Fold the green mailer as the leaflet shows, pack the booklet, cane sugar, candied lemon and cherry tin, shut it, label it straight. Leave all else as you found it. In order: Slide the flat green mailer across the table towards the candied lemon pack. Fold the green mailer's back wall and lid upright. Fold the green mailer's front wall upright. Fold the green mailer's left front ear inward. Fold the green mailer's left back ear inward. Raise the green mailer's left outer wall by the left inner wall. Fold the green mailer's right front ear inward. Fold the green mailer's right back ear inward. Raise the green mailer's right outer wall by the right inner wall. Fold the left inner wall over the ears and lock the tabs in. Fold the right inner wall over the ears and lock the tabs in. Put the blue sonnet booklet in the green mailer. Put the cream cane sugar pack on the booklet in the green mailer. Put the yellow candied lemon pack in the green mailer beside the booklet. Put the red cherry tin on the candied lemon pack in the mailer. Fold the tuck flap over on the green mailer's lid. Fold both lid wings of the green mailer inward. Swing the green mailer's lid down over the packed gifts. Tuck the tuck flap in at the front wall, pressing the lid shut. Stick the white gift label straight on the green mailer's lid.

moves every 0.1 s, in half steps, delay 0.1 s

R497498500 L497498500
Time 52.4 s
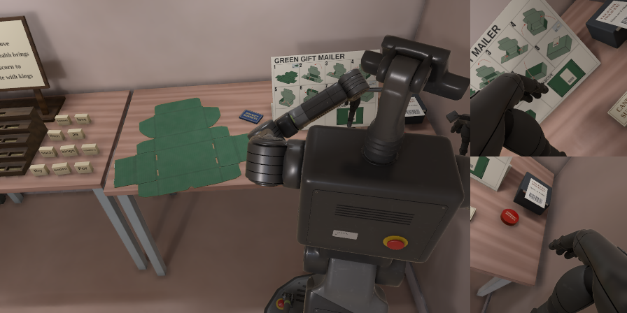C546 R658714454500600500522500598096t515488623i521606624m504606625r487607622l472604602e663720376 L583715497500600500479500402096t515512623i521394624m504394625r487393622l472396602e508702457

E509500
E531500
E563500
E597500
E627500
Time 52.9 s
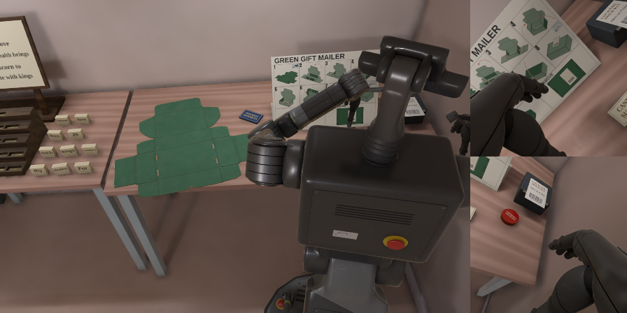C546 R658714454500600500522500598096t515488623i521606624m504606625r487607622l472604602e662720376 L583715497500600500479500402096t515512623i521394624m504394625r487393622l472396602e508702457

E645500
E652499
E645499
L498498498 E626499
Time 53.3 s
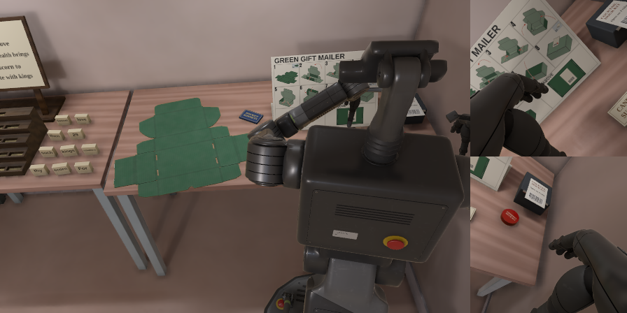C546 R658714454500600500522500598096t515488623i521606624m504606625r487607622l472604602e662720376 L583715497500600500479500402096t515512623i521394624m504394625r487393622l472396602e508702457

E596500
E559500
hold
hold
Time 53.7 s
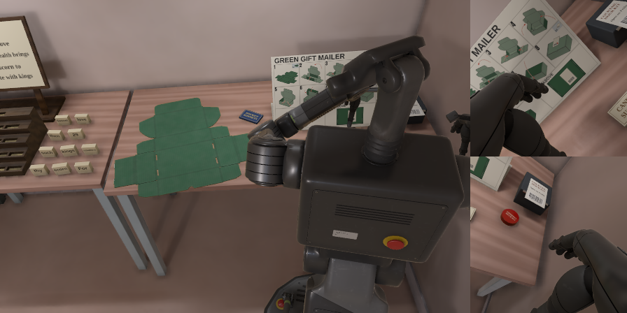C546 R658714454500600500522500598096t515488623i521606624m504606625r487607622l472604602e662720376 L583715497500600500479500402096t515512623i521394624m504394625r487393622l472396602e508702457

hold
hold
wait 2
R485502510500494500500
R471510525500486500500
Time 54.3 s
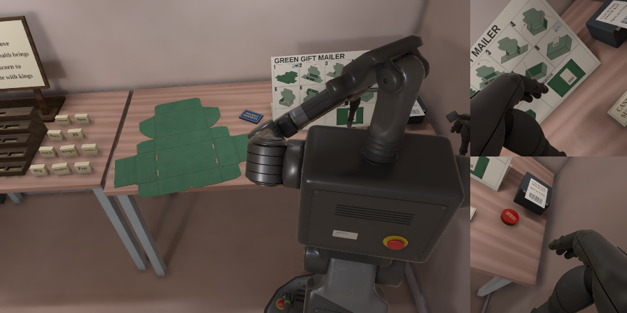C546 R657715455500600500520500598096t515488623i521606624m504606625r487607622l472604602e662720377 L583715497500600500479500402096t515512623i521394624m504394625r487393622l472396602e508702457

R454518544500476500500
R444522556501470498500
R437524564501466498500
R433528569500464500500
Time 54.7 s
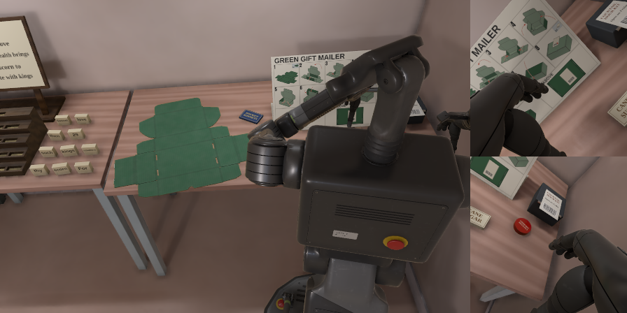C546 R649718464500600500504500600096t515488623i521606624m504606625r487607622l472604602e660721384 L583715497500600500479500402096t515512623i521394624m504394625r487393622l472396602e508702457

R433528569502464501500
R433528569502464501500
R436526566502464501500
R438524562502466501500
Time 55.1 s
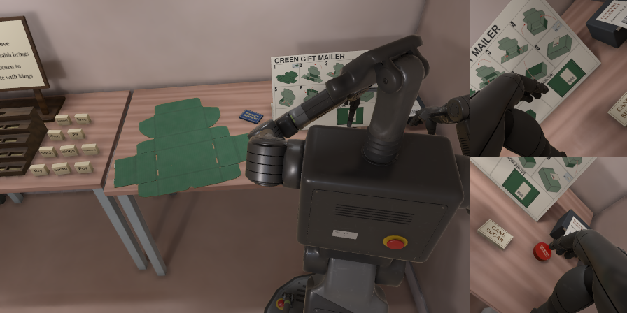C546 R634725479500600499476501597096t515488623i521606624m504606625r487607622l472604602e656720394 L583715497500600500479500402096t515512623i521394624m504394625r487393622l472396602e508702457

R449520550502472501500
R461514536502480501500
R478506520
hold
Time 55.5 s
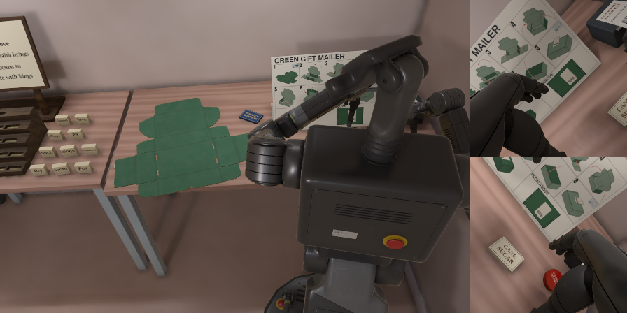C546 R626729488500600500462500592096t515488623i521606624m504606625r487607622l472604602e652719401 L583715497500600500479500402096t515512623i521394624m504394625r487393622l472396602e508702457

R499498497
hold
hold
hold
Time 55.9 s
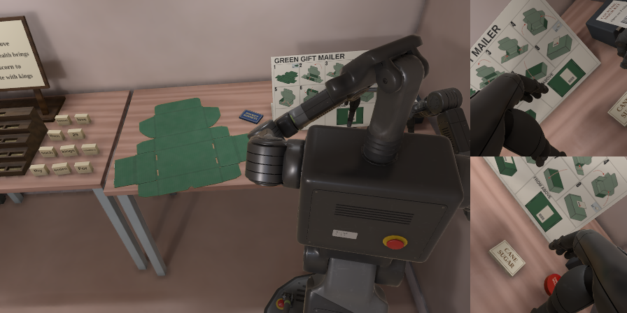C546 R626729488500600500462500593096t515488623i521606624m504606625r487607622l472604602e652719401 L583715497500600500479500402096t515512623i521394624m504394625r487393622l472396602e508702457

hold
R498496499
hold
R496496498
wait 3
B500502500
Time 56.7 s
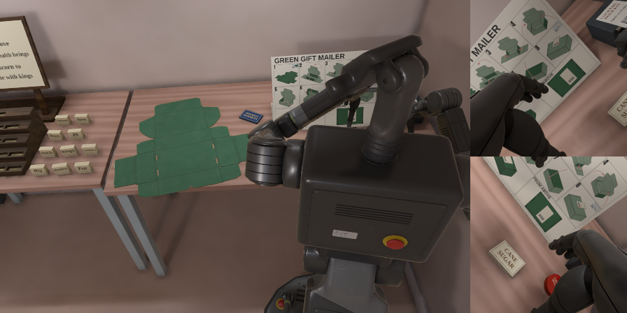C546 R626729488500600500462500593096t515488623i521606624m504606625r487607622l472604602e652719401 L583715497500600500479500402096t515512623i521394624m504394625r487393622l472396602e508702457

B500507501
B499515501
B498523502
B498532502
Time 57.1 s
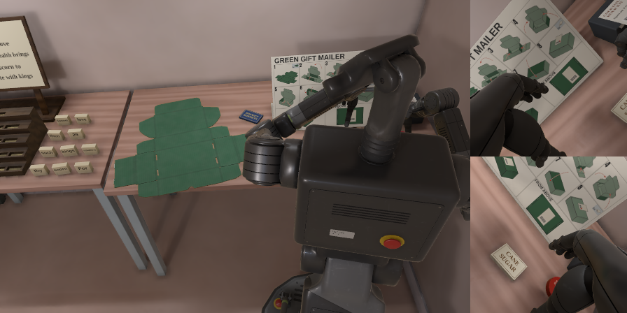C546 R619729489499600500462500592096t515488623i521606624m504606625r487607622l472604602e647719402 L576715498499600500479500402096t515512623i521394624m504394625r487393622l472396602e503702458

B497539503
B497546504
B496551505
B496557505
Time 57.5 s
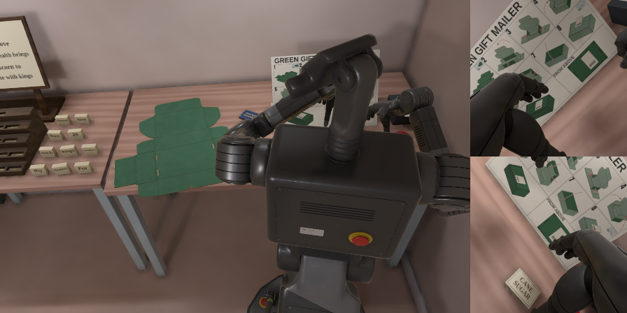C546 R598729492500600500461500592096t515488623i521606624m504606625r487607622l472604602e628719406 L555715502500600500480500402096t515512623i521394624m504394625r487393622l472396602e483702460

B496561505
B496567505
B495569505
B495571506
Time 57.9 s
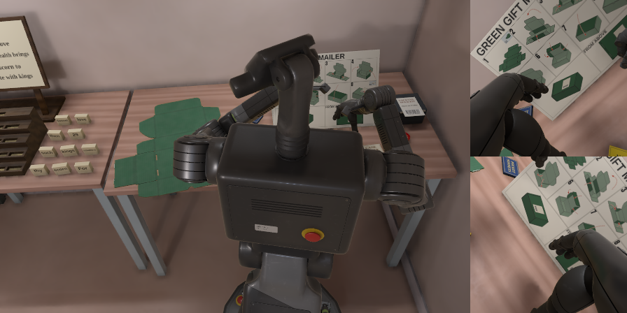C546 R573729496500600500460500592096t515488623i521606624m504606625r487607622l472604602e602719410 L529715505500600500481500402096t515512623i521394624m504394625r487393622l472396602e456702462

B495573506
B495572506
B495571506
B495570506
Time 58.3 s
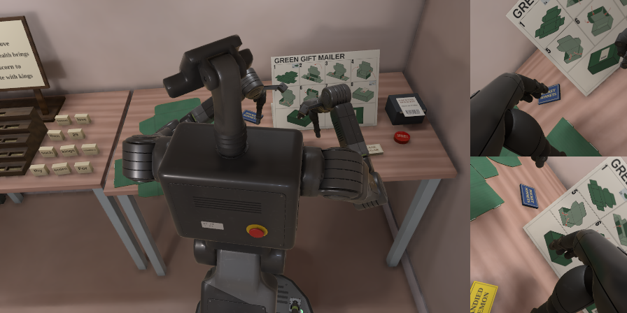C546 R541729501500600500458500591096t515488623i521606624m504606625r487607622l472604602e571719415 L497715509500600500483500401096t515512623i521394624m504394625r487393622l472396602e425702465

B496567505
B496563505
B496559505
R503498499500498500500 B496554505
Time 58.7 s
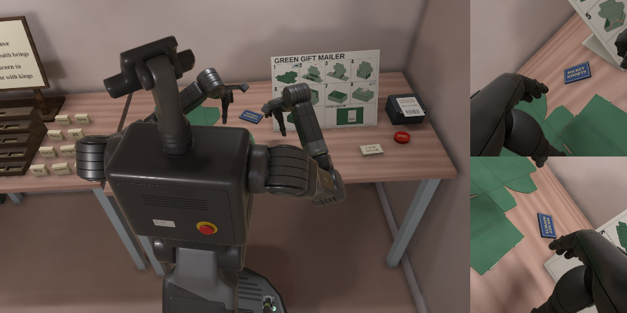C546 R513729505500600500457500590096t515488623i521606624m504606625r487607622l472604602e544719419 L469715512500600500485500401096t515512623i521394624m504394625r487393622l472396602e397702467

B496547504
R504498498500500500500 B497541503
B498534502
B499527502
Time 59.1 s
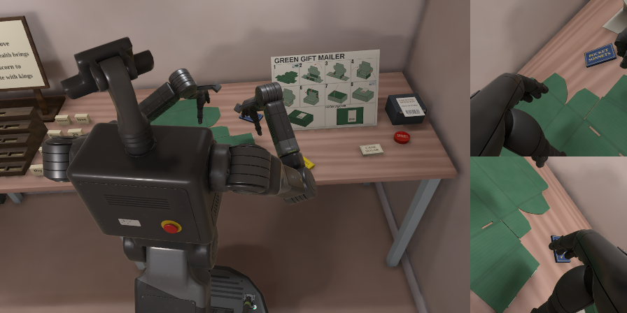C546 R494728507500600500455500590096t515488623i521606624m504606625r487607622l472604602e527719422 L450715513500600500486500401096t515512623i521394624m504394625r487393622l472396602e379702468

B499519502
B499510501
R505498496
hold
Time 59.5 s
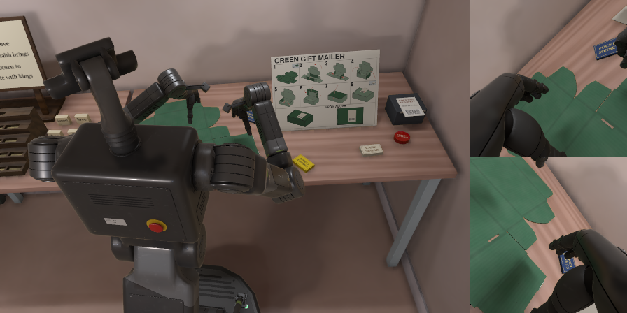C546 R488729507500600500455500589096t515488623i521606624m504606625r487607622l472604602e521719423 L444715514500600500486500401096t515512623i521394624m504394625r487393622l472396602e374702468

hold
hold
hold
hold
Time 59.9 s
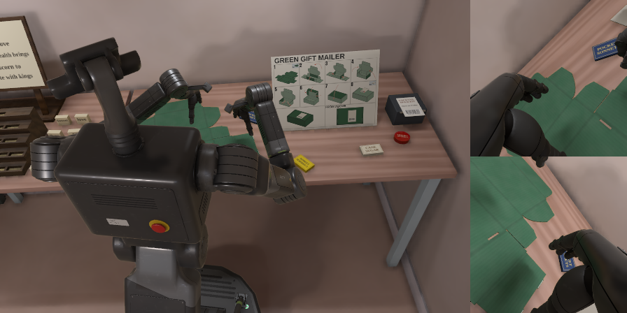C546 R489729507500600500455500589096t515488623i521606624m504606625r487607622l472604602e521719422 L445715514500600500486500401096t515512623i521394624m504394625r487393622l472396602e374702468

hold
hold
hold
Lt504498501i500498499
Lt530479502i501490496m500493499r500498499
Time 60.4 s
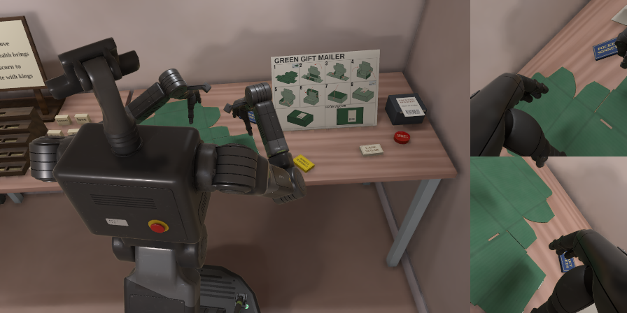C546 R489729507500600500455500589096t515488623i521606624m504606625r487607622l472604602e521719423 L445715514500600500486500401096t515512623i521394624m504394625r487393622l472396602e374702468

Lt555449491i503474485m500482496r499488496l498496498
Lt555421471i505467477m500468489r497480491l494491493
Lt522411454i505472477m500463480r496468480l490485487
Lt490431460m501476485r496475482l490484485
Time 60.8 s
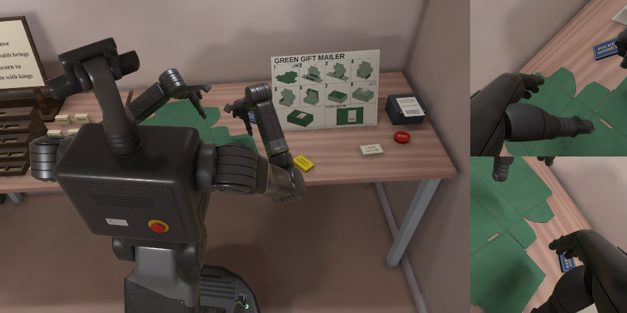C546 R489729507500600500455500589096t515488623i521606624m504606625r487607622l472604602e521719423 L445715514500600500486500401059t580437599i525365607m504362615r485372612l467389598e374702468

Lm501489491r498485488l493489488
Lt484485491m500494494r499494493l497494493
Lt491493497l499498497
Rt504502501i500502499 Lm500496496
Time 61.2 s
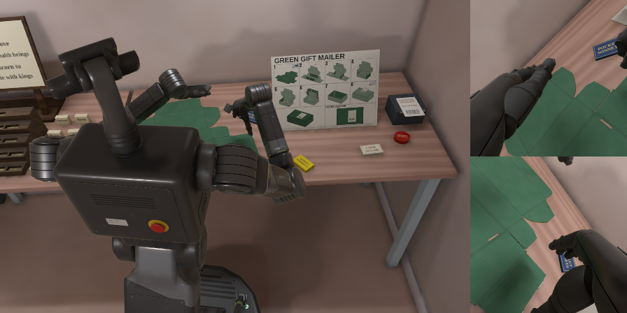C546 R489729507500600500455500589096t515488623i521606624m504606625r487607622l472604602e521719423 L445715514500600500486500401029t558398576i527360601m504348603r483356598l460378586e374702468

Rt531521502i501510496m500507499r500502499
Rt555551491i503526485m500518496r499512496l498504498
Rt555579471i505533477m500532489r497520491l494509493
Rt521589454i505528477m500537480r496532480l490515487
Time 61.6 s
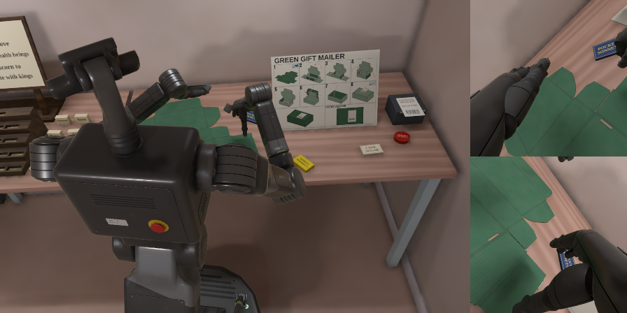C546 R489729507500600500455500589087t558518622i523621617m504619623r487614619l471606601e521719423 L445715514500600500486500401028t556396575i527360601m504346602r483355597l460377585e374702468

Rt490569460m501524485r496525482l490516485
Rt480539476m501511491l493511488
Rt485516490m500506494r499506493l497506493
Rt491507496m500505495l499502497
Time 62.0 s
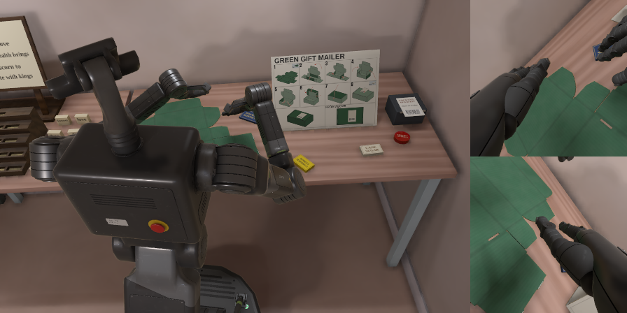C546 R489729507500600500455500589029t561601576i527640601m505650606r483643600l460622587e521719423 L445715514500600500486500401028t556396575i527360601m504346602r483355597l460377585e374702468

R492502502500502500500t495503499r500502498 L489502498
R477510511498506499500 L470508495
R457520523495510497500t499500500 L446518492497502501500
R440528536490516496500 L422528489494502501500
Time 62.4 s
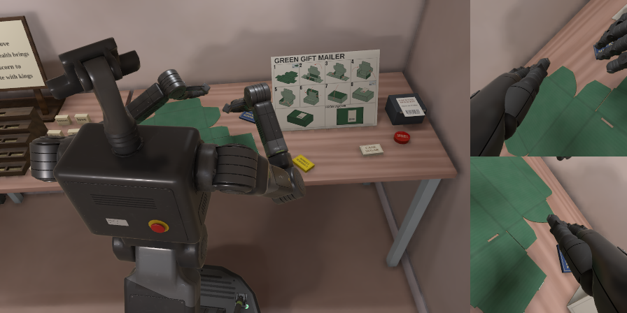C546 R486730509500600499458501591028t556604575i527640601m504653602r482645597l460623585e518719425 L442717513500600500486500401028t556396575i527360601m505346602r483355597l460377585e369703466

R426534543490520496500 L403536489493504500500
R417538550490522496500e450484551 L395540487
R421546548490522496500e470470552 L392540487494504501500
R434558539490522496500i500503496e487466548 L394542486494504501500
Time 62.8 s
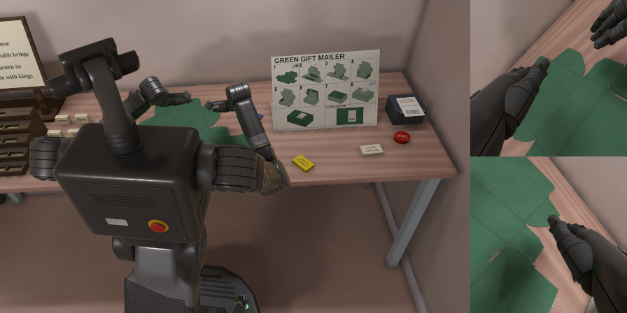C546 R472738518502600491470509595028t556604574i527640601m504653602r483645598l460623585e508716435 L423724511499600496483496401028t556396575i527360601m505346602r483355597l460377585e350707458

R456566525493518496500e484482530 L395540487493502500500
R479562511497510498500e486500508 L394542486493502500500
R494542501 L395540487494504501500
R499520497 L395542487493504503500
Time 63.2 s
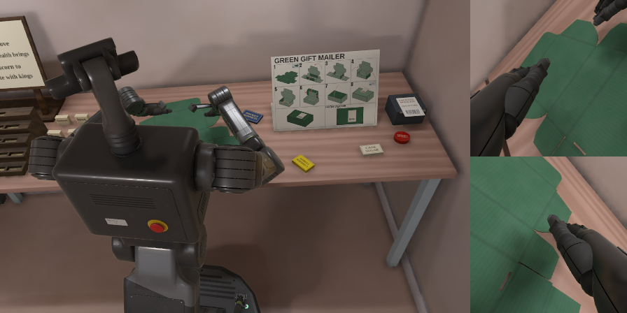C546 R464751522503599486480514597028t556604574i526640601m504653602r483645598l460623585e506714438 L398734508499600491481491402028t556396575i527360601m505346602r483355597l460377585e331706446

R501504498 L402548487493502503500
L414560491494502501500
L437566492496502500500
L465562495497502501500e481496474
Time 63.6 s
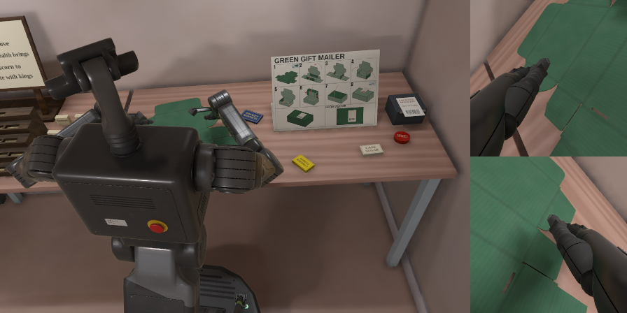C546 R463752522503599486480514597028t556604574i526640601m504653602r483645598l460623585e505714438 L381746506498599487479487403028t556396575i527360601m505346602r483355597l460377585e319702436

L489546495
L499522497
hold
hold
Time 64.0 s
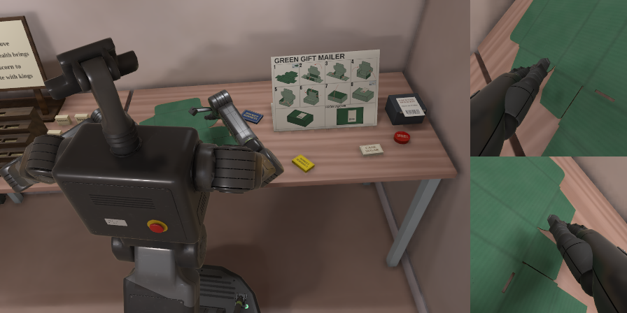C546 R464752522503599487480514597028t556604574i526640601m504653602r483645598l460623585e506714438 L379752506497599486478486403028t556396575i527360601m505346602r483355597l460377585e318702434

hold
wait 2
L504494498
hold
hold
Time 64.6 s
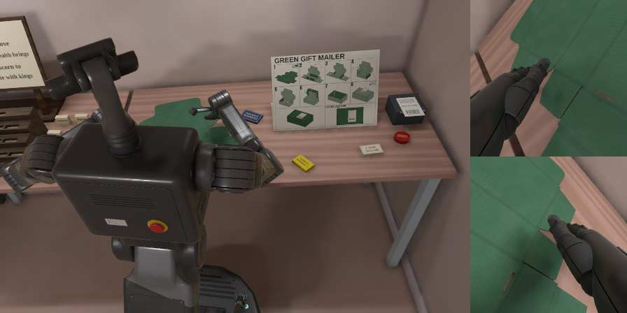C546 R464752522503599487480514597028t556604574i526640601m504653602r483645598l460623585e506714438 L379751506497599486478486403028t556396575i527360601m505346602r483355597l460377585e318702434

hold
R501530498 L499530497
R498560499 L499560497
R498568496 L502566497i500497496
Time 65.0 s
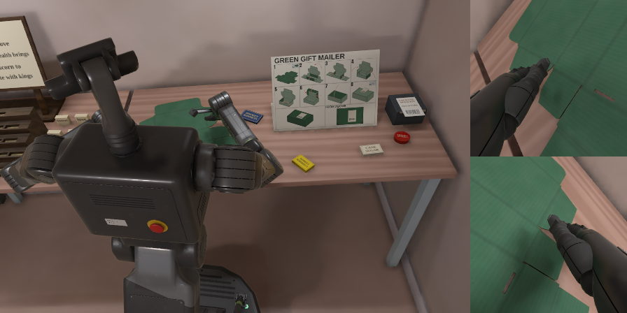C546 R463758522503599486480514597029t556604574i526640601m504653602r483645598l460623585e505716437 L379757506497599486478486403028t556396575i527360601m505346602r483355597l460377585e319704433

R496546495 L507546497
R487522490 L519522495
R477506484 L530506493
R472500478 L537498493i501497496
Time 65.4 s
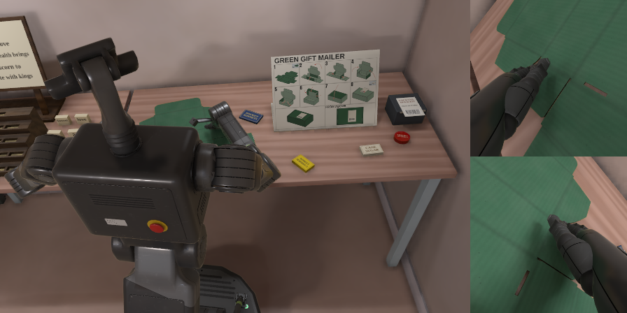C546 R460764520503599487480513597029t556604574i526641600m504654601r483645598l460623585e503718435 L383764505497599487478486403029t556396575i526360601m504346601r483355597l460377585e322708432

R473498479m501499501 L535498493i501497495
R481500486i501503496 L524498496i501496495
R492500495m502499501 L511498497
Ri501503495m502499501 Li500497496m501500501
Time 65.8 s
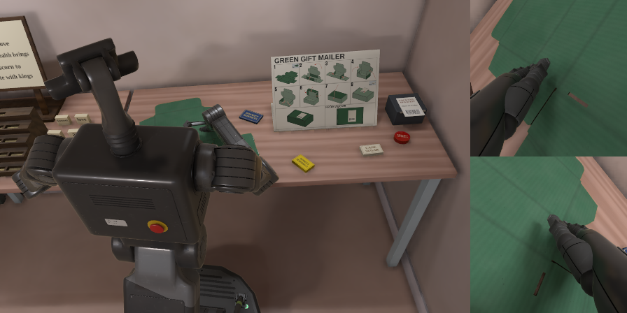C546 R457764518503599487481513597029t556604574i526641600m503654601r483645598l460623585e501719434 L387764505497599487479486403029t556396575i527358599m504346601r483355597l460377585e325710433

Ri501503495 Li500500499
Ri501503494
Ri501503495 Lm502503503
R501500498i500501499m502499502 L501500498m502504504
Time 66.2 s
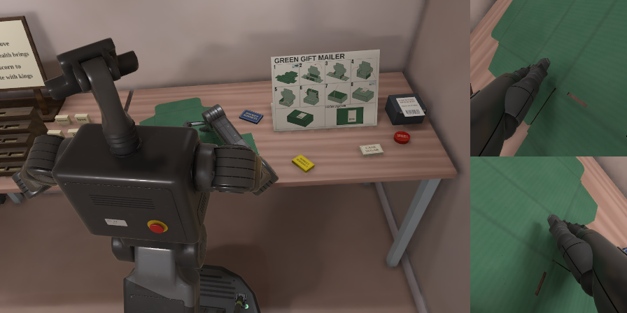C546 R457764518503599487481513597030t556604574i527642599m504654601r483645598l460623585e501719434 L387764505497599487479486403028t556396575i526360601m504346602r483355597l460377585e325710433

R501504498i500501498 L501504498i501497496m502503502
Ri500500499 Lm502499499
R501504498i500501499m502499501 L501504498i500496495m502500499
Rm503498502 Li500496494
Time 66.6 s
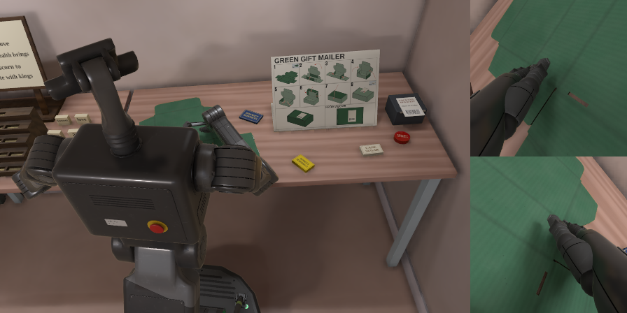C546 R457764518503599488481513597030t556604574i526642599m504654601r483645598l460623585e501719434 L387764505497599487479487403029t556396575i527359601m504346602r483355597l460377585e325710433

Ri500502497 Li500496494
Li500496494m501501501
R503502495i500502497 L504500498i500496494m501500500
R515502476i500502498 L510500487i501496494
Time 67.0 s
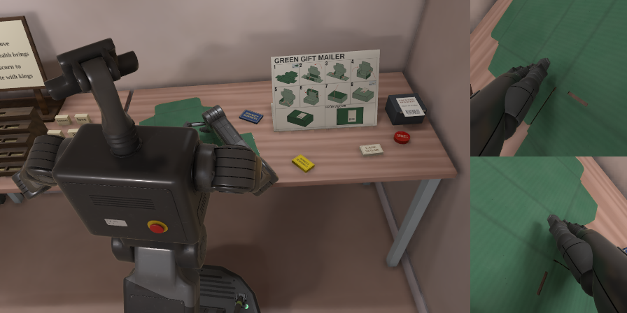C546 R457764518503599488481512597030t556604574i526642599m504654601r483645598l460623585e501719433 L387764505497599487479487403030t556396575i526357598m504346600r483355597l460377585e325710433

R526502455 L520500475i500498497m501500500
R540500428i501502498m502497504 L530498460m502500501
R544500410i501503496 L537498448i500498498m502500501
R547500402i501502497 L540498443i500499499m502502503
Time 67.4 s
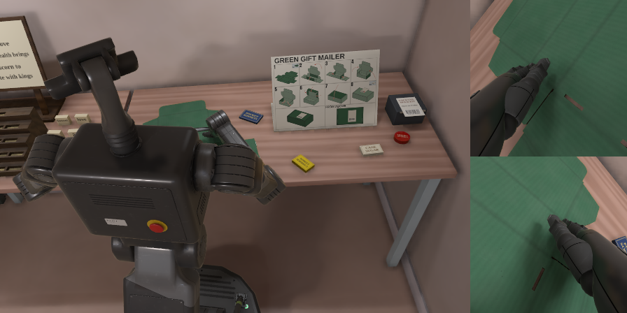C546 R463764506503599488480512597031t556604574i527644597m506655601r483645598l460623585e509723423 L391764498497599487479487403031t556396575i526357598m504345599r483355597l460377585e326712431

R544502403m500496504 L539498444m501503504
R538502413m500496504 L535498451i500500499m501504505
R531502427 L530500460
R519502458m500497503 L518500478
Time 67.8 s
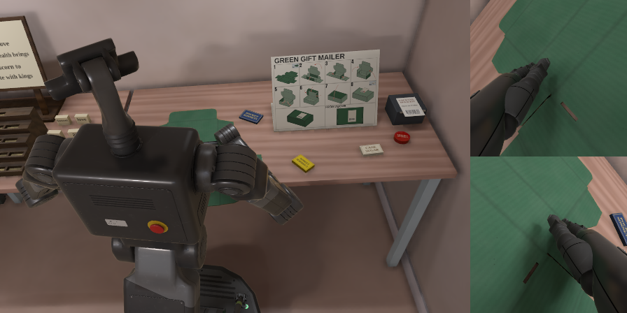C546 R470764489502599488480512597030t556604574i527644597m505653602r483645598l460623585e519726409 L398764488497599487479487403029t556396575i526358599m504346602r483355597l460377585e328715427

Rm500497503 L508500491i500500499m501502502
Li500500499
Rm499497503 Li500500499
Li501496495m501502502
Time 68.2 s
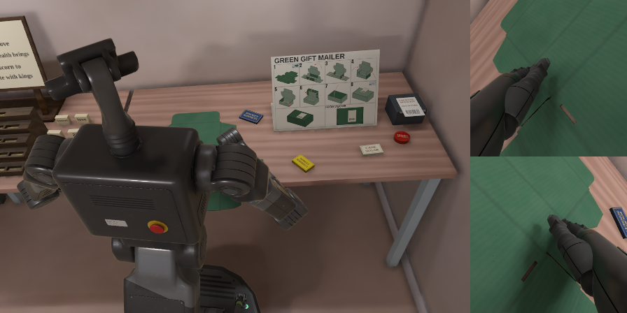C546 R471764487503599488480512597030t556604574i527644597m505653602r483645598l460623585e520726407 L399764487497599487479487403028t556396575i526360602m504347602r483355597l460377585e328716427

R511500505 L492500505
R526496511m500497504 L477496514i501496494
R530482505499492502500m499496504 L464480527503500499500m501502502
R514462481502478504500m499497503 L458456537511502497500i500500499e463462507
R497458451506468506500m499500500 L455452550517502496500m499499499e457456504
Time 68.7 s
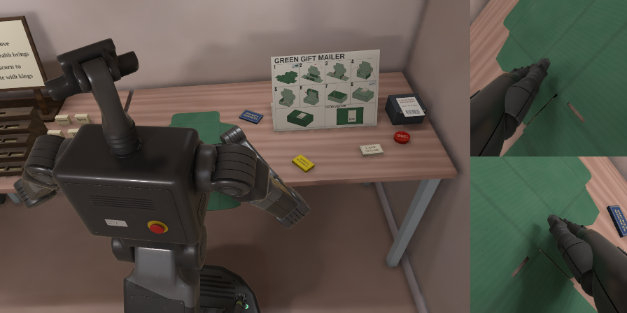C546 R475761487502599488474512596028t556604574i527644597m504650605r483645598l460623585e525724406 L393760491498599490478490403028t556396575i527359600m506349604r483355597l460377585e324711427

R489478430507464507500m500503497 L442470563519502495500i500500499m499498498e461460499
R487498422507462507500m500503497 L433496574519502495500i500496495
R486508421507462507500m500502498 L429514581519504495500
R485508425507462507500 L438534581519504495500
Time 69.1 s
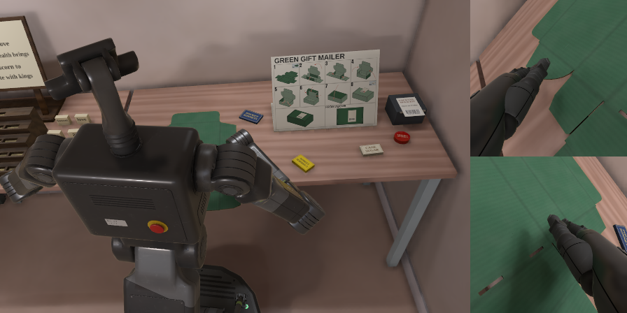C546 R473758475501600494452506588030t556604574i527644597m504653603r483645598l460623585e534720396 L383757504500600501476502403028t556396575i526360601m505347602r483355597l460377585e317705427

R484510427505462508500 L450560577519502495500
R484510431505464508500 L471560555517502496500
R481510432506464509500 L488536528
R480508433507462507500
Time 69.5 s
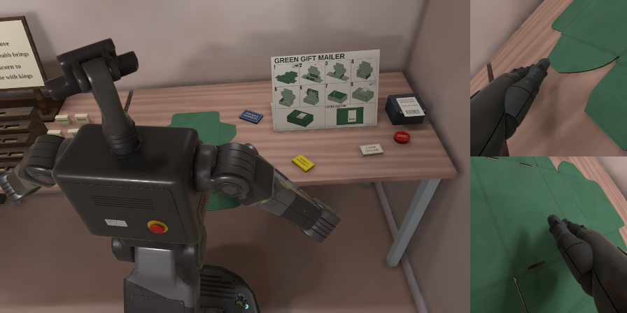C546 R468761459496600499429498570030t556604574i527644597m504653602r483645598l460623585e542715387 L373768518504599513474514404029t556396575i526359600m505347602r483355597l460377585e319707427

R480508433507462507500
R479510435507462507500
R475510438506464509500
R474520446506464509500
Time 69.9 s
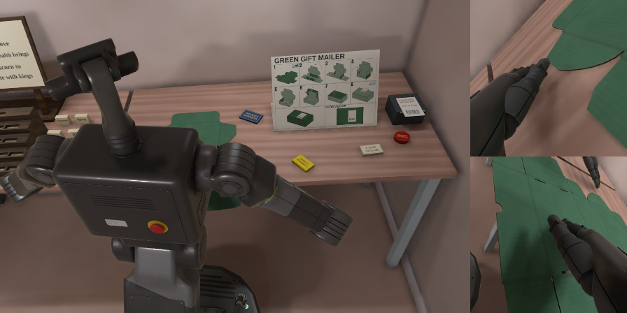C546 R464762447492600503415492552030t556604574i527644597m504653602r483645598l460623585e547710383 L374768518504599514474514404029t556396575i526359600m505347602r483355597l460377585e319707427

R480538460507462507500
R488546478506470506500
R495538492502484504500
R498530499
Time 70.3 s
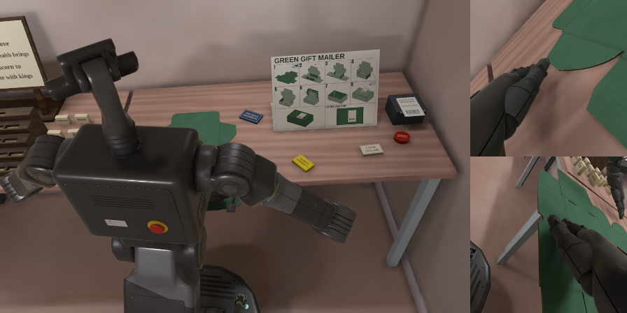C546 R460770440487599505406486531030t556604574i527644597m504653602r483645598l460623585e548709384 L374768518503599514474514404029t556396575i526359600m505347602r483355597l460377585e319707427

R500526500i500502498
R502522501 L505500503500504500500
R502516501 L512502507501512498500
Ri500499500m500498503r500499501 L519502512503520499500
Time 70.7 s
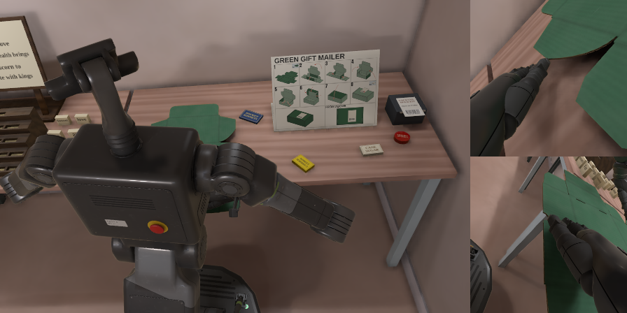C546 R460774440485599505406485530032t556604574i527645595m504655600r483646596l460623585e547710384 L374768518504599513473514405029t556396575i526359600m505347602r483355597l460377585e319707428

Ri500499501m500498503 L519502514503522499500
Ri499498502r499498502 L522502514503524499500
Rm500497503r499497503 L522502514501524498500
Rm500496504 L524502515501524498500
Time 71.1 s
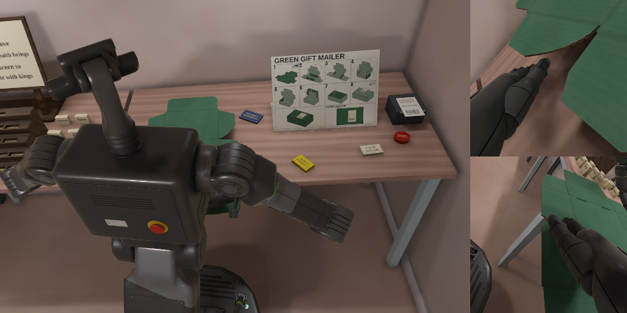C546 R460774440485599505406484530031t556604574i527644596m504654601r483646596l460623585e547710384 L379769521507599514456516412029t556396575i526359600m505347602r483355597l460377585e319704433

Rm500497503r499497503 L523502516503522499500
Rm500498502r499497503 L527502517504526498500
Rr499497504 L534504517506532494500
Rm501499501 L537506520507536493500
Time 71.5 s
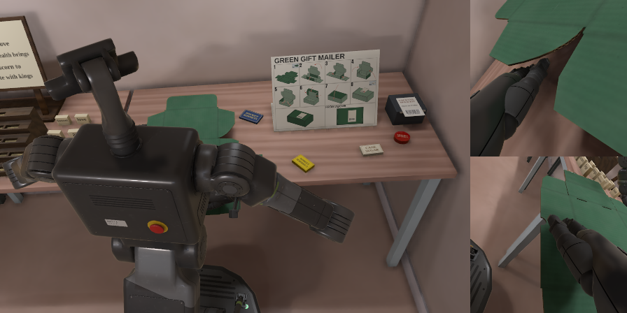C546 R460774440485599505406484530030t556604574i526643597m504653602r482645596l460623585e547710384 L384769523510598515443518420029t556396575i526359600m505347602r483355597l460377585e320700440

L536506522506536494500e524490541
L533504523506536494500e533512527
Rm499500500 L533504516506538494500e540530515
Rm499501499 L529504513505538496500
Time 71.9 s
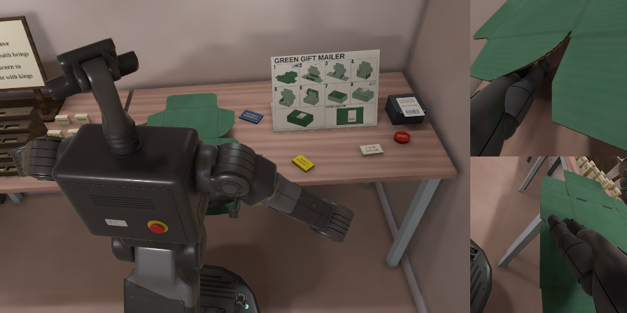C546 R460774440485599505406484530030t556604574i526643597m505653603r482645597l460623585e547710384 L391771528519597515424524440029t556396575i526359600m505347602r483355597l460377585e326701447

L529502511503540495500
L528502512503540495500
L522500514502540497500
Rr499496504 L519502514501538498500
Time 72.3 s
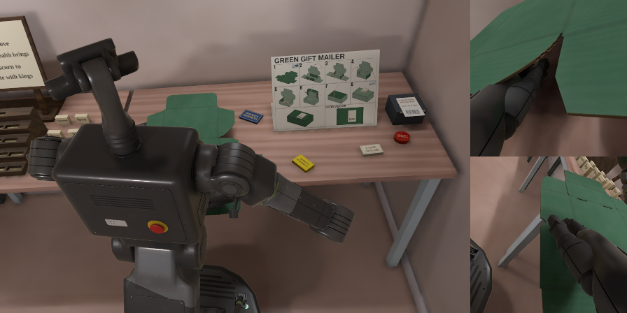C546 R460774440485599505406485530030t556604574i526643597m504654602r482645597l460623585e547710384 L397771530526596511412528463029t556396575i526359600m505347602r483355597l460377585e337705452

L518500516501538498500
L518500513501534498500
L512498507500520500500
L503498502500508500500
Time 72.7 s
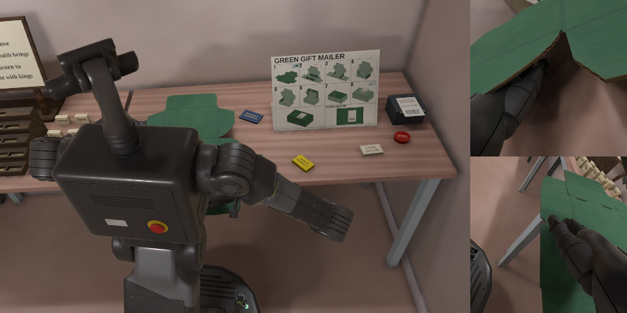C546 R460774440485599505406484530030t556604574i526643597m504654602r483645597l460623585e547710384 L400771533529595506406530482029t556396575i526359600m505347602r483355597l460377585e348704460

hold
hold
hold
hold
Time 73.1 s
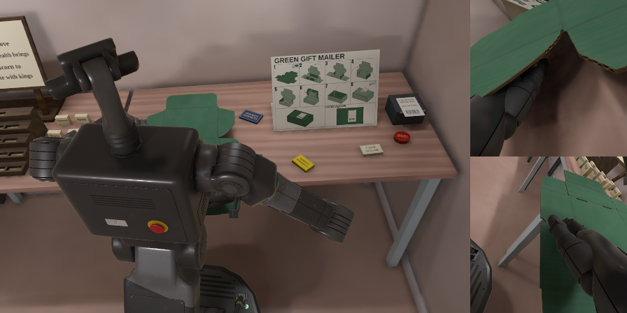C546 R460774440485599505406484530030t556604574i526643597m504654602r482645597l460623585e547710384 L400771533529596505406530484029t556396575i526359600m505347602r483355597l460377585e349704460

L500500500
L497502501
hold
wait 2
R503492499
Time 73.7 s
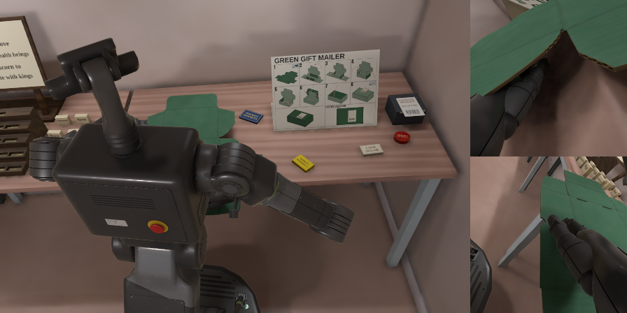C546 R460774440485599505406484530030t556604574i526643597m504654602r482645597l460623585e547710384 L400772533529596505406530483029t556396575i526359600m505347602r483355597l460377585e349704460

R503482499r499496505
R502474501
R499472502500502500500r500499501
R495464508502514504500r501502497
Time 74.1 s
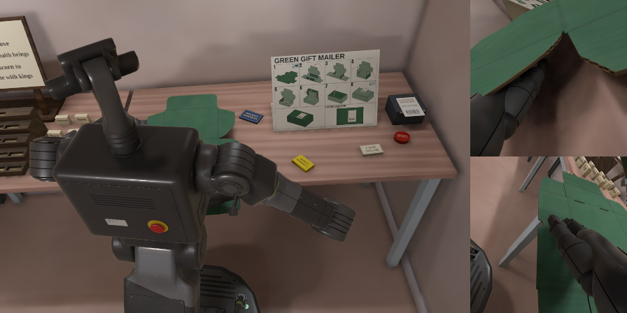C546 R460769440486599505406485531030t556604574i526643597m504654602r482641601l460623585e548709384 L400772533529596505406530483029t556396575i526359600m505347602r483355597l460377585e349704460

R487462518506526509500r501503496
R482476536507532511500
R479498553509534512500r500502498
R480510563508534514500
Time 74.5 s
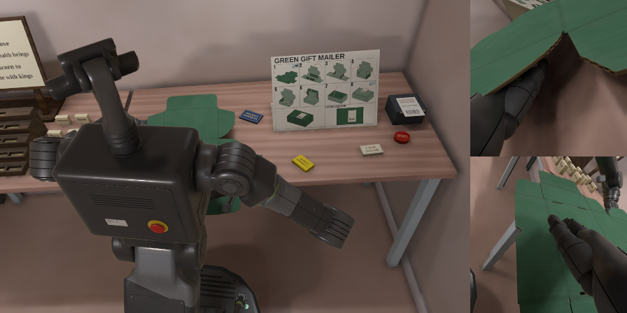C546 R456766449480597513417476550030t556604574i526643597m504654602r482645597l460623585e544713380 L400772533529596505406530483029t556396575i526359600m505347602r483355597l460377585e349704460

R477516563508534514500
R476532554509534512500
R477550540510532511500
R486558519506520506500
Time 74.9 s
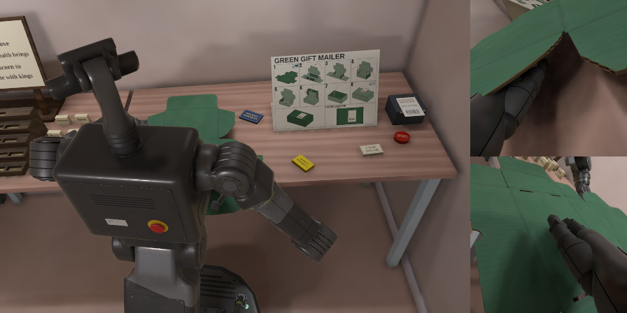C546 R452773459475594524432466565031t556604574i526643597m505654601r483646596l460623585e531722375 L400772533529596505406530483029t556396575i526359600m505347602r483355597l460377585e349704460

R494554506503508502500
R503538499r499498502
R504524498m500497504r499497504
Ri501497503m500496505
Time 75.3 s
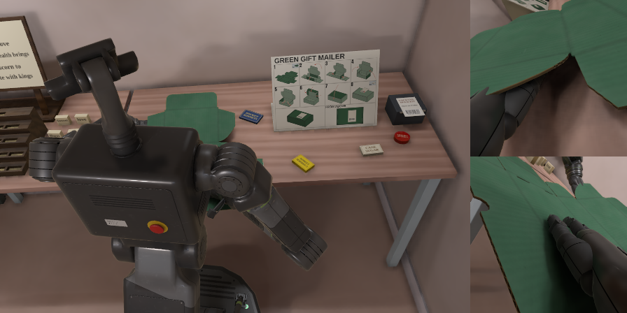C546 R451777460474593527434462565033t556604574i526646593m505657597r483648594l460624584e529724374 L400772533529595505406530484029t556396575i526359600m505347602r483355597l460377585e349704460

Ri501497504m499495506
Rm499493508r499496505
L503480499
Ri501495506m499493508r499495506l500498502 L503454495500502500500
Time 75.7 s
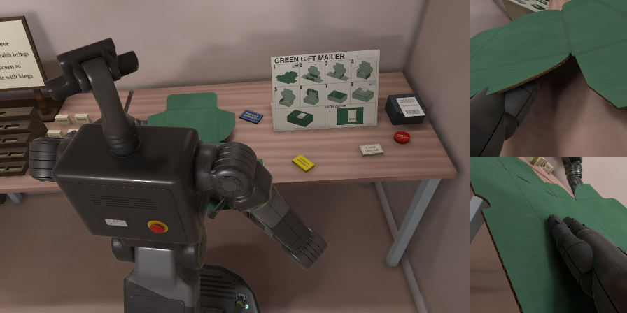C546 R451777460474592528435462565033t556604574i527646594m504656598r482648594l460624584e529724374 L400771532529595505406530484029t556396575i526359600m505347602r483355597l460377585e349704460

Rm499492509 L503432483
Ri501495506r499495506 L501426468e426476475
Ri501495506m500492509r499495506 L502430452
Ri501495506m500492509r499495506 L501436442
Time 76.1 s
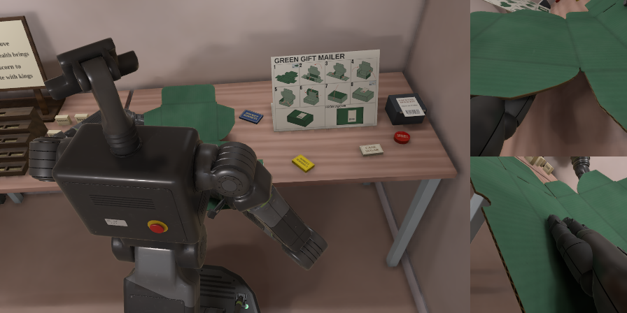C546 R451777460473592528435461565032t556604574i526645595m504655600r482646596l460622586e529724374 L400756526529596505406529484029t555396575i526359600m505347602r483355597l460377585e335700455

Rm500491509r499495505 L503446431t500499499
Rr499496504l500501500 L501454426
Rm499491509l500501499 L502466421t502500498
Rm499491509r499494505 L501476418t502500498
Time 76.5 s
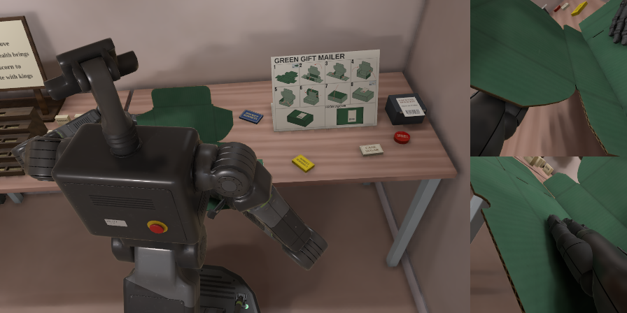C546 R451777460473592528435461565031t556604574i527644596m505654601r482645597l460623585e529724374 L400749513529596506406529484027t552395575i526359600m505347602r483355597l460377585e322696446

Rm499491510 L502488417t504501498
Ri501496504 L501498418t504501499e455476458
Rm499491510r500493506 L501512418t505501500
Ri501496504r500494506 L500524420
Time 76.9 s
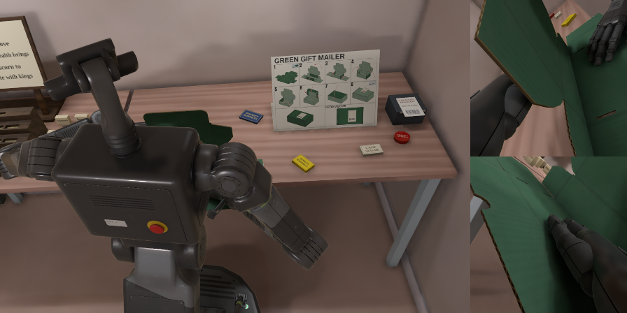C546 R451777460473592528435461565030t556604574i527643597m505654602r482644598l460623585e529724374 L400748496529596505406530484027t553395573i526359600m505347602r483355597l460377585e313691438

Ri501496504 L501536423
Rr500496505 L499544429t504502500
Rr500495505 L499538448t500500501
Rr500495506 L500522474
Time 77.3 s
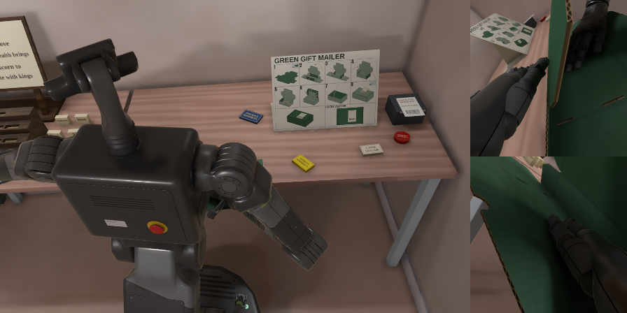C546 R451777460473592528435461565030t556604574i527643597m505654602r482644598l460623585e529724374 L399756481529595505406530484027t555395574i526359600m505347602r483355597l460377585e309691430

Rr500494507 Lt501501501
L503502502t504502501
Rr500496505 L503502502
Rm499491508 L502502501t504502501
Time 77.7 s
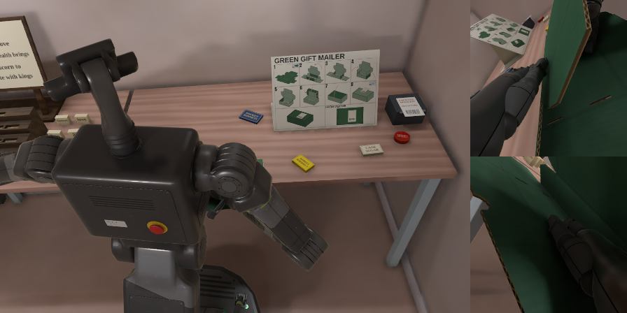C546 R451777460473592529435461565030t556604574i527643597m505653602r482644598l460623585e529724374 L400757481530595505406530484028t556396574i526359600m505347602r483355597l460377585e309691430

Rr499496504 L502502501t504502501
Rr499497503
Rm498491509 L501502498
L501502498i501500500
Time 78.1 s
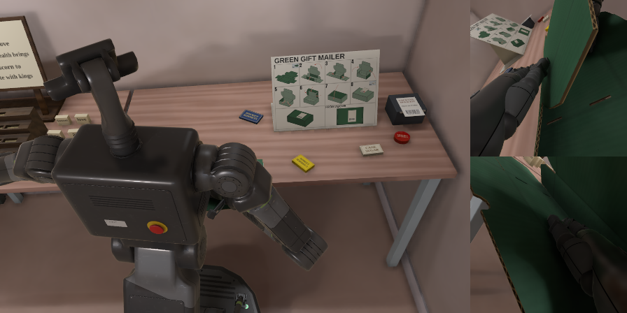C546 R451777460473592528435461565030t556604574i527643597m505653602r482644598l460623585e529724374 L400757481530595505406530484028t556396574i526359600m505347602r483355597l460377585e309691430

Ri500496504 Lt503502501
Rm498490510 L502502501i500500499
Ri500496505 L502502501
L502504501t503502501i500499499
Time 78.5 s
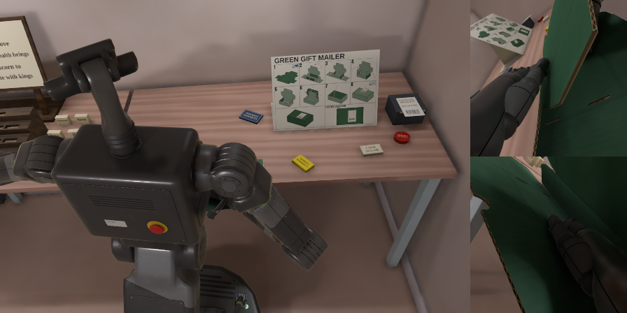C546 R451777460473592528435461565030t556604574i527643597m504653602r482645598l460623585e529724374 L400757481530595505406530484027t556396574i526361602m505347602r483355597l460377585e309691430

Rr500497503 Li500496494
L502502501
Rm499490510 L502502501
hold
Rm499490511 L501502498t502502502i501497496
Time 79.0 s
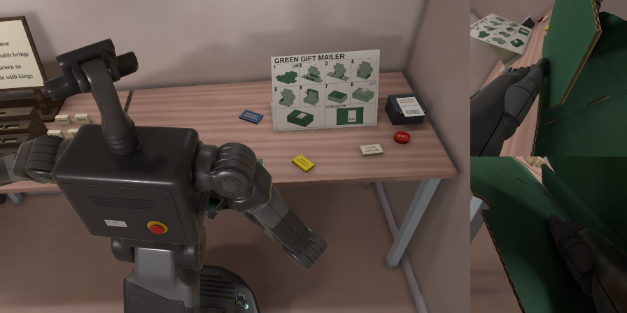C546 R451777460473592528435461565030t556604574i527643597m504653602r482644598l460623585e529724374 L400757480530595505406530484028t556396574i526359601m505347602r483355597l460377585e309692429

hold
Ri501496504 Lt502501502
Rm499491509r500498503 L502504501t503502501
Rm499490510
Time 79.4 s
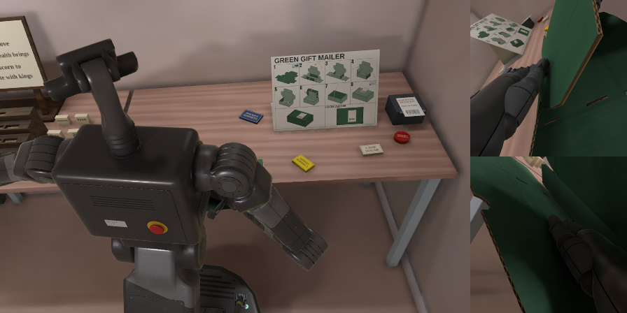C546 R451777460473592528435461565030t556604574i527643597m505654602r482645598l460623585e529724374 L400758480530595505406530484028t555396574i527359600m505347602r483355597l460377585e309692429

Lt501501501
Ri500496504m498491509r500497503 L500502500t497500501
Rr500496504 L500502500t501501501
L502504501t504502501
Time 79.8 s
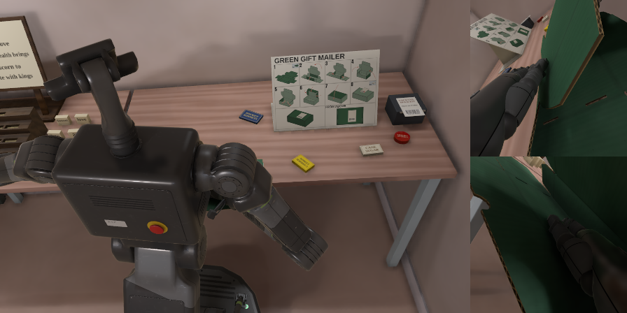C546 R451777460473592528435461565030t556604574i527643597m504654602r482645598l460623585e529724374 L400758480530595505406530484027t552395574i527359600m505347602r483355597l460377585e309692429

Rr500498502 Lt505503501
Rm498490509 Lt506503501
Ri500496505 L500502500
Lt503502502
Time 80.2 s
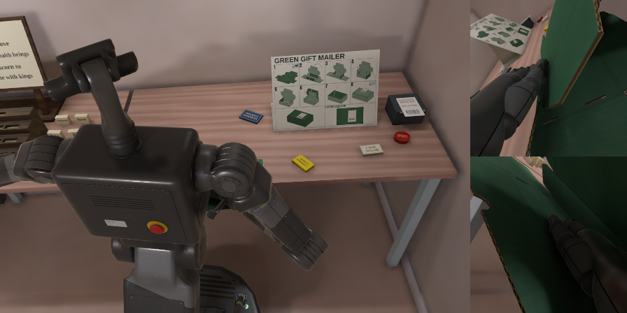C546 R451777460473592528435461565030t556604574i527644597m504653601r482645597l460623585e529724374 L400758480530595505406530484028t554396574i527359600m505347602r483355597l460377585e309692429

Ri500496505m498490510 L501504498
Rm498489511 Lt504502502
Lt506503501
Ri500496504
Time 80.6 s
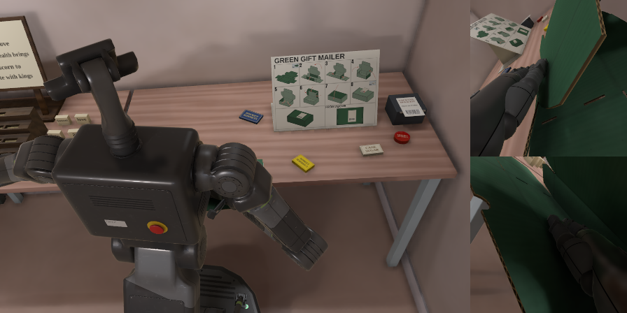C546 R451777460473592528435461565030t556604574i527644597m504653601r482645597l460623585e529724374 L400758479530595505406530484027t554395574i527359600m505347602r483355597l460377585e309692429

hold
Lt507504501
L501498503
L501480522500500504500
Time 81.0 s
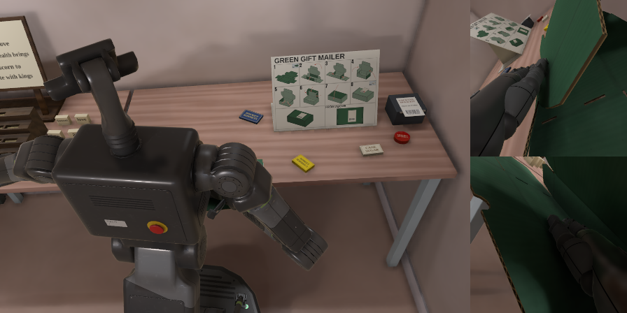C546 R451777460473592528435461565030t556604574i527643597m504653602r482645597l460623585e529724374 L400758480530595504406530484029t555397574i527359600m505347602r483355597l460377585e309692429

Ri501496504 L500460542500498507500t508504501
Rm499489511 L498450560500498507500t508504501
L498454564500496507500t505502500
L499464570500496507500t502501500
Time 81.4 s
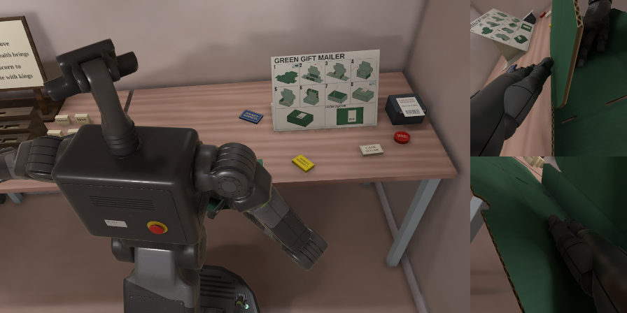C546 R451777460473592528435461565030t556604574i527643597m504653602r482645598l460623585e529724374 L399750489525597505405526482032t563400575i527359600m505347602r483355597l460377585e310690434

Ri500496505r500498502 L500472573499496509500
L500482575497496508500t500499500e526500545
L500490575499496506500t496497500
Rm498489512 L499502574499496506500t494497500
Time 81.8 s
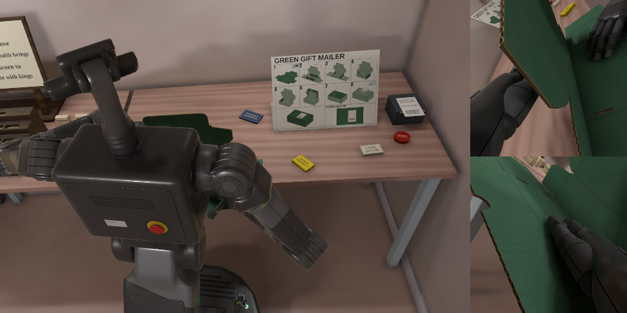C546 R451777460473592528435461565030t556604574i527644597m505653602r482645597l460623585e529724374 L398746505520598504404520479031t561399575i527359600m505347602r483355597l460377585e315690443

L496508568499494509500t493497500
L478506543497484512500
Rm498488512 L460502515498474515500
Rm498487513 L447498495495468516500
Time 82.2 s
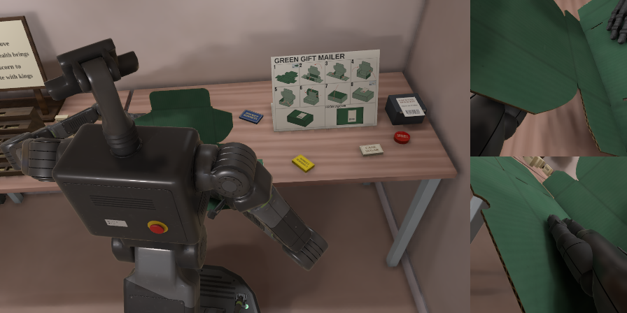C546 R451777460473592528435461565030t556604574i527643597m504654602r482645597l460623585e529724374 L394748513512599504406513469029t556396575i527359600m505347602r483355597l460377585e318690446

L447496491494466517500
L450496490492464516500
Rm499486513 L455498489492464514500
L465498485495468508500
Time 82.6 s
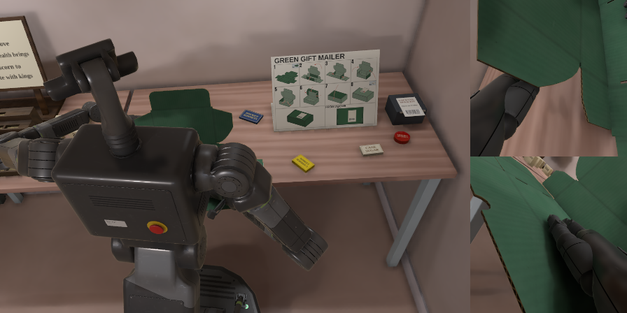C546 R451777460473592529435461565030t556604574i527643597m504653603r482644598l460623585e529724374 L382747510500600500417500444029t556396575i527359600m505347602r483355597l460377585e312684442

Ri500496504m499487512 L475500484497472505500
Rm498489510 L481500486498474503500
Rm498491509 L484500488496476502500
Ri501497503m499490509 L484500488497476501500
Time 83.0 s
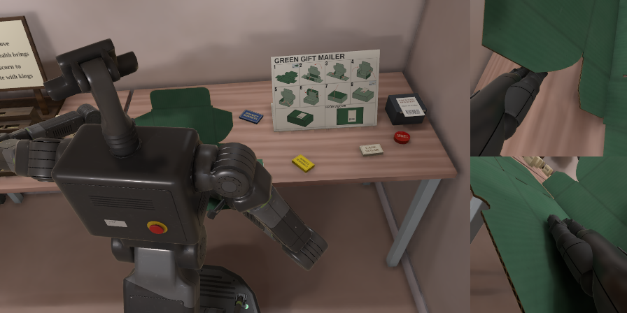C546 R451777460473592528435461565030t556604574i527643597m504653602r482644598l460623585e529724374 L377747506498600498428498430029t556396575i527359600m505347602r483355597l460377585e308681438

Rr500499501 L484500488499476502500
L484500488499476502500
L485500486496474502500
L484500476496470502500
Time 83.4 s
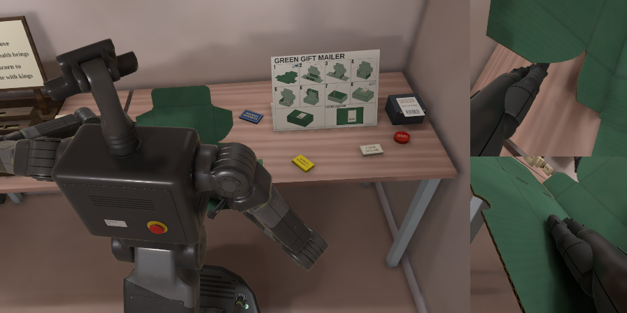C546 R451777460473592528435461565030t556604574i527644596m504654601r482645597l460623585e529724374 L374747503498600497442496419029t556396575i527359600m505347602r483355597l460377585e306680434

Rm499489511 L483502463496464502500
Ri500496504 L481504455499462502500
Rr500498502 L483502452500460500500
L486502451500462500500
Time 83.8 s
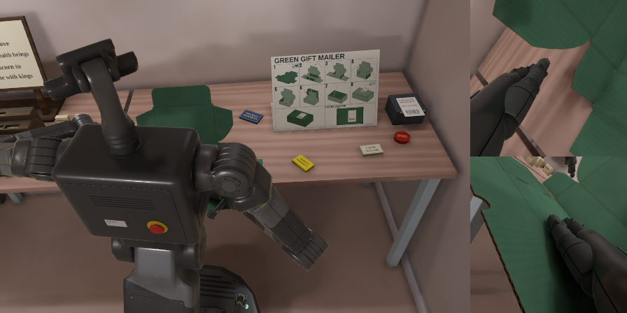C546 R451777460473592528435461565030t556604574i527643596m504654601r482645597l460623585e529724374 L370747495498600496462495408029t556396575i527359600m505347602r483355597l460377585e302677428

Ri500496505r501498503 L490500451498464499500
Ri500495505 L496500450498478499500
Ri500496505 L502500444499490502500
L505500439
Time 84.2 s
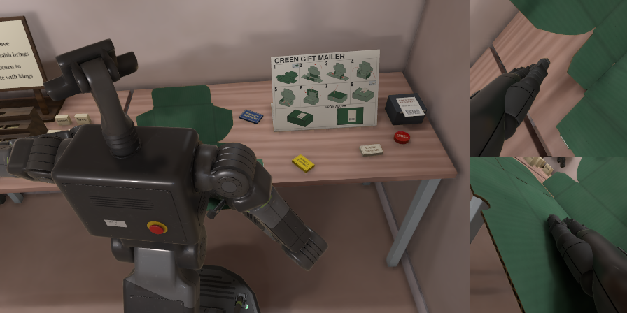C546 R451777460473592528435461565030t556604574i527643597m504653602r483645598l460623585e529724374 L369748484499600496478496403029t556396575i527359600m505347602r483355597l460377585e300674423

Ri500496505m498489511 L505500442
Rr500499502 L503500464
L504500486
Rr500498502
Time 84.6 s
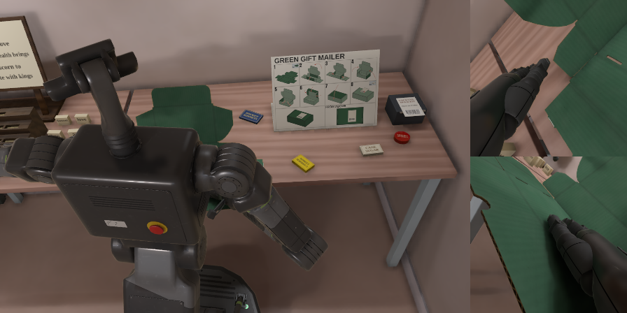C546 R451777460473592528435461565030t556604574i527644597m504654602r483645597l460623585e529724374 L369748476499600496478495402029t556396575i527359600m505347602r483355597l460377585e298671421

Ri500496504r500497504
Rm498489512
Rr500498502
hold
Rm499489511r500496503 L502500504
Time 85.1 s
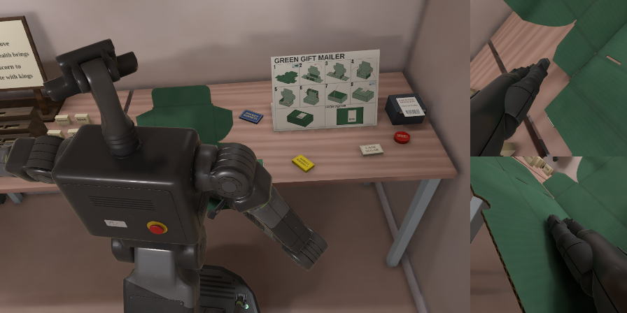C546 R451777460473592528435461565030t556604574i527643597m504654602r482645598l460623585e529724374 L369748476499600495478495403029t556396575i527359600m505347602r483355597l460377585e298671421

Rm499490510r500499501 L504500505
Rr500499501
Rr500499501
Rm499490510
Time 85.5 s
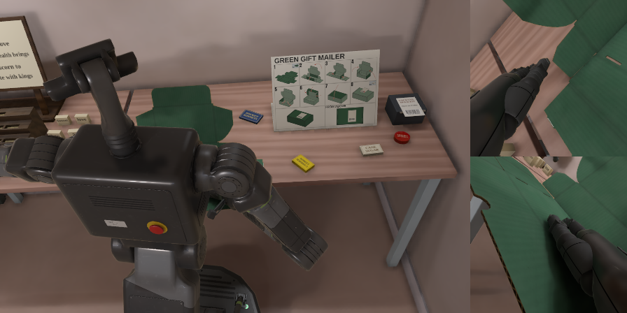C546 R451777460473592528435461565030t556604574i527644597m504654602r482645597l460623585e529724374 L369748477499600495478495403029t556396575i527359600m505347602r483355597l460377585e299671421

hold
R505506496m499490509 L500490507
R505486496m499490510r500498502 L499472516503500499500
R504462498m499489510r500498502 L498448529506502499500
R503438499r500501500 L497430538508502498500
R508416498491496492500i500502498m500493506r500502499 L502414546508502498500
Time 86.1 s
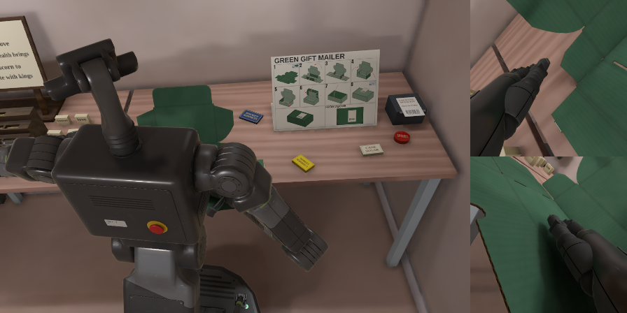C546 R451772460475593526434464566024t556604574i527640600m503645610r482643599l460623585e529724373 L369741480499600498478497403029t556396575i527359600m505347602r483355597l460377585e298667421

R522404495484490483500i500503497m501507494 L504406550510502499500
R530402493477484476500i500503497m501510490r500501499 L511404551511502497500
R535400493476482474500i500502498r500502498 L517404553511502497500
R528420494480486478500m500505495 L528404550511502497500e510508530
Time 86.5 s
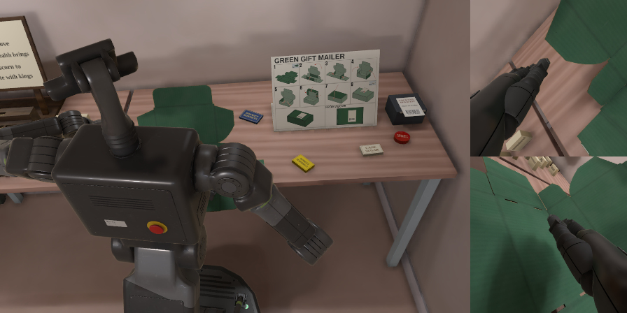C546 R456754458485598514426479564028t556604574i527643598m504650605r482645597l460623585e536720383 L370723490501600505476505403029t556396575i527359600m505347602r483355597l460377585e298664422

R517456496489492488500 L537406547511502497500
L550410541511504497500
L564420533509504496500
L581430525511504497500
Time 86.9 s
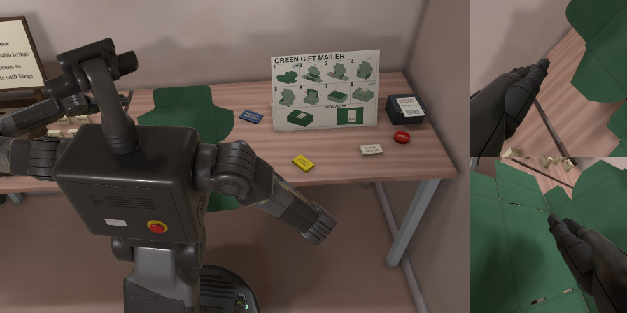C546 R458746457492599507422489561030t556604574i527644597m504654602r482646597l460623585e538719389 L380702500504599513474513404029t556396575i527359600m505347602r483355597l460377585e303670433

L594448516511504497500
L603466505511504497500
L608480496511504497500
L610492486512504496500
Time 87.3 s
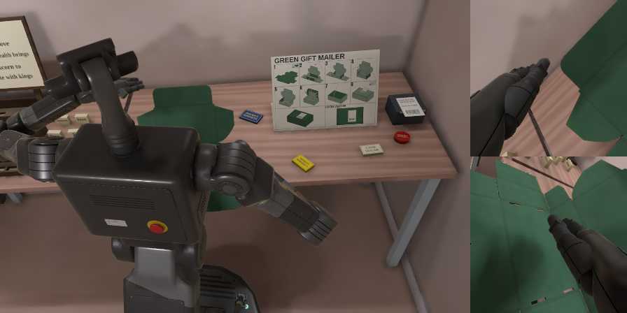C546 R458746457492599507422489561030t556604574i527644597m504653602r482646597l460623585e537719389 L397695502506598519472520406029t556396575i527359600m505347602r483355597l460377585e318680452

L610500481512504496500e589536569
L609504480512506496500i500500499
L609506480511506497500
L607510479511506497500i500500499
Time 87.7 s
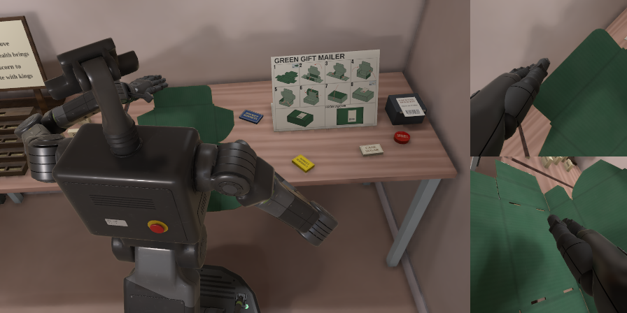C546 R459746457492599507422489561030t556604574i527644597m504653602r482646597l460623585e537719389 L421695498509596528470529409028t556396575i526361602m505347602r483355597l460377585e337687465

L608512478512506496500i500496495
L605514478510506495500e595524529
L599516477510506495500e588518522
L584518479509506496500
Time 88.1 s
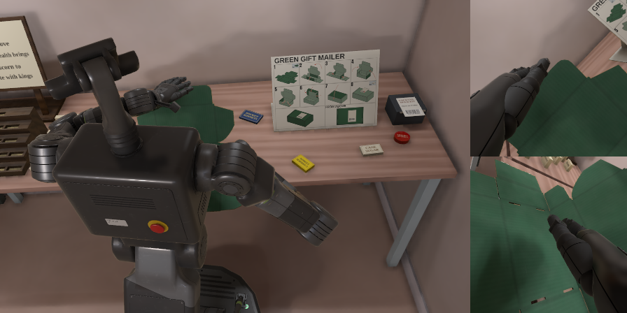C546 R459746457492599506422489561030t556604574i527644597m504653602r482646597l460623585e537719389 L440697495513593534467536413028t556396575i526360601m505347602r483355597l460377585e356692471

L564518481508504498500
L538514488506502499500
L516508493
hold
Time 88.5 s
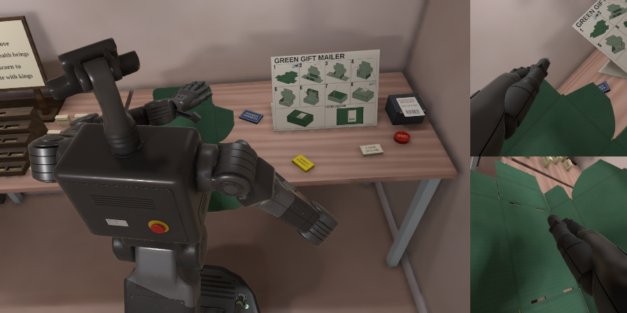C546 R459746457491599507422489561030t556604574i527644597m504653602r482646597l460623585e537719389 L452701492514591538466541415028t556396575i526360601m505347602r483355597l460377585e365695471

hold
L497498501
hold
hold
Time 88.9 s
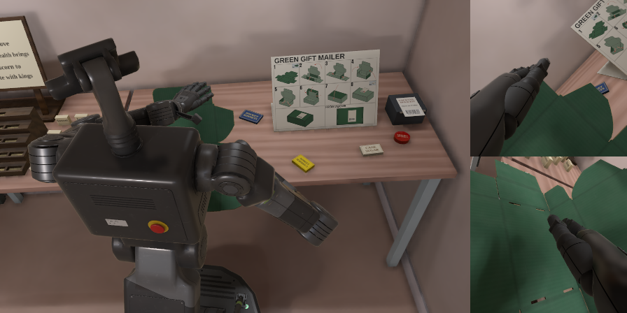C546 R459746457491599507422489561030t556604574i527644597m504653602r482646597l460623585e538719389 L452701492515591538466541415028t556396575i526360601m505347602r483355597l460377585e365695471

L496498500
R499500502
L497498498
hold
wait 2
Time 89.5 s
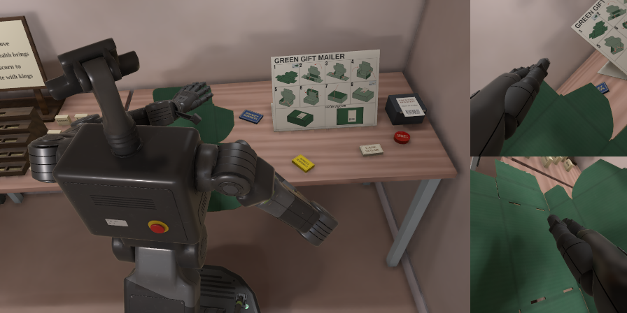C546 R459746457491599507422489561030t556604574i527644597m504653602r482646597l460623585e537719389 L452701492515591538466541415028t556396575i526360601m505347602r483355597l460377585e365695471

B497500501
B489501504
B477502508
B464504513
L495494490501502498500 B453505517
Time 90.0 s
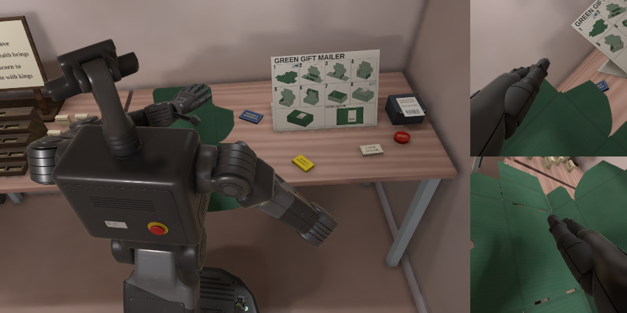C546 R457747453491599506421489560030t556604574i527644597m504653602r482646597l460623585e536719383 L449701487514592538467540415028t556396575i526360601m505347602r483355597l460377585e361695462

B445505519
B440505521
B438505522
B439505522
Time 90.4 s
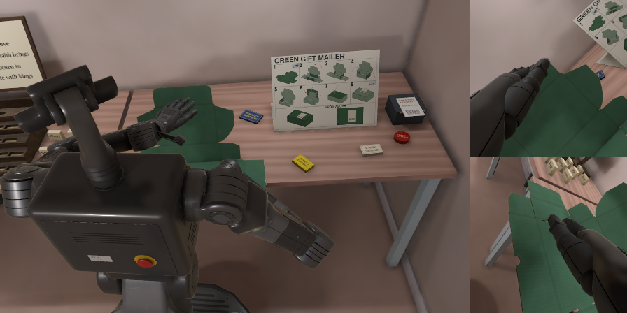C546 R446746427491599506417489555030t556604574i527644597m504653602r482646597l460623585e530719366 L437700461513591539472541413028t556396575i526360601m505347602r483355597l460377585e351695434

B443505520
B449505518
B458504515
B468503511
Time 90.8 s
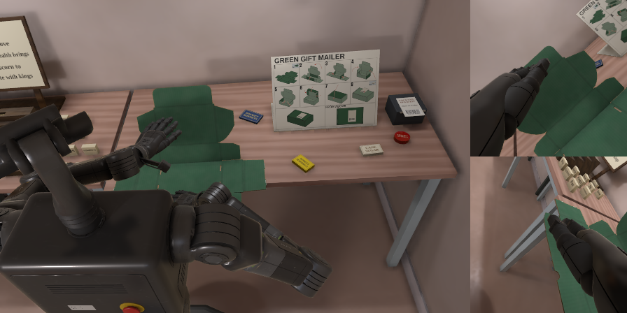C546 R440746408491599506414489551030t556604574i527644597m504653602r482646597l460623585e527719350 L429700441511591540476541412028t556396575i526360601m505347602r483355597l460377585e344695408

B481502507
hold
hold
hold
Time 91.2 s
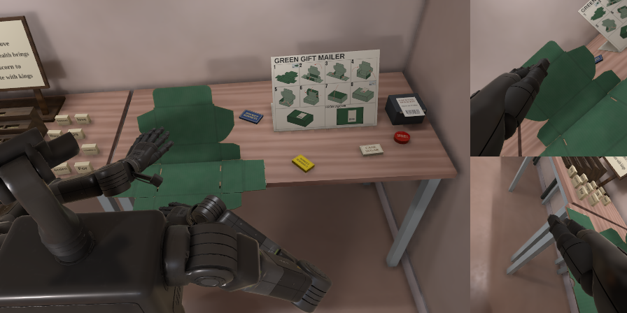C546 R438746402491599506414489549030t556604574i527644597m504653602r482646597l460623585e526719347 L426700435510591540478541412028t556396575i526360601m505347602r483355597l460377585e342695402

hold
hold
hold
hold
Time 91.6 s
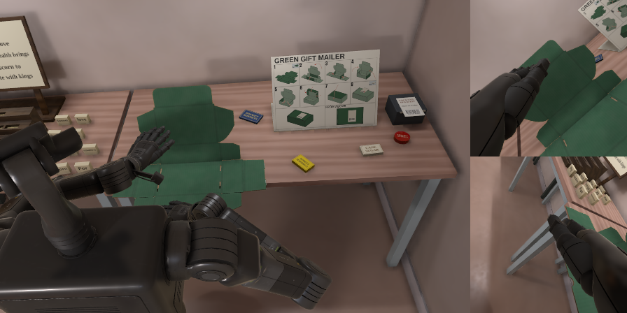C546 R438746402491599505414489549030t556604574i527644597m504653602r482646597l460623585e526719346 L426701436510591540478541411028t556396575i526360601m505347602r483355597l460377585e342695403

hold
hold
R499500502 L499500502
R498508499e505504504 L498508499e508530491
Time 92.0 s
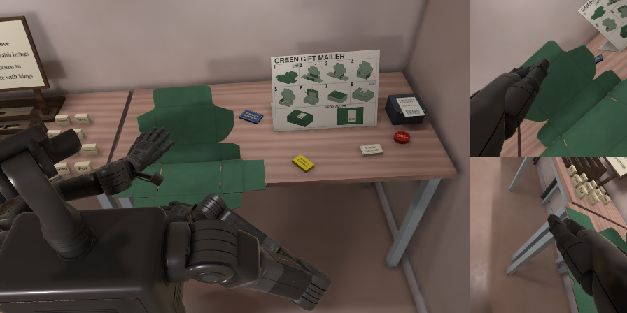C546 R438746402491599505414489549030t556604574i527644597m504653602r482646597l460623585e526719346 L426701436510591540478541411028t556396575i526360601m505347602r483355597l460377585e342695402

R498520499e508514509 L498520499e515562482
R498534499e509528511 L498536499e521586478
R500546500e508538509 L499546502e522592480
R500556500e508542506 L499556502e519596477
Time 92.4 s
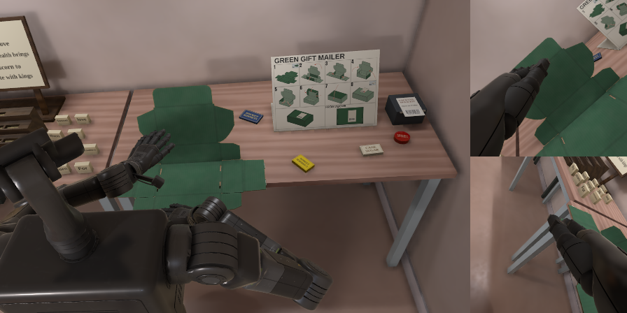C546 R438752402491599505414489549030t556604574i527644597m504653602r482646597l460623585e528723348 L426706436510591539478541411028t556396575i526360601m505347602r483355597l460377585e346710398

R500554500e506544505 L499556502500500500500e520590480
R497550500e505544507 L500552500e519582484
R497546500e505544507 L500546500e519574490
R498546499497500500500e505544507 L500546500e518570491
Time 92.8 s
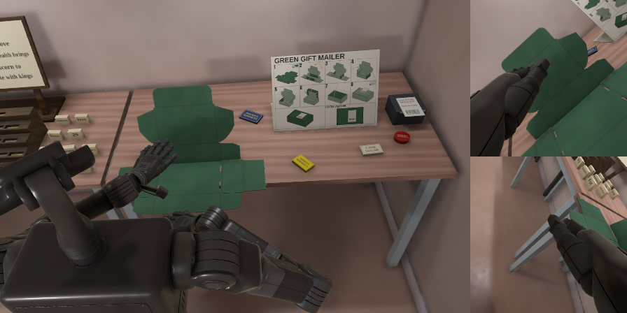C546 R438764402491599505414489549030t556604574i527644597m504653602r482646597l460623585e529732349 L426718436510591539478540411028t556396575i526360601m505347602r483355597l460377585e349727395

R500542500e505544507 L497542500e517566496
R500540500e505544507 L497542500e517566496
R499544502e505544507 L497546500e519570493
R500546500e505546507 L500546500e522572492
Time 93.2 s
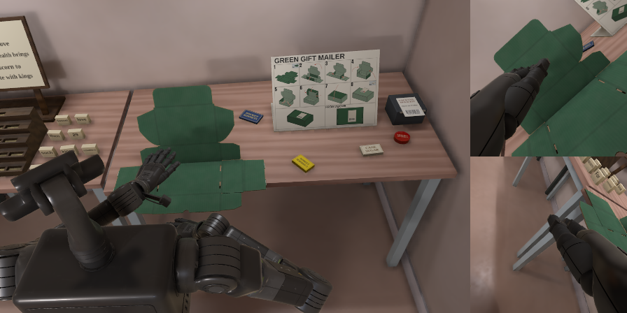C546 R438772402490599504414490549030t556604574i527644597m504653602r482646597l460623585e530741350 L426726436510591539478540411028t556396575i526360601m505347602r483355597l460377585e353741394

R499542502e505546507 L500542500e524570494
R498540499e504546508 L500540500e525568495
R497542500e504546508 L497542500e526570493
R498540499e505546509 L497538500e533572491
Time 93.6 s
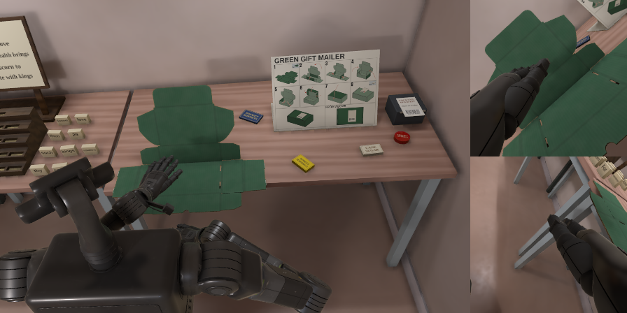C546 R438782402490599504414490549030t556604574i527644597m504653602r482646597l460623585e530751352 L426737436510592539478540411028t556396575i526360601m505347602r483355597l460377585e357755392

R499532502503500500500e505546512 L498532499e539570494
R499518502e505536512 L500518497e542556493
Re502518510 L498504499e533534488
hold
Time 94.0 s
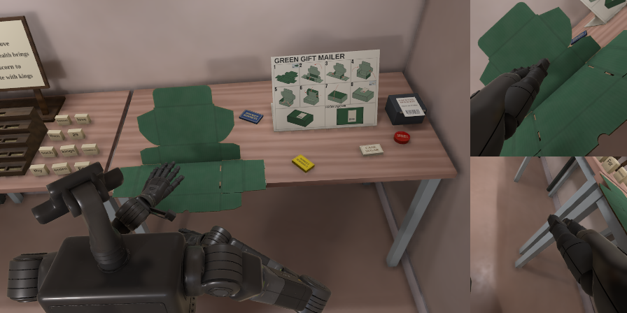C546 R438787403490599505414489549030t556604574i527644597m504653602r482646597l460623585e531758354 L426741436510591539478540411028t556396575i526360601m505347602r483355597l460377585e365766391

hold
hold
hold
hold
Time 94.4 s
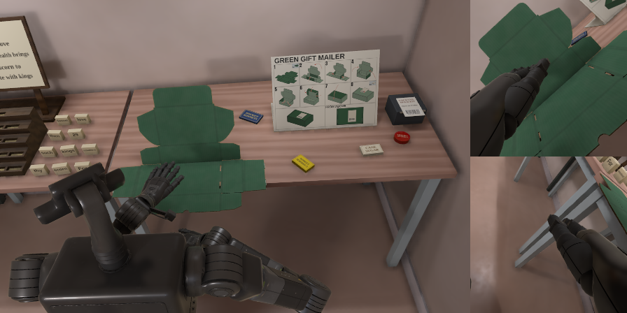C546 R438786403491599505414489549030t556604574i527644597m504653602r482646597l460623585e531757354 L426741436510591539478541411028t556396575i526360601m505347602r483355597l460377585e366766390

L498500499 E490497
E466490
E432480
E399470
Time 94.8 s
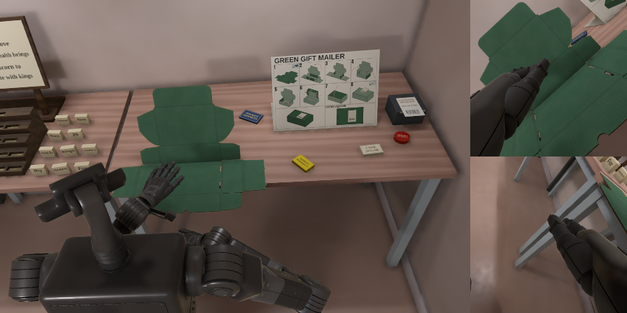C546 R438786403490599505414489549030t556604574i527644597m504653602r482646597l460623585e531757354 L426741436510591539478540411028t556396575i526360601m505347602r483355597l460377585e366766390

E376463
E367461
E375463
E399470
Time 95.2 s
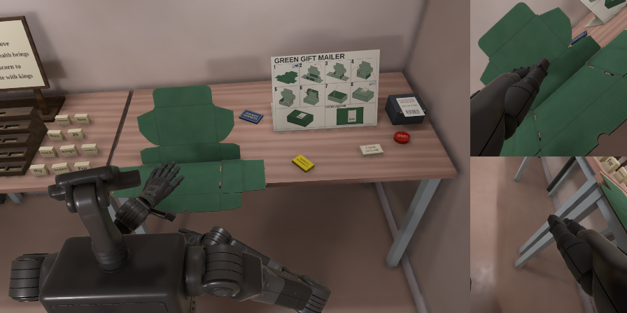C546 R438786403490599505414489549030t556604574i527644597m504653602r482646597l460623585e531757354 L426741436510591539478540411028t556396575i526360601m505347602r483355597l460377585e366766390

E435480
hold
hold
hold
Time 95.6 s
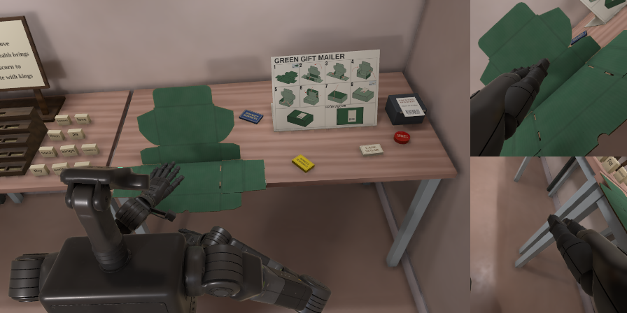C546 R438786403490599505414489549030t556604574i527644597m504653602r482646597l460623585e531757354 L426741436510591539478540411028t556396575i526360601m505347602r483355597l460377585e366766390

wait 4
Lt509506503i499501501m499506506r500501501
Lt522529518i495511510m499539523r500516514l500505505
Lt516559536i491523517m499588512r503568521l505536519
Lt485584546i491525516m502597475r507598489l514573505
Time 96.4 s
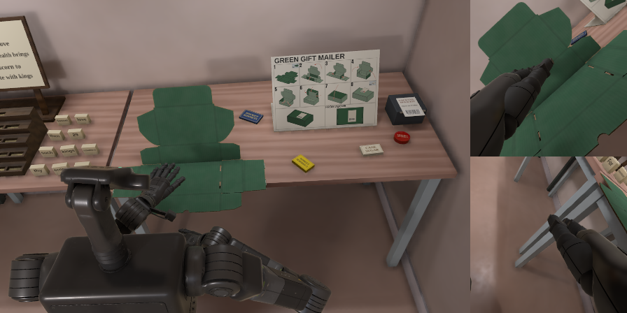C546 R438787403490599505414489549030t556604574i527644597m504653602r482646597l460623585e531757354 L426741436510591539478540411026t575421591i521372612m503388625r483377614l461387594e366766390

Lt446588533i494522511m503568454r507583454l518575472
Lt448561515m503525462r505539449l510547457
Lt463532501l505514470
Lt486514497m500502493l504501491
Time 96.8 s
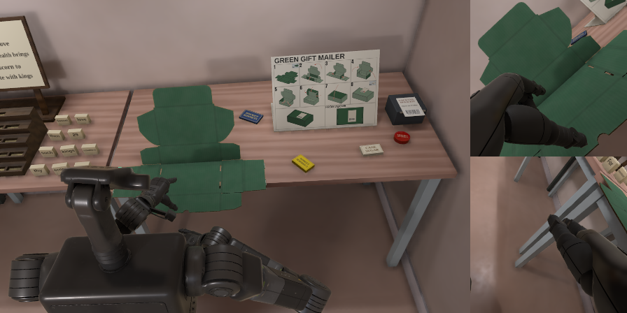C546 R438787403490599505414489549030t556604574i527644597m504653602r482646597l460623585e531757354 L426741436510591539478540411062t527504625i515397625m506456580r490460570l477461566e365766390

Lt493506498m500500495r500500498l501499496
Lt496503499i500496499l502499497
hold
Rt509494503i500496505m500498502r500500499
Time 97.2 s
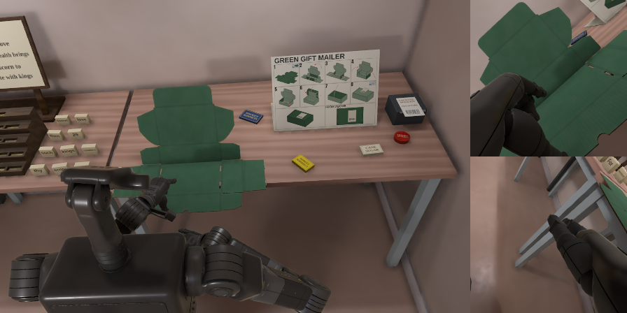C546 R438787403490599505414489549030t556604574i527644597m504653602r482646597l460623585e531757354 L426741436510591539478540411072t516512623i515395624m506456574r490460566l479461560e365766390

Rt522471518i499485514m501488510r501480516l501494506 Lt499500500
Rt516441537i498477520m502472519r503432522l505463519
Rt485416546i497469521m502464519r506402491l515426504
Rt446412534m501468513r507419454l517425472
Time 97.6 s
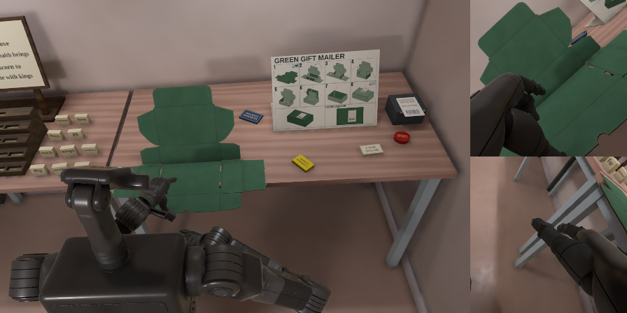C546 R438787403490599505414489549049t577566599i525627613m505634617r484601621l464601600e531757354 L426741436510591539478540411072t515512623i515394624m506456574r490460566l479461560e365766390

Rt444439515i499484508m501480505r504460451l508453458
Rt466468501m500490501
Rt489486497r500499493l504500489
R500496500t493501499i500497501m500496500r500500495l501501496 L498500500t500498501i500502501
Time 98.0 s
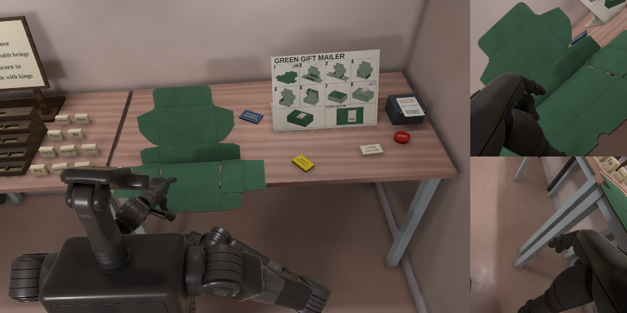C546 R438787403490599505414489549096t521492624i524606624m506607625r490540570l478538562e531757354 L426741436510591539478540411072t515512623i515394624m506456574r490460566l479461560e365766390

R513488508502496500500t494509500i500492501m500492500 L500514498t500492502i500507502
R529478518502494500500t495513501i500489501m500487500 L502532498t500489501i500511501
R547464531504488499500i500488500m500487500 L503550495t500488501i500512501
R561452542504486501500t500503502i500498501m500498501 L505558495t500490498i500508499
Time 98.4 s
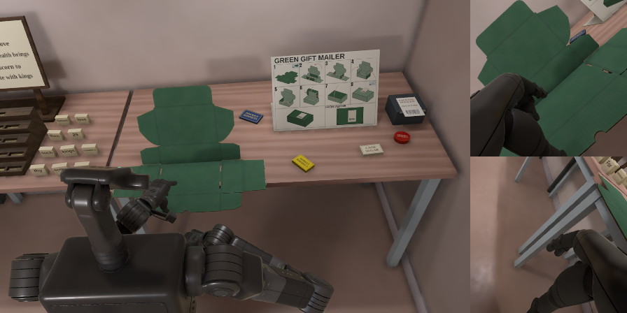C546 R442784405490599506412489547083t515499624i524596626m506597625r490540566l478539559e537751357 L427745435510592539478540411058t515503625i515404626m506456574r490460566l479461560e363769386

R570442550504484501500t500492499i500499500m500499500 L507556495t500491493i500509490
R572438552502484502500t500496498i500498500m500498500 L505546495t500489486i500511485
R568430552502484500500i500498499 L501528496t501488488i500510490
R562424551502484500500t500506500m500499500 Lt500489498i501508499m500500498r500500498l500500498
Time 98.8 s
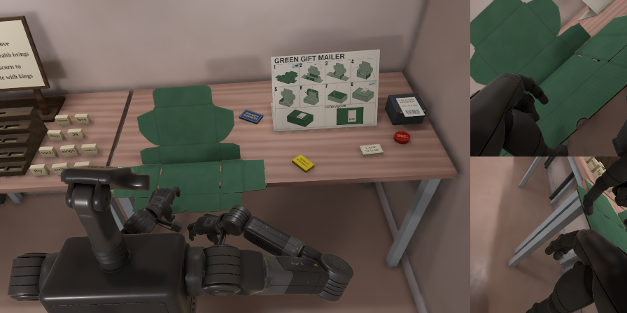C546 R456773415489599507408487536080t515497625i524592626m506593625r490540566l479539559e548733361 L428756435510591539478540411037t516489615i515419614m506456574r490460566l479461560e358772380

R546414550502484498500t500512501i500494500m500492499r500501498l500500499 Lt500499496i500501496m500501500r500499500l500499500
R528410550502486498500t500499500i500498500m500499500r500501500l501500500 Lt499500495i500500493l500500501
R503414562499486496500t500500499 Lt499502494m500500501r500500501l500500501
R485428577499488496500t500505499i500497500m500498500r499500500l501500500 Lt500500496
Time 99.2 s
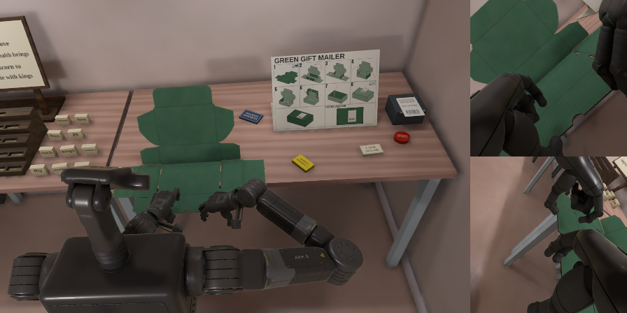C546 R465756425489599508404487526070t515504626i524589625m506588625r490541565l479539559e548728370 L428756434510591539478540411030t516484609i516422609m506457574r490459566l479461560e358772379

R473448591497488494500t500497499i500501500m500501500r500500501
R468466598497490492500t500499500i500501500 Lt501500499
R465480604497490492500i500503500 L500498500
R463490607497490492500l500500501
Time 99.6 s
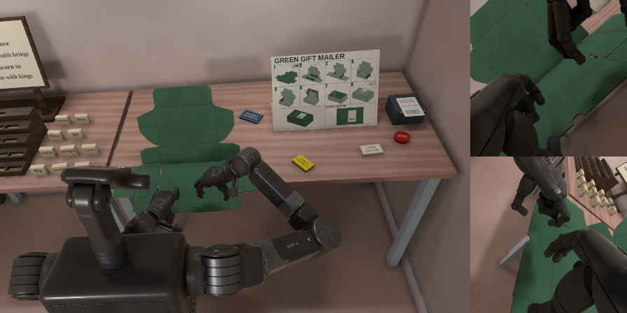C546 R460746444493600505402492518073t515502625i524590625m506590625r490540566l479539559e535732393 L428756434510591539478540411030t516484607i516422607m506456574r490460566l478461560e358772379

R465500606497492490500
R465508604497492490500
R468524598497494490500r500500499
R470540585497494490500
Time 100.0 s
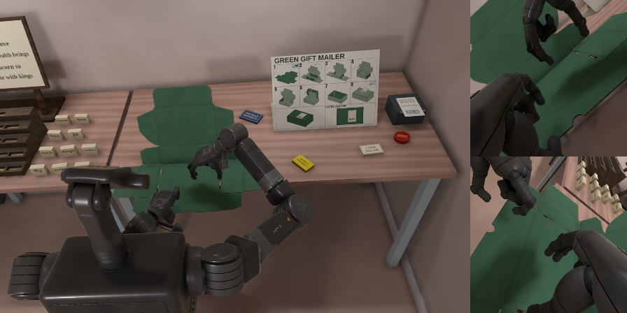C546 R453748467499600501401499511073t515503625i524590625m506590625r490541567l479539560e518729409 L428756435510591539478540411030t516484607i516422607m506456574r490460566l478461560e358772379

R481548560
R491546532
R498532512
R500514502
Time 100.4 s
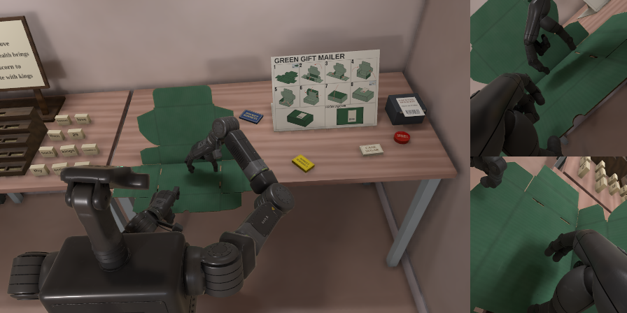C546 R450757476502600500401502510073t515503625i524590625m506590625r490540566l479539560e511729414 L428756435510591539478540411030t516484607i516422607m506456574r490460566l478461560e358772379

hold
hold
hold
hold
hold
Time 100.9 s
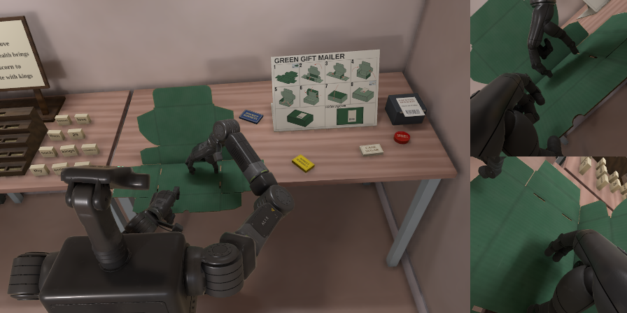C546 R450757476502600500401501510073t515503625i524590625m506590625r490540566l479539560e511730413 L428756435510592539478540411030t516484607i516422607m506456574r490460566l478461560e358772379

R498496498
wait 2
R500510498 L500514502502496500500
R500522498 L503528506502494500500e493504491
R499532496 L505540507500492500500
R499528496 L505538509500494500500
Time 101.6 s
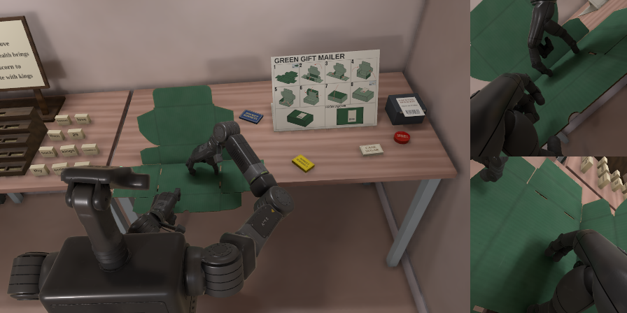C546 R450760476501600501401500510072t515503625i524590625m506590625r490540566l479539560e511731413 L429762436508591540481541411030t516484607i516422607m506456574r490460566l478461560e357773378

R499522496 L505538507500494500500
R500522498497500496500m500502501 L504536512500494500500
L503522522
L500504530
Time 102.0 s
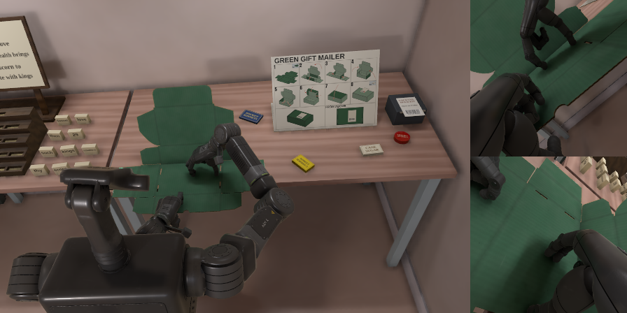C546 R450760476500600501401500510073t515502625i524590625m506589625r490540566l479539560e511732412 L430768439507591540484541410030t516484607i516422607m506456574r490460566l478461560e357773375

Ri500502500 L497496537
Rt500501499m500503501 L499496535
L500496524
Rm500504501 L499496510e499496510
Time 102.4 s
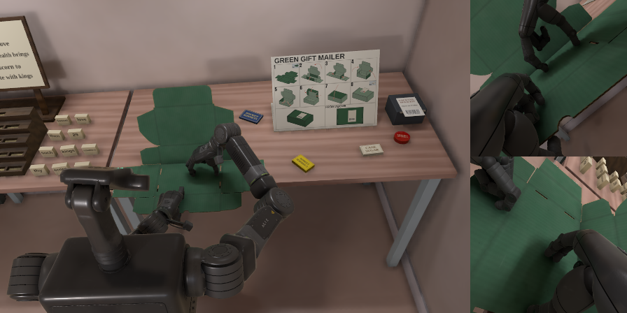C546 R450760476499600501401499510073t515502624i524590625m506590625r490540566l479539560e511732412 L430768445507591540484541410030t516484607i516422607m506456574r490460566l478461560e358772379

Rt500502500i500502500 Le497496507
hold
Rm500504502
Rt500502501i500502500 L498486500
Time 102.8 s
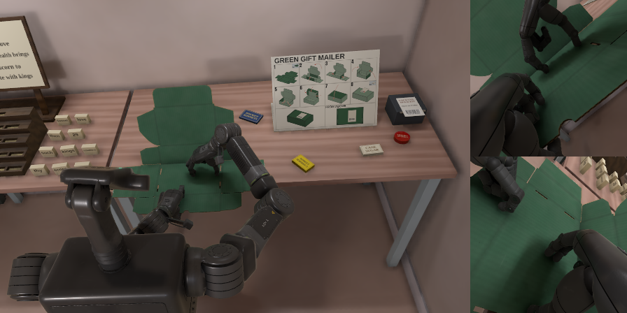C546 R450760476499600501401499510073t515502624i524590625m506590625r490540566l479539560e511732412 L430767445507591540484541410030t516484607i516422607m506456574r490460566l478461560e358772379

L498464498498498500500
Rm500505502 L498444502496498501500
L499438510496500501500
Rt500503500 L499440520494500501500
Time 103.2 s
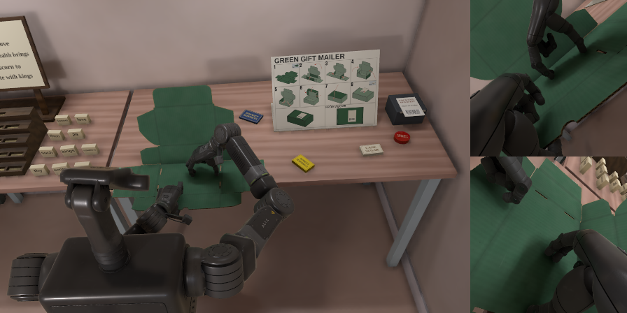C546 R450760476500600501401500510074t515502624i524592625m506589625r490540566l479539560e511732412 L430758446506592538484539409031t516485608i516422607m506456574r490460566l478461560e362770384

Ri500499500m500506502 L498442531494500501500t499499499
Rm500507502 L500448542492500501500e528468554
L500456553492500501500
Ri500499500 L499466559490500501500
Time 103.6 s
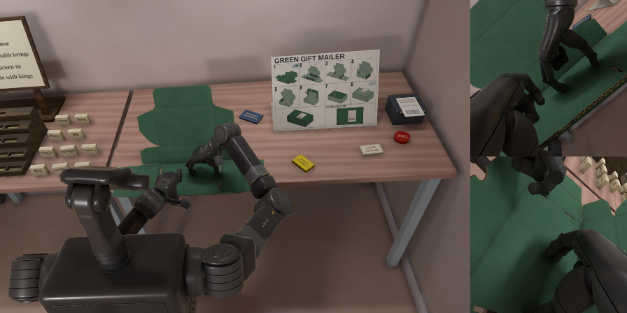C546 R450760476500600501401499510073t515503624i524591625m506590625r490540566l479539560e511732412 L430749454505594534484534407032t515486608i516422607m506456574r490460566l478461560e367765393

Rt500503500 L497478563490500501500t500498498e512466543
Rt500503501m501507502 L500492567490500499500e494458552
L498508569488500502500t500497498e474450556
L496526567486500502500e475456546
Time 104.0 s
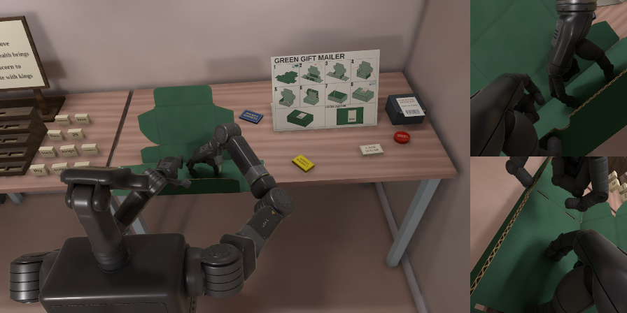C546 R450760477500600502401500511072t515504625i524591625m506591625r490540566l479539560e511732412 L430749467504596526483527405030t516484607i516422607m506456574r490460566l478461560e367757403

R499522494t499501500 L496538565486500502500e488472528
Rt499500500 L497538547490500501500e498490510
Rm502505502 L498524525e501498504
Lt500500499
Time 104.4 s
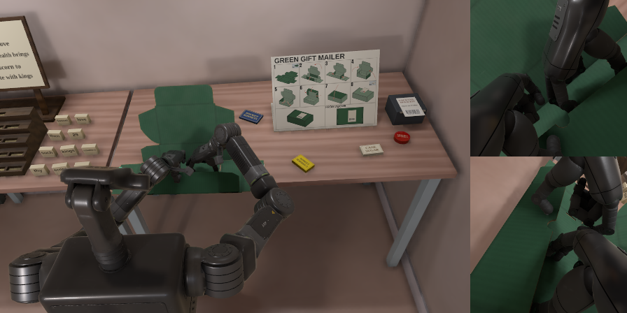C546 R450760477500600502401500511072t514505625i524591625m505593626r490540566l479539560e511732412 L430753474503598521483521404029t515483606i516422607m506456574r490460566l478461560e366752407

Rt500499499
Rt501499500m502503501 L498508502500498500500t501501500
Rt502505500i500496500m501497500r500500499l500500499 Lt501502500
Rt502511500i500494500m500492499r500500497l500500497 L498498488506500499500
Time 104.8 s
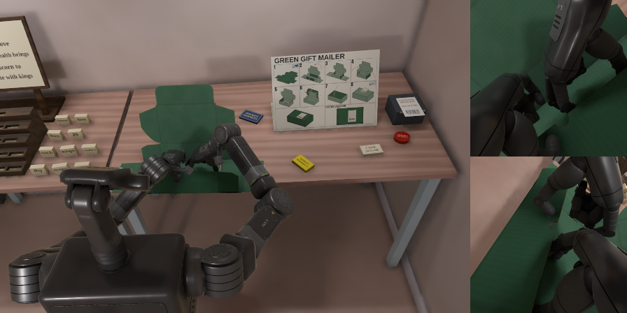C546 R450760476500600502401499511073t514504624i524589625m506596625r490540565l479539559e511732412 L430753474504598521484521404029t515483606i516422607m506456574r490460566l478461560e366752407

Rt502512500i500494500 L500476462516504498500
Rt502509500i500497500r500500497l501500497 L501466437522506497500t501502500
Rt501505501i500499501r500500497l501501498 L500468421523506494500t501502500
Rt501502501l501501498 L500488417523506494500
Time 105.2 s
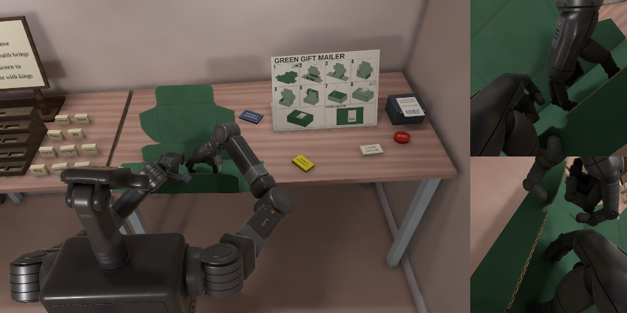C546 R450760476500600501401500510067t514507624i524588625m506591624r490540562l479540556e511732413 L430747465507594533481533408031t516485607i516422607m506456574r490460566l478461560e363756403

Rt501500501i500500501m500498501r500501498l500500498 L500506417521508495500
Rt501498500l500500499 L498514434516506498500e468528460
Ri500501500r500501500 L499510464t499500500
Rt501497500r499500502l500500502
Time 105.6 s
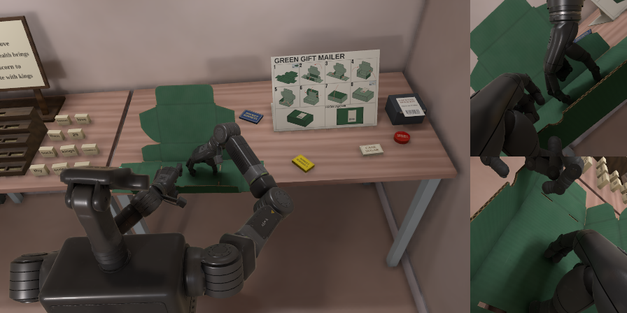C546 R450760476500600501401500510066t514508625i523588626m506588625r491541560l479540555e511731412 L430748453510590543479544413031t516485607i516422607m506456574r490460566l478461560e357762396

Rm500502500
Rt501497500r500499503l500499502
Rl500499502
R503522491t501496500 L499498496
R502522488r500500501 L499498492
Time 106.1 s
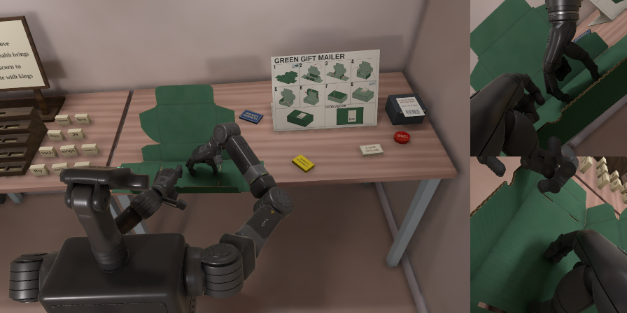C546 R450760476500600501401500510066t513508625i523588625m506589625r490540564l478539558e511731412 L431749452510590543479544413031t516485607i516422607m506456574r490460566l478461560e357762396

R502522486i501502500 L501500490
R502522484 L501500490
Rr500500501
hold
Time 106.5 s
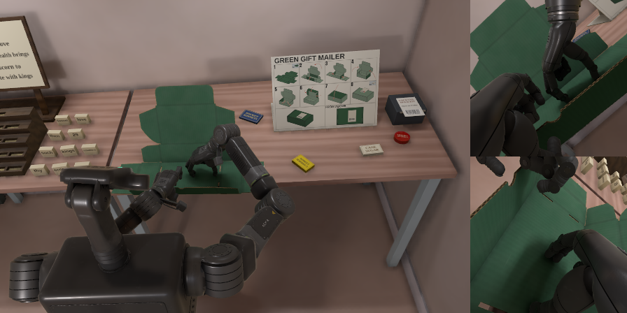C546 R450760475500600501401500510067t513507625i523588625m506589625r490540564l478539558e512732412 L431749451510590542479544413031t516485607i516422607m506456574r490460566l478461560e358762395

hold
L460498504502502500500t499503503i499497504
Rl501500501 L419498510502506500500t499507511i499492513
L391498512502506498500t500509514i500494514e387492472
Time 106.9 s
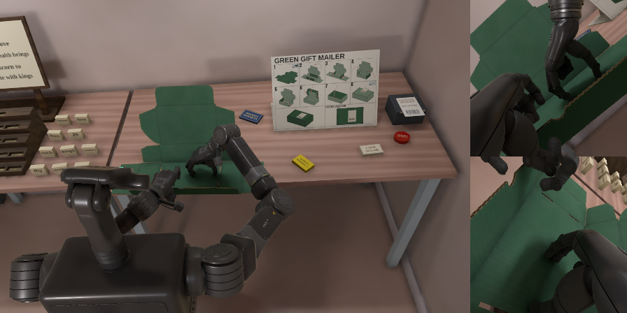C546 R450760475500600501401500510067t513507625i523589625m506589625r490540565l479539558e512732412 L424749452511590543477544413036t515488611i515418613m506456574r490460566l478461560e350762393

L393498512502506498500e386486468
L397500513504506499500i500497504e387480460
R503522493 L399506515504506499500e390474452
L404522520502506500500
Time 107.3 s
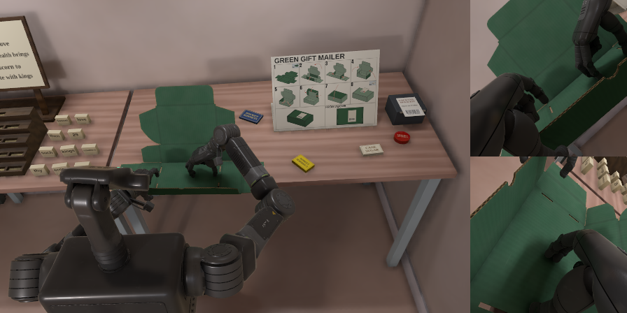C546 R450760475500600501401500511067t513507625i523588625m506589625r490540565l479539559e512732412 L403749454514589544474546415045t515494622i515412623m506456574r490460566l478461560e328759386

L417534527502508500500t500501500
L454520543500518500500
L488494558496528503500
L518478564494532503500
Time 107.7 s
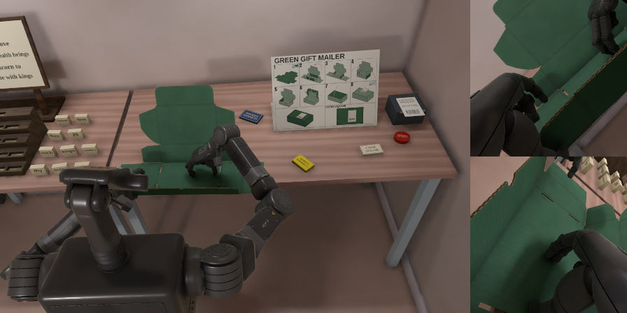C546 R450760475500600501401500511067t513507625i523588625m506589625r490540565l479539559e512732411 L393752464519589541461545419047t516496622i515411623m506456574r490460566l478461560e314751382

L533478560492534503500t496500500
L546484550493534505500t496499501
L555488542493536505500
L565494529491536507500t498498500
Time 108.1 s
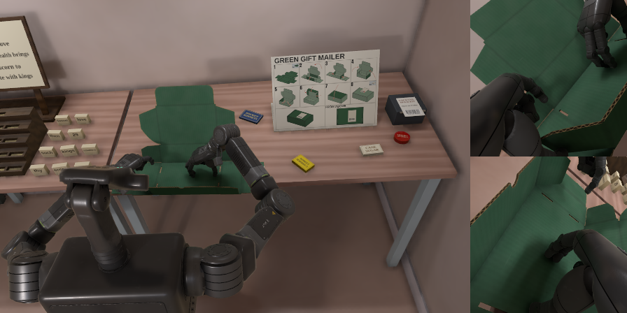C546 R450760475500600501401500511067t513507625i523588625m506589625r490540565l479539559e512732412 L402750474525592530442539429047t513496623i515411623m506456574r490460566l478461560e317743395

L569498516489536510500
L571502502489536510500t500498499
L568506492491534509500t499498499
L562508481493534509500
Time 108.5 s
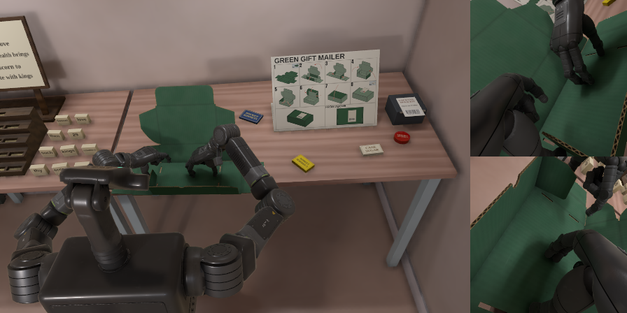C546 R450760475500600501401500510067t513507625i523588625m506589625r490540565l479539559e512732412 L414750474524595519425531441046t512494622i515411623m506456574r490460566l478461560e326738406

L553510474493534509500t500499500
L544510469495536509500
L536510470495534509500t500499500
L521506479497522505500t499499500
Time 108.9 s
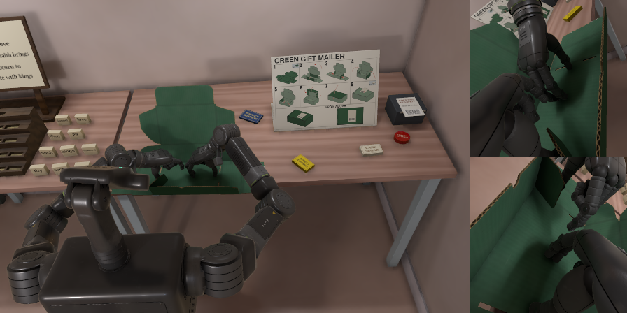C546 R450760475500600501401500511067t513507625i523588625m506589625r490540565l479539559e512732412 L424753467521597509410523462045t511494622i515411623m506456574r490460566l478461560e332736411

L509502491498508502500
hold
L498500500500498500500t500499500
L481496511500492498500
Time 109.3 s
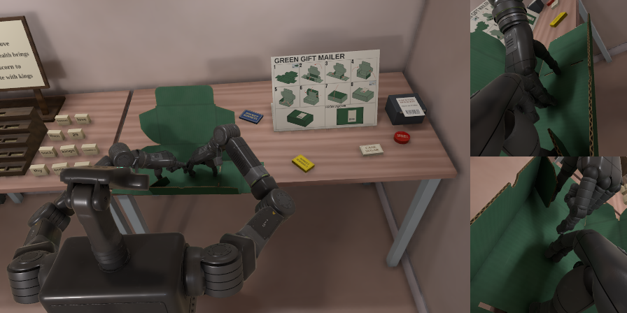C546 R450760475500600501401500511067t513507625i523589625m506589625r490540565l479539559e512732412 L424753467521597509410523463044t509493622i515411623m506456574r490460566l478461560e333736411

L463492524502484498500
L452490531502480498500
L448490530502480498500
L446492516500480498500t501500500
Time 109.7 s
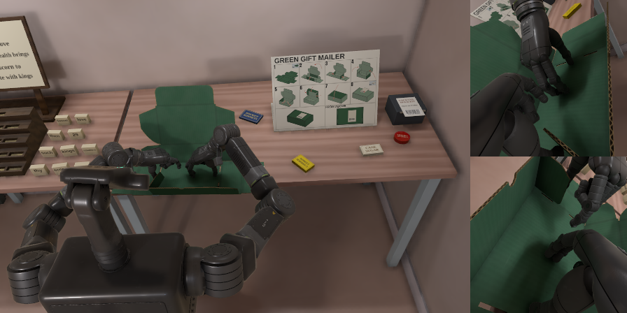C546 R450760475500600501401500511067t513507625i523589625m506589625r490540565l479539559e512732412 L414751473521597512416524451044t510492622i515411623m506456574r490460566l478461560e329735409

L440496503500478500500t503502500
L439498495500480500500
L442500492500482500500t503502501
L463498495500488500500t503501500
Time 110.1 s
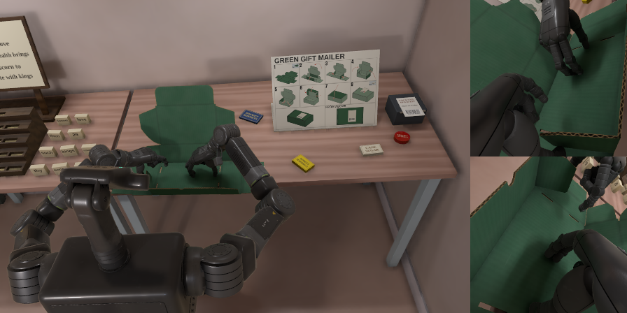C546 R450760475500600501401500511067t513507625i523589625m506589625r490540565l479539559e512732412 L402751472520597515424525440046t513494622i515411623m506456574r490460566l478461560e320735403

Lt502501500
L500500500
hold
hold
hold
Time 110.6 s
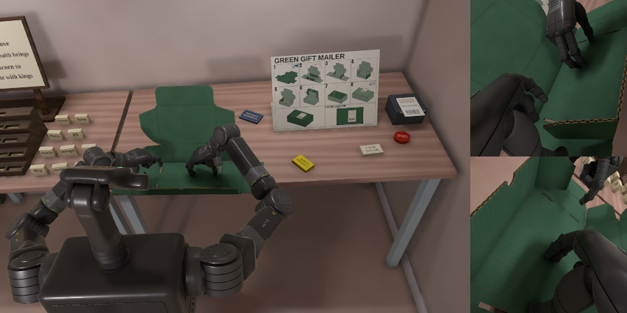C546 R450760475500600501401500511067t513507625i523589625m506589625r490540565l479539559e512732412 L402751472519597515424524440047t514495622i515411623m506456574r490460566l478461560e319735402

hold
L502498500
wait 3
L464496503495486507500
L428492509490474512500t500501502i500499503
L421492514486470512500t501501502
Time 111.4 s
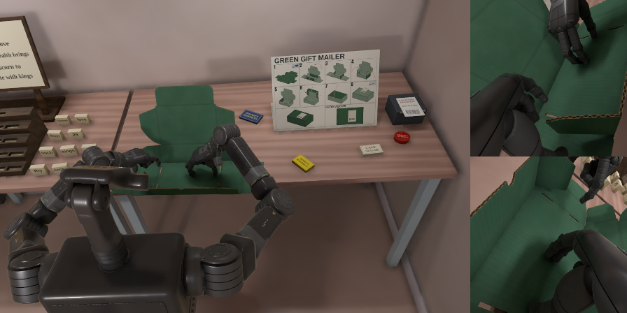C546 R450760475500600501401500510068t513507625i523589625m506589625r490540565l479539559e512732412 L393751473513598512430518431048t514496623i515410625m506456574r490460566l478461560e316733401

L442496517481472509500t501503502i500498502
L455500521481474507500i500498500e498476510
L457502523481476507500t500503501i500497500
L457504523481476507500
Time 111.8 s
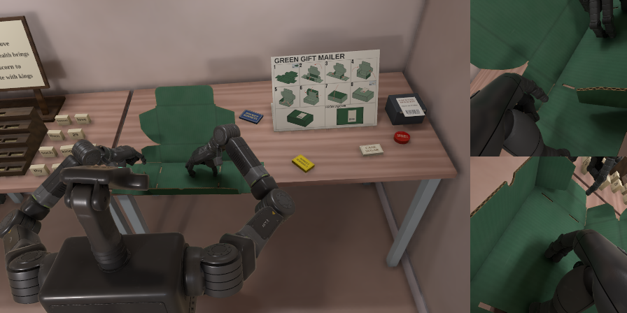C546 R450760475500600501401500510068t513506625i523588625m506589625r490540565l479539559e512732411 L383751477507600501443505418053t515499624i515407626m506456574r490460566l478461560e315729403

L459504522479476507500t500502500i500498500
L461502524481476507500t500503500i500498500
L463504526481476505500
L475506534480478503500
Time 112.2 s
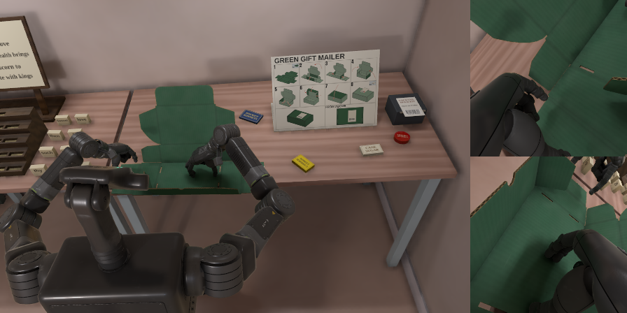C546 R450760475500600501401500511068t513506625i523588625m506589625r490540565l479539559e512732411 L375752482505599488458491410057t515502625i515405626m506456574r490460566l478461560e317726406

L490508544478482501500
L503508550478486501500
L509510547478486501500
L526512541480482503500
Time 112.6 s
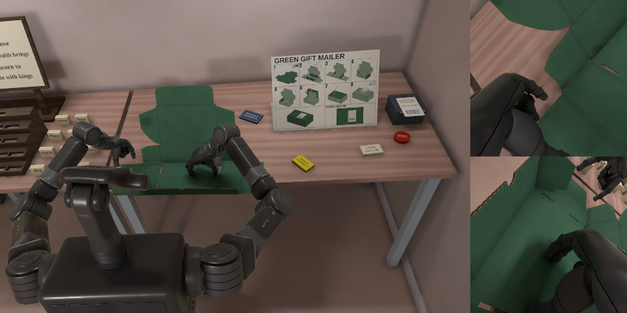C546 R450760475500600501401500510068t513506625i523588625m506589625r490540565l479539559e512732411 L375754491506596472468476409057t515503625i515405626m506456574r490460566l478461560e327722414

L547512529484480502500
L564508509490486503500
L565502486
L541492464505510503500
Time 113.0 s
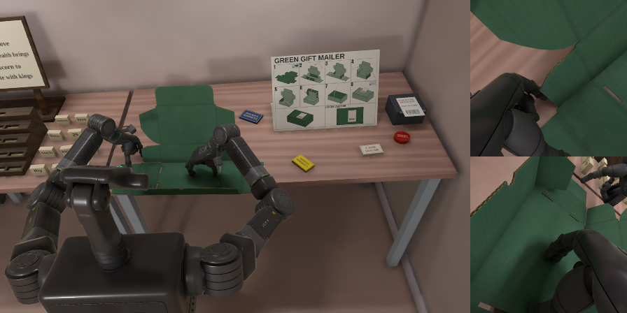C546 R450760475500600501401500510068t514506625i523588625m506589625r490540565l479539559e512732411 L387756491507594467475470408057t515503625i515404626m506456574r490460566l478461560e337721420

L512484448511524504500
L501480441513534506500
L508482444513534504500i501500500e461504482
L519486449514534502500
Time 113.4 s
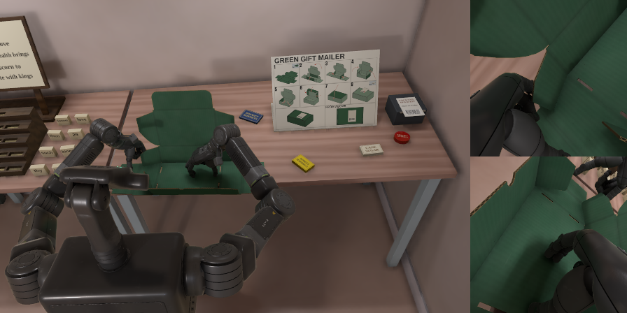C546 R450760475500600501401500511068t514506625i523588625m506589625r490540565l479539559e512732411 L387753482499597474460476412057t515503625i514404626m506456574r490460566l478461560e330723416

L527490451518534499500
L537496460520536497500
L542500471519534495500i501500500
L550506484519534491500
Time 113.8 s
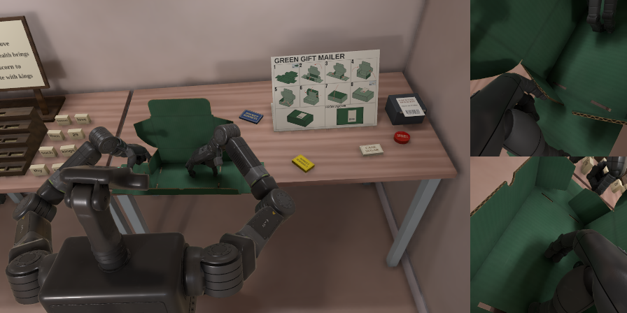C546 R450760475500600501401500510068t514506625i523588625m506589625r490540565l479539559e512732411 L395752474496599490437489423057t515503625i515404625m506456574r490460566l478461560e326726412

L552512496519532489500
L552516512518530487500
L546516523518528487500
L529510520513518490500i500499500
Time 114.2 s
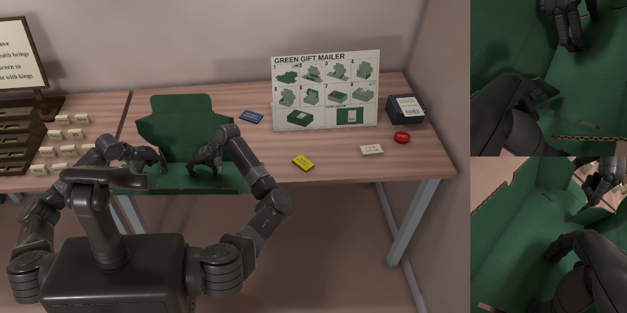C546 R450760475500600501401500510068t514506625i523588625m506589625r490540565l479539559e512732411 L405755478503600503422504437057t515503625i515405626m506456574r490460566l478461560e329730412

L511504508
hold
Li500498500
hold
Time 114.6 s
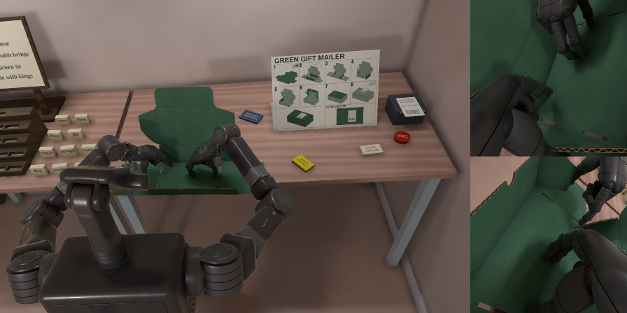C546 R450760475500600501401500510068t514506625i523588625m506589625r490540565l479539559e512732411 L405755478505600504422506438058t515503625i515404626m506456574r490460566l478461560e329731412

L493498497500498500500i500499499
L467496483502486498500t500497500i500503500
L433496472505474495500t500492501i500508501m500500498r500500498l501500498
L411500485507466493500t500500499i499499500m499500500r500499500l501500500
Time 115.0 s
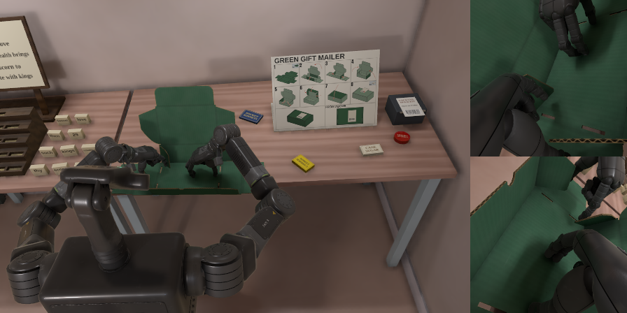C546 R450760475500600501401500510068t514506625i523588625m506589625r490540565l479539559e512732411 L397755475506600507430509429051t515498625i515409626m506456573r490460565l479461559e323732407

L414504507507468493500t500502500m500500501r500500501
L444504514503478495500i500495499m500500501r500500501l500500501
L479502507t500502500
hold
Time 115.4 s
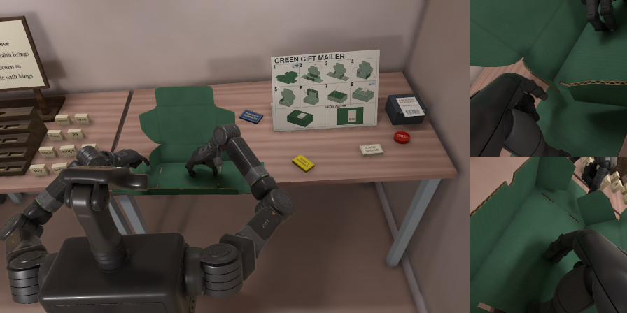C546 R450760474500600501401500511068t514506625i523588625m506589625r490540565l479539559e512732411 L387756477508599510440513421057t515502625i515404625m506456574r490460566l479461560e315734401

hold
hold
L467496469510488497500t500495500i500506500
L432496437519476491500t500492497i500509496
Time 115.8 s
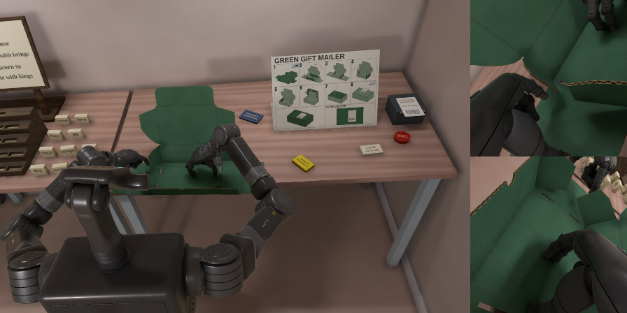C546 R450760475500600501401500510068t514506625i523588625m506589625r490540565l479539559e512732411 L384756473509599514444516419053t515500625i515407625m506456574r490460566l479461560e313734398

L411498416524468486500t500489490i500513488
L420510423524470486500t501488484i501512483
L446546451521474489500t501489492i500505497
L474578486517478489500t500489497i501509498m500500498r500500498l500500498e490532431
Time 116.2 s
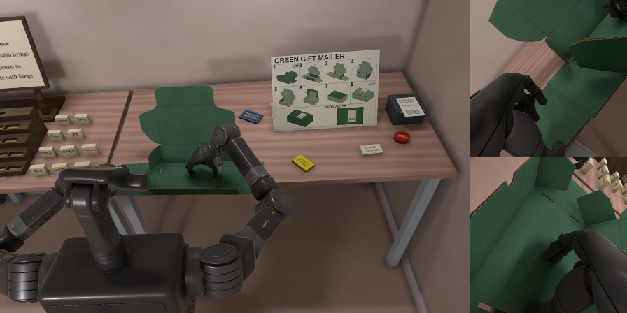C546 R450760474500600501401500511068t514506625i523588625m506589625r490540565l479539559e512732411 L370759462513594530461533414033t516486612i516421612m506456574r490460566l479461560e297735374

L494564515509486493500t500499496i500501497m500501500r499500500l500500499
L502528530t500495496i501507495m500500499r500500499l500500499
L504504538t500489495i501511495m500500497r500500497l500499498
L504496538500500502500t501483495i502515495m500500497l501499497
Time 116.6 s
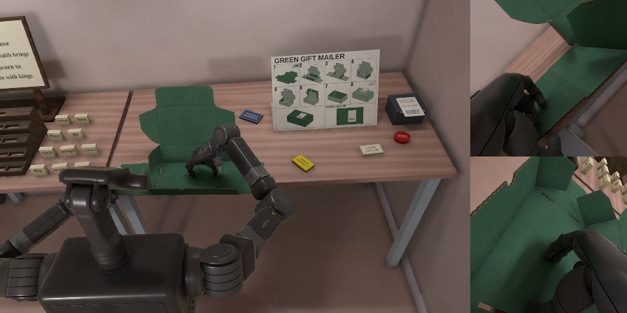C546 R450760474500600501401500511068t514506625i523588625m506589625r490540565l479539559e512732411 L370766466514593535467538413021t516479609i517429609m506456573r490460564l478461558e300740373

L499484522t500506498i499492498m500500502r500500502l501500501
L498464514t499505498i498485499r500500502l500500502
L504436514502502500500t498505498i498485501
L515420506500506500500t497501498i499496500r500500501l500500501
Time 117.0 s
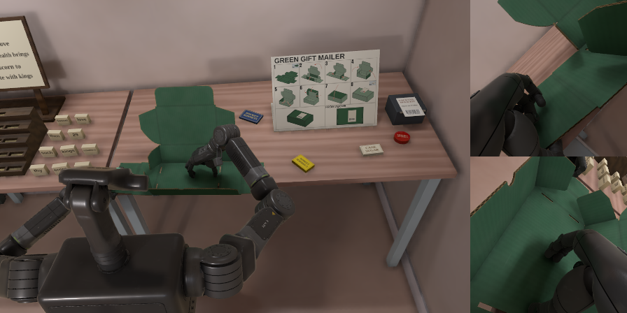C546 R450760474500600501401500510068t514506625i523588625m506589625r490540565l479539559e512732411 L369761469514593535467538413032t517485607i516421607m506457574r490460565l478460559e300738376

L531410502498516502500
L546408497496524503500
L566410496494534503500
L582416496493538505500
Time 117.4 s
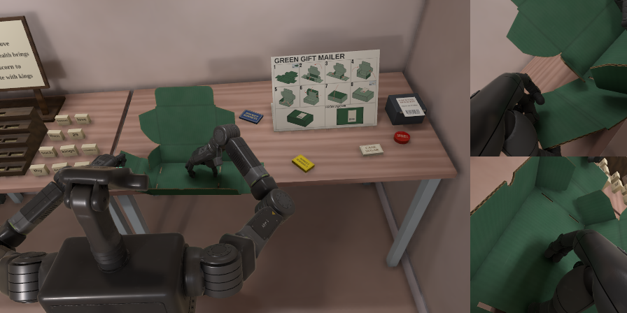C546 R450760474500600501401500510068t514506625i523588625m506589625r490540565l479539559e512732411 L378743469517593531454535419031t515485607i516421607m506456574r490460566l479461559e302732386

L594432494491540505500t501501499
L602448493491540505500t501500499
L610466494493542505500
L612480493497540505500
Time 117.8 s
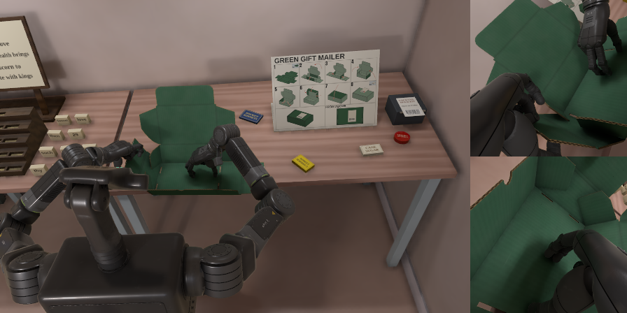C546 R450760474500600501401500510068t514506625i523588625m506589625r490540565l479539559e512732411 L398732467521596520432529433031t514485607i516421607m506456574r490460566l479461559e313727402

L606496492497540505500t502500499
L594510494496538503500
L570518496496532503500
L546520499496522503500t504499498
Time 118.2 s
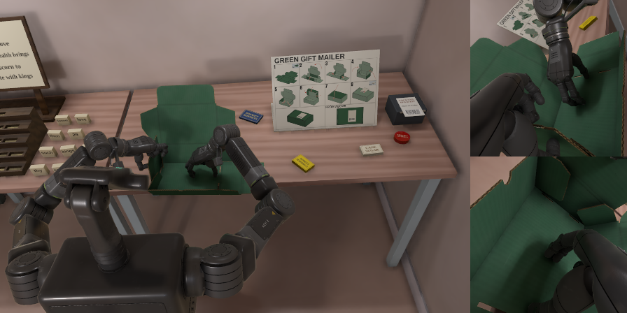C546 R450760474500600501401500510068t514506625i523588625m506589625r490540565l479539559e512732411 L416731465522597513415525453034t513487607i516421607m506455575r490460566l479461559e326726412

L524518500498512500500t505498498
L507514503t505497498
L475502506499496494500t505497498
L443492509499490494500t506497498m500503499
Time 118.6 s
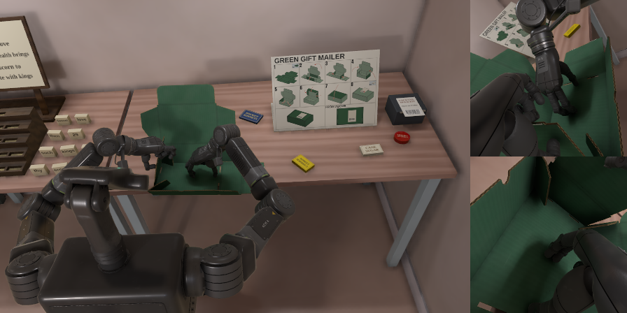C546 R450760474500600501401500510068t514506625i523588625m506589625r490540565l479539559e512732411 L416732465521597511412524458033t515485607i516421607m506455574r490460566l479461559e328726414

L414490509501488494500t505497498m500503499e436496461
L398492509501488496500m500503499
L388498511499488496500
L390498510499488496500
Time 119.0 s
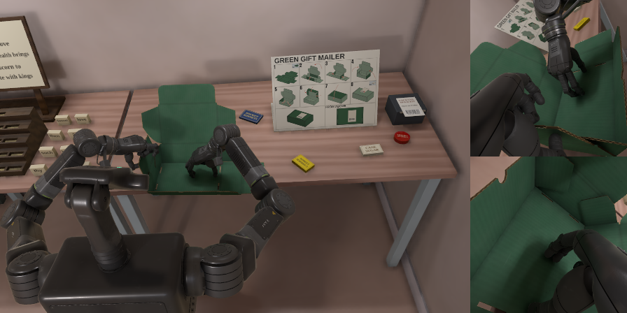C546 R450760474500600501401500510068t515506625i523588625m506589625r490540565l479539559e512732411 L399730467523596513416526453028t519482606i516421607m506458573r490460566l479461559e315725405

L404490508t498502500m500499501
L424478505t497502501
L454480505500498500500
Lm500499500
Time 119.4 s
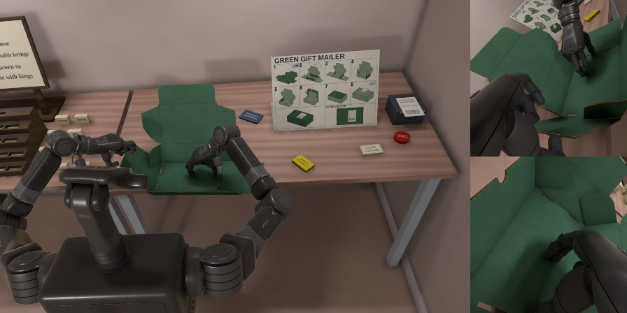C546 R450760474500600501401500510068t515506625i523588625m506589625r490540565l479539559e512732411 L383727468524596514418528450030t517484607i516421607m506457574r490460566l479461559e307723399

L500500500t499501500
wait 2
Lt500500501i500500502m500500501
Lt501504508i501494511m499499512
Lt503513515i502483517m499490532
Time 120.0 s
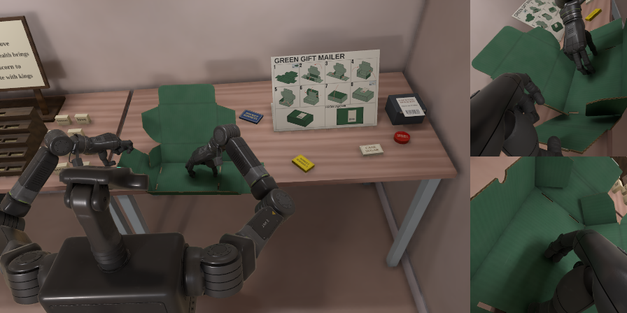C546 R450760474500600501401500510068t515506625i523588625m506589625r490540565l479539559e512732411 L383728468524596514418528450031t516485608i516421608m506456575r490460566l479461559e307723398

Lt499522515i505476514m499461547
Lt499522508i507482506m501441538
Li504494501m501455519
Lt499506500i503498500m501474502
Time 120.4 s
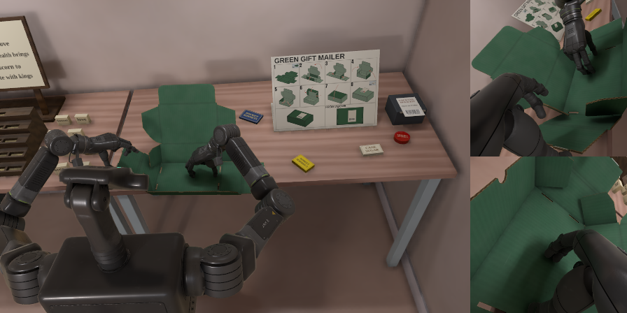C546 R450760474500600501401500510068t515506625i523588625m506589625r490540565l479539559e512732411 L383728468524596514418527450089t516508624i522395625m506412626r490460566l479461559e307723398

Lt499503499m501488499
hold
Lm500496500
Lt500496502i501501501m500501500
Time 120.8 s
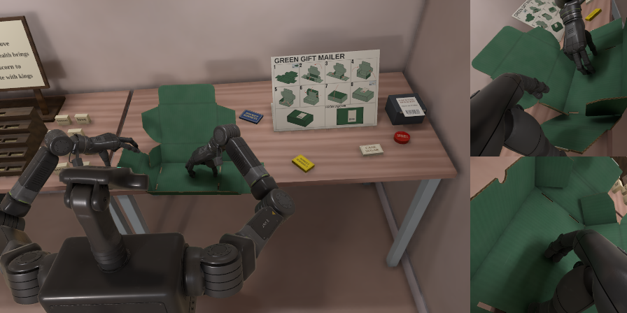C546 R450760474500600501401500510068t515506625i523588625m506589625r490540565l479539559e512732411 L383728468524596514418528450096t515512623i523394624m507394625r490460566l479461559e307723398

R503502495 L519480503500506502500i500504501m500501500
R503472495 L548454511497514509500t500490503i500507502m500504501r500500499
R504446499502508500500 L573432517496520513500t500496501i500501500m500503500r500499500
R505430503507522507500t500499500r500500501l500500501 L583426516496522515500t500496500i500500499m500505500r500500501
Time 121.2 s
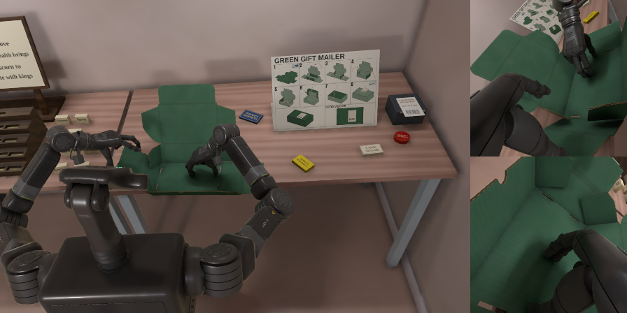C546 R450756475501600500401501512071t515504625i524590625m506590625r490540565l479539559e512730412 L390721471520597511413523456090t515505625i523403627m506397626r490460565l479461559e315719407

R507434505510532511500 L583454514498522512500t500493499i501503498m500509499r500500501
R507438505510536513500 L579500515498522512500t500492500i501505499m500512500
R509440503510536513500e532492485 L571548516496522513500m500512500
R512444496510536513500 L561574515496522513500t500495499i500506499m500511500
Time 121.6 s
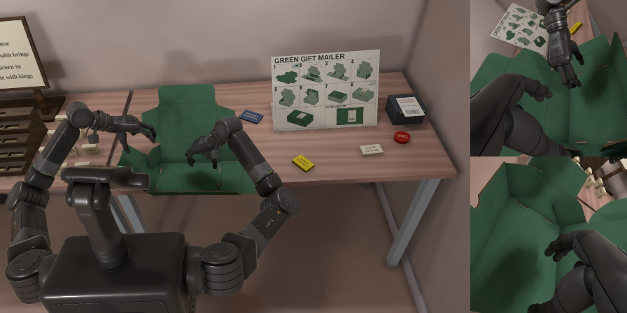C546 R451745476495600507405493532072t515503625i524590625m506590625r490540566l479539560e518729409 L404717473513599507406515468075t515497625i524408626m506407625r490460566l479461559e330713419

R520454483510534513500 L554588512496522513500t500493499i500509499m500505500
R524468468510534513500 L552590510498522512500t500498499i500503499m500504500e555520514
R530482459510536513500 L548592509498522512500t500497500i500504500e554518512
R530490455510536513500 L542596508498522512500t500496500i500503500m500504500r500500499e554520510
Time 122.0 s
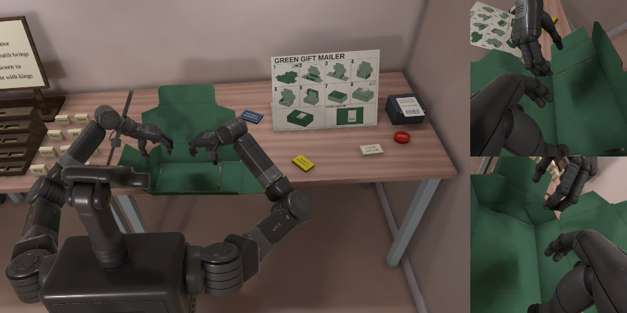C546 R455736473489598516417482553072t515503625i524590625m506590625r490540566l479539560e528730401 L415734476505600502402505483063t515492624i524414625m506415625r490460566l479461559e341717422

R532494455508534513500 L529600504498518510500t500489500i499507500m500506499r500500497l500500498
R532494455508534513500 L514602502499512506500t500498500i500501500m500501500r500500499l500501500
R532494455508536511500 L504584499499506504500t500502500m500498500r500500501l500500501
R529494453510536511500 L498556498
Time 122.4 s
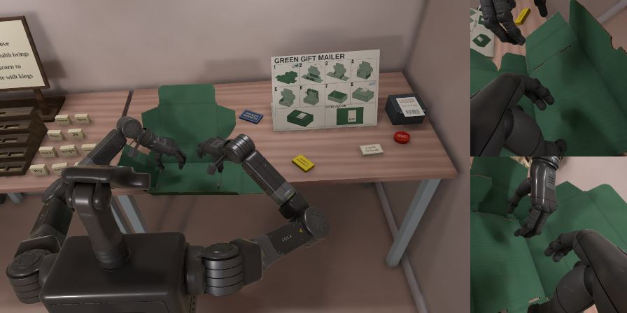C546 R462735463485595526437470572072t515503625i524590625m506590625r490540566l479539560e537732388 L420756477498600500400498494054t515487624i524418625m506418625r490460565l478461559e348723422

R531494453510536513500 L498532498
R533496451510534513500 L498526498
R533496451510534513500 L498518498
R531496451508534511500 L498518498
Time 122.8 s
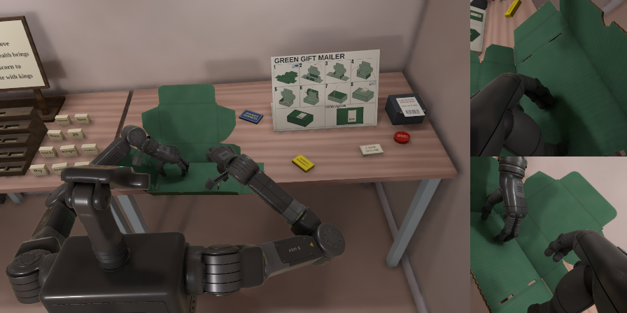C546 R469734454485592537459460582072t515503625i524590625m506590625r490540566l479539560e545732374 L421760477499600500400499495057t515490624i524418625m506418625r490460566l478461560e348725421

R529498453505528509500 Li500498501
R525498454 Lm500498501
R517498463 Li500497501
R505498481 Li500496500
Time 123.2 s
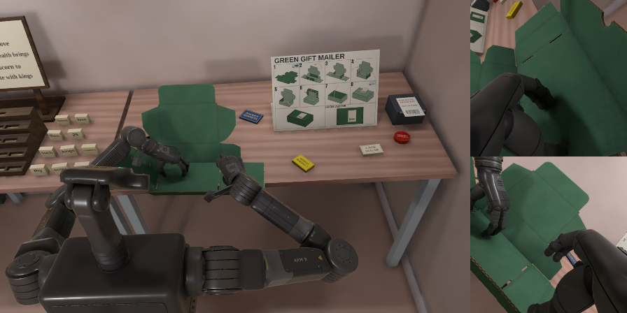C546 R474733446486590542471456585072t515503625i524590625m506590625r490540566l479539560e550728363 L421760477500600500400500495057t515490624i524419625m506418625r490460566l478461560e348726421

Lt500499500m500497501
Li500495500
hold
R500498500
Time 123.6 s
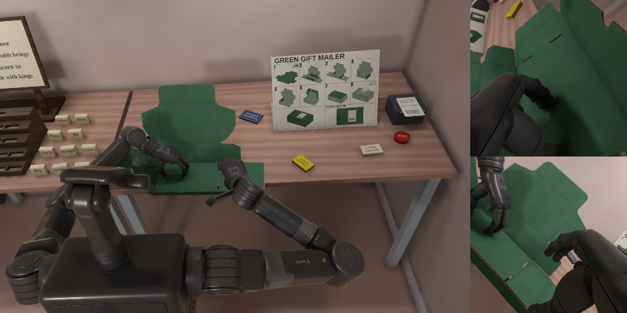C546 R474733444486590541471456585072t515503625i524590625m506590625r490540566l479539560e551728363 L421760477500600500400500495057t515490624i524418625m506417625r490460566l478461560e348726421

Rm500501500 Li500494500m500497501
Rt500499500i499502500m500499500 Li500494501
Rt500495500i497506500m499486497 Lm500496502
Rt501490500i495511500m499465481 Li500493501
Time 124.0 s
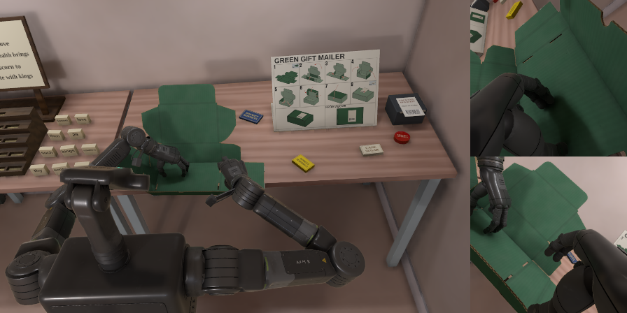C546 R475733444486590541471456585073t514502625i523593626m506587624r490540566l479539560e551728363 L421760477500600500400500495058t515490624i524417625m506416625r490460566l478461560e348726421

Rt501487498i494510499m500459462
Rt500490498i494509498m501470459
Rm501487473 Lm500498501
Rt500497499
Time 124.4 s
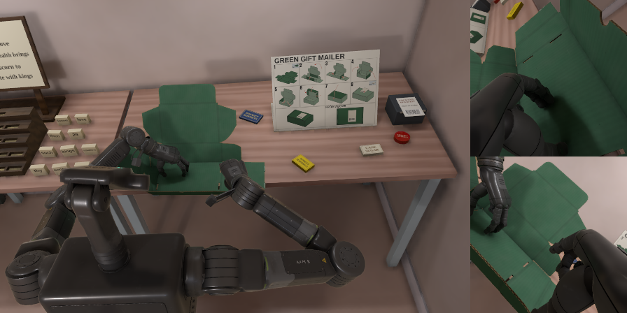C546 R475733444486590541471456585071t515489623i515605624m506544581r490540566l479539560e551728363 L421760477500600500400500495059t515490624i524417626m506415625r490460566l478461560e348726421

Rm500498493 Lm500499501
Li499495499
Rm500500496
Lt500501500
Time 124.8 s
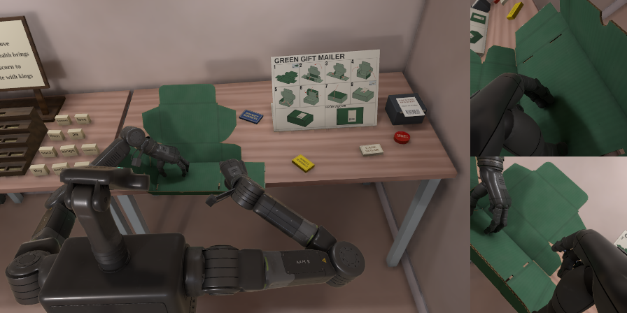C546 R475733444486590541471456585072t515488623i515606624m506543575r490540566l479539560e551728363 L421760477500600501400500495061t515490624i523412625m506416625r490460566l478461560e348726421

Li501500500m500499501
R500498500 L498518498t500496500i501502500m500501500 B500501500
R502498500 L500518498t500491500i500505500m500503500r500500498l501500498 B500503500
R506500501 L502516498t500487499i500507500m500505500r500500497 B500504500
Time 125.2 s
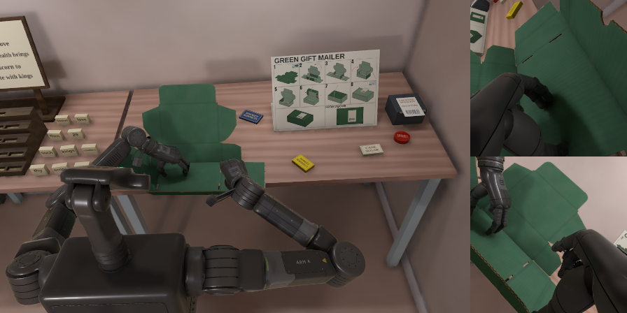C546 R475733444486590541471456585072t515488623i515606624m506544575r490540566l479539560e551727362 L421760477500600500400500495060t515490624i523413625m506417625r490460565l479461559e348726421

R506500501 L504516497l501500497 B500505500
R508498501 L504518497t500490499r500500497 B500505500
R512498498 L506516497t500498500m500502500r500500497l501500497 B500506500
R512498498 L506516497t500502500m500500501r500500497 B500507501
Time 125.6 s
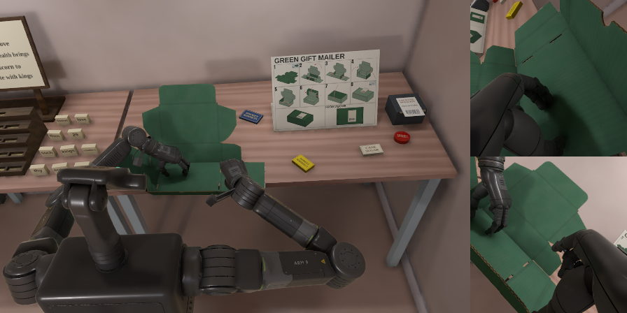C546 R475733444486590541471456585072t515488623i515606624m506544575r490540566l479539560e550725360 L421760477500600500400500495050t515482624i523414625m506419625r490460562l479461556e348726422

R514498500 L510516499t500503501r500500497l500500498 B500508501
R514498500 L510516499t500504501i500504501m500499501r500499499l499499499 B500509500
R518498499 L512516498t500504501l500499500 B500510500
R518498499 L512518498t500505500i500502500m500497500r499499502l500500501 B500510500
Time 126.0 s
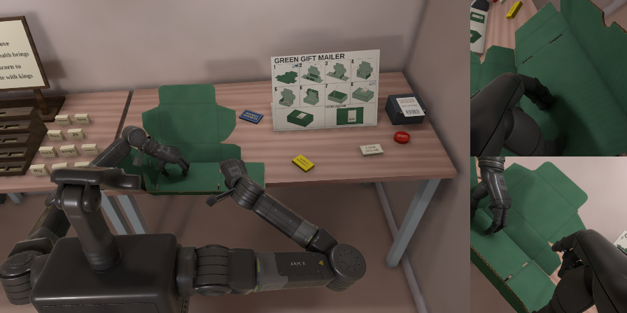C546 R475733444486590541470456585072t515488623i515606624m506544575r490540566l479539560e549719356 L421760477500600500400500495051t515483624i523415625m506420625r490459560l479460555e347725422

R518498501e515456476 L514518498l500501502 B500510500
R520500501 L516518498r500500503l500501502 B500511500
R520500501 L516516498m500498501l500500502 B500511500
R518498501 L516516498t500504501r500500502 B500512500
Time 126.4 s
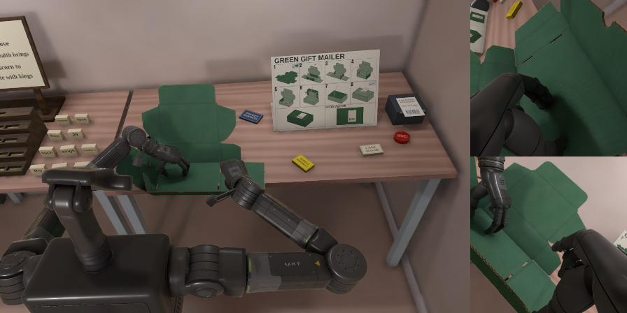C546 R475734444485590541471456585072t515488623i515606624m506544575r490540566l479539560e547711351 L421760477500600500400500495053t515485624i523415625m506418624r490459563l478461557e346725423

R520498501 L516516498l501500501 B500512500
R522498501 L516516498 B500512500
R522498501 L516518498t500504500r500500501 B500511500
R522498501 L516518500l500500501 B500511500
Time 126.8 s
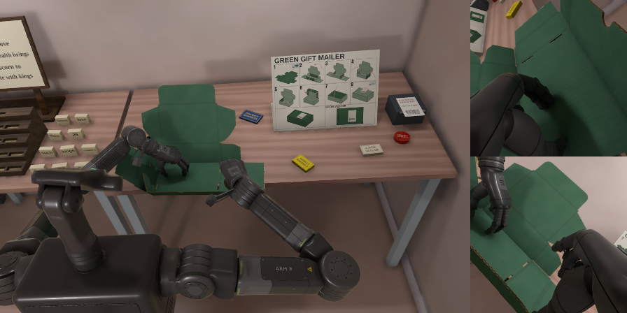C546 R475733444486590541471456585072t515488623i515606624m506544575r490540566l479539560e541715347 L421760477499600500400499495053t515485624i523415625m506419625r490459564l479461558e345724423

R520498499 L516518500 B500511500
R520500499 L516518498 B500511500
R518500501 L514516498 B500511500
R518498501 L514516498 B500510500
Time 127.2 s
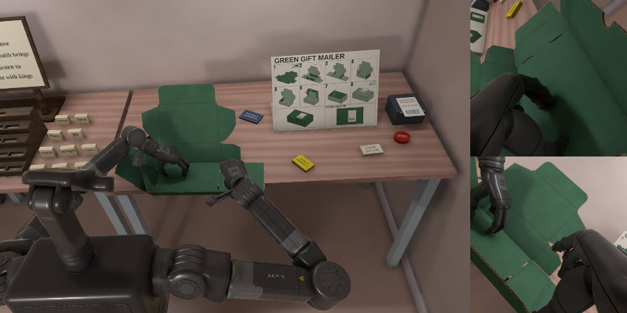C546 R475734444485590541471456585072t515488623i515606624m506544575r490540566l479539560e535719344 L421760477500600500400500495054t515486624i523415625m506419625r490459565l479461559e344724424

R516498500 L512516498 B500509500
R516498500 L510516499 B500509500
R516500500 L510516499 B500508500
R512498500 L506516499 B500507500
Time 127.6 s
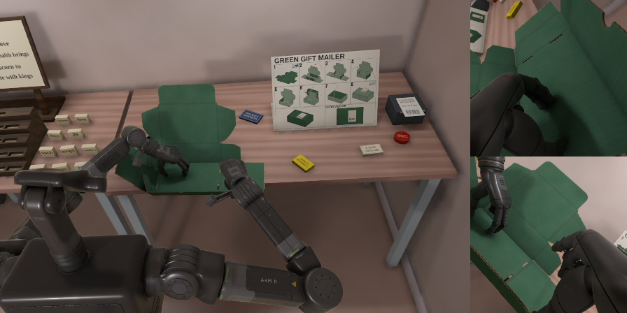C546 R475733444486590541471456585072t515488623i515606624m506544575r490540566l479539560e531722342 L421760477500600500400500495054t515486624i523415625m506419625r490459565l479461559e344723424

R510498501 L504516499e508496501 B500506500
R508498501 L504516499e508498499 B500505500
R506498501 L502516498e506500499 B500504500
R504500501 L500516498 B500504500
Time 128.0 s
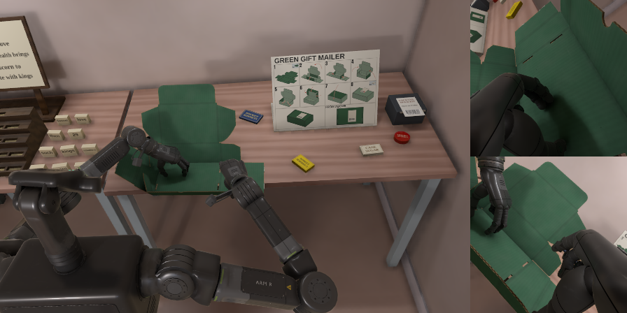C546 R475733444486590541470456585072t515488623i515606624m506544575r490540566l479539560e528723340 L421760477500600500400500495054t515486624i523415625m506419625r490459565l479461559e343722424

R502500500 L498516498
R500498500
hold
hold
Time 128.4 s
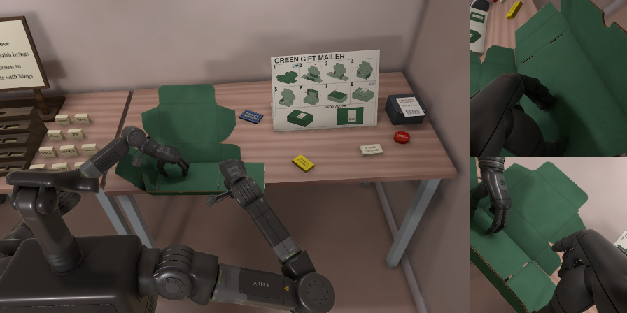C546 R475734444486590541471456585072t515488623i515606624m506544575r490540566l479539560e528723340 L421760477500600500400500495054t515486624i523416625m506419625r490459565l479461559e343722424

hold
hold
L498498500500500500500
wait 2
Lt500502500i501500500m500498500r500501501l500500501
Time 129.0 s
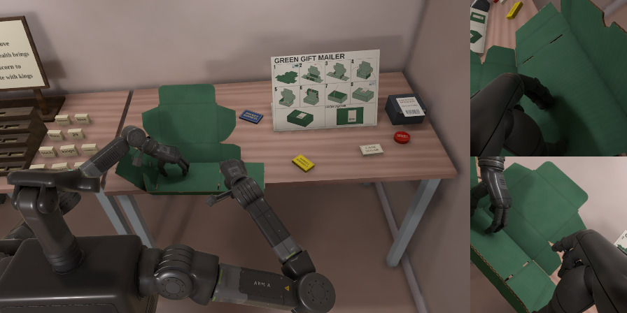C546 R475734445486590541471457585072t515488623i515606624m506544575r490540566l479539560e528723340 L421760477500600500400500495056t515488624i523417625m506418625r490459565l479461559e343722424

hold
Lr500500501
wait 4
Lm500499501
hold
hold
hold
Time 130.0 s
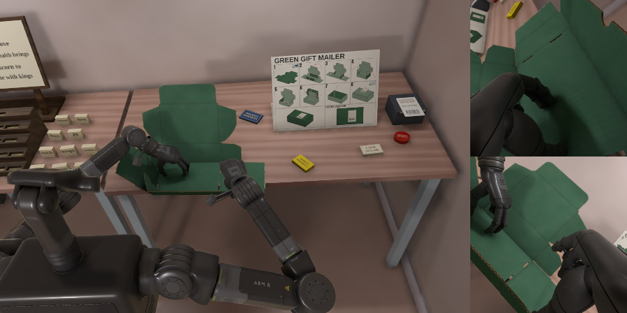C546 R475734445486590541471456585072t515488623i515606624m506544575r490540566l479539560e528723340 L421760477500600500400500495058t515490624i524417625m506416626r490460566l478461560e343722424

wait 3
Re492522503
Re485544508
Re477558511
Re474560514 Lm499500500
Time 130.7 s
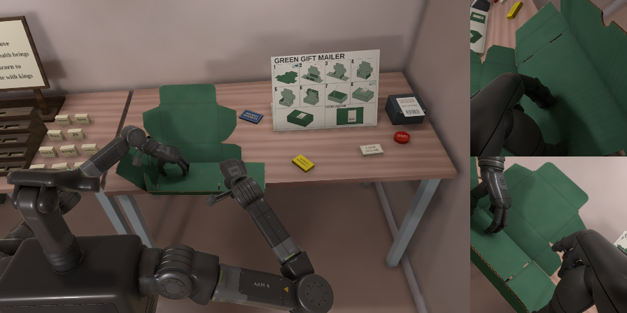C546 R475734444486590541471456585072t515488623i515606624m506544575r490540566l479539560e525730341 L421760477500600500400500495058t515490624i524417625m506416625r490460566l478461560e343722424

Re476552514
Lm500501500
L498500498
hold
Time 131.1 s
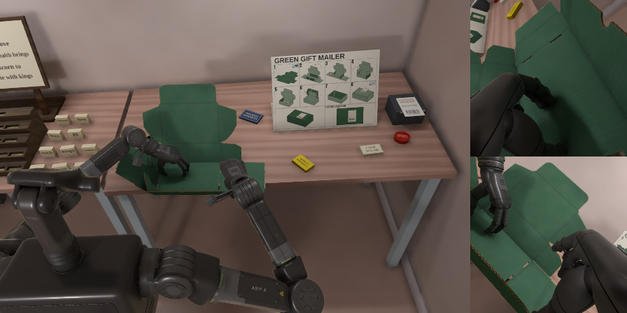C546 R475734445486590541471456585072t515488623i515606624m506544575r490540566l479539560e522736343 L421760477500600500400500495058t515490624i524417625m506417625r490460566l478461560e343722424

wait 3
L498504498
L498510498m500499500
hold
Li499499500
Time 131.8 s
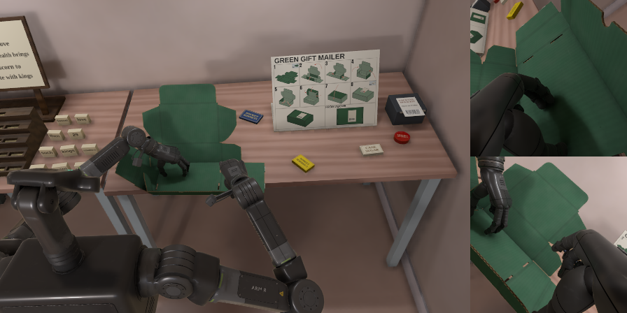C546 R475733444486590541471456585072t515488623i515606624m506544575r490540566l479539560e522736343 L421760477500600501400500495058t514490624i524417625m506417625r490460566l478461560e343722424

hold
Li499499501m500498501
Lt501500501
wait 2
R497528494502504500500t500509502i500496502 Lm501498501
R495560493502510502500t500512502i500493502 Lt502500500
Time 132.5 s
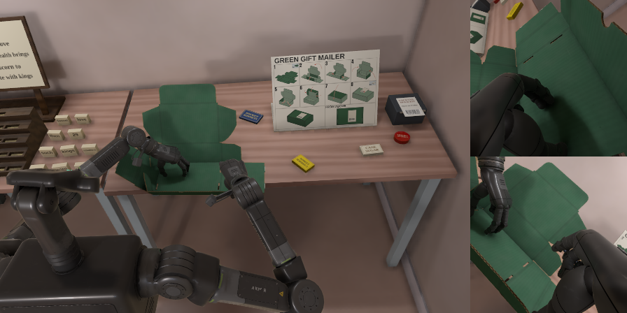C546 R475735444486590542471456585070t515489623i515605624m506544575r490540566l479539560e521738342 L421760477500600500400500495058t514490625i524417626m506417625r490460566l478461560e344722424

R495576505504512501500t500515501i500489502
R498572525504512501500t500510498i500487498 Li500498500
R502570538504510499500t500506501i500491501m500500499r500500499l500500499
R503562546t500500499i500502500r499500500l500501500
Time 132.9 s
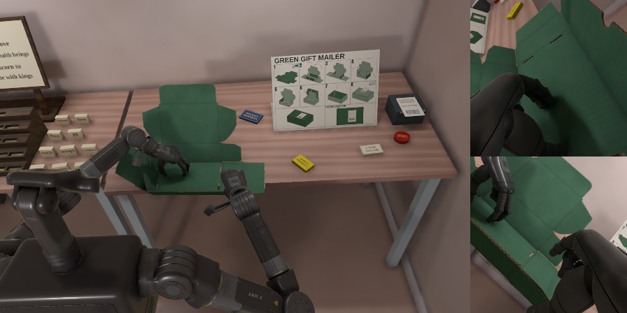C546 R474750448489589545479454586048t515504624i515590625m506544575r490540566l479539560e514748339 L421760477500600501400500495058t515490625i524417626m507417625r490460566l478461560e343722424

R501524561500492500500t500501498i500500499l500501500
R497484573498476498500t500509500i500490500e534458580 Li500498499
R489464572495468497500t500522500i501475499m500500497r500500497l500500498e538440593
R477468562491466497500t500500501i500499499m500500501r501500500l500499500e522452592
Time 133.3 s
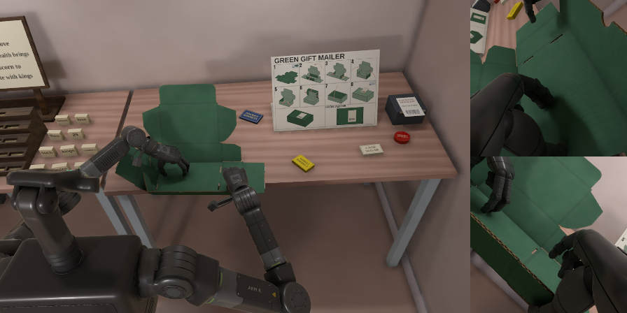C546 R474752461484590541467456584038t515510624i515581626m506544573r490540565l478540559e518743353 L421760477500600501400500495059t516490625i524415625m506417625r490460566l478461560e343722424

R463476552491466497500t500506500i500496500m500500499r501500499l500500499 Lt501500499i500501500m500497500
R450482546491464495500t501511498i501493499m500500497r500500497l501500498
R439490535491464493500t501515498m500500497r500500497
R433494526491464491500t501509499i501494499m501500497r500500497l501501497
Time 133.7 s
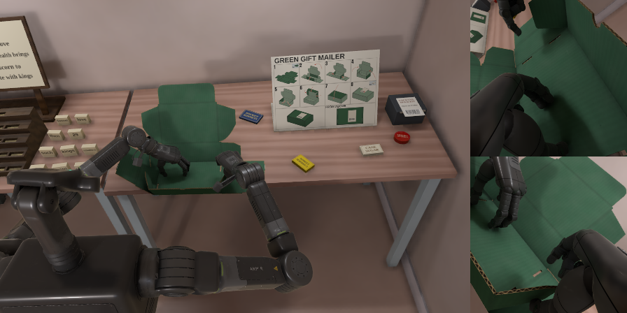C546 R465749470479593530447463576023t516520623i516571625m506544570r490540563l479540557e516739371 L421760478500600501400500494059t516490624i524416625m506416625r490460566l478461560e343722424

R429502513491464491500t501501500i500502500m501500497r500500497l501501498 Lt500500501
R433506500491466491500t500498500i499505500l500500498 Li500502501
R438510489491466491500t500497500m500500497r500500497l500500498
R442510480493466491500t500497500i500503500m500500497r500501497l500500498 Lm501498501
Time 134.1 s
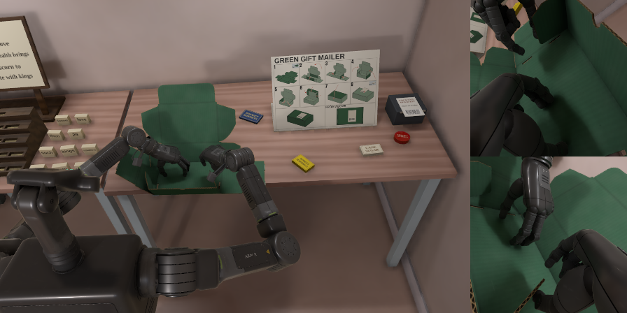C546 R452750471479596519427472563025t515520623i516574624m507544567r490540560l479540554e510740383 L421760477500600501400500494059t516490624i523416626m506415625r490460566l478461560e343722424

R450512475495464493500i500502501m500500497l500501498
R460512474495466493500t500498501i500502501m500500497r500501498l500501498 Lt499500500
R477506481497478494500i500502500m500501498r499501498l500501498 Lm500500501
Rt501500500i500501500
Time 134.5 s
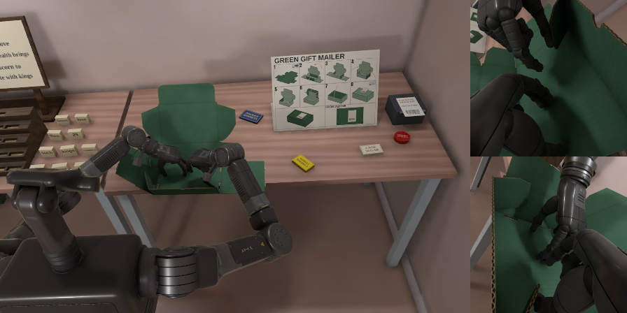C546 R444753466480597511414478546029t515516624i516577625m507544564r490541557l478541552e506740388 L421760477500600500400500494059t515490625i523416626m507415625r490460566l478461560e343722424

Rt501501500i500499500m500501499r499501499
R502498502500502502500i500499500r500502499 Lm500500501
R518494510500508502500
R537490519500516502500 Lm500501501
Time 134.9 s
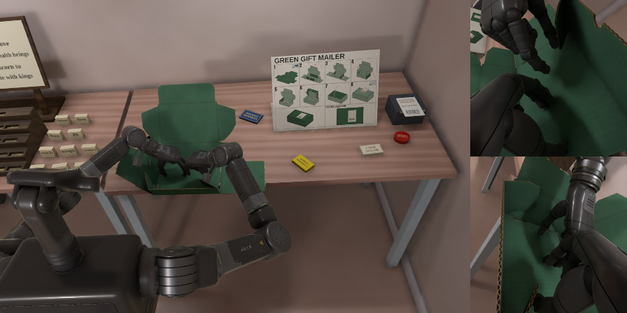C546 R444753466480597511414477546029t515517624i516576625m507545563r490543556l478542551e507740388 L421760477501600501400501494059t515490624i523417626m506416626r490460566l478461560e343722424

R550488525500520502500 Li501501499
R552490523500522502500 Lm500501500
R554492510502520500500
R558496497502520500500 Li500499500
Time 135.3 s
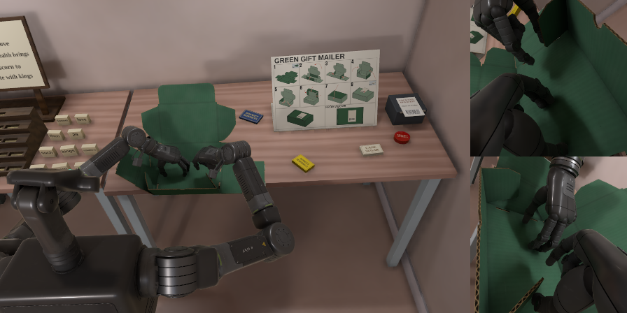C546 R456751471481597514423476559028t515518624i516576625m507545563r490543556l478541551e510738385 L422760477500600501400501494059t515490624i524418625m506416625r490460566l478461560e343722424

R559498487500520500500
R555498486500520500500i500501500
R535498491
Rt499488499i499512499m499499512r500497511l501498509 Lm501502501
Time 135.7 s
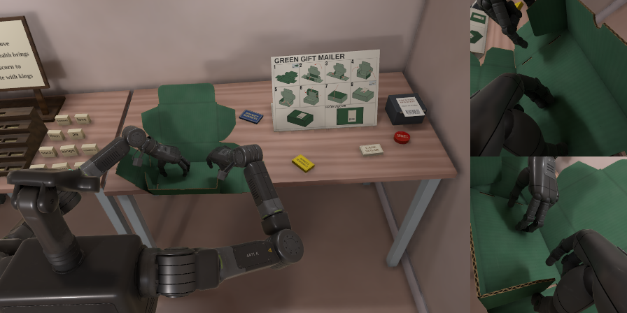C546 R466751469482597517430476568029t516517624i516577625m507545563r490543556l478541551e515736377 L422760477500600501400500495059t515490624i524417625m506416625r490460566l478461560e343722424

Rt499491501i499508500m499499511r500497510l501498508
Rt500498501i500501500m500499506r500498506l500499505 Lt499499500
Rt500507501i500492500m500500497r500500497l500500498
Rt501507500i501493499m500500497r500500497
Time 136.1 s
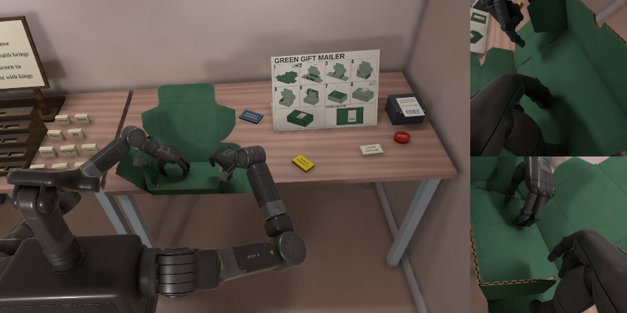C546 R467751469482597517430476567035t515512625i515581625m506544571r490540563l478540557e515736377 L422760477500600501400500494059t515490624i524417625m506416625r490460566l478461560e343722424

R504496499500502498500m500500497r500500497l501501498
R536494501493512495500m500500497r500500497l501501498
R569492502488522490500r500500498 Lm500503500
R576492507482526490500t500497500i500503501m501500500r499500500l501500500
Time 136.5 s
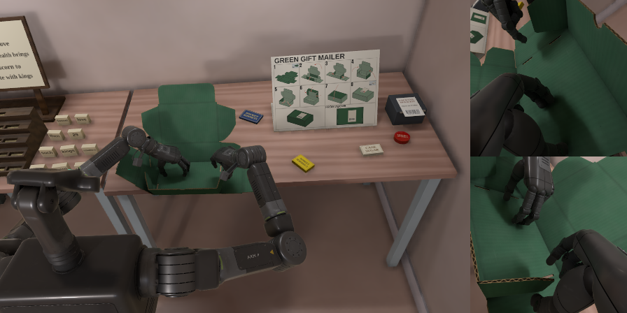C546 R471751469485598515433479571029t516516624i516577624m506544567r490540560l479540555e517733377 L421760477501600501400501494059t515490624i524417625m506416625r490460566l478461560e343722424

R561494513478526491500t499490500i499510501m500500505r500500502l501499503
R547498519477526493500t499486500i499514501m500500506r500500506l500499504
R544500522479526493500t499488500i499512501m500500506l500499504 Lt499498499
R544500522479524493500t500491500i500508501m500500503l500500502
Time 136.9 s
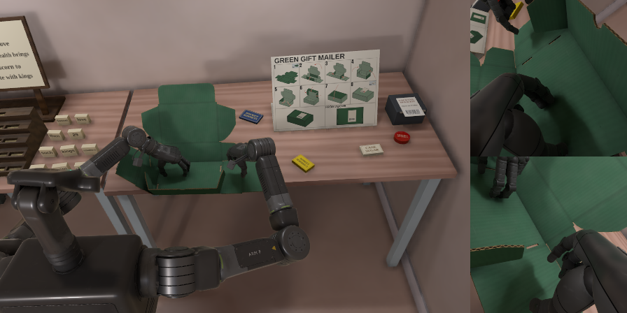C546 R485751472493600501448496586048t515504625i515590625m506543573r490540564l479539558e517729381 L422760477500600501400500494059t515490624i524417625m506416625r490460566l478461560e343722424

R544500522477524493500t500497500i500503500l500500502 Lt499498500
R542502524477524493500t500496500i500503500r500500501l500500501
R540502526477524493500
R528504536477522495500
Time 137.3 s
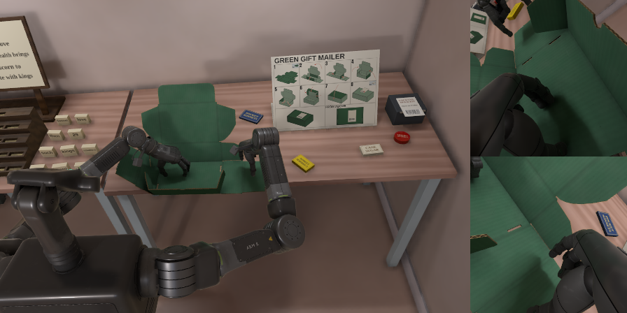C546 R494751477496599486463512592056t515498625i515595626m506543574r490540566l479539560e514726390 L422760477500600501400500495058t514489624i524417625m506416625r490460566l478461560e343722424

R511508547476518500500
R500512553476514502500
R496510553476514500500 Lt500499501m501503501
R478510546477518497500
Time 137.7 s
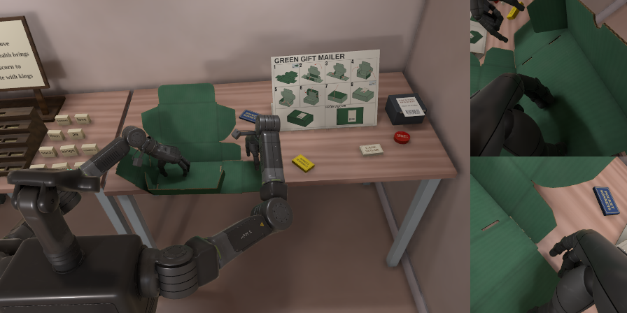C546 R496754486493595469474528592057t515498625i515596626m506543574r490540566l479539560e503720405 L422760477500600501400500495058t514489624i524417625m506416625r490460566l478461560e343722424

R455510535479522495500
R435508514487516496500
R430500492495504497500 Lt500500499m500503500
R455488466506488497500
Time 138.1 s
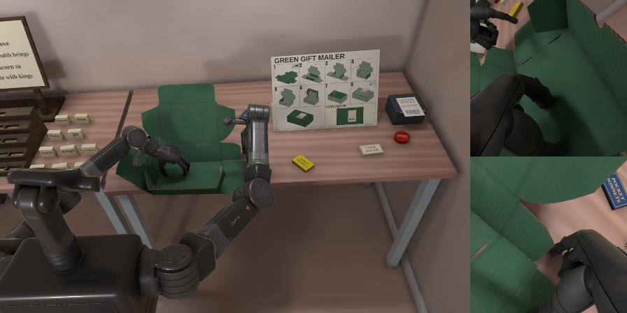C546 R487755490491591460484538591057t515498625i515596626m506543574r490540566l479539560e495719411 L422760478500600501400500494057t515489625i524417625m507416626r490460566l478461560e343722424

R480476450512474496500
R492472445513466494500
R488474449513466494500
R484480460512472498500 Li499499501m500499501
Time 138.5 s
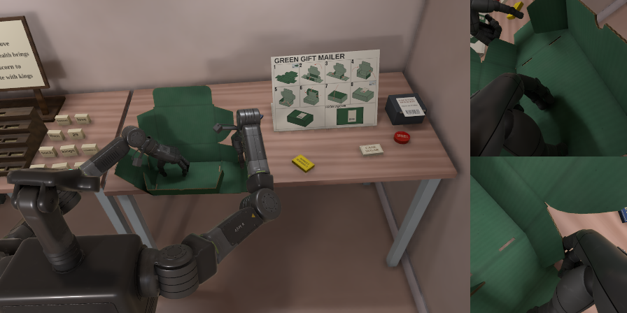C546 R482751480502595468467531589057t515498625i515596626m506543574r490540566l479539560e503723403 L421760477500600501400500495058t515491624i524418625m507419625r490460566l478461560e343722424

R481488468512478500500 Li499498501m500498501
R482492474512482502500 Lt500498501
R483492478512484502500i501500500 Lm500497501
R479496483511482504500
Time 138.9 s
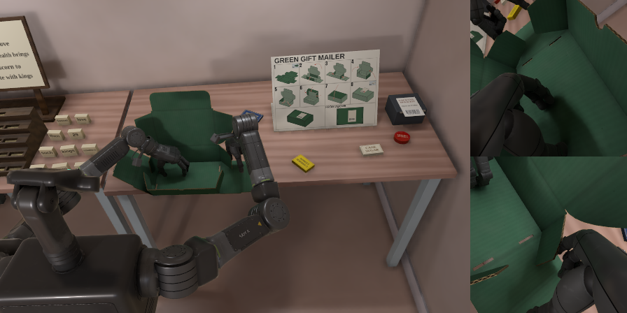C546 R480749476505597476457524587057t515498625i515596626m506543574r490540566l479539560e507726398 L421760477501600500400501495057t515489624i524417626m506419625r490460566l478461560e343722424

R476500485511482504500
R474500488513482504500e511506482 Lm500496501
R472500488515482504500
R465504495517478508500 Li500498499m500496500
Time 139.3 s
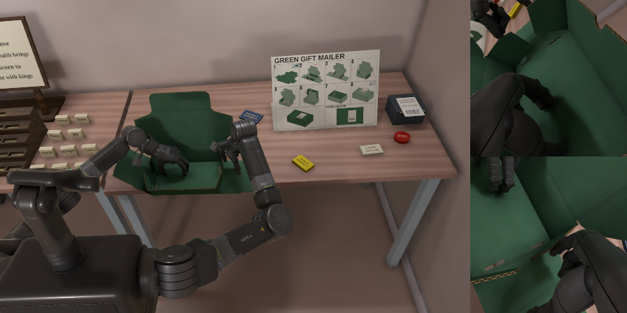C546 R475749473505599485446516582057t515498625i515596625m506543574r490540566l479539560e510728394 L421760477500600500400500495056t515489625i523417626m506419625r490460566l478461560e343722424

R454510503520474511500 Lm500495500
R450518516522470513500 Lt501500499
R455520523522472513500 Li501500500
R473514520516482510500 Lm500496501
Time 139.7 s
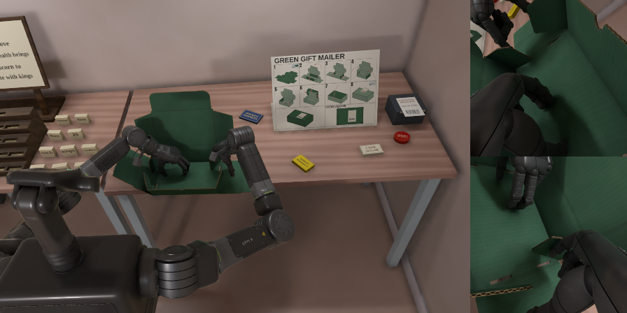C546 R466753476498600501429498571057t515498625i515595626m506543574r490540566l479539560e508733393 L421760477500600500400500495058t515490624i524415625m506417625r490460566l478461560e344722424

Ri500501499 Lt501500500i500501500
R498500500
Li500502501
hold
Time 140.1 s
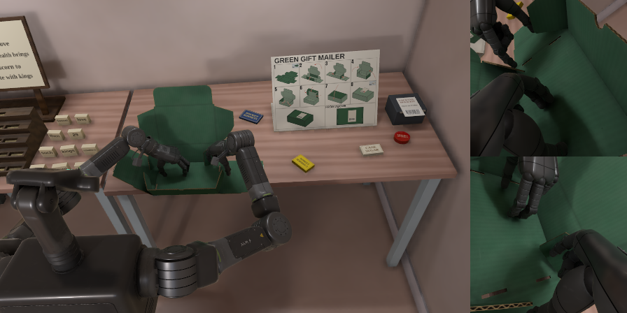C546 R464754478496600504427494568057t515498625i515595625m506543574r490540566l479539560e507734392 L421760477500600501400500495059t515490624i524416625m506417625r490460566l478461560e343722424

R503496495500502500500 Lt501500501m499495502
R531492479502512502500i500502500
R562490467505526505500 Lm500496501
R586498477507534505500 Lm500497501
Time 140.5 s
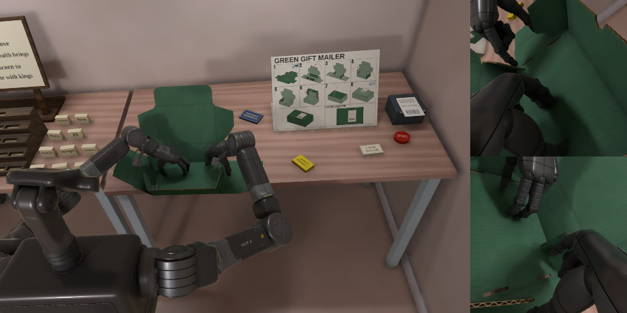C546 R468753475495600505431493572057t515498625i515596625m506543574r490540566l479539560e512733386 L421760477501600500400501495059t515490625i524416626m506416626r490460566l478461560e343722424

R587506497507534505500i500500501
R556508508505522503500i500499501
hold
Ri500499500
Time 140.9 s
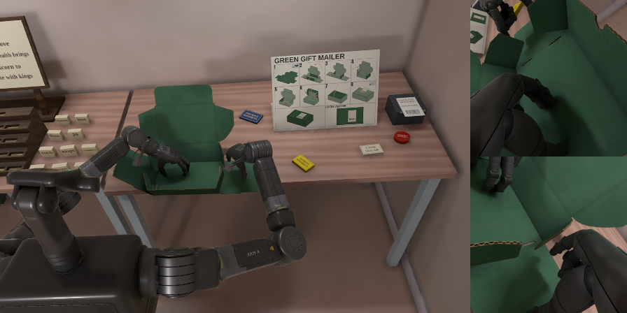C546 R482754475493599510446488583058t515498625i515597626m506543574r490540566l479539560e516733379 L421760477500600501400500495058t515490625i524417626m506416626r490460566l478461560e343722424

Li500501499
hold
Lm500497500
Lt500500499i500499500
R498498500
hold
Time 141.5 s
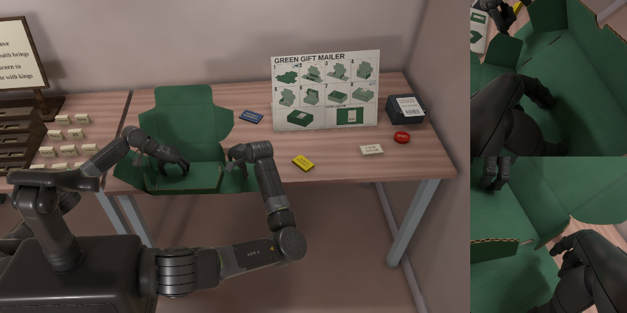C546 R482754475493599510446488583057t515498625i515596626m506543574r490540566l479539560e516733379 L421760477500600501400500495058t515490624i524418625m506416625r490460566l478461560e343722424

Lm501498501
hold
Li500498500
Lt500500501i500498501
L497510496m500499502
L497512496
L497514496500500500500
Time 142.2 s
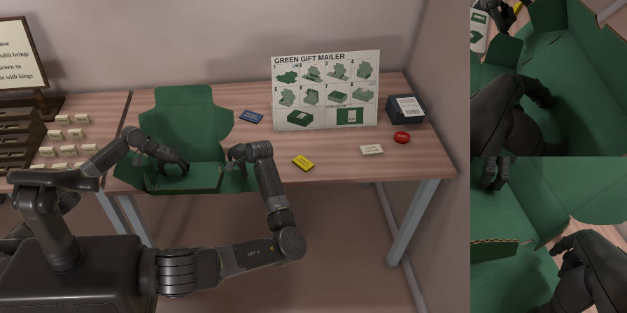C546 R482754475493599510446488583057t515498625i515596626m506543574r490540566l479539560e516733380 L421760477501600501400501494058t515490625i524417626m506416626r490460566l478461560e343722424

hold
hold
R524506468511512504500t500502500i500498500 Li500500499m501499500
R548512440520524509500t501506499i500492497e558474384 Lt500499500
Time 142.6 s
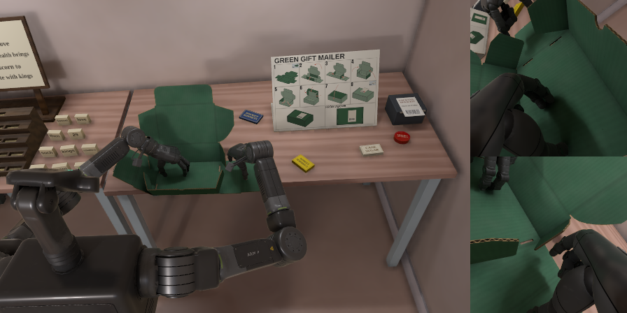C546 R483755474493599512448486584057t515498625i515596626m506543574r490540566l479539560e517733376 L421760477501600501400501494059t515490625i524416626m506416626r490460566l478461560e343722424

R553512432520524509500t501509494i500489491e566446373 Li500501500
R538508446515518508500t500511488i500488486e548436402 Lt499499500
R530508459513516506500t501512485i501492488
R529514463513516506500t500510497i500494499m500500499r500500499l500500499
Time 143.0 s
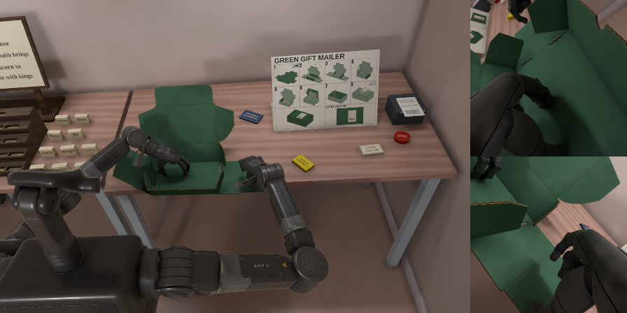C546 R492757462490596526462472588036t516512614i516580613m506543574r490540566l479539560e528722355 L422760477501600501400501494059t515490624i524416626m507416625r490460566l478461560e343722424

R528540468515516506500t500500498i500500498m500500501r499500500l501500500
R525564476515518506500t500502497i500498499m500500501r499500500 Lm500499500
R518554497509514505500t500509493i501491495m500500498r500500498l500500498 Li499501499
R507520521t500518493i502483495r500500497l500500497 Lt500498500
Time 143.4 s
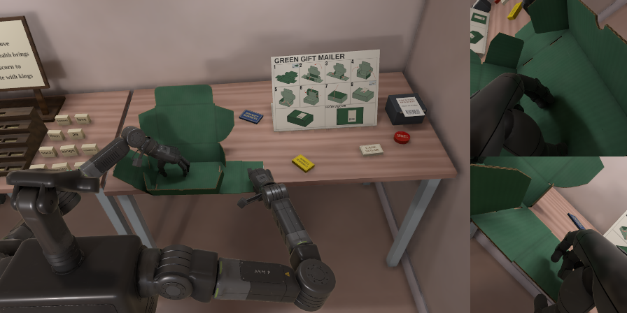C546 R497766458489593536474463589028t516517610i516577611m506543574r490540566l479539559e528723345 L422760477501600501400501494059t515490624i524416626m507416625r490460566l478461560e343722424

R501500534t501517495i502483495m500500497 Lm500499500
R499496535t501496498i500504498m500500502r500500502l500500502
R501484520t500489499i498514500r500500502l500500502 L496514499
R499462508t500487499i498517501 Li501500501m500500501
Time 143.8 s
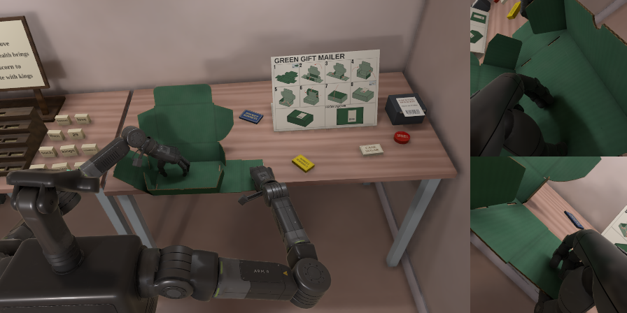C546 R498765465489593536474463589022t516521607i517572607m506543574r490540565l478539559e527726351 L421760477500600501400500494059t515490624i523417625m506416625r490460566l478461560e343722424

R494438499500498500500t500492500i499509500r500500501l501500501 Lm500500501
R486422500500494500500t500497500i500501500
R470412500498484498500t500500499i500497500 Li501499500m500500501
R454408503496476499500
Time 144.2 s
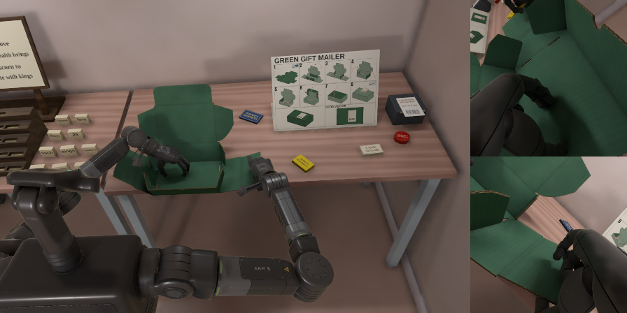C546 R495752465488593535470463588033t516514608i516580607m506543574r490540566l479539560e529719352 L421760477501600501400501494058t515490624i524417626m506416625r490460566l478461560e343722424

R436408502493468497500
R419418500493462497500 Li500499500
R405432502493460495500t499501499 Lm500501501
R395446503491460495500
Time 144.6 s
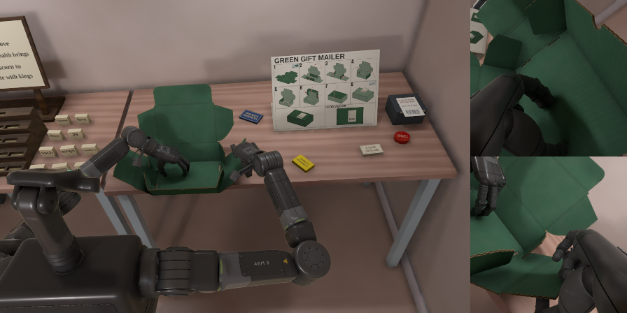C546 R478735465483595526446469578031t515515607i516578607m506543574r490540566l479539560e526721364 L421760477501600501400501494059t515490624i524416625m506416625r490460566l478461560e343722424

R389462502493460495500
R387478501495458497500
R393496500495460497500t502501499
R405508502495462497500
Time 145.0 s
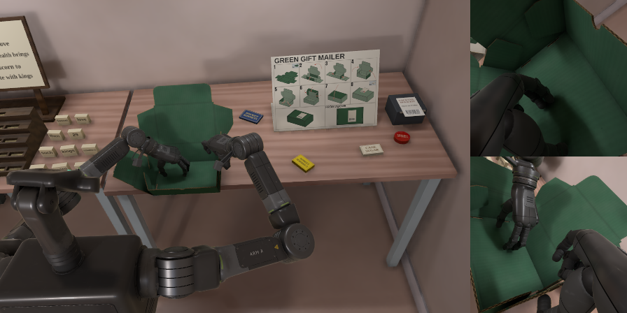C546 R457731464480597517425474560033t513514608i516578607m506544575r490540565l479539560e518727382 L421760477501600501400501494059t515491624i524416625m506417626r490460566l478461560e343722424

R428516503496468499500t504502498
R450518503496476499500r500501501 Lm501499500
R474516502496486501500t505503498r500501501 Lt502496501
R492512501t506504498m499498499 Lt503495501i500501500
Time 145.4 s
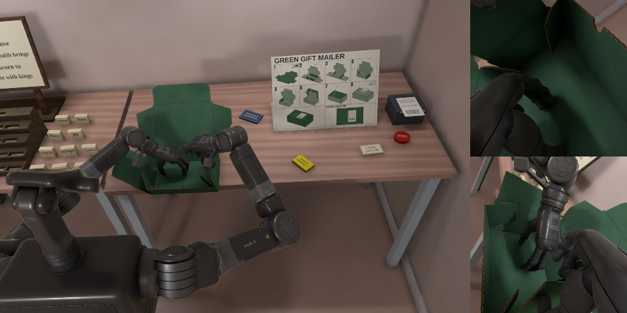C546 R448732464481597513415477547034t513514607i516578607m506546576r490540566l479539560e512728390 L421760477500600501400501494060t513492624i524416625m506418625r490460566l478461560e343722424

R527500502499504506500t506504498 Lm500498501
R557490502501510508500t506504498m499497499 Lm500498500
R585488502501514506500t506503498 Lt504494500
R601492501499514504500m500496498 Lm500497500
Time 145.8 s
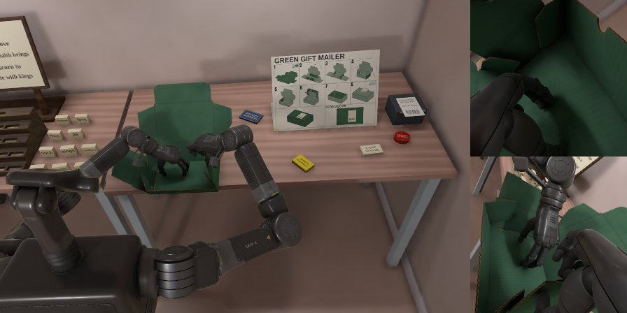C546 R457730464479597514417475550030t517517607i516578607m505544575r490541566l479539560e515727386 L421760478500600501400500494060t513492625i524417625m506417625r490460566l478461560e343722424

R609496500499512504500r500500501 Lt505494500
R607496500501510504500t501500499 Lt505493500m500498501
R595488500502508502500t498499500m501500500r500499500
R579478500t496498501m501502501r500500499 Lt506493500i499501500
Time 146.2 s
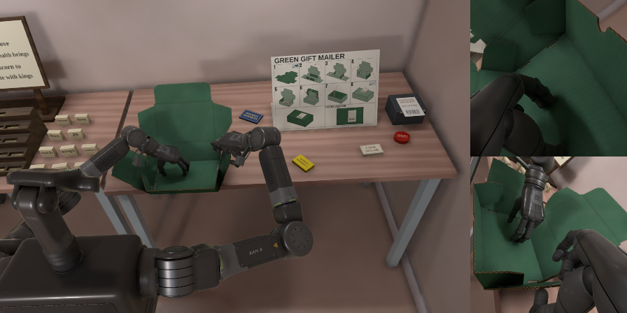C546 R480729465478596516422472556027t519518606i516578607m506541573r490540567l479539560e521724378 L421760478500600501400500495059t515490624i524417625m506416625r490460566l478461560e343722424

R544480499t496497501 Lt505493500
R516490500500500500500
hold
Lt502497500
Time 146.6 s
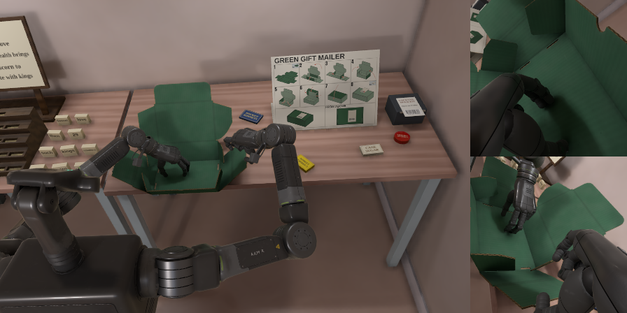C546 R485727465477596516422472556031t516515607i516578607m506543574r490540566l479539560e521722378 L421760477500600501400500495056t517487624i523417625m506415625r490460566l478461560e343722424

Lt501498500m500500501
Lt500499500
Li501500500
Lt499499500m500501500
R498498498 Lt498500500
R497498494 L497514494498502500500 B501498502
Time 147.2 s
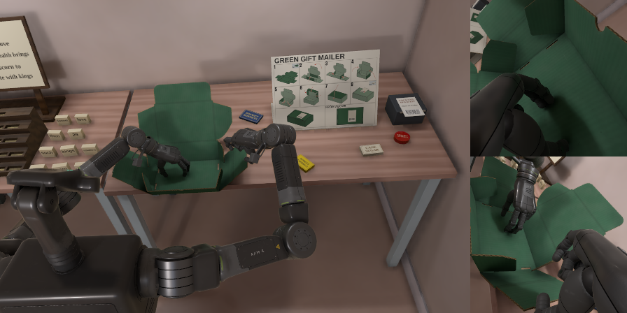C546 R485727465478596516422472556031t516515607i516578607m506543574r490540566l479539560e521722378 L421760477501600501400501495056t517487624i524417625m506416625r490460566l478461560e343722424

R498498488500502500500 L497514492t498501500 B502496505
R500498484500504500500 L499514490498504500500t497501500i500499500 B502493508
R501498482500504500500 L498514488500504500500m500501501 B503491510
R499498476500504500500 L498514486500504500500t497502501i499499500 B504489512
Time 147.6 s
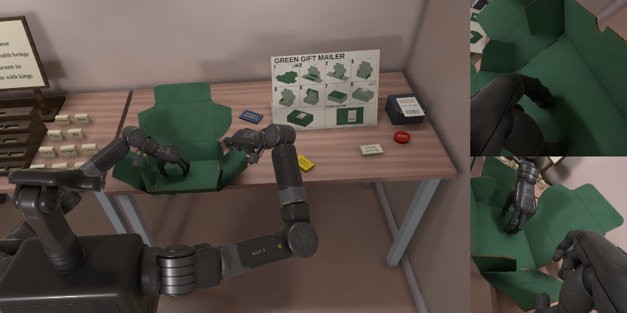C546 R484727464478596516422472556031t516515607i516578607m506543574r490540566l479539560e525722378 L422760477500600500400500495056t517488624i524417625m506416625r490460566l478461560e344722424

R499498474500506500500 L498514484500506500500t497502501 B505488513
R497498472498506500500 L496514484500506500500t496502501 B505487514
R499498470500506500500e521478457 L496514482500506500500t496502500 B505486515
R499498468500506500500 L498514482498506500500 B505486516
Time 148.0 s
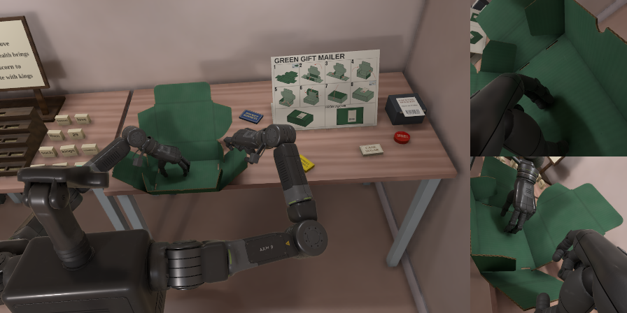C546 R485727465477596516422472556031t516515607i516578607m506543574r490540566l479539560e532719378 L422760477500600501400500494057t517488625i523416625m506417626r490460566l478461560e344723424

R499498468500506500500 L498516482498508500500t495503499 B505486516
R498498470500506500500 L497514482500508500500 B505486516
R496498470500506500500 L495514484500508500500 B505487515
R499500474500506500500 L497514486t496503500 B504488514
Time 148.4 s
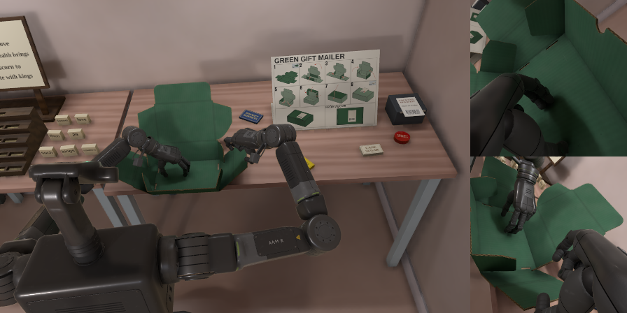C546 R485727465478596516422472556031t516515607i516578607m506543574r490540566l479539560e539713377 L422760477501600501400501494058t515489624i523416625m506417625r490460566l478461560e345725423

R497498476 L497514486498504500500 B504489512
R497498480500504500500 L496514488500504500500i501500500 B503491510
R498498484 L496514490500504500500m501499500 B503493508
R498498490 B502495506
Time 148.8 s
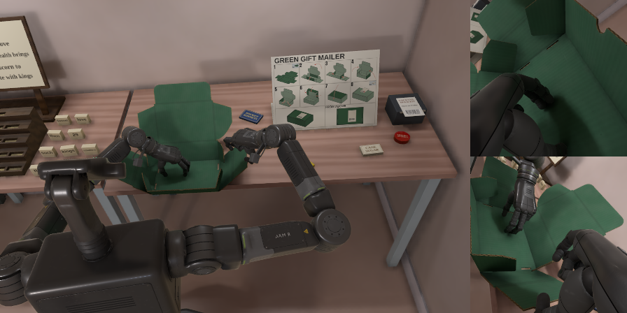C546 R484727465477596516422472556031t516515607i516578607m506543574r490540566l479539560e543711378 L422760477501600501400501494058t514490624i524417625m506417625r490460566l478461560e346725423

R498498494 L494514496498502500500
R498500498498502500500 Lt498502500
Lm500499501
hold
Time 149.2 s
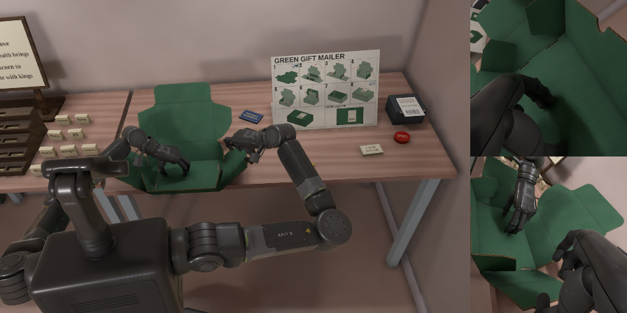C546 R484727465477596516422472556031t516515607i516578607m506543574r490540566l479539560e544712379 L422760477500600501400500494058t514490624i524416625m507417625r490460566l478461560e346725423

hold
L500498500500500500500
Re496518504 Lt499502501
Re488544510
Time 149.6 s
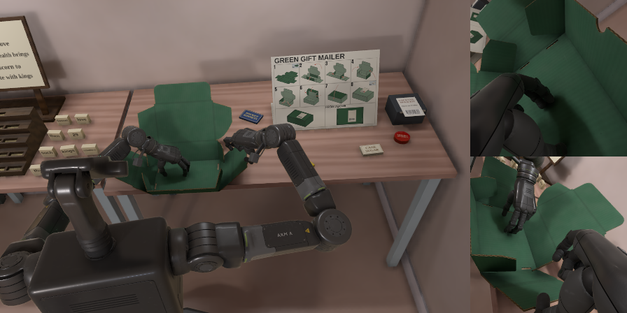C546 R484727465477596516422472556031t516515607i516578607m506543574r490540566l479539560e544713379 L422760478500600501400500494060t513491624i524416625m507416626r490460566l478461560e346725423

Re478564520 Lt502499500
Re472570526
Re468570528 Lm499499500
Re464566530 Lt501499500
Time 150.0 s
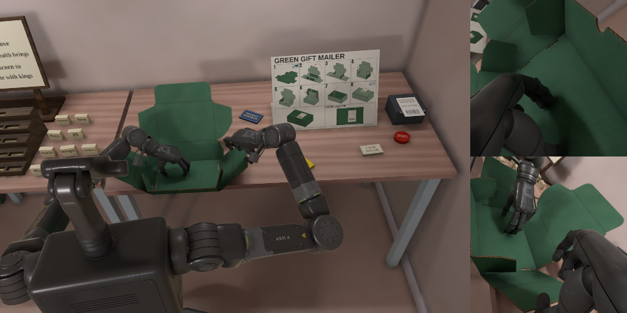C546 R484727465477596516422472556031t516515607i516578607m506543574r490540566l479539560e539726384 L422760477501600501400501494059t514490624i524416625m507416626r490460566l478461560e346725423

Re472546522
L498500498
hold
hold
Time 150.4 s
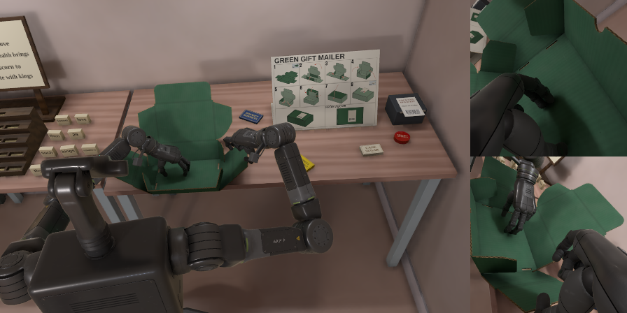C546 R484727465477596516422472556031t516515607i516578608m506543574r490540566l479539560e535732387 L422760478500600501400501494059t515490625i524416625m506416626r490460566l478461560e346725423

Ri500500501 Lm500501500
Rt501497506i500505508m499501508r500499502
Rt502489514i501515516m498510530r500498518l501498510
Rt500480516i502525514m498538547r497519546l500505533
Rt498477510i504518509m498559541r495553553l495534547
Rt499484503i505508502m499553521r496566535l492563533
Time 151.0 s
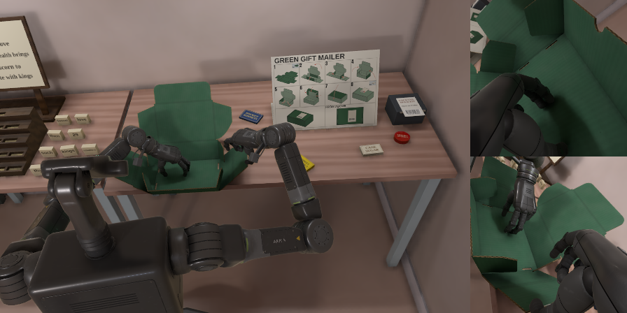C546 R484727465477596516422472556066t517500623i517600624m504563615r489545599l479538582e535732387 L422760478500600501400500494059t515490625i524416625m506416625r490460566l478461560e346725423

Rt499492499i503502500m500525503r500550510l494554513
Rt500497499i502502499m500511499r502519499l497531496 Lm501501499
Rr501507499l500512495 Lt500500499m501502499
Ri500502500l499508496
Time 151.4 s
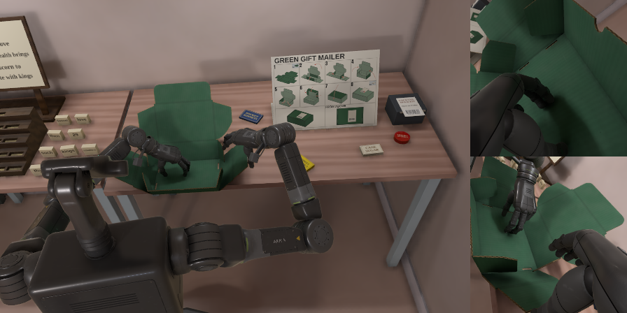C546 R484727465477596516422472556096t516488623i521605624m504604625r487604622l473598605e535732387 L422760478500600501400500494059t515490625i524416625m506417625r490460566l478461560e346725423

Lm500500501
R490492508498494496500t500509501i500491501m500495500r500496500l500496502
R478484528492486492500l500496502 Li499500500
R468476546488478488500t499510501i500491501m500493500r500494500l500495502e471468594 Lt500500501
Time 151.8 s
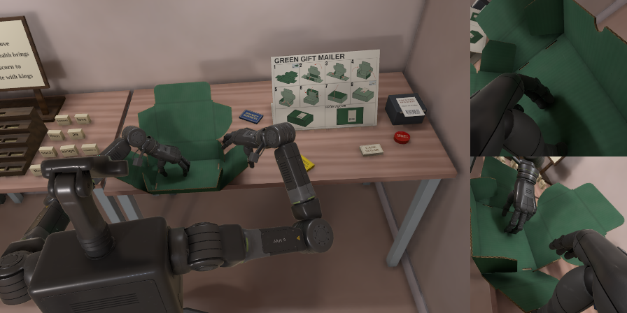C546 R483727466478597514420474555095t516492624i521601625m504604625r487604622l472601604e535729391 L422760477500600501400500494058t515490624i524416625m507417625r490460566l478461560e346725423

R460478556488474484500t499507500i500494500m500490500r500491500l500494503e445478618 Lm499499500
R452482560486470482500t500509500i500491500m500488500r500489500
R452498562486468480500t500512500i500488500m500488500r500489500l501491504
R454516560486468482500t500514500i500487500m500488500r500489500l501492502 Lm500499500
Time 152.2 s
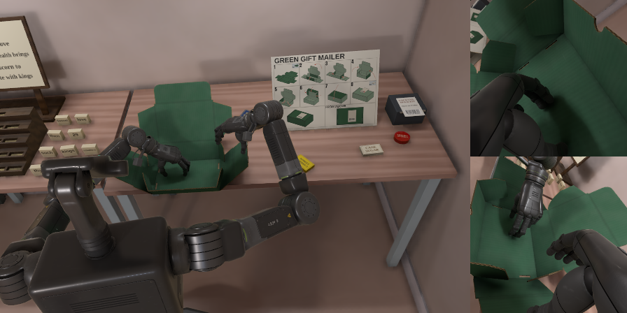C546 R476724477488599500409488540073t515503624i521590625m504592625r487593622l472595607e522724414 L422760478500600501400500494058t515490625i523416625m506417625r490460566l478461560e346725423

R456534554486468482500t500514500i500487500m500488500r500489500l500489501
R458544548486468482500t500511500i500489500m500488500r500488500l500488500e431470567
R466554538486468480500t500503500i500495500m500494500r500489500l500489500e440468552
R476562528486470480500t500502500i500497500m500495500r500495500l500495500e444476542
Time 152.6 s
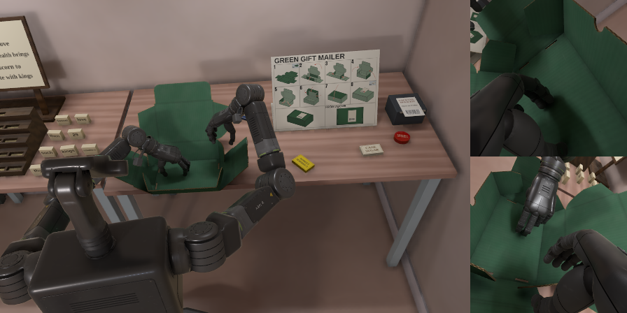C546 R468732488501599488402504519043t515519624i521575625m504577625r487579622l473580609e508718428 L422760478500600500400500494058t515490625i523416625m506417625r490460566l478461560e346725423

R484572516490476484500t500498500i500501500m501500500r500496500l500497500e456498526
R490568506494484492500t500505500i500496500m500498500r500495500l500495500
R488546500498496504500t500501500i500498500m500498500r500497500l500498500
R480516496500504514500t500506500i500493500m500492500r500493500l500494500
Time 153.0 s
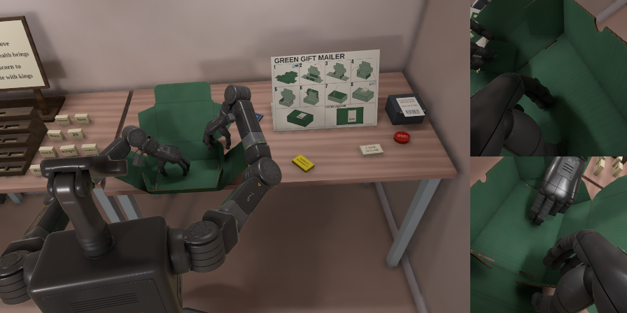C546 R465746491511598482401512504038t515521624i521572625m504574625r487571622l473573609e502719431 L422760478500600500400500494058t515490625i523416625m506417625r490460566l478461560e346725423

R474498496502508518500t500510500i500489500m500488500r500489500l500490500 Lm501499500
R474496496502508518500t500511500i500488500m500488500r500487500l500488500 Lt501500499
R482496496502504514500t500511500i500490500m500489500r500494499l500492500
R492496498m500495500r500495499l500495500
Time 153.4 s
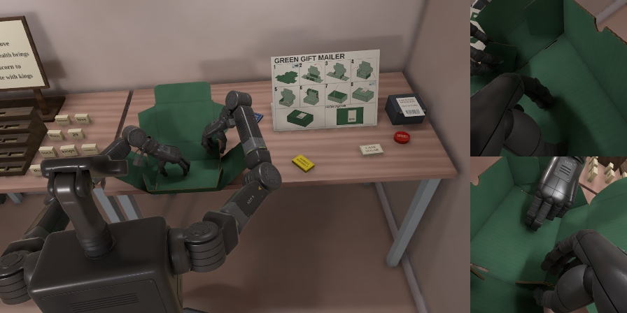C546 R461746491500598483400501508018t515529624i521561625m504563625r487560622l472563609e503723430 L422760478500600501400500494059t515490624i523416625m507416625r490460566l478461560e346725423

Ri500497500m500496500l500497500
Rt500504500i500496500m500495500r500495500l500495500 Lt499500500i501500500
Rt500505500i500495500m500495500r500496500l500495500
Rt500506500i500494500m500495500r500495500l500495500 Lt499500501m499500501
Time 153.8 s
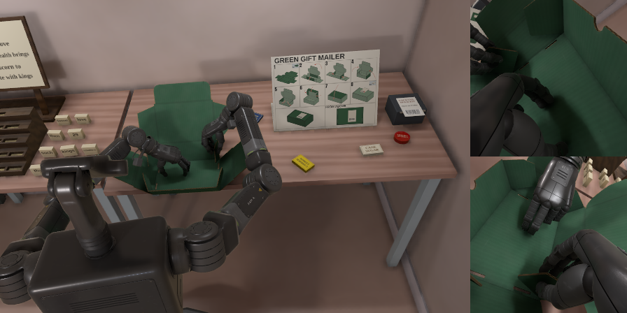C546 R460746491498599483400500508007t515535625i521556626m504556626r487556621l472558609e503723430 L422760478501600501400501494058t515490624i524416625m507416625r490460566l478461560e346725423

Rt500503500r500495500l500495500 Lt500500501
R498500494t501510497i500495498m500498499r500495500l501495500
R492508482t502521491i499490495m500496497
R486516470t504530485i499486492m501494496r501496498 Lm500499500
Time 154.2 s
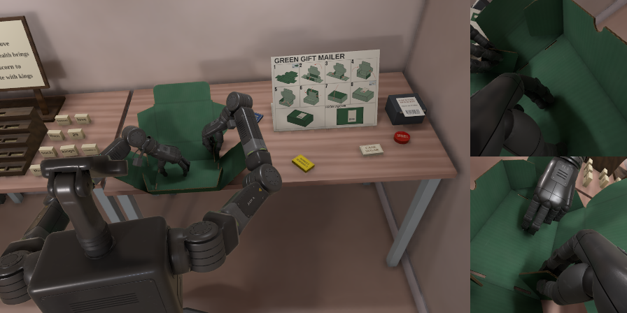C546 R460747490498599483400500508000t515539624i521553626m504552625r487551622l473551609e504724429 L422760478501600501400501495058t514490625i524416625m506417626r490460566l478461560e346725423

R488520474i499484492r501495498
R494518484i498481491m501493497l500498500
R498512492t500526487i495480491r500498499
Rt499528486
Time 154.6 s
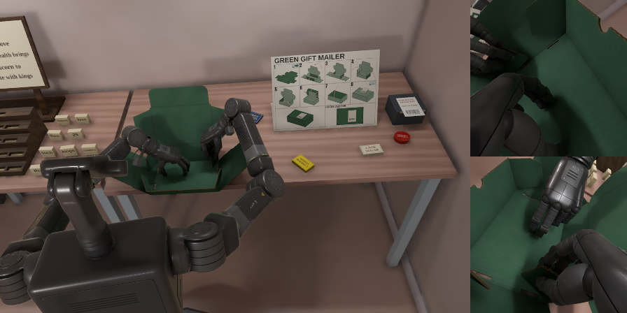C546 R459749486498599484400499508000t518541623i525554625m505551624r488548621l474550609e506727426 L422760477500600501400500494059t515490625i524416625m506417625r490460566l478461560e346725423

Rt500527487r501498499l499500500 Lm500499500
hold
hold
Rt500527487i500478490m500493497 L498456492502486494500t501503500i500497500m500495500
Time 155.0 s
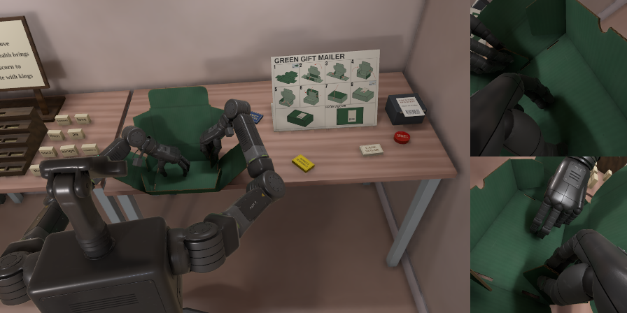C546 R458749486498599484400499508000t517542623i519554626m505551624r488548621l474549609e506727426 L422760477500600501400500494059t515490625i524416625m506416625r490460566l478461560e346725423

L498414486506474488500
L498384482508466484500t500506500i500494500m500494500
L500384480506466484500t500503500i500497500m500499500
Rt500528486l497501500 L500388480506466486500t499506500i500494500m500495500
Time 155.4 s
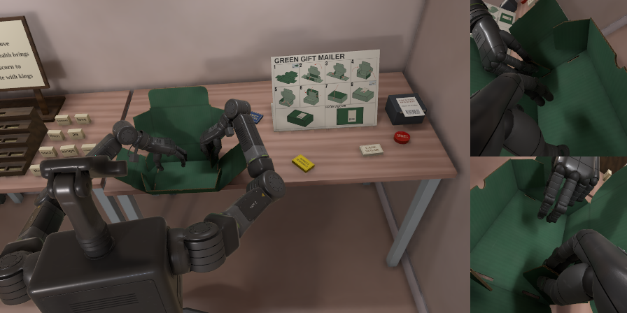C546 R458749486498599484400499508000t517541623i521554626m504551624r488548621l474549609e506727426 L422741475509599505404510474069t515495625i524411625m506411625r490460566l478461560e338722422

L494394480506466486500t500503500i499497500m500498500
L466416478506466486500t500507500i499493500m500493500e448480490
L430444477506466486500t500503500i500497500m500497500e422498475
L404476473506468486500t500507500i500493500m500493500e406520457
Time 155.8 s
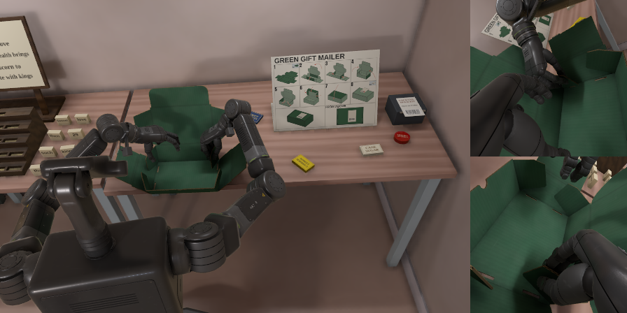C546 R459749486498599484400499508000t517541623i521554626m504551624r488548621l474549609e506727426 L414724470517598514416522451081t515501625i524405625m506405625r490460566l478461560e328719420

L394496471504468484500t500503500i500497500m500497500e402534443
L392508471504466484500t500507499i500494500m500493500
L392508473506466486500t500503500i500497500m500497500
L394506473506466486500t500507499i500494499m500493500
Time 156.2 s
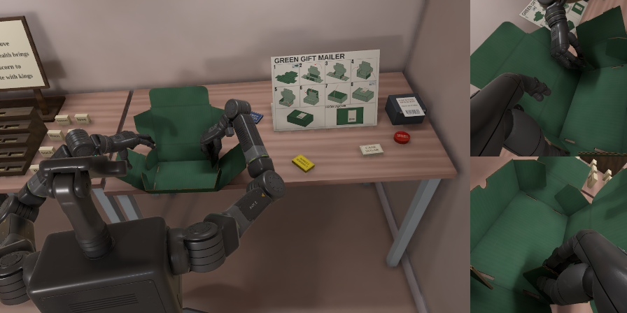C546 R458749486498599484400499508000t517541623i521554626m504551624r488548621l474549609e506727426 L395725466522595522430531436094t515507624i524398625m506399626r490460566l478461560e308726407

L396506475506466486500t500502500i500499500m500498500
Rt499528486i498478489l496500500 L398506477506466486500t500504499i500497499m500496500
L398506477506468488500
L398506477504468488500
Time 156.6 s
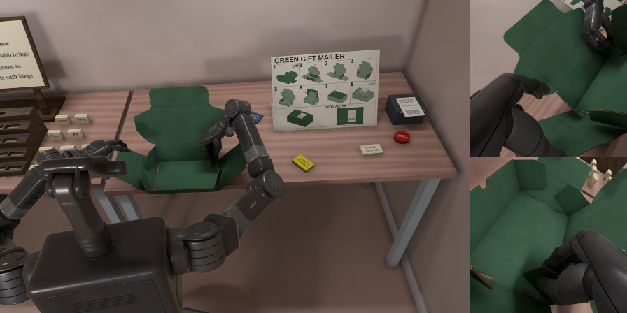C546 R458749486498599484400499508000t517541623i521554626m504551624r488548621l474549609e506727426 L374726461525591531450540423096t515511623i524395625m506395626r490460566l478461560e293730389

L402512479504466486500
L422538483506466486500m500499500
L450570486506466486500
L490598490506470488500
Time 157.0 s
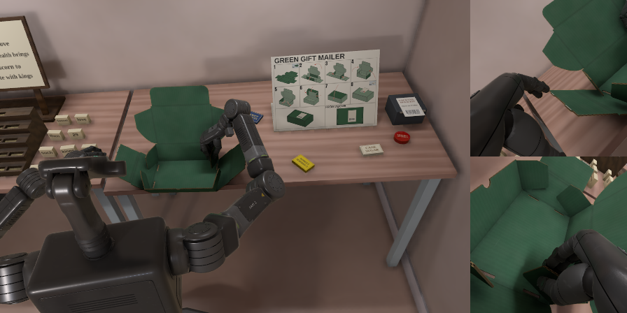C546 R458749486498599484400499508000t517541623i521554626m504551624r488548621l474549609e506727426 L358736458526587542476548415096t515512623i524395624m506394626r490460566l478461560e285733370

L526606494504474490500
L562596498504484494500
Rt498528486m500494498l497501501 L582574499502492496500
L582526499500500496500
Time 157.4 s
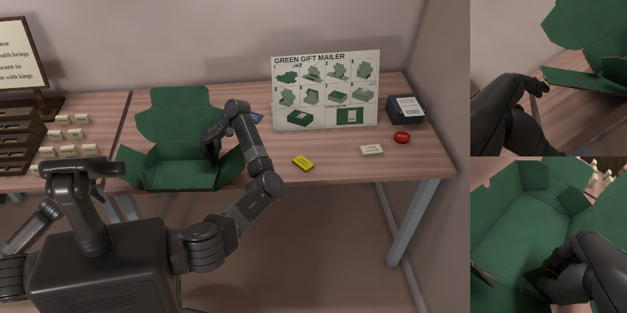C546 R458749486498599484400499508000t517541623i521554626m504551624r488548621l473549609e506727426 L370753458526585546487550414096t515512623i524395624m506394626r490460566l478461560e296751366

L572482497498504492500
L566456497498504490500e538512556
Rt497528486l499499500 L566452497498504490500e540510558
L564452498500506490500e544508558
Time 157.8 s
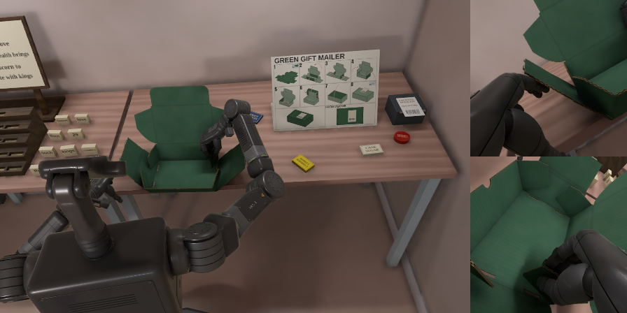C546 R458749486498599484400499508000t517541623i521554626m504551625r488548621l472549610e506727426 L383745457532584544488550414096t515512623i524395624m506394626r490460566l478461560e306756376

R502508498500500498500 L568454497500506490500e552510556
R502512492512500498500 L578466497498502492500i500499500
R504518484528498498500t497527486r500499500l500500499 L586478499500498496500
R504520478536496498500 L574492497
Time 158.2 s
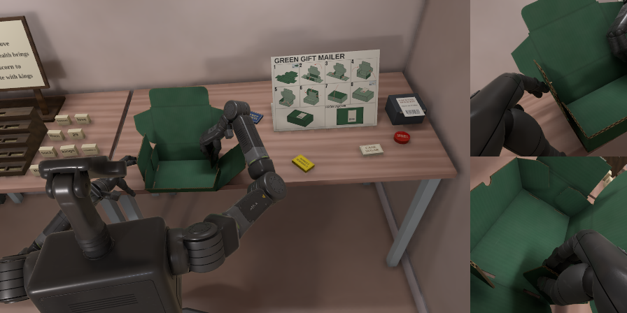C546 R459751485499600497400499507000t516541623i521554626m504551625r488548621l474548609e509729423 L399740457537582544490550414096t515512623i523394624m506394626r490460566l478461560e319759387

R504522476538496496500 L550502498502496500500
R500522476538498496500 L532506500
R498520478536496498500 L526508500502498500500i503498499
R498514484522496498500 L516504500
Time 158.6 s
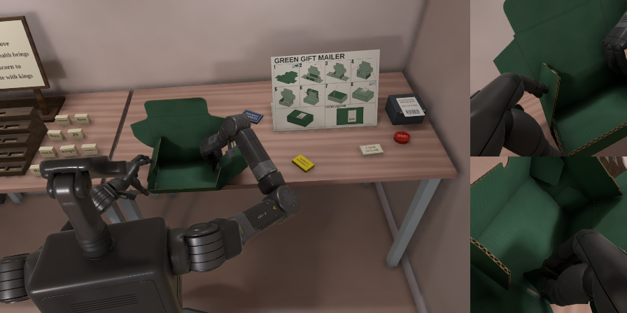C546 R459753482501598521400500506000t516540623i521553626m504550625r488548621l473549608e518734413 L405740457536582545492551414096t515512623i522395624m506394626r490460566l478461560e328762389

R498512490508498498500 L508504498
Li504497499
L500502500500502500500i504495498
hold
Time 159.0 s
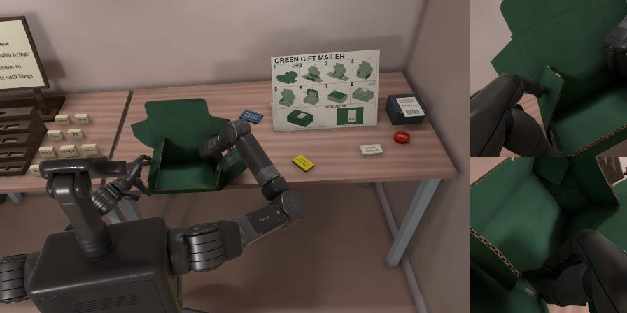C546 R459753482501597525400500506000t515540623i521553626m504551625r488548621l473549608e519734411 L406741457536581546492552415096t515513623i523396625m506394626r490460566l478461560e329762389

hold
L502504508512504500500i501504500m500505499
L506508516522508498500i501507500m500508499
L506510518528510498500i500510500m500511500
L508508518526510498500t500493502i501500500m500501501e478506474
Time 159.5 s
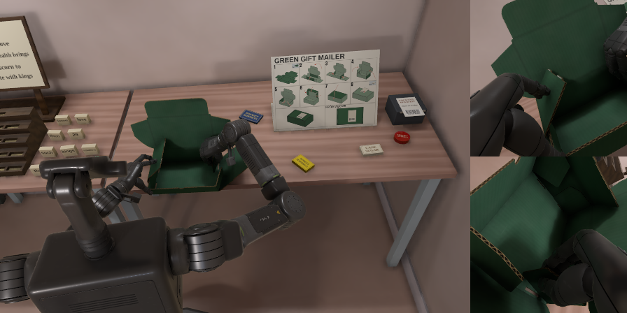C546 R459753482501597525400500506000t515540623i521553626m504551625r488548621l473549608e519734411 L407741460538576553490560420096t515513623i523402626m506400625r490460566l478461560e326764385

L512504514510516500500t500491502i501496500m500499501r500500498l501500498e474486504
L514502508492522504500t500489503i501497501m500501500
L516500506480528508500t500491502i501504500r500500497
L518500506476528510500l500500499
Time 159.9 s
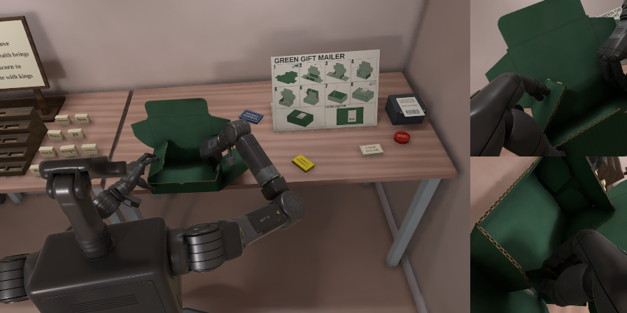C546 R459753482501597525400500506000t515540623i521553626m504550625r488548621l473549608e519734411 L410742462543574551481563424091t515507625i522399626m506402626r490460564l479460558e322759390

L516502506474524516500m500502500l500500499
L512504504474518522500t501494501i501503500m500502500
L512506504474516526500t501494501i500503500m500503500
L512506504476516526500t500493501i500503500m500504500
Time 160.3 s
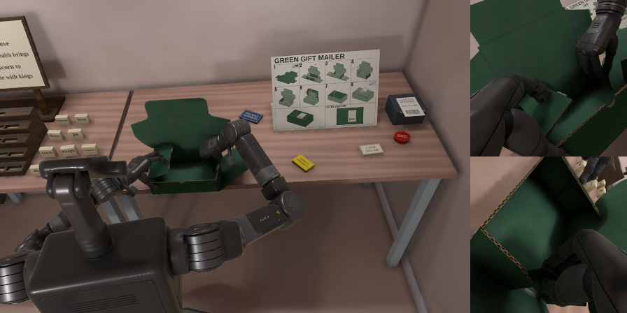C546 R459753482501597525400500506000t515540623i521553626m504550625r488548621l473549608e519734411 L413743462538588528461543418083t515502625i523405626m506404625r490460563l479460557e320747401

L506506504478514526500t500492501i500503500m500504500r500499499l500500499
Rt498527487r500498499l500501501 L498506502480512528500t500491500i500503500m500505500
L496506500480510528500t500490500i500503500m500506500r500499499
L494506500480508530500t499491500i500504500m500507500r500500499l500500499
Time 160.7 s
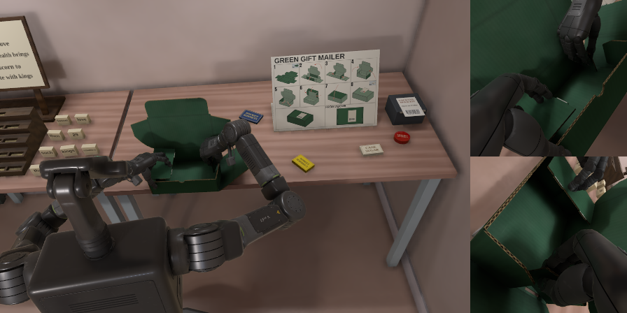C546 R459753482501597525400500505000t515540623i521553625m504551625r488548621l473550609e519734411 L413745462522597512448523418073t516495626i523409626m506406625r490459562l479460556e323738410

R498512498 L492510500484506532500t499490500i500505500m500508500
L490512500488504532500t499490499i500506500m500509500r500500499
L490508498492502522500t499489499i500506500m500509500l501499499
Lt499489498i500507499m500510499r500499499
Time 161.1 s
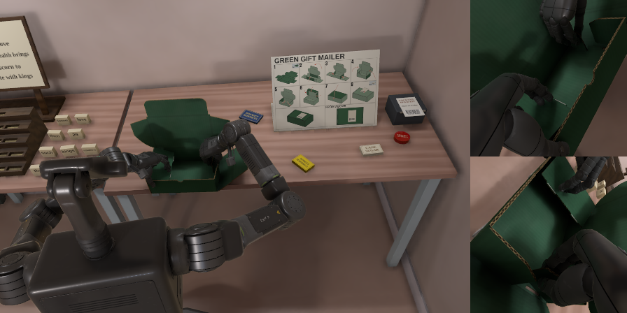C546 R459753482501597525400500505000t515540623i521553625m504551625r487548621l473550609e519734411 L412747462504600504443506418059t517487625i523415626m506412625r490459561l478460555e328731416

L496500500t500486497i500511499m500513499r500499498l500499499
L498500500t500483496i500512498m500515498r500499498l500499498
Lt500490498i500509499m500512499r499499497
Lt500496500l500499498
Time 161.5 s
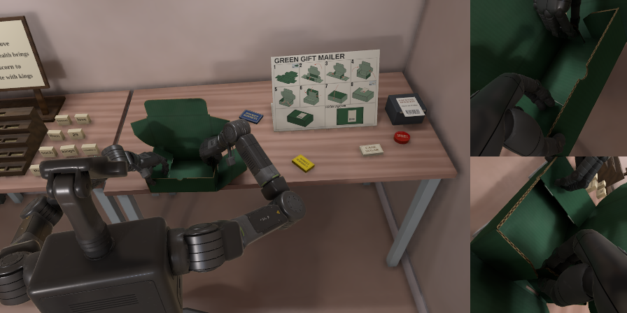C546 R459753482501597525400500505000t515540623i521553625m504551625r487548621l473550609e519734411 L411747462502600503443504418034t516474623i523427624m507425624r490458559l478459554e328731416

Lt500500501i500502501m500504501r500499498l500500498
L492500498500504502500t499502501i500499501m500502501r500500499l500500499
L476500494498514502500t499510502i501491502m500493502r500500502l501501502
L466500494496522502500t499507500i500495500m499497500r500501504l500501503
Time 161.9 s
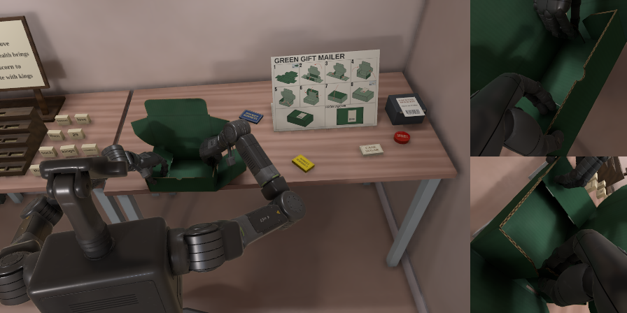C546 R459753482501597525400500505000t515540623i521553625m504551625r487548621l473550609e519734411 L410747462502600503441503419032t516475624i523429625m507427625r490457557l478459552e326731415

L468500496496522502500t499512500i500490500m499492500r500502508l500501505e468490490
L476500498498522502500t500502499i500499499m499502499l500501503
L484500500498520502500t500506500i500494500m499497500
Rt498526488m501494496r501496498 L484500504498524502500t500503500i500498500m499500500r500500502l500500502
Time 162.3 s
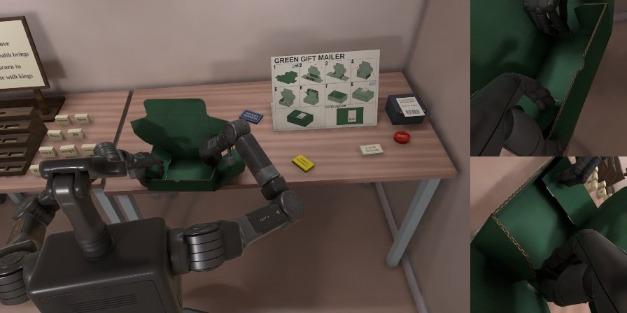C546 R459753482501597525400500505000t515540623i521553625m504551625r487549621l473550609e519734411 L405747461501600501429501430051t515485624i524421625m507418625r490460565l478460557e321729414

L486502512498530502500t500509500i500492500m499494500
L488504518500538500500t500503500i500497500m500498500
L492504522500542500500t500507500i500493500m500492500l501500501
L496502524500542500500t500503500i500497500m500497500
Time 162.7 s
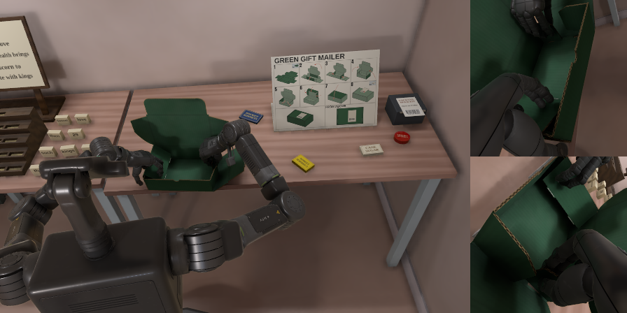C546 R459753482501597525400500505000t515540624i521552625m505551625r488549621l473550609e519734411 L403748464500600500415500447062t515491624i524415625m506414625r490459566l478460558e321728414

L502500526498540504500t500505500i500496500m500494500
L508500530498540506500t500494500i500505500m500499500l500501501
L514500530498540508500t500494500i500505500
L512502524502536510500t500495500
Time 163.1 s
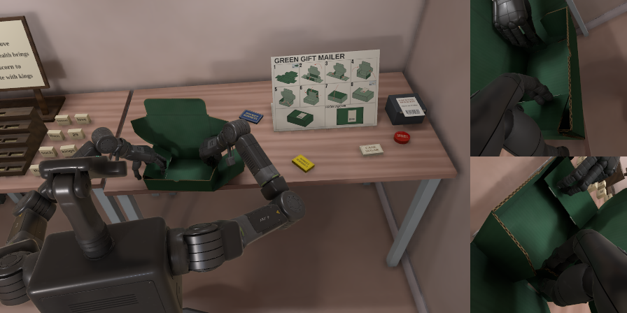C546 R459753482501597525400500505000t515540624i521552625m505551624r488549621l473550609e519734411 L404748469497600499404497473067t515492624i524414625m507408625r490459566l479461559e328724419

L506504514512526514500t500496500i500505500
L500506506520516516500t500496500i500505500
L498508502526512518500i500505500
L498510500526510518500t500493500i500504500
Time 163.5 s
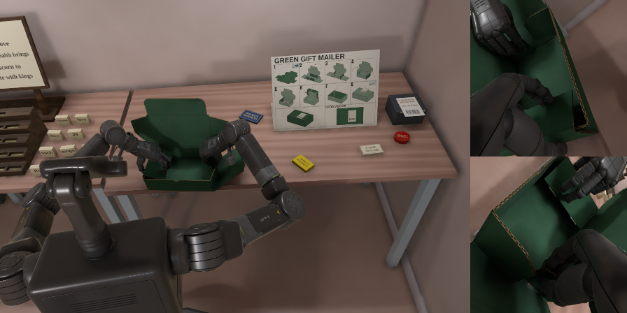C546 R459753482501597525400500505000t515540624i521552625m505551625r488549621l473550609e519734411 L405749473487598511401488490058t515487624i524419625m506409625r490459566l478461559e331721421

L498512500526512518500t500498500i500502500m500502500
L498514500524512516500t500494500i499502500m500504500r500500499l501500499
L496518500522510514500t501494499i499503500m500505500r500500498l501500498
L492522498522510512500i499504500m500504500r500500497
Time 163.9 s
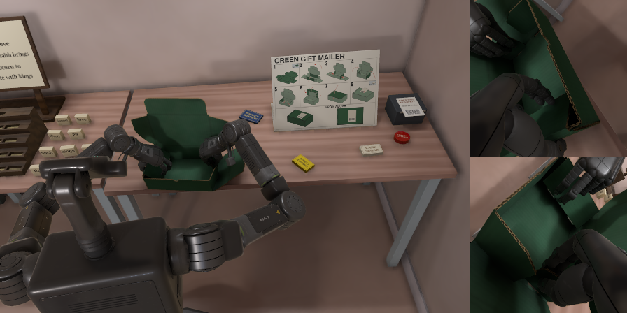C546 R459753482501597525400500505000t515540624i521552625m505551624r488549621l473550609e519734411 L404751473479594527402479495054t515485624i524421625m506412625r490459566l479461559e330721420

L492526498522510512500
L490528500518508512500
L486526502l500499499
R498508502498502500500 L482526504502500506500t501495500
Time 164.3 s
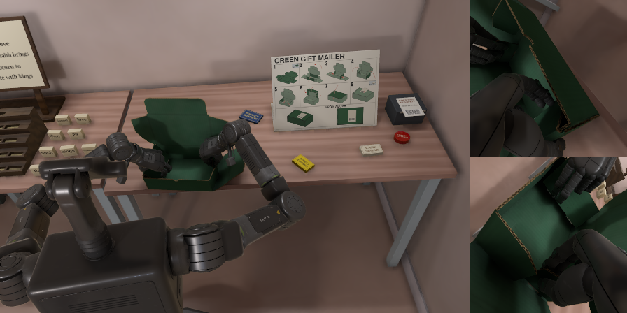C546 R459753481501597525400500505000t515540624i521552625m505551625r488549621l473550609e519734411 L404752473476588542403475498051t514484624i523422625m506415625r490460563l479461557e327722419

R496496504498508500500
R496488506500512498500
R496488504500510498500
R498490502t499527488m500494497r501494497
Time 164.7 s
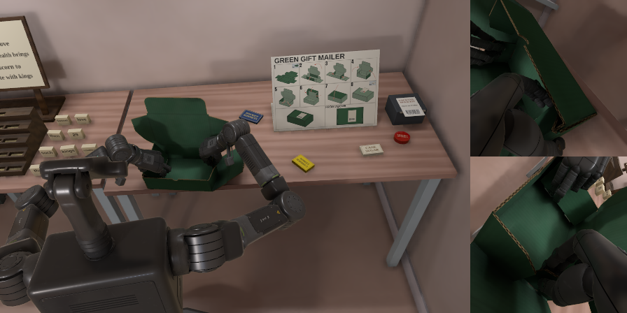C546 R459752482503597524401500510000t515539624i521552625m505552625r487550622l473550610e519734411 L403753474476588542403475498049t514483624i522423625m506415625r490459563l479460557e327722419

hold
hold
hold
hold
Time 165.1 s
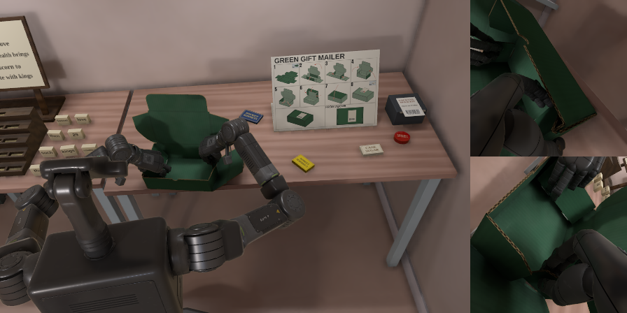C546 R459752482503597524401500511000t515539624i521552625m505552625r487550622l473550610e519733412 L403753474476588542403475498049t514483624i522423625m506415625r490459563l479460557e327722419

hold
R498494500
hold
hold
R500496498
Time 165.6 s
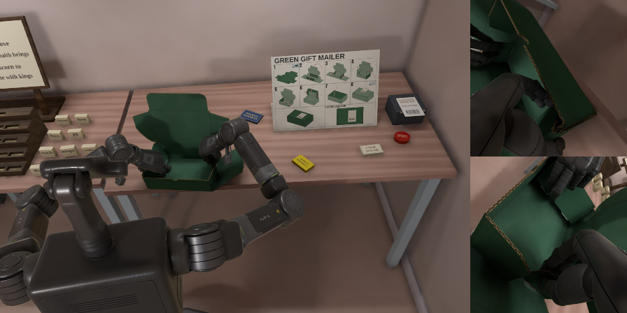C546 R459751482503597524401500511000t515539624i521552625m505552625r487550622l473550609e519733412 L403753474476588542403475498049t514483624i522423625m506415625r490459563l479460557e327722419

Rr502493496l501499499
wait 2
L500520512500504498500i501501500
L506520522500510490500t501502501i502498501m500503500r500500503l500501503
L506520518m500505500
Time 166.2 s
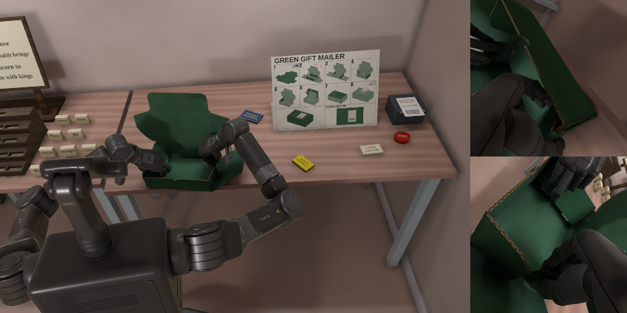C546 R459751482503597524401500511000t515539624i521552625m505551625r488548621l474549609e519733412 L404754477483589543402480503051t514485624i523423625m506416625r490460565l479461558e327723418

Rt500527487r500496497l499500500 L500516508498504498500m500505500
L500504500t501500500m500505500
Lm500505500
Lm500505500
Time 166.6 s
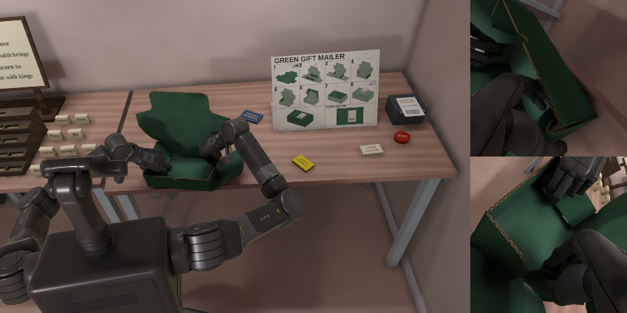C546 R459751482503597524401500511000t515539624i521552625m505551625r487548620l473549609e519733412 L404755477484589543402480504052t515488624i524420626m506422625r490459566l479461560e327724418

Lt500499500m500505500
Lm500501500
Lt501486498i499507499m500506498r500500499l500500499
Lt502473495i499513498m500511496r500500497l501500497
L496504498500498504500t503465492i499518497m499516495
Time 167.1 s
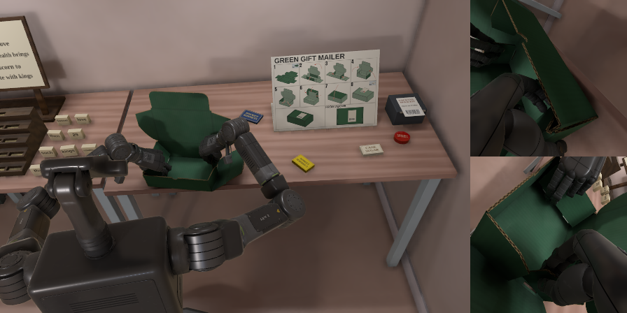C546 R459751482503597524401500511000t515539624i521552625m505551625r487548620l473549609e519733411 L404755477484589543402480504043t515482623i523423625m506425625r490460565l479461558e327724418

Rm500495498r501497499 L482502500502498514500t502471493i499516497m499516495r500500497
L470502500504500526500t502470492i498518496m499518495r500500497l501499497
L472502502504500522500t502472492m500519495
Li499519496r500500497
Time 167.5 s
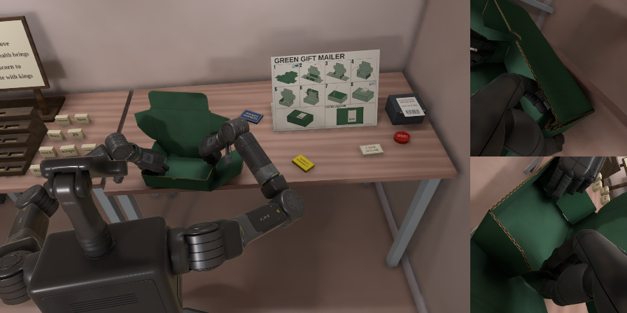C546 R459751482503597524401500511000t515539624i521551625m504551625r487550621l472550609e519733412 L401755477477586546404472506037t516477623i523424625m506426624r490460561l479460555e326722419

Lt501474493r500500497l500500498
Ri498482490m500494496l501498499 L490508500
L490506500m499520494r500499497l500500498
hold
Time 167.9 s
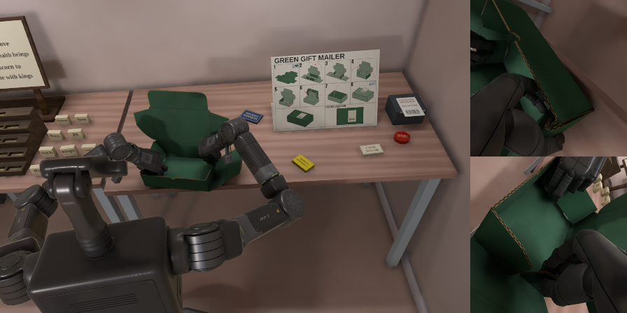C546 R459751482503597524401500510000t515539624i521551625m504551625r487550621l472550609e519733412 L401755477478586546404472506037t516477623i524424625m506426625r490459557l479460552e326722419

hold
L500508510496500498500t500487497i499510498m500510497
L506508518494504488500t499497500i500502500m501501500r500501509l500501507
L506506514496502488500t500483497i499508499m500507499r500501507l500500506
L504502504t502470491i499515497m500512496r499500503l500500502
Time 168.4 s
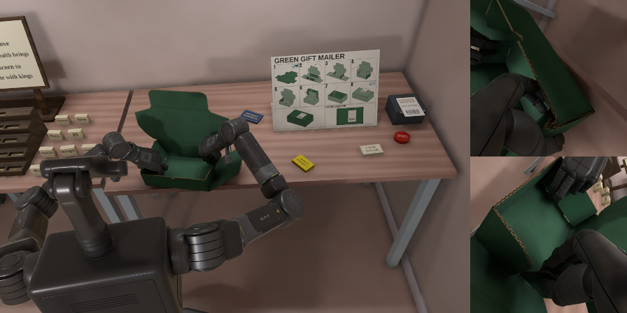C546 R459751482503597524401500511000t515539624i521551625m504551625r487549621l473549608e519733412 L401756480485589544403479509039t515479624i523424625m506426624r491460561l479461555e326724418

Lt504465488i499517496m500514495r500500497l501499498
L498502498500500506500i499517496m500515495r500500497
L486500500502500516500t504468489r500500497l501499498
L474500502506500524500t504469489r500500497l500500498
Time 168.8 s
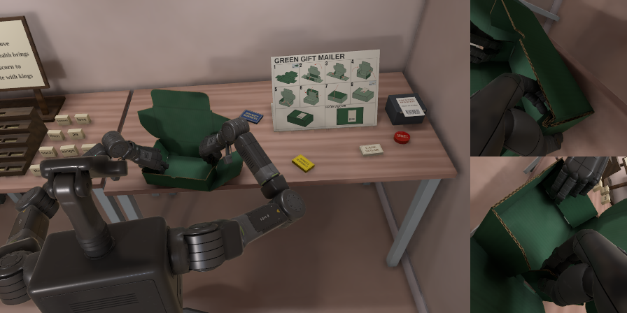C546 R459751482503597524401500511000t515539624i521552625m504551624r488549621l473548608e519733411 L401756480483588544403477509033t516474623i524426625m506427624r490460561l479460555e327723419

L476500502504498522500l500500498e500476508
Lm499516495r500499497l500500498
hold
hold
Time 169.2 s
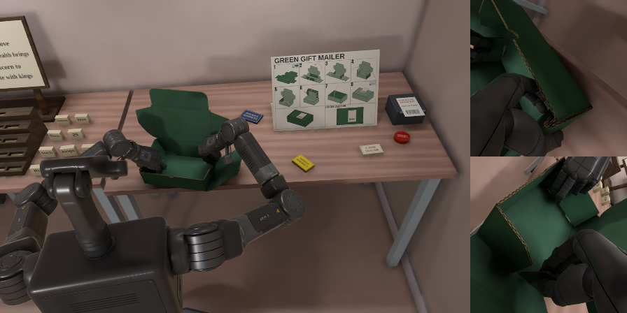C546 R459751482503597524401500511000t515539624i521551625m504551625r487550621l472550609e519733412 L399755481478586546405471509033t516473623i524425625m506426624r490459557l479460552e326720419

Lt503472489i498518496r499499499l500499499
hold
L492504500502496508500
Lr500498499
hold
Ri498482492m501494498r501494497l502498500 L496506506498498500500t501485496i500509499m500508498r500499500
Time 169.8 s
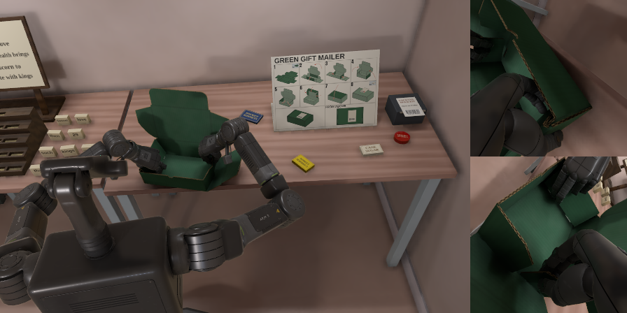C546 R459751482503597524401500510000t515539624i521551625m504551625r487550621l472550609e519733412 L399755481478586546405471510033t516473623i523425625m506426624r490457556l478459551e326721419

L504506514496504488500t500501500i500501500m500501500r500501500
L508506516496504484500t500490499i500505500m500503500r500503509l501502507
L506502508498502492500t502476493i499511498m500509498r500502506l501502505
Lt504465487i499517497m500513497r500500502l500500502
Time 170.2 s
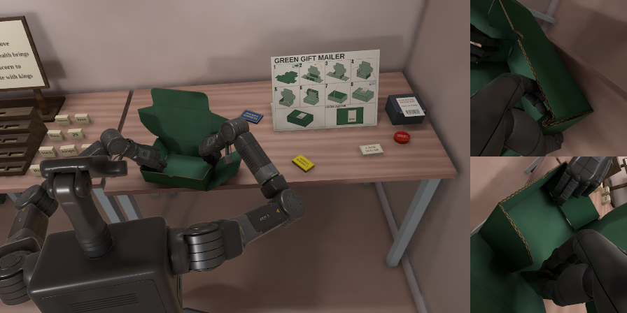C546 R459751482503597524401500511000t515539624i522552625m505551625r487548620l474548609e519733412 L400756483488589544403480513033t515473624i523425625m506427624r490460562l479461556e326723419

R498498498i498481490m500495497l499500500 Lm500513496r500500497l500500498
L496500498502500508500i499517496m500514495r500500497l500499498
L484498502506500520500m500515495r500499497l500499498
L480498502506500524500r500499498l500499498
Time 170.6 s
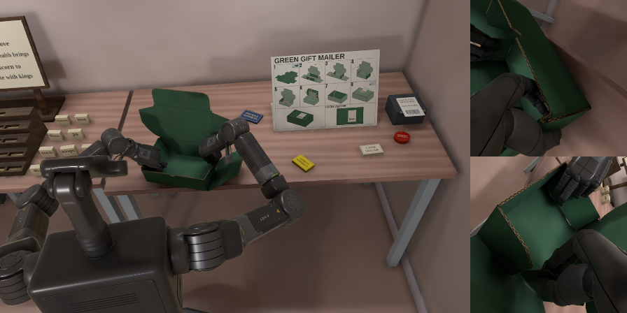C546 R459751482503597524401500511000t515539624i520551625m505551625r487549621l473548609e519733412 L399756484481586547405472513028t516470623i523426625m506427624r490459558l478459553e327721419

Lt504471488r500499498l500499498
hold
hold
L494502500r499499499l500499499
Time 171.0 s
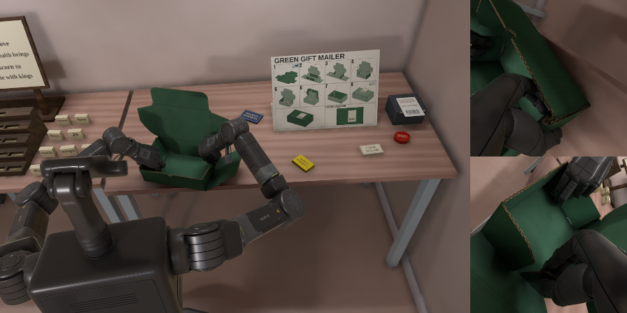C546 R459751482503597524401500511000t514539624i520551625m505551625r487550621l473549609e519733412 L398755484480586547406470514028t516470623i523426625m506427624r490458557l478458551e327720420

hold
hold
L502502508498502492500t502485495i499509498m500508498
Rt501527488l501498499 L510502514494504482500t499498500i500502500m500501500r501502510l501503508
L508502512496504484500t501485496i499508499m500507499r501502508l501503507
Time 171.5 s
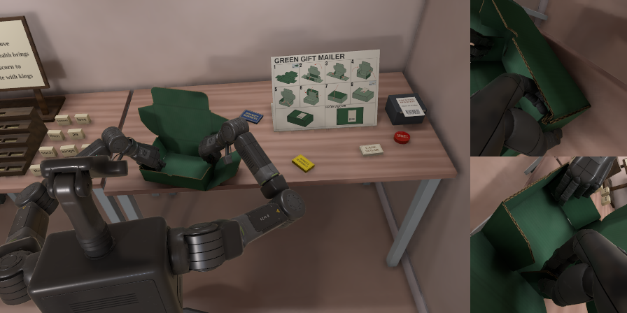C546 R459751482503597524401500511000t515539624i520551625m505551625r487549620l473548609e519733412 L399756485486588546404476516029t516471624i523426625m506427624r490458558l478459552e327721419

Rl500499500 L506500504t503472489i499514497m499512496r500501503l501501503
Lt504466486i499516496m499514495r500500497l501499498
L500498498500500502500i499515496m499514495
L492498500504500512500r500500497l500499498
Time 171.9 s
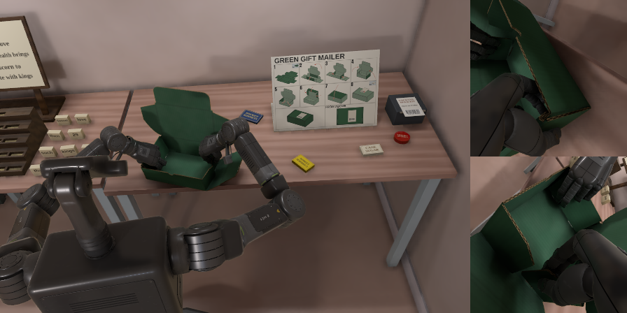C546 R459751482503597524401500511000t515539624i520552625m505551625r487548620l473547609e519733411 L399756486488588545404478517024t515468623i524429625m505430624r490459561l479460555e328722419

L486498502506500522500l500500498
L486498500506500520500m500513496r500499497l500500498
Ri500480490r501497499 Li498514497r500499497l500499498
hold
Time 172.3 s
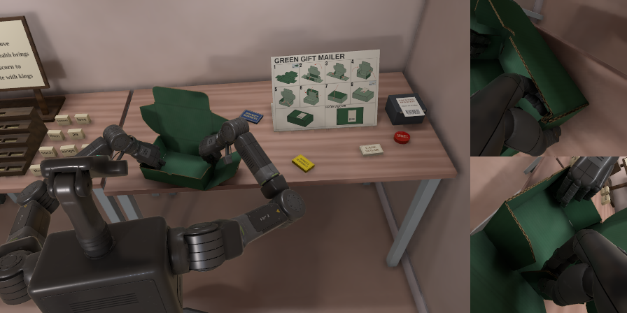C546 R459751482503597524401500511000t515539624i520551625m505551625r487549621l473548609e519733412 L397756486480585548407469517023t516467623i523429625m505430624r490458558l479459553e329719420

L496500500
Lt504472488r499499498l500500499
hold
hold
L504500508498502490500t502485495i499508498m500507498r501500500
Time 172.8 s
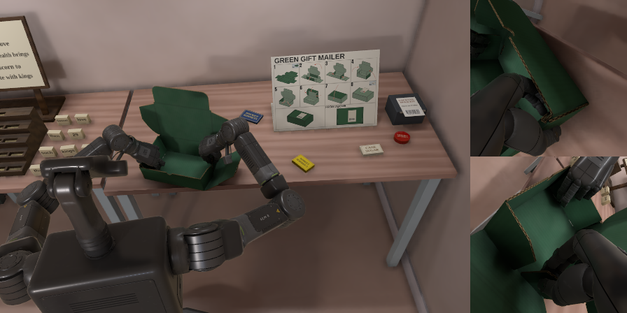C546 R459751482503597524401500511000t515539624i520551625m505551625r487549621l473548609e519733412 L397756487481586548406469517023t516467623i523429625m505430624r490457556l478458551e328720420

Ri499481491m500494497l501499499 L508500514494506480500t500498500i500501500m501500501r501502510l501503508
L508500512494504482500t501485496i500507499m500506499r500502508l501502507
Lt503472489i499514497m500512496r499501504l501501503
Rt500528487i497482491l499501500 Lt504466485i499516496m500513495r499500497l501499498
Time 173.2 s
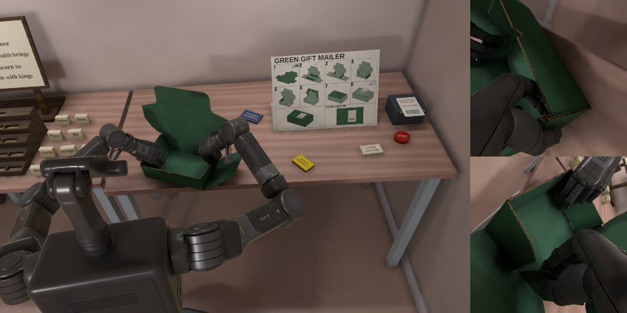C546 R459751482503597524401500511000t516539624i522551625m504550625r488548620l474547608e519733411 L399756489490589545404479520017t515467624i523435624m506436623r490458563l479460557e329721420

L502500496502500502500t505466484m500511496r500500497
L496498498504502512500t506466484i499507498m500505499r500499497l500500498
L492498500508502520500i499505499l500500498
L494496500506500516500l500500498
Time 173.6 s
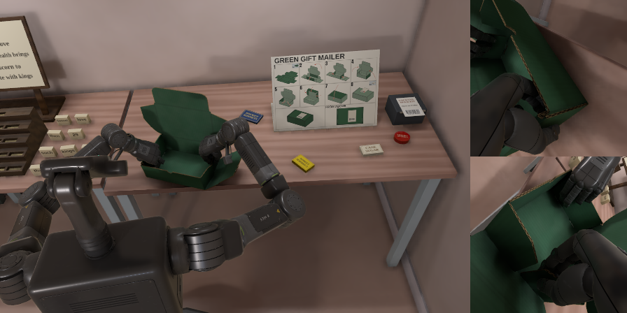C546 R459751482503597524401500512000t516539624i523551625m504550624r488548620l473548608e519733411 L397756489481585549407468520007t515460622i522438624m506438622r490456561l479460554e330719421

Lt505472486i500506498m500505498r500499498l500499498
Lt504474487i499507498m500506498l500499498
Lr500500498
hold
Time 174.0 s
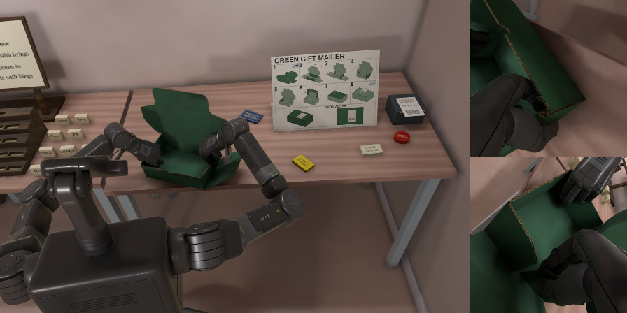C546 R459751482503597524401500511000t516539624i523551625m504550624r488548620l473548608e519733411 L397756489480585549408467520007t516459622i522438624m506438622r489454560l478459552e330719421

Ll500499499
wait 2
L496486500494498484500t503481491i500504498m499504499
L494478500488496472500t503484493i500503499m499502500
L492478502486490468500t503484493i500502499m499501500
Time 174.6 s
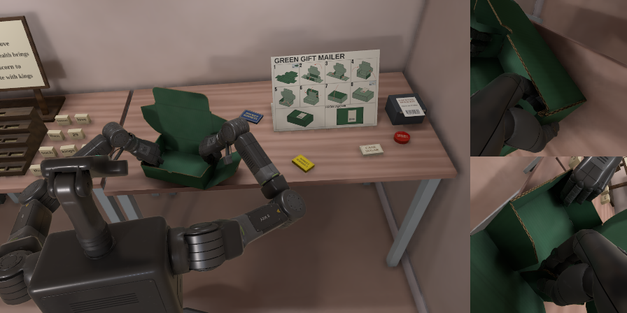C546 R459751482503597524401500511000t516539624i523551625m504550625r488548621l473548608e519733411 L397754489487588545405475521009t516462623i523438623m506439623r489454560l478458551e329720421

L494488500490482472500t502482493i500500501m500499500
L494494500490476476500i500499500
L494496500490474478500t501479492i500499500
Rl501499500 L494494502490474476500e482514488
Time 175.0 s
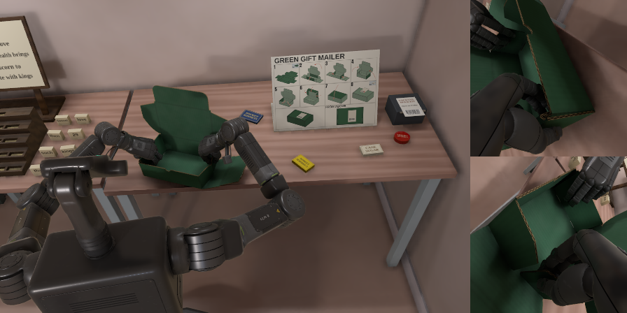C546 R459751482503597524401500511000t516539624i523551625m504551625r487549621l473548608e519733412 L397753489495592538401491509015t517466624i523437624m506436623r489454559l478458551e327722419

L496500500492476478500t502475490i500502500m500504499
L496512498494484484500t501477491i500505499r500501499
L498524498t502478491m500506498
L498530498
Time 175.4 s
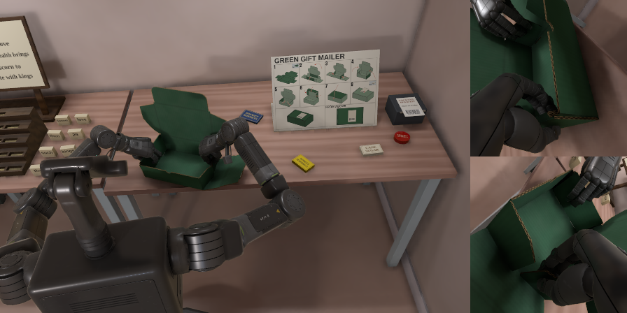C546 R459751482503597524401500511000t516539624i523551625m504551625r488549621l473548609e519733412 L397754489501593536400502498013t515466624i523440623m506436624r489455558l478458551e325725417

L496538498t504478492i500501500m499504499
L496544498t502478492i500502500m499506498
L496550498t502478492r500502499
hold
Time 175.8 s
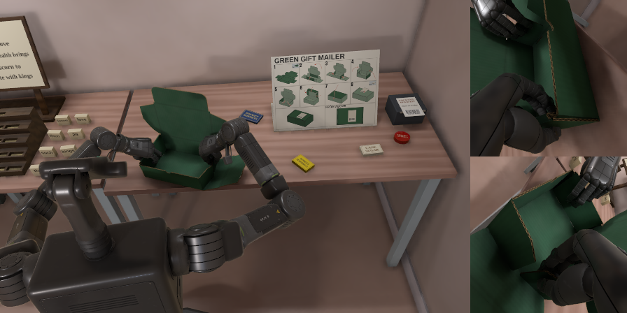C546 R459751482503597524401500511000t516539624i523551625m504551625r488549621l473548609e519733412 L398754490501593537400502498013t515467625i523442623m506438623r489455557l478458551e325726417

L494550498t502479493i500499500m500503499
L492554498t502482495i500497501m500501500r501501499
L492556496t502484495i500496501m501500500
L490556496t502485496m500499500
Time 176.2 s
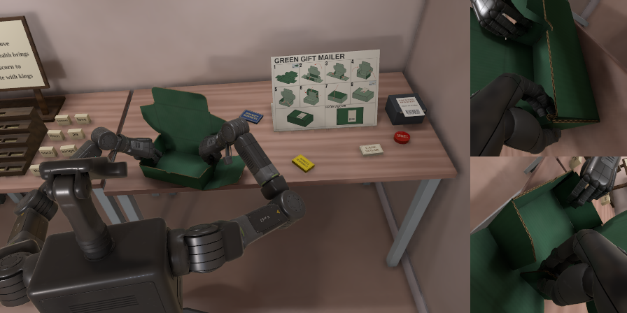C546 R459751482503597524401500511000t516539624i523551625m504551625r488549621l473548609e519733412 L398755490501593537400502498016t513469625i523439624m506438623r490456556l478458551e325726417

L490554496t503486496i500497500r500501499
Lt503486496m500498500
Lt503485496m500499500
Rt500528487i496482490m500495497l502499499 Lt504481495i500501500m500501500
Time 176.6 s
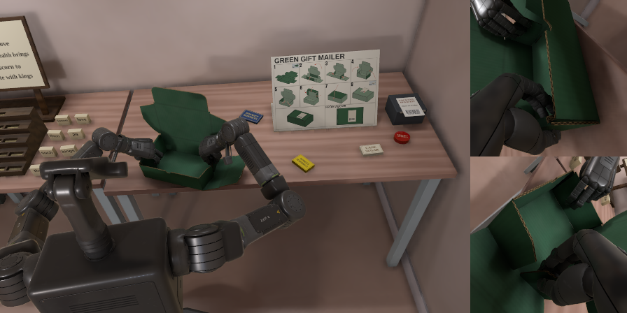C546 R459751482503597524401500511000t516539624i523551625m504551625r488549621l473548609e519733412 L398755490501593537400501498019t513470625i523436624m506436623r489456555l478458551e326726417

Lt504476492i500504499m500504499r500501501
Lt505474492i500505499m500505499
Lt505475492m500503499
Rl501500500 Lt505477493i500501500
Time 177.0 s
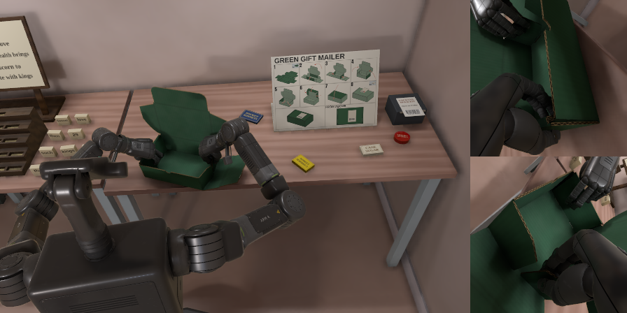C546 R459751482503597524401500511000t515539624i521551625m504551625r487549621l474548608e519733412 L398755490500593537400501498015t512469625i523441623m506438623r489456555l478458551e326726417

L498502502500500500500i500499500
R498500502500500500500
hold
Rt501528487i499481490r501496498l499501500 Lt503480493
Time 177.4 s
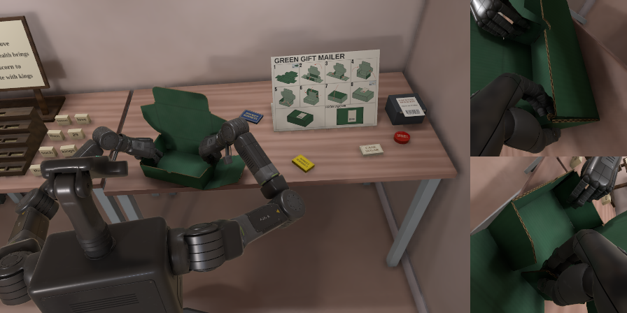C546 R459751483503597524401501511000t515539624i521552625m504551624r488549621l474549608e519733412 L398754490499592538400500498014t514467625i523440623m506437624r489456556l478458551e325725417

R498498496
Lt502482494m500503499
R498502498t500524490i499483492m501496498r501497499 L496524494494498496500t502485495i500498501m500501499
R498502496t500521491i500484492m501497498 L490550490490498494500t502486496i500497501m500501500
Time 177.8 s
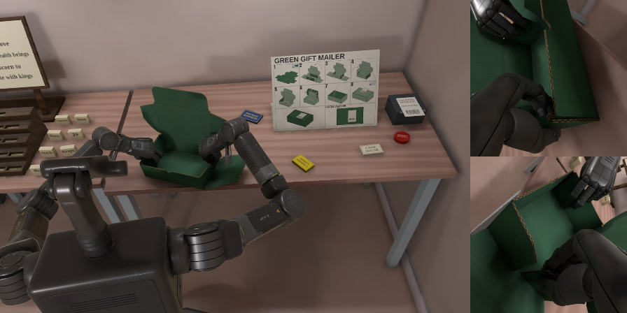C546 R459751482503597524401500511000t515539624i522551625m504551625r488549621l473550609e519733412 L398754490501593538400502498015t513469625i523439624m506438623r489456556l478458551e325726417

Rt500520492i499486494m501497499r500498499 L488558490488498496500t502486496m499500500
Rt500519493m500498499 L488560490t503485496
Rt500518493i500487494 Lm500499500
Rl500501500 Lt504483495
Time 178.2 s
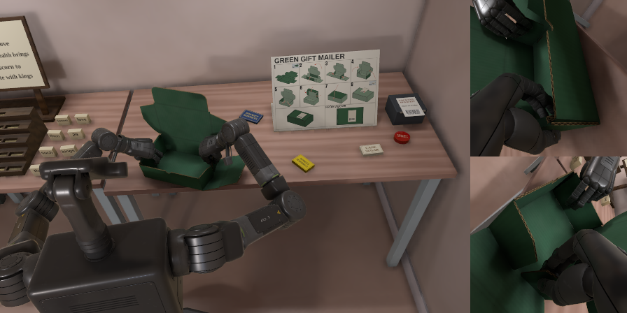C546 R459751481503597525401500511000t515539624i521552625m504551625r487550621l473550609e519733411 L398755489502593537400503498018t512471625i523437624m506437624r489457554l478458551e326727417

R498502504t500517493 Lt505482495i500501500m500501500
Ri499488495 L488548498t505480495
Rt500517494 L488520498t505479494i500502500
L488508498
L490508498t505482495i500499500
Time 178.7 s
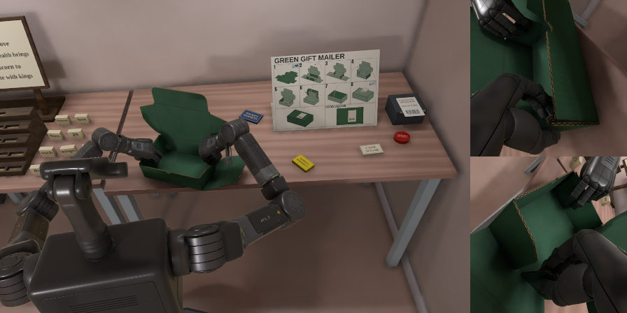C546 R459751482503597524401500511000t515539624i522552625m504551625r487550621l473551609e519734411 L398754489500594535400501498016t511469625i523439624m506438624r489456555l478458551e325726417

Lt505484496
Lt505486497i500498501m501500500
R500496496 L500496496500500500500t505487497i500498501
R498498498 Li500499500
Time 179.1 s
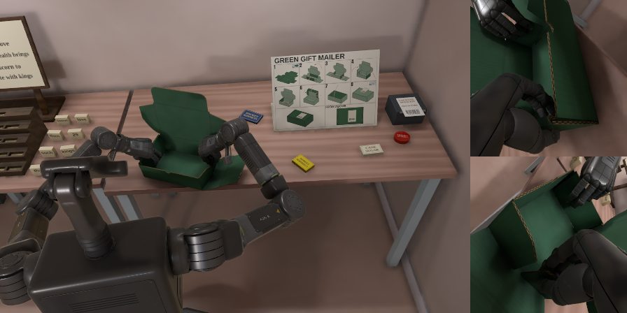C546 R459751482503597524401500511000t515539624i522552625m504552625r487550621l473551609e519734411 L397754489500594535400501498018t512469625i523437625m507436624r489456556l478458551e325726417

R498498498 L500498498
Lt502488497
Lm499501499
Rt500520492i498487494 L498500498500500500500t502491497
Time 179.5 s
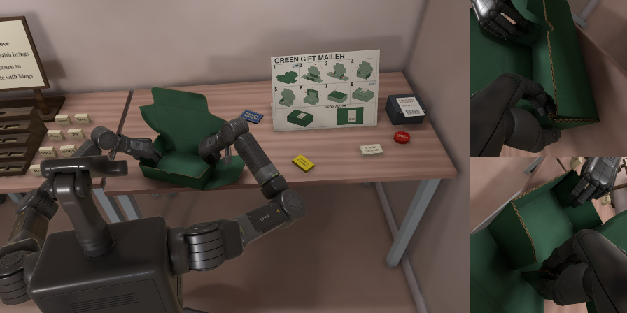C546 R459751482503597524401500511000t515539624i522552625m504552625r487550621l473551609e519733411 L397754489500594535400501498017t513468625i523436624m507436624r489456556l478458551e325726417

Rt502528487i497482491m500495498r501496498 L498500500502508506500t501497499m500501500
R500500498t502529486i498481490m500494497 L496500502504518512500t500501500m501500500
Rt502530485i497480490m501493497 L498502504508526516500
Rt502530486m501494497 L498506502510526518500i500502500
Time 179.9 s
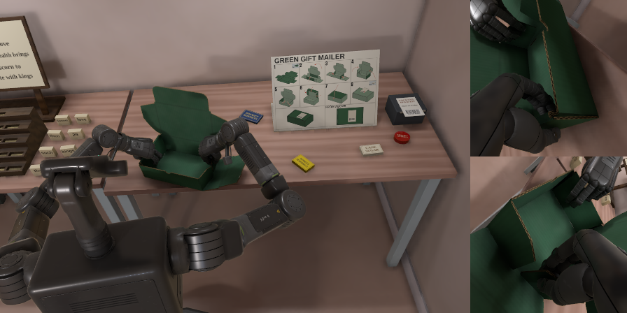C546 R459751482503597524401500511000t515539624i521552625m504551625r487550621l473551609e520733411 L397754490497592539401492511018t513469625i523436624m507435624r490457556l478458551e327724419

L500510502510526520500i500503500r500499500
L500510502510526520500
L500506502506518514500i500503500
Lm500502500
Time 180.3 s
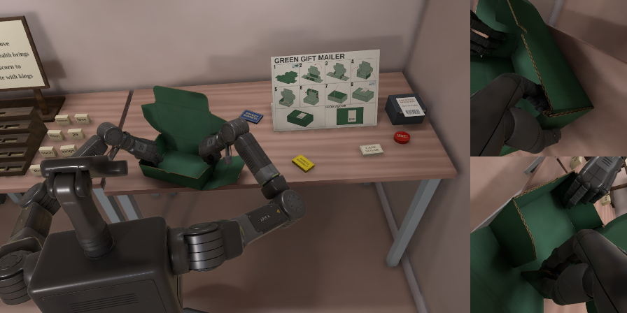C546 R459751482503597524401500511000t516539624i522552625m504551625r487550621l473551609e520733411 L397756491493589545405480524018t513470625i523439624m507435624r490456556l478458551e330721420

Lm500503500
Lt502496499i501498501m499500501r500504510l501503509
Li501497501m499503501
Lm499503501
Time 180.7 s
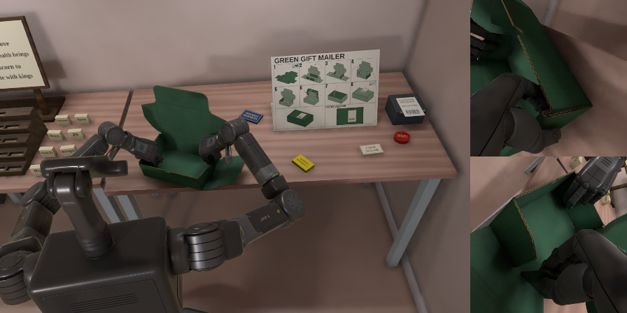C546 R459751482503597524401500511000t516539624i522552625m504551625r487550621l473551609e520733411 L397756491493589545405480524018t514470625i524437625m506438625r490460564l479461559e330721421

L498502498500500500500
L498502498t502491498i499503499m500501499
Lt503478493i498509497m500506497r500500499l500499498
Lt505467486i498515495m499512494r500500497l501500497
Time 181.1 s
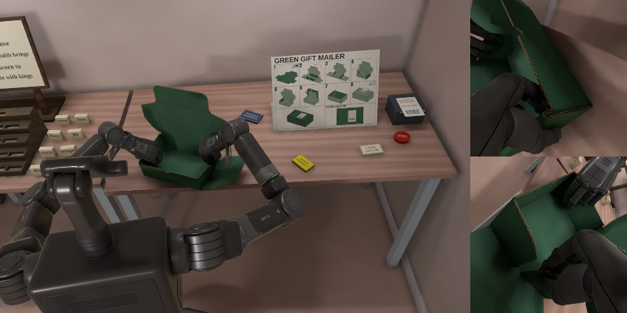C546 R459751482503597524401500511000t516539624i522552625m504551625r487550621l473551609e519733411 L397756491493589545405480524014t514468625i523439625m506440625r490460565l478461560e330721421

Lt505464483i498514495m499514493r500500497l501500497
L500500496500500500500t505465483i499509497m499509496r500500497l501499497
L500498496504500510500t505465483i499505498m500505498r500500497l501499497
L500498498508500518500r500500497
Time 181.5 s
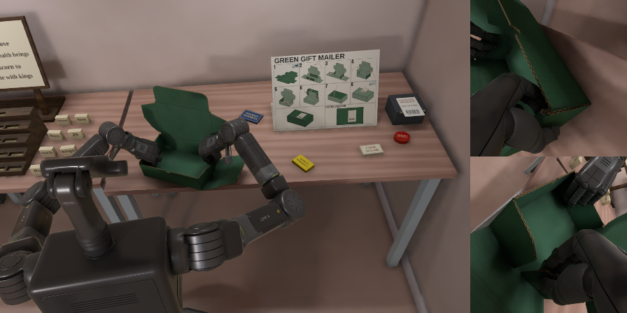C546 R459751482503597524401500511000t516539624i522552625m504551625r488549621l473551609e520733411 L397756491487587547407474524005t514464624i523445623m506445622r489457563l479460555e331720421

L500498498508500516500t505467484i499507497m500507497r500500497l500500498
Lr500500497l500500498
Lt504469485m499510496l500500498
Lr500499497l500499498
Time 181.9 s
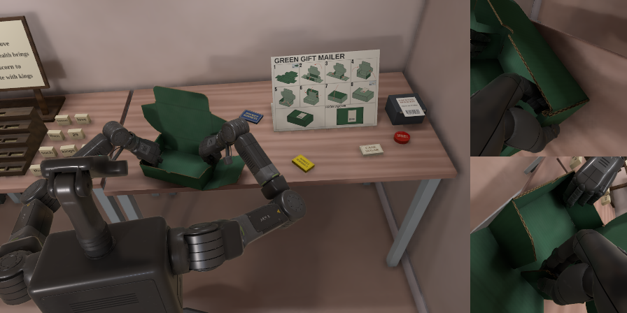C546 R459751482503597524401500511000t516539624i522552625m504551625r488549621l473551609e520733411 L397756491484586549408469524005t515463624i523444623m506443623r490457560l479460553e331719422

hold
hold
Lt503469485r500500498l500499499
hold
R498500496
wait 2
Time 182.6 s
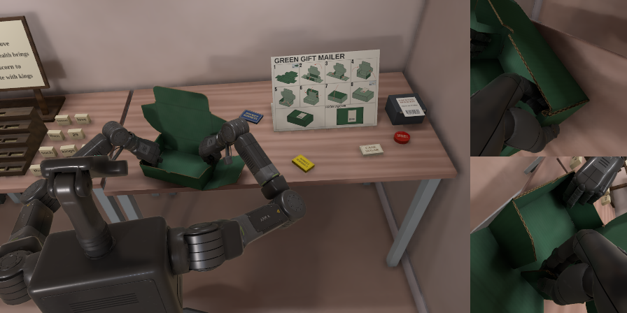C546 R459752482503597524401500511000t516539624i522552625m504551625r488549621l473551609e520734411 L397756491484586549408470524005t514463624i523444623m505443623r490457557l478458551e331719421

hold
L496488500494498490500t501482493i499505498m500505498
L494480502488496476500t501497500i500496502m501496502r500503509l501503509
L494480502486486472500t502490498i500499501m501499501r500503508l501502507
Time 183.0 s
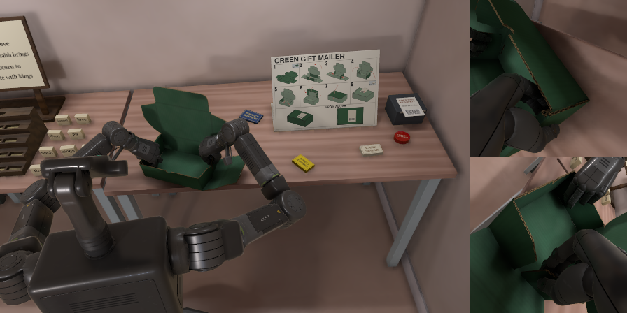C546 R459751482503597524401500511000t516540624i522552625m504551625r488549621l473551609e520734411 L397754491490589545406477524006t514465624i523443624m506443623r490456557l478459552e331720421

R498500498 L496488500490478476500t503481493i500503499m500502499r500503504l501501503
L498494498490474480500t503479492i499507497m500508497r500499497l501499498
L498496498492474480500t502479492i499507497m499509496r500499497
L498494500492472480500i499505498m499509496r500499497l500499498
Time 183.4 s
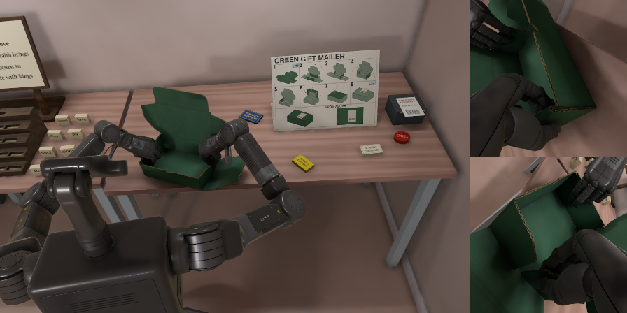C546 R459752482503597524401500511000t516539624i522552625m504551625r488549621l473551609e520734411 L397753491497593538401493510005t515462624i523444623m506441624r490458560l479460555e328723419

L498496500492474480500i499504499m499510496l500500498
L498508500494482486500r500499498l500500498
L498522498i500501500r500500498l500499498
L498532498
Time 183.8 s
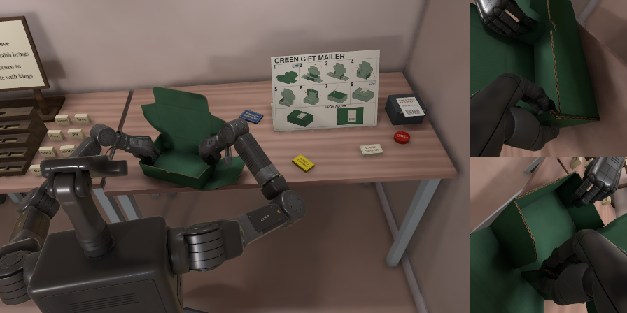C546 R459752482503597524401500511000t516539624i522552625m504551625r488549621l473551609e520734411 L397753491501594535400502498006t513464625i522446623m506441624r490456558l479460553e326726418

L496540498
L496548498i500502499m500507497r500501499l500499499e498516496
L496554498e498518494
L494554496
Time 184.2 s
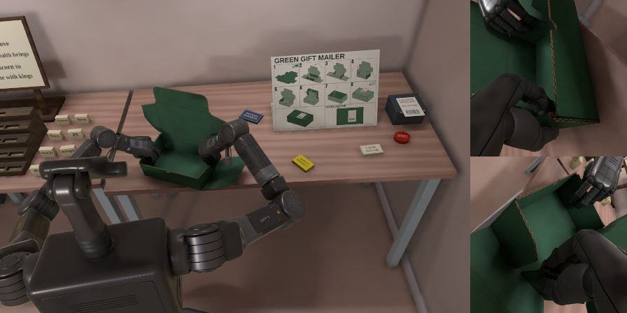C546 R459752481503597524401500511000t516539624i522552625m504551625r488549621l473551609e519734411 L397754491502593537400503497005t512465625i523447622m507442624r490455557l478458552e326726418

L494556496t504482494m499505498
L492560496t501494498i499500500m500501499
L492566496t501500500i500499500m500499500r500500501
Lt501500500i500498501m500498501r500500501
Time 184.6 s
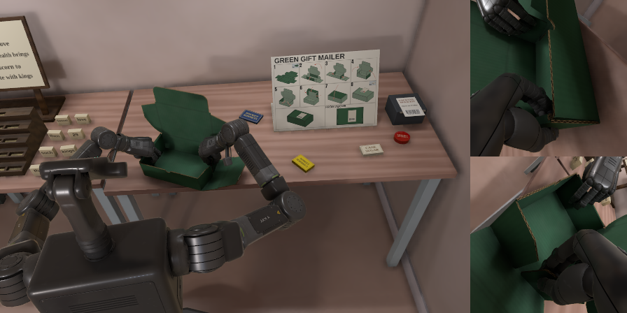C546 R459752481503597524401500511000t516540624i522552625m504551625r488549621l473551609e519734411 L398755492502593537400504497007t511467625i522448622m507443623r490456556l478458551e326727417

Lt501500500i501497501m500497501
Lr500500501
Li500500499m500499500
Lt502498499i500501499r500499503
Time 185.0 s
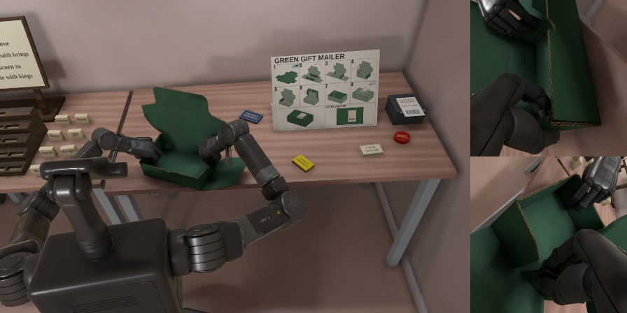C546 R459752481503597524401500511000t516540624i522552625m504551625r488549621l473551609e519734411 L399755492503593538400504497013t510471625i523445622m507440624r490456554l478458551e326727417

Lm500501500
Lt502497499r500498504
L484554496486506506500t503501499i500496501m500497500r500499505l500500501
L484540500480520510500t505500499i500493502r500502508l501502504
Rt501529486i497479489m500493497r501497499 L486526506474530512500t505500499i501492503m500496501r500501510
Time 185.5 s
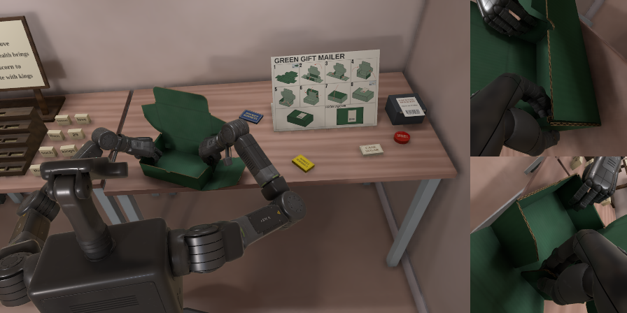C546 R459752481503597524401500511000t516540624i522552625m504551625r488549621l473551609e519734411 L398755491503593536400503500014t512471624i523444623m507439624r490456555l478458552e328725419

L488512510472534512500r500503513l501502505
L492498512474536510500t501500500i500497501r500501515l500500503
L496486510476536510500i500498500m500499500r500500514l500500503
L498486504480530508500t499497501i500504500m500505500r500500506l501501503
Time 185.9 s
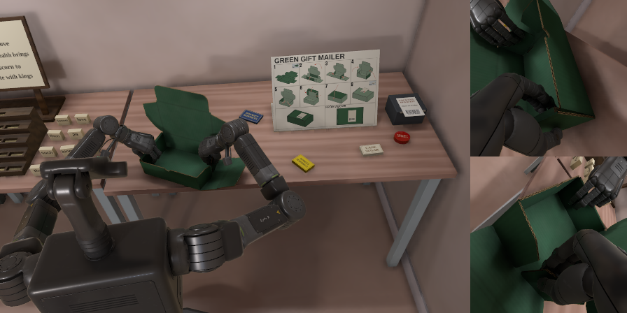C546 R459752482503597524401500511000t516539624i521552625m504550625r488548621l473551609e520734411 L397753493503598521403498523019t516471624i524437625m507437625r490460565l478460557e341715425

L500490498i500504500r500501500
Lt499496500i500504500r500501497
Lt500495500i500505500m500505500
Lt500495500m500505500
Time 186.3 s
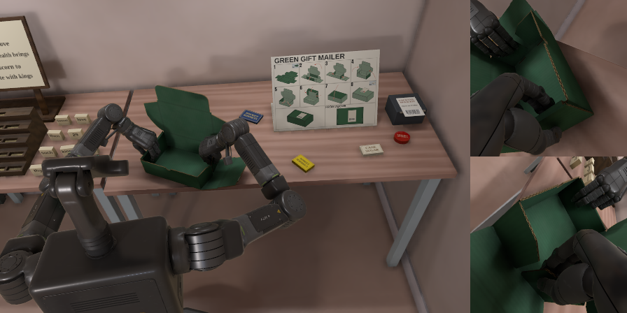C546 R459752482503597524401500511000t516539624i521552625m504550625r488548621l473551609e520734411 L397752493502599514406497533012t515468624i524441625m507441625r490460567l479461559e348710427

Li500505500m500501500r500500499
Lt500499500i500502500m500502499
Lt501492497i499504498m499505497r500500498l500500499
L498500496t502484494i498507497m499509496r500500497l500500498
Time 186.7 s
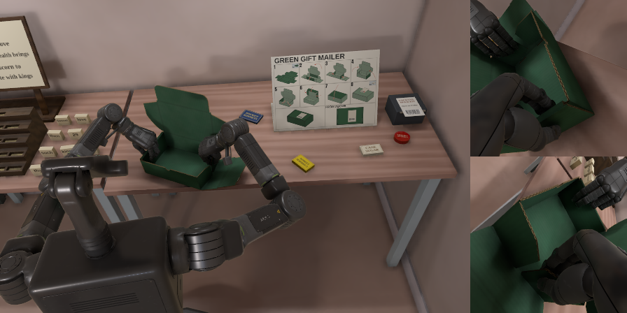C546 R459752482503597524401500511000t516539624i521552625m504550625r488548621l473551609e520734411 L397751493502599514406497533007t515465625i524444626m507443626r490460566l479461559e348710427

Lt502479492i498509496m499511495r500500497l501500497
Lt502481493r500500497
Lr500500497l501499497
Lr500500497
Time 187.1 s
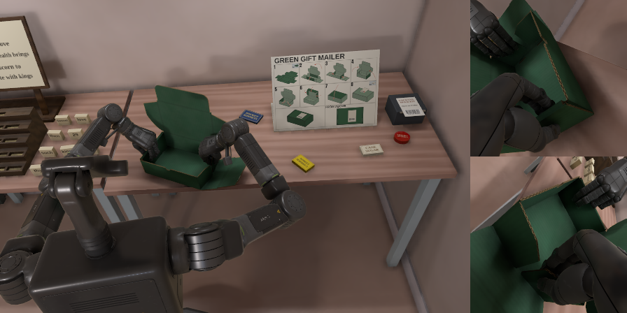C546 R459752482503597524401500511000t516539624i521552625m504550625r488548621l473551609e520734411 L397751493502599514406497533005t515464624i524445625m507444625r490460562l479461556e348710427

Lt502481493r500500497l500500498
L498504498r500500497l500500498
Ri498478489r500499500 L498516496
L498518490500498500500
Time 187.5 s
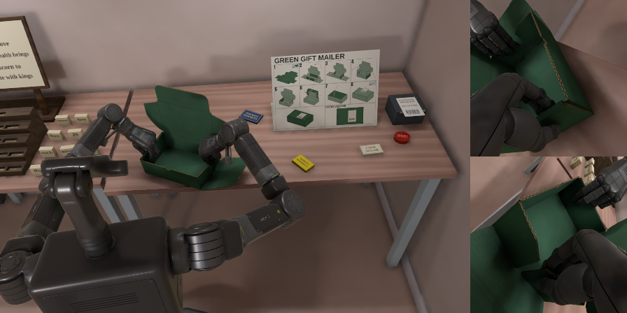C546 R459752482503597524401500511000t516539624i521552625m504550625r488548621l473551609e520734411 L397752493502599514406497533005t515464624i524445625m507444625r491460559l479460554e348710427

L498518478500492500500r499499498l500499498
L500518464498484500500
L502516450498478500500
L506516440498476500500
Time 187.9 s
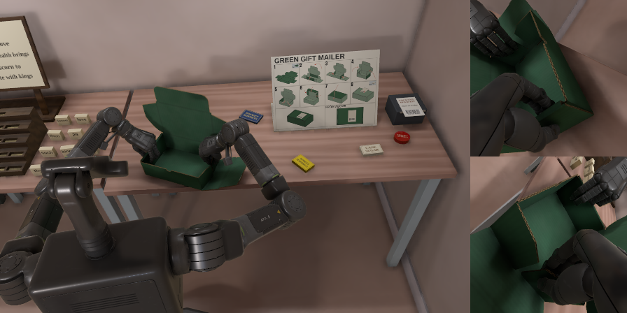C546 R459752482503597524401500511000t516540624i520552625m504550625r488549621l473551609e520734411 L397752489501599515404497526004t514464624i524446625m507444625r490460557l479459552e338717424

L507516436498474502500m499509496r500498499l500499499e436540471
L512516436496474500500e446532472
L514516436496474500500
L514516442498476500500
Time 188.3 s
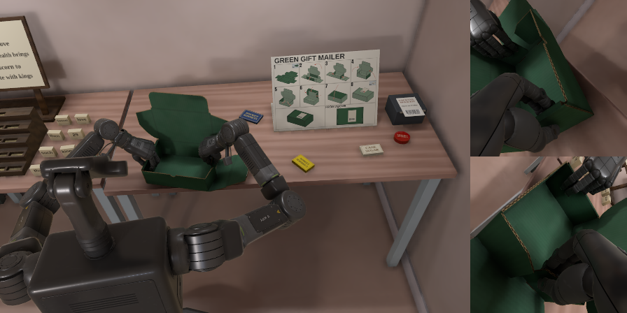C546 R459752482503597524401500511000t516540624i520552625m504550625r488549621l473551609e520734411 L399752478499599515400497509004t514464624i524446625m506444625r490458556l478458551e327723419

L512516452498480500500
L510516466498486500500
L504516480
Lt504480492r500499499
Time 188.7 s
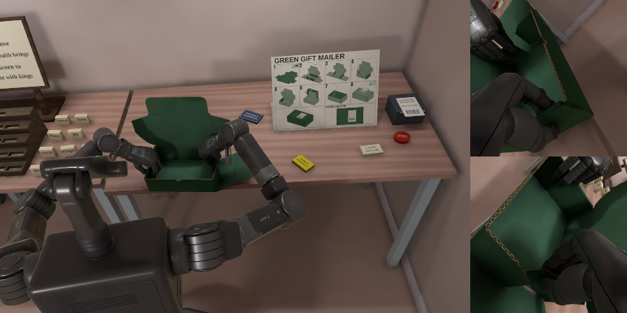C546 R459752482503597524401500511000t515540624i520552625m504550625r488549621l473551609e520734411 L402752470497599515400498497004t514464624i524446625m506444625r490458556l478458551e323725417

hold
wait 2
Rt500522490i499484492m501495497
R498494498t500508498i500494498m500498499r500499500
R498488498t500499500i499501500m500501500r500501500
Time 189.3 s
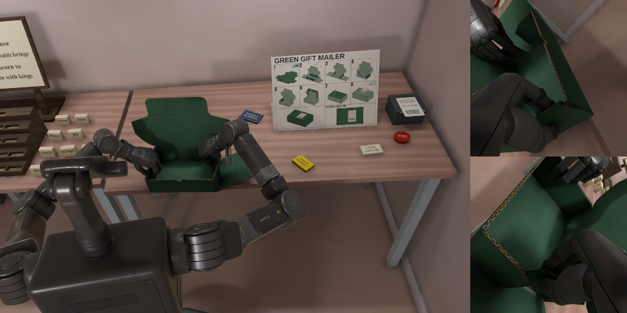C546 R459752482503597524401500511000t516538625i524551625m504550625r488549621l473551609e520734411 L402752470497599515400498497004t514464624i524446625m506444625r490457556l478458550e323725417

R498472494i497502500m500502500r500502500l500502500
R498456492500502502500t499499499i499502500m500502500r500503500l500503500
R500446490498512506500t499499500i499502500m500503500r500503500l500504500
R504446488494522512500t499495500i499506500m500507500r500507500l500506500
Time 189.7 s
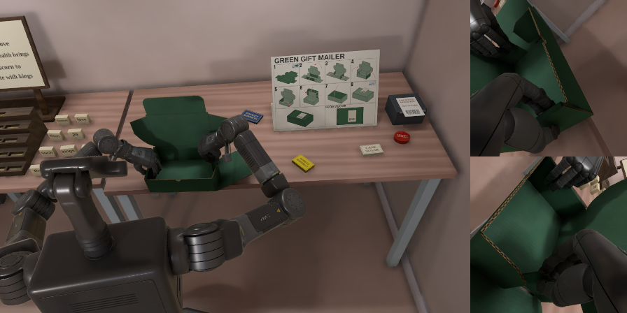C546 R459745481502597524401499514003t516536624i521554626m504553625r488552621l473553609e520731412 L402752470497599515400498497004t514464624i524446624m506444625r490457556l478458550e323725417

R510450486492530516500t500490500i500512500m500512500r500513500l499512501
R516454482490534516500t500485500i500514500m500512500r500518500l499516501
R522458478490536518500t500483500i500517500m500513500r500519500l499515501
R524462478490534516500t500485500i500516500m500517500l500517500
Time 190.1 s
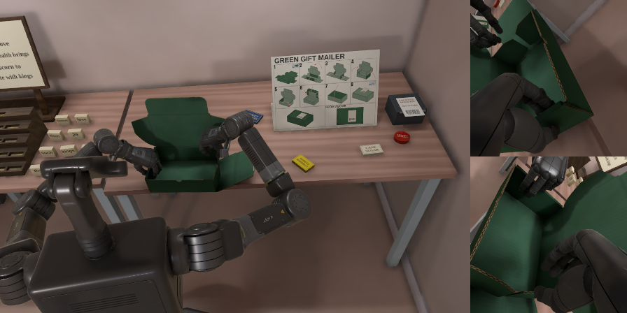C546 R462735476494598517409488539036t515520625i520572626m504569625r488572621l472571610e525729408 L402752470497599515400498497004t514464624i524446624m506444625r490457556l478458550e323725417

R516474484494522512500t500491500r500511500l501514500
hold
hold
hold
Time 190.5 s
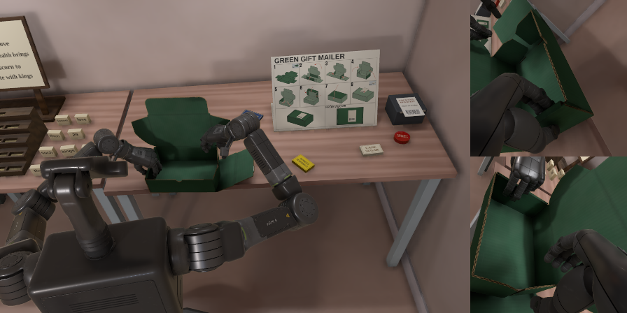C546 R464733475492598516412486545052t515513625i521580626m504580625r488580621l473583610e527728405 L402752470497599515400498497004t514464624i524446624m506444625r490457556l478458550e323725417

hold
Rt500499500i500501500
Rt500494501i499508501m500490497r500494499l500498500
Rt500485501i497516501m501471479r500474487l502483498 Lt505480493m499508497
Rt500479499i495519499m502465460r501463468l505464484
Rt500481497i496517497m502477460r502468452l506460463
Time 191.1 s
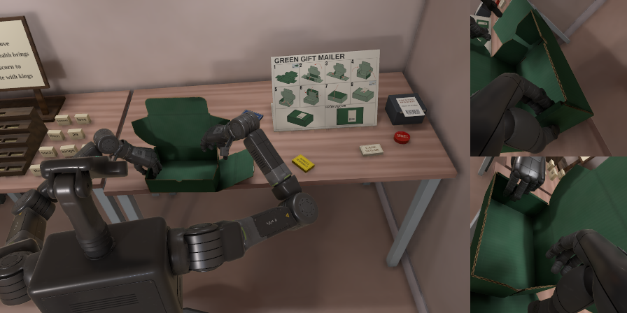C546 R464733475492598516412486545062t515496625i517598626m505547596r489548600l476555602e527728405 L402752470497599515400498497004t514464624i524446624m506444625r490457556l478458550e323725417

Rm501491473r502484462l504474457
Rm500499488r501496480l501492469
Rm500499494l500499487
Rm500500496r500500498l501500497
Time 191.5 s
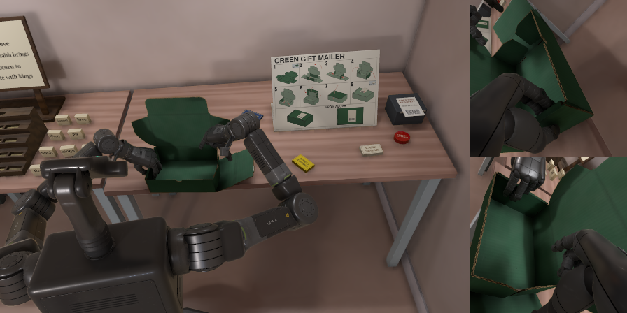C546 R464733475492598516412486545072t515488623i516605624m506544577r490539570l478539564e527728405 L402752470497599515400498497004t514464624i524446624m505444625r490457556l478458550e323725417

Rr500501496l500500496
Rr500500498l501500498
Rr500500498l500500498e492512504
Rr500501499l500500499e480526510
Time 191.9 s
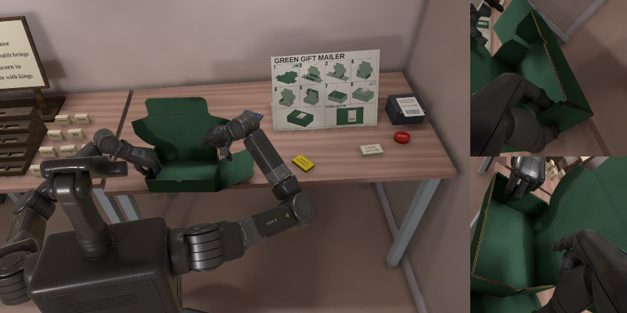C546 R464733475492598516412486545072t515488623i516605624m506544574r490539568l479539561e527729406 L402752470497599515400498497004t514464624i524446624m505444625r490457556l478458550e323725417

Rr500501499e474532512
Rr500501499
R500498500
hold
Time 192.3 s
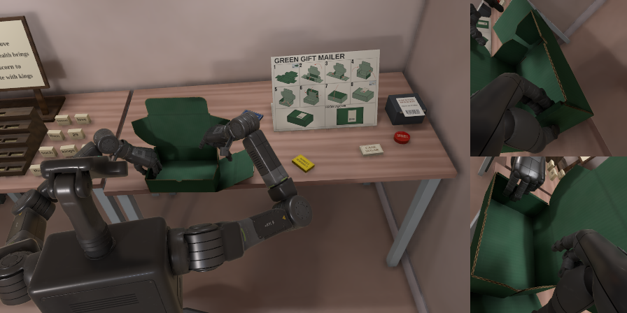C546 R464733475492598516412486545072t515488623i516605624m506544574r490540566l479539560e524733407 L402752470497599515400498497004t514464624i524446624m505444625r490457556l478458550e323725417

hold
R498498498
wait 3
R524496482502516504500t500507502i499494502
R550496466504530510500t500512503i499489503m500500499r500500499l500500499e543504428
R568494455506538512500t500507501i500494501m501500500r500500499e553504404
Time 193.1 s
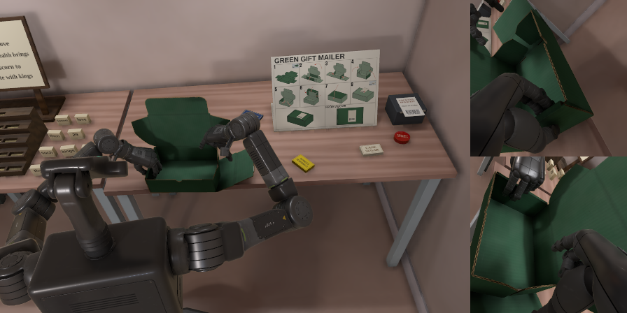C546 R468732472491598518417482553064t515493624i515600625m506544574r490540566l479539560e528733400 L402752470497599515400498497004t514464624i524446624m505444625r490457556l478458550e323725417

R566494455506536512500t500508500i500493500r500499500e543506404
R564494455506536512500t500507498i500492496r500500501l501500500e529516408
R564496455506538512500t500510494i500490493e509536414
R564508457504538512500t500511487i500489486m499500500
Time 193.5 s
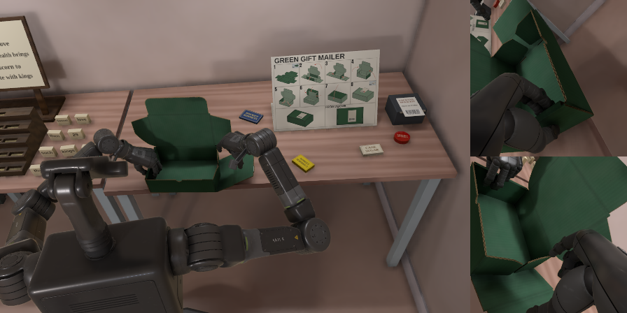C546 R480732465488596525432474569050t515502624i515590624m507544574r490540566l479539559e534737381 L402752470497599515400498497004t514464624i524446624m505444625r490457556l478458550e323725417

R560522462504538512500t501513488i500491491
R544544476504538512500t501512498i501489498m500500498r500500498l500501499
R526562488504536512500t499500497i500499496m500499500r500500499l500501500
R512574498504528510500t499499495i500499493m500500501
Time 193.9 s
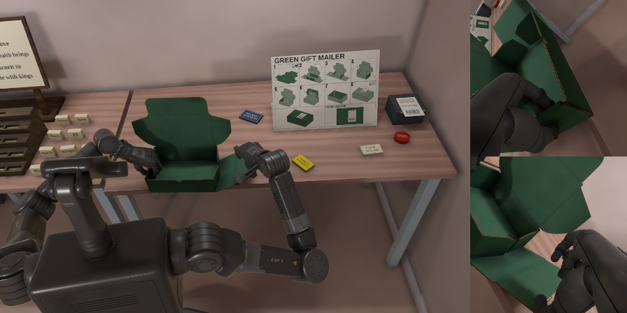C546 R491739459487594532458465584028t516517615i516576615m506544573r490540565l479539559e527751367 L402752470497599515400498497004t514464624i524446624m505444625r490457556l478458550e323725417

R506572504502520506500i500502493m500500501r500500501l500500501
R502546528t501500496
R496514548t501501498
R476478542498492498500
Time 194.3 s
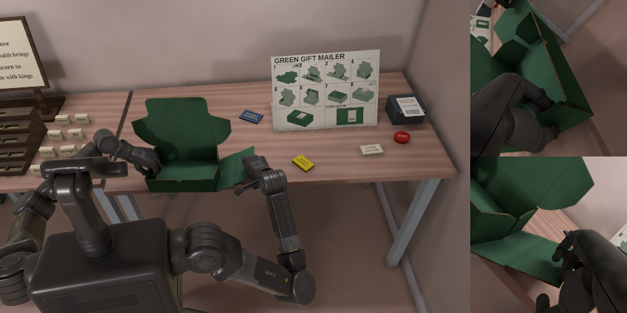C546 R492749464487593534467463587031t516515608i516578608m506544574r490540566l479539560e522756365 L402752470497599515400498497004t514464624i524446625m505444625r490457556l478458550e323725417

R452454520496484498500
R438438504494478496500
R432438503494476496500e523454572
R420444503492470496500e515454580
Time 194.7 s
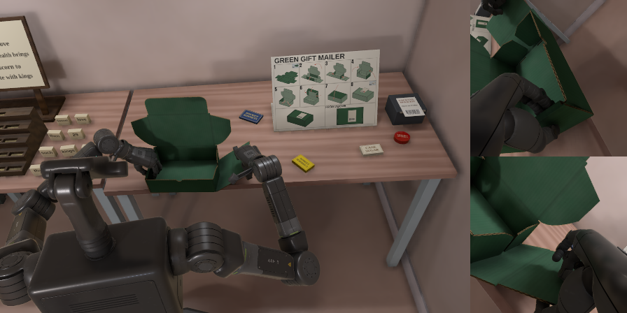C546 R483740466485594530457467584030t516516607i516578608m506544574r490540566l479539560e528748378 L402752470497599515400498497004t514464624i524446625m505444625r490457556l478458550e323725417

R406454503492464496500
R394468503494460496500
R390484503494460496500
R394500503494460498500t501500499
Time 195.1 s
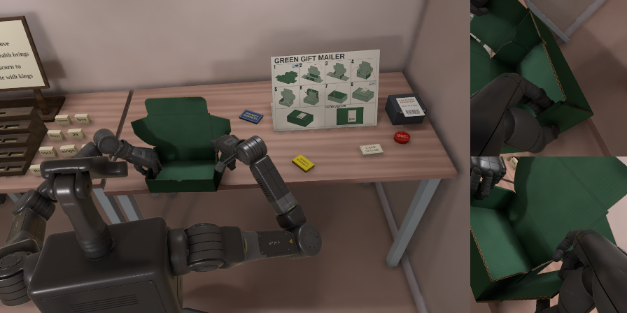C546 R465732467482596522436472572031t515515608i516578608m506544574r490540564l479539560e527740395 L402752470497599515400498497004t514464624i524446625m505444625r490457556l478458550e323725417

R406512503494460498500
R428520503496466500500t503502499r500500503
R448524502496476500500t507504498m500498499
R468520504498486504500t509506498m500498499r499500500
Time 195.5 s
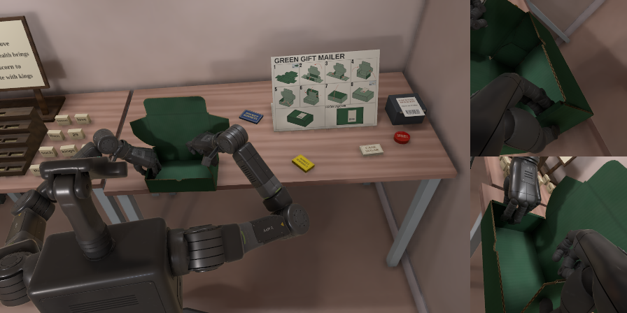C546 R449732466482597514418478553037t509511608i516578608m506547578r490540567l479539560e520739407 L401752470497599515400497496004t514465624i523446624m505445625r490457556l478458550e323725417

R486514502t510507498m500497497r500500499
R520502502500502508500t509507497m500496497e508512478
R554482498502508506500m500498498e526500468
R580480495502510504500m500499499
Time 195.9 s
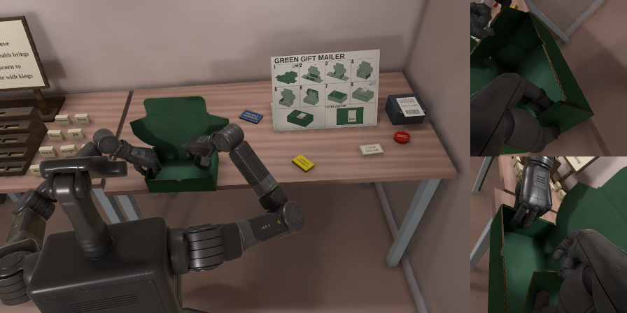C546 R449733467480597513417476551028t519519606i516578608m506544575r490540566l479539560e521740404 L401752470497599514400498497004t515465624i523446624m505445625r490457556l478458550e323725417

R594488495502512502500t498498501
R600494497502510502500t496496502
R602494497502510502500
R594484497 L500516496
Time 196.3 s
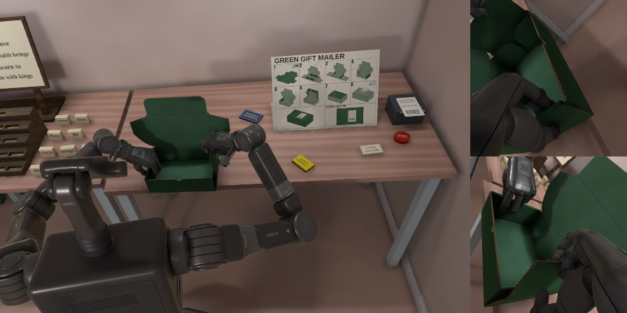C546 R471731466478596516423473557030t517516607i516578608m506543574r490540566l479539560e529738393 L402752470497599515400498497004t514465624i523446624m505445625r490457556l478458550e323725417

R580474497t499499500 Lt504479492i498508497m500507498
R548476498500500500500
hold
hold
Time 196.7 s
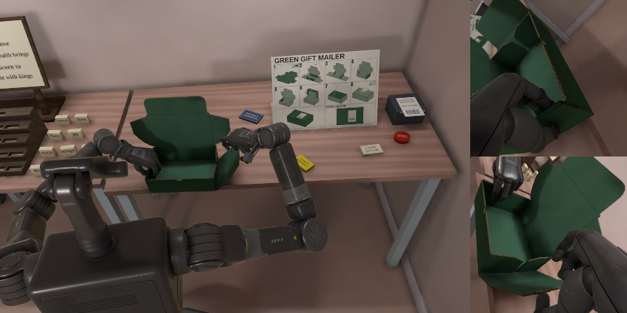C546 R482727466478596517423472558031t516515607i516578608m506543574r490540566l479539560e532735390 L402752470497599515400498497004t514465624i523446624m506445625r490457556l478458550e323725417

hold
hold
R498498500
R498498502
hold
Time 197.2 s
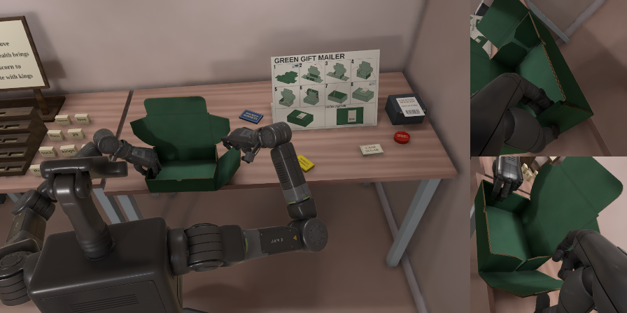C546 R482727466478596516423473558031t516515607i516578608m506543574r490540566l479539560e532735390 L402752470497599515400498497004t514464624i523446625m506445625r490457556l478458550e323725417

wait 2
Rt500500501i500501502m500500501
Rt501496508i501507510m500501512
Rt503487515i502517516m499510532
Rt499478515i505524514m499539547
Rt499478508i507518506m500560538
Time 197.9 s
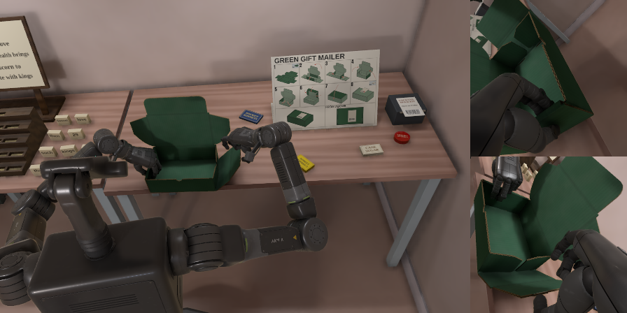C546 R482727466478596516423473558057t518503622i518597624m505553607r490540566l479539560e532735390 L402752470497599515400498497004t514464624i523446625m506445625r490457556l478458550e323725417

Rm501545520
Rt499494500i503501500m501527502
Rt499497499m501511499
Ri501504499
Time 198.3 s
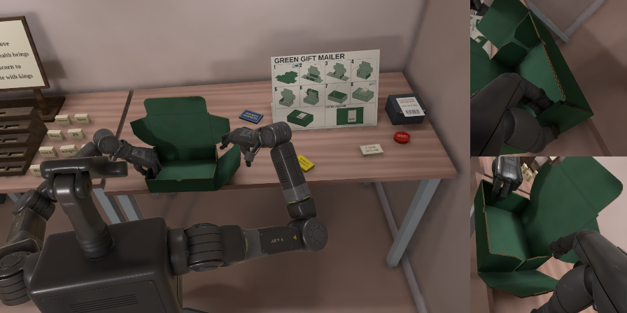C546 R482727466478596516423473558096t515489623i523604625m506602626r490540566l479539560e532735390 L402752470497599515400498497004t514464624i523446625m506445625r490457556l478458550e323725417

hold
R502500500500502500500t500506502i500498501m500498500
R526508496504512504500t500511502i500493501m500492500e496524476
R556518492510526508500t500511501i500492501m500488500
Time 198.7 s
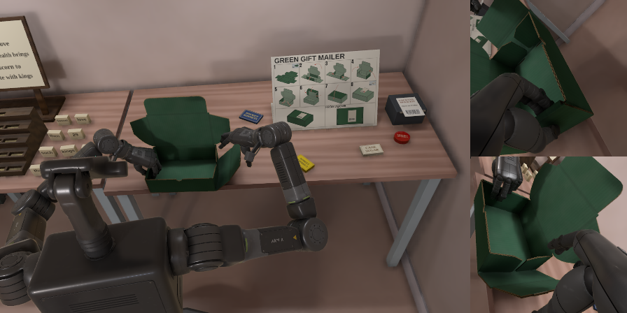C546 R484728466478596518425472560095t515493624i523602626m506603625r490540566l479539560e532736389 L402752470497599515400498497004t514464624i523446625m506445625r490457556l478458550e323725417

R574530487514536512500t500512500i500490500m500488500
R576536487514538512500t500510500m500488500
R540554490512534510500t500505500m500495500
R494570492510530508500t500504500i500495499m500495500
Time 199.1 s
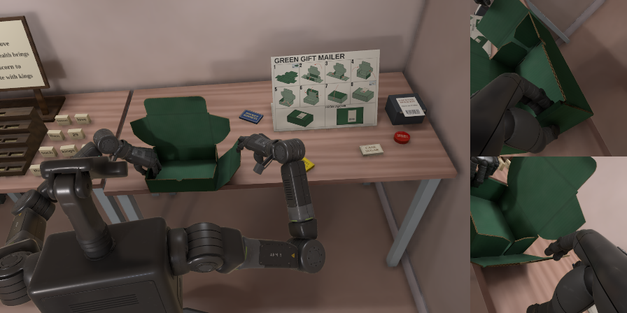C546 R497735465476592532444460573069t515506625i523591626m506588625r490540566l479539560e527750375 L402752470497599515400498497004t514464624i523446625m506445625r490457556l478458550e323725417

R462552496506520506500t500507500i500501500
R456512500t499500500i500501500m500499500
R458480502500496500500t499500500i500497500m500499500
R458474502498488498500t500498500i500497500
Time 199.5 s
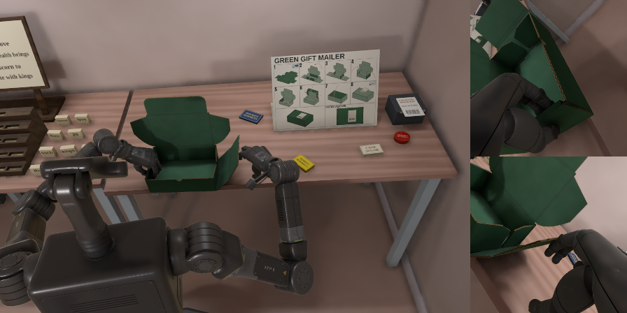C546 R490740465476590537451456576066t515508625i523590626m506587625r490540566l479539560e522756371 L402752470497599515400498497004t514464624i523446625m506445625r490457556l478458550e323725417

R458472504498486498500
R456472504500484500500t500503500m500498500
R454476504500482500500t501514499i500495500m500493499r500500498l500500498
R452482506500480500500t501524497i500489500m500488498r500500497e500488538
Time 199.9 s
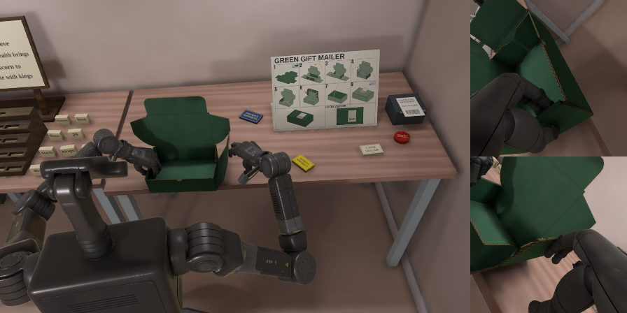C546 R481735465473590533443457570059t515511625i523587626m506584625r490540566l479539559e524752377 L402752470497599515400498497004t514464624i523446625m506445625r490457556l478458550e323725417

R448486506498478500500t500497500i501499500m500502500r500500501l500499500
R446488506498478500500r500500502l500500501
R450494506500478498500i501506499
R452500508500476498500t500493500i501504499
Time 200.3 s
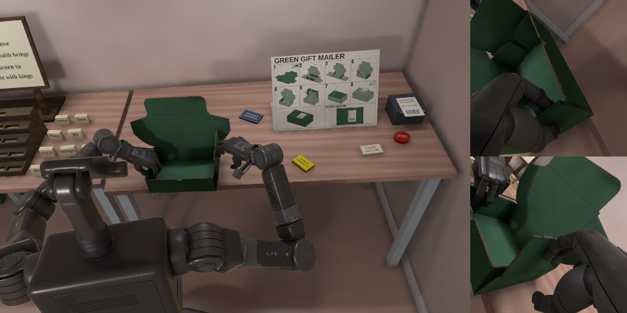C546 R471734467469591528433458561060t515510625i524584626m506585625r490540566l478539559e524750385 L402752470497599515400498497004t514464624i523446625m506445625r490457556l478458550e323725417

R454504508498476498500
R454504506498478498500
R460510508498476498500i500503500
R466516508498472498500
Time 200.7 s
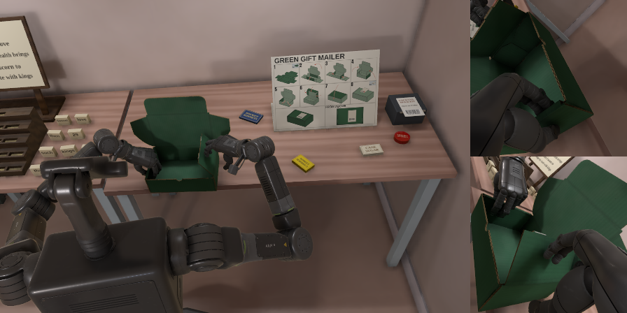C546 R462735468467592522423460550062t515508625i524585625m506586625r490540566l478539559e522748393 L402752470497599515400498497004t514464624i523446625m506445625r490457556l478458550e323725417

R472522510498474496500
R476524508496476492500
R480528506496480490500i501503500
R486530506496480490500 Lt503479492m500508496
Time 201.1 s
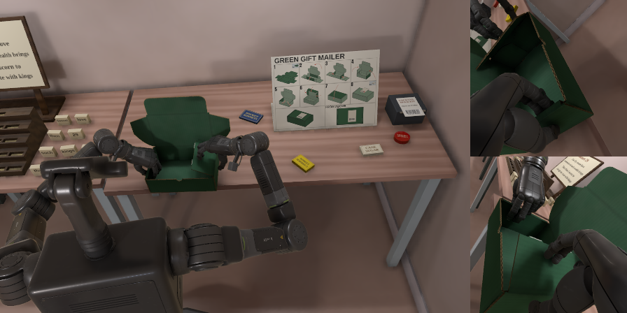C546 R458740470468594514414465537063t515508624i524587625m506586625r490540566l478539559e519747399 L402752470497599515400498497004t514464624i523446625m506445625r490457556l478458550e323725417

R490522504498486494500
Ri500499500
Ri500498500
hold
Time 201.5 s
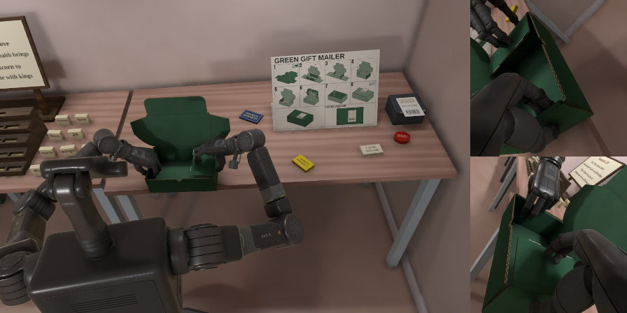C546 R457743470469594511411467532064t515508624i524588625m506585625r490540566l478539559e518747401 L402752470497599515400498497004t514464624i523446625m506445625r490457556l478458550e323725417

Ri500498500
R498502498498500496500
R498506500496500488500
R498508500494498480500
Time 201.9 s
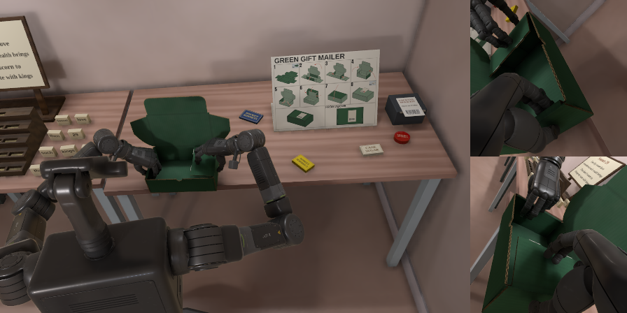C546 R457743470472596510410470532063t515508624i524585625m506586625r490540566l478539559e518746401 L402752470497599515400498497004t514464624i523446625m506445625r490457556l478458550e323725417

R498508502494498478500m501500501
R496510502492496476500t500501500i500498500
R494514502490494470500t500507500i499495500m500496500r500500499
R492516502490490466500t501516499i499492500m499492499r500500497l501500498
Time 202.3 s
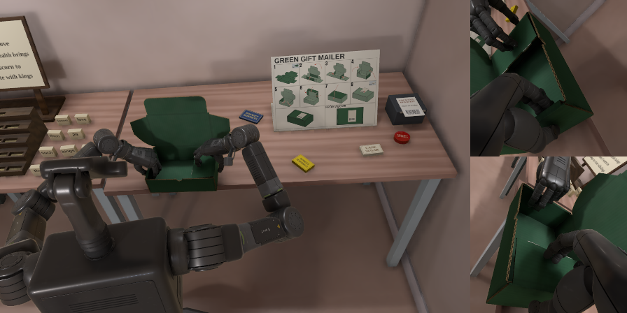C546 R457745470485599505406485531062t515508624i524584625m507586626r490540566l478539559e517742407 L402752470497599515400498497004t514464624i523446625m506445625r490457556l478458550e323725417

R492516504492488468500t501527496i499487499m499486497
R496514502496486472500t501525495i499486498m500485497r500500497l501501497
R498510500508486476500t502529491i499485497m500483496r500500497
R496510498518488480500t502526492i499490498r500500497l500500498
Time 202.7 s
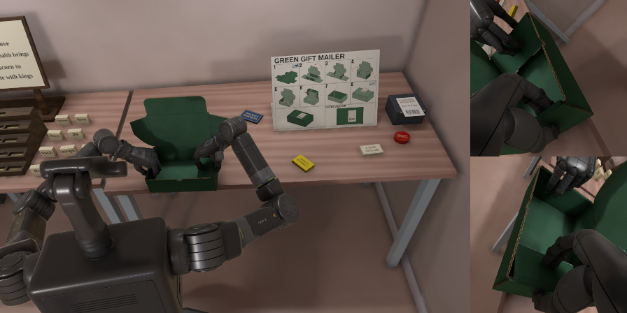C546 R458749471508600502403508523032t515524623i523568623m506574623r490540563l479540556e515738414 L402752470497599515400497496004t514464624i523446625m506445625r490457556l478458550e323725417

R494510496524488482500t503527492i500490499m500488498r500500497l500500498 Li499507497m500507497
R492512496524488482500i500492499r500500497l500500498
R492514496524486482500t503522494i500492499m500493500l500501498
R494516496522488482500t503526491i499491498m500494500r500501497l500501498
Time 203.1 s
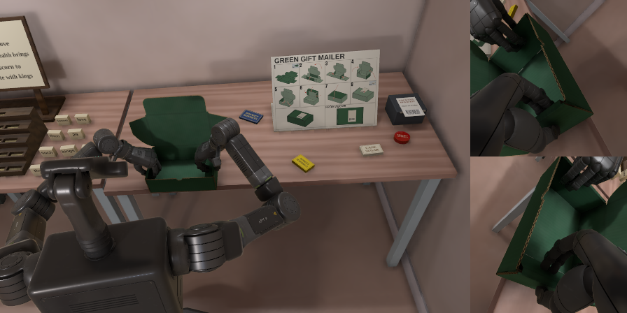C546 R459750471521596519403518517018t515530622i523562623m506564622r490540559l479540554e516737412 L401752470497599515400497496004t514465624i523446624m507445625r490457556l478458550e323725417

R496522496522488484500l500501498 Lm499506498
R498528498522488486500t504529489i499490497m500494499l500501498
R502536500520488488500t503529489i499489497m499490497r499501499
R506540500514490488500
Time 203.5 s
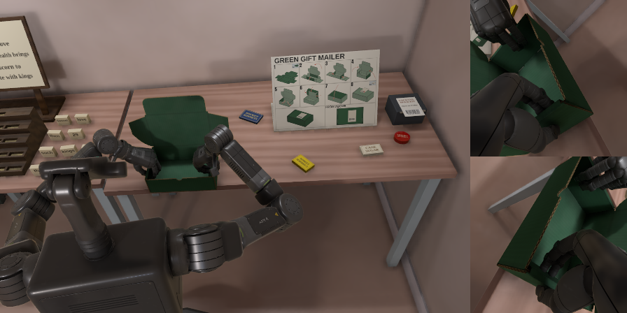C546 R458750471527590534404524514017t515529623i522561623m506561623r490541557l478542552e519737410 L401752470497599515400498496004t514464624i524445624m507445625r490457556l478458550e323725417

R510540502508494492500r499501499
R514538504500498494500
hold
hold
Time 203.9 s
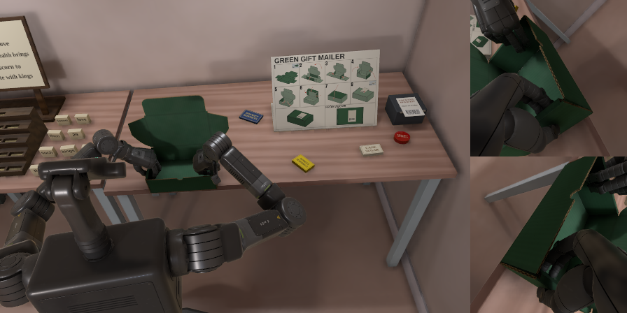C546 R460753471529587540404527512013t512532623i522559623m505560622r490542556l478542551e520738407 L402752470497599515400498496004t515464624i524445625m507445625r490457556l478458550e323725417

hold
Rt506528488i499490497m500492497r500501499
hold
hold
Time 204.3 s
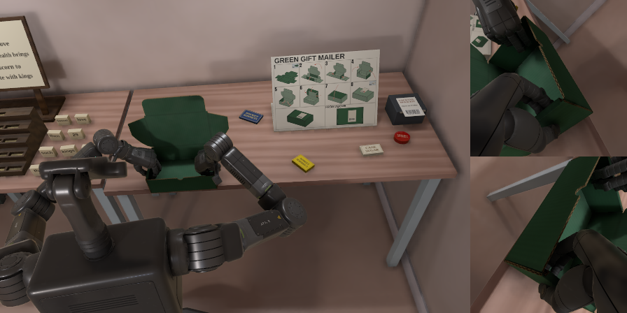C546 R460754472530587540405528512006t512535622i522555622m505556621r490542556l478542551e520738407 L402752470497599515400498496004t515464624i524445625m507445625r490457556l478458550e323725417

Rt506527489i499491497m500492498
hold
Rm500492497
Rt505524491i499492497m500493497
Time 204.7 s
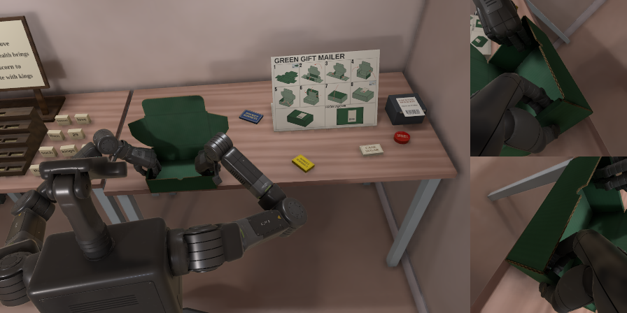C546 R460754472530587540405528512005t512535622i523555623m505556622r490543556l478542551e520738407 L402752470497599515400498496004t515464624i524445625m507445625r490457556l478458550e323725417

R502504500498500508500t502510497i499497499m500497499
R504496500496500518500t502500501i501506502m501505503r500498507l501498507
R506492500496500526500t503507499i500502501m500502501r500498509l501497507
R506492500494500530500t504514496i500497499m500498499r500499505l501498504
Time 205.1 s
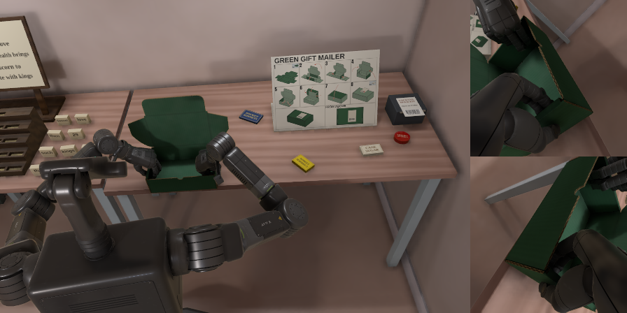C546 R461753472524589538403521512009t513535623i523558624m506558624r490541559l479540554e522738405 L402752470497599514400498497004t515464624i524445625m507445625r490457556l478458550e323725417

R504494500494502532500t503518494i499493498m500492497r500501498l500501498e508514472
R502494500494502530500t503516495r500500497l501501497
R498506500496500522500m500491496r500500497
R498520500498500510500m499491496r500501497l500501498
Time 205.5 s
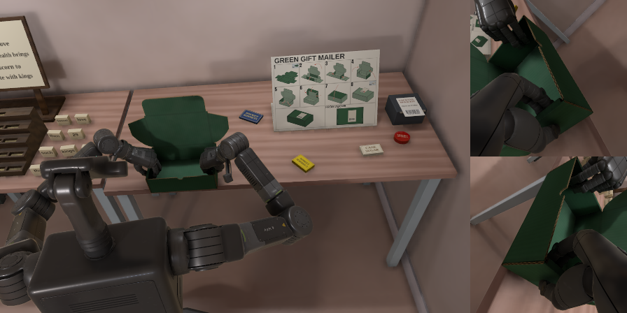C546 R461753472505594535401501512005t514538623i523557624m507559624r490541560l479540555e524740399 L402752470497599514400498497004t515464624i524445625m507445625r490457556l478458550e323725417

R496530498r500501497l500500498
R496538498l500500498
R498542498t504517494m500495498r500501498l500501498
R500546498
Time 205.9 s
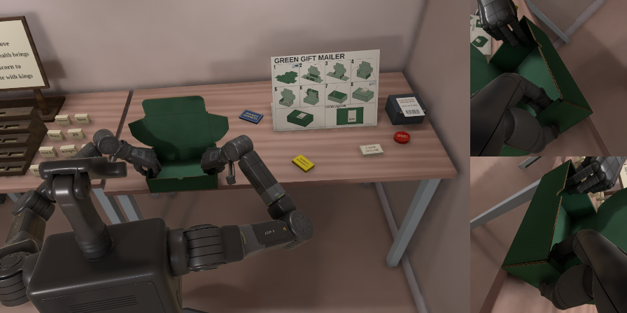C546 R461754472502593536401498512005t512536623i523555623m506557623r490543556l478541552e524741398 L402752470497599515400498496004t515464624i524445625m507444625r490457556l478458550e323725417

R500544498
R500544498t504515495 Li498509497m499508496
R500548498t502507498i500499500m500499500
R500552498t499500500i500501500m500501500r500500501
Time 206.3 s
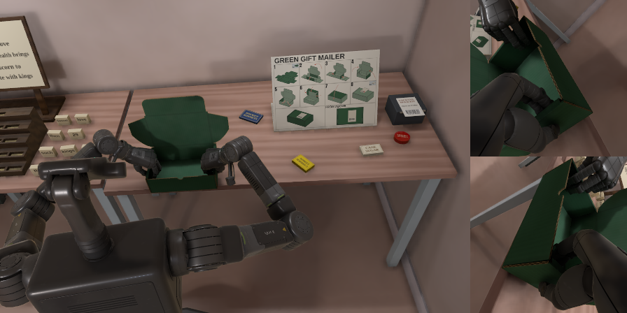C546 R461755472502593537401498512005t513535624i523554623m507556623r490544555l478542551e524741398 L402752469497599515400498496004t514464624i523445625m506445625r490457556l478458550e323725417

Rt500499500i500502500r500500501
R504552496m500502500
Rt500502499i500501500m499500500r500500501
Rm500499500r500501503
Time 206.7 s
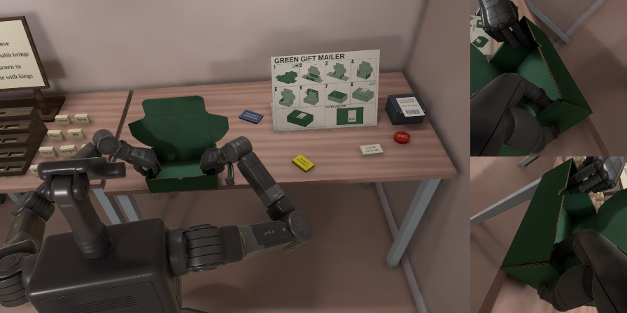C546 R460755472502593538401497512010t512531624i523556623m506558623r490543553l478542551e524742398 L402752469498599515400498496004t514464624i523445625m506444625r490457556l478458550e323725417

Rt500504499m500499500
hold
Rt500505499r500501504
R506544498486498498500t500503499i500502500m500503500 L500512500
R506526504476492496500r500501504 L500506500
R506506512468488494500t501502499r500501505 L500502500
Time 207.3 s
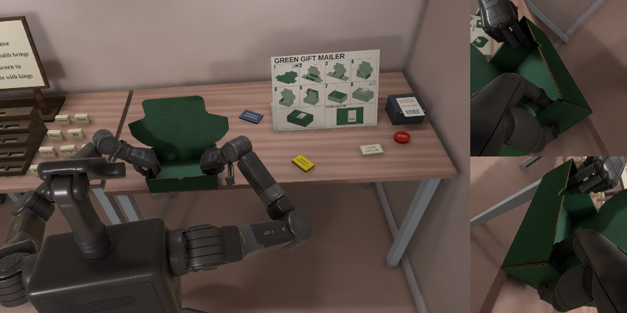C546 R460755472502594533400499510011t512532624i523557623m506559623r490543554l478542551e523741400 L402752469497599515400498497004t515464624i523445625m506444625r490457556l478458550e324725417

R504488520464486492500r500502505
R502476520468488494500 L498502502
R500478510
R498486500494498500500t500499500r500499499
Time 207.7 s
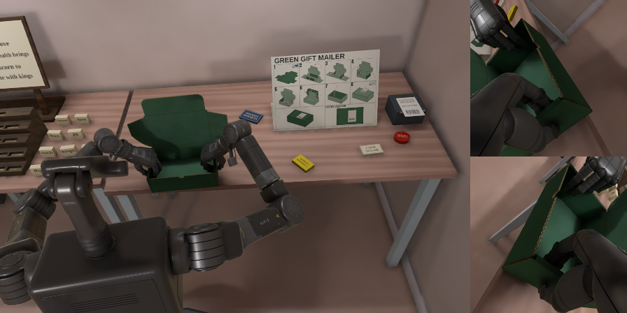C546 R461752475504599514400504502010t513534623i523558623m506560623r490545558l478542551e517737412 L402752470497599514400497497004t515464624i524444625m506444625r490457556l478458550e323725417

Rt501497501i500502501m500501501r500497501l500499501
Rt502501501i501502502m500500502r500495508l501497509
Rt502502501i501501502m500500502
Rt502504501i501498501m500498502
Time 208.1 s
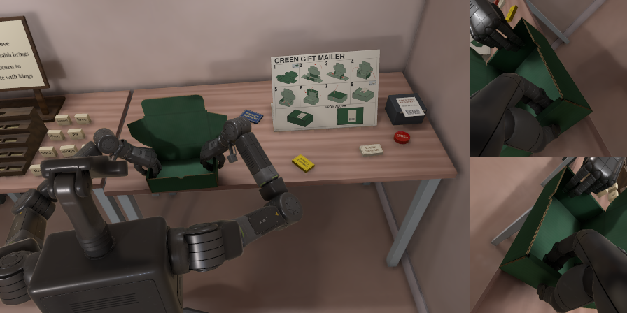C546 R461751475504599514400504502012t514534624i524560625m506560624r490540565l479539558e517737412 L402752470497599514400497497004t515464624i524444625m506444625r490457556l478458550e323725417

Rt501504500i500496500m500497501l500500502
Rt501505500i500495500m500496500
Rt501500500i500495500m500499500
Rt501506498i499498499m500497498r500500499l500500499 Lt501480492i498510496
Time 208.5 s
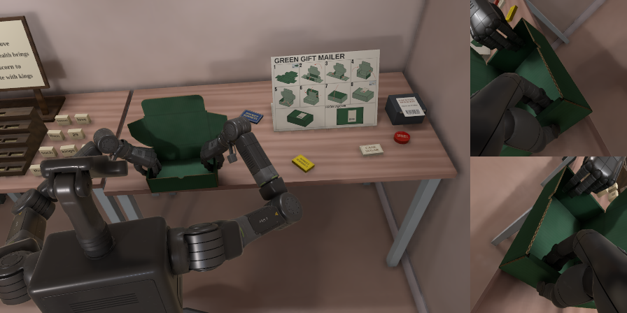C546 R461751475504599514400504502008t515535625i524557626m507558626r490540566l479539560e517736412 L402752470497599514400497497004t515464624i524444625m506444625r490457556l478458550e323725417

Rt501514495i498495497m499494497r500500497l500500498
Rt502522492i498492496m499491496l501500497
Rt502520492m499491496r500500497
R498500498r500500497l501501497
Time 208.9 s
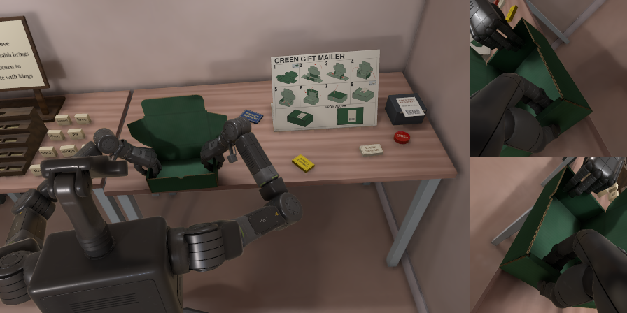C546 R461751475504599514400504502005t515537624i524556625m506557625r490540563l479539557e517737412 L402752470497599514400497497004t515464624i523444625m506444625r490457556l478458550e323725417

R498504498r500500497
R498506504r500500497l501500498 L500502504
R500506518r500500497l500500498 L500502520
R502506534 L502502538500502500500
R504506542500502498500r500501497l500500498 L504502548500504500500
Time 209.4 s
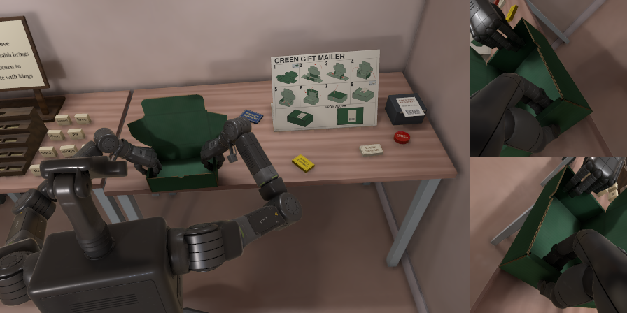C546 R461752477503599514400503502005t515537624i524556625m506557625r490540559l479539554e516736413 L402752472497599514400497497004t515464624i523444625m506444625r490457556l478458550e326724418

R504504542500504498500 L504502548
R504504540t502518493i498491497l500501498 L504502546500502500500
R502504534500502500500 L502502538500502500500
R502504520r499501499 L502502522
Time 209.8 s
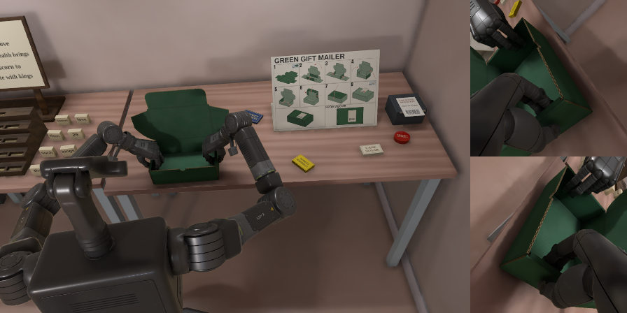C546 R462752485504599514400504503005t515537624i524556625m506557625r490541557l479540552e512734418 L403752482497599513400497499004t515464624i523444625m506444625r490457556l478458550e333721421

hold
Rr500501499l500501499 Lt500481493
L498502500
hold
hold
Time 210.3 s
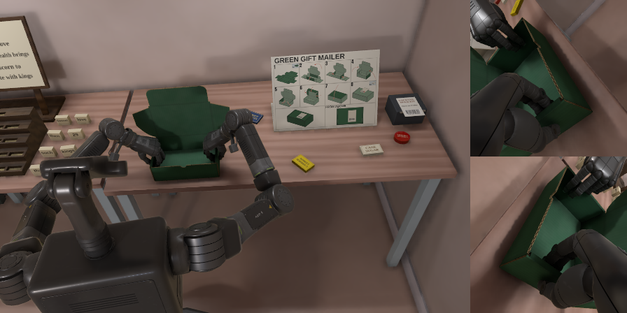C546 R463752487504599514400503504005t515537624i524556625m506557625r490542556l478541551e512734418 L403752484497599514400497499004t515464624i523445625m506444625r490457556l478458550e333721422

R498498498500500500500 L498498498
hold
hold
hold
R498496498
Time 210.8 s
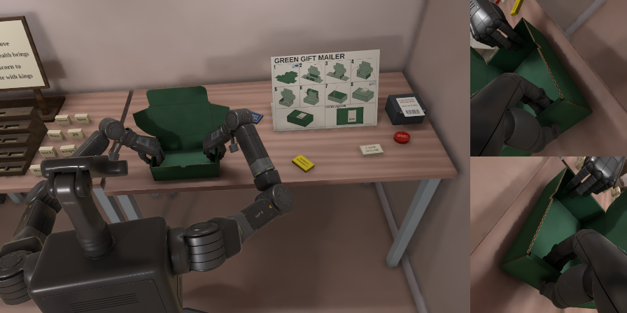C546 R463751487504599514400503504005t515537624i524556625m506557625r490542556l478541551e512734418 L403752484497599514400497499005t515464624i523445625m506444625r490457556l478458550e333721422

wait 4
Rt501510497i499495498m500495498r500501500 Lt500489496i499506498m500504498
Rt500501500i500499500m500499500r500501500 Lt500499500i500501500m500501500
Rt500499500i500501500m500501500r500499500 Lt500501500i500499500m500499500
Rt500499500i500502500m500502500r500499500 Lt500501500i500498500m500498500
Rt500499500i500502500m500502500 L498498498t500501500i500498500m500498500
Rt500498500i500503500m500503500 Lt500502500i500497500m500497500
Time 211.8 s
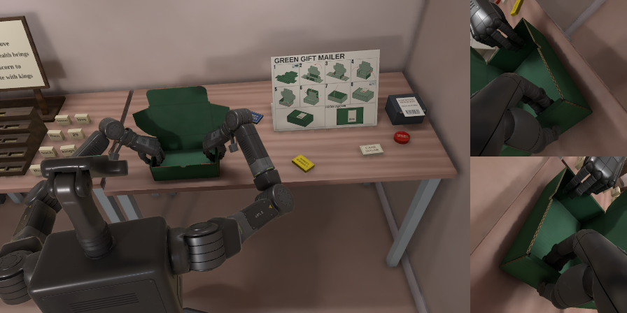C546 R462751487504599514400503504009t514535624i524558625m506559625r490542556l478541551e512734418 L403752484497599514400497499009t515466624i524443625m506443625r490457556l478458550e333721422

Rt500492500i500508500m500508500r500500503l500500502 Lt500508500i500491500m500491500r500501502l500501501
Rt500490500i500510500m500509500r500499504l500499503 Lt500510500i500489500m500489500r500502506l500502505
Rr500499508l501498506 Lt500507500r500502504l500502504
Rl500499503 Lr500500505l501501506
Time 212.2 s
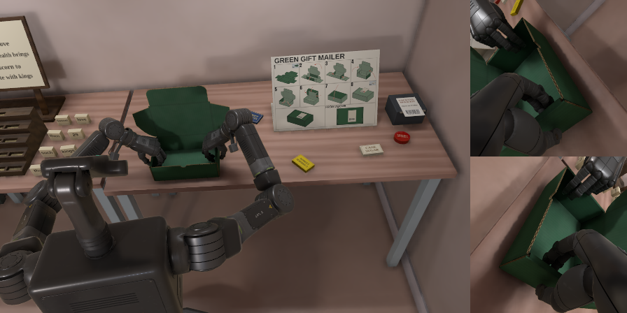C546 R462751487504599514400503504027t514526624i524568625m506568625r491541560l478540554e512734418 L403752484497599513400497499028t515475624i524432625m506432625r490459560l478460554e333721422

Rt501499500 Lr500501505
Rr500500502l500500502 Ll501500504
Rr500500502 Lr500501503l500500502
Lr500500502
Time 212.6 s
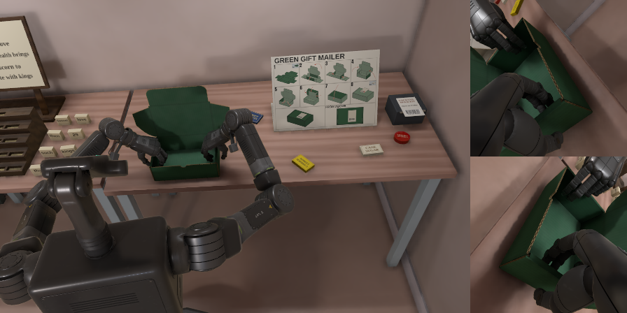C546 R462751487504599514400503504030t515525624i524569625m506569625r491540565l478540557e512734418 L403752484497599514400497499030t515476624i524431625m506431626r490460565l479461559e333721422

R500492498l500500502 L498492498l500500501
R498482498500500498500 L498480498
R498458500l501499502 L498456498
R498430500 L500426498
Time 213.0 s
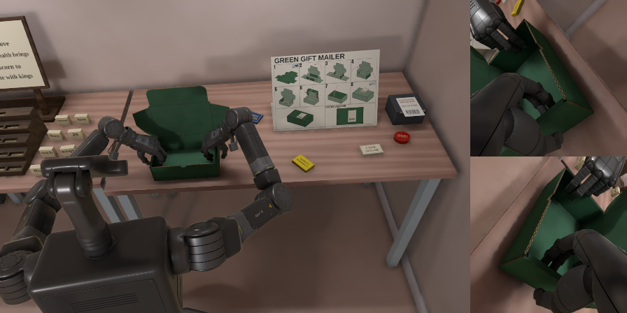C546 R462748487505599514400504504030t515525624i524569625m506569625r491540566l478539559e511733420 L403748484497599513400497499030t515476624i524431625m506431626r490460566l479461560e333719422

R500422496500508500500 L500416490
R498446490498522502500 L502434476
R498476484498534504500 L504450458
R498492484498540504500 L508446440
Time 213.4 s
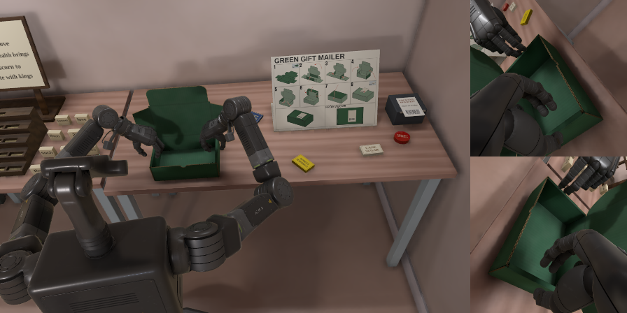C546 R462738486505599513401503516030t515525624i524569625m506569625r491540566l479539560e512729421 L403735480497599514400497499030t515476624i524431625m506431626r490460566l479461560e332713423

R500492484498540504500 L509434426
R500490484496540504500 L509428418e476474496
R498490484496540504500 L509424416
R498490486498540504500 L509424416
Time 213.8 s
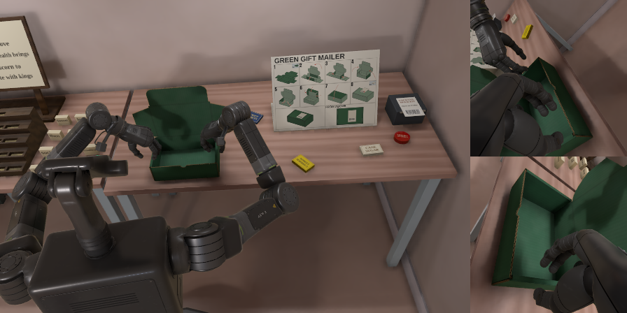C546 R463736483505599509410501543030t515525624i524569625m506569625r491540566l479539560e516731417 L406721465497599514400497499030t515476624i524431625m506431626r490460566l479461560e327709422

R500492486498540504500 L511428416
R500492484498540504500 L511430418
R500490484498538502500 L509438428
R498490484498538502500 L506450444
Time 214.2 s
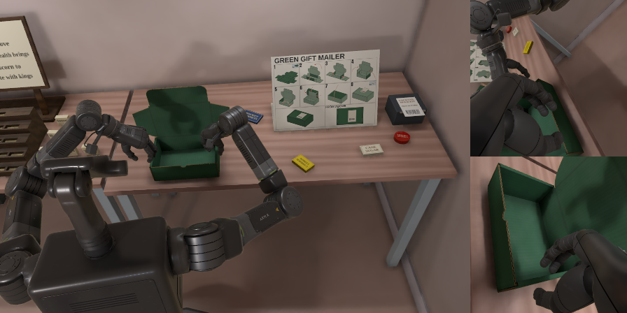C546 R463735480505600506427499569030t515525624i524569625m506569625r491540566l479539560e518732414 L408706447497599514400497499030t515476624i524431625m506431626r490460566l479461560e326703423

R498490486498540504500 L504466462
R498492486498540504500 L500482480
R500490486498540504500
R500490484496540504500 L498498498
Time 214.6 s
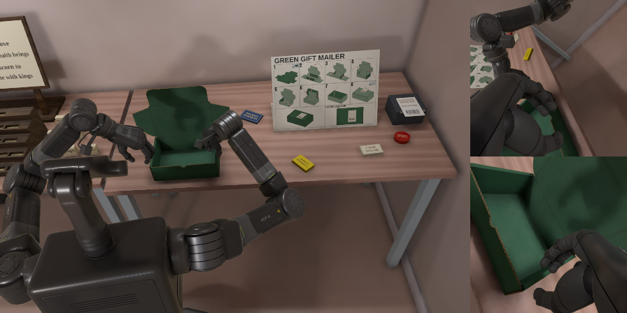C546 R463733478503600504446499584030t515525624i524569625m506569625r491540566l479539560e519732413 L409703444497599514400497499030t515476624i524431625m506431626r490460566l479461560e326700423

R500490484496540504500
R500490484498540502500
R500490484498540502500
R498490484498538504500e504484508
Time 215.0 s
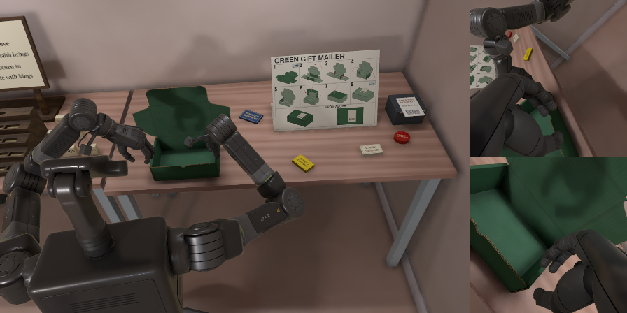C546 R463732475502600501471499596030t515525624i524569625m506569625r491540566l479539560e518732413 L409703444497599514400497499030t515476624i524431625m506431626r490460566l479461560e326700423

R498492486498532504500e508478506
hold
R500496496498506500500
hold
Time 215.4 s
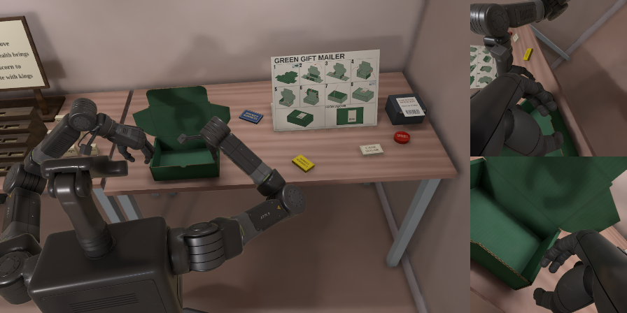C546 R463731473500600500486500599030t515525624i524569625m506569625r491540566l479539560e520729414 L409703444497599514400497499030t515476624i524431625m506431626r490460566l479461560e326700423

R498498498500500500500
hold
hold
R498496496 L498498496
L496496496
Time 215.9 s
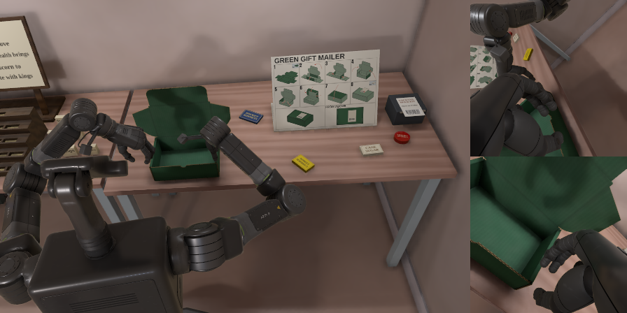C546 R463731473500600500486500599030t515525624i524569625m506569625r491540566l479539560e520729414 L409703444497599514400497499030t515476624i524431625m506431626r490460566l479461560e326700423

hold
hold
hold
B500498500
B501491502
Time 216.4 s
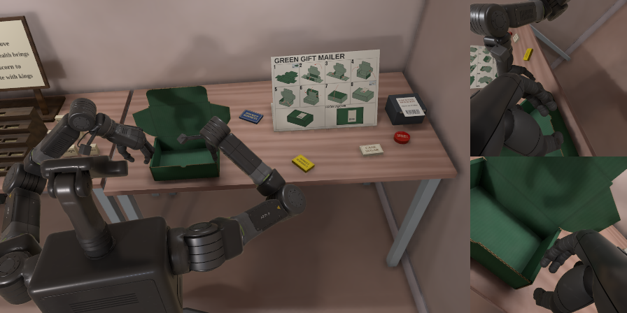C546 R463731473500600500486500599030t515525624i524569625m506569625r491540566l479539560e520729414 L408703444497599513400497499030t515476624i524431625m506431626r490460566l479461560e326700423

B501481505
B502470508
B503460510
B504452512
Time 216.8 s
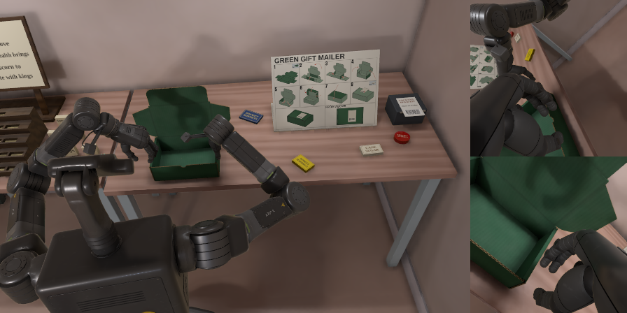C546 R471731476500600500484500599030t515525624i524569625m506569625r491540566l479539560e529729419 L417703446497599514400498497030t515476624i524431625m506431626r490460566l479461560e336700424

B504446514
B505441515
B505438516
B505436517
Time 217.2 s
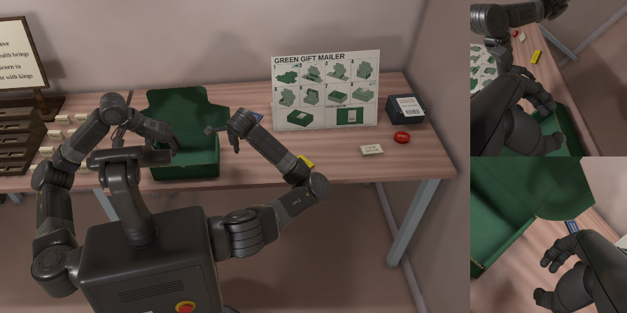C546 R489731484500600500480500598030t515525624i524569625m506569625r491540566l479539560e549729429 L436703452496599513400497493030t515476624i524431625m506431626r490460566l479461560e355700426

B505437517
B505440515
B504446513
B504452512
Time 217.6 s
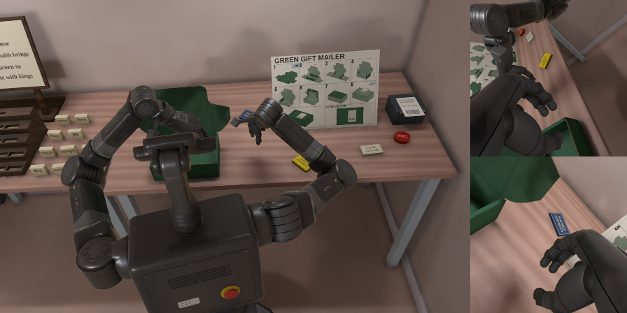C546 R505731492500600500476500597030t515525624i524569625m506569625r491540566l479539560e569729441 L454703458496599513401497489030t515476624i524431625m506431626r490460566l479461560e376700429

B503460511
L496498496 B503470508
B501481505
B501491502
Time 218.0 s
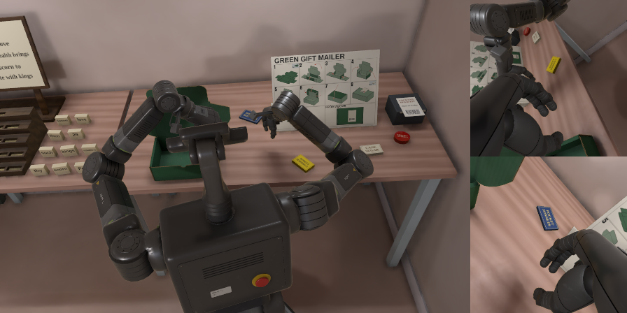C546 R516731498500600500473500596030t515525624i524569625m506569625r491540566l479539560e579729448 L466703463495599513401497486030t515476624i524431625m506431626r490460566l479461560e386700431

hold
hold
hold
hold
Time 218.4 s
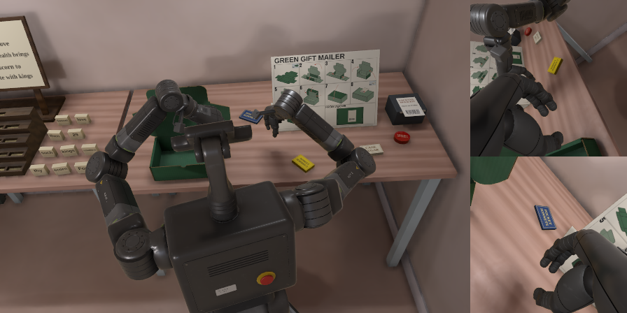C546 R515731498500600500473500596030t515525624i524569625m506569625r491540566l479539560e580729448 L465703462496599513401498486030t515476624i524431625m506431626r490460566l479461560e387700431

hold
hold
hold
hold
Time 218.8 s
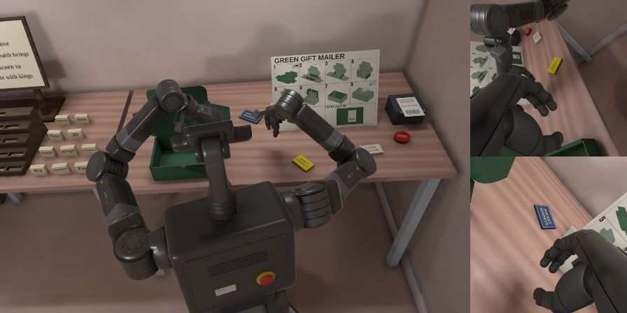C546 R516731498500600500473500596030t515525624i524569625m506569625r491540566l479539560e580729448 L466703463495599513401497486030t515476624i524431625m506431626r490460566l479461560e387700431

R492496517500508500500t500495500i500505500m500505500
R483496540500518500500t500490500i500511500m500511500
R472496565500528500500t500485500i500515500m500515500
R464498580500534498500t500482500i500517500m500517500
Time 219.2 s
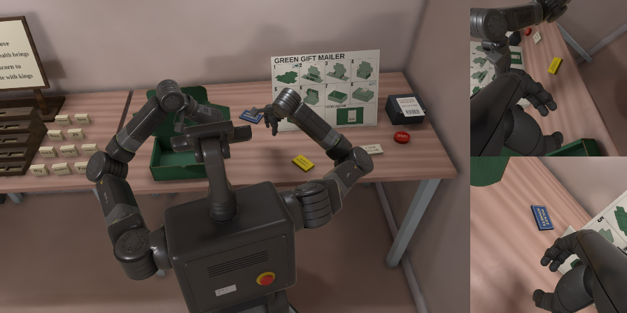C546 R513731506500600499483501599048t515516624i524579626m506579625r491540566l479539560e574729452 L466703463495599513401497486030t515476624i524431625m506431626r490460566l479461560e387700431

R459498590500538498500t500483500i500516500m500516500
R454500591502540498500
R446504590502540500500
R443508588502540500500
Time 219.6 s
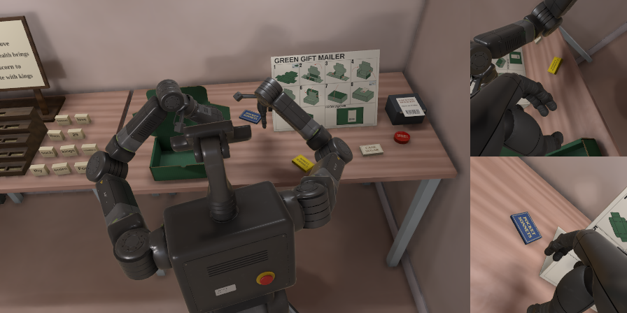C546 R505732524500600499510501600080t515499625i524594626m506594625r491540566l479539560e557726462 L466703463495599513401497486030t515476624i524431625m506431626r490460566l479461560e387700431

R448506590502540498500
R460504596504542499500
R481504600504540500500
R500508601502538500500
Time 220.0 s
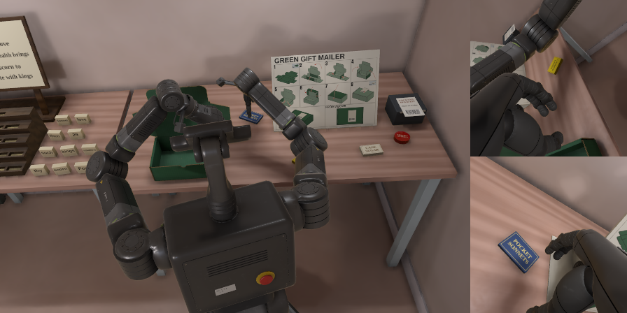C546 R497733541500600499533501594081t515499624i524594626m506595625r491540566l479539560e537718468 L466703463495599513401497486030t515476624i524431625m506431626r490460566l479461560e387700431

R510534582502534500500
R509562556504530499500
R508574529504518499500
R504562513502508500500
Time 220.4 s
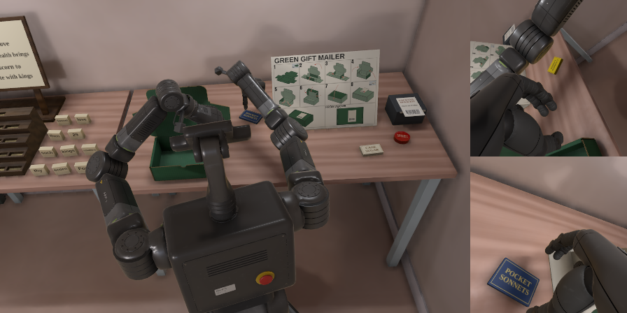C546 R498742556500600499553500585081t515499624i524595626m506595625r491540566l479539560e525713469 L466703463495599513401497486030t515476624i524431625m506431626r490460566l479461560e387700431

R502536500
R500514496
hold
R500498498
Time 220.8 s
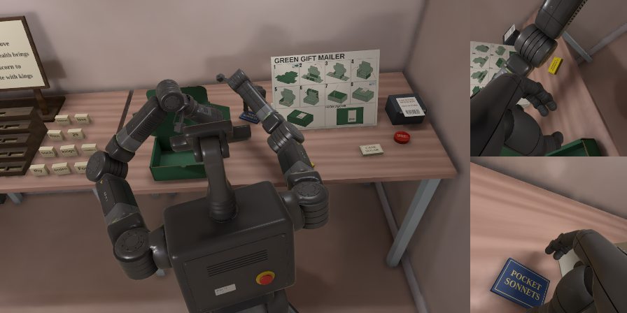C546 R498749557500600500555500584081t515499624i524595626m506595625r491540566l479539560e525715468 L466703462496599513401497486030t515476624i524431625m506431626r490460566l479461560e387700431

hold
hold
R488514497500496500500
R480534496500494500500
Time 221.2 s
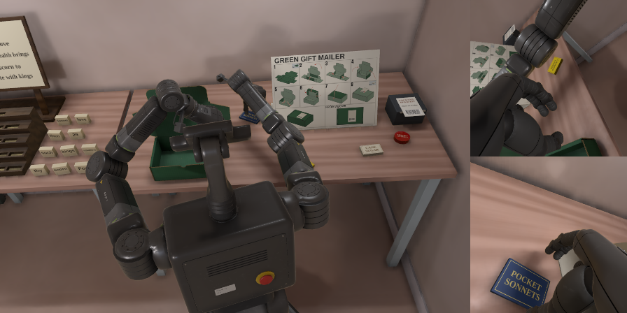C546 R498749557500600500554500584081t515499624i524595626m506595625r491540566l479539560e525716468 L466703463496599513401497486030t515476624i524431625m506431626r490460566l479461560e387700431

R482550496
R492546497502498500500
R497536496
R499524496
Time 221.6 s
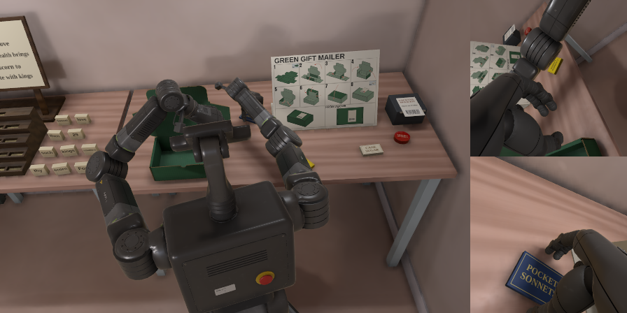C546 R495760557500600500552500585081t515499624i524595626m506595625r491540566l479539560e523720467 L466703463496599513401497486030t515476624i524431625m506431626r490460566l479461560e387700431

hold
hold
R500496498 L500498498
Rt500505500i500495500m500495500
Rt500511500i500489500m500489500
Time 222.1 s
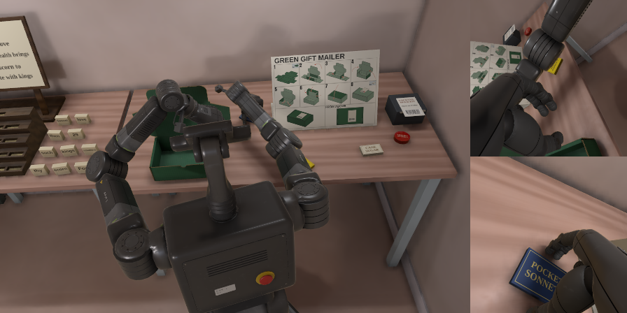C546 R495761557500600500552500585079t515500624i524594626m506594625r491540566l479539560e523721467 L466703463496599513401497486030t515476624i524431625m506431626r490460566l479461560e387700431

Rt500511500i500489500m500488500
Rt500511500i500489500m500488500
Rt499500500i499500500m500499500
Rt500504500i499498500m500498500r499500499l500501499
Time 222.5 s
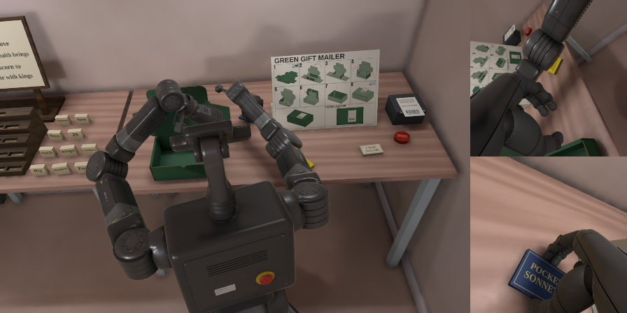C546 R495761557500600500552500585058t515510625i524583626m506582626r491540566l479539560e523721467 L466703463496599513401497486030t515476624i524431625m506431626r490460566l479461560e387700431

Rt501509500i499497500m500497499r499500497l500500497
Rt501512499i500494500m500494499
Rr500500497l501500497
Rt500511499i500493499m500493499r500500497l501501497
hold
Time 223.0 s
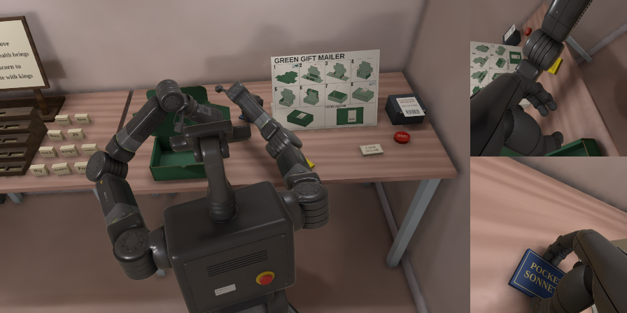C546 R495761557500600500552500585054t515512625i524581626m506581625r490540562l479539556e523721467 L466703463496599513401497486030t515476624i524431625m506431626r490460566l479461560e387700431

Rm500493499r500500497l500500498
Rt500512499r500501497l500500498
Re502490502
Rr500501497l500501498e507482505
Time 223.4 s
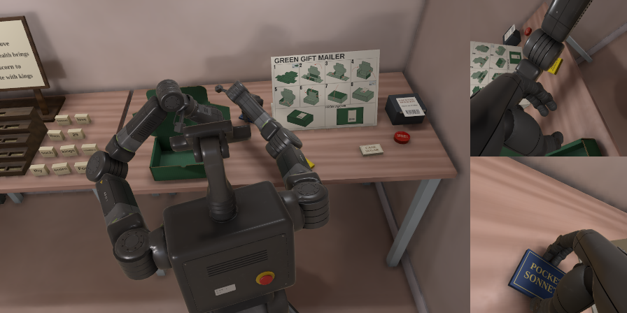C546 R495761557500600500552500585054t515512625i524581625m506581625r490541559l479540553e524720467 L466703463496599513401497486030t515476624i524431625m506431626r490460566l479461560e387700431

Re511476507
Re511474507
Rt501512499r500501499l500501499e509474507
Re509472507
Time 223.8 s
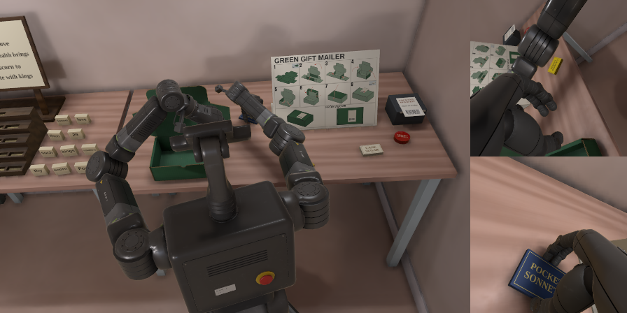C546 R495761557500600500552500585054t515512625i524581625m506581625r490541557l478541552e527716468 L466703463496599513401497486030t515476624i524431625m506431626r490460566l479461560e387700431

Re507472507
Rr500501499e505470507
Re501470506
Re500470504
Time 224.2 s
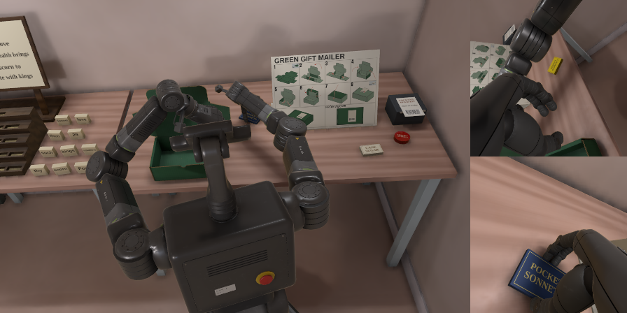C546 R495761557500600500552500585054t515512625i524581625m506581625r490543556l478541551e529710470 L466703463496599513401497486030t515476624i524431625m506431626r490460566l479461560e387700431

Re498470504
Re496474503
hold
hold
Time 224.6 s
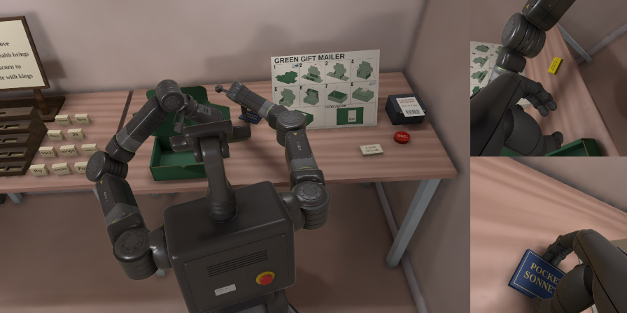C546 R495761557500600500552500585054t515512625i524581625m506581625r490543556l478541551e529705470 L466703463496599513401497486030t515476624i524431625m506431626r490460566l479461560e387700431

hold
R499476496 L479498491500494500500
R499452492500498500500 L456500484498488498500
R496422485500494500500 L424500478498482498500
R491408475502488502500 L406502474496478498500
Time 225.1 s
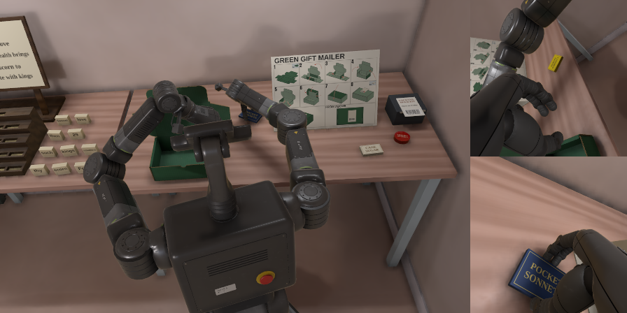C546 R495753556500600500551500586054t515512625i524581625m506581625r490543556l478541551e532701471 L458704460496599512402498479030t515476624i524431625m506431626r490460566l479461560e381702427

R486396464502482502500e549450498 L393500471496474498500
R487396456501478504500e553448497 L391502468496474498500
R484396450501476504500 L387502468496472498500
R483398445501478504500 L387502468494472497500
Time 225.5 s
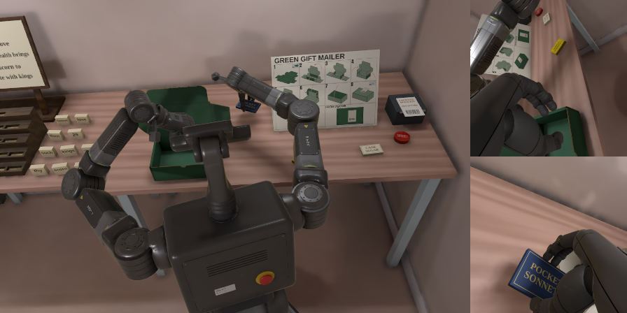C546 R493735549498600501540500592054t515512625i524581625m506581625r490543556l478541551e543692470 L439704455496599510407499464030t515476624i524431625m506431626r490460566l479461560e365705413

R479402441500478504500 L389502468494472497500
R480404437500478502500 L389502470496472498500
R478408433500480502500e526460487 L389502470496472498500
R476412431502480502500e522458487 L389500470496474498500
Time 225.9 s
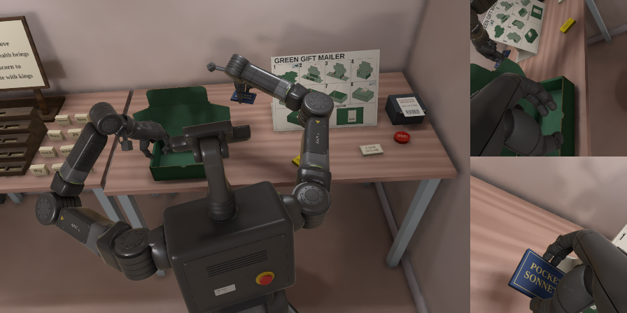C546 R488714536495600502524499597054t515512625i524581625m506581625r490543556l478541551e549684468 L414705449497600505417501444030t515476624i524431625m506431626r490460566l479461560e352708395

R475416424501482504500 L389502470494472497500
R474424418500482502500 L389502468494472497500
R471442410500484502500 L395502471496474498500
R466458403500484502500 L399500473496476498500
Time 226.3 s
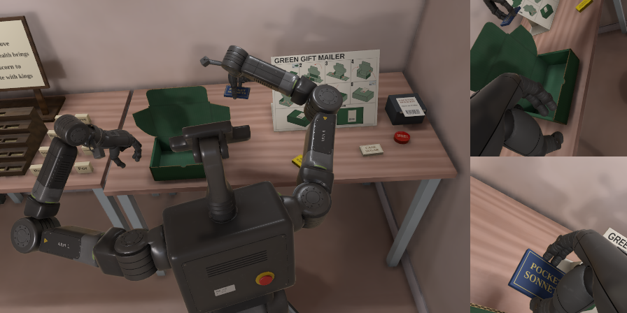C546 R482699520494600502512499599054t515512625i524581625m506581625r490543556l478541551e552677465 L392706442499600502429501430030t515476624i524431625m506431626r490460566l479461560e346707375

R462486399500484500500 L418500478496480498500
R460510400498484500500e496494500 L440500482498484500500
R447530411498486500500 L469500490e496490469
R431536425498488500500
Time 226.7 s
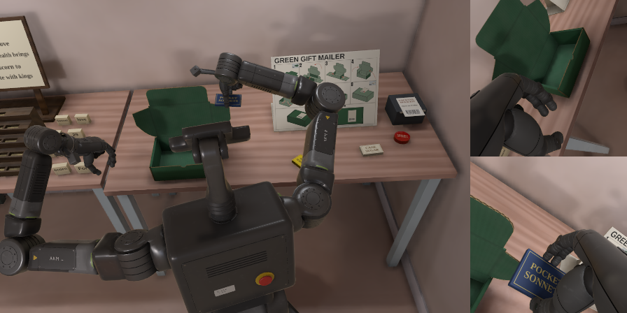C546 R475699502493600502503498600054t515512625i524581625m506581625r490543556l478541551e552676465 L379706439500600500437500422030t515476624i524431625m506431626r490460566l479461560e344706364

R414538443500488500500
R406538458500488498500
R401538472498490498500
R396536479498492498500
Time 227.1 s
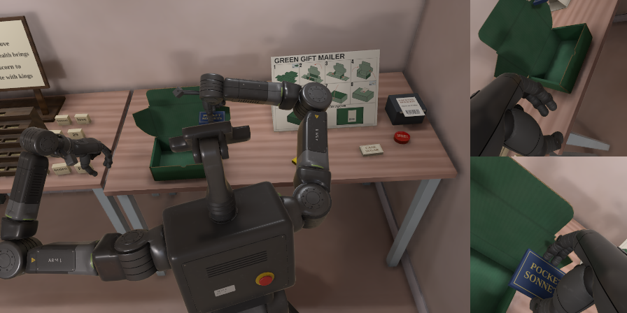C546 R455708491495600501494499600054t515512625i524581625m506581625r490543556l478541551e537678468 L378706439500600500437500422030t515476624i524431625m506431626r490460566l479461560e344705364

R397536487500492498500e403508500
R397538489500492498500e402510494 L504496499
R400542494500492498500e407512488
R404550496500494498500
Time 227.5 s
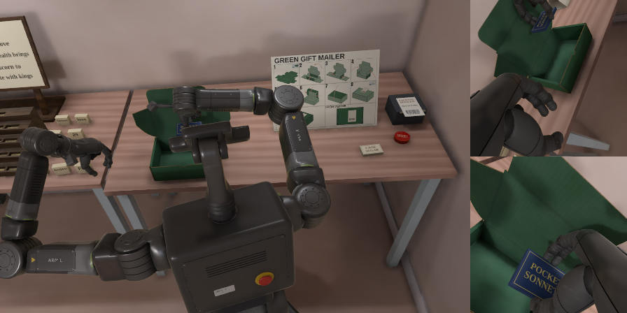C546 R436715489497600500489500599054t515512625i524581625m506581625r490543556l478541551e517680467 L378706439500600500437500422030t515476624i524431625m506431626r490460566l479461560e344705364

R417566500500494498500
R435582504500496498500
R465596510500496498500
R486604512500496498500e482550500
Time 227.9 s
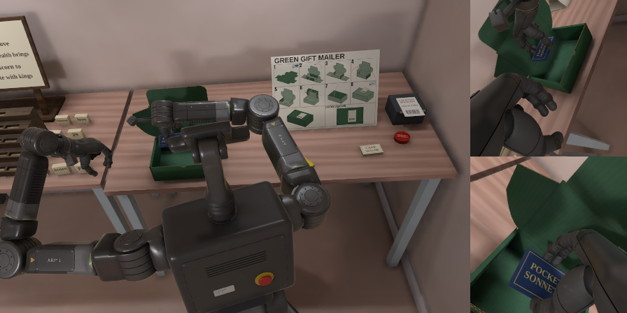C546 R420729489499600500485500599054t515512625i524581625m506581625r490543556l478541551e504688465 L378706439500600500437500422030t515476624i524431625m506431626r490460566l479461560e344705364

R501608510
R503600506
R504584500e496560501
R502564500e496558498
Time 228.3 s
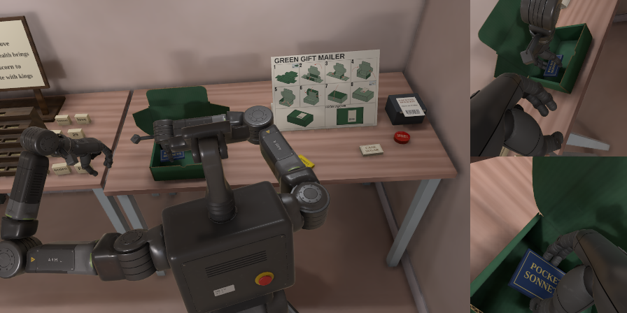C546 R419751491500600499484501599054t515512625i524581625m506581625r490543556l478541551e504699465 L378706439500600500437500422030t515476624i524431625m506431626r490460566l479461560e344705364

R502544498e496544498
R502528498502500500500
R504516499
hold
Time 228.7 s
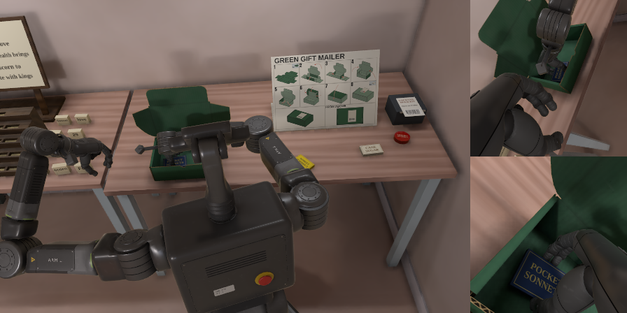C546 R419760491500600500484500599054t515512625i524581625m506581625r490543556l478541551e504705465 L378706439500600500437500422030t515476624i524431625m506431626r490460566l479461560e344705364

hold
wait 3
R504496500 L506498501
hold
hold
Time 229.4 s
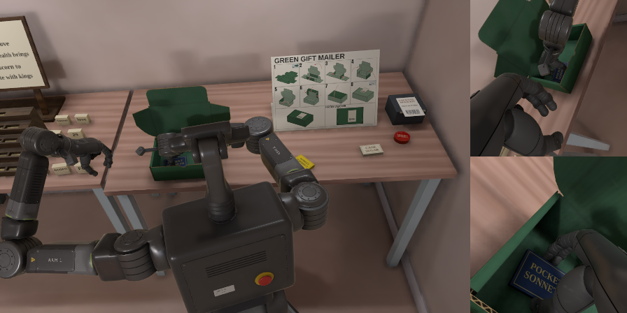C546 R420760492500600500484500599054t515512625i524581625m506581625r490543556l478541551e504705465 L379706439500600500437500422030t515476624i524431625m506431626r490460566l479461560e344705365

hold
Rt501510499i499495500m500495499
Rt500504500i500498500m500498500
Rt500499500i500501500m500501500
Rt500499500i500501500
Rt500498500i500502500m500502500
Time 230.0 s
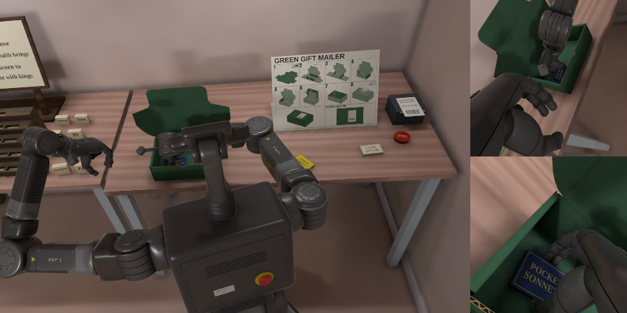C546 R420760492500600500484500599057t515510625i524582625m507582626r490543556l478541551e504705465 L379706439500600500437500422030t515476624i524431625m506431626r490460566l479461560e344705365

Rt500498500i500503500m500503500
Rt500495500i500505500m500505500r500500501l500500501
Rt500494500i500507500m500507500r500500503l500500503
Rr500499503l500499503
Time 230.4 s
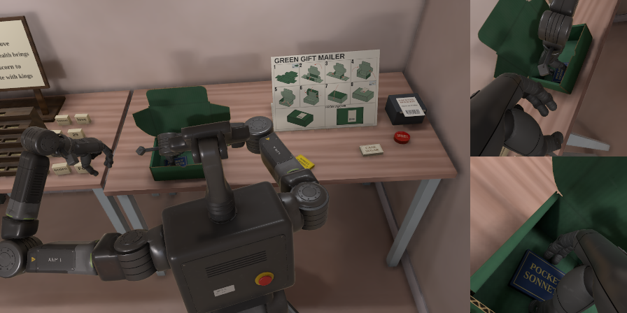C546 R420760492500600500484500599066t515506625i524587625m507587626r490543557l478541552e504705465 L379706439500600500437500422030t515476624i524431625m506431626r490460566l479461560e344705365

Rt500498500r500498507l501498506
R504496499r500499504l501499503
R504478499r500500504l500500503
R502454496r500500502l500500502
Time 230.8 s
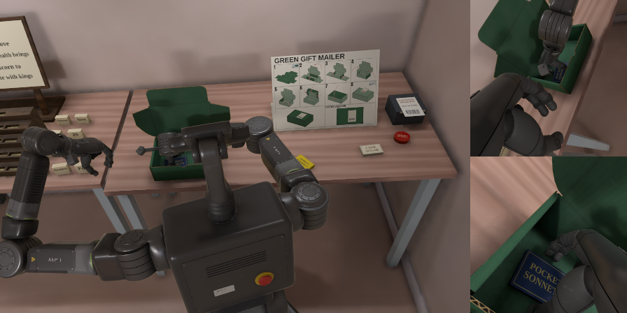C546 R420757492500600500484500599071t515504625i524590625m507590625r490541563l478540557e504705465 L379706439500600500437500422030t515476624i524431625m506431626r490460566l479461560e344705365

R501424494
R503402490r500500502
R503386488r500500502l501500501e494438497
R506384485500502500500t500501500i500499500m500499500r500499502l501499501e495434495
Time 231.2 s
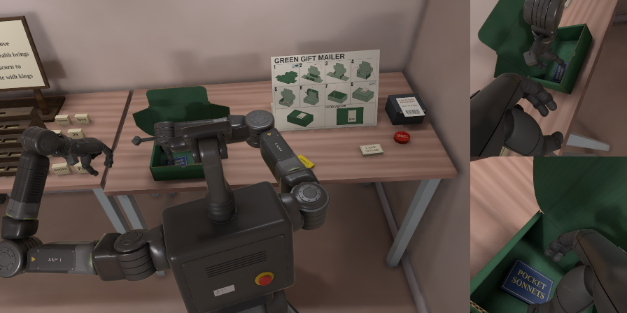C546 R420741490500600500484500599071t515504625i524590625m507590625r490541565l478540559e504696466 L379706439500600500437500422030t515476624i524431625m506431626r490460566l479461560e344705365

R524394483t500503500i500498500m500498500r500499500
R551416482t500501500i500499500m500499500r500499500
R584450492500502500500t500502500i500498500m500498500
R605478497t500499500i500501500m500501500
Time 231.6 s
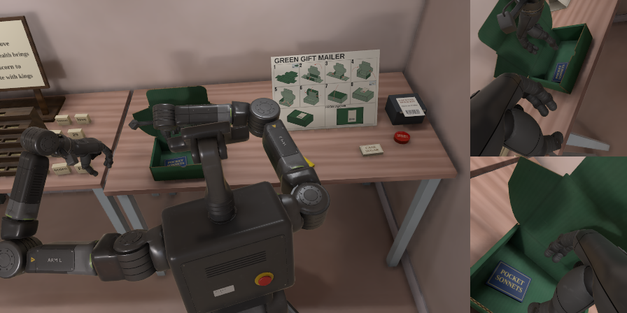C546 R431724487500600501485499599068t515506625i524588625m507588626r490540566l479539559e512687467 L379706439500600500437500422030t515476624i524431625m506431626r490460566l479461560e344705365

R619504503498502500500e604504519
R619514503498502500500i500501500m500501500
R618520505
R616522504500502498500
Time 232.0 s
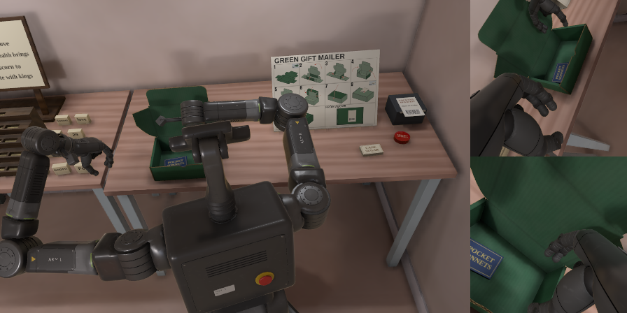C546 R451726488499600500486500599070t515505625i524589625m507589625r490540566l479539560e534689470 L379706439500600500437500422030t515476624i524431625m506431626r490460566l479461560e344705364

R618520507
R616522504498502498500e611514482
R618520505498504500500e616510472
R618520505
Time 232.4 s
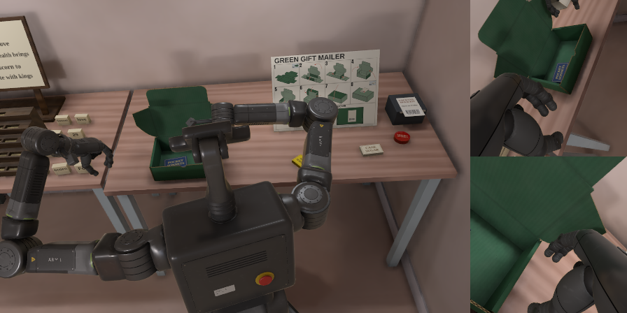C546 R475731489500600500488500599070t515505625i524589625m507589625r490540566l479539560e557693467 L379706439500600500437500422030t515476624i524431625m506431626r490460566l479461560e344705364

R618520505
R618518505500502500500
R617518502
R617518500
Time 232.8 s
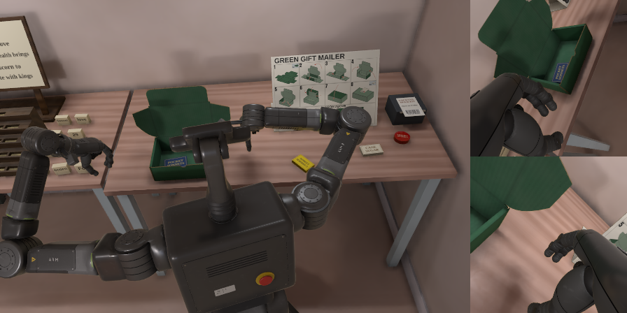C546 R501736490500600500489500599070t515505625i524589625m507589625r490540566l479539560e580697456 L379706439500600501437500422030t515476624i524431625m506431626r490460566l479461560e344705364

R617516500500502498500
R617514500
R619510503500502500500
R617508500500502500500
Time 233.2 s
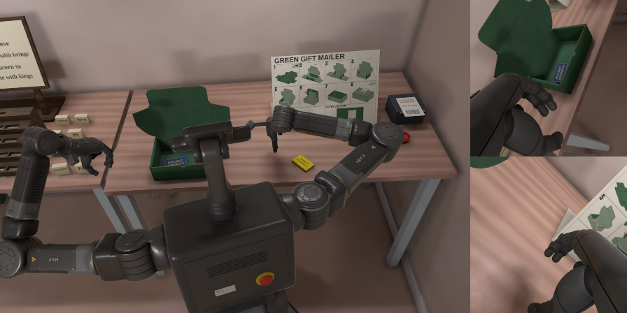C546 R522738491500600500490500600070t515505625i524589625m507589625r490540566l479539560e598699438 L379706439500600500437500422030t515476624i524431625m506431626r490460566l479461560e344705364

R619504503500502500500
R619502503500502500500
R617496502500502500500
R617494502500502500500
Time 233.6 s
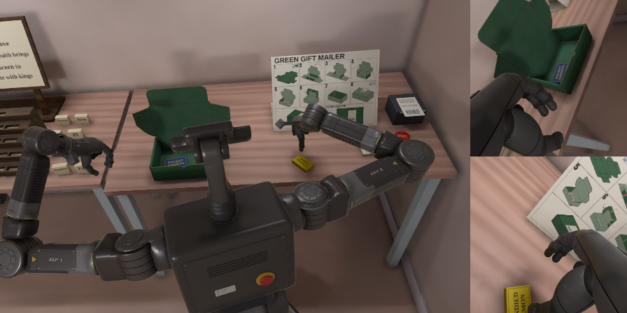C546 R545739492500600500491500600070t515505625i524589625m507589625r490540566l479539560e609697418 L379706439500600500437500422030t515476624i524431625m506431626r490460566l479461560e344705365

R618492505
R618490505500502500500e522500424
R616488504
R616484504500502500500
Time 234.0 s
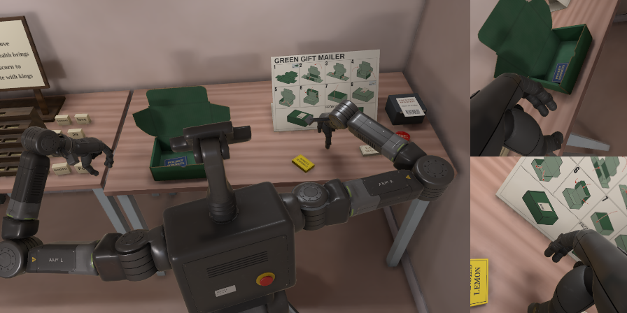C546 R571737493500600500493500600070t515505625i524589625m507589625r490540566l479539560e613697402 L379706439500600500437500422030t515476624i524431625m506431626r490460566l479461560e344705365

R618488505
R616490504500502498500
R616498506500502498500
R614508506e502508482
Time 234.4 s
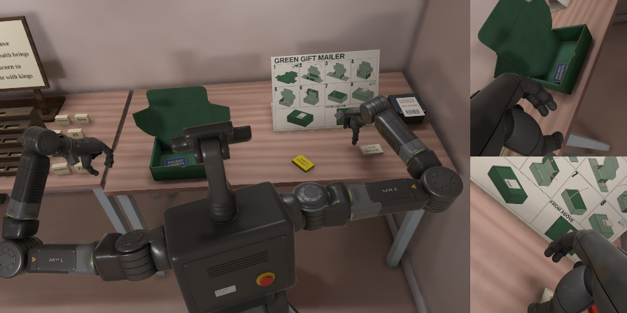C546 R595736494500600500494500600070t515505625i524589625m507589625r490540566l479539560e614696395 L379706439500600501437500422030t515476624i524431625m506431626r490460566l479461560e344705365

R606530505500502500500
R590546503
R560558501
R530552502
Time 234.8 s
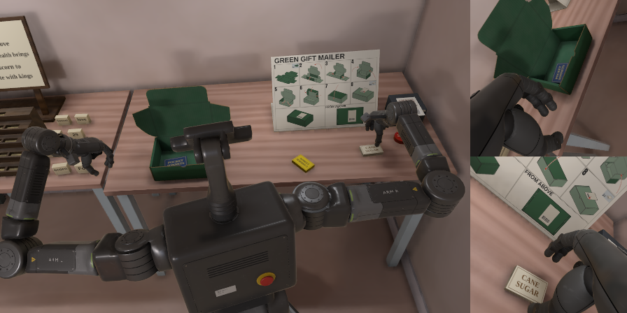C546 R611746495500600500495500600070t515505625i524589625m507589625r490540566l479539560e615697393 L379706439500600500437500422030t515476624i524431625m506431626r490460566l479461560e344705364

R508532501
R500512500
hold
hold
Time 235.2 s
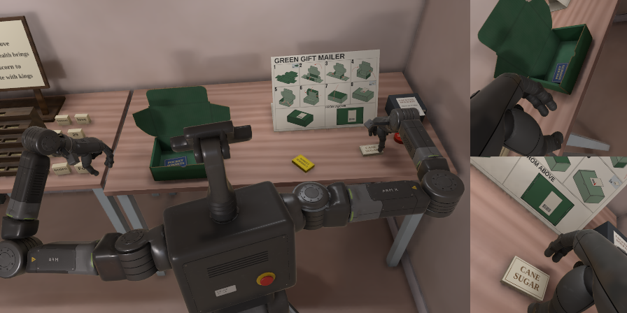C546 R612749495500600500495500600070t515505625i524589625m507589625r490540566l479539560e615697393 L379706439500600500437500422030t515476624i524431625m506431626r490460566l479461560e344705364

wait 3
R496496500
hold
R496498500
hold
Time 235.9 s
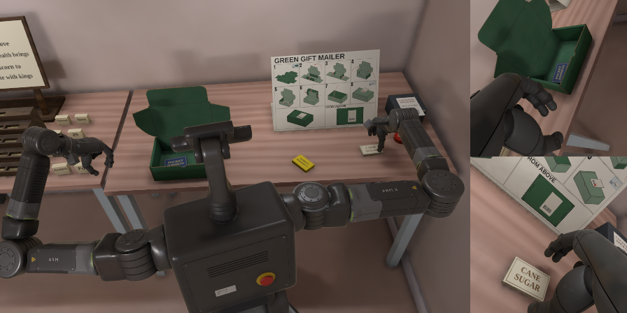C546 R611749495500600500495500600070t515505625i524589625m507589625r490540566l479539560e615697393 L379706439500600500437500422030t515476624i524431625m506431626r490460566l479461560e344705364

hold
hold
R493516505500498500500t500501500i500499500m500499500
R487534510500494500500t500506500i500497500m500497500r500501499l500501499
R487548508t500501500i500499500m500499500r499500500l500501500
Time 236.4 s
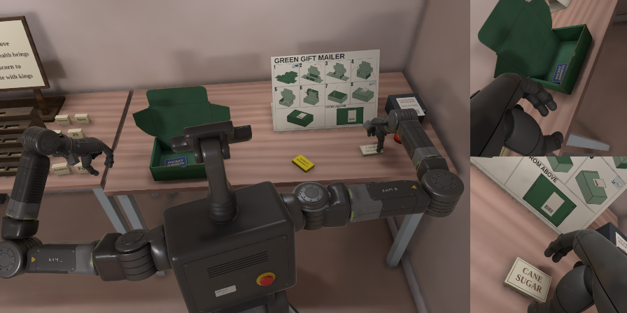C546 R610753496500600500492500600065t515507625i524587625m507588626r490540566l479539559e614697395 L379706439500600501437500422030t515476624i524431625m506431626r490460566l479461560e344705364

R494548503t500499500
R498538500i500501500m500501500r500500501l500500501
R498524500
R500510500
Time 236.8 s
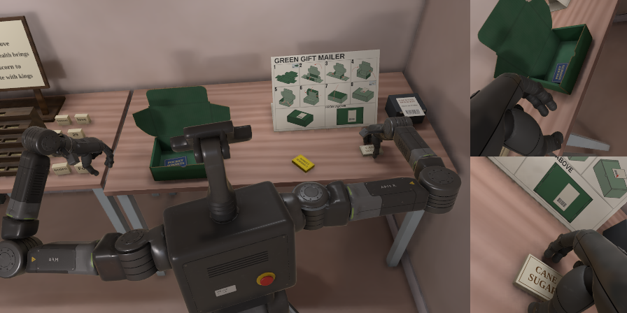C546 R609760496500600500492500600068t515505625i524588625m507588625r490540566l479539560e614697396 L379706439500600500437500422030t515476624i524431625m506431626r490460566l479461560e344705364

hold
hold
Rt500501500i500497500m500497500
Rt500507500i500492500m500492500
Rt500511500i500488500m500488500
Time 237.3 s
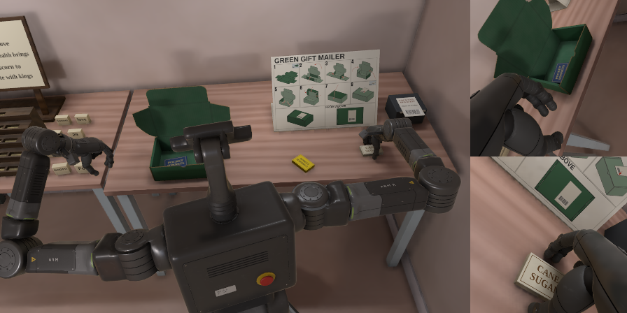C546 R609761497500600500492500600060t515509625i524583625m507583626r490540566l479539560e614697396 L379706439500600500437500422030t515476624i524431625m506431626r490460566l479461560e344705364

Rt500510500i500488500m500488500
Rt500510500i500490500m500489500
Rt500509500i500495500m500494500
Rt500501499i500500499m500499499
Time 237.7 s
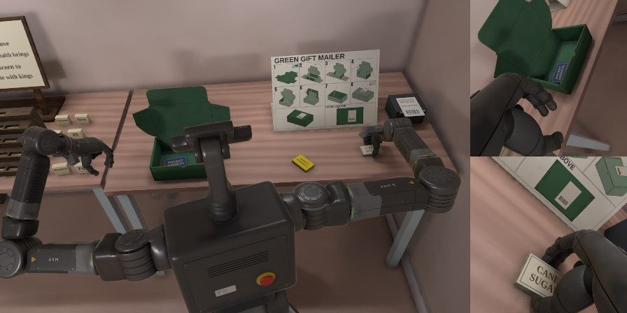C546 R609761497500600500492500600044t515516625i524574626m507574626r490540566l479539560e614697396 L379706439500600500437500422030t515476624i524431625m506431626r490460566l479461560e344705364

Rt501505499i500498500m500498499r500500498l500500498
Rt501509498i499496499m500496498r500500497
Rt501510498i499495499m500495498l501500497
Rt500512498i499492499m499492498r500500497
Rr500500497l501501497
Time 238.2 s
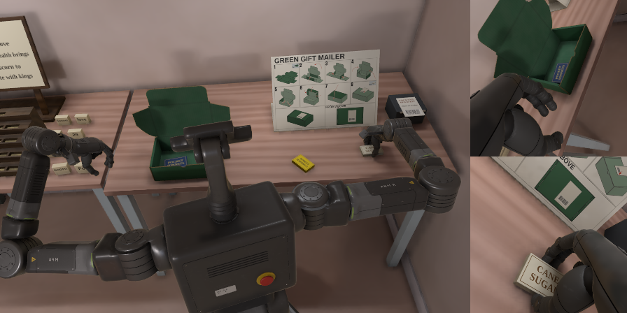C546 R609761497500600500492500600042t515517624i523574625m507574625r490540564l479539557e614697396 L379706439500600500437500422030t515476624i524431625m506431626r490460566l479461560e344705364

Ri500493499
Rm500494499r500500497l500500498
Rr500500497l500500498
hold
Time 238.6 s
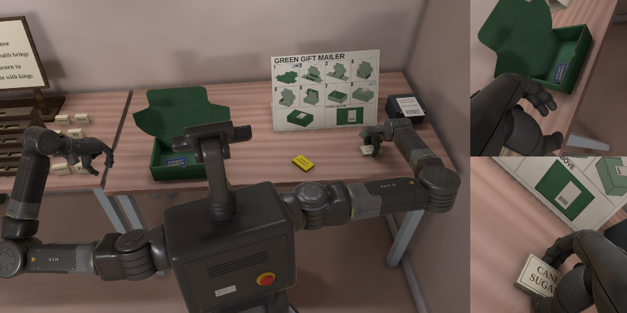C546 R609761497500600500492500600042t515516624i524573625m506573625r491540560l479540554e614697396 L379706439500600500437500422030t515476624i524431625m506431626r490460566l479461560e344705364

R496486500r500501497l500501498
R492466499
R478442497
R458424497t501512499r499501499l500501499e501506492
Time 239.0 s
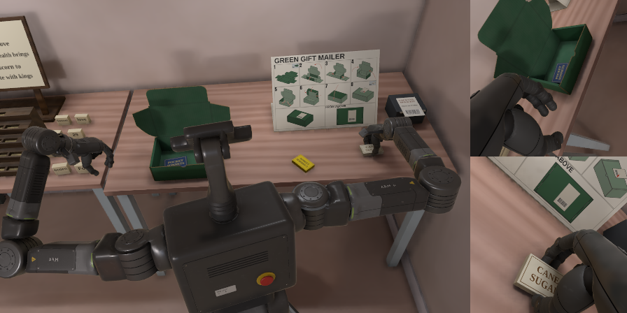C546 R609757497500600500492500600042t515516624i524573625m506573625r491541557l479541552e614696395 L379706439500600500437500422030t515476624i524431625m506431626r490460566l479461560e344705364

R432422498
R412432497
R396450495r500501499l500500499
R388462494
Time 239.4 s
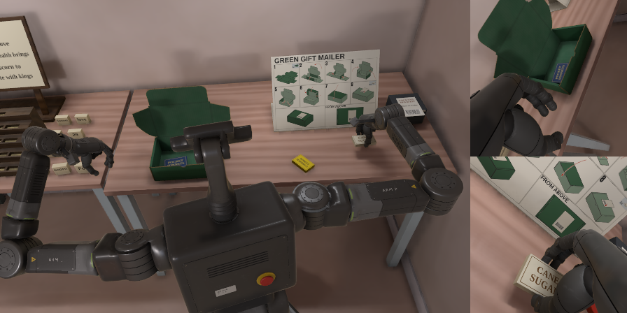C546 R595743496500600500492500600042t515516624i524573625m506573625r490542557l478542552e614697396 L379706439500600500437500422030t515476624i524431625m506431626r490460566l479461560e344705364

R386472496
R386478494500502500500
R386482494
R384482494
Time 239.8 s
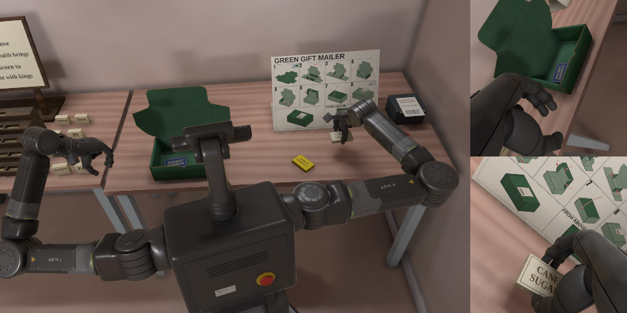C546 R572738495501600500493500600042t515516624i524573625m506573625r490542556l478542551e613696404 L379706439500600500437500422030t515476624i524431625m506431626r490460566l479461560e344705364

R384482496
R386482496
R384482496
R384484494500502502500
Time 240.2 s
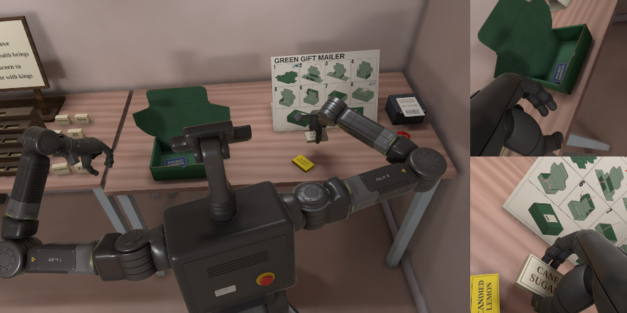C546 R549735494500600500493500600042t515516624i524573625m506573625r490542556l478542551e609696419 L379706439500600500437500422030t515476624i524431625m506431626r490460566l479461560e344705364

R384482494
R386482494
R384482494500500500500e431492600
R386482494e424486595
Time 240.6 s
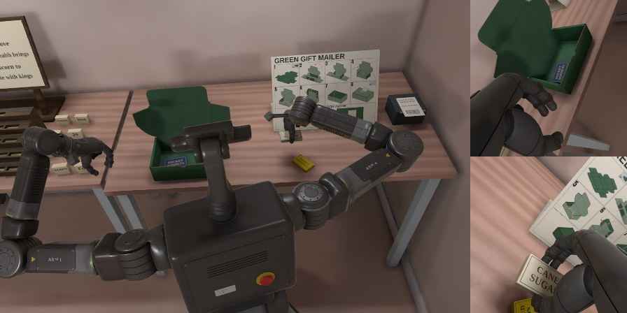C546 R523731493500600500494500600042t515516624i524573625m506573625r490542556l478542551e597696439 L379706439500600501437500422030t515476624i524431625m506431626r490460566l479461560e344705364

R386482494e412484592
R386480494500502500500e405484585
R386484492e398484578
R386482492
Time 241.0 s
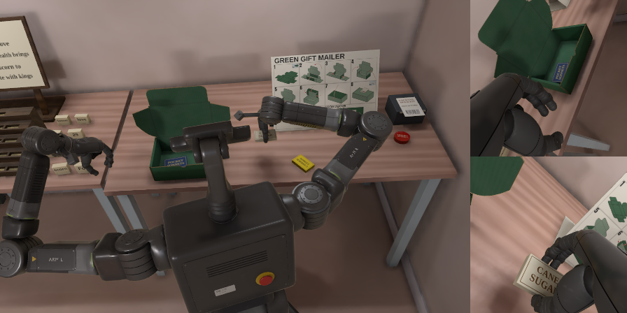C546 R499728492500600500495500600042t515516624i524573625m506573625r490542556l478542551e579693456 L379706439500600500437500422030t515476624i524431625m506431626r490460566l479461560e344705365

R388482494
R386482494
R386482494e384480540
R388482494500502500500e385478530
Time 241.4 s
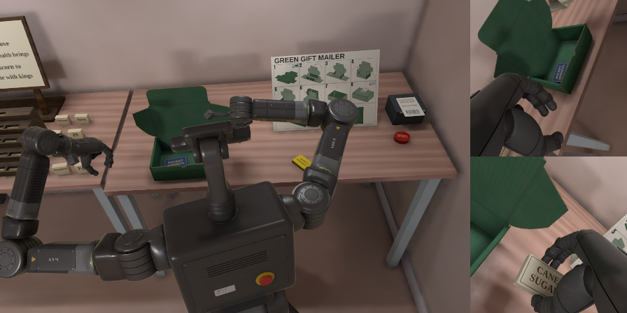C546 R479725491500600500495500600042t515516624i524573625m506573625r490542556l478542551e556690467 L379706439500600500437500422030t515476624i524431625m506431626r490460566l479461560e344705364

R388480494e382478522
R388482492e381486513
R388484492502500502500e387484504
R390484494
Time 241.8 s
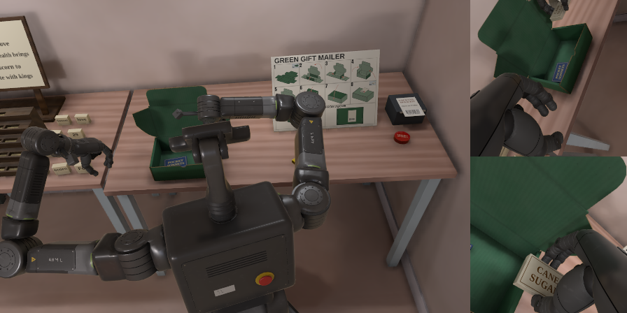C546 R453722490501600500496501600042t515516624i524573625m506573625r490542556l478542551e532686470 L379706439500600500437500422030t515476624i524431625m506431626r490460566l479461560e344705365

R390486494
R388494496
R389508498500502500500
R397530501e397494467
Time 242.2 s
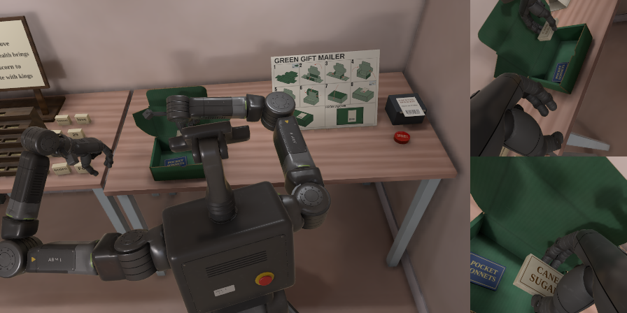C546 R430721489501600499497501600042t515516624i524573625m506573625r490542556l478542551e510685466 L379706439500600500437500422030t515476624i524431625m506431626r490460566l479461560e344705365

R423558504502502502500e425504474
R459584509
R491606511
R502610512
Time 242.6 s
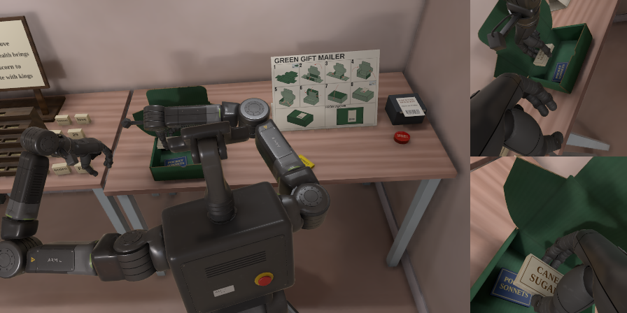C546 R419737491500600500498500600042t515516624i524573625m506573625r490542556l478542551e500690464 L379706439500600500437500422030t515476624i524431625m506431626r490460566l479461560e344705365

R503598506
R504578500
R502556498
R502538498
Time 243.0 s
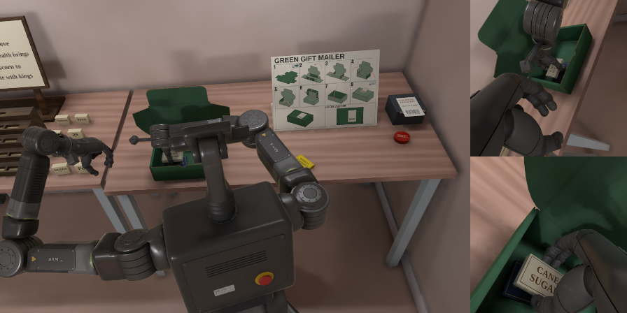C546 R419754492500600500498500600042t515516624i524573625m506573625r490542556l478542551e500700464 L379706439500600500437500422030t515476624i524431625m506431626r490460566l479461560e344705365

R502522500e495524495
R504508499
hold
hold
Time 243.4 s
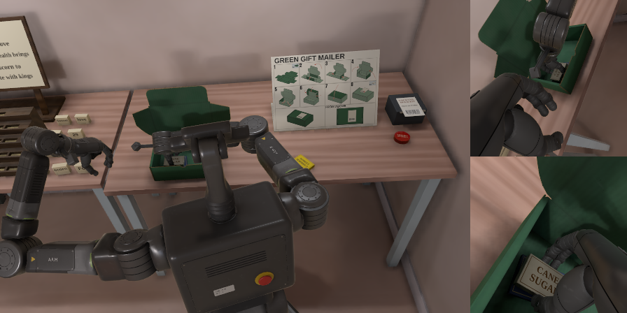C546 R419757492500600500498500600042t515516624i524573625m506573625r490542556l478542551e500703464 L379706439500600501437500422030t515476624i524431625m506431626r490460566l479461560e344705364

hold
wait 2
R504496499
hold
R504496499
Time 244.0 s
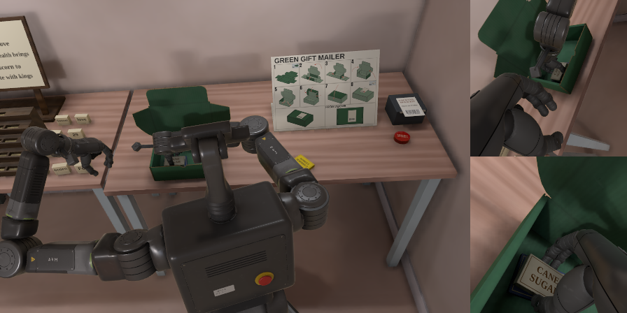C546 R420757492500600500498500600042t515516624i524573625m506573625r490542556l478542551e500703464 L379706439500600500437500422030t515476624i524431625m506431626r490460566l479461560e344705365

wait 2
Rt501510499i499495500m500495499r500501500
Rt501504500i500498500m500498500
Rt500499500i500501500m500501500r500499500
Rt500499500m500501500r500499500
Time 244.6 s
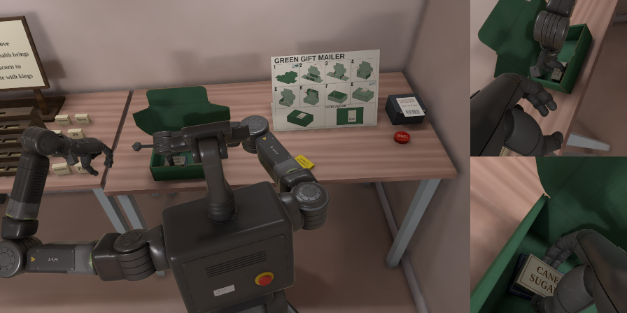C546 R420757492500600500498500600044t515515625i524573626m506573626r490543556l478542551e500703464 L379706439500600500437500422030t515476624i524431625m506431626r490460566l479461560e344705365

Rt500498500i500502500m500502500
Rt500498500i500502500m500502500
Rt500495500i500506500m500506500r500500501l500500501
Rt500495500i500508500m500509500r500500503l500499503
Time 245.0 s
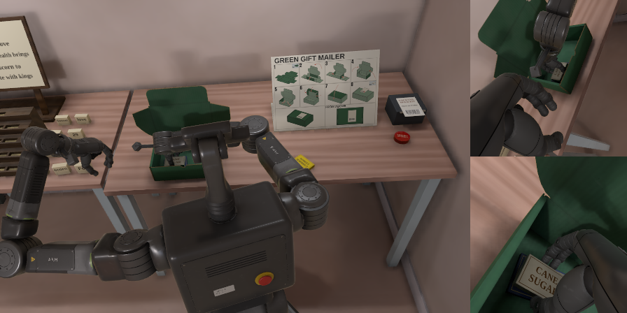C546 R420757492500600500498500600048t515513625i524575626m506576626r490542556l478542551e500703464 L379706439500600500437500422030t515476624i524431625m506431626r490460566l479461560e344705365

Rt500497500i500507500r500499503l501497504
Rr500499507l500499504
R502496498t500501500r500499505
R502478498l500500502
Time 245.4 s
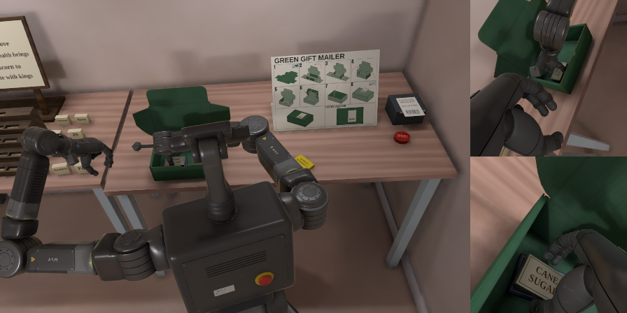C546 R420757492500600500498500600059t515509625i524583626m507584626r490541563l478540555e500703464 L379706439500600500437500422030t515476624i524431625m506431626r490460566l479461560e344705365

R502454496r500500502l501500502
R503424494r500500502
R503404490l500500502
R503392488500490500500r500500502l500500502e504442500
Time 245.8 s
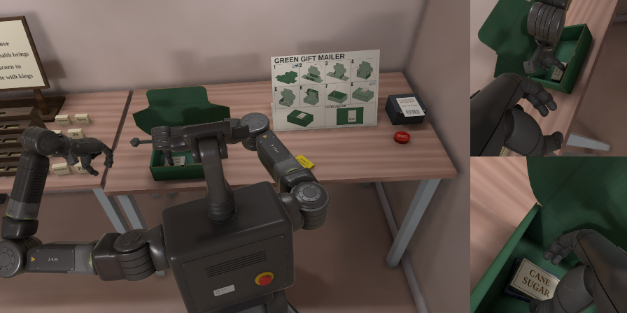C546 R420747491500600500498500600059t515510625i524583626m507584626r490541565l479540557e501697464 L379706439500600500437500422030t515476624i524431625m506431626r490460566l479461560e344705365

R504394486500478498500t500498500i500503500m500502500e512440501
R510402485500468498500t500493500i500507500m500506500e528446505
R518410482500462500500l501499501
R542432483500460502500
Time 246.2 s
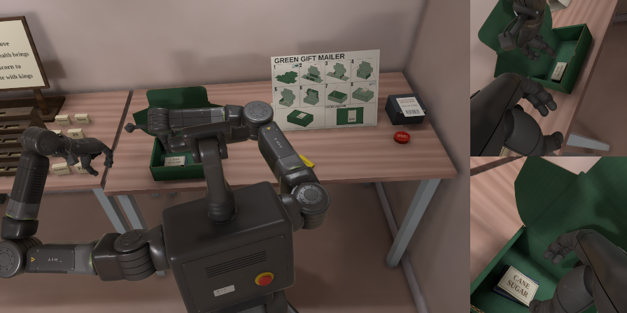C546 R421727488501600501482500598067t515506625i524588626m507588626r490541566l478540559e506686465 L379706439500600500437500422030t515476624i524431625m506431626r490460566l479461560e344705365

R568456484500460500500
R590480489498460500500
R594494492498458500500
R595504496498460500500
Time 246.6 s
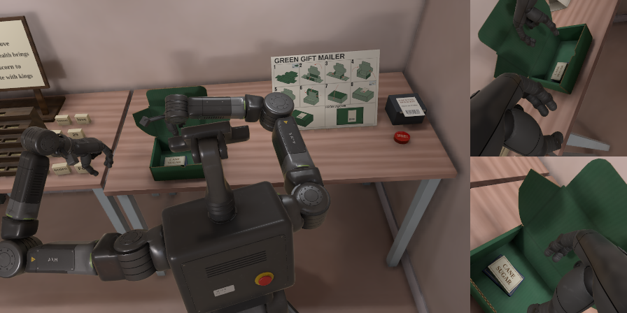C546 R436719486500600500452500588072t515503625i524590626m507590626r490541566l479539560e527687470 L379706439500600500437500422030t515476624i524431625m506431626r490460566l479461560e344705365

R593508496500460500500e617518500
R593508496500460500500e616520492
R593508496500458500500
R593508497498460500500
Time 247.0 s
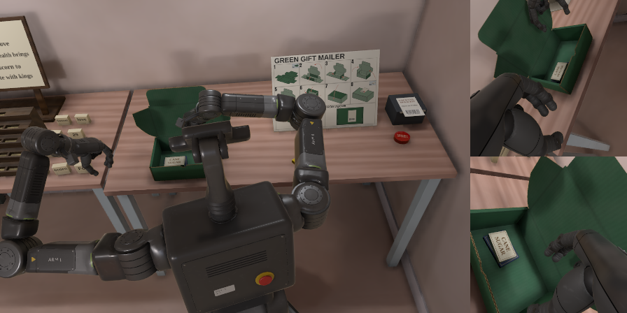C546 R452721485500600501432499573072t515503625i524590626m507590626r490541566l479539560e550691468 L379706439500600500437500422030t515476624i524431625m506431626r490460566l479461560e344705364

R593510497498460500500
R595510498500460500500
R593510496500458500500
R595508496500458500500
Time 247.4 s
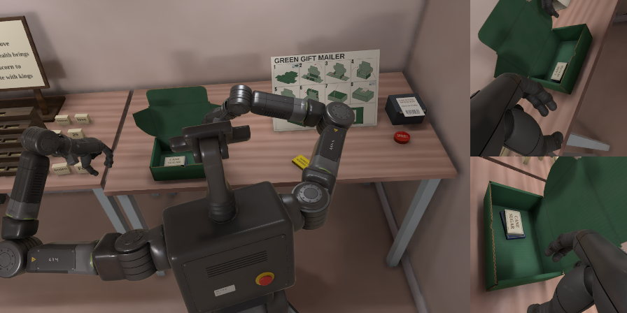C546 R471723485499600501414499552072t515503625i524590626m507590626r490541566l479539560e570697462 L379706439500600500437500422030t515476624i524431625m506431626r490460566l479461560e344705364

R593508496498458500500
R595508498500460498500
R593510497500458498500e562508453
R593510497500458500500
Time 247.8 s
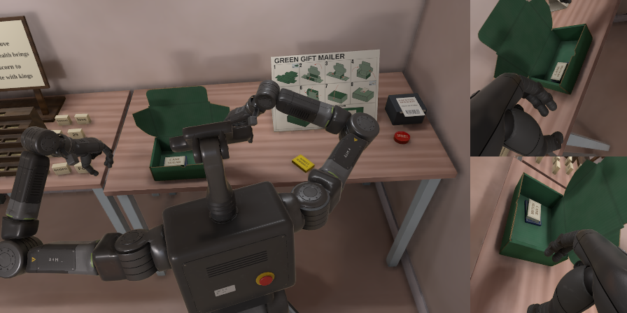C546 R492725484500600501402500522072t515503625i524590626m507590626r490541566l479539560e584700452 L379706439500600500437500422030t515476624i524431625m506431626r490460566l479461560e344705364

R593510496500458500500
R593510496500460500500
R593508497500460498500
R591508497500460498500
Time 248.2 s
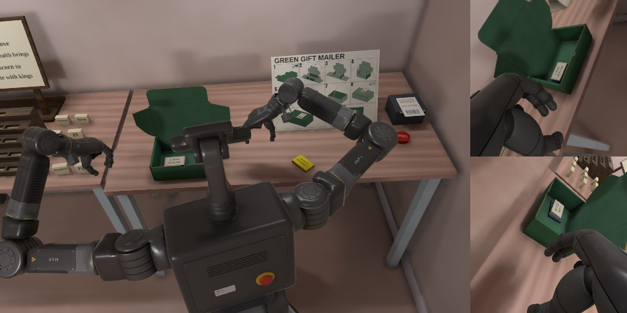C546 R510728484499600500400499494072t515503625i524590626m507590626r490541566l479539560e593702444 L379706439500600500437500422030t515476624i524431625m506431626r490460566l479461560e344705364

R591510497500458498500
R593512496500458500500
R591514495500458500500
R589524497500458498500
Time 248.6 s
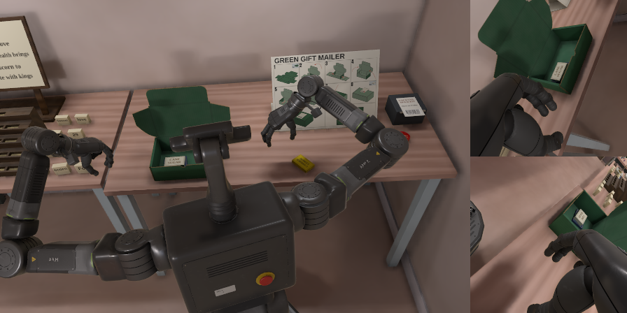C546 R526730483499600500405499469072t515503625i524590626m507590626r490541566l479539560e598703438 L379706439500600500437500422030t515476624i524431625m506431626r490460566l479461560e344705364

R581536498500460498500
R569554497498462498500e507502491
R555566497500468498500
R537566497500480498500
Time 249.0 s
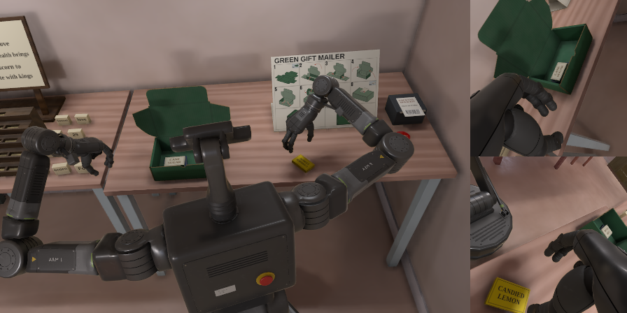C546 R543740483500600500418500443072t515503625i524590626m507590626r490541566l479539560e600703436 L379706439500600500437500422030t515476624i524431625m506431626r490460566l479461560e344705365

R518556498500492500500
R506536499
hold
hold
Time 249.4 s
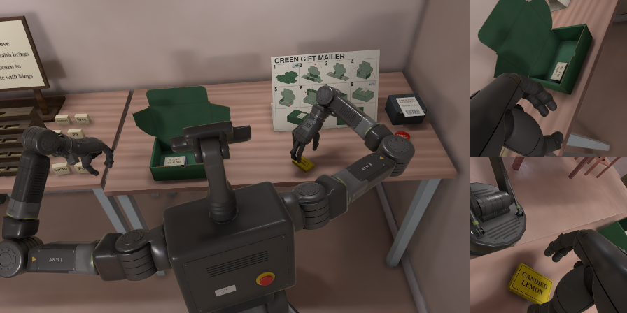C546 R545749483500600500420499440072t515503625i524590626m507590626r490541566l479539560e600705435 L379706439500600500437500422030t515476624i524431625m506431626r490460566l479461560e344705365

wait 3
R498498498
hold
R498498498
hold
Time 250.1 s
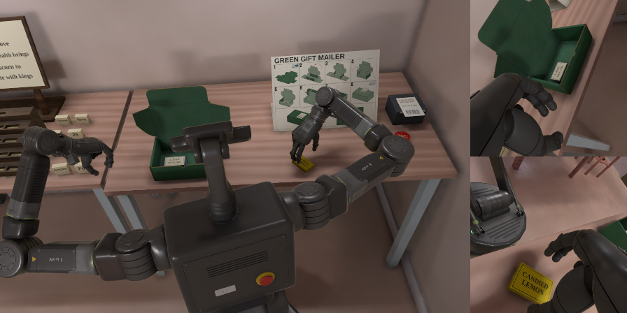C546 R545749483500600500420500440072t515503625i524590626m507590626r490541566l479539560e600705435 L379706439500600500437500422030t515476624i524431625m506431626r490460566l479461560e344705365

hold
R496518501m500499500
R494536503t500505500i500498500m500497499r500500499l500500499
R494548503t500501500i500499500m500499500r500499500l500501500
R498546502t500502500m500499500
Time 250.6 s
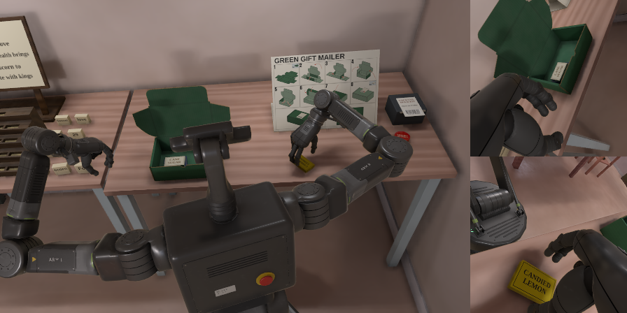C546 R544755483500600500420500440068t515506625i524589626m507588625r490540566l479539559e599707436 L379706439500600500437500422030t515476624i524431625m506431626r490460566l479461560e344705365

R500538500t500499500m500501500
R500524498
R500510498r500501500l500499500
hold
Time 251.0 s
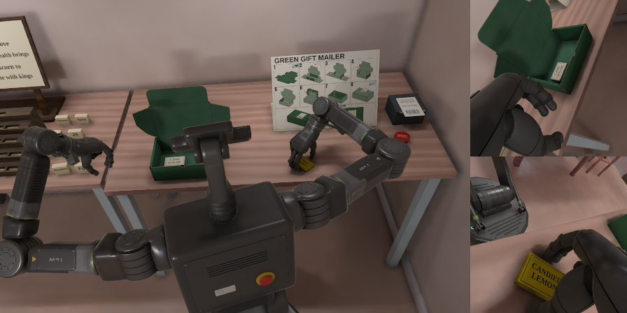C546 R544761484500600500420500440069t515505625i524589626m507589625r490540566l479539560e599709436 L379706439500600500437500422030t515476624i524431625m506431626r490460566l479461560e344705365

hold
Rt500501500i500498500m500497500
Rt500507500i500492500m500492500
Rt500511500i500489500m500488500
R500498498t500510500i500489500m500488500
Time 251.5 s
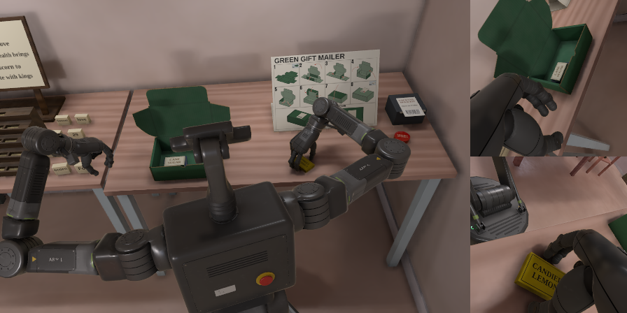C546 R544761484500600500420500440053t515512625i524580626m506580625r490541566l479539560e599709436 L379706439500600500437500422030t515476624i524431625m506431626r490460566l479461560e344705365

Rt500510500i500489500m500489500
Rt500509500i500494500m500495500
Rt500499500i500499500m500499500
Rt500503499i499499499m500498499r500500499l500500499
Rt501508498i499496499m500496498r500500497l501500497
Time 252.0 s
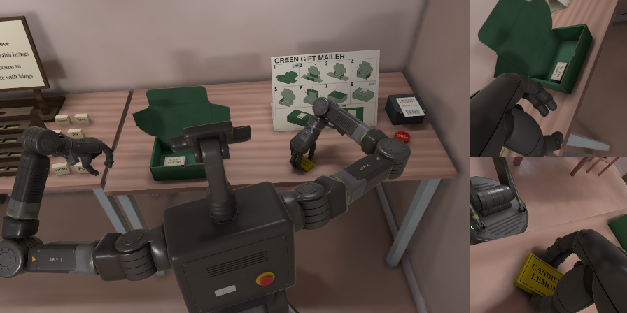C546 R544761484500600500420500440045t515515625i524575626m507575626r490541566l479539560e599709436 L379706439500600500437500422030t515476624i524431625m506431626r490460566l479461560e344705365

Rt501511498m500495498
Rr500500497
Rt500511499i500493499m499493499r500500497l501500497
hold
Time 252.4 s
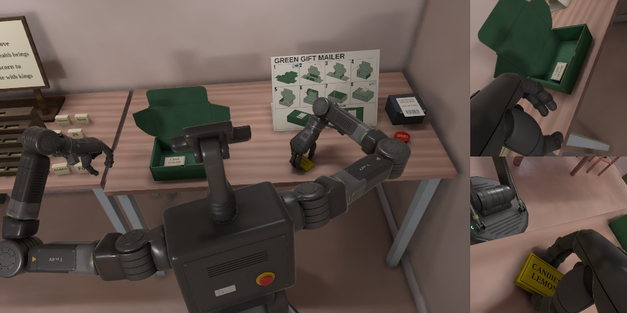C546 R544761484500600500420500440042t515517624i524574625m506574625r491540563l479539556e599709436 L379706439500600500437500422030t515476624i524431625m506431626r490460566l479461560e344705365

Rr499500497
Rt500512498r499500497l500500498
hold
R498486498i499495499r500501497l500501498
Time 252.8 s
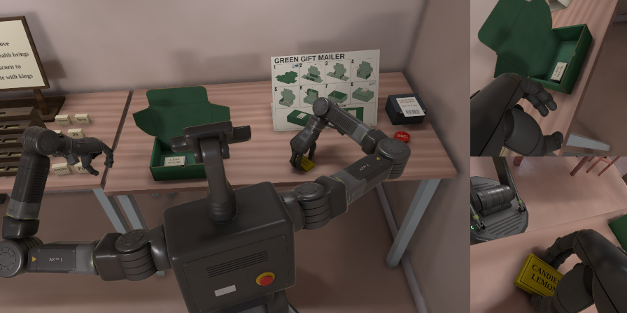C546 R544761484500600500420500440042t515516624i524573625m506573625r490540559l479539553e599709436 L379706439500600500437500422030t515476624i524431625m506431626r490460566l479461560e344705365

R498466498
R488442499500502500500
R476422501500508500500m500494498r500501498l500501499
R452416500500516500500
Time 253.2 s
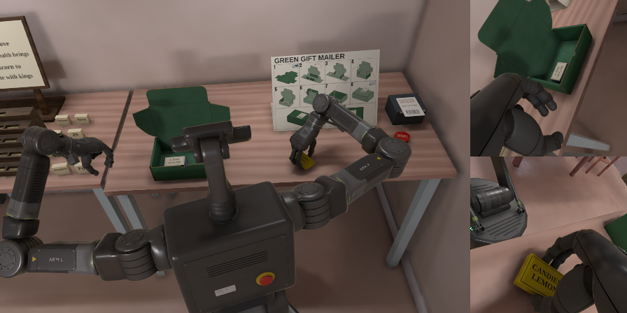C546 R542753484500600500419500441042t515517624i523573625m506573625r490541557l479540552e599707436 L379706439500600500437500422030t515476624i524431625m506431626r490460566l479461560e344705365

R429424501500520500500
R409440503500522500500r499502499l500501499e476488533
R397456505500524500500 L500498498
R391466504500526500500
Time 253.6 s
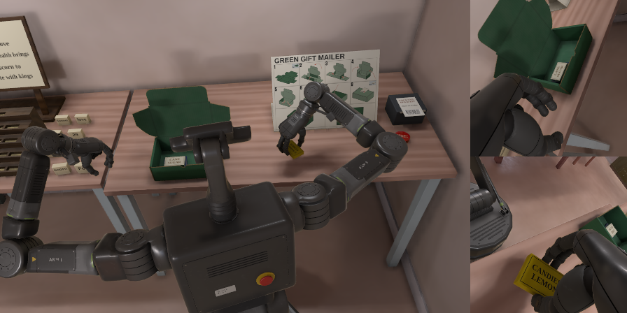C546 R525739485500600500411500455042t515516624i523573625m506573625r490543556l478541551e594705443 L379706439500600500437500422030t515476624i524431625m506431626r490460566l479461560e344705365

R391472503500524500500
R391472502502524500500
R393472503502524502500
R391470504500526502500e444490545
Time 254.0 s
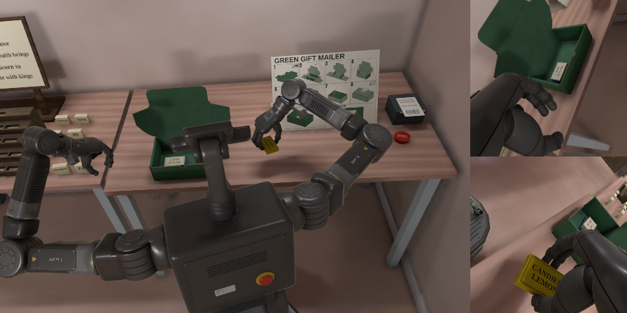C546 R505734486501600500405501468042t515516624i523573625m506573625r490543556l478542551e584705452 L379706439500600500437500422030t515476624i524431625m506431626r490460566l479461560e344705365

R393472505500524502500e438484545
R391472505500524500500
R391472503502524500500
R391472503502526500500
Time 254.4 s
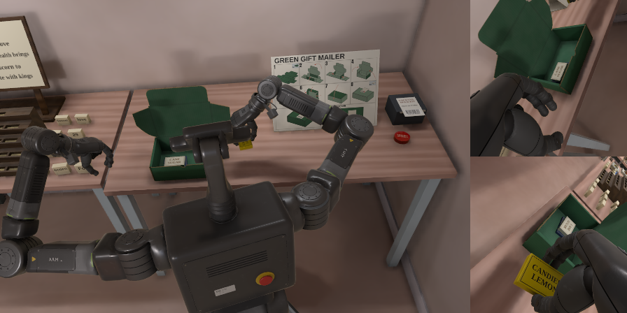C546 R483729487500600499401500484042t515516624i523573625m506573625r490543556l478542551e570702461 L379706439500600501437500422030t515476624i524431625m506431626r490460566l479461560e344705364

R393472505502526502500
R393474505500524502500e417472532
R393478505500524502500
R400498508502524500500
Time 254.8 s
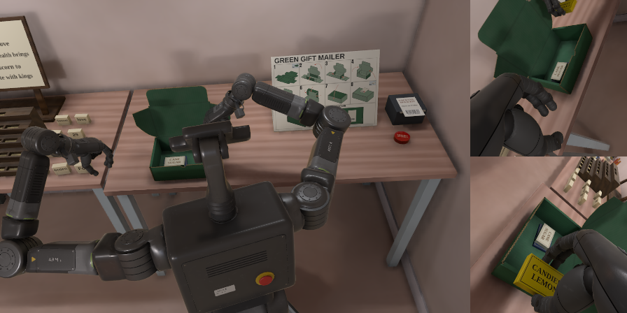C546 R461724488500600499400500501042t515516624i523573625m506573625r490543556l478542551e554697468 L379706439500600500437500422030t515476624i524431625m506431626r490460566l479461560e344705364

R416534512502524500500
R444568515502524502500
R476594515500524502500
R499606512500518500500e504546499
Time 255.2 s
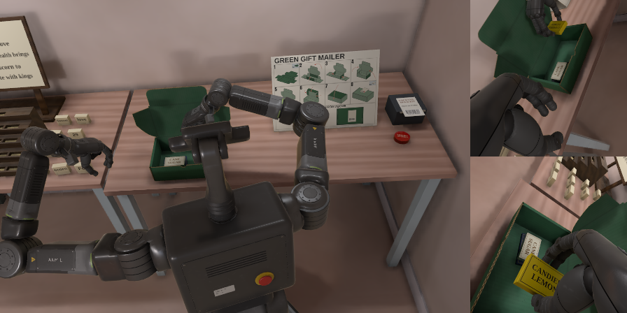C546 R445732491500600500402500518042t515516624i523573625m506573625r490543556l478542551e544700470 L378706439500600500437500422030t515476624i524431625m506431626r490460566l479461560e344705365

R503608506e507548495
R504594502e505544495
R502572500
R504554499
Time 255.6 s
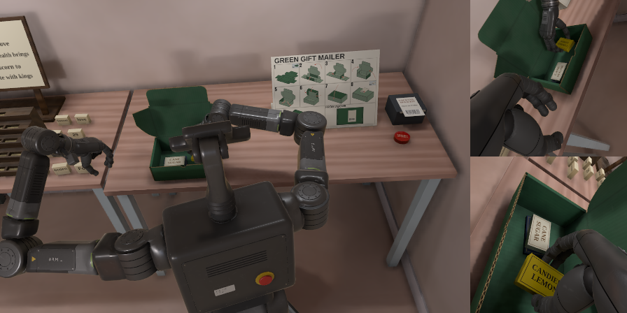C546 R445752492500600500403501524042t515516624i523573625m506573625r490543556l478542551e545709469 L379706439500600501437500422030t515476624i524431625m506431626r490460566l479461560e344705364

R502538500
R504522500
R502508498
hold
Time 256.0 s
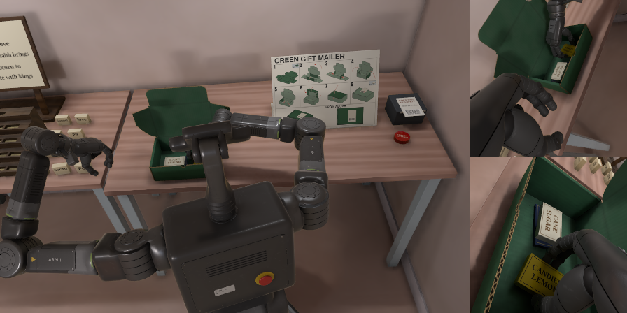C546 R445760492500600500403500524042t515516624i523573625m506573625r490543556l478542551e545712468 L379706439500600500437500422030t515476624i524431625m506431626r490460566l479461560e344705364

hold
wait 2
Rt499512498i500495499
R504498500
hold
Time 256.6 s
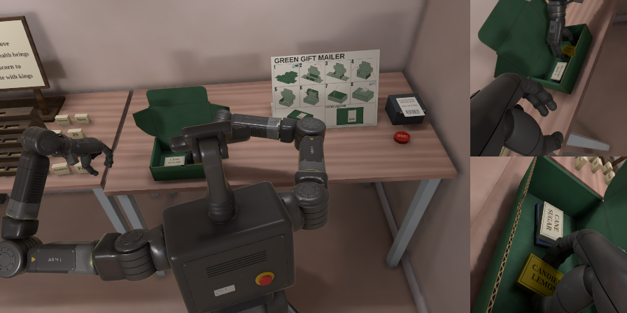C546 R446760492500600500403500524042t514516624i524573625m506573625r490543556l478542551e545712468 L379706439500600500437500422030t515476624i524431625m506431626r490460566l479461560e344705364

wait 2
Rt500506500i500498500m500497500
Rt501500500i499500500m500499500
Rt500499500i500501500m500501500
Rt500499500i500502500m500502500
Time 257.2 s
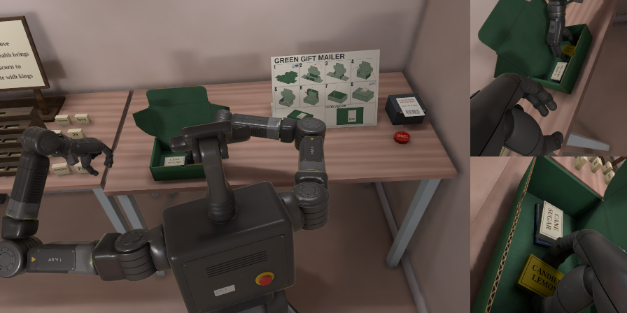C546 R446760492500600500403500524044t514515624i523574625m506574626r490543556l478542551e545712468 L379706439500600500437500422030t515476624i524431625m506431626r490460566l479461560e344705364

Rt500499500i500502500m500503500
Rt500498500i500503500m500503500
Rt500493500i500508500m500508500r500498504l500499503
Rt501495500i500508500r500499504
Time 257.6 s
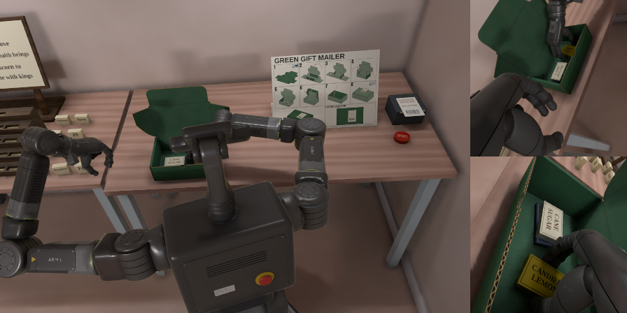C546 R446760492500600500403500524049t514513624i523576625m506577626r490543556l478542551e545712468 L379706439500600500437500422030t515476624i524431625m506431626r490460566l479461560e344705364

Rt501497500m500506500r500498507l501498506
Rr500500504l501499503
R502486498r500500504
R502466496r500500502l500500502
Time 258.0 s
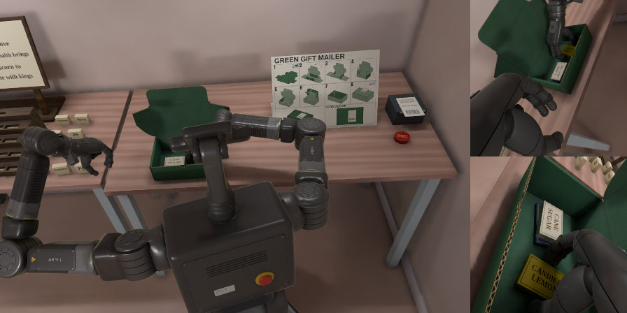C546 R446760492501600500403501524060t515509624i523583625m506584626r490541562l478539556e545712468 L379706439500600500437500422030t515476624i524431625m506431626r490460566l479461560e344705364

R503436494r500500502l500500503
R503410492r500500502l500500502
R503394490500504500500l501500502e499444506
R502386486500512500500r500499501e501434504
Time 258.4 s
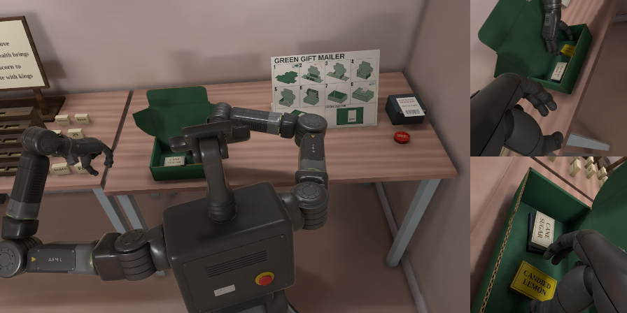C546 R446746491500600500403500524060t515509624i523584625m506584626r490541565l478539558e545704469 L379706439500600500437500422030t515476624i524431625m506431626r490460566l479461560e344705364

R514388484500522500500t500495500i500506500m500506500
R534400484500528500500t500489500i500512500m500511500r500499501
R564424490500530500500
R593452497500532500500
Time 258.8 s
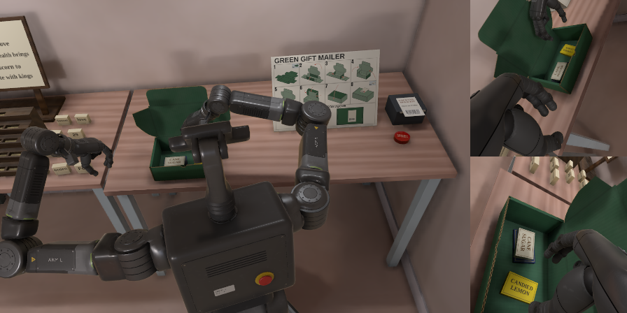C546 R452724488500600500409500541078t515500625i523594625m506593626r490540566l479539559e550693469 L379706439500600500437500422030t515476624i524431625m506431626r490460566l479461560e344705365

R612478504500532500500
R618492509500532500500e597496464
R618498511500532500500e596498458
R618502511500532500500e593498451
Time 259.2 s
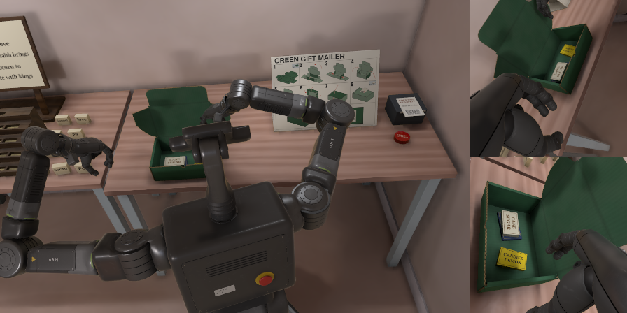C546 R471721490500600501419499558082t515498624i523595625m506595626r490540566l479539560e570692462 L379706439500600500437500422030t515476624i524431625m506431626r490460566l479461560e344705364

R618506511498530500500
R617506513498530500500
R617506513500532498500
R618504511500532498500
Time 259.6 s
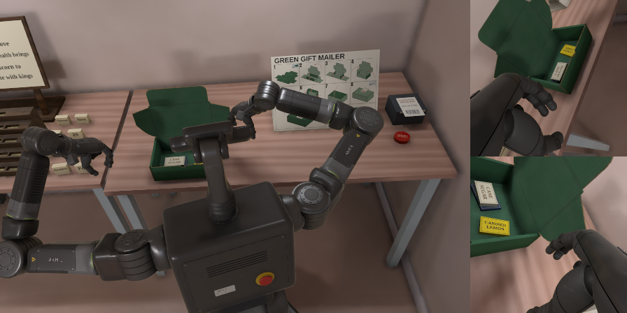C546 R498723493500600500435500576082t515498624i523595625m506595626r490540566l479539560e587694450 L379706439500600500437500422030t515476624i524431625m506431626r490460566l479461560e344705364

R618504511500532498500
R617506513500532500500
R615506512500532500500
R615506512500532500500
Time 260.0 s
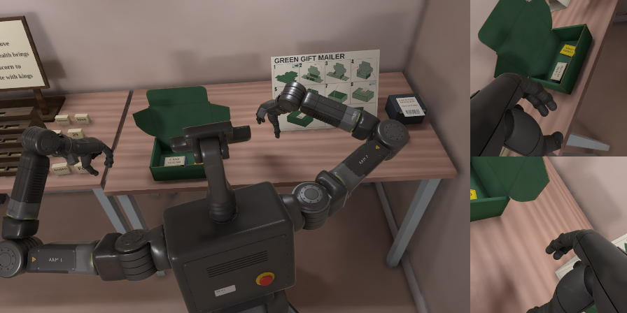C546 R518724495500600500451500587082t515498624i523595625m506595626r490540566l479539560e599696436 L379706439500600500437500422030t515476624i524431625m506431626r490460566l479461560e344705365

R616504510500532500500
R614504510500530500500
R616504510500532498500
R615506512500532498500
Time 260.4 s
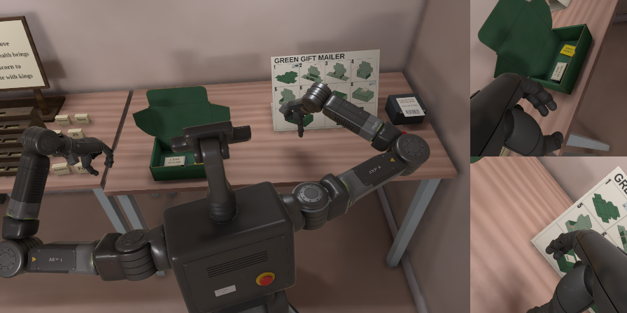C546 R544726498500600500474500597082t515498624i523595625m506595626r490540566l479539560e607696422 L379706439500600500437500422030t515476624i524431625m506431626r490460566l479461560e344705365

R615506512500532500500
R615504512500530500500
R616504510500532500500
R614506510500532498500
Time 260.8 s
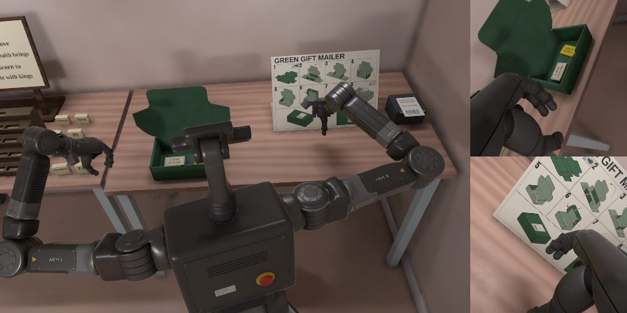C546 R565727500500600500493500600082t515498624i523595625m506595626r490540566l479539560e611696412 L379706439500600500437500422030t515476624i524431625m506431626r490460566l479461560e344705365

R615506512500532498500
R615504512500532498500e507504477
R615504512500532500500e506506483
R615504512500532500500e503506488
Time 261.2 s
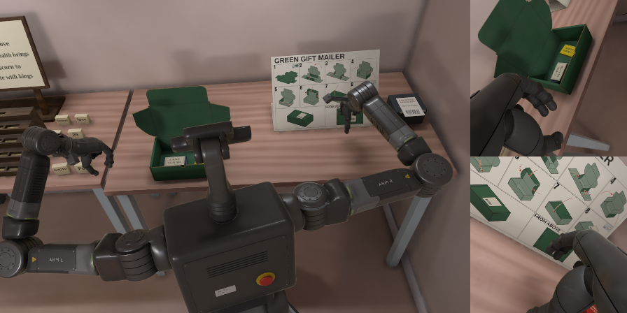C546 R588728503500600500516500599082t515498624i523595625m506595626r490540566l479539560e613697406 L379706439500600500437500422030t515476624i524431625m506431626r490460566l479461560e344706365

R615504512500532500500
R614506510500532498500
R614508510500532498500
R613510512500532498500
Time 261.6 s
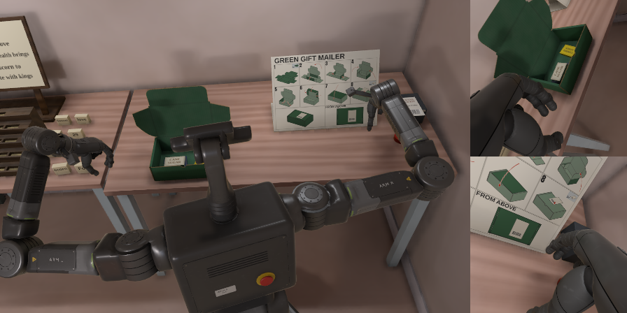C546 R611730505500600500537500593082t515498624i523595625m506595626r490540566l479539560e613697406 L379706439500600500437500422030t515476624i524431625m506431626r490460566l479461560e344705365

R613518514500532498500
R609526512500532498500
R599542510500528498500
R586558509502526498500
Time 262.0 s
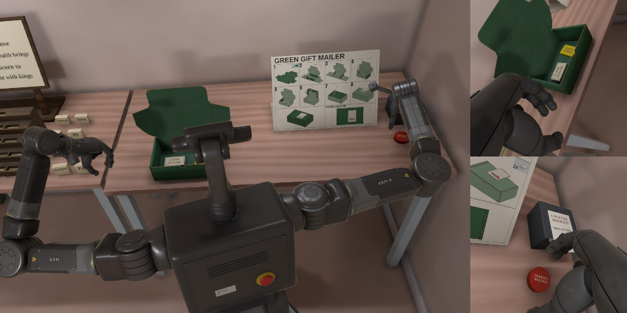C546 R636736508500600499558501581082t515498624i523595625m506595626r490540566l479539560e612697410 L379706439500600500437500422030t515476624i524431625m506431626r490460566l479461560e344705365

R562566506502518498500
R536560504
R514542502
R502520500500500500500
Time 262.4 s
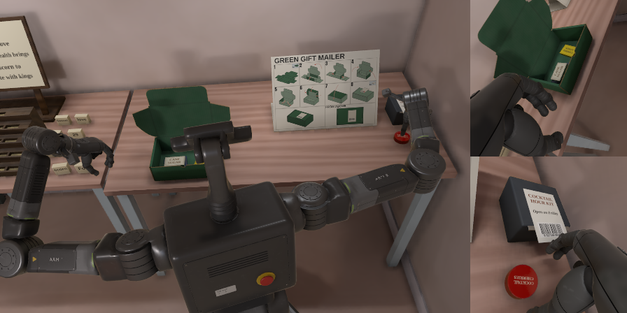C546 R645747509500600500565500576082t515498624i523595625m506595626r490540566l479539560e611698413 L379706439500600500437500422030t515476624i524431625m506431626r490460566l479461560e344705365

hold
hold
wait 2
R496496498
R494496497
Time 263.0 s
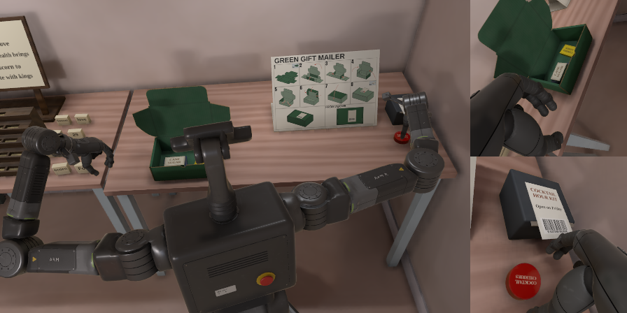C546 R645749509500600500565500576082t515498624i523595625m506595626r490540566l479539560e611698413 L379706439500600500437500422030t515476624i524431625m506431626r490460566l479461560e344705365

hold
hold
hold
R491514507t500501500i500499500
R484534512
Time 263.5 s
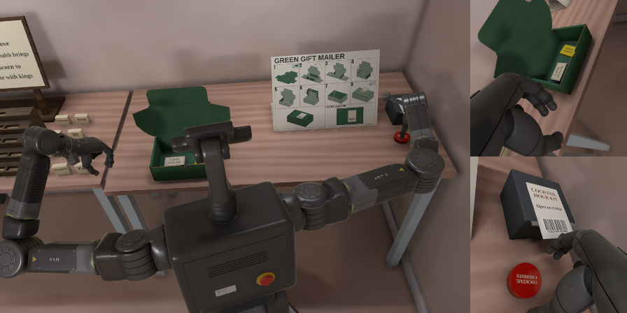C546 R645749509500600500565500576082t515498624i523595625m506595626r490540566l479539560e611698413 L379706439500600500437500422030t515476624i524431625m506431626r490460566l479461560e344705365

R484548512
R493546505
R496538503
R498526500i501501500
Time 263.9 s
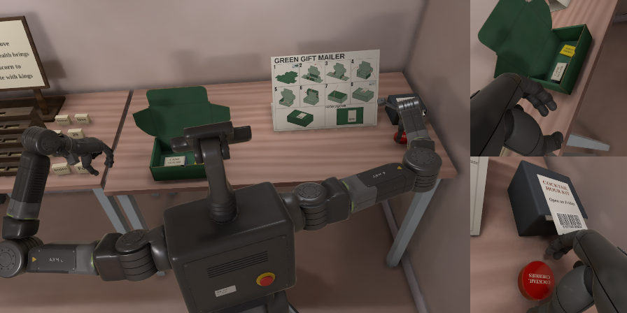C546 R642758511500600500565500576081t515499624i523594625m506595626r490540566l479539560e610699416 L379706439500600500437500422030t515476624i524431625m506431626r490460566l479461560e344705365

R500510498
hold
hold
Rt500503500i500497500m500498500
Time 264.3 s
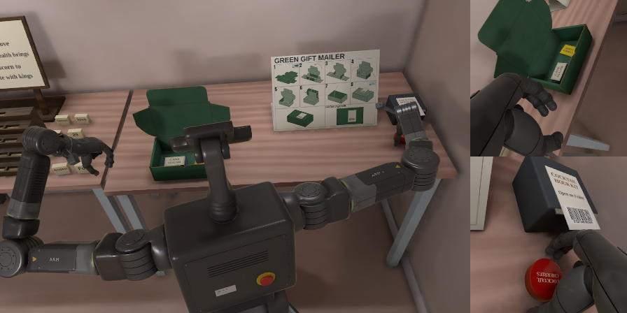C546 R643761511500600500565500576080t515500624i524594625m506595626r490540566l479539560e610699416 L379706439500600500437500422030t515476624i524431625m506431626r490460566l479461560e344705365

Rt500508500i500492500m500492500
Rt500512500i500488500m500488500
Rt500511500i500488500m500488500
Rt500511500i500489500m500489500
Rt500503500i500498500m500498500r500500499
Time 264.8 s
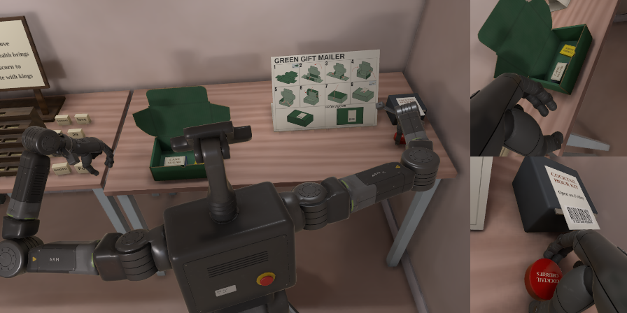C546 R643761511500600500565500576056t515511624i524582625m506583626r490540566l479539560e610699416 L379706439500600500437500422030t515476624i524431625m506431626r490460566l479461560e344705365

Rt501507500i499498500m500497499r500500497l500500498
Rt501511499i499497500m500496499
Ri499495500r500500497l501500497
Rt500511499i500493500m500493499r500500497
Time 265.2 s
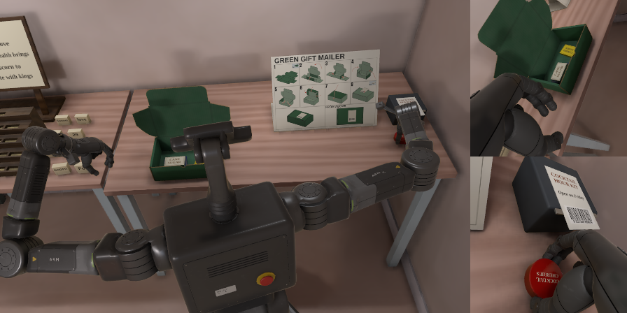C546 R643761511500600500565500576052t515514625i523580626m506581625r490540563l479539557e610699416 L379706439500600500437500422030t515476624i524431625m506431626r490460566l479461560e344705365

Ri500492499m500492499l501501498
Rr500500497l500500498
Rt500512499i499494499l500500498
Rr500501497l500500498
R496486500
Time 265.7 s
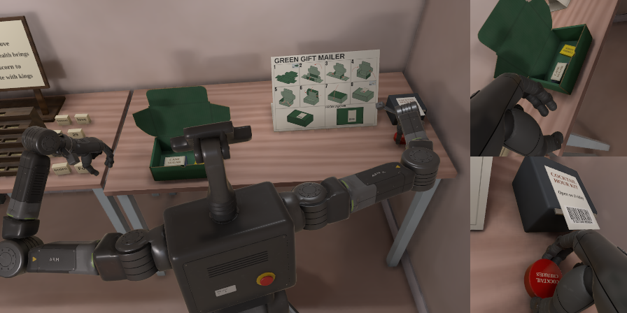C546 R643760511500600500565500576051t515513625i524579625m506580626r490540560l479540554e610699416 L379706439500600500437500422030t515476624i524431625m506431626r490460566l479461560e344705365

R492464499r500501497l500501498
R476440497
R455422492500496498500
R427422491500490500500r500501499l500501499
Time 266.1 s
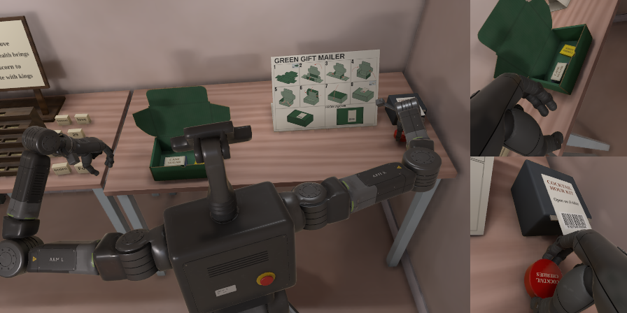C546 R640753511500600500564500576051t515513625i524579625m506580626r490541557l478541552e611698413 L379706439500600500437500422030t515476624i524431625m506431626r490460566l479461560e344705365

R407432488500486500500
R393448487500486500500
R385462486500486500500r500501499
R383472485500486502500
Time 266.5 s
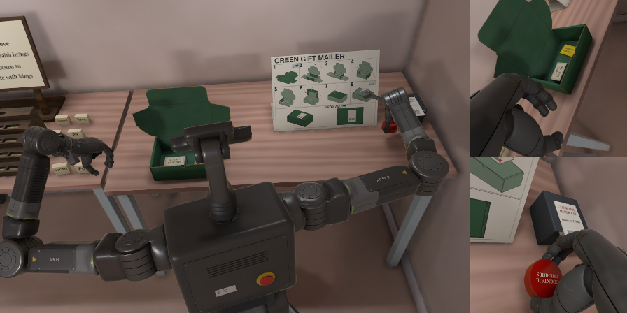C546 R621741509501600500558499582051t515513625i524579625m506580626r490542557l478542551e612696409 L379706439500600500437500422030t515476624i524431625m506431626r490460566l479461560e344705365

R381478487500486502500
R379480487500486502500
R381482487498486500500
R381482485498486500500
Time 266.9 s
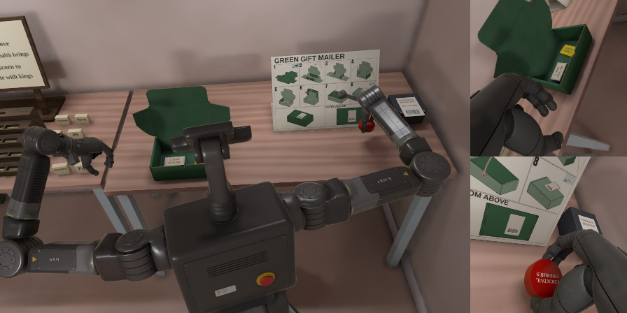C546 R594736506501600500548499587051t515513625i524579625m506580626r490542556l478542551e612696410 L379706439500600500437500422030t515476624i524431625m506431626r490460566l479461560e344705365

R383484485500486500500
R381484485500486502500
R381482485500484502500
R381480485498484502500e479500556
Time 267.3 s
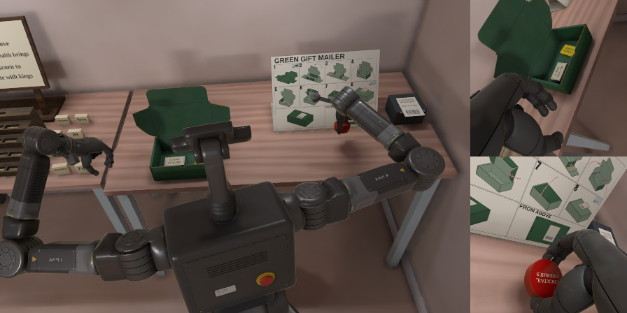C546 R571733503500600500539499592051t515513625i524579625m506580626r490542556l478542551e609697418 L379706439500600500437500422030t515476624i524431625m506431626r490460566l479461560e344705365

R383482485498486500500e476494562
R383482487500486500500
R383484487500486500500
R383480487500486502500
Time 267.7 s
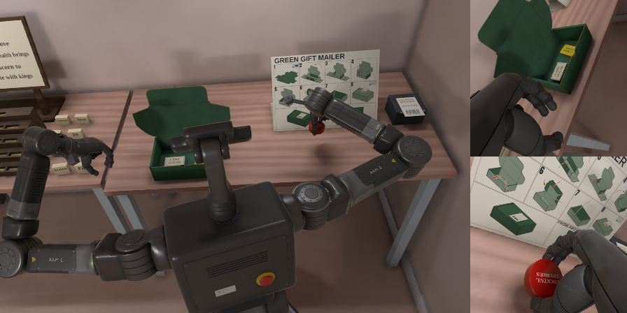C546 R547730500501600500530500595051t515513625i524579625m506580626r490542556l478542551e603696431 L379706439500600500437500422030t515476624i524431625m506431626r490460566l479461560e344705365

R383482485500486502500
R383482483500486500500e440488575
R383482483500486500500e432482574
R383482485500486500500
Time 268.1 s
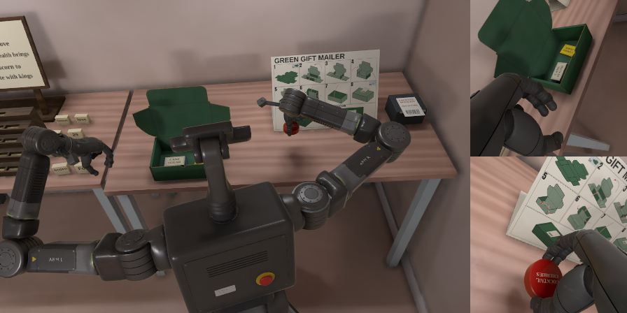C546 R527727498501600500522500598051t515513625i524579625m506580626r490542556l478542551e591694446 L379706439500600500437500422030t515476624i524431625m506431626r490460566l479461560e344705365

R383482485500486502500
R383482485500486502500
R383482485500486500500
R383482485500486500500e403482554
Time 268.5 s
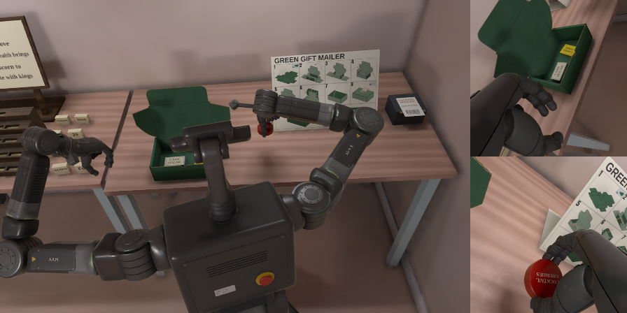C546 R500724495500600500511500599051t515513625i524579625m506580626r490542556l478542551e574692459 L379706439500600500437500422030t515476624i524431625m506431626r490460566l479461560e344705365

R383480485500486500500e402478546
R385482484500486502500e399482538
R383482483500484502500e395486531
R385488486502486502500e396486523
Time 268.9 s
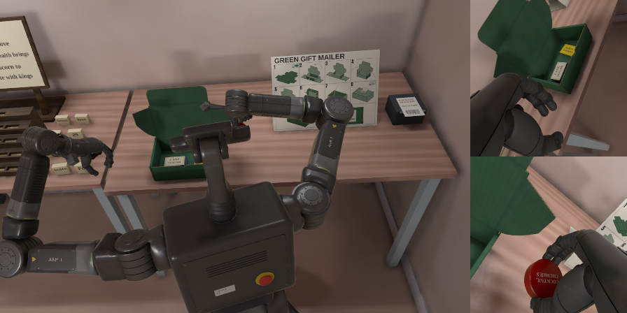C546 R476720492500600499501501600051t515513625i524579625m506580626r490542556l478542551e553688467 L379706439500600500437500422030t515476624i524431625m506431626r490460566l479461560e344705365

R385492488502486500500e395488517
R386504490500486500500e398496511
R390522492500486502500e403508506
R414552497500486502500e429524503
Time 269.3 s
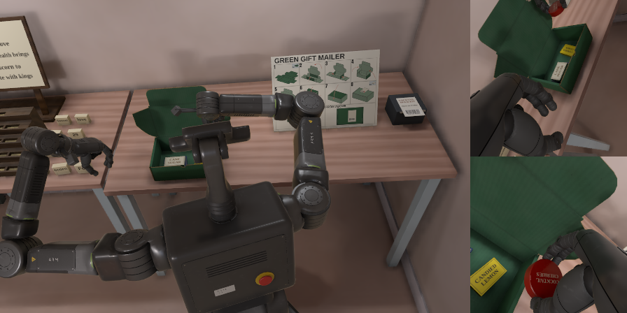C546 R455721490501600499493501600051t515513625i524579625m506580626r490542556l478542551e533687470 L379706439500600500437500422030t515476624i524431625m506431626r490460566l479461560e344705365

R449582504502486502500e465544504
R483608510502488502500e496560503
R499614510e506564503
R503600506e504554500
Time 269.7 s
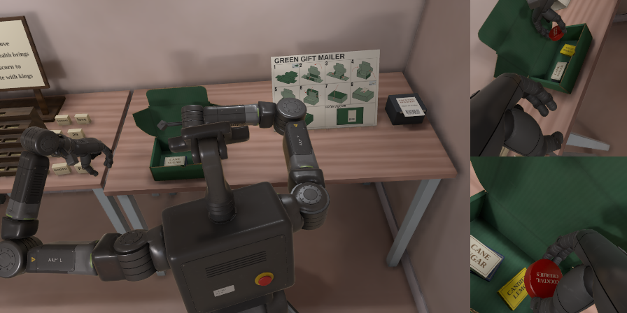C546 R445741492500600500484500599051t515513625i524579625m506580626r490542556l478542551e529697471 L379706439500600500437500422030t515476624i524431625m506431626r490460566l479461560e344705365

R504584500
R502560500
R504542499500500500500
R502524500
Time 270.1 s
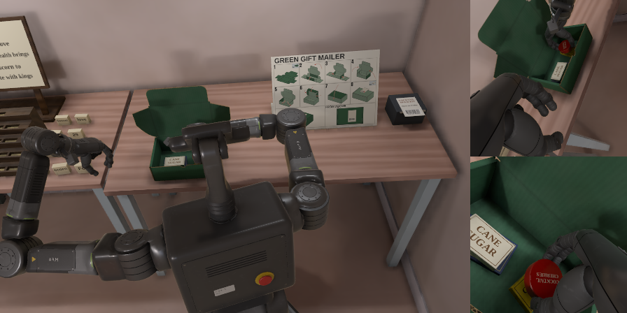C546 R445755492500600500484500599051t515513625i524579625m506580626r490542556l478542551e529705470 L379706439500600500437500422030t515476624i524431625m506431626r490460566l479461560e344705365

hold
R502500498
hold
hold
Rt500509499i500496500m500496499
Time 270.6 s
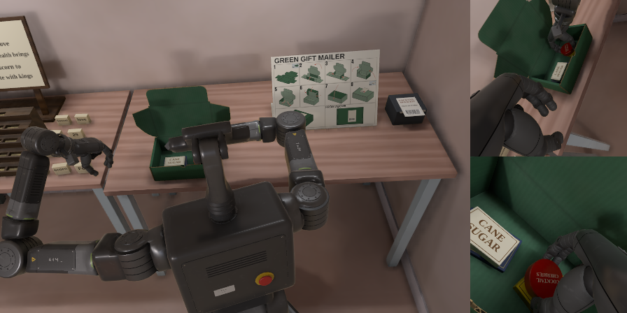C546 R445756492500600500484500599054t515512625i524580626m506581626r490542556l478542551e529706470 L379706439500600500437500422030t515476624i524431625m506431626r490460566l479461560e344705365

Rt500503500i500499500m500499500
Rt500499500i500501500m500501500
Ri500501500m500501500
Rt500498500i500502500m500502500
Rt500498500i500502500m500502500
Rt500494500i500506500m500505500r500499501l500499501
Rt500493500i500508500m500508500r500497503l500499504
Rm500506500r500498506l500499503
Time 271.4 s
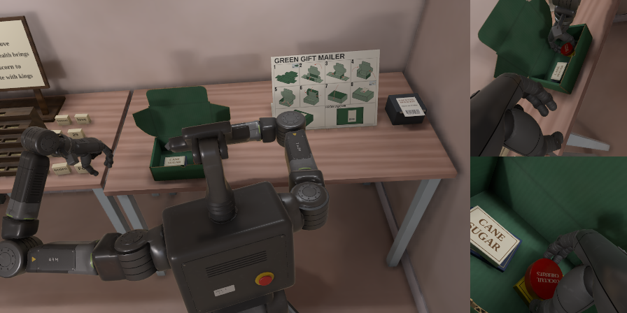C546 R445756492500600500484500599067t515506625i524587626m506588626r490540558l478541554e529706470 L379706439500600500437500422030t515476624i524431625m506431626r490460566l479461560e344705365

Rl501498504
R502494500l501498503
R502476498r500500502l501499503
R502454496r500500502
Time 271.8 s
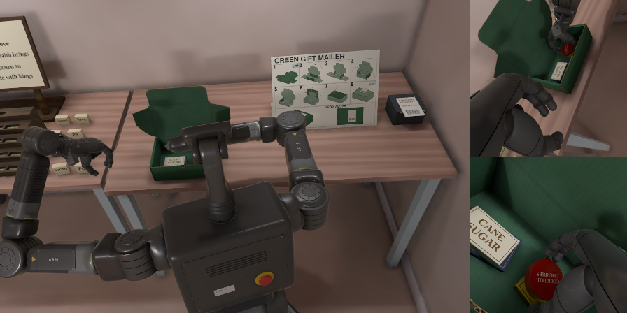C546 R445755492500600500484500599071t515504625i524589626m506589626r490540562l479539557e529705470 L379706439500600500437500422030t515476624i524431625m506431626r490460566l479461560e344705365

R501426494r500500502l500500502e498460502
R501410492r500500502e496448501
R501396488506500503500r500500502l500500502e498444500
R504392484512500503500e500446498
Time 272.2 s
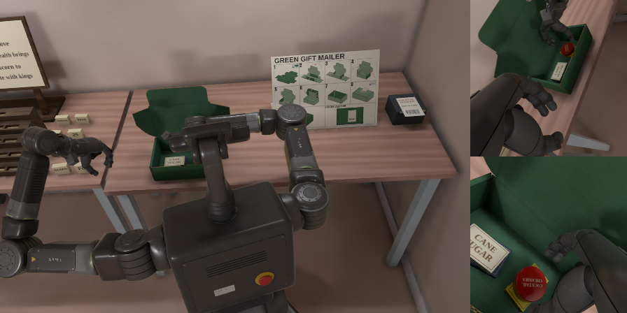C546 R445739491499600501484499599071t514504625i524589626m506589626r490540565l478539559e529696471 L379706439500600500437500422030t515476624i524431625m506431626r490460566l479461560e344705365

R504386480517500506500e502444496
R502388480521500509500e501442494
R500388488523500511500
R498388498523500509500
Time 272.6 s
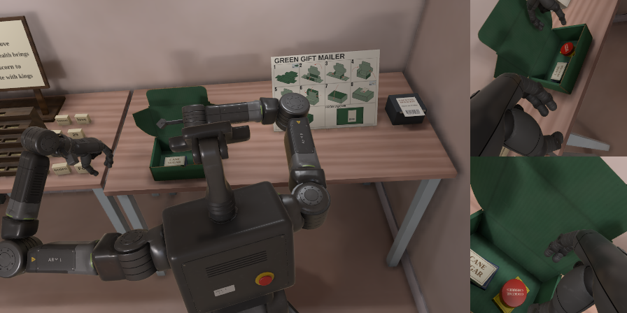C546 R445716488494599515485484597071t515504625i524589626m506589626r490540566l479539560e530685469 L379706439500600500437500422030t515476624i524431625m506431626r490460566l479461560e344705364

R497392508521500507500
R494390517521500507500
R493394527519502506500e490444485
R491398537518502504500
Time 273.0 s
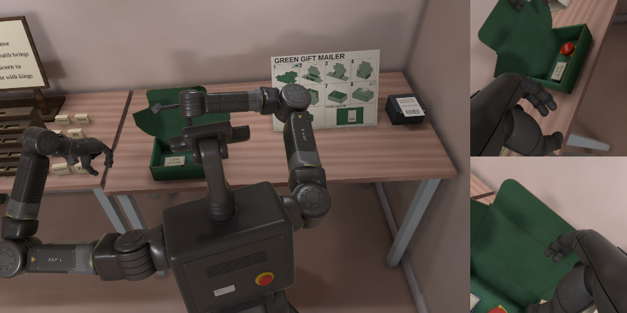C546 R443692493489595530487468594071t515504625i524589626m506589626r490540566l479539560e529675467 L379706439500600500437500422030t515476624i524431625m506431626r490460566l479461560e344705365

R491408553516502502500
R489420569514504502500
R487436585512504501500
R484448593510504499500
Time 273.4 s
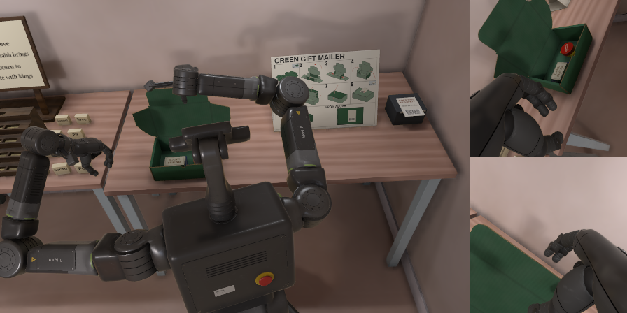C546 R441679506490592538488461591071t515504625i524589626m506589626r490540566l479539560e525668465 L379706439500600500437500422030t515476624i524431625m506431626r490460566l479461560e344705365

R484456599510504497500e457486489
R484456599510504497500e447482485
R484458595508504497500
R485460587506504497500
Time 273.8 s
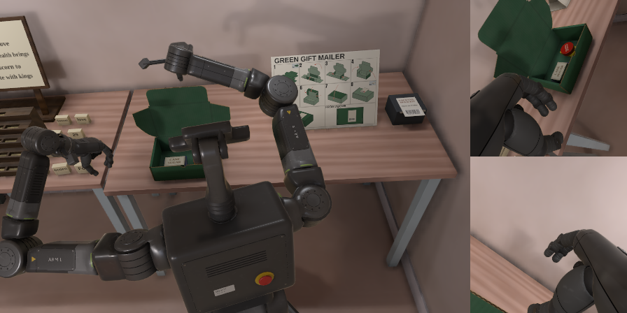C546 R437669528494590543490456589071t515504625i524589626m506589626r490540566l479539560e515665462 L379706439500600501437500422030t515476624i524431625m506431626r490460566l479461560e344705364

R489470571504504497500
R491474555504504499500
R496486530e464490479
Re485494490
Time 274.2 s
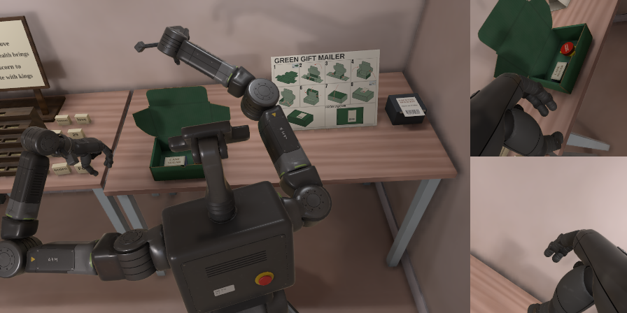C546 R435665538496589545491455589071t515504625i524589626m506589626r490540566l479539560e503663457 L378706439500600500437500422030t515476624i524431625m506431626r490460566l479461560e344705364

hold
R504498497502500500500
hold
hold
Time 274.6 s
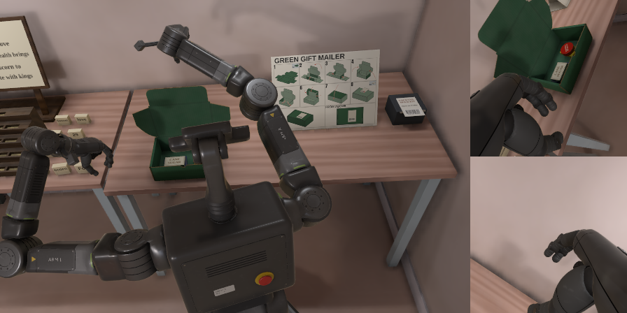C546 R435665538496589546491454589071t515504625i524589626m506589626r490540566l479539560e504663457 L379706439500600500437500422030t515476624i524431625m506431626r490460566l479461560e344705365

R502498498
hold
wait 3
R506498497
R508498497
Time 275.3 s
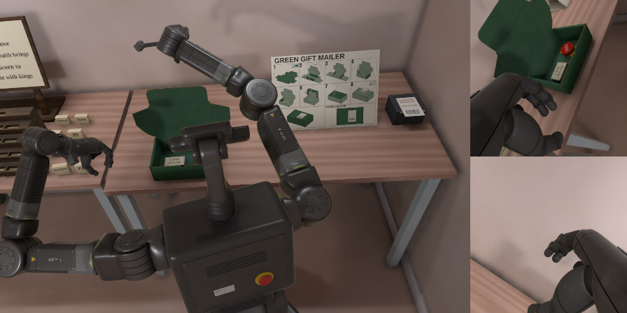C546 R435665538496589546491454589071t515504625i524589626m506589626r490540566l479539560e504663457 L379706439500600500437500422030t515476624i524431625m506431626r490460566l479461560e344705365

hold
hold
hold
B498500500
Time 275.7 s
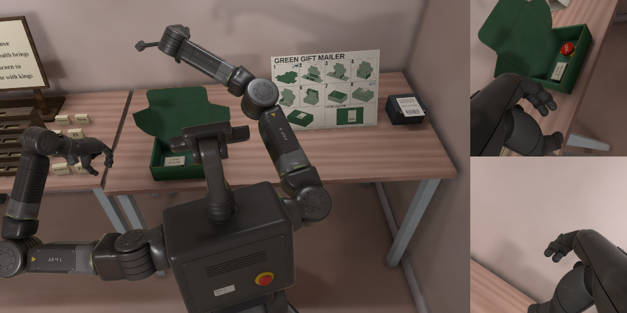C546 R435665537496589546491454589071t515504625i524589626m506589626r490540566l479539560e505663458 L379706439500600500437500422030t515476624i524431625m506431626r490460566l479461560e344705365

B488500500
B473500499
L505494491500498500500 B457500499
R508488483 B448500499
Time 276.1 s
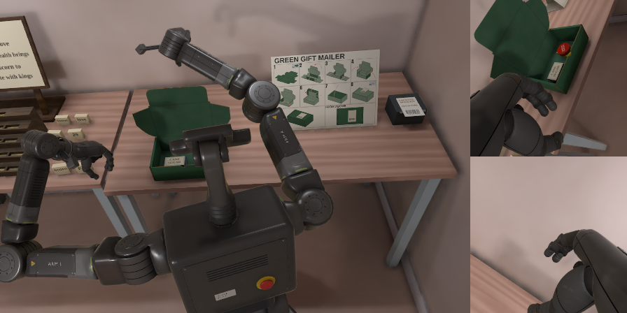C546 R438666530496589545492455589071t515504625i524589626m506589626r490540566l479539560e508663448 L381707431500600500437500422030t515476624i524431625m506431626r490460566l479461560e346705355

B447499499
B453499499
B468500499
B485500500
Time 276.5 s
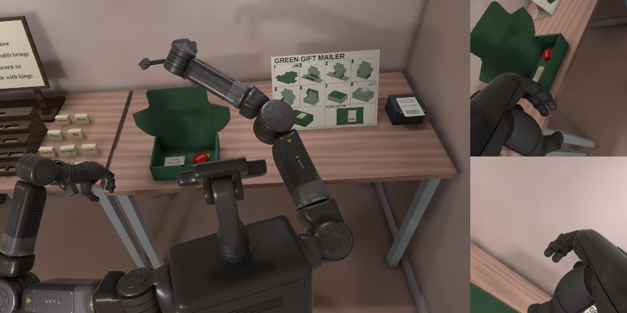C546 R445664508496589546492454588071t515504625i524589626m506589626r490540566l479539560e513663430 L388706410500600501437500422030t515476624i524431625m506431626r490460566l479461560e352705338

hold
hold
hold
hold
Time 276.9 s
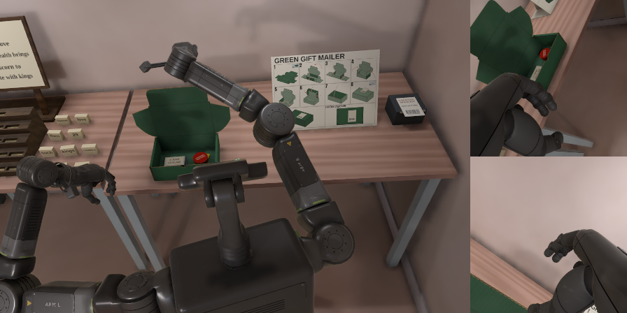C546 R444666511496589545492455589071t515504625i524589626m506589626r490540566l479539560e513663430 L387707413500600500437500422030t515476624i524431625m506431626r490460566l479461560e352705338

hold
hold
hold
hold
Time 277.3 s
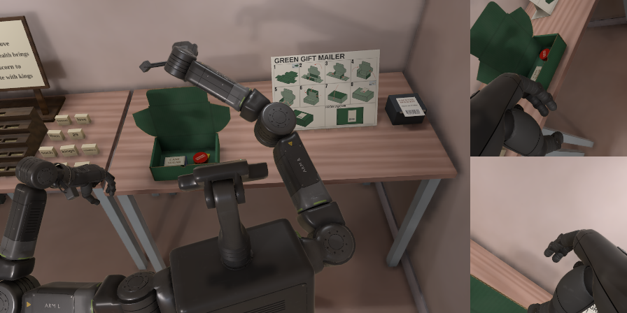C546 R444665509496589546492454589071t515504625i524589626m506589626r490540566l479539560e513663429 L387706411500600500437500422030t515476624i524431625m506431626r490460566l479461560e352705337

hold
hold
R504512497498500500500t500503500i500496500m500495500 L510504513502496498500t500505500i500495500m500495500
R506530499496500500500t500509500i500490500m500489500 L516514532507490495500
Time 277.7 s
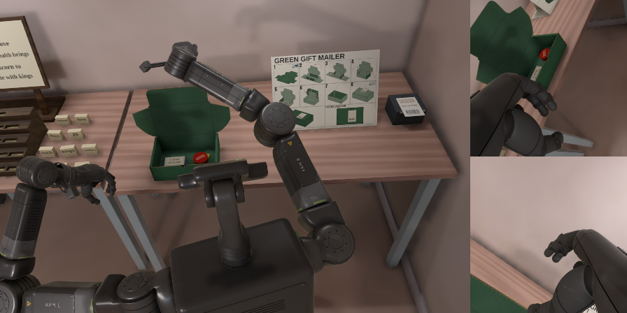C546 R444667509496589545492455589067t515505625i524587626m506587626r490540566l479539560e514663430 L388707413501600501439501421034t514478624i524428625m506428626r490460566l479461560e352705338

R507550505494500501500t500510500i500489500m500488500 L526526555509484491500i500496500
R507556507494500501500t500510500i500495500m500495500 L530532570512480487500
R505552505494500499500t500503500i500495500m500496500 L537538581514478486500
R502542500t500502500 L538540585514476484500
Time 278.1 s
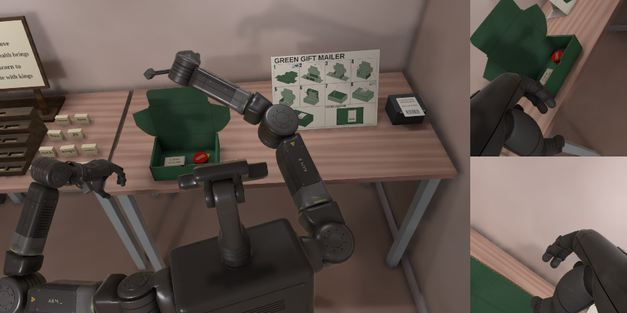C546 R445677511496591541492458591049t515515625i524579626m506578626r490540566l479539560e516669433 L393713426508599508449511415040t514480624i524426625m506426626r490460566l479461560e353710342

R502522498t500499500i500499500m500499500 L538540587516476486500
Rt501505499i500498499m500497499l500500499 L538540587516474486500
R504498498t500502500i500499500m500500499l501500500 L540542587516474486500
Rt500503500i500498500m500498500 L540542589516474484500
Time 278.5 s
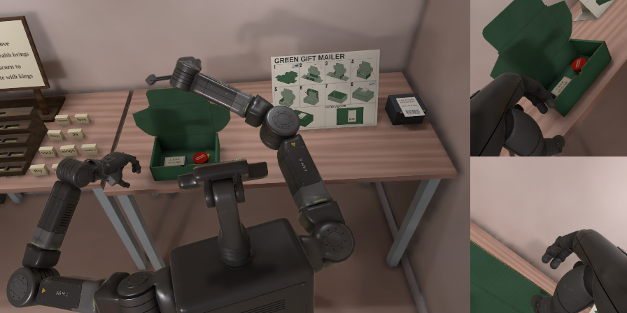C546 R445680511497591541491459591043t515517624i524576625m506575625r490540566l479539559e517670434 L401722444516597519466524409040t514480624i524426625m506426626r490460566l479461560e356718351

Rt499500500i500501500m500501500 L540542589516474484500
Rt500500499i500501500 L538544587516474484500
Rt500500499i500501500m500501500 L537546581516476486500
Rt501500500 L534548573514478488500
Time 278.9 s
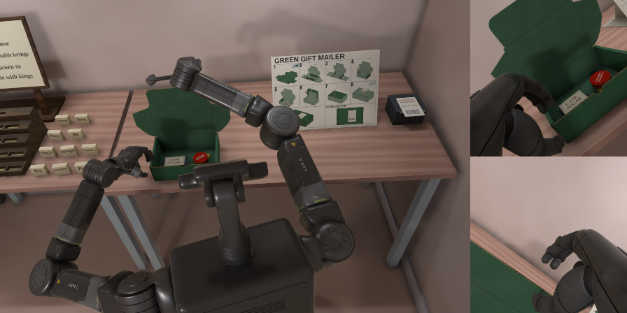C546 R445680511497591541491459591044t515518624i524576625m506576625r490540566l479539560e517670434 L409732464522592533487537408040t514480624i524426625m506426626r490460566l479461560e363728360

L524542555511484491500
Rt500500501 L516538538507490495500
L508522517
hold
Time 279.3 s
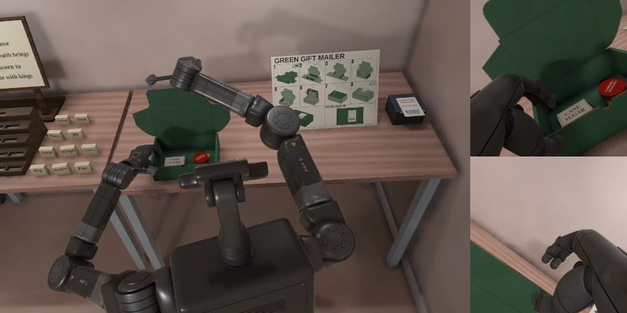C546 R445680511497591541491459591044t515517625i524576625m506576625r490540566l479539560e517670434 L411738471524589538494541409040t514480624i524426625m506426626r490460566l479461560e368734364

hold
hold
hold
R502520500t500504500i500497500m500497500 L502514500t501496500i500503500m500503500
R502540504t500509500i500492500m500492500 L502530502t501491500i500508500m500509500
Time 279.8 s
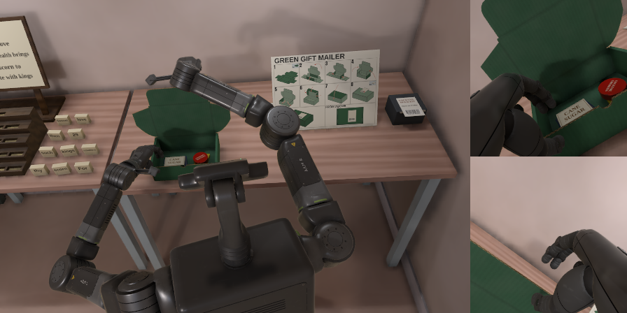C546 R445681511496591541491459591043t515518625i524576625m506576625r490540566l479539560e517671434 L411739471523589538494541409039t515480624i524426625m506426626r490460566l479461560e368735364

R501554506t500513500i500488500m500488500 L502542504t500488500i500512500m500512500
R501548506502500502500t500506500i500495500m500495500e507522511 L500536504t500493499i500503499m500503499r500500499l500500499
R502532500510500501500t500505500i500495500m500495500e517514508 L500524502t500501500i500501500m500502500r499500500l501500500
R502510496518500502500t500504500i500495500m500495500 Lt500498500i500504500m500505500
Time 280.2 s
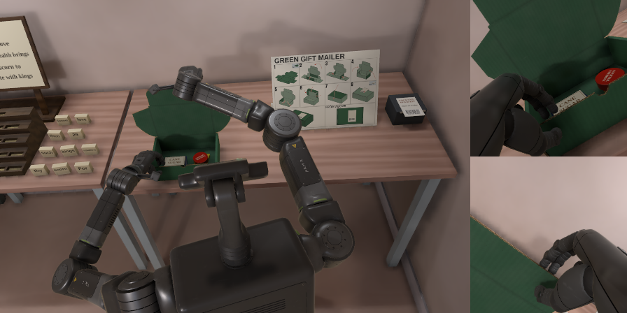C546 R444691512496590543492457590024t515528625i524567625m506567625r490540566l479539560e520675436 L411747472523589538494541409022t515470624i524434625m506434625r490460566l479461559e369738363

R503500492522500503500t500505500m500495500 Li500503500m500505500
R505500495522500503500t500506500i500494500m500495500 Li500505500m500506500
R504500497514500502500t500506500i500494500m500495500 Lt500496500i500505500m500506500r501500500
R502498498506500501500t500505500i500494500m500495500 Lt500496500
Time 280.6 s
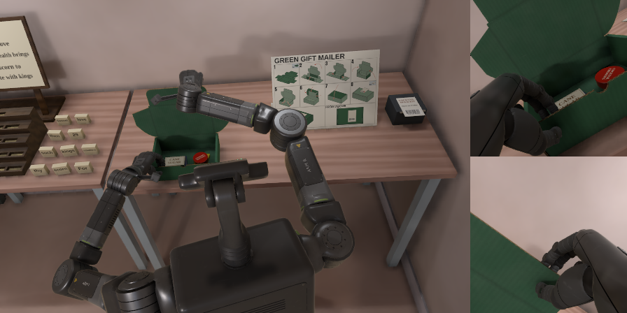C546 R445691512495583555492445583011t515535625i524560626m506560625r490540566l479539560e524677438 L411747472523589538494541409013t515468624i524439625m506441626r490460566l479461560e369738363

Rt500502499i499498499m500499499 Li500505500m500506500
Rt500509497i499496498m500496498r500500499l500500499 Lt500496500i500505500m500506500
Rt502520492i498491496m500492496r500500497l500500498 Lt500496500i500505500
Rt504530486i497485495m499486494l500500497 Lt500496500i500506500
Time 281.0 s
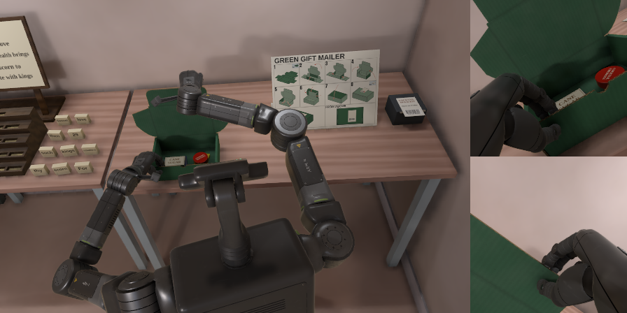C546 R444691512495583555492444583001t515540624i523556625m506555624r490540564l479539558e524677438 L411747472523589538494541409002t515464625i524445626m506448626r491460566l479461560e369738363

Rt504530484i497484493m499487493r500500497 Lt500495499i499503499m500503498
R503498494502500500500t504529485r500500497l501500497 Lt502483494i497509496m499509495r500500498l500500498
R505504478510500501500m499487493 Lt503472486i496514492m498514491r500500497
R505510460520500502500t503528486r500500497l501501498 Lt504469484i496516492m498516491l500500497
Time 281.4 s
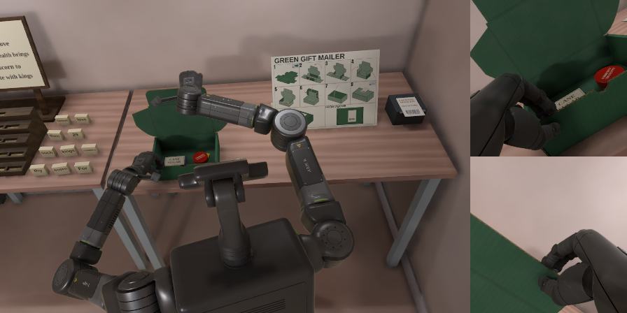C546 R444691511495582557493443582000t516542623i524555625m507555624r491540561l479539555e525677438 L411747472523589538494541409000t516461624i523447625m507449625r491460565l479461558e369738363

R506516448526500503500r500500497l500500498 Lt503469484i497517492m498516490r500500497
R504524446526500503500 Lt503471485r499500497l501500498
R504544450528500501500r499501498l500500498e513524508 Lm498517490l501499498
R505564458530500502500e505534509 Lr500500497l501499498
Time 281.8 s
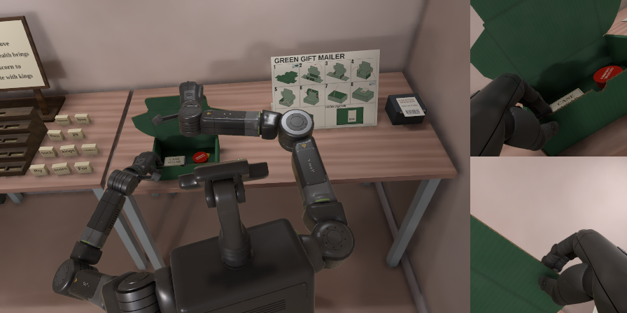C546 R445694500493567574494426567000t516545622i524557625m507557625r490540558l479539553e529679439 L411747472523589538494541409000t515460623i517447625m506449625r490460561l479460555e369738363

R505578474530500502500t503524488i496483493m498485492r499501499l500501499e499540508 Li503517492l500500498
R502582496522500501500t502517491i497486495m499488494r500501499 Lr500499497l500500498
R503576510t500502499i499493498m501493497r501500500
R504564515t501495502i500498499m506498499r500499501l500499501 Lt503471486r500499498l500499498
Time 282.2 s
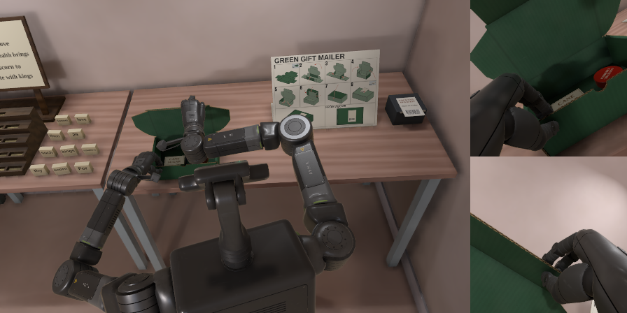C546 R445704497492556583495417555001t516545622i525560626m505561626r490541557l479540552e529686441 L411747472523589538494541409000t515460623i518447625m506449625r490459558l479460553e369738363

R503542506494500499500t500498500i499500499m502498499 L502496500
R502540502490500499500t499502499i499499499m501496499 Lt502471486r500499498
R503548510488500499500t499503498i499498499m500495498
R502554520486500498500t500502498i499500499m500495498e494520501 Lr499499499l500499499
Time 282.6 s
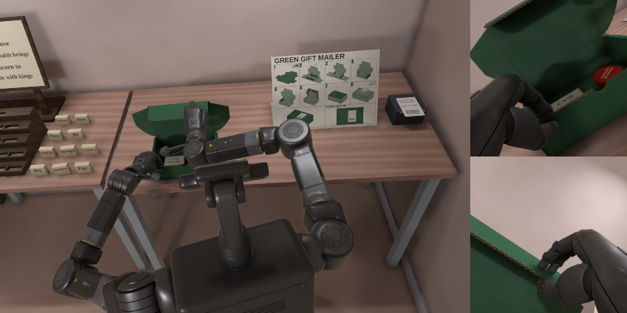C546 R445710499492557582495418557015t516537624i525564626m507569627r490540558l478539553e529690441 L411747472523589538494541409000t515460623i518447625m506450625r490458556l479459552e369738363

R502548518t499492499i499505499m500499497r500500503l501500502
Rt499487499i499509498m499499496r500500504
R502508502496500500500t499485501i499508500m499503497r500499503l500501504
Rt500491501i499503500m499504499r500500502l500500503 Lt501471485i501517492r500499500
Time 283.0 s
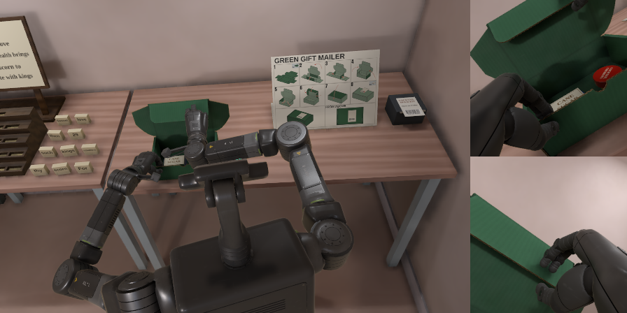C546 R445716501492561579495421561032t515525623i524572625m506571624r490539562l479539556e528691441 L411747472523589538494541409000t515460623i518447625m506450625r490458556l478458551e369738363

Rt500497501r500500502l500500503
R504498497498500500500t500495501i500503501m500505501r500500502 Li500516493m498517490
R505480478494500499500t500492500i500508500m500510501r500500502l500500502 Lt499470485i497512495
R505460460492500499500t500496500i500504500m500507501r500500502 Li496510496
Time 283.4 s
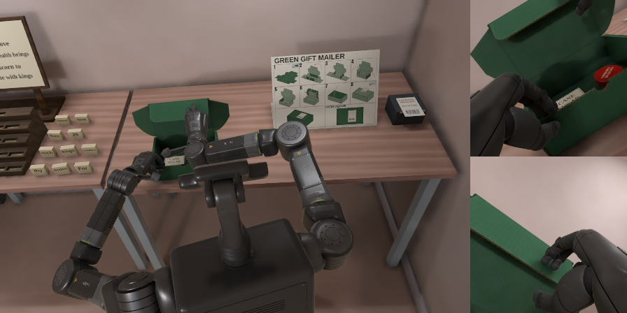C546 R445714499493563578494422562047t515517624i524578626m506579624r490539564l478539559e529691441 L411747472523589538494540409000t517461624i526447625m506451625r490457556l478458551e369738363

R505448462494500499500t500493500i500507500m500510501
R503448478t500497500i500503500m500505501r500501501 Lt498477490i497508497m498512493
R503448490t500492500i500508499m500506500r500501501l501500500e498472496 Lt499492498i499503499m499504498
R503452494t500492500i500508499e503468494 Lt500501500i501500500m499500500
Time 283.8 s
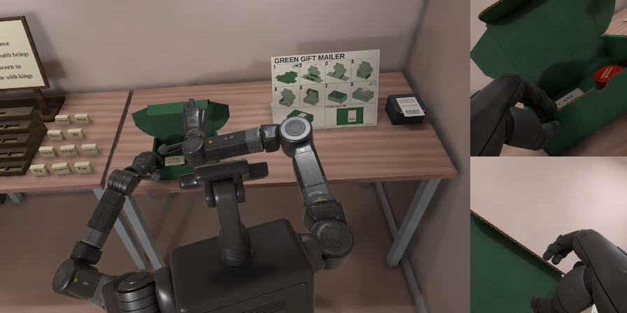C546 R445705495493564576494423564057t515513624i524584625m506586625r490540566l478539560e530685441 L411747472523589538494541409000t517461624i525447626m508450625r490457556l478458551e369738363

R503466494i500505500m500502500e500480496 Lt500501500i501499500m498499500
Lt500501499i501498499m500498499
Lt500501499i500498499m500498499
Ri500499500 Lt499505500i500494500m500493500r500501501l500501501
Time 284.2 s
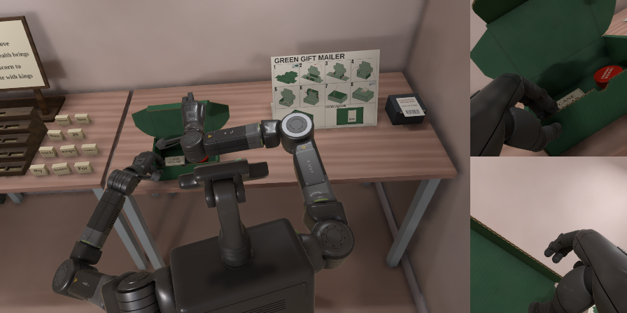C546 R445701494493564576494423564067t515506624i524589625m506588625r490540566l479539560e530682440 L411747472523589538494541409004t517464624i526444625m506448625r490457556l478458551e369738363

Lt498512500i499488500m500486500r500502504
Lt498513500i499488500m500485500r500501503l501502505
Lt498507500i498492500m500489500r500501507l501501503
Lr500501505l500501503
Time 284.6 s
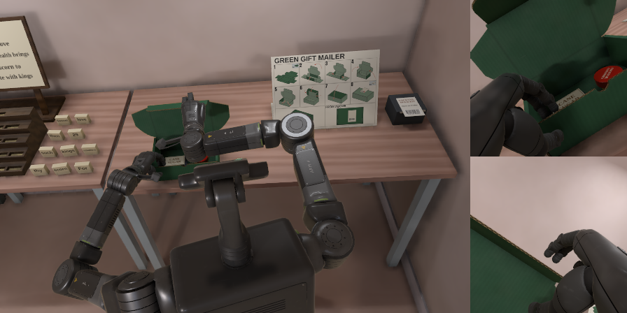C546 R445701494493564576494423564067t515506624i524588625m506588625r490540566l479539560e530682440 L411747472523589538494541409029t515476624i525432625m506432625r490459562l479460555e369738363

Lr500501505l500501504
R504498484 L500482496r500500502
R509496463 L501460492r500500502l501500504
R524488453493500507500 L492430497499496494500
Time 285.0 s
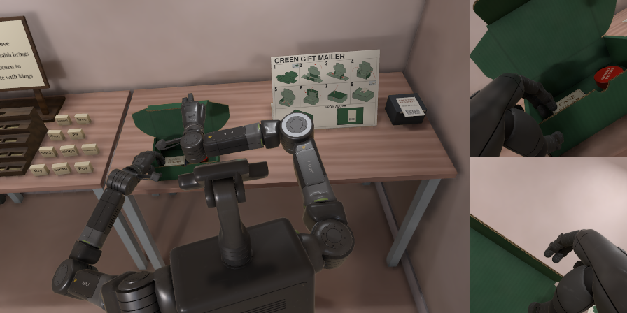C546 R446701490493564576494423564067t515506624i524588625m506588625r490540566l479539560e530682440 L411742472524589538494541409029t515476624i524431625m506431625r490460565l479461559e369736363

R543482461486500516500t500501500i500498500m500499500e544492503 L481412508495490487500t500501500i500498500m500498500
R559480493479502524500t500507500i500493500m500493500 L464408530492484481500t500507500i500493500m500493500e497458540
R563482528475502527500t500511500i500488500m500488500 L452418551491480477500i500493500m500493500
R560482552470502529500t501507500i500497500m500497500r500500499 L440426565491480475500
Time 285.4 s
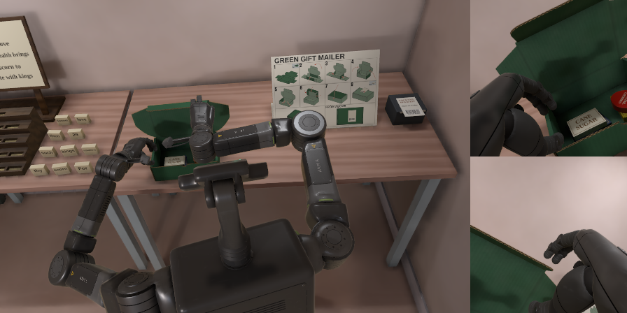C546 R456698490482573566507434575051t515513624i524579625m506580625r490540566l479539560e541682441 L403725479532587537510536407041t515481624i524425625m506425625r490460566l479461560e368729370

R558486557470502529500t500499500i500499500m500499500r499500500 L437430571491480475500
R559494549472502529500t500502500i500497500m500497500r499500500 L437432571493480475500
R564506540472502531500t500508499i500494499m500494499r500500499e567522494 L435430571493478475500
R566514536472502531500t501500500i500499500m500499500r501500500e570522490 L437436571493480475500
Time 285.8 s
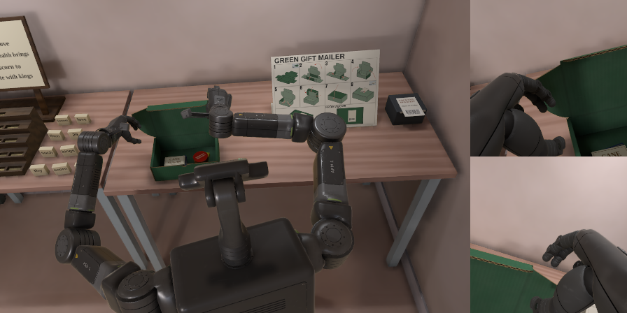C546 R466698498469579553518451585047t515516624i524577625m506577625r490540566l479539560e554686440 L392714491541583537526528407044t515482624i524424625m506424625r490460566l479461560e373719383

R568514538472502529500t500501500i500500501m500499500 L443440572493480477500
R563520542472502529500t501510499i499494500m500494499r500500499l500500499 L466468562494484483500
R557526545472502529500t499500500i500499500m501500500r500500501l500500501 L490500549497490492500
R537534541479502524500t500499500m500500501l500500501 L505516529
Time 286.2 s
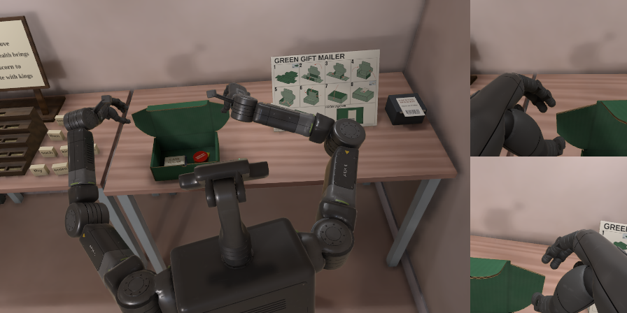C546 R479703508451580536528476593039t515521624i523574625m506575625r490540566l479539560e566691438 L385708505548579537538519410044t515482624i524424625m506424625r490460566l479461560e382707394

R512536532486502514500i501503500m500503501r500500501l500500501 L505510511
R498528518493502507500i500501500 L500500500502498500500
hold
hold
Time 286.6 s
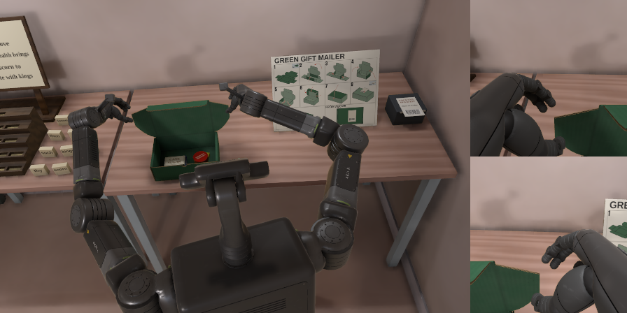C546 R479708511448579532530481594044t515517624i524576625m506576625r490540566l479539560e566695438 L385709506548579538539519410044t515482624i524424625m506424625r490460566l479461560e383707395

R500498498 L502496496
hold
R498504502t500504500i500496500m500496500 L504502500t500496500i500504500m500504500
R487518510498498500500t500510500i500491500m500490500 L513518512498500500500t500491500i500509500m500510500
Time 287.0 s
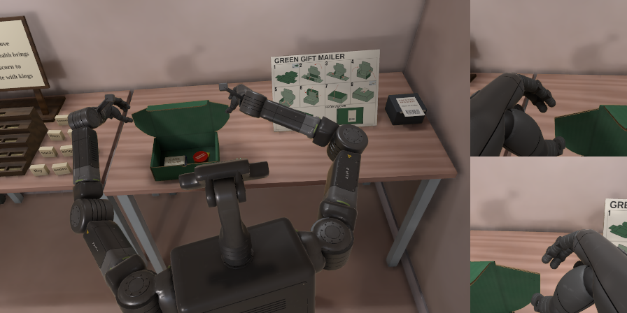C546 R479709511448579533530481594043t515518624i524576625m506576625r490540566l479539560e566695438 L385709506548579538539520410042t515482624i524425625m506425625r490460566l479461560e383707395

R476534519496498500500t500512500i500488500m500488500e471508509 L522534521496500500500t500488500i500512500m500512500
R469544524496498500500t500508500i500492500m500495500e465510510 L527542527494500499500t500495500i500505500m500504500
R471536521t500509498i500496499m500495498r500500499l500500499 L523538523t501491498i499505499m500504498r500500499l500500499
R483522510498500500500t499500500i500498500m500497500r499500500 L517522512t500500501i500503500m500503500r500500501
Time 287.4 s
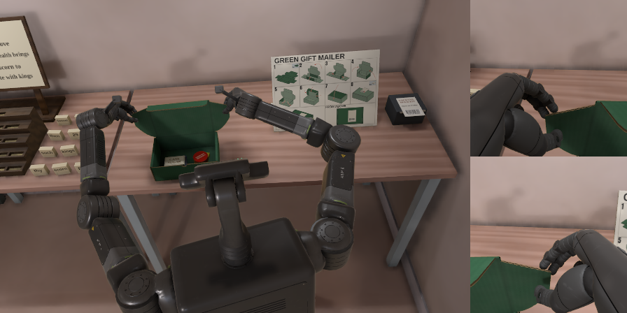C546 R473717516448580530529483594019t515531623i524564625m506565625r490540566l479539560e560697440 L390717512548580535539516409020t515470623i524435625m506435624r490460566l479461559e388707398

Rt500501500i500499500m500498500 Lt500498500i500503500r500500501
Rt501511497i499493498m500494498r500501498l501500498 Lt500500501r500500501
Rt500501500i500498500m500498500r500501500l501500500 Lt501491498i499504499m500504499r500500498
Rt500501501i500497501m500496501 Lt500501500i499500500m500501500r500500499
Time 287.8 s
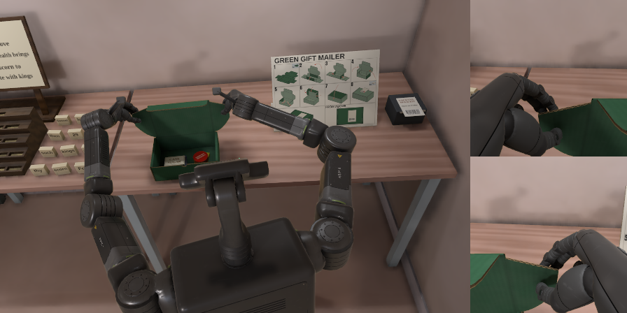C546 R472717516448580530529484594009t516536622i523560624m506560624r490540565l479539558e559698440 L390717512548580536539517410016t515469624i524438625m506438625r490460566l479461559e389708398

Rt499498502r500500501l500500501 Lt500497500i500504500m500505500l500500501
Ri500496500m500496500 Lt499499501r500500501
Rt500504501i500495500m500496500 Li501504500m500505500
Rt500503500i500497500m500499500 Lt500496500i500504500
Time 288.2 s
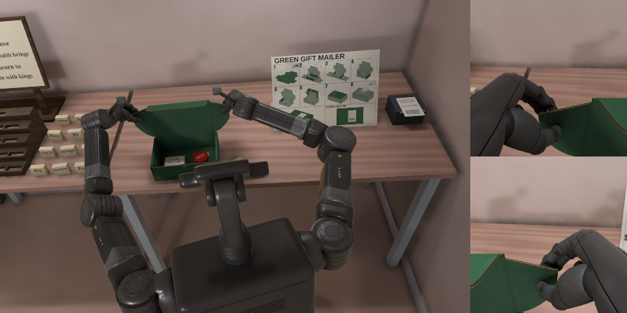C546 R473717516448580530529484594007t515535625i523557626m506557625r490540566l479539559e559698440 L390718512548580536539517410008t515466624i524442625m506443625r490460566l478461560e389708399

Rt501512496i499494498m500494497r500500499l500500499 Li500501500
Rt500502500i500499500m500499500r500499500l500500501 Lt501486495i498506498m499507497r500500498l500500498
Rt500501500i500499500m500499500 Lt502478491i498510496m499511495r500500497l501500497
Rt500505499i500498500m499496499r500500499l500500499 Lt502480492
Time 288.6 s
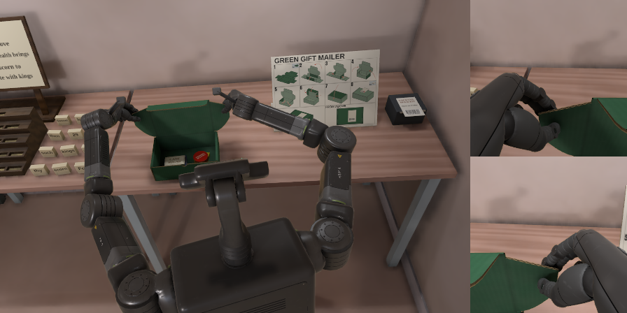C546 R472717516448580530529484594003t515538624i523555625m506557626r490540566l478539560e559698440 L390718512548580536539517410000t515460623i523447624m506445625r490460565l479461558e389708399

Rt501511496i499495498m499494497r500500497l501500497 Lt502483493r500500497l501499497
Rt501509497 Lt502484494i499506498r500500497
Rt501512495i499495497m500493496r500500497l501501497 Lt503478490i498509496m499513493l500500498
Rt503522490i498490496m500488494r500500497 Lt504473487i497511495m499515491r500500497l500500498
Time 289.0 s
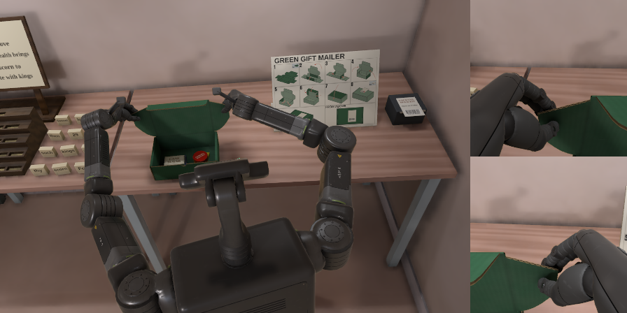C546 R472717516448580529529484594000t515540624i523553624m506555625r490540563l479539557e559698440 L390718512548580536539517409000t515460623i523447624m506445625r490460561l479460555e389708399

R501498494t504529485i497487494m499485492l500500498 L501496494500498500500i497512494m499516491l500500498
R500496486500508500500r500500497l500500498 L502496486500492500500t504472486r500499497l500499498
R499496474500516500500t504528486i497486494l500500498 L503496474500484500500i499513494l500499498
R494496463500526500500i498485493m501485491r500501497l500501498 L509498463500476500500r500499498l500499498
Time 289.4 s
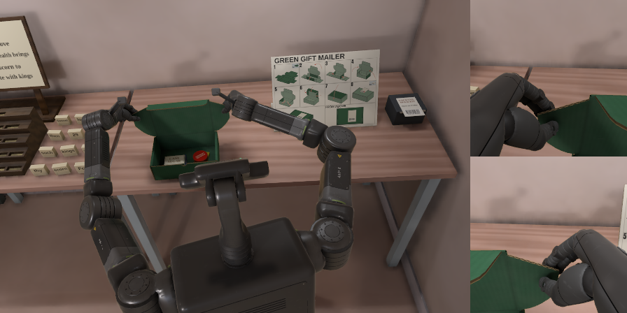C546 R472717514449580532533484593000t514541623i521553624m503555625r490540559l479540554e559698440 L391717510546580538544516412000t514459623i522448624m505446625r490459558l479459553e386711396

R489498458500532500500l500501498 L515496458500470500500
R481498459500534500500l500501498 L527496459500466500500e473526473
R471498460500536500500r500501499 L539496462500464500500r499499499l500499499
R460498463500534500500 L548498470500466500500
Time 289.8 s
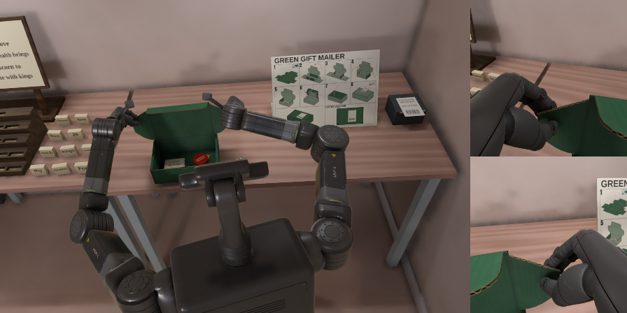C546 R470717506460580544557484581000t515542623i520555625m504552623r490541557l478541552e552697442 L394717502534580549565517426000t515459623i524447624m505446625r490459557l478458551e380717390

R454498466500532500500e415488506 L553498476500468500500
R459496475500530500500t502527486i500480491m501492496r499501499l500501499 L548498484500470500500t505474487r500498499
R464496482500524500500 L543496491500476500500
R473498489t498528486i500481492m501495498 L532496498500488498500
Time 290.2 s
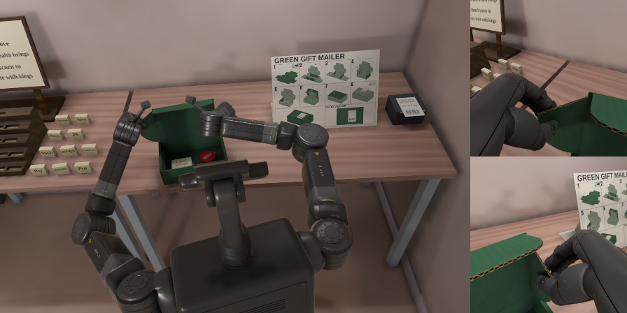C546 R464717503470580552572483567000t520541623i522557626m505548622r490542556l478542551e537695442 L400717499524580555579517441000t517459623i525445625m505450623r490457556l478458551e382720391

R487498494500498500500t497519492i499487495m500497499 L518496502500500498500t502482493i497511496m500508496
R506496501500484500500t499505498i499497499m500499499 L498496504500514500500t497495498i499505499m500498501r500501500
R520496504500476502500t499500500i500501500m499500500 L483496506498524500500t497499499i500502499m500495502
R531492510500472502500t499499500i500501500m500501500 L473494509498528500500t497500499i500501499m500495502
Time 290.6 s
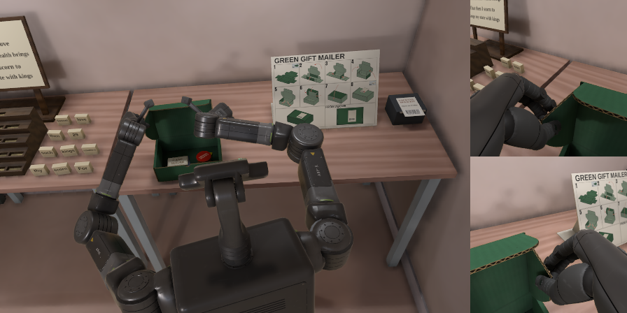C546 R465717503467580550567483572000t520540624i520558626m505549622r490542556l478542551e540696442 L399717500528580553575517435000t518461624i525444625m505449624r490457556l478458551e382719391

R533488514500472502500t500499500i500502500m500502500 L471488511500528500500t497500499i500500499m500495501
R535486514500472502500t500498500i500502500m500503500 L471484511502528500500t498501499i500499499m500496500
R537482513500474498500t500497500i499503500m499503500e559494493 L467482508502524502500t499502500i500497500m500496500
R541476509507480493500t498490500i501508500m499512501r500499504l501498503e551488492 L459476503507518509500t500511501i500490501m500490501r500501504l500501501
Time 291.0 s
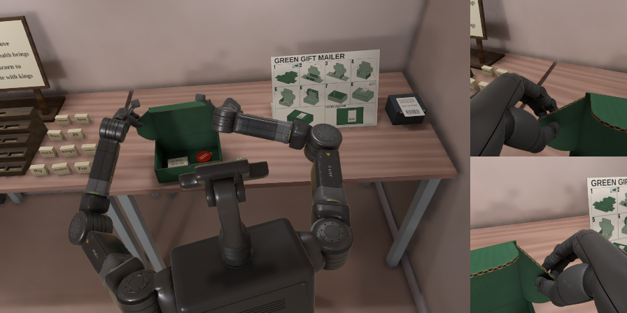C546 R472715506458580542550482585005t520537624i520561626m505553622r490542556l478542551e553696442 L392715502537580546560517422006t515463623i525442624m505442624r490458556l478458551e379717390

R545470508512488487500t498495500i502503500m500507502e543484491 L456468501512512516500t500507501i499494501m500494501l501503503
R546468506516492486500t497491500i503506499m501511502l501498505e539486491 L454468498514508518500t500512501i499491501m501491501r500503505l501502506
R543470509518490484500t497496501i502502500m502505502r501498503l500499503 L457472503514508518500t500506501i499497500m501497500r500501505l500500504
R536482522521484480500t498491500i501508500m501510501r501498503 L464482518518514520500t500509501i500492500m501492500r500500504l500500503
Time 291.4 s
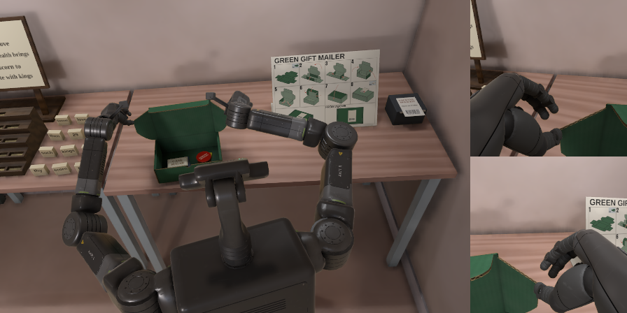C546 R481709508463579548541468585023t516528624i523567625m506564625r490540561l478539556e562693439 L383709503531580552551532420027t515475624i524433625m506433625r490460562l478460556e377714387

R526494533523478479500t498496500i501503500m501505501r500499503l500500502 L474492529519522522500t500501500i500498500m500498500r500499503l500500502
R521498539523476479500t499492500i501507500m500508500 L478498536521524525500t500505500i500493500m500493500r500500502
R516498536524476481500t499498500i501502500m500502500r500500502 L484496534523524523500t500501500i500498500m500498500r500500502l500500502
R503496529528478483500t500493500i500507500m500507500r500500502l500500502 L496494530528522521500t500507500i500492500m500492500
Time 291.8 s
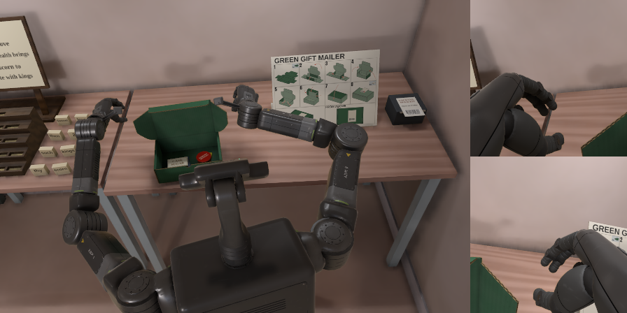C546 R484709516466577554524452584036t515522624i524573625m506572625r490539564l478540557e568694438 L379709510528577557534548419036t515479625i524428625m506428625r490460565l478460558e378713389

R489498523532478486500t500498500i500502500m500503500 L509496523530522518500t500502500i500498500m500498500r500500501
R483496520534478488500t500492500i500507500m500508500r500501501 L515498522530522518500t500507500i500493500m500493500
R481496520532478488500t500497500i500502500m500503500r500501501l501500501 L515498522532520518500t500502500i500498500m500498500l501501501
R482498518532480488500t500493500i500507500m500507500e496514502 L520496521532520518500t500507500i500493500m500493500
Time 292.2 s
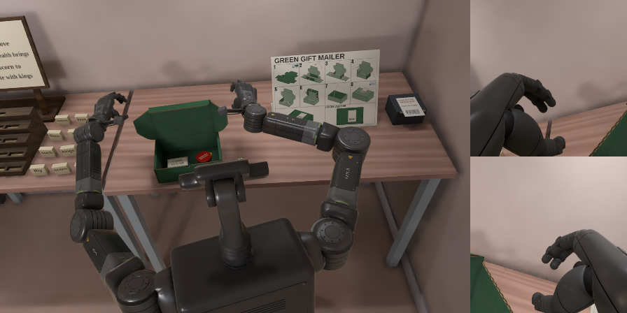C546 R481708521464566565504431572048t515516624i524579626m506578625r490540566l479539559e569698437 L381708516528566570513569429048t514484625i524422625m506422626r490460566l479461559e382716392

R482498514529482489500t500489500i500511500m500510500 L518500514528518516500t501511500i500490500m500490500
R489496507519488494500t500484500i500516500m500515500 L513496508517512510500t501516500i500485500m500485500
Rt500482500i500517500m500517500 Lt500518500i499484500m500483500
Rt500483499i500514499m500518500 Lt500518498i499483499m500482499
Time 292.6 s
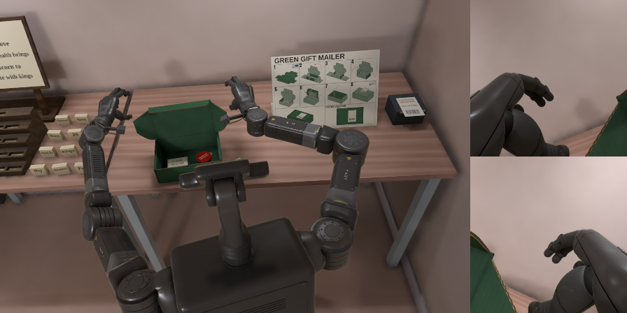C546 R479708523461560570496423564084t515498625i524598626m506596625r490540566l479539559e569699437 L383708518530560574504577436084t515503625i524404626m506404626r490460566l479461560e387718395

Rt500487498m500513500 Lt500513498i500488499m500487500
Ri500506499m500508500 Li500493499
Lm500497500
L500498496
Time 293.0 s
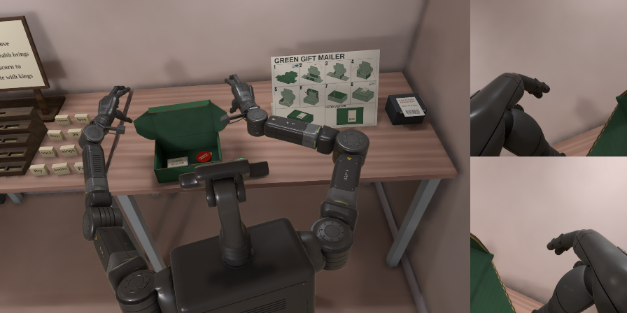C546 R479708523461560570496423564096t515488623i524605624m506606626r490540566l479539559e569699437 L383708518530560574504576436096t515513623i524395624m507394626r490460566l479461560e387718395

R498496500 L499496494
hold
hold
hold
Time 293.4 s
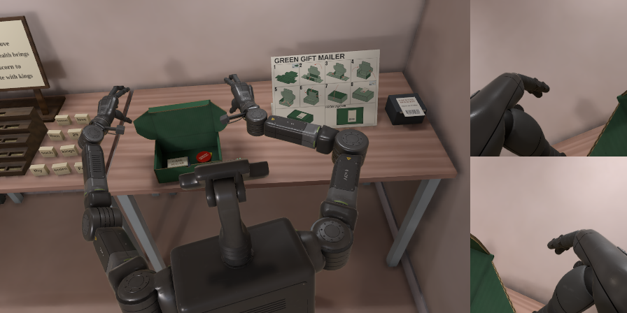C546 R478708524461560570497424564096t515488623i524606624m506606626r490540566l479539559e569699437 L383708518530561574504576436096t515513623i524394624m507393625r490460566l479461560e386718395

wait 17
R484498486500494500500 L516498484500492500500
R469498474500488500500 L534498468500486500500
R468498468 L541498459
R478496469500494500500 L535494458e468520464
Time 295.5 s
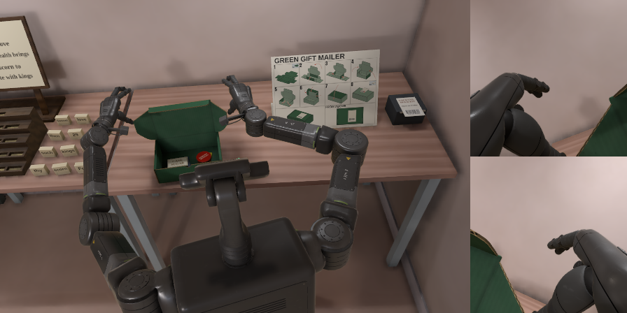C546 R474708520458560568493424564096t515488623i524606624m506606626r490540566l479539559e568700438 L387708513525561576508577436096t515513623i524394624m507393625r490460566l479461560e381723388

R479496471500498500500 L535496462
R477498471t501507502i500495501m500497500 L541500461t500497501i500506501m500503500
R470504466i500493501m500495500e481500506 L551504462t501495501i500507501m500505500
R468512464498498500500t501509502i500491501m500493500 L557510463498502498500t501493502i500509501m500507500
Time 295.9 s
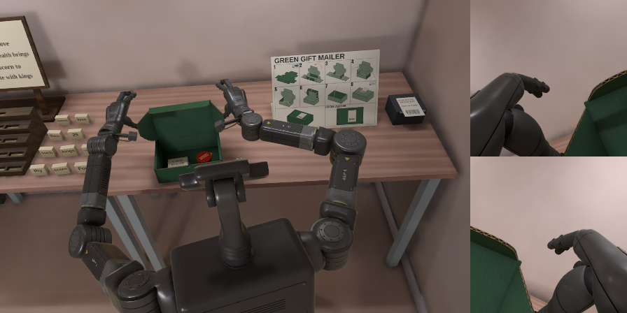C546 R469708514457561567492424564096t514492624i524601625m506604625r490540566l479539559e566700438 L395708506525561576508577436096t514510624i524400625m507396625r490460566l479461560e378728382

R471514472490490503500t501506501i500495500m500489500 L550514474489510493500t501493501m500511500
R476518483477482507500t501507500i500494500m500488500 L536518488479518487500t501492500i500507500m500512500
R479516491469478510500t501510500i500490500m500488500 L525516497472524484500t502489500i500511500m500512500
R479518493467476510500t502509500i500489500m500489500 L525516497470524482500t503490500i500511500m500511500
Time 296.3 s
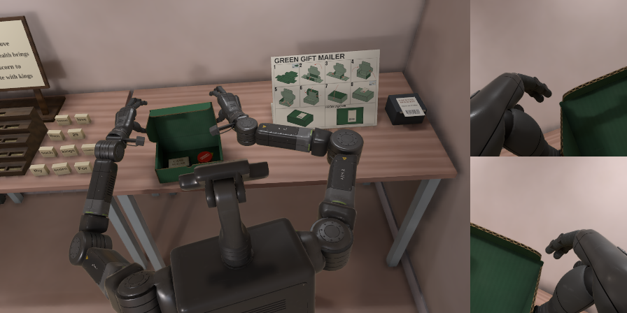C546 R464711510450565557489430571077t513501625i524594626m506592625r490540566l479539559e566699438 L402711502534566567506570429079t512502624i523407626m506408625r490460566l479461560e377727382

R483516492467476510500t502510500i500489500m500490500 L521514496472522483500t503488500i500511500m500510500
R487514492469480510500t503503500i500496500m500495500 L517512496474520483500t503490500i500504500m500505500
R493504495481488508500t503502500i500496500m500496500 L510504497483514490500t502496500i500504500m500504500
Rt503502500 L506498497493506495500t502496500
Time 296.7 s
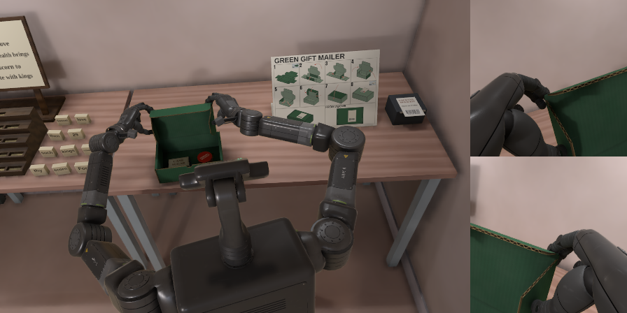C546 R460715508439572532481447583057t513511624i524582626m506582626r490540566l479539559e566695438 L406715501552572546501554416057t513490624i523418626m506418625r490460566l479461560e379723387

Rt503503500m500497500 Lt503489500i500506500m500506499r500500499l500500499
Rt503512499i499494499m500493498r500500498l500500498 Lt504477497i499512498m500511497r500500497l500500497
Rt503521497i499489498m500490497r500500497 Lt504474496i499513498m500512497l501500497
Rt502500500i500501500m500502500r500500501l500500501 Lt503487498i500507499m500505499r500500497
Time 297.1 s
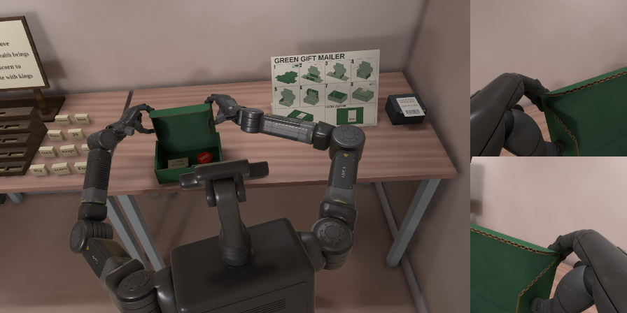C546 R460715508438572532481447583047t513515624i523578625m506576625r490540565l479539559e566695438 L407715501552572546501553415037t514478624i523425625m506427624r490460564l479461558e379723387

Rt502494501r500500502l500500501 Lt502494499i500508499m500505500r500500497l501499497
Rt502489501i501507501 Lt501501501i500506500m500502502
Rt503492500i500502500 Lt501502501i500505500r500500497
Rt503495500 Li500505500m500501501r500500497l500500498
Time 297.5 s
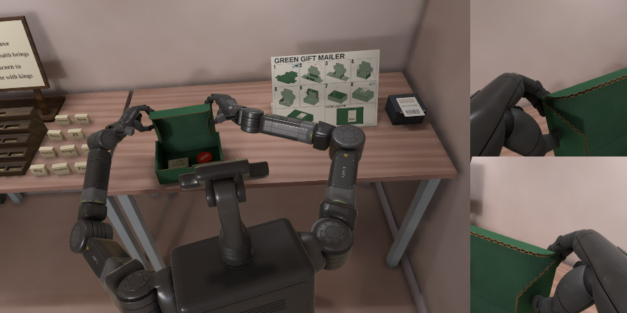C546 R460715508438572532481447583052t514513624i524581625m506580625r490540566l479539559e566695438 L407715501552572546501553415026t514472623i523429625m506432624r490460561l479460555e379723387

Rt503497500i500499500 Lr500499498l500499498
Lt501501500i500503500l500499499
R501502494t503500500e500496500 L503502494r499499501l500500501
R499514474504496500500 L508516471506496501500t501502501r499500502l500501503
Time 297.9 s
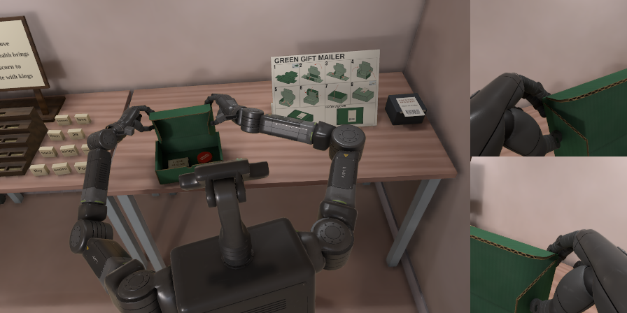C546 R460715508438572532481447583055t514510624i524580625m506580625r490540566l479540559e566695438 L407715501552572546501553415027t514474623i524431625m506433624r490459559l479459553e379723387

R500528452508494503500t503501501 L515532445510494501500i500501500m500500501r500500503
R502538448512496503500 L515538439512496499500r500500503l500501503
R505534456514498504500t502502501 L512534451514498500500r500500503
R508536467516500504500t501501500i500499500 L506536465516500500500t502501500l500500502
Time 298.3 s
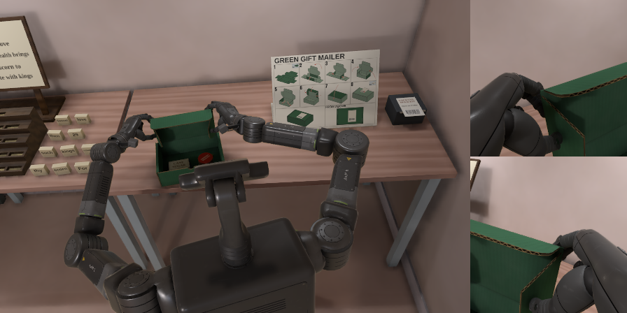C546 R461721499436568535480441578054t516512625i524581625m506580625r490540566l479540559e571704436 L409721491550568553504559420029t513475624i524430626m506433625r490459563l478461557e374732375

R510540471516500504500t500505500i500497500m500497500r500500499 L502540470516500500500
R511542475515500506500t500509499i500495500m500495500r500500497l500500497 L499542474516500500500r500500501
R513542477515500506500t500510498m500496499e514556482 L499542474514500502500l501500501
R516540484514500504500t500507499i500495500m500496500r500500497l501500497e515554480 L497542477514500502500r500500501
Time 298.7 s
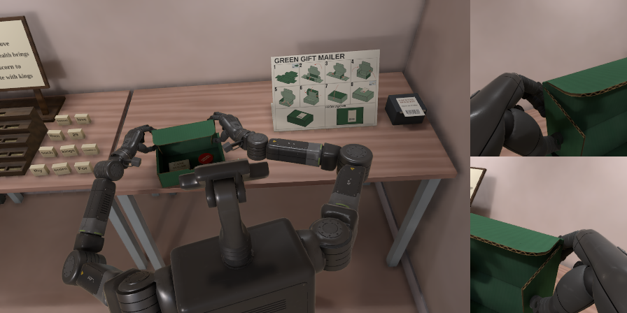C546 R462729495434562542482432571044t515518624i524578626m506577625r490540564l479540557e574716433 L409729487550563560503568426030t514476624i524430626m506432626r490459564l478460558e373740367

R516536488512500503500t500503500r500500497l501501498e512546481 L496538483512500501500
R511524493r500500497l500501498 L495524491508500499500
R504510497504500500500t500499501r500501498
R502500500l500499500 L500500498502500500500m500499500
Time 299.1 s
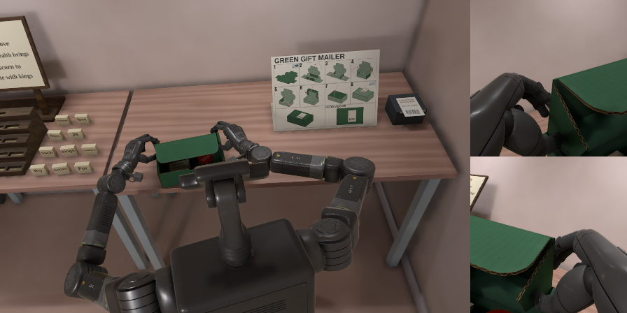C546 R464734493433559545483428568041t515520624i524576626m506576625r490540561l479540555e576722430 L408734485550559563503572430030t514477624i524430626m506433625r490459565l479461558e374744364

Rt501498500i499499500m500499500r500501501l500499501
Rr499500502l500499502
Rr499500503l500500502
hold
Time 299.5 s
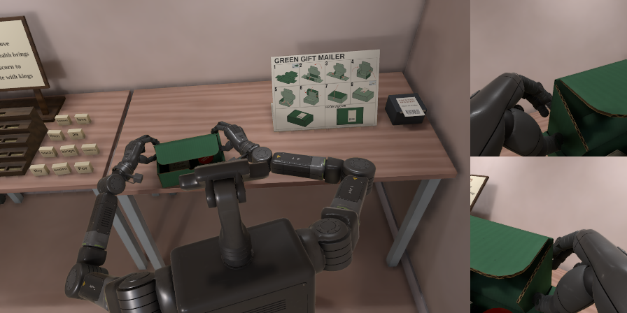C546 R465734493433559546482428567042t514518624i523575626m506575625r490541562l478539556e576722430 L408734485550559563503572431031t514477624i524431626m506432626r490459565l479461558e374744364

Rt501499500r500500502l501500502
L505494495490504503500t501502500i500499500m500498500r500500501
L509488489475508505500t501500500i499500500m500499500l500500501e476456513
L512484483465512508500t501505501i500494500m500493500
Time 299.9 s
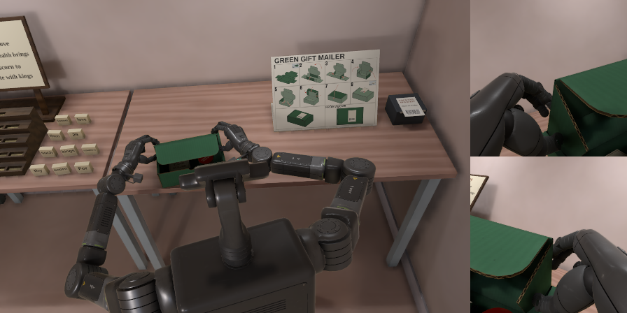C546 R465734493433559546482428567043t514518624i523575626m506575625r490541564l479539558e576722430 L408734484550562560501569428032t514478624i524430626m506431626r490459565l479461558e372741364

L512486483463512510500t501501501i500496500m500495500
Rr500500501 L509494489465506506500t501506500i500494500m500493500
Rt501499500 L506500497469498504500t502501500i500499500m500498500
L504506500473494503500t502507500i500496500m500496500
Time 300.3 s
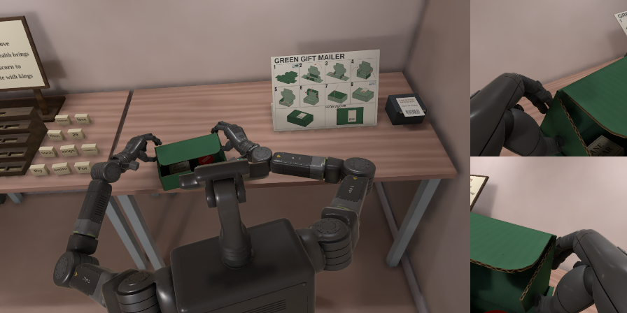C546 R465734493433559546482428567044t514517624i523576626m506575626r490541565l479539558e576722430 L410733481550577540494549413042t514481624i524425626m507424626r490459566l479461559e369732369

Ri500499500 L502508502476492501500t503513500i500491500m500491500
Rt501498500i500501500m500502500 L502516500484494500500t503520499i500486500m500486500
R500498498t501500501i500500499m500501500l500500501 L502524496496496500500t503525498i500483500m500483500
R520486484500496500500t501495501i500506500m500506500r500500501 L503522494504500500500t502525497i500484500m500485500
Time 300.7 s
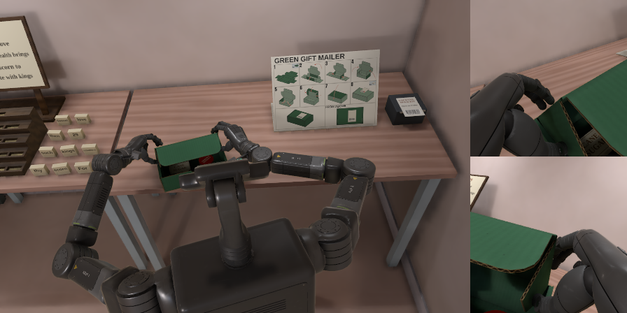C546 R465734493433559546482428567045t514516624i523577626m506576626r490541565l479539558e576722430 L410736481548582531497536407068t516496624i524414626m507413626r490459566l479461559e370730371

R544470467500490496500t501499500i500501500m500503500 L500510496t501519496
R549458464495490491500t501493500i500506500m500506500 Lt496515496
R531458474486492486500t501497500i500501500m500501500
R512458481478494483500t500493500i500506500m500505500 Lt491503499
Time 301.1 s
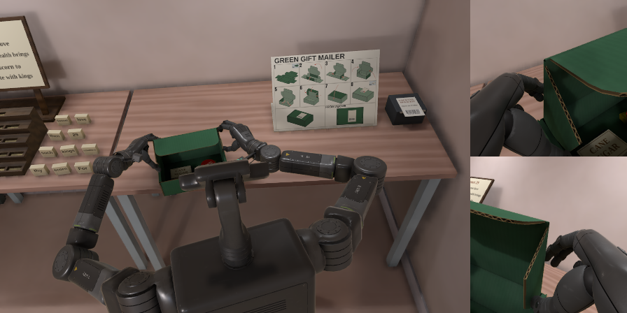C546 R472728487434564539475432569056t515511625i524583626m506582626r490541566l479539559e585712428 L411736481548582532497537407096t523516622i524400626m507401626r490459566l479461559e370731371

R508458485474496481500t500499500i500501500m500501500 Lt490500500
R504462484472498481500t500495500i500505500m500506500e495394507 Lt489497501
R498466484470502478500t500498500i500501500m500502500 Lt487495501
R494468485469504476500t500493500i500506500m500507500 Lt486493501
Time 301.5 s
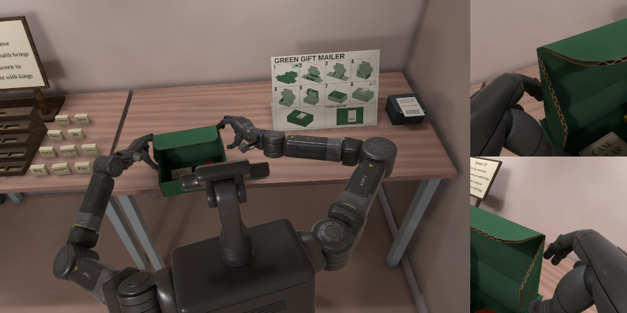C546 R474721484443578525466450579064t515507625i524587626m506586626r490541566l479539559e585692429 L411737480548582531498537407096t522515622i524400626m507401626r490459566l479461559e370731371

R492468485469504476500t500498500i500502500m500502500 Lt485492501
R492468487469504476500t500494500i500507500m500507500 Lt487491501
R492470487471504476500t500498500i500502500m500503500 Lt490492500
R470476484482508482500t500498500i500502500e448446510 Lt490492500
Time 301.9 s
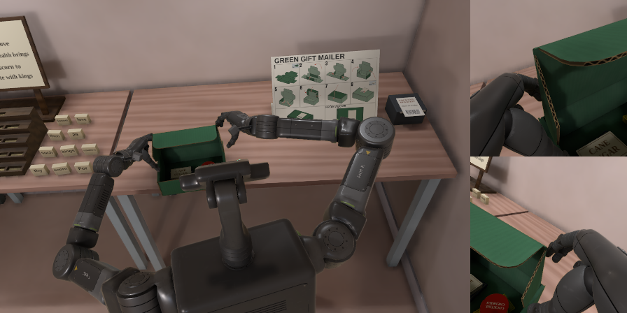C546 R473716481458590509462473589075t515502625i524592626m506592626r490541566l479539559e578677430 L410736480548582531497536407092t516508624i524400626m507401626r490459566l479461559e370730371

R440488481499512488500t500499500i500501500m500499500e429460520 Lt487494499
R418496480513514492500t500500499i500501500e413468524 Lt488496499
R412496479517516494500t500510500i500496500m500495499r500500499l500500499
R412500479517516494500t501520500i499490500m500491499r500500497l500500497 Li500501500
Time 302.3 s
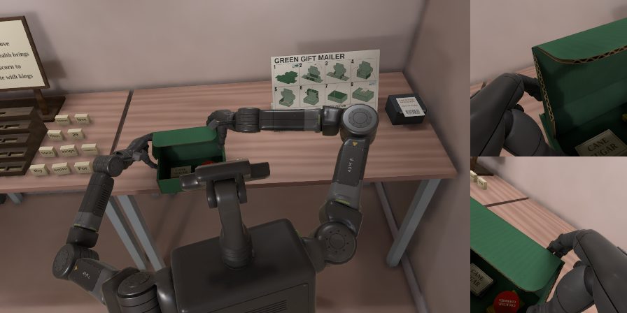C546 R459715478465592516468472591073t515503624i524592626m506590625r490541566l479539559e562670434 L410736480548582531498537407088t513503624i523399625m507401626r490459566l479461559e370731371

R412496479517516494500t502531498i499484500m500485498 Li500502500
R404504476517514494500t506534496i499483500m500485498r500500497l501501497e382488510 Lt497501500i502503500
R396506475515514494500t507533497r500500497l501501498e367488502 Lt501502501i503504501
R392510475513514492500t505531494i500479498m500481496r500501497l501501498e362492493 Lt503503501i503504501
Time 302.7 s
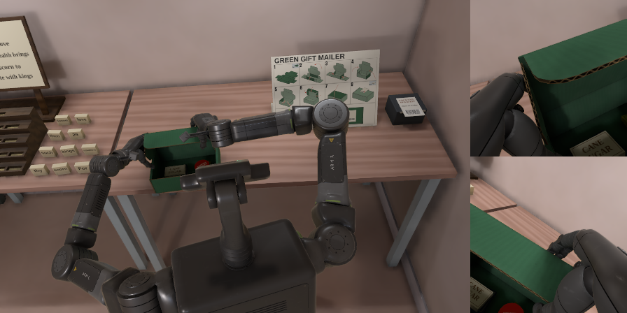C546 R446713475471591530476463590046t514522623i522584626m506582625r490542561l479540556e541667436 L409737481549581531499536407087t505502623i522399625m507401626r490459566l479461559e370731370

R400510476513514493500t502516496m500485497l500500498e369496484 Lt506502501i502503501
R428514479509510495500t501501500i501490498m500491499r500501498l500500498e401506486 Lt507501501
R465504490t500490503i501500500m501501501r500501498l500500498 Lt507501501
Rt499485504i501506501m501507503l500501498 Lt506501500i501501500
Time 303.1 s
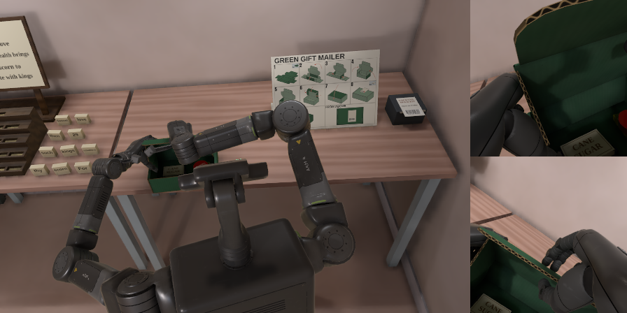C546 R429714472478589540483456588024t516532621i523572624m506571623r490544558l479540553e522666434 L409739481549581532498537407090t512506624i525402626m507401626r490459566l479461559e370732370

Rt499487503i501507501r500500498l500501498
Rt500499501i501496500m500496501r500499499l500501499 Lt503499500
Rt501496501i501499500m500500501r500496506l501498505 Li500499500
Rt501491500i500504500m500506500r500497508 Lt501499500
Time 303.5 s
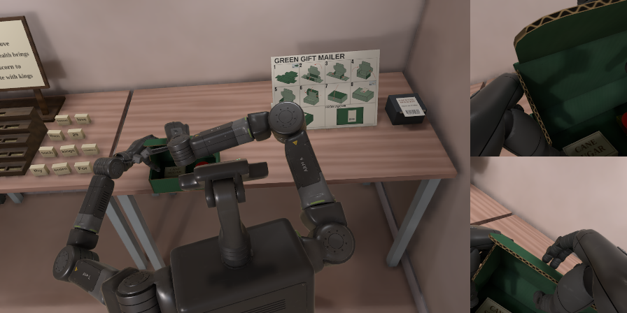C546 R429714472477589540482456588038t514521624i524574625m506573625r490543557l478541552e522666434 L410738481548582532497538407090t516506624i525402625m507401626r490459566l479461559e370732370

Rt501488500i500508500m500510500r500497509 Li499499500
Rt501490500m500507500r500499506
Rt500496500i500502500m500502500r500500504l500500502 Lt500499500
Rt500501500r500500501 Lt499500500i499499500
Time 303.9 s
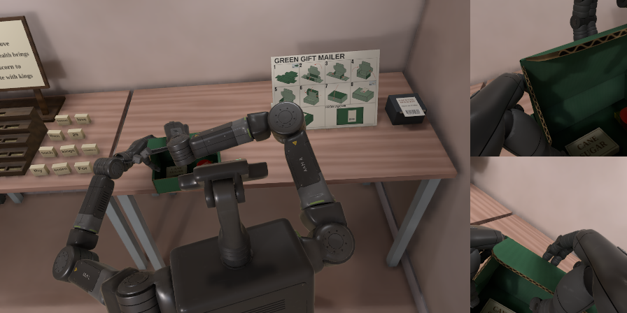C546 R429715472478589540483456588058t516509624i524582625m507582626r490540566l479539557e522666434 L410738481548582532497538408089t516505624i524401625m507401626r490459566l479461559e370732370

Rl500500502
Rt500503500 L500496498
Rl500500501 L496488498494504501500
Rt499502500 L492482497492506501500
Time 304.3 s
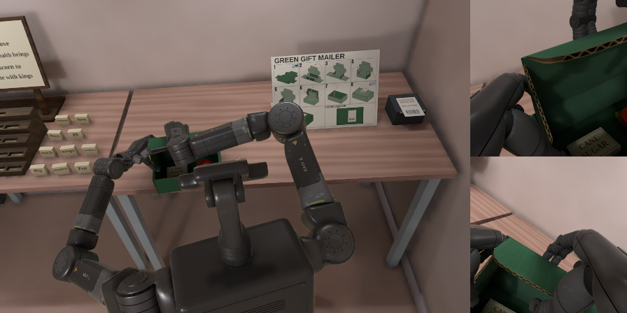C546 R429715472478589540483456588056t516511624i524582625m507582626r490540567l479539559e522666434 L410738480548582531496537407090t516505624i523400625m507401626r490459566l479461559e369731370

hold
hold
Ri500498500
L500496498500502500500
L496494500498506500500
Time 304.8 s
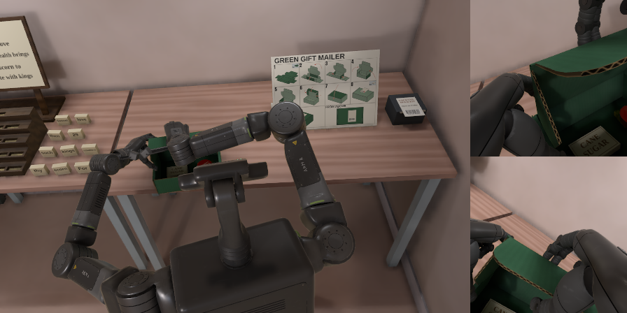C546 R429715472478589540483456588055t515512624i524582625m507582626r490540567l478539559e522666434 L409736480549583528494535406090t516505624i523400625m507401626r490459566l479461559e369729371

R504500498 L492496501500508500500
L494506499504506500500
Ri499498500 L498516498506502499500
L502514496t499500500
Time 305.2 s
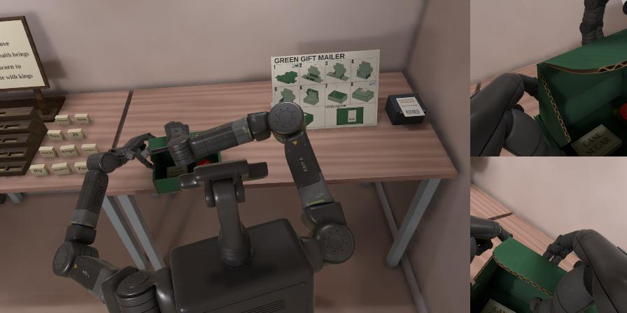C546 R429715472478589540483456588055t515512624i524582625m507582626r490540567l478539559e522666434 L407736480550582527491536407090t517505624i523400625m507401626r490459566l479461559e370730372

R502500500 L504514497502500500500
Lt496502500
hold
Lt495503500
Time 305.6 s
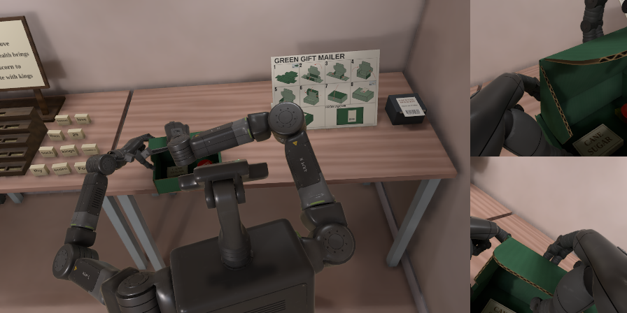C546 R429715472478589540483456588055t515512624i523582626m507582626r490540567l478539559e522666434 L407736480550582528491537407088t518504625i523400625m507401626r490459566l479461559e370730371

Rt500500501i500497500 Lt494503499
Lt496500499i500503500m500502500
Rt501501501 L504514497t497497500i500503501
L505516493t497487501i500507501m500507500r500500497l500500498
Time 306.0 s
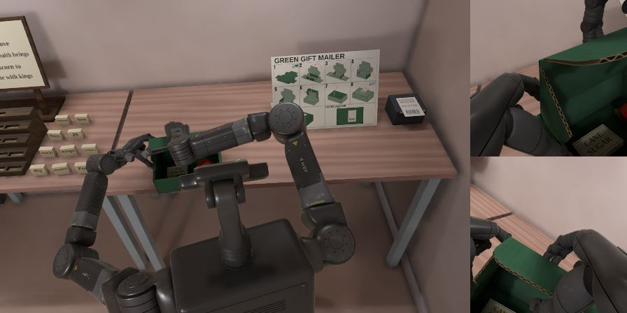C546 R429715472478589540483456588056t515511625i523582626m507582626r490540567l478539559e522666434 L407736480550582527491537407087t518504625i523402626m507402626r490459566l479461559e370730371

Rt501502500 L507516493t498475501i499512501m500513499
Ri500497499 L507516493t498465499i499517501m499517499r500500497l501500497
Rt500502499 Lr500500497
Lt501482497i499518500m499515499l501499498
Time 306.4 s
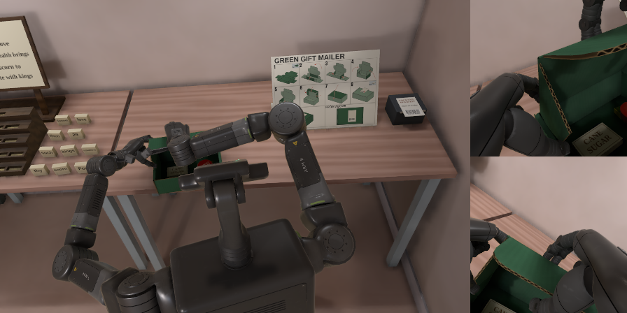C546 R429715472478589540483456588055t515511625i523580625m507582626r490540566l478539559e522666434 L407737479550581529491538408049t516475626i523409626m506411625r490459562l479461556e369731370

Rt500503499 Lt501485493i499526497m500523497r500500497l500500498
Lt500496496i500520497m500517498l500500498
Rt501503500i500501501 Lt500505499i500514498m500510499r500499497l500500498
Ri500502501 Lt500511502i500507500m499503501l500499498
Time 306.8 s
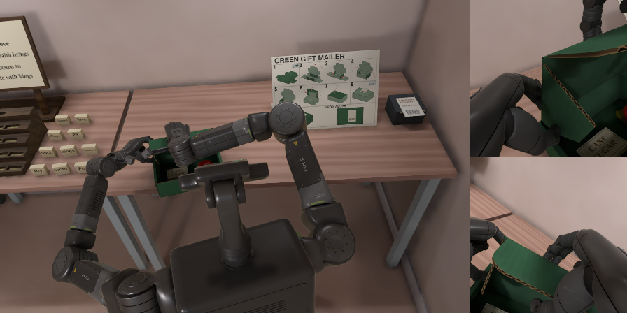C546 R429715471478589540482456588055t514511624i523579625m507582626r490540566l478539559e523666434 L407736479550581530492539409029t515466622i524421625m507424624r490460560l479460554e369731370

Rt502504501 Lt500511502i500505500r500499498l500499498
Rt503504501 Lt501509501i500505500m500501500r500499499
R500500502500502500500t503505501 Lt501507501i499505500m500502500r500499500
Lt501506501i499505500m500501500r500500502l500500502
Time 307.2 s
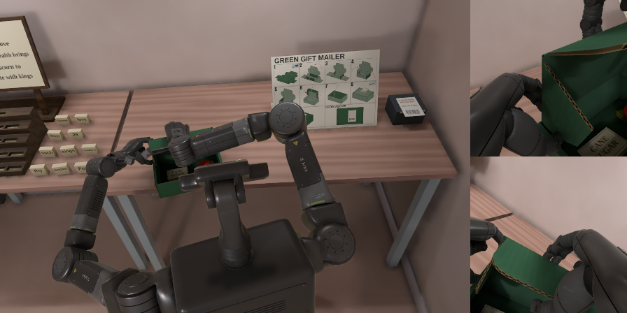C546 R429715472478589540482456588056t514510624i524581626m507582626r490541566l478539559e523666434 L407737479550581530492539408043t514478623i524419625m506422625r490458557l478459552e369731370

Rt503506501r500499500 Li499505500r500501503
Lt501503500i500505500r500501503l501501503
Lt501503500r500501503l501501503
Rt503507500 Li500505500m500502500r500500503
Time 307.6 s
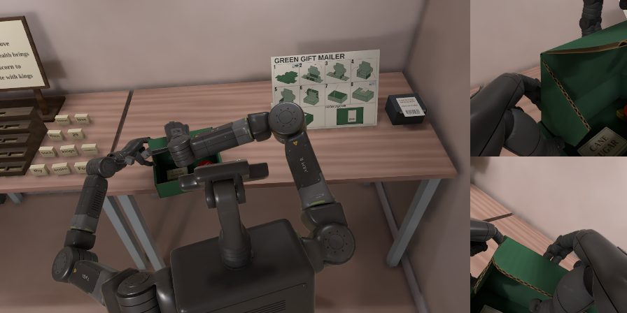C546 R429714471478589540482456588056t515511625i524581626m507582626r490541566l478539559e522666434 L407737479550581530492539408048t514482624i524418626m506421625r490459561l479460555e369731370

Rr500498500 Ll500500502
Lr500500502
Rt502506500 Ll500500501
R502502502 Lm500502500l500501501
L509500495496494503500
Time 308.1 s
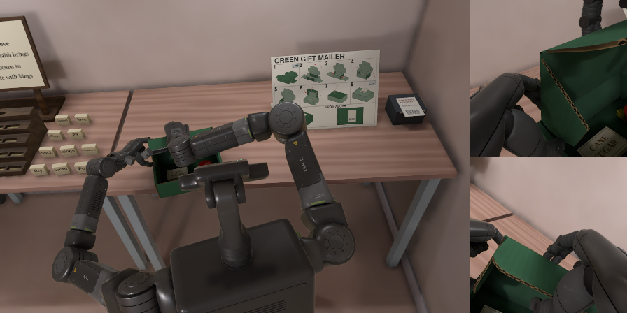C546 R429714472478589540482456588054t515512624i524581626m507582626r490540566l478539559e522666434 L407737479550581530492539408050t514483624i524417626m506420625r491459564l479460558e369731370

Rt502505501i500501500m500501500 L509484495497486508500r500500501
R504504498498500502500t502500501i500505500m500504500 L497478496499484508500
R507506493498496502500t502503501i500501500m500501500 L477480493l500500501
R507508489498492502500t501498501i500505500m500505500 L450492482502498500500t501502501i500501500m500499500
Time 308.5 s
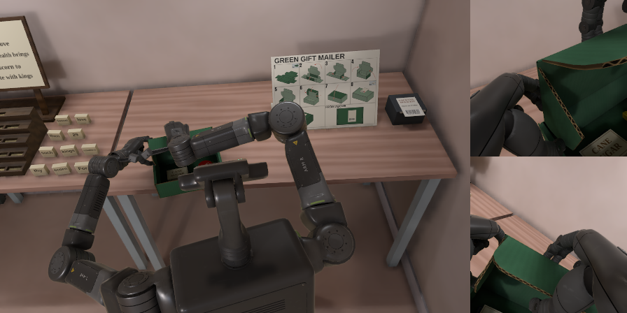C546 R430715471477589540480456587059t517510625i524584626m507584626r490540566l478539559e523666434 L404734478545583533498538407048t514484624i524421626m506422625r491459565l478461558e367729368

R507508489498492502500t501500500i500501500m500502500 L433504468506500501500t501499500m500501500r500500501
R510508487496492502500t500494500i500507500m500507500 L446512443510498503500t500495500i499500500m500505500l501500501
R512506487496492500500t499496500i500503500m500503500 L480512419509494509500t500495500i500500499m500505500e461496407
R512504487498490500500t498490499i500508500m500508500 L508512404508492513500t500495500m500505500
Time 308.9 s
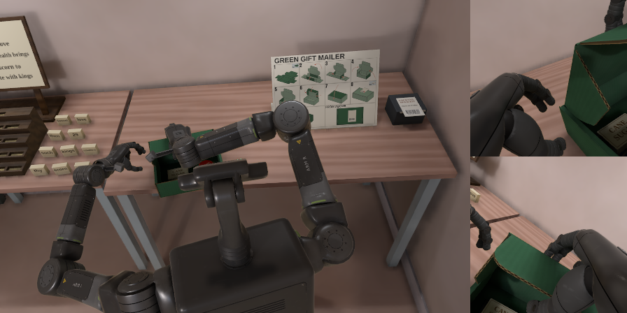C546 R431717469475590537474457587070t517504625i524589626m507589626r490539566l478539559e527667435 L395736467540583539499543410042t515481624i524421625m506426625r491459566l479461559e361729355

R512502487498490502500t498486499i500509500m500509500 L520516400508492513500t501492499i500506500m500503499
R509502491t499491499i500509500 L524524402509492511500t500501500i500500501m500501500
Ri500505500 L526528404507492511500t500501500i500505500
Rt500501500 L535532410507494513500t500495500m500503500
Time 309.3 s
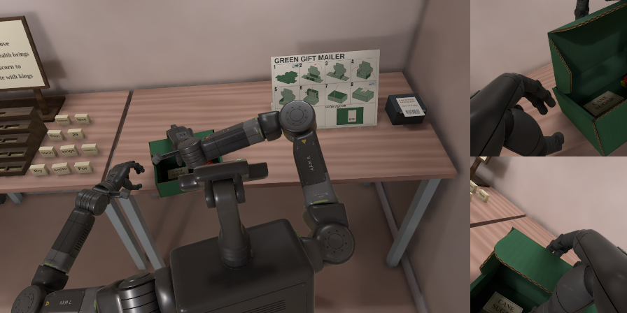C546 R432717467473590535471458586089t515494624i524599626m507598626r490539566l478539559e530667436 L399741447531583546500548412038t515479624i524425625m506427625r491459566l479461560e356725334

Rt500501500r500501500 L548534417508494513500t500501500i500501500m500500501
L568534440508494513500t500501500i500502500m500499500
L584532468508492513500m500498500
L593526495508492513500t500501500
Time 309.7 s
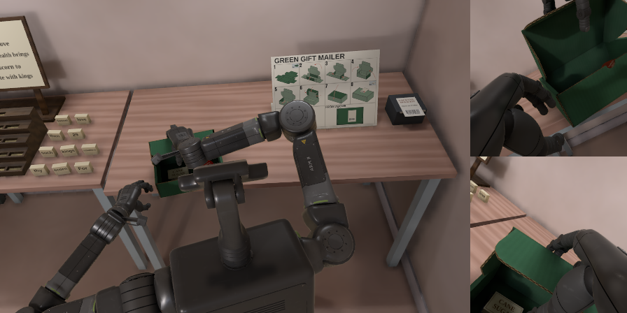C546 R432717467473590535471458586089t515495624i524599626m507598626r490540566l478539559e530667436 L410748437522583551500553415037t515479624i524427625m506427625r491459566l479461560e359732325

L597524512508492513500
L596520526508492513500
L592516537508492513500
L567508532507494511500
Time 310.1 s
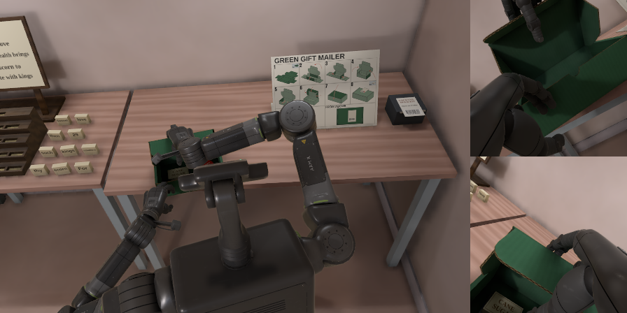C546 R432717467473590535471458586088t515495624i524599626m507598626r490540566l478539559e530667436 L430752443511581558499558419037t515479624i524428625m506427625r491459566l479461560e375755338

L533502514
hold
Rr500501500
hold
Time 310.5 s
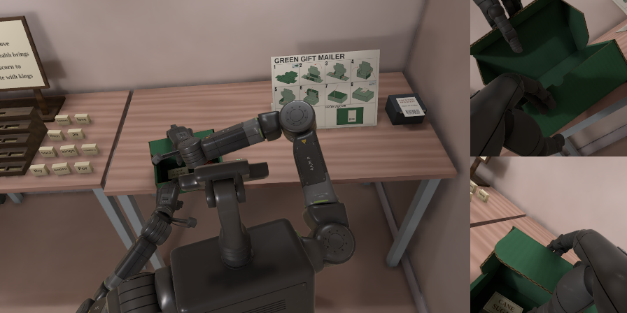C546 R432717467473590535471458586088t515495624i524599626m507598626r490540566l478539559e529667436 L432752444509581559499559419037t515479624i524428625m506427625r491459566l479461560e379759342

hold
L502498500
Rr500500501 L502500502
R504500500r500499501
hold
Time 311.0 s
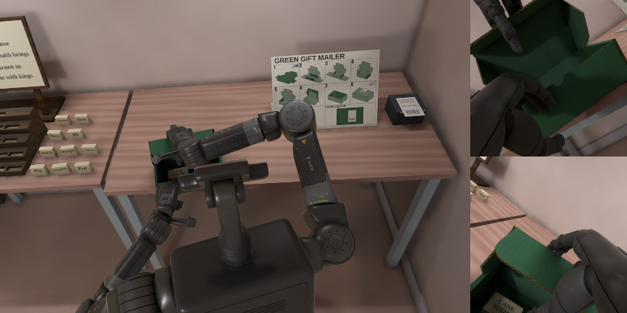C546 R432717467473590535471458586088t515495624i524599626m507598626r490540566l478539559e530667436 L432753445509581559499559419037t515479624i524428625m506427625r491459566l479461560e379759342

hold
hold
L501502510
L499504522500502500500
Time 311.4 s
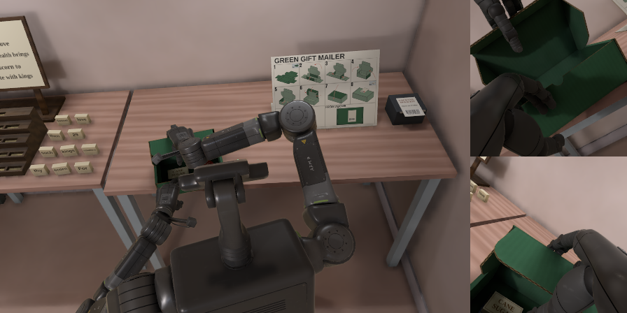C546 R432717467473590535471458586088t515495624i524599626m507598626r490540567l478539559e530667436 L432753445509581559499559419037t515479624i524428625m506427625r491459566l479461560e379759342

R502500504498502498500 L497504528500504500500
R501500512492506497500i500499500 L496500530500506500500
R500500518488508497500 L494500536500506500500
R501502524484508496500e492502499 L493498543500506500500
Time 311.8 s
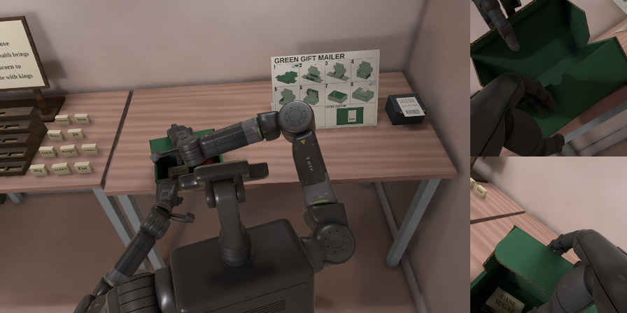C546 R432718470477592531474463589089t515495624i524599626m507599626r490540567l478539559e528668436 L431754452512580558496559419036t515479624i524428625m506428625r491459566l479461560e378757346

R501504528482506496500i500498500e488502499 L492498549500506500500e491480537
R500504530482506496500 L492498553500508500500e491476539
R498504530482508496500 L492496553500508500500m500498501
R499506528484508496500i500498500m499500500 L492498547500508500500
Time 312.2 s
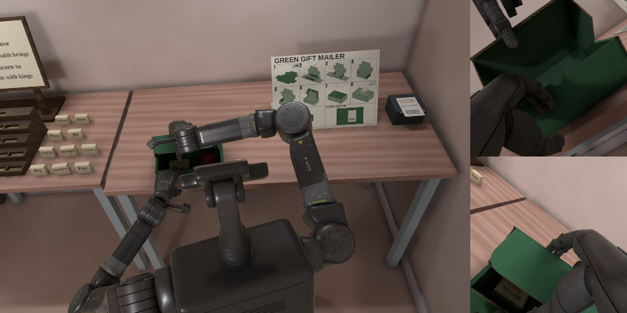C546 R431719476480596521477474594089t515495624i524599625m507599626r490540567l478539559e526669435 L429754462514581557492559419036t515479624i524428625m506429625r491459566l479461560e377753353

R500504516490504499500 L496496532m501497501
R501500506496500500500 Lm501497501
hold
Rm500499499 Lm500496500
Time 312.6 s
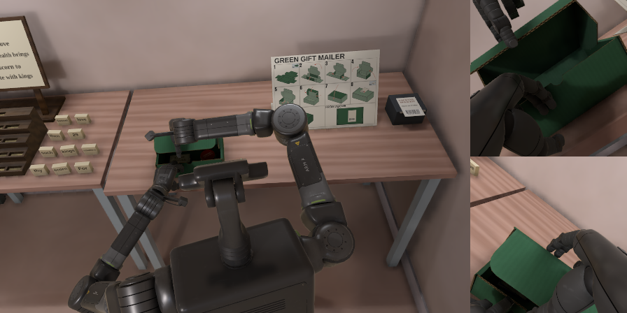C546 R431720478482597517478479595089t515495624i523599625m506599625r490540567l478539559e524670436 L428754466516581557491559420036t515479624i524428625m507428626r491459566l479461560e377752356

Rm501498499 Lm500497500
hold
L497498496
Ri501497501m500499501 L472492479496504498500
R502498496 L441486459493506493500m499498500
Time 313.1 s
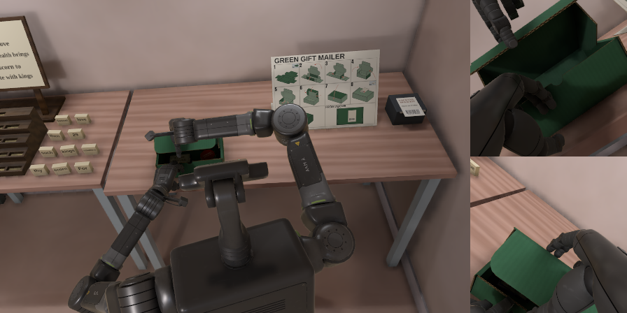C546 R431720478482597517478479595088t515495624i524598625m507598625r490540567l478539559e524670436 L427754465517581556491558419037t515479624i524428625m507426626r491459566l479461560e375751354

R503504494504504500500 L417478456489508489500m499501500
R501510492508508501500 L410476465489510489500t500503500i500496500m500498500
R501514494510510501500 L408472479489510489500t500509500i500491500m500493500
R500516496508508501500i499499500m500501500 L407470489489508489500t500514500i500486500m500487500
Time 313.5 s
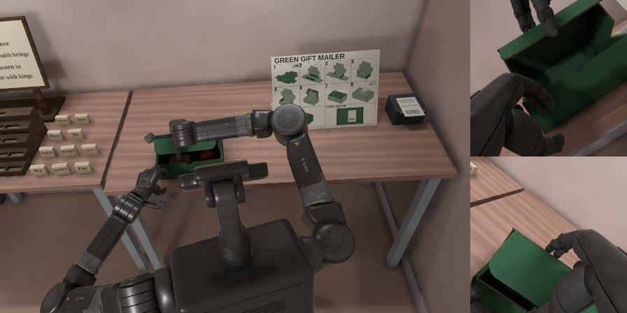C546 R431721477482596521482475595088t515495624i525598626m506598625r490540567l478539559e523670435 L412750458525583550490554416040t515480624i524426625m506425626r491459566l479461560e360734343

R502510496 L418464514489508489500t500517500i500483500m500484500
R502504496502502500500 L428458542489508489500t500518500i500484500m500483500
R504500498 L458456567490508487500t500514500i500488500m500487500
Ri499499500m500499500 L480458584490508487500i500493500
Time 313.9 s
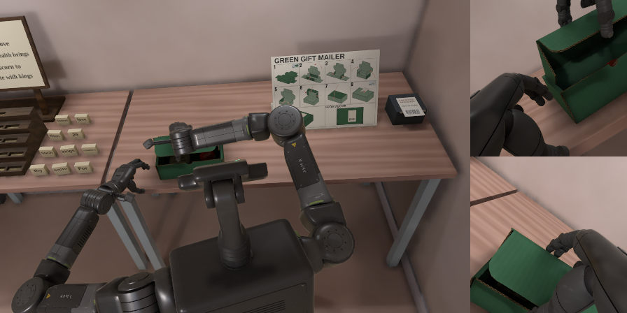C546 R431723477482595525485472595089t515495624i524598625m506599625r490540567l478539559e522671435 L394742464535584542490548413084t515503624i524404625m506403626r491459566l479461560e357724348

L495460592489510489500
L501460595491508489500
L517464591491508489500
Ri500499501 L537472581491508491500
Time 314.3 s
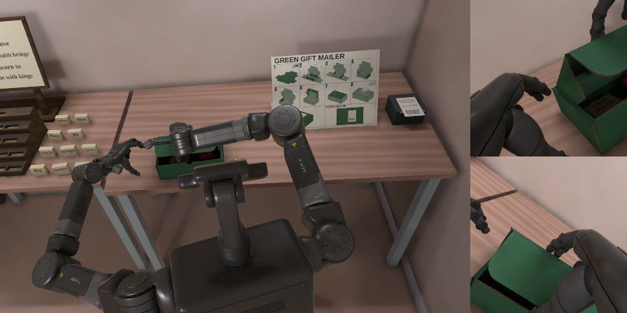C546 R431723477482595525485472595088t515495624i523598625m507599625r490540567l478539559e522670435 L394736480544583535488543411090t515506624i524401625m506401626r491459566l479461560e366724370

L565482564489508491500
L577494544491506491500
Rm499499500 L558498521495504493500
Ri500499500
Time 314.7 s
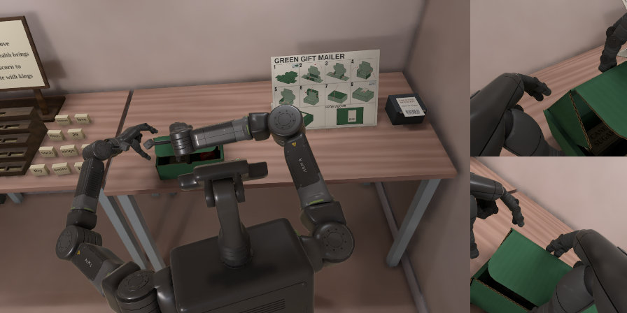C546 R431723477482595525485472595089t515495624i524599626m506599625r490540567l478539559e522670435 L407733492552582526485538409090t515506624i524401625m506401626r491459566l479461560e375722383

L504498498
Le498494500
Rm500499500 L502498498
hold
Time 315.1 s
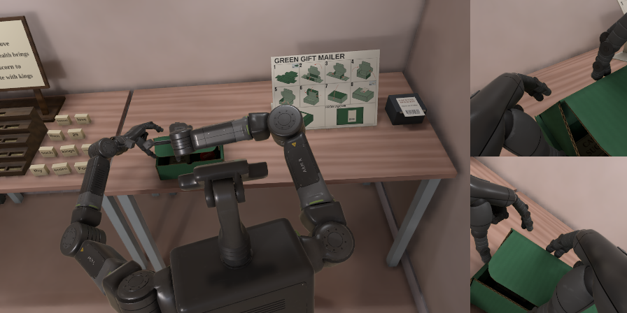C546 R431723477482595525485472595088t515495624i524598626m506599625r490540567l478539559e522670435 L408733492552582526485538409090t515506624i524401625m506401626r491459566l479461560e374721383

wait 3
Rm501499501
L504496498
hold
hold
Rm500499500
Ri500500499
Rm500499499 L503502494
L505512489500498500500
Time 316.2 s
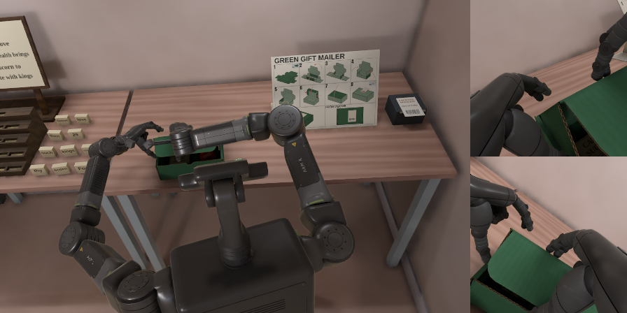C546 R431723477482595525485472595088t515495624i524598625m507598625r490540567l478539559e522670435 L408734492552582526486538409090t515506624i524401625m506401626r491459566l479461560e374721383

L508520487
Ri500500501 L507524491
L505518495
hold
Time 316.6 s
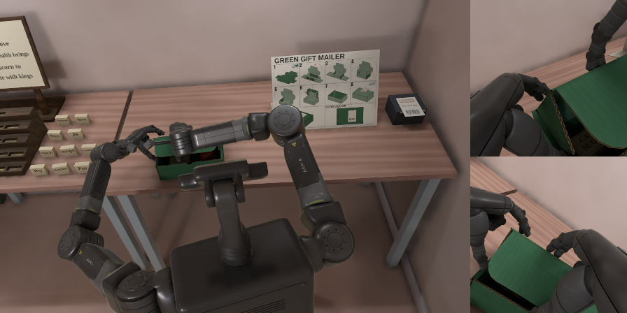C546 R431723477482595525485472595089t515495624i524599625m507599625r490540567l478539559e522670435 L408736491552581527487538409089t516505625i524401625m506401626r491459566l479461560e373723381

Rm499499501
L504512500
Lt498503499
R500494500 Lt497503499
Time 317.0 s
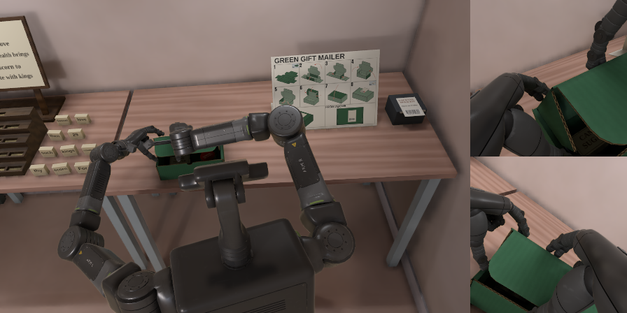C546 R431723477482595525485472595089t515495624i524599626m506599625r490540567l478539559e522671435 L408736491552582526486537408088t517504625i524401625m506401626r491459566l479461560e374723381

R492474499506502503500 Lt496503499
R482456496512506503500t500503500i500498500m501500500e480480485 Lt496503499
R484456498514506502500t500505500i500495500e476480485 Lt495503499
R492470503512506501500t500507500i500493500e483484488 Lt495503499
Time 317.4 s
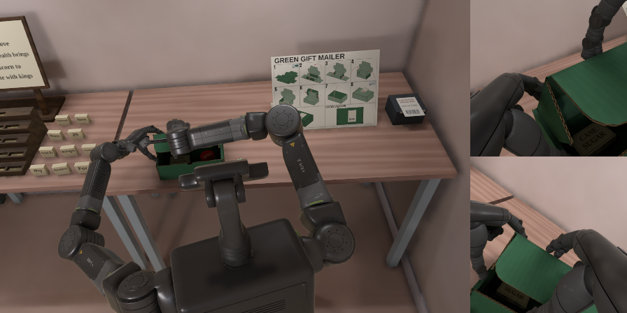C546 R428717477482593532488466593083t515499624i524595626m507599626r490540567l478539559e519668433 L408736491552582526487538408090t517505624i524400625m506399626r491459566l479461560e373723381

R499482508510506501500i500491500m500501500
R499484508510506501500t500506500i500494500 Lt495504499
R497488506510504501500t500510500i500491500 Lt495503499
R497488508510504501500t499500500i500496500 Lt494503499m500502499
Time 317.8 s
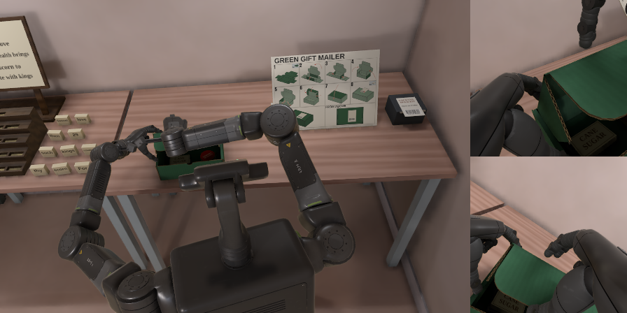C546 R427714479483591538491460591074t515504624i524587626m506599626r490540567l478539559e517666432 L408736491552582526487538408092t516506624i524399625m506399625r491459566l479461560e374723381

R497492506t500498500i500496500
Rt500502500i500499500m500499500r500501499 Li500503501m500504500
R502498498t501515500i500494500m500493500r500501498l501500499
Rt502529497i499489499m500487500r500500497l501500497 Li500504501m500504501
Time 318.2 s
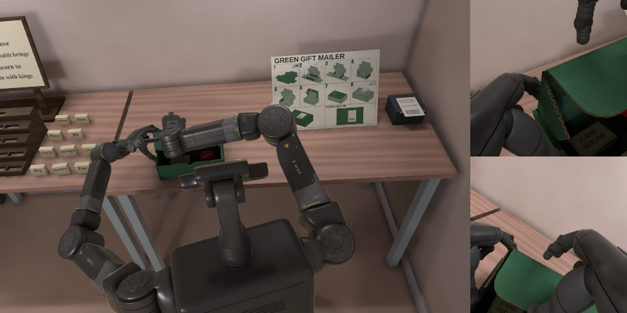C546 R427713479483590540492458590068t515507625i524582626m506598626r490540566l479539559e516666432 L408736491552581526487538408092t516506624i524399625m506399625r491459566l479461560e374723381

Rt502536494i499484498m500483499r500500497 Lt494503499
Rr500500497l501500497 Li499506501m500506500
Rt501490501i501508501m500493500r500500502l500500502 Lt500499500i499509502m500508501
Rt502482501r500500502 Lt504497501i499511503m500509501
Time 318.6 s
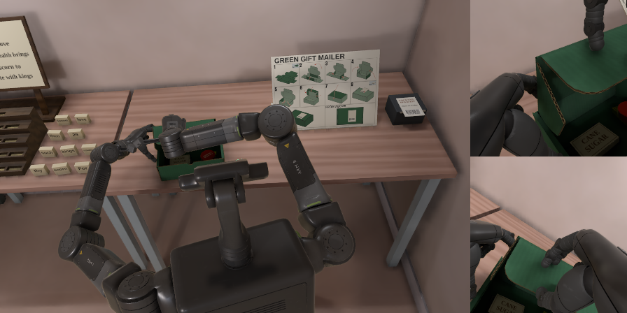C546 R427713479483590540492458590034t513527623i523570624m507582625r490540563l479539556e516666432 L408736491552581528487540409096t510509623i524395624m506397624r491459566l479461560e374724381

Rt503479501m500498501 Li500512503m500509501
Rt503489500m499500500r500500501 Lt504498501m500508501
Rt502495500m500501500r500500501l500500501 Li499508502
Rt502500500 Lt503498501i499507501
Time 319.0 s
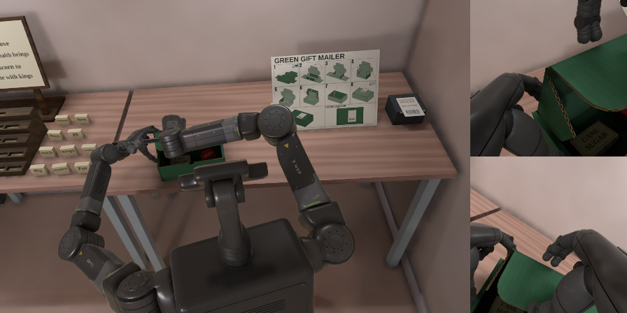C546 R427713479483590540492458590062t516504624i524581626m506581625r490540565l479539559e516666432 L408737491552581527487539409090t514507624i524402626m507403625r491459566l479461560e373724381

Rt501503500 Lt503497501
Rt501505500 Li499505501m499503501
Rt500507500
Rt500508500 Lt502496501m499502501
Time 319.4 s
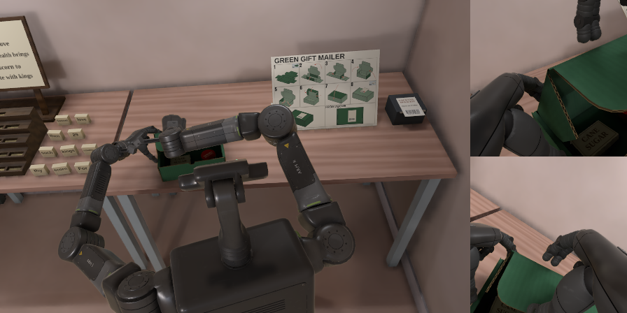C546 R427713479483590540492458590062t515505624i524581626m506581625r490540566l479539560e516666432 L408737491552581527487539409090t515507624i524402626m506403626r491459566l479461560e373724381

Rt501509500 Lt502496500i499505500
Rt501510500 Lm500502500
Rt502510500 Li499505501m500502500
Rt502510500 Li499505501m500502500
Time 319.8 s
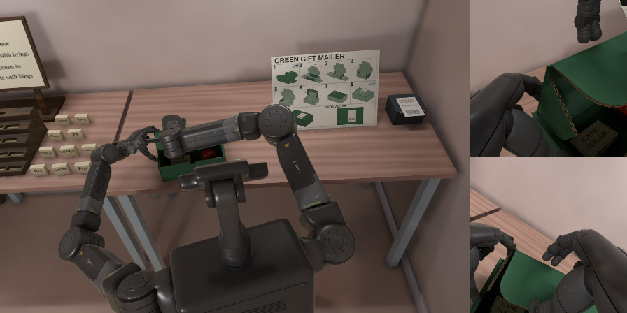C546 R427713479483590540492458590056t515510624i524581626m506581625r490540566l479539560e516666432 L408737491552581527487539409089t516504624i524400625m506401625r491459566l479461560e374724381

Lt500499500
Rt502508500
Lt500501500m500502500
Lt499501501
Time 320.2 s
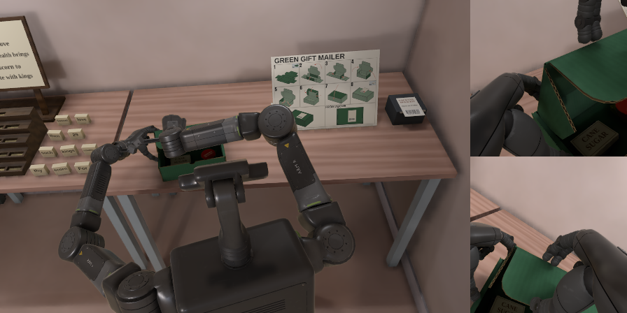C546 R427713479483590540492458590054t515513624i524581626m506581625r490540566l479539560e516666432 L408737491552581528487539409089t516504624i524400625m506401625r491459566l479461560e374724381

Li499507502
R502500502 Lt499502500
R499518508492492503500 Lm499503501
R496538516479484506500 Lt499502499i499506501
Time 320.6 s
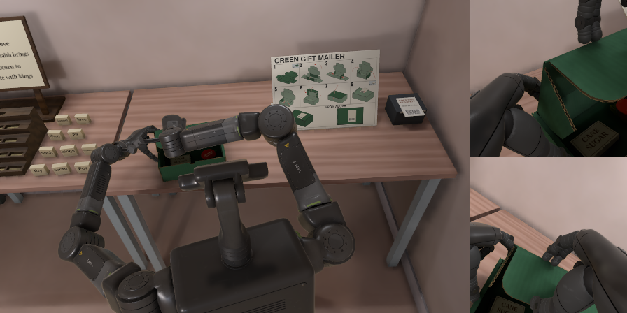C546 R426715480481591537489461591054t515512625i524581626m506580624r490540566l479539560e516667432 L408737491552581528487539409091t515505625i523399625m505400625r491459566l479461560e373724381

R495552522477486503500t501505500 Lt499497500i500505501m500504500l500500499
R494554530482494502500 Lt500494501m501506500r499500497l500500498
R494548530t504510500m500505503 L508506497498502502500l500500497
R497538524498500502500t501502500e491524505 Lt500496501i501505501
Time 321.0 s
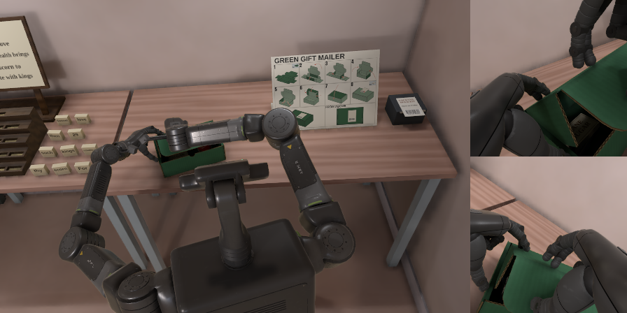C546 R425725485479594526486470594051t516516625i524581626m506582626r490540566l479539560e518674435 L408738491551581527487539409084t515501625i523402626m506402625r490459563l479461557e374724381

R500524514m500501500e492512501 Li500503500m500504500r500500497l501500497
R501516510t500498500e492512501 Lt500499500i500502500m500503500l501499498
R501510508502500500500t500498499m500499499 Lt500501500i500501500m500502500r500499498l500499498
Lt500503499l500499500
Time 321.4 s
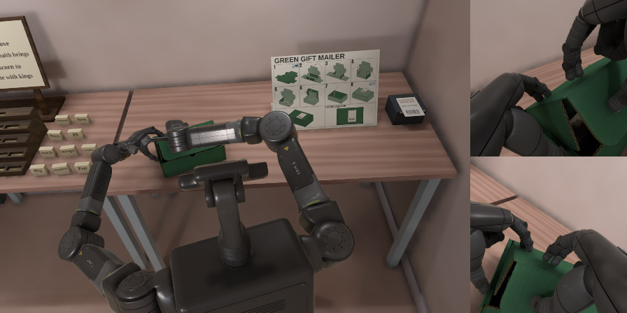C546 R425728487478594527486469594054t516513624i524581626m506582625r490540566l479539560e516676436 L408738491551582527487538409083t515501626i523403626m506403625r490459561l479460555e373724380

R504498500 Li500499500r500500501l500500501
Lt500503499m500501500r500500502
Ll500500502
Rt499501500 Lt500502500r500500502
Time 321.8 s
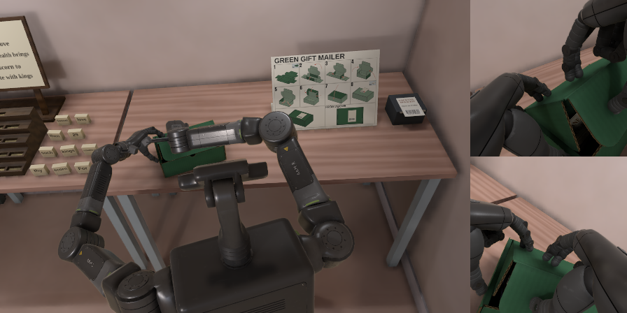C546 R425728487478594528486469594054t516512624i524581626m506581625r490540566l479539560e517676436 L409738491551582527487538409087t515504625i523402626m506402625r490459563l478460557e373724380

Rt499501501 Lt500502500i500498500m500498501r500500502l500500502
L500492502497500506500t500505500i500495500m500494501r500500502
Rt499501501 L493482511496498516500m500494501r500500502l500500502
L488480531495498526500t501504499i500496499m500494500
L487498555492502529500t501503499i500497499m500496499
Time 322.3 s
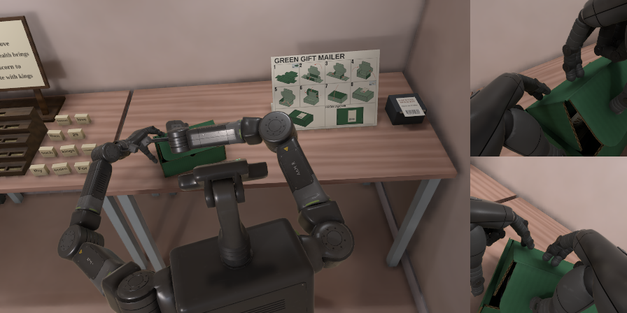C546 R425728487478594528486469594054t515512625i524581626m506581625r490540566l479539560e517676436 L406736493543587525484535408096t515509624i524397625m506396626r490459565l478460559e375720384

Rt499500500 L492518569492506531500t500503499r500501501l501501501
R502500500 L496530570492508529500
L497532560495508528500
L504544535498506518500
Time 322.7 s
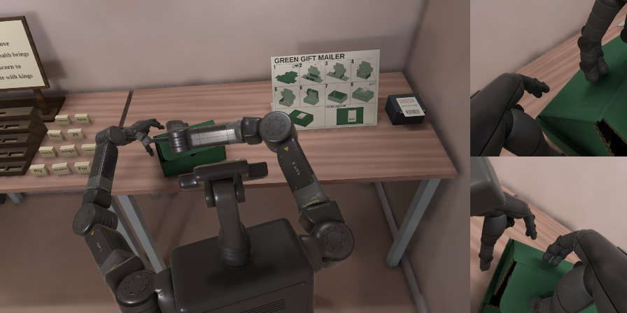C546 R425728487478594528486469594054t515512625i524581626m506581625r490540566l479539560e517676436 L404741505529594519475526407096t515512623i524394624m506393625r490460566l479461560e390711399

L509552511
Rt499500499 L506540499
hold
hold
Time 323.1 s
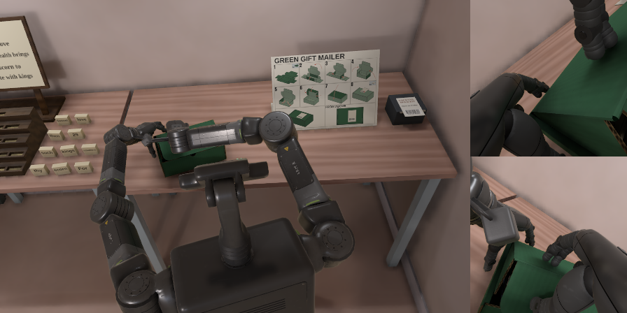C546 R425728487478594528486469594054t514512624i524581626m506581625r490540566l479539560e517676436 L405750509524595518471524407096t515512623i524394624m506393625r490460566l479461560e395713401

L502498496
hold
L502498496
Rt501500500
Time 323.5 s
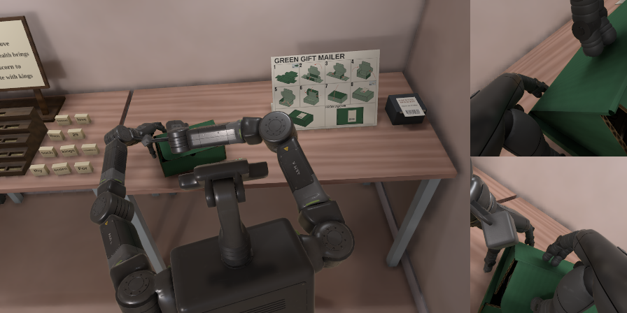C546 R425728487478594528486469594054t515512624i524581626m506581625r490540566l479539560e517676436 L405750509524595518472525407096t515512623i524394624m506393625r490460566l479461560e394713401

Rt501500501
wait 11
Rt501500499
hold
hold
hold
hold
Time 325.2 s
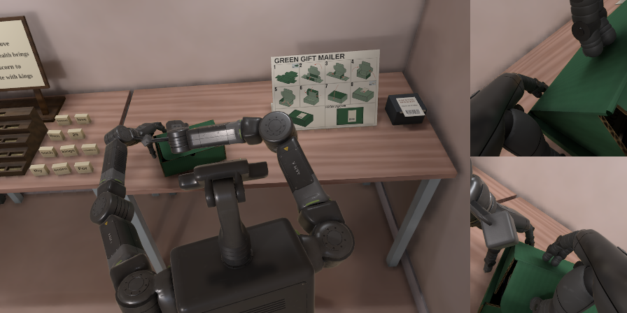C546 R425728487478594528486469594054t515512624i524581626m506581625r490540566l479539560e517676436 L405750509524595518472525407096t515512623i524394624m506393625r490460566l479461560e394713401

Rt500500501
Rm500500501
R502500498502498500500t500501501
R504506500512490501500 L503496492
R506512503520482500500 L505498491
R508516503526478501500
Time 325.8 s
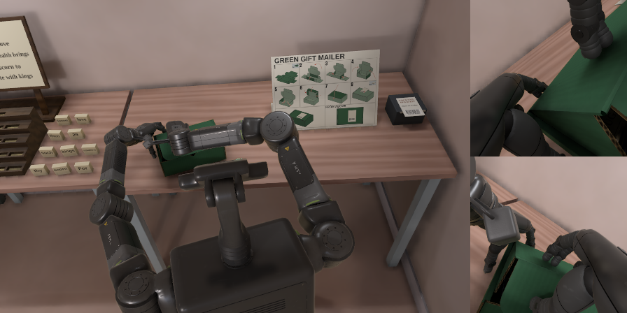C546 R425729487476591534478461589054t516512625i524581626m506581626r490540566l479539560e519677436 L405750508524595518472525407096t515512623i523393624m506393625r490460566l479461560e393714400

R508516503524478503500 L505498495
R503512508514486502500
R498506518502494498500
R493492527489500495500e483496494 Li501502501
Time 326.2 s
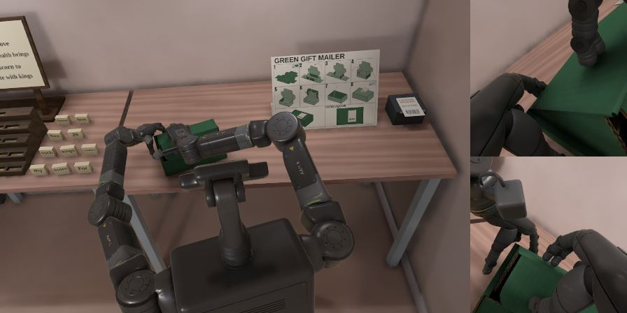C546 R425731490473588538471455584055t516511625i524581626m506581626r490540566l479539560e522679438 L405750508524595518472525407096t515512623i523393624m506393625r490460566l479461560e393714400

R493484527483500494500t498501499m500500499e479488491
R496482520486500496500 Li501503501
Li501505501
Rt499505500 Li501505502
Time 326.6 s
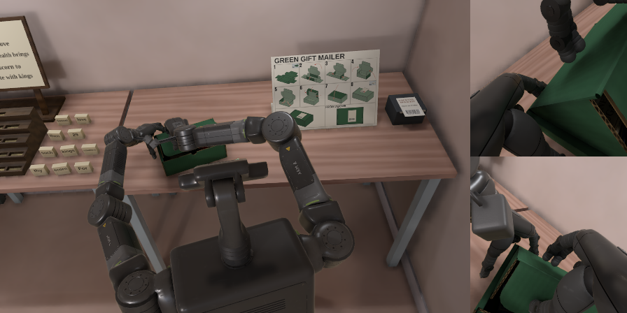C546 R424729493475592530470463588058t515508624i524581626m506581625r490540565l479539560e519677437 L405749508524595518472525407096t515512623i523394624m506393625r490460566l479461560e393714400

Rt499506500
Rt499507500r499500501
Rt500508500
Li502503501
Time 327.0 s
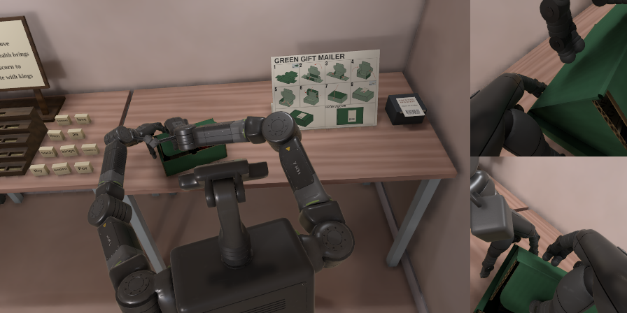C546 R424729493475592530470463588057t515509624i524581626m506581625r490540565l479539560e519677437 L405749508524595518472525407096t515512623i523394624m506393625r490460566l479461560e393714400

Rt500508500r500500502
Rt500509500
hold
Rt500509500 Li501504501
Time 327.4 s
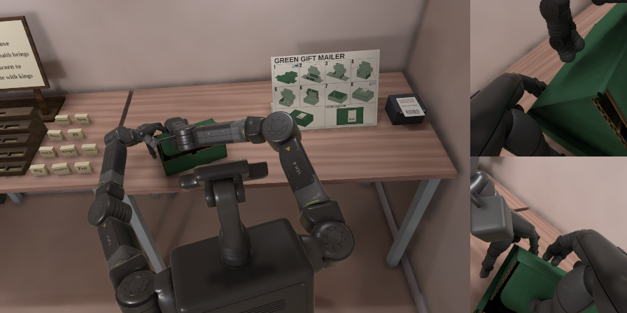C546 R424729493475592531470463588055t515511624i524581626m506581625r490540566l479539560e519677437 L405749508524595518472525407096t515512623i524394624m506393625r490460566l479461560e393714400

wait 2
Rt500508499
hold
Rt500508499
hold
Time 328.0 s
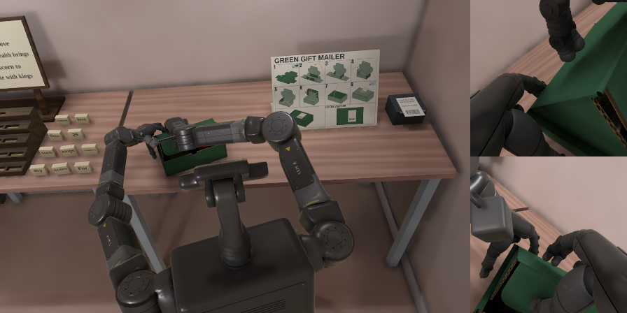C546 R424729493475592531470463588054t515512624i524581626m506581625r490540566l479539560e519677437 L405750508524595518472524407096t515512623i524394624m506393625r490460566l479461560e393714400

Rr501501502
Rt501508500
Li501504501
Rr500500502 Li501506501
Li501507502
Li501508502
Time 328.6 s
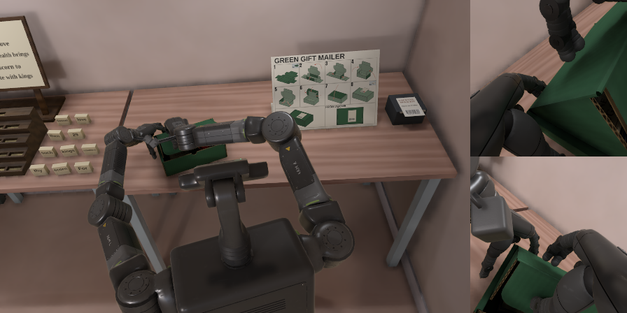C546 R424729493475592531470463588053t515513625i524581626m506581625r491541566l479539560e519677437 L405750508524595518472524407096t515512623i524396624m506393625r490460566l479461560e393714400

Rt501507499 Li501509503
Rr499499501 Li501510503
R504502500504498502500t501506499 Li501510503
R506512497511494505500 Li501511502
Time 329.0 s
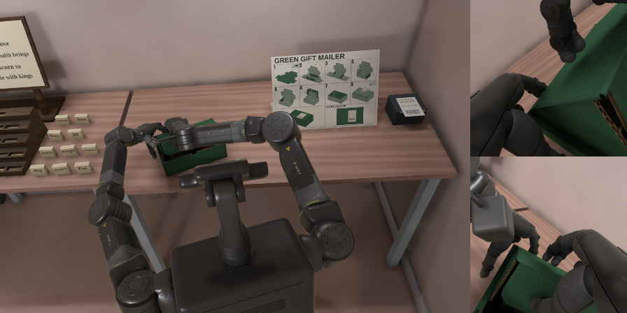C546 R424729493475591532469461587054t515512624i524581626m506581625r490540566l479539560e519677437 L405749508524595518472525407096t515512623i523399626m506393625r490460566l479461560e393714400

R509522493517494508500 Li501510502
R509528489521496509500
R510528487521498509500t500506500 Li500509502
R508524485519500508500
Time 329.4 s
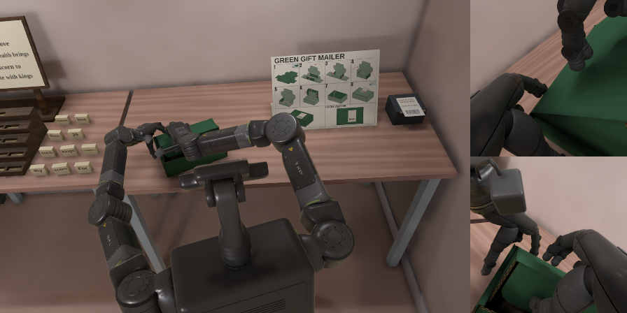C546 R425734491470586542469450581053t516513624i524581626m506581625r490540566l479539560e522681439 L405749508524595518472525407096t515512623i524403626m506393625r490460566l479461560e393714400

R510520483513502506500t499501500i500504499m500504500 Li500508502
R512516481508506497500t499496500i500508499m500507500e492504499 Li500506501
R514518482501508490500t499499500i500504500m500503500 Li501503500
R511522477492504487500t498494500i500506500m500506500 Li501500500
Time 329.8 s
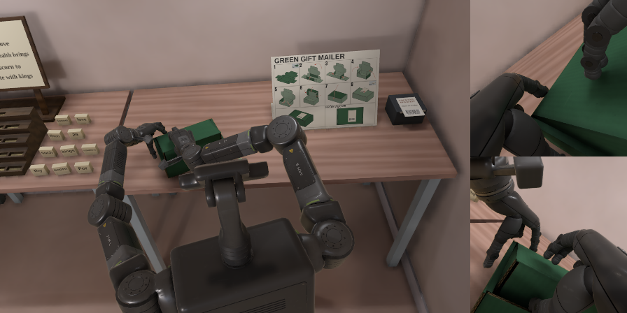C546 R427737488472584547470446579060t516512624i524587625m506586625r490540567l479539560e522682439 L405749508524595518472525407096t515512623i524407627m506393625r490460566l479461560e393714400

R511532473481502490500t498495500i500501500m500502500 L498496498i500498499
R511540475479500491500t497484500i500506500m500507500 L494482503
R510544481481500492500t497472499i500510500m500511500r500500499 L480466502i499499500
R508546487485498494500t498462498i500512500m500512500 L461452489i500492498
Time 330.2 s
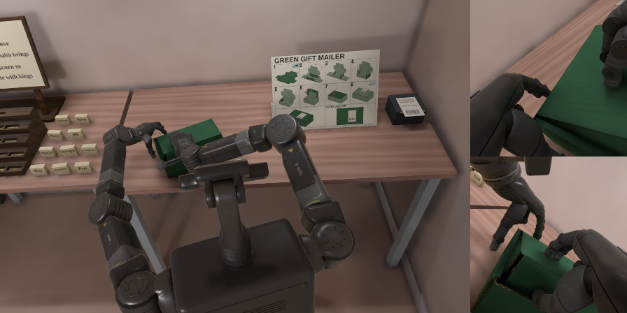C546 R428739484478590538469456584056t517524623i524594625m507595625r490540567l479539560e522681438 L403746508524595518472525407096t515512623i524405627m506393625r490460566l479461560e394711401

R505550489489498495500t497457497i499510499m500510500 L449452476i500490498
R503556492493498495500t498457495m500506500 L448462465i500491498
R500558496493500495500t498461493i500501500 L456476464e448498465
R501540494t498463491i500498501m499497502 L460484465e448500462
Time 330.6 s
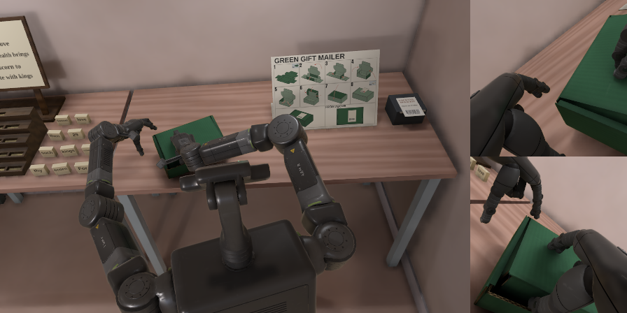C546 R429743483479592533468461586094t515497625i523604624m507607624r490540566l479539560e522682439 L394739502524595518472525407096t515512623i524394624m506393625r490460566l479461560e386710396

R503502494t500478492m499496502 L468480468e459498469
R503498492i500498501m499496501 L485486478
Rt501496498m500496500
Rt503500500i500499500
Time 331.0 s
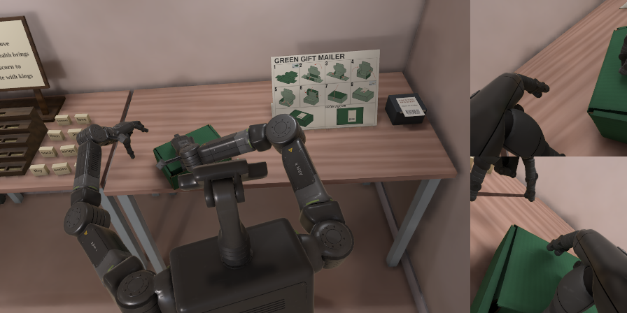C546 R429743483480593532467463587096t515484621i524602626m506602626r490540566l479539560e522682439 L389737498524595518472525407096t515512623i524394624m506393625r490460566l479461560e380710392

Rt503501501 L504496497
R502500498t501499500
Rt498499500
Rt497500500
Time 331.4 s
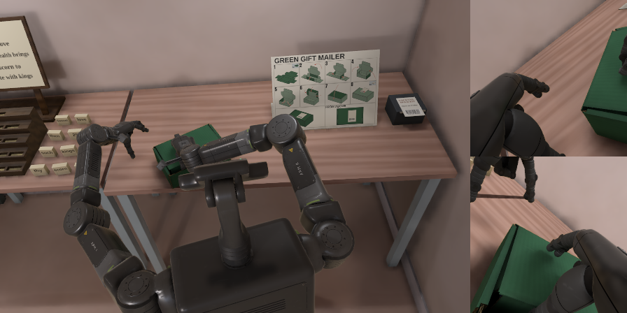C546 R429743483480592532467463587096t517487623i524601625m506601625r490540566l479539560e522682439 L389737498524595518472525407096t515512623i524394624m506393625r490460566l479461560e380710392

Rt497501500
Rt497502500 L502498498
Rt497502500
Rt497502500
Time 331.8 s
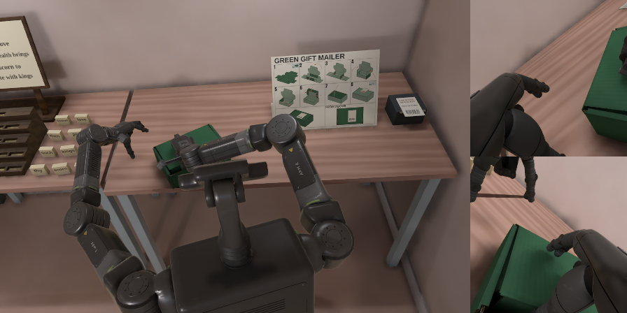C546 R429743483480593532467463587096t516489623i524601625m506601625r490540566l479539560e522681439 L389737498524595518472525407096t515512623i524394624m506393625r490460566l479461560e380710392

Rt498502501
Rt498503501
hold
Rt498504501
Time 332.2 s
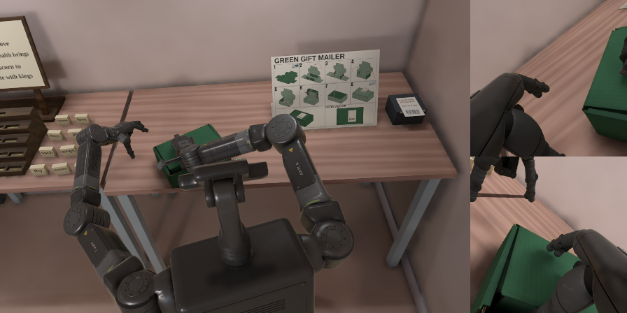C546 R429743482480593532467463587096t515490624i524601625m506601625r490540566l479539560e522681439 L389737498524595518472525407096t515512623i524394624m506393625r490460566l479461560e380710392

hold
Rt499504501
hold
hold
Rt499503501
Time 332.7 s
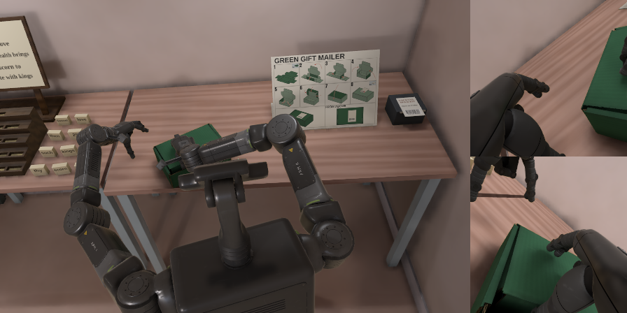C546 R429743482480593532467463587094t514492624i524601625m506601625r490540566l479539560e522681439 L389737498524595518472525407096t515512623i524394624m506393625r490460566l479461560e380710392

hold
Rt500503501
hold
hold
hold
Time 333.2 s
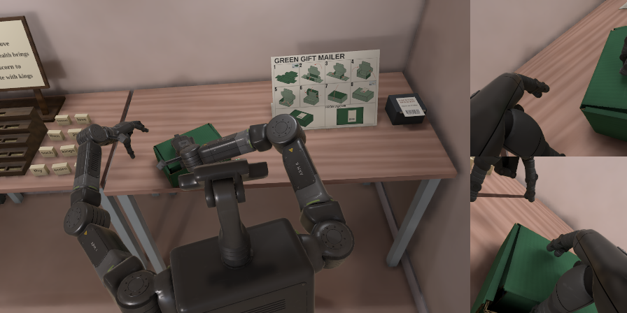C546 R429743483480593532467463587093t514494625i524601625m506601625r490540566l479539560e522682439 L389737498524595518472525407096t515512623i524394624m506393625r490460566l479461560e380710392

Rt500501500
Rt501501500
Rt501500500
hold
Rt500499499
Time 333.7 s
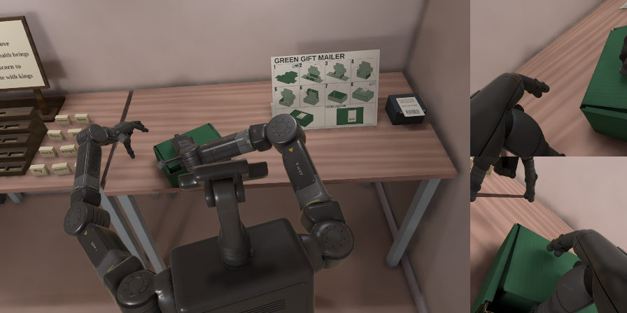C546 R429743483480593532467463587092t515494625i524601625m506601625r490540566l479539560e522681439 L389737498524595518472525407096t515512623i524394624m506393625r490460566l479461560e380710392

Rt500499499
Rt500498499
hold
hold
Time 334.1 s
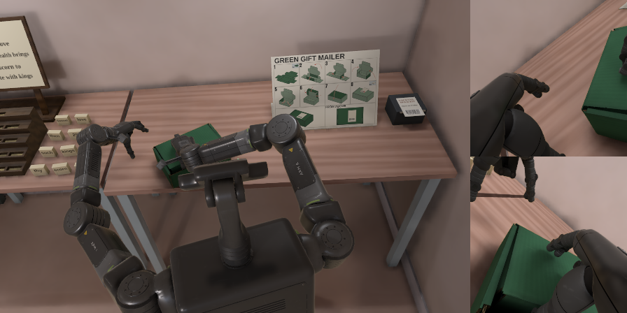C546 R429743483480593532467463587093t515493624i524601625m506601625r490540566l479539560e522681439 L389737498524595518472525407096t515512623i524394624m506393625r490460566l479461560e380710392

Rt500499500
hold
Rt501499500
hold
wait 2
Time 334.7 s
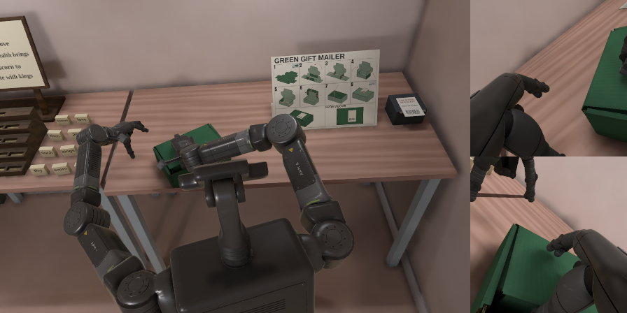C546 R429743483480593532467463587094t515492624i524601625m506601625r490540566l479539560e522681439 L389737498524595518472525407096t515512623i524394624m506393625r490460566l479461560e380710392

hold
hold
hold
R502502498502500500500
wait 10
Rt499500500
hold
hold
Rt500501500
hold
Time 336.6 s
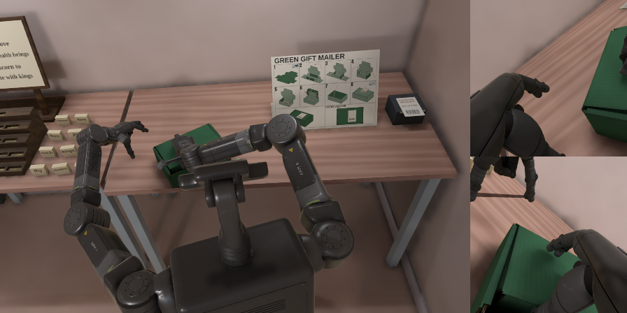C546 R429743483480593532467463587094t515492624i524601625m506601625r490540566l479539560e522681439 L389737498524595518472525407096t515512623i524394624m506393625r490460566l479461560e380710392

hold
hold
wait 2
Rt500501500
Rt500502500
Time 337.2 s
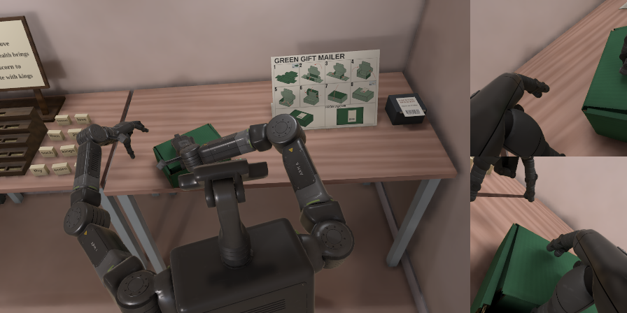C546 R429743483480593532467463587093t515493624i524601625m506601625r490540566l479539560e522681439 L389737498524595518472525407096t515512623i524394624m506393625r490460566l479461560e380710392

hold
Rt500503500
hold
hold
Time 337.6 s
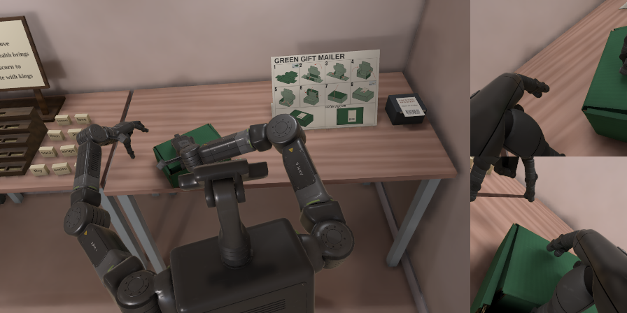C546 R429743483480593532467463587092t515495624i524601625m506601625r490540566l479539560e522681439 L389737498524595518472525407096t515512623i524394624m506393625r490460566l479461560e380710392

hold
hold
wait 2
R500500504487500494500e489490495
R497498508473500489500
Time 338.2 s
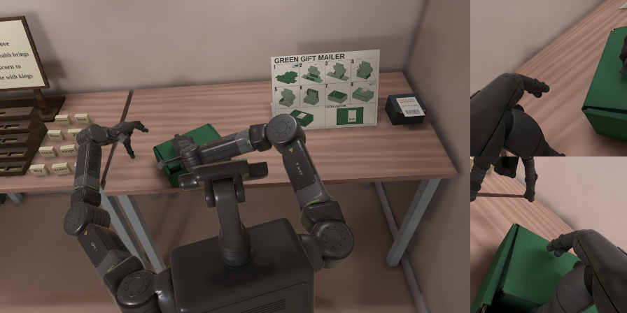C546 R429743483482594529467467588091t516495624i524601625m506601625r490540566l479539560e522681438 L389737498524595518472525407096t515512623i524394624m506393625r490460566l479461560e380710392

R495492511465500488500
R497490508465500488500
R500492504463500488500
R500494502463500488500
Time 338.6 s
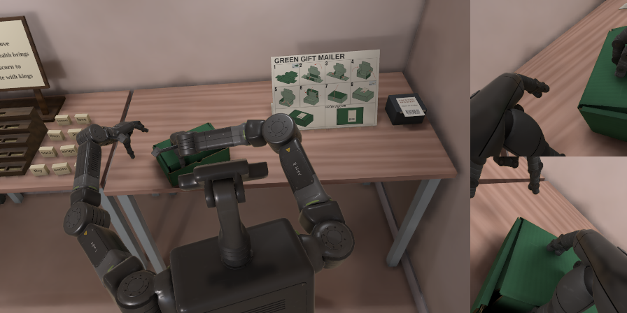C546 R428741484490599507465490593093t515495624i524601625m506604624r490540566l479539560e518680437 L389737497524595518472525407096t515512623i524394624m506393625r490460566l479461560e380710392

R502494500465500488500m500496501
R502494498469498488500m500495501
R502492496479498493500t500498501
Rt500497500m500496501
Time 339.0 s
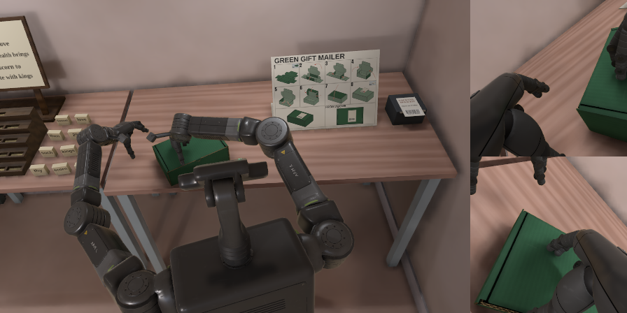C546 R428740484497599489464510593091t515496624i524601625m506602625r490540566l479539560e512683436 L389737498524595518472525407096t515512623i524394624m506393625r490460566l479461560e380710392

hold
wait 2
Rm500498501
hold
hold
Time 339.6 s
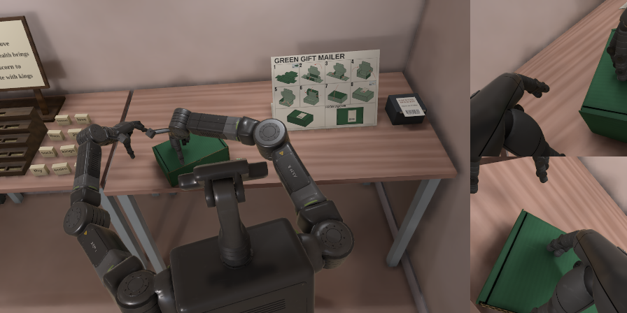C546 R428739484497599487464512593093t515493624i524601625m506601625r490540566l479539560e512683436 L389737498524595518472525407096t515512623i524394624m506393625r490460566l479461560e380710392

hold
hold
hold
Rm500499500
hold
hold
hold
hold
Rm499500501
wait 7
R504500498m501500500 L502494498
R504484498e496508502 L502478498
R510466499e502506504 L502460498
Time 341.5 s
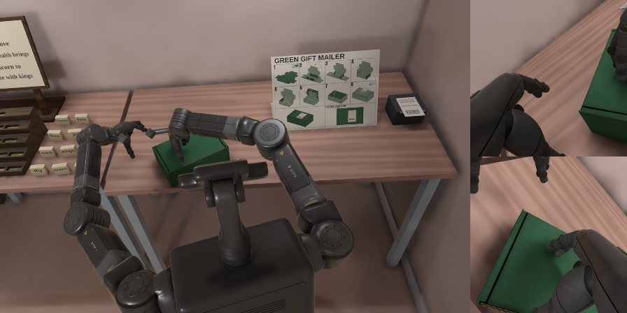C546 R428738484498599486464512593093t515493624i524601625m507601626r490540566l479539560e512683436 L389735498524595518472525407096t515512623i524394624m506393625r490460566l479461560e380709392

R528446505 L504438498
R549438510 L504424497
R574446517 L504428497
R590466521 L502446496
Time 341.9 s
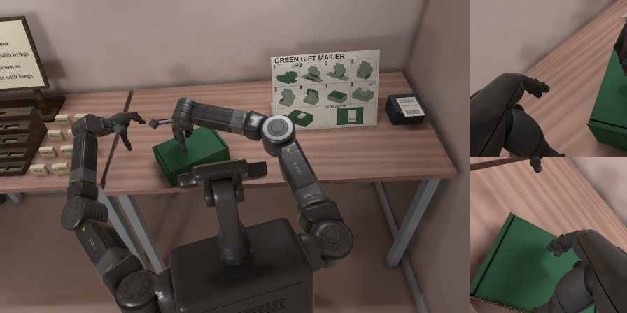C546 R439728486497599486464512593093t515493624i524601625m507601626r490540566l479539560e521680438 L389722498524595518472525407096t515512623i524394624m506393625r490460566l479461560e380703393

R599478528 L502470498
R600482526e581492510 L502486498
R596480524e576492505 L502496498
R588480521e568492500
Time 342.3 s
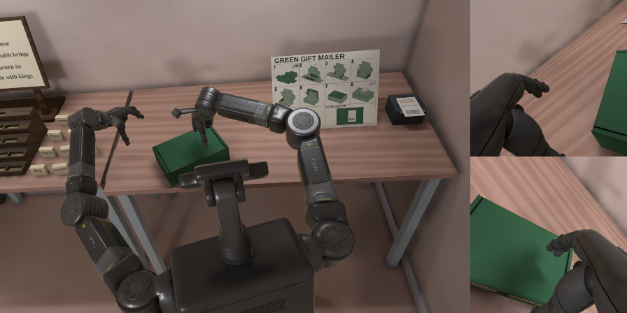C546 R458724492497599486464512593093t515493624i524601625m507601626r490540566l479539560e538678440 L389719498524595518472524407096t515512623i524394624m506393625r490460566l479461560e381701394

R573484517
R555488513
R530494506
hold
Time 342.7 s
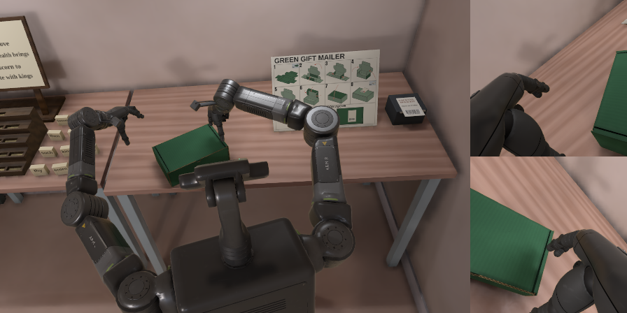C546 R467722494497599486464512593093t515493624i524601625m507601626r490540566l479539560e547677439 L389719498524595518472525407096t515512623i524394624m506393625r490460566l479461560e381700394

hold
hold
hold
hold
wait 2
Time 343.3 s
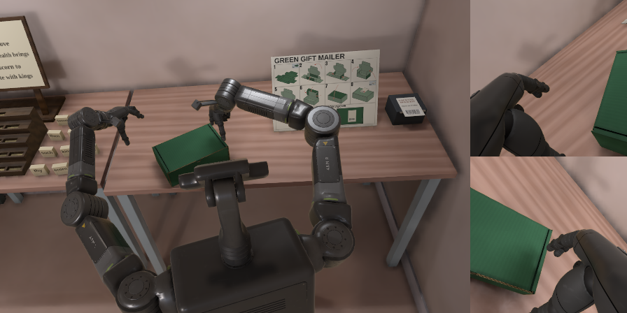C546 R467722494498599486464512593093t515493624i524601625m507601626r490540566l479539560e547677439 L389719498524595518472525407096t515512623i524394624m506393625r490460566l479461560e381700394

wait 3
B501496496
B503483483
R504498498 B505468467
B506457457
B507457457
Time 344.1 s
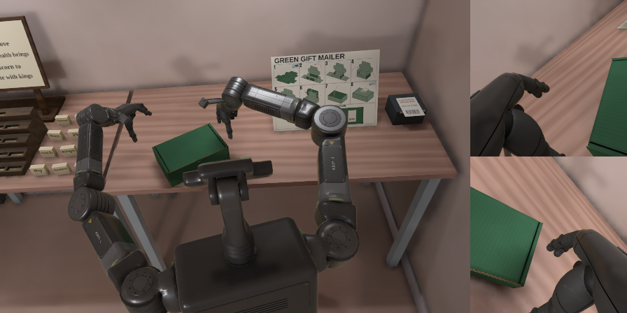C546 R489722500497599486472512595093t515493624i524601625m507601626r490540566l479539560e566677439 L412720510525595516465525410096t515512623i524394624m506393625r490460566l479461560e396700407

B506466467
B503485484
L478500490500498498500
L480500490
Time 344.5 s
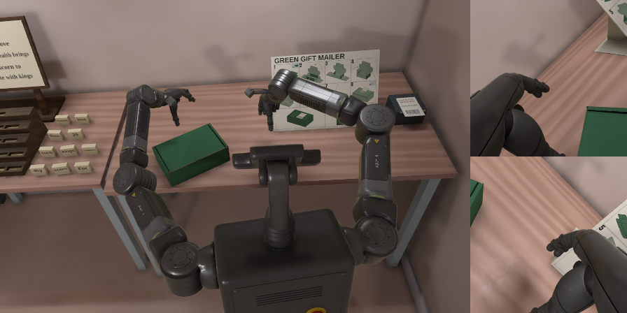C546 R509722503495599486477512597093t515493624i524601625m507601626r490540566l479539560e580677438 L433719518525596514459524412096t515512623i524394624m506393625r490460566l479461560e409700416

hold
hold
hold
hold
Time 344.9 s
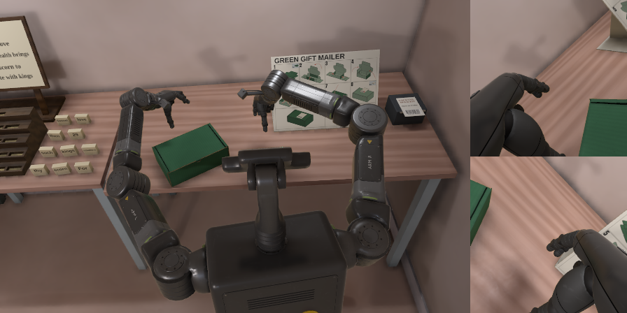C546 R507722503496599487477512597093t515493624i524601625m507601626r490540566l479539560e579677438 L430720517526596514460524412096t515512623i524394624m506393625r490460566l479461560e409700416

hold
hold
hold
hold
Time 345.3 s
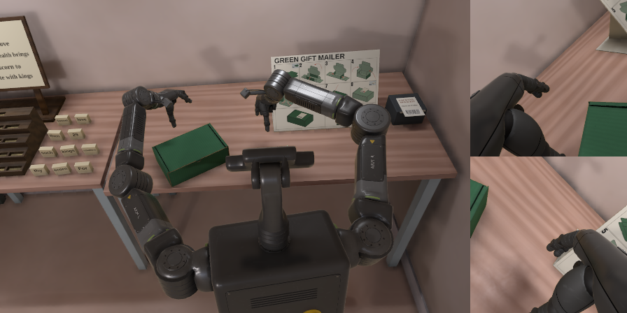C546 R507722503496599487477512597093t515493624i524601625m507601626r490540566l479539560e579677438 L431720517526596514460524412096t515512623i524394624m506393625r490460566l479461560e409700416

hold
hold
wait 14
Re498516504
Re494542512
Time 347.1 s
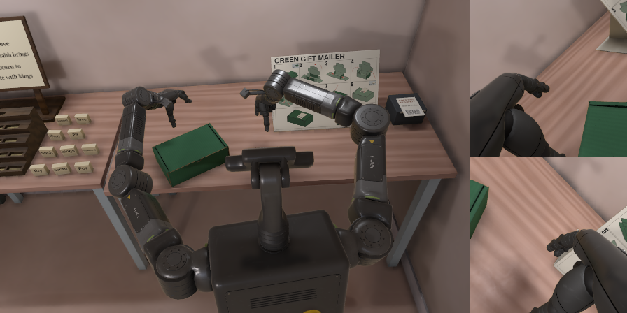C546 R507722503496599487477512597093t515493624i524601625m507601626r490540566l479539560e579678438 L431720518526596514460524412096t515512623i524394624m506393625r490460566l479461560e409700416

Re494562514
Re492568512
Re484568512
Re478566510
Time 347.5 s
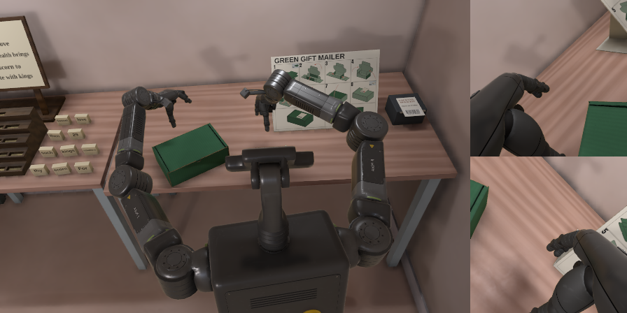C546 R507722503496599487477512597093t515493624i524601625m507601626r490540566l479539560e578690441 L431720518526596514460524412096t515512623i524394624m506393625r490460566l479461560e409700416

Re474566506
Re470564505
Re464562503
Re460558501
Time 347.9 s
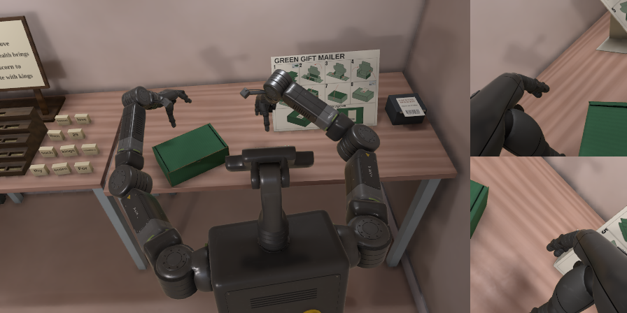C546 R508722503496599487477512597093t515493624i524601625m507601626r490540566l479539560e573703442 L431720518526596514460524412096t515512623i524394624m506393625r490460566l479461560e409700416

Re456554499
Re452552497
Re448548495
Re446542493
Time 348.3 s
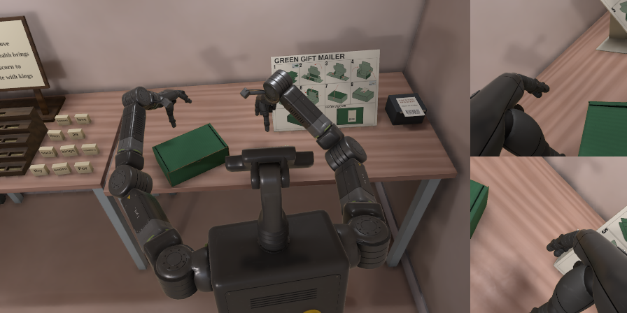C546 R507722503495599486477512597093t515493624i524601625m507601626r490540566l479539560e564714441 L431720518526596514460524412096t515512623i524394624m506393625r490460566l479461560e409700416

Re442538491
Re440534487
Re438528485
Re436522485
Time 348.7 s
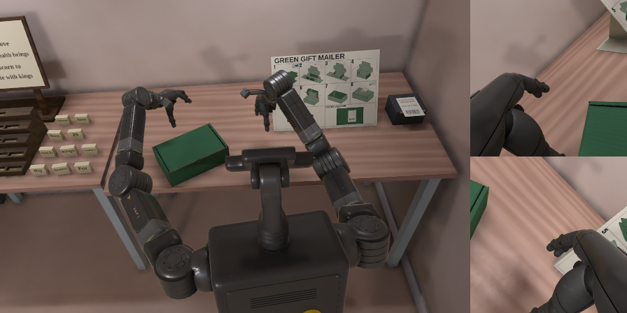C546 R507722503495599486477512597093t515493624i524601625m507601626r490540566l479539560e553721439 L431719518526596514460524412096t515512623i524394624m506393625r490460566l479461560e409700416

Re436518483
Re444512485
hold
hold
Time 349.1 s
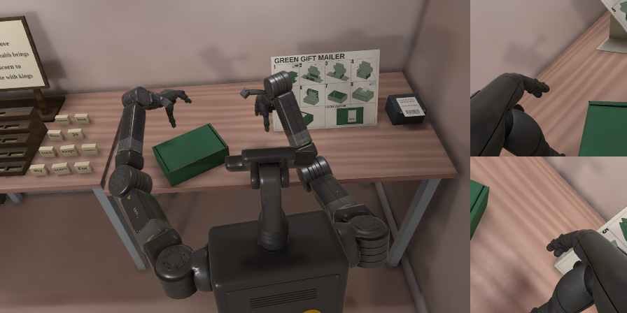C546 R507722503495599486477512597093t515493624i524601625m507601626r490540566l479539560e543724436 L430720518526596514460524412096t515512623i524394624m506393625r490460566l479461560e409700416

hold
hold
hold
R506496498t500501500i500499500
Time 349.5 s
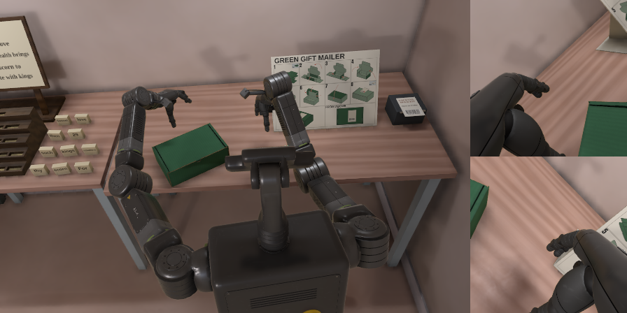C546 R507722503496599487477512597093t515493624i524601625m507601626r490540566l479539560e543724436 L431720518526596514460524412096t515512623i524394624m506393625r490460566l479461560e409700416

R526496498506502500500t500507500i500494500m499495499
R552496495512502502500t500513500i500488500m499489499e548524501
R580496495518504502500t500512500i500488500m500489500e588534503
R600496494520504502500t499512500i500489500m500487500e620534500
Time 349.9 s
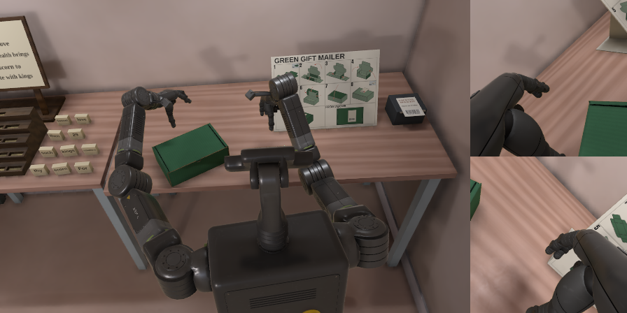C546 R518722503495600496479503598069t516505624i523589625m506590625r490540566l479539560e552728436 L431720518526596514460524412096t515512623i524394624m506393625r490460566l479461560e409700416

R614496492524504502500t499513500i500488500m500488500e632532492
R618496490524504502500t500513500i500488500m500488500e622536478
R618496490526504504500t500511500i500489500m500488500
R618496492526506504500t500501500i500497500m500496500
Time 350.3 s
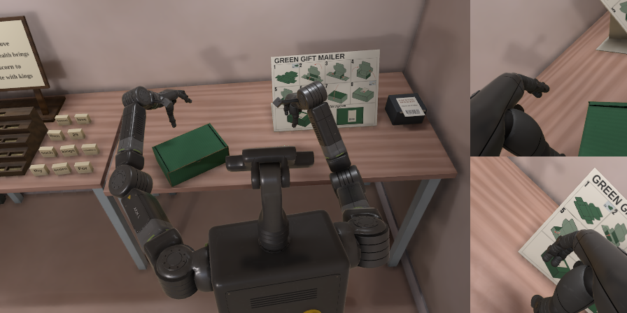C546 R539722502494599511482488598043t515518624i523576626m506577625r490540566l479539560e576736432 L431719518526596514459524412096t515512623i524394624m506393625r490460566l479461560e409700416

R618496492526506502500t500507499i500496499m500496499r500500499l500500499
R620496494526506502500t500499500i500497500m500498500r500501500l501500500
R618498492524504502500t500503500i500495500m500496500
R620498492524504502500t500502500m500496500
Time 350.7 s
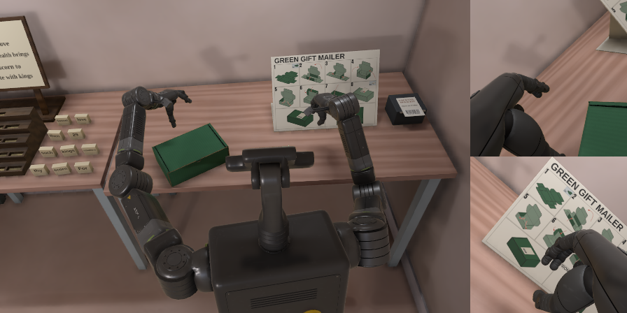C546 R565721502493595531486468594036t515521624i523571625m506572625r490540566l479539560e591744422 L431720518526596514460524412096t515512623i524394624m506393625r490460566l479461560e409700416

R618496492526506502500t501513498i500495499m500495499r500500499l500500499
R620498494526506502500t500501500i500499500m500499500r500499500l499500500
R616498494526506502500t500505499i500496499m500497499r500500499l500500499
R618498494526506502500t500495501i500502501m500501501r500500501l500500501
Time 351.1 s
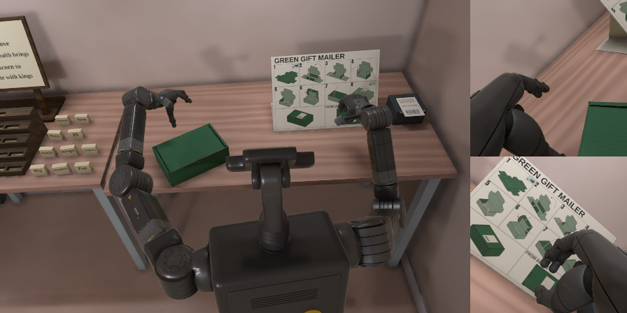C546 R586721502493589546490454588028t515526624i523568625m506569624r490540566l478539559e603749410 L431720517526596514460524412096t515512623i524394624m506393625r490460566l479461560e409700416

R618498492528506500500t500497501
R618498492526506500500e523520450
R616498492526506502500e517518458
R616498494526506502500e515512464
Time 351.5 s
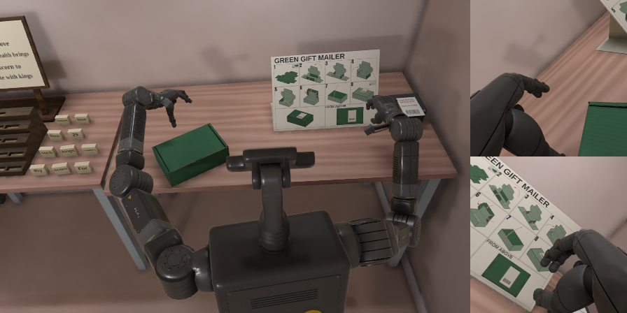C546 R613720501495577563494437577032t515523625i523570626m506570625r490540567l478539560e609753400 L431720517526596514460524412096t515512623i524394624m506393625r490460566l479461560e409700416

R618500494526504502500e515508468
R618498494528504502500
R616500496526506502500
R614504500526506502500
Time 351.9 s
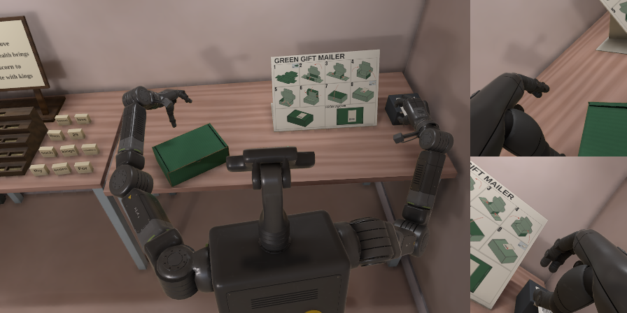C546 R634720501496566575496425566032t515523625i523570626m506570625r490540567l478539560e612754394 L431719517526596514460524412096t515512623i524394624m506393625r490460566l479461560e409700416

R608510510526506500500
R596518522524506500500
R569524531516504500500
R537524533508502500500
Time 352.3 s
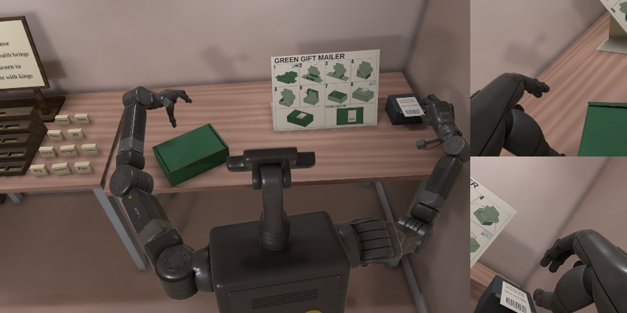C546 R654724505498554584499416554032t515523625i523570626m506570625r490540567l478539560e613750398 L431720518526596514460524412096t515512623i524394624m506393625r490460566l479461560e409700416

R510514522
hold
R498496498
hold
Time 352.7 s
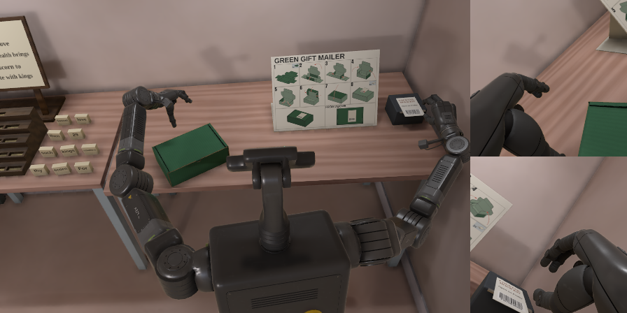C546 R655726508498553585499415553032t515523625i523570626m506570625r490540567l478539560e613749400 L431719517526596514460524412096t515512623i524394624m506393625r490460566l479461560e409700416

hold
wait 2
R496496498
hold
hold
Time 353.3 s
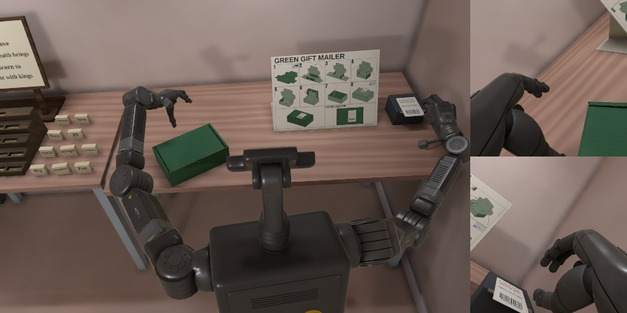C546 R655726508498553585499415553032t515523625i523570626m506570625r490540567l478539560e613749400 L431720518526596514460524412096t515512623i524394624m506393625r490460566l479461560e409700416

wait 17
R498500498
R498524504
R500550512
R500568518
R500568522500498500500
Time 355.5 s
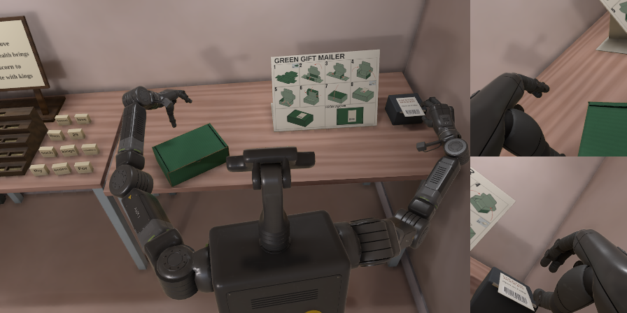C546 R655734511498553585499415553032t515523625i523570626m506570625r490540567l478539560e610750402 L431720518526596514460524412096t515512623i524394624m506393625r490460566l479461560e409700416

R499560532
R499546542
R499524540
R499508532
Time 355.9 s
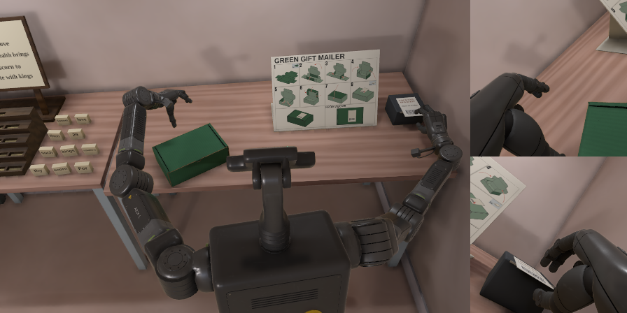C546 R655745519497553585499415553032t515523625i523570626m506570625r490540567l478539560e608746409 L431720518526596514460524412096t515512623i524394624m506393625r490460566l479461560e409700416

R498498524
R498498522t500504500i500496500m500497500
R498498522t500506500i500493500m500495500
R496496520t500506500m500495500
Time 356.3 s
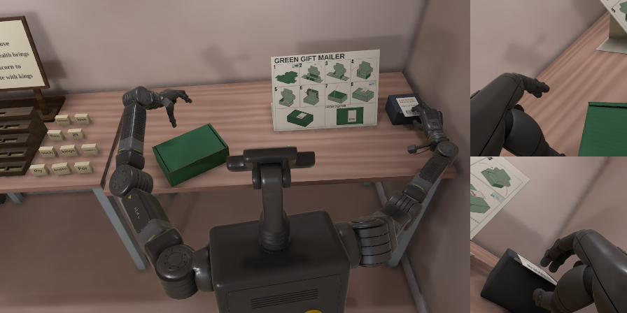C546 R655745524497553585499415553026t515526625i524567626m506567625r490540567l478539560e608740413 L431719518526596514460524412096t515512623i524394624m506393625r490460566l479461560e409700416

Rt500502500i500498500m500498500
Rt500506498i500496499m500497499r500500499l500500499
Rt500502500i500499500m500498500
R498496498t500504499i500496499m500498499
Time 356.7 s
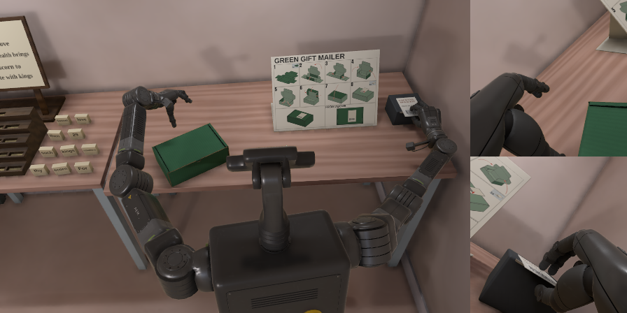C546 R655745525497553585499415553016t515532624i524562625m506563625r490540566l478539559e608739415 L431720518526596514459524412096t515512623i524394624m506393625r490460566l479461560e409700416

Rt500499501i500498500m500499501l501500500
Rt500503500i500495500m500496500
Ri500496500
Rt500504500i500496500m500495500
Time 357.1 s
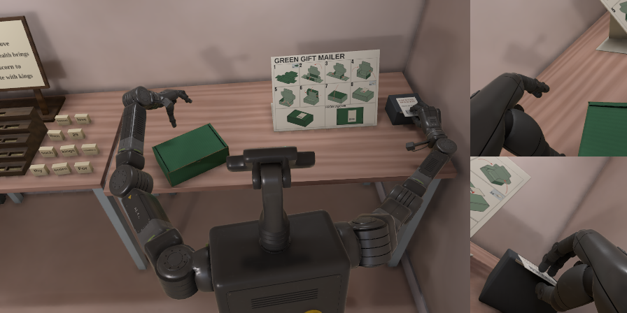C546 R655745526497553585499415553012t515533624i524559626m506561625r490540566l479539559e608739415 L431720518526596514460524412096t515512623i524394624m506393625r490460566l479461560e409700416

Rt500504500m500495500
Rt500501500i500499500m500499500
Rt500506498i499496499m500498499r500500499l500500499
Rr500500498l500500498
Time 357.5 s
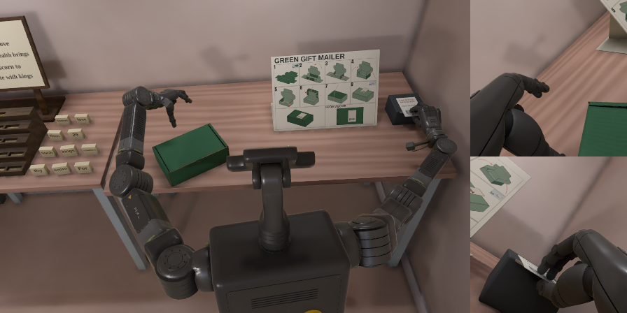C546 R655745526497553585499415553005t515537624i524556626m506557625r490540566l479539559e608739415 L431720518526596514460524412096t515512623i524394624m506393625r490460566l479461560e409700416

Rt500508497i499494498m500496498r500500497l500500497
Rr500500497
Rt501506498i499494498l500501498
Rt501506498i499494498m500496498r500501498l500501498
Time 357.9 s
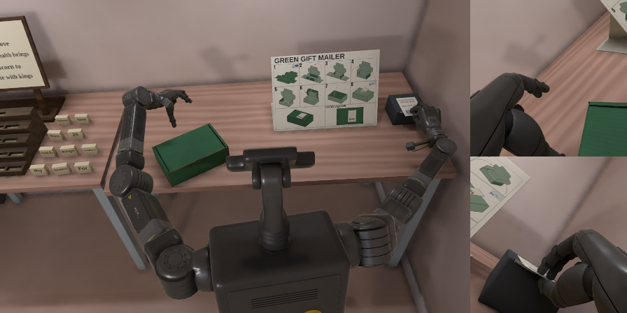C546 R655745526497553585499415553001t515540623i524555625m506556624r490540562l479540556e608738415 L431720518526596514460524412096t515512623i524394624m506393625r490460566l479461560e409700416

Rt501507498i499493498m499495498r500501498
Rt501508497i499492497r500501498l500500498
Rt501509497i498492497m499494498r500501498
Rt501511496i498491496r500501498l500500498
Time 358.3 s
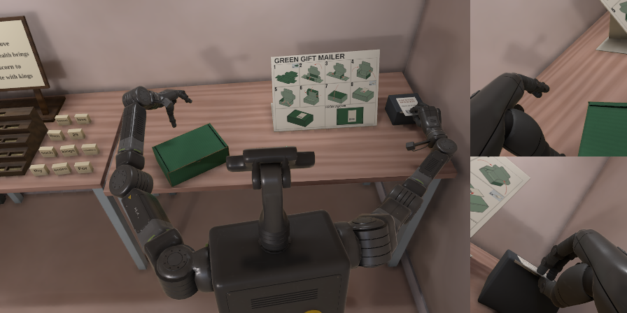C546 R655745526497553585499415553000t515541623i524555625m506556624r490541560l478540554e608738415 L431720518526596514460524412096t515512623i524394624m506393625r490460566l479461560e409700416

Rt501512496m500494497r500501498
Rt502512495i498491496l500501499
Rt502513495i498490496m500493496r500501498
R498500492t502513495i497489496m500492496l500501499
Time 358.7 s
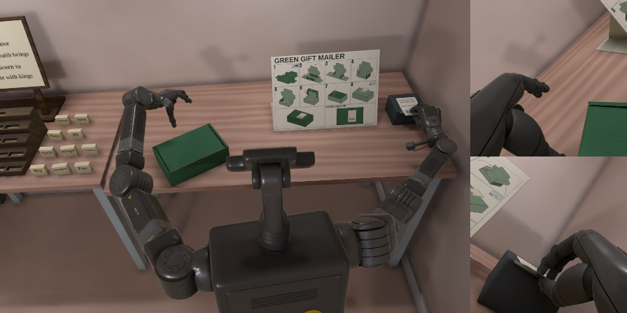C546 R655745526498553585499415553000t516542622i524555625m506556624r490542558l478541552e608738415 L431720518526596514460524412096t515512623i524394624m506393625r490460566l479461560e409700416

R500496482t501514495
R499484468m499491496
R499464452i498487495r499500499l501500499
R499448450i498487495m499491496
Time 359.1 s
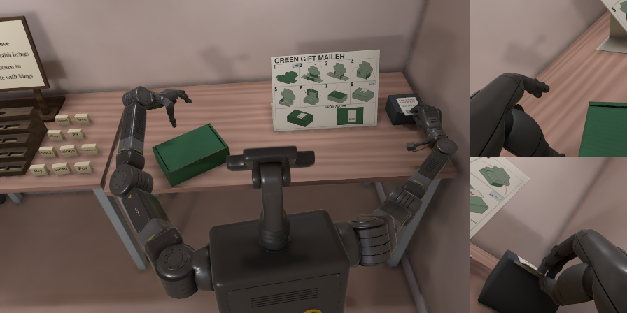C546 R655743522497553585499415553000t515543623i523554625m506554624r490543557l478542552e609744410 L431720518526596514459524412096t515512623i524394624m506393625r490460566l479461560e409700416

R497438458t502513494
R497434470
R498430476
R500428482
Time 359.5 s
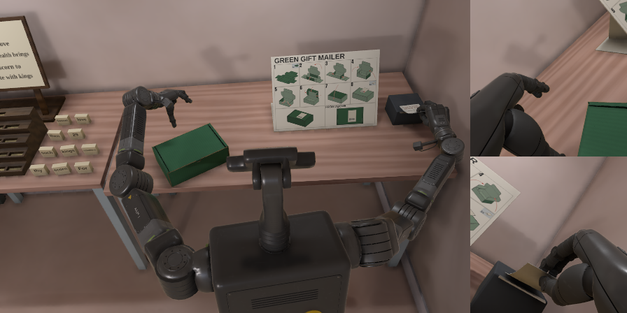C546 R655732515498553585499415553000t515542623i523552625m506554624r490542556l478541551e611746405 L431720518526596514459524412096t515512623i524394624m506393625r490460566l479461560e409700416

R500426484t502515494i498491496
R498438488
R498466492
R498488496
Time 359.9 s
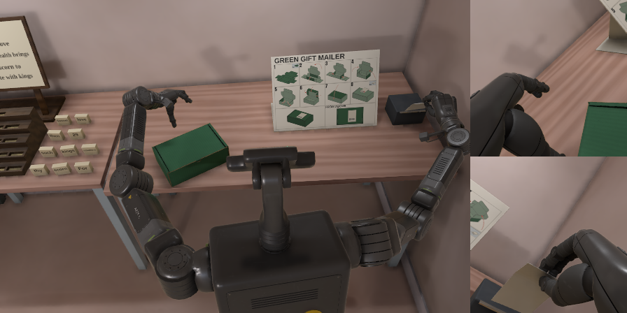C546 R655719512498553585499415553000t515542623i524552625m506553624r490542556l478541551e615744404 L431719517526596514459524412096t515512623i524394624m506393625r490460566l479461560e409700416

hold
hold
hold
hold
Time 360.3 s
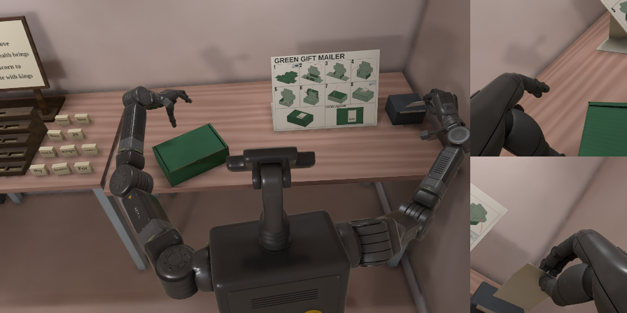C546 R655719512497553585499415553000t515542623i524552625m506553624r490542556l478541551e615744404 L431720518526596514459524412096t515512623i524394624m506393625r490460566l479461560e409700416

hold
hold
hold
hold
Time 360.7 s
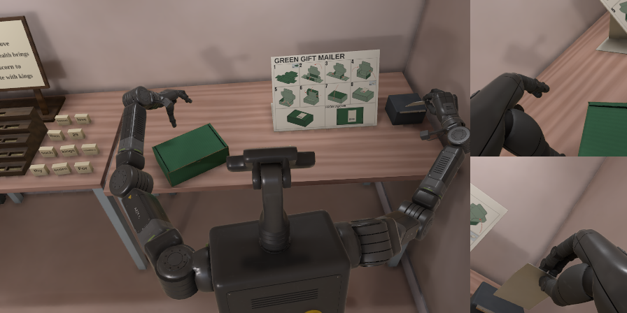C546 R655719512497553585499415553000t515542623i524552625m506553624r490542556l478541551e615744404 L431720518526596514460524412096t515512623i524394624m506393625r490460566l479461560e409700416

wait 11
R476494494500496500500
R452492491500494500500
R422490485500490500500
R402488482500488500500
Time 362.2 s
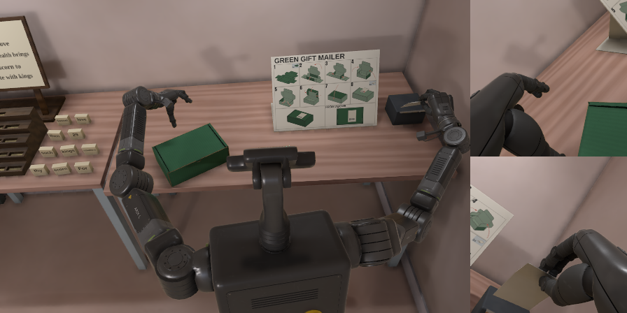C546 R645718510493553584496415553000t515542623i524552625m506553624r490542556l478541551e613748402 L431720518526596514459524412096t515512623i524394624m506393625r490460566l479461560e409700416

R388486480500486500500
R384486480500486500500e468538487
R384486480502484500500e466534493
R384488480500484500500e466530493
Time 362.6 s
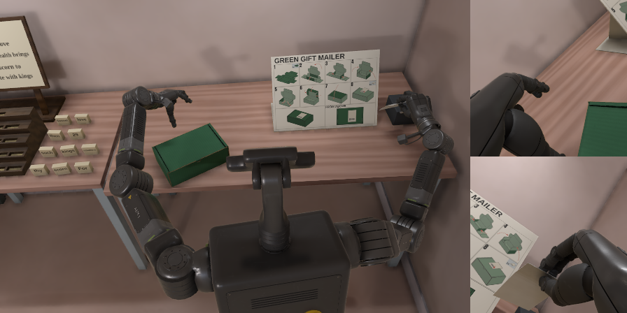C546 R625716507487553584492415552000t515542623i524552625m506553624r490542556l478541551e607755398 L431720517526596514460524412096t515512623i524394624m506393625r490460566l479461560e409700416

R382486480500484500500
R384486480500484500500t503515494i497490496
R382488480500484500500
R384488480500484500500
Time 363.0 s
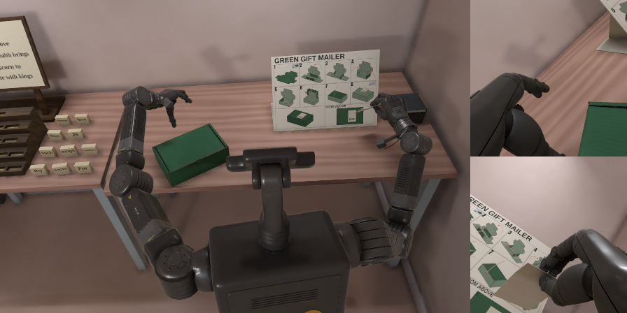C546 R598714503477553581485415551000t515542623i523552625m506553624r490542556l478541551e601760397 L431720518526596514460524412096t515512623i524394624m506393625r490460566l479461560e409700416

R384488480500484500500e460520509
R386486480500484500500
R384486480500486500500
R384486480502486500500
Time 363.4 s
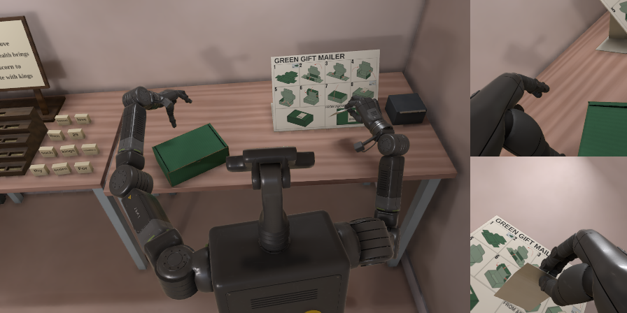C546 R577712500470553579481415550000t515542623i523552625m506553624r490542556l478541551e593764398 L431720518526596514460524412096t515512623i524394624m506393625r490460566l479461560e409700416

R384488480500484502500e450512515
R384486480500484502500e446510519
R384486480500484500500e446506521
R384488480500484500500e446504519
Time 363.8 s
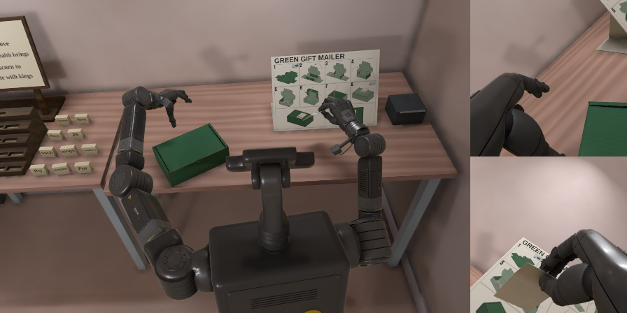C546 R554710496462553576476415548000t515542623i523552625m506553624r490542556l478541551e583766402 L431720518526596514460524412096t515512623i524394624m506393625r490460566l479461560e409700416

R386486482500486500500e444502519
R386486480500486500500e458498519
R386488480500484500500e476494518
R386488480502484500500e490488520
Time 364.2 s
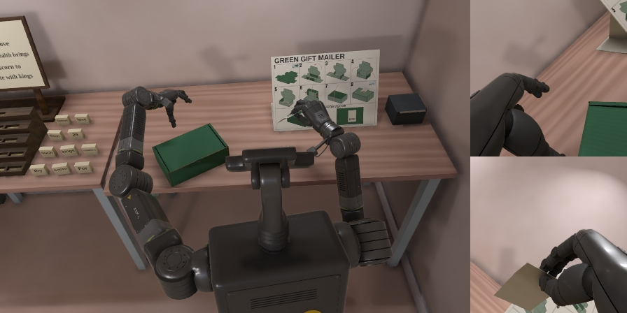C546 R530708492455553571471415545000t515542623i523552625m506553624r490542556l478541551e575766405 L431720518526596514460524412096t515512623i524394624m506393625r490460566l479461560e409700416

R384488480500484500500e492484526
R388486480500486500500e487482530
R386488482500486502500e487476534
R388488482500486502500e489472536
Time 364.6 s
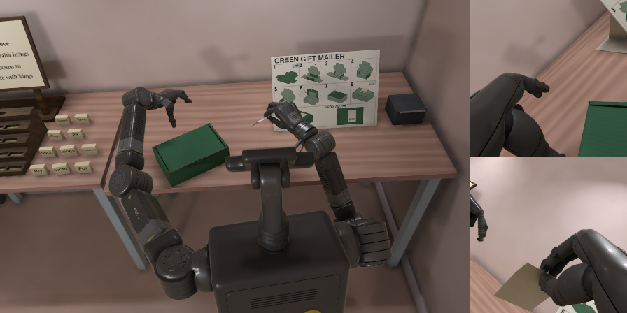C546 R507706489448553566467415542000t515542623i523552625m506553624r490542556l478541551e572762411 L431720518526596514460524412096t515512623i524394624m506393625r490460566l479461560e409700416

R390488482500484500500e487468538
R396488480500486500500e485464540
R414490483500488500500e489468536
R438492487500492500500e494474528
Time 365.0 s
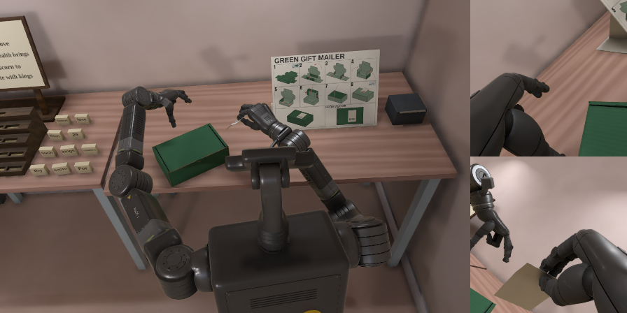C546 R484704485441554561463416539000t515542623i523552625m506553624r490542556l478541551e569755419 L431720518526596514460524412096t515512623i524394624m506393625r490460566l479461560e409700416

R466494493500494502500e498484516
hold
hold
hold
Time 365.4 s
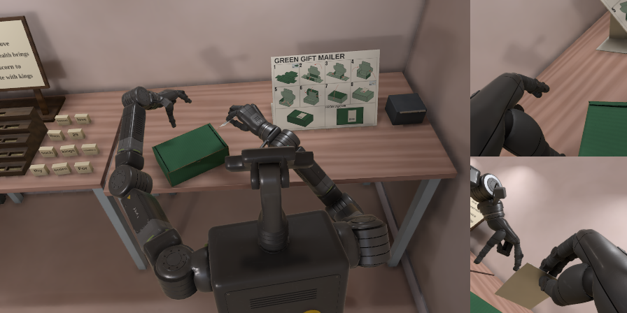C546 R481704484440553560463415538000t515542623i523552625m506553624r490542556l478541551e569753421 L431720517526596514460524412096t515512623i524394624m506393625r490460566l479461560e409700416

hold
hold
R506498500
hold
R506498500
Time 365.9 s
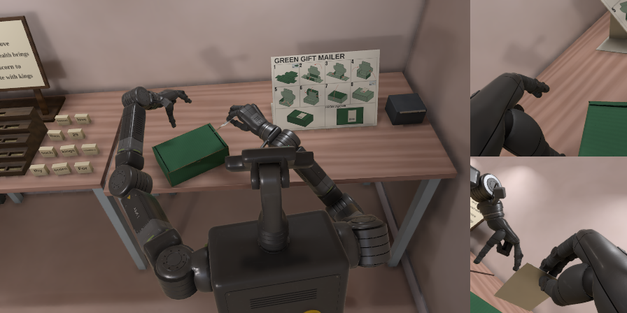C546 R481704485440553560463415538000t515542623i523552625m506553624r490542556l478541551e569753421 L431720518526596514460524412096t515512623i524394624m506393625r490460566l479461560e409700416

hold
hold
hold
Ri498490495m500494497
hold
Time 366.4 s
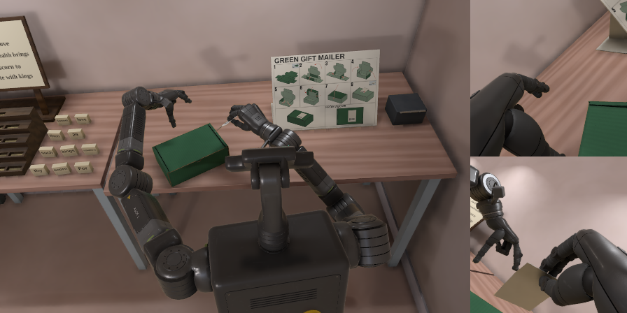C546 R481704485440553560463415538000t515542623i523552625m506553624r490542556l478541551e570753421 L431720518526596514460524412096t515512623i524394624m506393625r490460566l479461560e409700416

hold
B501505497
B502515493
B503526487
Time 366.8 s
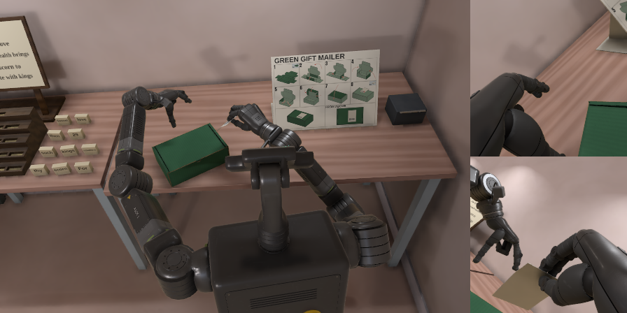C546 R481704485440553560463415538000t516542623i524552625m507554624r490542556l478541551e568753420 L431719518525596514459524412096t515512623i524394624m506393625r490460566l479461560e407700417

B504537482
R492498496 B505546477
B506553473
B507558470
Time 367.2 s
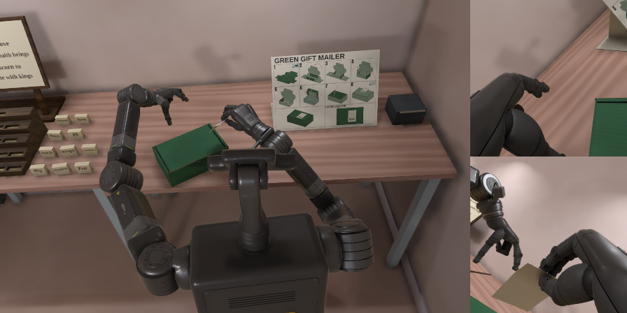C546 R472704486444553564465415540000t516542623i524552625m507554624r490542556l478541551e555753416 L423720522527596512454524415096t515512623i524394624m506393625r490460566l479461560e394700423

B508563468
B509565467
B509565467
B508564468
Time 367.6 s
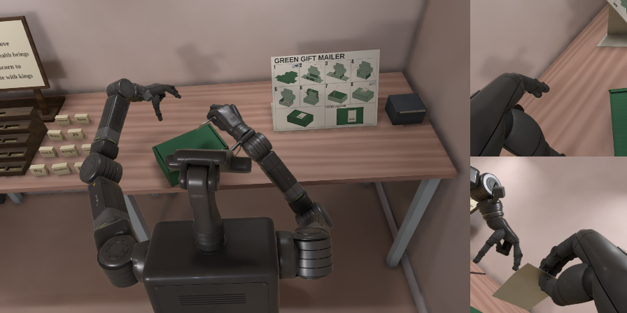C546 R460704489450553568469415543000t516542623i524552625m507554624r490542556l478541551e536753412 L415720529528596510447524419096t515512623i524394624m506393625r490460566l479461560e376700433

B508561469
B507555472
B506548476
B504540480
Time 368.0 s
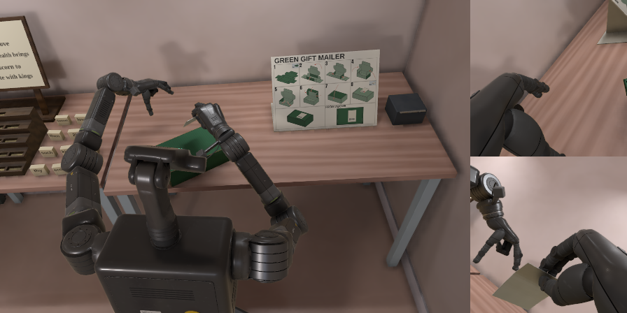C546 R447704493456553572473415546000t516542623i524552625m507554624r490542556l478541551e518753410 L406720538529596507439524424096t515512623i524394624m506393625r490460566l479461560e361700444

B504531485
B502520490
hold
hold
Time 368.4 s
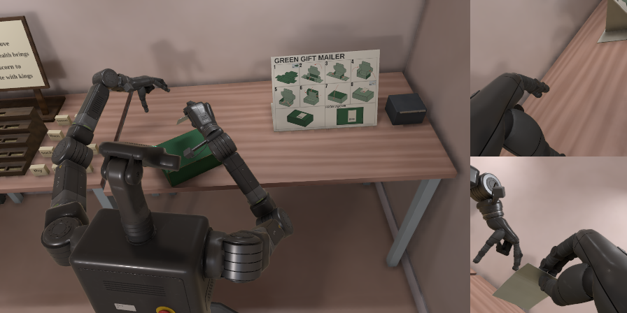C546 R443704495459553574474415547000t516542623i524552625m507554624r490542556l478541551e511753409 L403720541529596507437524426096t515512623i524394624m506393625r490460566l479461560e355700449

hold
hold
hold
hold
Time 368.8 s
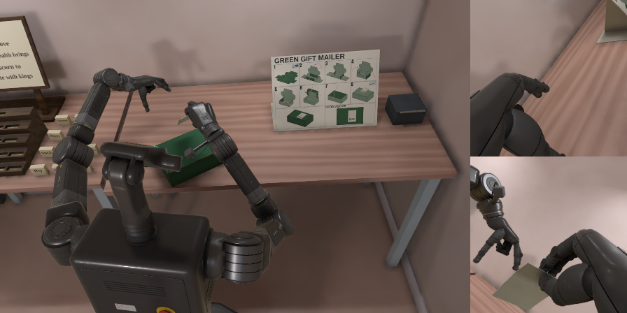C546 R444704495458553574475415547000t516542623i524552625m507554624r490542556l478541551e511753409 L405719540529596507437524426096t515512623i524394624m506393625r490460566l479461560e355700448

hold
hold
hold
hold
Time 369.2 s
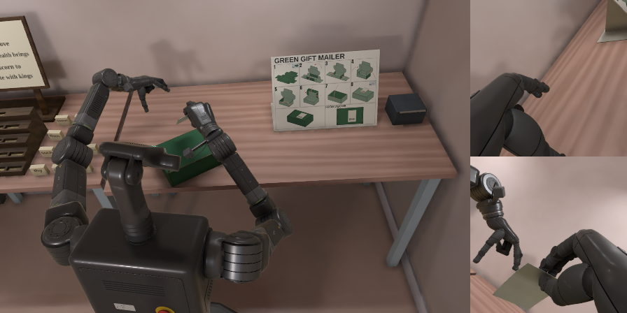C546 R444704495458553574474415547000t516542623i524552625m507554624r490542556l478541551e511753409 L404720540529596507437524426096t515512623i524394624m506393625r490460566l479461560e355700448

hold
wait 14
R501500498 L503498495t500498501i500501500m500501500
R500514500 L514500485499502504500t500489501i500506501m500507500
R500532500 L529502472498504509500t500483501i500511501m500512500
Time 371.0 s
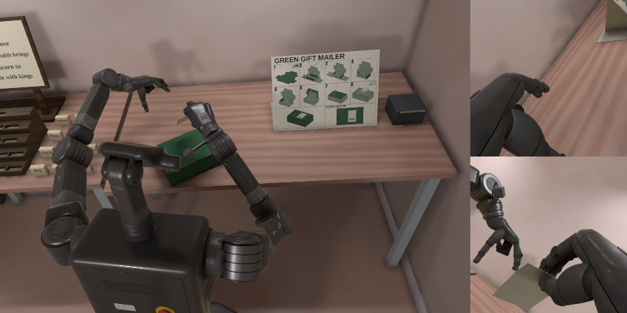C546 R444704495458553574474415546000t516542623i524552625m507554624r490542556l478541551e511754409 L404720540529596507437524426096t515511623i523396625m506394625r490460566l479461560e355700448

R502548499 L550504458498508515500i500509500m500513501
R501556498t504515493i497491496m499493496 L565506447497510518500t500488500m500513500
R501554498 L577506437498512521500t500488500i500507499m500512500
R501544498 L580508434496512522500t500486501i500510500m500512500
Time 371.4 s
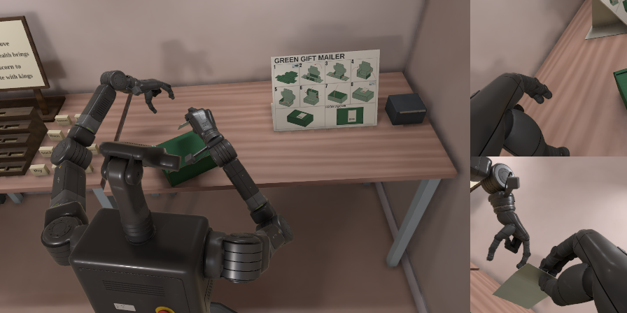C546 R444714495458553574475415547000t516543623i523552625m507554624r490542556l478541551e511759403 L414721532519598504431516430070t515493624i523408626m506410625r490460566l479461560e354702448

R501524498 L576506435496512522500t500487500i500511500m500512500
R501508498 L570506441496512520500t500491500i500511500m500512500e527486506
L556506452497510518500t500498500i500511500m500505500
L543504464498508513500t500498500i500505500m500505500
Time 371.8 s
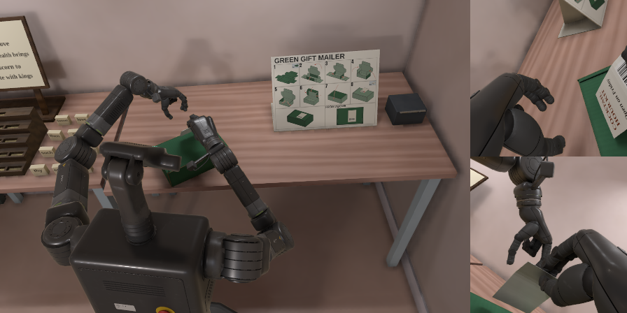C546 R444719495458553574474415546000t516543622i523552625m507553624r490542556l478541551e511760401 L429724519503600501423502436040t515479625i523423626m506426625r490460566l479461560e359699449

L525500478i500506500
L508498491t501494499i500503499m500505499r500500499l500500499
Lt500499500i500503500m500501500r500499500l500499500
Ll500499500
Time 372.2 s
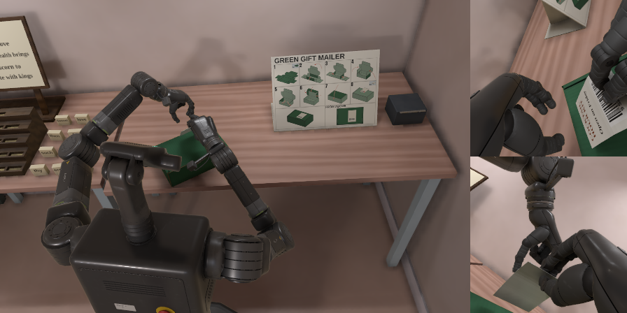C546 R444719495458553574475415547000t516543622i523552625m507553624r490542556l478541551e511760401 L432724516500600500422500437033t515476624i523428625m506429625r490460566l479461559e360699450

Lr500500501
hold
Ll500501500
R499498498
R498498499t503515494
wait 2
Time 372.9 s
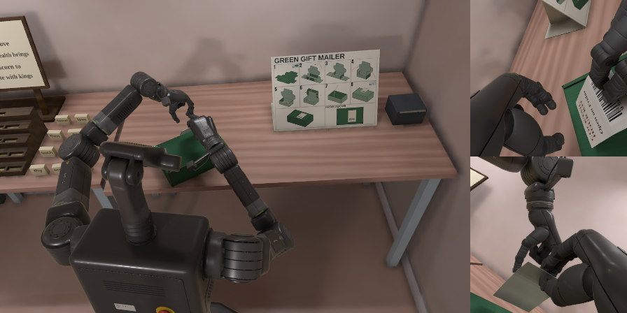C546 R443719495458553574474415547000t516543622i523552625m507553624r490542556l478541551e511760401 L432724516500600500422500437034t515477625i523429626m506428625r490460567l478461560e360699450

hold
R498510501501500498500
R497522503
R497526503
R499520498 L501500498
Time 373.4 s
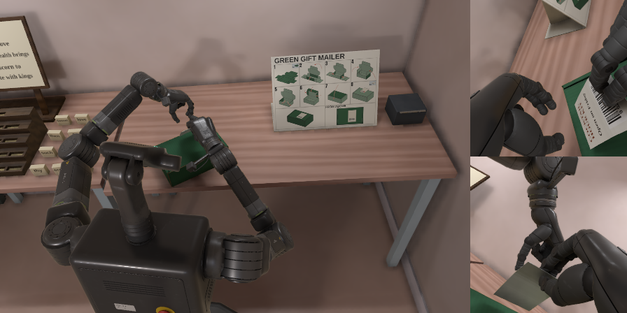C546 R443722496459553574474415546000t516543622i523552625m507553624r490542556l478541551e511761400 L432724516500600500422500437034t515477625i523429626m506428625r490460567l478461560e360699450

R506522486 L505508490
R513530475 L509520483
R515534473 L512528478
R512534478 L512528478
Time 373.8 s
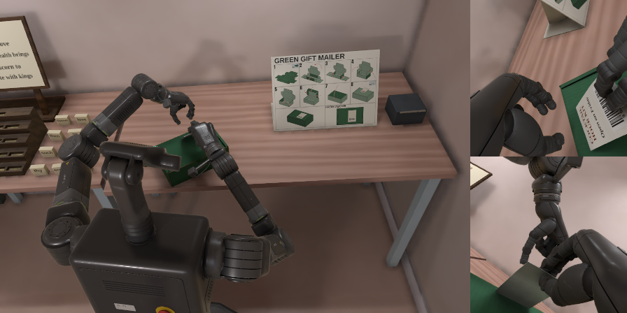C546 R444727493459553574474415546000t516543622i523552625m507553624r490542556l478541551e513764394 L433727514500600500422500437034t515477625i523429626m506428625r490460567l478461560e359701449

R509532483 L510530478
R506530486 L510528478
R503520491 L511528476
R503512495 L512528478
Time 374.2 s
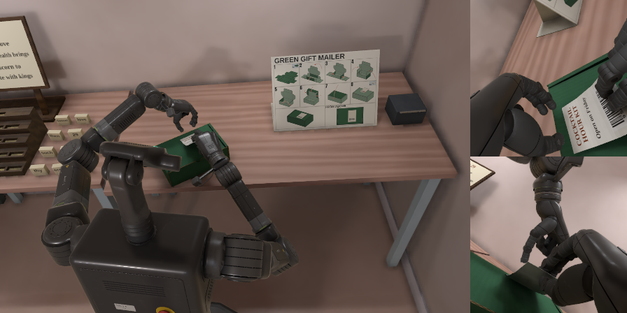C546 R446734490459553574474415546000t516543622i523552625m507553624r490542556l478541551e514767389 L436734510500600500422500437034t515477625i523429626m506428625r490460567l478461560e357705449

L507526483
L505526488
L504522493
L504522493
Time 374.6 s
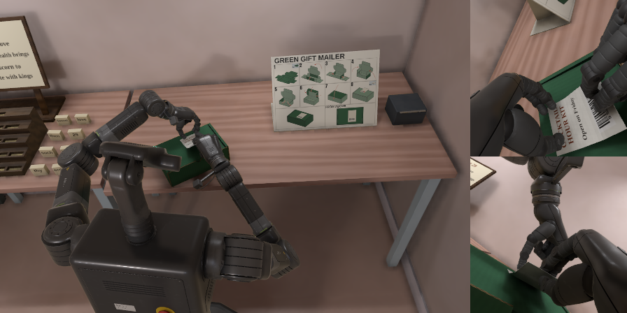C546 R446735490459553574474415546000t516543622i523552625m507553624r490542556l478541551e514767388 L437739507500600500422500437034t515477625i523429626m506428625r490460567l478461560e357709448

L502520493
L501516496
Li501500500
R499498498t501511496i499493498m499495498
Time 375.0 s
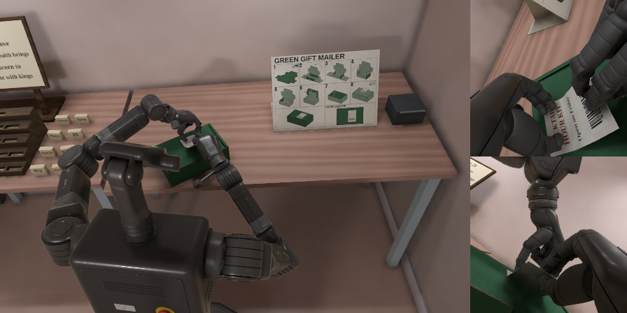C546 R446735490459553574474415546000t516543622i523552625m507553624r490542556l478541551e514767388 L438741507500600501422501437034t515478624i523429626m506428625r490460567l478461560e356710448

Rt500504499i500498499m500498499 L499514498
Rt500499500i500501500m500501500
Rt500499500m500501500 Lt501500500m501500501
Rt500498500i499502500m500502500 Li500499500
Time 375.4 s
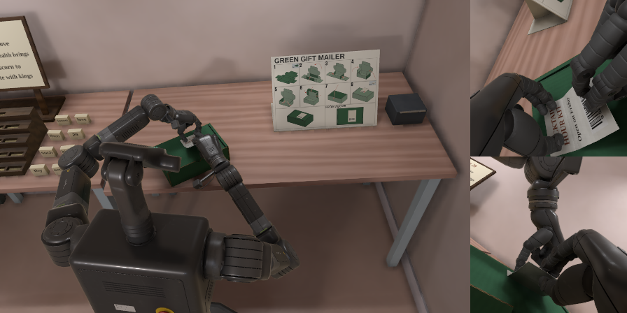C546 R446735490459553574474415546000t515542623i523554625m507554624r490542556l478541551e514767388 L438741507500600500422500437034t515478624i524429626m506429625r490460567l478461560e357710448

Rt501497500i500502500m500503500
Rt501493500i500507500m500506500r500499501l500499501 L499514496
Rt500491501i501507500m500506501r500499504l501498503 Lm500499501e496500499
Rt500490501l500498505
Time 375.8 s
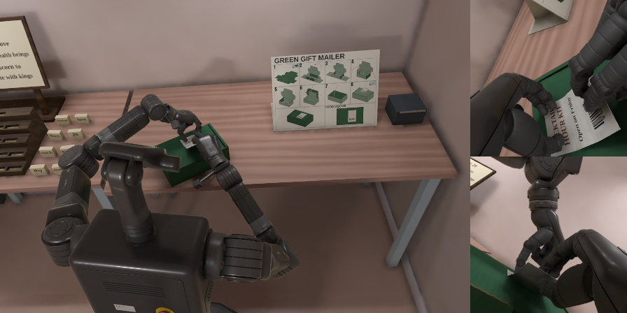C546 R446735490459553574474415546007t515537623i523558625m506559624r490542557l478541551e514767388 L438741507500600501422501437034t515478624i524429625m507429625r490460567l478461560e356709448

Rt500491502m500503501r500499507
Lm500498501
Rt500496501r500499505l501500502
R501498498t500499500i500501500r500500502 Li500499499
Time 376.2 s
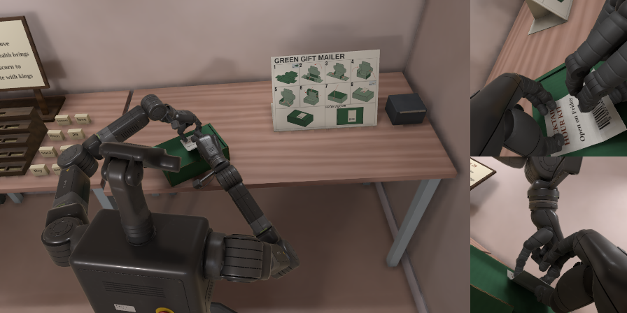C546 R446735490459553574474415546021t515527625i523562625m506562625r490540564l478539556e514767388 L438741507500600501422501437034t515478624i524429625m506429625r490460567l478461560e356709448

R506500492r500500502l501500502
R509500483t500501500
R513500475t500502500l500500502 Li500500501
R517498468t500504500 Li500501501
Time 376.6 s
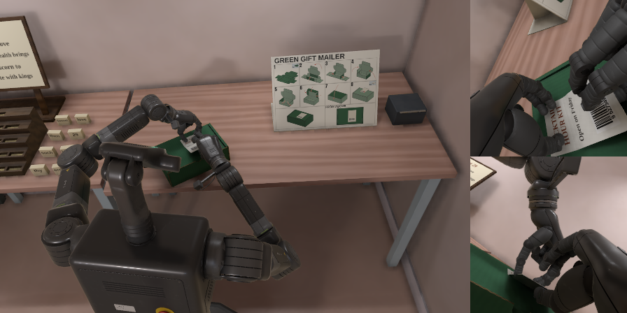C546 R447735488459553574474415546022t515526625i523563625m506563625r490540566l479539558e516768386 L438741507500600500422500437035t515478624i524428625m506429625r490460567l478461560e356709448

R525498457
R527496452t500503499 Lm500497501
R519496465
R506498486t500501500
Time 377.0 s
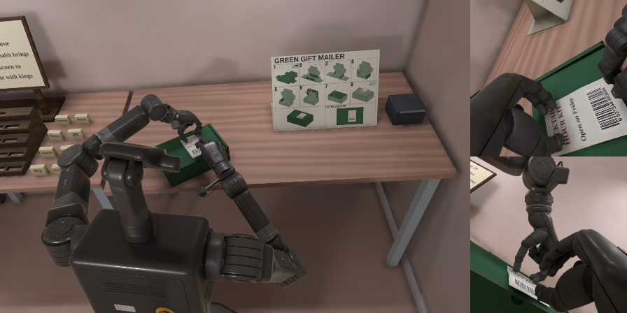C546 R452735479459553574474415546017t515531624i523563625m506563625r490540566l478539559e521769379 L438741507500600501422501437035t515478624i524428626m506429625r490460567l478461560e356709448

R499498498
Lt500499500
Lm500497502
hold
Li500502500
R498500501
hold
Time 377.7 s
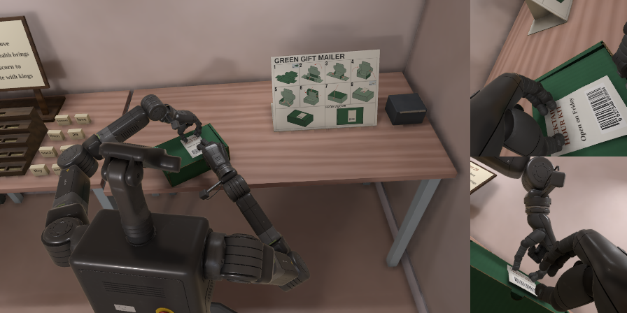C546 R452735479459553574474415546017t515531625i523563625m506563625r490540566l478539559e521769379 L438741507500600501422501437034t515478624i524429626m506429625r490460567l478461560e356709448

Lm500496501
R500498500
hold
Lt499499500i499500499
R505506490499500498500 L498506499m501496502
R513520473495500497500 L498492499i500499499
R515536466493500496500 L496484501t499503501i500495501m501492502
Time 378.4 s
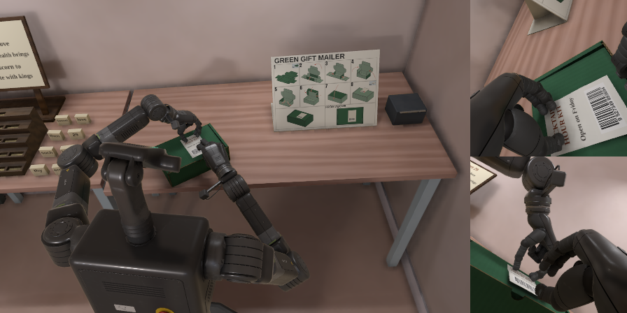C546 R453736478459554574473416546017t515531625i523563625m506563625r490540566l478539559e522769376 L438741507500600500422500437033t515477624i523430625m507428625r490460567l478461560e356709448

R510548476491500497500 L491486505t500504500m500491501
R502556491491500497500 L489490505i500497501m499498499
R494558502491500497500 L490496503m499503499
R492546509493500496500
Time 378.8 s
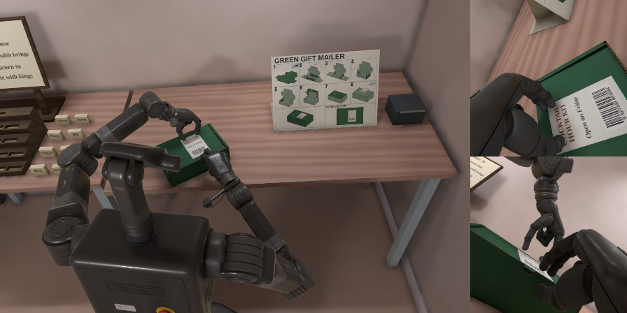C546 R455746474461559570471419552017t515531625i523563625m506563625r490540566l478539559e523770371 L436739508500600500422500437043t514481624i523425626m507421626r490460567l478461560e356708448

R493524512
R495504510 L499504498m500501499
L499514498
L503518491
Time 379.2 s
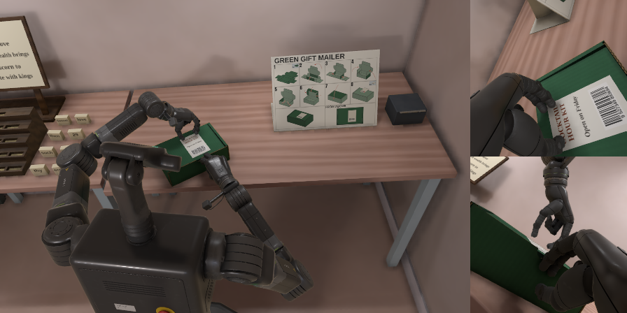C546 R453751477462561569470421554017t515531625i523563625m506563625r490540566l478539559e522770372 L436740508500600500422500437041t515481624i523425626m506425625r490460567l478461560e356708448

L510512478
L517508468
L520508463
L522508462m500500501
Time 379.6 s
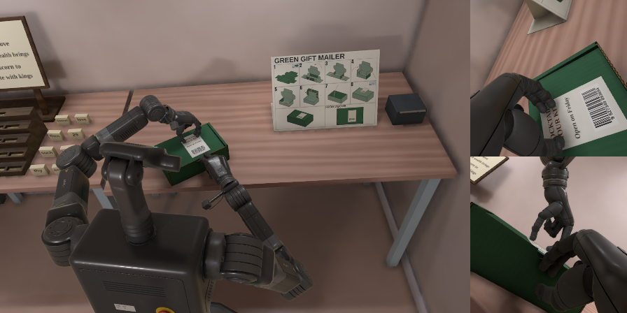C546 R453751476462561569470421554017t515531625i523563625m506562625r490540566l478539559e522770372 L438741504500600501422501437041t514481624i523425626m506425625r490460567l478461560e355710447

L520508463i501499500
L520508463t502501501
L519508461m501499501
L519508461498500501500
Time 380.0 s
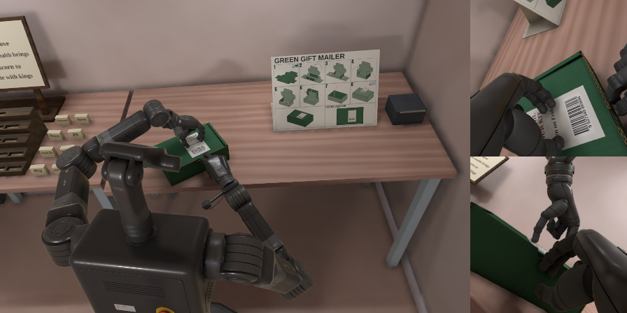C546 R453751476462561569470421554017t515531625i523563625m506562625r490540566l478539559e522770372 L442741498500600501422501437041t514481624i524425626m506426625r490460567l478461560e355710447

L519508461t503501500m501498501
L519508461
L519508461e502500501
L515508468
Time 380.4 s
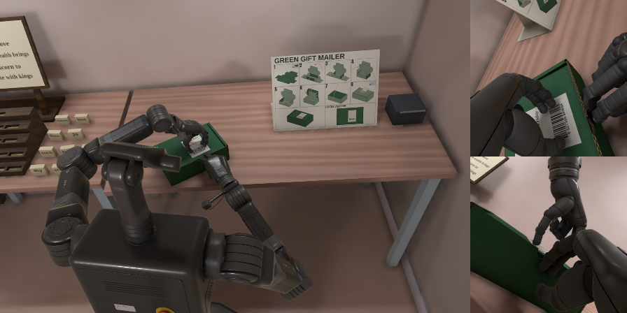C546 R453751476462561569470421554017t515531625i523563625m506562625r490540566l478539559e522770372 L446742490500600501422501437042t516482625i524424626m507425625r490460567l478461560e355711447

L509508481
hold
hold
hold
L501494496m500498501
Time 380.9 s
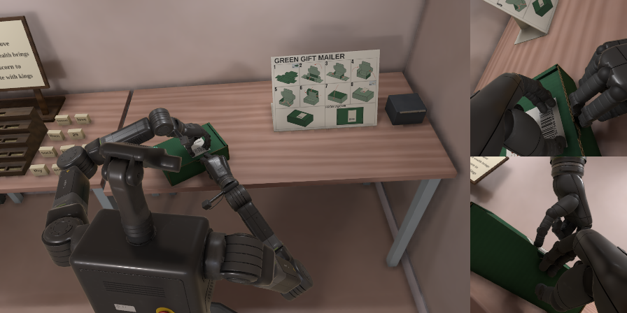C546 R453751476462561569470421554017t515531625i523563625m506562625r490540566l478539559e522770372 L447742488500600501422501437042t516482624i524424626m507425625r490460567l478461560e355710448

R499498498m499501501 L501476496500498500500t501503500i500498500m500495501
R506498486 L494444494506490494500t500508500i500492500m499488500
R515492474t500499499i500501500m500502500 L483416493513482488500t499513500i500487500m500487499
R535470479t500499500 L459414487516478485500t499513500i500487500m500489499
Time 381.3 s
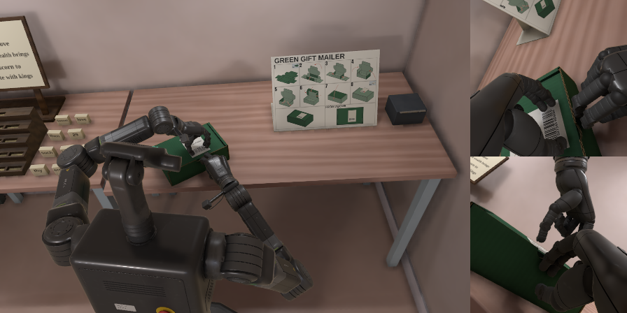C546 R455751474462562569470421554018t515531624i523563625m506563626r490540566l478539559e524770370 L446733488504600505426506432058t516489625i524417626m506415626r490460567l478461560e353707447

R552446493t500497500i500502500m501502499 L435428484516478483500
R563430502t500492500i500507500m500507500 L416450484516478483500
R566428503t500497500i500503500m500503500 L413466482514478485500e411498456
R565426501t500493500i500507500m500507500 L443480486510486491500
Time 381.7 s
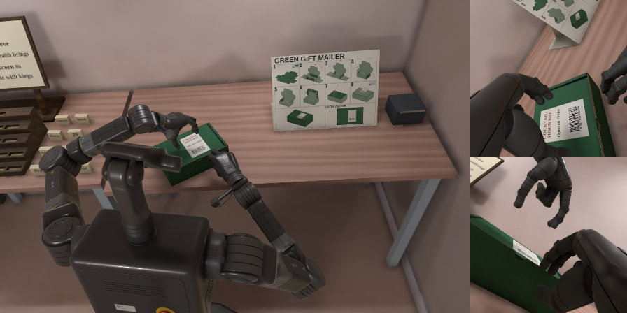C546 R465741474462561569470421554027t515526624i523567625m506568625r490540566l478539559e536761372 L434722486513598516438520424073t515497625i524409626m506409625r490460567l478461560e338706441

R561432502t500490500i500510500m500510500 L477490492
R540456500t500485500i500515500m500515500
R516482499t500486500i500513500m500513500
R501496498
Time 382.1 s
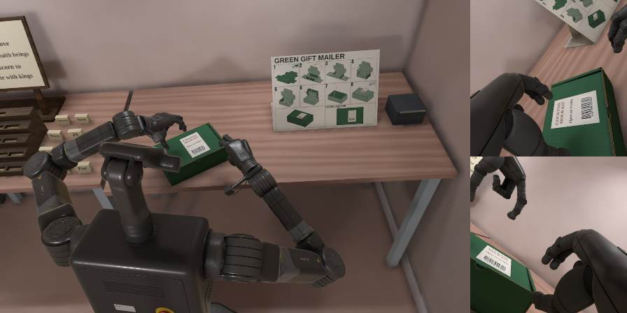C546 R475730474462562569470421554051t515514624i523580625m506580625r490540566l478539559e545753373 L429720485515597519442524423074t515498625i524409626m506409625r490460567l478461560e334705439

hold
hold
hold
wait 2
L498498499
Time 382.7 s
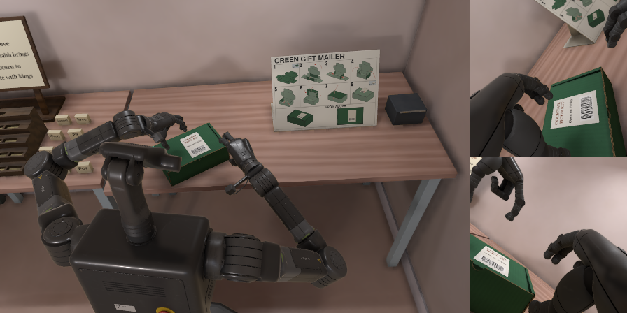C546 R475730474462562569470421554062t515508624i523585625m506585625r490540566l478539559e545753373 L429720485514597519441524423074t515498625i524409626m506409625r490460567l478461560e335705439

hold
hold
hold
hold
hold
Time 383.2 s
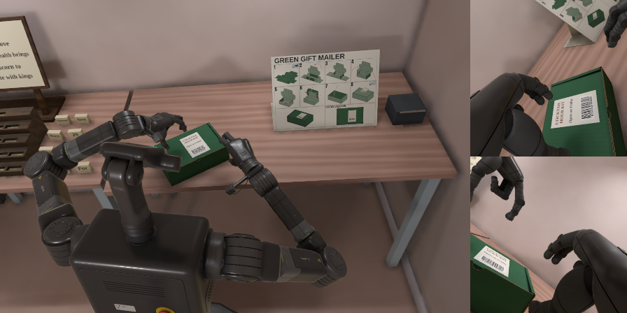C546 R475730474462562569470421554062t515508624i523585625m506585625r490540566l478539559e545753373 L428720485514597519441524423074t515498625i524409626m506409625r490460567l478461560e334705439

hold
hold
hold
hold
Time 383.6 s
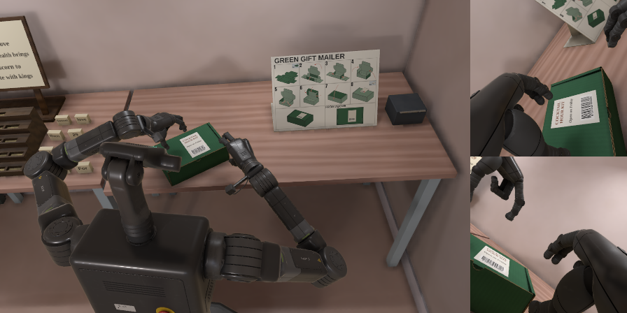C546 R475730474462562569470421554062t515508624i523585625m506585625r490540566l478539559e545753373 L428720485514597519441524423074t515498625i524409626m506409625r490460567l478461560e334705439

done
